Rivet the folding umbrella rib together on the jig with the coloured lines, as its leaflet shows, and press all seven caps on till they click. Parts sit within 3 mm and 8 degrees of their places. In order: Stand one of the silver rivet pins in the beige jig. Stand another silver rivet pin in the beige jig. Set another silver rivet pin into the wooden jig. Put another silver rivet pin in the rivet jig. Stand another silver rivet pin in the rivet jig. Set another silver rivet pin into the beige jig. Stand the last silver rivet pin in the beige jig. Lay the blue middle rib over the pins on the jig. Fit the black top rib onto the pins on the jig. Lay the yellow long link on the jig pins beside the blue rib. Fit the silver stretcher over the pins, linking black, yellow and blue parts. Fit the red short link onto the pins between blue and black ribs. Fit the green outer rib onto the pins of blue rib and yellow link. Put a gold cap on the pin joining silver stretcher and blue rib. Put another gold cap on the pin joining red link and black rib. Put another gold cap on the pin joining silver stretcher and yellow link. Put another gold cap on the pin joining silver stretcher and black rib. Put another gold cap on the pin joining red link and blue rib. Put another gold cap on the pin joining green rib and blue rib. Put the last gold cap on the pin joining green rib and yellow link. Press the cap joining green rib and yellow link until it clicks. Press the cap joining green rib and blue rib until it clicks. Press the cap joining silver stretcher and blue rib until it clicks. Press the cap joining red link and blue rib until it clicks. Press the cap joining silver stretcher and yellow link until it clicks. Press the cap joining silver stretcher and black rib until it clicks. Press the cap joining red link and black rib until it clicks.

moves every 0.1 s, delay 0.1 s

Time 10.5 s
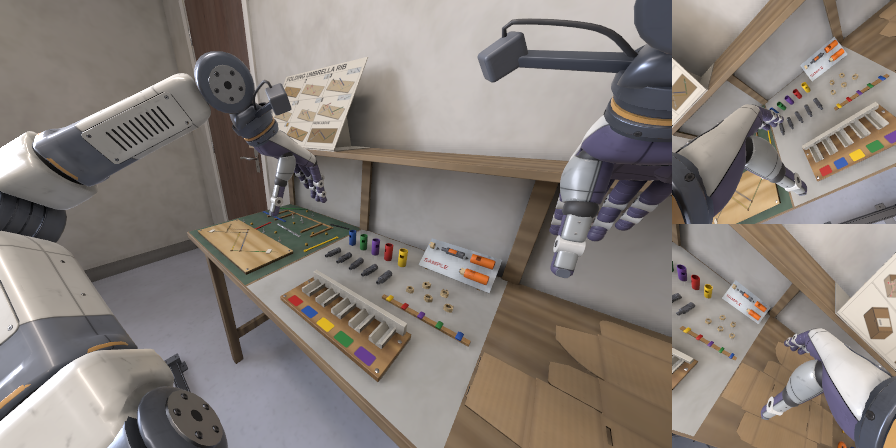C523 R567531306500600500569500572096t515488623i521606624m504606625r487607622l472604602e600505224 L486537358500600500431500428096t515512623i521394624m504394625r487393622l472396602e402527311 E544523

hold
Rm500498500
Ri498500500m500481499r500489501l500498501
Ri496500500m500456485r500458494l502476507
Ri495500500m502446462r502437467l506446496
Rm502461457r503451448l507440468
Ri498500500m502484470l505463455
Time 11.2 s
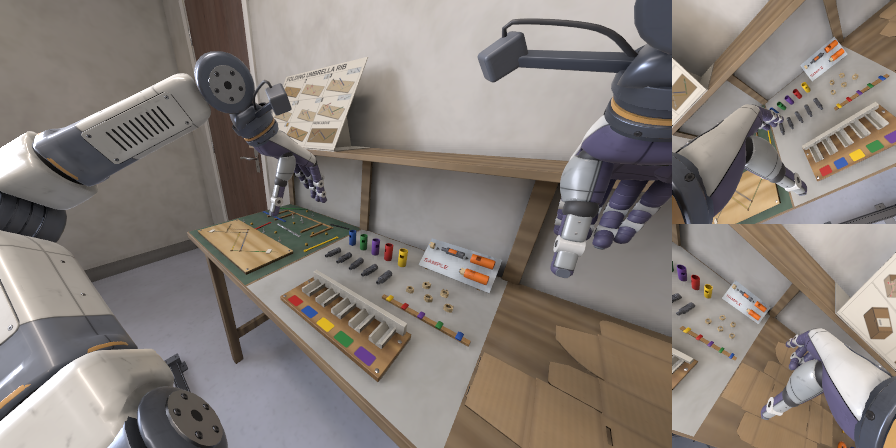C523 R567531306500600500569500572073t515488623i516604624m505548590r489542589l477548596e600505224 L486537358500600500431500428096t515512623i521394624m504394625r487393622l472396602e402527311 E544523

Rl501490466
Rm500499494l500500486
Rm500500496r500500498l500502495
R500499500m500500497r500501496l500501497 L500499500
R500496500e500496500 L500496500e500496500
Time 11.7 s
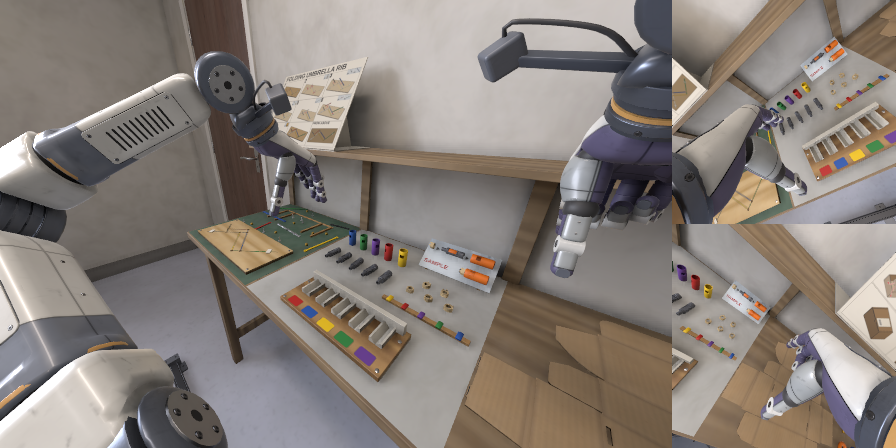C523 R567531306500600500569500572072t515488623i515606624m506544575r490540569l478539561e600505224 L486537358500600500431500428096t515512623i521394624m504394625r487393622l472396602e402527311 E544523

R500491500r500500498e500491500 L500492500e500491500
R500487500r500500499e500486500 L500487500e500487500
R500483500e500482500 L500483500e500483500
R500479500e500479500 L500478500e500479500
R500474500e499476500 L500474500e501475499
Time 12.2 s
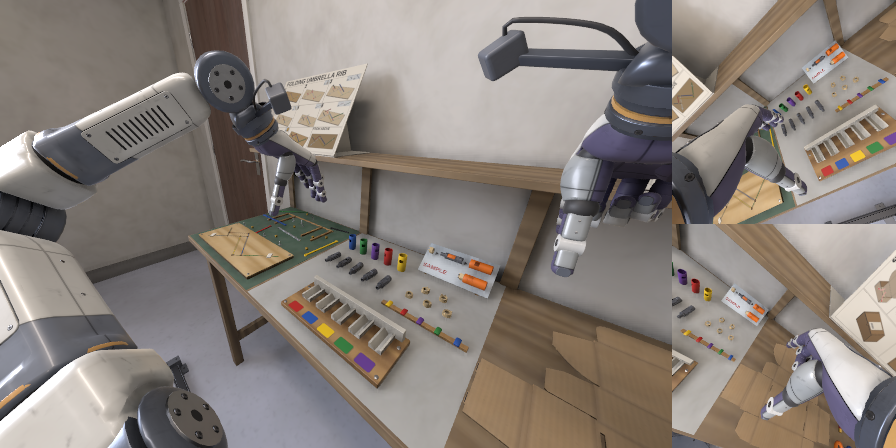C523 R567531306500600500569500572072t515488623i515606624m506544574r490540566l478539560e600506224 L486536358500600500431500428096t515512623i521394624m504394625r487393622l472396602e402527311 E544523

R500471500e498475500 L500471500e502473499
R500473500e499476500 L500473500e501474499
R500475500e500476500 L500475500e500475500
R500477500e501476500 L500477500e500477500
R500476500e500476500 L500476500e500476500
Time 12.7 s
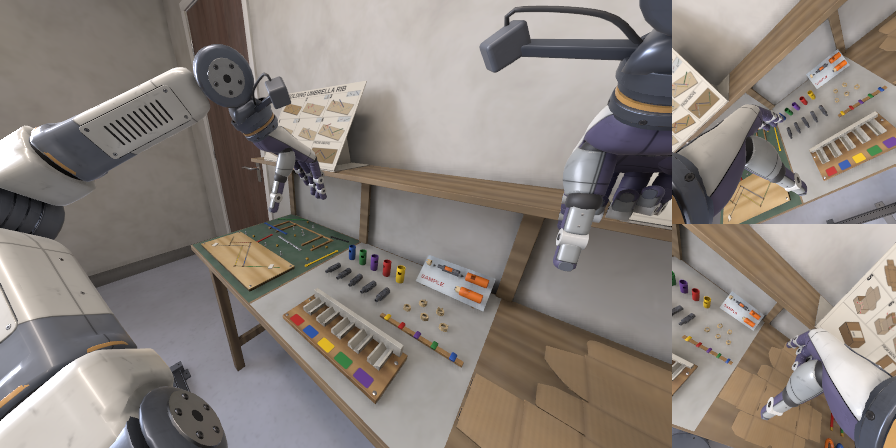C523 R567530306500600500569500572072t515488623i515606624m506544574r490540566l478539560e599504224 L486535358500600500431500428096t515512623i521394624m504394625r487393622l472396602e402525311 E544523

R500477500e500477500 L500477500e500477500
R500477500e500477500 L500477500e500477500
R500477500e500477500 L500477500e500477500
R500477500e500477500 L500477500e500477500
R500478500e500477500 L500478500e500478500
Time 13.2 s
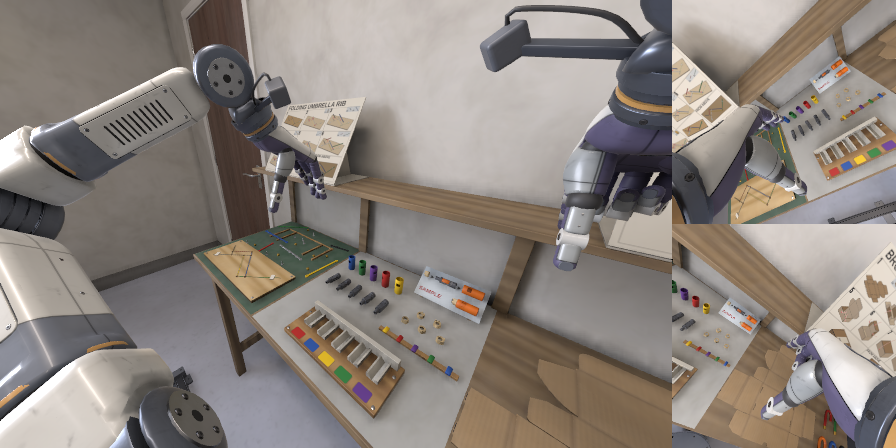C523 R567530306500600500569500572072t515488623i515606624m506544574r490540566l478539560e599504224 L486535358500600500431500428096t515512623i521394624m504394625r487393622l472396602e402525311 E544523

R500478500e500477500 L500478500e500478501
R500476500e500477500 L500476500e500477500
R500476500e500477500 L500476500e500476500
R500477500e500477500 L500477500e500476500
R500478500e501477500 L500478500e500477500
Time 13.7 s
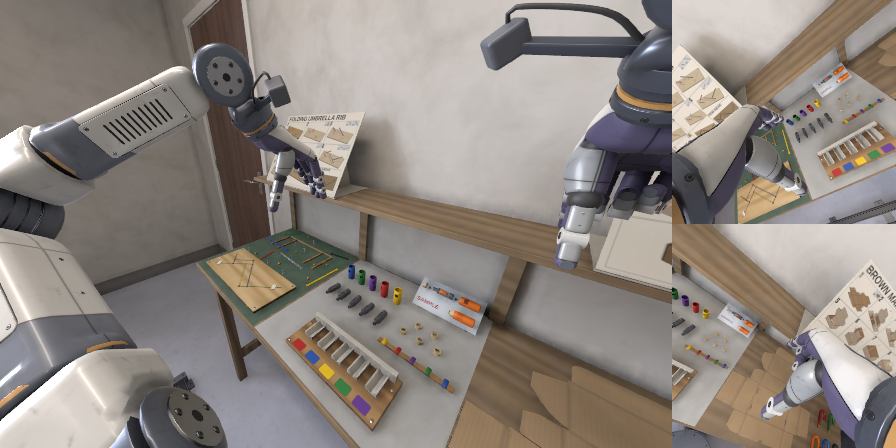C523 R567529306500600500569500572072t515488623i515606624m506544574r490540566l478539560e599505224 L486535358500600500431500428096t515512623i521394624m504394625r487393622l472396602e402526311 E544523

R500477500e500477500 L500477500e500477500
R500477500e500477500 L500477500e500477500
R500477500e500477500 L500477500e500477500
R500477500e500477500 L500477500e500477500
R500476500e500477500 L500476500e500477500
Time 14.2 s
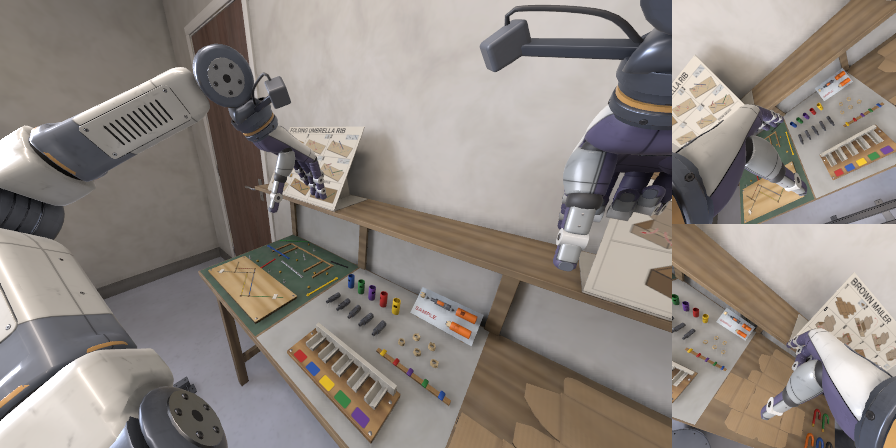C523 R567530306500600500569500572072t515488623i515606624m506544574r490540566l478539560e599504224 L486535358500600500431500428096t515512623i521394624m504394625r487393622l472396602e402525311 E544523

R500478500e500477500 L500478500e500478501
R500478500e501477500 L500478500e500478501
R500477500e500476500 L500477500e500477500
R500476500e500476500 L500476500e500476500
R500477500e500476500 L500477500e500476500
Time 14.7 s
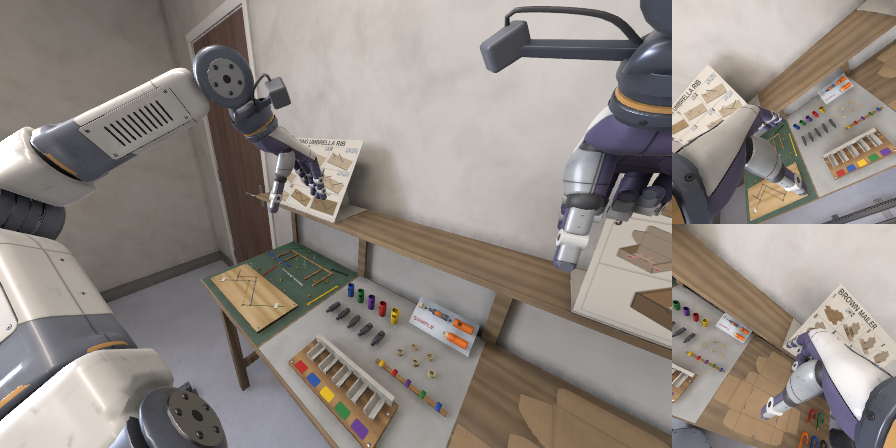C523 R567530306500600500569500572072t515488623i515606624m506544574r490540566l478539560e599504224 L486535358500600500431500428096t515512623i521394624m504394625r487393622l472396602e402525311 E544523

R500476500e500476500 L500476500e500476500
R500476500e500476500 L500476500e500476500
R500477500e500477500 L500477500e500476500
R500480500e501477500 L500480500e499478500
R500484500e502479500 L500483500e498482501
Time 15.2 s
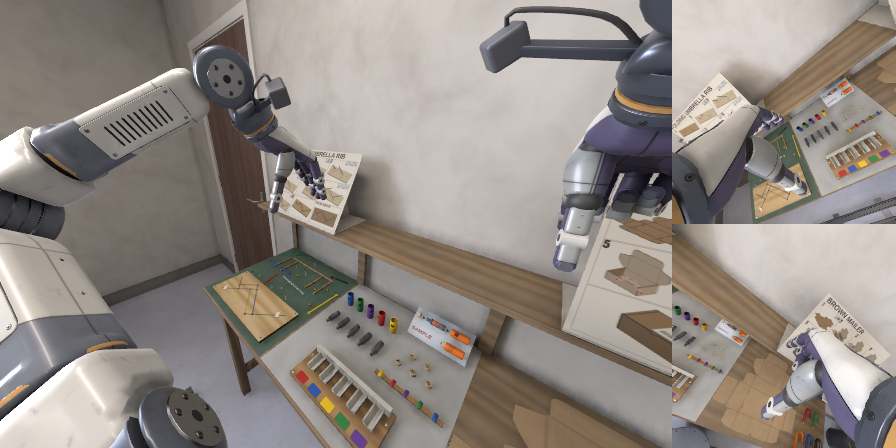C523 R567530306500600500569500572072t515488623i515606624m506544574r490540566l478539560e599504224 L486535358500600500431500428096t515512623i521394624m504394625r487393622l472396602e402526311 E544523

R500488500e502484500 L500488500e499487502
R500492500 L500493500
hold
hold
hold
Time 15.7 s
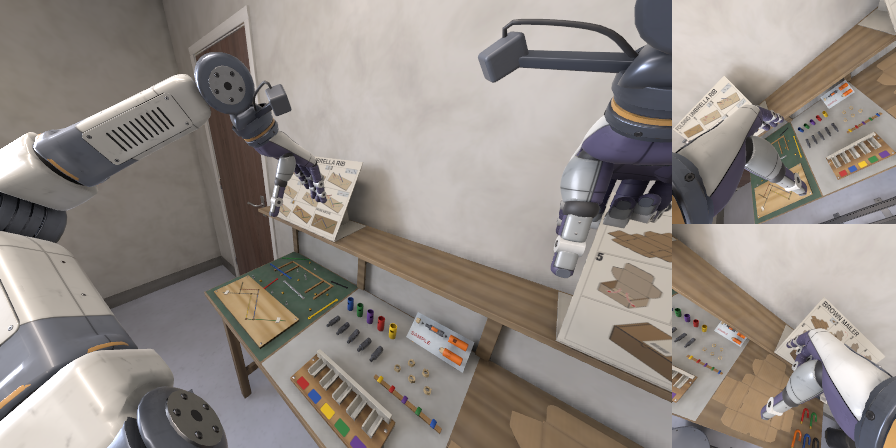C523 R567531306500600500569500572072t515488623i515606624m506544574r490540566l478539560e600505224 L486537358500600500431500428096t515512623i521394624m504394625r487393622l472396602e402527311 E544523

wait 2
R500500500 B500504501
B500509502
B500515504
B500520506
B500526507
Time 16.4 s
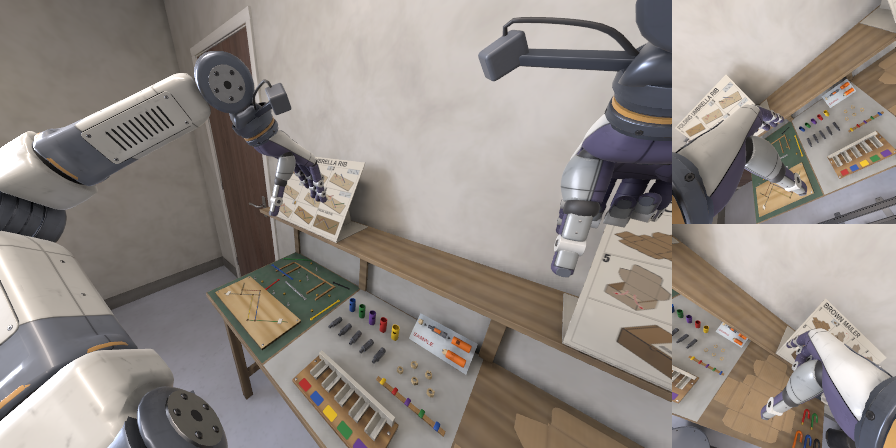C523 R567531306500600500569500572072t515488623i515606624m506544574r490540566l478539560e598505226 L486536358500600500431500428096t515512623i521394624m504394625r487393622l472396602e400527312 E544523

B500531508
B501536509
B501541511
B501545512
B502550514
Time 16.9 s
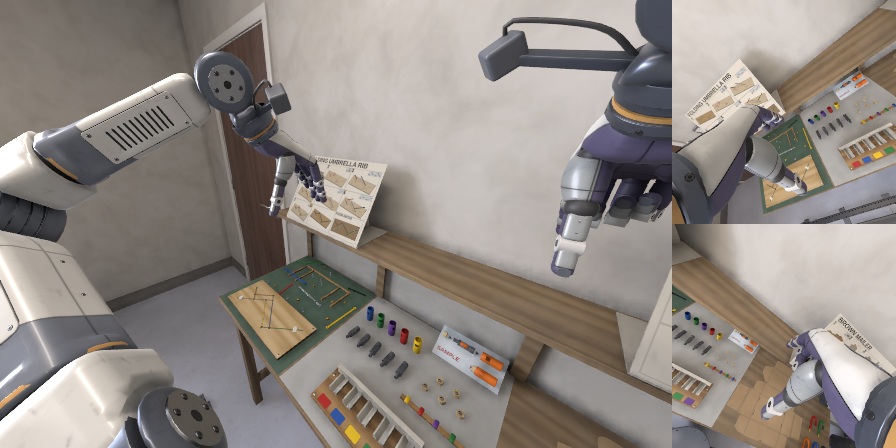C523 R567531306500600500569500572072t515488623i515606624m506544574r490540566l478539560e597505227 L486536358500600500431500428096t515512623i521394624m504394625r487393622l472396602e399527313 E544523

B502553515
B503558516
B504561516
B505565517
B506568518
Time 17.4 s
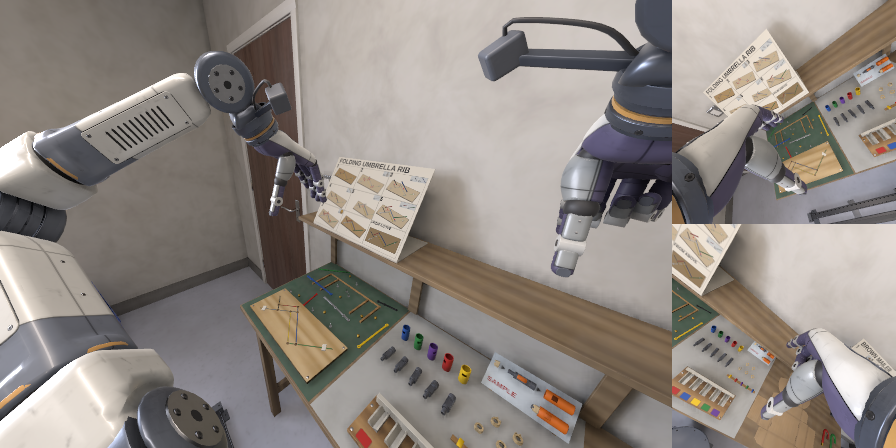C523 R567531306500600500569500572072t515488623i515606624m506544574r490540566l478539560e600505224 L486536358500600500431500428096t515512623i521394624m504394625r487393622l472396602e402527311 E544523

B507571519
B508572519
B510574520
B511575520
B512578521
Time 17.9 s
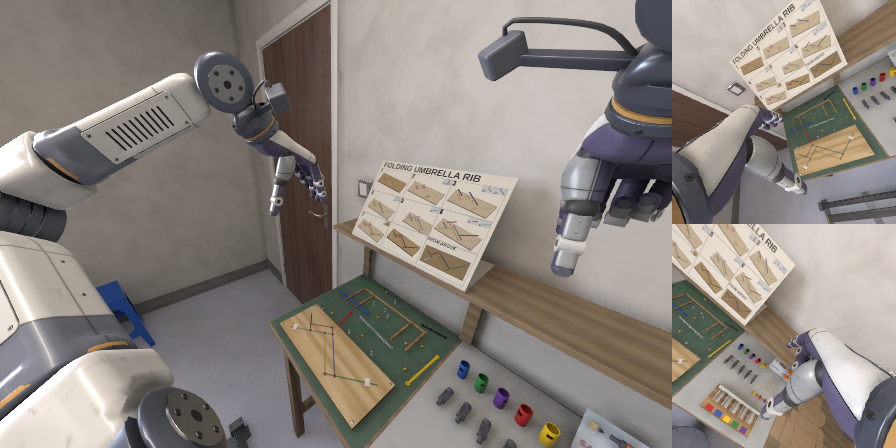C523 R567531306500600500569500572072t515488623i515606624m506544574r490540566l478539560e600505224 L486536358500600500431500428096t515512623i521394624m504394625r487393622l472396602e402527311 E544523

B514578521
B515577521
B515578521
B516577521
B518574520
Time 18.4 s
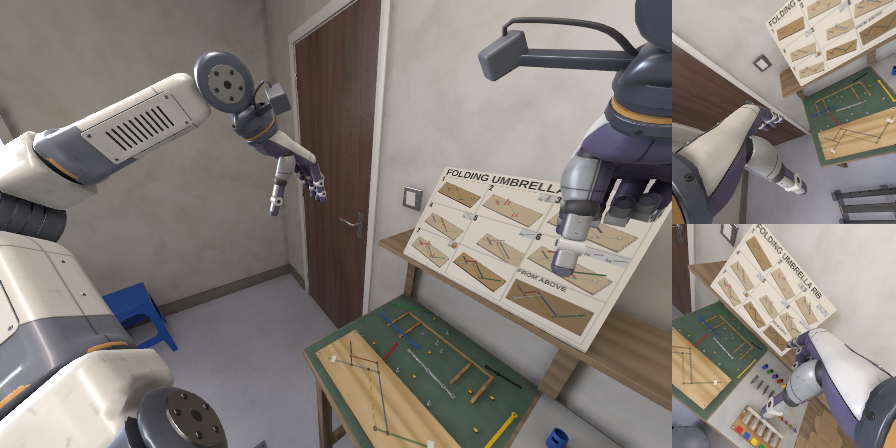C523 R567531306500600500569500572072t515488623i515606624m506544574r490540566l478539560e597505228 L486537358500600500431500428096t515512623i521394624m504394625r487393622l472396602e399527313 E544523

B519573520
B519570519
B519569519
B519565518
B520563518
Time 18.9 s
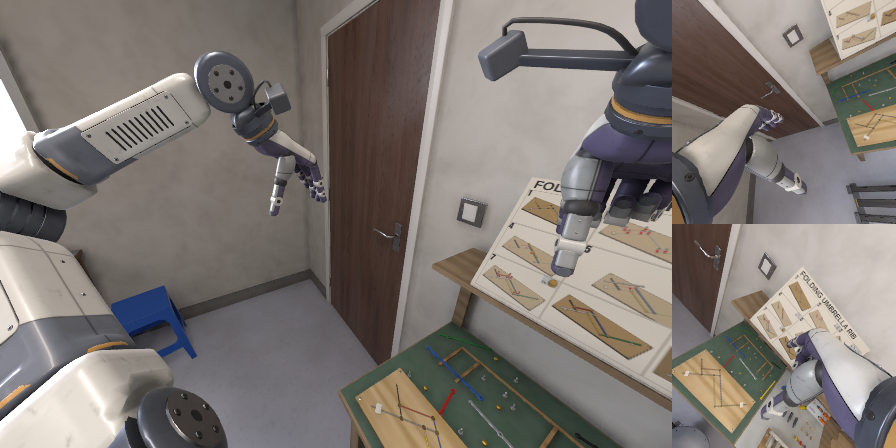C523 R567531306500600500569500572072t515488623i515606624m506544574r490540566l478539560e600505224 L486537358500600500431500428096t515512623i521394624m504394625r487393622l472396602e402527311 E544523

B520559517
B519556516
B518552515
B518549514
B517544513
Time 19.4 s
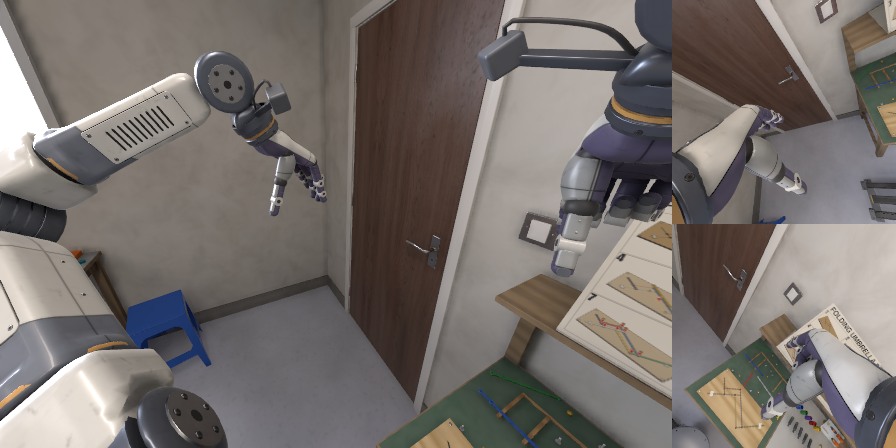C523 R567531306500600500569500572072t515488623i515606624m506544574r490540566l478539560e599505227 L486537358500600500431500428096t515512623i521394624m504394625r487393622l472396602e400527313 E544523

B516540511
B514534510
B512530509
B510525507
B509520506
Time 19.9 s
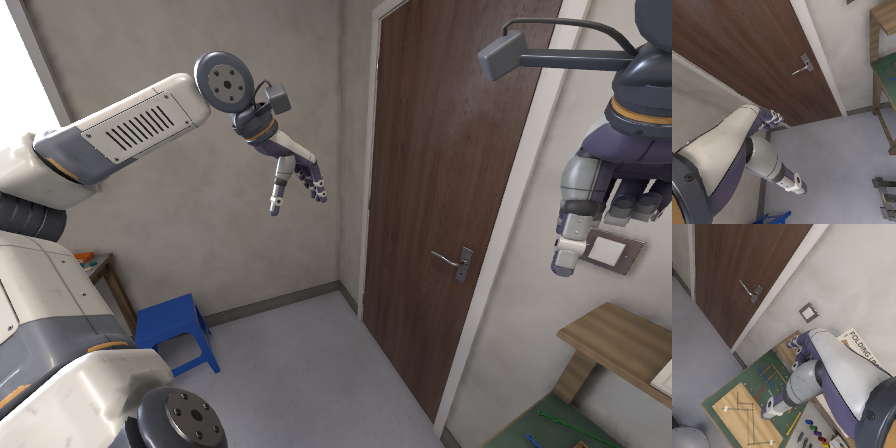C523 R567531306500600500569500572072t515488623i515606624m506544574r490540566l478539560e599505225 L486537358500600500431500428096t515512623i521394624m504394625r487393622l472396602e401527312 E544523

B507515504
B504510503
B502505501
hold
hold
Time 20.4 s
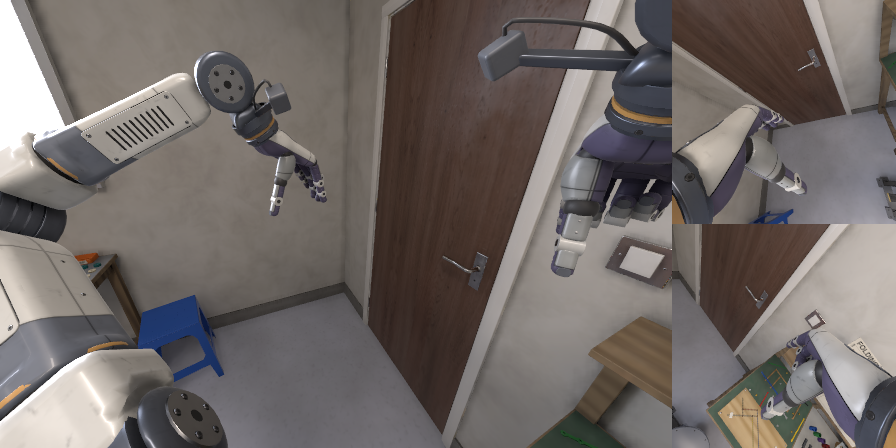C523 R567531306500600500569500572072t515488623i515606624m506544574r490540566l478539560e600505223 L486537358500600500431500428096t515512623i521394624m504394625r487393622l472396602e402526310 E544523

hold
hold
hold
E497501
E481507
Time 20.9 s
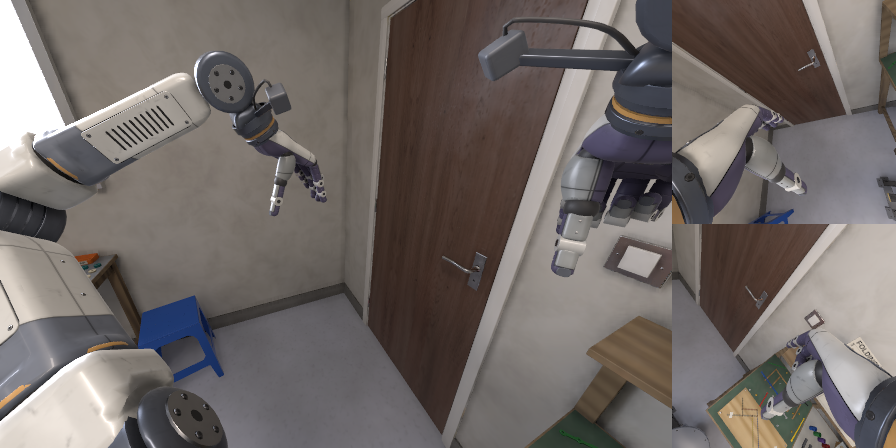C523 R567531306500600500569500572072t515488623i515606624m506544574r490540566l478539560e600505224 L486536358500600500431500428096t515512623i521394624m504394625r487393622l472396602e402526311 E544523

E454518
E420531
E388543
E363552
E346559
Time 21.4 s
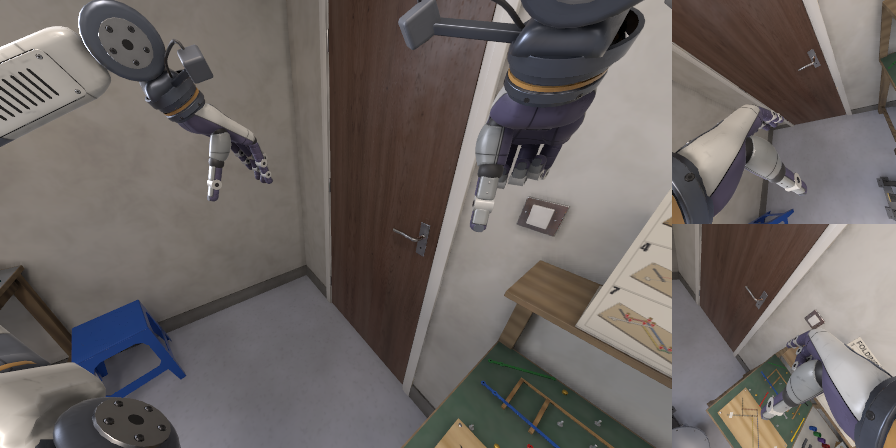C529 R545529320500600500548500588072t515488623i515606624m506544574r490540566l478539560e597502249 L453534349500600500452500412096t515512623i521394624m504394625r487393622l472396602e384524282 E528529

E341561
E346559
E364552
E390542
E423529
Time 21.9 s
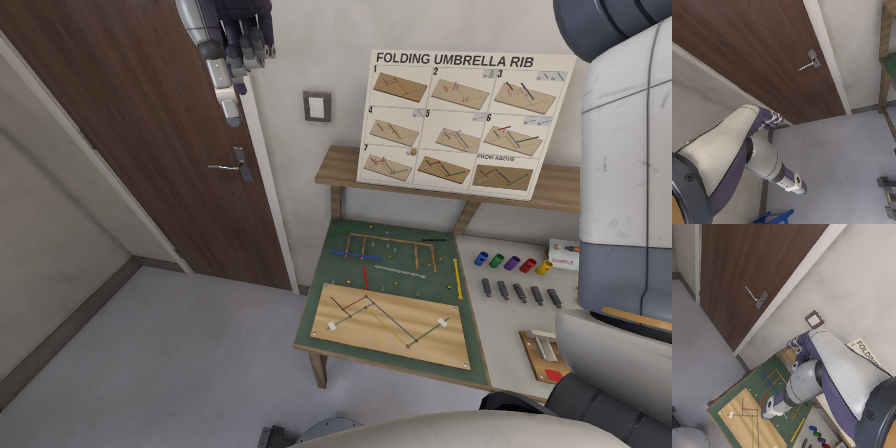C547 R461522321500600500465500594072t515488623i515606624m506544574r490540566l478539560e549495315 L379527271500600500535500406096t515512623i521394624m504394625r487393622l472396602e384517175 E480548

hold
hold
hold
hold
hold
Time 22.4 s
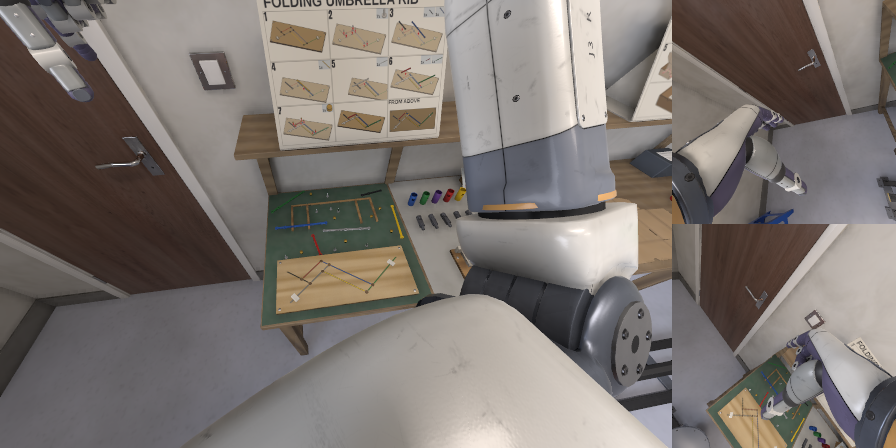C552 R444521311500600500447500585072t515488623i515606624m506544574r490540566l478539560e531494323 L373526245500600500553500415096t515512623i521394624m504394625r487393622l472396602e398516153 E468552

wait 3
R499502498498500500500
R497506495495499501500
R493512491491498502500
R491517487487497503500e497510509
R489520482483496503500e496513511
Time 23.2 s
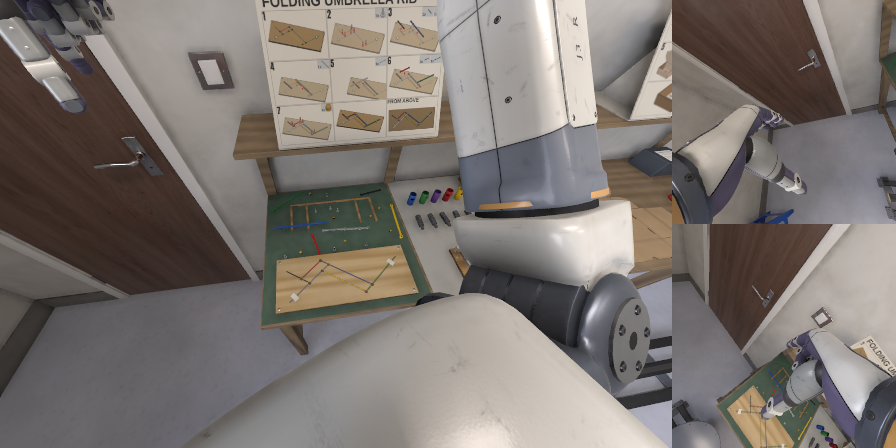C552 R442523309498600492445506584072t515488623i515606624m506544574r490540566l478539560e530496325 L373526245500600500553500415096t515512623i521394624m504394625r487393622l472396602e398516153 E468552

R488523476479496504500e496517514
R487524469474496504500e494522517
R487524464468497504500e494526518
R487520459463498504500e494530520
R488516456459500504500e494535521
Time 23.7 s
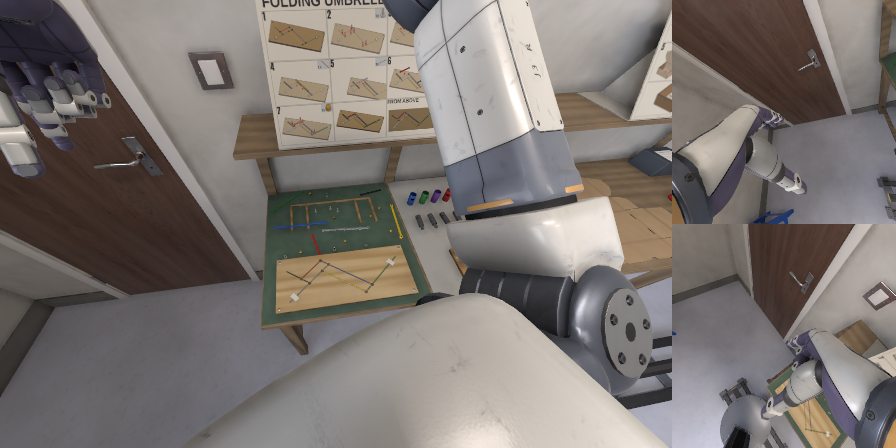C552 R435535291494585448439538570072t515488623i515606624m506544574r490540566l478539560e527507333 L373526245500600500553500415096t515512623i521394624m504394625r487393622l472396602e398516153 E468552

R490508454455501503500e494538521
R490499454449503501500e494543521
R490488457444506499500e494547520
R488478465440508497500e493552518
R486469477437511494500e495555516
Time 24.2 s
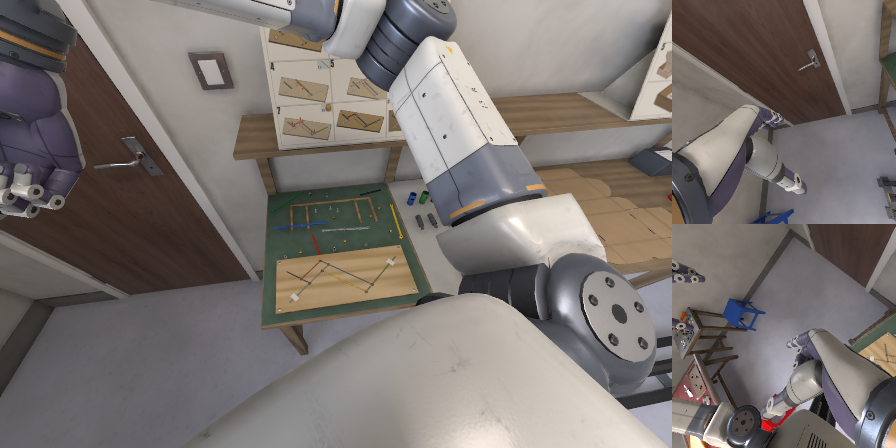C552 R430530269487519403442578523072t515488623i515606624m506544574r490540566l478539560e524527342 L373526245500600500553500415096t515512623i521394624m504394625r487393622l472396602e398516153 E468552

R482464493434513490500e496557513
R478465512432515485500e498558510
R474475530431516480500e500561507
R472491545430517473500e504561504
R473513555429516466500
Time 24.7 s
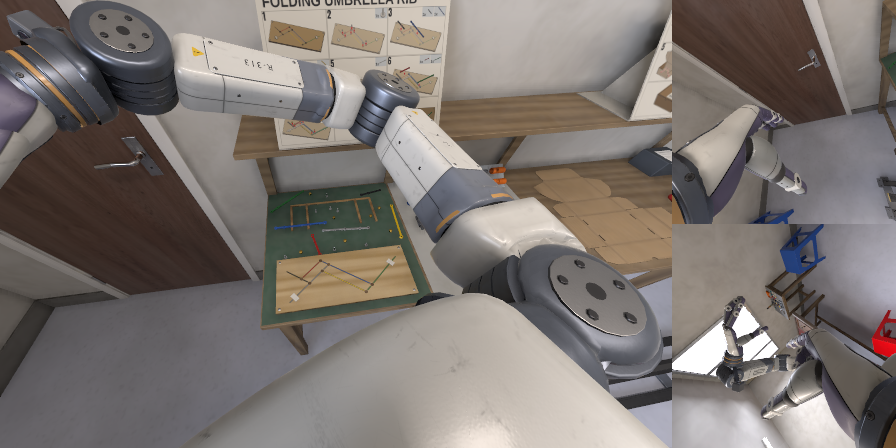C552 R420514274461437433457577453072t515488623i515606624m506544574r490540566l478539560e523548346 L373526245500600500553500415096t515512623i521394624m504394625r487393622l472396602e398516153 E468552

R477536557428513460500
R485554552430509459500
R494566542434506460500
R503570532437505463500e525547493
R511573524438505466500e527544491
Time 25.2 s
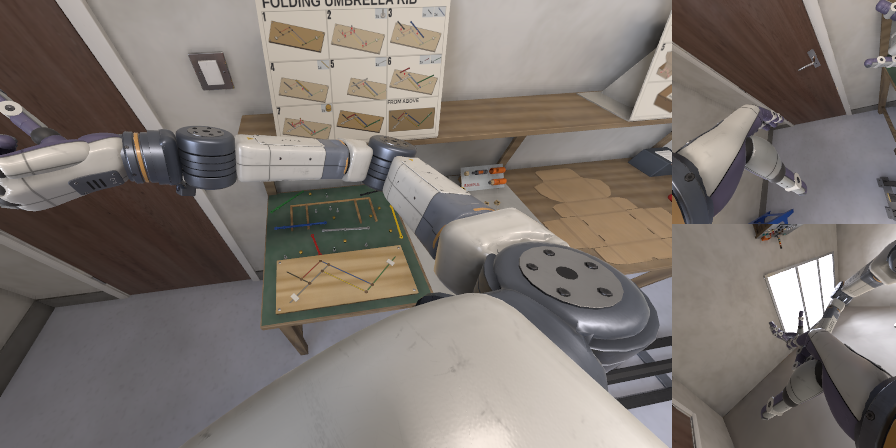C552 R410535301414453518475510404072t515488623i515606624m506544574r490540566l478539560e530575345 L373526245500600500553500415096t515512623i521394624m504394625r487393622l472396602e398516152 E468552

R519575521437508468500e531544488
R527579520436511469500e535544485
R534579522438515471500e538544481
R539576524446519473500e538541478
R542570524456520475500e537537475
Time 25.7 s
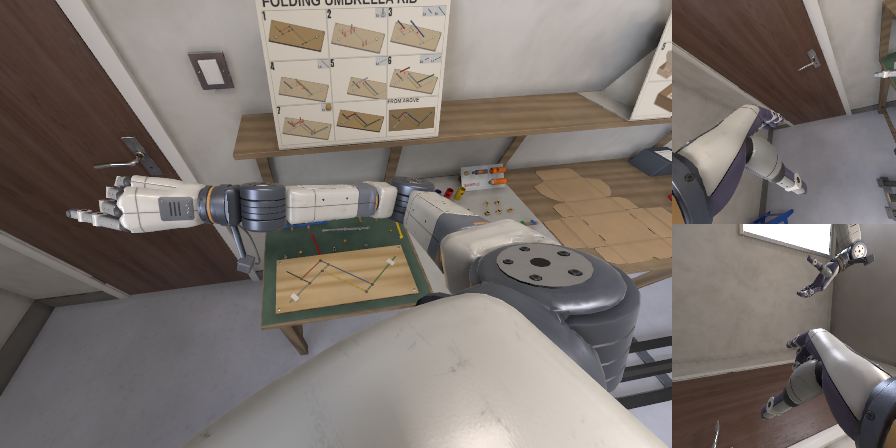C552 R423578313418541540442438446072t515488623i515606624m506544574r490540566l478539560e548599337 L373526245500600500553500415096t515512623i521394624m504394625r487393622l472396602e398516153 E468552

R544566522466519475500e535533474
R547563518472517475500e533529474
R549558513477514475500e530524474
R549553507481511476500e528520475
R549548501484508476500e526517476
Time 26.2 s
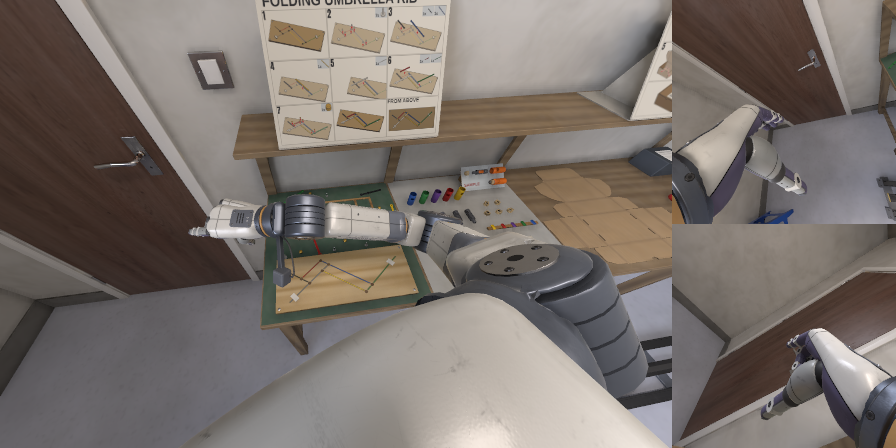C552 R447609320454584528412454493072t515488623i515606624m506544574r490540566l478539560e565612325 L373526245500600500553500415096t515512623i521394624m504394625r487393622l472396602e398516153 E468552

R548543497486505478500e524513477
R547538493487503479500e523511479
R543532491488502482500e521508481
R540526489490501484500e518506484
R535521490491501486500e515505486
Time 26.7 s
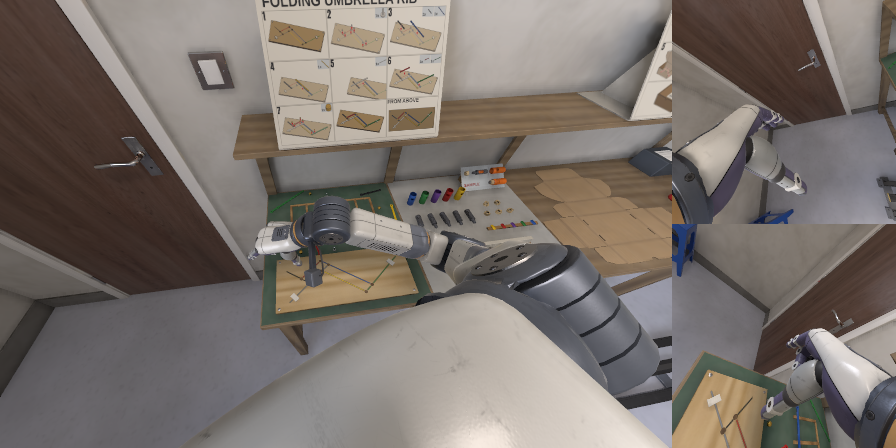C552 R468626317482598511402482504072t515488623i515606624m506544574r490540566l478539560e574617317 L373526245500600500553500415096t515512623i521394624m504394625r487393622l472396602e398516153 E468552

R530516490493500488500e512504488
R524512492494500490500e509502490
R518509493495499493500e507501493
R512506495496499495500e505501496
R506503498
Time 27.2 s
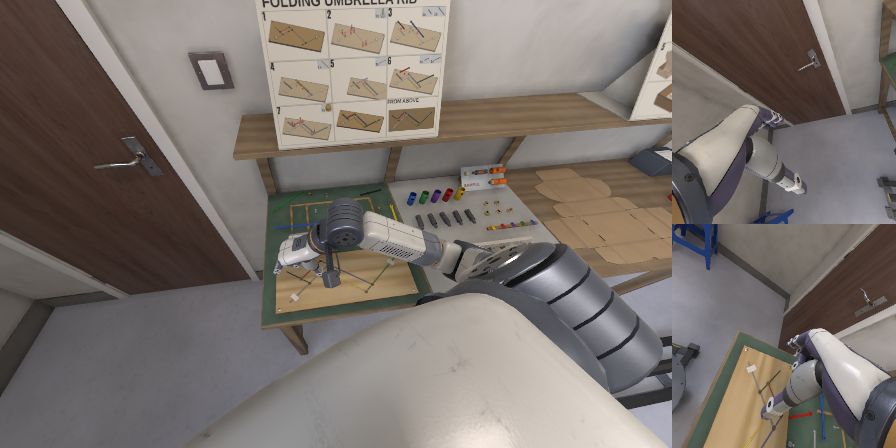C552 R481633312499600500400499505072t515488623i515606624m506544574r490540566l478539560e581618310 L373526245500600500553500415096t515512623i521394624m504394625r487393622l472396602e398516153 E468552

hold
hold
R510502506500503500500t500505501i500495501
R521505513500505500500t500512502i500489502
R535508522500508500500t500514501i500487501
R544510528500510500500t500511498i500487494
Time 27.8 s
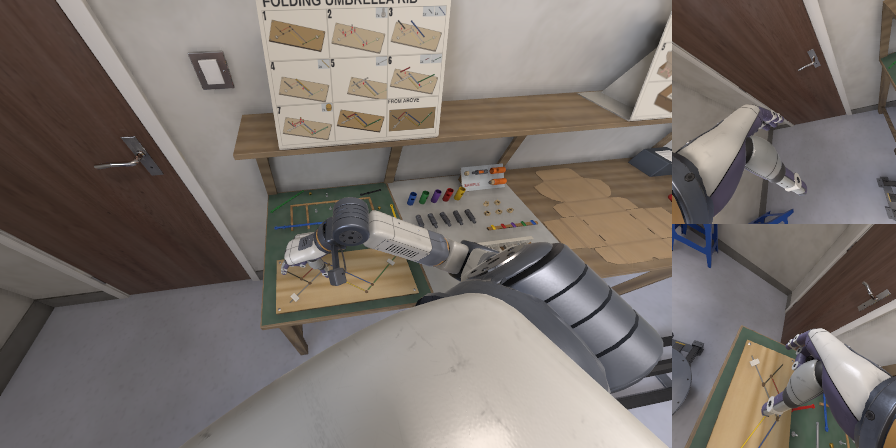C552 R487634315500600500400500509059t515496625i515597625m506544574r490540566l478539560e590614309 L373526245500600500553500415096t515512623i521394624m504394625r487393622l472396602e398516153 E468552

R549511531501512500500t500510492i500489489
R551512532501512500500t500511484i500488483e552459482
R551512533500512500500t501510485i501490488e548457481
R552512534500512499500t501511490i501490494
R552512534500512499500t501512496i501490499
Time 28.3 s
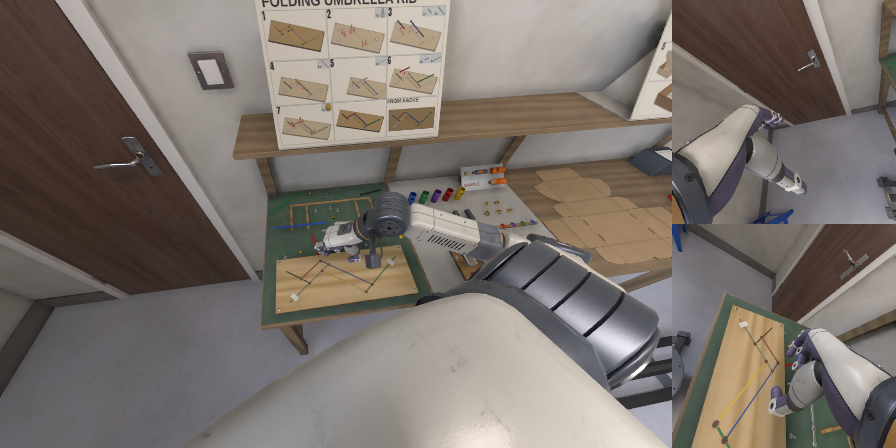C552 R510639330499600500404500527030t516515609i516576608m506544574r490540566l478539560e614595301 L373526245500600500553500415096t515512623i521394624m504394625r487393622l472396602e398516153 E468552

R551512533501512499500i502488500e528466479
R551512532500512500500t501509499i501495500e521479474
R551512532500512500500i501495500
R552512533500512500500t500504500i500497500
R552512533501513499500t499498500i500497499l501500499
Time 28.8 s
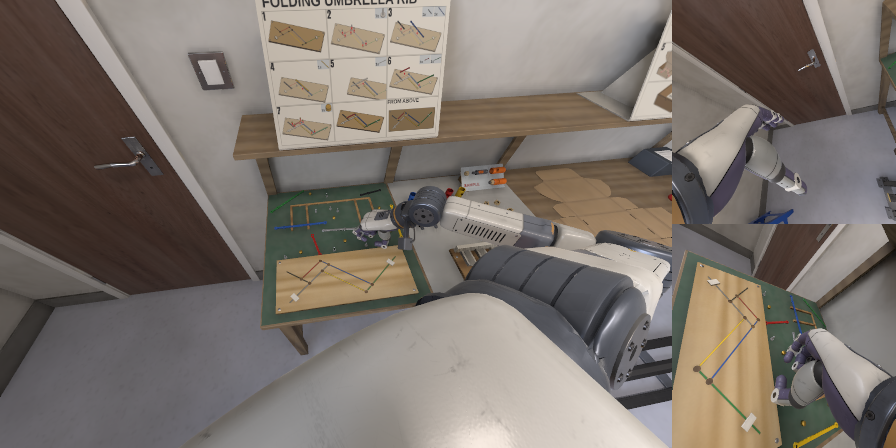C552 R534645346499600500411500546010t518529606i518564608m506544574r490540566l478539560e624585289 L373526245500600500553500415096t515512623i521394624m504394625r487393622l472396602e398516153 E468552

R551512532501512499500t500505497i501489495m500500498r500500498l501500498
R548511530500511499500t501502500i500499500m500499500r499500500l501500500
R540509526500510500500t501503499i500498499m500500501r499500500
R529507519500507500500t500500501i499505502r500500501l500500501
R516504510
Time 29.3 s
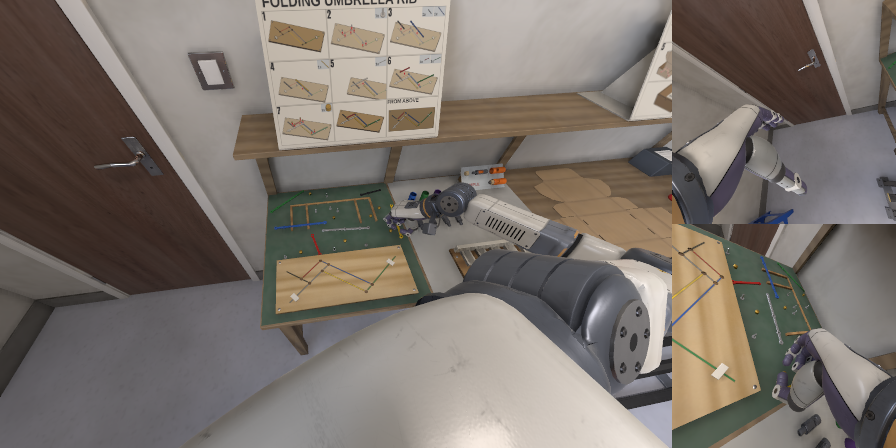C552 R556650360500600500421500561004t518532605i518559606m506543574r490540566l479539560e625586283 L373526245500600500553500415096t515512623i521394624m504394625r487393622l472396602e398516153 E468552

R507502504500502499500
hold
hold
hold
hold
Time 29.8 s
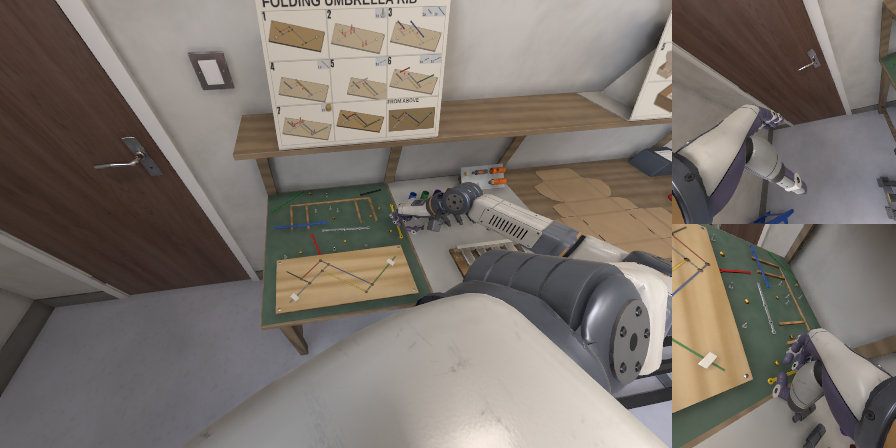C552 R559651361500600500422500563006t518532606i518562608m506544575r490540566l479539560e625586283 L373526245500600500553500415096t515512623i521394624m504394625r487393622l472396602e398516153 E468552

hold
R492501499500496500500
R483503498500491500500
R471506497500486500500
R463507496500482500500
R458508495500480501500
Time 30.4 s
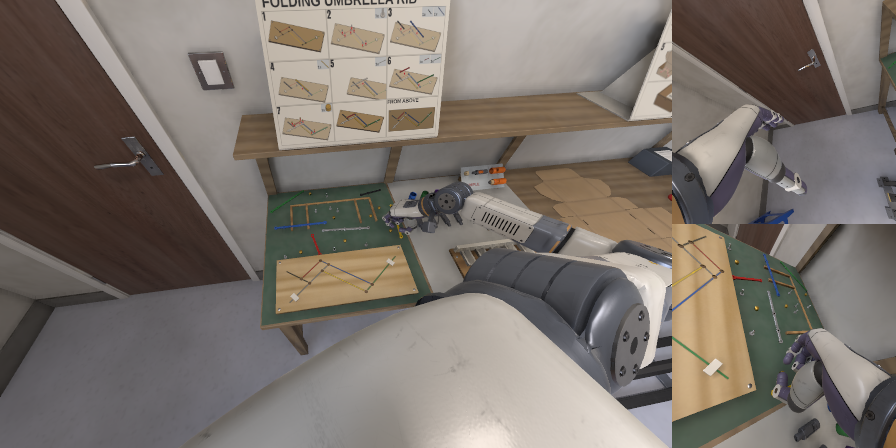C552 R550653360500600500413500550006t518532606i518562608m506544575r490540566l479539560e624585291 L373526245500600500553500415096t515512623i521394624m504394625r487393622l472396602e398516153 E468552

R457508495500479501500
R458510495500479500500
R460513495500481500500
R471518496500486500500
R483521497500492501500
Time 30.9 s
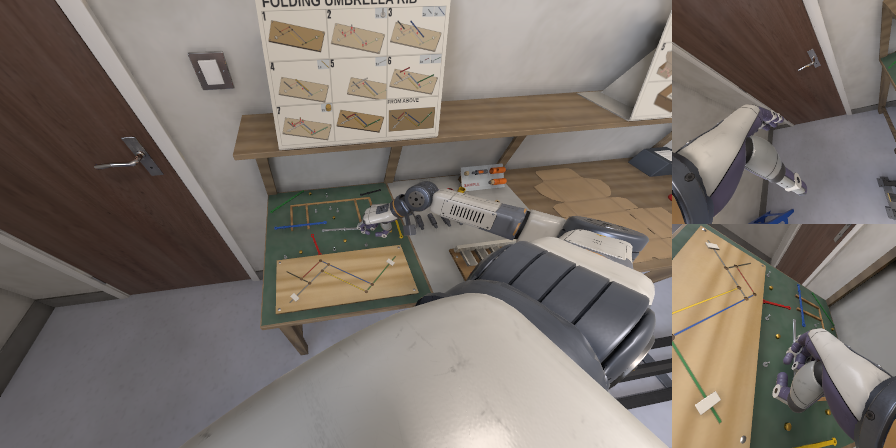C552 R531658358500600500402500521006t518532606i518562608m506544575r490540566l479539560e615591304 L373526245500600500553500415096t515512623i521394624m504394625r487393622l472396602e398516152 E468552

R495516498
R499508499
hold
hold
hold
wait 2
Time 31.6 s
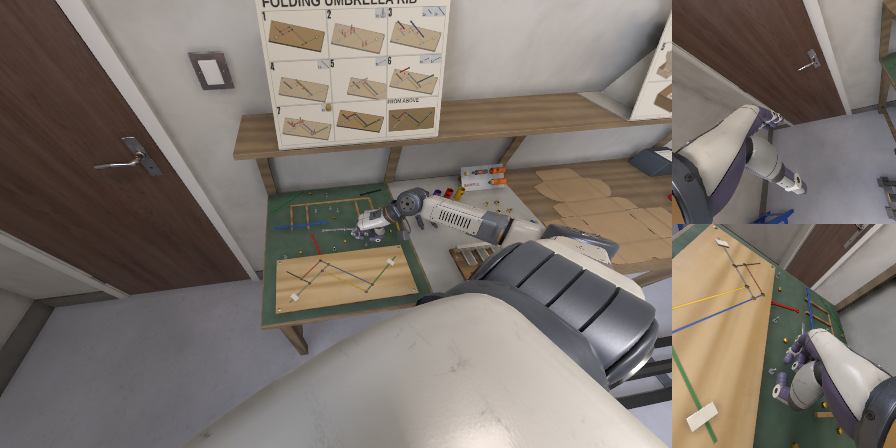C552 R530662358500600500402500518006t518532606i518562608m506544575r490540566l479539560e613594303 L373526245500600500553500415096t515512623i521394624m504394625r487393622l472396602e398516153 E468552

hold
hold
R501500500
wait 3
R499506498
R498512495
R498515495
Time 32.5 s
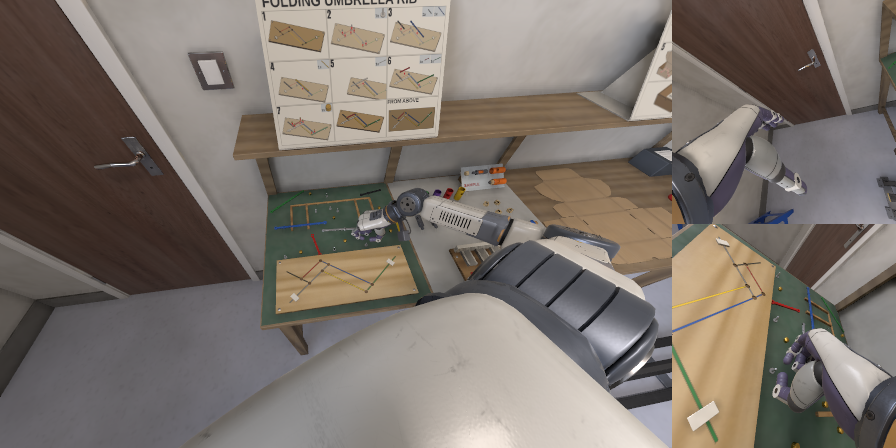C552 R530663357500600500402500519006t518532606i518562608m506544575r490540566l479539560e613594303 L373526245500600500553500415096t515512623i521394624m504394625r487393622l472396602e398516153 E468552

R499514497
R500509499
hold
hold
R500500500
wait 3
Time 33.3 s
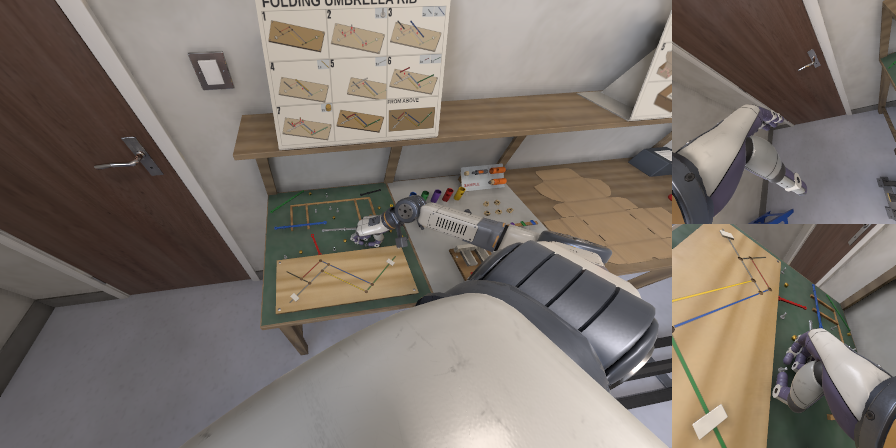C552 R529668356500600500402500519006t518532606i518562608m506544575r490540566l479539560e612597302 L373526245500600500553500415096t515512623i521394624m504394625r487393622l472396602e398516153 E468552

Rt500505500i501495500
hold
Ri500495500
Ri500495500
Ri500495500
Rt500496500i501495500
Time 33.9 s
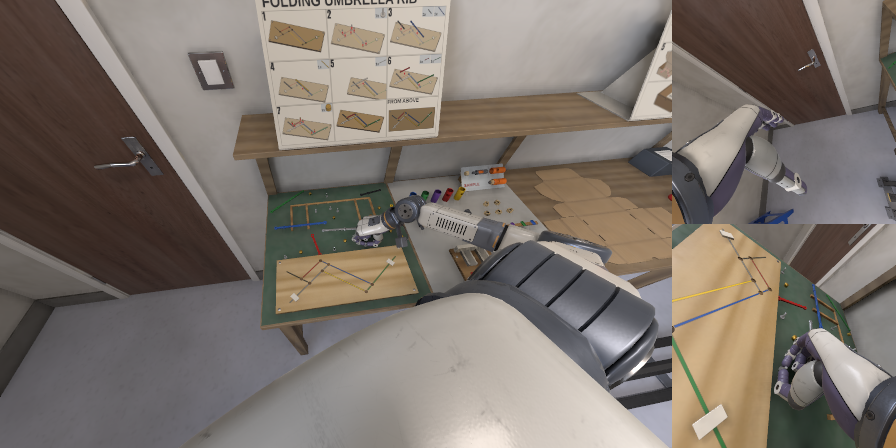C552 R529668356500600500402500519000t518537606i519555608m506544575r490540566l479539560e612597302 L373526245500600500553500415096t515512623i521394624m504394625r487393622l472396602e398516153 E468552

Rt500499500i500499499m500500499
Rt500503498i500498498m500500497r500500497l500500498
Ri500497498l501500497
Rm500500497r500500497
Rm500500497r500500497l501500497
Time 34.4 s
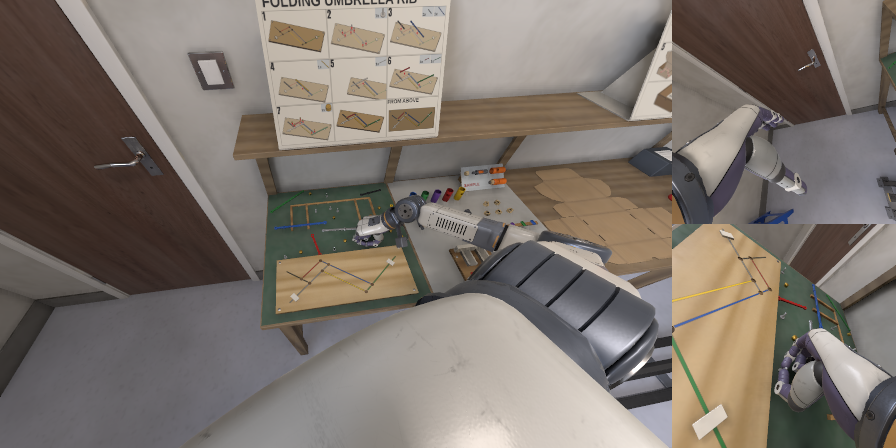C552 R529668356500600500402500519000t517537605i519552607m506544571r490540563l479539557e612597302 L373526245500600500553500415096t515512623i521394624m504394625r487393622l472396602e398516153 E468552

Rt501503500m500500497r500500497
Rm500500497r500500497l500500498
Rm500500497r500501497l500501498
R500497500
R500493500t500503498i501496498m500500497l500501498
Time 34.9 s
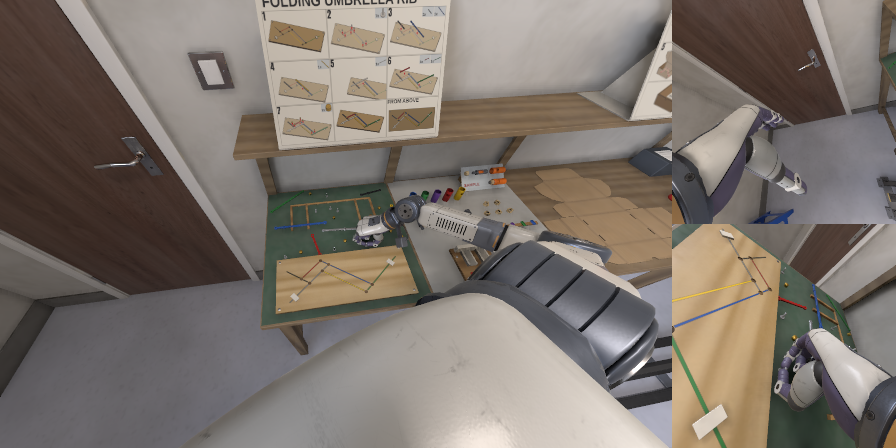C552 R529668356500600500402500519000t518537606i519552607m506544567r490541559l479540554e612597302 L373526245500600500553500415096t515512623i521394624m504394625r487393622l472396602e398516153 E468552

R500488500
R500485499m500501498r499501499l500501499
R500478494
R501474485500499500500
R502478469500498500500
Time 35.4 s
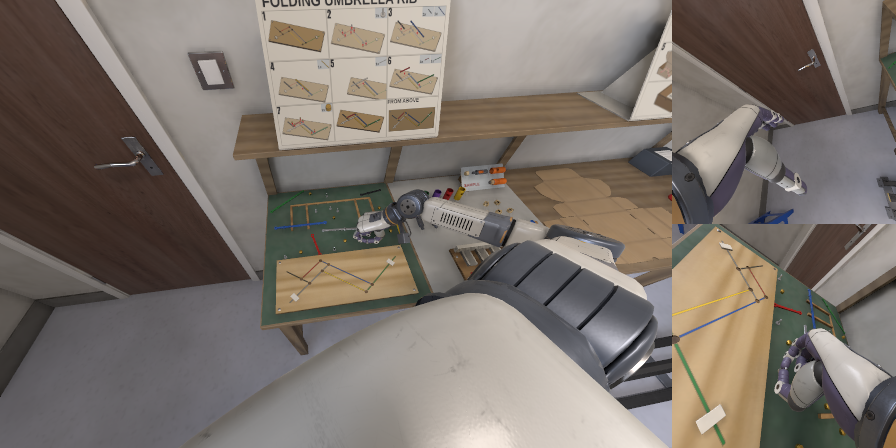C552 R529659354500600501402500518000t517537606i520552607m506545564r490542558l478541552e615591302 L373526245500600500553500415096t515512623i521394624m504394625r487393622l472396602e398516152 E468552

R502488453499497500500
R503496442499496500500
R503499440500495500500e517481479
R503504442500496500500
R502509448500497500500
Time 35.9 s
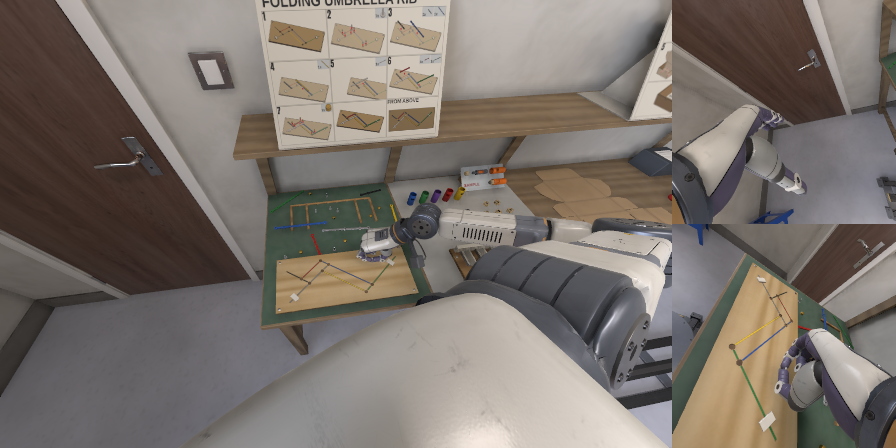C552 R531657329500600501401500512000t517537606i520552607m506545564r490542558l478541552e624580295 L373526245500600500553500415096t515512623i521394624m504394625r487393622l472396602e398516153 E468552

R502516464499498500500
R501520481499498500500
R500516495
hold
hold
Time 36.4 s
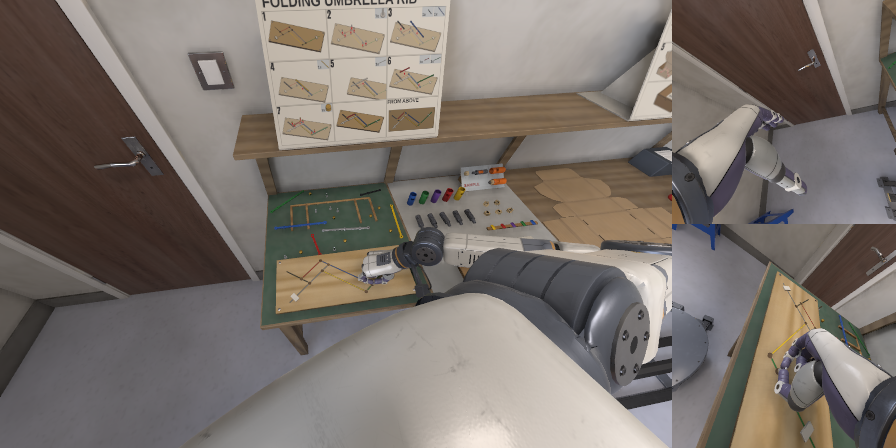C552 R531663319500600500400500510000t517537606i520552607m506545564r490542558l478541552e625584289 L373526245500600500553500415096t515512623i521394624m504394625r487393622l472396602e398516152 E468552

hold
hold
hold
hold
hold
hold
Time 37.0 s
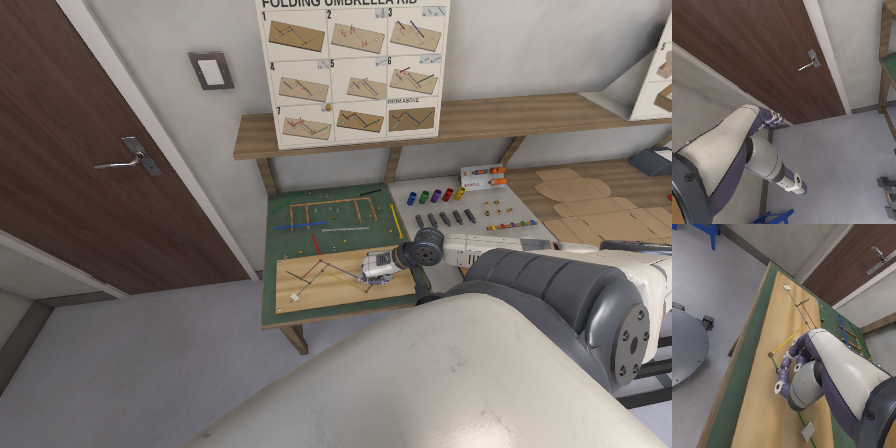C552 R531663319500600500400500510000t517537606i520552607m506545564r490542558l478541552e625584289 L373526245500600500553500415096t515512623i521394624m504394625r487393622l472396602e398516153 E468552

R499503501
R498506501
R498507501
R499505500
R500504500501500500500
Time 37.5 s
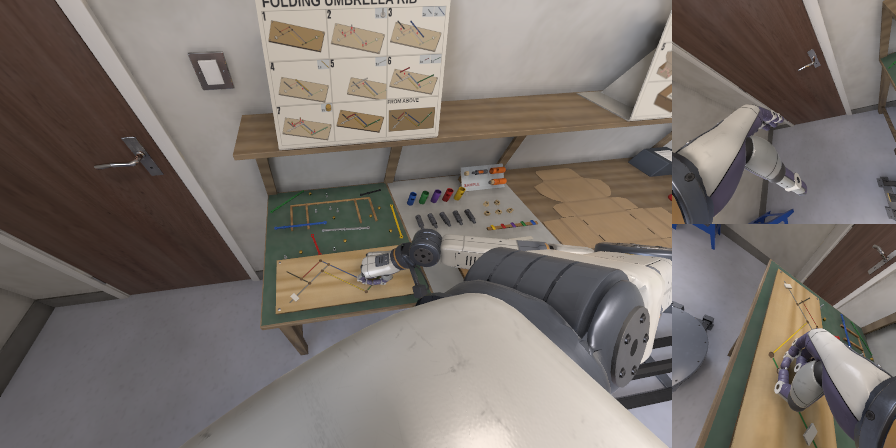C552 R530665320500600500400500510000t517537606i520552607m506545564r490542558l478541552e624585289 L373526245500600500553500415096t515512623i521394624m504394625r487393622l472396602e398516153 E468552

hold
R500503500
R500502500
hold
hold
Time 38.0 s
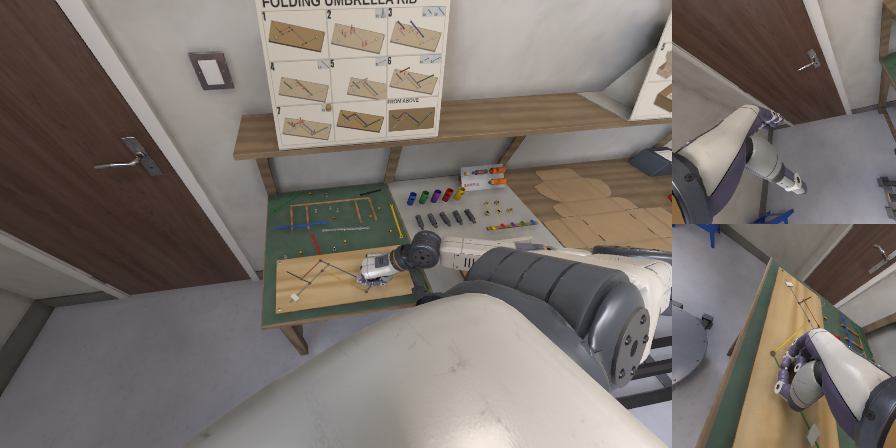C552 R530666320500600501400500510000t517537605i520552607m506545564r490542558l478541552e624587289 L373526245500600500553500415096t515512623i521394624m504394625r487393622l472396602e398516153 E468552

hold
hold
hold
Rt501502499i500498499
Rt500499500i500499500
Rt500498500i500502500
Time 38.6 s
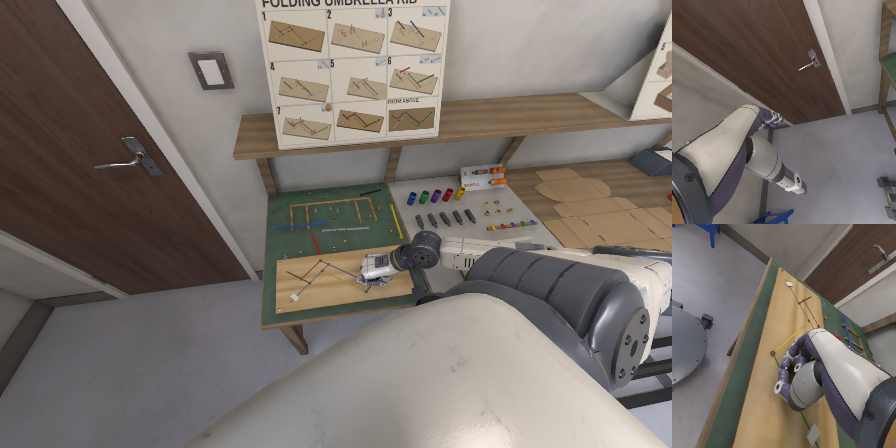C552 R530666320500600501400500510000t518537606i519552607m506545564r490542558l478541552e624587289 L373526245500600500553500415096t515512623i521394624m504394625r487393622l472396602e398516153 E468552

Rt500496501i500505500
Rt500494502i499510500m500499503r500500502l500500502
Rt500495500m500499505r500499504l500500503
Rt500500499m500500506r500500504l500500503
Rt500502499m500500506r500500504l501498504
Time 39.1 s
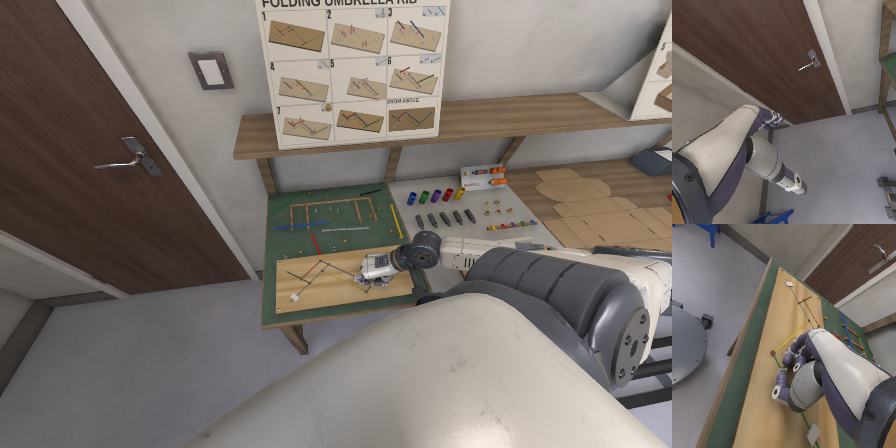C552 R531666320500600501400500510007t517531606i518562607m506544569r490541561l478541555e624587289 L373526245500600500553500415096t515512623i521394624m504394625r487393622l472396602e398516153 E468552

R500497500m500500505
R500493500r500500502l501499503
R500489501r500500502
R501486503
R500486505r500499501
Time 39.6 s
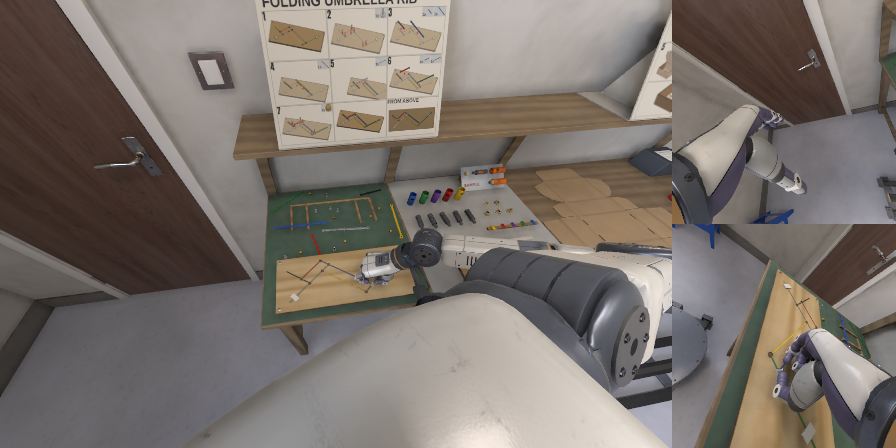C552 R531663320500600501400500510006t517533606i518562608m506544574r490541565l479539559e624584290 L373526245500600500553500415096t515512623i521394624m504394625r487393622l472396602e398516153 E468552

R500491504r500499501
R500495502
hold
hold
hold
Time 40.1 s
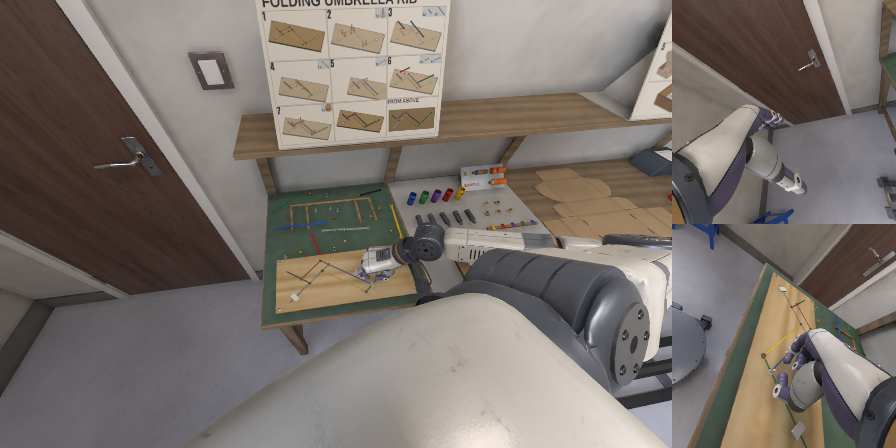C552 R531660321500600501400500510005t517533606i518562608m506544574r490540566l479539559e625582291 L373526245500600500553500415096t515512623i521394624m504394625r487393622l472396602e398516153 E468552

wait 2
R496494504
R491489510
R481488521500498500500
R473493530e480525524
R466497538500497500500e471539524
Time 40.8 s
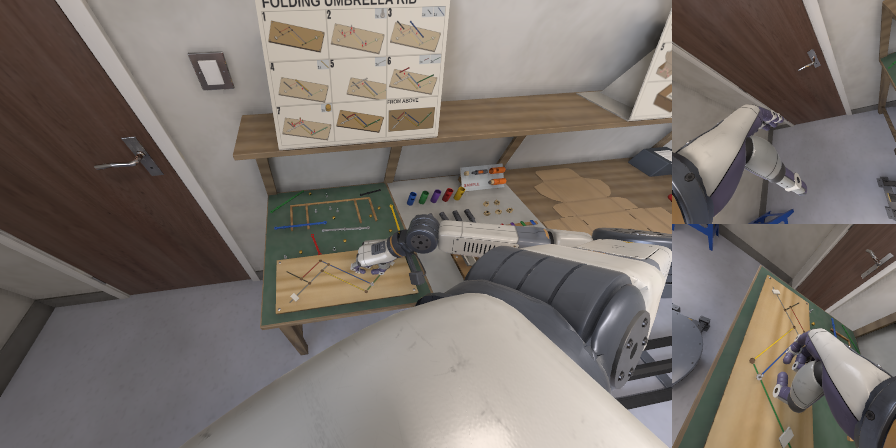C552 R525656328500600501400500508005t517533606i518562608m506544574r490540566l479539559e621585297 L373526245500600500553500415096t515512623i521394624m504394625r487393622l472396602e398516153 E468552

R463499539499497500500e465545521
R462499540500496500500e460542523
R462500539500497500500
R465503538500497501500
R468507534500498501500
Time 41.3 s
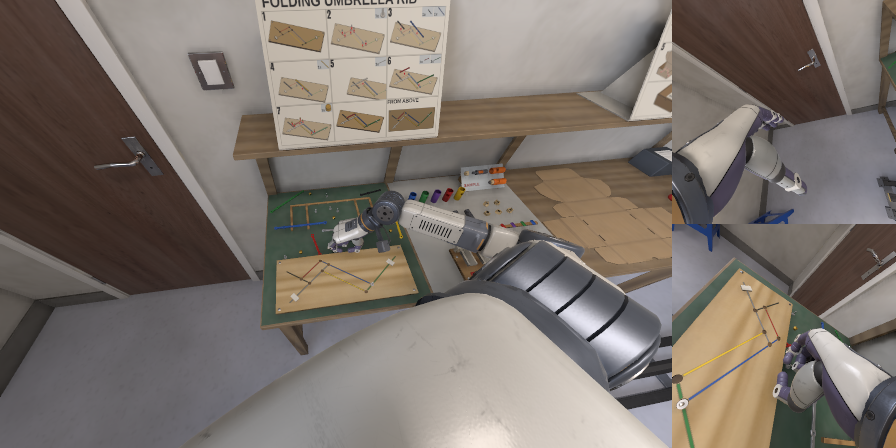C552 R507657346500600499400500503005t517533606i518562608m506544574r490540566l479539559e602604308 L373526245500600500553500415096t515512623i521394624m504394625r487393622l472396602e398516153 E468552

R479513523501498500500
R489516512501499500500
R497512503
hold
R500501500
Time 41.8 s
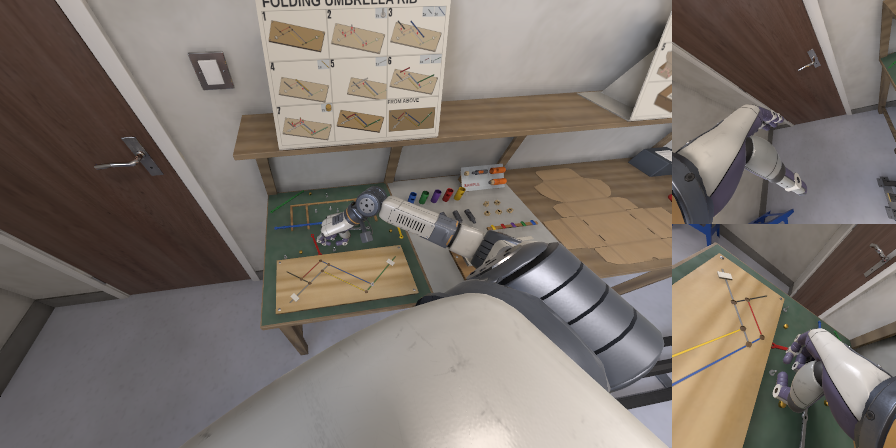C552 R502662352500600500400500501005t517533606i518562608m506544574r490540566l479539559e594609311 L373526245500600500553500415096t515512623i521394624m504394625r487393622l472396602e398516153 E468552

hold
hold
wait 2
R500506498
R500513497
R500517497
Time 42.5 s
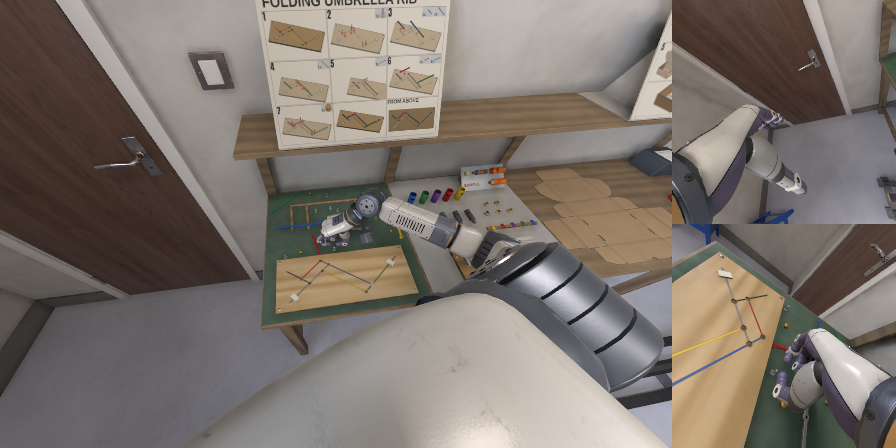C552 R501664352500600500400500501005t517533606i518562608m506544574r490540566l479539559e594610310 L373526245500600500553500415096t515512623i521394624m504394625r487393622l472396602e398516153 E468552

R500515498
R500509499
hold
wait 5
Rt500504500i500495500
hold
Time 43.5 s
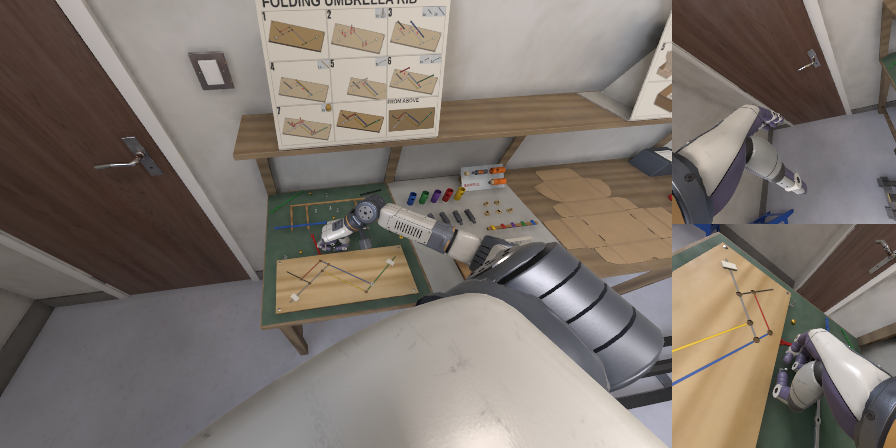C552 R501668351500600500400500501005t517533606i518562608m506544574r490540566l479539559e593612309 L373526245500600500553500415096t515512623i521394624m504394625r487393622l472396602e398516153 E468552

Ri500495500
Ri500495500
Rt500501500i501495500
Rt500497500i501495500
Rt500499500i500499499
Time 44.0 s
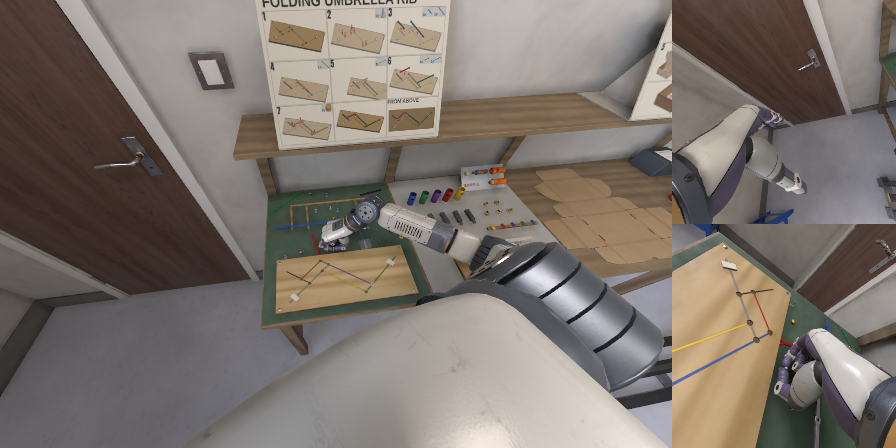C552 R501668351500600500400500501000t517537606i519555608m506544574r490540566l479539559e593612309 L373526245500600500553500415096t515512623i521394624m504394625r487393622l472396602e398516153 E468552

Rt500503498i500498498m500500498r500501498l500500499
Ri500497498m500500497r500500497l500500497
Rm500500497r500500497
Rt501503500m500500497r500500497l501500498
Rm500500497r500500497l501501498
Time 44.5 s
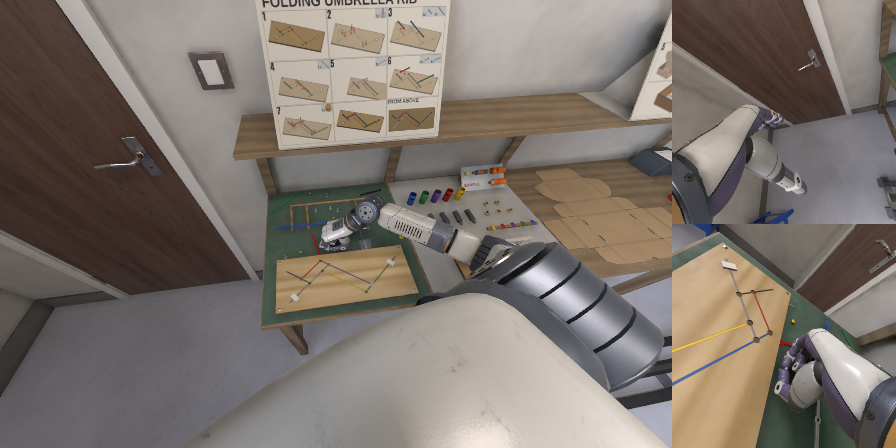C552 R501668351500600500400500501000t517537605i519552607m507544571r490540563l478540556e593612309 L373526245500600500553500415096t515512623i521394624m504394625r487393622l472396602e398516153 E468552

Rm500500497r500500497l501501498
Rt500503499m500500497r500500497l500500498
R500497500i500497499m500500497l500500498
R500493500
R500488500m500501498r500501499l500501499
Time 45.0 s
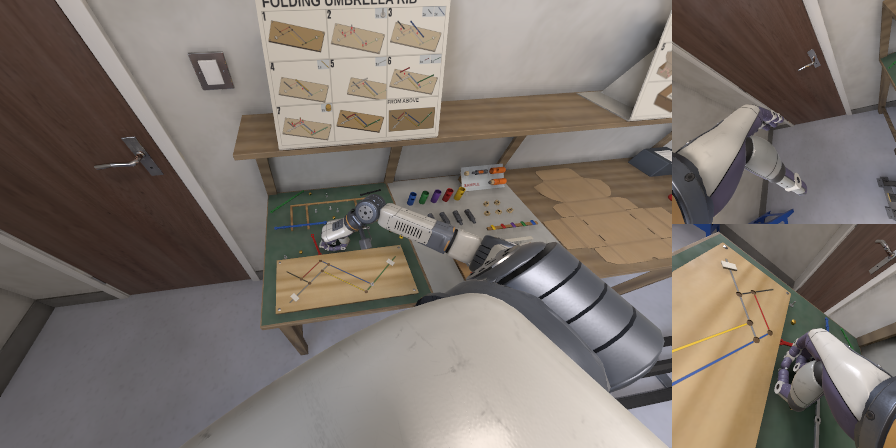C552 R501667351500600500400500501000t517537606i519552608m507544566r490540559l479540553e593611309 L373526245500600500553500415096t515512623i521394624m504394625r487393622l472396602e398516153 E468552

R500485500
R499480497
R498476492t501504499i501496498r500501499
R494479480
R491487468
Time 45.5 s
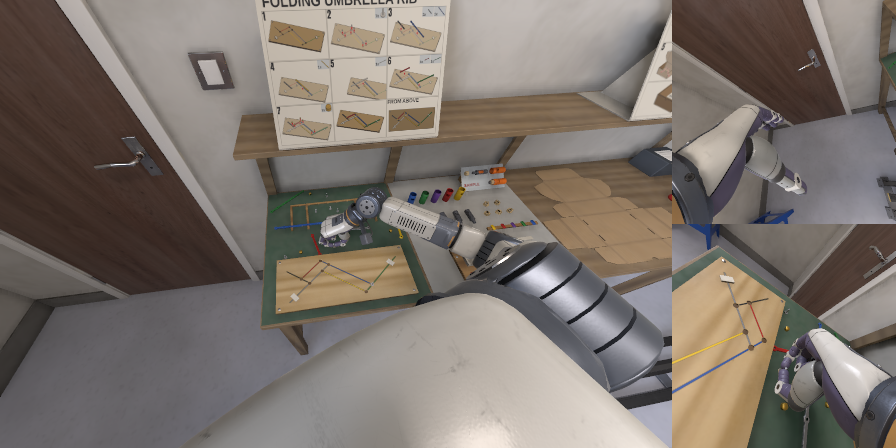C552 R501659350500600500400500501000t517537606i519552608m507545564r490541558l478541553e596608310 L373526245500600500553500415096t515512623i521394624m504394625r487393622l472396602e398516152 E468552

R489500462
R490510466
R494517478
R498518491
R499512499
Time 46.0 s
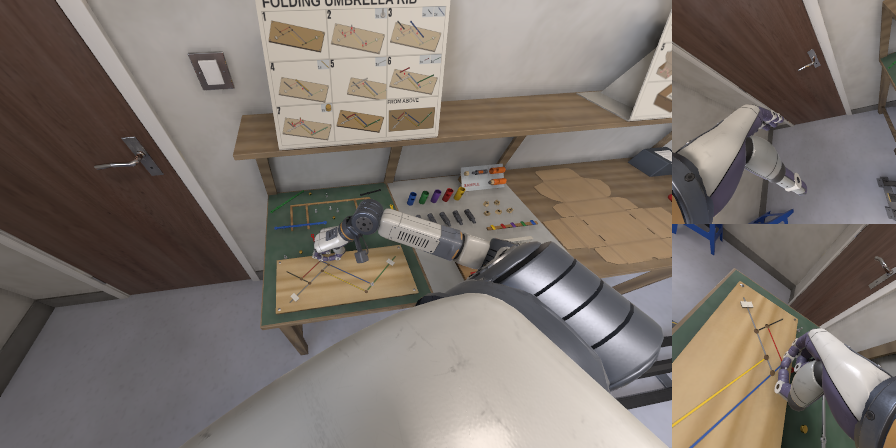C552 R497661336500600500400500501000t517537606i519552608m507545564r490542558l478541552e596611306 L373526245500600500553500415096t515512623i521394624m504394625r487393622l472396602e398516153 E468552

R500506500
hold
hold
hold
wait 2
R499503502
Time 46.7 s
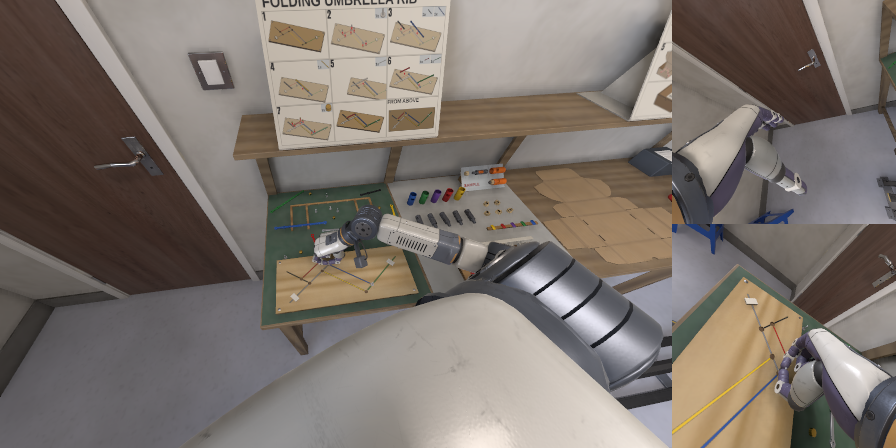C552 R497663335500600500400500501000t517537606i519552608m507545564r490542558l478541552e596612305 L373526245500600500553500415096t515512623i521394624m504394625r487393622l472396602e398516153 E468552

R499506503
R499507502
R500505501
R500504500
R500503500
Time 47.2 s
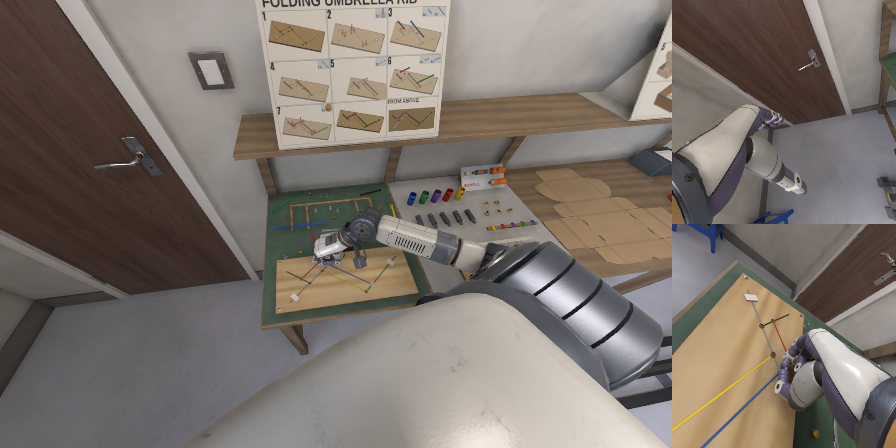C552 R497665336500600500400500501000t517537606i519552608m507545564r490542558l478541552e595613305 L373526245500600500553500415096t515512623i521394624m504394625r487393622l472396602e398516152 E468552

R500503500
hold
hold
R500501500
hold
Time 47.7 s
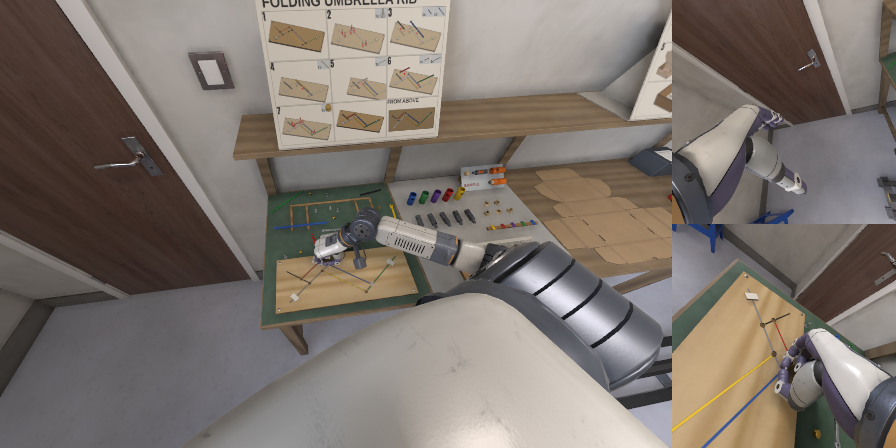C552 R497666336500600500400500501000t517537606i519552608m507545564r490542558l478541552e595613305 L373526245500600500553500415096t515512623i521394624m504394625r487393622l472396602e398516153 E468552

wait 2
Rt500502499i500498499
Rt500500501i500499500
Rt500498500i500502500
R500500500t500496500i500505500
Rt500493500i499510500m500499502r500500502l500500502
Rm500499505r500498503
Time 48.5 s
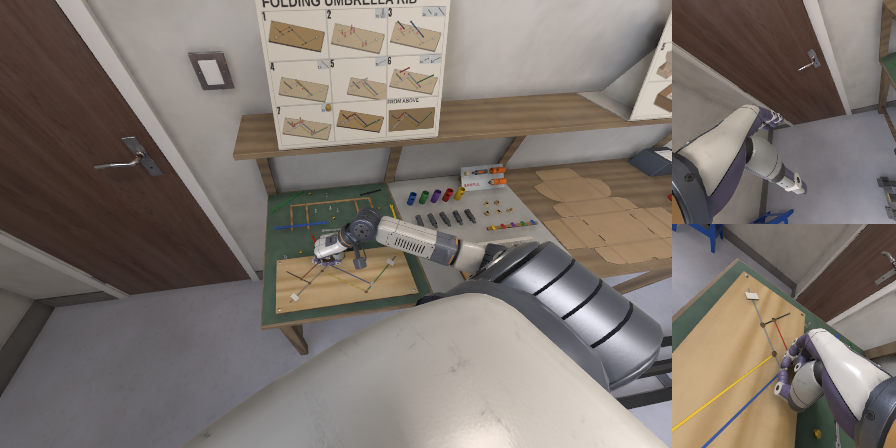C552 R497666336500600500400500501001t517534606i519556608m507545564r490542558l478541553e595613305 L373526245500600500553500415096t515512623i521394624m504394625r487393622l472396602e398516153 E468552

Rt500499500m500500506r500497504l501497503
Rm500500506r500498503l501498503
R500498500m499500505l500499504
R500493500r500500502
R500489502l500500502
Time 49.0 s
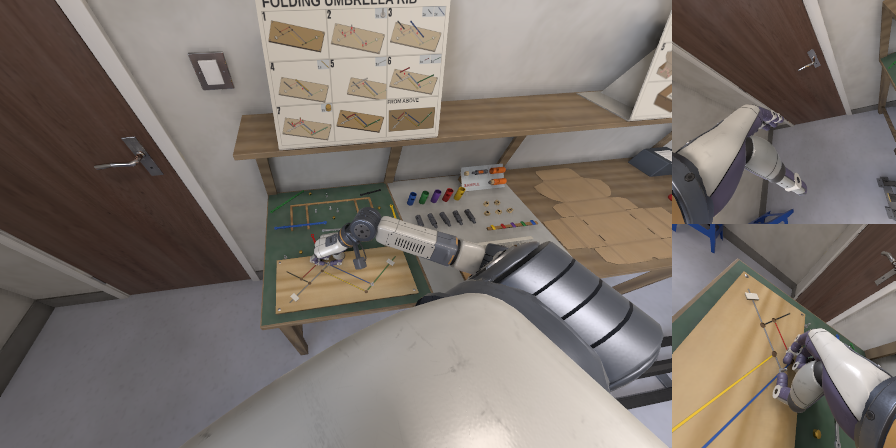C552 R497666336500600500400500501007t517532607i518562608m506544573r490539563l478539558e595613305 L373526245500600500553500415096t515512623i521394624m504394625r487393622l472396602e398516153 E468552

R500485504r500500502
R500487505r500501501l501500501
R500491504r500501501
R500496502r500501501
Rr500501501
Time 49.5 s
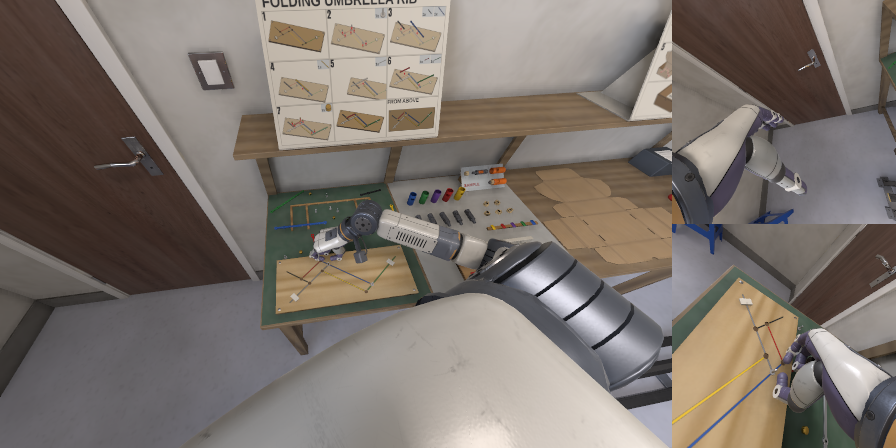C552 R497661338500600500400500501006t517532606i518563608m506544574r490539565l479539559e596611307 L373526245500600500553500415096t515512623i521394624m504394625r487393622l472396602e398516153 E468552

hold
hold
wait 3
R493493501
R485487503500498500500
R468487506500496500500
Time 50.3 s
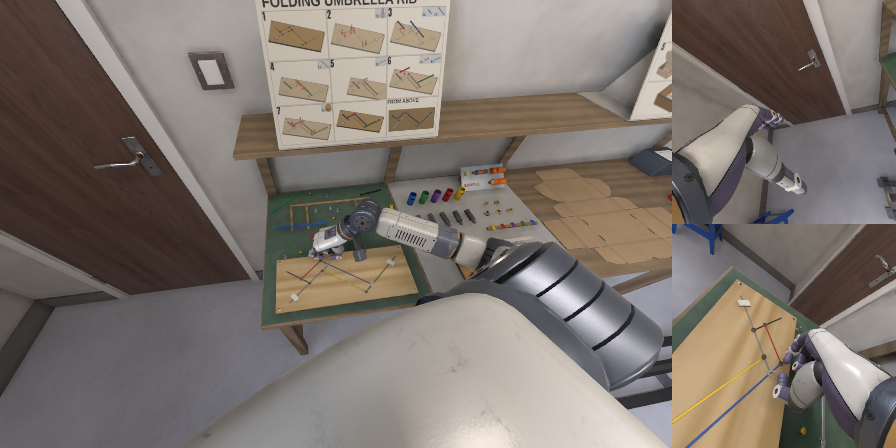C552 R495659338500600500400500501006t517532606i518563608m506544574r490540566l479539560e595611308 L373526245500600500553500415096t515512623i521394624m504394625r487393622l472396602e398516153 E468552

R455493509500494500500
R444497511500493500500
R442499512500493500500
R443502512500493500500
R448506511500493500500
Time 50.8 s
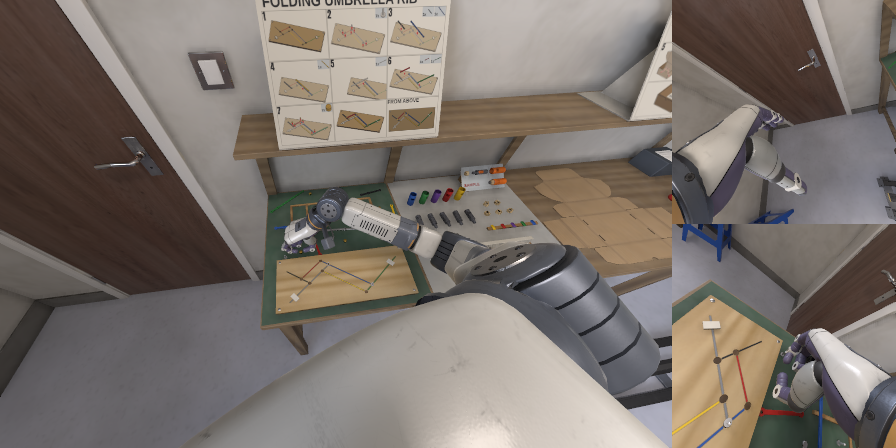C552 R473656342500600500400500491006t517532606i518563608m506544574r490540566l479539560e575617316 L373526245500600500553500415096t515512623i521394624m504394625r487393622l472396602e398516152 E468552

R464513507
R481517504
R495514501
hold
hold
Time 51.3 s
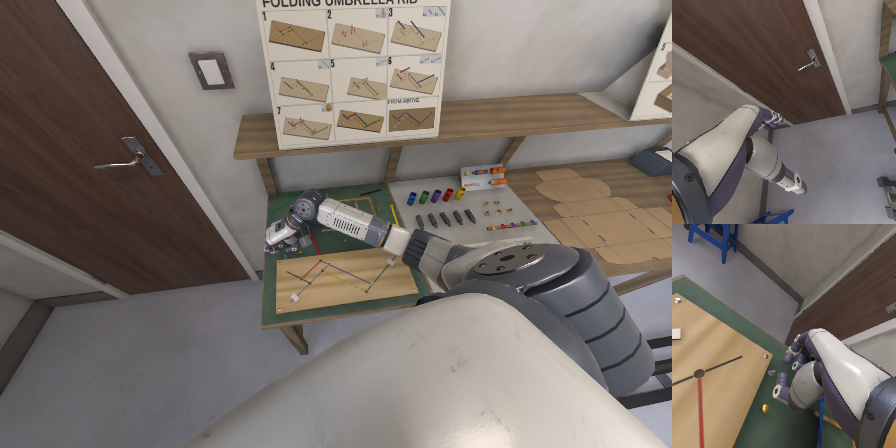C552 R460662345500600500401500486006t517532606i518563608m506544574r490540566l479539560e558619319 L373526245500600500553500415096t515512623i521394624m504394625r487393622l472396602e398516153 E468552

R500500500
hold
R500500500500499500500
R500500500
hold
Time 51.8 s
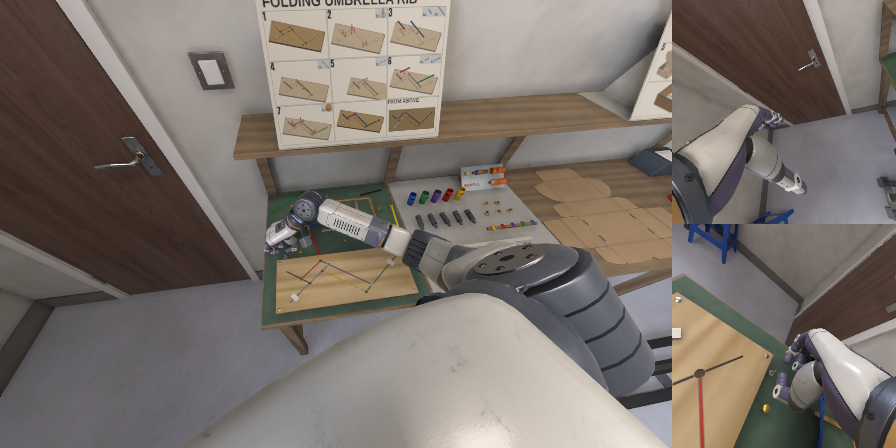C552 R460662345500600500401500485006t517532606i518563608m506544574r490540566l479539560e558619319 L373526245500600500553500415096t515512623i521394624m504394625r487393622l472396602e398516153 E468552

hold
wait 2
R501507498
R501513496
R501517496
R500514498
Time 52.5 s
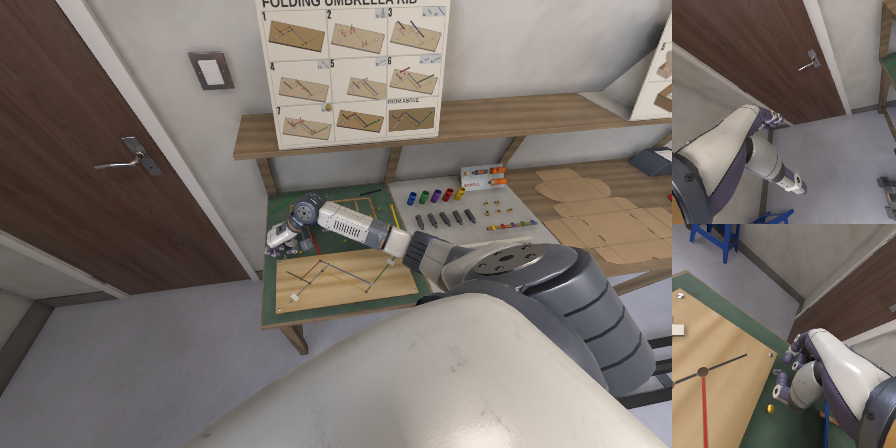C552 R461666344500600500401500485006t517532606i518563608m506544574r490540566l479539560e558620318 L373526245500600500553500415096t515512623i521394624m504394625r487393622l472396602e398516153 E468552

R501510499
hold
hold
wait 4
Rt500505500i500495500
hold
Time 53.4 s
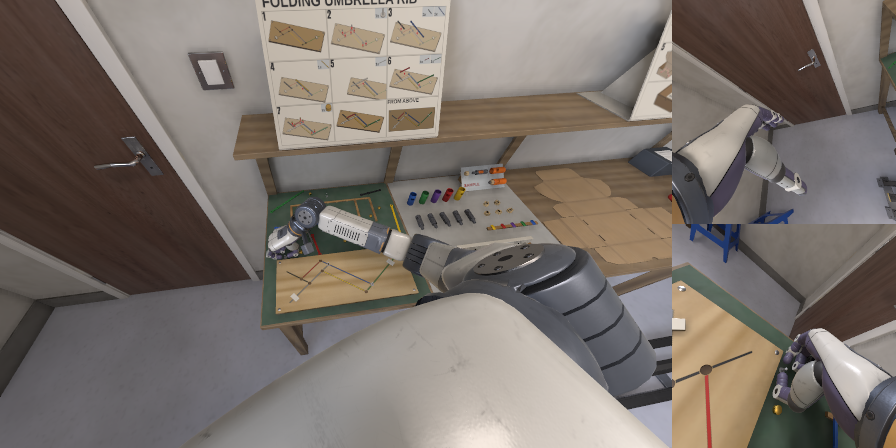C552 R461668344500600500401500485006t517532606i518563608m506544574r490540566l479539560e559621317 L373526245500600500553500415096t515512623i521394624m504394625r487393622l472396602e398516153 E468552

Ri500495500
Ri500495500
Ri500495500
Rt500496500i501494500
Rt500499499i500498498
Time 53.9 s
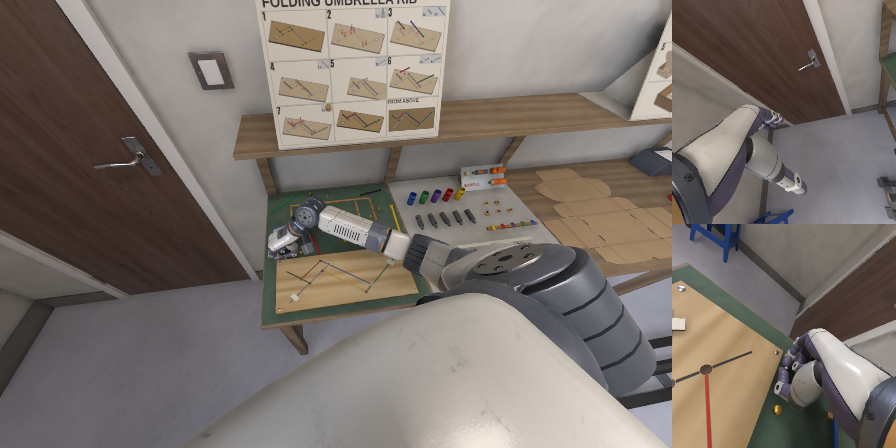C552 R461668344500600500401500485000t517537607i519555609m506544574r490540566l479539560e559621317 L373526245500600500553500415096t515512623i521394624m504394625r487393622l472396602e398516153 E468552

Rt501504498i501496497m500500498r500500498l500500498
Rm500500497r500500497
Rm500500497l500500497
Rm500500497r500500497
Ri500497499m500500497r500500497l501500498
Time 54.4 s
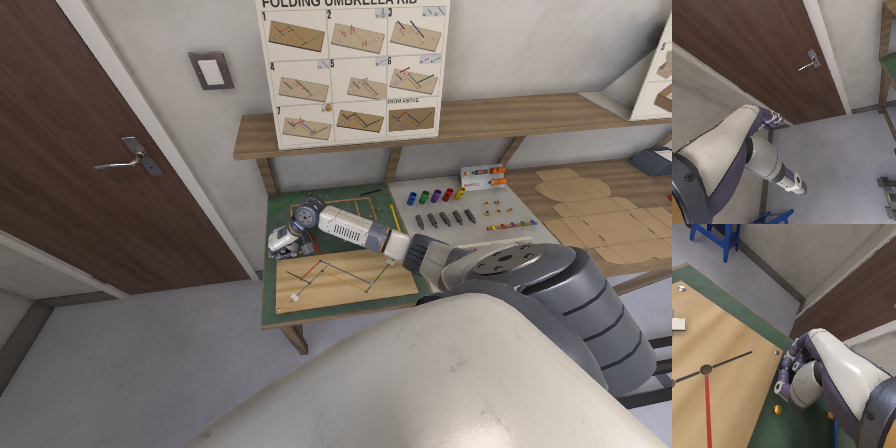C552 R461668344500600500401500485000t518537606i519552607m506544571r491540563l479539557e559621317 L373526245500600500553500415096t515512623i521394624m504394625r487393622l472396602e398516153 E468552

Rm500500497l501501498
Rm500500497r500500497l500501498
R500497500
R499493500t500503499i501496498m500500497r499501498l500501498e500502499
R500488500e500501500
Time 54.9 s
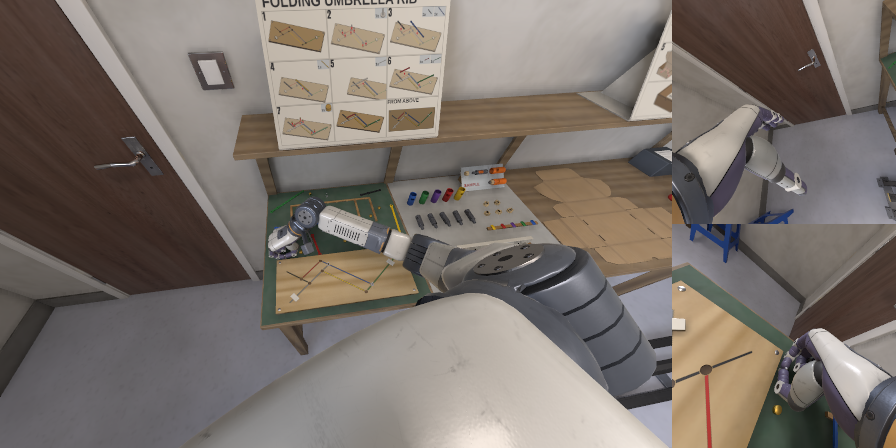C552 R461668344500600500401500485000t518537606i519552607m506544566r491540559l479540554e559621317 L373526245500600500553500415096t515512623i521394624m504394625r487393622l472396602e398516153 E468552

R500485500e501499501
R504479500r500501499
R510475499
R525479496
R538487494
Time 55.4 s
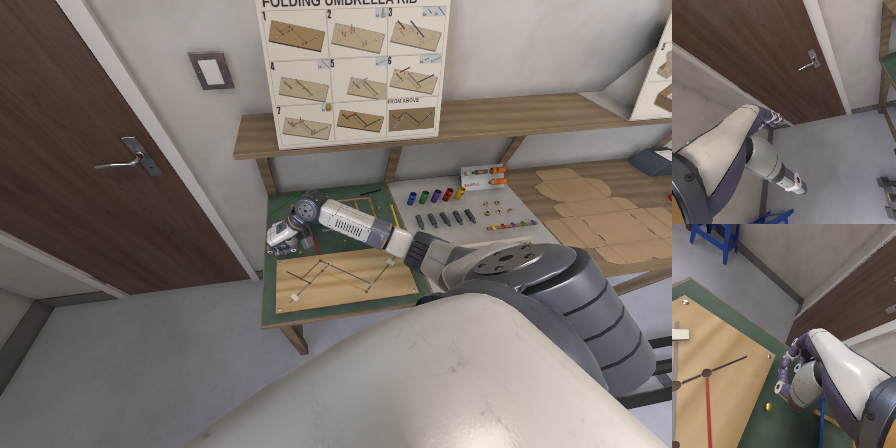C552 R463658344500600500401500485000t517537606i520552607m506544564r490542557l479541553e563619318 L373526245500600500553500415096t515512623i521394624m504394625r487393622l472396602e398516153 E468552

R549495492
R551499492500500500500
R549506493
R541512494
R526518496
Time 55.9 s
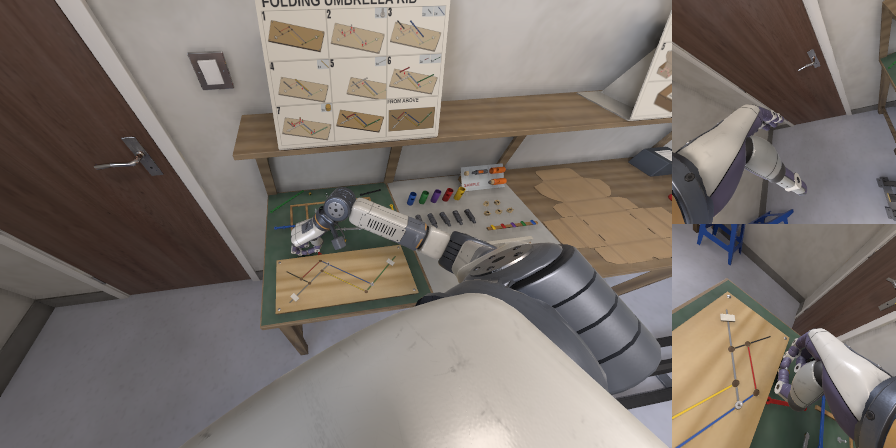C552 R485657340500600500401500485000t517537606i520552607m506544564r490542557l479541553e584614313 L373526245500600500553500415096t515512623i521394624m504394625r487393622l472396602e398516153 E468552

R512518498
R503514499
hold
hold
hold
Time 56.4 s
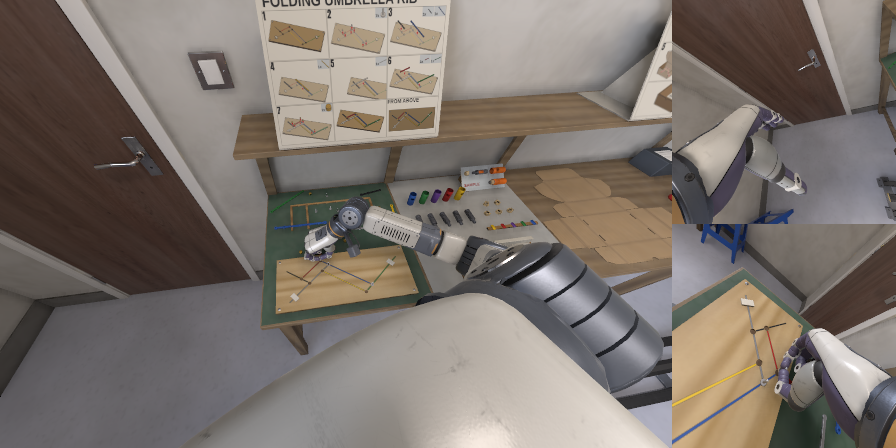C552 R490663339500600500401500485000t517537606i520552607m506544564r490542557l479541553e587614311 L373526245500600500553500415096t515512623i521394624m504394625r487393622l472396602e398516153 E468552

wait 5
R499500500
hold
hold
hold
R500502501
R500505501
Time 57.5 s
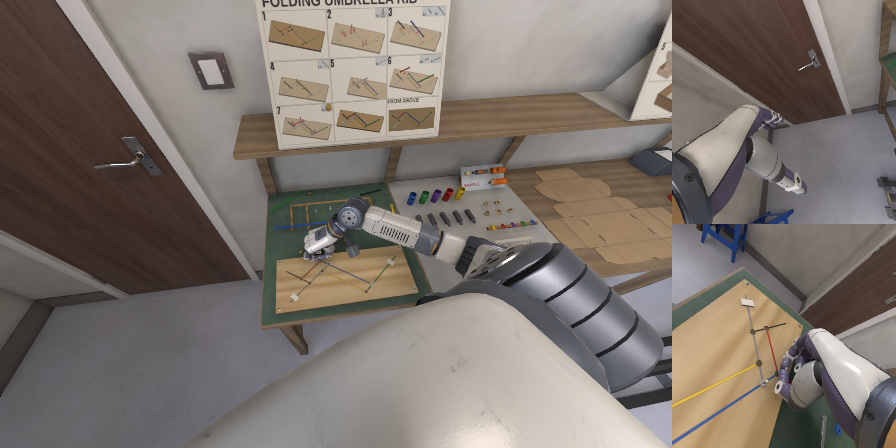C552 R490663339500600500401500485000t517537606i520552607m506544564r490542557l479541553e587615311 L373526245500600500553500415096t515512623i521394624m504394625r487393622l472396602e398516153 E468552

R500506501
R500506500
R500504500
R500503500
R500502500
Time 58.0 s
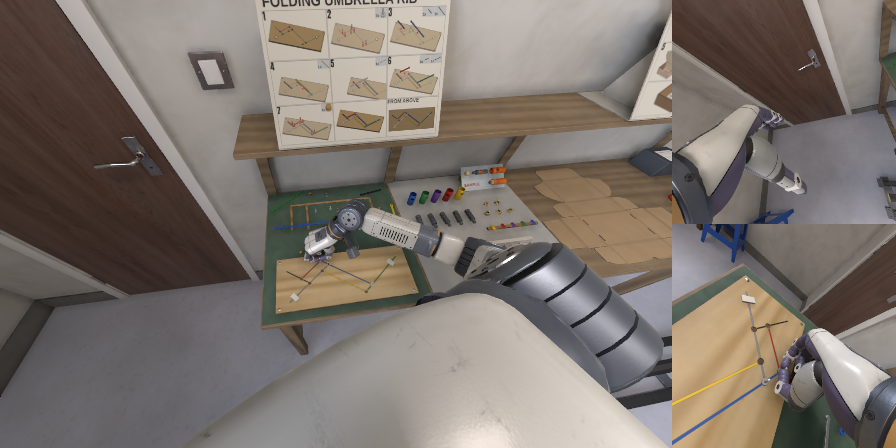C552 R490665340500600500401500485000t517537606i520552607m506544564r490542557l479541553e586615310 L373526245500600500553500415096t515512623i521394624m504394625r487393622l472396602e398516153 E468552

R500503500
hold
hold
hold
hold
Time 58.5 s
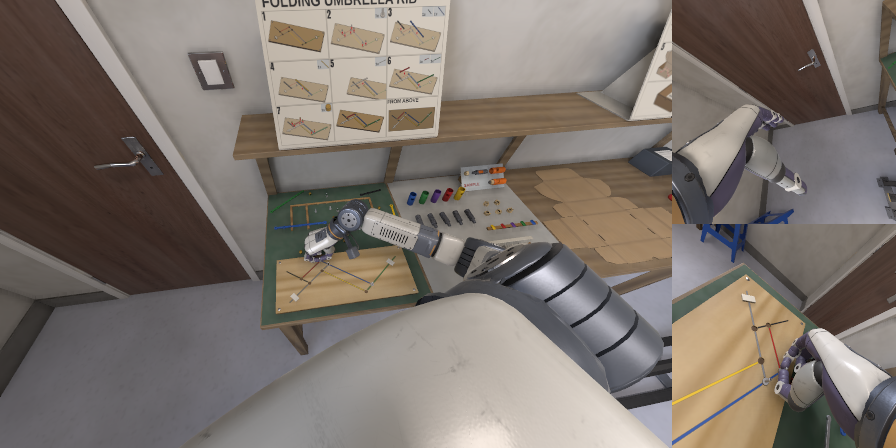C552 R490666340500600500401500485000t517537606i520551607m506544564r490542557l479541553e586615311 L373526245500600500553500415096t515512623i521394624m504394625r487393622l472396602e398516153 E468552

hold
R499501500
R499500500
hold
R500500501
R499500501t501504498i500498499r500501500
R499500500
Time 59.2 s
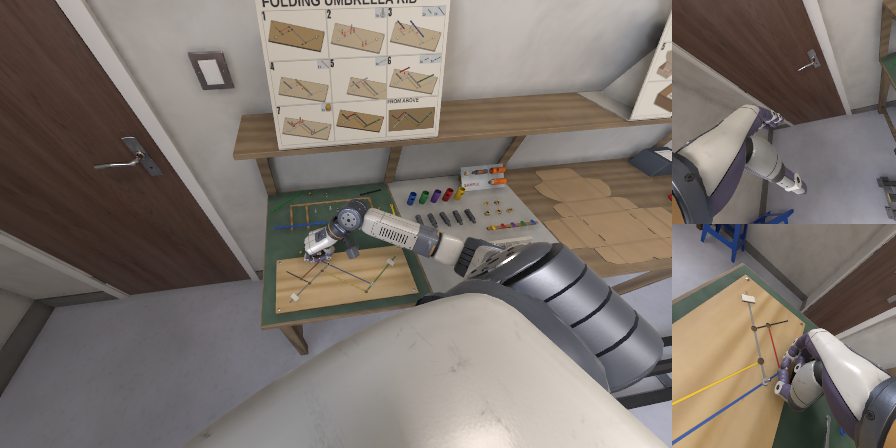C552 R490666340500600500401500485000t517537606i520551607m506544564r490542557l479541553e586615311 L373526245500600500553500415096t515512623i521394624m504394625r487393622l472396602e398516153 E468552

hold
R499500498
hold
R500501498
R501501499
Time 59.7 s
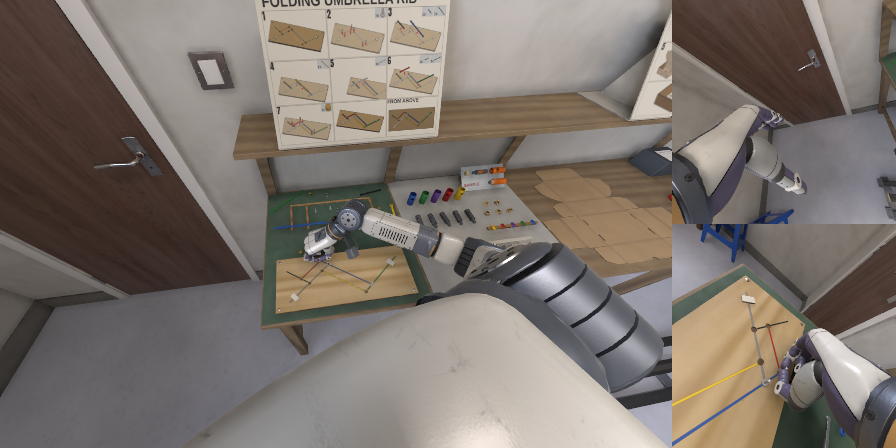C552 R489665339500600500401500485000t517537606i519552607m506544564r490542558l479541553e586615310 L373526245500600500553500415096t515512623i521394624m504394625r487393622l472396602e398516153 E468552

R502501500
R502500501
hold
R501500502
R500500502
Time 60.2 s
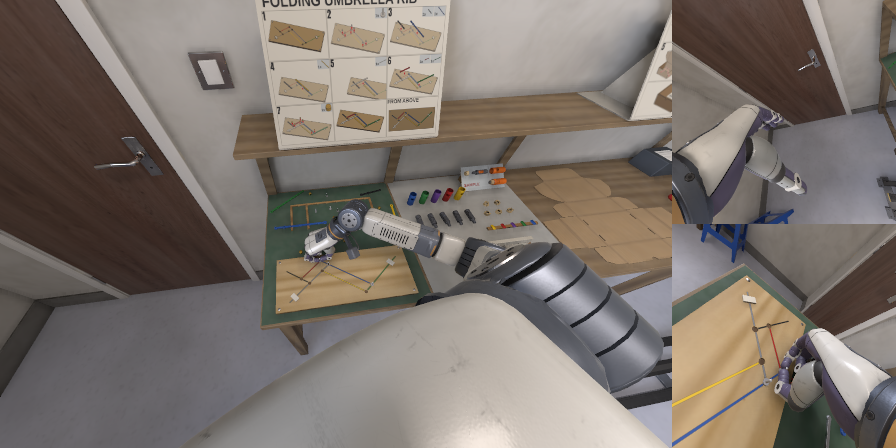C552 R490666339500600500401500485000t517537605i519552607m506544564r490542558l479541553e587615310 L373526245500600500553500415096t515512623i521394624m504394625r487393622l472396602e398516153 E468552

R499501501
hold
R499502499
hold
hold
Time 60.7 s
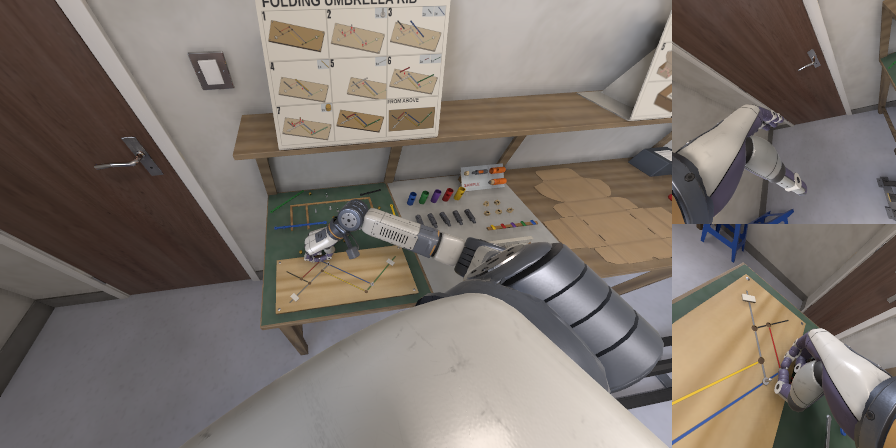C552 R490666340500600500401500485000t517537606i519552607m506544564r490542558l479541553e586615310 L373526245500600500553500415096t515512623i521394624m504394625r487393622l472396602e398516153 E468552

hold
hold
hold
hold
Rt500502499i500498499
R499500500t500501500i500499500
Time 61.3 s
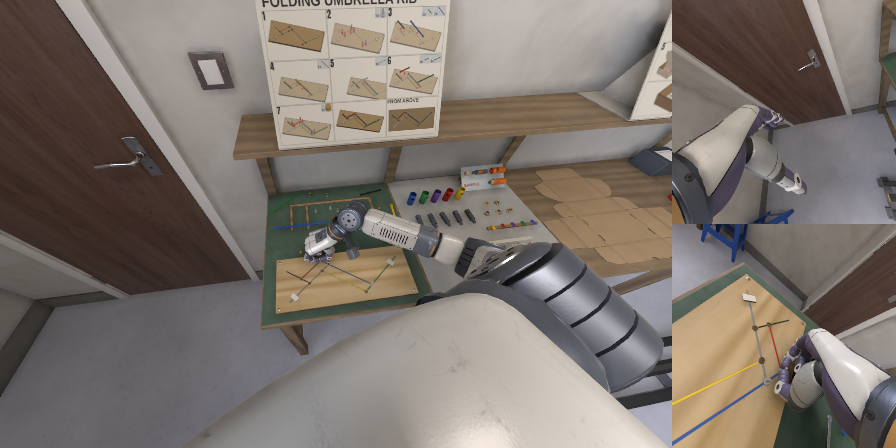C552 R490666339500600500401500485000t517537606i519552607m506544564r490542558l479541553e586615310 L373526245500600500553500415096t515512623i521394624m504394625r487393622l472396602e398516153 E468552

Rt500498500i500502500
Rt500495501i499505500
Rt500493502i499510500m500500502r500500502l500500502
Rt500495501i499508500r500500503l500498503
Rt500500499m500499507r500500504l501498503
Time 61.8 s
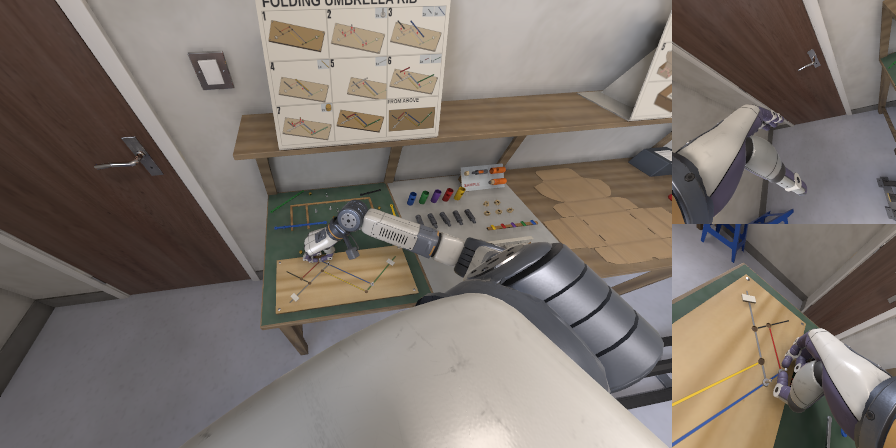C552 R490666339500600500401500485006t517531607i518560608m506544565r490542559l479541554e586615310 L373526245500600500553500415096t515512623i521394624m504394625r487393622l472396602e398516153 E468552

Rm500499507r500498506l501498503
R500497500m500500506r500498504
R500493500m500500502r500499503l500500502
R500489502m500501502
R500486504r500500501l500500501
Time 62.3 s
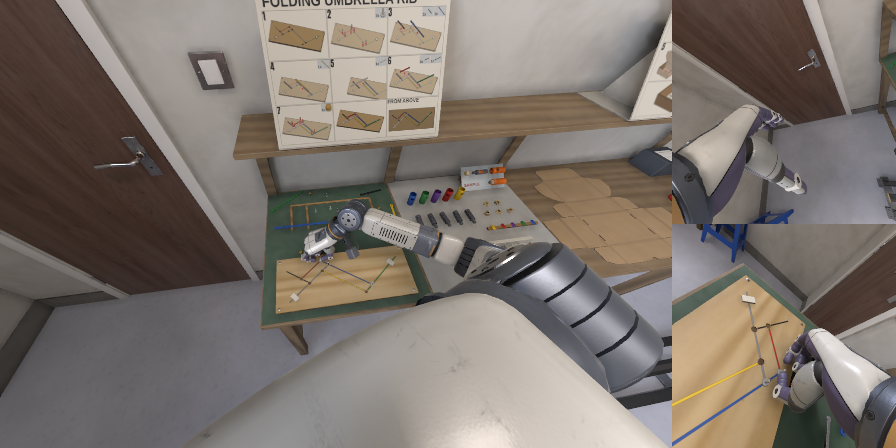C552 R490665339500600500401500485006t517532606i518562608m506543573r490540565l479538558e586615311 L373526245500600500553500415096t515512623i521394624m504394625r487393622l472396602e398516153 E468552

R500487505t500500501l500500501
R500491504
R500495502
hold
hold
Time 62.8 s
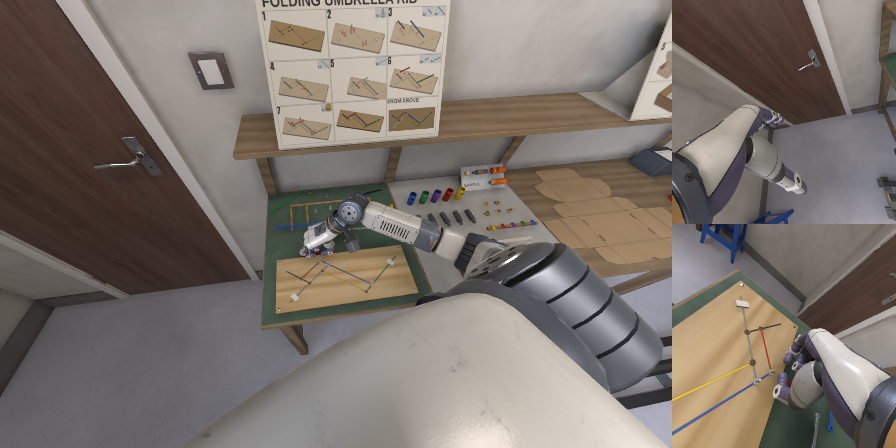C552 R490660341500600500401500485006t517532607i518562608m506544574r490540566l479539559e586614313 L373526245500600500553500415096t515512623i521394624m504394625r487393622l472396602e398516153 E468552

hold
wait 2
R501494506
R503488514
R508487530
R511493544
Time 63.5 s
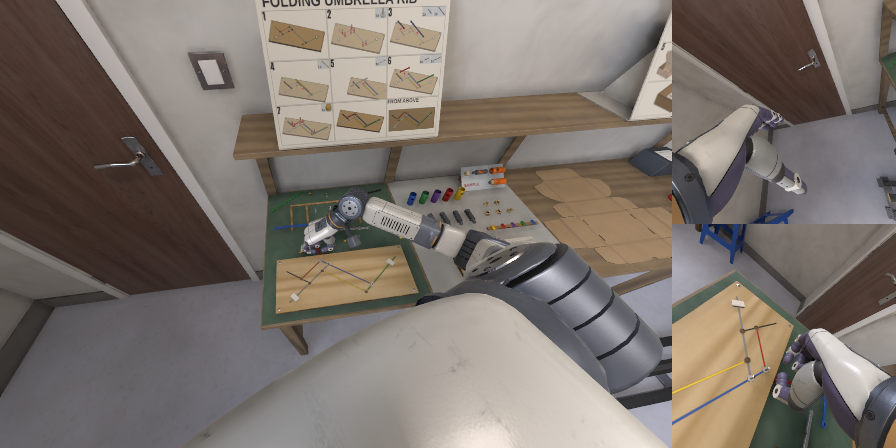C552 R491657346500600500401500485006t517532607i518562608m506544574r490540566l479539559e586612315 L373526245500600500553500415096t515512623i521394624m504394625r487393622l472396602e398516153 E468552

R514498554
R514500557
R515500557
R514499557
R514499556
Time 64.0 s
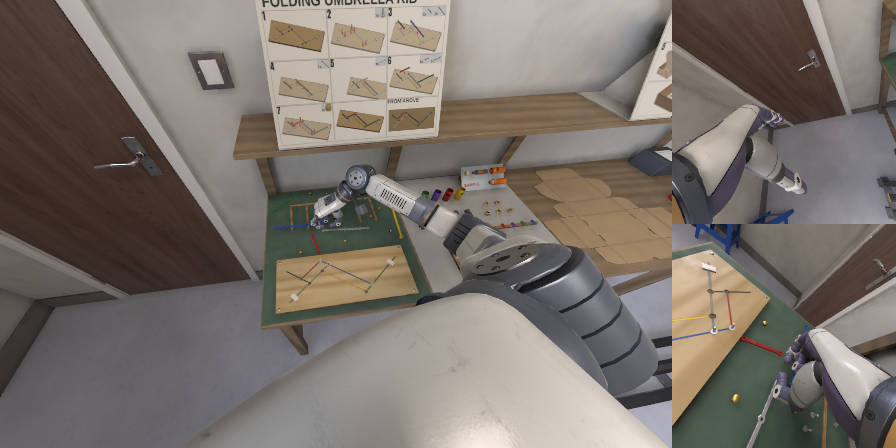C552 R497656372500600500401500485006t517532607i518562608m506544574r490540566l479539559e580608323 L373526245500600500553500415096t515512623i521394624m504394625r487393622l472396602e398516153 E468552

R514500557
R514504554
R513507550
R509514534
R505517519
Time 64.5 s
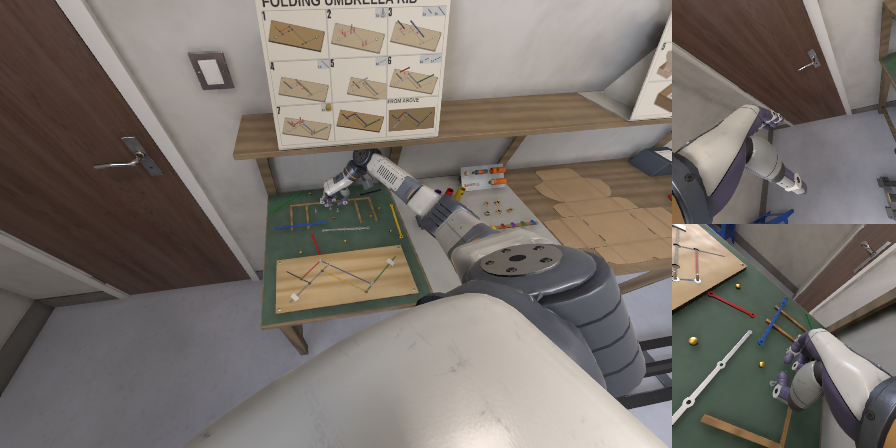C552 R503658396499600500401499485006t517532607i518562608m506544574r490540566l479539559e566603333 L373526245500600500553500415096t515512623i521394624m504394625r487393622l472396602e398516152 E468552

R502515506
hold
hold
hold
hold
hold
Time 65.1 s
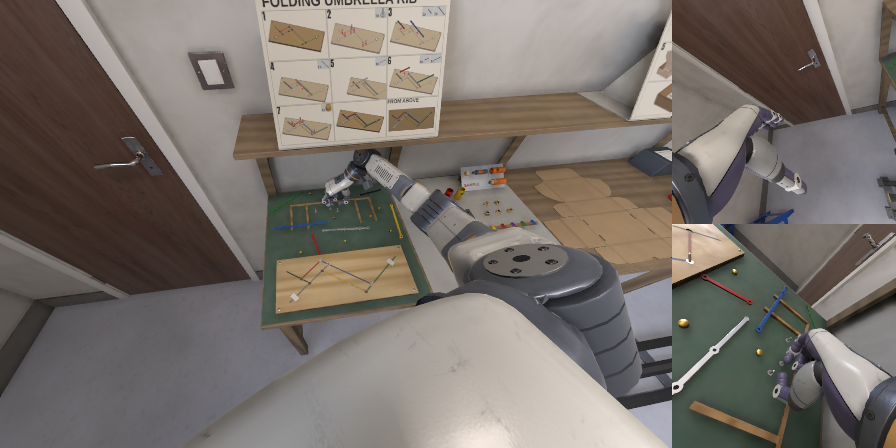C552 R504662397500600500401500485006t517532607i518562608m506544574r490540566l479539559e563603333 L373526245500600500553500415096t515512623i521394624m504394625r487393622l472396602e398516153 E468552

hold
R502506497
R503513494
R503517494
R501515497
R500509499
hold
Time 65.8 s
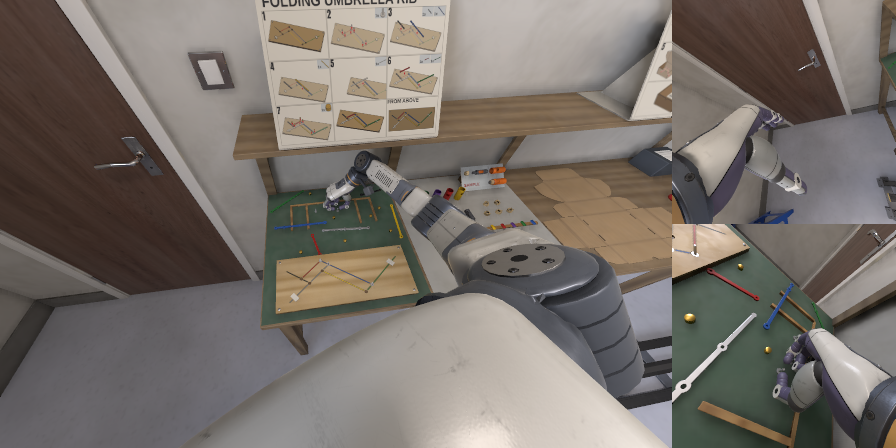C552 R505667396500600500401500485006t517532607i518562608m506544574r490540566l479539559e563605332 L373526245500600500553500415096t515512623i521394624m504394625r487393622l472396602e398516153 E468552

hold
hold
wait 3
Rt500505500i500495500
hold
Ri500495500
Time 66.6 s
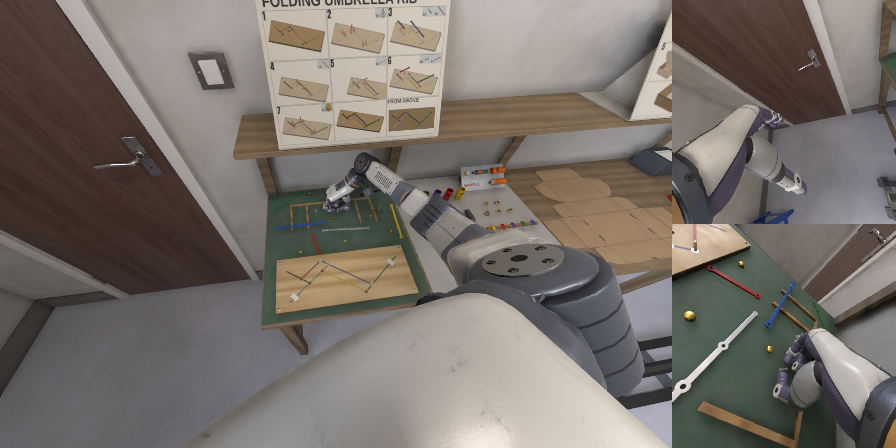C552 R504668396500600500401500485002t517535607i518560608m506544574r490540566l479539559e563605332 L373526245500600500553500415096t515512623i521394624m504394625r487393622l472396602e398516153 E468552

Ri500495500
Ri500495500
Rt500496500i500495500
Rt500499499i500498499
Rt501503498i501497498m500500498r500500498l500501499
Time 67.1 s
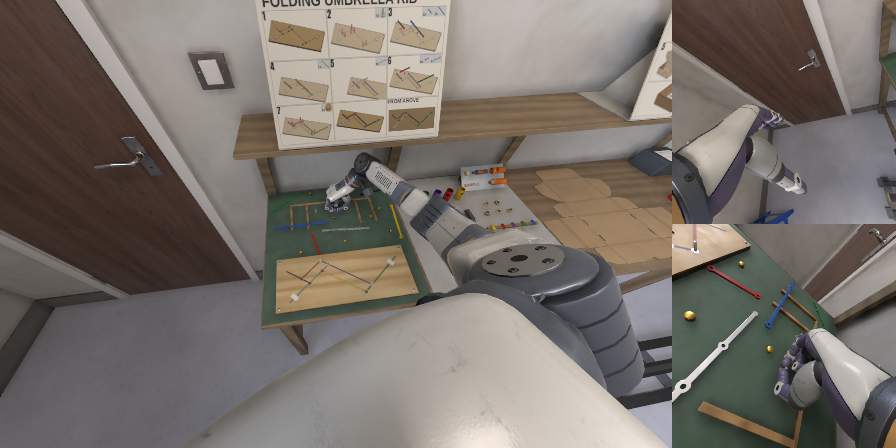C552 R505668396500600500401500485000t517535607i519553608m506544574r490540566l479539559e563605332 L373526245500600500553500415096t515512623i521394624m504394625r487393622l472396602e398516153 E468552

Rt501505498i501497498m500500497r500500497l501500497
Rm500500497l501501497
Ri500497499m500500497r500500497
Rm500500497r500500497l500500498
Rt500503499m500500497l500500498
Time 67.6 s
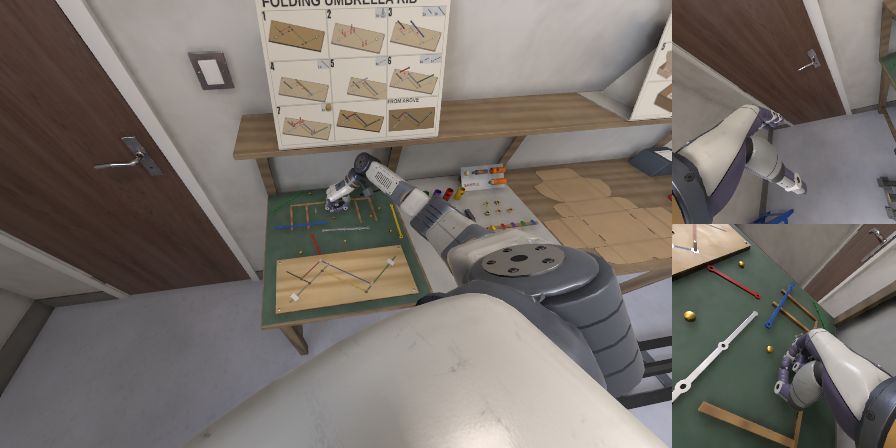C552 R505668396500600500401500485000t518537606i519552608m506544570r491540562l479540556e563605332 L373526245500600500553500415096t515512623i521394624m504394625r487393622l472396602e398516153 E468552

Ri501497498m500500497r499500497l500500498
R500497500t500504499m500500497l500501498
R500493500
R500489500m500501498r500501499l500501499
R500485499
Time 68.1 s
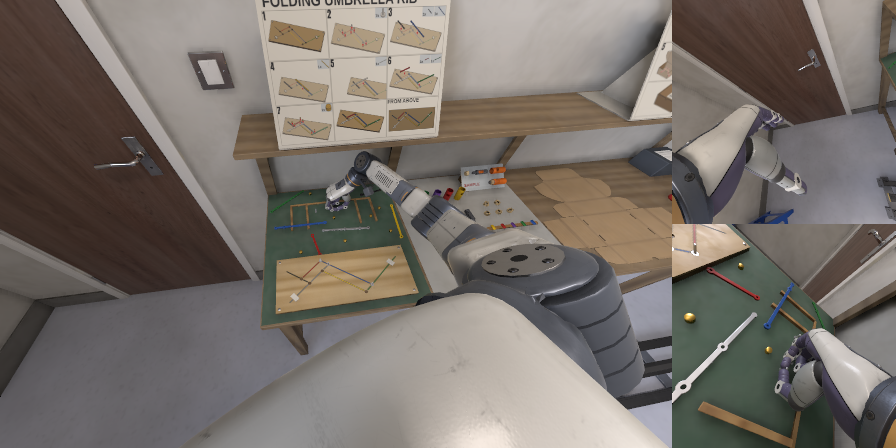C552 R505666396500600500401500485000t517538606i520552607m506544566r490540558l478540553e564605332 L373526245500600500553500415096t515512623i521394624m504394625r487393622l472396602e398516153 E468552

R499478495
R498474488i500496498r500502499
R495478473
R492487458
R490495446
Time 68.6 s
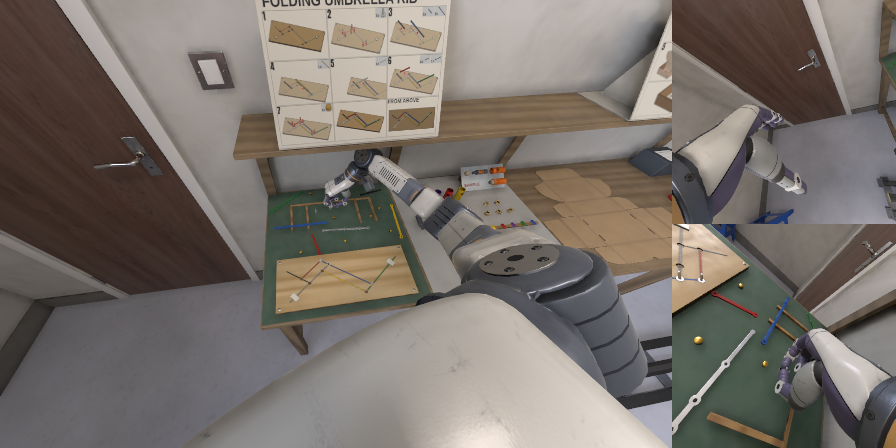C552 R503657389500600500401500485000t517538606i519552608m506545564r490543557l478541552e570604330 L373526245500600500553500415096t515512623i521394624m504394625r487393622l472396602e398516152 E468552

R489498444
R489500444
R488500443
R488500443
R488500443
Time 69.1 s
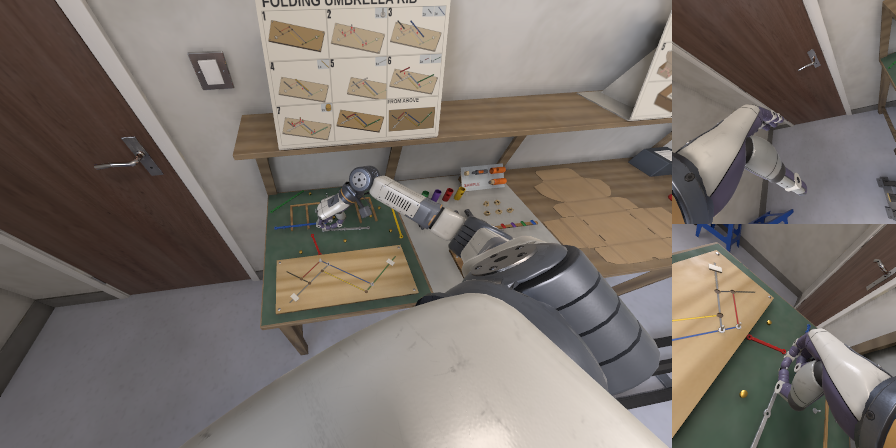C552 R498656363500600501401500485000t517538606i519552608m506545564r490543557l478541552e584609320 L373526245500600500553500415096t515512623i521394624m504394625r487393622l472396602e398516153 E468552

R489500443
R489501444
R489505447
R490510453
R493516468
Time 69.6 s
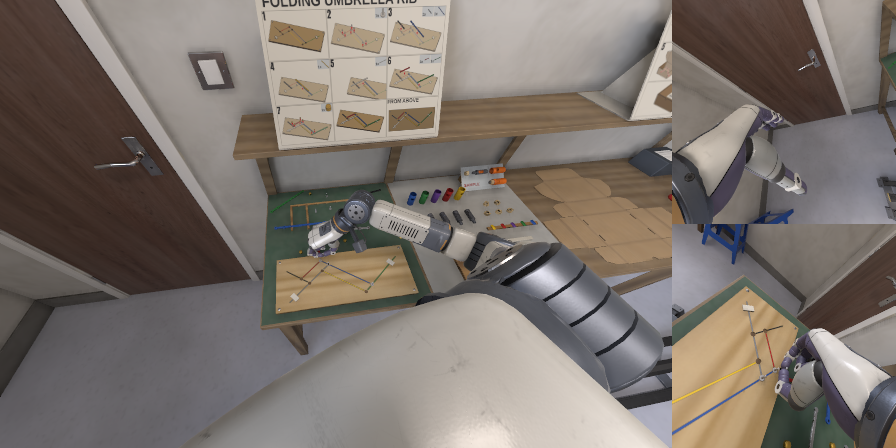C552 R492658334500600500401500485000t517538606i519552608m506545564r490543557l478541552e591612310 L373526245500600500553500415096t515512623i521394624m504394625r487393622l472396602e398516153 E468552

R497519484
R499515496
hold
hold
hold
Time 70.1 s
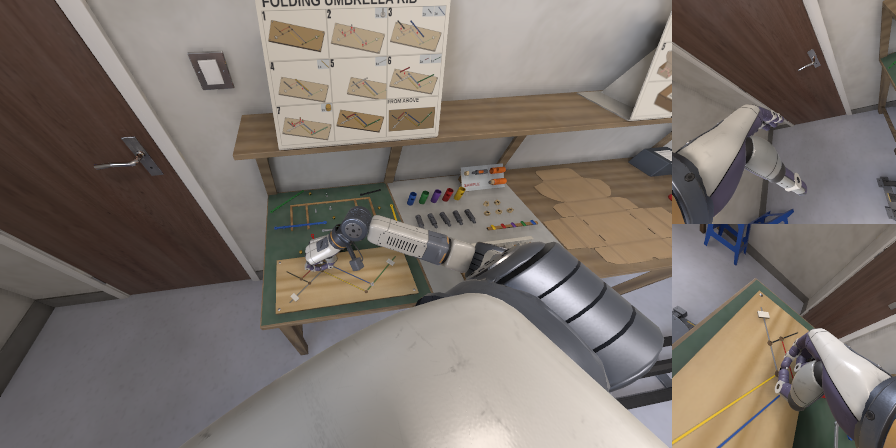C552 R491663330500600500401500485000t517538606i519552608m506545564r490543557l478541552e591615307 L373526245500600500553500415096t515512623i521394624m504394625r487393622l472396602e398516153 E468552

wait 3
R501503501
R501506501
R501507500
R500505500
R500504500
R500503500
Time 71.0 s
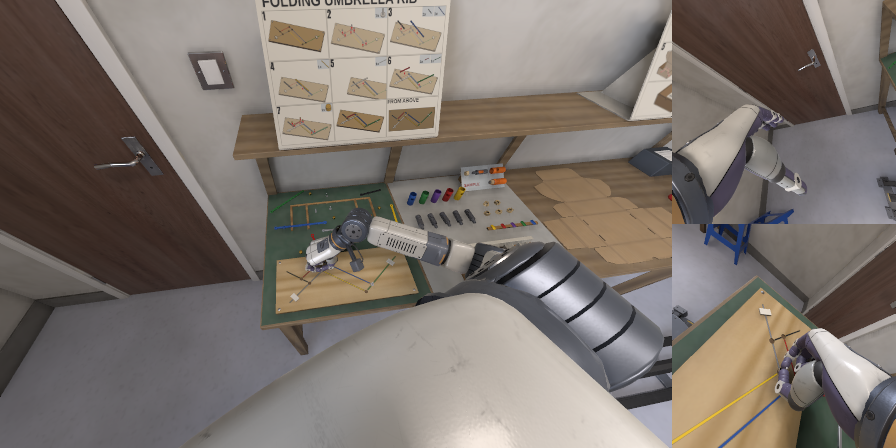C552 R492665331500600500401500485000t517538606i519552608m506545564r490543557l478541552e591615307 L373526245500600500553500415096t515512623i521394624m504394625r487393622l472396602e398516153 E468552

R500503500
hold
R500502500
hold
hold
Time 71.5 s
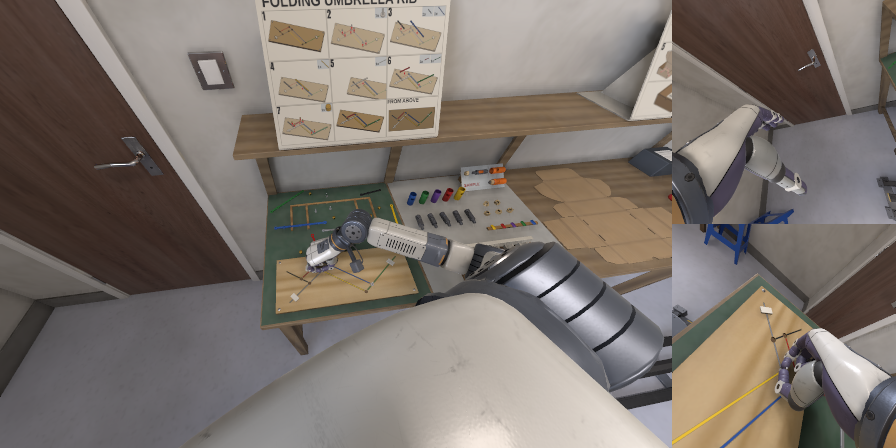C552 R492666330500600500401500485000t517538606i519552608m506545564r490543557l478541552e591615306 L373526245500600500553500415096t515512623i521394624m504394625r487393622l472396602e398516153 E468552

hold
hold
Rt500502499i500498499
Rt500499500i500499500
R500499500t500498500i500502500
Rt500496500i499504500
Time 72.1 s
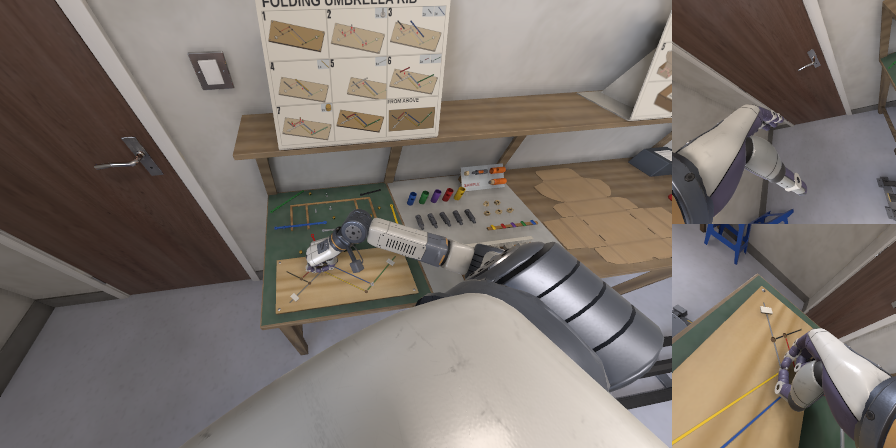C552 R492666330500600500401500485000t517536606i519553608m506545564r490543557l478541552e591615306 L373526245500600500553500415096t515512623i521394624m504394625r487393622l472396602e398516153 E468552

Rt500493500i499510499m500500502r500500502l500500502
Rt500495500i499508500m500499505r500498504l500500503
Rt500499500m500500504r500500504l500499503
Rm500499506r500498505l500500503
R500498500t501501500m500499505r500499505l500500502
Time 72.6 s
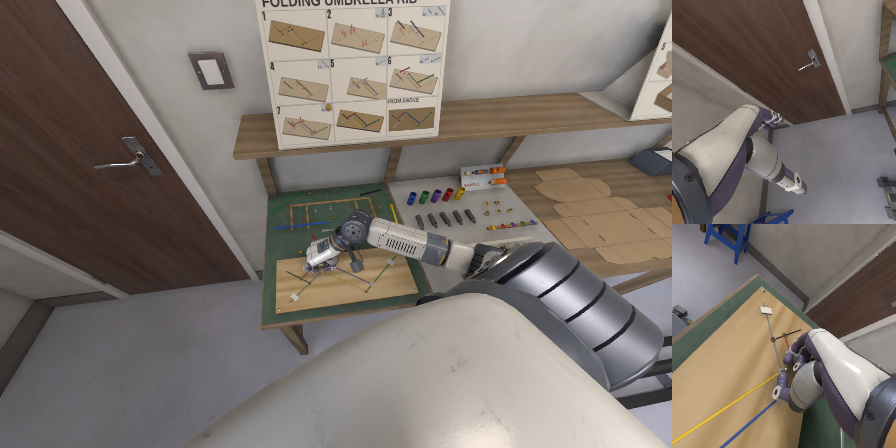C552 R492666330500600500401500485007t517532606i518562608m506544570r490541562l478540556e591615306 L373526245500600500553500415096t515512623i521394624m504394625r487393622l472396602e398516153 E468552

R500494500
R500489501m500500502l500500501
R499486504
R499486505
R499491504l501499502
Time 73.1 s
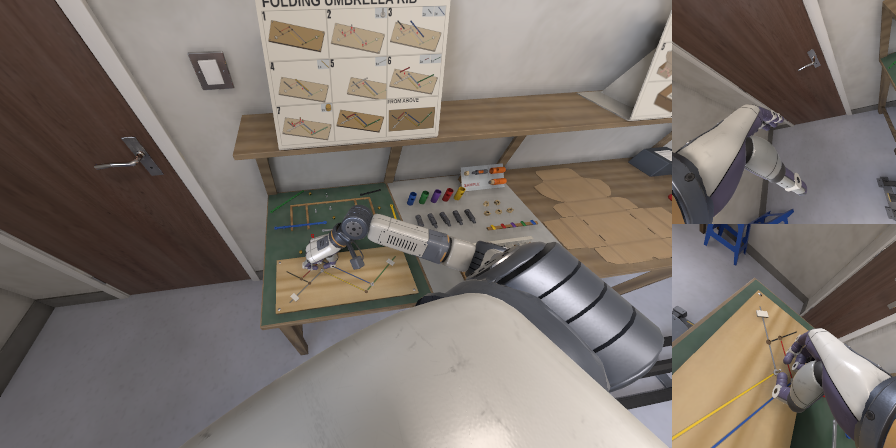C552 R492662331500600500401500485006t518532606i518562608m506543574r490541566l478541558e591614308 L373526245500600500553500415096t515512623i521394624m504394625r487393622l472396602e398516153 E468552

R500495502
hold
hold
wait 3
R500494506
R501489514
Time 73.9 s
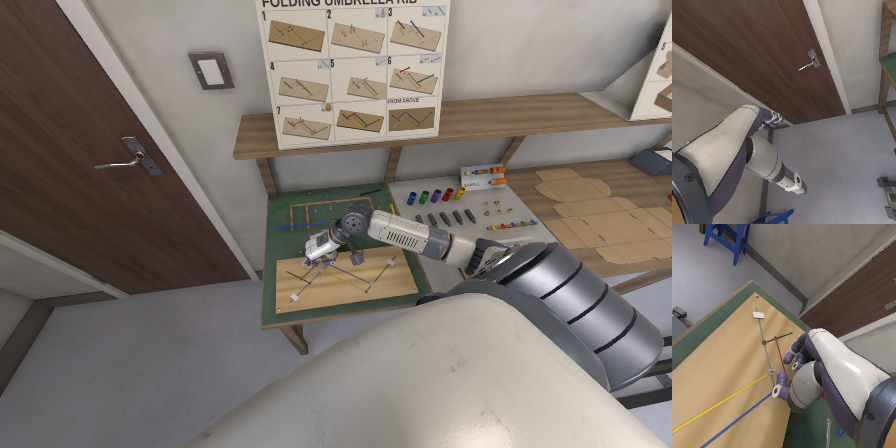C552 R492660332500600500401500485006t518532606i518562608m506543574r490541566l479540559e591613309 L373526245500600500553500415096t515512623i521394624m504394625r487393622l472396602e398516153 E468552

R502488531
R504493545
R504497555
R504499557
R504500558
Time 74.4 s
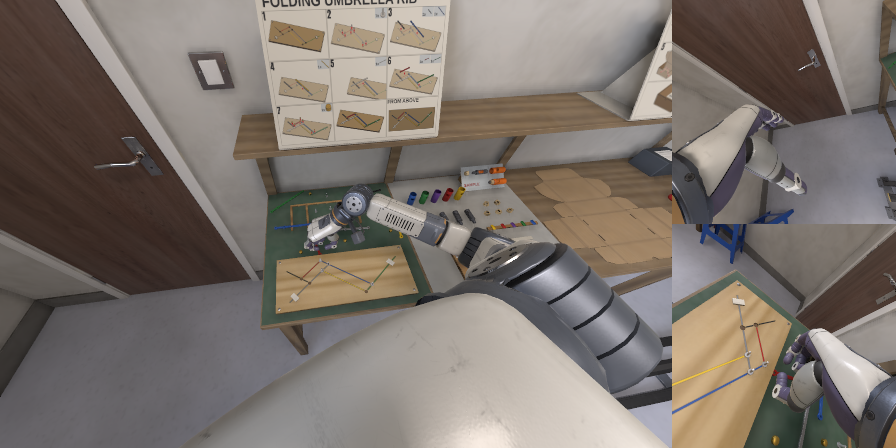C552 R493656347500600500401500485006t518532606i518562608m506543574r490541566l479540559e588611315 L373526245500600500553500415096t515512623i521394624m504394625r487393622l472396602e398516153 E468552

R504500558
R504500558
R504500557
R505500558
R505501557
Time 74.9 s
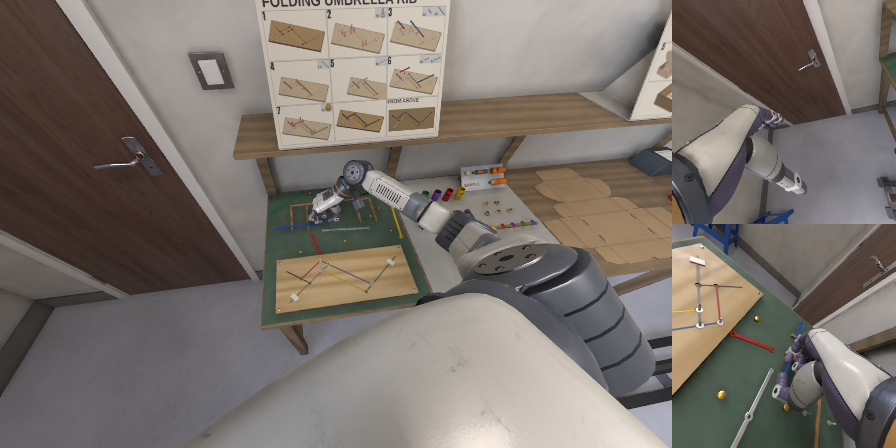C552 R495656375500600500401500485006t518532606i518562608m506543574r490541566l479540559e576608325 L373526245500600500553500415096t515512623i521394624m504394625r487393622l472396602e398516153 E468552

R504503555
R503507550
R502514535
R502518518
R502515505
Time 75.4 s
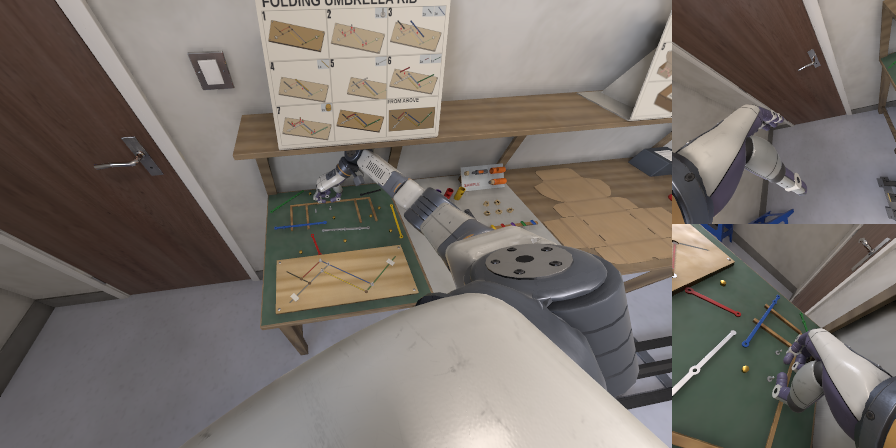C552 R496658399499600499401499485006t518532606i518562608m506543574r490541566l479540559e558601335 L373526245500600500553500415096t515512623i521394624m504394625r487393622l472396602e398516152 E468552

hold
R500501501
hold
hold
hold
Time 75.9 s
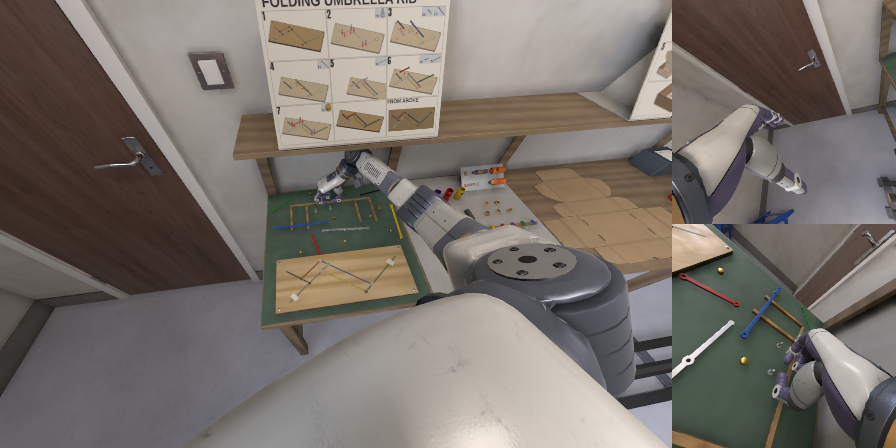C552 R496662400500600500401500485006t518532606i518562608m506543574r490541566l479540559e555601336 L373526245500600500553500415096t515512623i521394624m504394625r487393622l472396602e398516153 E468552

hold
hold
R502506496
R503513494500500501500
R503517494
R501515497
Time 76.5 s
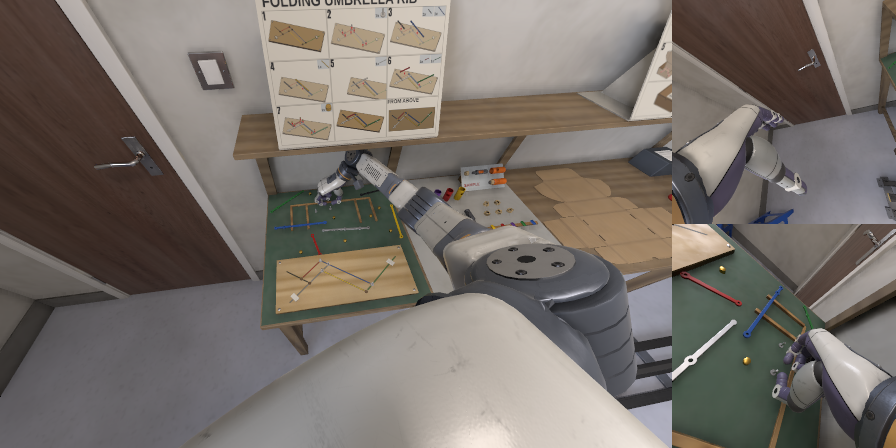C552 R497665399499600500401499485006t518532606i518562608m506543574r490541566l479540559e556603334 L373526245500600500553500415096t515512623i521394624m504394625r487393622l472396602e398516153 E468552

R500509498
hold
hold
hold
hold
hold
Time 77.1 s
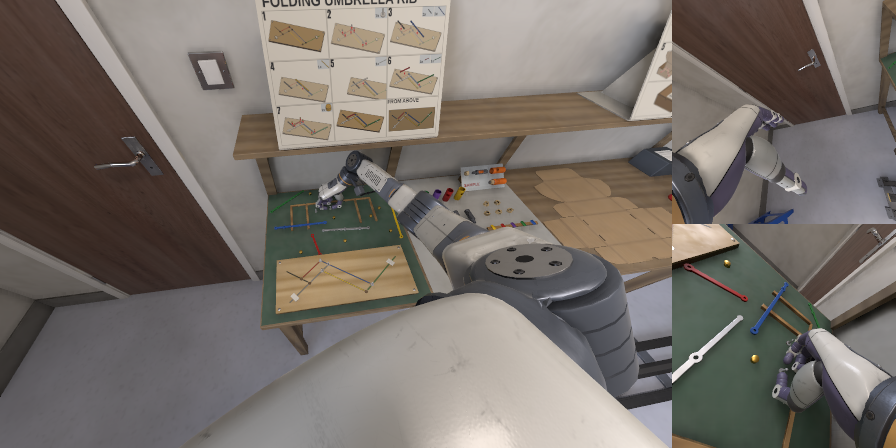C552 R497668398499600500401499485006t518532606i518562608m506543574r490541566l479540559e555604334 L373526245500600500553500415096t515512623i521394624m504394625r487393622l472396602e398516153 E468552

hold
Rt500505500i501495500
hold
Ri501495500
Ri500495500
Ri500495500
Rt499496500i500495500
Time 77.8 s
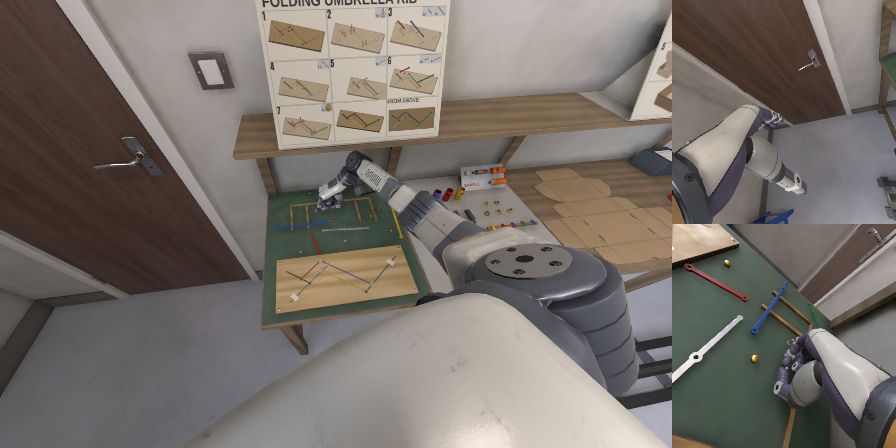C552 R497668398499600500401499485000t518537606i519555608m506543574r490541566l479540559e555604334 L373526245500600500553500415096t515512623i521394624m504394625r487393622l472396602e398516153 E468552

Rt500500499i501498499
Rt500503498i500497498m500500497r500500497l500500498
Rt500503499
Rm500500497r500500497l500500497
Rm500500497r500500497
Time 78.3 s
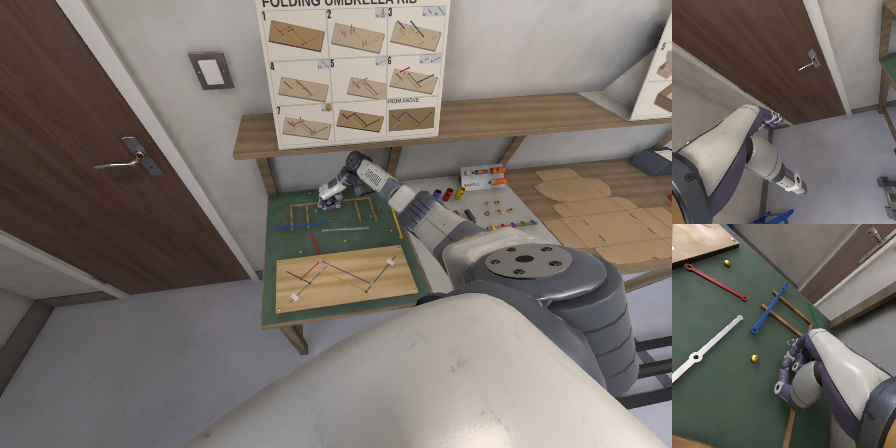C552 R497668398499600500401499485000t517537606i519552607m507543571r490540563l478540558e555604334 L373526245500600500553500415096t515512623i521394624m504394625r487393622l472396602e398516153 E468552

Rr500501498l500500498
Rt500502500
hold
R500497500
R500493501i500498499m500500499r500500499l501501499
R500489501t501503499
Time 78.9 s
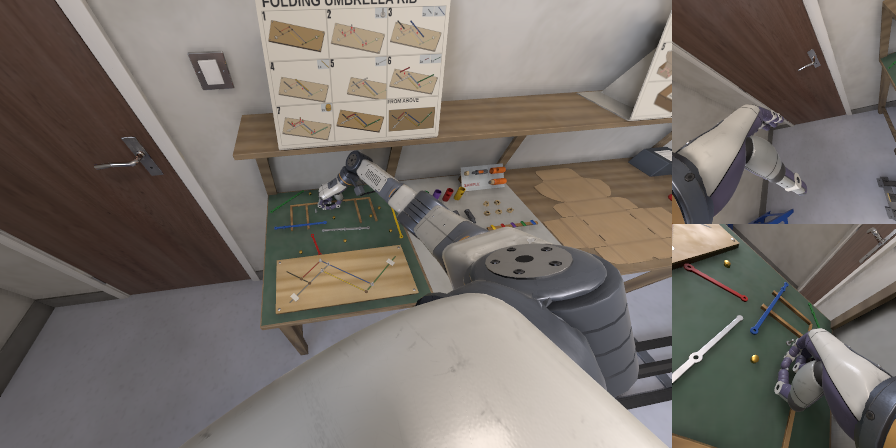C552 R497668398499600500401499485000t517537606i519552607m507543569r490541561l478540555e555604334 L373526245500600500553500415096t515512623i521394624m504394625r487393622l472396602e398516153 E468552

R500485499
R502478495500501500500
R504474488m500501499
R510478473500503500500
R514488459499504500500
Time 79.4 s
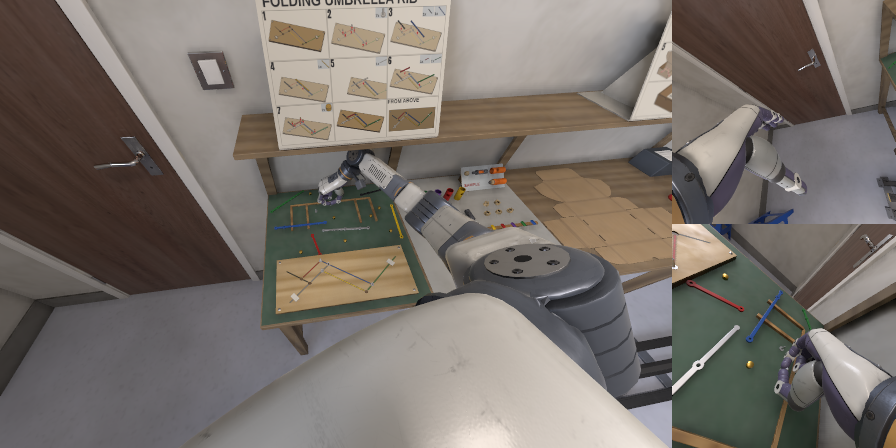C552 R498659397499600500401499486000t518537606i519552608m507544568r490541560l479541554e561603333 L373526245500600500553500415096t515512623i521394624m504394625r487393622l472396602e398516152 E468552

R518495448499505500500i501497499r500500499
R518498444499504500500t500503498i501496498m500500499l500500499e556504470
R518499444500504500500t500504498m500500498r499501498
R517500444500505500500l500501499
R517500445499505501500l500501499
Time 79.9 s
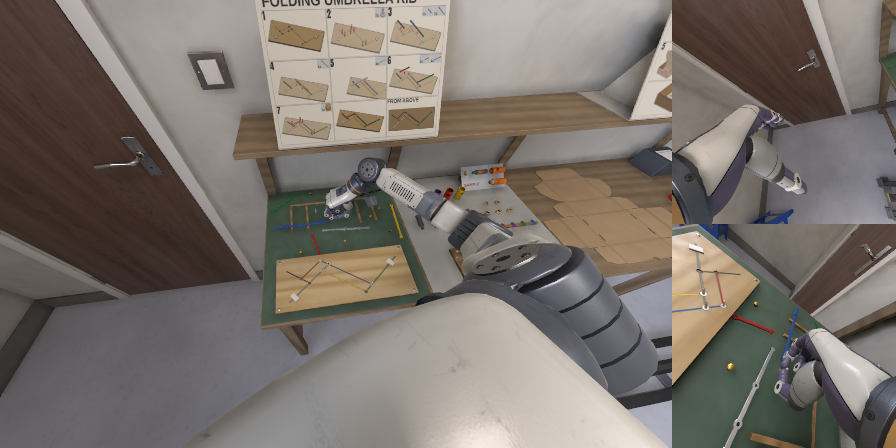C552 R506656374500600500400500493000t518537606i520552608m507544566r490542559l479541554e586606321 L373526245500600500553500415096t515512623i521394624m504394625r487393622l472396602e398516153 E468552

R518501444499505501500
R518500444499505500500
R518500444500505500500
R518500444500504500500
R518501445499504500500
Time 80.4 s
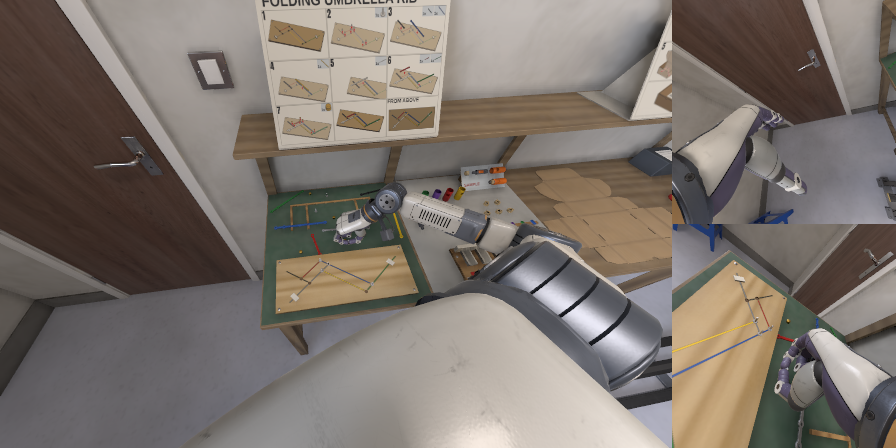C552 R515656345499600501400499503000t517537606i520552608m507544565r490542558l478542553e611596305 L373526245500600500553500415096t515512623i521394624m504394625r487393622l472396602e398516153 E468552

R518501444499505500500e530472475
R518501445499505500500e527475473
R517505448500504500500e523482469
R515510454500504500500
R510517469
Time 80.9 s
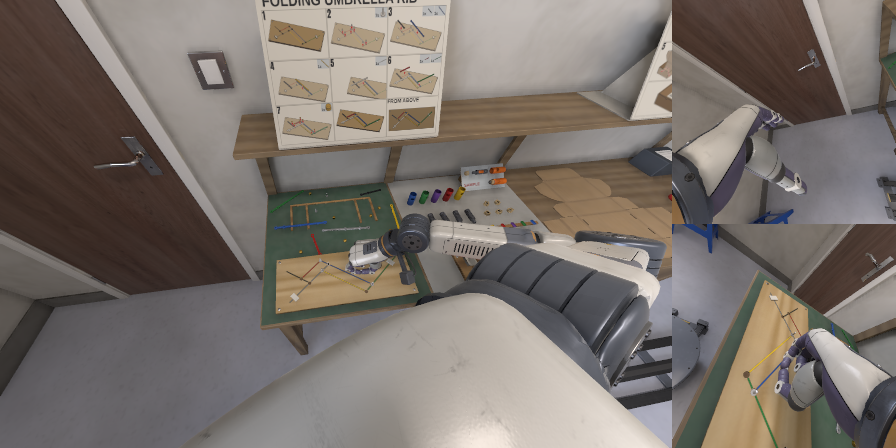C552 R523657319499600501400499510000t517537606i520552608m507544565r490542558l478542553e623586291 L373526245500600500553500415096t515512623i521394624m504394625r487393622l472396602e398516153 E468552

R505520485t500503499i500497499l501499500
R502515497t500502499i500498499m500500501r500500501l501499501
R500507500m500500502
R500502500r500499502l500499501
hold
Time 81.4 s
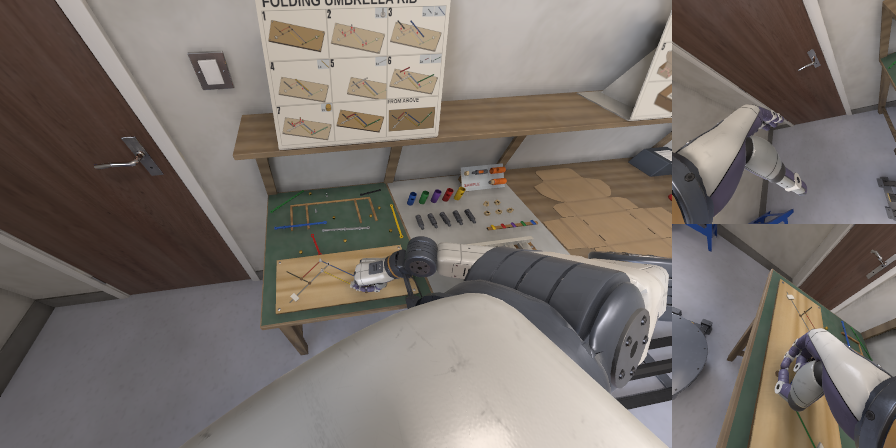C552 R525663313499600500401499512000t517537606i519552608m507544566r490542559l479541553e623589287 L373526245500600500553500415096t515512623i521394624m504394625r487393622l472396602e398516152 E468552

hold
hold
hold
R501503500
R501505500
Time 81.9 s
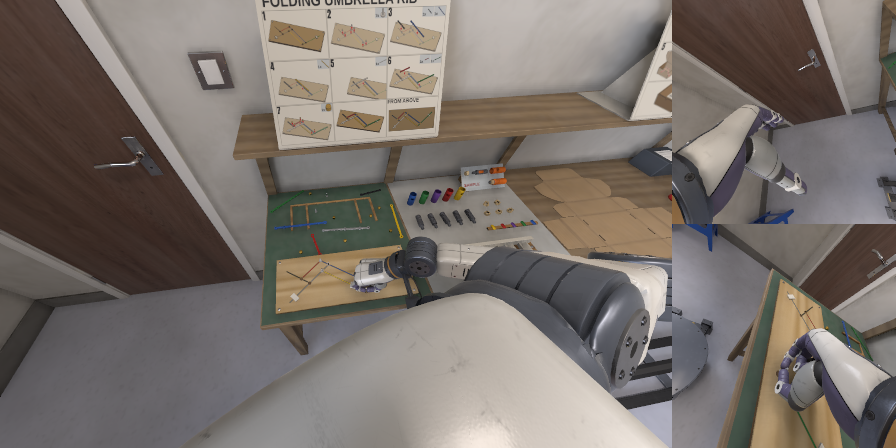C552 R525663313499600500401499512000t517537606i519552608m507544567r490541560l478540554e623589287 L373526245500600500553500415096t515512623i521394624m504394625r487393622l472396602e398516152 E468552

R500506500
R500505500
R500504500
R500504500
hold
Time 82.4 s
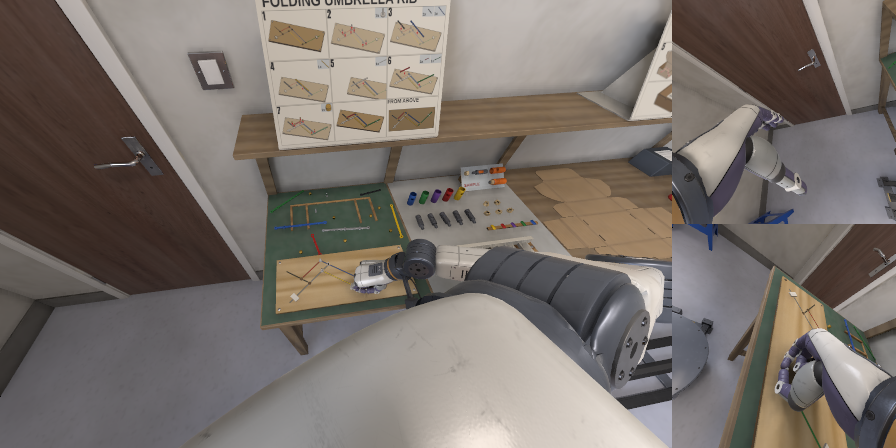C552 R525666313499600500401499512000t517537606i519552608m507544567r490541560l478540554e622590287 L373526245500600500553500415096t515512623i521394624m504394625r487393622l472396602e398516153 E468552

R500502500
hold
hold
R500501500499500499500
hold
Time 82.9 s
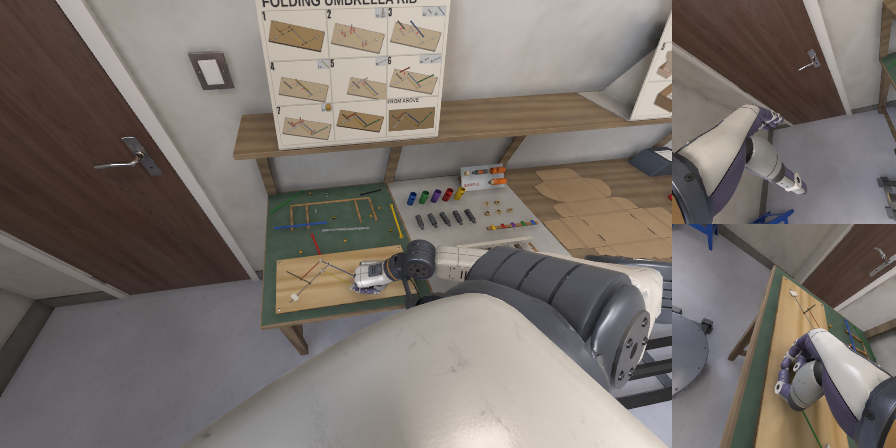C552 R525666313499600500401499512000t517537606i519552608m507544567r490541560l478540554e622591287 L373526245500600500553500415096t515512623i521394624m504394625r487393622l472396602e398516153 E468552

Rt501503499i501497499l501500501
Rl501501500
Rt501504499i500497498r500501499
Rt501504498i500496498m500500499r500501498l500501499
Rm500500498r500501498l500500498
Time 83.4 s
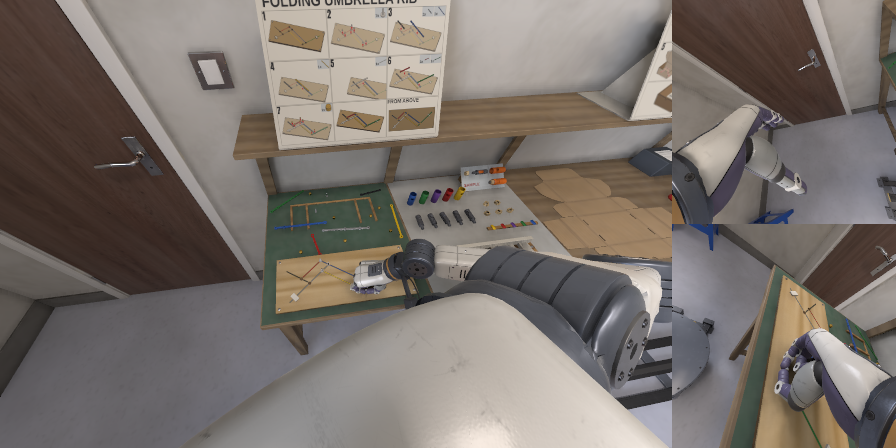C552 R525666313500600500401500512000t518537606i519552608m507544567r490542559l478541554e622591287 L373526245500600500553500415096t515512623i521394624m504394625r487393622l472396602e398516153 E468552

Rt500502499i500498499m500500499r500500499l500500499
Rt499500500i501500500m500500501r500499501l500500501
R500500500t500498500i500502500
Rt500495501i500505500r500500501
Rt500492502i498511500m500500502r500500502l501500501
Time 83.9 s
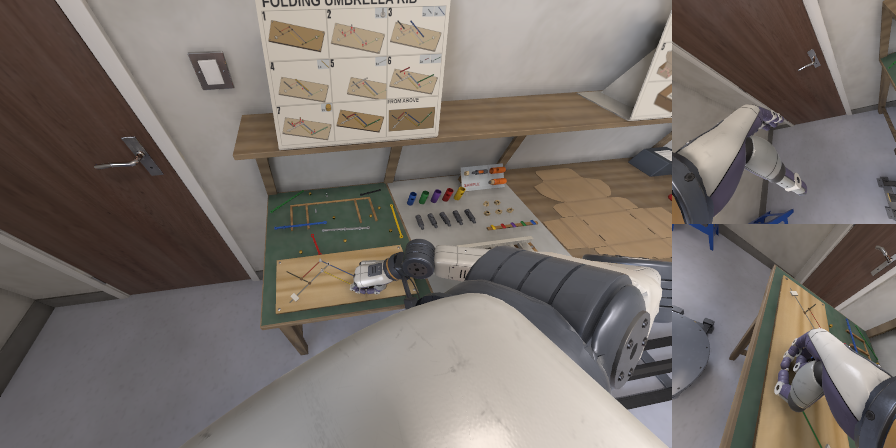C552 R525666313500600499401500512000t517535606i519554608m507544567r490541560l478541554e622591287 L373526245500600500553500415096t515512623i521394624m504394625r487393622l472396602e398516153 E468552

Rt500495500i499509500m500499504r500499504l501498503
Rt500499499i499505500m499499505r500499505
Rt500502499m499500505r500499503l500499503
R500498500r500500502
R500494500m500500502l500500502
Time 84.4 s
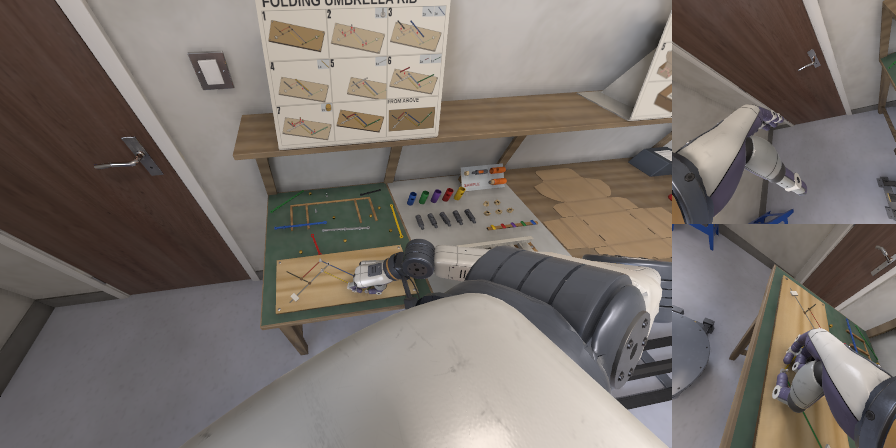C552 R525666313500600499401500512006t517532606i518563608m506544573r490540565l478539558e622591287 L373526245500600500553500415096t515512623i521394624m504394625r487393622l472396602e398516153 E468552

R500489501r500500501
R501486504
R501486505
R501490504
hold
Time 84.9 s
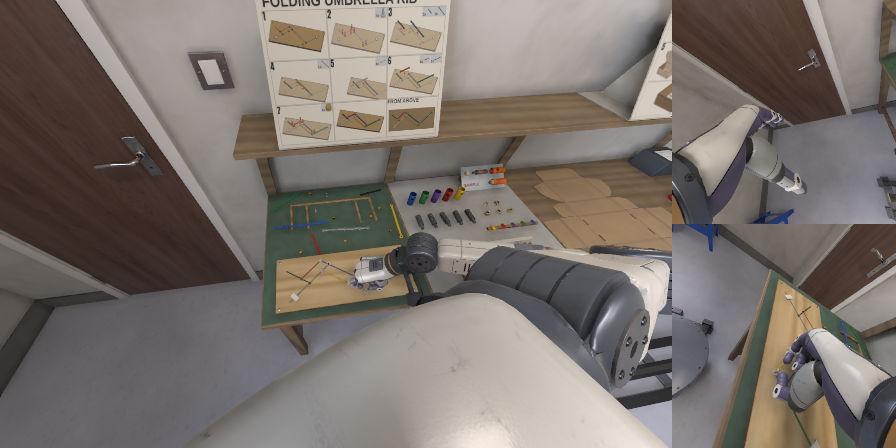C552 R526661315500600499401500512006t517532606i518563608m506543574r490540566l478539559e623587289 L373526245500600500553500415096t515512623i521394624m504394625r487393622l472396602e398516153 E468552

hold
hold
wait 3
R497493506500501500500
R494487513500503500500
R486486527501506500500
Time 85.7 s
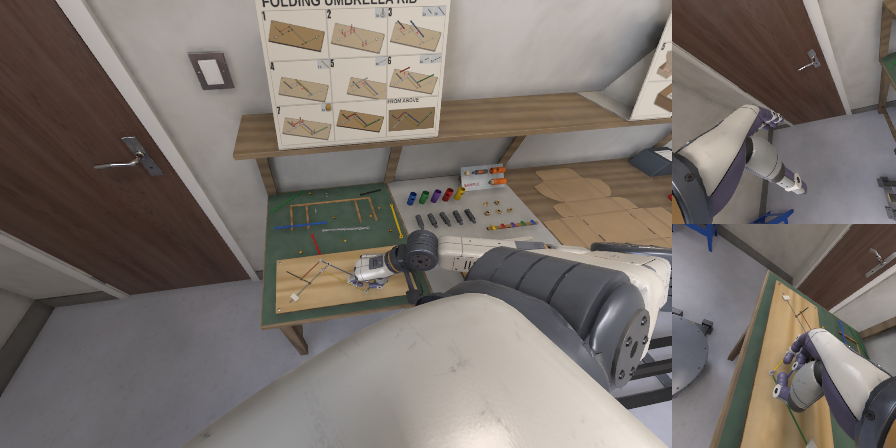C552 R525659316500600500401500512006t517532606i518563608m506543574r490540566l478539559e623586290 L373526245500600500553500415096t515512623i521394624m504394625r487393622l472396602e398516153 E468552

R480492539500509500500
R476497549500510500500e474537514
R475499553500511500500
R474500552500511500500
R473500552500512500500
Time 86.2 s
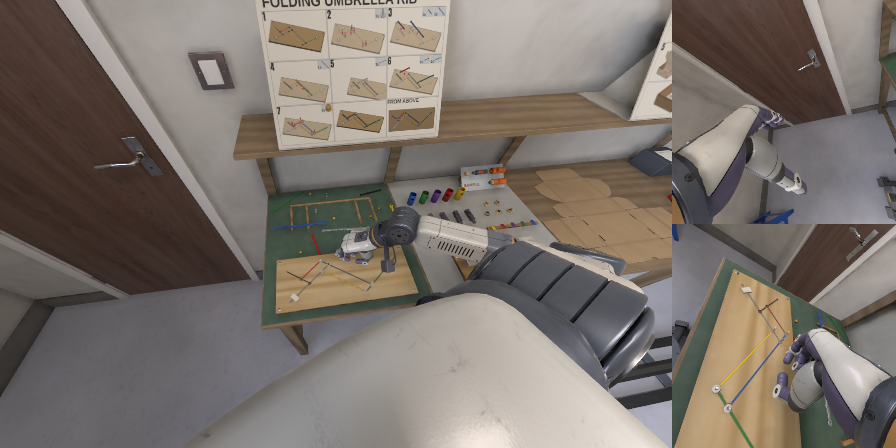C552 R514656338500600499404500529006t517532606i518563608m506543574r490540566l478539559e611601298 L373526245500600500553500415096t515512623i521394624m504394625r487393622l472396602e398516152 E468552

R474499552501511500500
R474499552501511500500
R474500552501511500500
R474500552500512501500
R474499552501512501500
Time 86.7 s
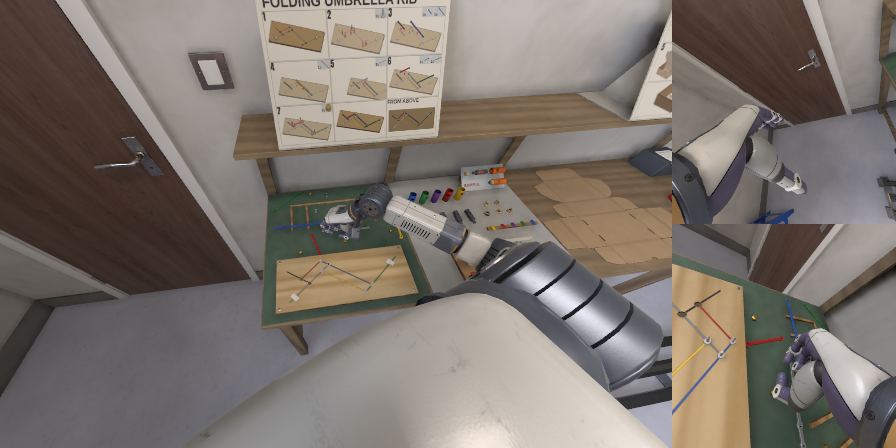C552 R501656363500600500411500546006t517532606i518563608m506543574r490540566l478539559e592613309 L373526245500600500553500415096t515512623i521394624m504394625r487393622l472396602e398516153 E468552

R474499551501511500500
R474500552501511500500
R474501552500511500500
R475503550500511500500
R477506545501510500500
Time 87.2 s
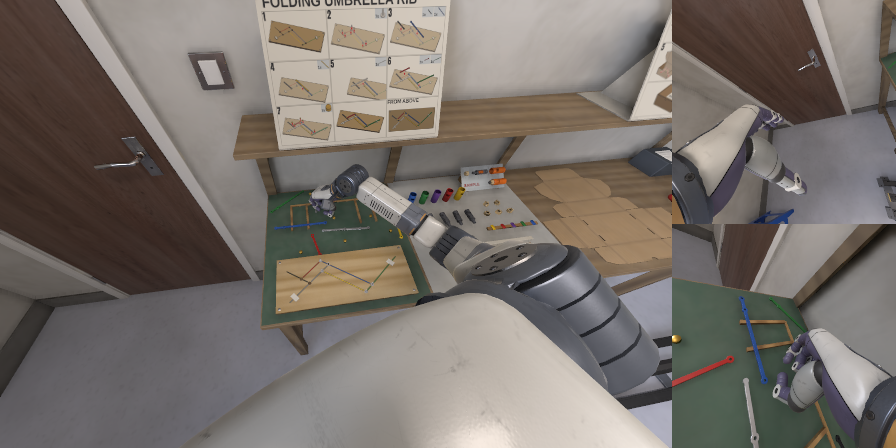C552 R489656388499600499421500561006t517532606i518563608m506543574r490540566l478539559e570615320 L373526245500600500553500415096t515512623i521394624m504394625r487393622l472396602e398516153 E468552

R485513531501507500500
R492518517501504500500
R498514505
hold
R501501500
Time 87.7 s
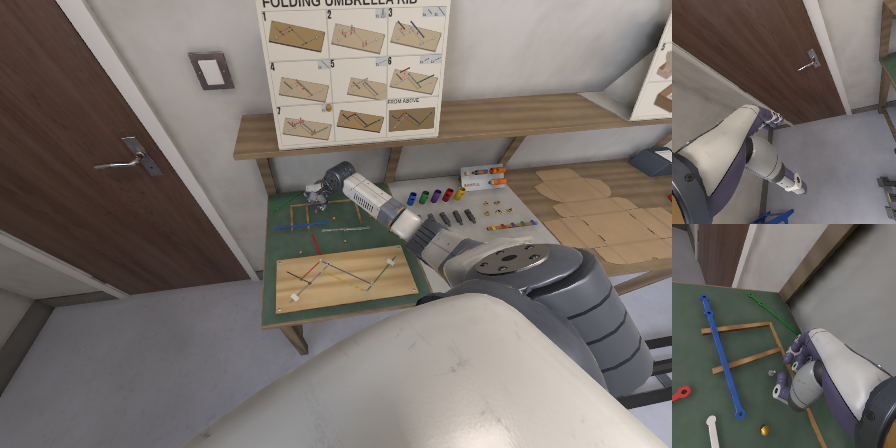C552 R485662396499600500425500566006t517532606i518563608m506543574r490540566l478539559e561615323 L373526245500600500553500415096t515512623i521394624m504394625r487393622l472396602e398516152 E468552

hold
hold
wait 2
R499507498
R498514497
R498518496
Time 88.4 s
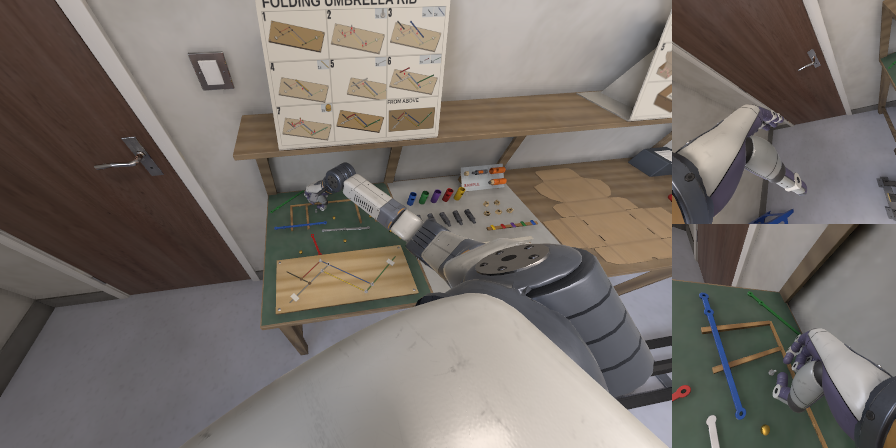C552 R485663396499600500425500566006t517532606i518563608m506543574r490540566l478539559e561616322 L373526245500600500553500415096t515512623i521394624m504394625r487393622l472396602e398516153 E468552

R499515499
R500510500
hold
hold
hold
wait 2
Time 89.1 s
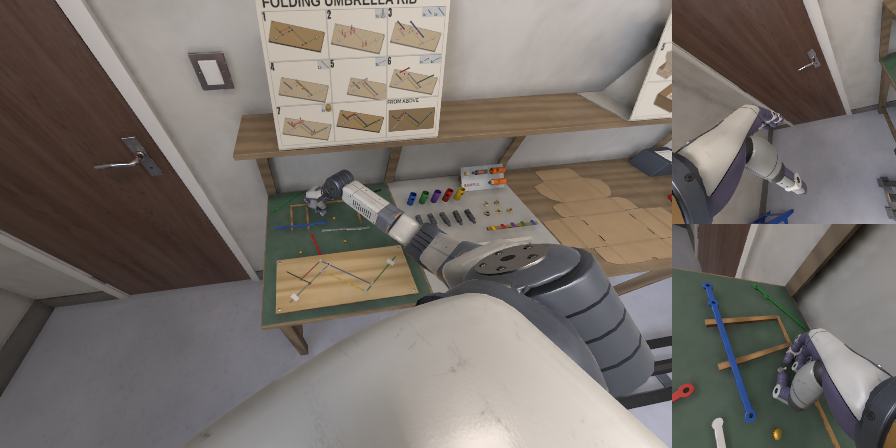C552 R484668395499600500425499566006t517532606i518563608m506543574r490540566l478539559e560617321 L373526245500600500553500415096t515512623i521394624m504394625r487393622l472396602e398516153 E468552

hold
Rt500504500i500495500
hold
Ri500495500
Rt500502500i500495500
Ri500495500
Rt500497500i501495500
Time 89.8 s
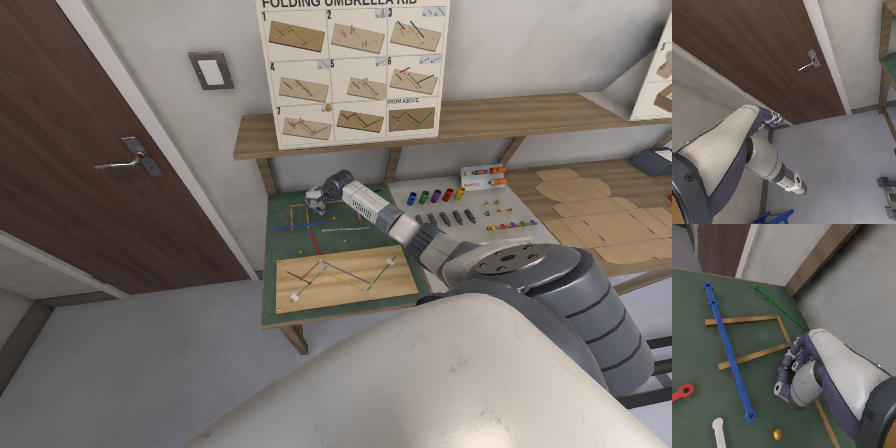C552 R484668395499600500425499566000t517537606i519556608m506543574r490540566l478539559e560617321 L373526245500600500553500415096t515512623i521394624m504394625r487393622l472396602e398516153 E468552

Rt500499500i500499499
Rt501503499i501497498m500500498r500500498l501500499
Rt501504498i501497498m500500497r500500497l501500497
Rm500500497r500500497
Rt500503499i500497499m500500497r500500497l501500497
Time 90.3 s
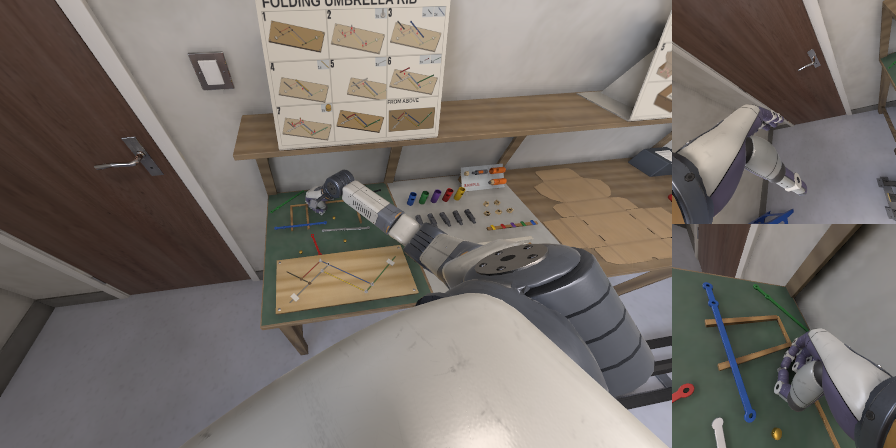C552 R484668395499600500425499566000t518537605i520552607m506543571r490540563l479539557e560617321 L373526245500600500553500415096t515512623i521394624m504394625r487393622l472396602e398516153 E468552

Rm500500497r500500497
Rm500500497r500500497l500501498
R500499499t500503499m500500497l500501498
R500496500i501497499m500500497r500501498
R500493500
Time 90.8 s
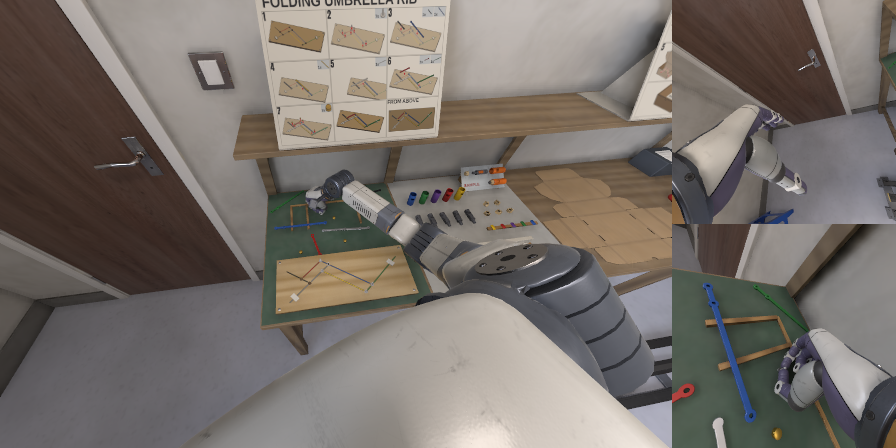C552 R484668395499600500425500566000t517537606i519552608m506544567r490540559l479540554e560617321 L373526245500600500553500415096t515512623i521394624m504394625r487393622l472396602e398516153 E468552

R500489500t501504499i501496498m500501498l500501499
R500485499r500501499
R500478493500498500500
R499473485500495500500
R499478466500489500500r499501499
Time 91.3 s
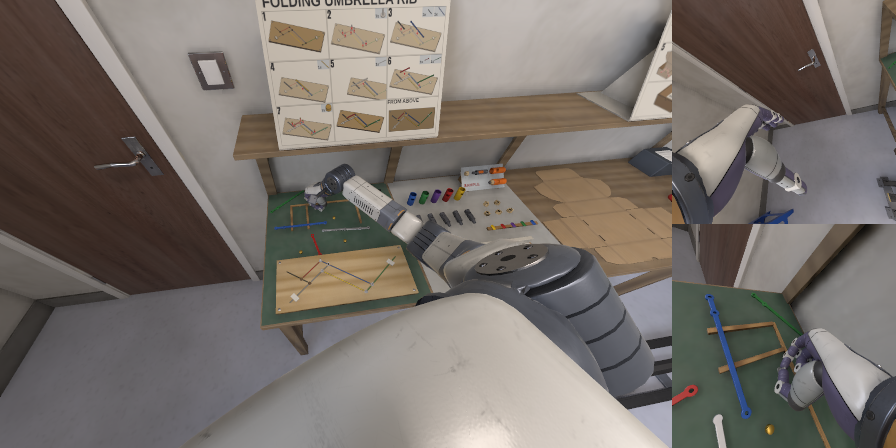C552 R484659393499600500424499564000t518538606i520552608m506545565r490541558l479541553e563616322 L373526245500600500553500415096t515512623i521394624m504394625r487393622l472396602e398516152 E468552

R499488451500483499500
R499496439500480500500
R499499437500479500500
R498501436499479500500
R498501436499478500500
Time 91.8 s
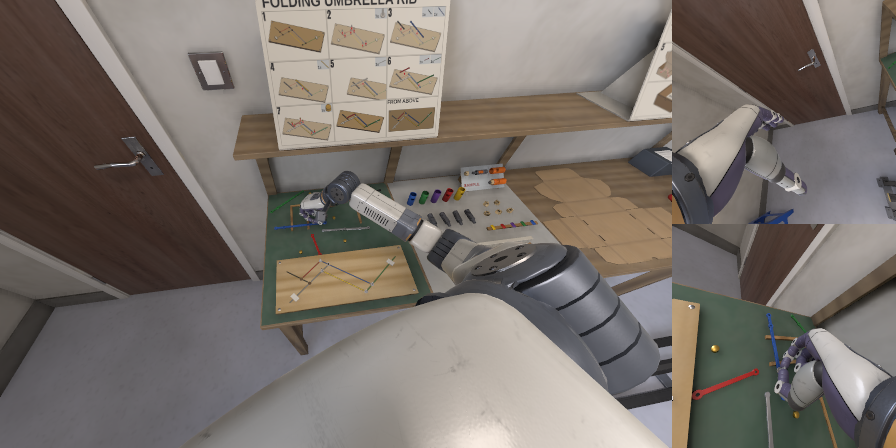C552 R484656367500600501408499539000t518538606i520552608m506545565r490542558l478541553e575617315 L373526245500600500553500415096t515512623i521394624m504394625r487393622l472396602e398516153 E468552

R498500436499478500500
R498501437499478500500
R499501437499478500500e513502488
R498501437499479500500
R498504439500480500500
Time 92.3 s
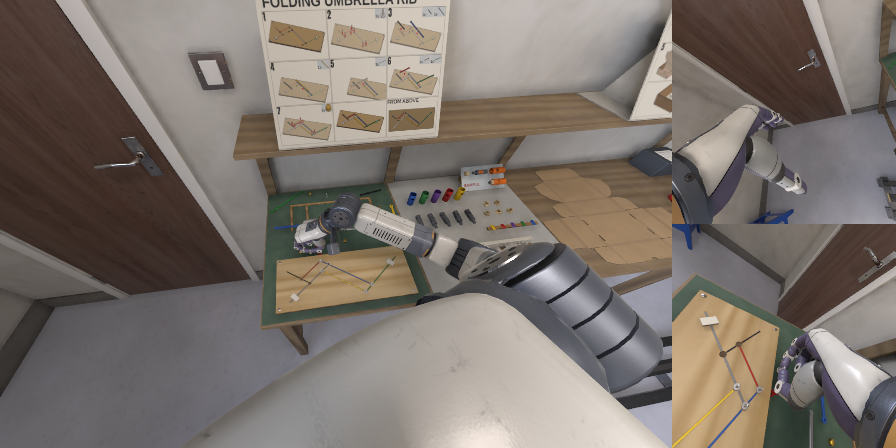C552 R483656339500600500400500508000t518538606i520552608m506545565r490542558l478541553e582617311 L373526245500600500553500415096t515512623i521394624m504394625r487393622l472396602e398516153 E468552

R498508445500481500500
R500516462500487500500
R500521481499493500500
R500517494
hold
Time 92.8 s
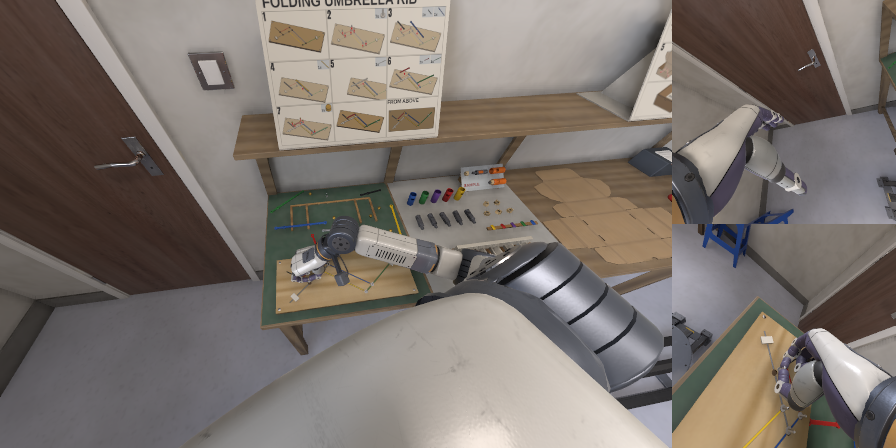C552 R483662321500600501401500486000t518538606i520552608m506545565r490542558l478541553e585619306 L373526245500600500553500415096t515512623i521394624m504394625r487393622l472396602e398516153 E468552

hold
hold
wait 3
R500503501
R500506501
R500507500
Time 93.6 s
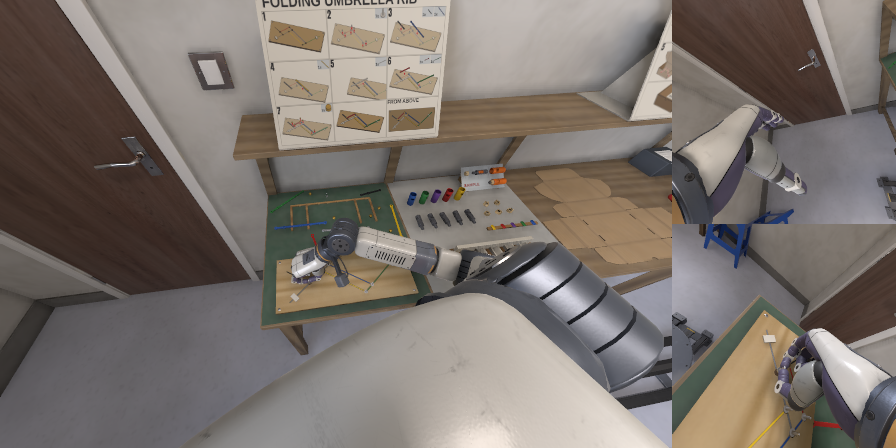C552 R483664321500600500401500486000t518538606i520552608m506545565r490542558l478541553e585619305 L373526245500600500553500415096t515512623i521394624m504394625r487393622l472396602e398516153 E468552

R500505500
R500504500
R500503500
R500503500
R500502500
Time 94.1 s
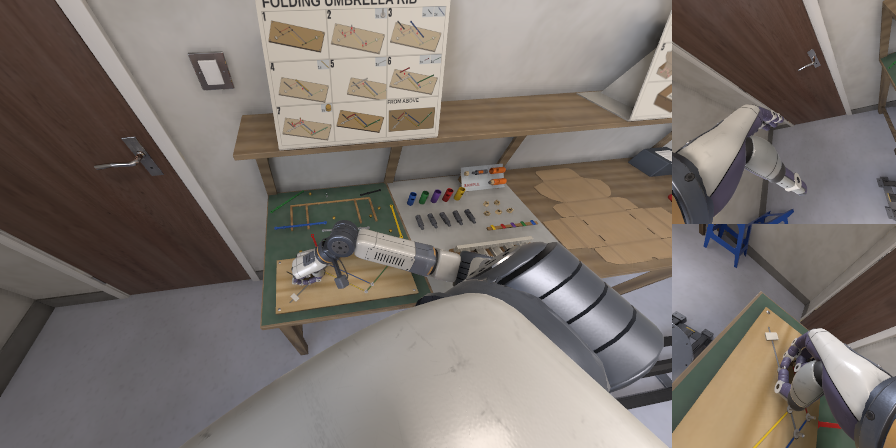C552 R482666321500600500401500486000t518538606i520552608m506545565r490542558l478541553e585620305 L373526245500600500553500415096t515512623i521394624m504394625r487393622l472396602e398516153 E468552

hold
Rt501502499i500497499
Ri500498499m500500502r500500501l500500501
Rr500500502
Rm500499502l501499502
Rm500499502
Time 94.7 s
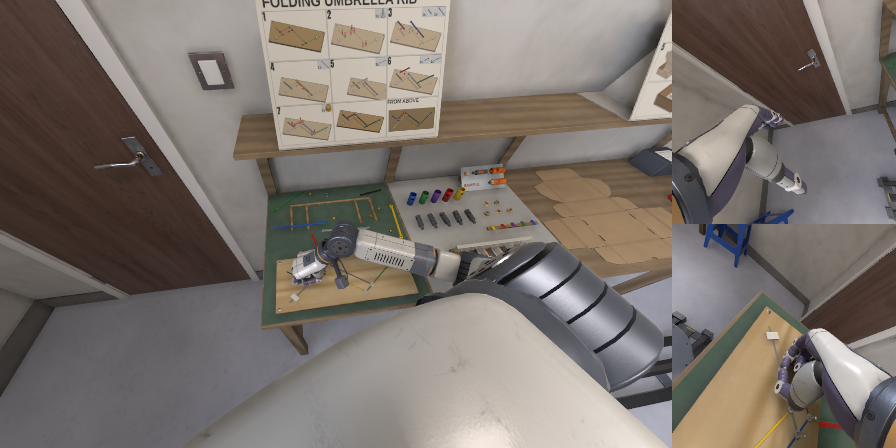C552 R482666321500600500401500486000t518537606i520552608m506544566r490542559l478541553e585620305 L373526245500600500553500415096t515512623i521394624m504394625r487393622l472396602e398516153 E468552

hold
hold
Rt500501500i500499500
Rt500500501i500499500m500500499
R500500500t500498500i500502500
Rt500495501i500504500
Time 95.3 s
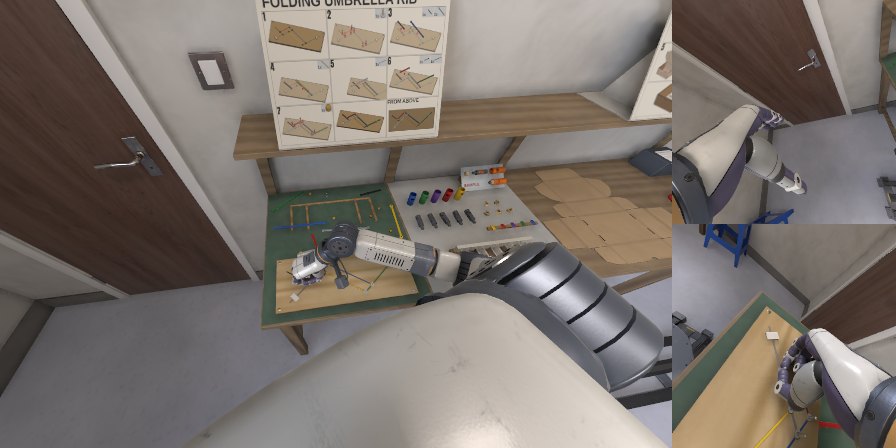C552 R482666321500600500401500486000t517536607i519552608m506543567r490542560l479540555e585620305 L373526245500600500553500415096t515512623i521394624m504394625r487393622l472396602e398516153 E468552

Rt500493501i499510500m500500502r500499501l500500501
Rt500495500m500500504r500498503l500500502
Ri499505500m500500505r500499505l500500503
Rm500500504l500500502
R500498500t500502500m500500503r500500502l500500502
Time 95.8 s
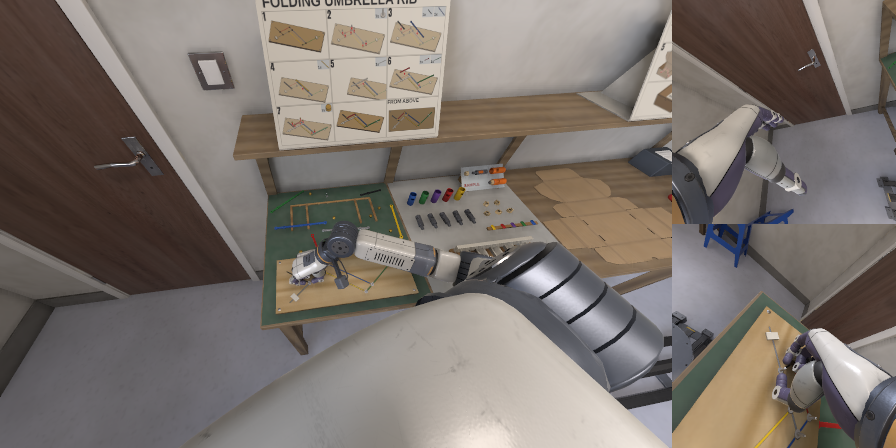C552 R483666321500600500401500486008t517530607i518562608m506543572r490540564l478540557e585620305 L373526245500600500553500415096t515512623i521394624m504394625r487393622l472396602e398516153 E468552

R500493500r500500502
R500488501
R499486504l501499501
R499487505
R499491504
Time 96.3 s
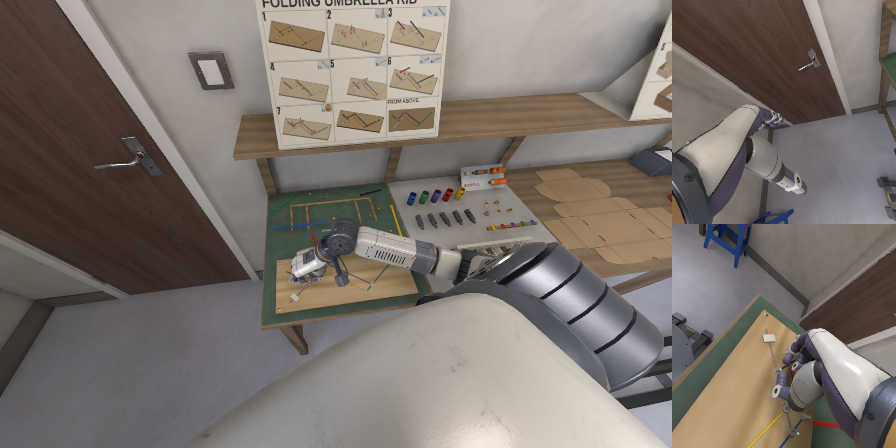C552 R482663321500600500401500486006t518532607i518562608m506543574r490540566l478540559e585619306 L373526245500600500553500415096t515512623i521394624m504394625r487393622l472396602e398516153 E468552

R500495502
hold
hold
hold
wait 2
R500495500
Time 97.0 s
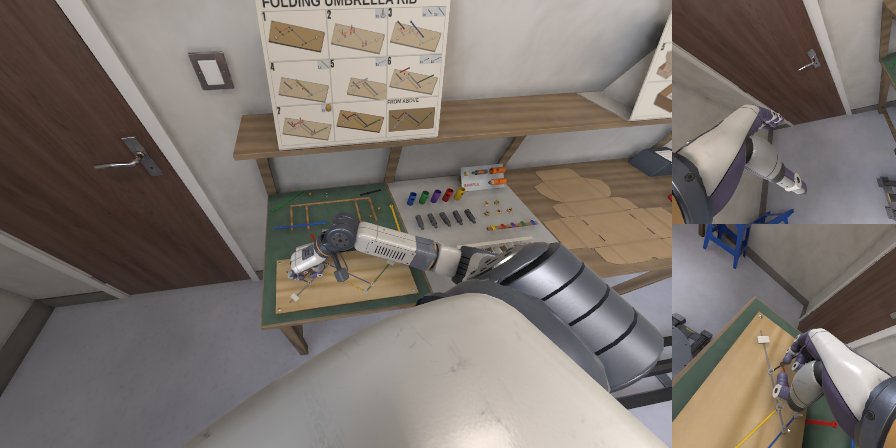C552 R482660322500600500401500486005t517532607i518562608m506543574r490540566l479539559e584618307 L373526245500600500553500415096t515512623i521394624m504394625r487393622l472396602e398516153 E468552

R500489500
R500485500
R500487500
R500491500
hold
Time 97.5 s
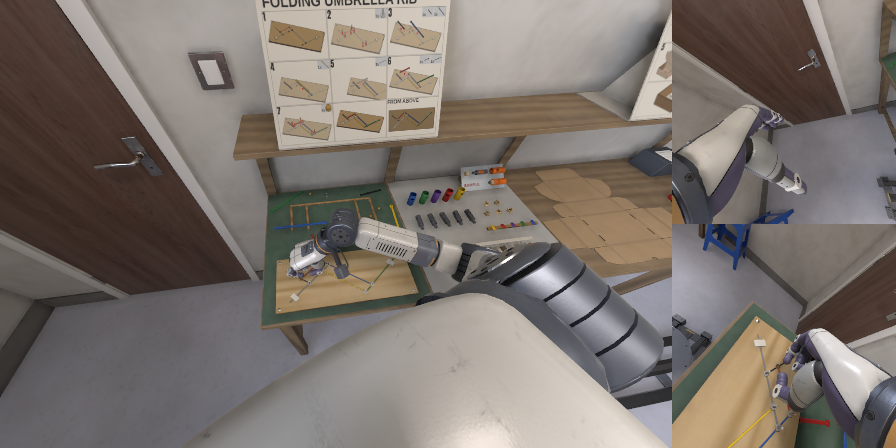C552 R482655322500600500401500486005t517532607i518562608m506543574r490540566l479539559e585617309 L373526245500600500553500415096t515512623i521394624m504394625r487393622l472396602e398516153 E468552

hold
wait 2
Re503491511
Re507479523
Re508470530
R500500500e506468530
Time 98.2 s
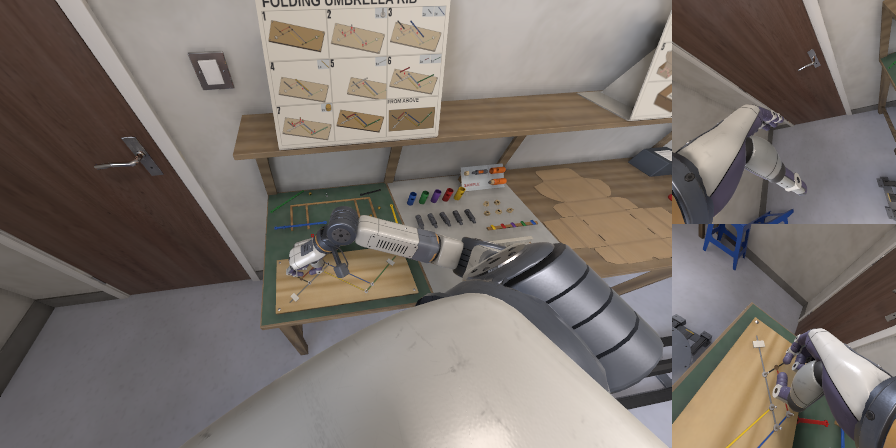C552 R482655322500600500401500486005t517532607i518562608m506543574r490540566l479539559e586611316 L373526245500600500553500415096t515512623i521394624m504394625r487393622l472396602e398516153 E468552

Re504468528
Re502470526
Re500471523
Re498471522
Re497472520
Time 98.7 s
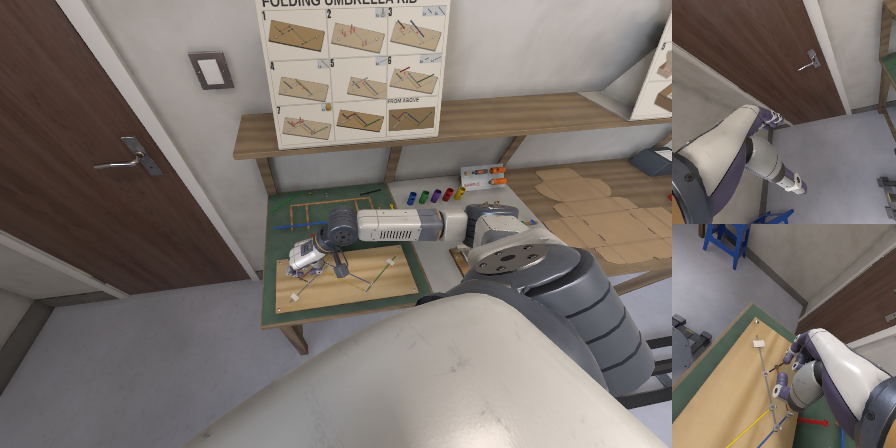C552 R482655322500600500401500486005t517532607i518562608m506543574r490540566l479539559e587599326 L373526245500600500553500415096t515512623i521394624m504394625r487393622l472396602e398516153 E468552

Re496473519
Re494474518
Re493474517
Re492474516
Re491474515
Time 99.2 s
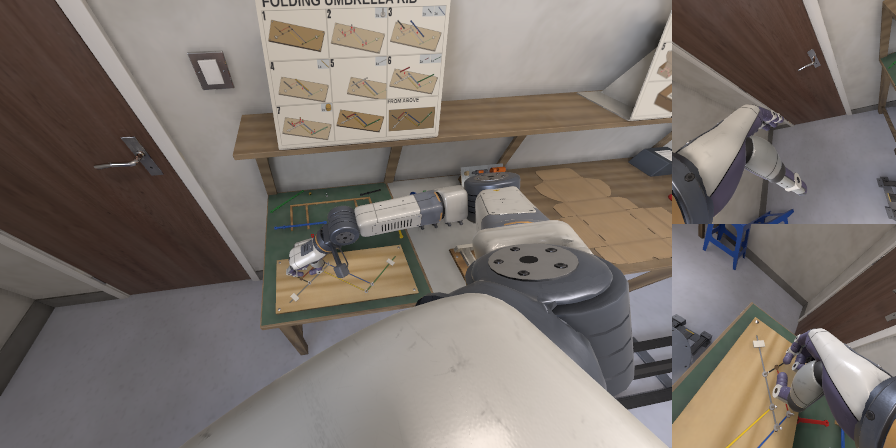C552 R482655322500600500401500486005t517532607i518562608m506543574r490540566l479539559e584584336 L373526245500600500553500415096t515512623i521394624m504394625r487393622l472396602e398516153 E468552

Re492479512
hold
hold
hold
R500500501
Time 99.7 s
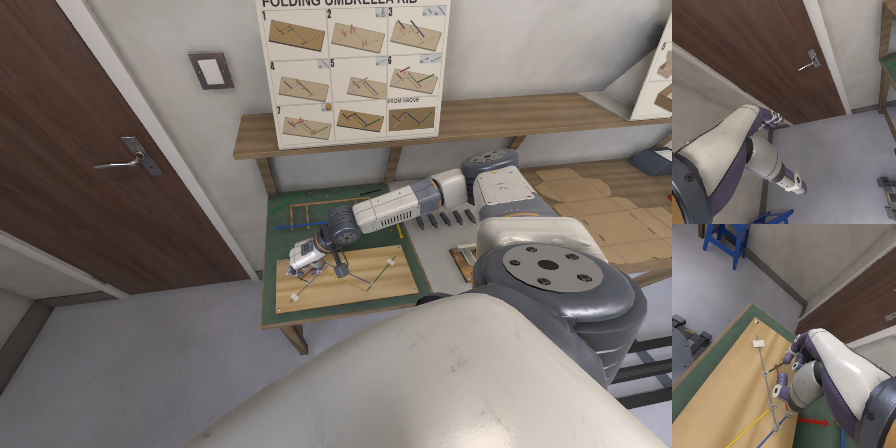C552 R482655322500600500401500486005t517532607i518562608m506543574r490540566l479539559e582579339 L373526245500600500553500415096t515512623i521394624m504394625r487393622l472396602e398516153 E468552

R501500507500504500500
R502500514500509500500
R503501522500514500500
R504501527500518500500
R504501532500520500500
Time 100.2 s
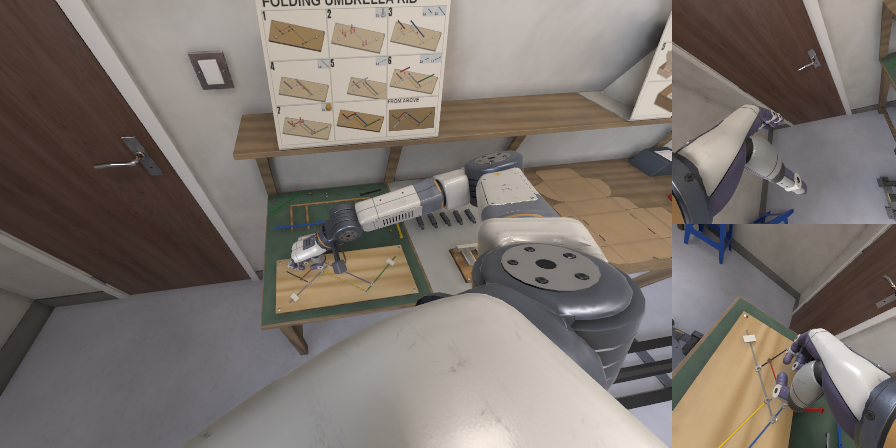C552 R483655329499600500400499501005t517532607i518562608m506543574r490540566l479539559e585579338 L373526245500600500553500415096t515512623i521394624m504394625r487393622l472396602e398516153 E468552

R504500533500521500500
R504500535500522500500
R504500534500522500500
R504501534500522500500
R504501534501522500500
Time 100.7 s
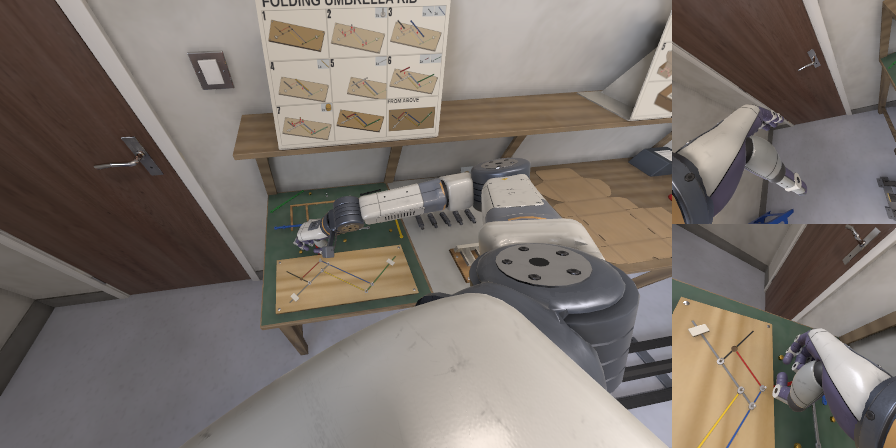C552 R485655344499600499406500533005t517532607i518562608m506543574r490540566l479539559e587581336 L373526245500600500553500415096t515512623i521394624m504394625r487393622l472396602e398516153 E468552

R504501534501522500500e497503500
R504500534500521500500
R504500535500521500500
R504501534500521499500
R504501534500522499500
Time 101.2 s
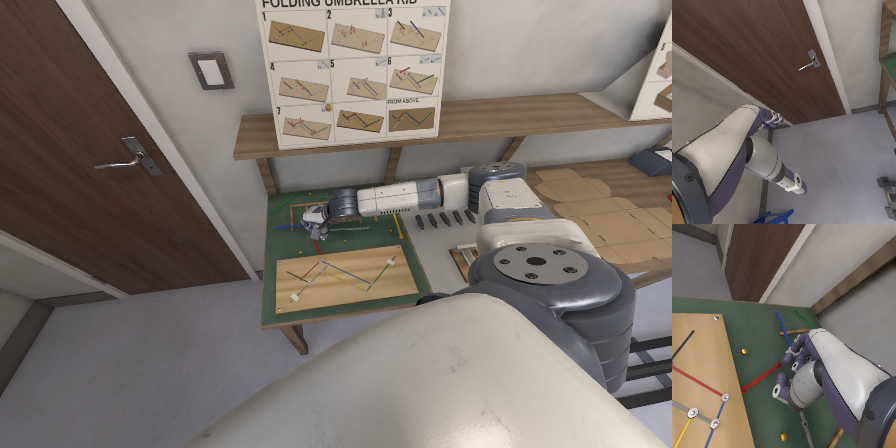C552 R487655362500600500425500566005t517532607i518562608m506543574r490540566l479539559e585584336 L373526245500600500553500415096t515512623i521394624m504394625r487393622l472396602e398516153 E468552

R504500534500522500500
R505500534501522500500
R504501534501522500500
R504501534501522500500
R504500534500522500500
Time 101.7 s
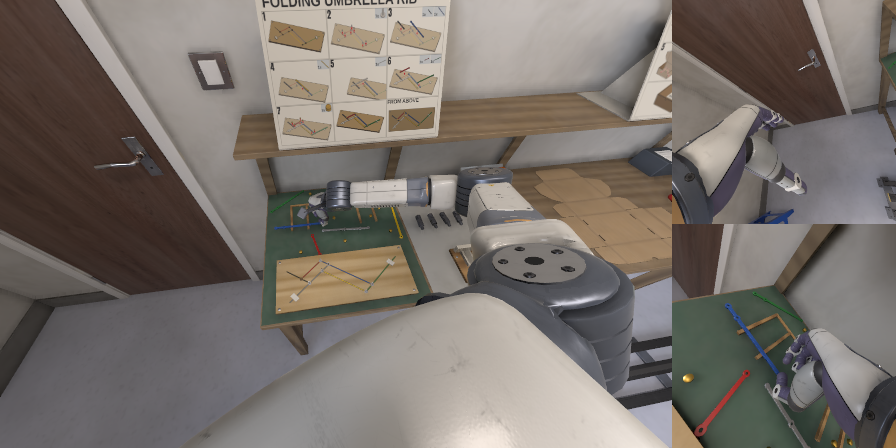C552 R489656378499600500454500589005t517532607i518562608m506543574r490540566l479539559e580587337 L373526245500600500553500415096t515512623i521394624m504394625r487393622l472396602e398516153 E468552

R504500534500521500500
R504500534500521500500e480504506
R504501534500521499500e479502507
R504500534500522499500
R504500533501522500500
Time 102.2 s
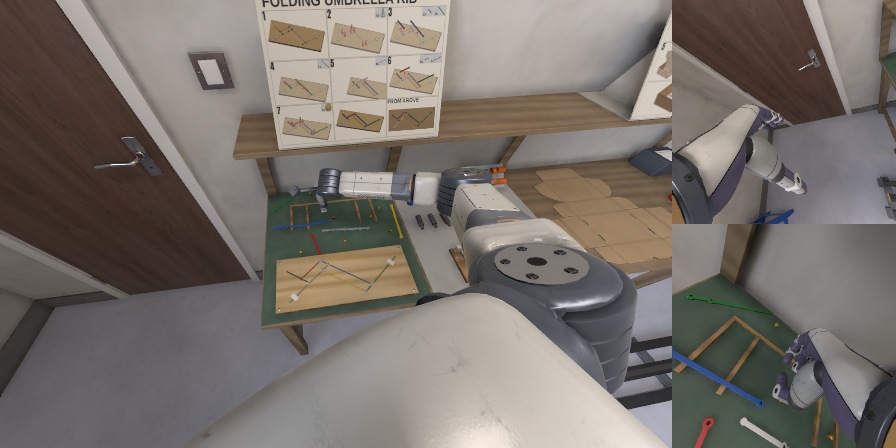C552 R491655394500600499488501599005t517532607i518562608m506543574r490540566l479539559e570589340 L373526245500600500553500415096t515512623i521394624m504394625r487393622l472396602e398516153 E468552

R504501533501522500500
R504501534501522500500
R504500534500521500500
R504502534500521500500
R504505531500520499500
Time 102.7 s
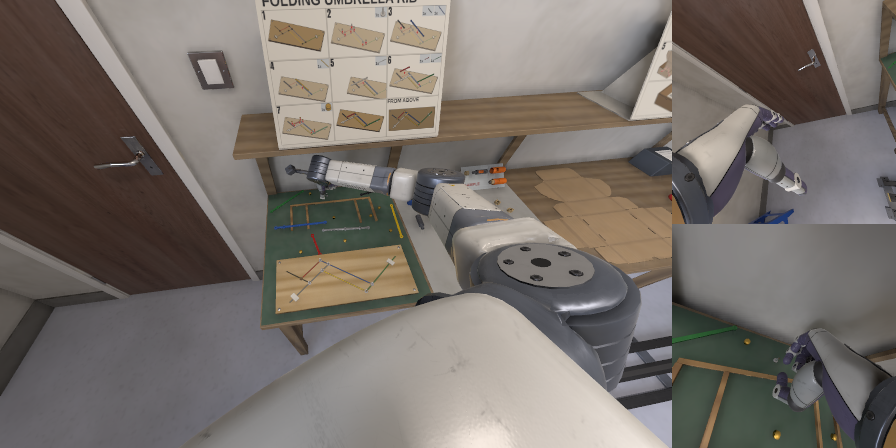C552 R493656410499600500523501597005t517532607i518562608m506543574r490540566l479539559e557591342 L373526245500600500553500415096t515512623i521394624m504394625r487393622l472396602e398516153 E468552

R503513523501515499500
R502518513501508500500
R501516504
R500507501500501500500
R500501500
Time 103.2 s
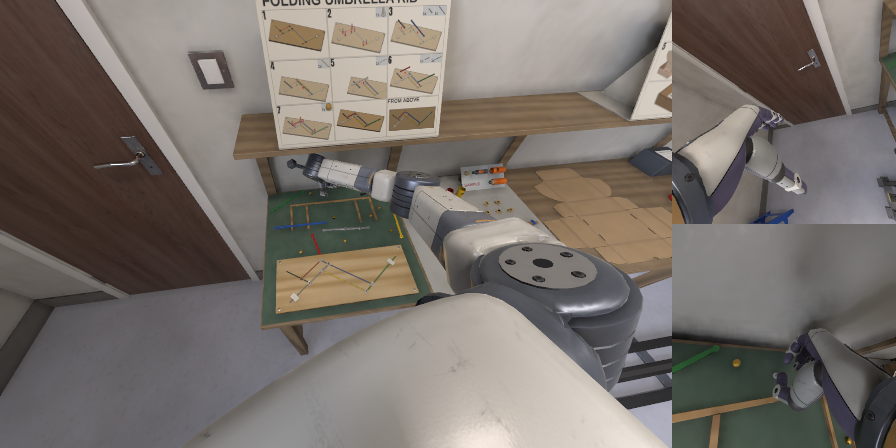C552 R494662417499600500537500593005t517532607i518562608m506543574r490540566l479539559e547593341 L373526245500600500553500415096t515512623i521394624m504394625r487393622l472396602e398516153 E468552

hold
hold
hold
hold
R504501497
R508501495
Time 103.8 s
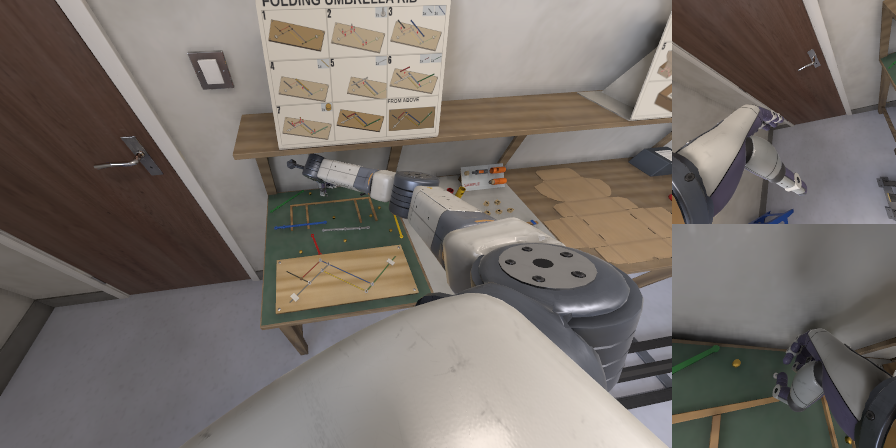C552 R494662417500600500537500593005t517532607i518562608m506543574r490540566l479539559e547592341 L373526245500600500553500415096t515512623i521394624m504394625r487393622l472396602e398516153 E468552

R508501495
Re506497501
hold
hold
hold
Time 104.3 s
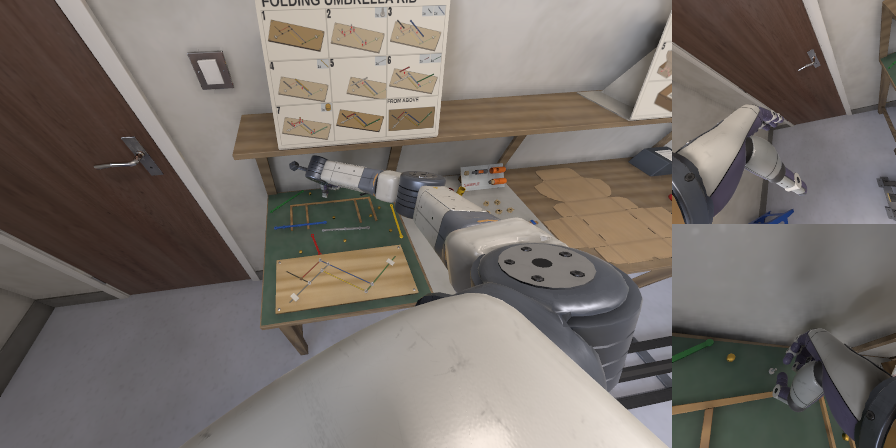C552 R496662415500600500537500593005t517532607i518562608m506543574r490540566l479539559e550592341 L373526245500600500553500415096t515512623i521394624m504394625r487393622l472396602e398516153 E468552

hold
hold
R498506501
R496513502
R495517502
R497515501
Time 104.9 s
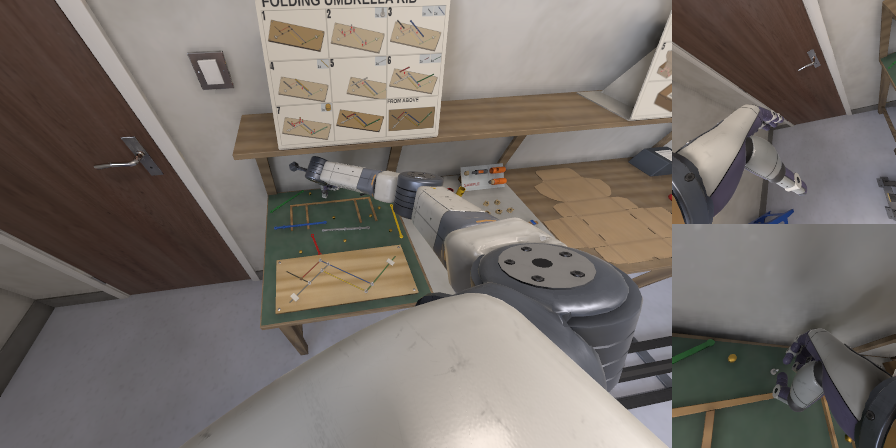C552 R495664416500600500537500593005t517532607i518562608m506543574r490540566l479539559e548593341 L373526245500600500553500415096t515512623i521394624m504394625r487393622l472396602e398516153 E468552

hold
hold
R501500500
hold
hold
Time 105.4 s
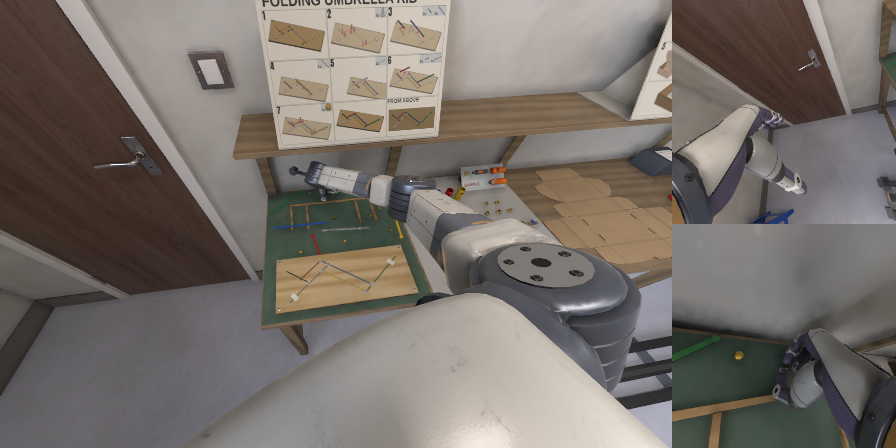C552 R495668416500600500537500593005t517532607i518562608m506543574r490540566l479539559e546594340 L373526245500600500553500415096t515512623i521394624m504394625r487393622l472396602e398516153 E468552

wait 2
Rt500504500i500495500
hold
Ri500495500
Rt500502500i501495500
Ri501495500
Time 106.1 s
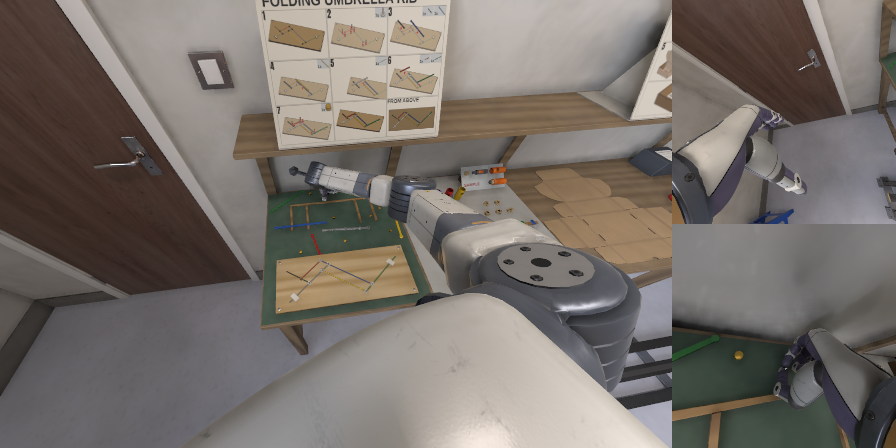C552 R495668416500600500537500593000t518536607i518557608m506543574r490540566l479539559e546594340 L373526245500600500553500415096t515512623i521394624m504394625r487393622l472396602e398516153 E468552

Rt500497500i501495500
Rt500500498i500498498r500500499
Rt500503497i500498497m500500497r500500497l500500498
Ri500498498
Ri500497499m500500497r500500497l501500497
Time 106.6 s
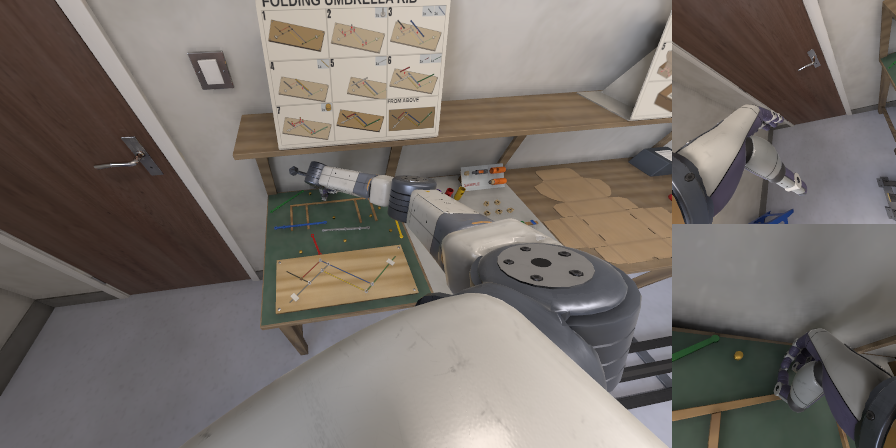C552 R495668416500600500537500593000t517536605i519552606m506543572r490540564l479539558e546594340 L373526245500600500553500415096t515512623i521394624m504394625r487393622l472396602e398516153 E468552

Rm500500497r500500497
Rt501503500m500500497r500500497l501501498
Rm500500497r500500497l500500498
Rm500500497r500500497l500500498
R500497500m500500497r500501498l500501498
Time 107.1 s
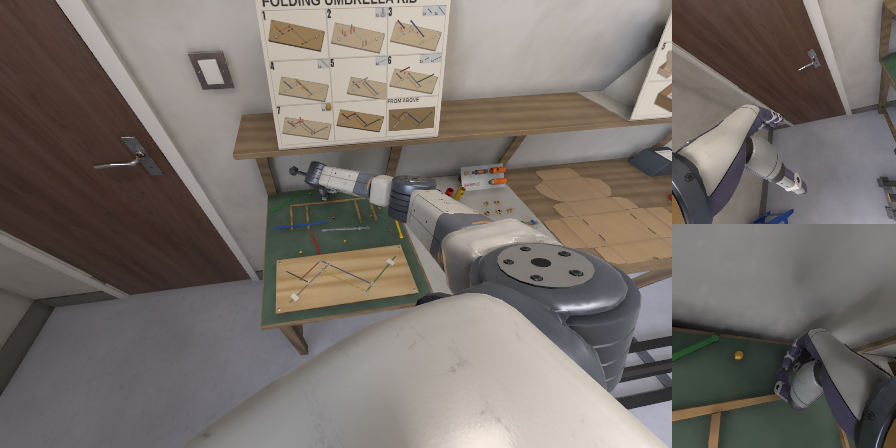C552 R495668416500600500537500593000t518537606i519552607m507543568r490540561l479540555e546594340 L373526245500600500553500415096t515512623i521394624m504394625r487393622l472396602e398516153 E468552

R500493500
R500488501
R500484499i501497499m500501499r500501499l500501499
R498478494500498500500
R497474486500496500500
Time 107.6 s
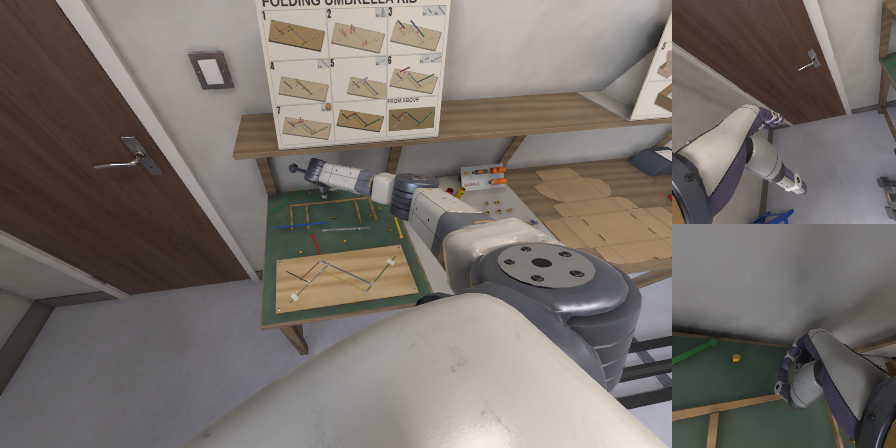C552 R495664416500600500537500593000t518537606i519552607m507544565r490541559l479541553e548593341 L373526245500600500553500415096t515512623i521394624m504394625r487393622l472396602e398516153 E468552

R494478470500491500500
R491488455500488500500e532497498
R489496443500485500500e532500496
R489499441500484500500e528501495
R488501439499483500500e524503494
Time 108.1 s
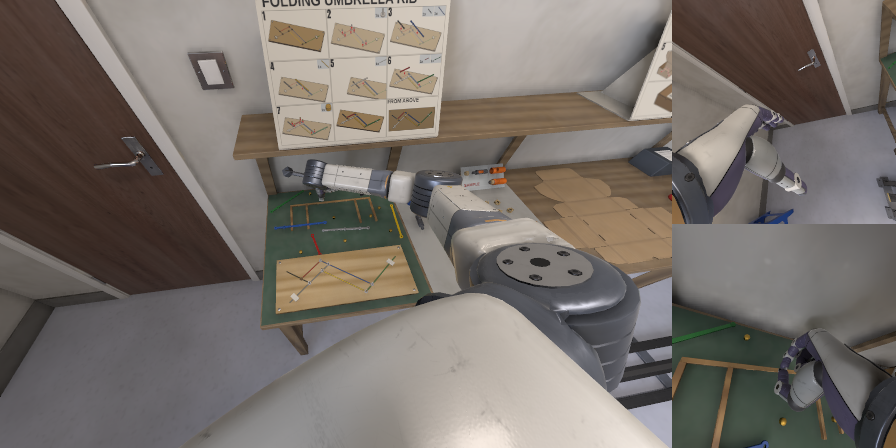C552 R491656398500600501520499598000t518537606i520552608m507544564r490542558l478541552e563592340 L373526245500600500553500415096t515512623i521394624m504394625r487393622l472396602e398516153 E468552

R488501441499483500500e519503494
R488501440499484500500e515504494
R489501440499484500500e511504494
R489501440500484500500e508505495
R488501440500483500500
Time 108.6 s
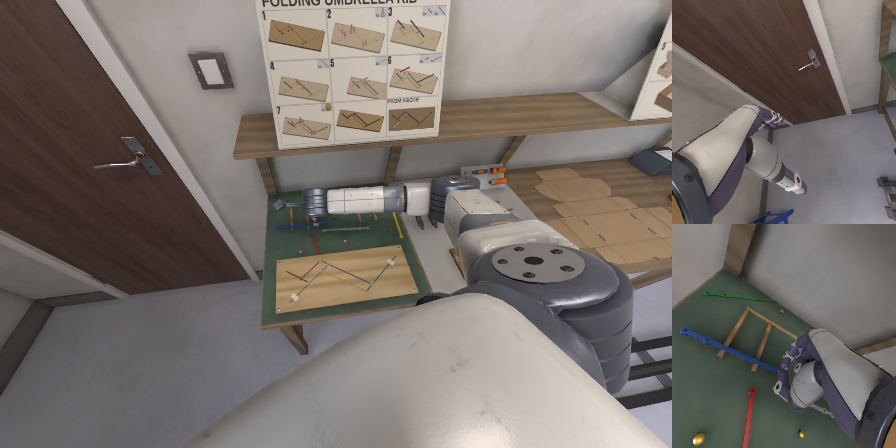C552 R486656369500600500494500600000t518537606i520552608m507544564r490542558l478541552e570594337 L373526245500600500553500415096t515512623i521394624m504394625r487393622l472396602e398516153 E468552

R488501440499483500500
R488500441499484500500
R488500441499484500500
R488501440500484500500e491510496
R489505444500485500500e489510496
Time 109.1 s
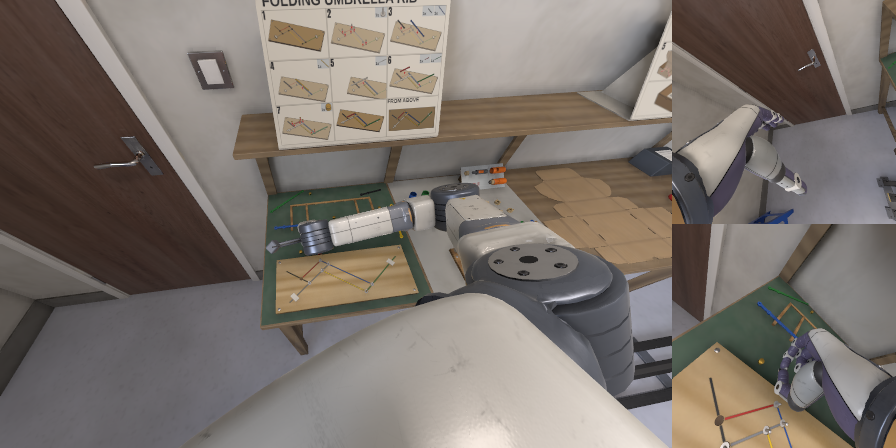C552 R480656341500600500467500594000t518537606i520552608m507544564r490542558l478541552e569598335 L373526245500600500553500415096t515512623i521394624m504394625r487393622l472396602e398516153 E468552

R490510450500486499500t500504499i500496498r499501499
R493516467499490500500
R497520484
R500516496
R500507499500500500500
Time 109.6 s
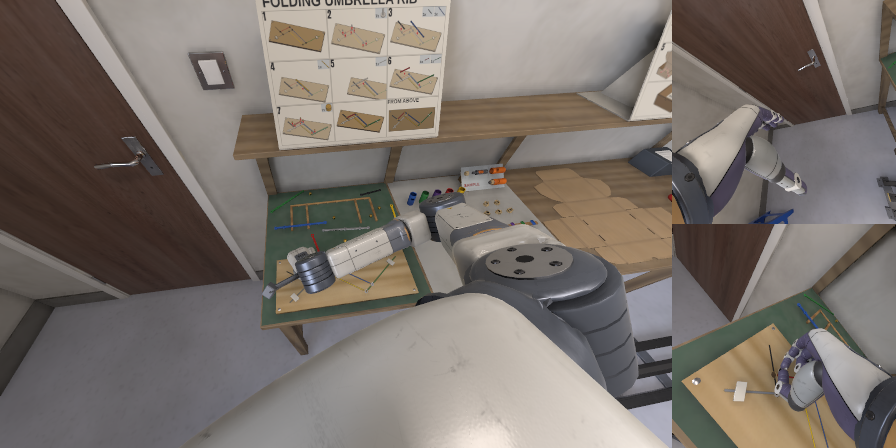C552 R477663324500600500452500588000t517537607i519552608m507544564r490542557l478541552e567603332 L373526245500600500553500415096t515512623i521394624m504394625r487393622l472396602e398516153 E468552

hold
R500500500
hold
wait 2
R500502500
R500505500
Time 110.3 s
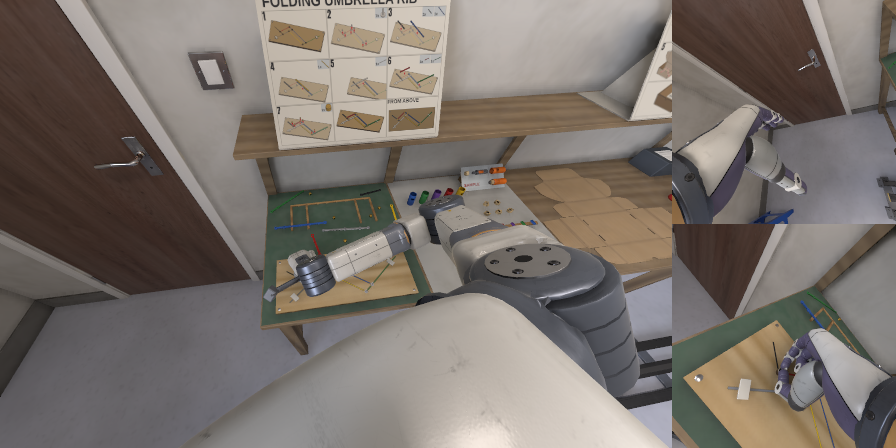C552 R477663324500600500452500588000t517537607i519552608m507544564r490542557l478541552e566603332 L373526245500600500553500415096t515512623i521394624m504394625r487393622l472396602e398516153 E468552

R500506500
R501505500
R500504500
R500503500
R500503500
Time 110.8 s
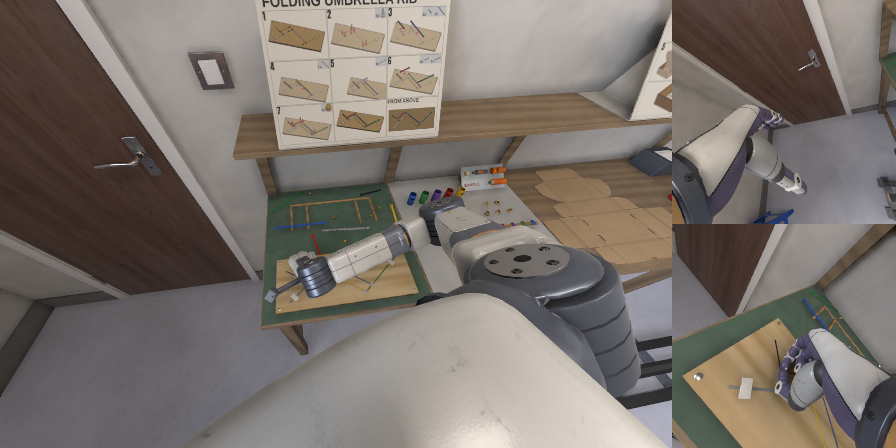C552 R477666324500600500452500588000t517537607i519552608m507544564r490542557l478541552e566604331 L373526245500600500553500415096t515512623i521394624m504394625r487393622l472396602e398516153 E468552

R500502500
hold
hold
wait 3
Rt500502499i500498499
Rt500500499i500499500
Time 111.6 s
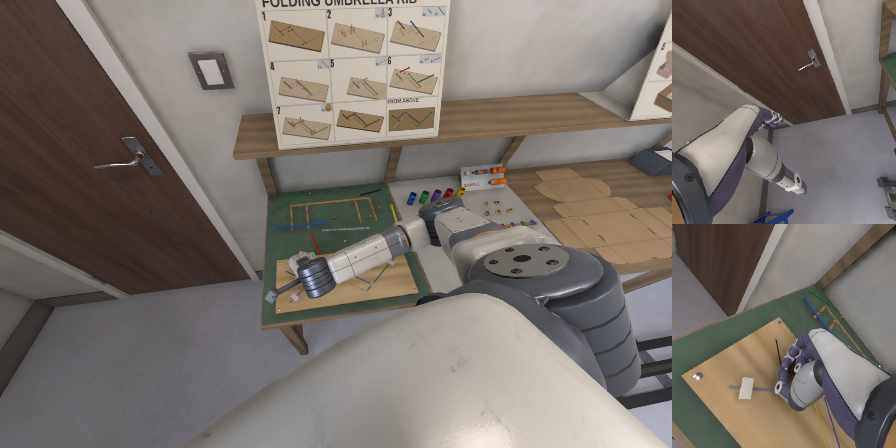C552 R477666324500600500452500588000t517537607i519552608m507544564r490542557l478541552e567604331 L373526245500600500553500415096t515512623i521394624m504394625r487393622l472396602e398516153 E468552

R500500500t500498500i500502500
Rt500496501i499505500
Rt501493502i499511500m500500502r500500502l500500502
Rt501495501l500499504
Ri499505500m500500506r501497504
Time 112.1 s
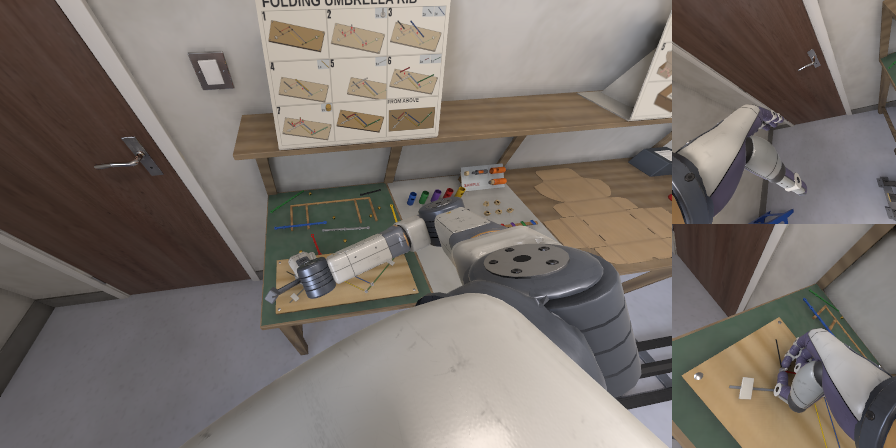C552 R477666324500600500452500588003t517533607i518557608m507544565r490542558l478541552e567604331 L373526245500600500553500415096t515512623i521394624m504394625r487393622l472396602e398516153 E468552

Rt500498499m500500506r501497504l501498504
R500498500m500500506r500498504
R500494500t500500499m500500502l501499503
R501488501t500502500m499500502r500500502l500500502
R503485502
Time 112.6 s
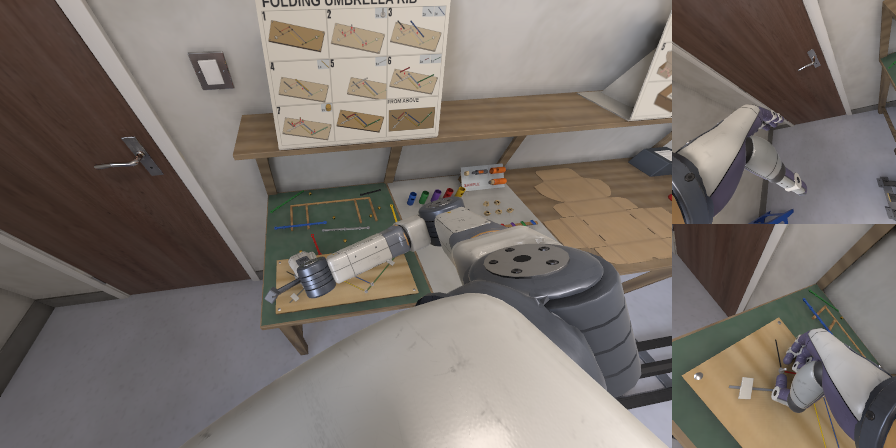C552 R477665324500600500452500588009t518530606i518562608m507544572r490539564l479539559e567604332 L373526245500600500553500415096t515512623i521394624m504394625r487393622l472396602e398516153 E468552

R504487503t500502500r500501501
R503491502m500500501r500501501
R502496501
hold
hold
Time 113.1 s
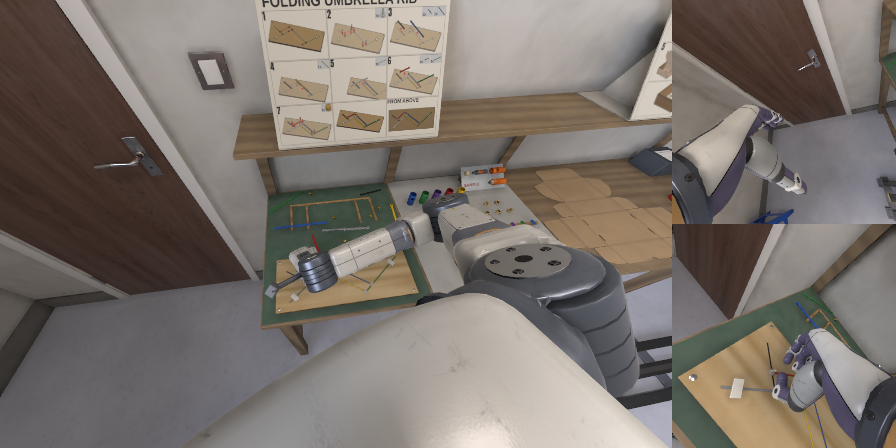C552 R478660325500600500452500588006t518532606i518563608m506544574r490540565l478539559e568602332 L373526245500600500553500415096t515512623i521394624m504394625r487393622l472396602e398516153 E468552

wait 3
R499493507500502500500t500498500i500501500e498494505
R497487516499504499500
R494487534498508499500i500501500
R491493549498512499500
R490497560498514499500e489490509
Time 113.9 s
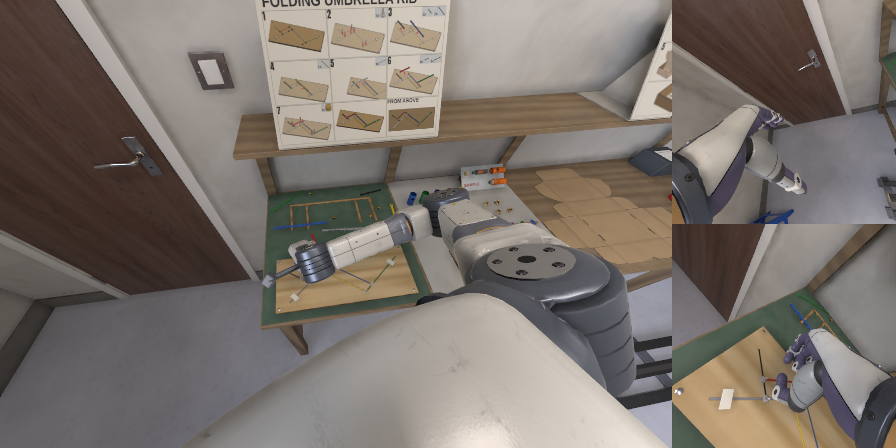C552 R477657333501600499458502591008t518530606i518564608m506544574r490540566l478539559e567599335 L373526245500600500553500415096t515512623i521394624m504394625r487393622l472396602e398516153 E468552

R489499561497515499500e485491509
R489499562497515499500e482491509
R489500562497515499500
R490501561498514499500
R491504556498513499500
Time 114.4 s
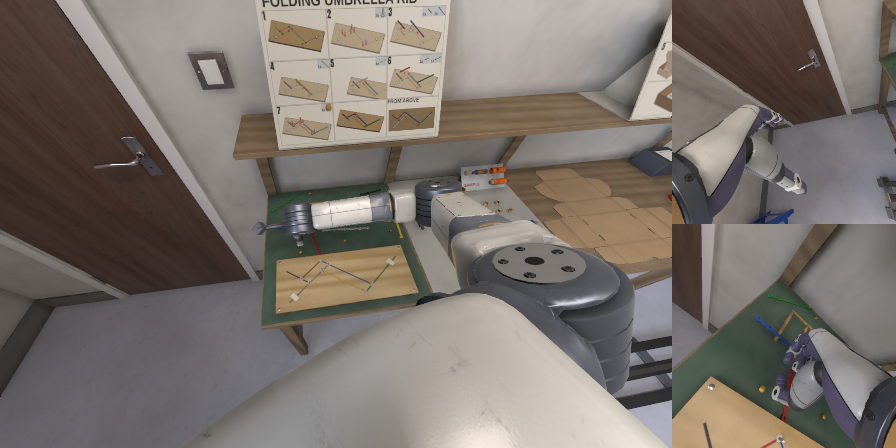C552 R472656359502600494479506598009t518530606i518564608m506544574r490540566l478539559e560596339 L373526245500600500553500415096t515512623i521394624m504394625r487393622l472396602e398516153 E468552

R494512540499510500500
R496518523500506500500
R499516508
hold
hold
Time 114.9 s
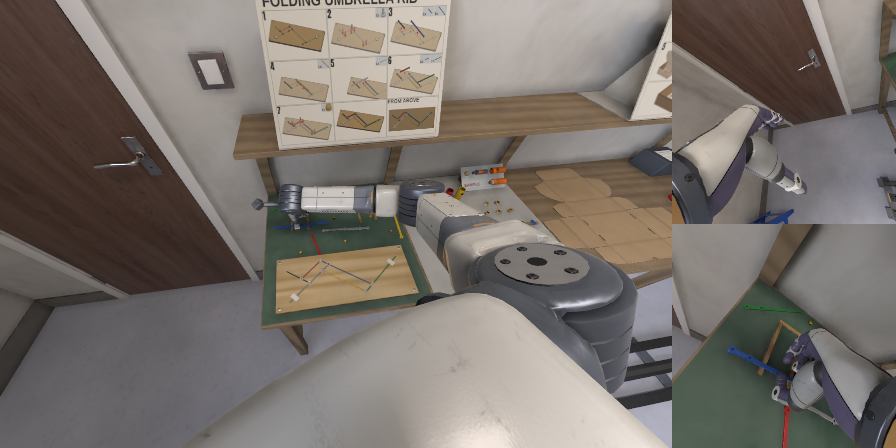C552 R470661376502600491493509599009t518530606i518564608m506544574r490540566l478539559e552597339 L373526245500600500553500415096t515512623i521394624m504394625r487393622l472396602e398516152 E468552

R500500499500500500500
hold
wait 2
R500506500
R500512500
R500515500500501500500
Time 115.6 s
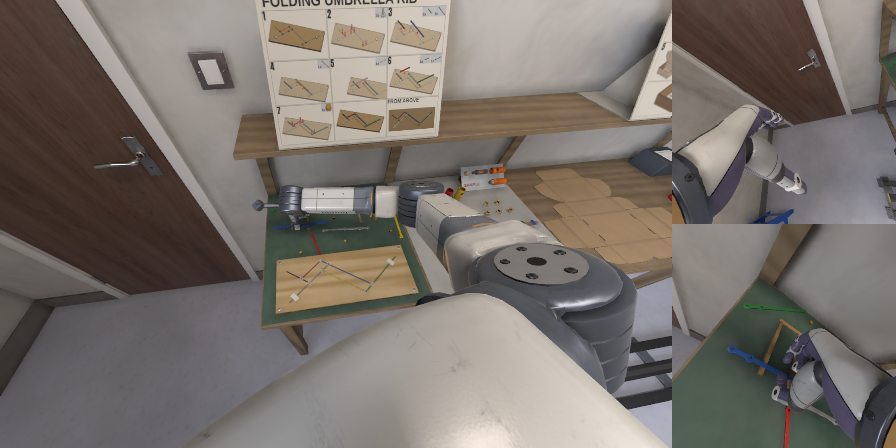C552 R470663376501600491493509599009t518530606i518564608m506544574r490540566l478539559e551598338 L373526245500600500553500415096t515512623i521394624m504394625r487393622l472396602e398516153 E468552

R499512500e498502499
hold
hold
R501500500
hold
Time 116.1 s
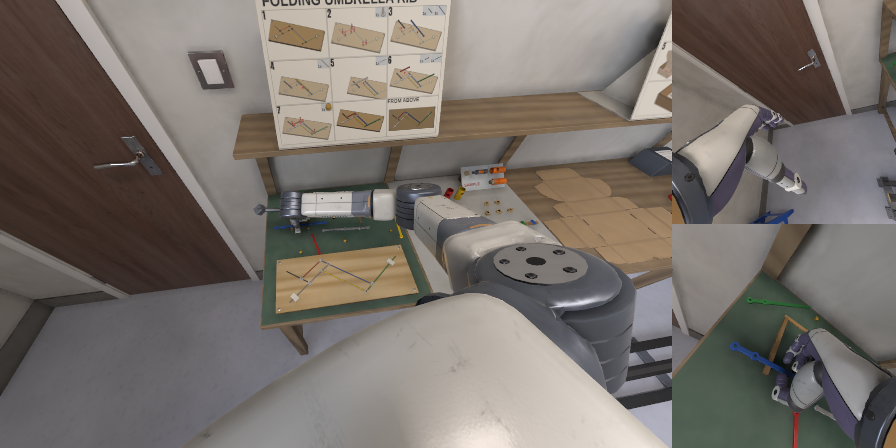C552 R469667376501600492494509599009t518530606i518564608m506544574r490540566l478539559e551598338 L373526245500600500553500415096t515512623i521394624m504394625r487393622l472396602e398516153 E468552

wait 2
Rt500505500i501495500
hold
Ri500495500
Ri500495500
Rt500501500i500495500
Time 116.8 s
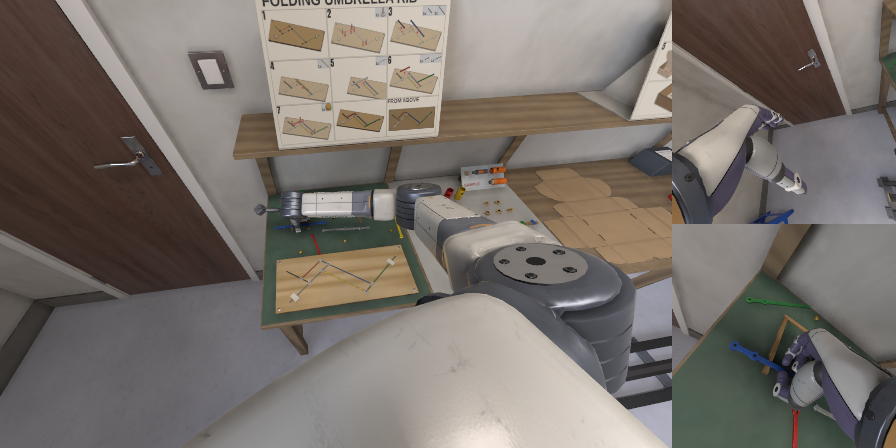C552 R470667376501600492494509599001t518535606i518559608m506544574r490540566l478539559e551598338 L373526245500600500553500415096t515512623i521394624m504394625r487393622l472396602e398516153 E468552

Rt500502500i501495500
Rt500502500i501495499
Rt500501500i500498499
Rt500501499i500497498m500500499l500500499
Rt500501498m500500497r500500498l500500498
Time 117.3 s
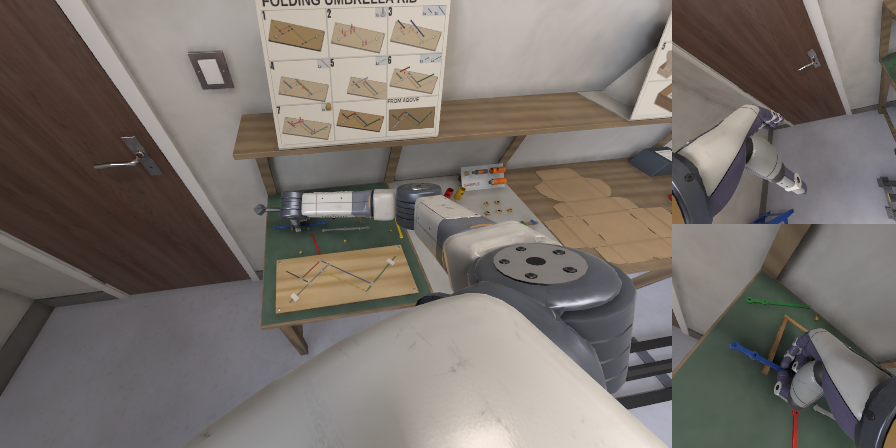C552 R470666376501600492494509599000t518536607i519554608m506544574r490540566l478539559e551598338 L373526245500600500553500415096t515512623i521394624m504394625r487393622l472396602e398516153 E468552

Rt501503498i501497498r500500497l501500497
Rm500500497
Rt500503499m500500497r500500497l501501498
hold
hold
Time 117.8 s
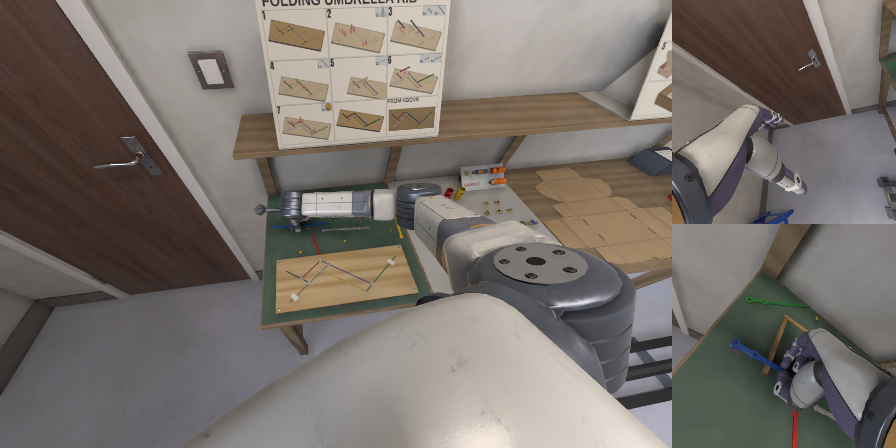C552 R470667376501600492494509599000t518536606i519553608m506544570r490540562l479540556e551598338 L373526245500600500553500415096t515512623i521394624m504394625r487393622l472396602e398516153 E468552

R500497500i500497499m500500499r499501499l500500499
R500493500
R500488500
R501485499
R504479495500502500500
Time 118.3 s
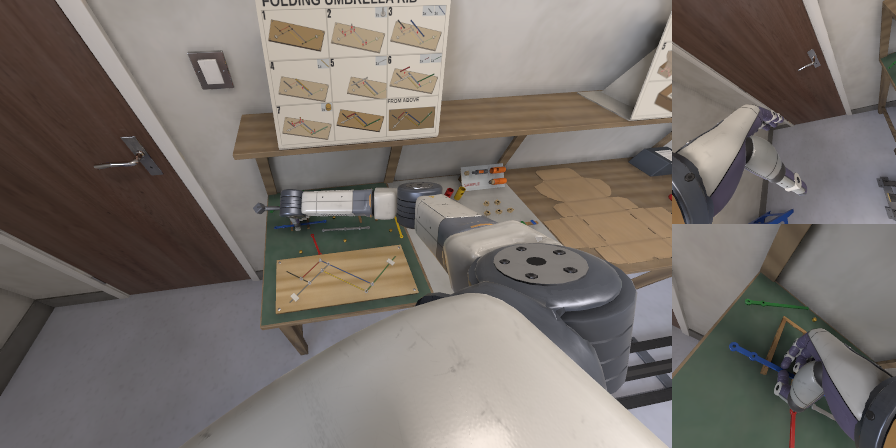C552 R470664376501600491494509599000t517536606i519553608m506544568r490541561l479540555e551597338 L373526245500600500553500415096t515512623i521394624m504394625r487393622l472396602e398516153 E468552

R511476488500505500500
R522481475501509500500
R532490464501513500500e527501496
R537497458501516500500e528504493
R539500456501517500500e526506491
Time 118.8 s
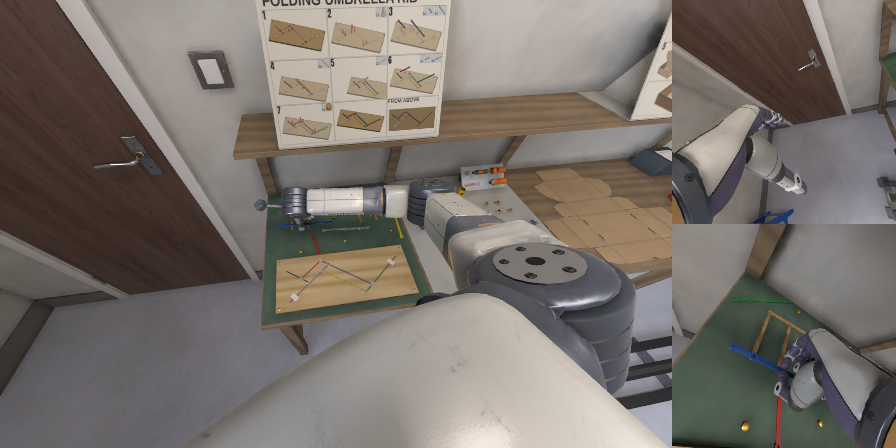C552 R479656366500600493507507599000t517536606i519553608m506544568r490541561l479540555e561596338 L373526245500600500553500415096t515512623i521394624m504394625r487393622l472396602e398516153 E468552

R539501455501517500500e525509489
R539501455500517499500e523509488
R539501455500517499500e522509487
R539501455500517499500e520510486
R538502456501517499500e519511486
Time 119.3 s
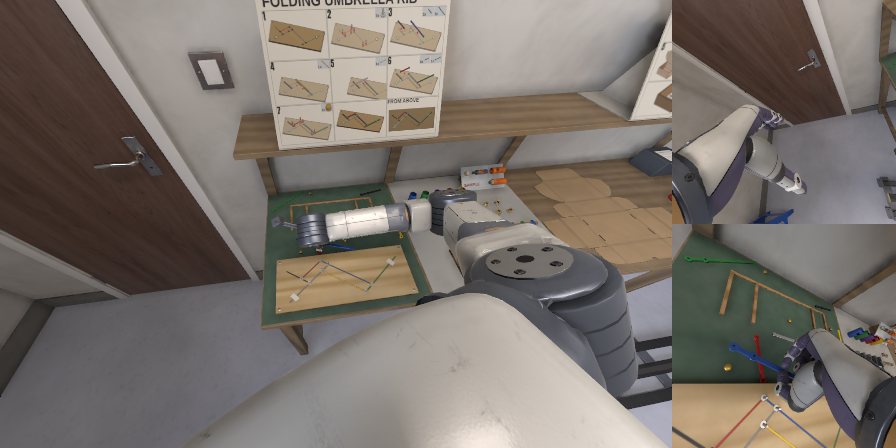C552 R497656345498600495534506594000t517536606i519553608m506544568r490541561l479540555e573601332 L373526245500600500553500415096t515512623i521394624m504394625r487393622l472396602e398516152 E468552

R536503460501516499500e517510486
R526509470500512499500
R516514482500507499500
R507512492
hold
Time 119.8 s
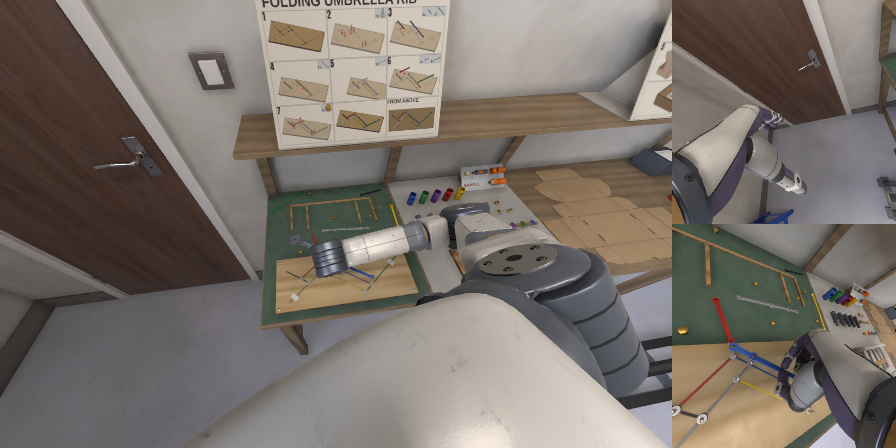C552 R510659331498600497551504586000t517536606i519553608m506544568r490541561l479540555e578605327 L373526245500600500553500415096t515512623i521394624m504394625r487393622l472396602e398516153 E468552

hold
hold
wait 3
R500504500500501501500
R500508500501501502500
R501509500
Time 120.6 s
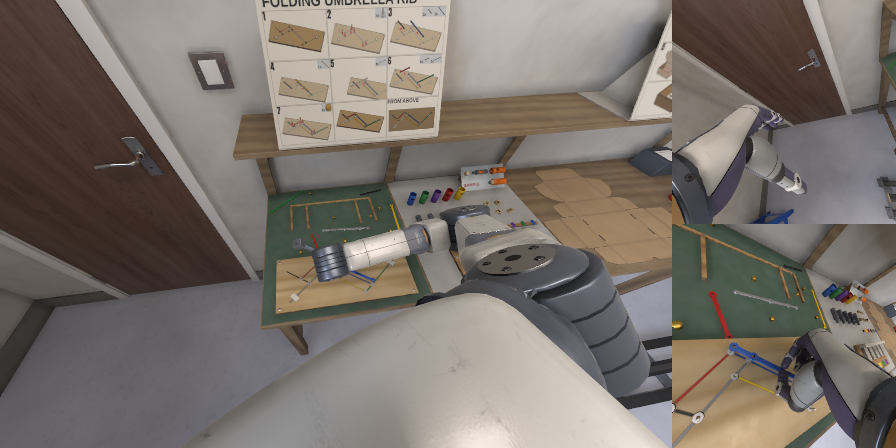C552 R510661330497600496552504585000t517536606i519553608m506544568r490541561l479540555e578605326 L373526245500600500553500415096t515512623i521394624m504394625r487393622l472396602e398516153 E468552

R501506500
R500503500
R500503500
R500503500
R500504500
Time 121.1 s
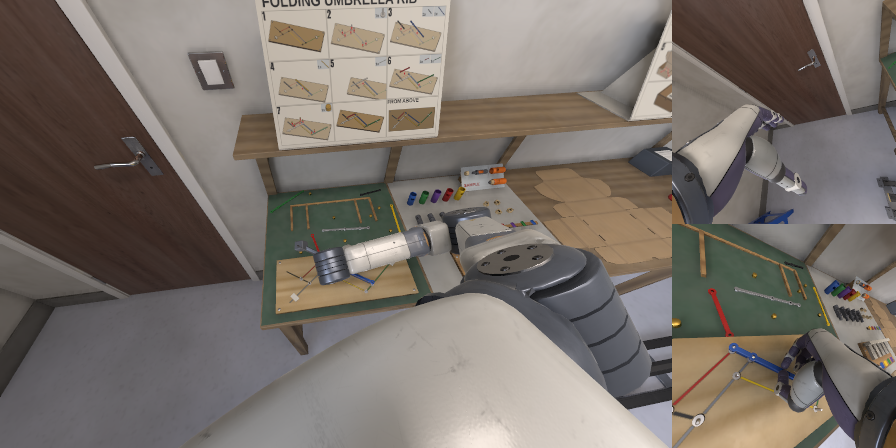C552 R510663330496600497552504585000t517536606i519553608m506544568r490541561l479540555e579606326 L373526245500600500553500415096t515512623i521394624m504394625r487393622l472396602e398516153 E468552

hold
hold
hold
hold
hold
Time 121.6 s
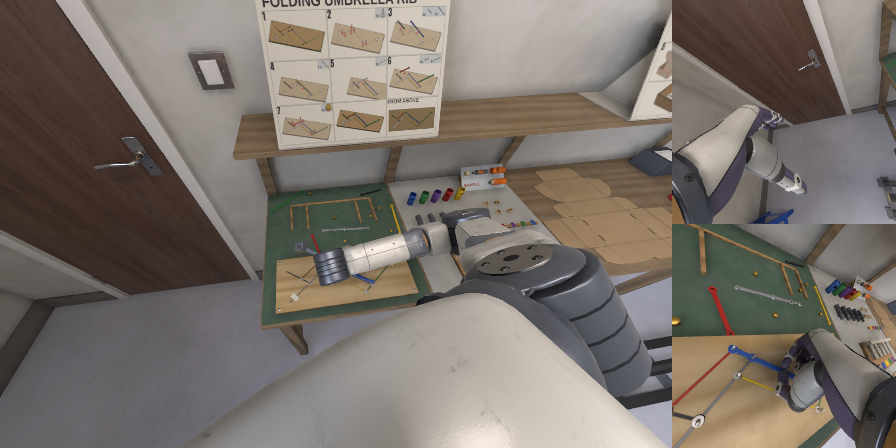C552 R510664330496600497552504585000t517536606i519553608m506544568r490541561l479540555e579606325 L373526245500600500553500415096t515512623i521394624m504394625r487393622l472396602e398516153 E468552

Rt500502499i500499499
Rt500499500i500499500
Rt500498500i500502500
Rt500495502i499505500
Rt500493500i499511500m500500502r500500501l500500501
Rt500496500m500499503r500500502l500499502
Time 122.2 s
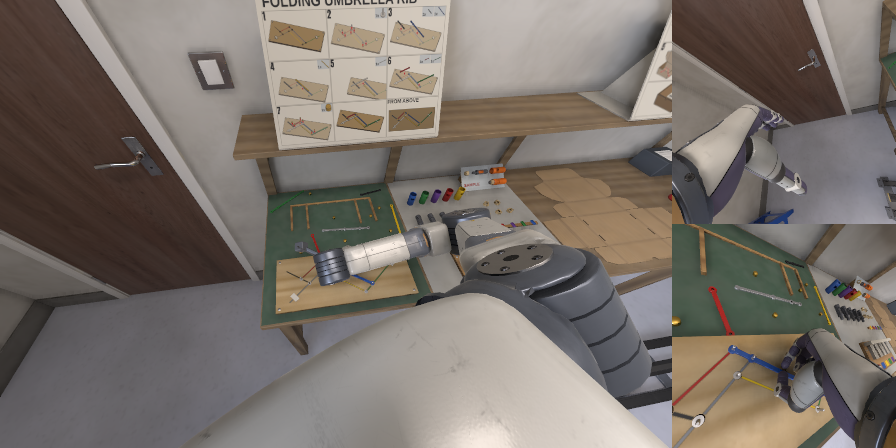C552 R510664330496600497552504585001t517533607i519555608m506544568r490541561l479540555e579606325 L373526245500600500553500415096t515512623i521394624m504394625r487393622l472396602e398516153 E468552

Rm500499504r500501503l501499503
Rm500500504r500500502l501499503
R500498500r500499503l500500502
R500494500r500500502l500500502
R500490500m500500501r500500502
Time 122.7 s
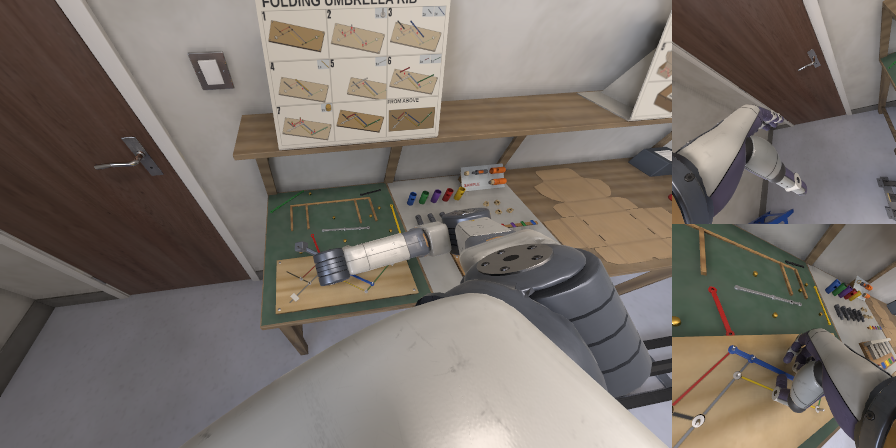C552 R510664330496600497552504585010t517529607i518564608m506543573r490540565l478539559e579606326 L373526245500600500553500415096t515512623i521394624m504394625r487393622l472396602e398516153 E468552

R500487500
R500489500
R500492500
R500496500500501500500
hold
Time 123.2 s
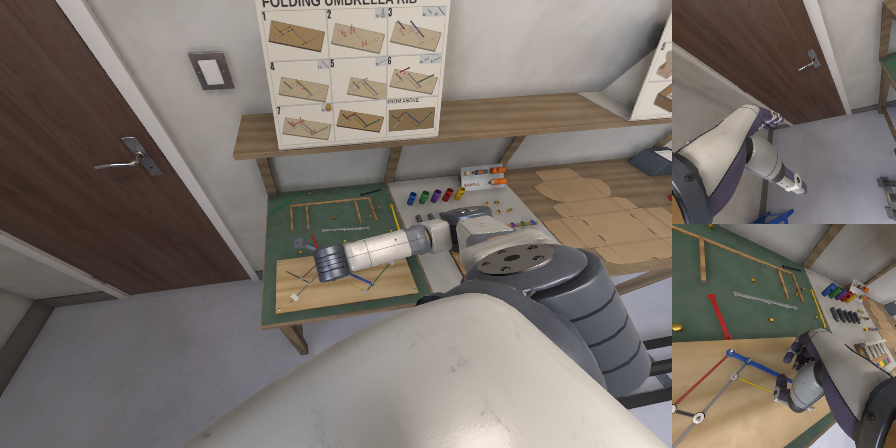C552 R510659330496600497552504585010t517529607i518564608m506543574r490540566l479539560e579605326 L373526245500600500553500415096t515512623i521394624m504394625r487393622l472396602e398516153 E468552

hold
hold
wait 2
R500489501500499500500e500493507
R501478503500498500500e498479517
R503474511500492500500e506468520
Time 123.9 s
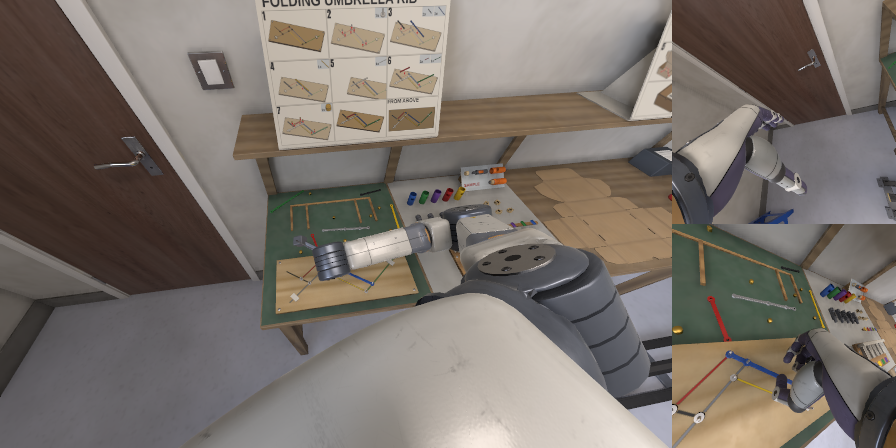C552 R510655331496600497552504585010t517529607i518564608m506543574r490540566l479539560e578602329 L373526245500600500553500415096t515512623i521394624m504394625r487393622l472396602e398516153 E468552

R506480520500486500500e517466514
R508489527500481500500e527468506
R509495529500479500500
R510499530500478500500
R509500531500478500500
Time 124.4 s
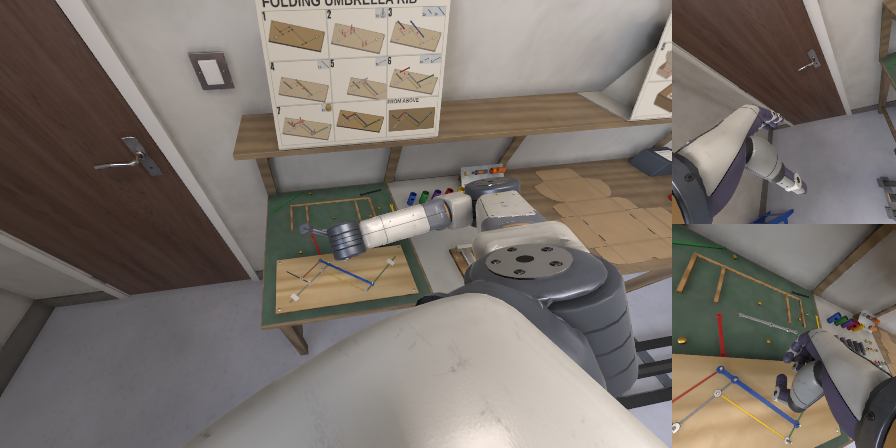C552 R513650341497600497529504596010t517529607i518564608m506543574r490540566l479539560e586590332 L373526245500600500553500415096t515512623i521394624m504394625r487393622l472396602e398516153 E468552

R509500531500478500500
R509500531500478500500
R509500530500478501500
R509500531500478501500
R509499531500478501500
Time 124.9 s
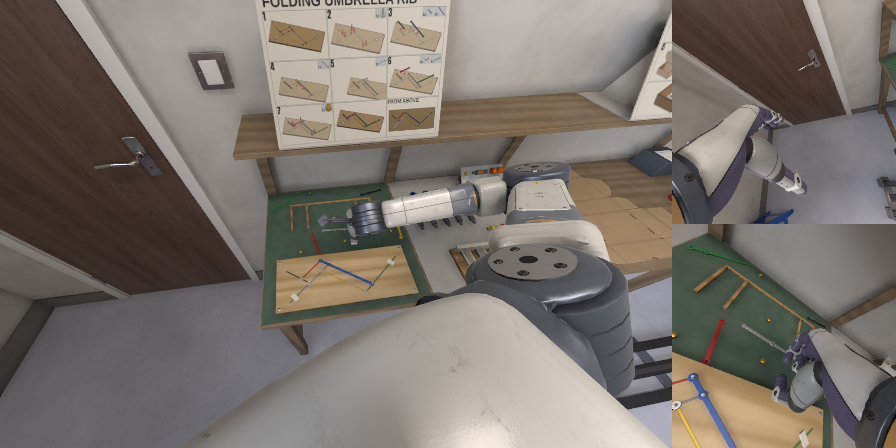C552 R517650355499600495493505600010t517529607i518564608m506543574r490540566l479539560e599578329 L373526245500600500553500415096t515512623i521394624m504394625r487393622l472396602e398516153 E468552

R509499531500478500500
R509500531500478500500
R509501530500478500500
R509500529500478501500
R508499528501480501500
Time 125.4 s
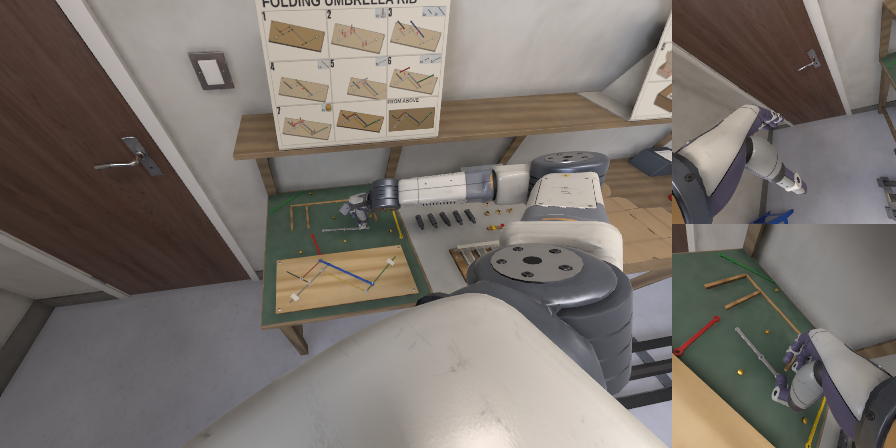C552 R522650371501600495455505589010t517529607i518564608m506543574r490540566l479539560e606570326 L373526245500600500553500415096t515512623i521394624m504394625r487393622l472396602e398516153 E468552

R507500523501483501500
R505500518501487500500
R503500510500493500500
hold
hold
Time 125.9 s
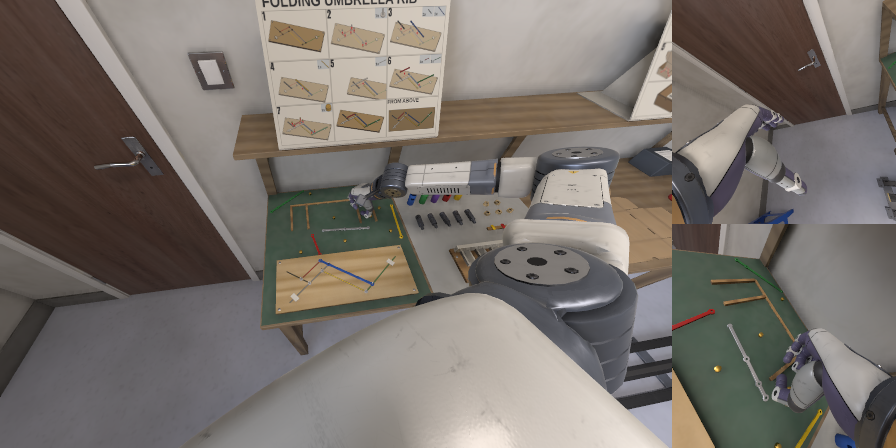C552 R524650378501600495439504579010t517529607i518564608m506543574r490540566l479539560e606568326 L373526245500600500553500415096t515512623i521394624m504394625r487393622l472396602e398516152 E468552

hold
hold
Re501504498
Re502509496
Re503513494
Re503514493
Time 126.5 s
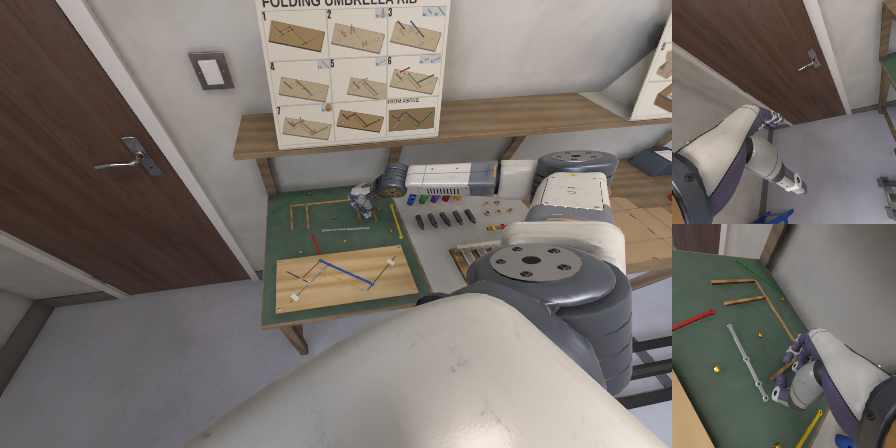C552 R524650378501600495440504580010t517529607i518564608m506543574r490540566l479539560e607569326 L373526245500600500553500415096t515512623i521394624m504394625r487393622l472396602e398516153 E468552

Re502515493
Re502515493
Re502517492
Re501519491
Re500521490
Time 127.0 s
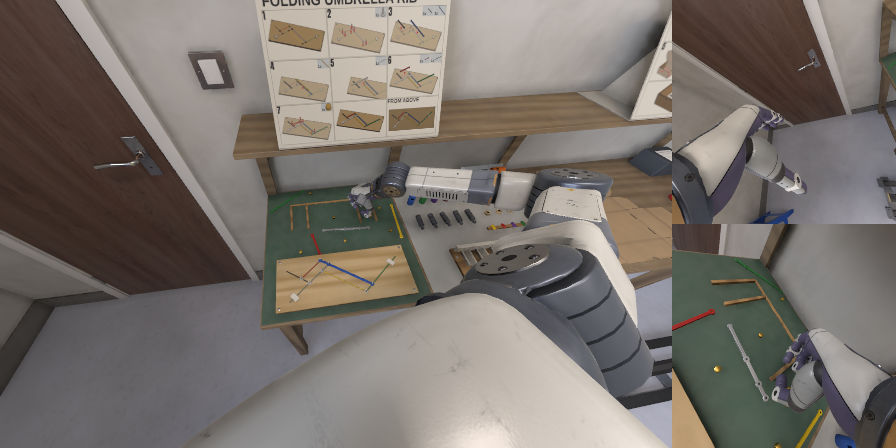C552 R524649378501600495440504580010t517529607i518564608m506543574r490540566l479539560e608576322 L373526245500600500553500415096t515512623i521394624m504394625r487393622l472396602e398516153 E468552

Re500520490
Re499523489
Re498526487
Re495530485
Re493532484
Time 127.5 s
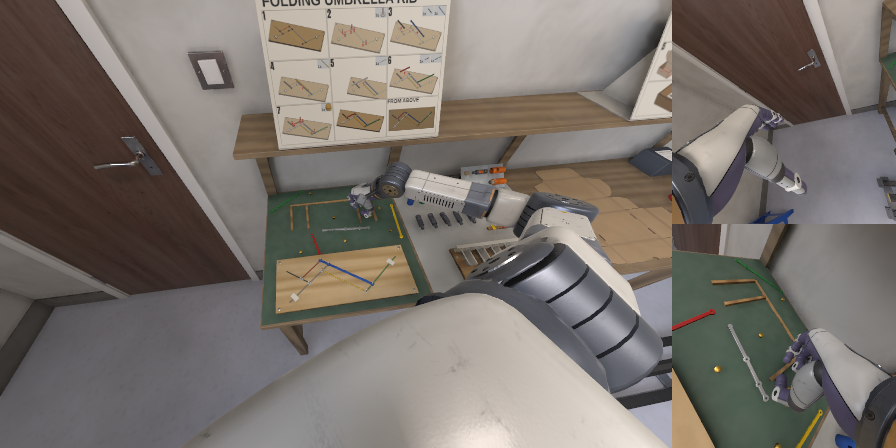C552 R524650378501600495440504580010t517529607i518564608m506543574r490540566l479539560e607590316 L373526245500600500553500415096t515512623i521394624m504394625r487393622l472396602e398516153 E468552

Re490535483
Re490531485
hold
hold
hold
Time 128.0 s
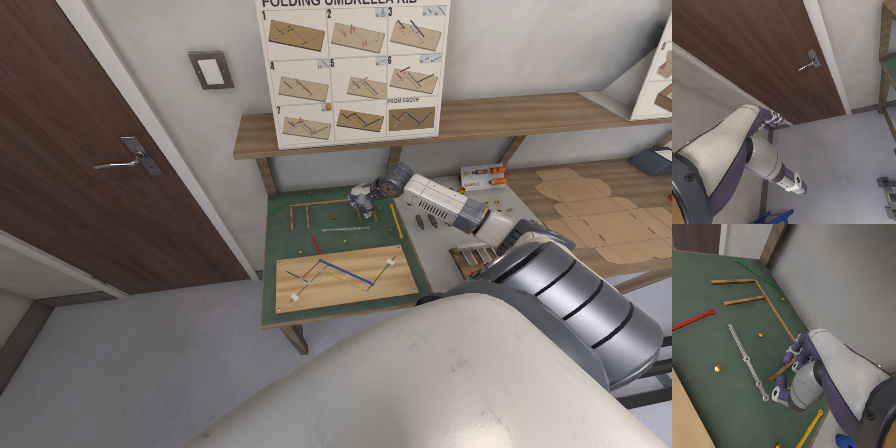C552 R524650378501600495440504580010t517529607i518564608m506543574r490540566l479539560e604600310 L373526245500600500553500415096t515512623i521394624m504394625r487393622l472396602e398516153 E468552

R511500502
R521499503
R528499504
R525500504
R517500503
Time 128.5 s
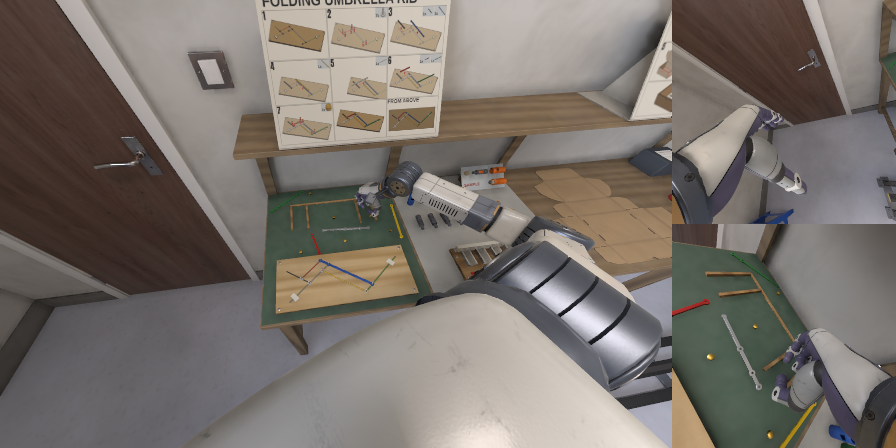C552 R532649380501600496440504580010t517529607i518564608m506543574r490540566l479539560e609595309 L373526245500600500553500415096t515512623i521394624m504394625r487393622l472396602e398516153 E468552

hold
R501500500
hold
hold
Re501496502
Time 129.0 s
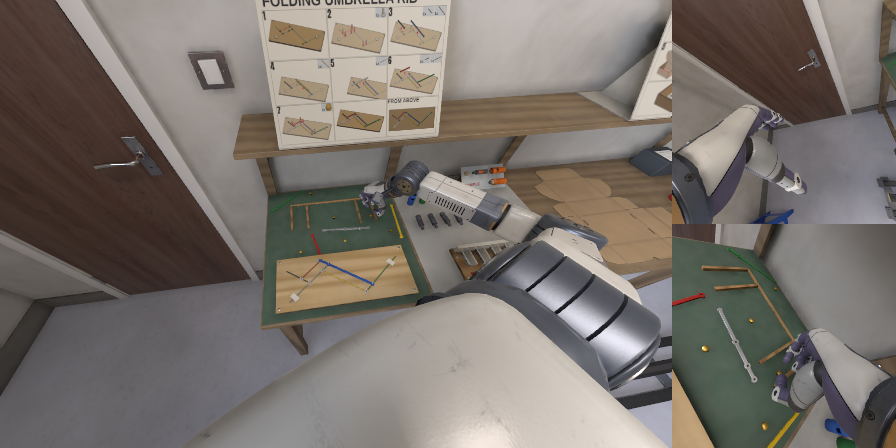C552 R534649380501600495440504580010t517529607i518564608m506543574r490540566l479539560e610594308 L373526245500600500553500415096t515512623i521394624m504394625r487393622l472396602e398516153 E468552

Re504484507
Re507473512
Re507468514
Re505470514
Re503473512
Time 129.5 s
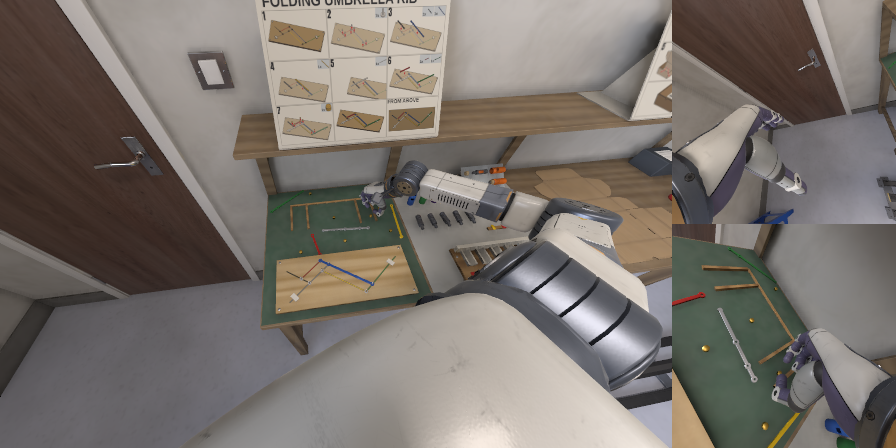C552 R534650380501600496440504580010t517529607i518564608m506543574r490540566l479539560e613583313 L373526245500600500553500415096t515512623i521394624m504394625r487393622l472396602e398516153 E468552

Re501477511
Re500480509
hold
R500500500
hold
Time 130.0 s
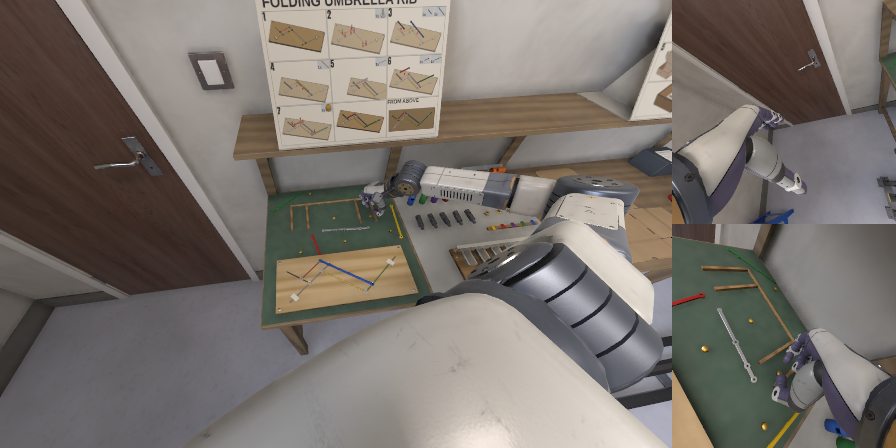C552 R534650380501600496440504580010t517529607i518564608m506543574r490540566l479539560e613576317 L373526245500600500553500415096t515512623i521394624m504394625r487393622l472396602e398516153 E468552

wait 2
R501501509500502500500
R502503519500505499500
R503505533499509498500
R504507543499511498500
R505508551498513498500
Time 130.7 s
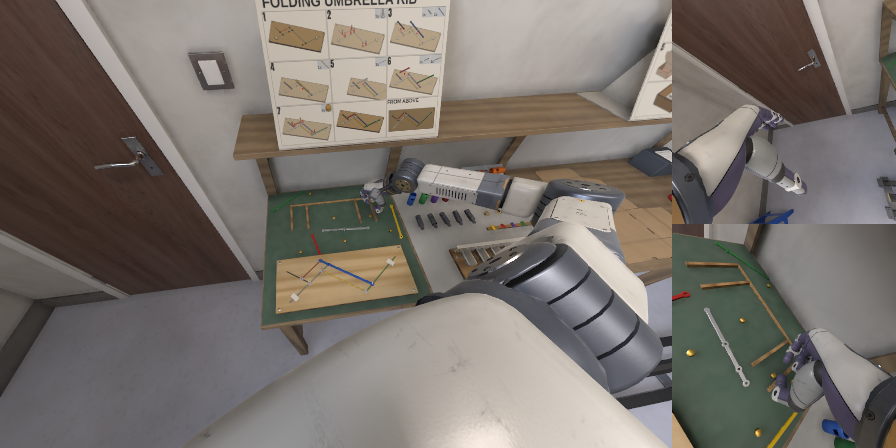C552 R535651386502600495444505583010t517529607i518564608m506543574r490540566l479539560e610580318 L373526245500600500553500415096t515512623i521394624m504394625r487393622l472396602e398516153 E468552

R505509553498514498500
R505508554498515498500
R505509553499515498500
R505514548499513498500
R504520539499510498500
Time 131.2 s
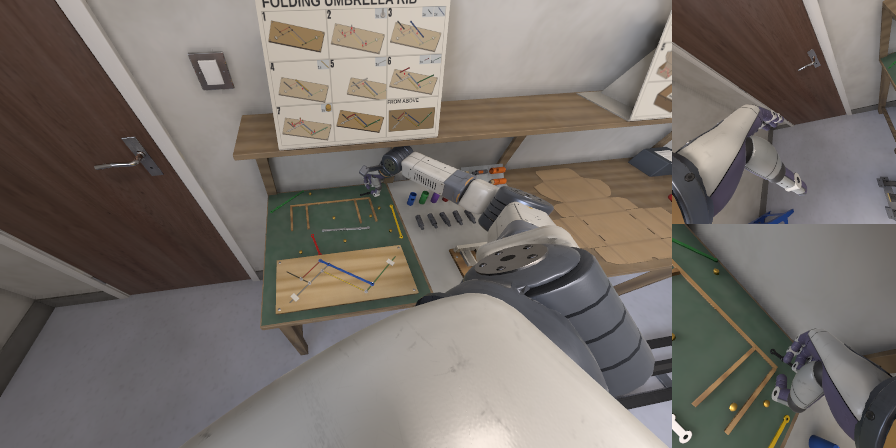C552 R538655413503599490467510594010t517529607i518564608m506543574r490540566l479539560e589594328 L373526245500600500553500415096t515512623i521394624m504394625r487393622l472396602e398516153 E468552

R503523524500507498500
R502521511
R502514502
R501506500
hold
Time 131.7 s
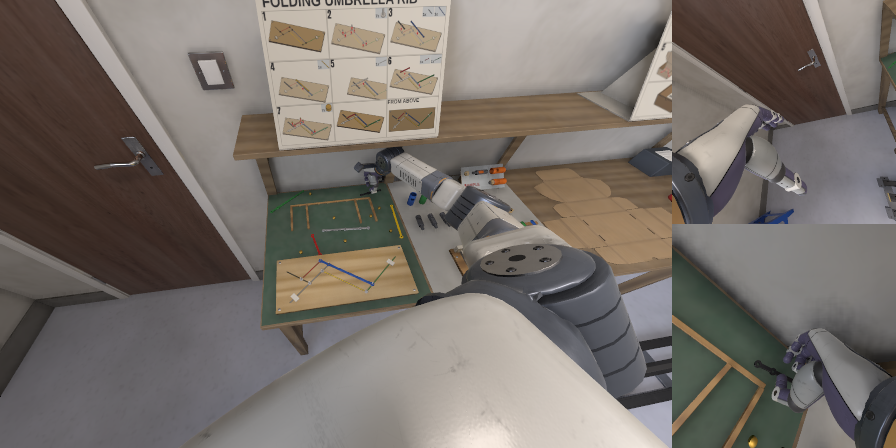C552 R539664421504599489474512596010t517529607i518564608m506543574r490540566l479539560e581597331 L373526245500600500553500415096t515512623i521394624m504394625r487393622l472396602e398516152 E468552

hold
hold
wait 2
R505500502
R509500503
R508500503
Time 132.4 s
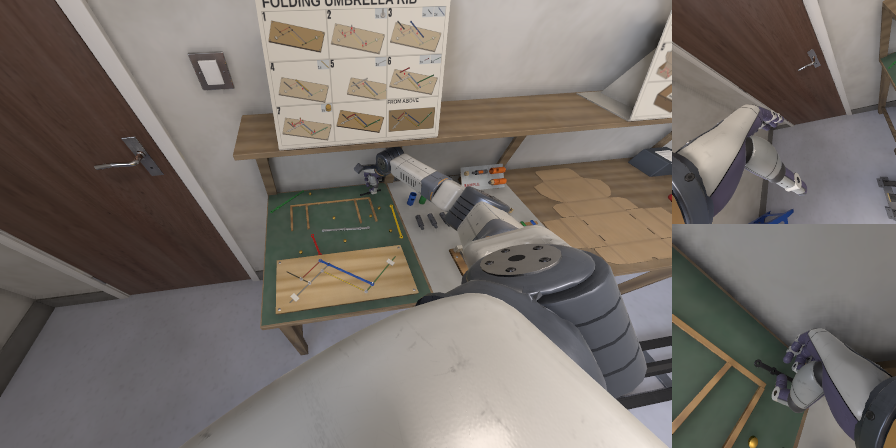C552 R539664421504599489474511596010t517529607i518564608m506543574r490540566l479539560e581597331 L373526245500600500553500415096t515512623i521394624m504394625r487393622l472396602e398516153 E468552

hold
hold
hold
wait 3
R500507500
R500513500
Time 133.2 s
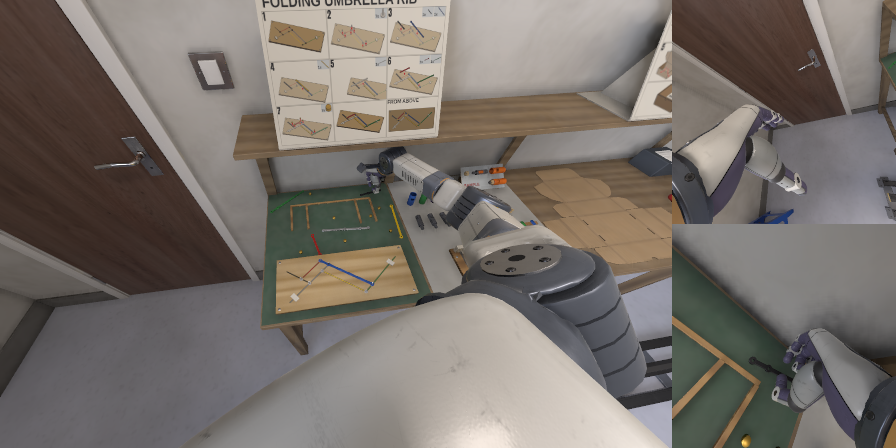C552 R541664422504599490475511596010t517529607i518564608m506543574r490540566l479539560e581597331 L373526245500600500553500415096t515512623i521394624m504394625r487393622l472396602e398516153 E468552

R500516500
R500513500
R500507500
hold
hold
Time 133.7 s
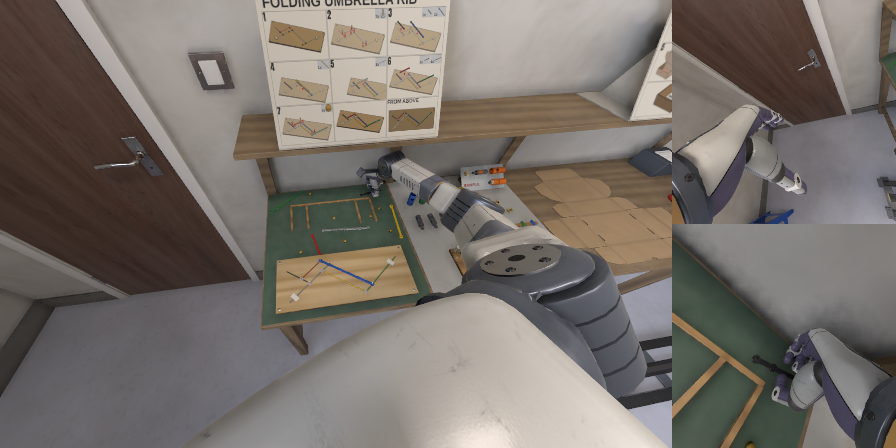C552 R541669423503599490474511596009t517529607i518564608m506543574r490540566l479539560e579599331 L373526245500600500553500415096t515512623i521394624m504394625r487393622l472396602e398516153 E468552

hold
Rt500505499i500495500
hold
Rt500504500
Rt500502500i500496500
Ri500496501
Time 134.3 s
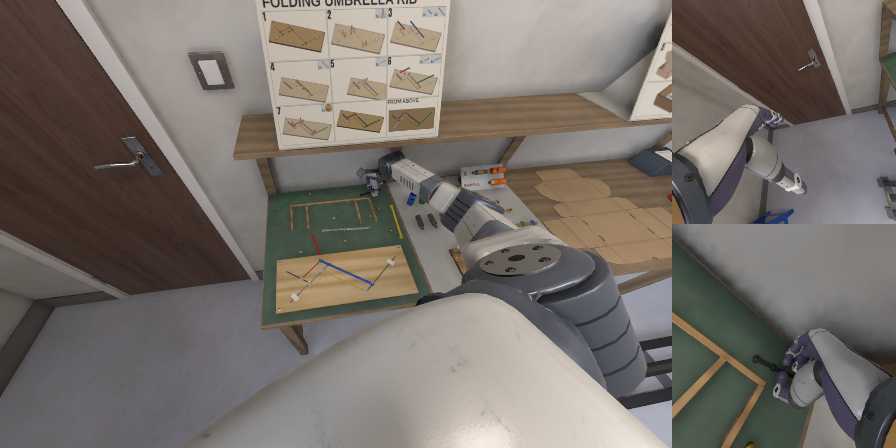C552 R541669422503599490474511596002t517534606i518559607m506543574r490540566l479539560e579599331 L373526245500600500553500415096t515512623i521394624m504394625r487393622l472396602e398516153 E468552

Rt500502500i500496501
Rt500503500i500496501
Rt500503500i500496500
Rt500503500i500496500
Rt500500499i500499499l500500499
Rt501501498i501498498m500500497r500500497l500500498
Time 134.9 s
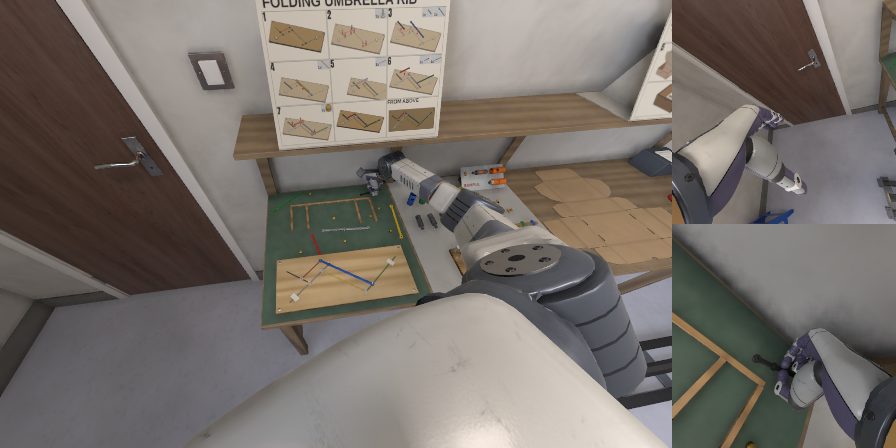C552 R541669423503599490474511596000t517536607i519554608m506543574r490540566l479539560e579599331 L373526245500600500553500415096t515512623i521394624m504394625r487393622l472396602e398516153 E468552

Rt501503498i501497498l501500497
Rm500500497r500500497
Rt500503499i500497500m500500497r500500497l501501498
hold
hold
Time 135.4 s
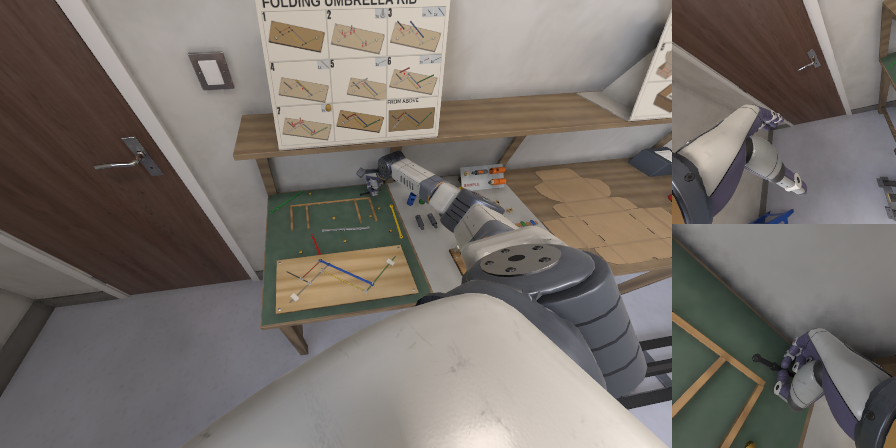C552 R541669422503599490474511596000t518536606i519554608m506543570r490540562l479540556e579599331 L373526245500600500553500415096t515512623i521394624m504394625r487393622l472396602e398516153 E468552

R501499499m500500498r500501499l500500499
R501495499
R501490500e506493502
R500484500
R498475498500498500500
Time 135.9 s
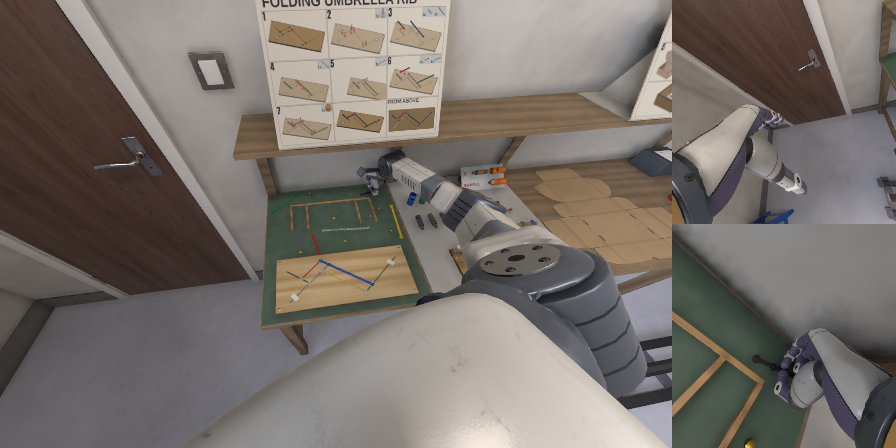C552 R541667422504599489475511596000t517536606i519554608m507543567r490541561l479540555e581597331 L373526245500600500553500415096t515512623i521394624m504394625r487393622l472396602e398516152 E468552

R495470493500496500500
R489475485500490500500
R483486475500484500500
R479495470500479501500
R477498469500478501500
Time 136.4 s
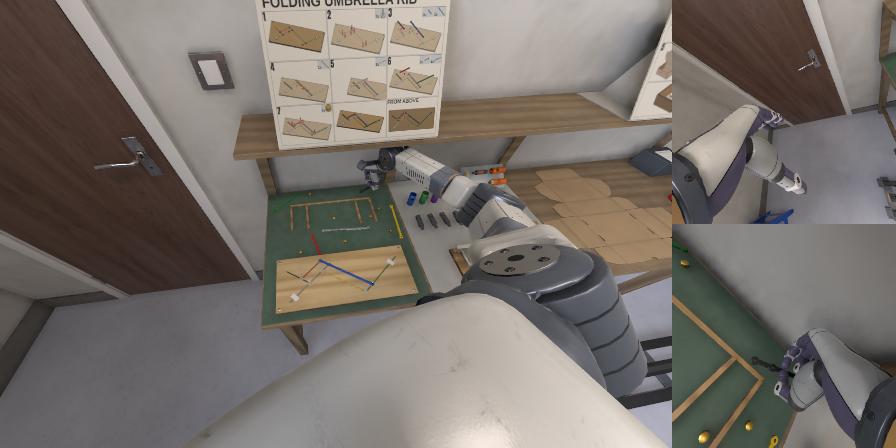C552 R538657417505599490464511593000t517536606i519554608m507543567r490541561l479540555e587594330 L373526245500600500553500415096t515512623i521394624m504394625r487393622l472396602e398516153 E468552

R477500469500478501500
R477500468500478501500
R478500468500479501500
R478500468499479501500
R478501468499479500500
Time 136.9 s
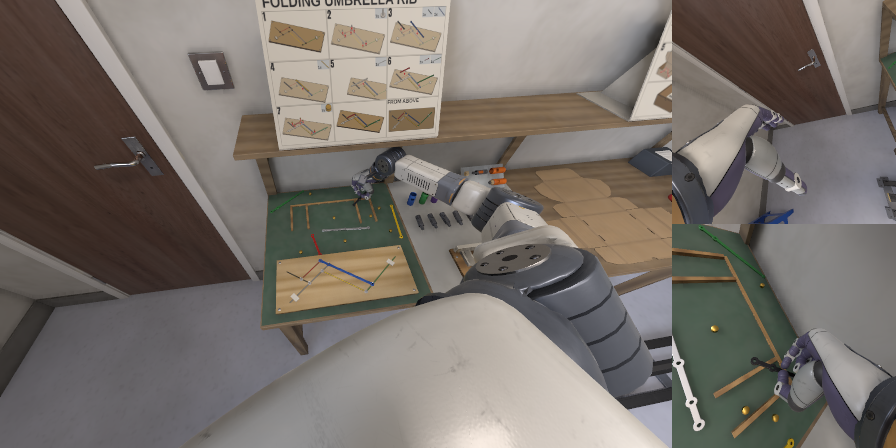C552 R526656401507600494431510572000t517536606i519554608m507543567r490541561l479540555e593593326 L373526245500600500553500415096t515512623i521394624m504394625r487393622l472396602e398516153 E468552

R478500469500478500500
R478500469500478501500
R478500469500478501500
R478500468499479501500
R478500468500479501500
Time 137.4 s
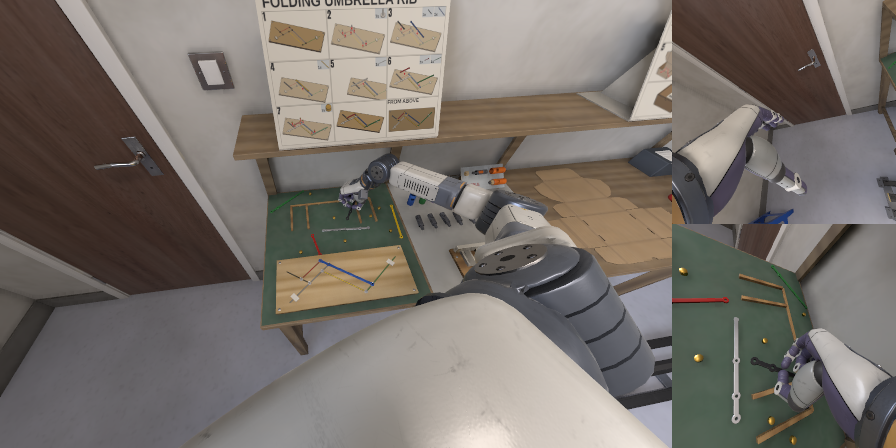C552 R516656386509600497410509543000t517536606i519554608m507543567r490541561l479540555e594594325 L373526245500600500553500415096t515512623i521394624m504394625r487393622l472396602e398516153 E468552

R477500468500479501500
R478500469500479501500
R477500469499478500500
R478500469499478500500
R478500468499478500500
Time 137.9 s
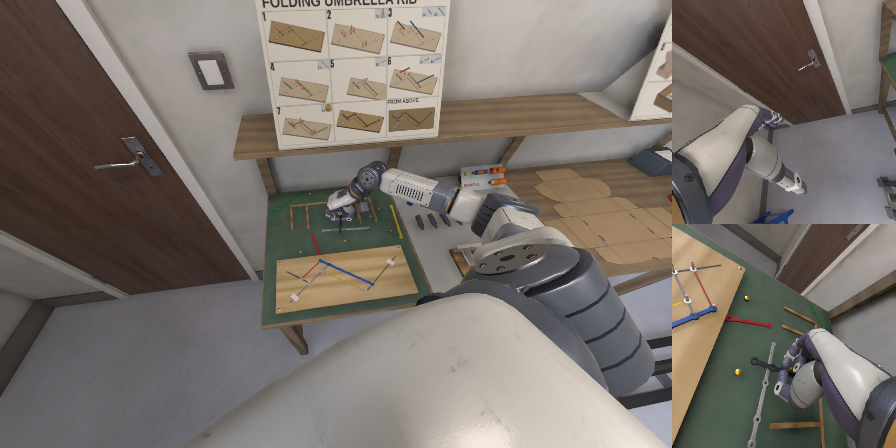C552 R505656371509600500401509509000t517536606i519554608m507543567r490541561l479540555e591596326 L373526245500600500553500415096t515512623i521394624m504394625r487393622l472396602e398516153 E468552

R478500469500479501500i501497498r500500499e490504505
R478500469500479501500
R478500469499479501500
R478499469499479501500
R478500469499479500500
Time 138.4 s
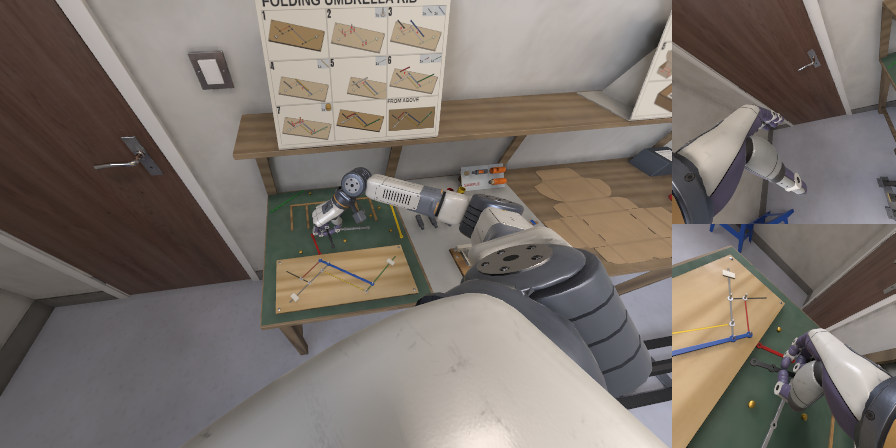C552 R495656356507600502404507474000t517536606i520553608m506543567r490541560l479540555e585599328 L373526245500600500553500415096t515512623i521394624m504394625r487393622l472396602e398516153 E468552

R478500469499479500500
R478500469499478500500
R479500469499478501500
R478500468500478501500
R478500468500479501500
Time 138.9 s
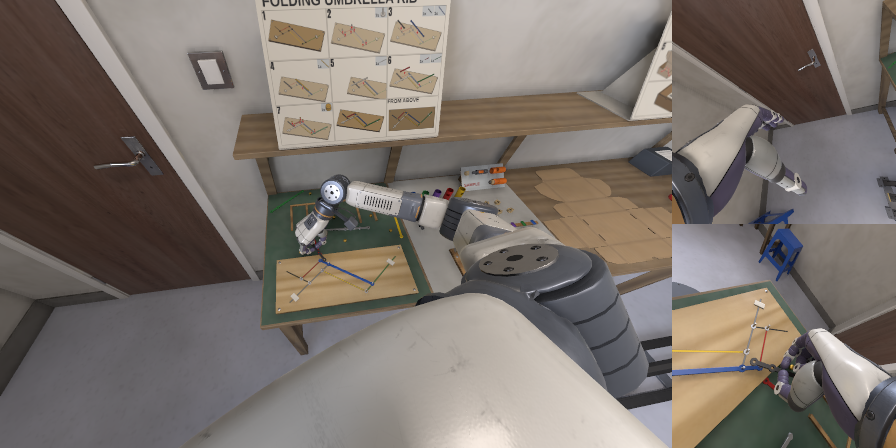C552 R484656341506600503419507442000t517536607i520553608m506543567r490541560l479540555e575603330 L373526245500600500553500415096t515512623i521394624m504394625r487393622l472396602e398516153 E468552

R478500468499479500500
R479500470499480500500
R480502472499481500500
R484507479500485500500
R490512486500490500500
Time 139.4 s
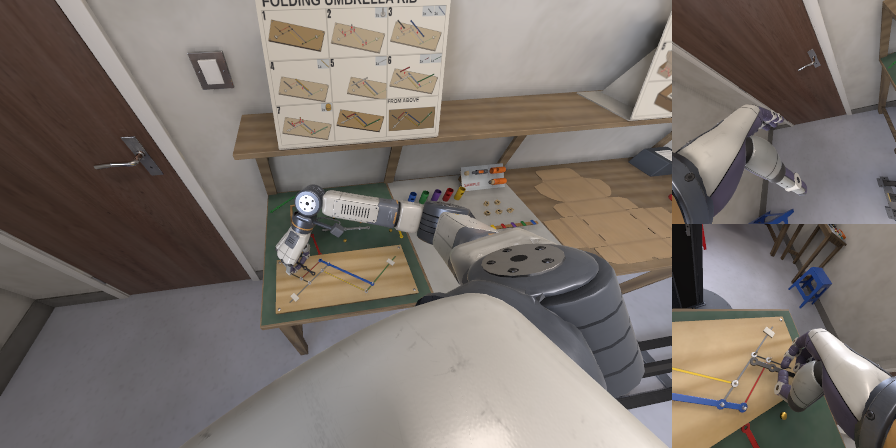C552 R475656328504600504440506420000t517536607i520553608m506543567r490541560l479540555e564606331 L373526245500600500553500415096t515512623i521394624m504394625r487393622l472396602e398516153 E468552

R495511493500495500500
hold
R500501500
hold
hold
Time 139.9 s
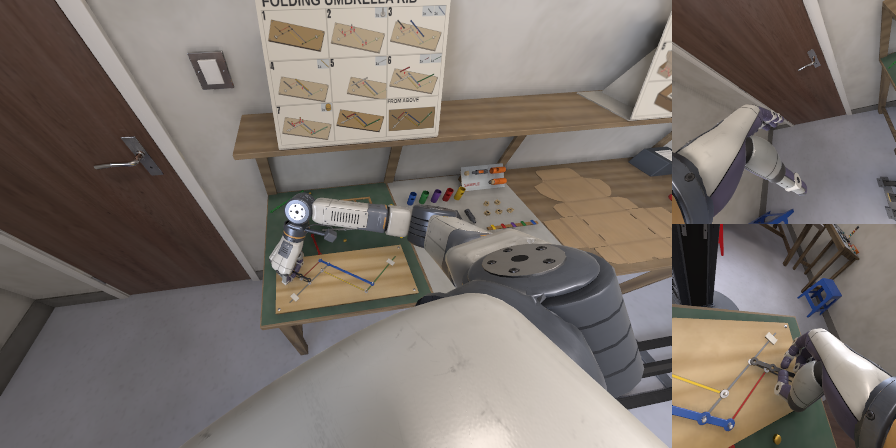C552 R472660325504600505448506415000t517536607i520553608m506543567r490541560l479540555e559608330 L373526245500600500553500415096t515512623i521394624m504394625r487393622l472396602e398516153 E468552

hold
hold
R500501500499501497500
R499502500497501494500
R498504500495502490500
R498505500494502488500
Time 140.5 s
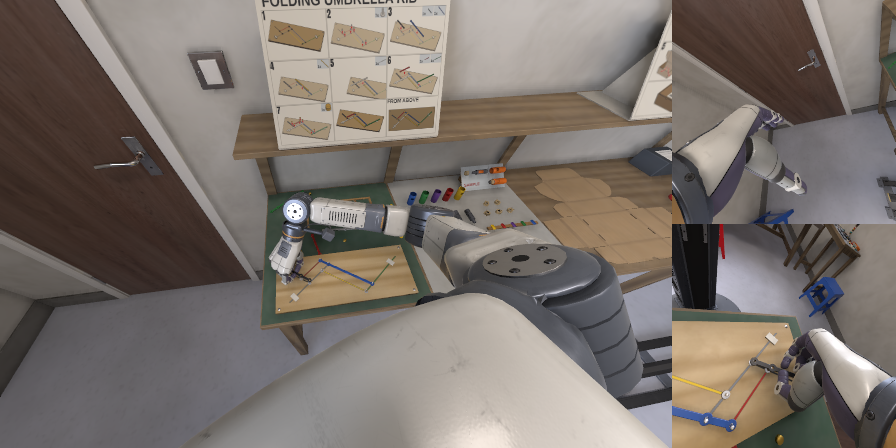C552 R472660324508600502447506415000t517536607i520553608m506543567r490541560l479540555e558608330 L373526245500600500553500415096t515512623i521394624m504394625r487393622l472396602e398516153 E468552

R498505500494502488500
R499504501496502491500
R500503500498501495500
R501503500
R500503499
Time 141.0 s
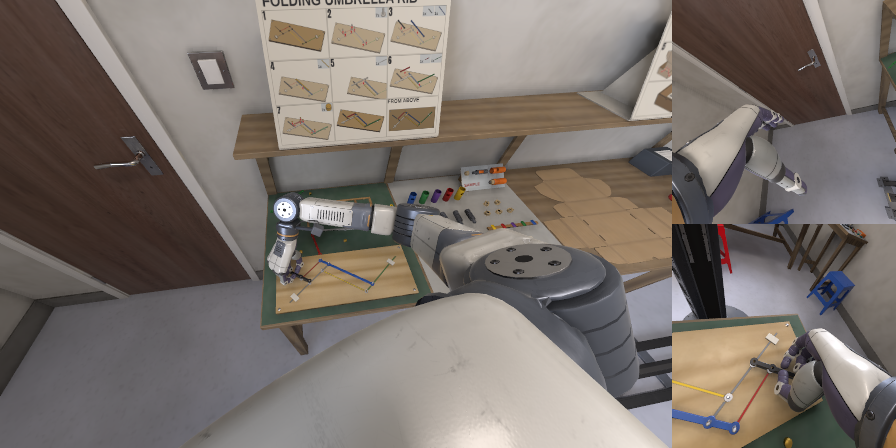C552 R473662324523597495446508416000t517536607i520553608m506543567r490541560l479540555e550608331 L373526245500600500553500415096t515512623i521394624m504394625r487393622l472396602e398516153 E468552

R500503500
R500504500
R500504500
hold
hold
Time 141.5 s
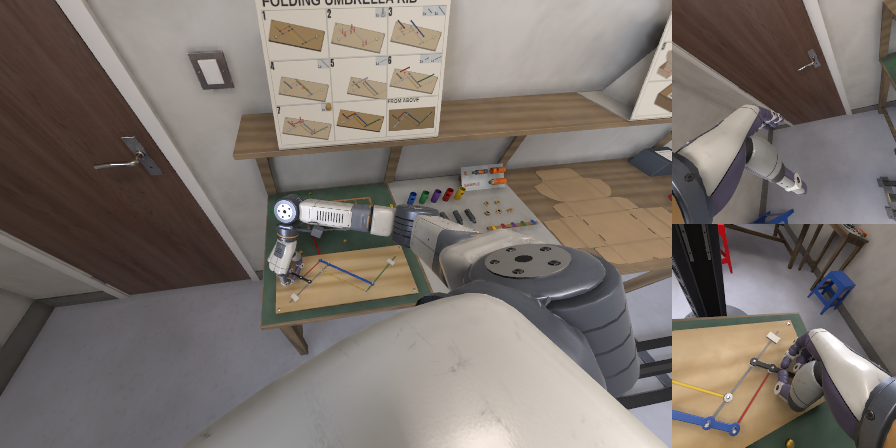C552 R473664324523597495446508416000t517536607i520553608m506543567r490541560l479540555e550608331 L373526245500600500553500415096t515512623i521394624m504394625r487393622l472396602e398516153 E468552

hold
hold
hold
R500501500
R500503500
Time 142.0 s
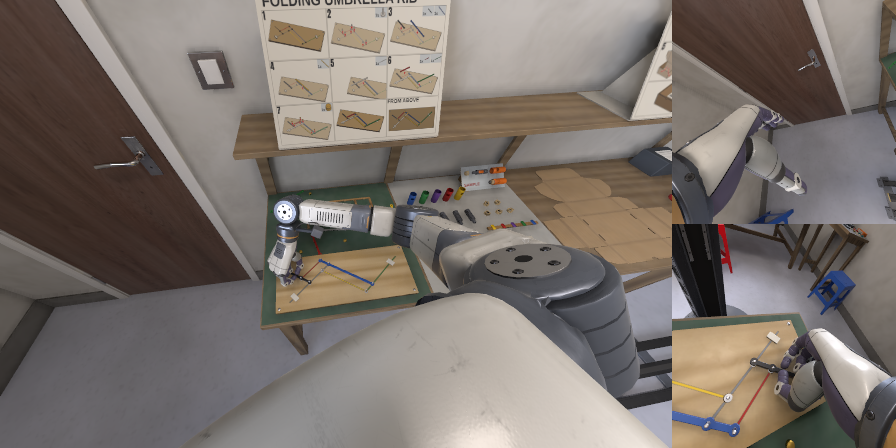C552 R473664324523597495446508416000t517536607i520553608m506543567r490541560l479540555e550608331 L373526245500600500553500415096t515512623i521394624m504394625r487393622l472396602e398516153 E468552

R500505500
R500505500
hold
hold
hold
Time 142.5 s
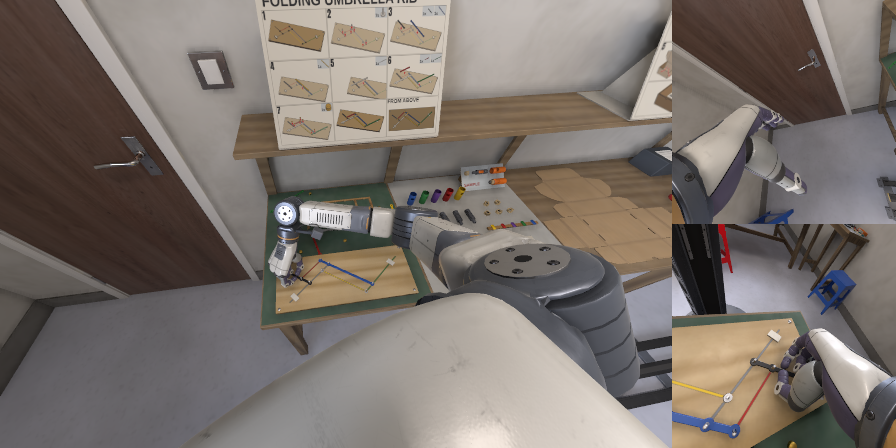C552 R473665324523597495446508416000t517536607i520553608m506543567r490541560l479540555e550609330 L373526245500600500553500415096t515512623i521394624m504394625r487393622l472396602e398516153 E468552

Rt501502499
Rt501501499i500499499
Rt500499500i500501500
Rt500497500i500503500
Rt500495500i500505500
Rt500494500i499510500m500500503r500500502l500500502
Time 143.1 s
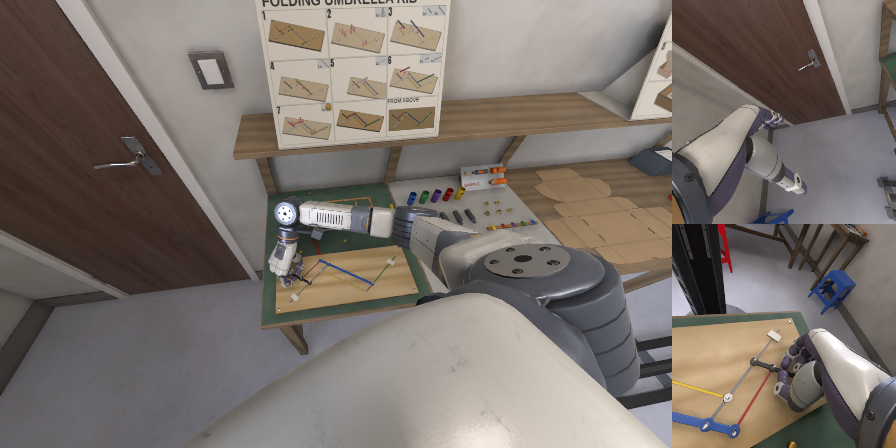C552 R473665324523597495446508416000t518535606i520554608m506543567r490541560l479540555e550609330 L373526245500600500553500415096t515512623i521394624m504394625r487393622l472396602e398516153 E468552

Rt500497500m500500505
Ri499505500m500500505l500500503
R500499500i499501500m500500504r500500502
R500497500r500500502
R500493500r500500502l500500501
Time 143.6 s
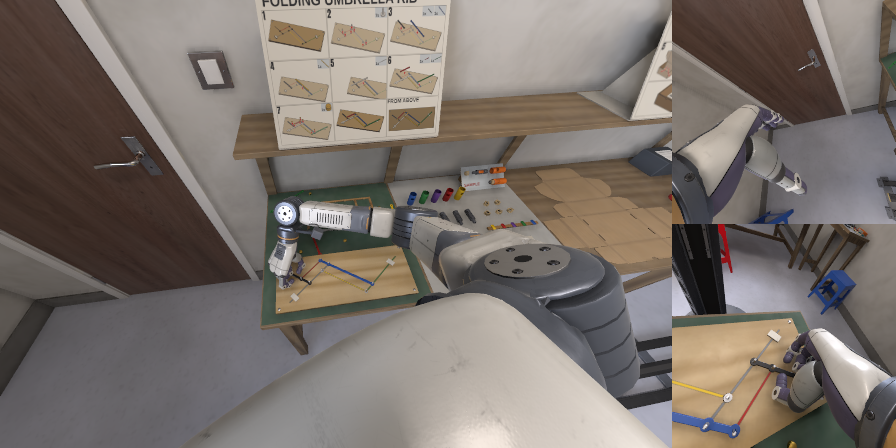C552 R473665324523597495446509416009t518530606i518564608m506543573r490541563l478540558e550609330 L373526245500600500553500415096t515512623i521394624m504394625r487393622l472396602e398516153 E468552

R500489500r500500502
R500487500
R500489500r500499501l501499501
R500493500r500499501
hold
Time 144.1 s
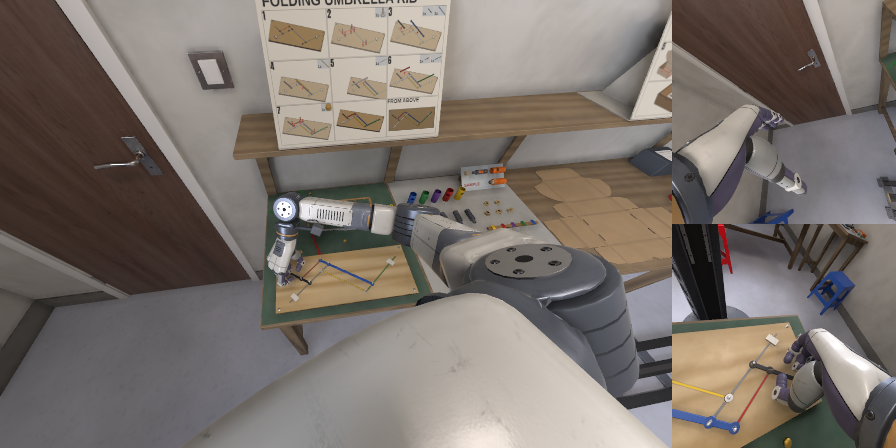C552 R473660324523597495446509416009t518530606i518564608m506543574r490540565l479539559e550607331 L373526245500600500553500415096t515512623i521394624m504394625r487393622l472396602e398516153 E468552

hold
hold
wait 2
R505493504500502500500
R513487509500505501500
R528487519501509501500
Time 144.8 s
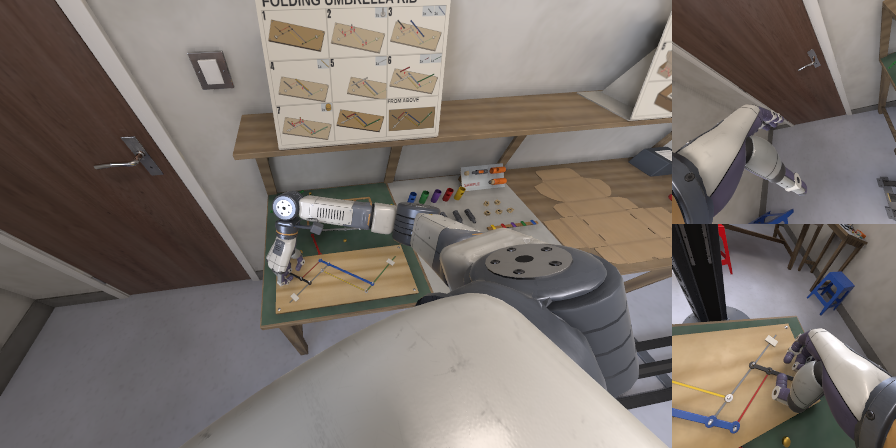C552 R474659325523597495445508417009t518530606i518564608m506543574r490540566l479539560e553606332 L373526245500600500553500415096t515512623i521394624m504394625r487393622l472396602e398516153 E468552

R540493526502512502500
R549498532503515502500e556485498
R551499533503516503500e557482495
R552500533503517502500
R551500533503516502500
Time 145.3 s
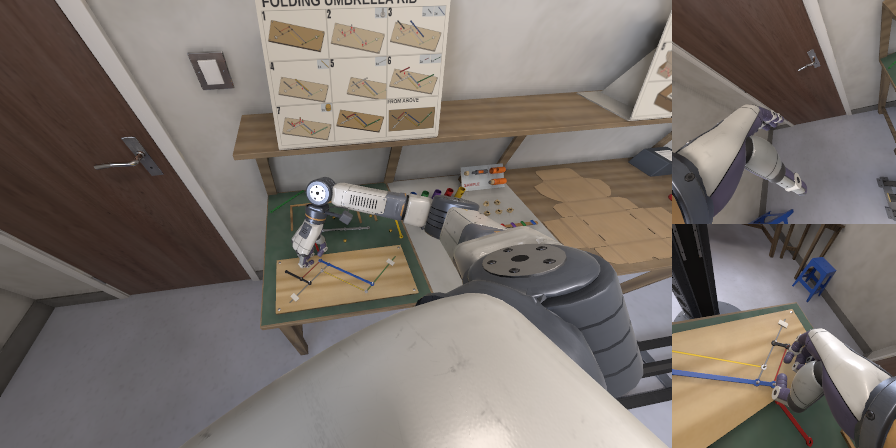C552 R493656338518598494428509431009t518530606i518564608m506543574r490540566l479539560e577600331 L373526245500600500553500415096t515512623i521394624m504394625r487393622l472396602e398516152 E468552

R551501533503516502500
R551500534503516502500
R552501534503516501500
R551500534504516501500
R551501533504516501500
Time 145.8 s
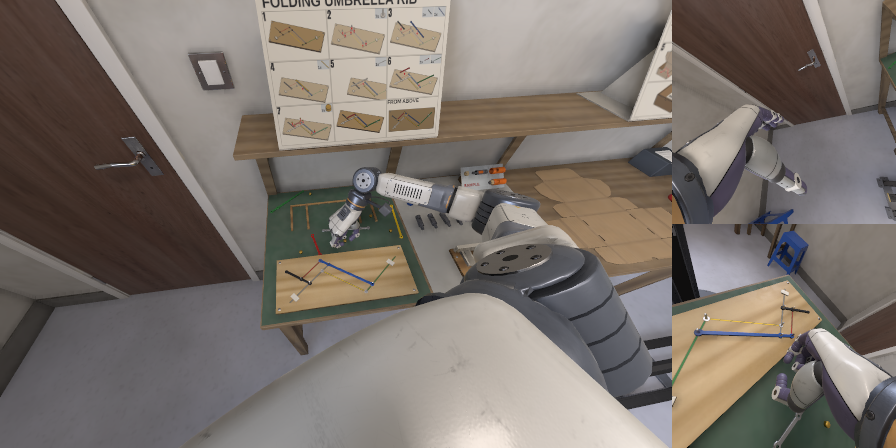C552 R517656354513599495412509453009t518530606i518564608m506543574r490540566l479539560e597590325 L373526245500600500553500415096t515512623i521394624m504394625r487393622l472396602e398516152 E468552

R550500533504516501500
R551500533504516500500
R551500533504516500500
R551501533504516500500e518478492
R550502533504516500500
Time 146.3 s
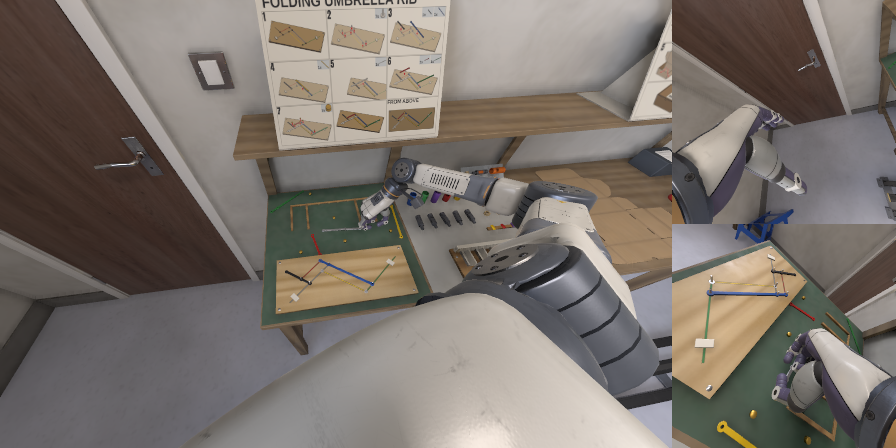C552 R539656368511599498403511476009t518530606i518564608m506543574r490540566l479539560e607582321 L373526245500600500553500415096t515512623i521394624m504394625r487393622l472396602e398516153 E468552

R546505531504515500500
R541511527503513500500
R527518517502509500500
R513521508
R502516501
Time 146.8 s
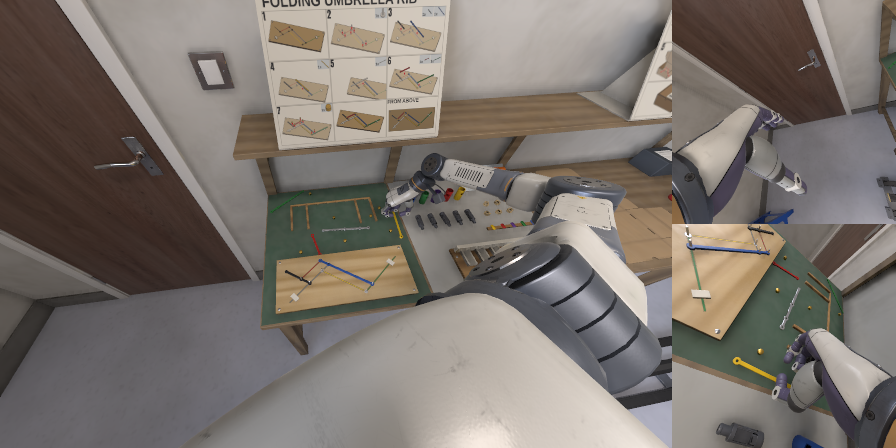C552 R559661382511599500401511500009t518530606i518564608m506543574r490540566l479539560e610579318 L373526245500600500553500415096t515512623i521394624m504394625r487393622l472396602e398516153 E468552

hold
hold
hold
hold
hold
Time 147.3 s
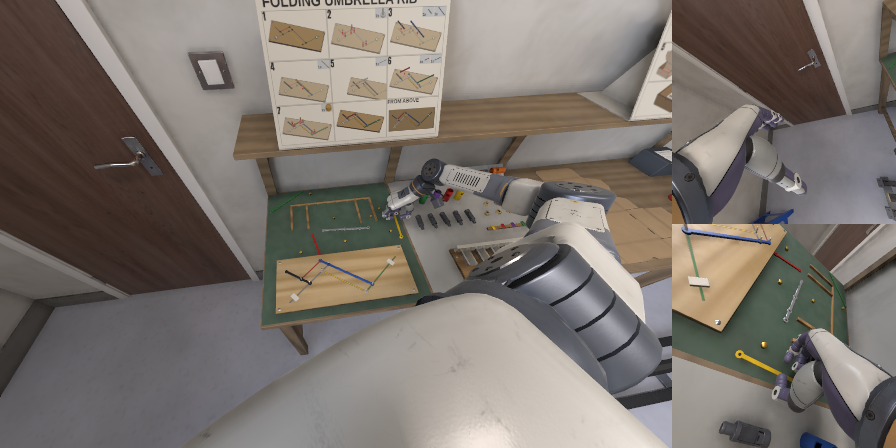C552 R560664382511599500401511500009t518530606i518564608m506543574r490540566l479539560e610580318 L373526245500600500553500415096t515512623i521394624m504394625r487393622l472396602e398516153 E468552

hold
R500507501
R500513502
R500516502
R500512502501500499500
R500507501
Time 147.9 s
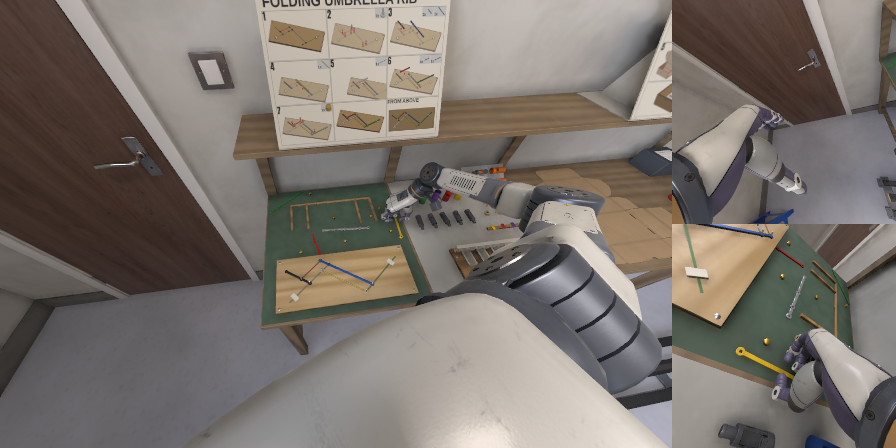C552 R560669383511599501401511500008t518530606i518563607m506543574r490540566l479539560e608584319 L373526245500600500553500415096t515512623i521394624m504394625r487393622l472396602e398516152 E468552

R500503500
R501503500
hold
Ri499502502
Rt500505500i500497501
hold
Ri500496501
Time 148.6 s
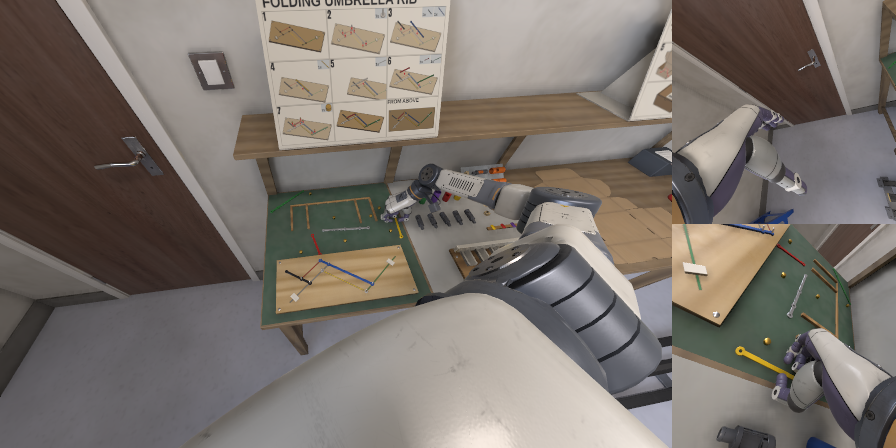C552 R559669383511599501401511500005t518532607i518562607m506543574r490540566l479539560e608584319 L373526245500600500553500415096t515512623i521394624m504394625r487393622l472396602e398516153 E468552

Rt500502500i500496501
Rt500502500i500496501
Rt500497500i500496501
Ri500496501
Ri500496501
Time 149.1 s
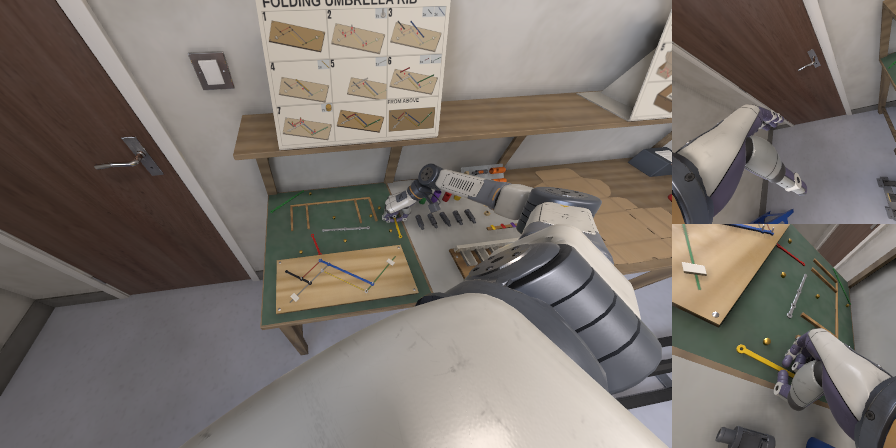C552 R559669383511599501401511500000t518535606i519556607m507543574r490540566l479539560e608584319 L373526245500600500553500415096t515512623i521394624m504394625r487393622l472396602e398516153 E468552

Rt500500499i500501501
Rt500504499i500499500m500500499r500500499l500500499
Rm500500497r500500497l500500498
Ri500499500l501500497
Rt500502499i500499500m500500497r500500497
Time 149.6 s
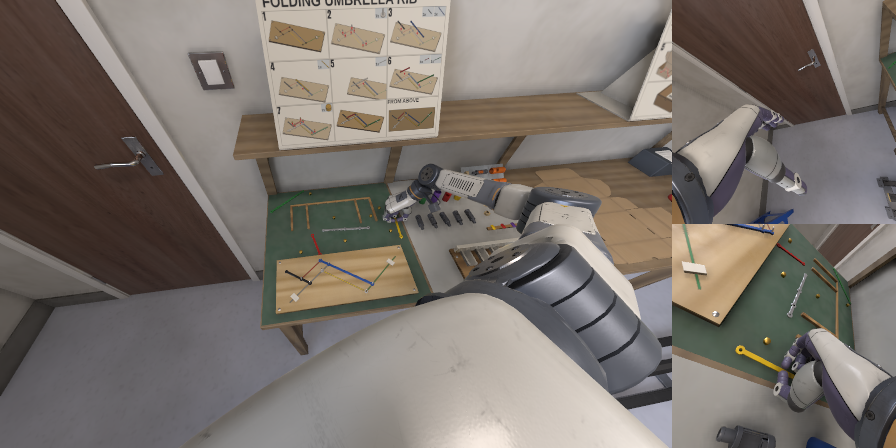C552 R559669383511599501401511500000t518535606i519553607m507543572r490540564l479539558e608584319 L373526245500600500553500415096t515512623i521394624m504394625r487393622l472396602e398516153 E468552

Ri500498500m500500497l500501498
Rr500501498
Rt500503499m500501498l500501499
hold
hold
R501499499
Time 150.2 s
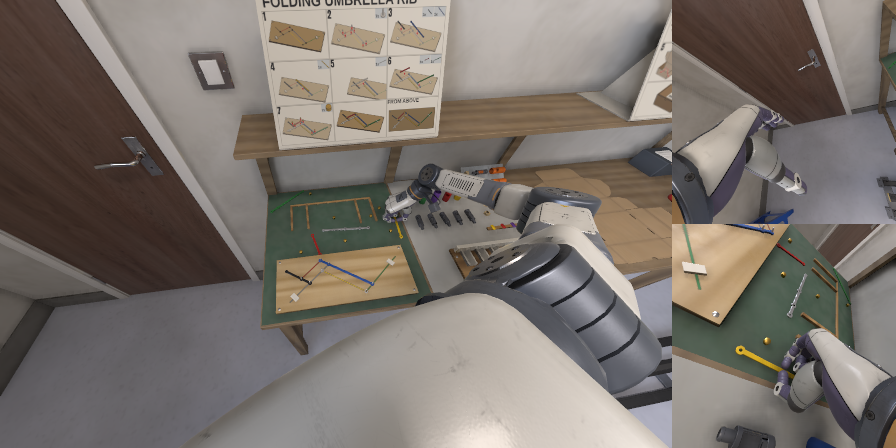C552 R559669383511599501401511500000t517535606i519553607m507544568r490541561l479540555e608584319 L373526245500600500553500415096t515512623i521394624m504394625r487393622l472396602e398516153 E468552

R501495499
R501490500
R500484500
R498476497500499500500i501497498r499501499l500500499
R494471492500496501500
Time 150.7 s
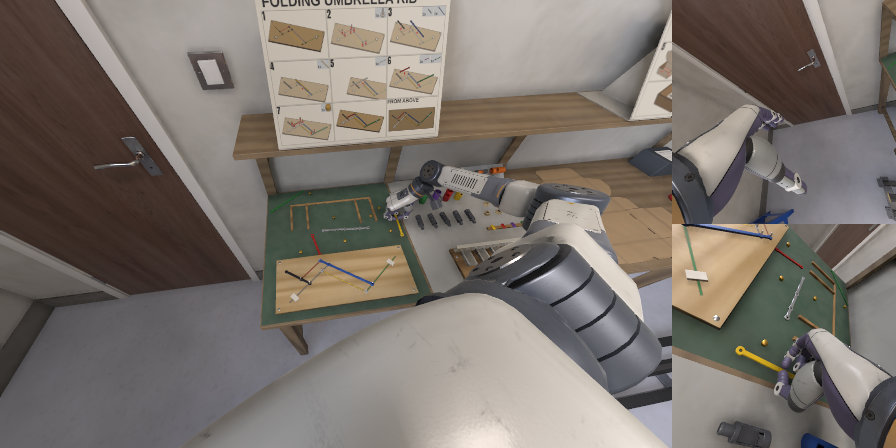C552 R559663382512599501401512500000t517535606i519553608m507544568r490541561l479540555e610580318 L373526245500600500553500415096t515512623i521394624m504394625r487393622l472396602e398516153 E468552

R484475480499490501500
R473484467499484501500
R466494458499481501500
R464498456499480501500e501497500
R464500455499479501500
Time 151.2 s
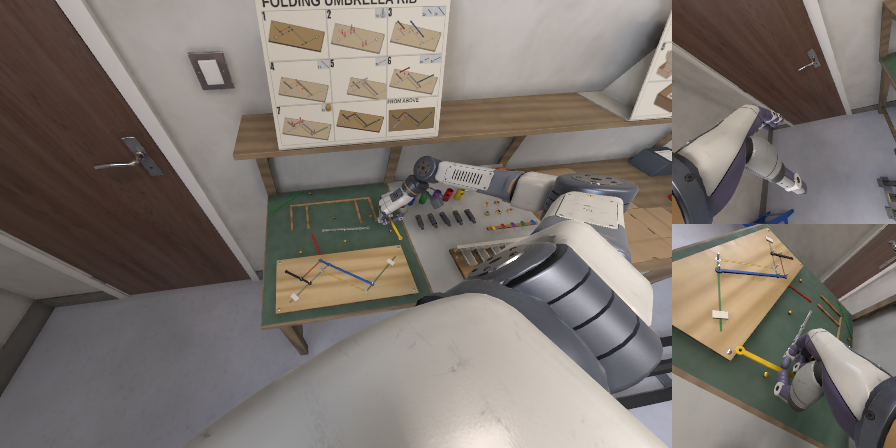C552 R547656368510599503403510476000t517535606i519553608m507544568r490542560l478540555e612575317 L373526245500600500553500415096t515512623i521394624m504394625r487393622l472396602e398516153 E468552

R464500456499478501500
R464500455499478502500
R464500456499479502500
R464500456499479502500
R463500456499479501500
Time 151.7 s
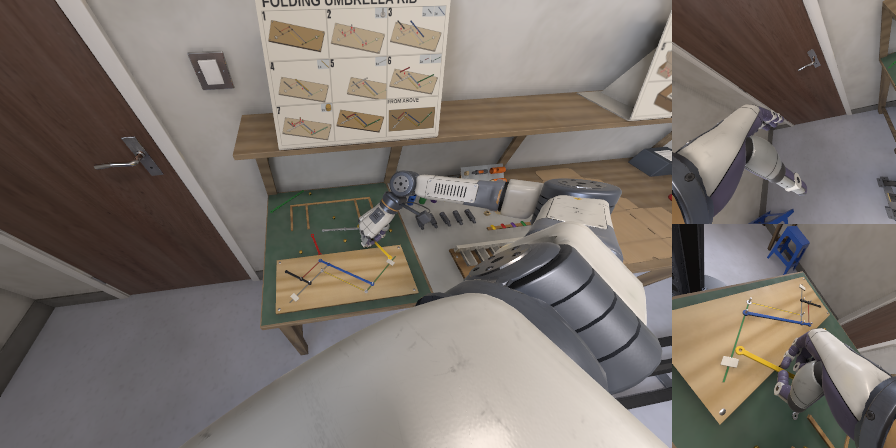C552 R532656349507600505416508447000t517535606i519553608m507544568r490542560l478540555e610578318 L373526245500600500553500415096t515512623i521394624m504394625r487393622l472396602e398516153 E468552

R463500455499479501500
R463500456499479501500
R465501456499480501500
R467501459499481500500
R475507469499485500500
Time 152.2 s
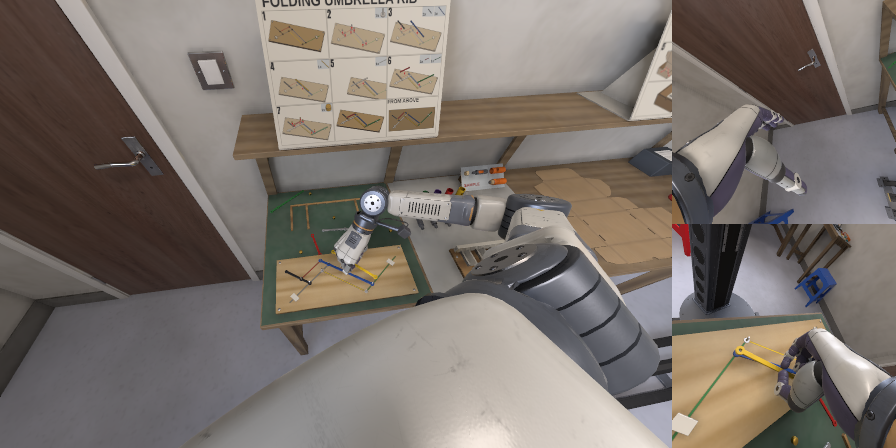C552 R515656328503600506438507421000t517535606i519553608m507544568r490542560l478540555e602590321 L373526245500600500553500415096t515512623i521394624m504394625r487393622l472396602e398516153 E468552

R484512481499491500500
R493511491499496500500
hold
R500501500
hold
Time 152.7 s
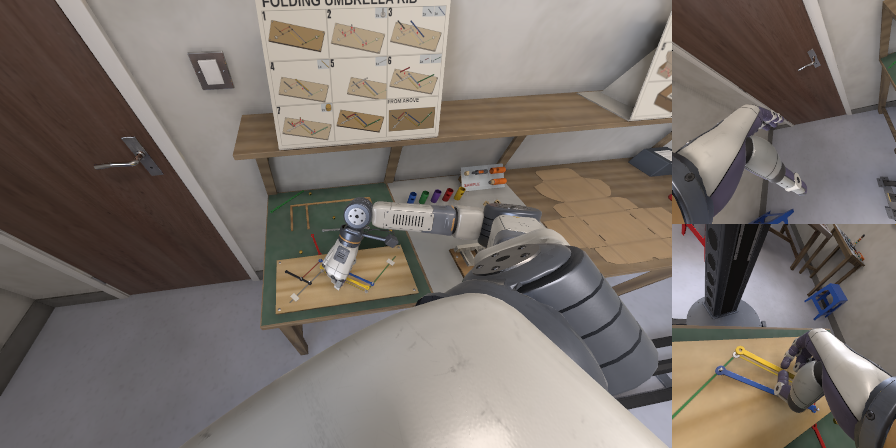C552 R509660321503600505448506415000t517535606i519553608m507544568r490542560l478540555e595598322 L373526245500600500553500415096t515512623i521394624m504394625r487393622l472396602e398516153 E468552

hold
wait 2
R500504500
R500508499
R500508499
R500505500
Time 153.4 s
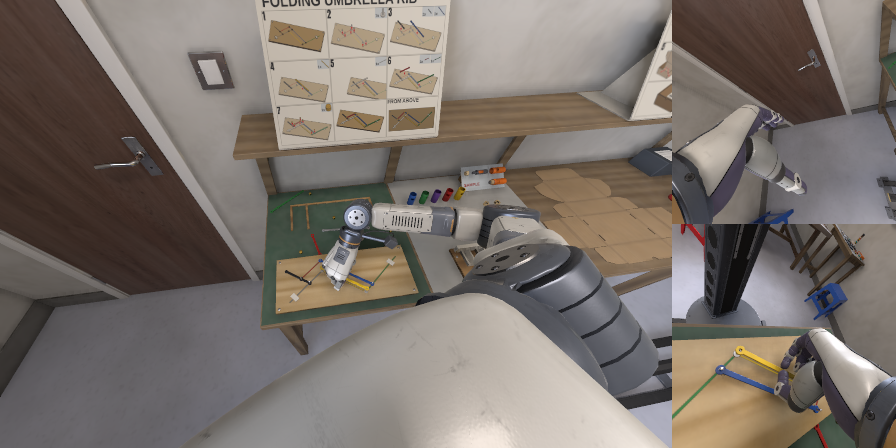C552 R509662321503600505448506415000t517535606i519553608m507544568r490542560l478540555e594599321 L373526245500600500553500415096t515512623i521394624m504394625r487393622l472396602e398516153 E468552

R500503500
R500503500
R500504500
R500504500
R500503500
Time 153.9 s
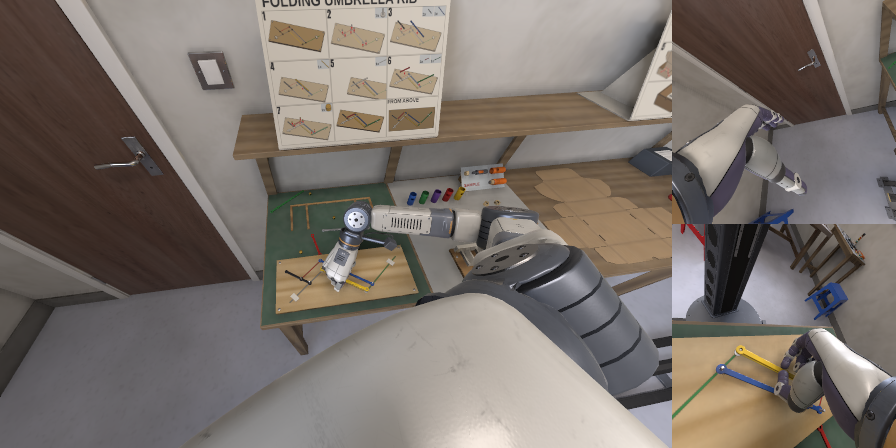C552 R509664321503600505448506415000t517535606i519553608m507544568r490542560l478540555e594599321 L373526245500600500553500415096t515512623i521394624m504394625r487393622l472396602e398516153 E468552

hold
Rt501503499
hold
hold
R500502500
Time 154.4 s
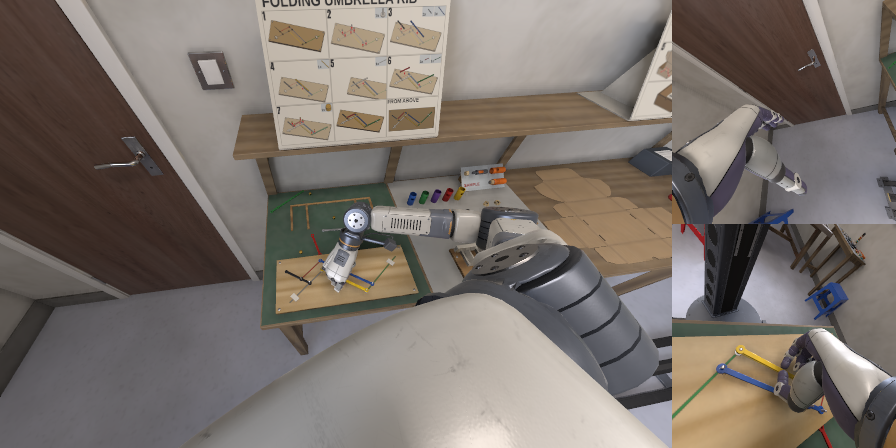C552 R509664321503600505448506415000t518535607i520553608m507544568r490542560l478540555e594599321 L373526245500600500553500415096t515512623i521394624m504394625r487393622l472396602e398516153 E468552

R500503500
R500504500
R500504500
hold
hold
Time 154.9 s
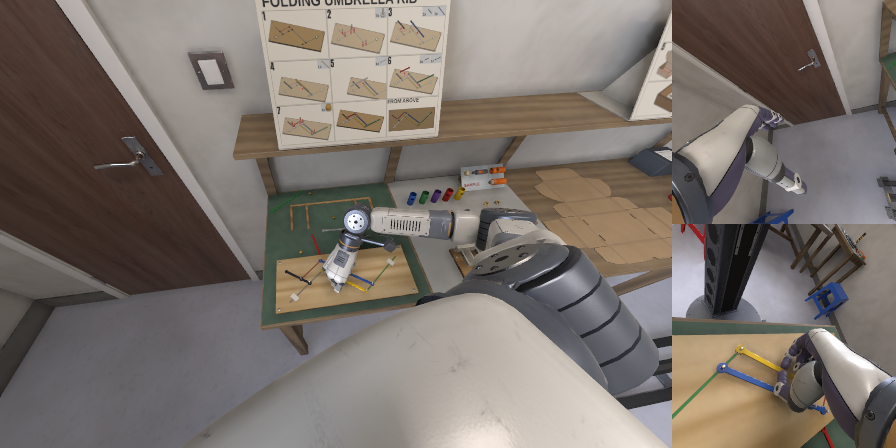C552 R509666321503600505448506415000t518535607i520553607m507544568r490542560l478540555e594600321 L373526245500600500553500415096t515512623i521394624m504394625r487393622l472396602e398516153 E468552

hold
Rt501502499i500498499
Rt500501500i500499500
R500499500t500499500i500501500
Rt500496500i500504500
Rt500494501i500506500
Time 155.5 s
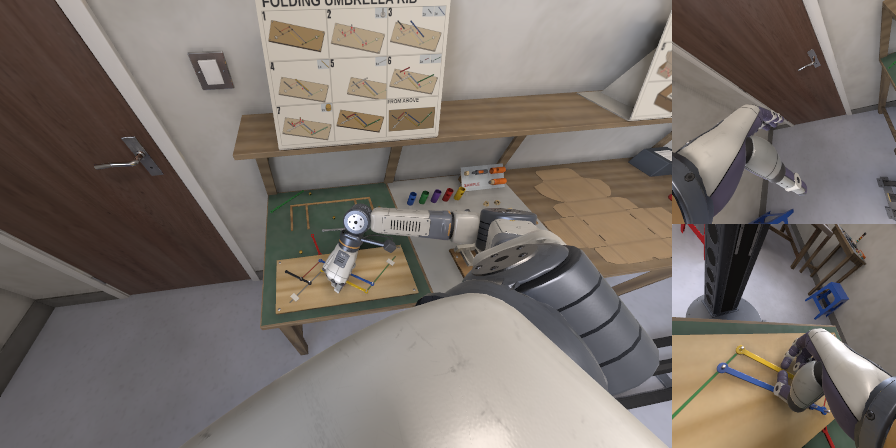C552 R509665321503600505448506415000t518535607i519553607m507544568r490542560l478540555e594600321 L373526245500600500553500415096t515512623i521394624m504394625r487393622l472396602e398516153 E468552

Rt500496500i499510500m500499503r500500502l500500502
Rm500499505r500498503
Ri499505500r500498503l500500503
Rm500500503r500499503
R500496500i499500500
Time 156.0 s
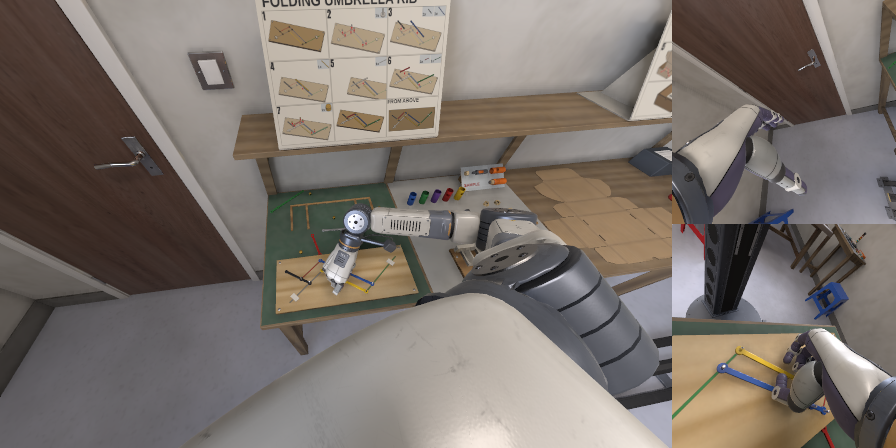C552 R509665321503600505448506415009t518530607i518564607m507543572r490540563l478540557e594600321 L373526245500600500553500415096t515512623i521394624m504394625r487393622l472396602e398516153 E468552

R500492500r500500502l501500501
R500488500e502493504
R500488500e502493504
R500490500l500499501e502494503
R500494500
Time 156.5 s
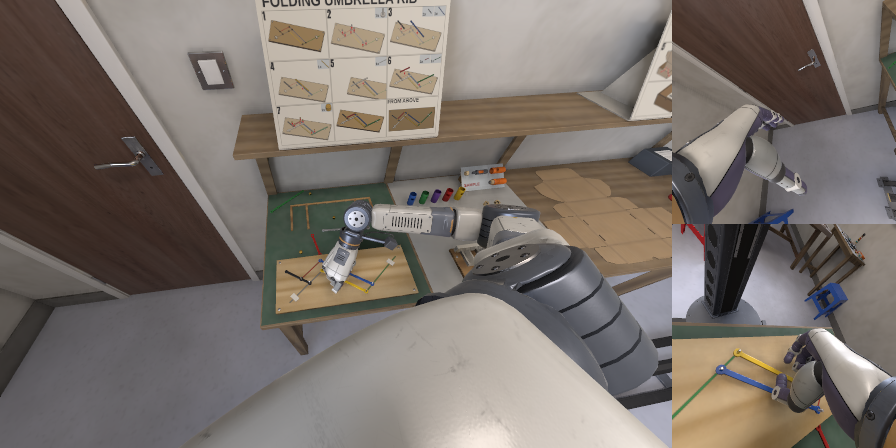C552 R509661321503600505448506415009t518530607i518564608m507543574r490540566l479540559e595597322 L373526245500600500553500415096t515512623i521394624m504394625r487393622l472396602e398516153 E468552

hold
Rr500501500
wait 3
R501493505500498500500
R502488513501496500500
R503488528501492500500
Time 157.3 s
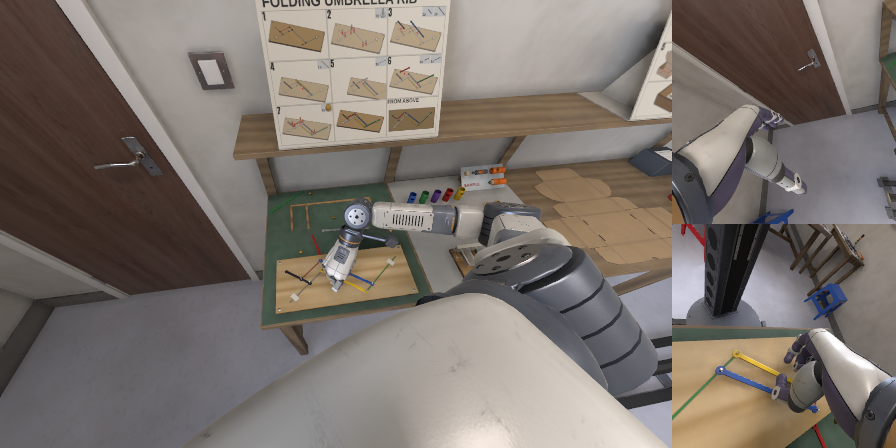C552 R509659322503600505449506414009t518530607i518564608m507543574r490540566l478539559e594596323 L373526245500600500553500415096t515512623i521394624m504394625r487393622l472396602e398516153 E468552

R504493541501488500500
R505497551501485499500
R506499554502484499500
R506500555502483499500
R507500555502483500500
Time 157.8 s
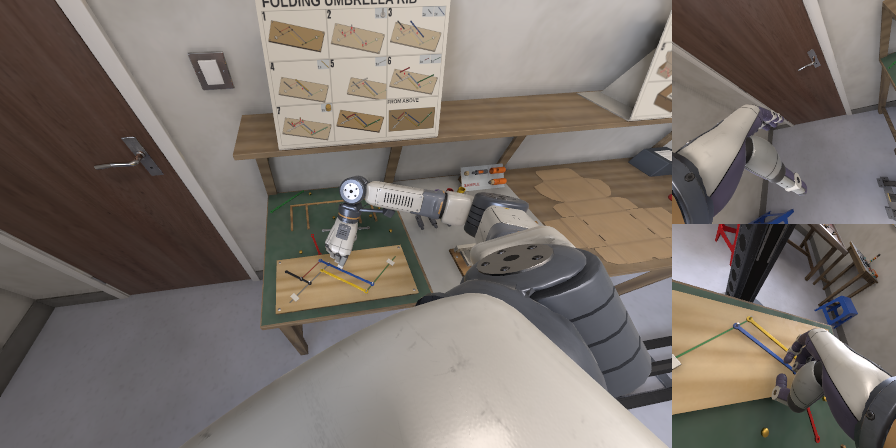C552 R512656343502600508468508406009t518530607i518564608m507543574r490540566l478539559e585596329 L373526245500600500553500415096t515512623i521394624m504394625r487393622l472396602e398516152 E468552

R507500554502483500500
R507501553502484500500
R505507549502485499500
R504513542502487499500
R503519526502491500500
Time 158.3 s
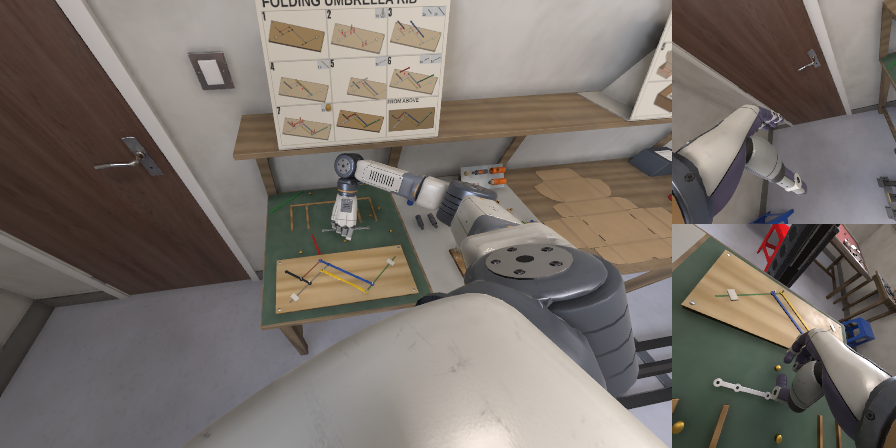C552 R514657365499600510491510401009t518530607i518564608m507543574r490540566l478539559e574595335 L373526245500600500553500415096t515512623i521394624m504394625r487393622l472396602e398516153 E468552

R502520512
R501514502
R500506500
R500501500
hold
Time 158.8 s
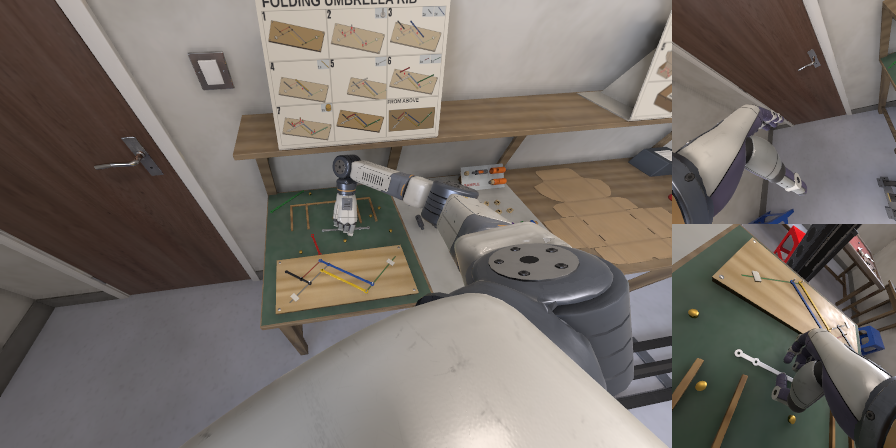C552 R515664372498599511499511401009t518530607i518564608m507543574r490540566l478539559e567596337 L373526245500600500553500415096t515512623i521394624m504394625r487393622l472396602e398516153 E468552

hold
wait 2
R500507500
R500513500
R499516500
R499513500
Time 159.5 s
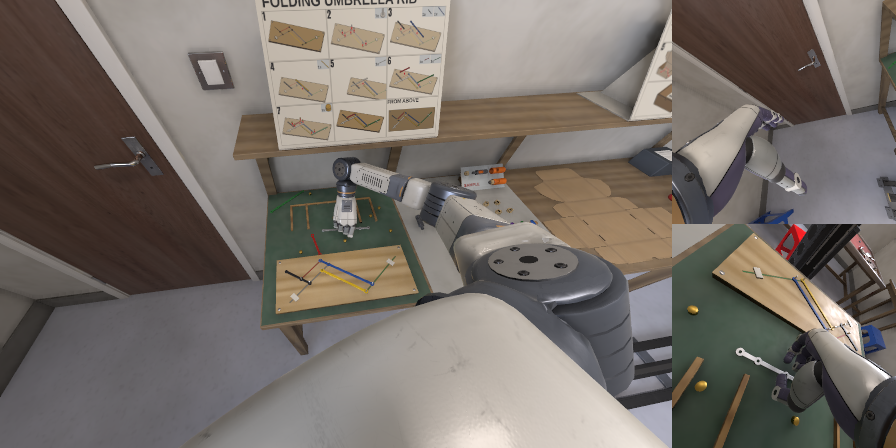C552 R515667372498599511499511401009t518530607i518564608m507543574r490540566l478539559e566597336 L373526245500600500553500415096t515512623i521394624m504394625r487393622l472396602e398516153 E468552

R500508500500500499500
hold
hold
Ri500501502
hold
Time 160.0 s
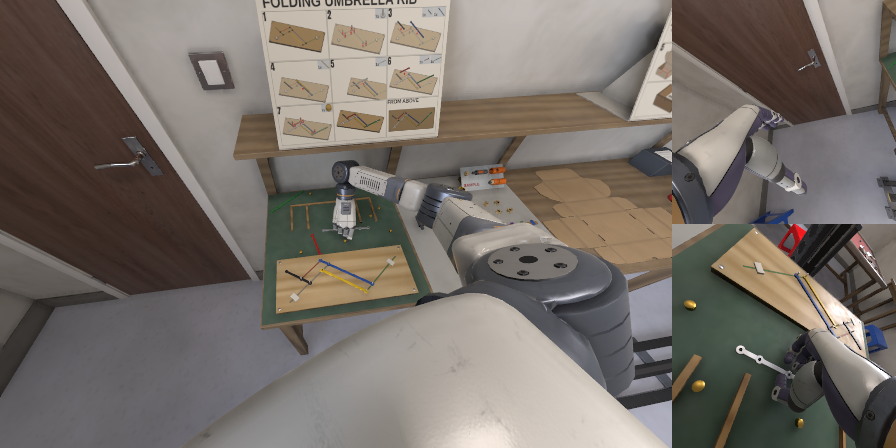C552 R515669373499599511499511401008t518530607i518563607m507543574r490540566l478539559e565598337 L373526245500600500553500415096t515512623i521394624m504394625r487393622l472396602e398516153 E468552

Rt500505500i500497502
Ri500496501
Ri500496501
R501503501t500502500i501496501
Rt500502500i501496501
Rt500497500i500496501
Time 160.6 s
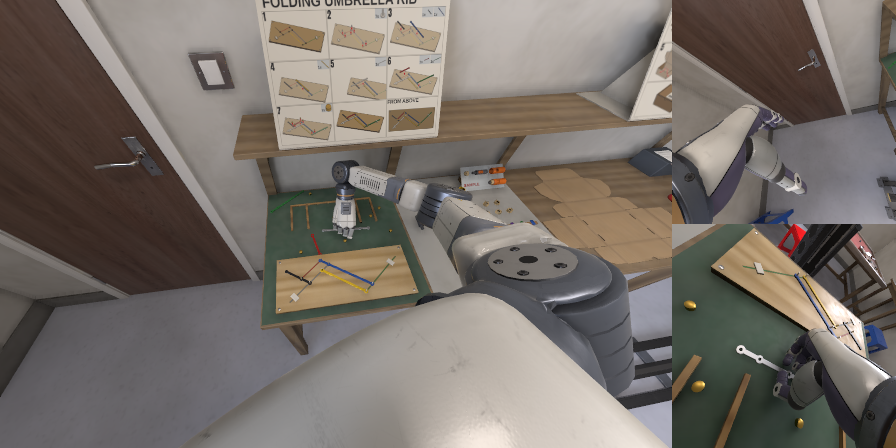C552 R515669372499599511499511401000t518535607i519558607m507543574r490540566l478539559e565598337 L373526245500600500553500415096t515512623i521394624m504394625r487393622l472396602e398516153 E468552

Ri500496501
Ri500496501
Rt500501499i500501500
Rt500504498i500500499m500500498r500500498l501500498
Rt500504499m500500497r500500497
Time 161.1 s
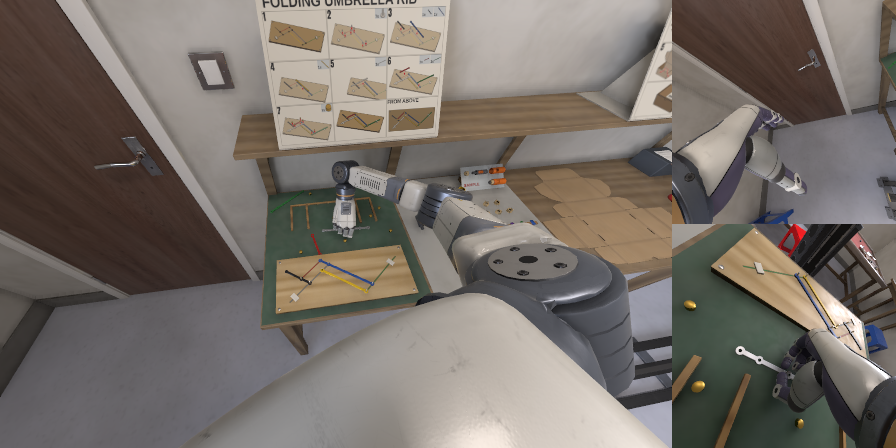C552 R515669372499599511499511401000t518533606i519553607m507543574r490540566l478539559e565598336 L373526245500600500553500415096t515512623i521394624m504394625r487393622l472396602e398516153 E468552

Ri500499500m500500497r500500497l501500497
Rm500500497r500500497
Rl500501498
Rm500500498r500501498
Rl500501499
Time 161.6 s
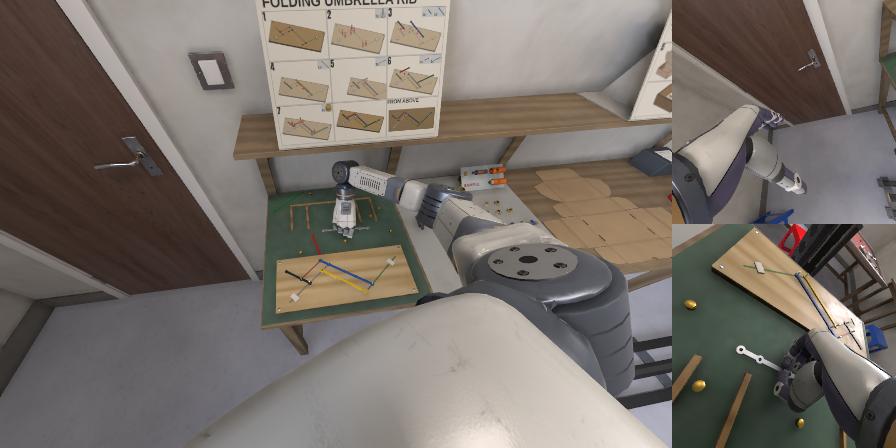C552 R515669373499599511499511401000t518535606i519553607m507543568r490541561l479540555e565598336 L373526245500600500553500415096t515512623i521394624m504394625r487393622l472396602e398516153 E468552

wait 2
R501498500
R501494500
R500489500
R500484500t500502499i500498500
R498476497500499500500
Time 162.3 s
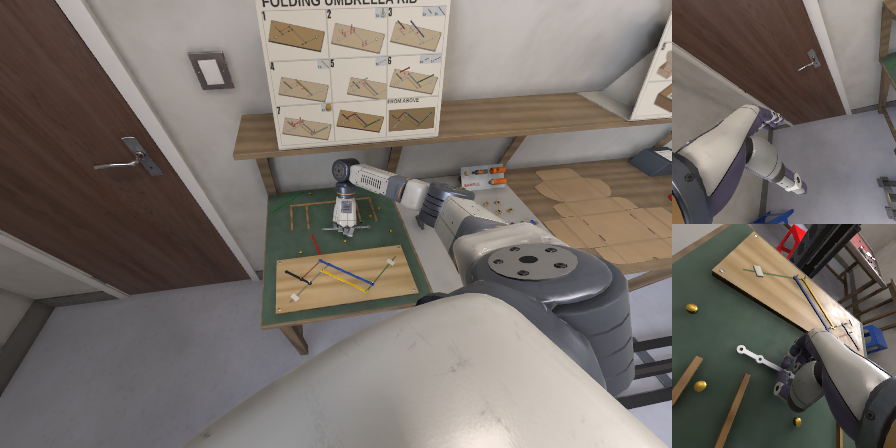C552 R515666372499599511499511401000t518535606i519553607m507543568r490541561l479540555e566597336 L373526245500600500553500415096t515512623i521394624m504394625r487393622l472396602e398516152 E468552

R495470492500496500500
R487475477499490500500t500503499i500497499e507493502
R479485463498484500500
R473494453498480500500
R471498451498478500500e489504501
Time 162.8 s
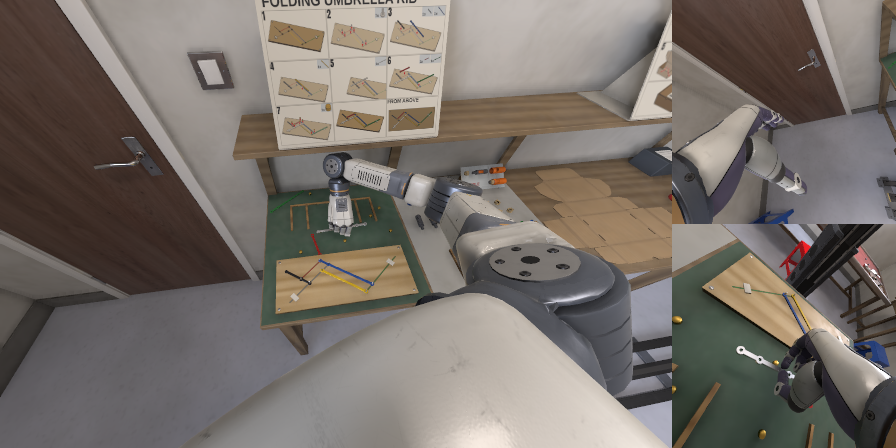C552 R508656360497599510517510402000t517535606i519553608m507543568r490541561l479540555e568595337 L373526245500600500553500415096t515512623i521394624m504394625r487393622l472396602e398516153 E468552

R471500450498478500500e485499504
R472500451498478500500e481494507
R472499450498478500500e476497506
R472500451498479499500e472496507
R471500450498479499500e467498505
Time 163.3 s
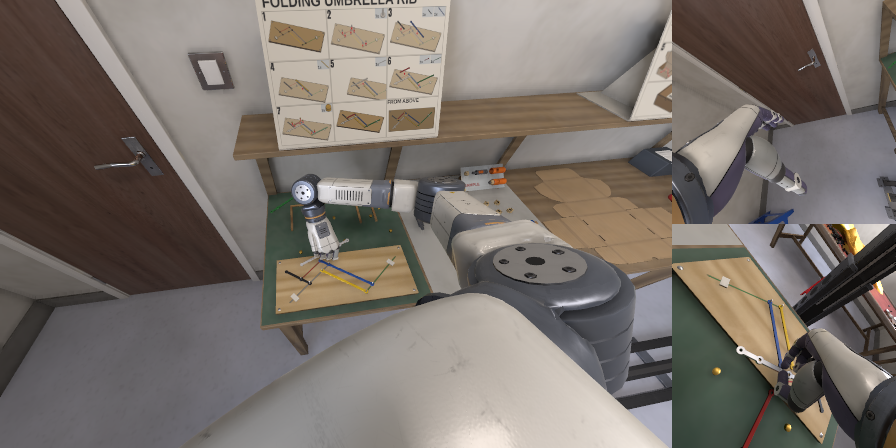C552 R495656336495600506551508414000t517535606i519553608m507543568r490541561l479540555e558594339 L373526245500600500553500415096t515512623i521394624m504394625r487393622l472396602e398516153 E468552

R473501454498480499500e465495505
R480507464498484500500e471499502
R488512478499490500500
R495511490
hold
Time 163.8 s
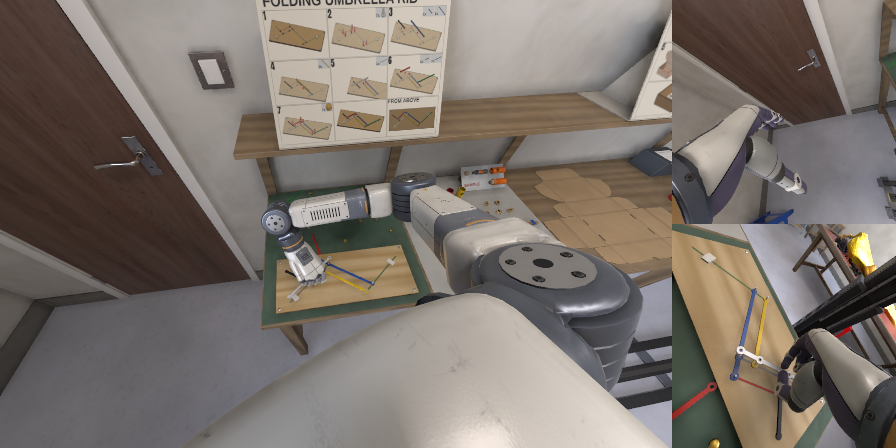C552 R486659322495600503569506428000t517535606i519553608m507543568r490541561l479540555e547594340 L373526245500600500553500415096t515512623i521394624m504394625r487393622l472396602e398516153 E468552

R500501500i501497497
hold
hold
hold
hold
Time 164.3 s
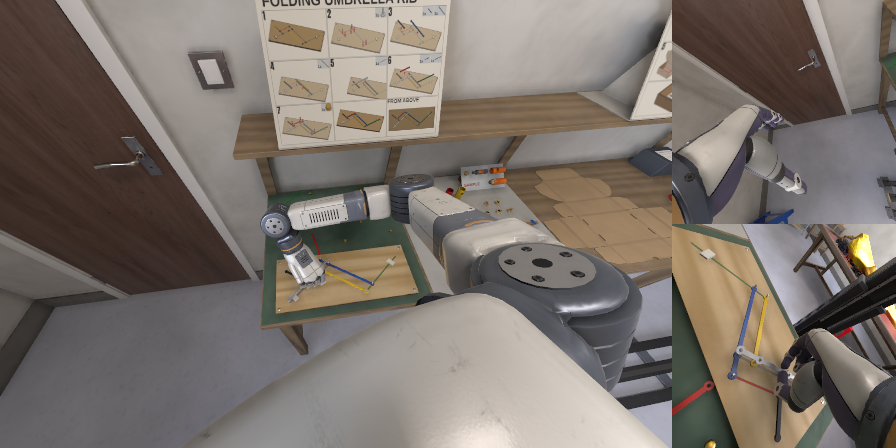C552 R486659321495600503569506428000t517535607i520552606m507543568r490541561l479540555e547594340 L373526245500600500553500415096t515512623i521394624m504394625r487393622l472396602e398516153 E468552

R500505500
R499509499501500499500
R499509499
R499505499
R500503500
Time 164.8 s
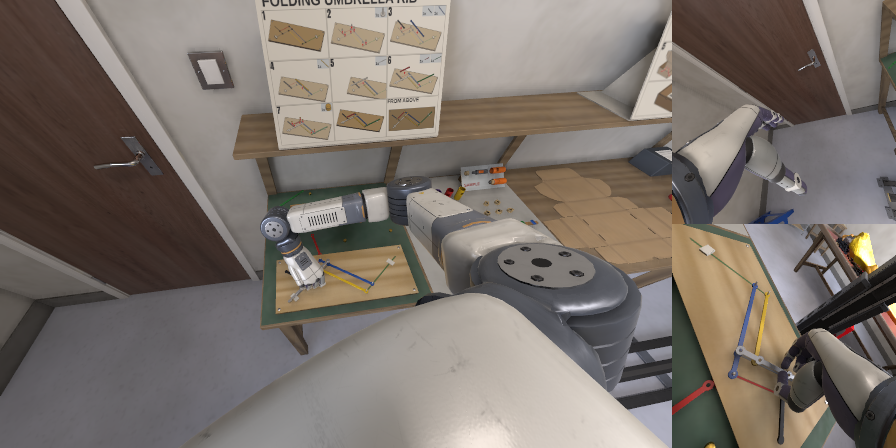C552 R486662321496600504569506428000t517535607i520552606m507543568r490541561l479540555e546595339 L373526245500600500553500415096t515512623i521394624m504394625r487393622l472396602e398516153 E468552

R500503500i500498500
R500504500
R500504500
R500503500
hold
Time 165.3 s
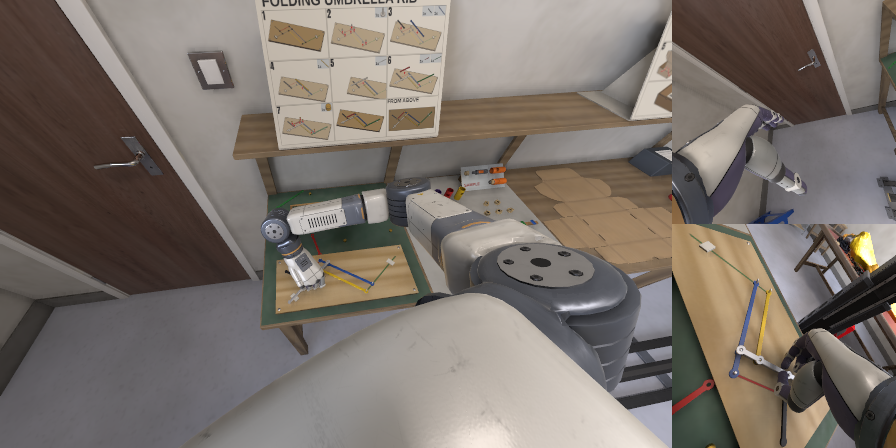C552 R486664321496600504569506428000t517535607i519553607m507543568r490541561l479540555e545596339 L373526245500600500553500415096t515512623i521394624m504394625r487393622l472396602e398516153 E468552

hold
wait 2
R500501500
R501502500500499500500
hold
hold
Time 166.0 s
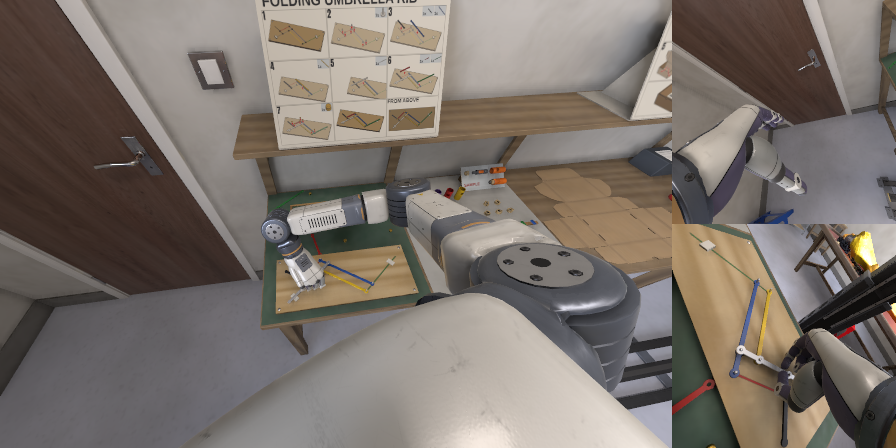C552 R486664321496600504569506428000t517535607i519553607m507543568r490541561l479540555e545596339 L373526245500600500553500415096t515512623i521394624m504394625r487393622l472396602e398516153 E468552

hold
Rt501503499i500498499
Rt500501500i500499500
Rt500499500i500501500
Rt500496500i500503500
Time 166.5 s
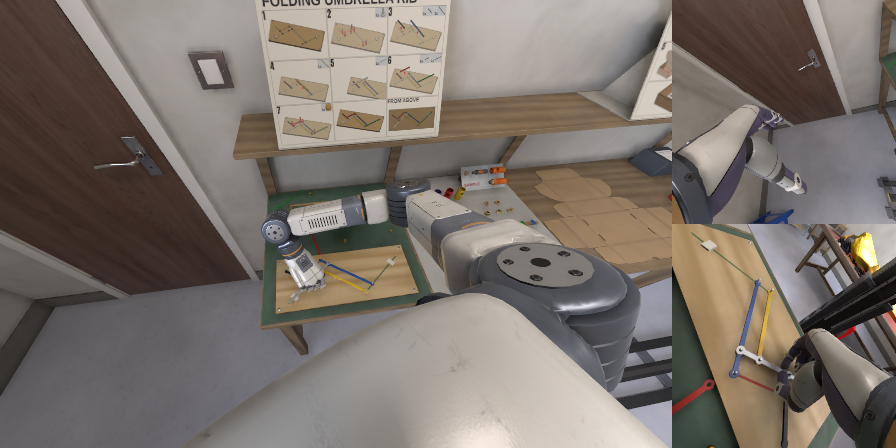C552 R486664321496600504570506428000t517535607i519553608m507543568r490541561l479540555e545596339 L373526245500600500553500415096t515512623i521394624m504394625r487393622l472396602e398516153 E468552

Rt500494501i499506500
Rt500495500i499510500m500500502r500500502l500500502
Rt500498499i499508500r500499503
Rm499500505r500499503
R500499500r500500502l500500502
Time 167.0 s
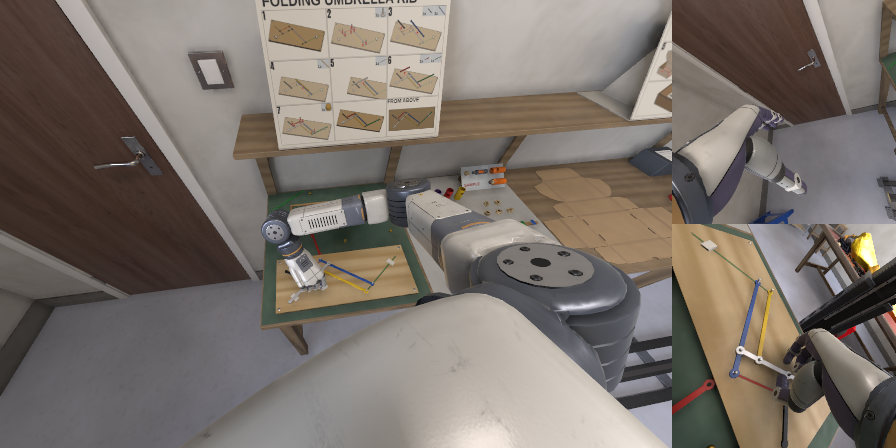C552 R486664321495600504570506428009t517529606i518563608m507543571r490540563l478540557e545596339 L373526245500600500553500415096t515512623i521394624m504394625r487393622l472396602e398516153 E468552

R500496500r500500502
R500492500r500500502
R500488500m500500501l500499501
R500487500
R499490500
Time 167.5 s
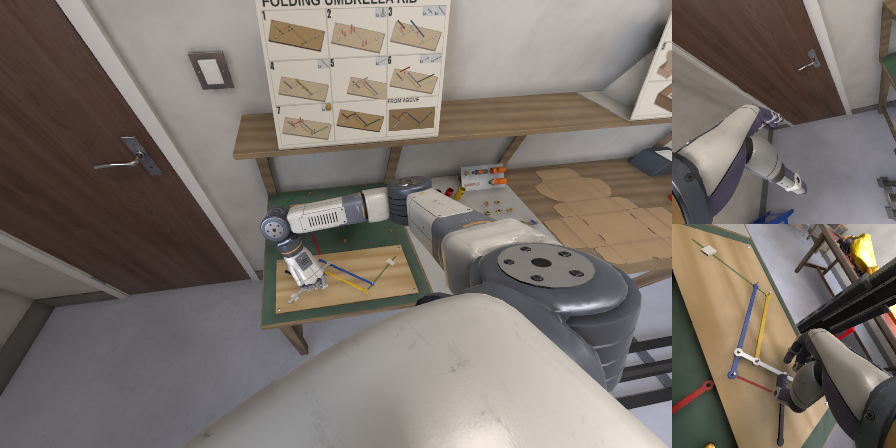C552 R486661321496600504570506428009t517529606i518564608m506543574r490540566l478540559e546595339 L373526245500600500553500415096t515512623i521394624m504394625r487393622l472396602e398516153 E468552

R499494500l501500501
hold
R500499500
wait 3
R500495502500503500500
R500490504501508500500
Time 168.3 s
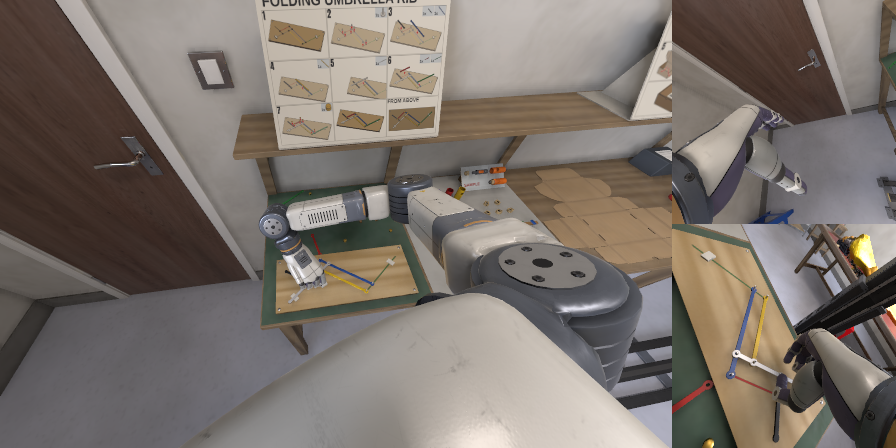C552 R486659321495600504570506428009t517529606i518564608m506543574r490540566l479540560e546594340 L373526245500600500553500415096t515512623i521394624m504394625r487393622l472396602e398516153 E468552

R500491507501514499500
R500496509501518499500
R500499511501521499500
R500500512501522499500
R500500512501522499500
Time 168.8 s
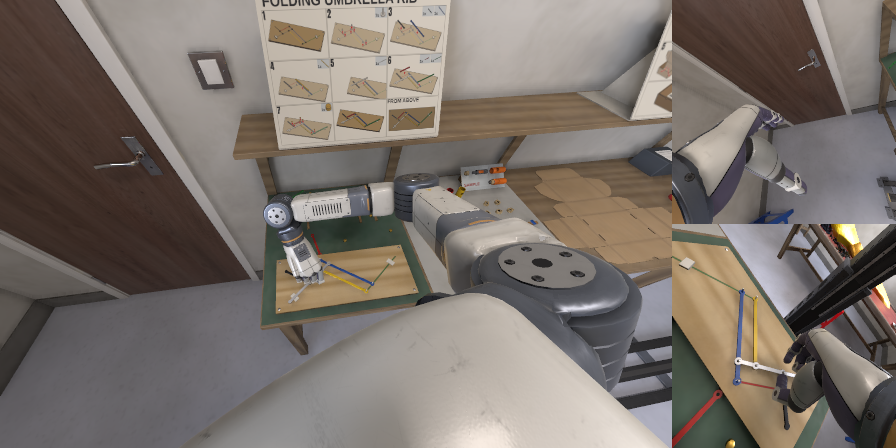C552 R486656325498600506549506413009t517529606i518564608m506543574r490540566l479540560e551594340 L373526245500600500553500415096t515512623i521394624m504394625r487393622l472396602e398516153 E468552

R500500512501522499500
R500500512501522499500e512497501
R500500511500521499500
R499500512500521500500
R499500512500522500500
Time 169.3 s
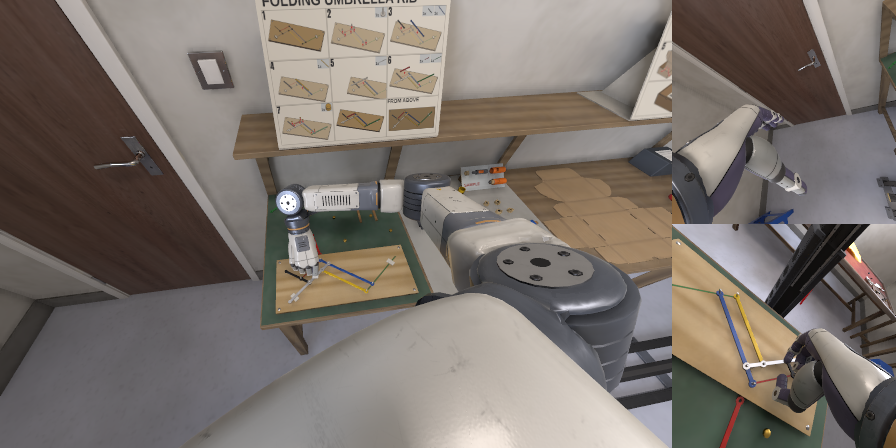C552 R486656331503600507515507401009t517529606i518564608m506543574r490540566l479540560e556593340 L373526245500600500553500415096t515512623i521394624m504394625r487393622l472396602e398516153 E468552

R500501512501522499500
R500500512501522498500
R500500511500521499500
R499500511500521499500
R500500512500522499500
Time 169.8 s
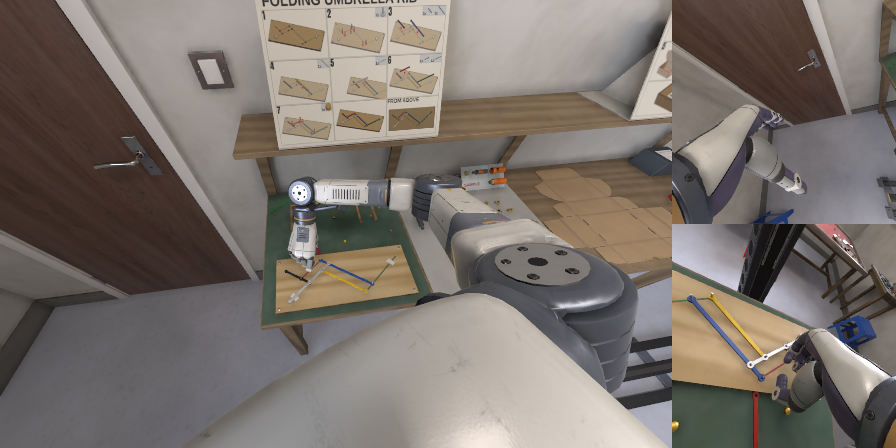C552 R486656336507600506480507402009t517529606i518564608m506543574r490540566l479540560e562593339 L373526245500600500553500415096t515512623i521394624m504394625r487393622l472396602e398516153 E468552

R500500512500522499500
R500500513500522499500
R500500512500522499500
R499500512500522499500e511496499
R500500512500522499500
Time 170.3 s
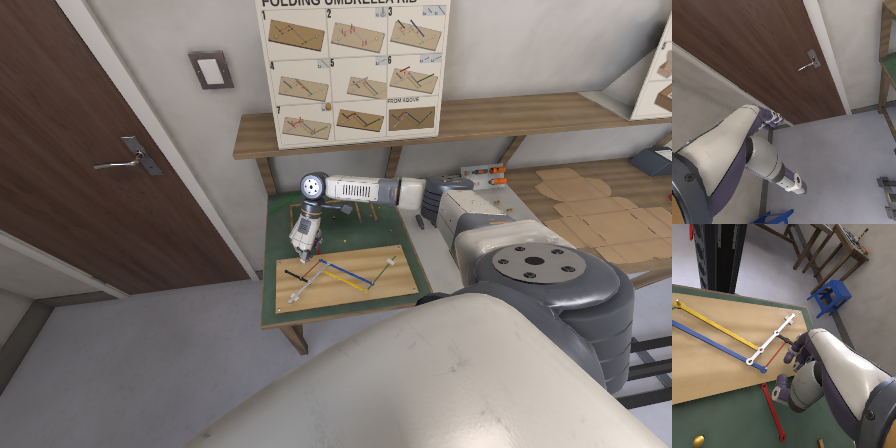C552 R486656342511599503446508416009t517529606i518564608m506543574r490540566l479540560e567593338 L373526245500600500553500415096t515512623i521394624m504394625r487393622l472396602e398516153 E468552

R500500512500521499500
R500500512500521499500
R500500512499522499500
R500500512499522499500
R500500513500522499500
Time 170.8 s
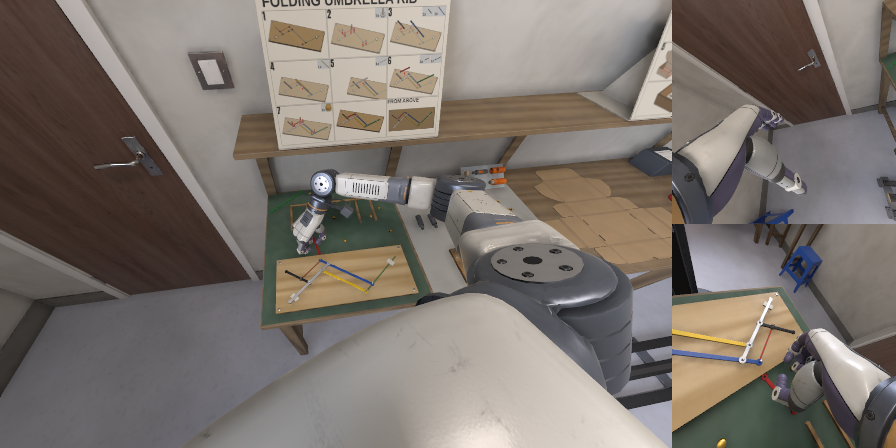C552 R486656347513599497420509440009t517529606i518564608m506543574r490540566l479540560e572592337 L373526245500600500553500415096t515512623i521394624m504394625r487393622l472396602e398516153 E468552

R500500512500522499500
R500502512499522500500
R501505511499520500500
R500513508500514500500
R500519504500508499500
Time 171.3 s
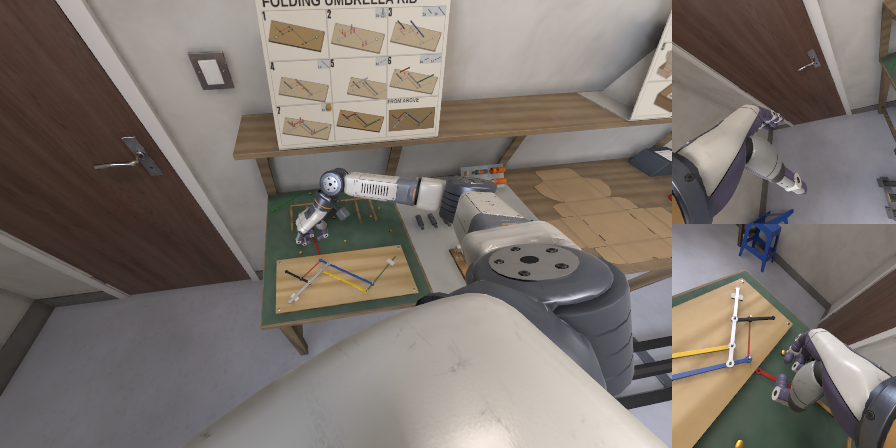C552 R486657352512599492406509468009t517529606i518564608m506543574r490540566l479540560e576592336 L373526245500600500553500415096t515512623i521394624m504394625r487393622l472396602e398516153 E468552

R500517501
hold
hold
R500500500
hold
hold
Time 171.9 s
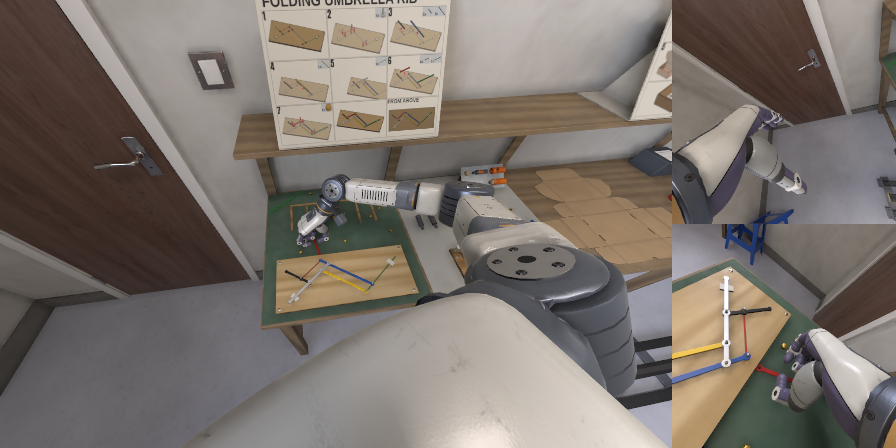C552 R486662353512599491404510475009t517529606i518564608m506543574r490540566l479540560e575594335 L373526245500600500553500415096t515512623i521394624m504394625r487393622l472396602e398516153 E468552

hold
R500502501504499501500
R500503502507497501500
R500504503509496502500
R499503503509497502500e504496501
R500502502506498501500
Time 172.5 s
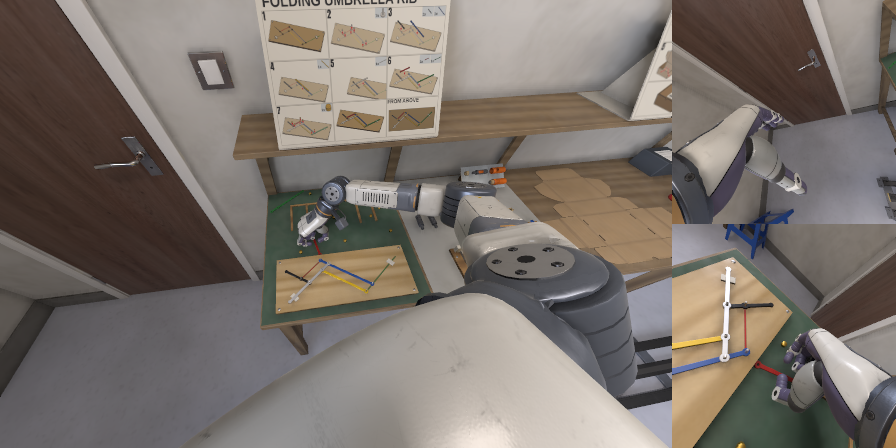C552 R486663355511599500404510473009t517529606i518564608m506543574r490540566l479540560e576594335 L373526245500600500553500415096t515512623i521394624m504394625r487393622l472396602e398516153 E468552

hold
hold
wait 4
R500507500
R500513500
R499516500
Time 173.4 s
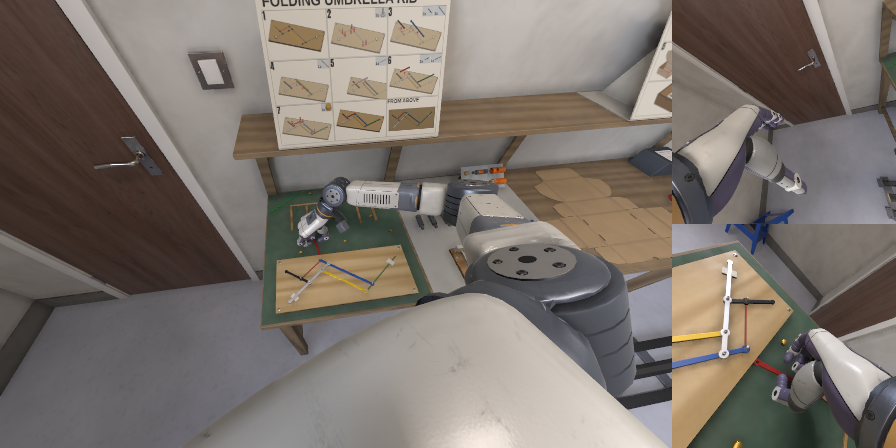C552 R486665355510599504405511472009t517529606i518564608m506543574r490540566l479540560e576594335 L373526245500600500553500415096t515512623i521394624m504394625r487393622l472396602e398516153 E468552

R499512500
R500507500
hold
R501502499
hold
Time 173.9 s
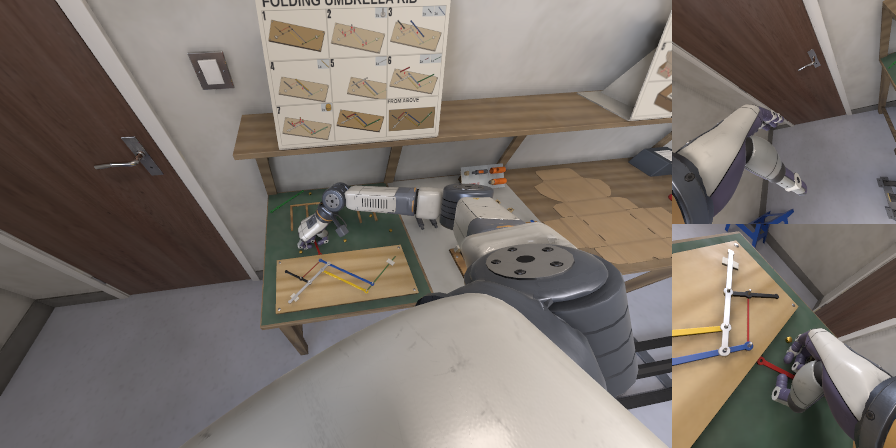C552 R485669355510599504405511472009t517529606i518563607m506543574r490540566l479540560e576595334 L373526245500600500553500415096t515512623i521394624m504394625r487393622l472396602e398516153 E468552

Ri499501501
Rt500505500i500496501
R501502500
Ri500496501
Rt500502500i500496500
Rt500502500i500496500
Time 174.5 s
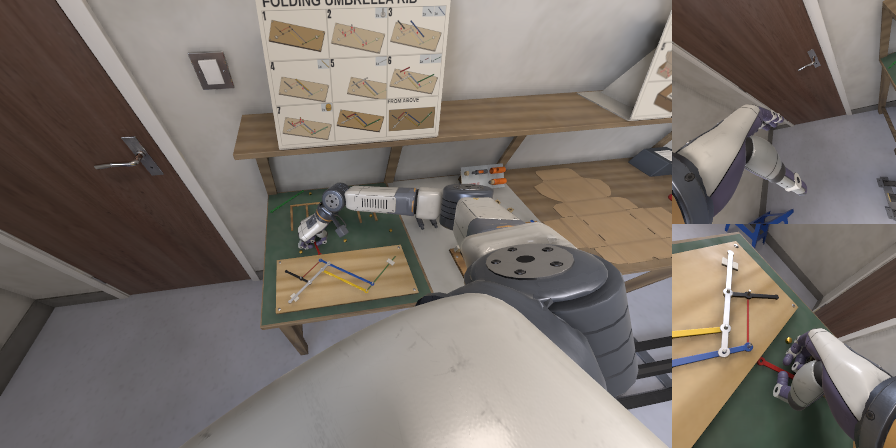C552 R485668355510599504405511472002t517534606i518559607m506543574r490540566l479540560e576595335 L373526245500600500553500415096t515512623i521394624m504394625r487393622l472396602e398516153 E468552

Rt500497500i500496500
Ri500496501
Ri500496501
Ri500496500
Rt500502500i500499500
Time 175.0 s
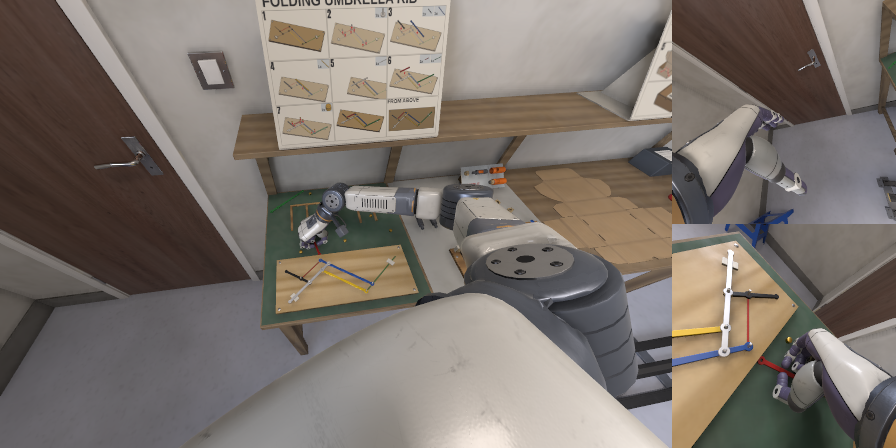C552 R485669355510599504405511472002t517532606i519554608m506543574r490540566l479540560e575595335 L373526245500600500553500415096t515512623i521394624m504394625r487393622l472396602e398516153 E468552

Rt500504499i500499499m500500498r500500498l500500498
Rt501504499m500500497r500500497
Ri500499500m500500497r500500497l500500497
Ri500498500m500500497r500500497
Rm500500497l500500498
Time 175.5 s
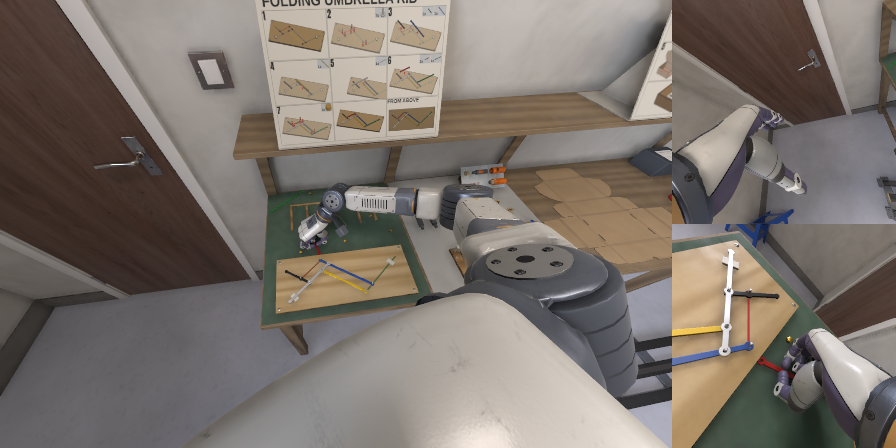C552 R486669355510599504405511472000t517535606i519553607m506543570r490540562l479540557e575595335 L373526245500600500553500415096t515512623i521394624m504394625r487393622l472396602e398516153 E468552

Rr500501498l500501498
Rm500501498
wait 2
R501498500
R501494500
R501489500t500503499i500497499
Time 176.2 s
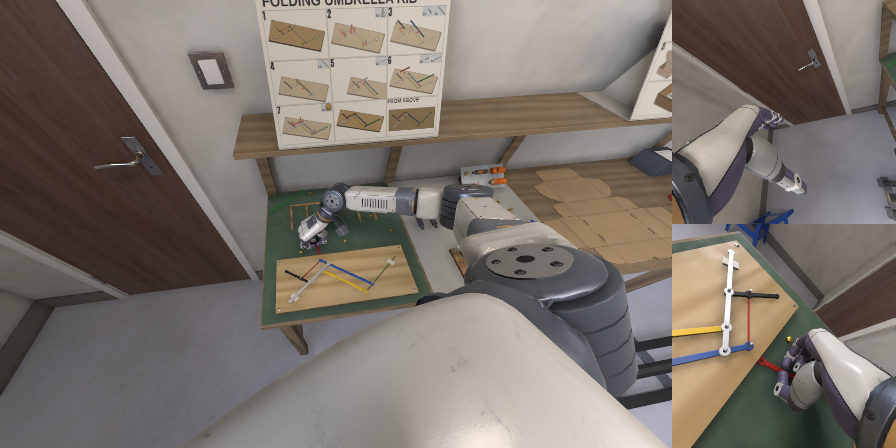C552 R486668355511599504405511472000t518535606i519553608m506544567r490541561l478541555e576595334 L373526245500600500553500415096t515512623i521394624m504394625r487393622l472396602e398516153 E468552

R500484500
R499475498500502500500
R499469496500505500500
R499474492500512501500
R499486488500518501500
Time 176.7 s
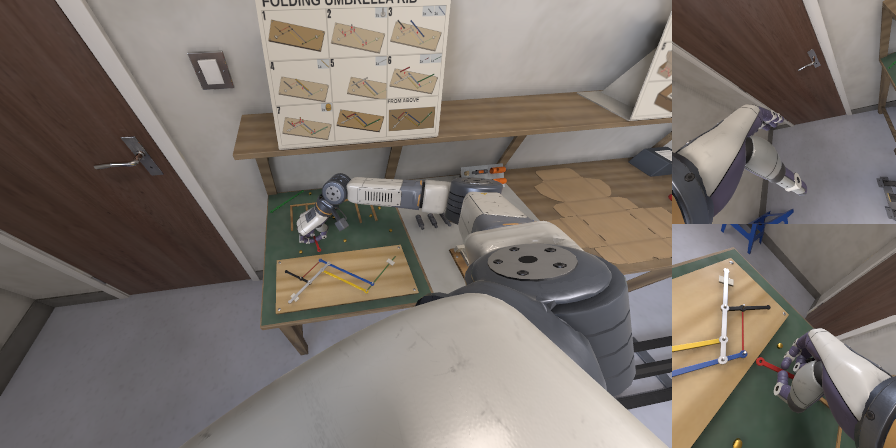C552 R486658354511599504404511476000t518535607i519552608m506544567r490541561l478541555e578592335 L373526245500600500553500415096t515512623i521394624m504394625r487393622l472396602e398516153 E468552

R498496484499521501500
R498499483499522501500
R498500483499522501500
R498500484500522501500
R497500484500522502500
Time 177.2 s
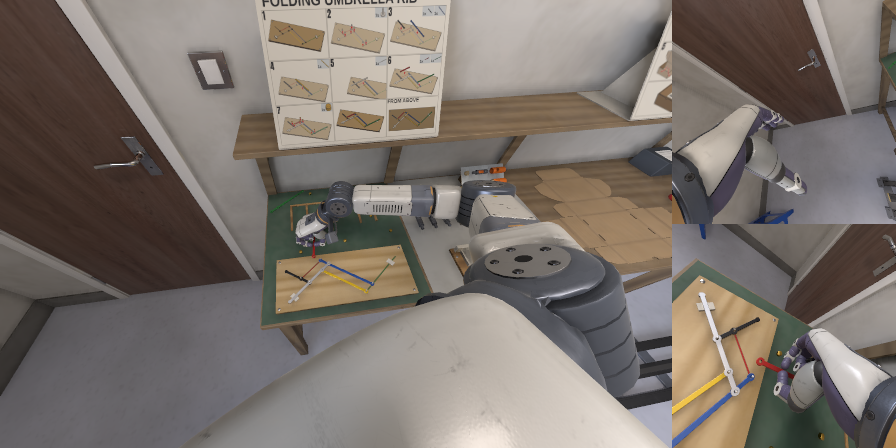C552 R485656346509600499401509513000t518535607i519552608m506544567r490541561l478541555e584592332 L373526245500600500553500415096t515512623i521394624m504394625r487393622l472396602e398516153 E468552

R498500483500523502500
R498500483500522501500
R498500483500522501500
R497500483500522501500
R498501483500522501500
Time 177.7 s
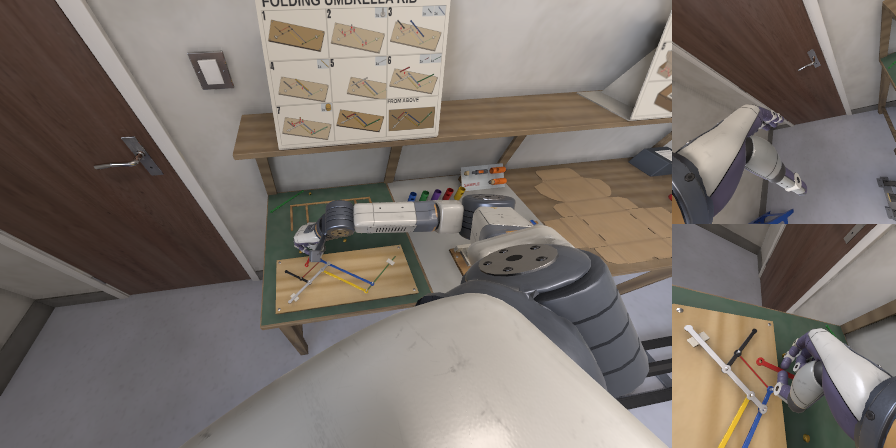C552 R484656339506600497410507544000t518535607i519552608m506544567r490541561l478541555e585597328 L373526245500600500553500415096t515512623i521394624m504394625r487393622l472396602e398516153 E468552

R498500483501522501500
R499502485501521500500
R499507488501516500500
R499513492500511500500e493512493
R499511496500505500500
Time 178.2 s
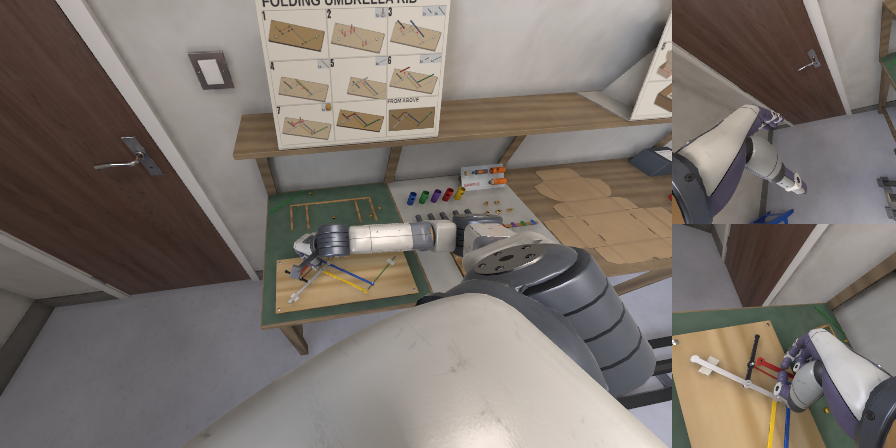C552 R483658332504600496430505571000t518535607i519552608m506544567r490541561l478541555e582607322 L373526245500600500553500415096t515512623i521394624m504394625r487393622l472396602e398516153 E468552

hold
hold
hold
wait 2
Ri501496498
hold
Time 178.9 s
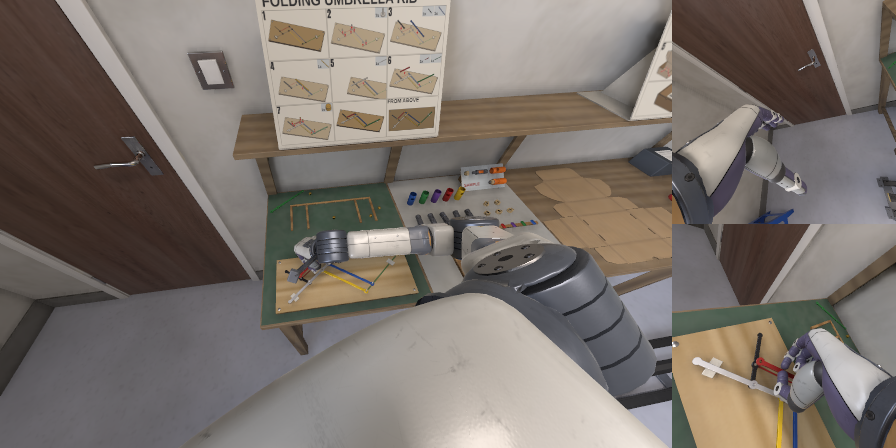C552 R483660331504600496431506572000t518535607i519552608m506544567r490541561l478541555e582608322 L373526245500600500553500415096t515512623i521394624m504394625r487393622l472396602e398516153 E468552

hold
R501505501500502500500
R501509501
R501509501499502501500
R500505500
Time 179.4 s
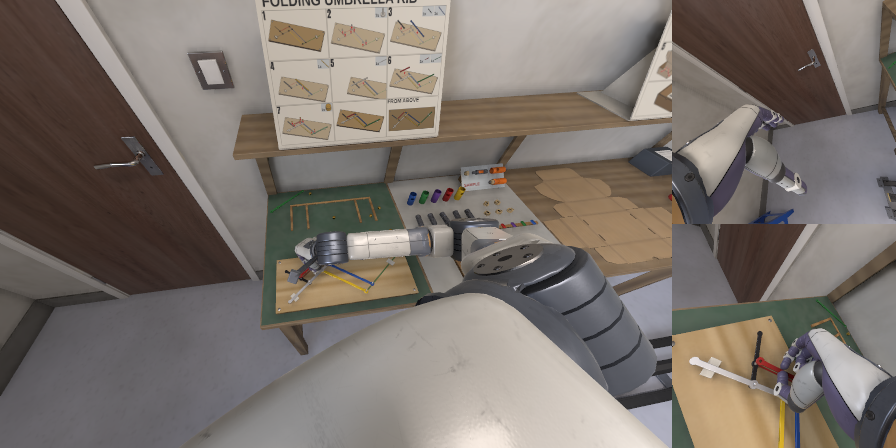C552 R483662332504600496432506573000t517534607i519552608m506544567r490541561l478541555e582608322 L373526245500600500553500415096t515512623i521394624m504394625r487393622l472396602e398516153 E468552

R500503501
R500503500
R500504500
hold
R500502500
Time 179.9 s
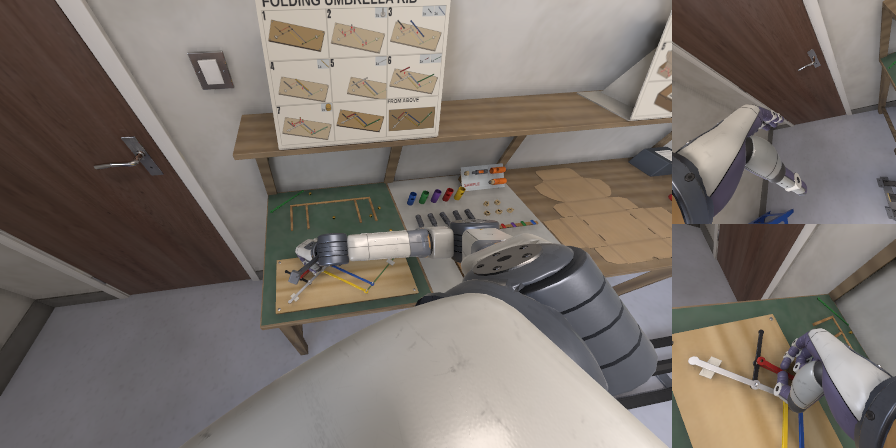C552 R483664332503600495432506574000t517534607i519552608m506544567r490541561l478541555e582609321 L373526245500600500553500415096t515512623i521394624m504394625r487393622l472396602e398516153 E468552

R500501500
hold
hold
hold
R500501499500499500500
R499502499
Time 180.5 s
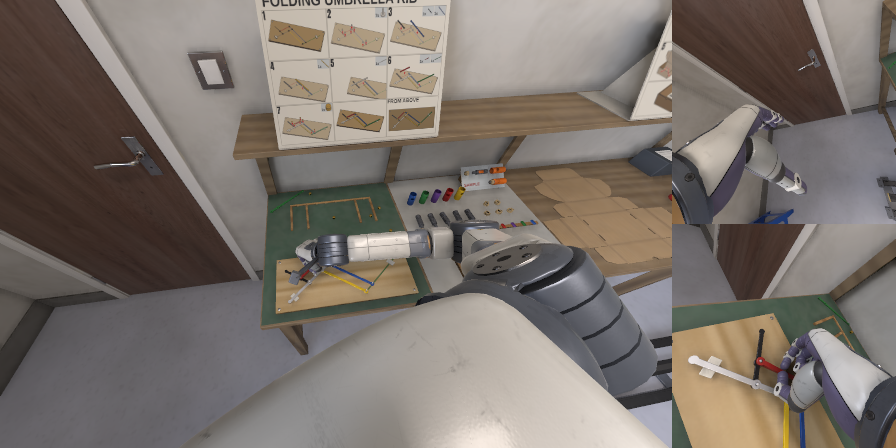C552 R483664332503600495432506573000t517534607i519552608m506544567r490541561l478541555e582609321 L373526245500600500553500415096t515512623i521394624m504394625r487393622l472396602e398516153 E468552

hold
R499501500500499500500
hold
hold
Rt500502499i500498498
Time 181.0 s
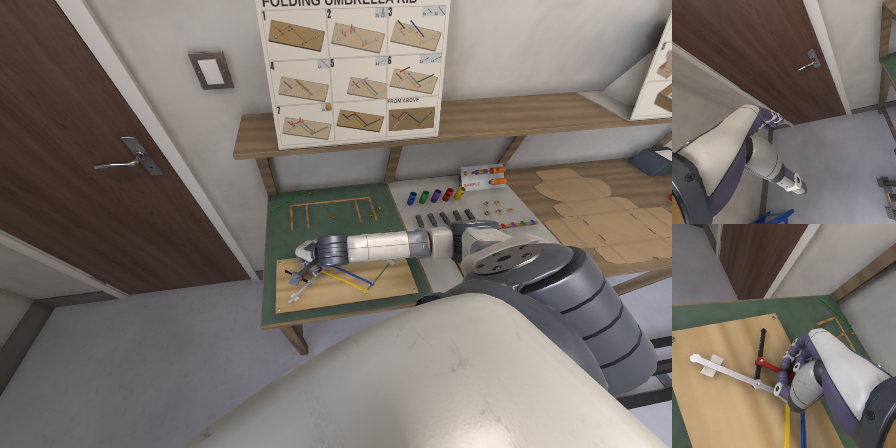C552 R483664331503600495431506572000t517534607i519552608m506544567r490541561l478541555e582609321 L373526245500600500553500415096t515512623i521394624m504394625r487393622l472396602e398516153 E468552

Rt500501500i500499500
Rt500499500i500501500
Rt500496500i500503500
Rt500494500i500506500
Ri499511500m500500502r500500502l500500502
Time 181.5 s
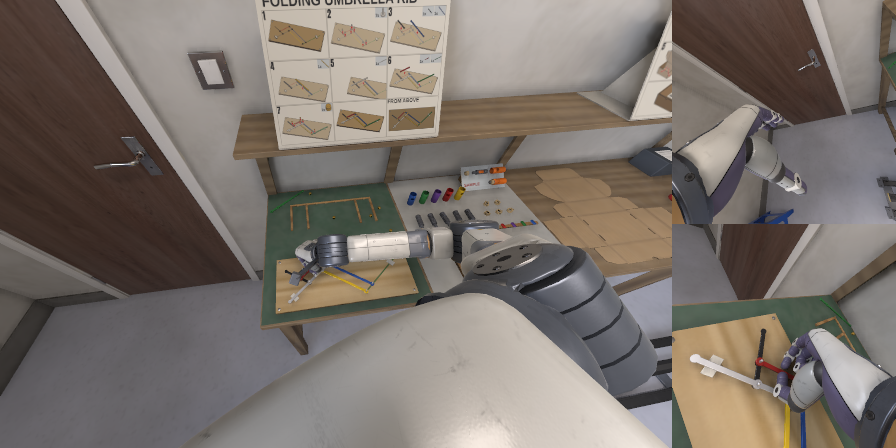C552 R483664331503600495431506572004t517531607i519555608m506544567r490541561l478541555e582609321 L373526245500600500553500415096t515512623i521394624m504394625r487393622l472396602e398516153 E468552

Rt500499499m500499505
Rm500499505r500500502
R500499500i499502500m500500504r500500502l500500502
R500496500r500500502
R500492500r500500502
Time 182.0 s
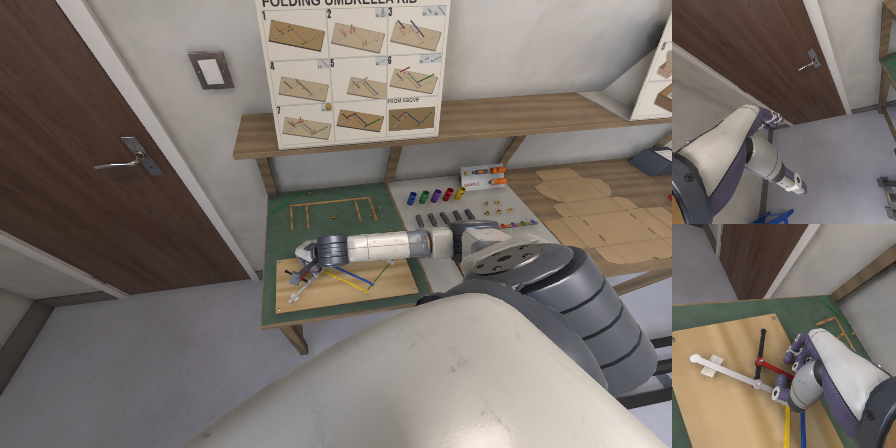C552 R483664331503600495431506572009t517530606i518564608m506544573r490541564l478541558e582609321 L373526245500600500553500415096t515512623i521394624m504394625r487393622l472396602e398516153 E468552

R500488500m500500501r500500502l500499501
R501487500
R501490500l501499501
R500494500
hold
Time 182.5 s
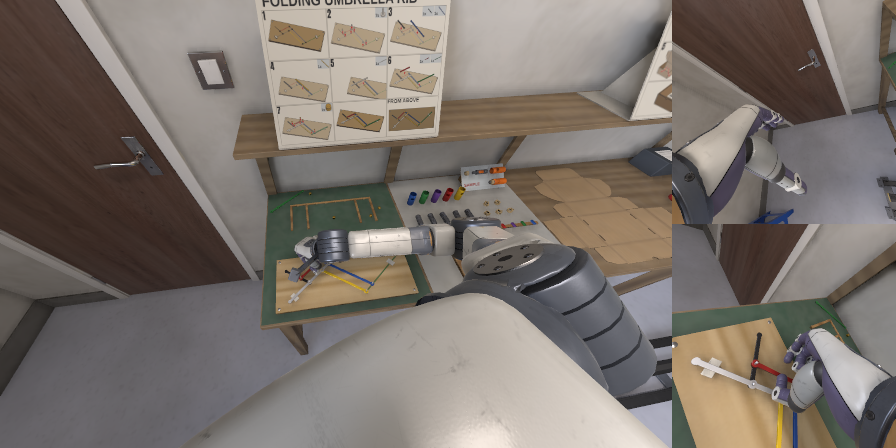C552 R483659331503600495431506572009t517530606i518564608m506543574r490541566l479540559e582608322 L373526245500600500553500415096t515512623i521394624m504394625r487393622l472396602e398516153 E468552

hold
R500500500
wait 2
R500491500
R500481500
R500475500
R500476500
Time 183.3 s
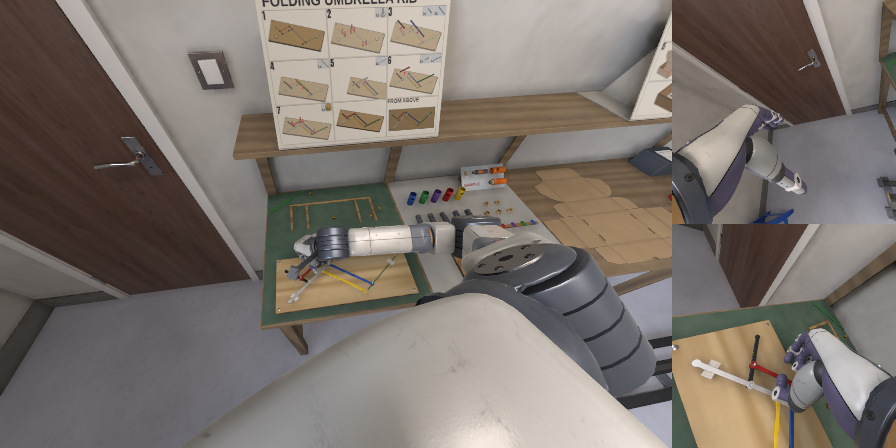C552 R483656331503600495431506572009t517530606i518564608m506543574r490541566l479539559e582607323 L373526245500600500553500415096t515512623i521394624m504394625r487393622l472396602e398516153 E468552

R500485500
R500493500
hold
hold
hold
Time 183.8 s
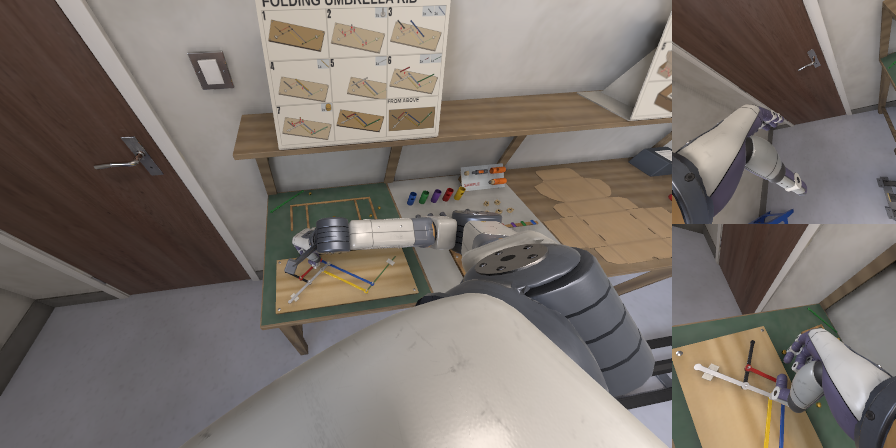C552 R483649331503600495431506572009t517530606i518564608m506543574r490541566l479539559e582605324 L373526245500600500553500415096t515512623i521394624m504394625r487393622l472396602e398516153 E468552

B501504500
B506515500
B514530500
B519541500
B520545500
B518541500
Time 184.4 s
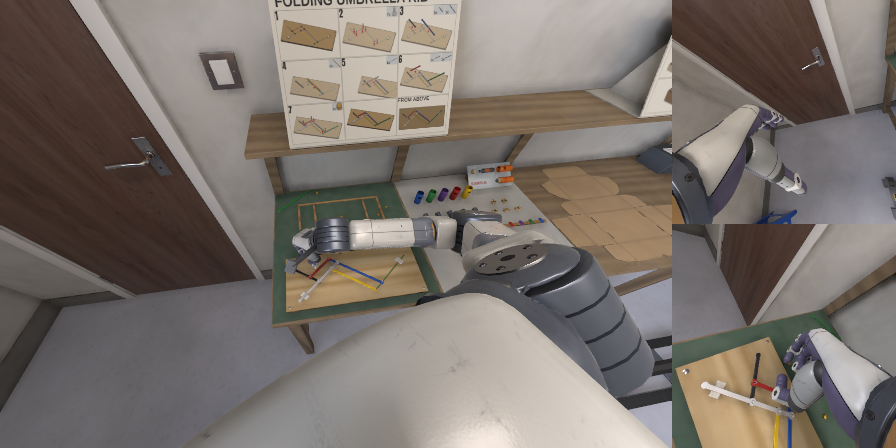C552 R482649331503600495431505572009t517530606i518564608m506543574r490541566l479539559e580605324 L373525245499600500553500415096t515512623i521394624m504394625r487393622l472396602e397516152 E468552

B512529500
B505512500
hold
hold
hold
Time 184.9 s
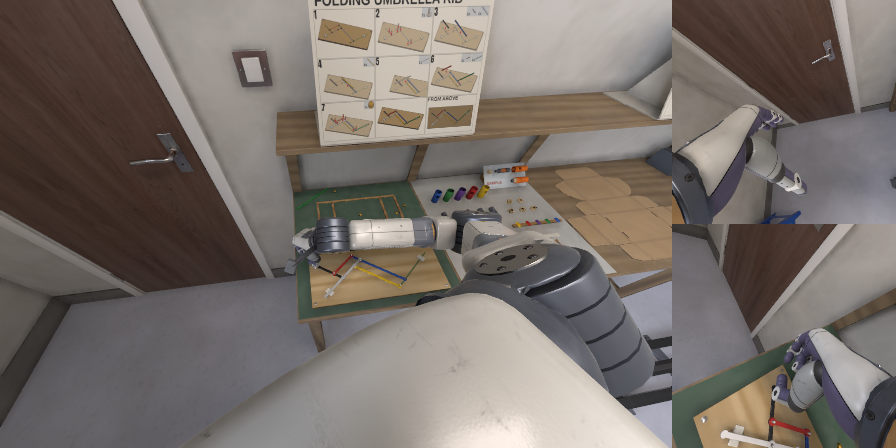C552 R483649331503600495431506572009t517530606i518564608m506543574r490541566l479539559e582605324 L373526245500600500553500415096t515512623i521394624m504394625r487393622l472396602e398516153 E468552

hold
hold
hold
hold
R501500502
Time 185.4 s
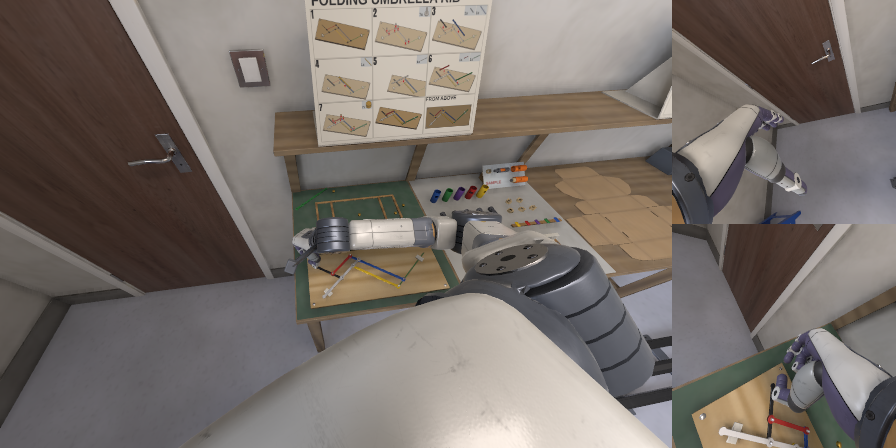C552 R483649331503600495431506572009t517530606i518564608m506543574r490541566l479539559e582606324 L373526245500600500553500415096t515512623i521394624m504394625r487393622l472396602e399516153 E468552

R499501510
R497502520
R496503536500501499500
R496504547499501499500
R495504554499501499500
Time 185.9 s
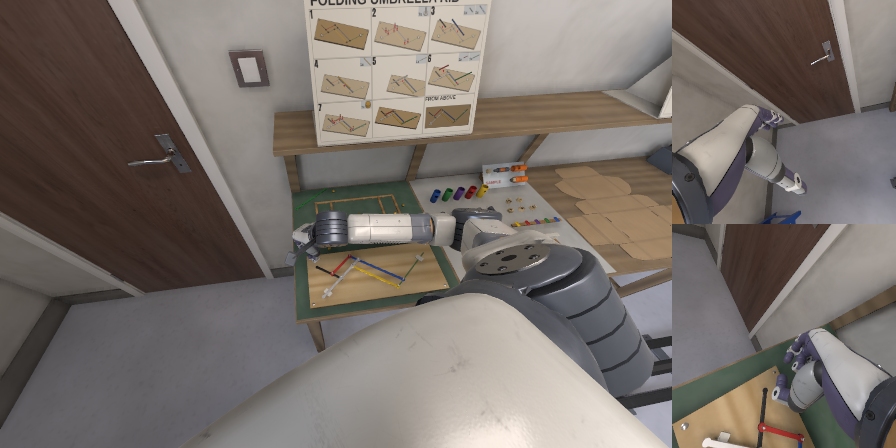C552 R482650341504600495432506573009t517530606i518564608m506543574r490541566l479539559e580604327 L373526245500600500553500415096t515512623i521394624m504394625r487393622l472396602e398516153 E468552

R494504557
R494504557500501499500
R494505557
R494505557500501499500
R494505557e477493513
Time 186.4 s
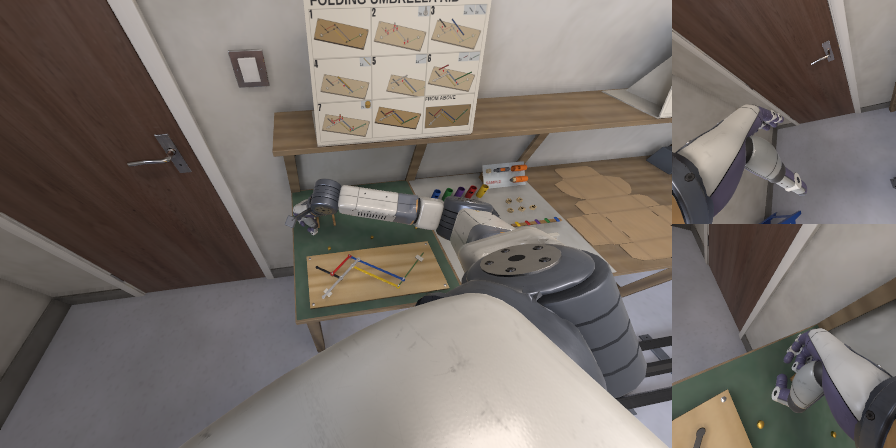C552 R480652364505600494433508573009t517530606i518564608m506543574r490541566l479539559e575601331 L373526245500600500553500415096t515512623i521394624m504394625r487393622l472396602e398516153 E468552

R494505557500501499500e474492514
R495505556500501499500
R494504557500501499500
R495505557500501499500
R495510551500501499500
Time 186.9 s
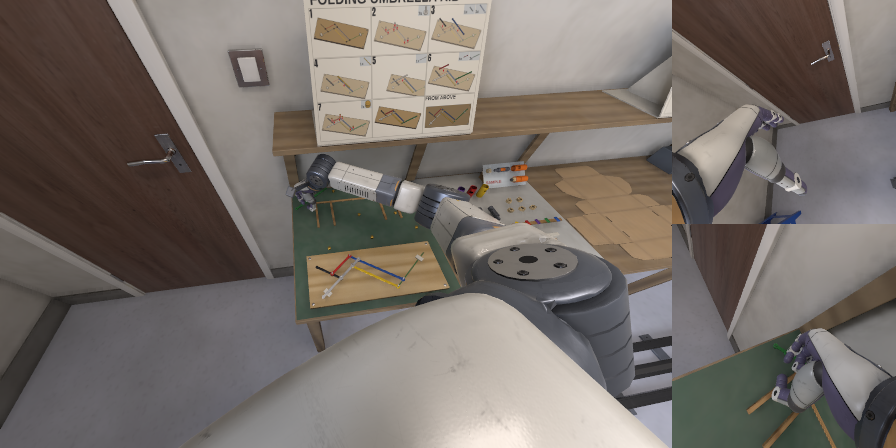C552 R476655394507599492434511574009t517530606i518564608m506543574r490541566l479539559e558597338 L373525245500600500553500415096t515512623i521394624m504394625r487393622l472396602e398516153 E468552

R496516544
R497521527
R499522513
R500516502
hold
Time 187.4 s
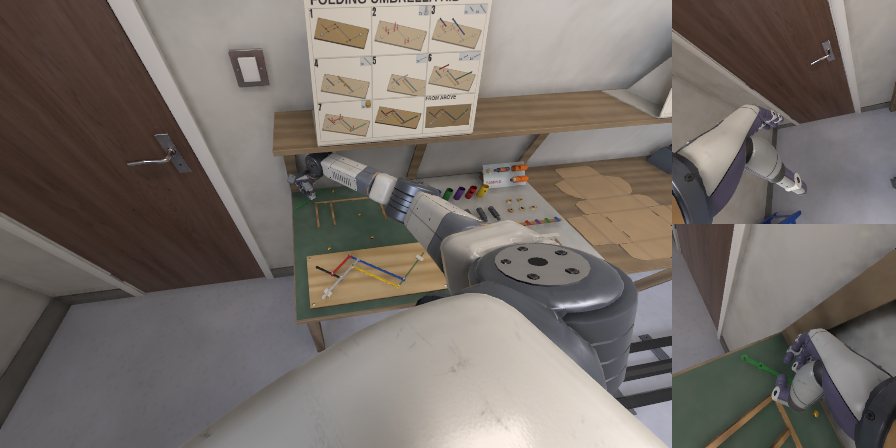C552 R475662409508599492434511574009t517530606i518564608m506543574r490541566l479539559e545597338 L373526245500600500553500415096t515512623i521394624m504394625r487393622l472396602e398516153 E468552

hold
hold
hold
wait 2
R501507500
R501513500
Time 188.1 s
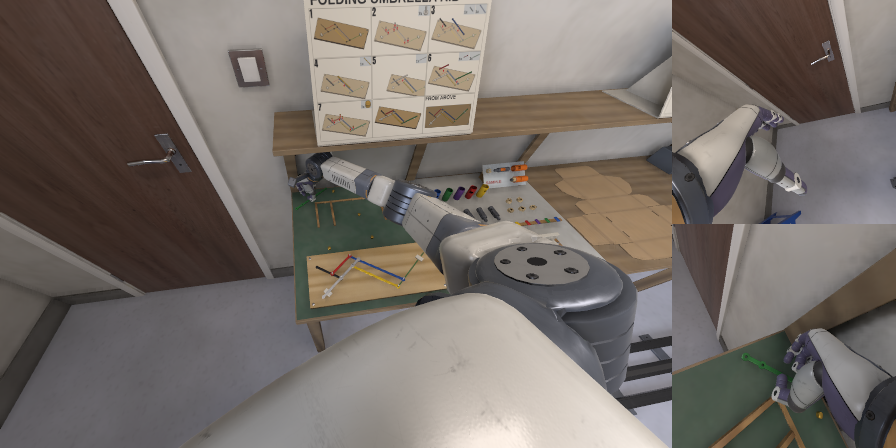C552 R475663409508599492434511575009t517530606i518564608m506543574r490541566l479539559e545597338 L373525245500600500553500415096t515512623i521394624m504394625r487393622l472396602e398516153 E468552

R501516500
R500512501
R500507500
hold
hold
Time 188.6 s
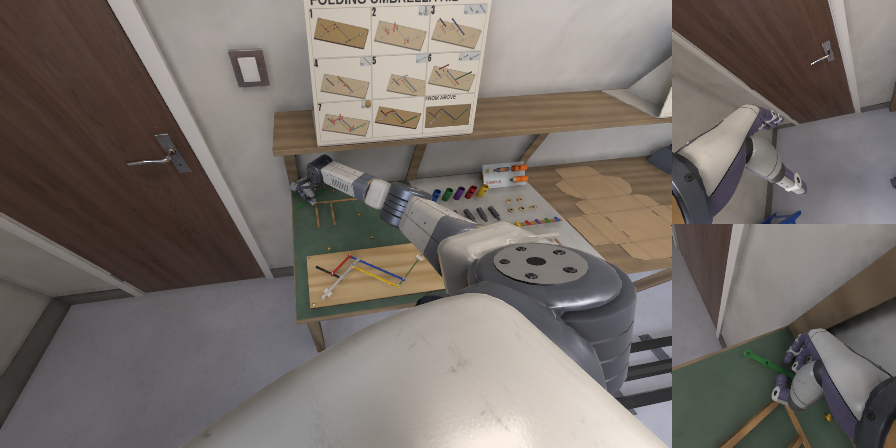C552 R475668409508599493434511575009t517530606i518564607m506543574r490541566l479539559e543599338 L373525245500600500553500415096t515512623i521394624m504394625r487393622l472396602e398516153 E468552

Ri500500501
hold
R500503499499500499500t500505500i500496501
hold
Ri500496500
Rt500502500i500496500
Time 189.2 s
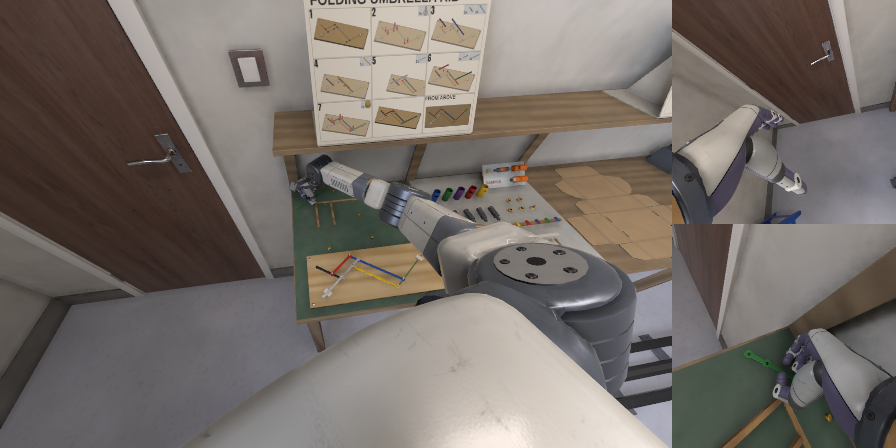C552 R475668409508599492434511575003t517534606i518560607m506543574r490541566l479539559e543598338 L373526245500600500553500415096t515512623i521394624m504394625r487393622l472396602e398516153 E468552

Ri500496500
Rt500497500i500496501
Ri500496501
Ri500496501
Ri500496500
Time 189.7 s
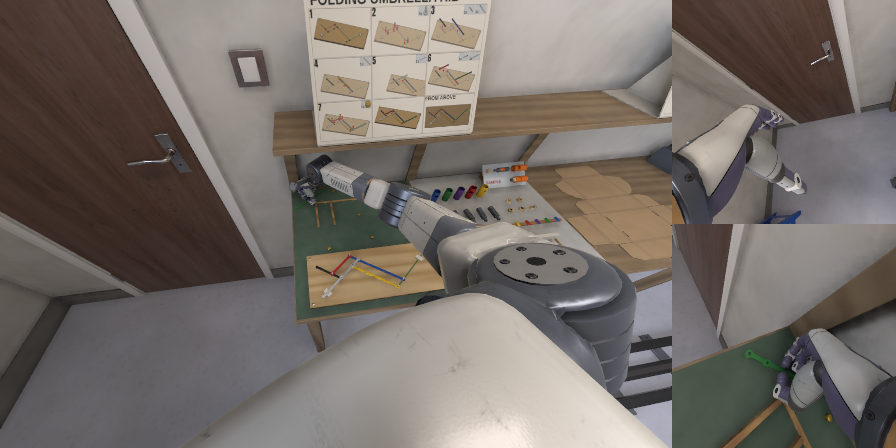C552 R475668409508599492434511575002t517532606i519554607m506543574r490541566l479539559e543598338 L373525245500600500553500415096t515512623i521394624m504394625r487393622l472396602e398516153 E468552

R501502500t500502500i500499500
Rt500504499i500500499m500500497r500500497l500500498
Ri500500499
Ri500499500m500500497r500500497l500500497
Rm500500497r500500497
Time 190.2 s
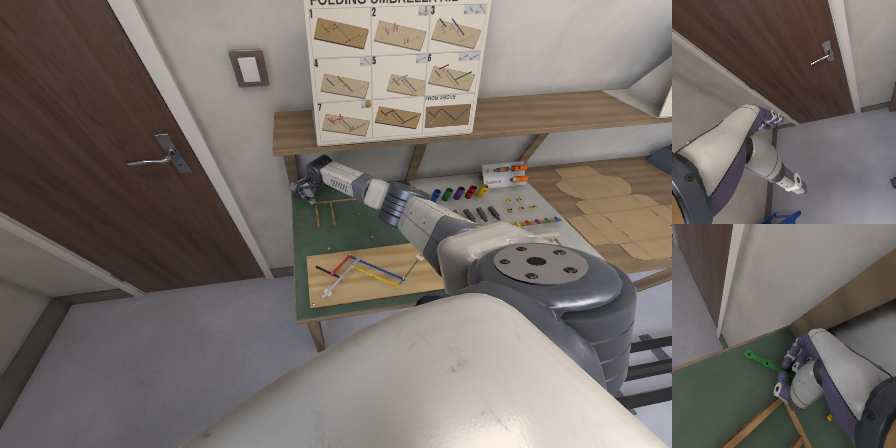C552 R475669409508599492434511575000t517535606i519553607m506544571r490541563l479539557e542598338 L373525245500600500553500415096t515512623i521394624m504394625r487393622l472396602e398516153 E468552

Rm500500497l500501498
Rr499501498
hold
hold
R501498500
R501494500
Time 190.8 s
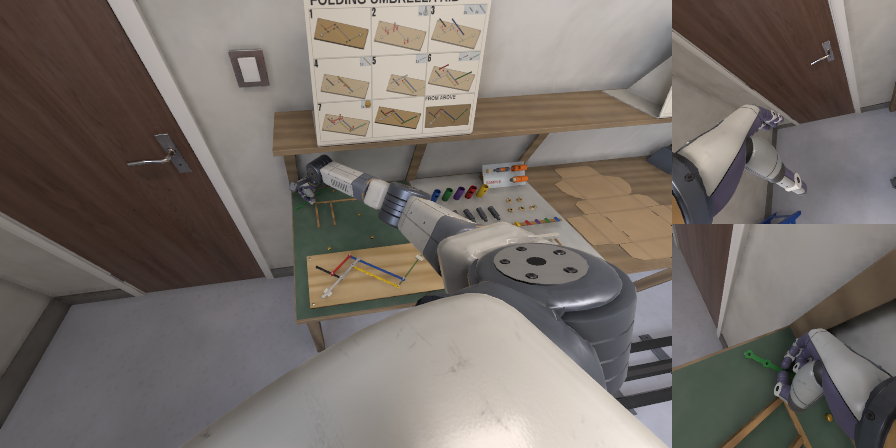C552 R475668409508599492434512575000t517535606i519553607m507544568r490541560l478541555e543598338 L373525245500600500553500415096t515512623i521394624m504394625r487393622l472396602e398516153 E468552

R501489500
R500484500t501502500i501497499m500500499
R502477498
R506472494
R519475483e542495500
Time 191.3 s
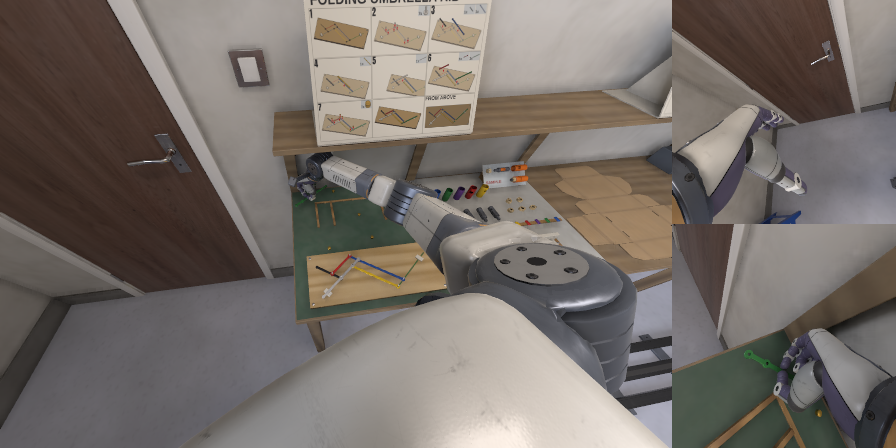C552 R476660408508599492434512575000t518534607i520552607m507544567r490541560l478541555e548597339 L373525245500600500553500415096t515512623i521394624m504394625r487393622l472396602e398516153 E468552

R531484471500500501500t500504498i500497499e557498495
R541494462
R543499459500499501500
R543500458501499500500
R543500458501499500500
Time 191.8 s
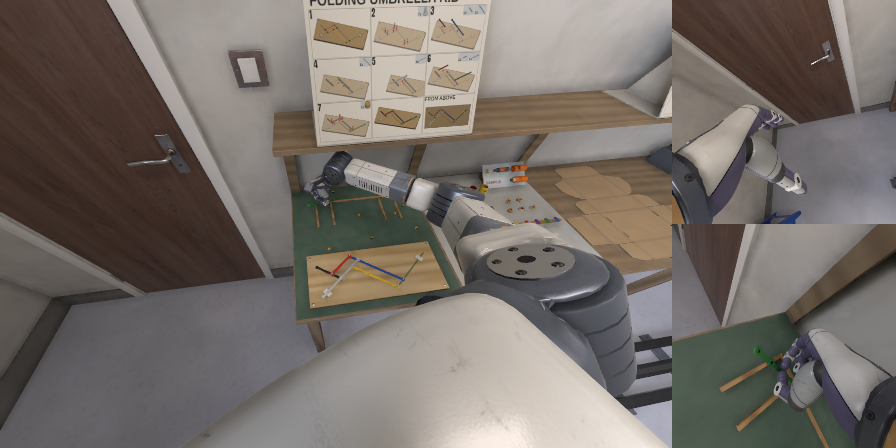C552 R491656394507599493434510574000t517535606i519551608m507544567r490541560l478541555e570596336 L373526245500600500553500415096t515512623i521394624m504394625r487393622l472396602e398516153 E468552

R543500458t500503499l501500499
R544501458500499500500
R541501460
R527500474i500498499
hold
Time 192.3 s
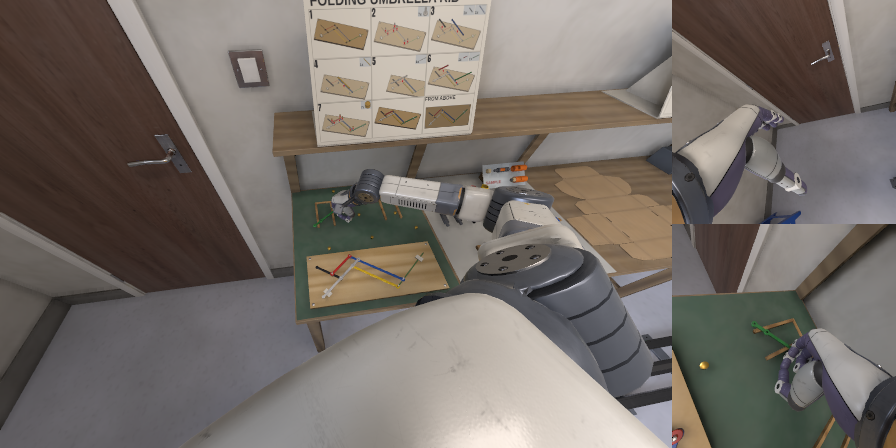C552 R512656374507600495433509574000t517538606i519550607m507544567r490541560l479541554e599588325 L373526245500600500553500415096t515512623i521394624m504394625r487393622l472396602e398516153 E468552

hold
Ri500499500
R500500500500500500500t500501500m500500501l500500501
Rt500498500i499504500m500500502r500500502l500500502
Rt500494502i499511501r501498503
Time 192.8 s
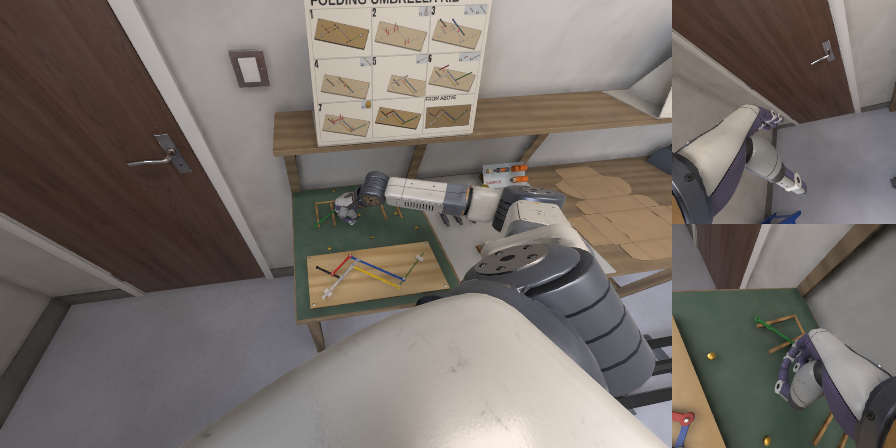C552 R513656373507600495433509574000t517538606i519551607m507543568r490541561l478541555e600588324 L373526245500600500553500415096t515512623i521394624m504394625r487393622l472396602e398516153 E468552

Rt500492501i498513500m500500502r500498504l500500502
Rm500500502r500499503
Rm500500502r500500502l500500502
Rm500500504r500501502
hold
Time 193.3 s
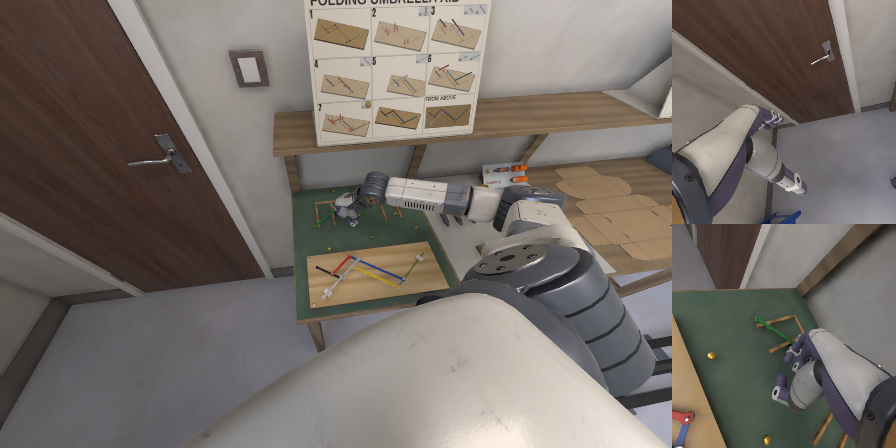C552 R513656373507600495433509574009t517530607i518564607m507543572r490540565l478540558e600588324 L373526245500600500553500415096t515512623i521394624m504394625r487393622l472396602e398516153 E468552

Rl500499501
hold
hold
Rl501499501
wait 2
R494500505
R486500512
R475501521
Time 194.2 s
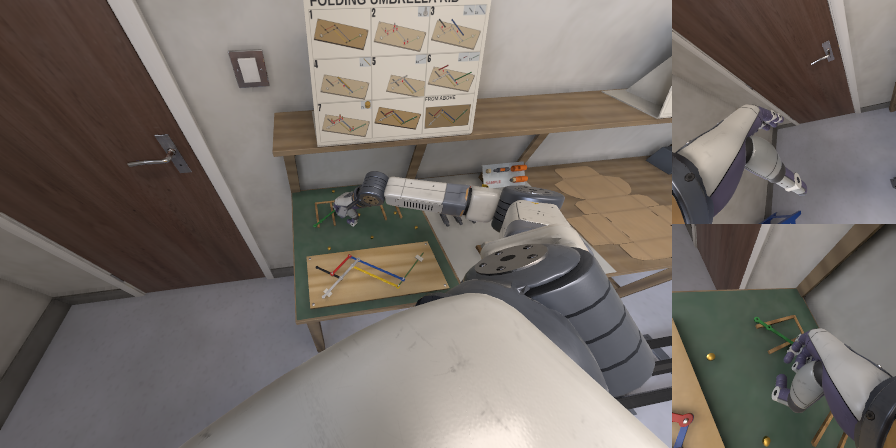C552 R510656375507600495433509574009t517529607i518564607m507543574r490540566l479539560e597590325 L373526245500600500553500415096t515512623i521394624m504394625r487393622l472396602e398516153 E468552

R468501527
R465504530500500501500
R467508528
R478514519
R489516510500500500500
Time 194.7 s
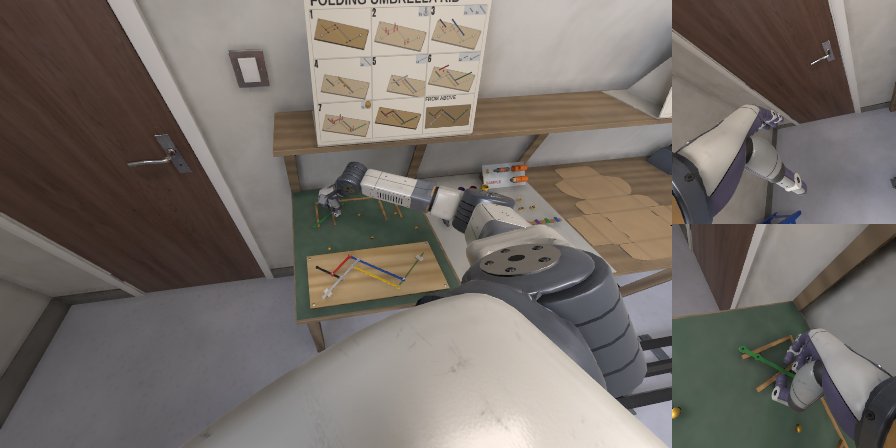C552 R496659387506600494433509574009t517529607i518564607m507543574r490540566l479539560e581597331 L373526245500600500553500415096t515512623i521394624m504394625r487393622l472396602e398516152 E468552

R497512503
hold
hold
hold
hold
hold
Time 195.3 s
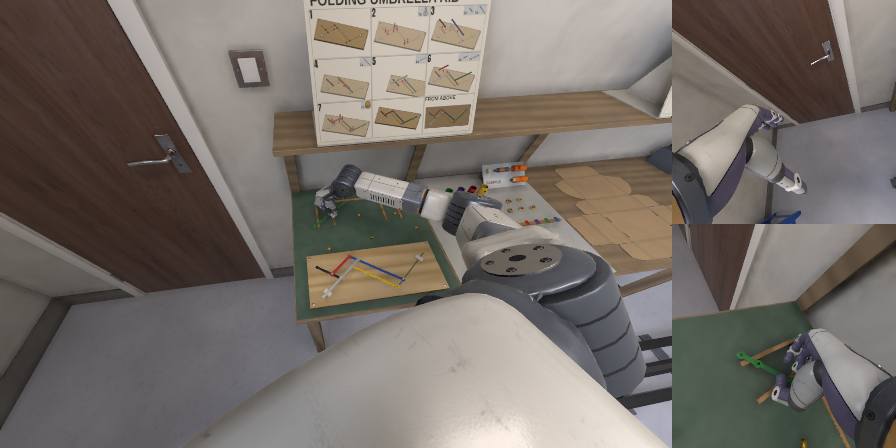C552 R495662388507600494433509574009t517529607i518564607m507543574r490540566l479539560e579599331 L373526245500600500553500415096t515512623i521394624m504394625r487393622l472396602e398516153 E468552

hold
R501506500
R502512500
R502515500
R501512500
R501507500
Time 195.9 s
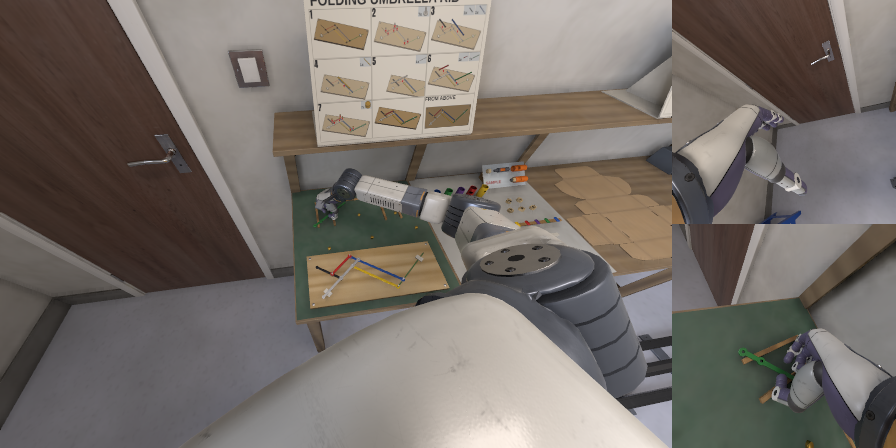C552 R496666388507600494433509574009t517529607i518564607m507543574r490540566l479539560e578600330 L373526245500600500553500415096t515512623i521394624m504394625r487393622l472396602e398516153 E468552

hold
hold
hold
Rt500505499i500495500
hold
Ri500495500
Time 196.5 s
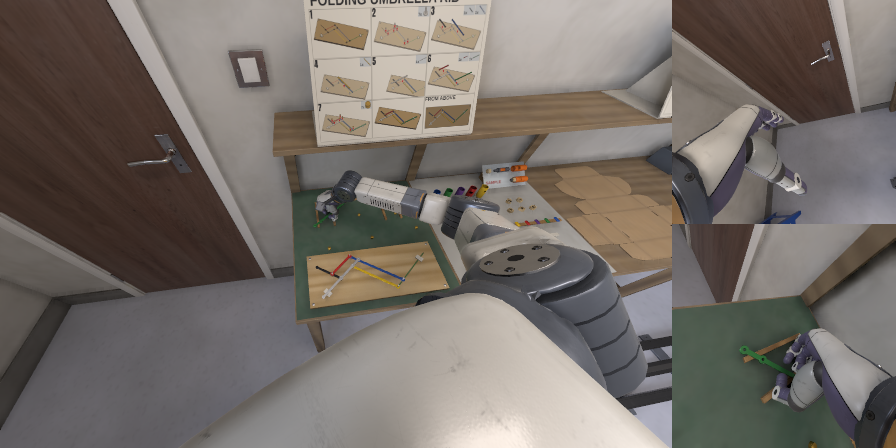C552 R496667388507600494433509574006t517532606i518562608m507543574r490540566l479539560e578601330 L373526245500600500553500415096t515512623i521394624m504394625r487393622l472396602e398516153 E468552

Rt500502500i500495500
Ri500495500
Rt500502500i501495500
Rt500503500i501495500
Rt500503500
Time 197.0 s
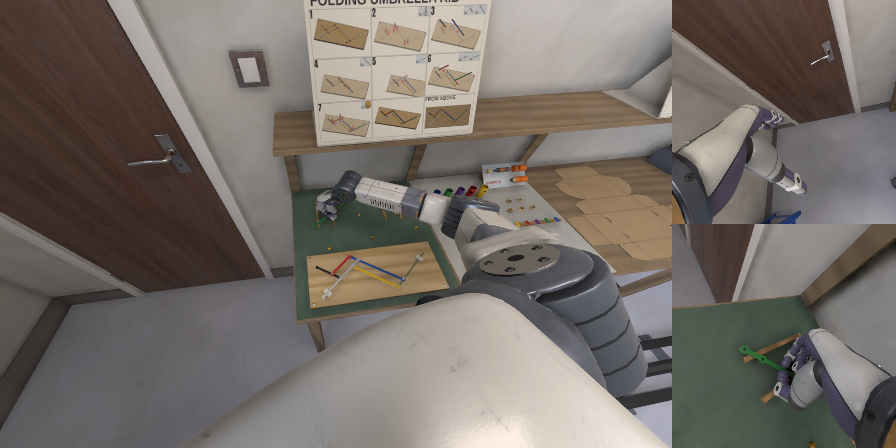C552 R496667388507600494433509574000t517536606i519555608m507543574r490540566l479539560e578600330 L373526245500600500553500415096t515512623i521394624m504394625r487393622l472396602e398516153 E468552

Rt500500499i500499499l500500499
Rt500501498i500498497m500500498r500500497l500500498
Rt500503499i500496498m500500497l501500497
Rt501503499m500500497r500500497
Rm500500497r500500497l500501498
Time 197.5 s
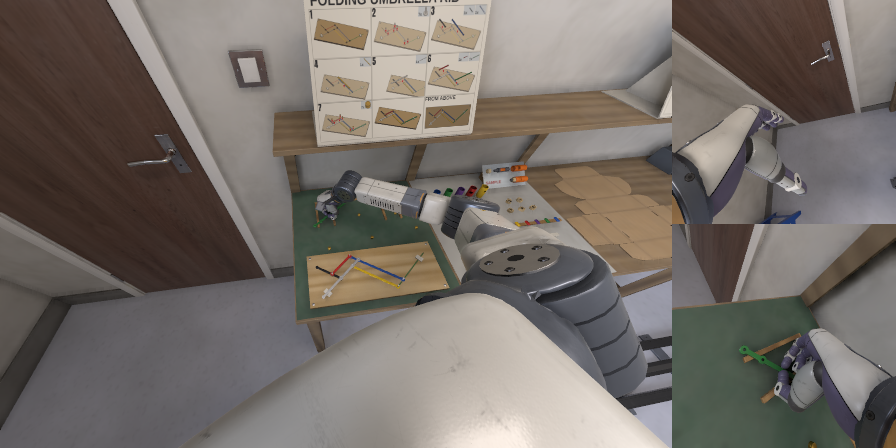C552 R496667388507600494433509574000t517535606i519553608m507543571r490540563l479539557e578600330 L373526245500600500553500415096t515512623i521394624m504394625r487393622l472396602e398516153 E468552

Rm500500497l500501498
Rr500501498
R500500500
R500497500
R500494500
R500489501500501501500
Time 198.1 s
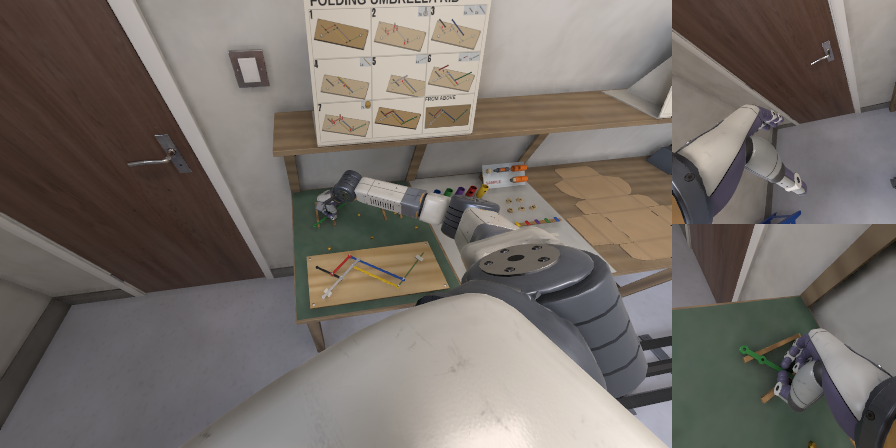C552 R496666388507600494433509574000t517535606i519553608m507543568r490541561l479540555e579600330 L373526245500600500553500415096t515512623i521394624m504394625r487393622l472396602e398516153 E468552

R501485500
R506478495
R514475487
R526481476500499500500
R537490466e546477485
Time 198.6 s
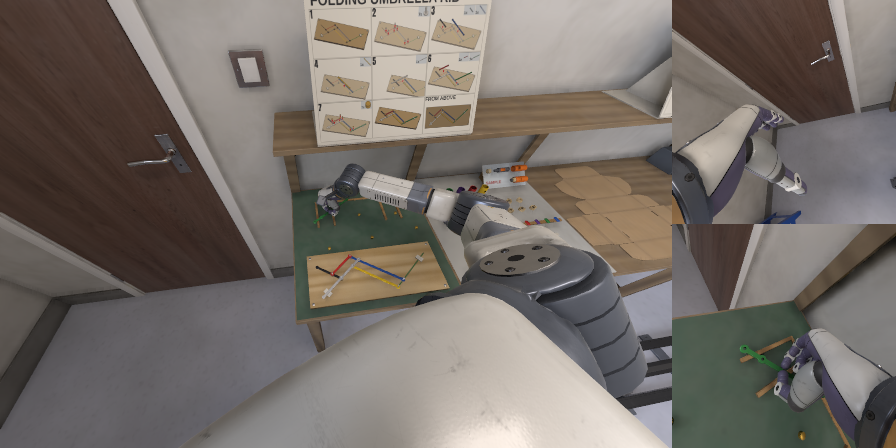C552 R499657385506600494434508574000t517535606i519553608m507543568r490541561l479540555e587595329 L373526245500600500553500415096t515512623i521394624m504394625r487393622l472396602e398516152 E468552

R544497461500499501500e550472481
R546499459e550467479
R545501459501499501500e544464479
R545501459
R545500460
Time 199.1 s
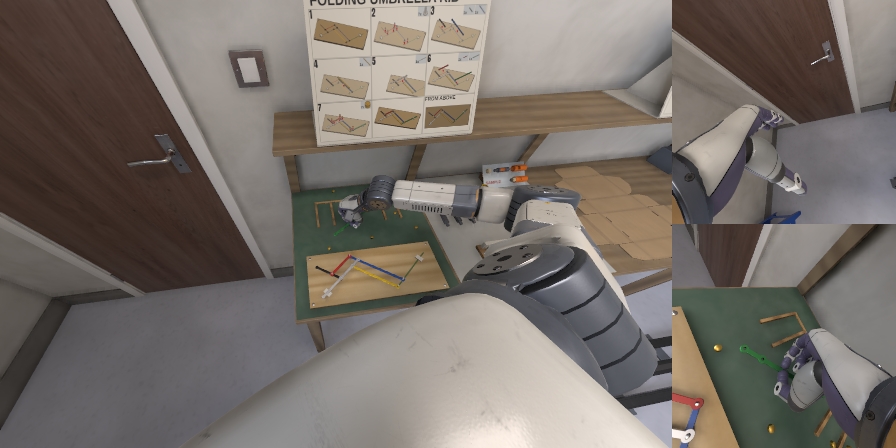C552 R520656367505600496432506573000t517535606i519553608m507543568r490541561l479540555e609580319 L373526245500600500553500415096t515512623i521394624m504394625r487393622l472396602e398516153 E468552

R546500460500499500500
R545500460
R545501459
R545501459500499501500
R545501459
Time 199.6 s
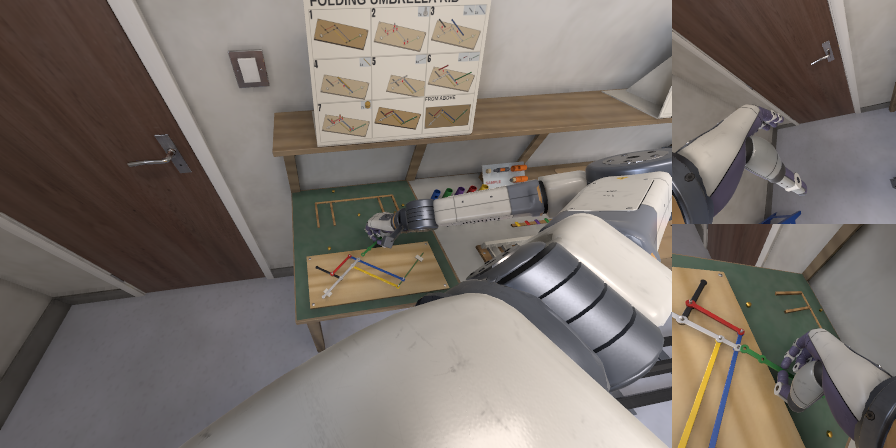C552 R541656348505600497432505573000t517535606i519553608m507543568r490541561l479540555e619553313 L373526245500600500553500415096t515512623i521394624m504394625r487393622l472396602e398516153 E468552

R543501460
R540502463
R530507472500500501500
R519513483
R509511493
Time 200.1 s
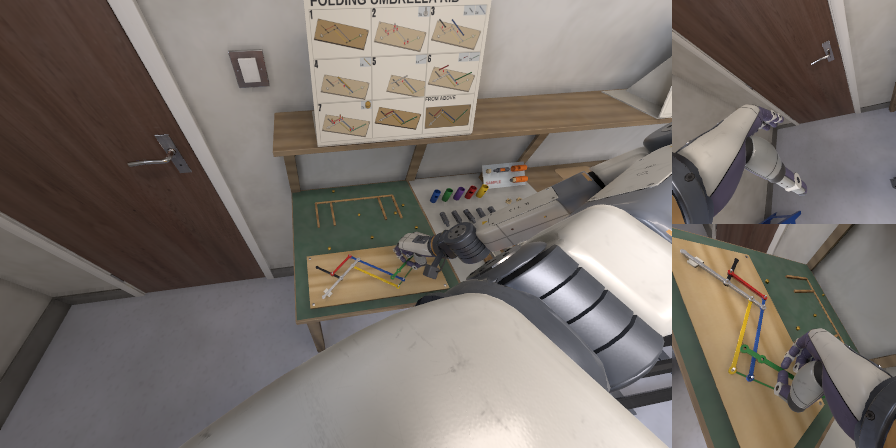C552 R558657332503600497431504572000t518535606i519553608m507543568r490541561l479540555e620540309 L373526245500600500553500415096t515512623i521394624m504394625r487393622l472396602e398516153 E468552

R503506498
hold
hold
R500500500
hold
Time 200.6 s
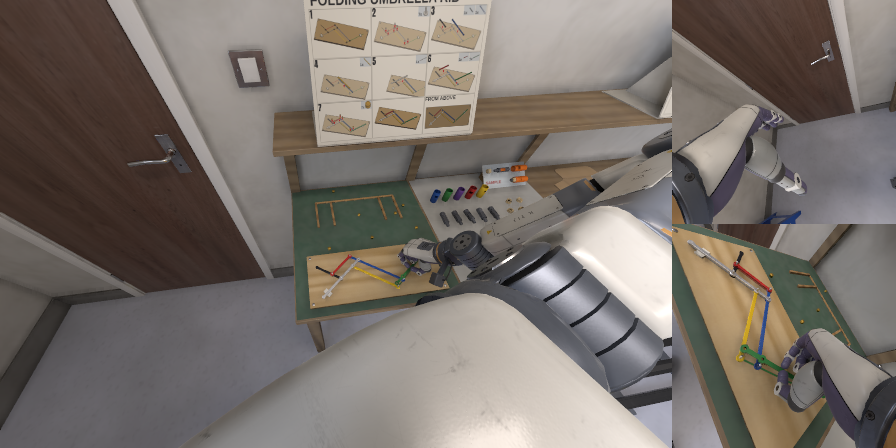C552 R560660330503600497431504572000t518535606i519553608m507543568r490541561l479540555e621542309 L373526245500600500553500415096t515512623i521394624m504394625r487393622l472396602e398516153 E468552

hold
hold
R501502500501498499500
R502504501502497498500
R503506501502497498500
R502506501501497499500
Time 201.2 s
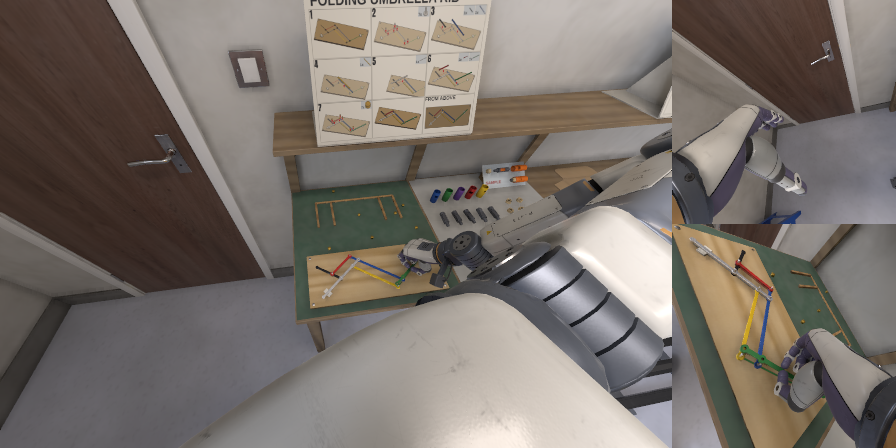C552 R561661330505600499429504571000t518535606i519553608m507543568r490541561l479540555e621543309 L373526245500600500553500415096t515512623i521394624m504394625r487393622l472396602e398516153 E468552

R502505501
hold
R500502500
R500503500
R500504500
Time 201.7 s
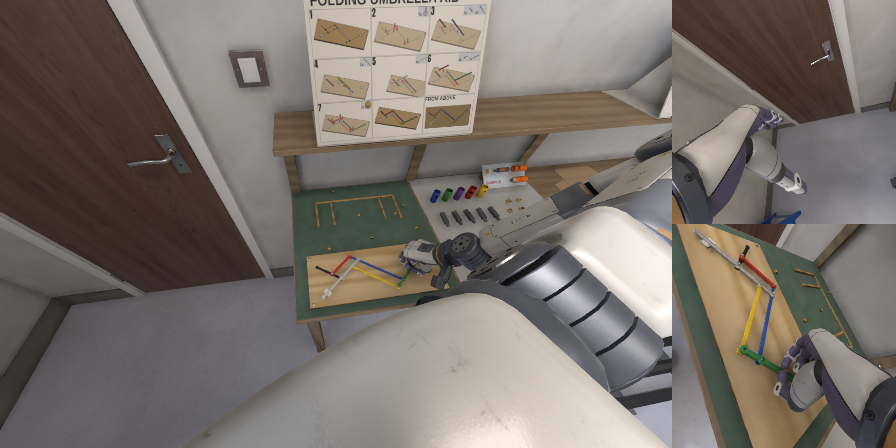C552 R561663331505600499428504569000t518535606i519553608m507543568r490541561l479540555e621544309 L373526245500600500553500415096t515512623i521394624m504394625r487393622l472396602e398516153 E468552

R500504500
hold
hold
hold
hold
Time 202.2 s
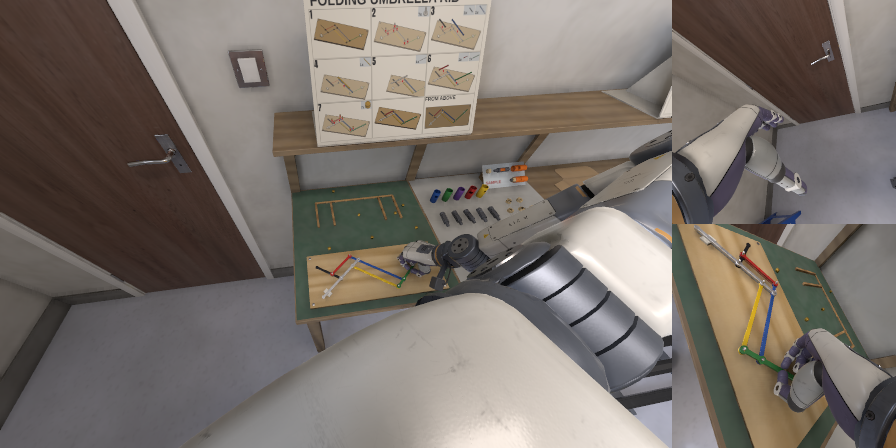C552 R561664331505600499428504569000t518535606i519553608m507543568r490541561l479540555e621545310 L373526245500600500553500415096t515512623i521394624m504394625r487393622l472396602e398516153 E468552

hold
hold
hold
hold
hold
hold
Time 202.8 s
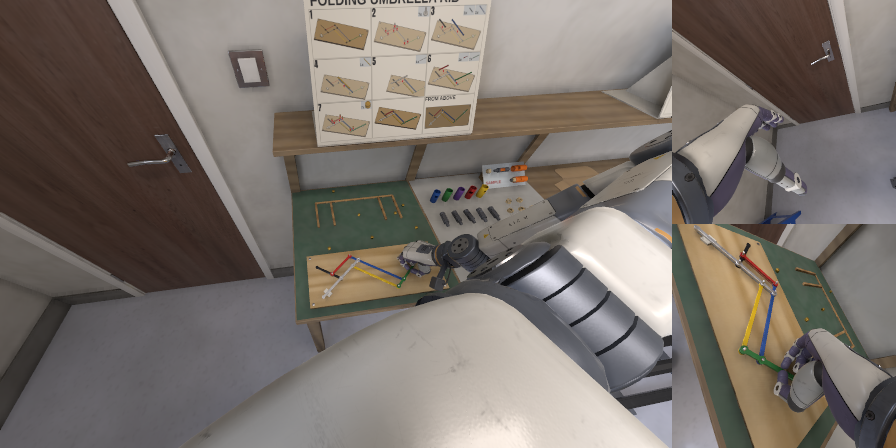C552 R561664331505600499428504569000t518535606i519553608m507543568r490541561l479540555e621545310 L373526245500600500553500415096t515512623i521394624m504394625r487393622l472396602e398516153 E468552

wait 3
R500501500501501500500
R500502500501502500500
R500502500
hold
hold
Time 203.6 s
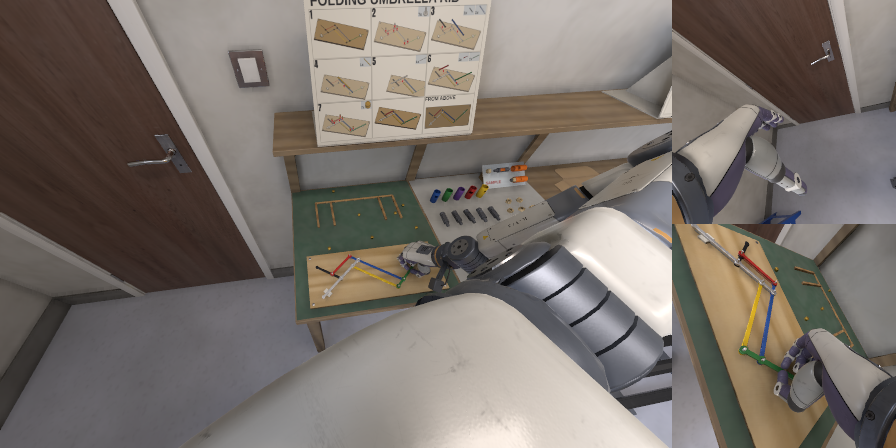C552 R561665331505600500429504570000t518535606i519553608m507543568r490541561l479540555e621546310 L373526245500600500553500415096t515512623i521394624m504394625r487393622l472396602e398516153 E468552

hold
Rt500502499i501498498
Rt500501500i500499500
Rt500499500i500501500
Rt500496500i499504500
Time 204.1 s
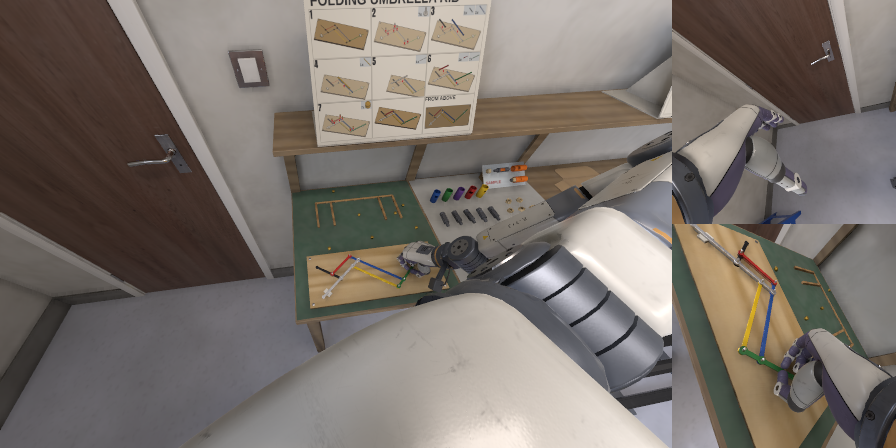C552 R561665331505600500429504570000t518535607i519553608m507543568r490541561l479540555e621546310 L373526245500600500553500415096t515512623i521394624m504394625r487393622l472396602e398516153 E468552

Rt500494500i499507500
Ri499510500m500500502r500500502l500500502
Rt500498500r500499503l500499502
Rm499500505r500499503l500499503
R500499500r500500502l500500502
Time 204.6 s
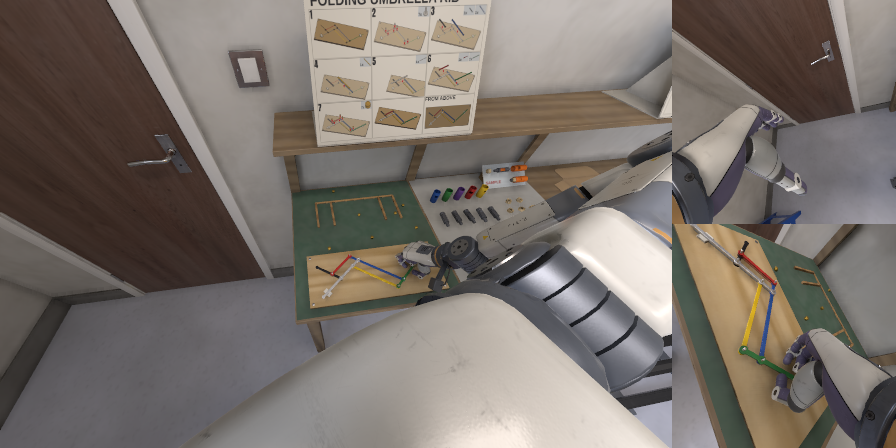C552 R561665331505600500429504570009t518530607i518564608m507543570r490540563l479539557e621546310 L373526245500600500553500415096t515512623i521394624m504394625r487393622l472396602e398516153 E468552

R500495500r500500502l500500502
R500491500
R500488500
R500488500m500500501
R500491500
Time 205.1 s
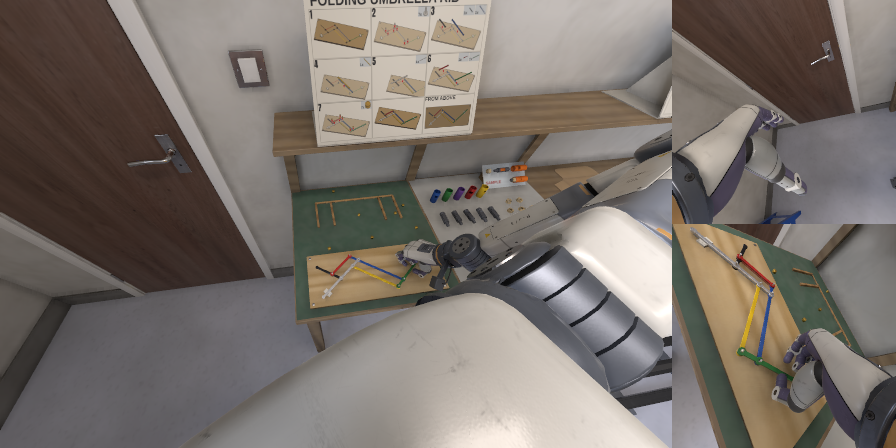C552 R562661331505600500429504570009t518530606i518564608m506543574r490540566l478539559e621542309 L373526245500600500553500415096t515512623i521394624m504394625r487393622l472396602e398516153 E468552

R500494500
hold
hold
hold
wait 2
R495495507t500499500i500501499
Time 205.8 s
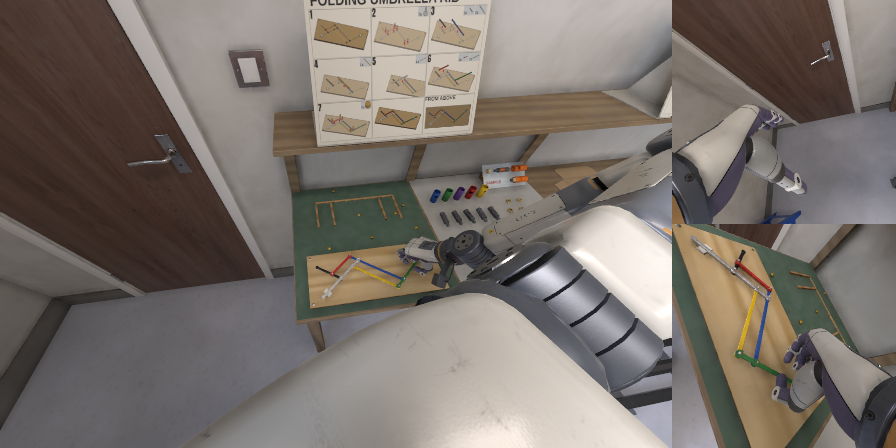C552 R562659331505600500429504570009t518530606i518564608m506543574r490540566l478539559e621541309 L373526245500600500553500415096t515512623i521394624m504394625r487393622l472396602e398516153 E468552

R488490516500502500500
R478490531500503501500
R469495542500504502500
R464499551500505503500
R463500553500506503500
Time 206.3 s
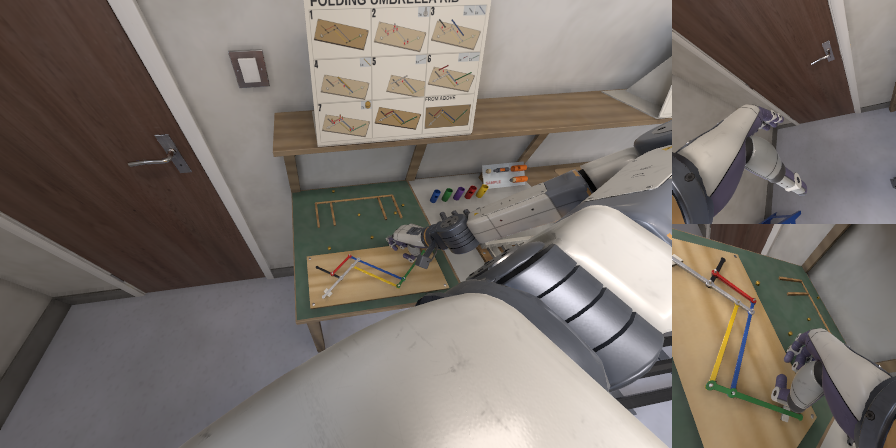C552 R553656343504600500432502573010t518529606i518565607m506543574r490540566l478539559e620543311 L373526245500600500553500415096t515512623i521394624m504394625r487393622l472396602e398516153 E468552

R464502552500506502500
R466504548500505502500
R475512534
R485518519501502501500
R494516506
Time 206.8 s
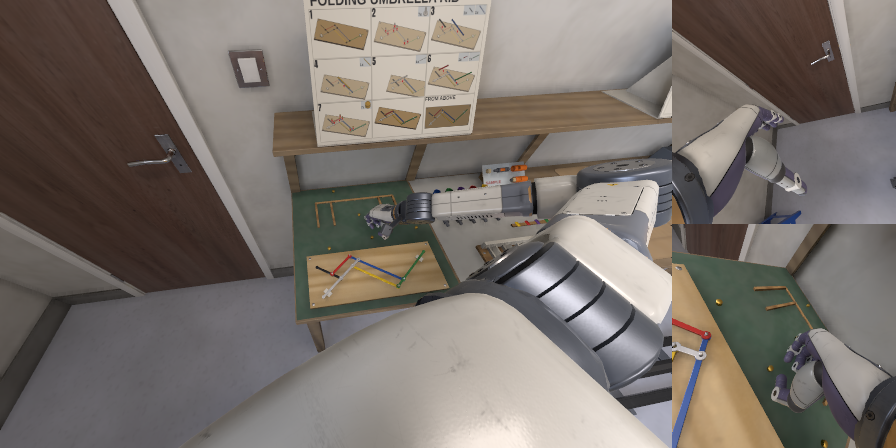C552 R537660364500600499438501578010t518529606i518565607m506543574r490540566l478539559e616569314 L373526245500600500553500415096t515512623i521394624m504394625r487393622l472396602e398516152 E468552

hold
hold
hold
hold
hold
hold
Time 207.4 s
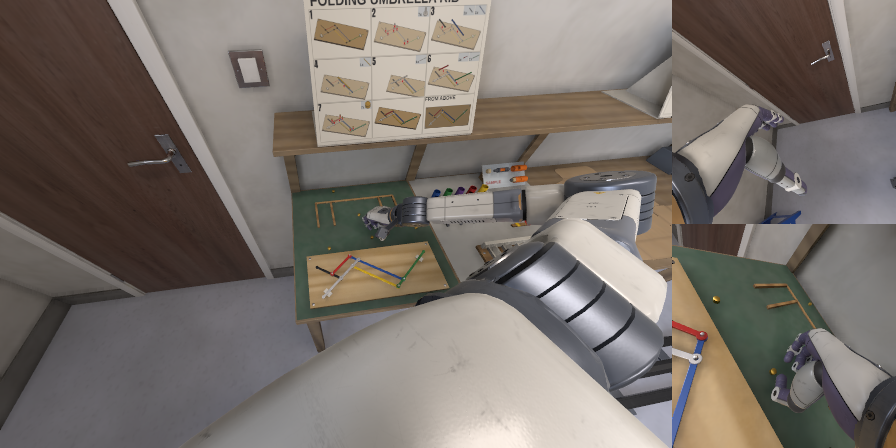C552 R537662365500600500438500579010t518529606i518565607m506543574r490540566l478539559e616571314 L373526245500600500553500415096t515512623i521394624m504394625r487393622l472396602e398516153 E468552

hold
R499507499
R497515499
R497519498
R498517499
R500510500
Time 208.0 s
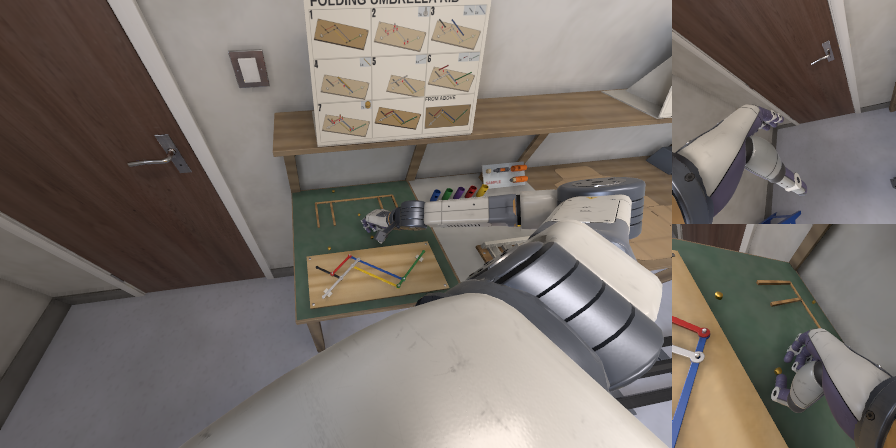C552 R536667364500600500438500578010t518529606i518565607m506543574r490540566l478539559e615576314 L373526245500600500553500415096t515512623i521394624m504394625r487393622l472396602e398516153 E468552

hold
R500500500
hold
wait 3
Rt500505500i500496501
hold
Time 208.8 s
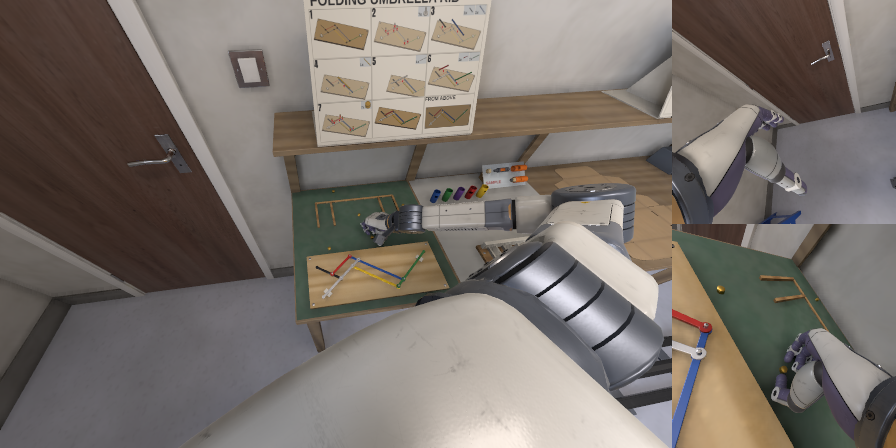C552 R536669364500600500438500579010t518529606i518565607m506543574r490540566l478539559e614577314 L373526245500600500553500415096t515512623i521394624m504394625r487393622l472396602e398516153 E468552

Ri500495500
Ri501495500
Rt500501500i501495500
Rt500497500i501495500
Rt500496500i500495500
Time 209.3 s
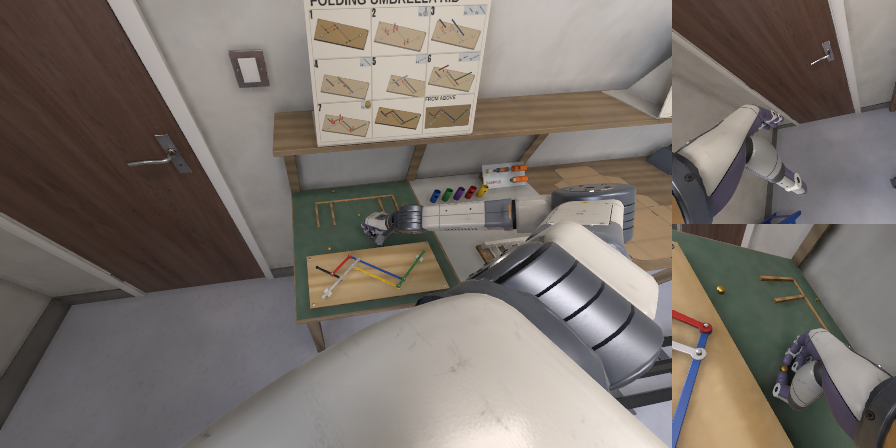C552 R536669364500600500438500579002t518534607i519558608m506543574r490540566l478539559e614577314 L373526245500600500553500415096t515512623i521394624m504394625r487393622l472396602e398516153 E468552

Rt500501499i500499499m500500499
Rt500505498i500498498m500500497r500500497l501501498
hold
Ri500497499m500500497r500500497l501500497
R500498500m500500497r500500497l500500498
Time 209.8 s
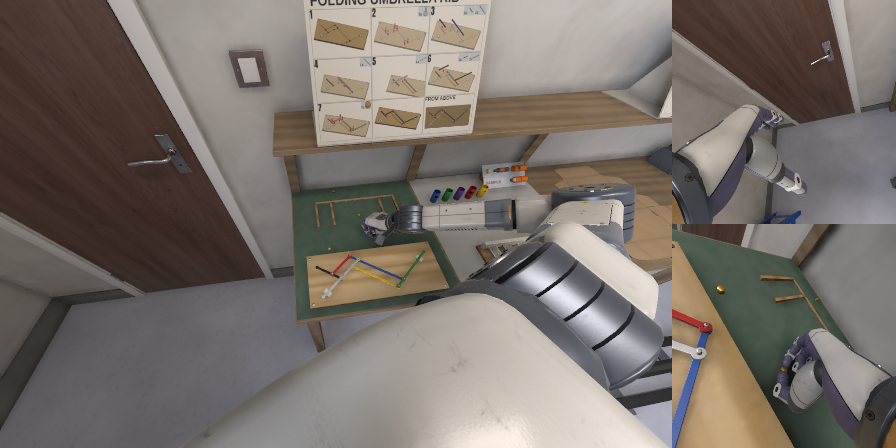C552 R536669364500600500438500579001t518534606i519556607m506543572r490540563l479540557e614577314 L373526245500600500553500415096t515512623i521394624m504394625r487393622l472396602e398516153 E468552

Ri501496498m500500497l500500498
Rt500503499m500500497r500500497l500500498
Rm500500497l500501498
hold
Rm500501498r499501499l500501498
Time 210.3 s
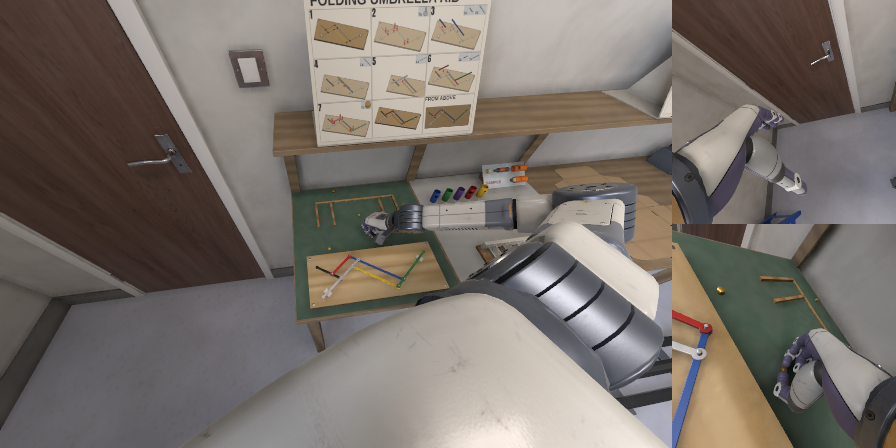C552 R536669364500600500438500578000t517535606i519556608m506543567r491540559l479540554e615577314 L373526245500600500553500415096t515512623i521394624m504394625r487393622l472396602e398516153 E468552

hold
hold
R500496501m500500499r500501499
R500493500
R500488500
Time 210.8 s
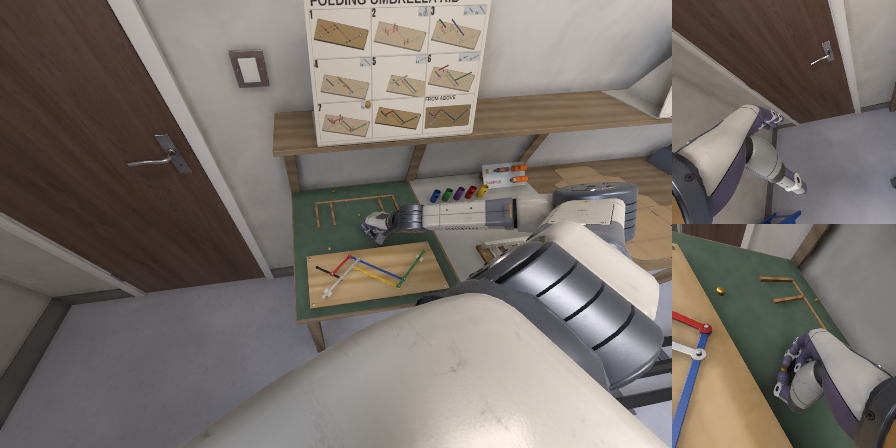C552 R536667364500600500438500578001t517535606i519556608m506544565r490542558l478541552e615576314 L373526245500600500553500415096t515512623i521394624m504394625r487393622l472396602e398516153 E468552

R499485499
R497477496
R493472489500501500500
R485477473500502500500
R477487459499504500500
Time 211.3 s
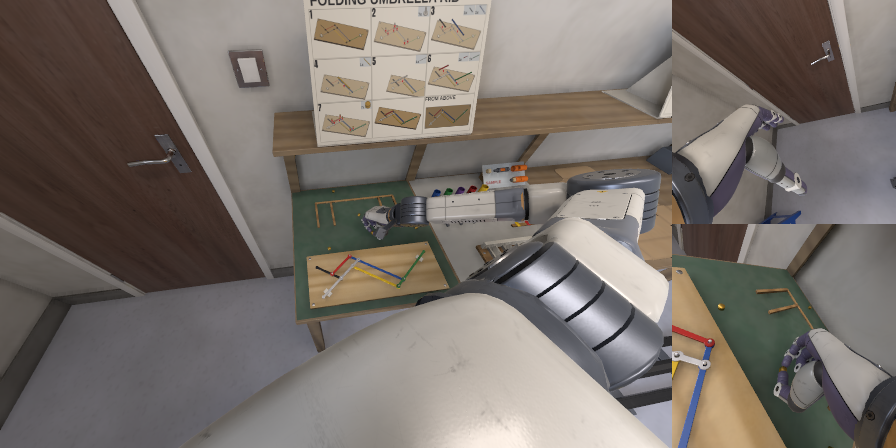C552 R533657360500600500439500579001t517535606i519556608m506544565r490542558l478541552e616569314 L373526245500600500553500415096t515512623i521394624m504394625r487393622l472396602e398516152 E468552

R472496450499505500500e496518499
R472501451500505500500
R478509463500504500500
R487515477
R495513491
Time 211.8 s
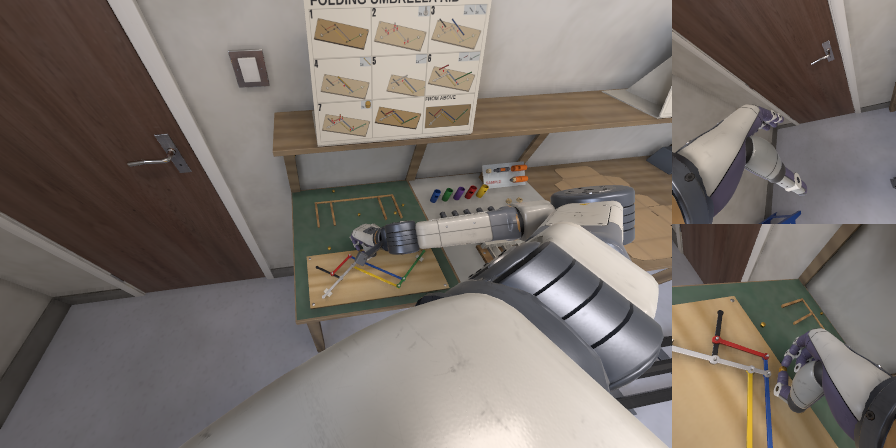C552 R523659341500600500445500583001t517535606i519556608m506544565r490542558l478541552e614580313 L373526245500600500553500415096t515512623i521394624m504394625r487393622l472396602e398516153 E468552

hold
hold
hold
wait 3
R500503500
R500506500
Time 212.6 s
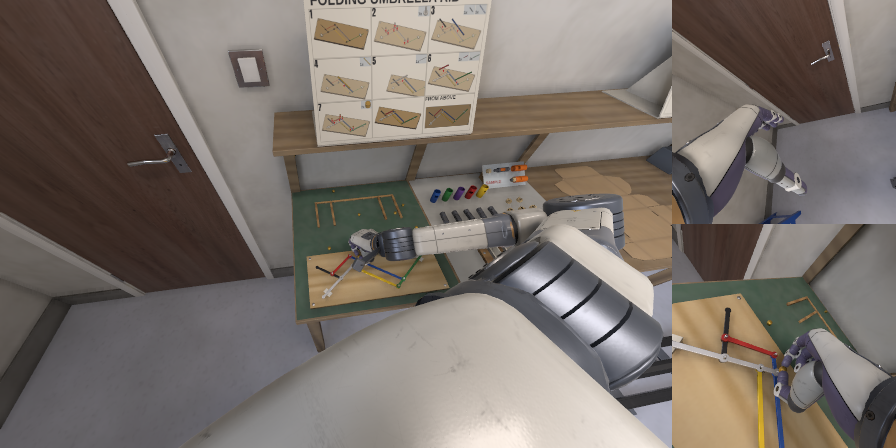C552 R522660340500600500445500583001t517535606i519556608m506544565r490542558l478541552e614582312 L373526245500600500553500415096t515512623i521394624m504394625r487393622l472396602e398516153 E468552

R500507500
R500505500
R500503500
R500503500
hold
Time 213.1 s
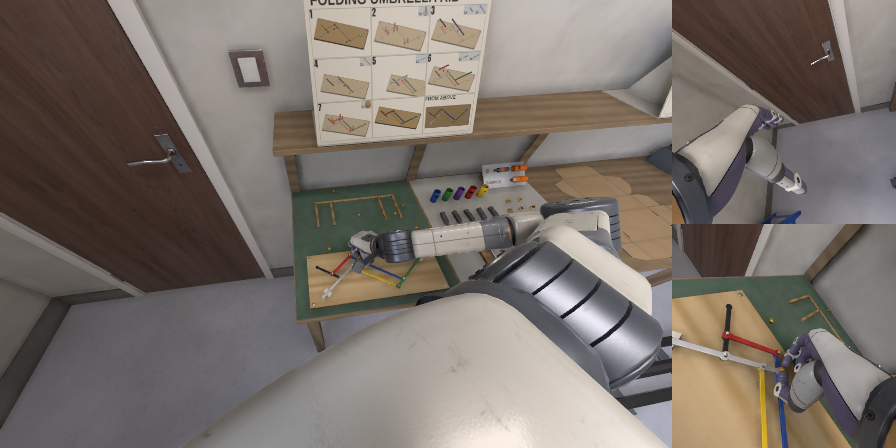C552 R522663340500600500444500583001t517535606i519556608m506544565r490542558l478541552e613583312 L373526245500600500553500415096t515512623i521394624m504394625r487393622l472396602e398516153 E468552

R500502500
hold
hold
hold
Rt501502499i500497498
Rt500501500i500499500
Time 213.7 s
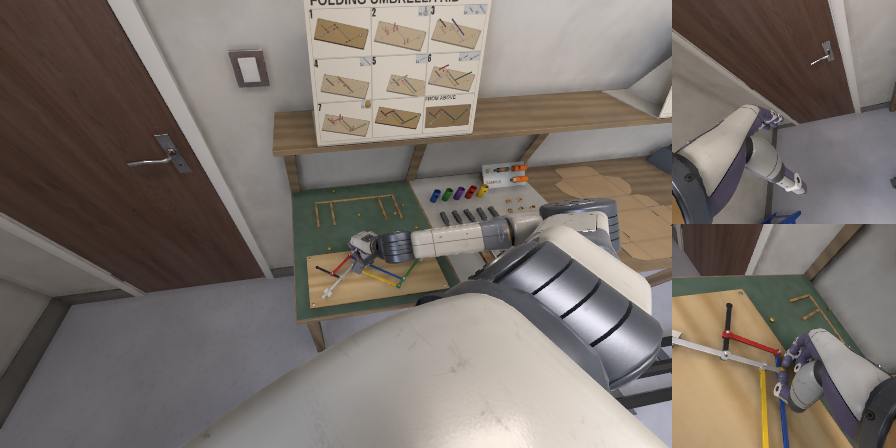C552 R522663340500600500444500583001t517534606i519556608m506544565r490542558l478541552e613584312 L373526245500600500553500415096t515512623i521394624m504394625r487393622l472396602e398516153 E468552

Rt500499500i500501500
R500499500t500497500i500503500
Rt500495500i500505500
Rt500493502i499508500m500499504r500500503l500498502
Rt500497500i499506500m500500506r500500504l501498503
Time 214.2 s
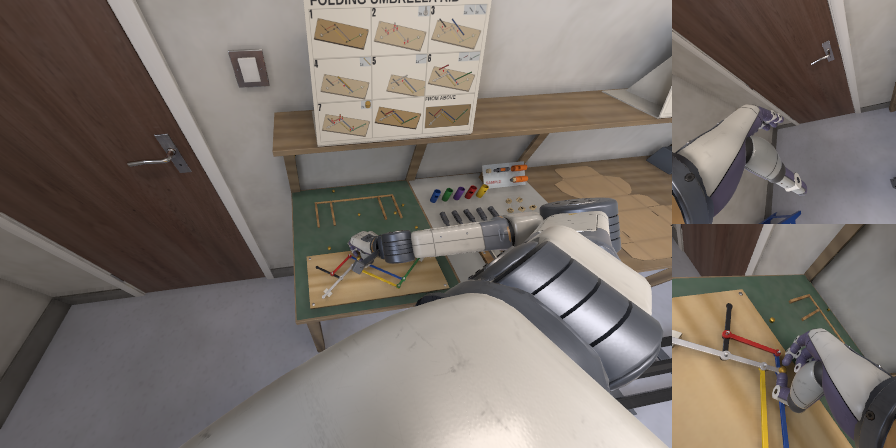C552 R522663340500600500444500583009t517529607i518562608m506544565r490542558l478540553e613584312 L373526245500600500553500415096t515512623i521394624m504394625r487393622l472396602e398516153 E468552

Rm500500506r500499503l501499505
Rm500500505r500500502
R500497500t500501500m500500504r500500502l500500503
R500494500r500500502
R502490502r500500502l500500502
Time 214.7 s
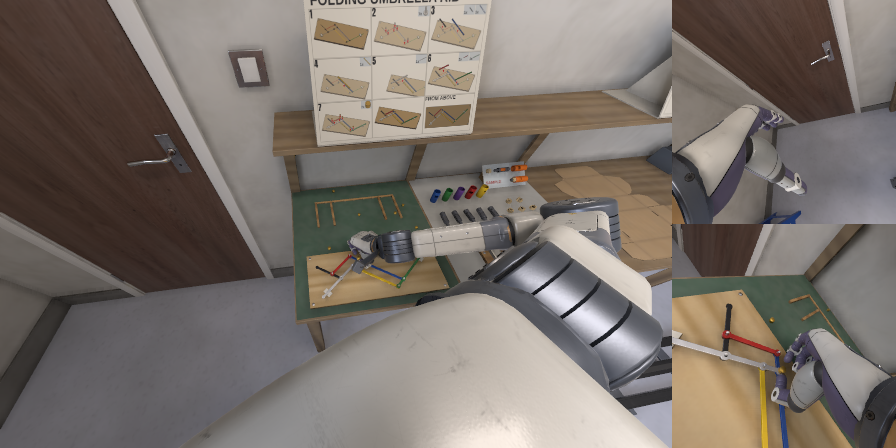C552 R522662340500600500445500583011t518528607i518565608m506544574r490541563l479539558e613583312 L373526245500600500553500415096t515512623i521394624m504394625r487393622l472396602e398516153 E468552

R503489502r500500502
R504491502
R502495501r500499501
R502498501r500499501
hold
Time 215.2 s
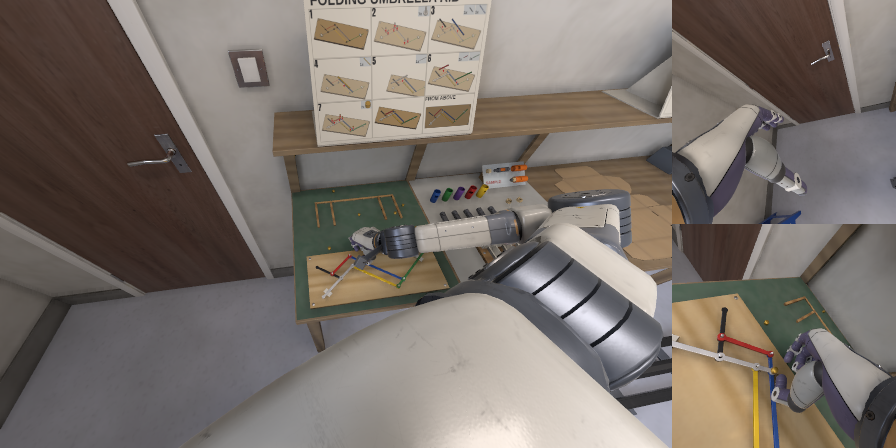C552 R523659341500600500444500583011t518529607i518565608m506544574r490541565l479539560e614579313 L373526245500600500553500415096t515512623i521394624m504394625r487393622l472396602e398516153 E468552

hold
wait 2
R496495502501497500500
R491491504501493500500
R485491508500487500500
R481496510500483500500
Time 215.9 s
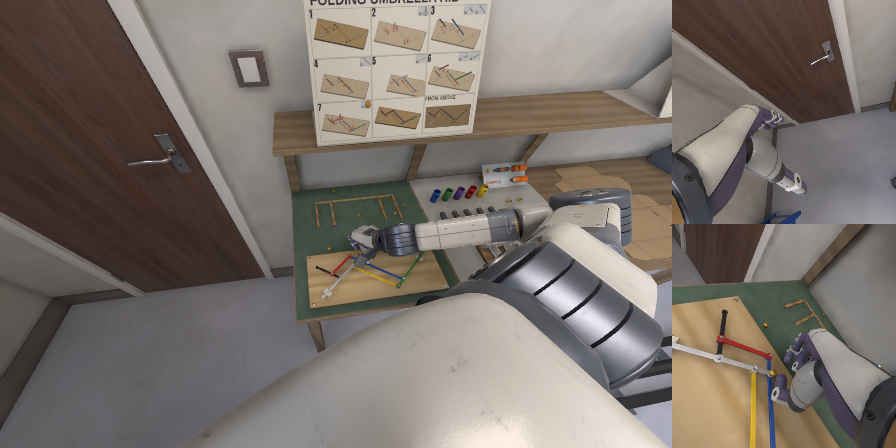C552 R522657342500600501440500580011t518529607i518565608m506544574r490540566l479539560e614579314 L373526245500600500553500415096t515512623i521394624m504394625r487393622l472396602e398516153 E468552

R477499512500480500500
R476499513500478500500
R476499513500478501500
R477500513500478501500
R476500512500479500500
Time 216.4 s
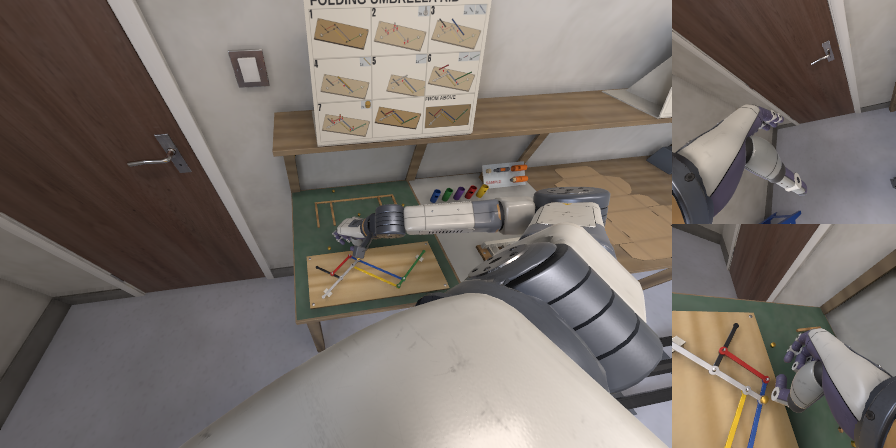C552 R511656347500600500417500556011t518529607i518565608m506544574r490540566l479539560e608583319 L373526245500600500553500415096t515512623i521394624m504394625r487393622l472396602e398516153 E468552

R476500513500479500500
R476502512500479500500
R478505512500480500500
R484512508501485500500
R491518505501491500500
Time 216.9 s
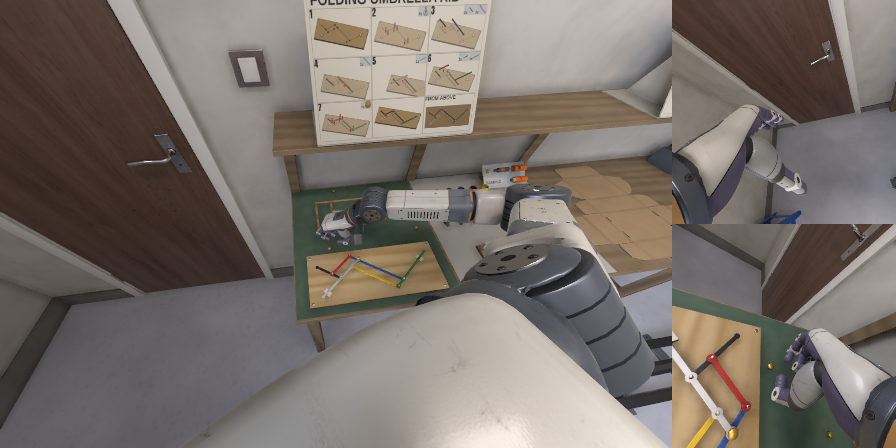C552 R500657353500600500403500525011t518529607i518565608m506544574r490540566l479539560e598587325 L373526245500600500553500415096t515512623i521394624m504394625r487393622l472396602e398516153 E468552

R497515501
R500507500
R501501500
hold
hold
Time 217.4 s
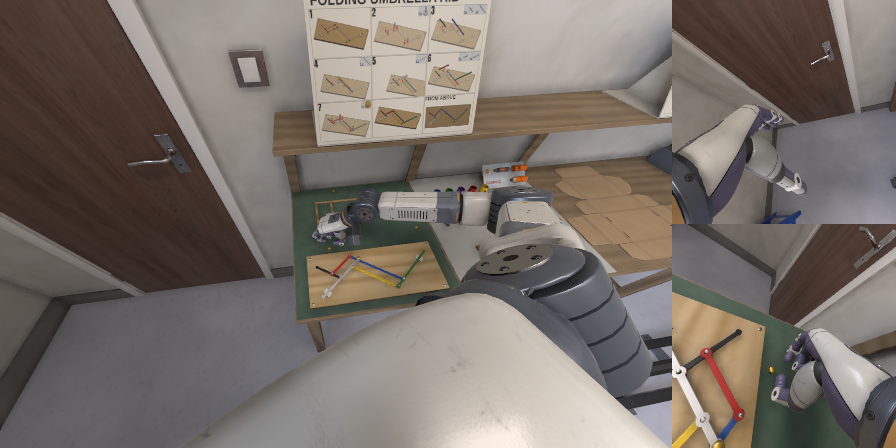C552 R498662354500600501402500520011t518529607i518565608m506544574r490540566l479539560e597589326 L373526245500600500553500415096t515512623i521394624m504394625r487393622l472396602e398516153 E468552

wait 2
R498508498
R497515495499500500500
R497520495
R498517497
R499511499
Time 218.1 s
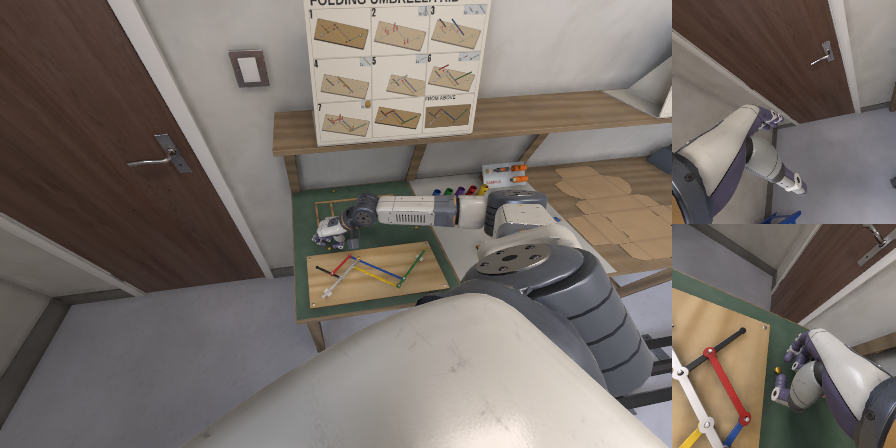C552 R498666353500600500402500520011t518529607i518565608m506544574r490540566l479539560e595592325 L373526245500600500553500415096t515512623i521394624m504394625r487393622l472396602e398516153 E468552

hold
hold
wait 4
Rt500505500i500495500
hold
Ri501495500
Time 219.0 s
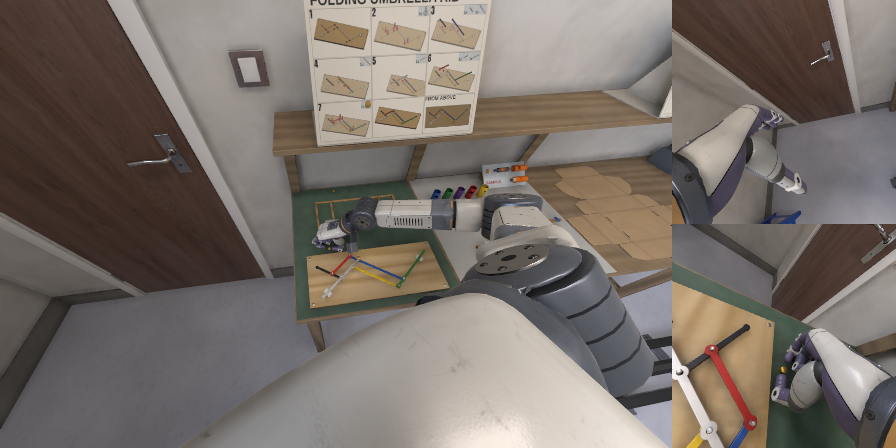C552 R497669353500600500402500520007t517531607i518563608m506544574r490540566l479539560e595593325 L373526245500600500553500415096t515512623i521394624m504394625r487393622l472396602e398516153 E468552

Ri501495500
Rt500501500i501495500
Rt500502500i500495500
Rt500499499i500499499
Rt500501498i500498498m500500499r500500499l500500499
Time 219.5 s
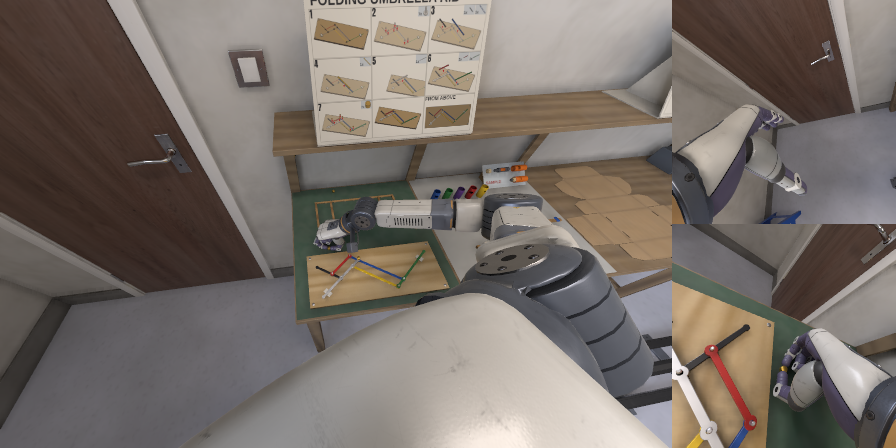C552 R497669353500600500402500520001t517534607i519557608m506544574r490540566l479539560e595593325 L373526245500600500553500415096t515512623i521394624m504394625r487393622l472396602e398516153 E468552

Rt501503498i501497498m500500497r500500497l501500497
hold
Rt500503499i500497499m500500497r500500497l501500497
R500499500t500504499i500496499m500500497r500500497
R500498500m500500497l500500498
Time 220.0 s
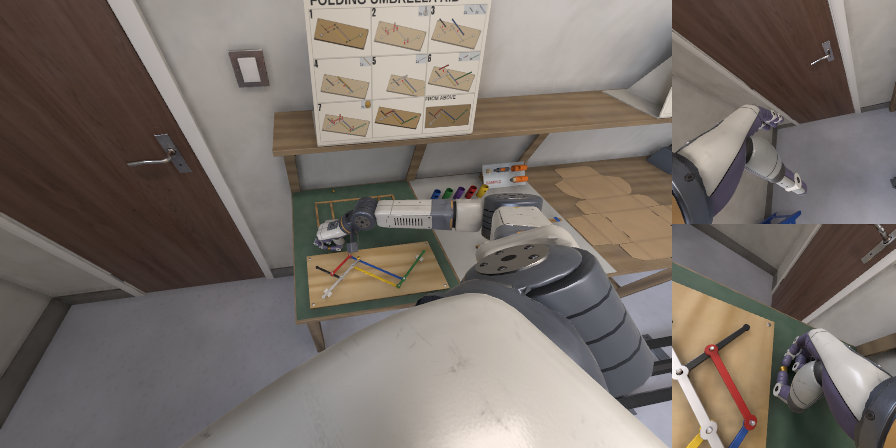C552 R497669353500600500402500520001t518534606i519556608m506544571r490540563l479539557e595593325 L373526245500600500553500415096t515512623i521394624m504394625r487393622l472396602e398516153 E468552

Rm500500497r500500497l500500498
hold
Ri501496498m500500497r500501498l500501498
hold
hold
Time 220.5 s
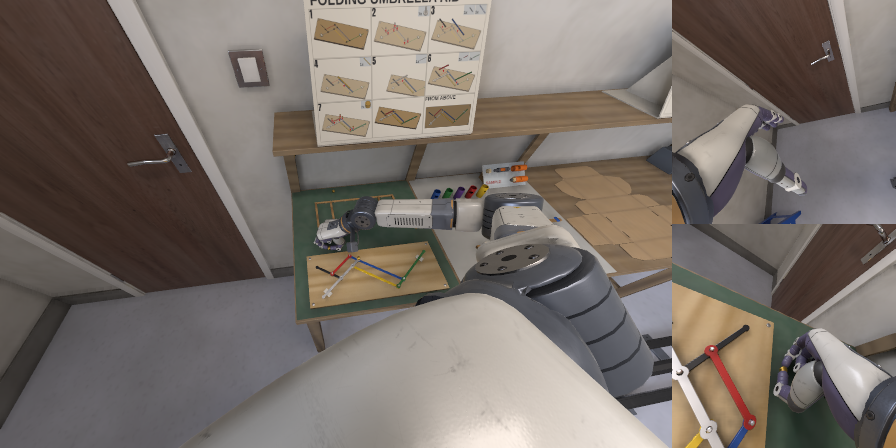C552 R497668353500600500402500520001t517534606i519556608m506544566r490540559l479540553e595593325 L373526245500600500553500415096t515512623i521394624m504394625r487393622l472396602e398516153 E468552

R500497500m500501499r499501499l500501499
R500493500
R500488500
R500485499
R501478496500499500500
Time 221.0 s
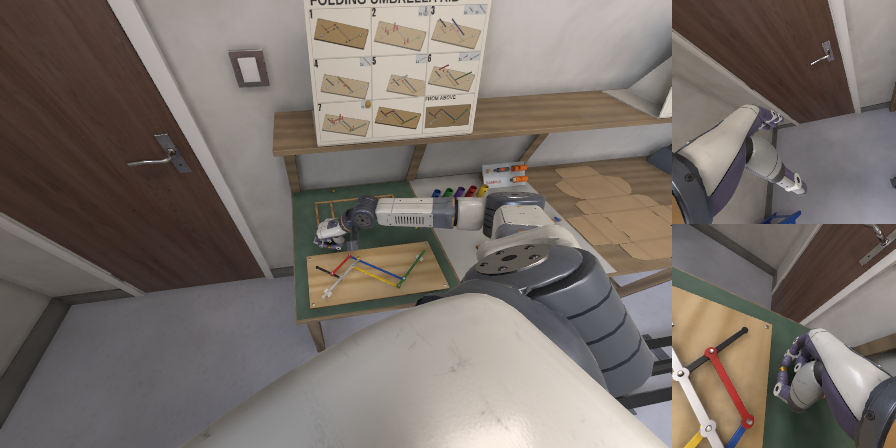C552 R497665352500600500402500520001t517534606i519556608m506545564r490541558l478541552e596591325 L373526245500600500553500415096t515512623i521394624m504394625r487393622l472396602e398516153 E468552

R502473489500498500500
R503477473500494500500
R505486457500491500500
R506496447500489500500e513490494
R506502448500490500500
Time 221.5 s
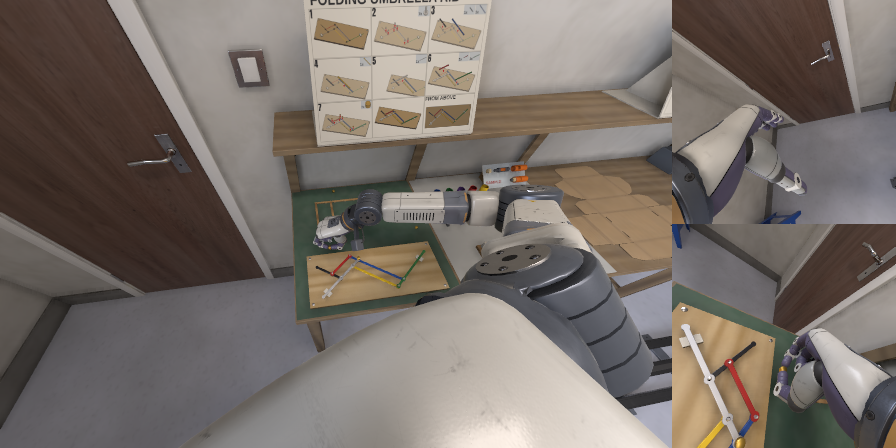C552 R499656344500600500401500514001t517534606i519556608m506545564r490541558l478541552e600587324 L373526245500600500553500415096t515512623i521394624m504394625r487393622l472396602e398516153 E468552

R504509461499493500500
R502515477499496500500
R501512491
R501507497500499500500
R500501500
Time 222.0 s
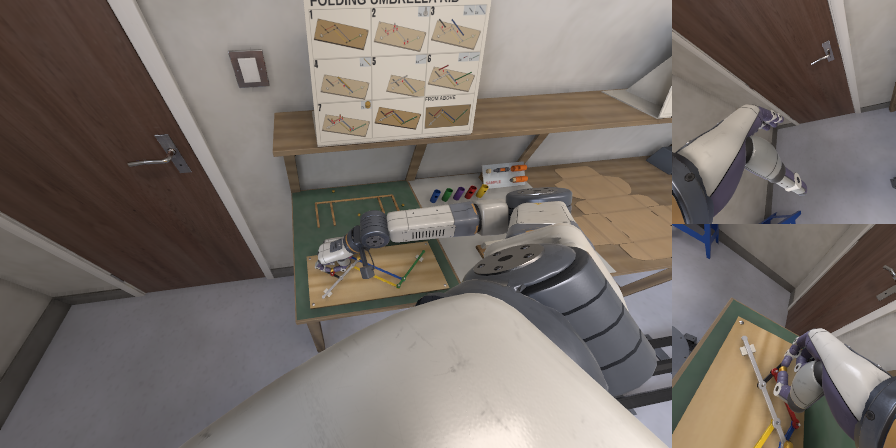C552 R501660327500600500400500503001t517534606i519556608m506545564r490541558l478541552e603587322 L373526245500600500553500415096t515512623i521394624m504394625r487393622l472396602e398516153 E468552

hold
hold
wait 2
R500502500
R500505500
R500506499
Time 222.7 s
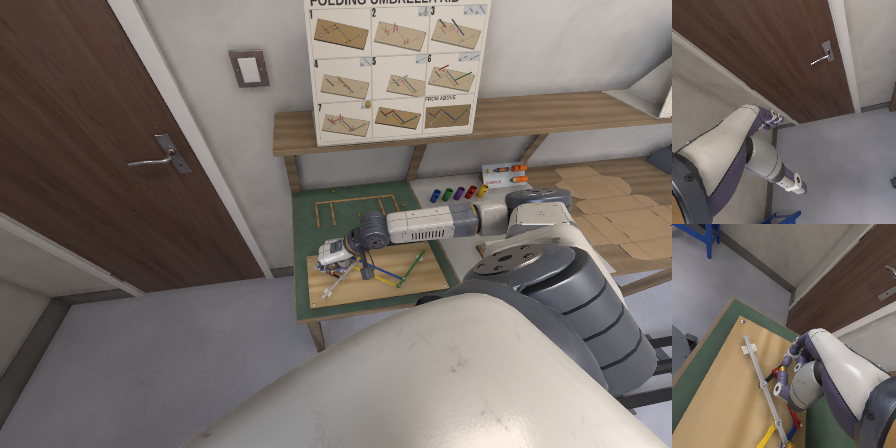C552 R500661327500600500400500503001t517534606i519556608m506545564r490541558l478541552e602588322 L373526245500600500553500415096t515512623i521394624m504394625r487393622l472396602e398516153 E468552

R500504500
R500503500
R500503501
R500503500
R500502500
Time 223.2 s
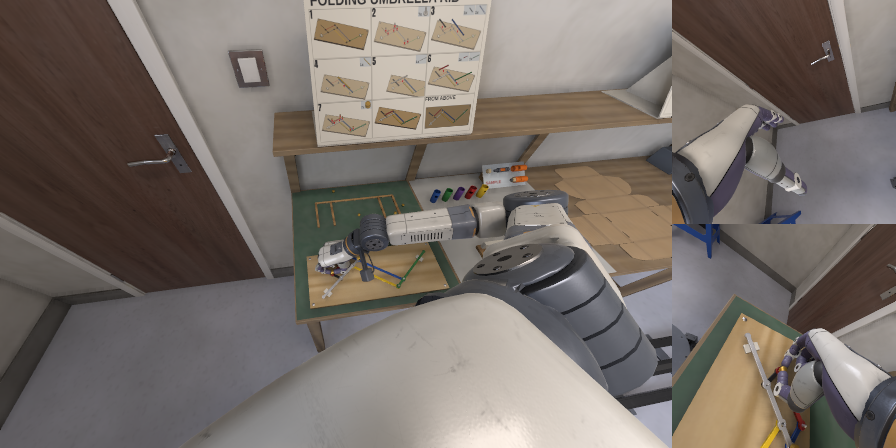C552 R500663327500600500400500503001t517534606i519556608m506545564r490541558l478541552e602588322 L373526245500600500553500415096t515512623i521394624m504394625r487393622l472396602e398516153 E468552

hold
hold
hold
Rt500502500i500498499
Rt501500500i500499500
R500499500t500498500i500502500
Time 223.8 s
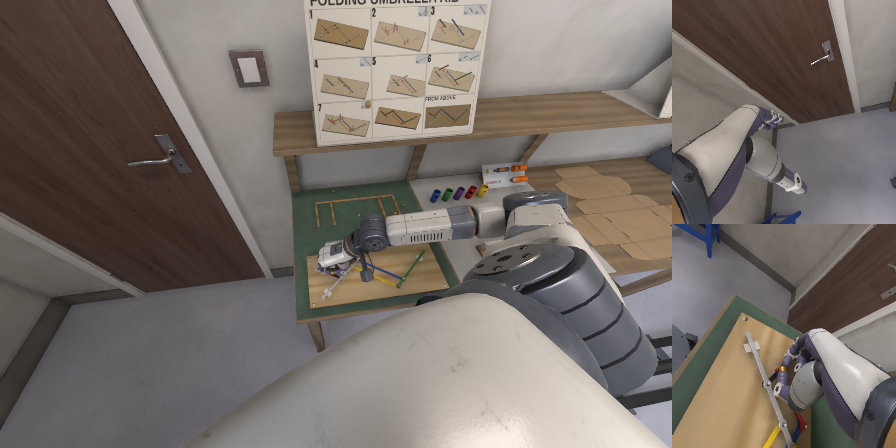C552 R500663327500600500400500503002t517534607i519556608m506545564r490541558l478541552e602589322 L373526245500600500553500415096t515512623i521394624m504394625r487393622l472396602e398516153 E468552

Rt500496500i500504500
Rt499493500i499509499m500499502r500500502l500500502
Rt500495500m500499505r501498503
Rt500499500m500499507r500499506l501497503
Rm500500506l501498503
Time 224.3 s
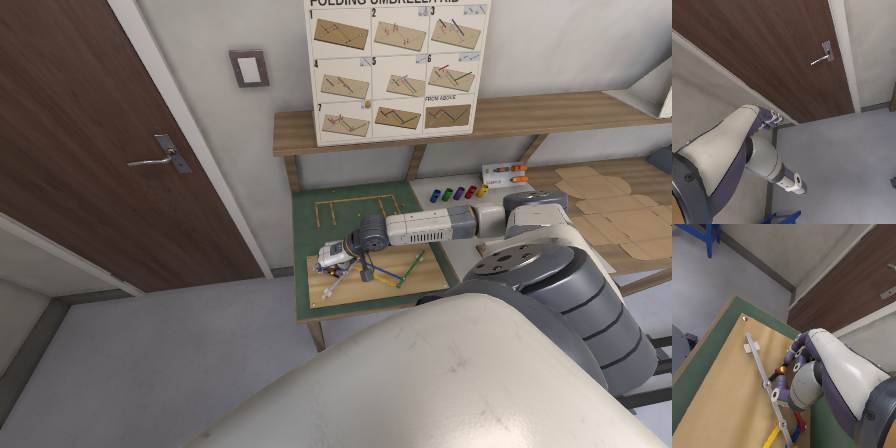C552 R500663327500600500400500503012t517527607i518565608m506543569r490540561l478540554e602588322 L373526245500600500553500415096t515512623i521394624m504394625r487393622l472396602e398516153 E468552

R500499500m500500504l501499503
R500495500i500499500m500500503r500500502
R500492501r500500502l500500502
R500489504l500500502
R500490505r500500501
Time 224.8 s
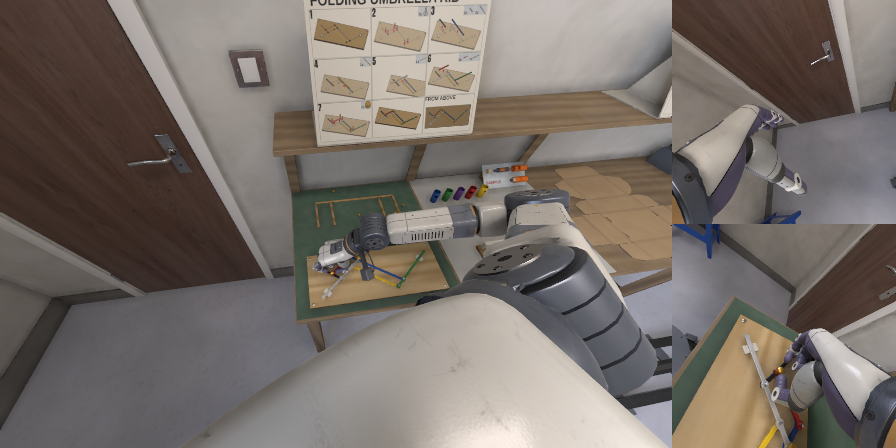C552 R500661328500600500400500503011t517528607i518565608m506543574r490540565l479539558e602588322 L373526245500600500553500415096t515512623i521394624m504394625r487393622l472396602e398516153 E468552

R500493504l500500501
R500497501
R500499500
hold
hold
hold
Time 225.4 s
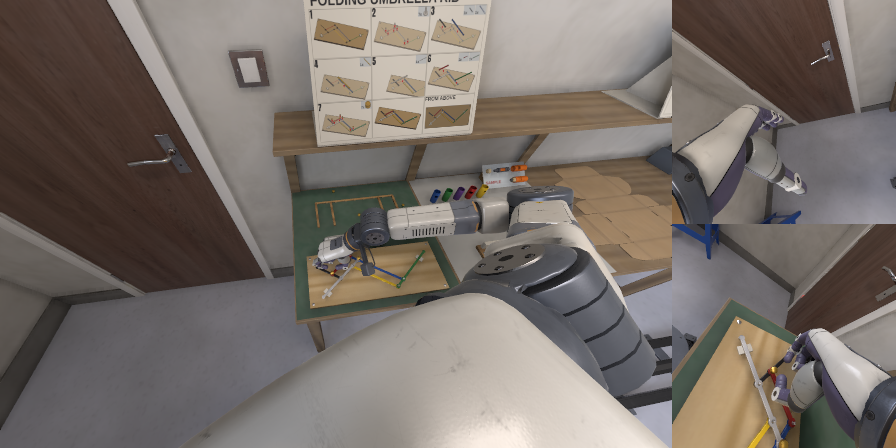C552 R500659329500600500400500503010t517529607i518565608m506543574r490540566l478539559e603586322 L373526245500600500553500415096t515512623i521394624m504394625r487393622l472396602e398516153 E468552

hold
R503495507
R506492516
R512492531
R517496541
R520498550
R521500553
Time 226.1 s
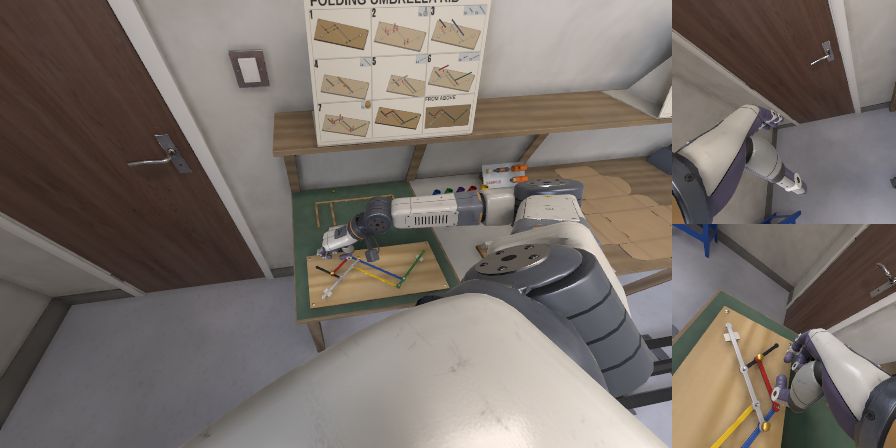C552 R504656338500600500400500503010t517529607i518565608m506543574r490540566l478539559e604582323 L373526245500600500553500415096t515512623i521394624m504394625r487393622l472396602e398516153 E468552

R521500554
R521500553
R521500553
R521501552
R521500552
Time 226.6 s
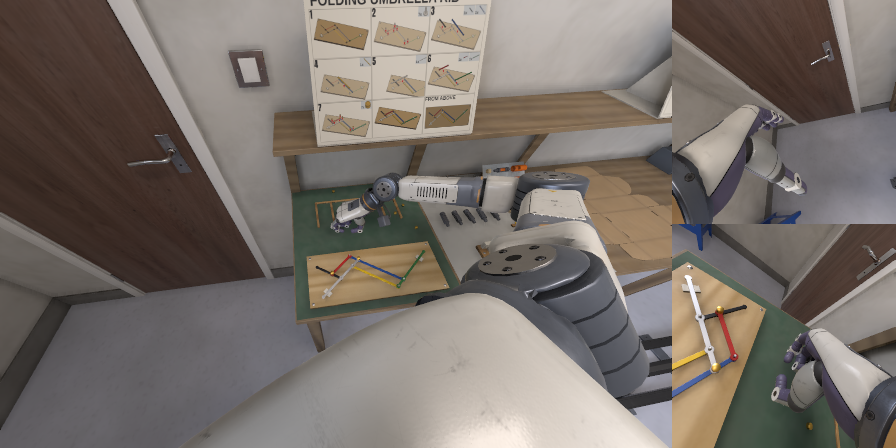C552 R514656364500600500400500503010t517529607i518565608m506543574r490540566l478539559e603580325 L373526245500600500553500415096t515512623i521394624m504394625r487393622l472396602e398516153 E468552

R521500553
R520503550
R518508545
R512514531
R507518517
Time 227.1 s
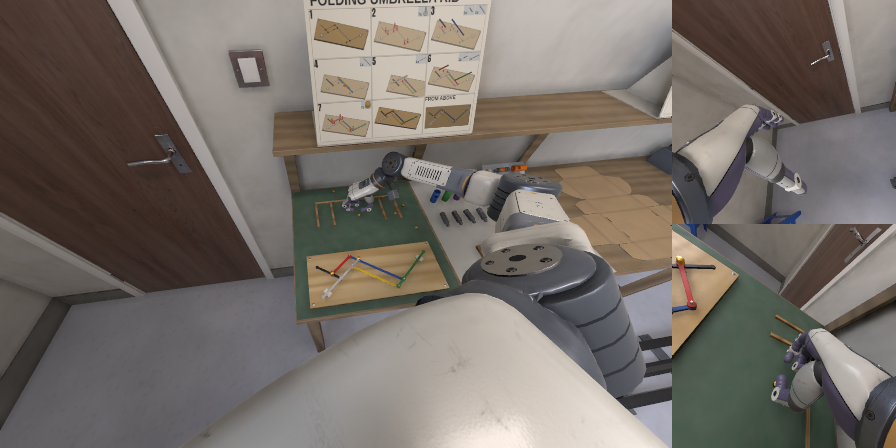C552 R524658389499600500400499503010t517529607i518565608m506543574r490540566l478539559e594586330 L373526245500600500553500415096t515512623i521394624m504394625r487393622l472396602e398516153 E468552

R502513506
hold
R500501500
hold
hold
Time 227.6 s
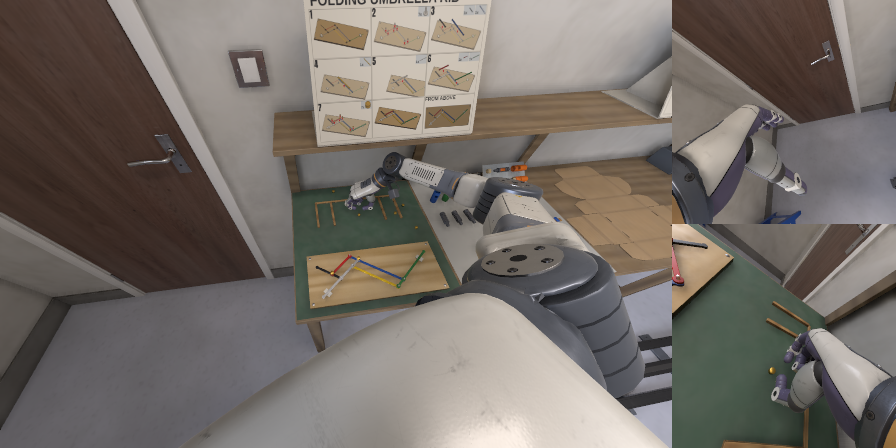C552 R525662392500600500400500503010t517529607i518565608m506543574r490540566l478539559e592588330 L373526245500600500553500415096t515512623i521394624m504394625r487393622l472396602e398516153 E468552

hold
hold
R499507497
R499514495
R499519495e497505499
R500517497
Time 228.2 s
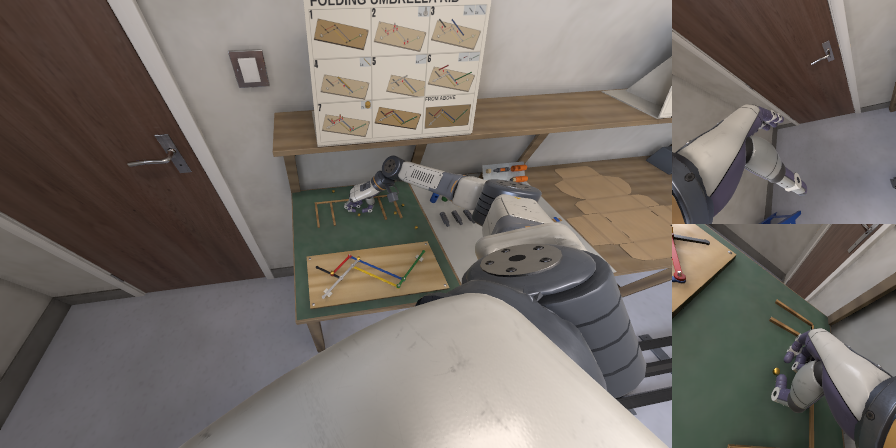C552 R525666391500600500400500503010t517529607i518565608m506543574r490540566l478539559e591590330 L373526245500600500553500415096t515512623i521394624m504394625r487393622l472396602e398516153 E468552

R500511499
hold
hold
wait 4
Rt500505500i500495501
Ri500495500
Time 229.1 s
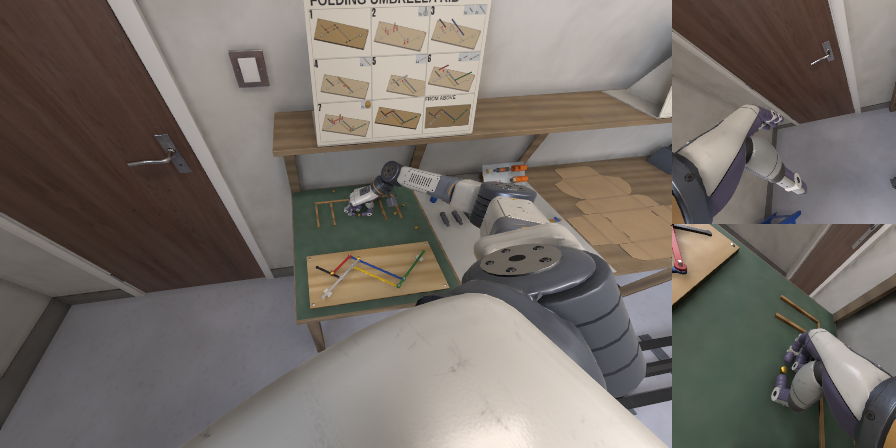C552 R525669390500600500400500503009t517530607i518564608m506543574r490540566l478539559e590590330 L373526245500600500553500415096t515512623i521394624m504394625r487393622l472396602e398516153 E468552

Ri500495500
Rt500502500i501495500
Ri501495500
Rt500502500i500495500
Rt500499499i500499499
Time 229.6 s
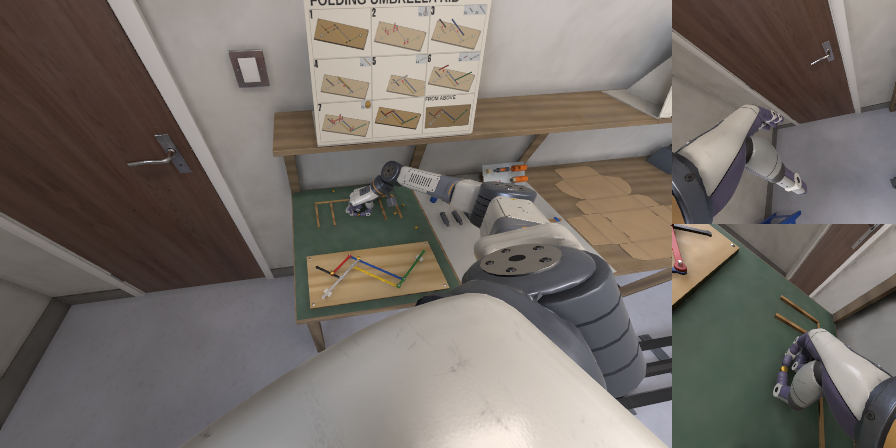C552 R525669390500600500400500503002t517534607i519557608m506543574r490540566l478539559e590590330 L373526245500600500553500415096t515512623i521394624m504394625r487393622l472396602e398516153 E468552

Rt501502497i501498498m500500498r500500498l501500499
Rm500500497r500500497l501500497
R500499500t500503499i500498499m500500497
R500498500t500501500i500498500m500500497r500500497l500500497
Rm500500497l500501498
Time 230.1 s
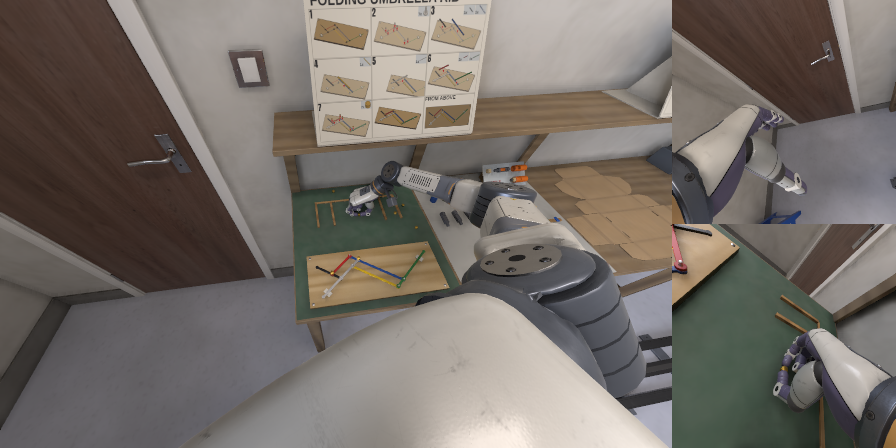C552 R525669390500600500400500503001t518534606i519557608m506543571r490540563l479539556e590590330 L373526245500600500553500415096t515512623i521394624m504394625r487393622l472396602e398516153 E468552

Rr500501498
hold
hold
R500496500
R500493500
R500488500
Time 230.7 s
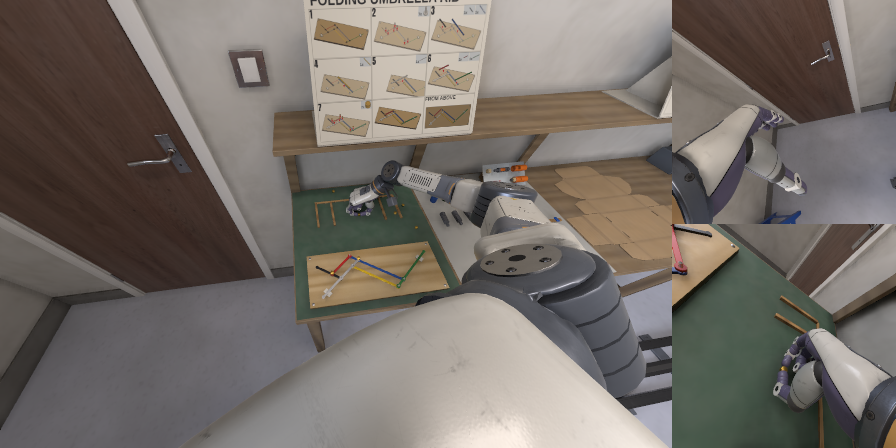C552 R525668390500600500400500503001t518534606i519556608m506543568r490541561l479540555e591590330 L373526245500600500553500415096t515512623i521394624m504394625r487393622l472396602e398516153 E468552

R500485499
R499478496
R498473490
R496476475500499500500
R494485459500498500500
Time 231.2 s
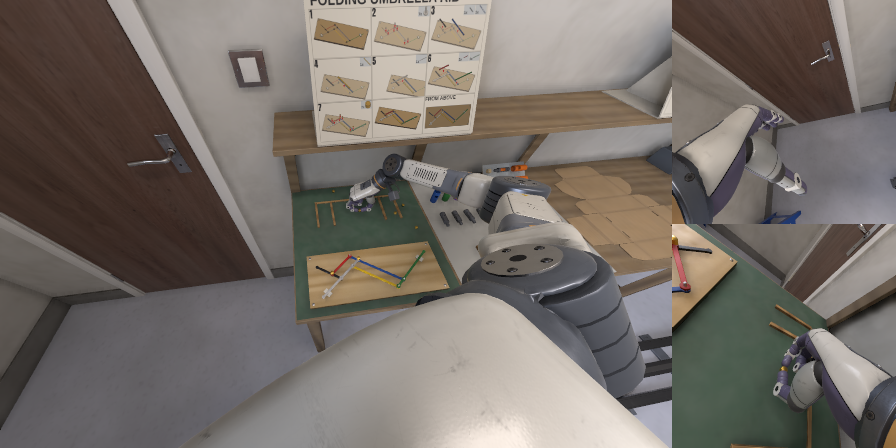C552 R525658388500600500400500503001t518534606i519556608m506543568r490541561l479540555e597584328 L373526245500600500553500415096t515512623i521394624m504394625r487393622l472396602e398516152 E468552

R492495447499497500500
R491498444499497501500
R491500443499497501500
R491500443500497500500
R491501443500497500500
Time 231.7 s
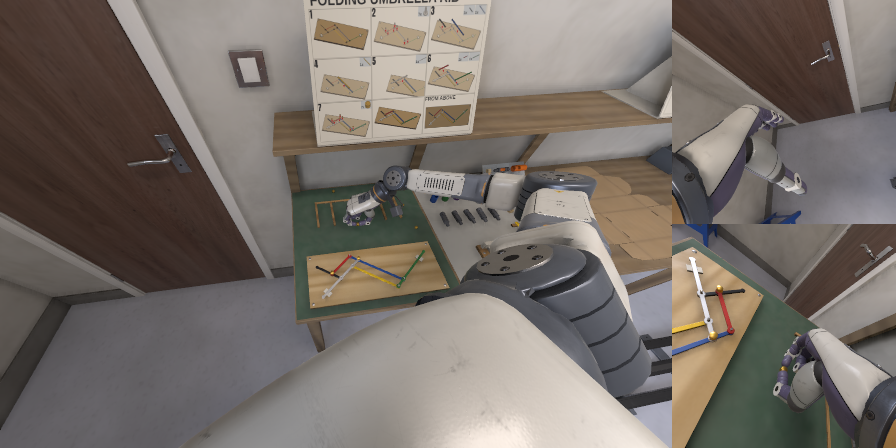C552 R521656363500600500400500499001t518534606i519556608m506543568r490541561l479540555e608577322 L373526245500600500553500415096t515512623i521394624m504394625r487393622l472396602e398516153 E468552

R491500444
R491502445499498500500
R491503449499498500500
R494509463
R496514479500499500500e498504501
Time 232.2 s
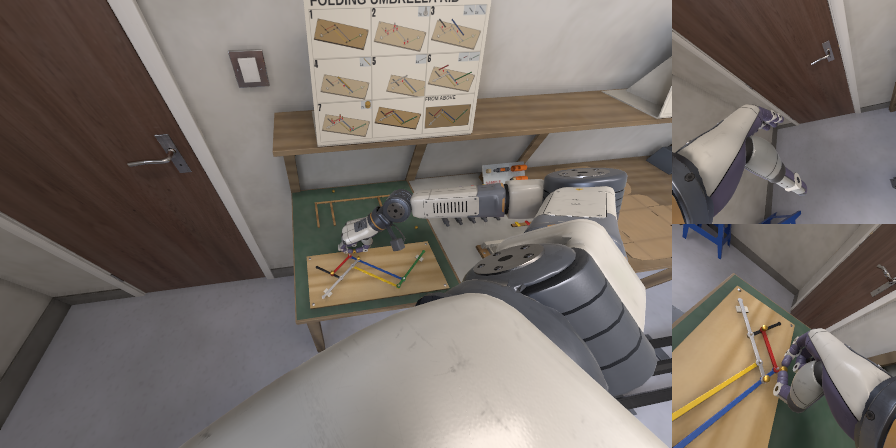C552 R517657338500600500400500495001t518534606i519556608m506543568r490541561l479540555e611574319 L373526245500600500553500415096t515512623i521394624m504394625r487393622l472396602e398516153 E468552

R499513491500499500500
hold
hold
hold
hold
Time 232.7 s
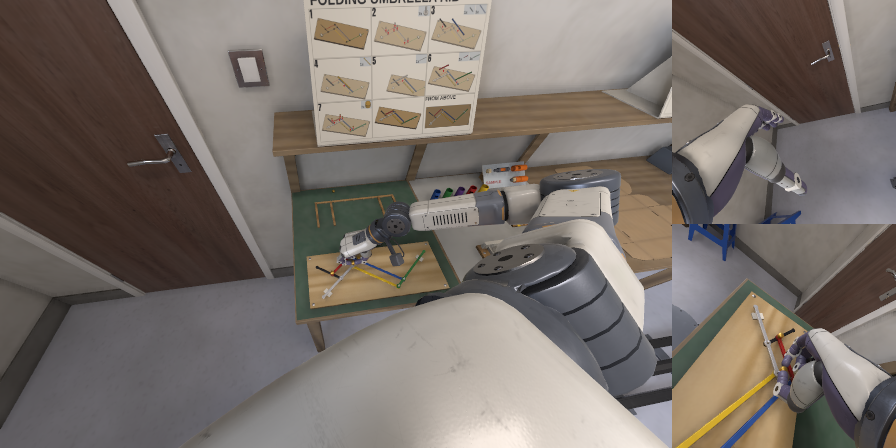C552 R516660334500600500400500494001t518534606i519556608m506543568r490541561l479540555e611575320 L373526245500600500553500415096t515512623i521394624m504394625r487393622l472396602e398516152 E468552

hold
hold
R499503501
R499505500
R499506500
R500505500
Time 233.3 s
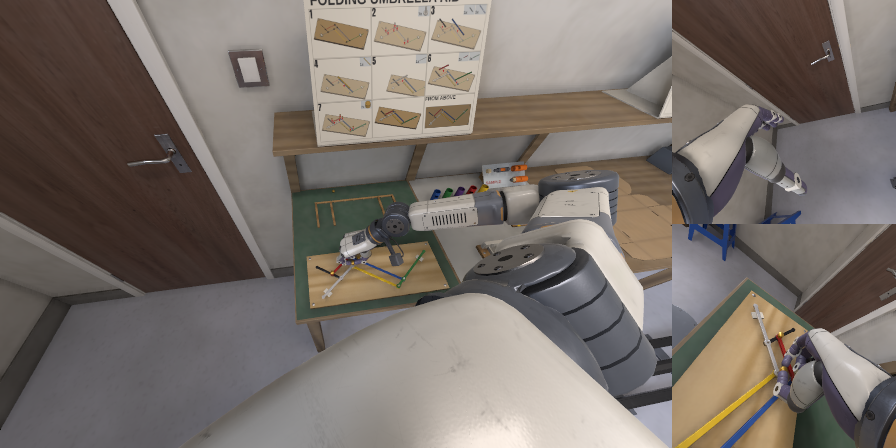C552 R516661334500600500400500494001t518534606i519556608m506543568r490541561l479540555e610575320 L373526245500600500553500415096t515512623i521394624m504394625r487393622l472396602e398516153 E468552

R500504500
R500503500
R500502500
hold
R500501500
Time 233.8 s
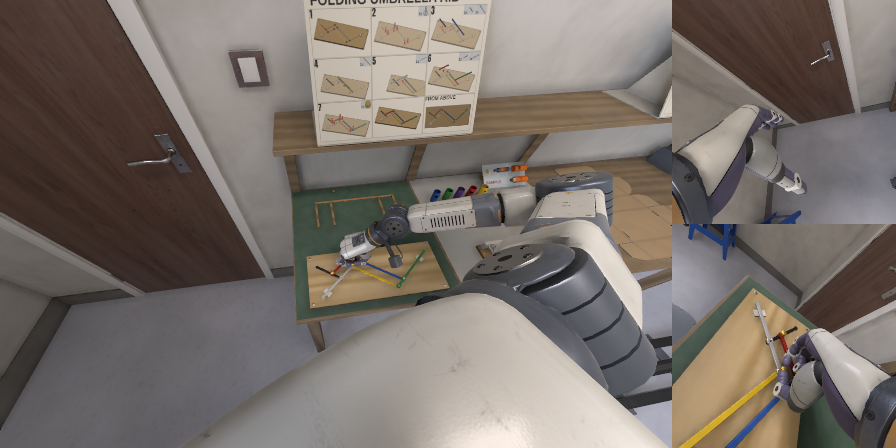C552 R516663334500600500400500494001t518534606i519556608m506543568r490541561l479540555e610576320 L373526245500600500553500415096t515512623i521394624m504394625r487393622l472396602e398516153 E468552

hold
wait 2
Rt500501500i500499499
Rt501500500i500499500
R500499500t500498500i500502500
Rt500496500i500504500
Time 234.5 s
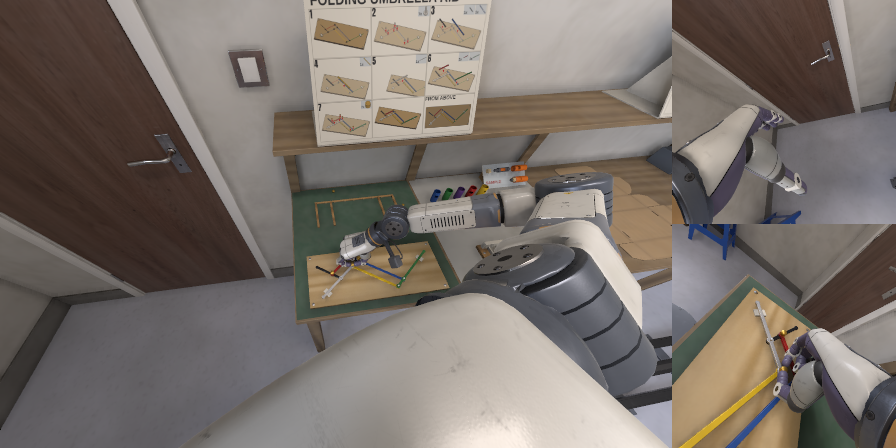C552 R516663334500600500400500494001t518534606i519557608m506543568r490541561l479540555e610577320 L373526245500600500553500415096t515512623i521394624m504394625r487393622l472396602e398516153 E468552

Rt499493500i499509499m500500502r500500501l500500501
Rt499495500m500500504r500500502l500500502
Rt500499500i499504500m500500504r500499503
Rt500501500m500500503r500499503l500500502
R500498500m500500502r500500502l500500502
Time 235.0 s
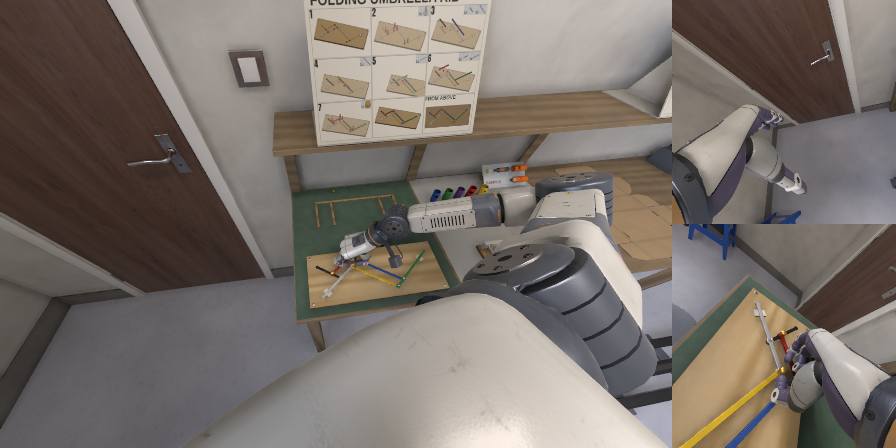C552 R516663334500600500400500494012t517528606i518566607m506543572r490540563l478540556e610576320 L373526245500600500553500415096t515512623i521394624m504394625r487393622l472396602e398516153 E468552

R500495500r500500502
R500492502
R500490504r500500501l501500501
R500490504
R500493503l500499501
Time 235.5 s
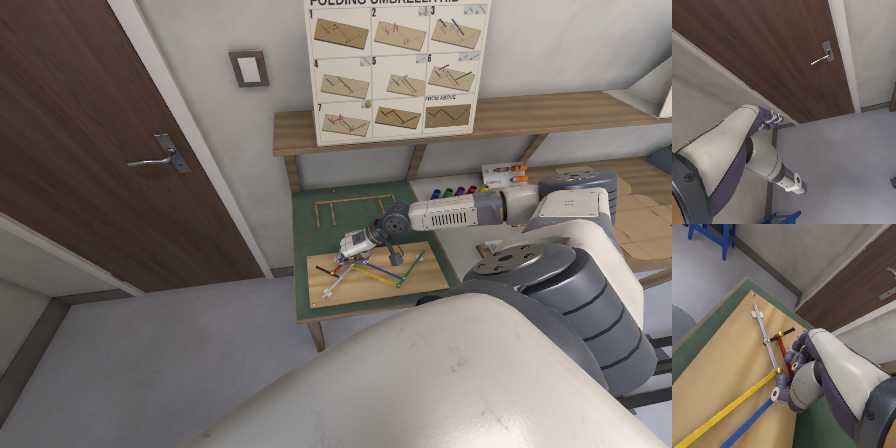C552 R516661335500600500400500494011t518529606i518566608m506543574r490540566l478540559e610575320 L373526245500600500553500415096t515512623i521394624m504394625r487393622l472396602e398516153 E468552

R500496502l500499501
hold
hold
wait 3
R507496504500499500500
R515492510500498500500
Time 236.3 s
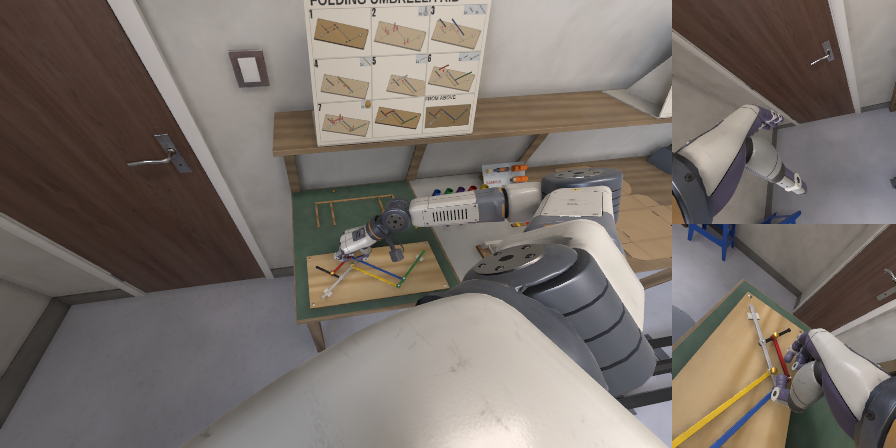C552 R516658336500600500400500494011t518529606i518566608m506543574r490540566l479539560e611574320 L373526245500600500553500415096t515512623i521394624m504394625r487393622l472396602e398516153 E468552

R529492520500497500500
R540496527500495500500
R548499532500494500500
R550500533500494500500
R550500534500494501500
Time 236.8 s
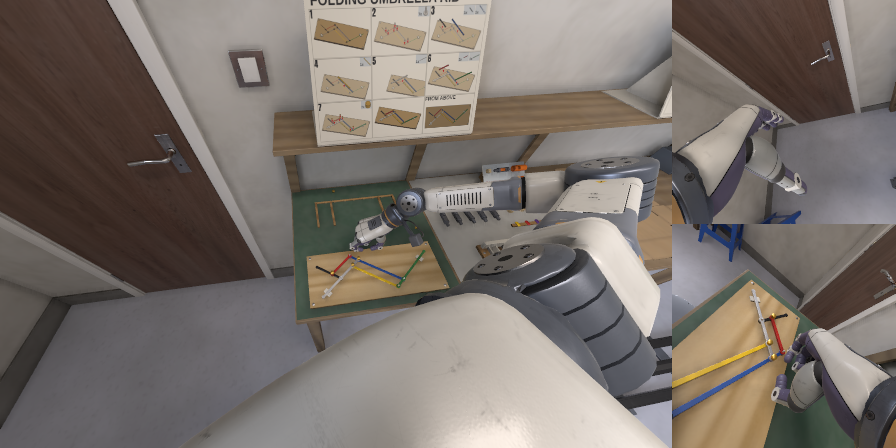C552 R530656345500600500401500488011t518529606i518566608m506543574r490540566l479539560e615566317 L373526245500600500553500415096t515512623i521394624m504394625r487393622l472396602e398516153 E468552

R550501534500494500500
R549501533500493500500
R550500534500493500500
R550500534500493500500
R550501533500494500500
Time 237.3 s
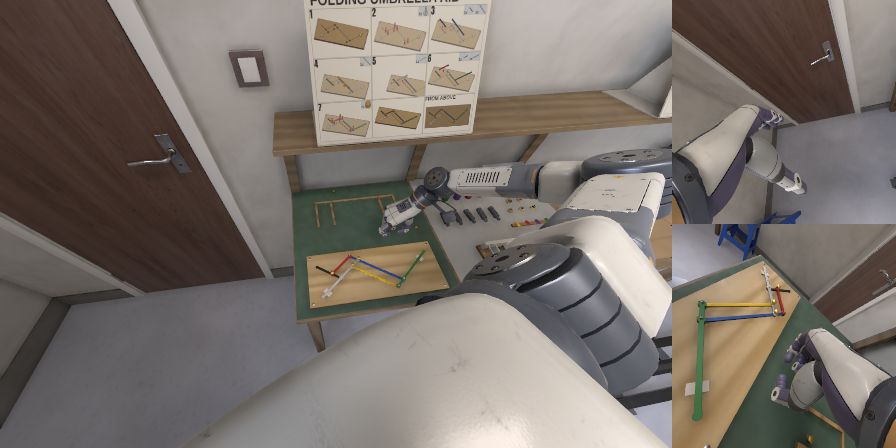C552 R554656361499600500402499478011t518529606i518566608m506543574r490540566l479539560e616563316 L373526245500600500553500415096t515512623i521394624m504394625r487393622l472396602e398516153 E468552

R548504532500494499500
R544507529500494499500
R531514521
R517518511
R505515503
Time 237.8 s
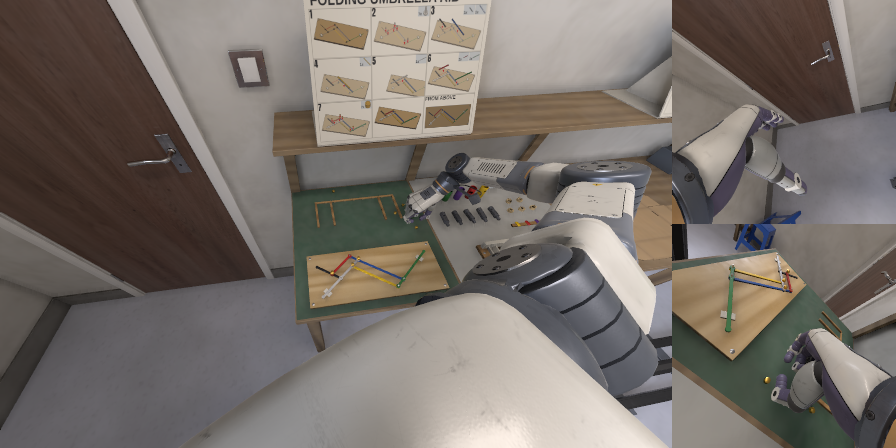C552 R576659376499600500405499469011t518529606i518566608m506543574r490540566l479539560e612572319 L373526245500600500553500415096t515512623i521394624m504394625r487393622l472396602e398516153 E468552

hold
hold
R500500500
hold
hold
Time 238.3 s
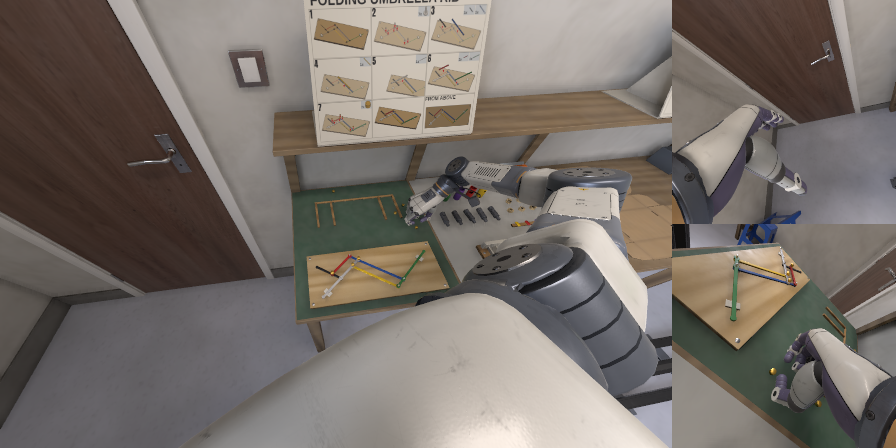C552 R576662376500600500405500469011t518529606i518566608m506543574r490540566l479539560e611573320 L373526245500600500553500415096t515512623i521394624m504394625r487393622l472396602e398516153 E468552

hold
R500507498
R501514496
R501519496
R501517498e495507503
R500510499
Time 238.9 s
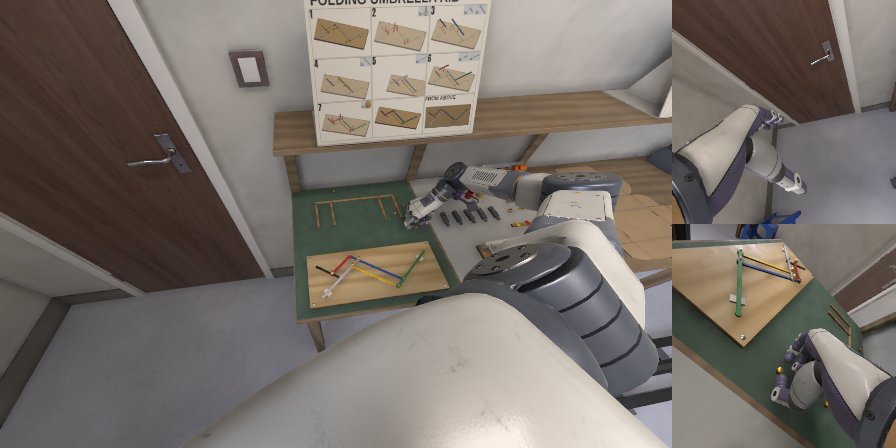C552 R577667375500600500405500469011t518529606i518566608m506543574r490540566l479539560e610576320 L373526245500600500553500415096t515512623i521394624m504394625r487393622l472396602e398516153 E468552

R500504500
hold
hold
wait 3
Rt500505500i500495500
hold
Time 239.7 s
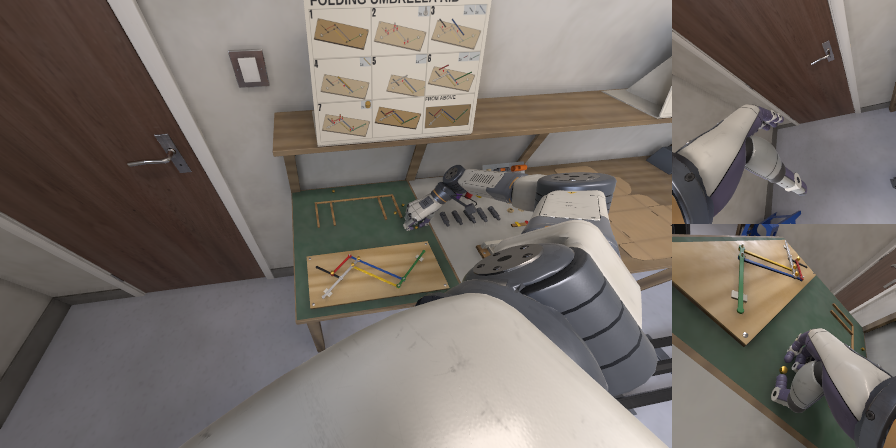C552 R577669375500600500405500469010t518529606i518565607m506543574r490540566l479539560e609576320 L373526245500600500553500415096t515512623i521394624m504394625r487393622l472396602e398516153 E468552

hold
Ri501496500
Rt500501500i501496500
Rt500502500i500496500
Rt500503500i500496501
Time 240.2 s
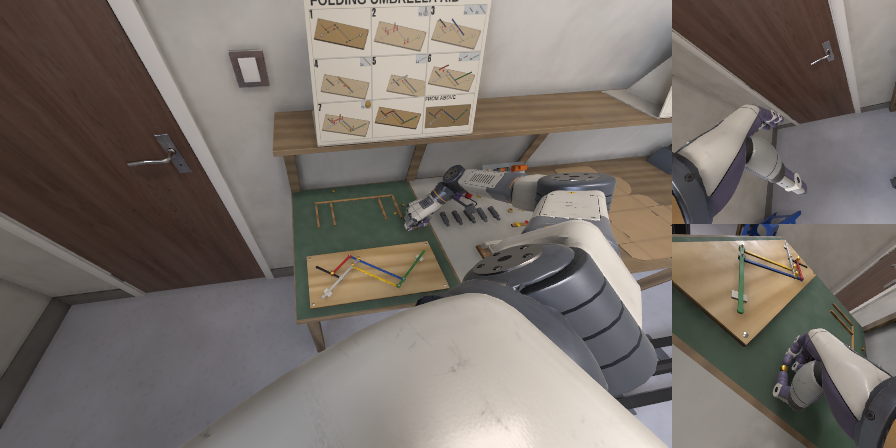C552 R577669375500600500405500469002t518534606i519559607m506543574r490540566l479539560e609576320 L373526245500600500553500415096t515512623i521394624m504394625r487393622l472396602e398516153 E468552

Rt500500499i500499500
Rt500502498i500498498m500500498r500500498l500501498
Rm500500497r500500497l501500497
Rt501504499i501497499m500500497r500500497l501500497
R500499500m500500497r500500497l501500497
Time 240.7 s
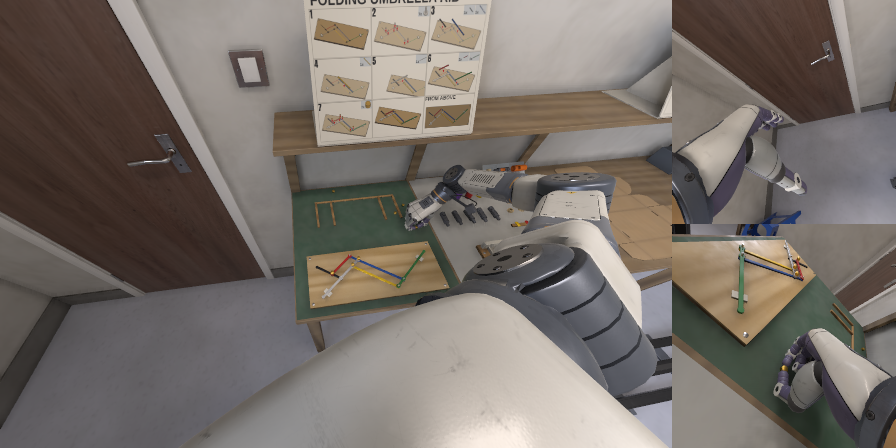C552 R577669375500600500405500469001t517535605i519557607m507543571r490540564l479539558e609576320 L373526245500600500553500415096t515512623i521394624m504394625r487393622l472396602e398516153 E468552

R500498500m500500497r500500497
Rt500503499i500496499m500500497r500500497l500500498
Rm500500497r500500497l500500498
hold
Ri501496498m500501498r500501498l500501498
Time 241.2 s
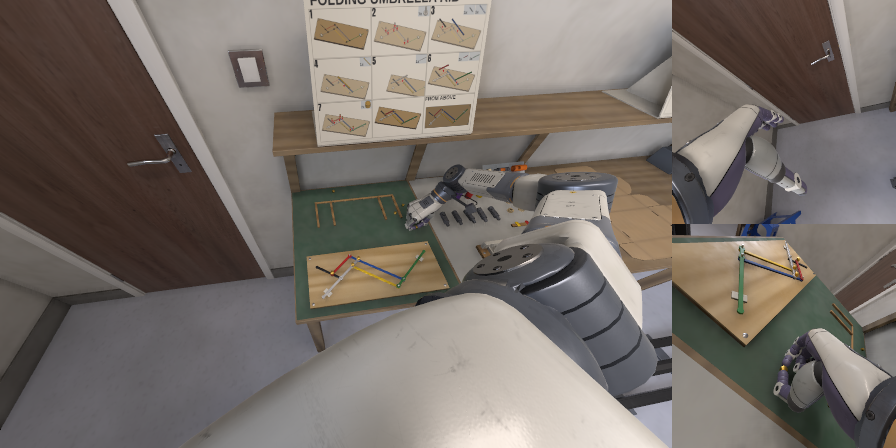C552 R577669375500600500405500469000t518535606i518557608m507543567r490540559l479539554e610576320 L373526245500600500553500415096t515512623i521394624m504394625r487393622l472396602e398516153 E468552

hold
hold
R500497500m500500499r499502499l500501500
R500493500
R501488500
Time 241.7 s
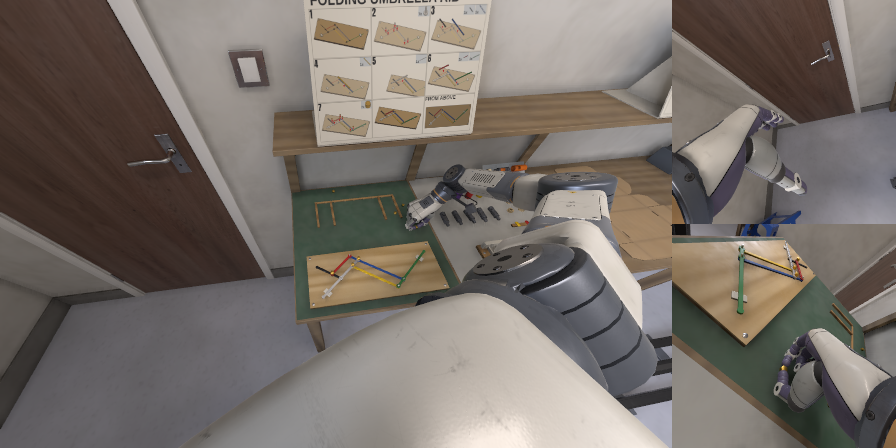C552 R577668375500600500405500469000t518535606i519557608m507544565r490542557l478541552e610575320 L373526245500600500553500415096t515512623i521394624m504394625r487393622l472396602e398516153 E468552

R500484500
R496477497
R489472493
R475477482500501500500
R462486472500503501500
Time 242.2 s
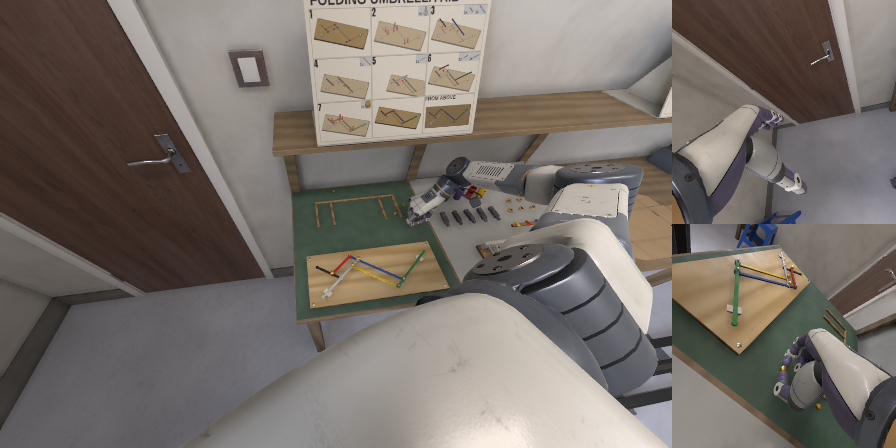C552 R574658373500600500405500469000t518535606i519556608m507544565r490542557l478541552e614567318 L373526245500600500553500415096t515512623i521394624m504394625r487393622l472396602e398516153 E468552

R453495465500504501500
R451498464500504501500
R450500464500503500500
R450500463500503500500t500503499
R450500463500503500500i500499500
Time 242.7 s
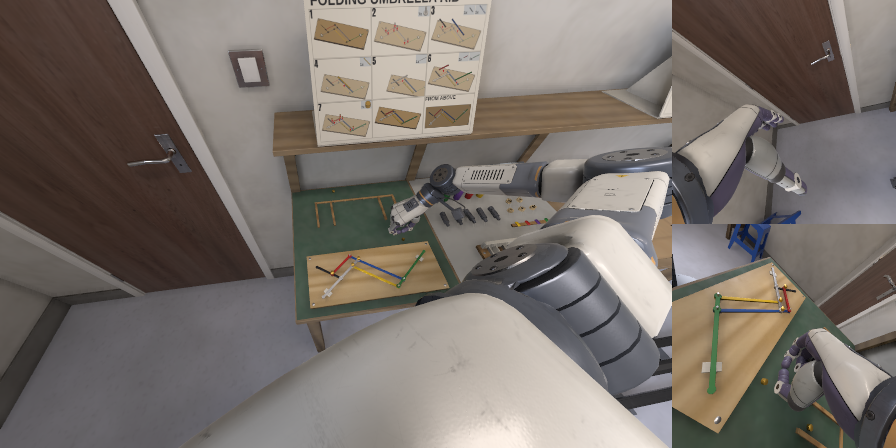C552 R552656357500600500403500474000t518538605i519553606m507544565r490542557l478541552e617561315 L373526245500600500553500415096t515512623i521394624m504394625r487393622l472396602e398516153 E468552

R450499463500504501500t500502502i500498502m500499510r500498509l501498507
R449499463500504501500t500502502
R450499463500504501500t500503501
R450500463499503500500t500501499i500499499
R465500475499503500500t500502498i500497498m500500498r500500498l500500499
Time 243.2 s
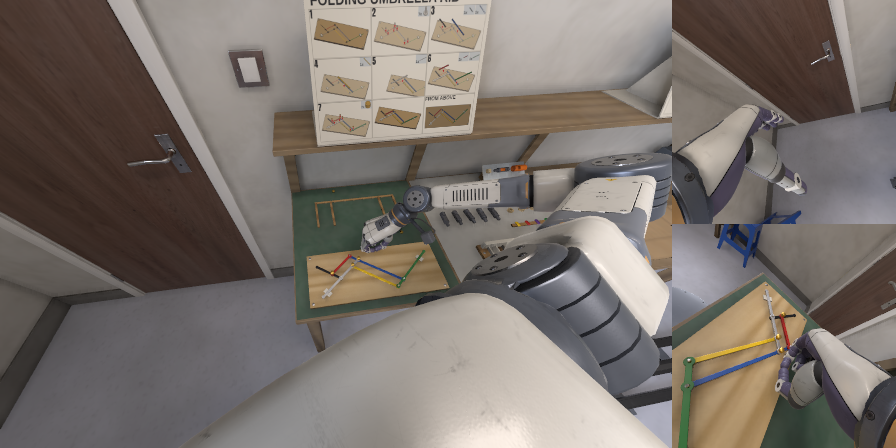C552 R529656339500600500402500480000t518540607i519552609m507543574r490540566l479539559e615568317 L373526245500600500553500415096t515512623i521394624m504394625r487393622l472396602e398516153 E468552

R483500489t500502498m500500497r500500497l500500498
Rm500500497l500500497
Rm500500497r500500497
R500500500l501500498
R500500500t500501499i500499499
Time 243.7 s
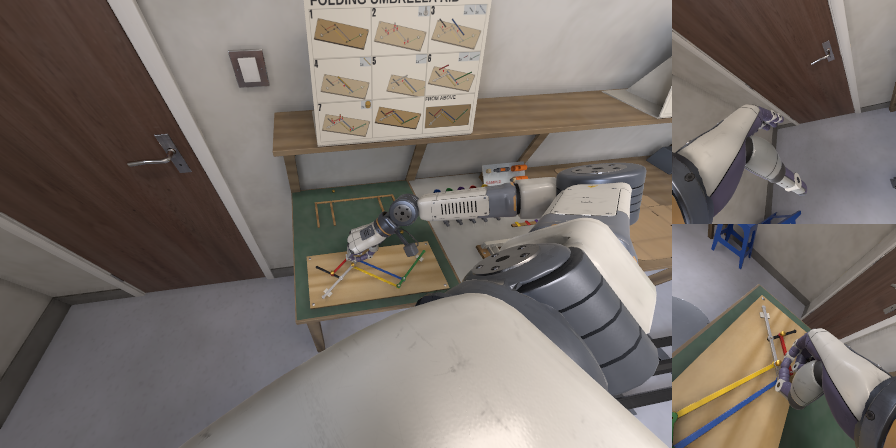C552 R522656335500600500402500482000t517540606i519551608m507543570r490540562l478539556e613570318 L373526245500600500553500415096t515512623i521394624m504394625r487393622l472396602e398516153 E468552

Rt500496501i499506500m499500502r500500502l500500501
Rt500491502i498512500r500501503l500500503
Rt500490501i498512500m500501503r500501503l500500504
Ri499508500m500500502r500500502l500500502
Rt500497499m500500502r500500502
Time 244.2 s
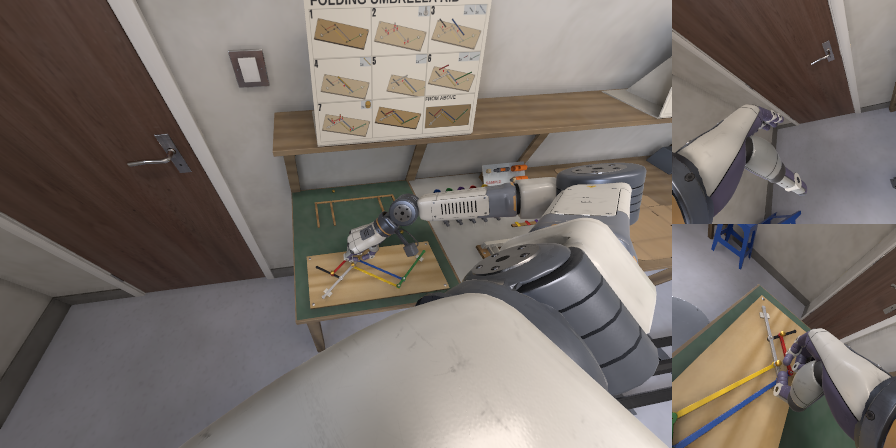C552 R522656335500600500402500482008t517531607i518563608m506544572r490541565l478539559e613570318 L373526245500600500553500415096t515512623i521394624m504394625r487393622l472396602e398516153 E468552

hold
Rm500500501
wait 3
R505500505500497500500
R512500511500493500500
R521500519500488500500
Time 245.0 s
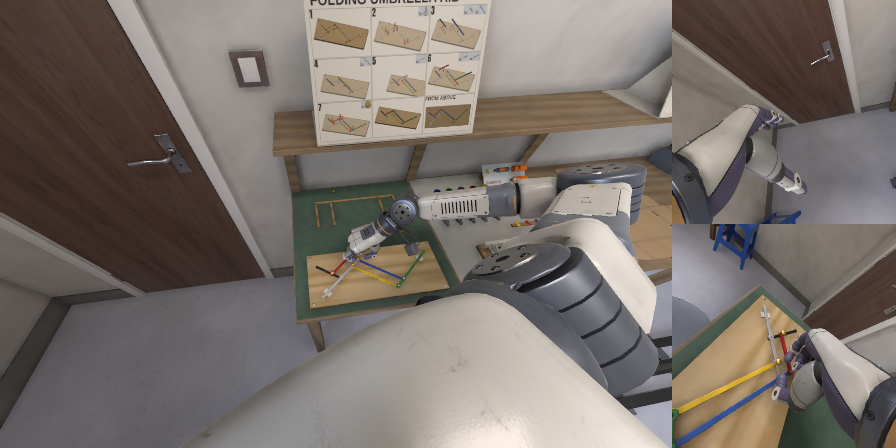C552 R523656336500600500402500480010t517529606i517565608m506543574r490541566l478539559e613570318 L373526245500600500553500415096t515512623i521394624m504394625r487393622l472396602e398516153 E468552

R527501524500484500500
R530500527500481500500
R531500529500480500500
R531500529500480500500
R532500529500480500500
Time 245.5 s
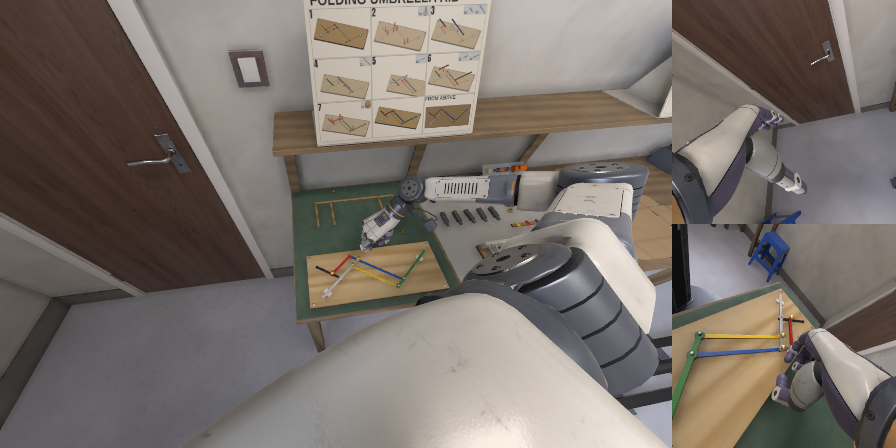C552 R536656347500600500411499454010t517529606i517565608m506543574r490541566l478539559e613570318 L373526245500600500553500415096t515512623i521394624m504394625r487393622l472396602e398516153 E468552

R532500529501480500500
R531500529501480500500
R532501530501480499500
R532501529500480499500
R531504528500481499500
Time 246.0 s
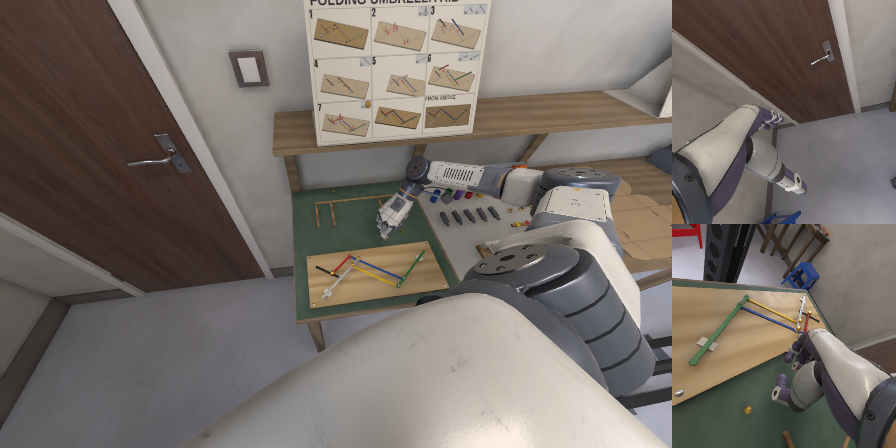C552 R553656363499600500433500426010t517529606i517565608m506543574r490541566l478539559e608576322 L373526245500600500553500415096t515512623i521394624m504394625r487393622l472396602e398516153 E468552

R528507526500482499500
R520514518500487499500
R511518510500493499500
R504515503
hold
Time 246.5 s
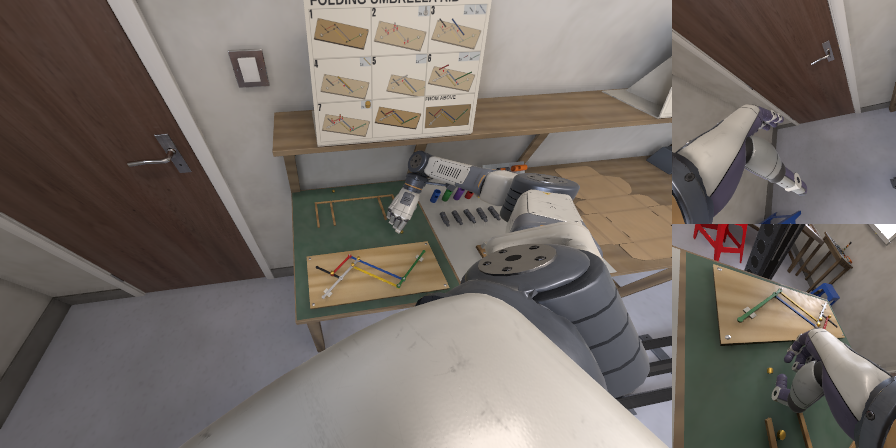C552 R561661370499600500448499415010t517529606i517565608m506543574r490541566l478539559e601582326 L373526245500600500553500415096t515512623i521394624m504394625r487393622l472396602e398516153 E468552

hold
hold
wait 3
R500490500500498500500
R500481500500495499500e503489503
R499481500499489498500
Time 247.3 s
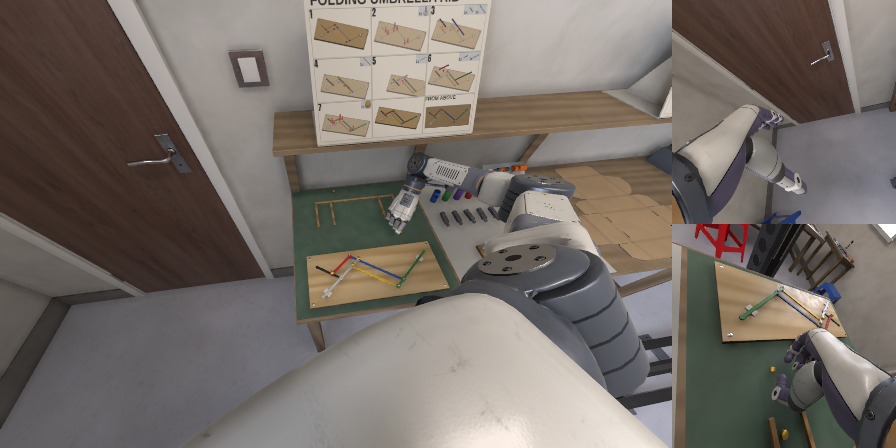C552 R561661370500600500448500415010t517529606i517565608m506543574r490541566l478539559e601583326 L373526245500600500553500415096t515512623i521394624m504394625r487393622l472396602e398516153 E468552

R499489498498483496500
R499497498498480495500
R499499498498479495500
R499500498498479495500
R499500497499478495500
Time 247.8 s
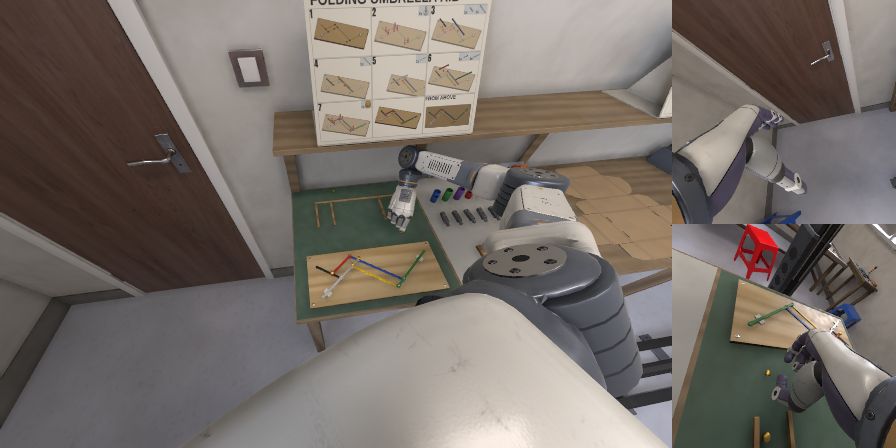C552 R561656370506600499471500404010t517529606i517565608m506543574r490541566l478539559e597581329 L373526245500600500553500415096t515512623i521394624m504394625r487393622l472396602e398516153 E468552

R499500497500478495500
R499500497500478495500
R499500497500479495500
R499500497500479494500
R500500497501479494500
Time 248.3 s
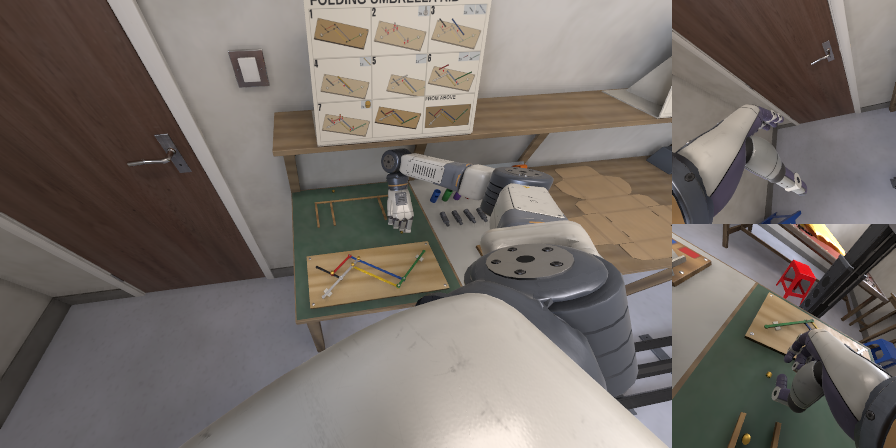C552 R561656368515599502510501401010t517529606i517565608m506543574r490541566l478539559e593583332 L373526245500600500553500415096t515512623i521394624m504394625r487393622l472396602e398516153 E468552

R500500497501479495500
R499500497501479495500
R499500497502479495500e498494504
R499501497502478495500
R500500497503479496500e501491503
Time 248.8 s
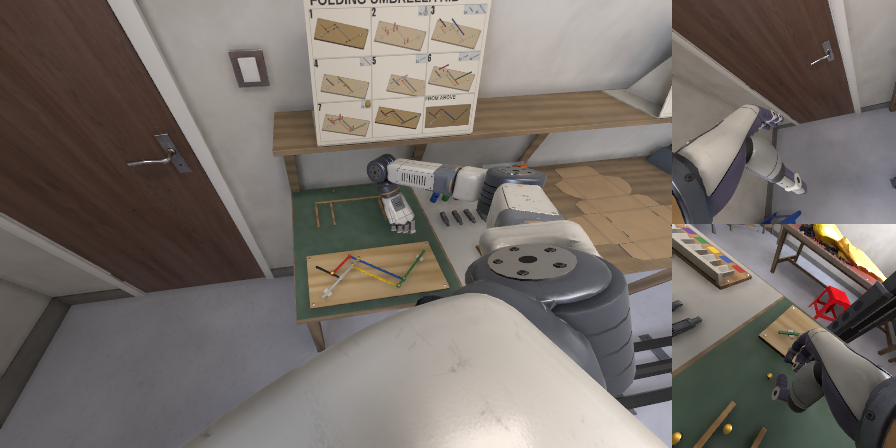C552 R561656367521597511544500410010t517529606i517565608m506543574r490541566l478539559e591581333 L373526245500600500553500415096t515512623i521394624m504394625r487393622l472396602e398516153 E468552

R501500496503479496500
R501500496503479496500
R500501496503479496500
R500501496503479496500
R500502497504479497500
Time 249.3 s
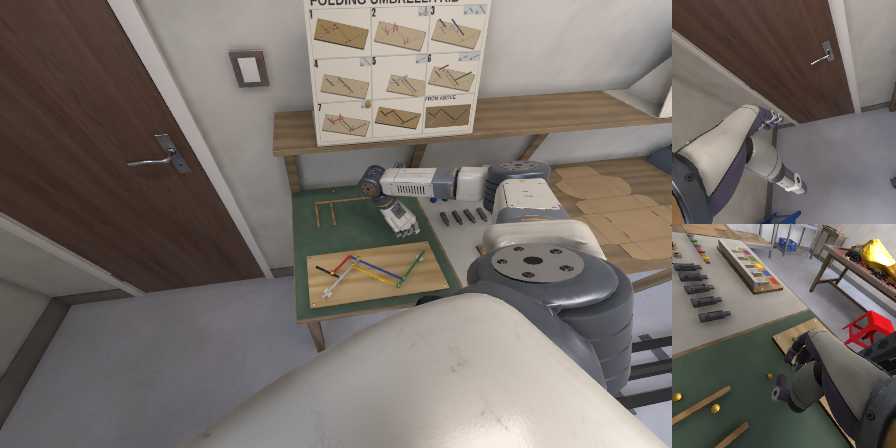C552 R561656366522595522570500428010t517529606i517565608m506543574r490541566l478539559e593580333 L373526245500600500553500415096t515512623i521394624m504394625r487393622l472396602e398516153 E468552

R501504496504481497500
R501512497503486498500
R501519498502491499500
R500516500
hold
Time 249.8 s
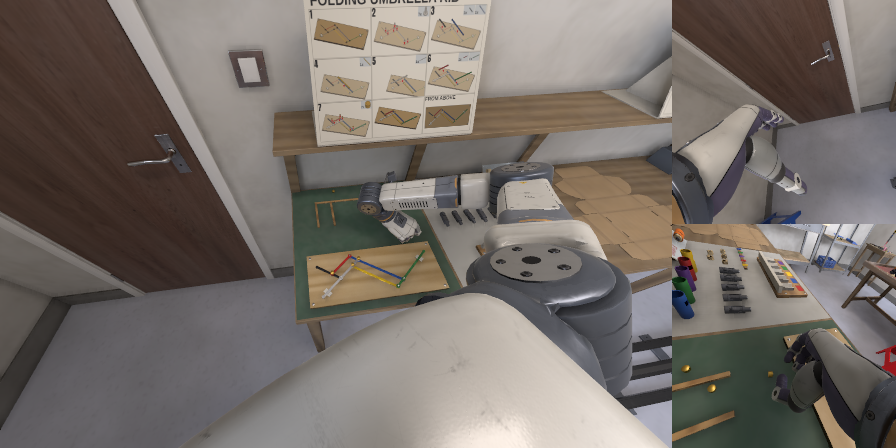C552 R561661365518593533587501451010t517529606i517565608m506543574r490541566l478539559e594581332 L373526245500600500553500415096t515512623i521394624m504394625r487393622l472396602e398516153 E468552

hold
hold
hold
R500500500
hold
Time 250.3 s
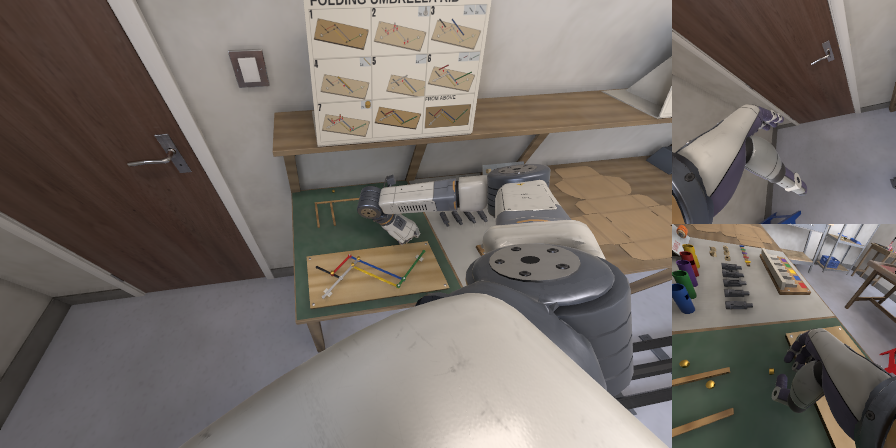C552 R561662365518593533587501451010t517529606i517565608m506543574r490541566l478539559e594581332 L373526245500600500553500415096t515512623i521394624m504394625r487393622l472396602e398516153 E468552

hold
R502505504500499499500
R505509508500497499500
R506513510
R506513509500497500500
R503513505
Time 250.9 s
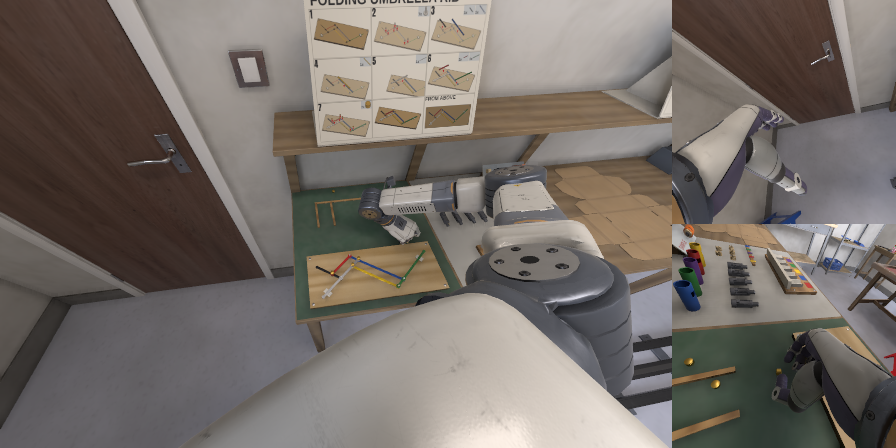C552 R563666368518593533588500453010t517529606i517565608m506543574r490541566l478539559e593583332 L373526245500600500553500415096t515512623i521394624m504394625r487393622l472396602e398516153 E468552

R502511502
R500507500
hold
hold
Rt500505500i500495500
hold
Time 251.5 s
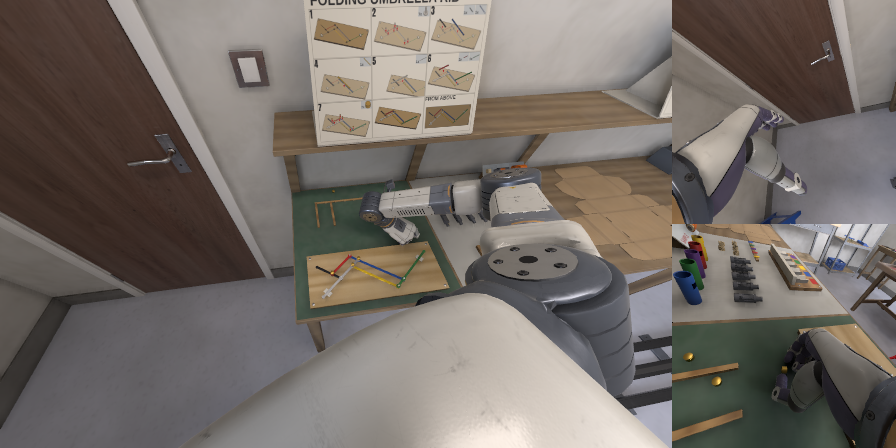C552 R563669369517593533589500454009t517530606i518564608m506543574r490541566l478539559e592584332 L373526245500600500553500415096t515512623i521394624m504394625r487393622l472396602e398516153 E468552

Ri501495500
Ri501495500
Ri501495500
Rt500501500i500495500
Rt500498500i500499500
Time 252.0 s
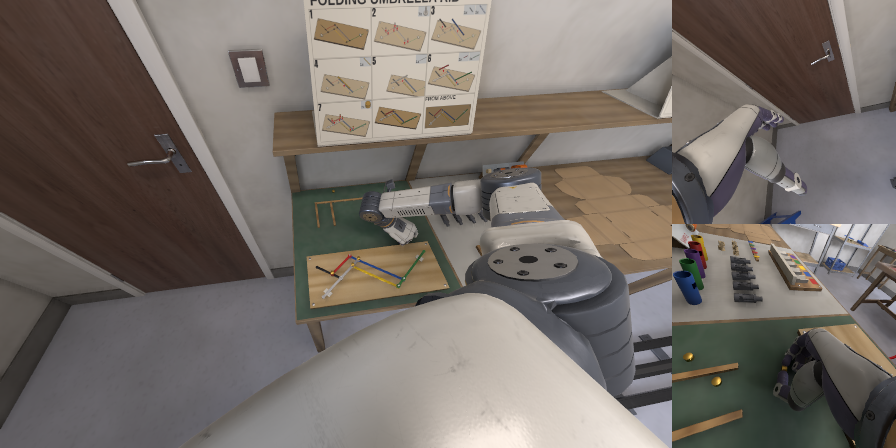C552 R564669369517593533589500454001t518534606i519557608m506543574r490541566l478539559e592584332 L373526245500600500553500415096t515512623i521394624m504394625r487393622l472396602e398516153 E468552

Rt500501498i500498498m500500498r500500498l501500499
Rt501503498m500500497r500500497l501500497
Rt501504498i501497498m500500497r500500497
Rt500502500i500498500m500500497r500500497l501500497
Rm500500497r500500497l500501498
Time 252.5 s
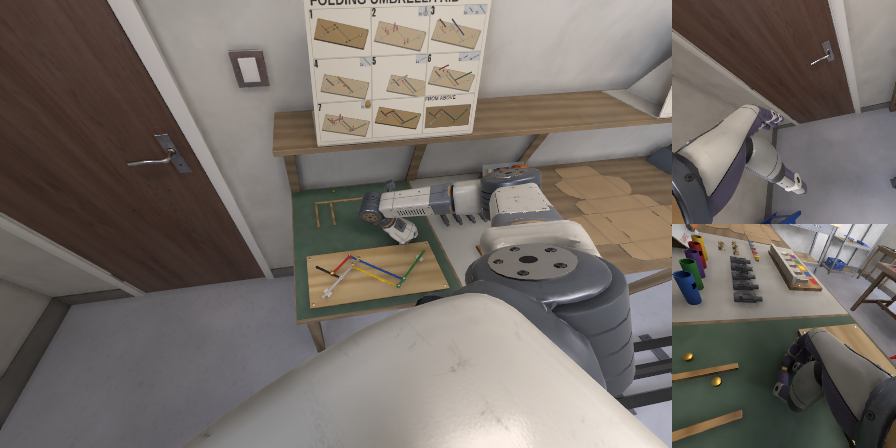C552 R564669369517593533589500454000t518535605i519556607m506543571r490540563l479539556e592584332 L373526245500600500553500415096t515512623i521394624m504394625r487393622l472396602e398516153 E468552

Rm500500497
Rr500501498
R500499500r500501499
R500495500
R500491500
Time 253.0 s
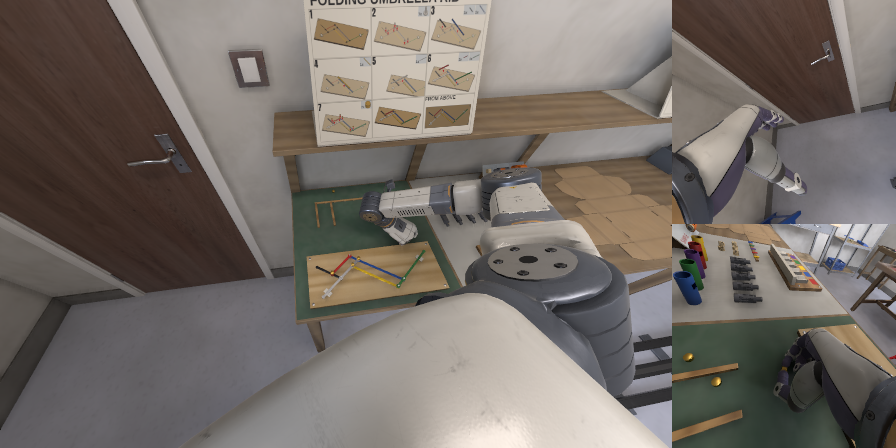C552 R563668369517593533589500454000t518535606i519556608m506543568r490541560l479540555e592583332 L373526245500600500553500415096t515512623i521394624m504394625r487393622l472396602e398516153 E468552

R500487500t500502499i500498499
R499481500499501501500
R496472501498503501500
R491471502495507503500
R485481502492511504500e492490509
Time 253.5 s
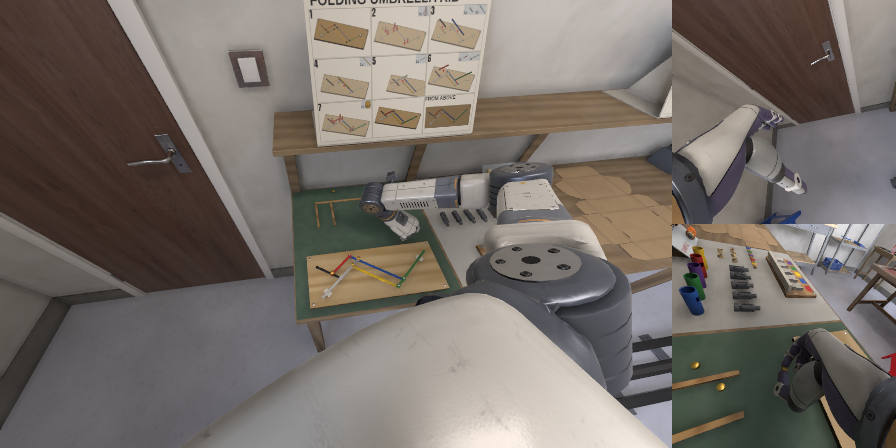C552 R562658369517594530587500451000t518535606i519556608m506543568r490541560l479540555e594579332 L373526245500600500553500415096t515512623i521394624m504394625r487393622l472396602e398516153 E468552

R481492502490515506500e485494512
R479497502489517508500
R479499502489517509500
R480500501490517509500
R481500501490516510500
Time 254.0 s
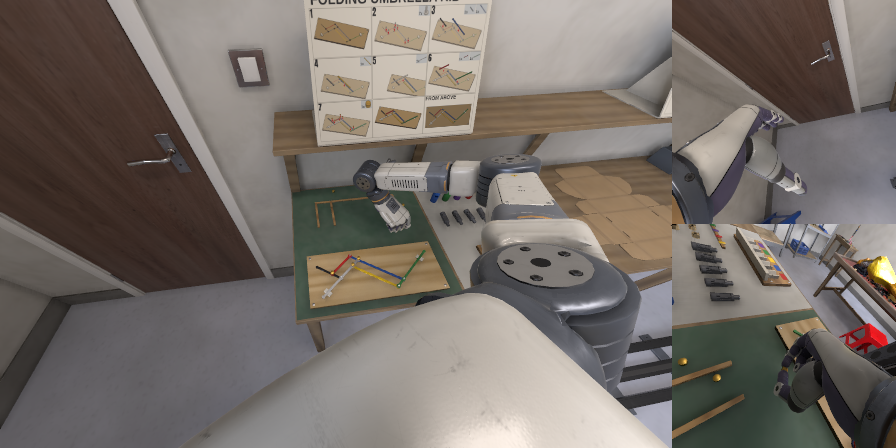C552 R554656369511599512573500432000t518535606i519556608m506543568r490541560l479540555e589578336 L373526245500600500553500415096t515512623i521394624m504394625r487393622l472396602e398516153 E468552

R481500501491517510500
R480500501491517511500
R480501501492517511500
R481500501493517512500
R482500500494517512500
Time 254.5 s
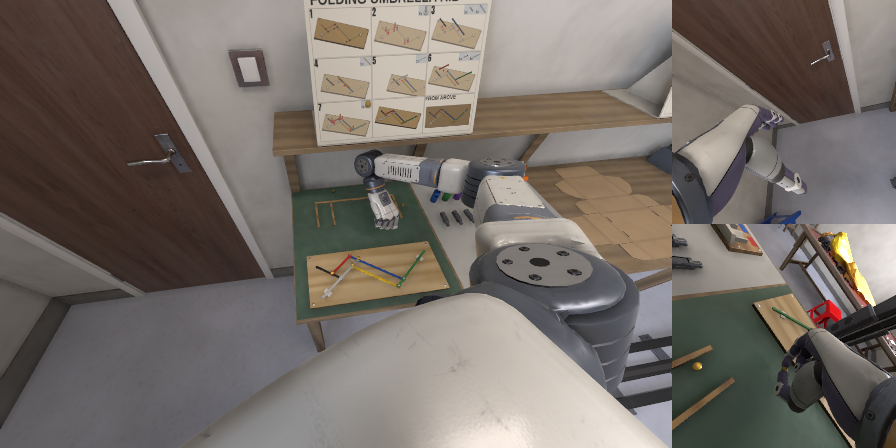C552 R543656369493600496549499413000t518535606i519556608m506543568r490541560l479540555e583582338 L373526245500600500553500415096t515512623i521394624m504394625r487393622l472396602e398516153 E468552

R481500500495517513500
R481501500495516513500
R481501500496516513500
R481500500496517513500
R481500499497517514500
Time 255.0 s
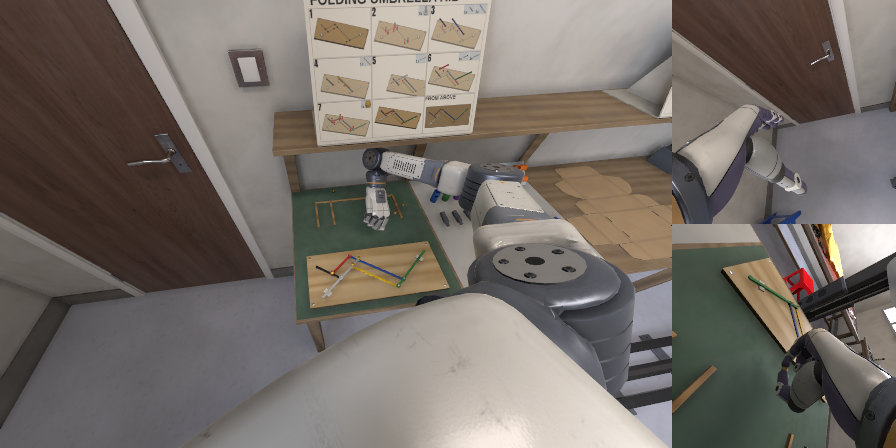C552 R533656368471595493524500403000t518535606i519556608m506543568r490541560l479540555e584584336 L373526245500600500553500415096t515512623i521394624m504394625r487393622l472396602e398516153 E468552

R481500499498517514500
R482501498499517514500
R482501498499517514500
R481501498500517514500
R480501498501517514500
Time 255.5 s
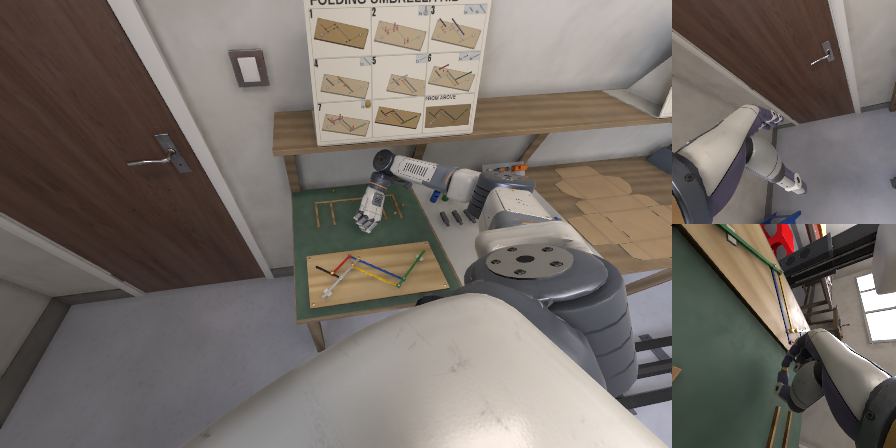C552 R524656368451587500498500400000t518535606i519556608m506543568r490541560l479540555e589586333 L373525245500600500553500415096t515512623i521394624m504394625r487393622l472396602e398516153 E468552

R481501498502517514500
R480502497502517514500
R481501497503517514500t500503499i501497498
R480501497504517513500i501496498m500501499r500500499l500500499
R480501497505517513500
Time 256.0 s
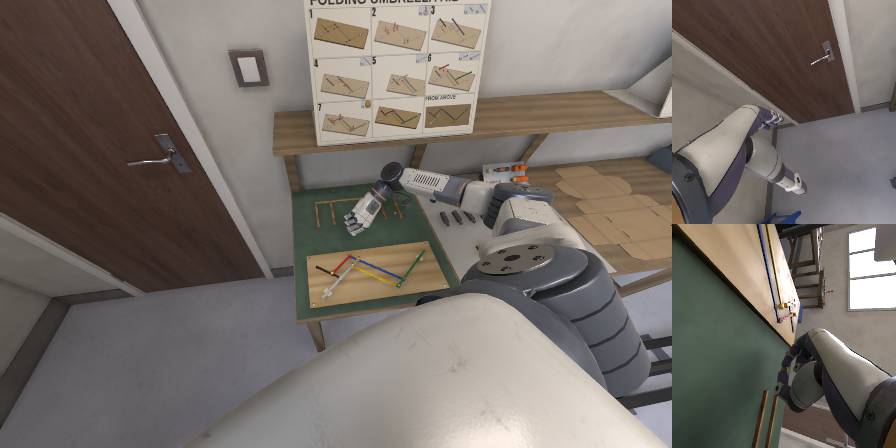C552 R513656368435573522468500405000t518535606i519555608m506544567r490541560l478540554e597589325 L373525245500600500553500415096t515512623i521394624m504394625r487393622l472396602e398516153 E468552

R479502497506517513500t500504499m500501498r500501498l500501498
R481508497506515512500
R485519498505512509500m500500498e501523482
R491525498503507505500t500503499m500500499e495528483
R496523499t500502499i500497498m500500501e493524487
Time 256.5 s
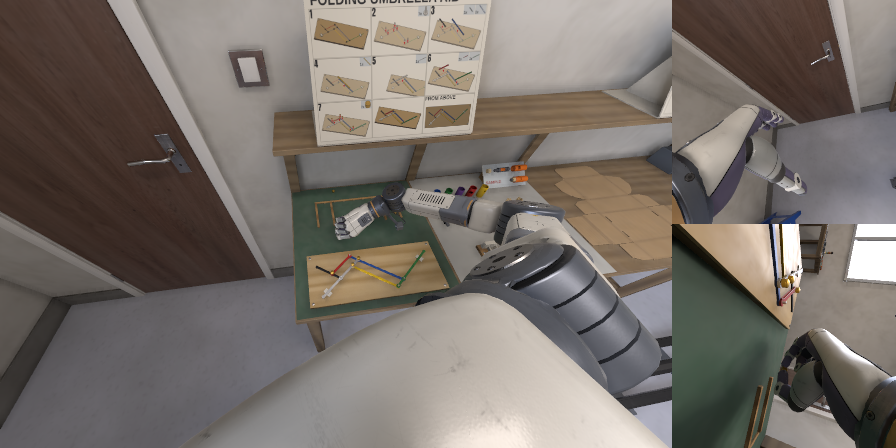C552 R504661367431560541448500414000t518535606i519555608m506545565r490542558l478541553e600597318 L373526245500600500553500415096t515512623i521394624m504394625r487393622l472396602e398516153 E468552

R499516500501501501500r500500501l501499501e494516492
R500512500m500499502l501499502e494512495
R500509500r500499502e496509496
hold
hold
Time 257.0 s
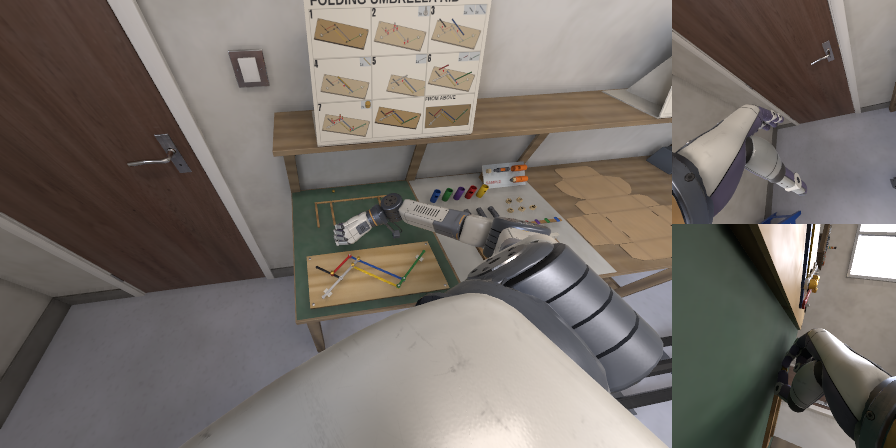C552 R504667368431558543448500415000t518535606i519555608m507544567r490541560l479540554e598602315 L373525245500600500553500415096t515512623i521394624m504394625r487393622l472396602e398516153 E468552

hold
Rt500501499i500498499m500500501
Rt500501500i500499500
Rt500499500i500501500m500500499
Rt500496501i499503500m500500499
R500500500t500495501i499506500
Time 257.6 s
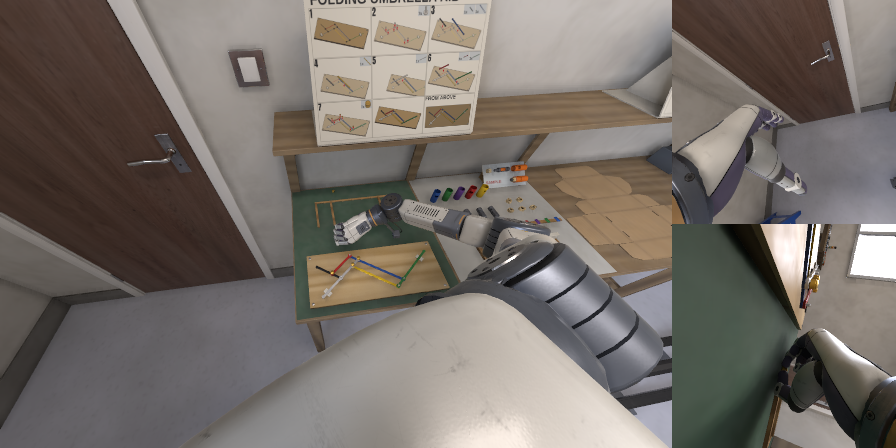C552 R504667367431559543448500415001t518534606i519556608m507543567r490541560l479540555e598602315 L373525245500600500553500415096t515512623i521394624m504394625r487393622l472396602e398516153 E468552

Rt500493501i499509500m500500502r500500502l500500502
Rt500493501i499506500m500500506r500500503l500499503
Rt500495500m500500506
R500499500t500497499m500500505r500500502l500499502
R500495500t500500499r500500502l500500502
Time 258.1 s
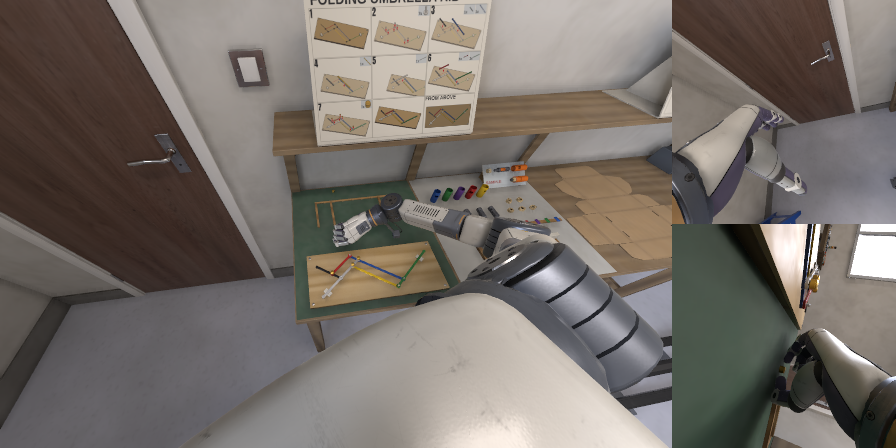C552 R504667367431559543448500415013t517526607i517565608m507543572r490541563l479539557e598602315 L373525245500600500553500415096t515512623i521394624m504394625r487393622l472396602e398516153 E468552

R500491500t500503500
R498487501t500504500r500500502
R496486502r500499501
R496488503
R498493502
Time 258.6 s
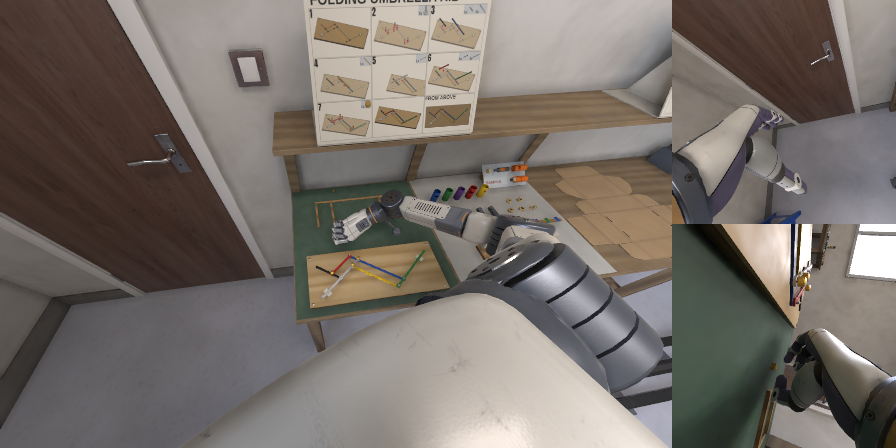C552 R503662368431559543448500415011t517528606i517565608m507543574r490540566l478539559e599600316 L373525245500600500553500415096t515512623i521394624m504394625r487393622l472396602e398516153 E468552

hold
R500499500
hold
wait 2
R500492500498500498500
R500485500496500494500
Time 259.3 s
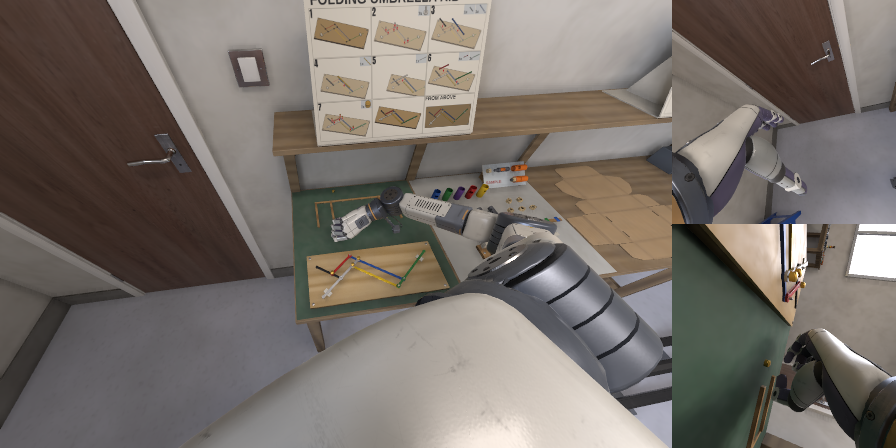C552 R503660368431559543448500415010t517529606i517565608m507543574r490540566l478539559e599599316 L373525245500600500553500415096t515512623i521394624m504394625r487393622l472396602e398516153 E468552

R500484501493500489500
R499490501491500485500
R499495500489500482500
R499497501488500481500
R499498501488500481500
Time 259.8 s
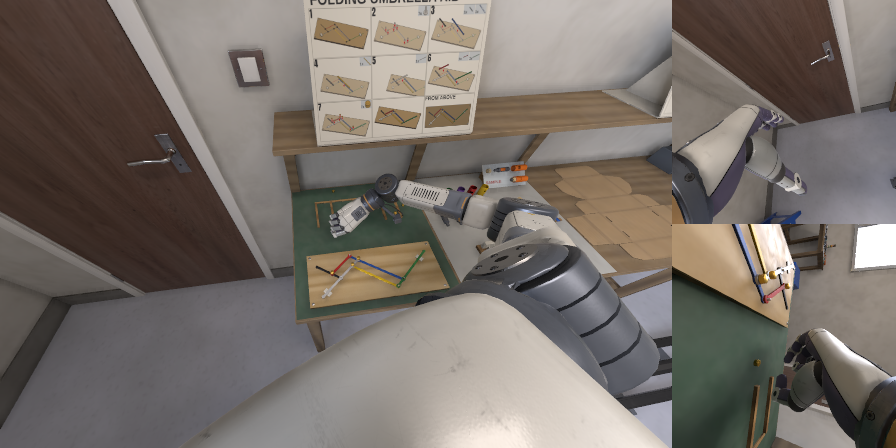C552 R503656368443574535448500415010t517529606i517565608m507543574r490540566l478539559e598593322 L373525245500600500553500415096t515512623i521394624m504394625r487393622l472396602e398516153 E468552

R499498501488500481500
R499498500488500481500e477494519
R498498500488500481500
R498499501488500481500
R498500501488500481500
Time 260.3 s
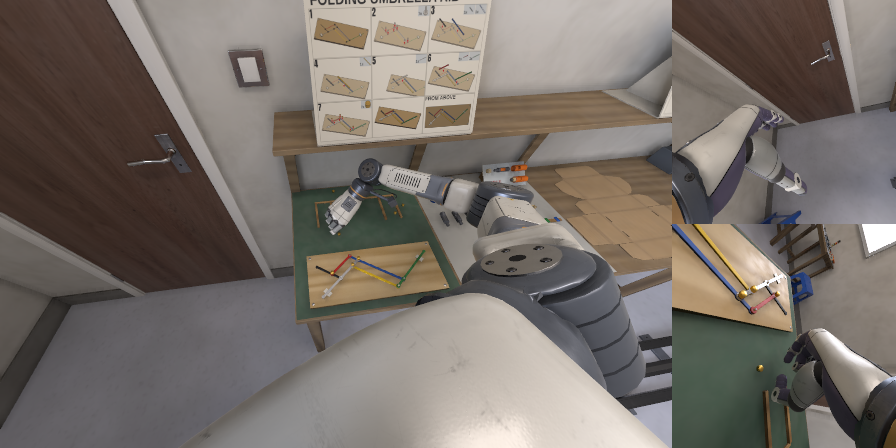C552 R504656368470593518448500415010t517529606i517565608m507543574r490540566l478539559e588591331 L373526245500600500553500415096t515512623i521394624m504394625r487393622l472396602e398516153 E468552

R498501501489500482500
R498503501489500483500
R499512500492500487500
R500519500495500492500
R501517499
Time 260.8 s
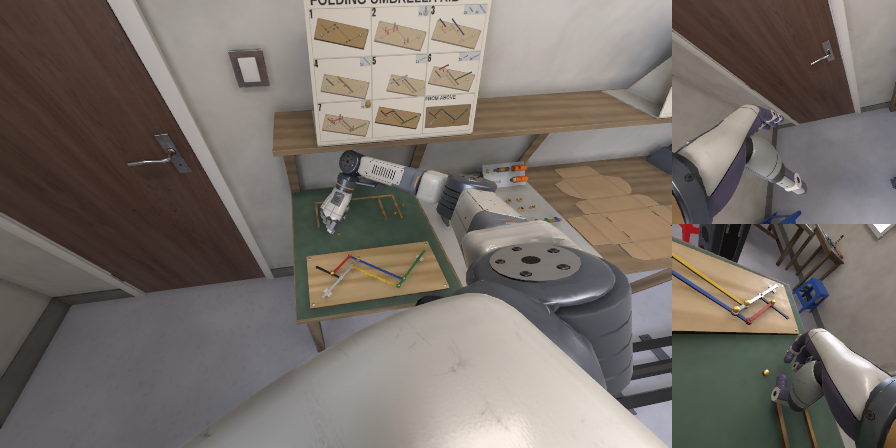C552 R504657367497600501447499415010t517529606i517565608m507543574r490540566l478539559e573592337 L373526245500600500553500415096t515512623i521394624m504394625r487393622l472396602e398516153 E468552

R500508500
hold
hold
hold
hold
hold
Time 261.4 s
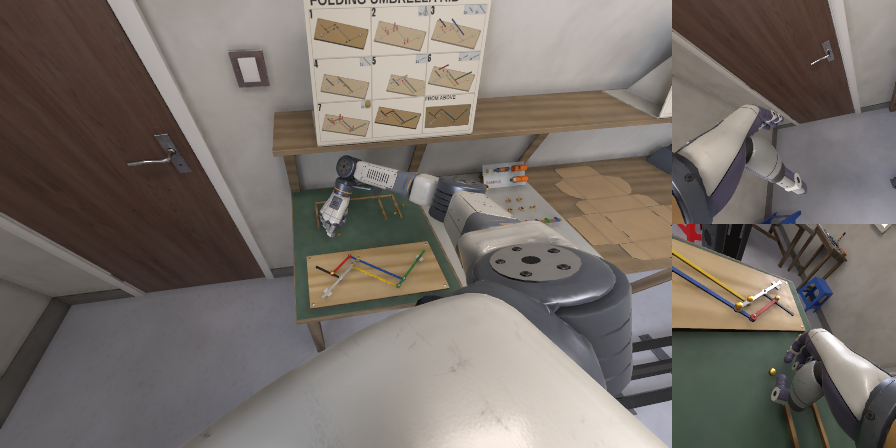C552 R504662367500600499447499415010t517529606i517565608m507543574r490540566l478539559e571593337 L373526245500600500553500415096t515512623i521394624m504394625r487393622l472396602e398516153 E468552

R502507499
R504514498
R504519498
R502516499
R501510500
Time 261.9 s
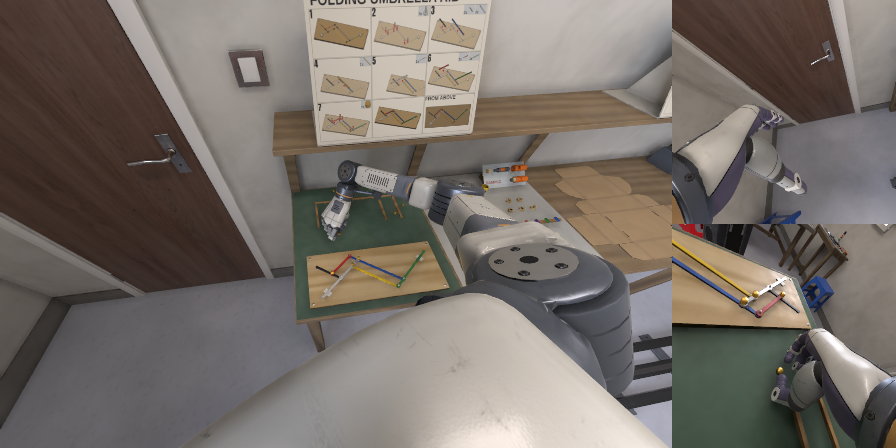C552 R505668367500600499447499415010t517529606i517565608m507543574r490540566l478539559e570595336 L373526245500600500553500415096t515512623i521394624m504394625r487393622l472396602e398516153 E468552

hold
hold
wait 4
Rt500504500i501495500
hold
Ri501495500
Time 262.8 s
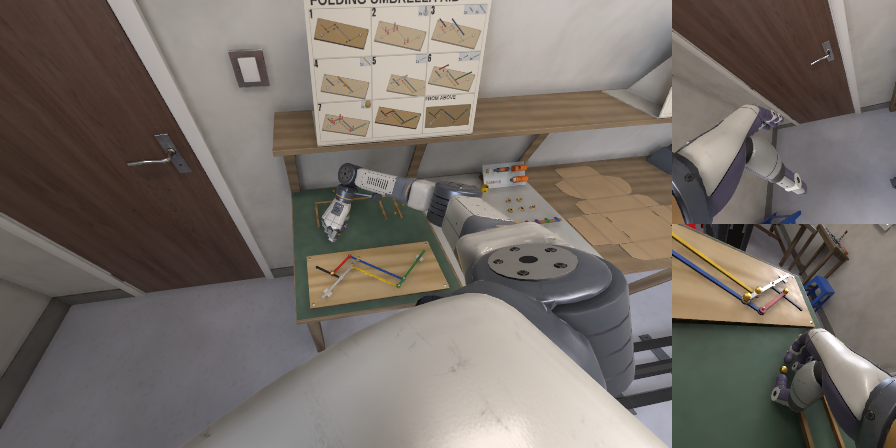C552 R506669367500600500447499415007t517531606i518562608m507543574r490540566l478539559e570596336 L373526245500600500553500415096t515512623i521394624m504394625r487393622l472396602e398516153 E468552

Rt500502500i500495500
Rt500502500i500495500
Rt500502500i500495500
Rt500499499i500499499
Rt501502498i501498498m500500499r500500499l501500499
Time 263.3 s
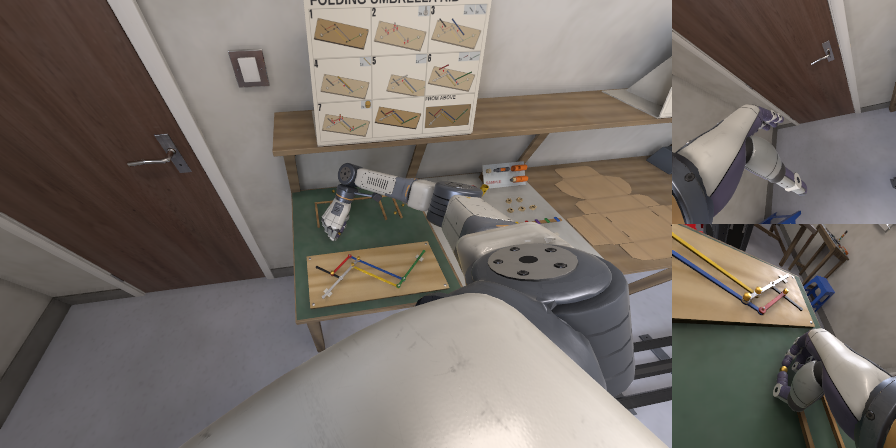C552 R506668367500600500447499415001t517533607i518556609m507543574r490540566l478539559e570596336 L373526245500600500553500415096t515512623i521394624m504394625r487393622l472396602e398516153 E468552

Rt501503498i501497498m500500497r500500497l501500497
Rt500504499
Ri500496498m500500497r500500497l500500497
R500499500t500503499m500500497r500500497
R500498500m500500497l500500498
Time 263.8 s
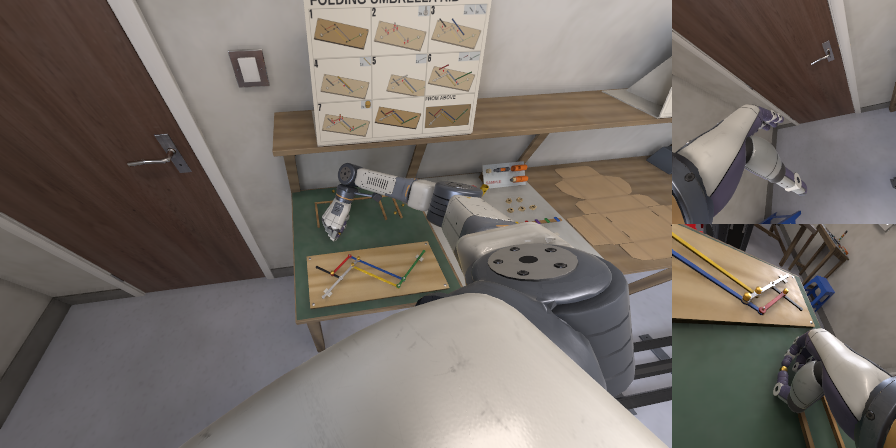C552 R506669367500600500447499415000t518534606i519556608m507543571r491540563l479539556e570596336 L373526245500600500553500415096t515512623i521394624m504394625r487393622l472396602e398516153 E468552

Rm500500497r500500497l500501498
hold
Rm500500497r499501498l500501498
hold
hold
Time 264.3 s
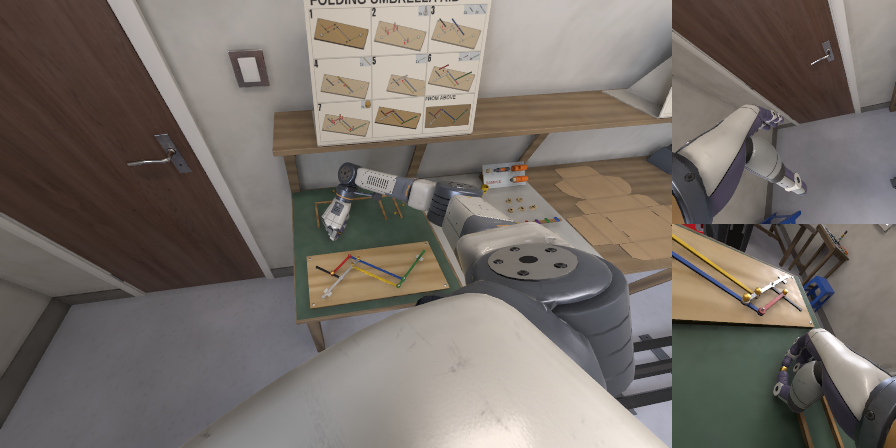C552 R506668367500600500447499415000t518534606i519556608m507543566r490541558l479541553e570596336 L373526245500600500553500415096t515512623i521394624m504394625r487393622l472396602e398516153 E468552

R500497500i501495498m500501499r500502499l500501500
R500493500
R500488500
R500485499
R500478496500498500500
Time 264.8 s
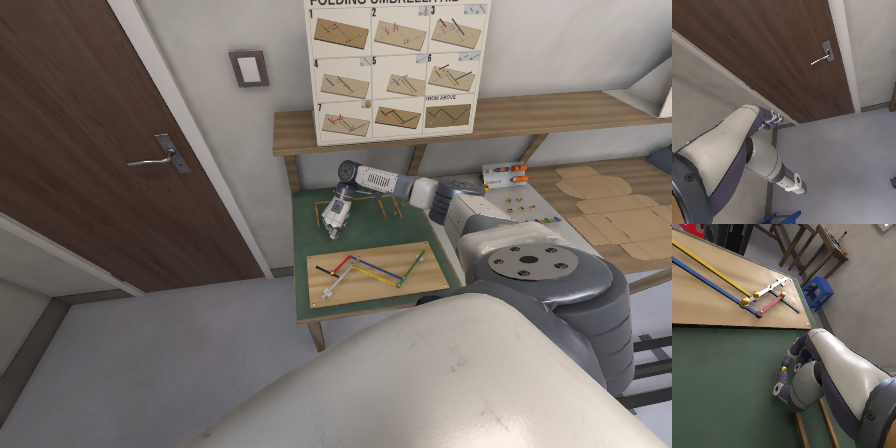C552 R506665367500600500447499415001t518534606i519556608m507544564r490542557l478542552e571595336 L373526245500600500553500415096t515512623i521394624m504394625r487393622l472396602e398516153 E468552

R500473491500495500500e511487503
R500477479500490500500
R501486466500485500500
R502495458500481500500
R502498457500480500500
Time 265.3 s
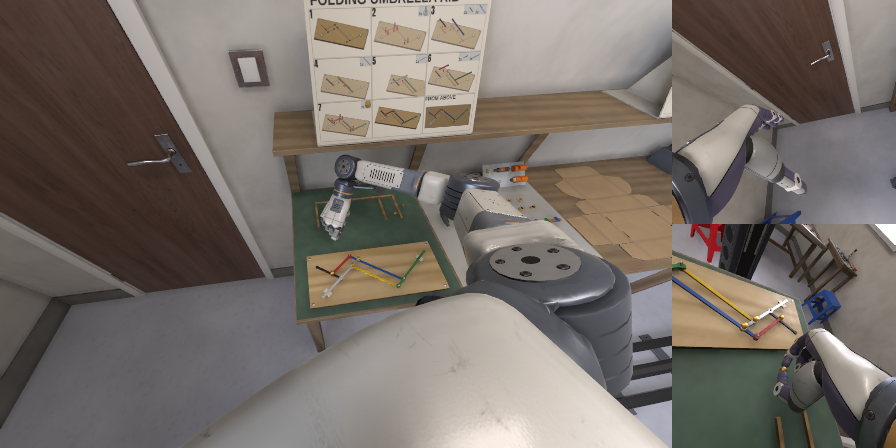C552 R506656356500600500463500407001t518534606i519556608m507544564r490542557l478542552e577591336 L373526245500600500553500415096t515512623i521394624m504394625r487393622l472396602e398516153 E468552

R502500457499480500500
R501500457499480500500
R501500457499481500500
R501501457500481500500
R502501458500481500500e499502499
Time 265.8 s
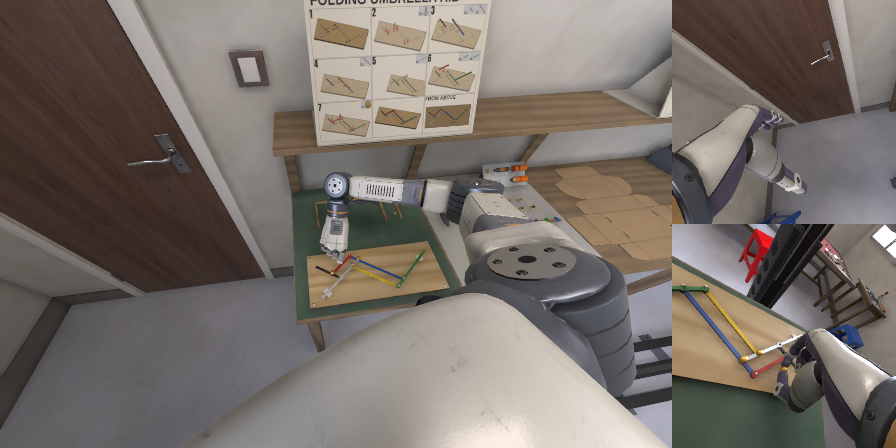C552 R507656337500600500492500400001t518534606i519556608m507544564r490542557l478542552e579592335 L373526245500600500553500415096t515512623i521394624m504394625r487393622l472396602e398516153 E468552

R501503461500482500500e496503500
R501509471499487500500
R500515483499492500500
R500512494
R500506498
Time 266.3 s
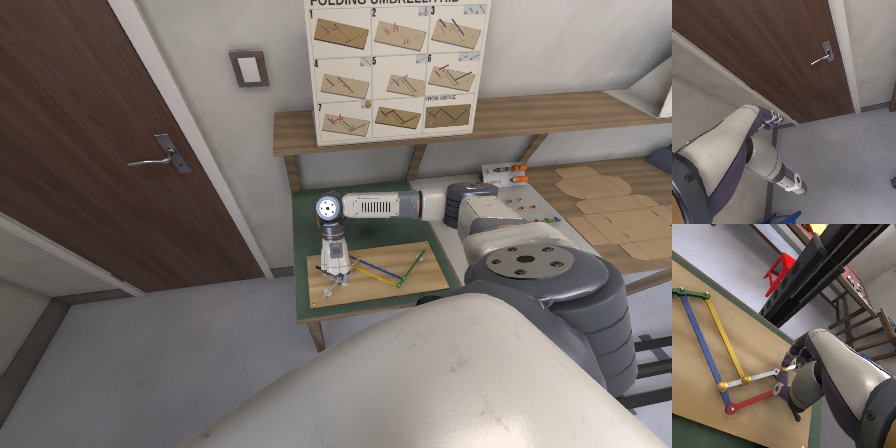C552 R507660323500600499515500401001t518534606i519556608m507544564r490542557l478542552e577595334 L373526245500600500553500415096t515512623i521394624m504394625r487393622l472396602e398516153 E468552

hold
hold
R500500500
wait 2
R501503500
R501505499501500500500
R500506499
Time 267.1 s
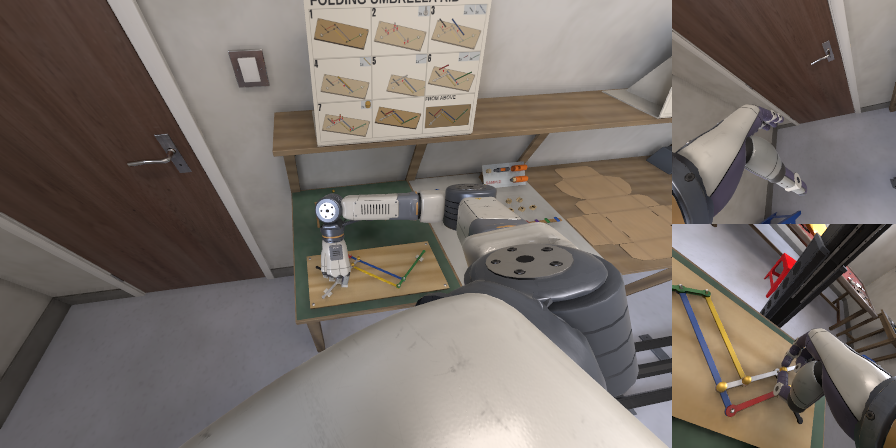C552 R507661323500600499514499401001t518534606i519556608m507544564r490542557l478542552e577595334 L373526245500600500553500415096t515512623i521394624m504394625r487393622l472396602e398516153 E468552

R499504500
R499503500
R500503500
R500503500
hold
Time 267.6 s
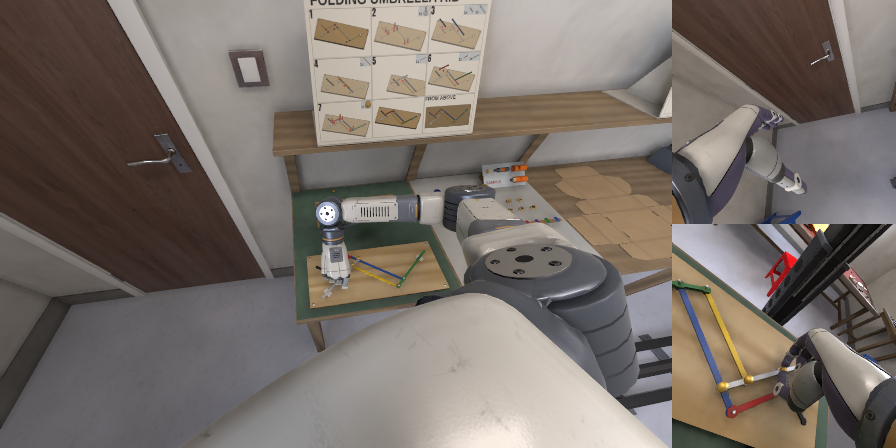C552 R507663323500600500514500401001t518534606i519556608m507544564r490542557l478542552e577596334 L373526245500600500553500415096t515512623i521394624m504394625r487393622l472396602e398516153 E468552

R500501500
hold
hold
Rt500502500i500498499
Rt500501500i500499500
R500499500t500498500i500502500
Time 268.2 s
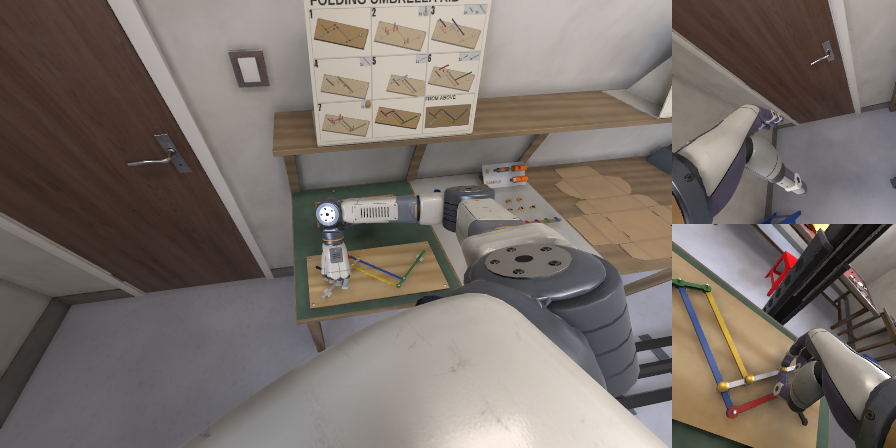C552 R507663323500600500514500401001t518534606i519556608m507544564r490542557l478542552e577596334 L373526245500600500553500415096t515512623i521394624m504394625r487393622l472396602e398516153 E468552

Rt500496500i500504500
Rt500492501i499510499m500500502r500500502l500500502
Rt500495500i499508499m500499506r500500503l501498503
Rt500499500m500499507r500500504l500499502
Ri500501500m499500506r500498505l501498503
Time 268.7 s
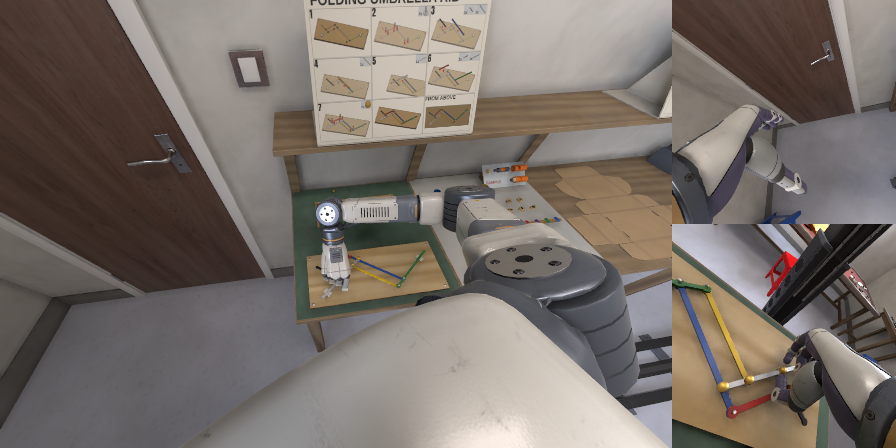C552 R507663323500600500514500401012t518527607i518565608m507544567r490542559l478541554e577596334 L373526245500600500553500415096t515512623i521394624m504394625r487393622l472396602e398516153 E468552

R500498500m499500504l501498503
R500495500r500498503
R499492500i500499500r500500502l500500502
R497490500m500500501r500500502
R496490499
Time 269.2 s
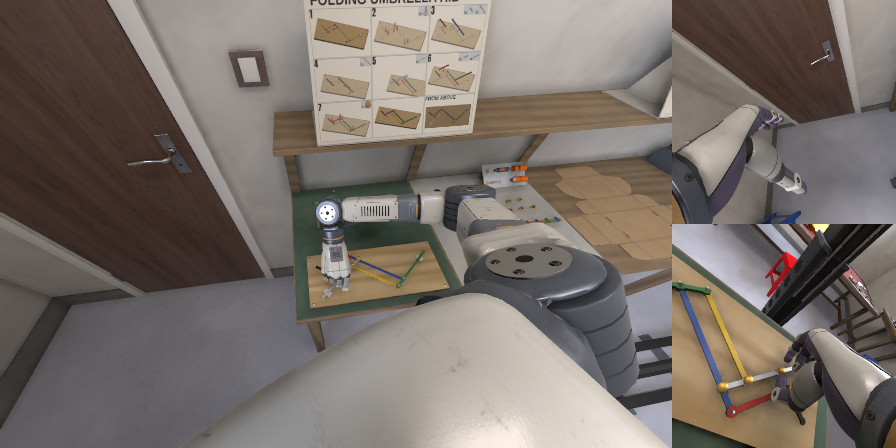C552 R507661323499600500514500401011t518528607i518565608m506543574r490540565l479538558e577595334 L373526245500600500553500415096t515512623i521394624m504394625r487393622l472396602e398516153 E468552

R496493499l500500501
R498496499
R499499500
hold
hold
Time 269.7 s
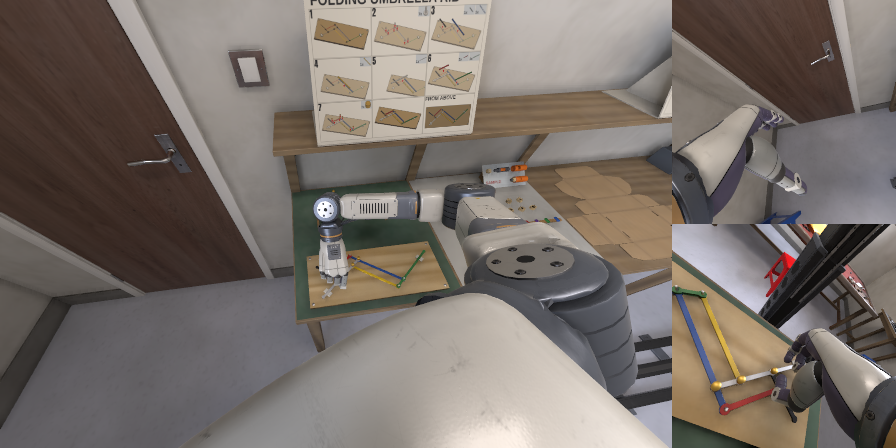C552 R506658323500600500514500401011t518529607i518565608m506543574r490540566l478539559e576595334 L373526245500600500553500415096t515512623i521394624m504394625r487393622l472396602e398516153 E468552

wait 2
R500495507500503501500
R500491516500507502500
R499492530500513504500
R499496539499517505500
R499499545500519506500
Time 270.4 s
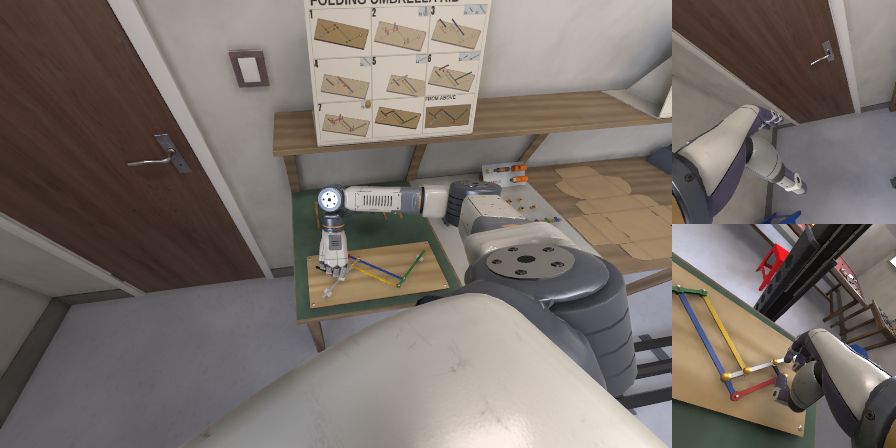C552 R505656332495600500500500400011t518529607i518565608m506543574r490540566l478539560e579593335 L373526245500600500553500415096t515512623i521394624m504394625r487393622l472396602e398516153 E468552

R499500546500520507500
R498501546501521507500
R499501546502521507500
R498500546503521507500e504495501
R499500546503521507500
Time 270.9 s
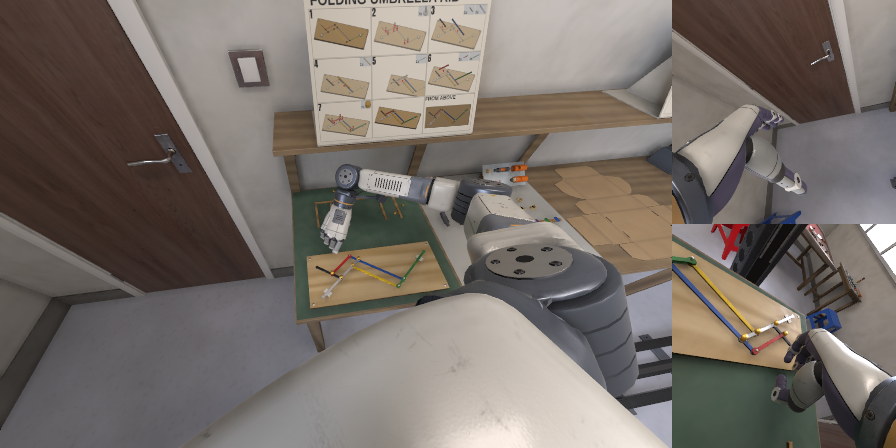C552 R504656354485599505467500406011t518529607i518565608m506543574r490540566l478539560e582591334 L373526245500600500553500415096t515512623i521394624m504394625r487393622l472396602e398516153 E468552

R498500546503520506500
R498500545504520506500
R497500545504520506500
R498501544505521506500
R498501545505521505500
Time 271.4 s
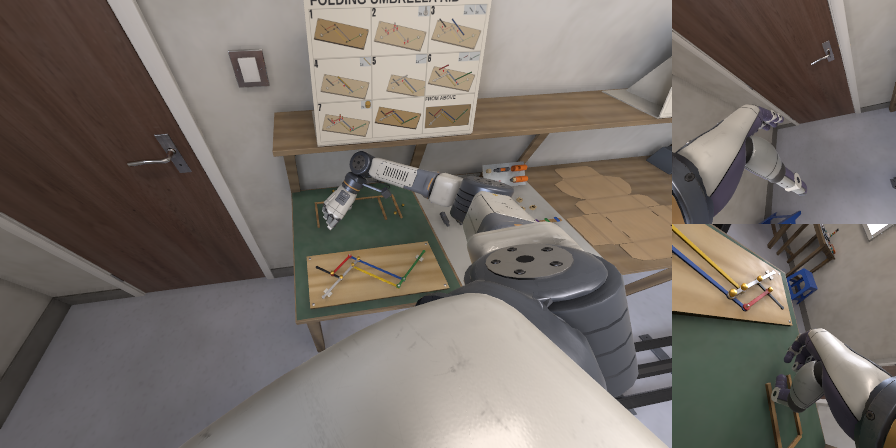C552 R503656376479596516438499422011t518529607i518565608m506543574r490540566l478539560e581591334 L373526245500600500553500415096t515512623i521394624m504394625r487393622l472396602e398516153 E468552

R498500545505521505500
R497500545506520505500
R497500546506521504500
R497501545506520503500e489500504
R497500545506520503500e488499505
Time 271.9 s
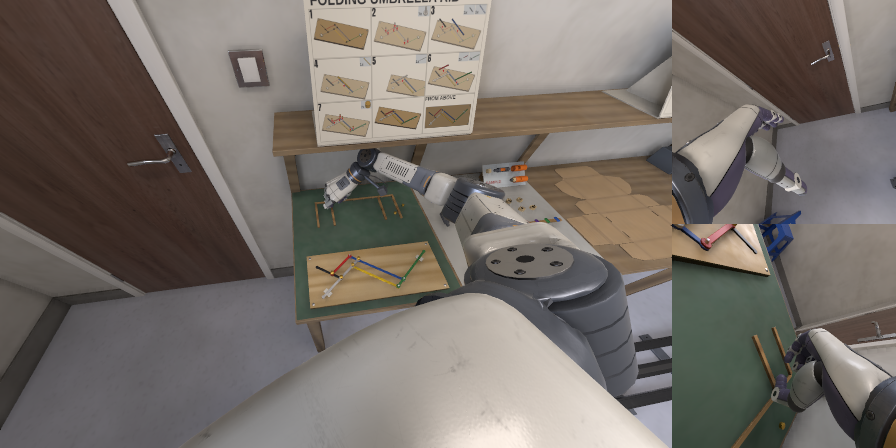C552 R502656398480593531415500447011t518529607i518565608m506543574r490540566l478539560e577593335 L373526245500600500553500415096t515512623i521394624m504394625r487393622l472396602e398516153 E468552

R497501544507520503500
R496500545507521503500
R496501544507521502500
R496503542507519502500
R497511530506514501500
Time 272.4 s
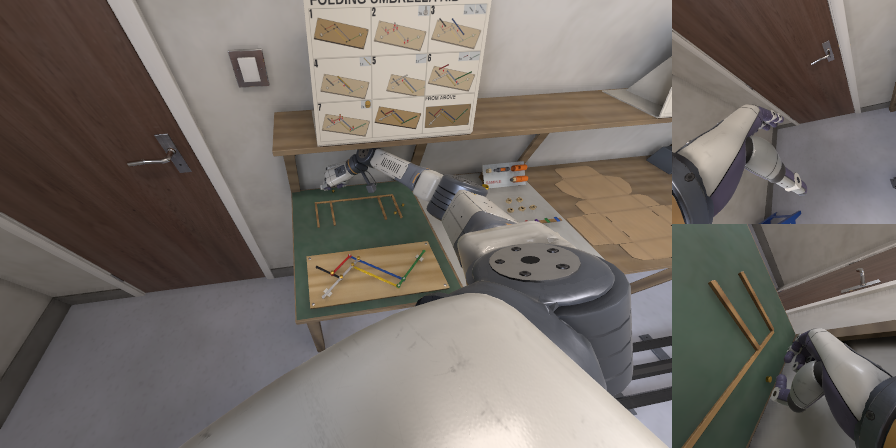C552 R501656420489588546402499478011t518529607i518565608m506543574r490540566l478539560e568593338 L373525245500600500553500415096t515512623i521394624m504394625r487393622l472396602e398516153 E468552

R498517518504508500500
R499515507
R499507503501501500500
R500501500
hold
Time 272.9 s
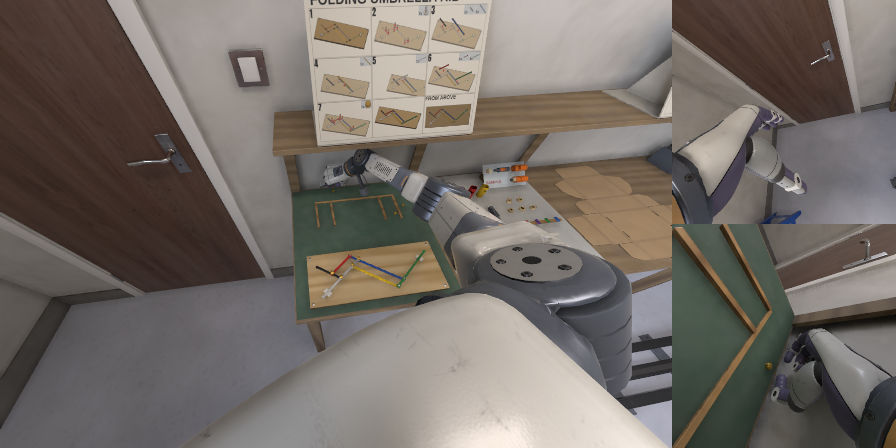C552 R500661425492587549401500485011t518529607i518565608m506543574r490540566l478539560e562596338 L373525245500600500553500415096t515512623i521394624m504394625r487393622l472396602e398516153 E468552

hold
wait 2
R499507498
R499514496
R498518496
R500517498
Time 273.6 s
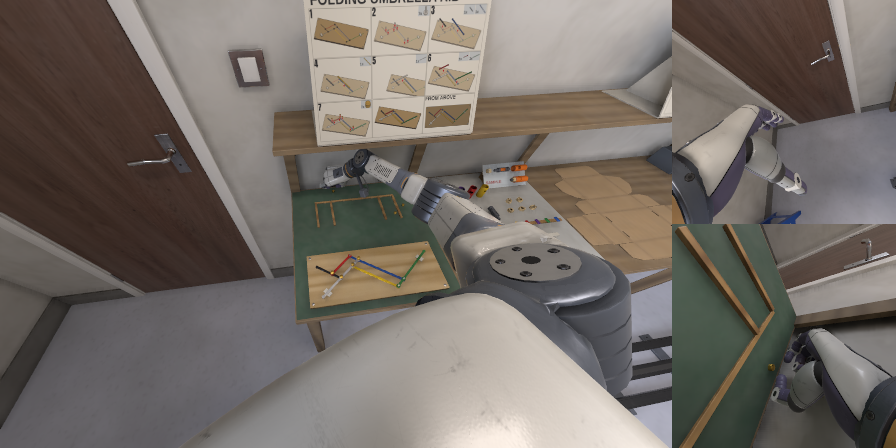C552 R500663424492587549401500485011t518529607i518565608m506543574r490540566l478539560e562597338 L373525245500600500553500415096t515512623i521394624m504394625r487393622l472396602e398516153 E468552

hold
R500505500
hold
hold
hold
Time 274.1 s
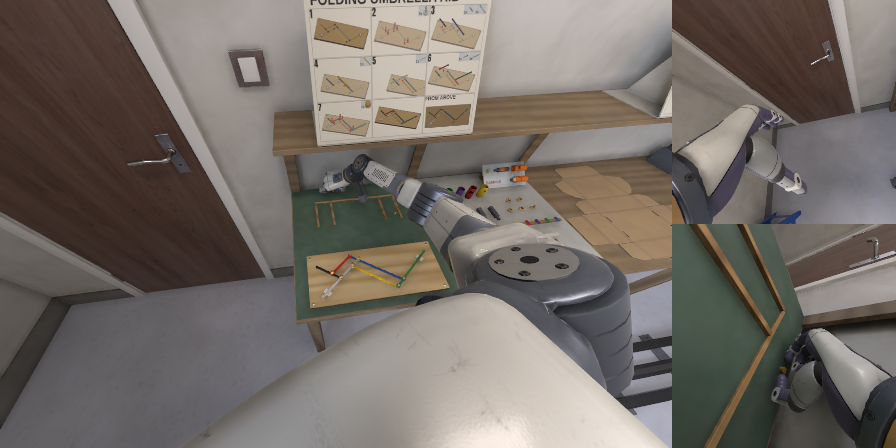C552 R500668423492587549401500485010t517529607i518565608m506543574r490540566l478539560e560598337 L373525245500600500553500415096t515512623i521394624m504394625r487393622l472396602e398516153 E468552

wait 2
Rt500505500i500495500
hold
Ri500495500
Rt500502500i500495500
hold
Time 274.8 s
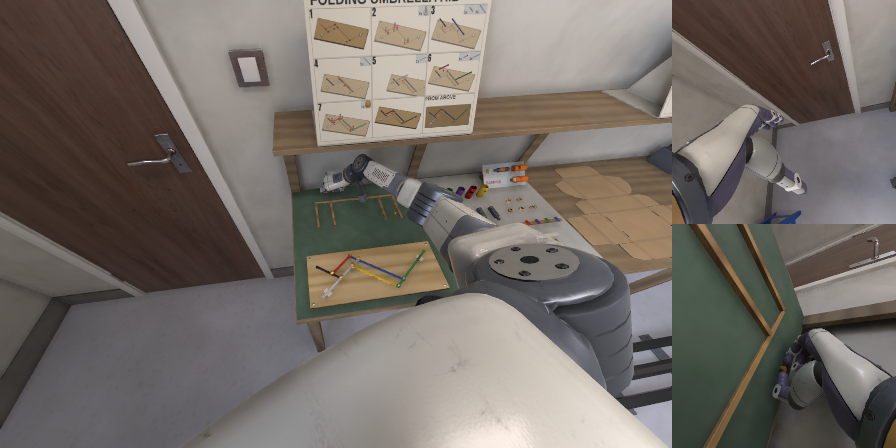C552 R500668423492587549401500485003t517533607i518560608m506543574r490540566l478539560e560598337 L373526245500600500553500415096t515512623i521394624m504394625r487393622l472396602e398516153 E468552

Rt500502500i500495500
Rt500503500i500495500
Rt500499500i500499500
Rt501501498i501498498m500500499r500500499l500501499
Rt501502498i501497498m500500497r500500497l501500497
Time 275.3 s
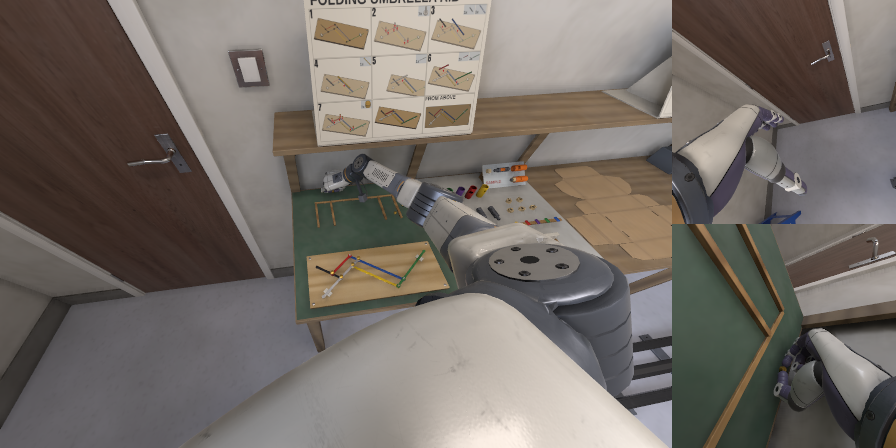C552 R500668423492587549401500485001t517534607i519557608m506543574r490540566l478539559e560598337 L373526245500600500553500415096t515512623i521394624m504394625r487393622l472396602e398516153 E468552

R500500500i500498499l501501497
R500499500i500498500m500500497r500500497
Rm500500497r500500497l500501498
R500499500
Ri500498499m500501498r500501498
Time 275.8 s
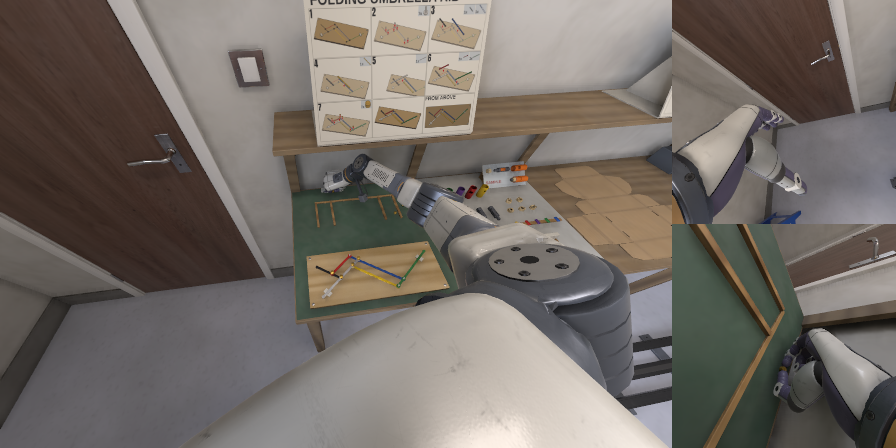C552 R500667423492587549401500485000t518535606i519556608m506543569r490540561l479540555e560598337 L373525245500600500553500415096t515512623i521394624m504394625r487393622l472396602e398516153 E468552

hold
hold
R500496500
R500492500
R500488500
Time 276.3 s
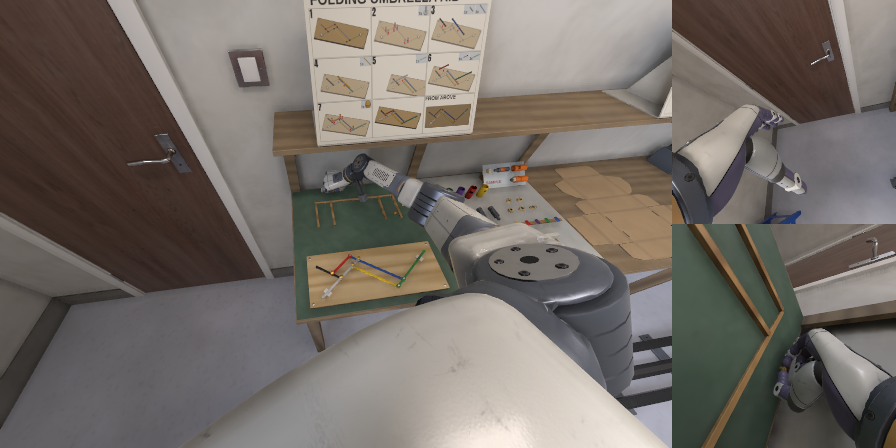C552 R500666423492587549401500485000t518535606i519556608m506544568r490541560l479540555e561598337 L373525245500600500553500415096t515512623i521394624m504394625r487393622l472396602e398516153 E468552

R500485499
R501479494e520489502
R503475486
R506479471500498500500
R508489456500497500500
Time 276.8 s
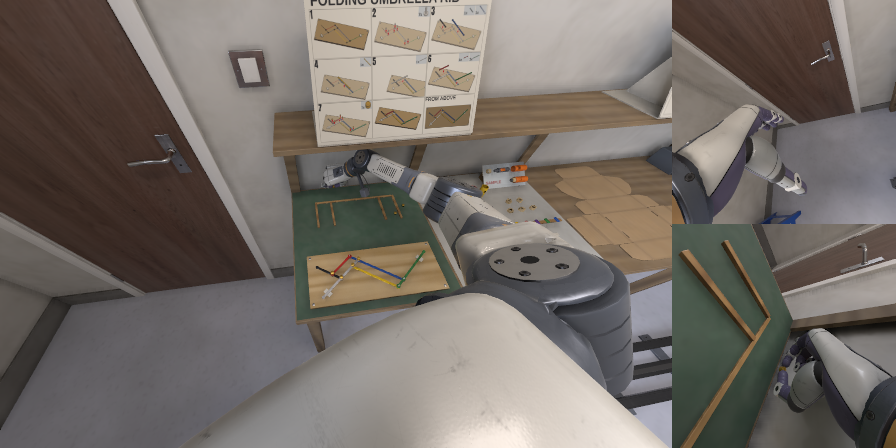C552 R501657418492587550401500485000t518535606i519556608m506544568r490541560l479540555e573594336 L373526245500600500553500415096t515512623i521394624m504394625r487393622l472396602e398516152 E468552

R510496446500496500500
R510499443499496501500
R509500443499496501500t500503499i501497498
R509500443499496500500l500500499e538482485
R509500443500496500500i501496498m500500499r500501499
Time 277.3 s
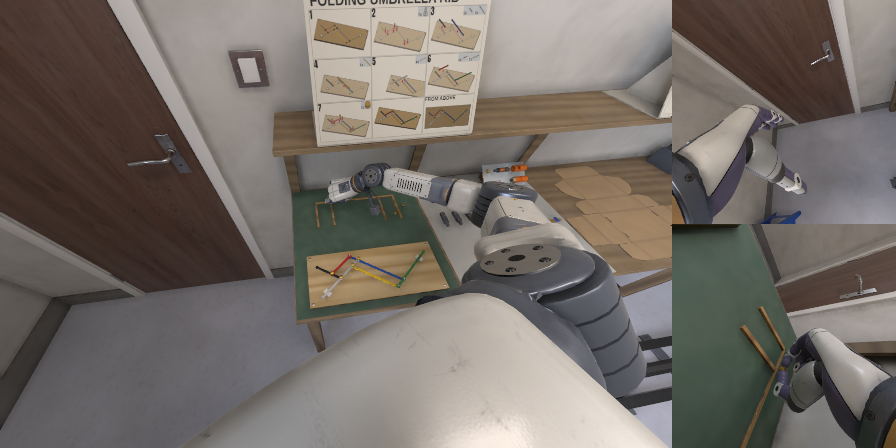C552 R505656392489587549402500479000t518535606i519556607m506544568r490541560l479540555e594588328 L373526245500600500553500415096t515512623i521394624m504394625r487393622l472396602e398516153 E468552

R510499444500496500500i500497499
R510500443499496500500i500496499m500500498r500500499l500501499
R510500443499496500500i500497498
R510500443500497500500
R510500444500497500500
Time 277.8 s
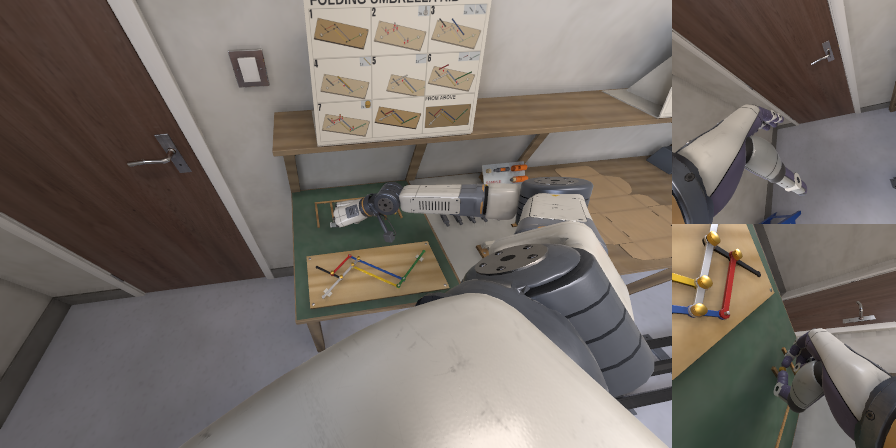C552 R510656365487587548404500473000t517535606i519556608m506544566r490542559l478541553e607579321 L373526245500600500553500415096t515512623i521394624m504394625r487393622l472396602e398516153 E468552

R510501445500496500500t500502499i500498499m500500501
R509502449l501499501
R507507462499498500500m500500502r500500501
R504511477499499500500
R501510490
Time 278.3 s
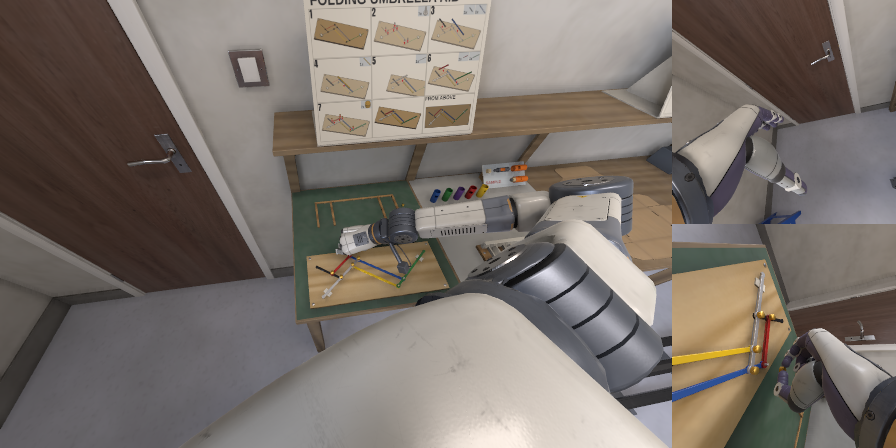C552 R514657345485587547405500469000t517535606i519556608m506544567r490541560l479540554e613575316 L373526245500600500553500415096t515512623i521394624m504394625r487393622l472396602e398516153 E468552

R500506497500499500500
R500501500
hold
hold
hold
hold
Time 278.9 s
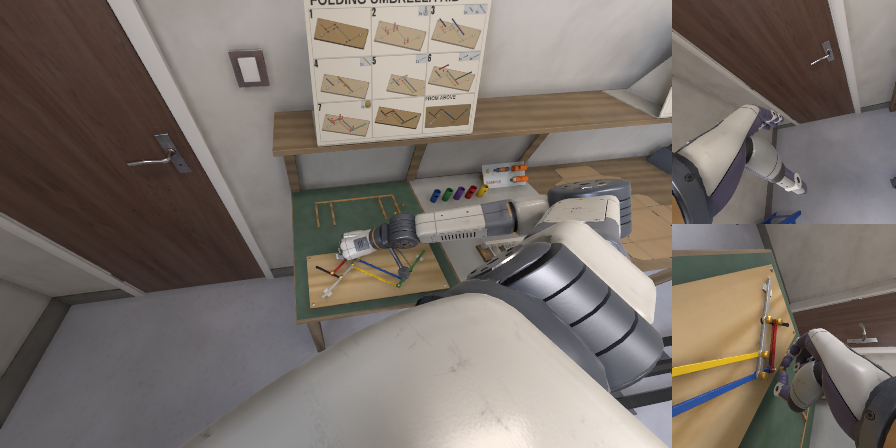C552 R514659344484587547405500468000t517535606i519556608m506544568r490541560l479540554e614576315 L373526245500600500553500415096t515512623i521394624m504394625r487393622l472396602e398516153 E468552

R500503501
R501506500
R500506500
R500505500
R500503500
R500503500
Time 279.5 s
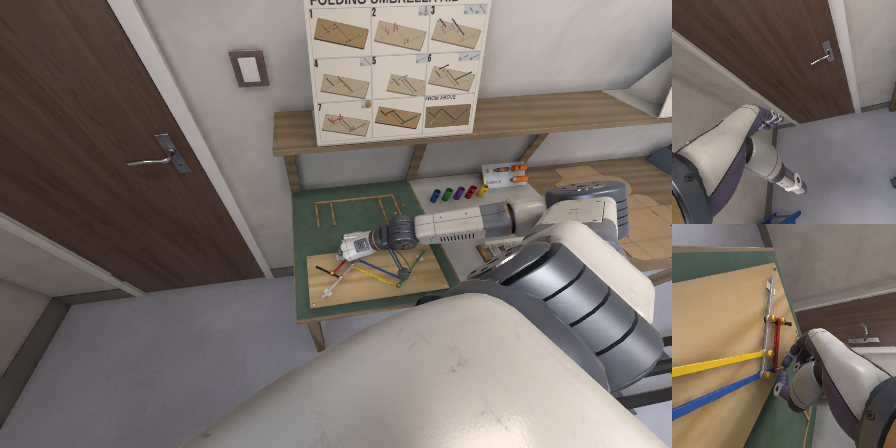C552 R514661344484587547405500468000t517535606i519556608m506544568r490541560l479540554e613578315 L373526245500600500553500415096t515512623i521394624m504394625r487393622l472396602e398516153 E468552

R500502500
R500502500
hold
R500501500
hold
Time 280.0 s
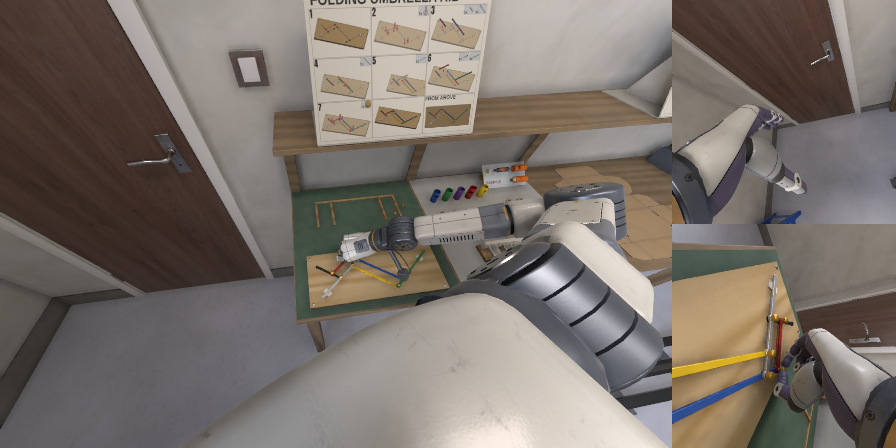C552 R514662344484587547405500468000t517535606i519556608m506544568r490541560l479540554e613578315 L373526245500600500553500415096t515512623i521394624m504394625r487393622l472396602e398516153 E468552

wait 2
Rt500501500i500499499
R500499500t500501500i500499500
Rt500498500i500502500
Rt500495501i499504500
Rt500492501i499509499m500500502r500500502l500500501
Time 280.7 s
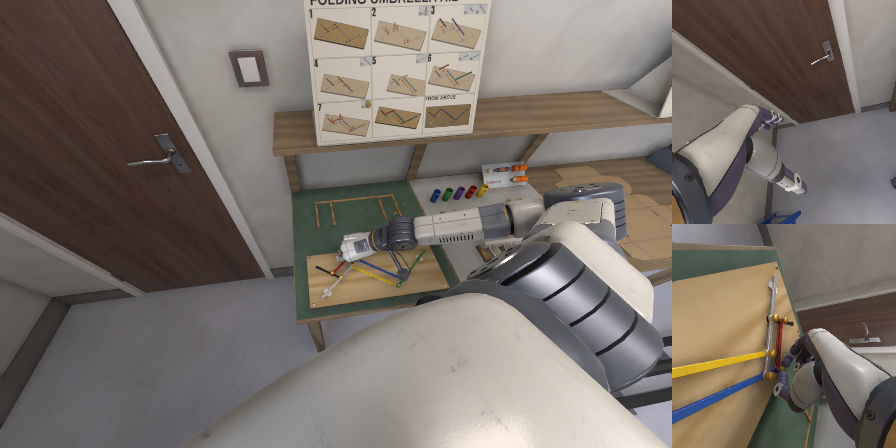C552 R514662344484587547405500468002t517533606i519557608m506544568r490541560l479540554e613578315 L373526245500600500553500415096t515512623i521394624m504394625r487393622l472396602e398516153 E468552

Rt500496500i499507500r500499503l500500502
Rt500499499m500500502r500498503l500500503
Rm500500502r500499503
R500498500m500500504l500500502
R500495500m500499503r500500502
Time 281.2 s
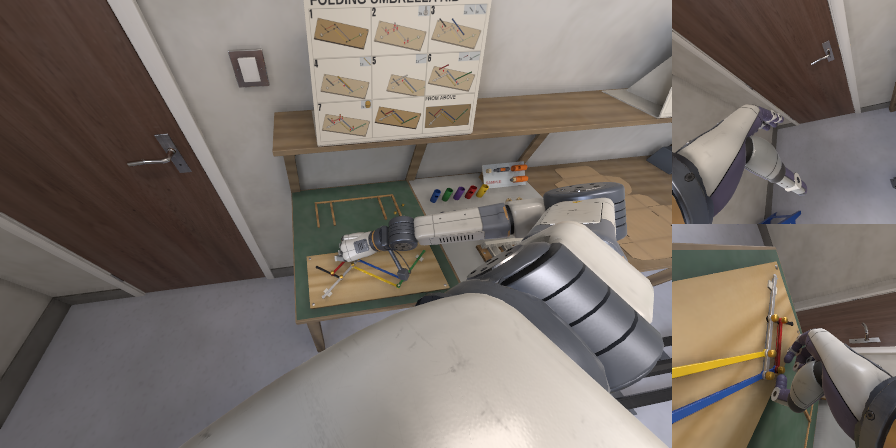C552 R514662344484587547405500468011t517529606i517565608m506544572r491540564l479540558e613578315 L373526245500600500553500415096t515512623i521394624m504394625r487393622l472396602e398516153 E468552

R499492501m500500502
R499490503m500500501l500499501
R499490504m500500501
R499493504
R499496502
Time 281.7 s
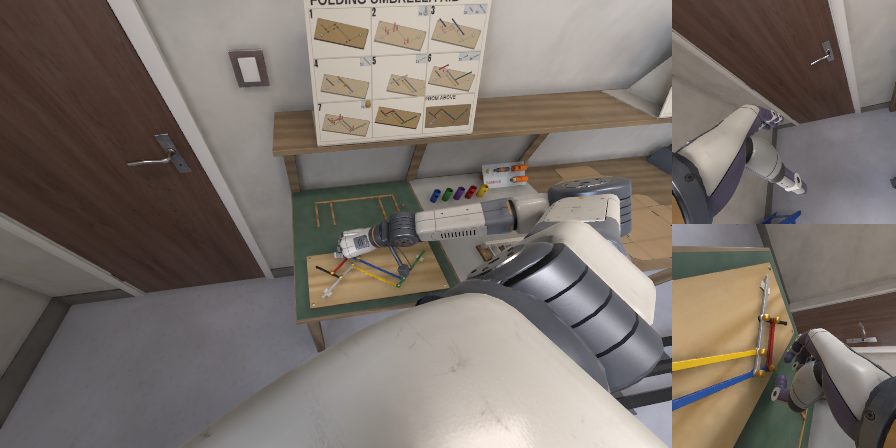C552 R514658345484587547405500468011t517529606i517565608m506543574r491540566l478539559e613576316 L373526245500600500553500415096t515512623i521394624m504394625r487393622l472396602e398516153 E468552

hold
hold
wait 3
R505498505499503500500
R510495511498507500500
R518495519496513499500
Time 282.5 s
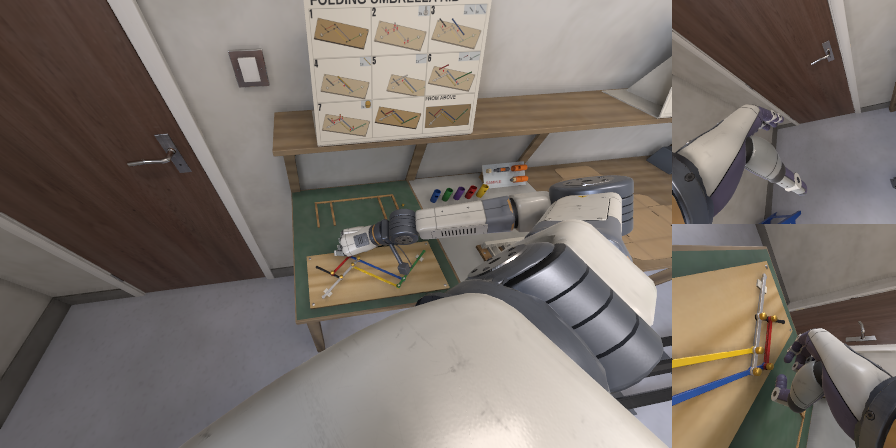C552 R515657346485587547404500470011t517529606i517565608m506543574r491540566l478539559e614575316 L373526245500600500553500415096t515512623i521394624m504394625r487393622l472396602e398516153 E468552

R523497525494517499500
R527499529492520499500
R528500530492520499500
R528500530493520500500
R528500530493520500500
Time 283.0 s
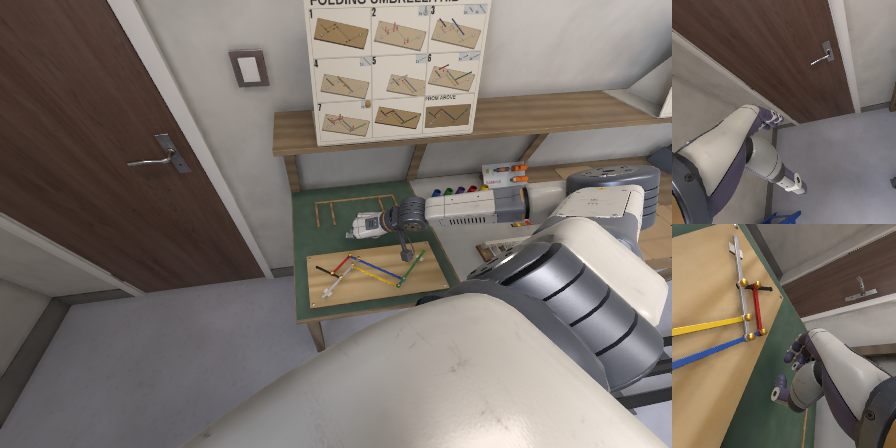C552 R528656359500592538400499502011t517529606i517565608m506543574r491540566l478539559e616568315 L373526245500600500553500415096t515512623i521394624m504394625r487393622l472396602e398516153 E468552

R528499530493520501500
R528499531492520501500
R529500531492520502500
R528500531493520502500
R529500531494520502500
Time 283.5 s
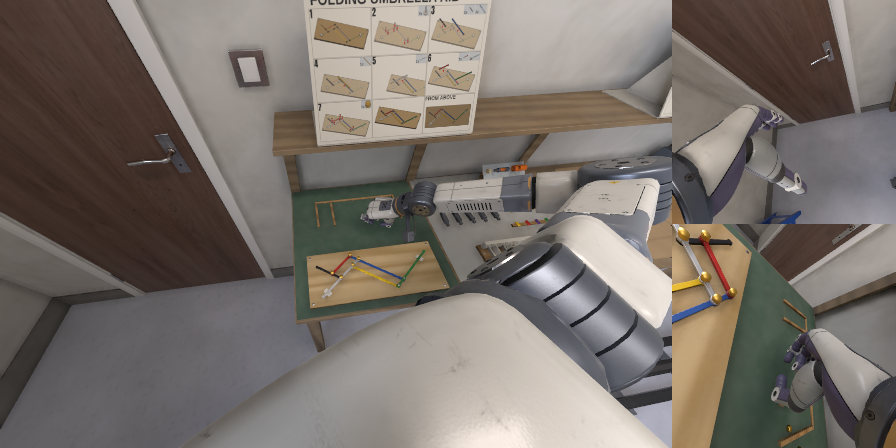C552 R542656373508597525406499534011t517529606i517565608m506543574r491540566l478539559e617565315 L373526245500600500553500415096t515512623i521394624m504394625r487393622l472396602e398516153 E468552

R529499531494520503500
R530499531493520503500
R530500531493520504500
R529501530494520504500
R529500530495520505500
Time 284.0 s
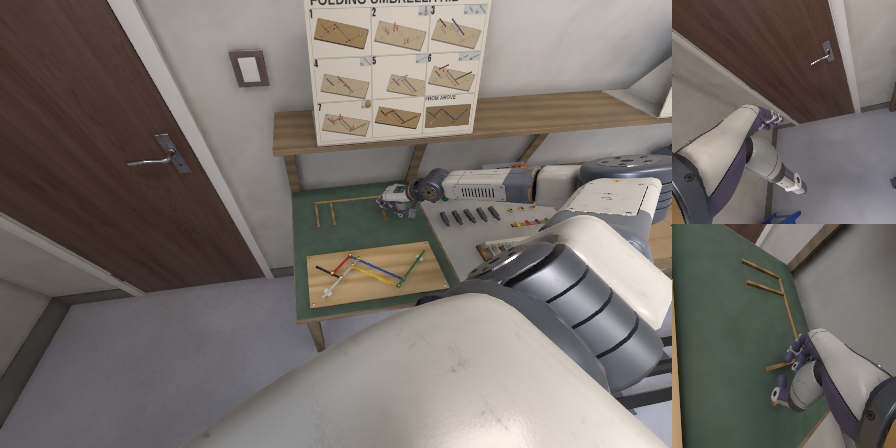C552 R554656386509599512420500560011t517529606i517565608m506543574r491540566l478539559e617564315 L373526245500600500553500415096t515512623i521394624m504394625r487393622l472396602e398516153 E468552

R530500530495520505500
R530500530495520505500
R530502530496520505500
R527505527496518505500
R520513520498513504500
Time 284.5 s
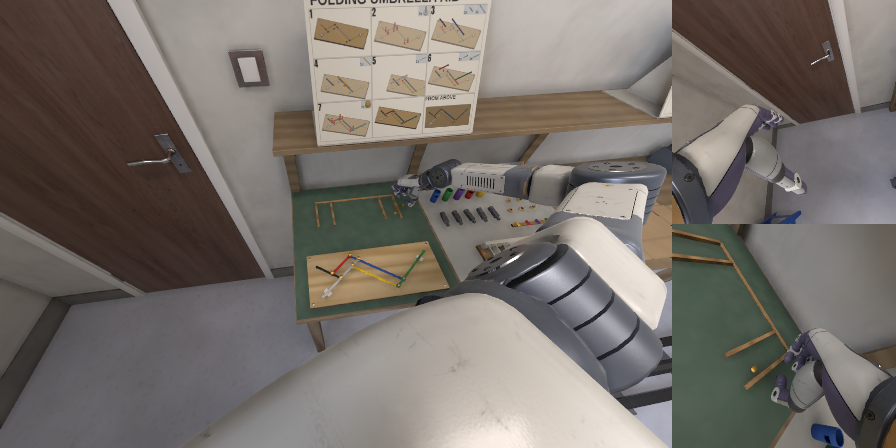C552 R568657400502600502444500583011t517529606i517565608m506543574r491540566l478539559e615568316 L373526245500600500553500415096t515512623i521394624m504394625r487393622l472396602e398516153 E468552

R511519511499508502500
R505516503
hold
R500501500
hold
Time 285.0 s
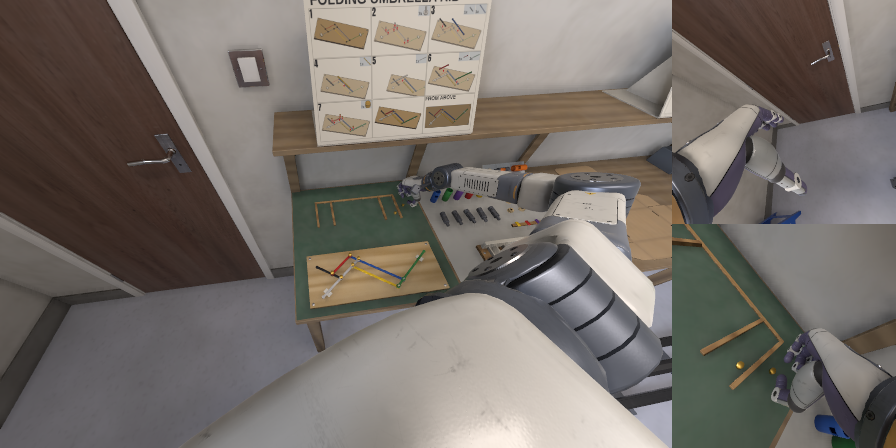C552 R572662403500600500453500588011t517529606i517565608m506543574r491540566l478539559e613574317 L373526245500600500553500415096t515512623i521394624m504394625r487393622l472396602e398516153 E468552

hold
hold
hold
R498507499
R496514498
R495518498
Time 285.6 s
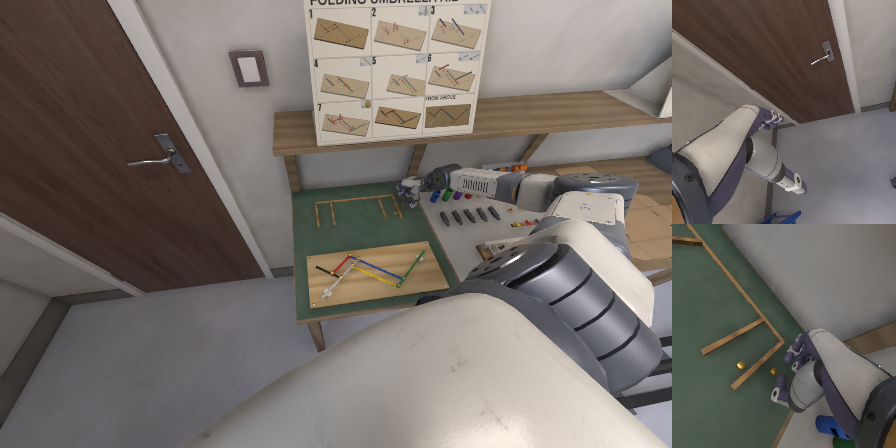C552 R571664403500600500453500588011t517529606i517565608m506543574r491540566l478539559e612576317 L373526245500600500553500415096t515512623i521394624m504394625r487393622l472396602e398516153 E468552

R497516500
R499510500
R500505500
hold
hold
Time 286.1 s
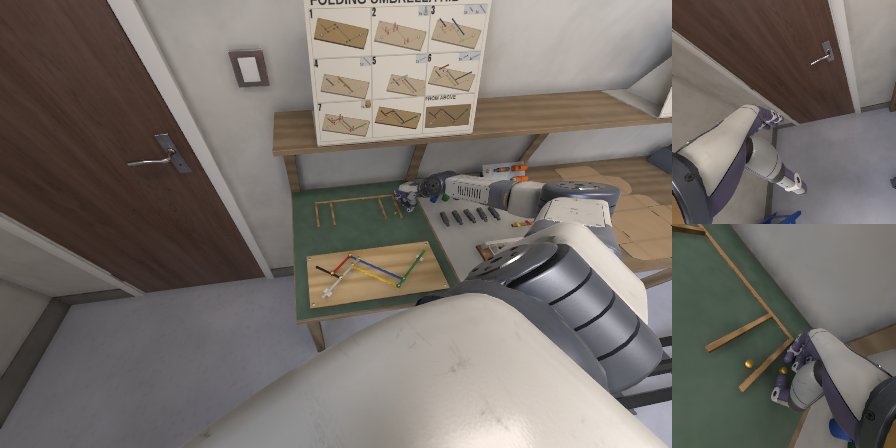C552 R570669403500600500453500588011t517529606i518565608m506543574r491540566l478539559e611579318 L373526245500600500553500415096t515512623i521394624m504394625r487393622l472396602e398516153 E468552

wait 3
Rt500505500i500495500
hold
hold
Rt500502500i500495500
hold
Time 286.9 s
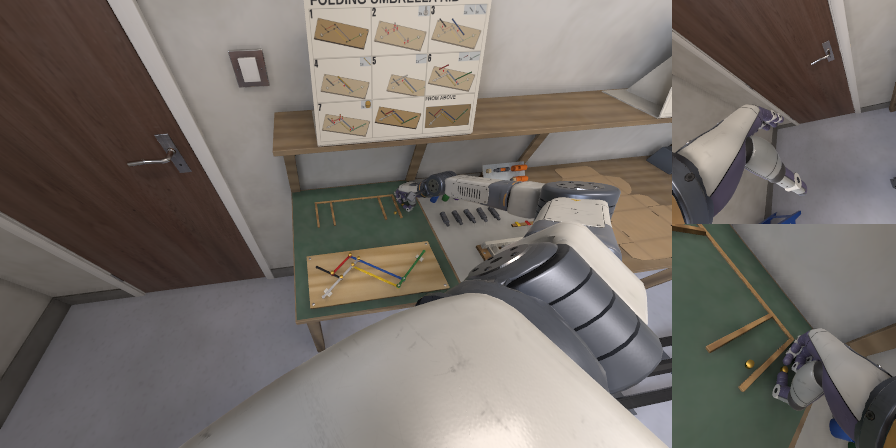C552 R570669403500600500453500588003t517534606i518560608m506543574r491540566l478539559e611579318 L373526245500600500553500415096t515512623i521394624m504394625r487393622l472396602e398516153 E468552

Rt500502500i500495500
Rt501500500i500499500
Rt500501499i500499499m500500499
Rt500502498i500497498m500500497r500500497l501500497
hold
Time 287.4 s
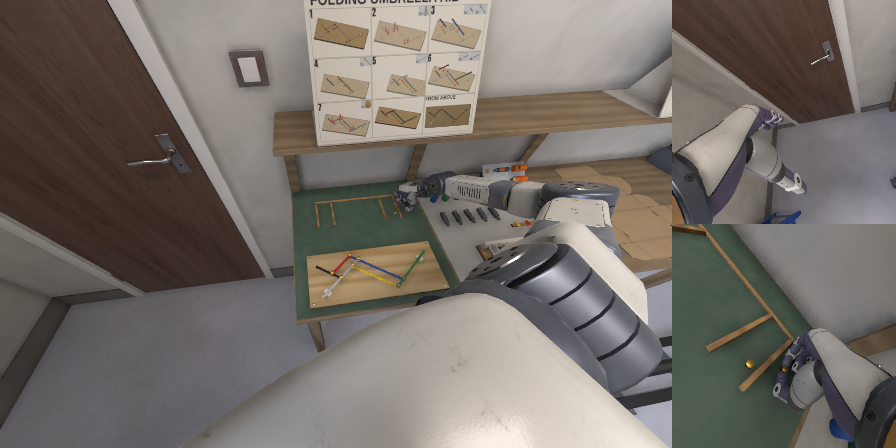C552 R570669403500600500453500588001t518534606i519557607m506543573r491540565l479539558e611579318 L373526245500600500553500415096t515512623i521394624m504394625r487393622l472396602e398516153 E468552

R500500500i500497499m500500497r500500497
R500498500t500501500i500498500m500500497r499501498l500501498
hold
Rr500501498
Rt500502499i500497499r500501499
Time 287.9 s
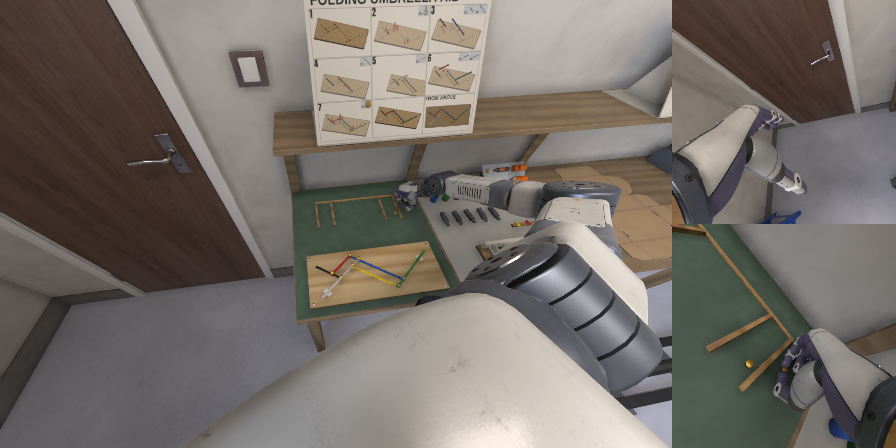C552 R570668403500600500453500588001t518534606i519556608m506543569r490541561l479540555e611579318 L373526245500600500553500415096t515512623i521394624m504394625r487393622l472396602e398516153 E468552

hold
hold
R500496500
R500493500
R501488500
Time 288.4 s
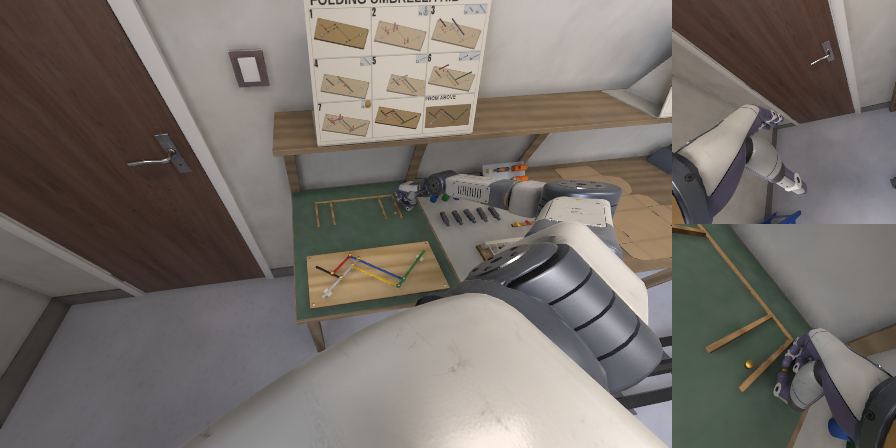C552 R570668403500600500453500588000t517534606i519556608m506543569r490541561l479540555e611578317 L373526245500600500553500415096t515512623i521394624m504394625r487393622l472396602e398516153 E468552

R501485499
R500477496500498500500
R497473489500496501500
R495476473500492501500
R492486457500488500500
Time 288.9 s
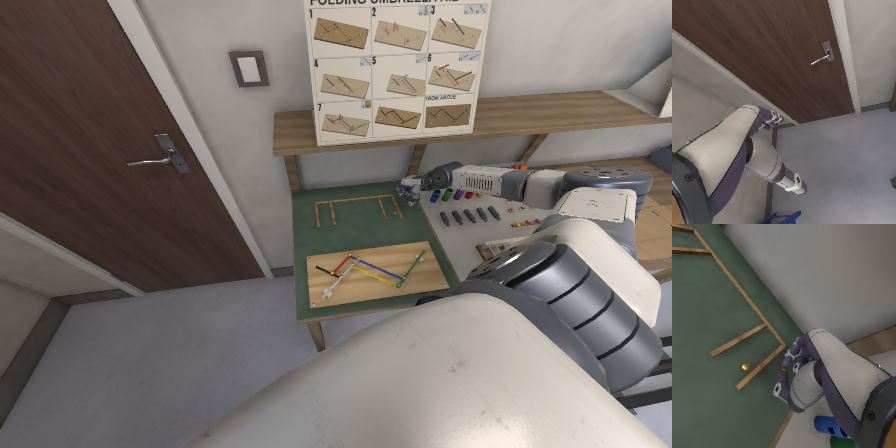C552 R569657399499600501449499586000t517534606i519556608m506543569r490541561l479540555e616568316 L373526245500600500553500415096t515512623i521394624m504394625r487393622l472396602e398516152 E468552

R490495445500485500500
R488498442500484500500
R488501441499484500500t501503499i501497498m500501499
R488501441499484500500i501496498r500500499l500500499
R488501441499483500500t501504499m500501498
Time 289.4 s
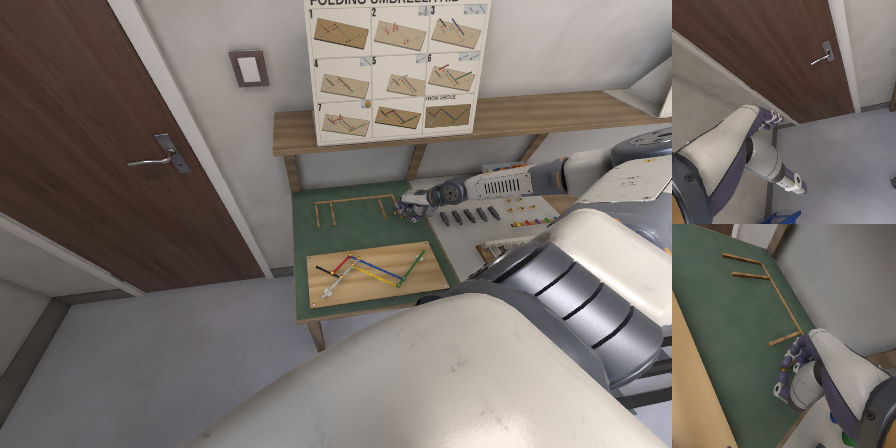C552 R565656372500600500429500570001t518534606i519556608m506544568r490541560l479540555e619549313 L373526245500600500553500415096t515512623i521394624m504394625r487393622l472396602e398516153 E468552

R488500441500483501500m500500498r500501498l500501498
R487500442500483501500m500500498
R488500442500483501500r500501498
R488500442499483501500t500504498m500500499
R489501442499483500500
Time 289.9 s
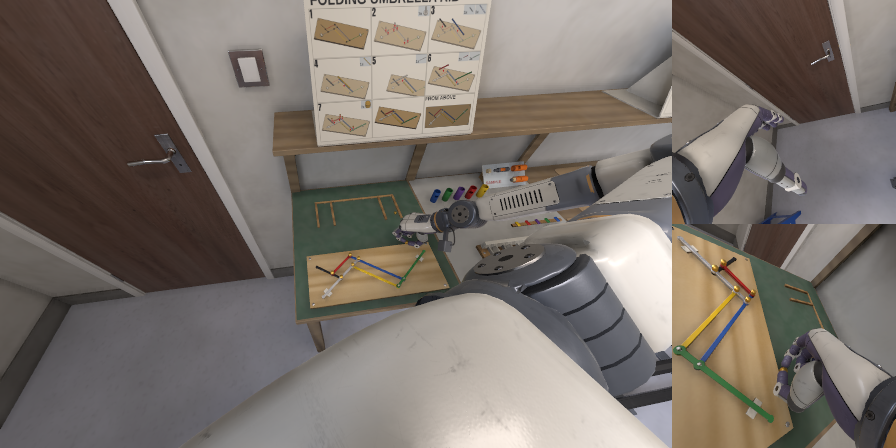C552 R560656348500600501414499551000t518535606i519556608m506544565r490542558l478541553e622544307 L373526245500600500553500415096t515512623i521394624m504394625r487393622l472396602e398516153 E468552

R488502443499484500500
R490504446499485500500
R492509461499489500500
R495514477500493500500
R497512491
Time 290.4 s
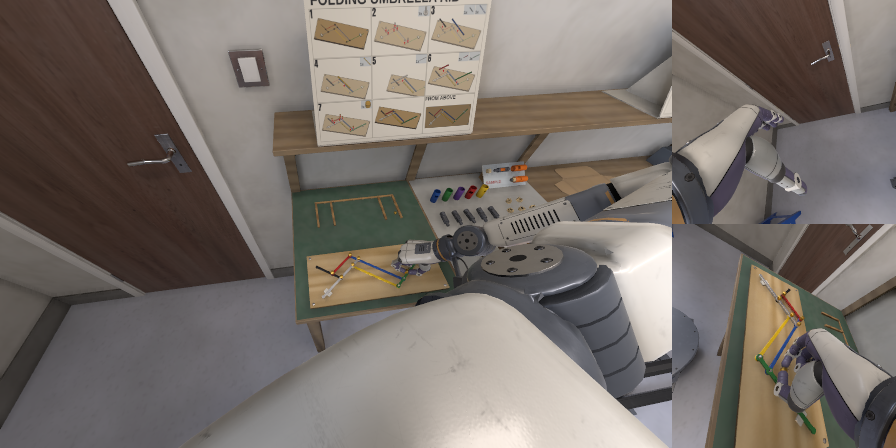C552 R556658324500600500405500530000t517535606i519556608m507544565r490542558l478541553e625543302 L373526245500600500553500415096t515512623i521394624m504394625r487393622l472396602e398516153 E468552

R499507498
hold
hold
hold
hold
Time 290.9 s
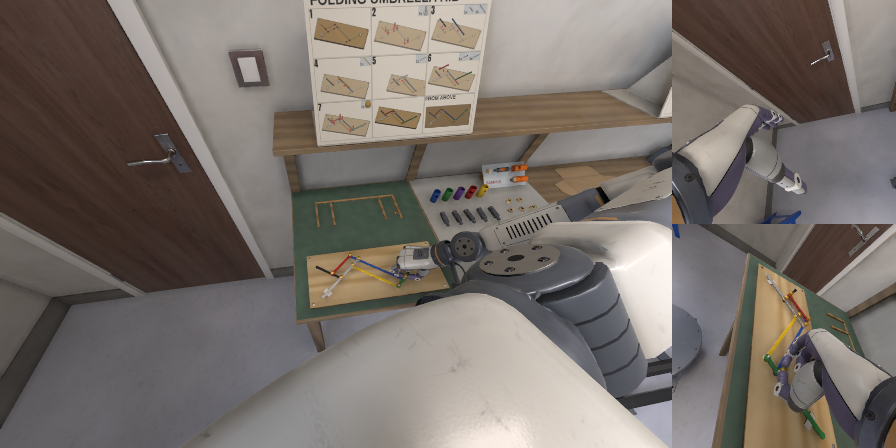C552 R555660323500600500404500529000t517535606i519556608m507544565r490542558l478541553e624546304 L373526245500600500553500415096t515512623i521394624m504394625r487393622l472396602e398516153 E468552

hold
R500502500
R500505500
R499506499
R499505500
R500503500
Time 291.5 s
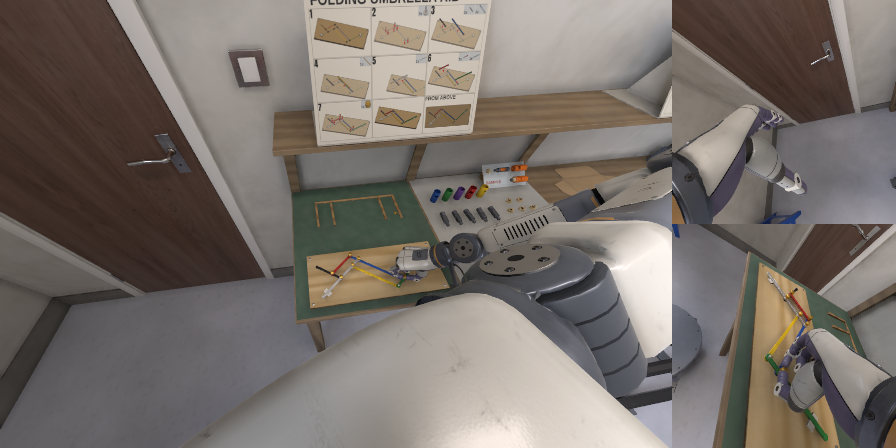C552 R555662323500600500404499529000t517535606i519556608m507544565r490542558l478541553e623547305 L373526245500600500553500415096t515512623i521394624m504394625r487393622l472396602e398516153 E468552

R501503500
hold
R500502500
hold
hold
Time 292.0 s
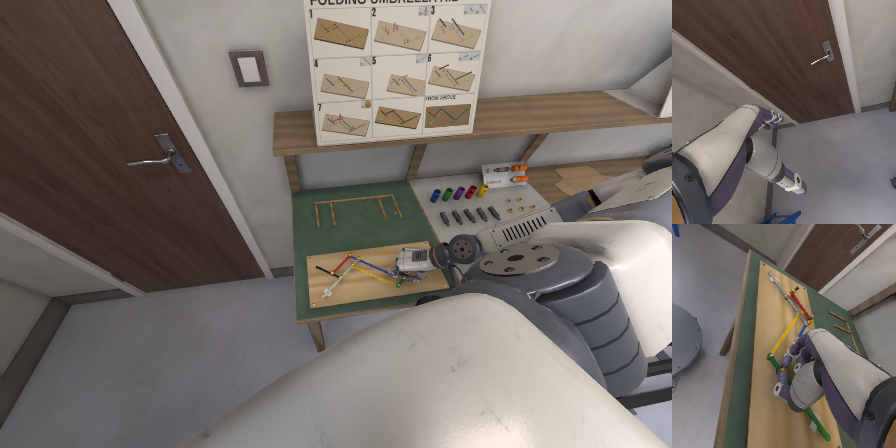C552 R555663323500600500404500529000t517535606i519556608m507544565r490542558l478541553e623548306 L373526245500600500553500415096t515512623i521394624m504394625r487393622l472396602e398516153 E468552

hold
Rt500502500i500498499
Rt500500501i500499500
Rt500498500i500502500
Rt500496501i500505500
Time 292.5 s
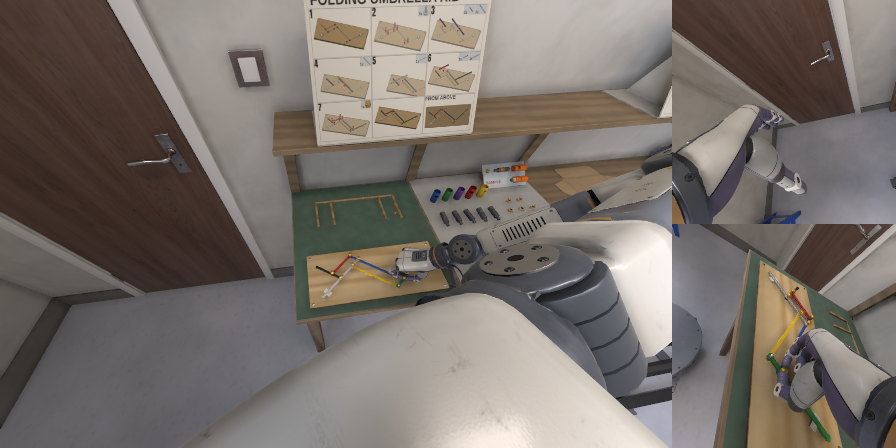C552 R555663323500600500404500529002t517534607i519556608m507544565r490542558l478541553e623548306 L373526245500600500553500415096t515512623i521394624m504394625r487393622l472396602e398516153 E468552

Rt500492501i499510500m500500502r500500502l500500502
R500500500t500495501i499508500m500499505r500500503
Rt500499499i499504500m500500506r500500504l501498503
Rm500500506r500500503l501498503
R500498500l500499504
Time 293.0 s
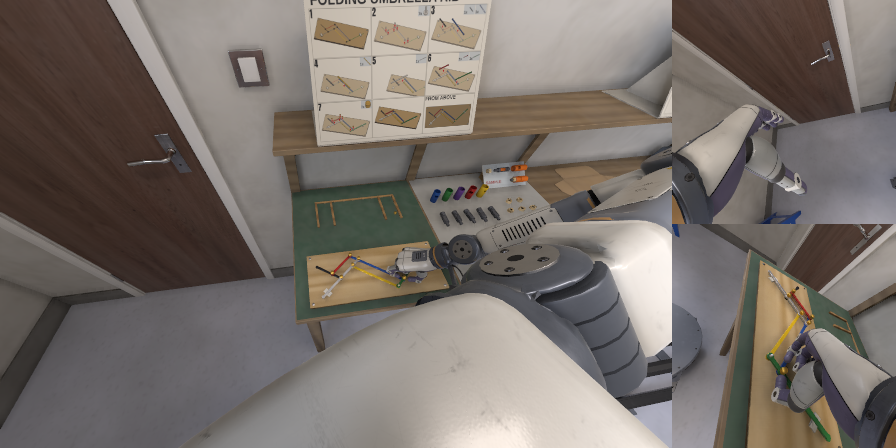C552 R555663323500600500404500529011t517529607i518565608m507544571r490542562l479539556e623548306 L373526245500600500553500415096t515512623i521394624m504394625r487393622l472396602e398516153 E468552

R500495500m500500503r499500502l500500503
R500491502
R501489503r500500502
R502490504r500499501e505496489 Le500499500
R501493503r500499501e506499491
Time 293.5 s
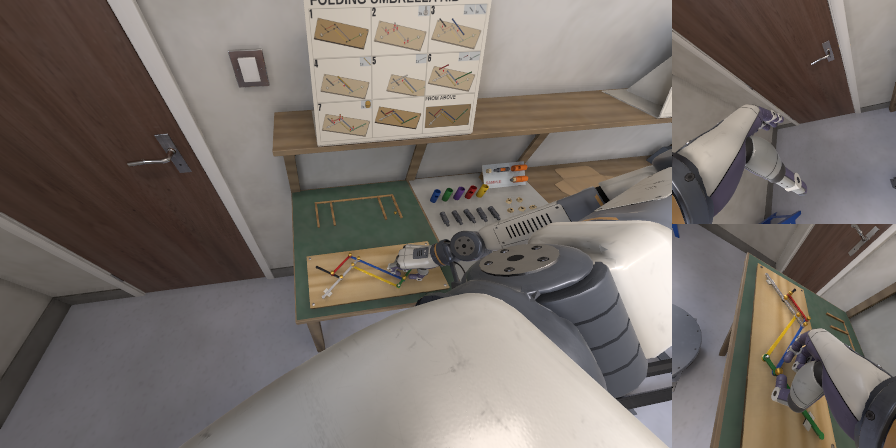C552 R555660324500600500404500529011t517529607i518565608m507544574r490542564l479539559e624546304 L373526245500600500553500415096t515512623i521394624m504394625r487393622l472396602e398516153 E468552

Rr500499501e503501493
R500499501
Rr500499501
hold
hold
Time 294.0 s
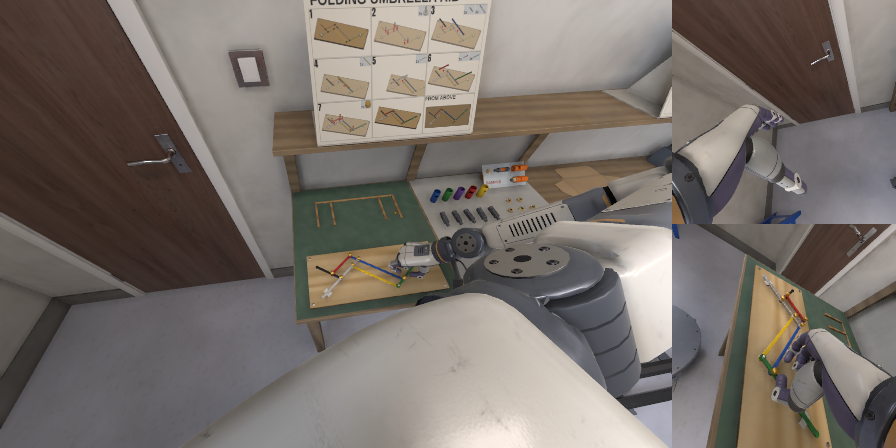C552 R555659324500600500404500529011t517529607i518565608m507544574r490540566l479539559e625545302 L373526245500600500553500415096t515512623i521394624m504394625r487393622l472396602e398516153 E468552

hold
R500490500
R500481500
R500476500
R500477499
R500485499
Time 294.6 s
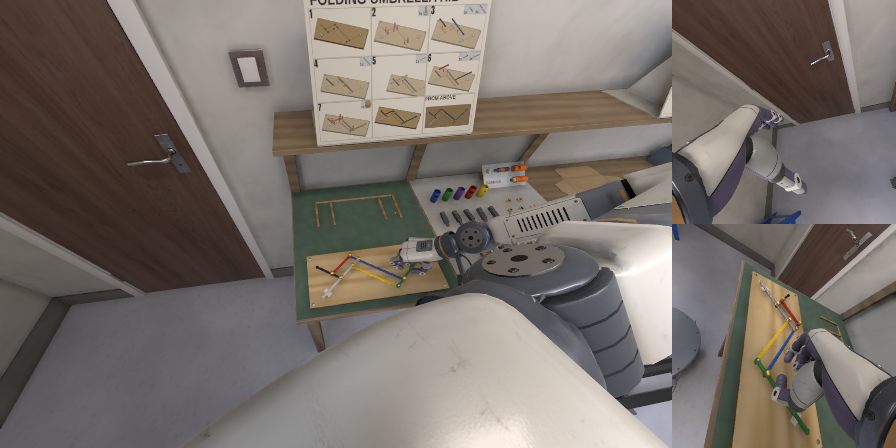C552 R556651324500600500404500529011t517529607i518565608m507544574r490540566l479539559e626539298 L373526245500600500553500415096t515512623i521394624m504394625r487393622l472396602e398516153 E468552

hold
hold
hold
hold
R500500500 B500500499
B500500490
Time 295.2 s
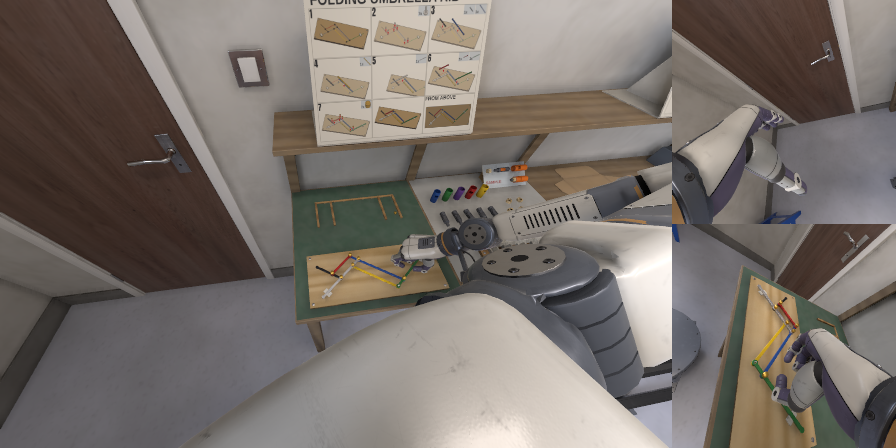C552 R555649324500600500404500529011t517529607i518565608m507544574r490540566l479539559e626538297 L373526245500600500553500415096t515512623i521394624m504394625r487393622l472396602e398516153 E468552

B500500473
B500501455
B500501441
B501501435
B501500436
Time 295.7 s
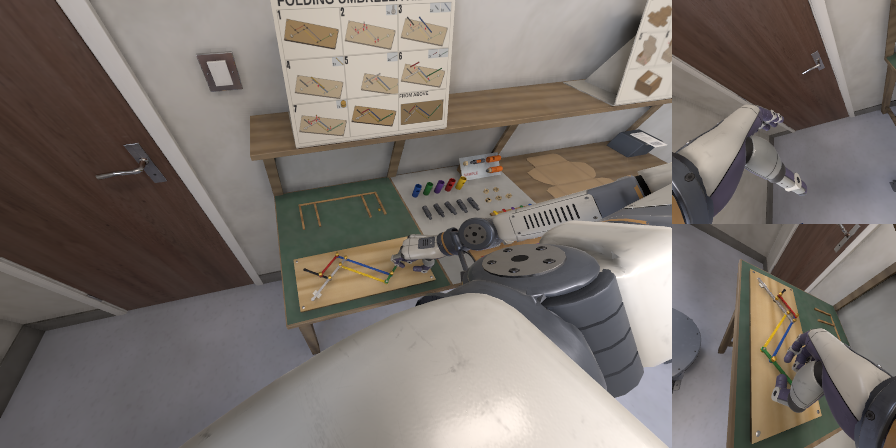C552 R556649324500600500404500529011t517529607i518565608m507544574r490540566l479539559e628538294 L373526245500600500553500415096t515512623i521394624m504394625r487393622l472396602e397516156 E468552

B500501445
B499500460
B500500479
hold
hold
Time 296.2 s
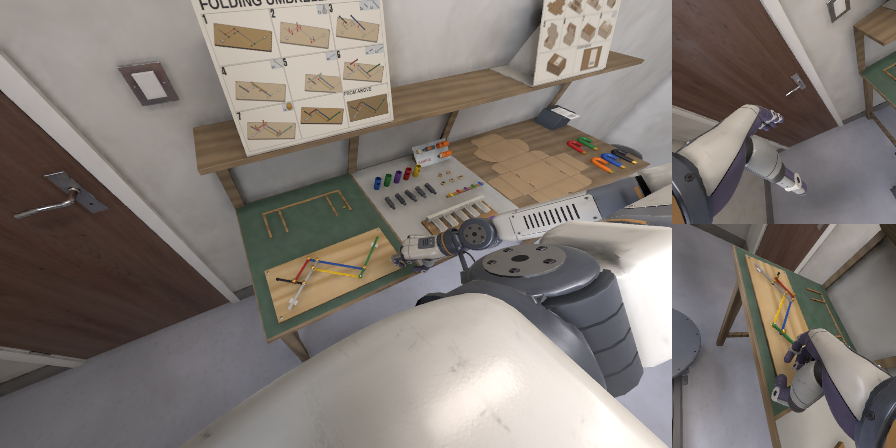C552 R555649324499600500404499529011t517529607i518565608m507544574r490540566l479539559e626538297 L373525245500600500553500415096t515512623i521394624m504394625r487393622l472396602e398516153 E468552

hold
hold
hold
hold
hold
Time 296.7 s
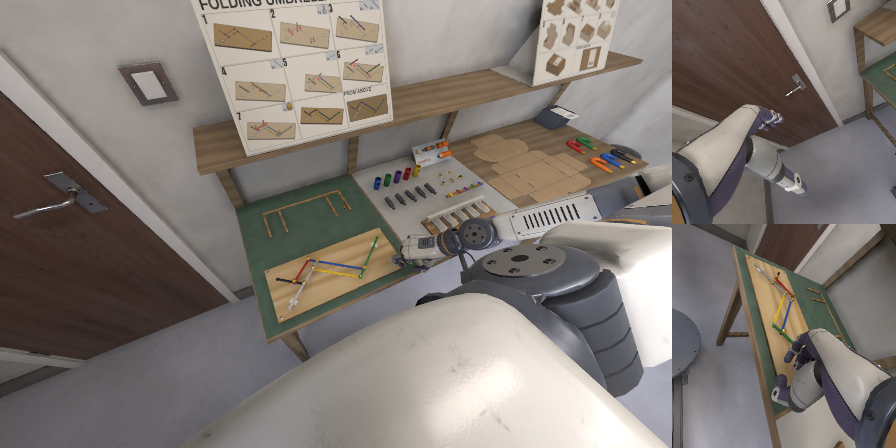C552 R555649324500600500404500529011t517529607i518565608m507544574r490540566l479539559e626538297 L373526245500600500553500415096t515512623i521394624m504394625r487393622l472396602e398516153 E468552

hold
hold
Re503503496
Re505506492
Re506510488
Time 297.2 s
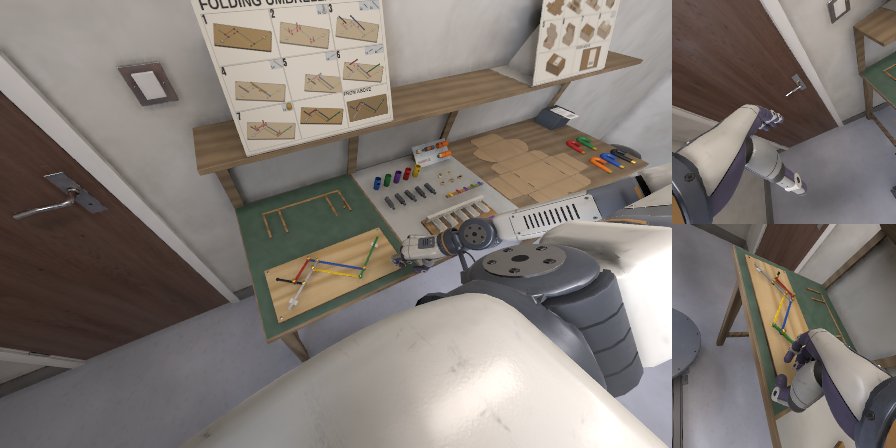C552 R556649324500600500404500529011t517529607i518565608m507544574r490540566l479539559e627539296 L373526245500600500553500415096t515512623i521394624m504394625r487393622l472396602e398516153 E468552

Re506510488
Re507511486
Re507512485
Re507515483
Re507515482
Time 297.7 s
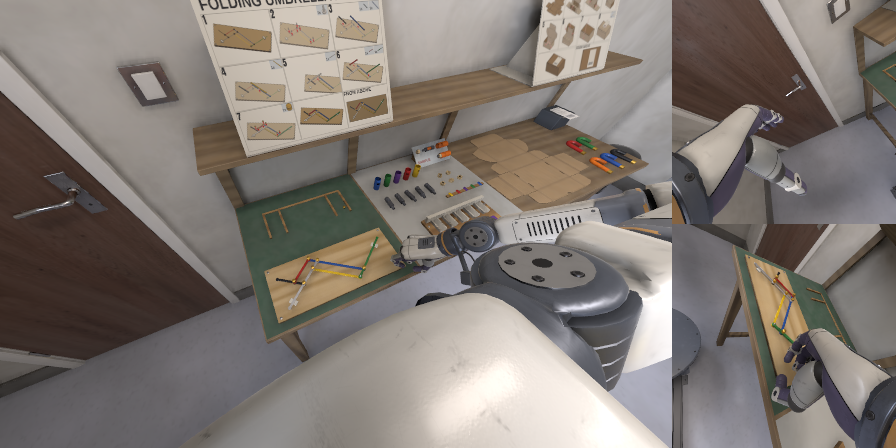C552 R556650324500600500404500529011t517529607i518565608m507544574r490540566l479539559e630545289 L373526245500600500553500415096t515512623i521394624m504394625r487393622l472396602e398516153 E468552

Re506517482
Re506518481
Re506519480
Re505522478 Le500500499
Re503525477
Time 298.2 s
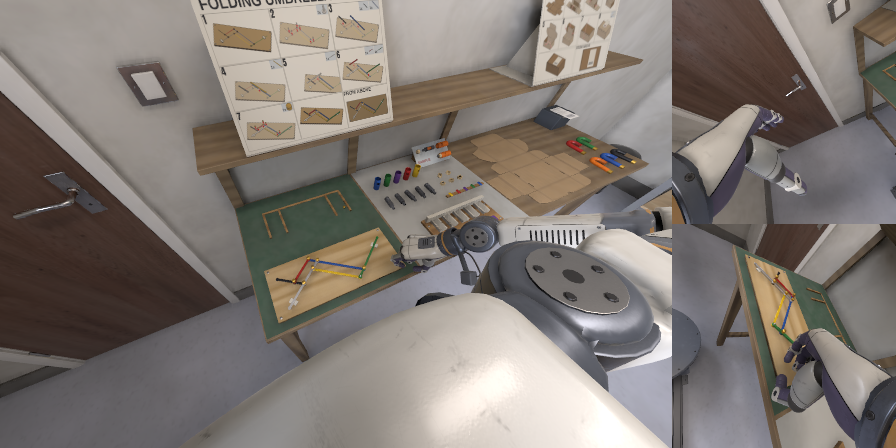C552 R555649324500600500404499529011t517529607i518565608m507544574r490540566l479539559e632551282 L373526245500600500553500415096t515512623i521394624m504394625r487393622l472396602e398516153 E468552

Re502527476
Re501529474
R501500500e499532473
Re497534471
Re494536472
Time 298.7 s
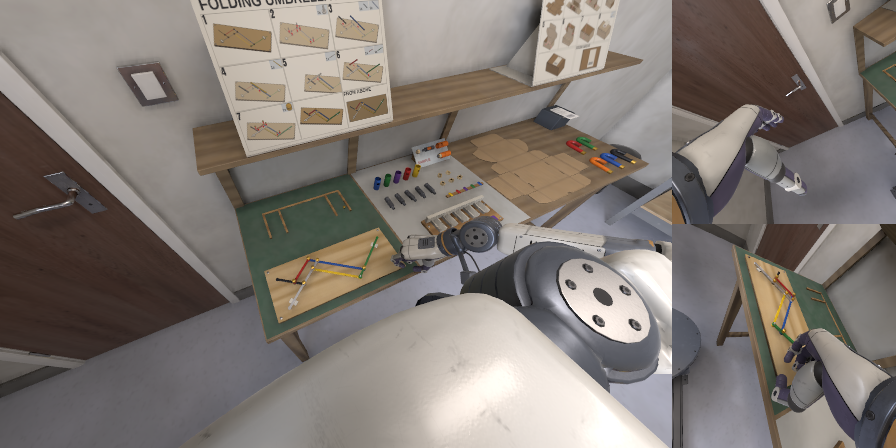C552 R555649324500600500404499529011t517529607i518565608m507544574r490540566l479539559e633564270 L373526245500600500553500415096t515512623i521394624m504394625r487393622l472396602e398516153 E468552

Re493530479
hold
hold
hold
hold
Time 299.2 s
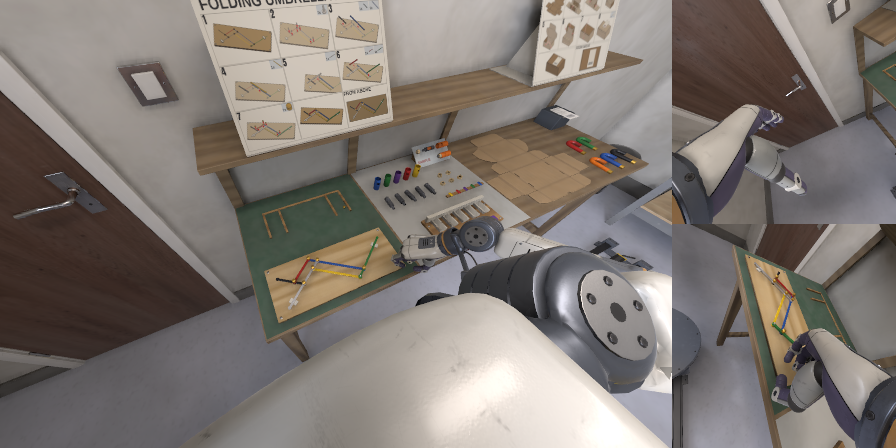C552 R556649324500600500404499529011t517529607i518565608m507544574r490540566l479539559e631575262 L373526245500600500553500415096t515512623i521394624m504394625r487393622l472396602e398516153 E468552

hold
R494500508500502500500
R488500518500504500500e499506521
R480500532500507500500e498501543
R475500542500509500500e497484565
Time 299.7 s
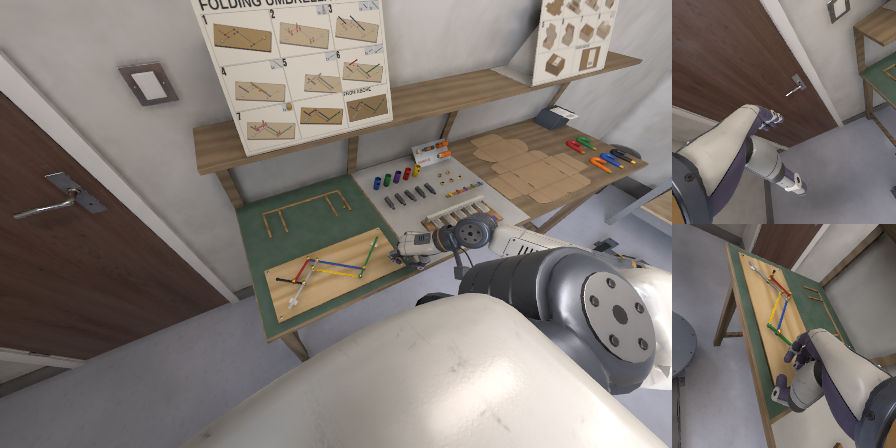C552 R553649329500600500405499532011t517529607i518565608m507544574r490540566l479539559e631576266 L373525245500600500553500415096t515512623i521394624m504394625r487393622l472396602e398516153 E468552

R471500548500511500500e492462586
R468500550500511500500e483455591
R467500549500511500500
R467499549501511500500
R468499548501512500500e460473564
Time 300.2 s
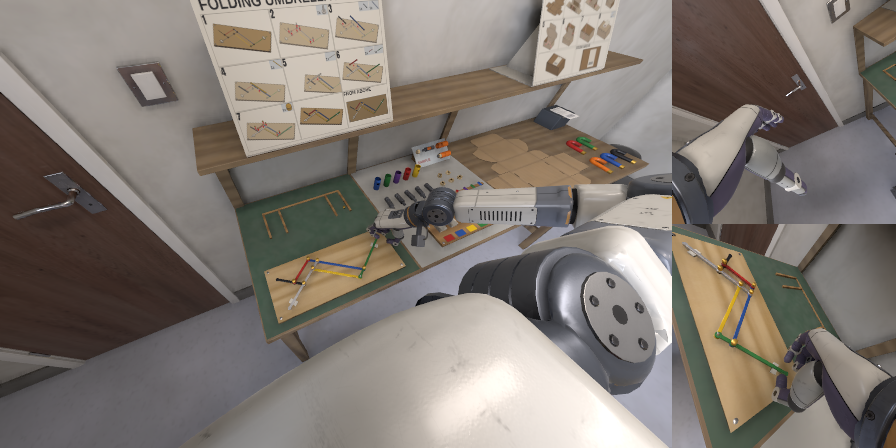C552 R539650351500600500412500547011t517529607i518565608m507544574r490540566l479539559e625562302 L373526245500600500553500415096t515512623i521394624m504394625r487393622l472396602e398516152 E468552

R468500548500512500500e461486553 Le500501501
R469500548500512500500e465498541 Le499501501
R470500545500511501500e468507532 Le499500500
R476499537501509501500e474506524
R483499526501506501500e481504516
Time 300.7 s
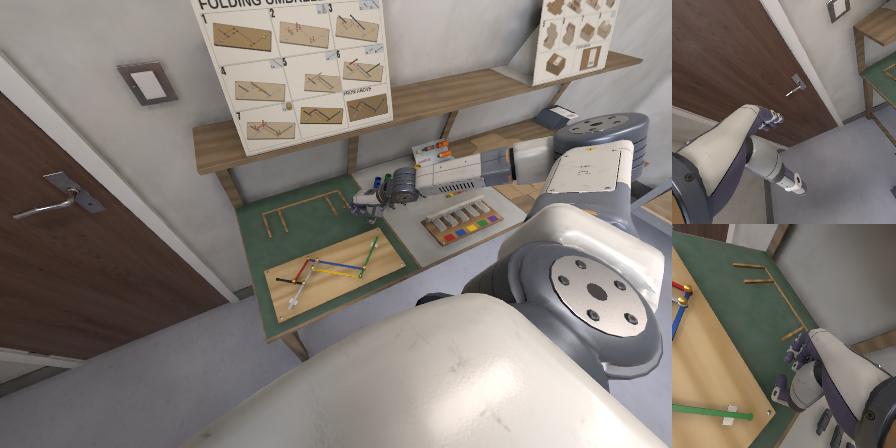C552 R523649374500600500423500563011t517529607i518565608m507544574r490540566l479539559e605556329 L373525245500600500553500415096t515512623i521394624m504394625r487393622l472396602e398516152 E468552

R491499514e489502509
R497499506500502500500e496502503
hold
hold
hold
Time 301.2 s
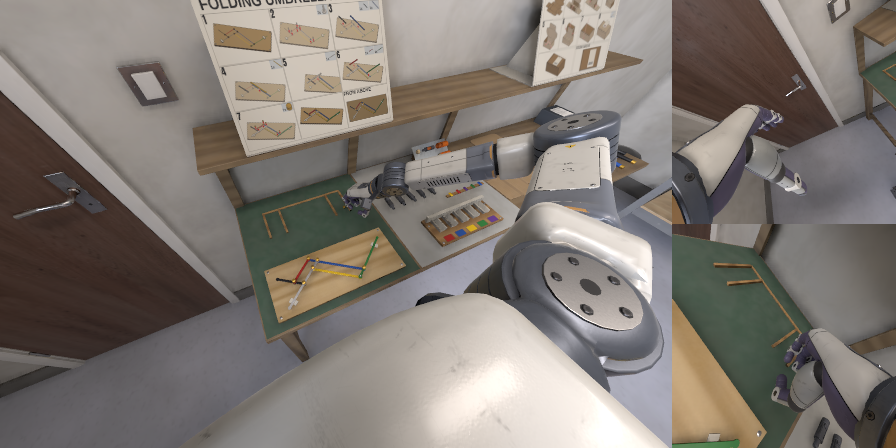C552 R521649378500600500425500566011t517529607i518565608m507544574r490540566l479539559e602557332 L373526245500600500553500415096t515512623i521394624m504394625r487393622l472396602e398516153 E468552

hold
Re504507496
Re506512494
Re505515494
Re505513494
Re505512494
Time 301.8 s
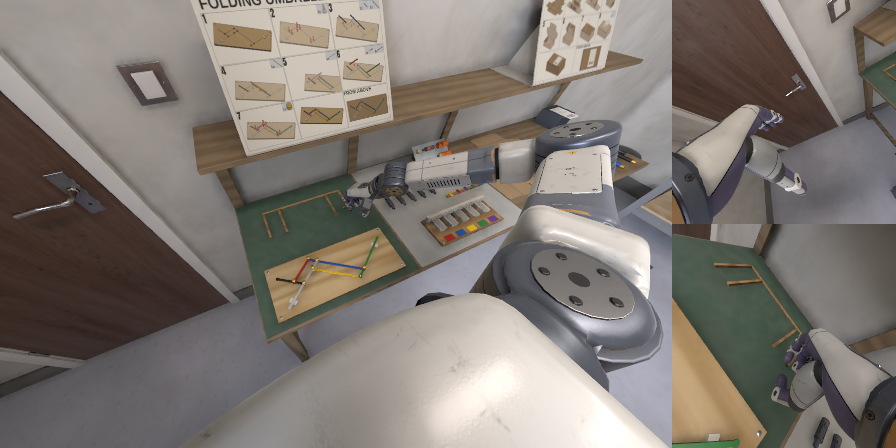C552 R521649378500600500425500566011t517529607i518565608m507544574r490540566l479539559e604562329 L373526245500600500553500415096t515512623i521394624m504394625r487393622l472396602e398516153 E468552

Re505512494
Re503513495
Re503512495
Re503511495
Re503513494
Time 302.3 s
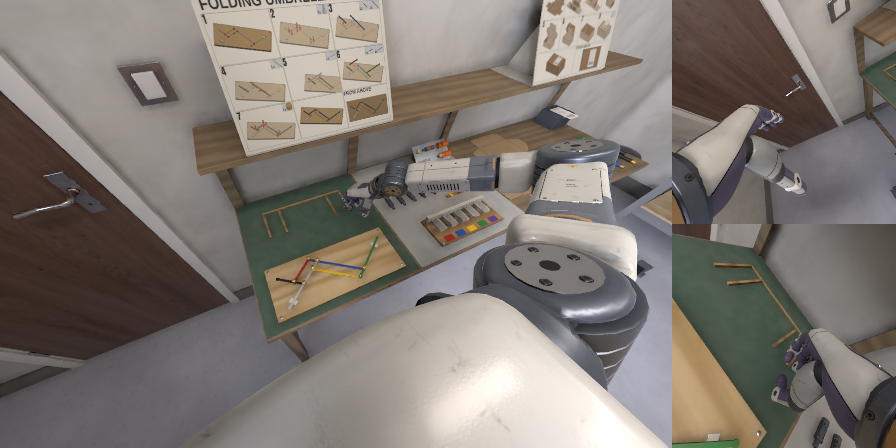C552 R521649378500600500425500566011t517529607i518565608m507544574r490540566l479539559e606567327 L373526245500600500553500415096t515512623i521394624m504394625r487393622l472396602e398516153 E468552

Re503513494
Re503512494
Re502513494
Re502515493
Re502515493
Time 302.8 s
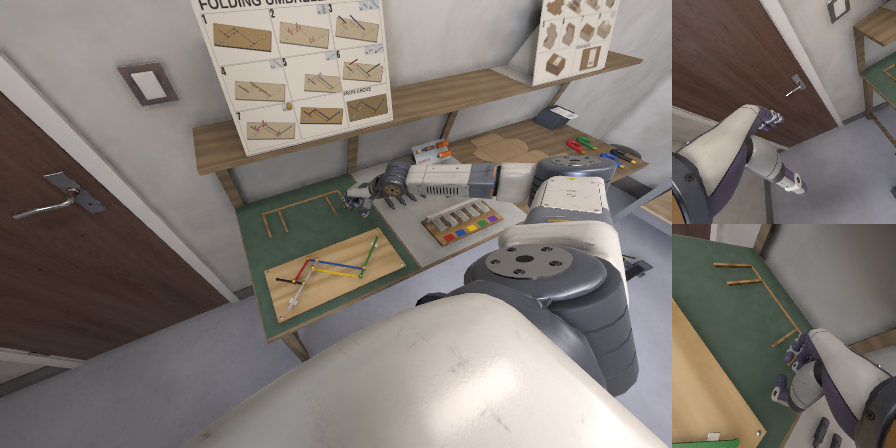C552 R521649378500600500425500566011t517529607i518565608m507544574r490540566l479539559e607574324 L373526245500600500553500415096t515512623i521394624m504394625r487393622l472396602e398516153 E468552

Re501516493
R500500500e501515493
Re500509496
hold
hold
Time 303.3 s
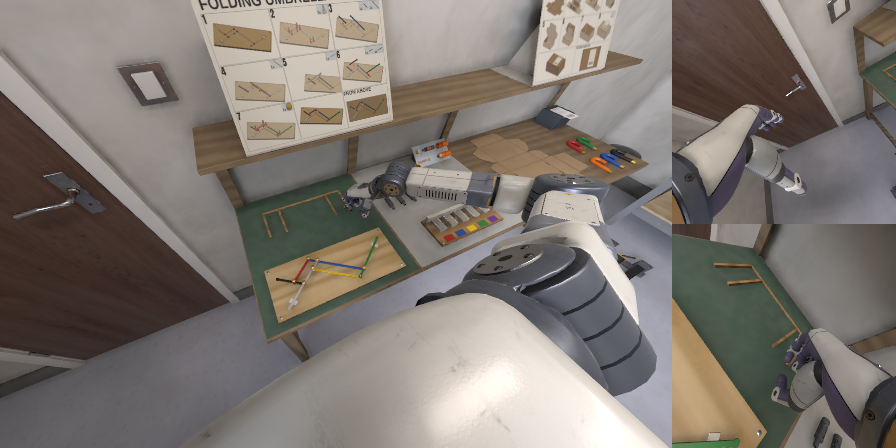C552 R521649378500600500425500566011t517529607i518565608m507544574r490540566l479539559e608579321 L373526245500600500553500415096t515512623i521394624m504394625r487393622l472396602e398516153 E468552

hold
R498502506500503500500
R496504513500507500500
R492506522500511500500
R490508529500515500500
R489510533500518500500
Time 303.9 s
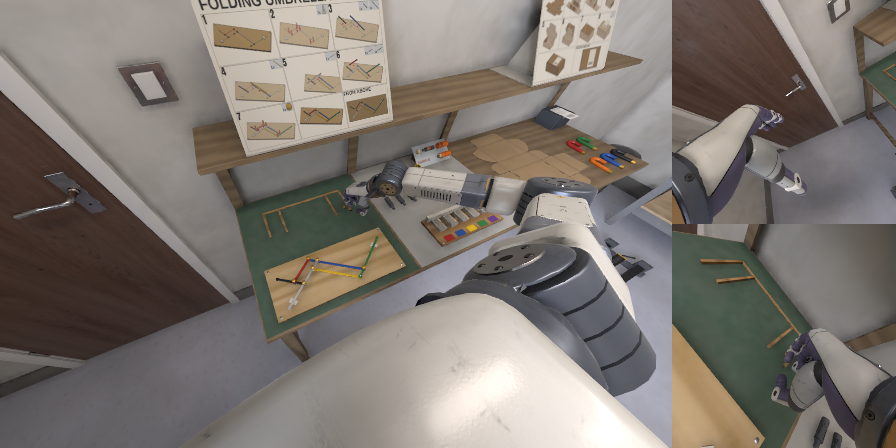C552 R519651384500600500432500573011t517529607i518565608m507544574r490540566l479539559e602584324 L373526245500600500553500415096t515512623i521394624m504394625r487393622l472396602e398516153 E468552

R488511535500519499500
R489514534500518499500
R489516531500517500500
R493520521501512500500
R496520511
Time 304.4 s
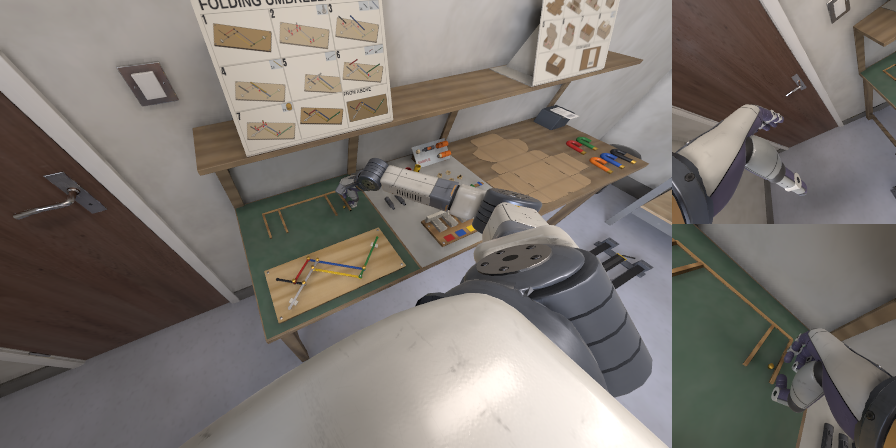C552 R514657399500600499456500590011t517529607i518565608m507544574r490540566l479539559e589596327 L373526245500600500553500415096t515512623i521394624m504394625r487393622l472396602e398516153 E468552

R500514503
R500506500
hold
hold
R500500500
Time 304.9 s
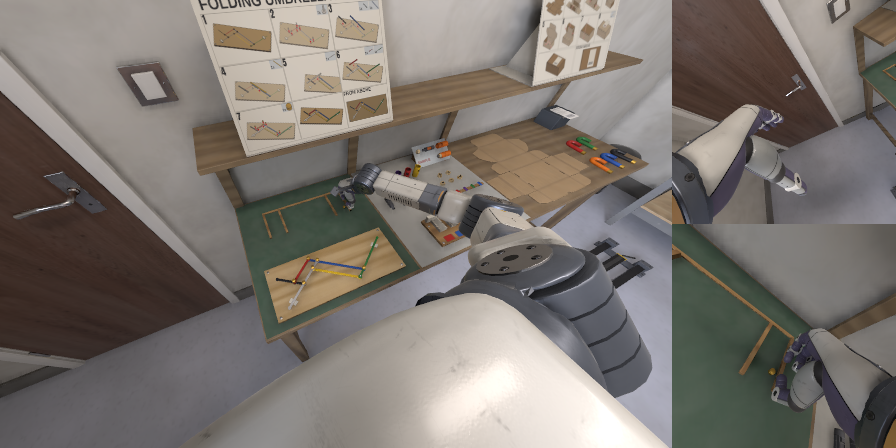C552 R513662401500600500458500591011t517529607i518565608m507544574r490540566l479539559e587598327 L373526245500600500553500415096t515512623i521394624m504394625r487393622l472396602e398516153 E468552

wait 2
R498508499
R496515498
R495520498499501500500
R497516499
R499510500500500500500
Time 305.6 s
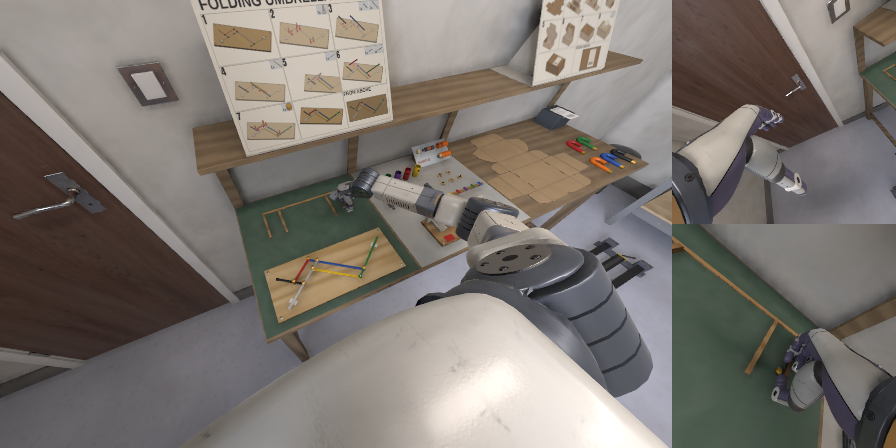C552 R512667400500600500459500591011t517529607i518565608m507544574r490540566l479539559e585601327 L373526245500600500553500415096t515512623i521394624m504394625r487393622l472396602e398516153 E468552

hold
hold
hold
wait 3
Rt500505500i500495500
hold
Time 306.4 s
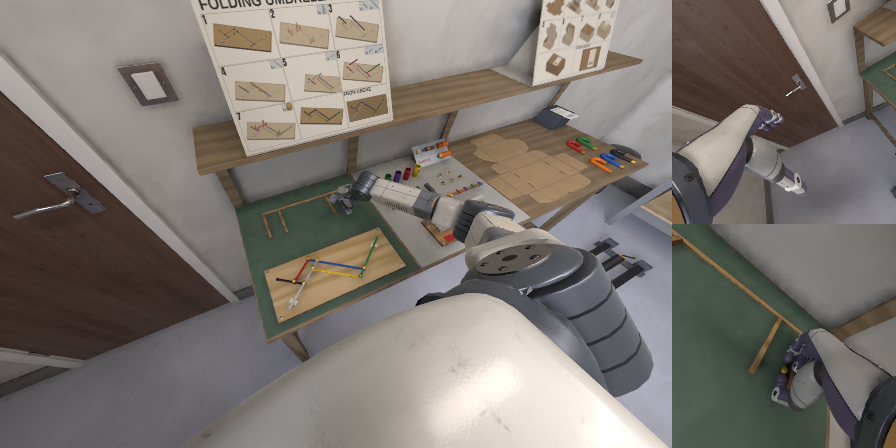C552 R512669400500600500458500591010t517529607i518565608m507544574r490540566l479539559e584601326 L373526245500600500553500415096t515512623i521394624m504394625r487393622l472396602e398516153 E468552

Ri501495500
Ri501495500
Rt500501500i501495500
Rt500502500i500495500
Rt500499499i500499499
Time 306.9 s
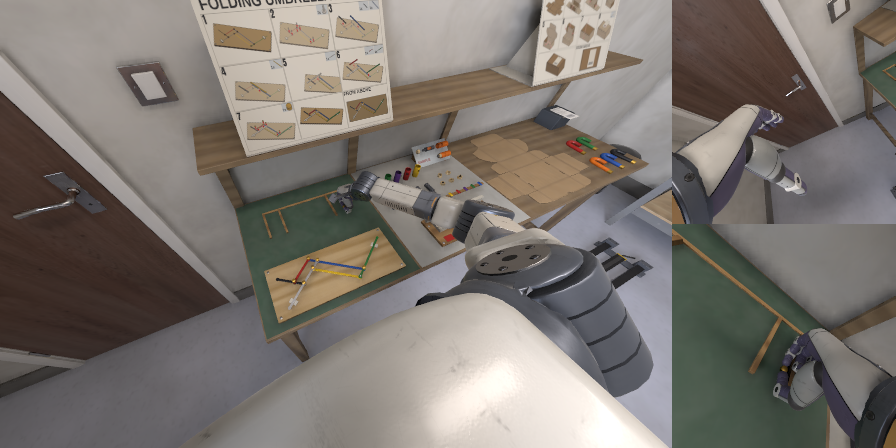C552 R512669400500600500458500591002t517534607i519557608m507544574r490540566l479539559e584601326 L373526245500600500553500415096t515512623i521394624m504394625r487393622l472396602e398516153 E468552

Rt500502498i500498498m500500498r500500498l500500499
Rm500500497r500500497l501500497
R500499500t501504499i501497499m500500497r500500497
R500498500i501496499m500500497r500500497l501501498
Rm500500497r500500497l500500498
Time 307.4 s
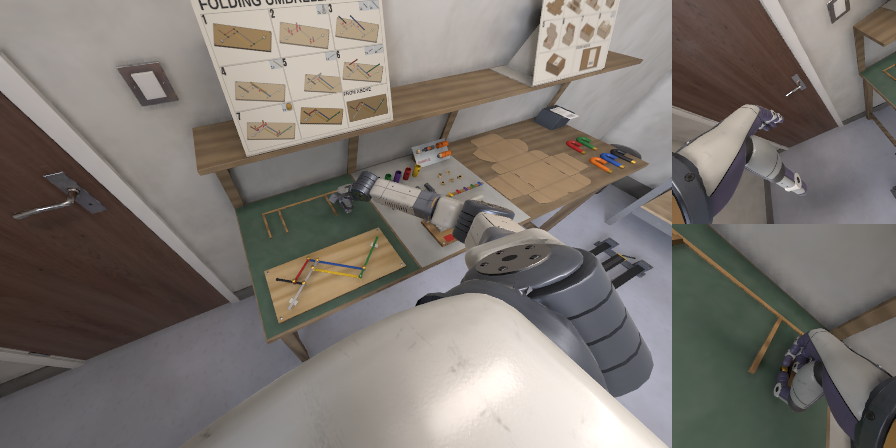C552 R512669400500600500458500591001t517534606i519557608m507544571r490540563l479539556e584601326 L373526245500600500553500415096t515512623i521394624m504394625r487393622l472396602e398516153 E468552

Rt500504498m500500497r500500497l500500498
Ri500496498m500500497r500500497l500500498
hold
Rm500500497r500501498l500501498
hold
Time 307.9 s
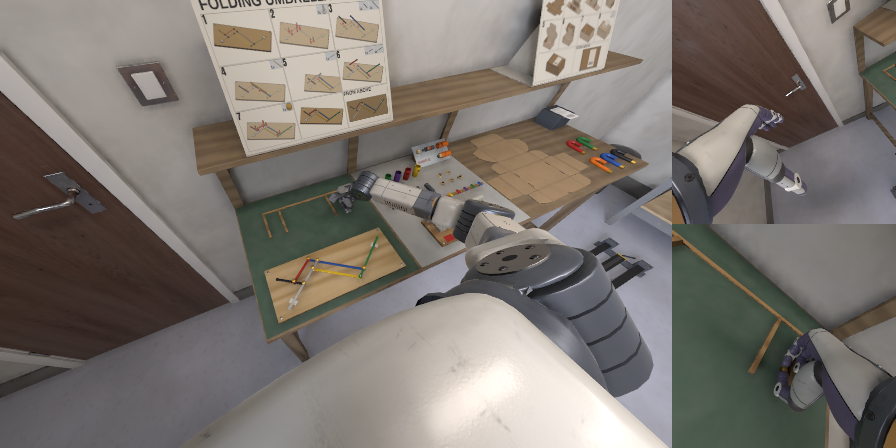C552 R512668400500600500458500591000t517535606i519556608m507544567r490540559l479540553e585601326 L373526245500600500553500415096t515512623i521394624m504394625r487393622l472396602e398516153 E468552

R500499500
R500497500m500501499r500502499
R500493500
R500489500
R500484499
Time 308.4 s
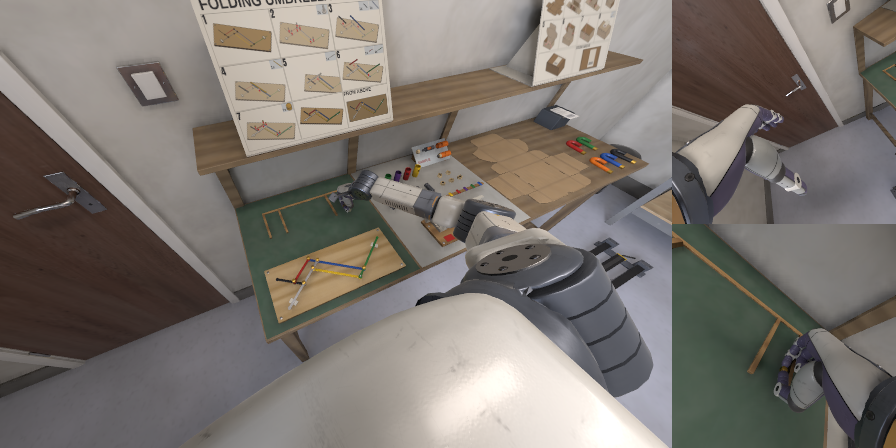C552 R512667400500600500458500591001t517535606i519556608m507545564r490542557l478541552e585600327 L373526245500600500553500415096t515512623i521394624m504394625r487393622l472396602e398516153 E468552

R501477494500499500500
R502472487500496500500
R504477469500491500500
R507486453500486500500
R508496441500482500500
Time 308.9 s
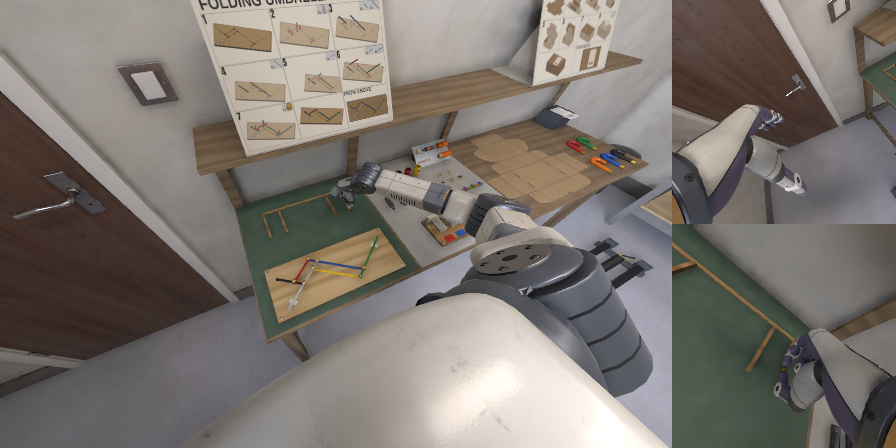C552 R513657393500600500452500588001t517535606i519556608m507545564r490542557l478541552e595594324 L373526245500600500553500415096t515512623i521394624m504394625r487393622l472396602e398516153 E468552

R508498439499481500500
R508501437499481500500
R509500438499481500500
R509501437499481500500
R509500437499481500500
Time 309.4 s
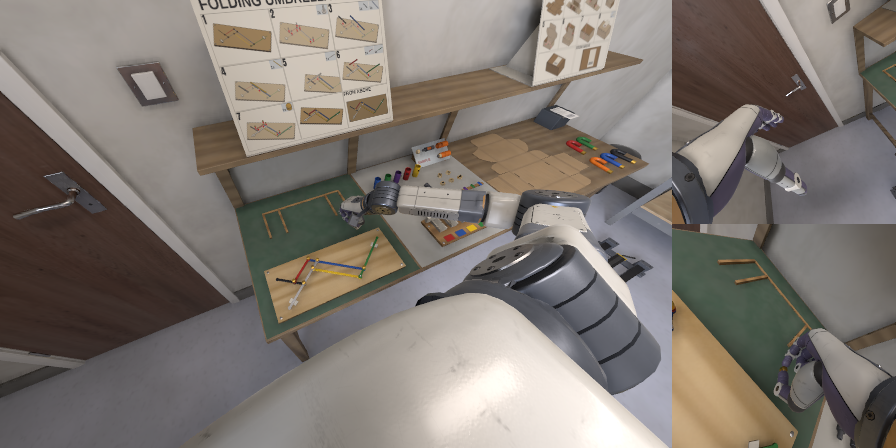C552 R516656367500600501430500571001t517535606i519556608m507545564r490542557l478541552e607585319 L373526245500600500553500415096t515512623i521394624m504394625r487393622l472396602e398516153 E468552

R508501437499482500500
R508501438499481500500
R508501439499482500500t501503499
R508503443500483500500
R506509458500487501500
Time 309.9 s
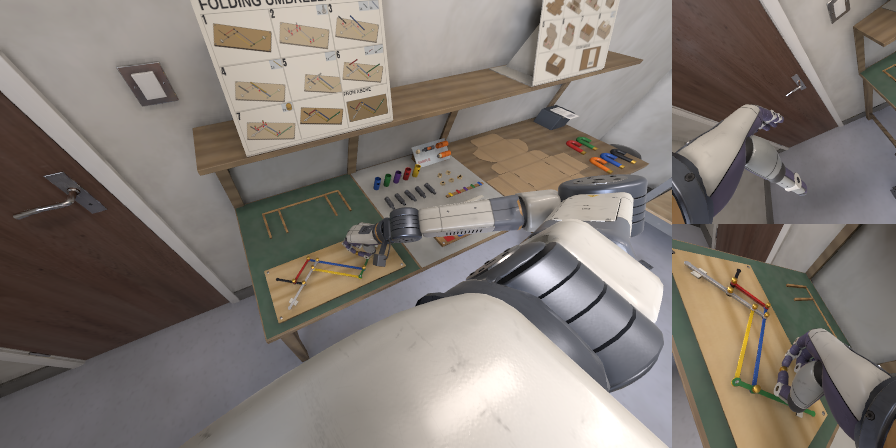C552 R521656334500600500410500544001t518535606i519556608m507545564r490542557l478541552e617570314 L373526245500600500553500415096t515512623i521394624m504394625r487393622l472396602e398516153 E468552

R504515475499492500500
R502513489499496500500
hold
hold
hold
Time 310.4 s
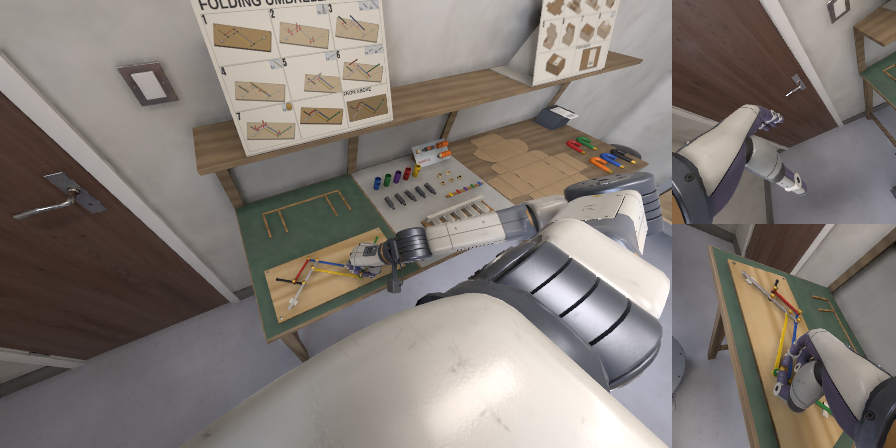C552 R522660325500600500406500535001t518535606i519556608m507545564r490542557l478541552e617571313 L373526245500600500553500415096t515512623i521394624m504394625r487393622l472396602e398516152 E468552

R500500500
hold
hold
R500503500
R500506500t500503499i501495497
R500506499
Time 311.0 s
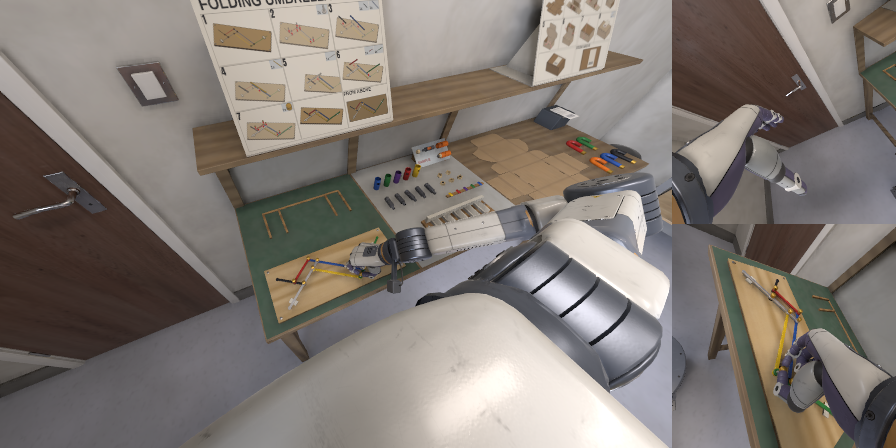C552 R522661325500600500406500535001t518535606i519556608m507545564r490542557l478541552e617572313 L373526245500600500553500415096t515512623i521394624m504394625r487393622l472396602e398516153 E468552

R500505500
R500503500
R500503500
R500502500
R500502500
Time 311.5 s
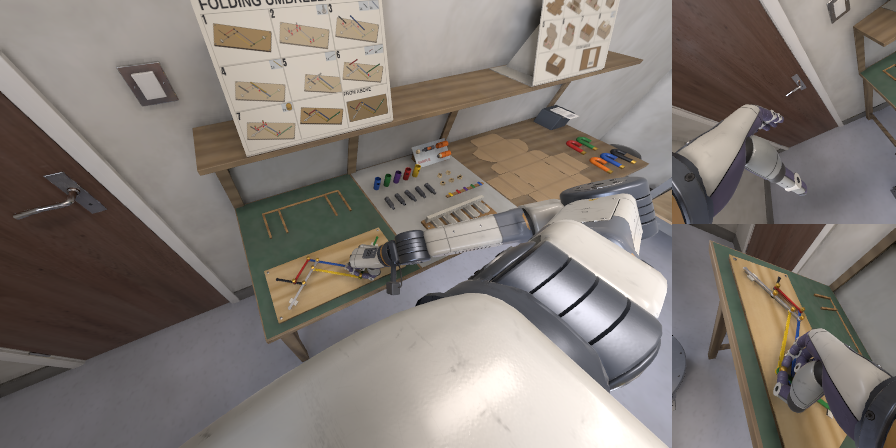C552 R522663325500600500406500535001t518534606i519556608m507545564r490542557l478541552e617574312 L373526245500600500553500415096t515512623i521394624m504394625r487393622l472396602e398516153 E468552

hold
hold
hold
Rt500502500i501498499
Rt501500500i500499500
Rt500498500i500502500
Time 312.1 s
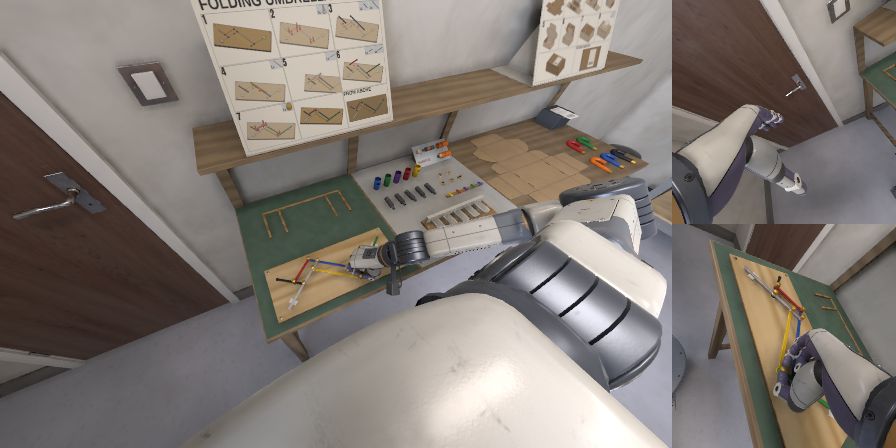C552 R522663325500600500406500535001t518534606i519556608m507545564r490542557l478541552e617574312 L373526245500600500553500415096t515512623i521394624m504394625r487393622l472396602e398516153 E468552

Rt500496500i499504500
Rt499493500i499509499m500499502r500500502l500500502
Rt500495500m500499505
Rt500499500m500500506r500497504l501499505
Ri500501501m500500506r500497504
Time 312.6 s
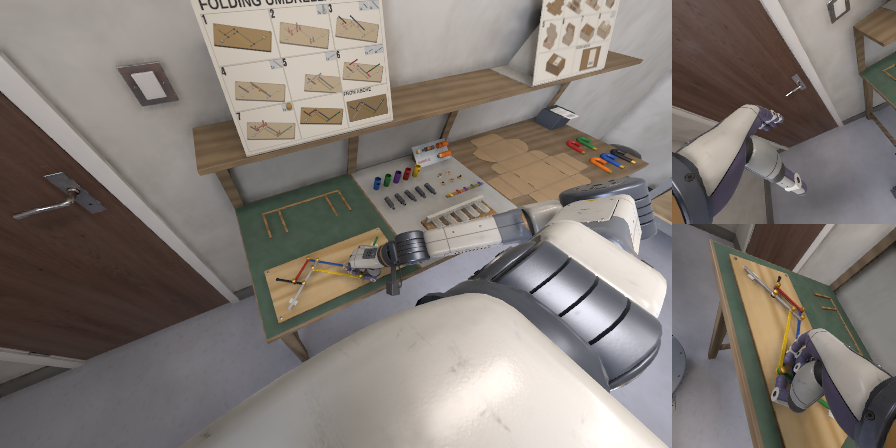C552 R522663325500600500406500535012t518527607i518565607m507544568r490542559l478541554e617574312 L373526245500600500553500415096t515512623i521394624m504394625r487393622l472396602e398516153 E468552

R500496500m500500505r500498504l500500503
R500489500l500500502
R500482501r500500502
R501478503
R502479504r500501501l500499501
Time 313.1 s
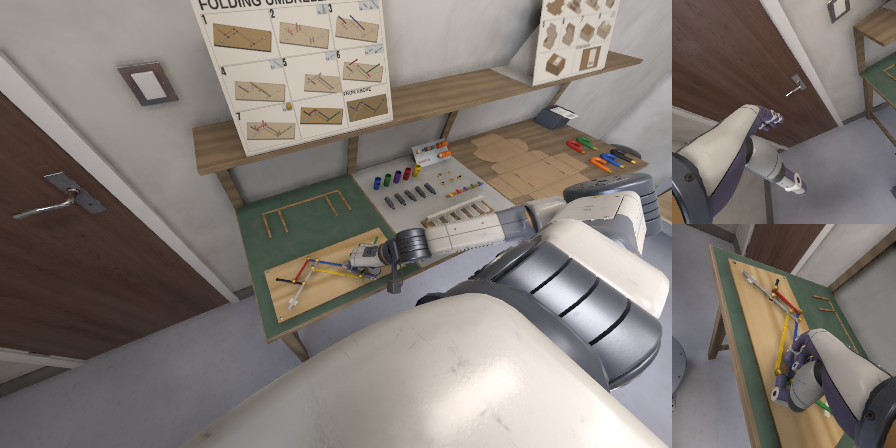C552 R522659325500600500406500535011t518528607i518565608m507544574r490539564l479540559e617569313 L373526245500600500553500415096t515512623i521394624m504394625r487393622l472396602e398516153 E468552

R502485504r500501501
R501492502r500501501
hold
hold
hold
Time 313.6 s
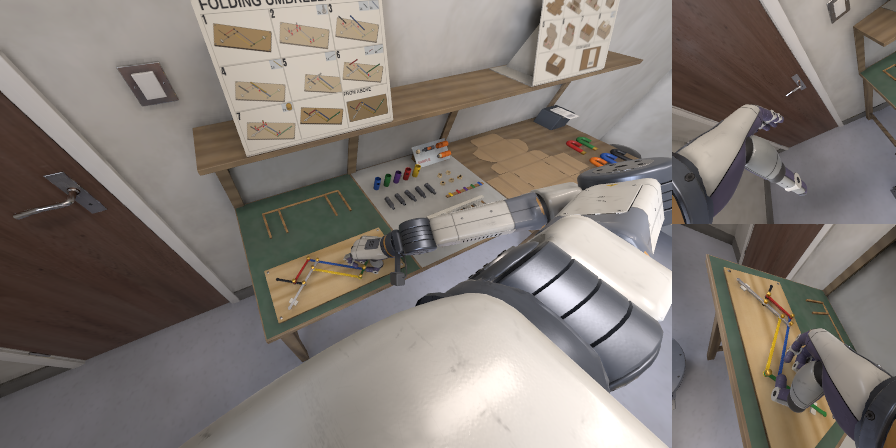C552 R523654326500600500406500535011t518529607i518565608m507544574r490540566l478539559e618565314 L373526245500600500553500415096t515512623i521394624m504394625r487393622l472396602e398516153 E468552

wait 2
Rt503502501i499503502m499500502
Rt525514502i499517509m499499515r500499507l501500501
Rt542532495i501549506m497528546r498507532l500499513
Rt542548481i505562494m497581543r494547553l492522540
Rt520554470i508555479m499601512r491592532l482565537
Rt497545471i509529481m501574485r494589500l479577512
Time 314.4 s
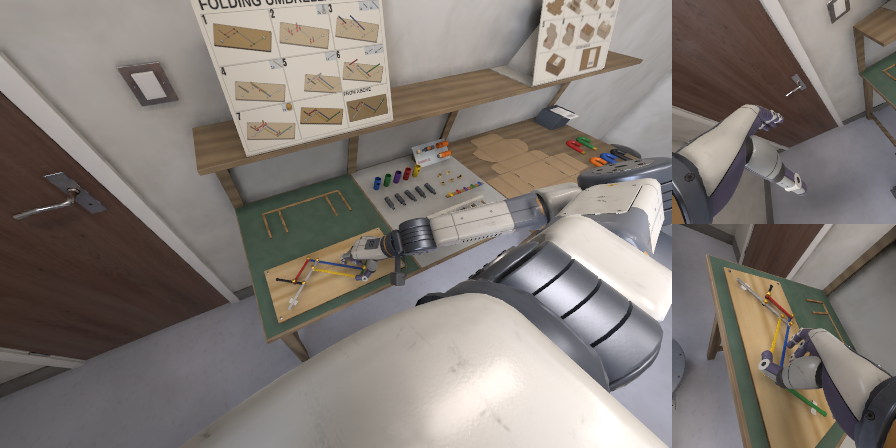C552 R523654326500600500406500535029t566567598i520624612m503598627r485566616l476548592e618565314 L373526245500600500553500415096t515512623i521394624m504394625r487393622l472396602e398516153 E468552

Rt490526481i505511490m501530483r499551482l487556487
Rt493511490i501499502m501506495r501515489l497520487
Rt498493505i494476520m500478513r501494504l500504497
Rt494477514i491444530m500428513r502457516l503480512
Rt483463514i492421521m501408483r506415497l511443510
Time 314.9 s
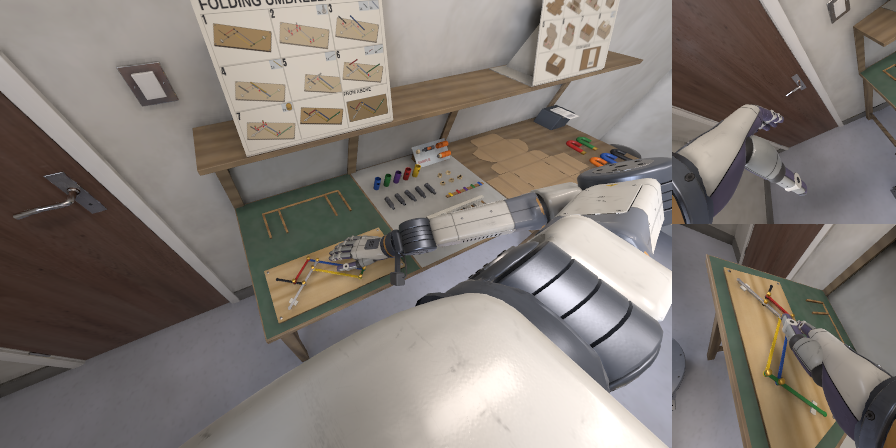C552 R523654326500600500406500535023t560601575i524635606m504642613r483636606l459617590e618565314 L373526245500600500553500415096t515512623i521394624m504394625r487393622l472396602e398516153 E468552

Rt470457502i497436507m502428455r507418460l518426479
Rt470464494i500465498m504469459r504452451l514447460
Rt482480494m501494482l510482463
Rt493492496i500496499m500499491
Rt498498499r500500494l500501494
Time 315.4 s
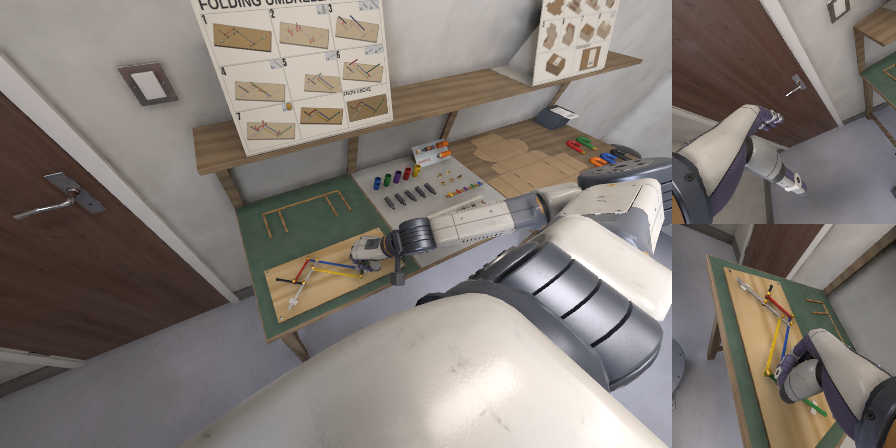C552 R523654326500600500406500535000t524547582i516554626m506544579r490540571l478538563e618565314 L373526245500600500553500415096t515512623i521394624m504394625r487393622l472396602e398516153 E468552

R500501500501502501500t498498499i501497499l500500498
R500501500502504504500t497498499i501497499l500500499
R501501499503506507500i500497499
R503502497505509510500
R503503496506510512500i500499500
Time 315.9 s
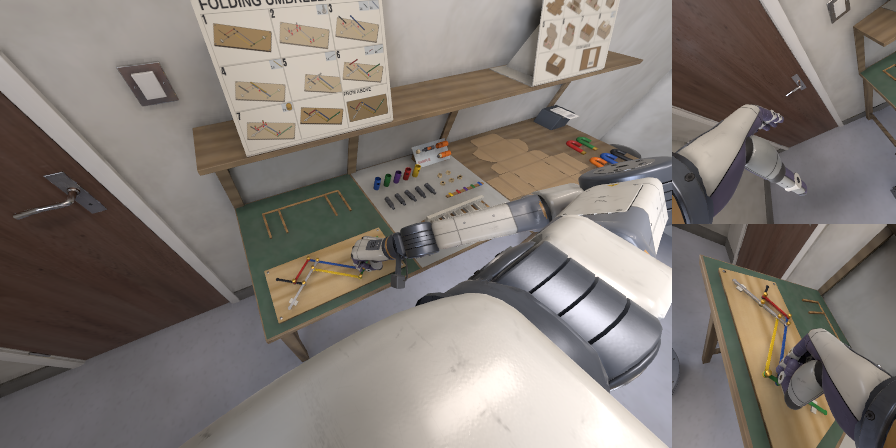C552 R523654326494600503409494540000t521544581i517549625m506544574r490540566l478539560e619564313 L373526245500600500553500415096t515512623i521394624m504394625r487393622l472396602e398516153 E468552

R502503495507511513500
R501502496507511513500
R501503496507511513500e506513488
R501504497506509511500
R501508497
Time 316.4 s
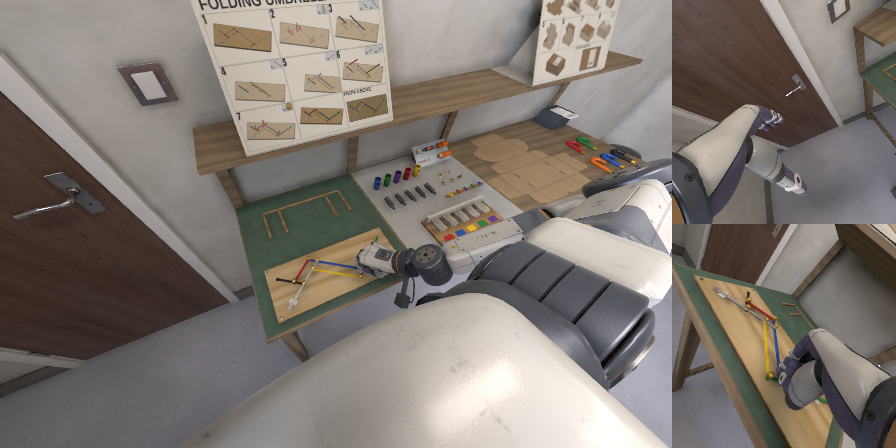C552 R523655325476596516420471553000t521544580i517548625m506544574r490540566l478539560e621567308 L373526245500600500553500415096t515512623i521394624m504394625r487393622l472396602e398516153 E468552

R501511499502502502500
R501513499
R501512500
R502513499
R503515499
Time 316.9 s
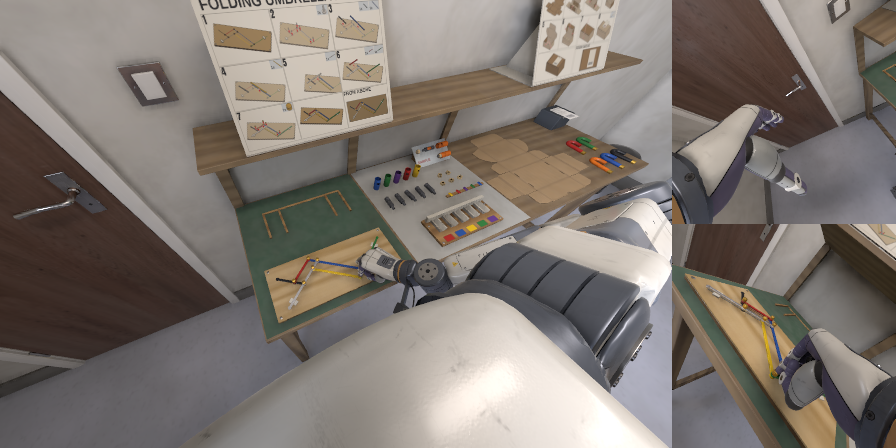C552 R523659325473594520423466555000t521544580i517548625m506544574r490540566l478539560e621572306 L373526245500600500553500415096t515512623i521394624m504394625r487393622l472396602e398516153 E468552

R503515499i500499500
hold
hold
hold
R503505499
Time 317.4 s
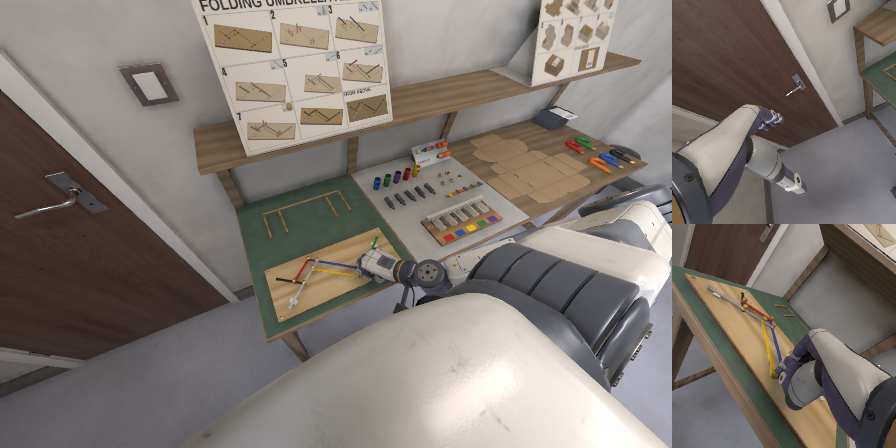C552 R523659325472594521424465554000t521544580i517548625m506544574r490540566l478539560e621572306 L373526245500600500553500415096t515512623i521394624m504394625r487393622l472396602e398516153 E468552

R504495501i500498500
R507491513
R509490524
R508498521i500501500
R505507511
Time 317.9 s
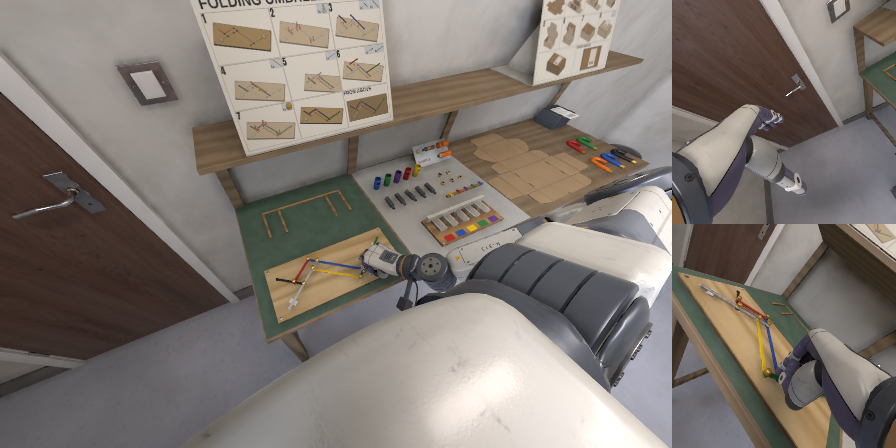C552 R525656328473594519423467555000t521544580i518546624m506544574r490540566l478539560e621565309 L373525245500600500553500415096t515512623i521394624m504394625r487393622l472396602e398516152 E468552

R502513503
R502513501
R502513499i500501500
R503516499i500501500
R503517499i499503501
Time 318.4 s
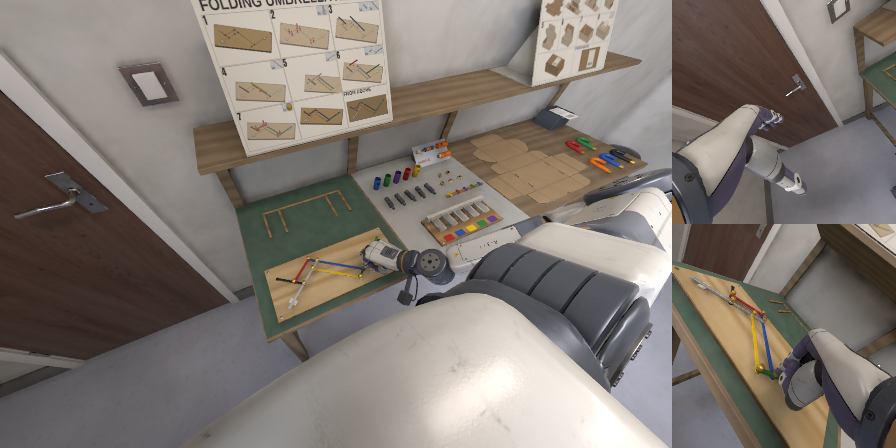C552 R526658332472594520423466554000t521544580i518545623m506544574r490540566l478539560e621568309 L373526245500600500553500415096t515512623i521394624m504394625r487393622l472396602e398516154 E468552

R504517500i499504501
hold
Ri500502501
hold
R503512501
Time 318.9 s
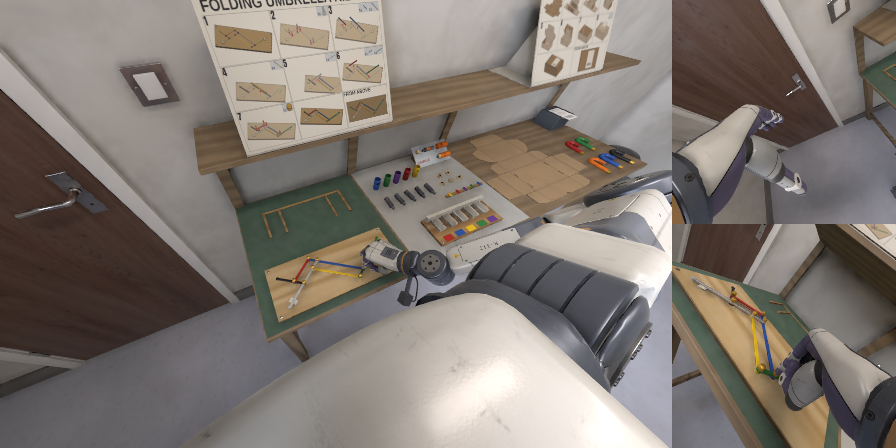C552 R526658332472594520424465554000t521544580i518546624m506544574r490540566l478539560e621568309 L373526245500600500553500415096t515512623i521394624m504394625r487393622l472396602e398516154 E468552

R503503501i499504501
R498495502i499504501
R488488505499498499500i499504501
R474486507500495500500
R461491508500492500500i500503501
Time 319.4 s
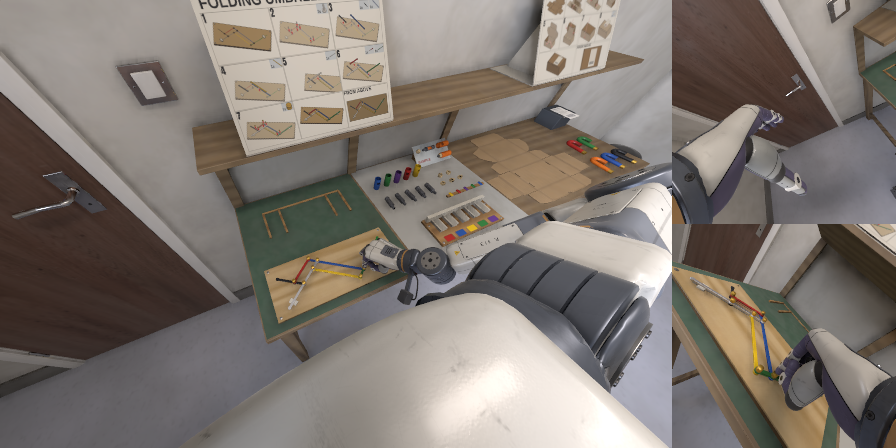C552 R525656331473595519423467554000t521544580i517547624m506544574r490540566l478539560e621565309 L373525245500600500553500415096t515512623i521394624m504394625r487393622l472396602e398516152 E468552

R453496509500490500500i500501501
R448499511500489500500
R448500511500489500500i500499500
R449500511501490500500
R456501509501491500500i500499500
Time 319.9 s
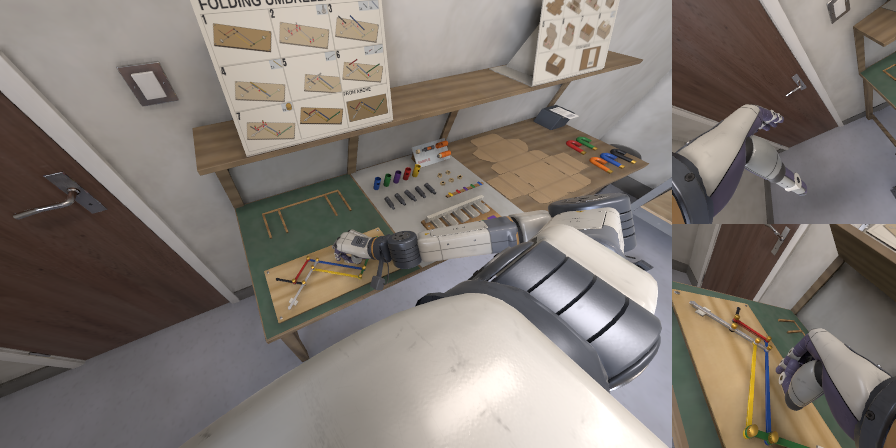C552 R504654335471595514415467542000t521544580i517549625m506544574r490540566l478539560e614582312 L373525245500600500553500415096t515512623i521394624m504394625r487393622l472396602e398516153 E468552

R466504507501493500500
R480508505500496500500
R491512502
R499513500
R501512499
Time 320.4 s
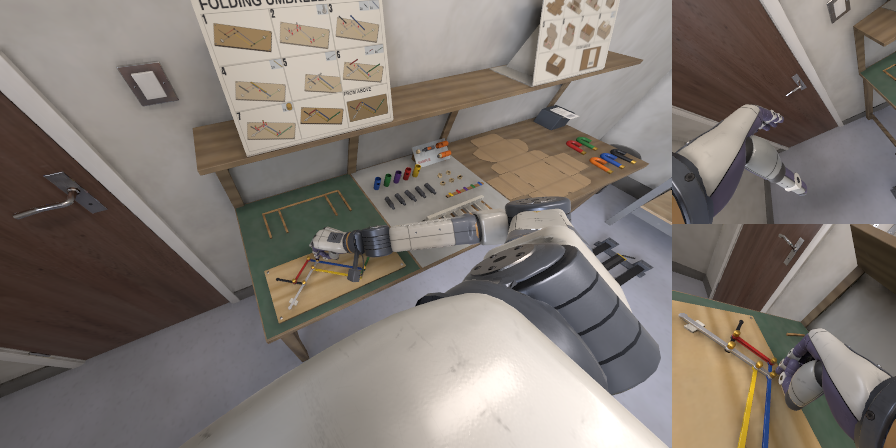C552 R490657338470595512412467534000t521544580i517548624m506544574r490540566l478539560e603591319 L373526245500600500553500415096t515512623i521394624m504394625r487393622l472396602e398516153 E468552

R503511500500500500500
R503514500
R503515500
R503515500
hold
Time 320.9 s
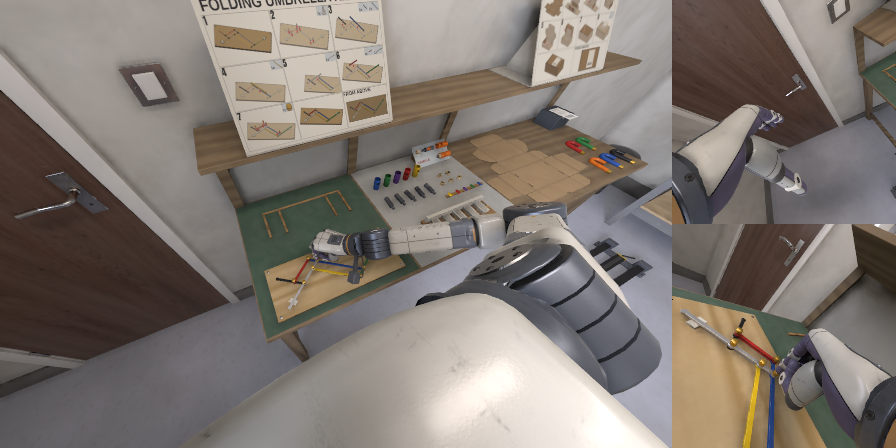C552 R489659339468594513412465533000t521544580i517549625m506544574r490540566l478539560e603593319 L373526245500600500553500415096t515512623i521394624m504394625r487393622l472396602e398516153 E468552

hold
R503504500
R501494501i500498499
R488490504
R475489506i500497499
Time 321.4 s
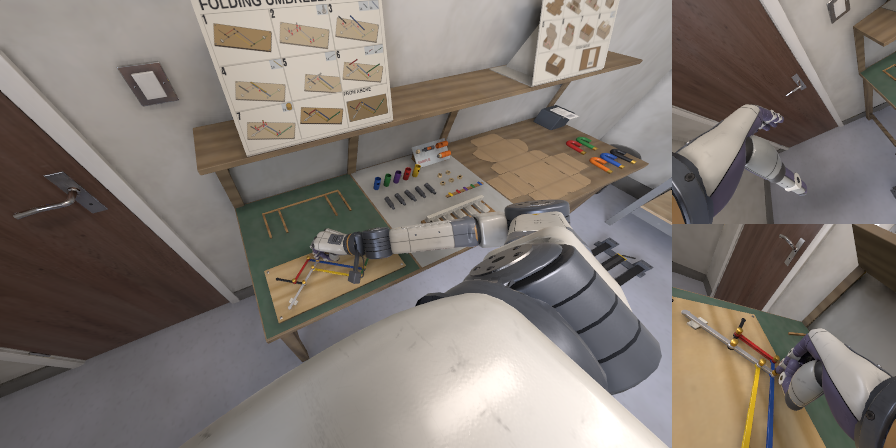C552 R490657338469594512412467533000t521544580i517548624m506544574r490540566l478539560e604591318 L373526245500600500553500415096t515512623i521394624m504394625r487393622l472396602e398516153 E468552

R476498504i500499500e480508512
R486507502i500501500
R497513501
R500513500
R503513500
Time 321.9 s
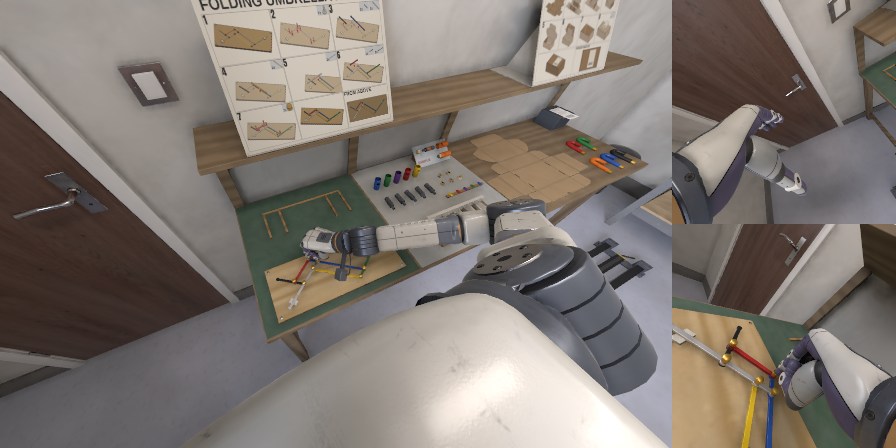C552 R482658340469594512412467533000t521544580i518546624m506544574r490540566l478539560e597595322 L373526245500600500553500415096t515512623i521394624m504394625r487393622l472396602e398516153 E468552

R503516499i500501500
R503516500
R503516500
hold
hold
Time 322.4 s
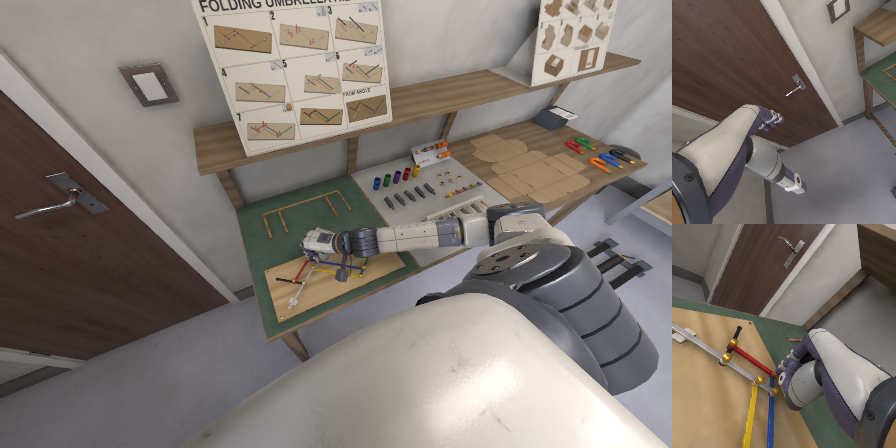C552 R482658340467594513412465533000t521544580i518546624m506544574r490540566l478539560e597596322 L373526245500600500553500415096t515512623i521394624m504394625r487393622l472396602e398516153 E468552

hold
R503508500
R504500499i500501500
R506493492i500502500
R508489484
R509492479i499501500
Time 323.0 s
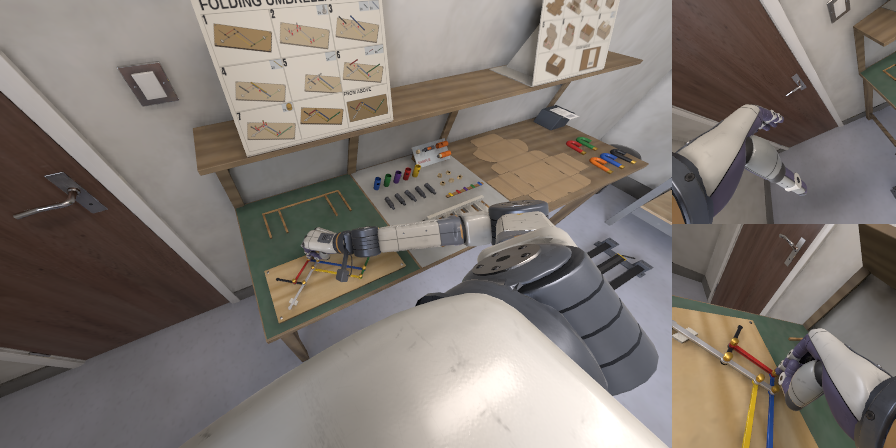C552 R484657338469594512412467534000t521544580i518546624m506544574r490540566l478539560e600594320 L373526245500600500553500415096t515512623i521394624m504394625r487393622l472396602e398516152 E468552

R509501480i500501500
R506508488
R503511495i500501500
R501511500
R501511500i500501500
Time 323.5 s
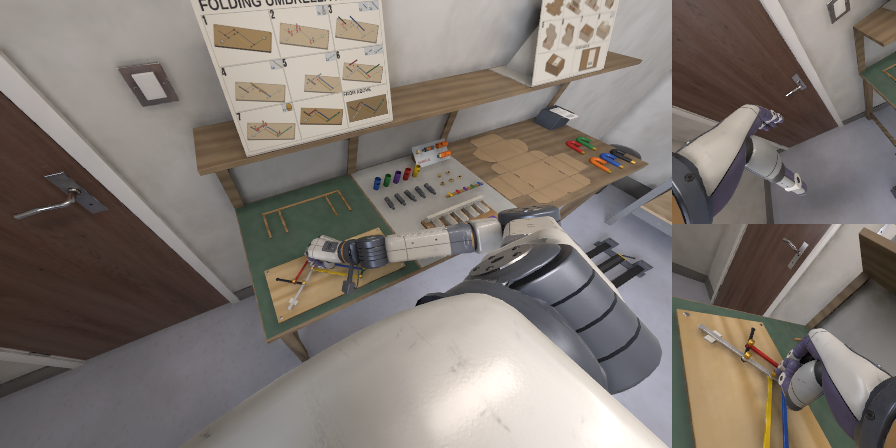C552 R486658332469594512412467533000t521544580i518545624m506544574r490540566l478539560e602595317 L373526245500600500553500415096t515512623i521394624m504394625r487393622l472396602e398516153 E468552

R503513500
R503516499i499503501
Ri499501500
Ri499501501
R502516501
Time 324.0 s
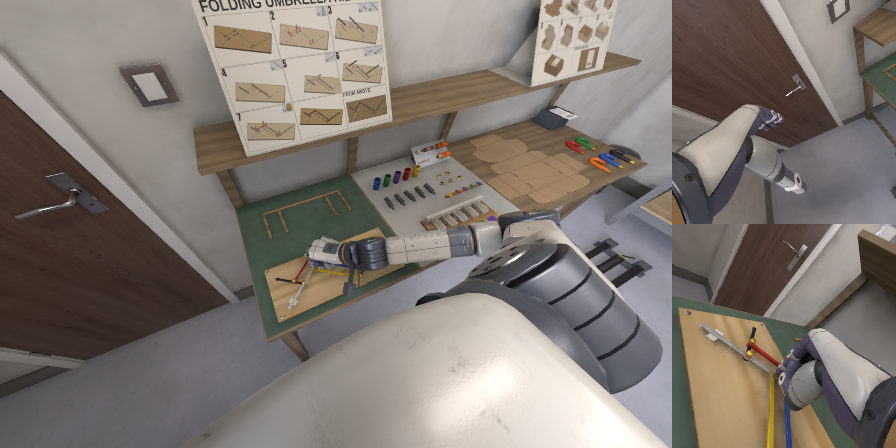C552 R486659332467594512412465533000t521544580i517547624m506544574r490540566l478539560e602596317 L373526245500600500553500415096t515512623i521394624m504394625r487393622l472396602e398516153 E468552

Ri499503501
Ri500501500
R501512501
R501502502
R497495496i500499500
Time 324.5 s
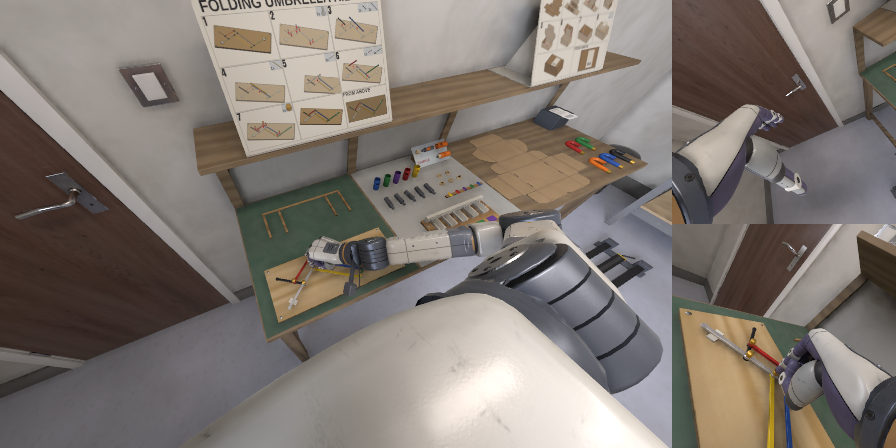C552 R486658332467594512412465533000t521544580i517549625m506544574r490540566l478539560e602596317 L373526245500600500553500415096t515512623i521394624m504394625r487393622l472396602e398516153 E468552

R491490485
R484489472
R483495467e488519496
R486503472
R492510485
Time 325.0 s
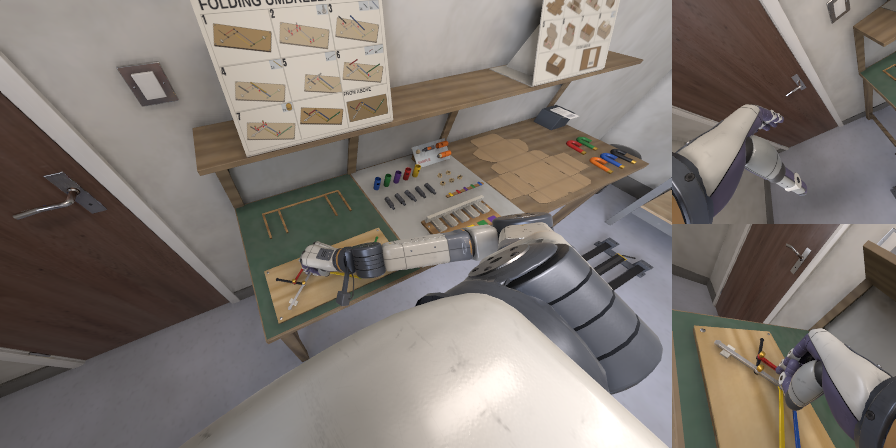C552 R482655322469594512412467533000t521544580i517548625m506544574r490540566l478539560e598601316 L373525245500600500553500415096t515512623i521394624m504394625r487393622l472396602e398516153 E468552

R498513495
R501513500
R502511500
R502513500
R503515500
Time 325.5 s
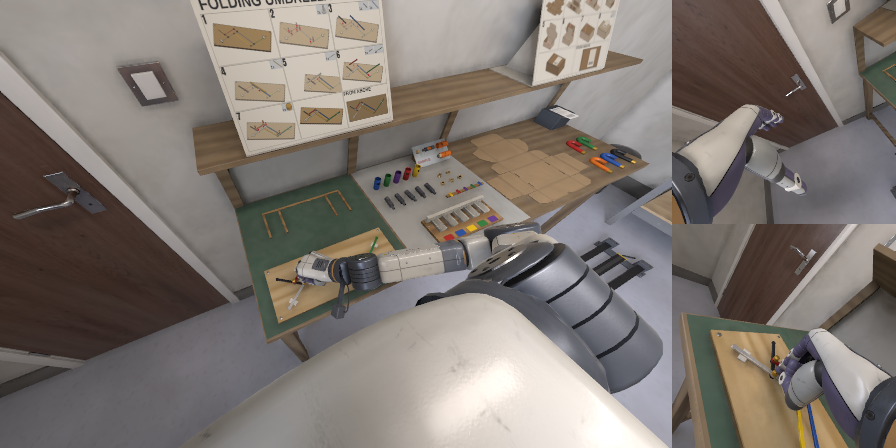C552 R480658319468594512412466533000t521544580i517548625m506544574r490540566l478539560e598604314 L373525245500600500553500415096t515512623i521394624m504394625r487393622l472396602e398516153 E468552

hold
hold
Ri500498499
hold
hold
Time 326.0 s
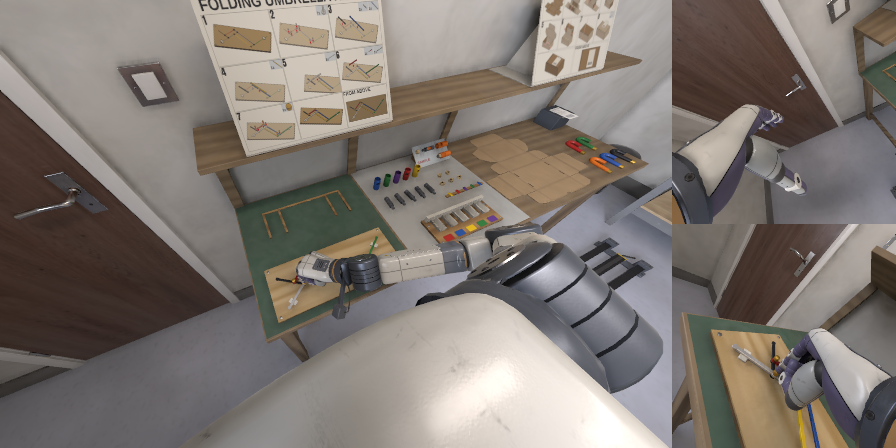C552 R480659319467594513412465533000t521544580i517549625m506544574r490540566l478539560e598604314 L373526245500600500553500415096t515512623i521394624m504394625r487393622l472396602e398516153 E468552

R502504501i501495499
R500494501i501496499
R488489504i501495498
R475489506i500496499
R476498505i500501501
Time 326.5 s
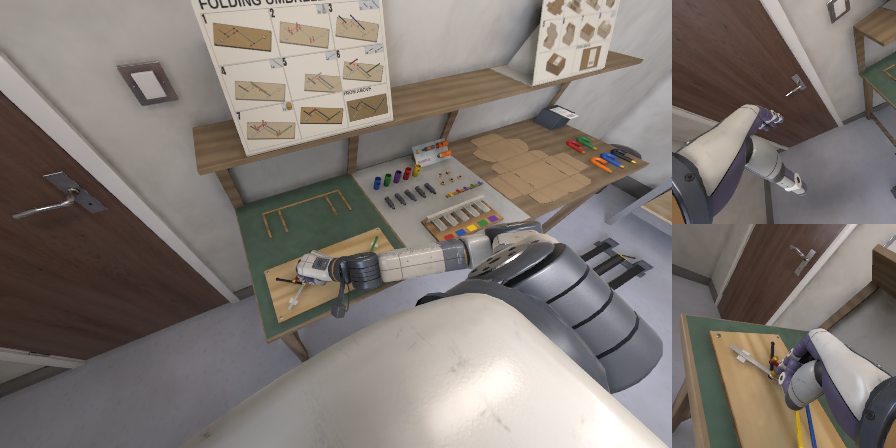C552 R478656319469594512412467533000t521544580i518545623m506544574r490540566l478539560e595604315 L373525245500600500553500415096t515512623i521394624m504394625r487393622l472396602e398516152 E468552

R486508502
R497513500i500502501
R500513500
R503513500
R503516500
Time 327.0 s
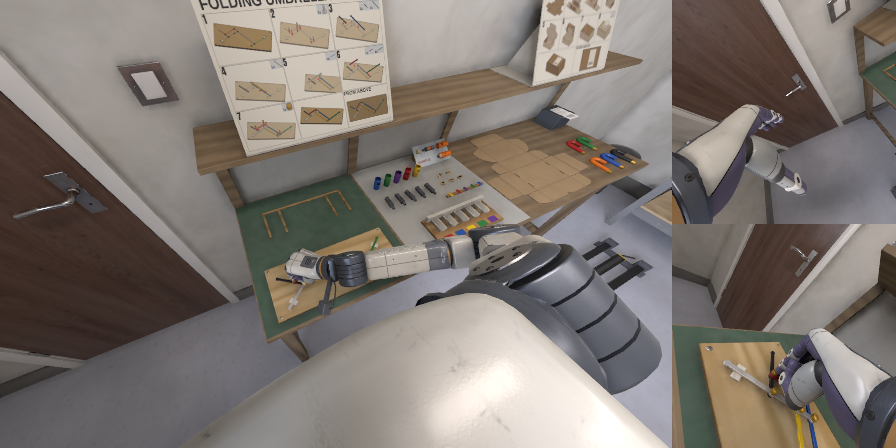C552 R473658321468594512412466533000t521544580i518548625m506544574r490540566l478539560e591608316 L373525245500600500553500415096t515512623i521394624m504394625r487393622l472396602e398516153 E468552

R503517500i499500500
hold
hold
hold
R502506502
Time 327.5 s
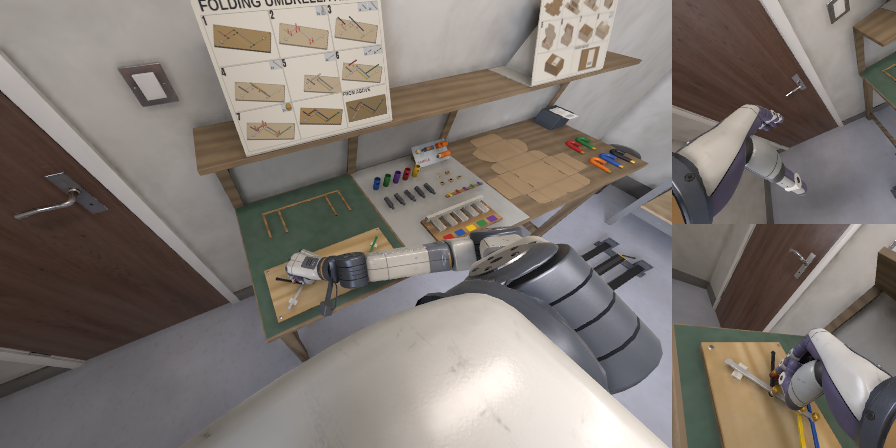C552 R473658321467594512412465533000t521544580i517548625m506544574r490540566l478539560e591608315 L373525245500600500553500415096t515512623i521394624m504394625r487393622l472396602e398516153 E468552

R502495503e500492509
R504482509
R507471518
R513469529
R518473539
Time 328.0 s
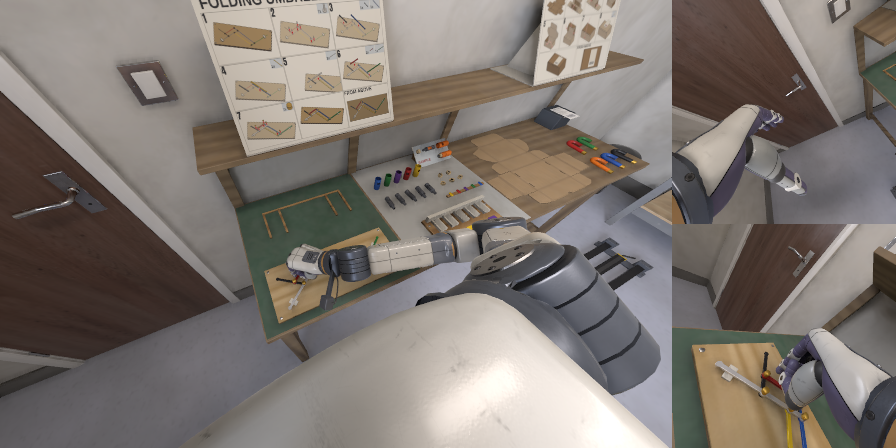C552 R475653323469594512412467533000t521544580i517548625m506544574r490540566l478539560e594603318 L373526245500600500553500415096t515512623i521394624m504394625r487393622l472396602e399516152 E468552

R520477546
R521478549
R521479549
R520479545
R517482538
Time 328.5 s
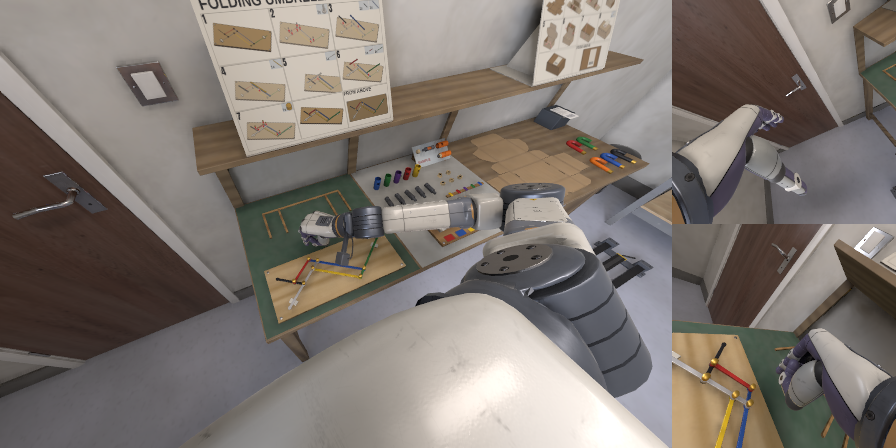C552 R485640346469594512412467533000t521544580i517548625m506544574r490540566l478539560e602581326 L373525245500600500553500415096t515512623i521394624m504394625r487393622l472396602e398516152 E468552

R512486529
R507493516
hold
hold
hold
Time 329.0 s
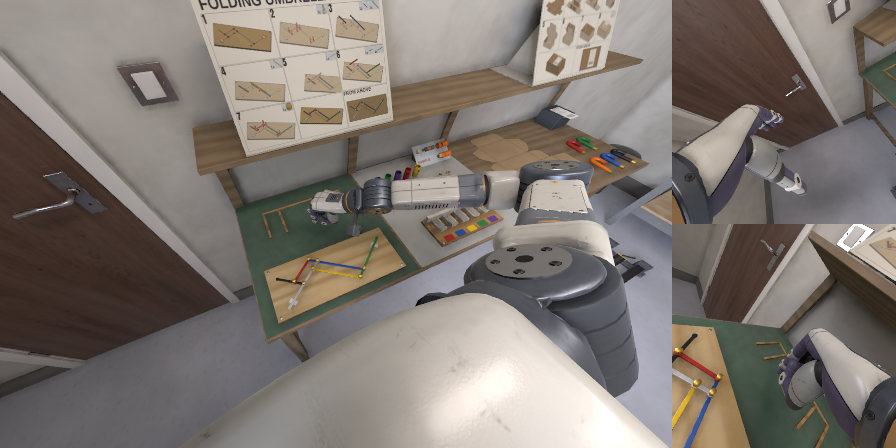C552 R489635356469594512412467533000t521544580i517548625m506544574r490540566l478539560e603575327 L373525245500600500553500415096t515512623i521394624m504394625r487393622l472396602e398516153 E468552

hold
hold
R499501500
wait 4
Rt500500508i499508502m500500504
Rt498492529i499527504m499501520r500499513l501498505
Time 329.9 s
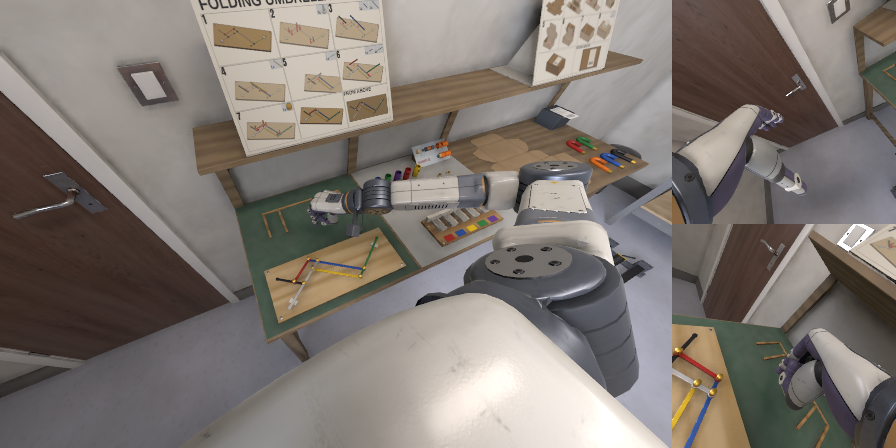C552 R489636356469594512412467533000t521544582i517550625m506544575r490540566l478539560e603576327 L373525245500600500553500415096t515512623i521394624m504394625r487393622l472396602e398516153 E468552

Rt496467542i501543503m498522542r499507537l500501526
Rt495449532i503543499m498555544r497544553l497525546
Rt497456513i502533495m499552527r498561540l493555539
Rt499474500i503520496m500534507r499550515l494558515
Rt500489498m500517500r500523500l498538495
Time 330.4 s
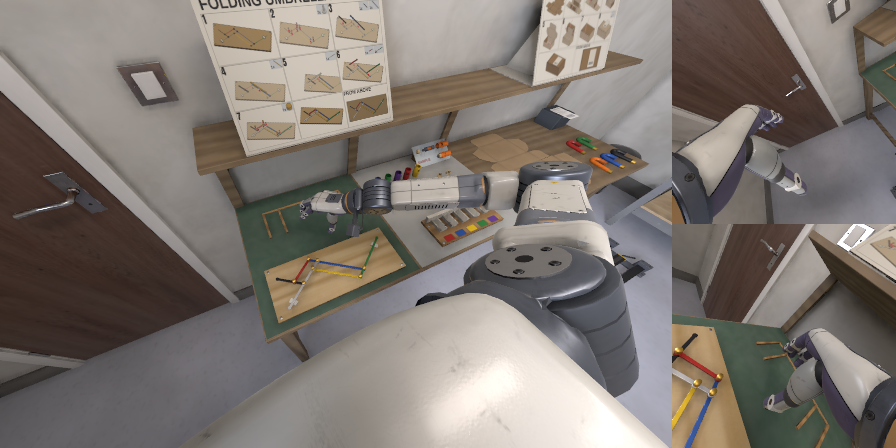C552 R489636356469594512412467533091t515492624i519600626m504597626r488594624l472587610e603576327 L373525245500600500553500415096t515512623i521394624m504394625r487393622l472396602e398516153 E468552

Rr500513498l500516493
hold
Rr500505499l500505497
hold
hold
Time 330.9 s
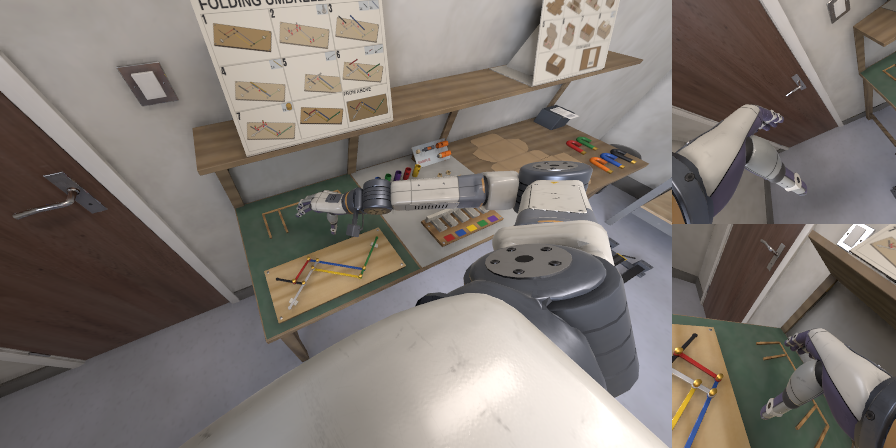C552 R489636356469594512412467533096t516488623i521606624m504606626r487607622l473601604e603576327 L373526245500600500553500415096t515512623i521394624m504394625r487393622l472396602e398516153 E468552

hold
hold
hold
hold
hold
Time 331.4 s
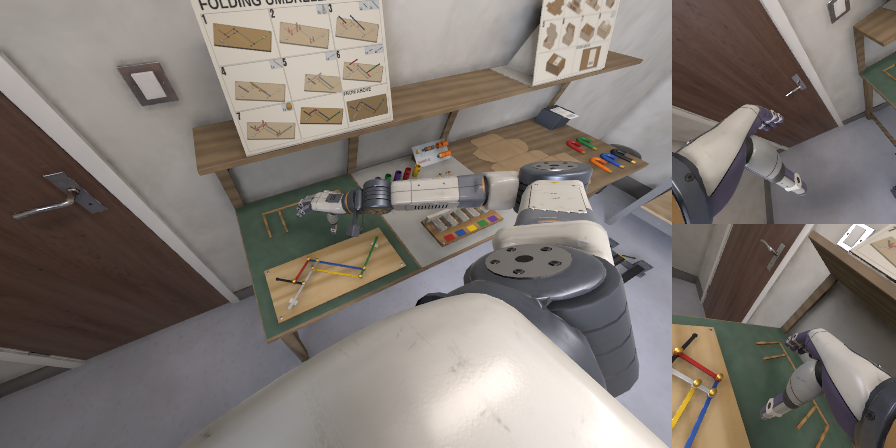C552 R489636356469594512412467533096t516488623i521606624m504606626r487607622l473601604e603576327 L373526245500600500553500415096t515512623i521394624m504394625r487393622l472396602e398516153 E468552

hold
hold
hold
hold
hold
Rl499503498
done
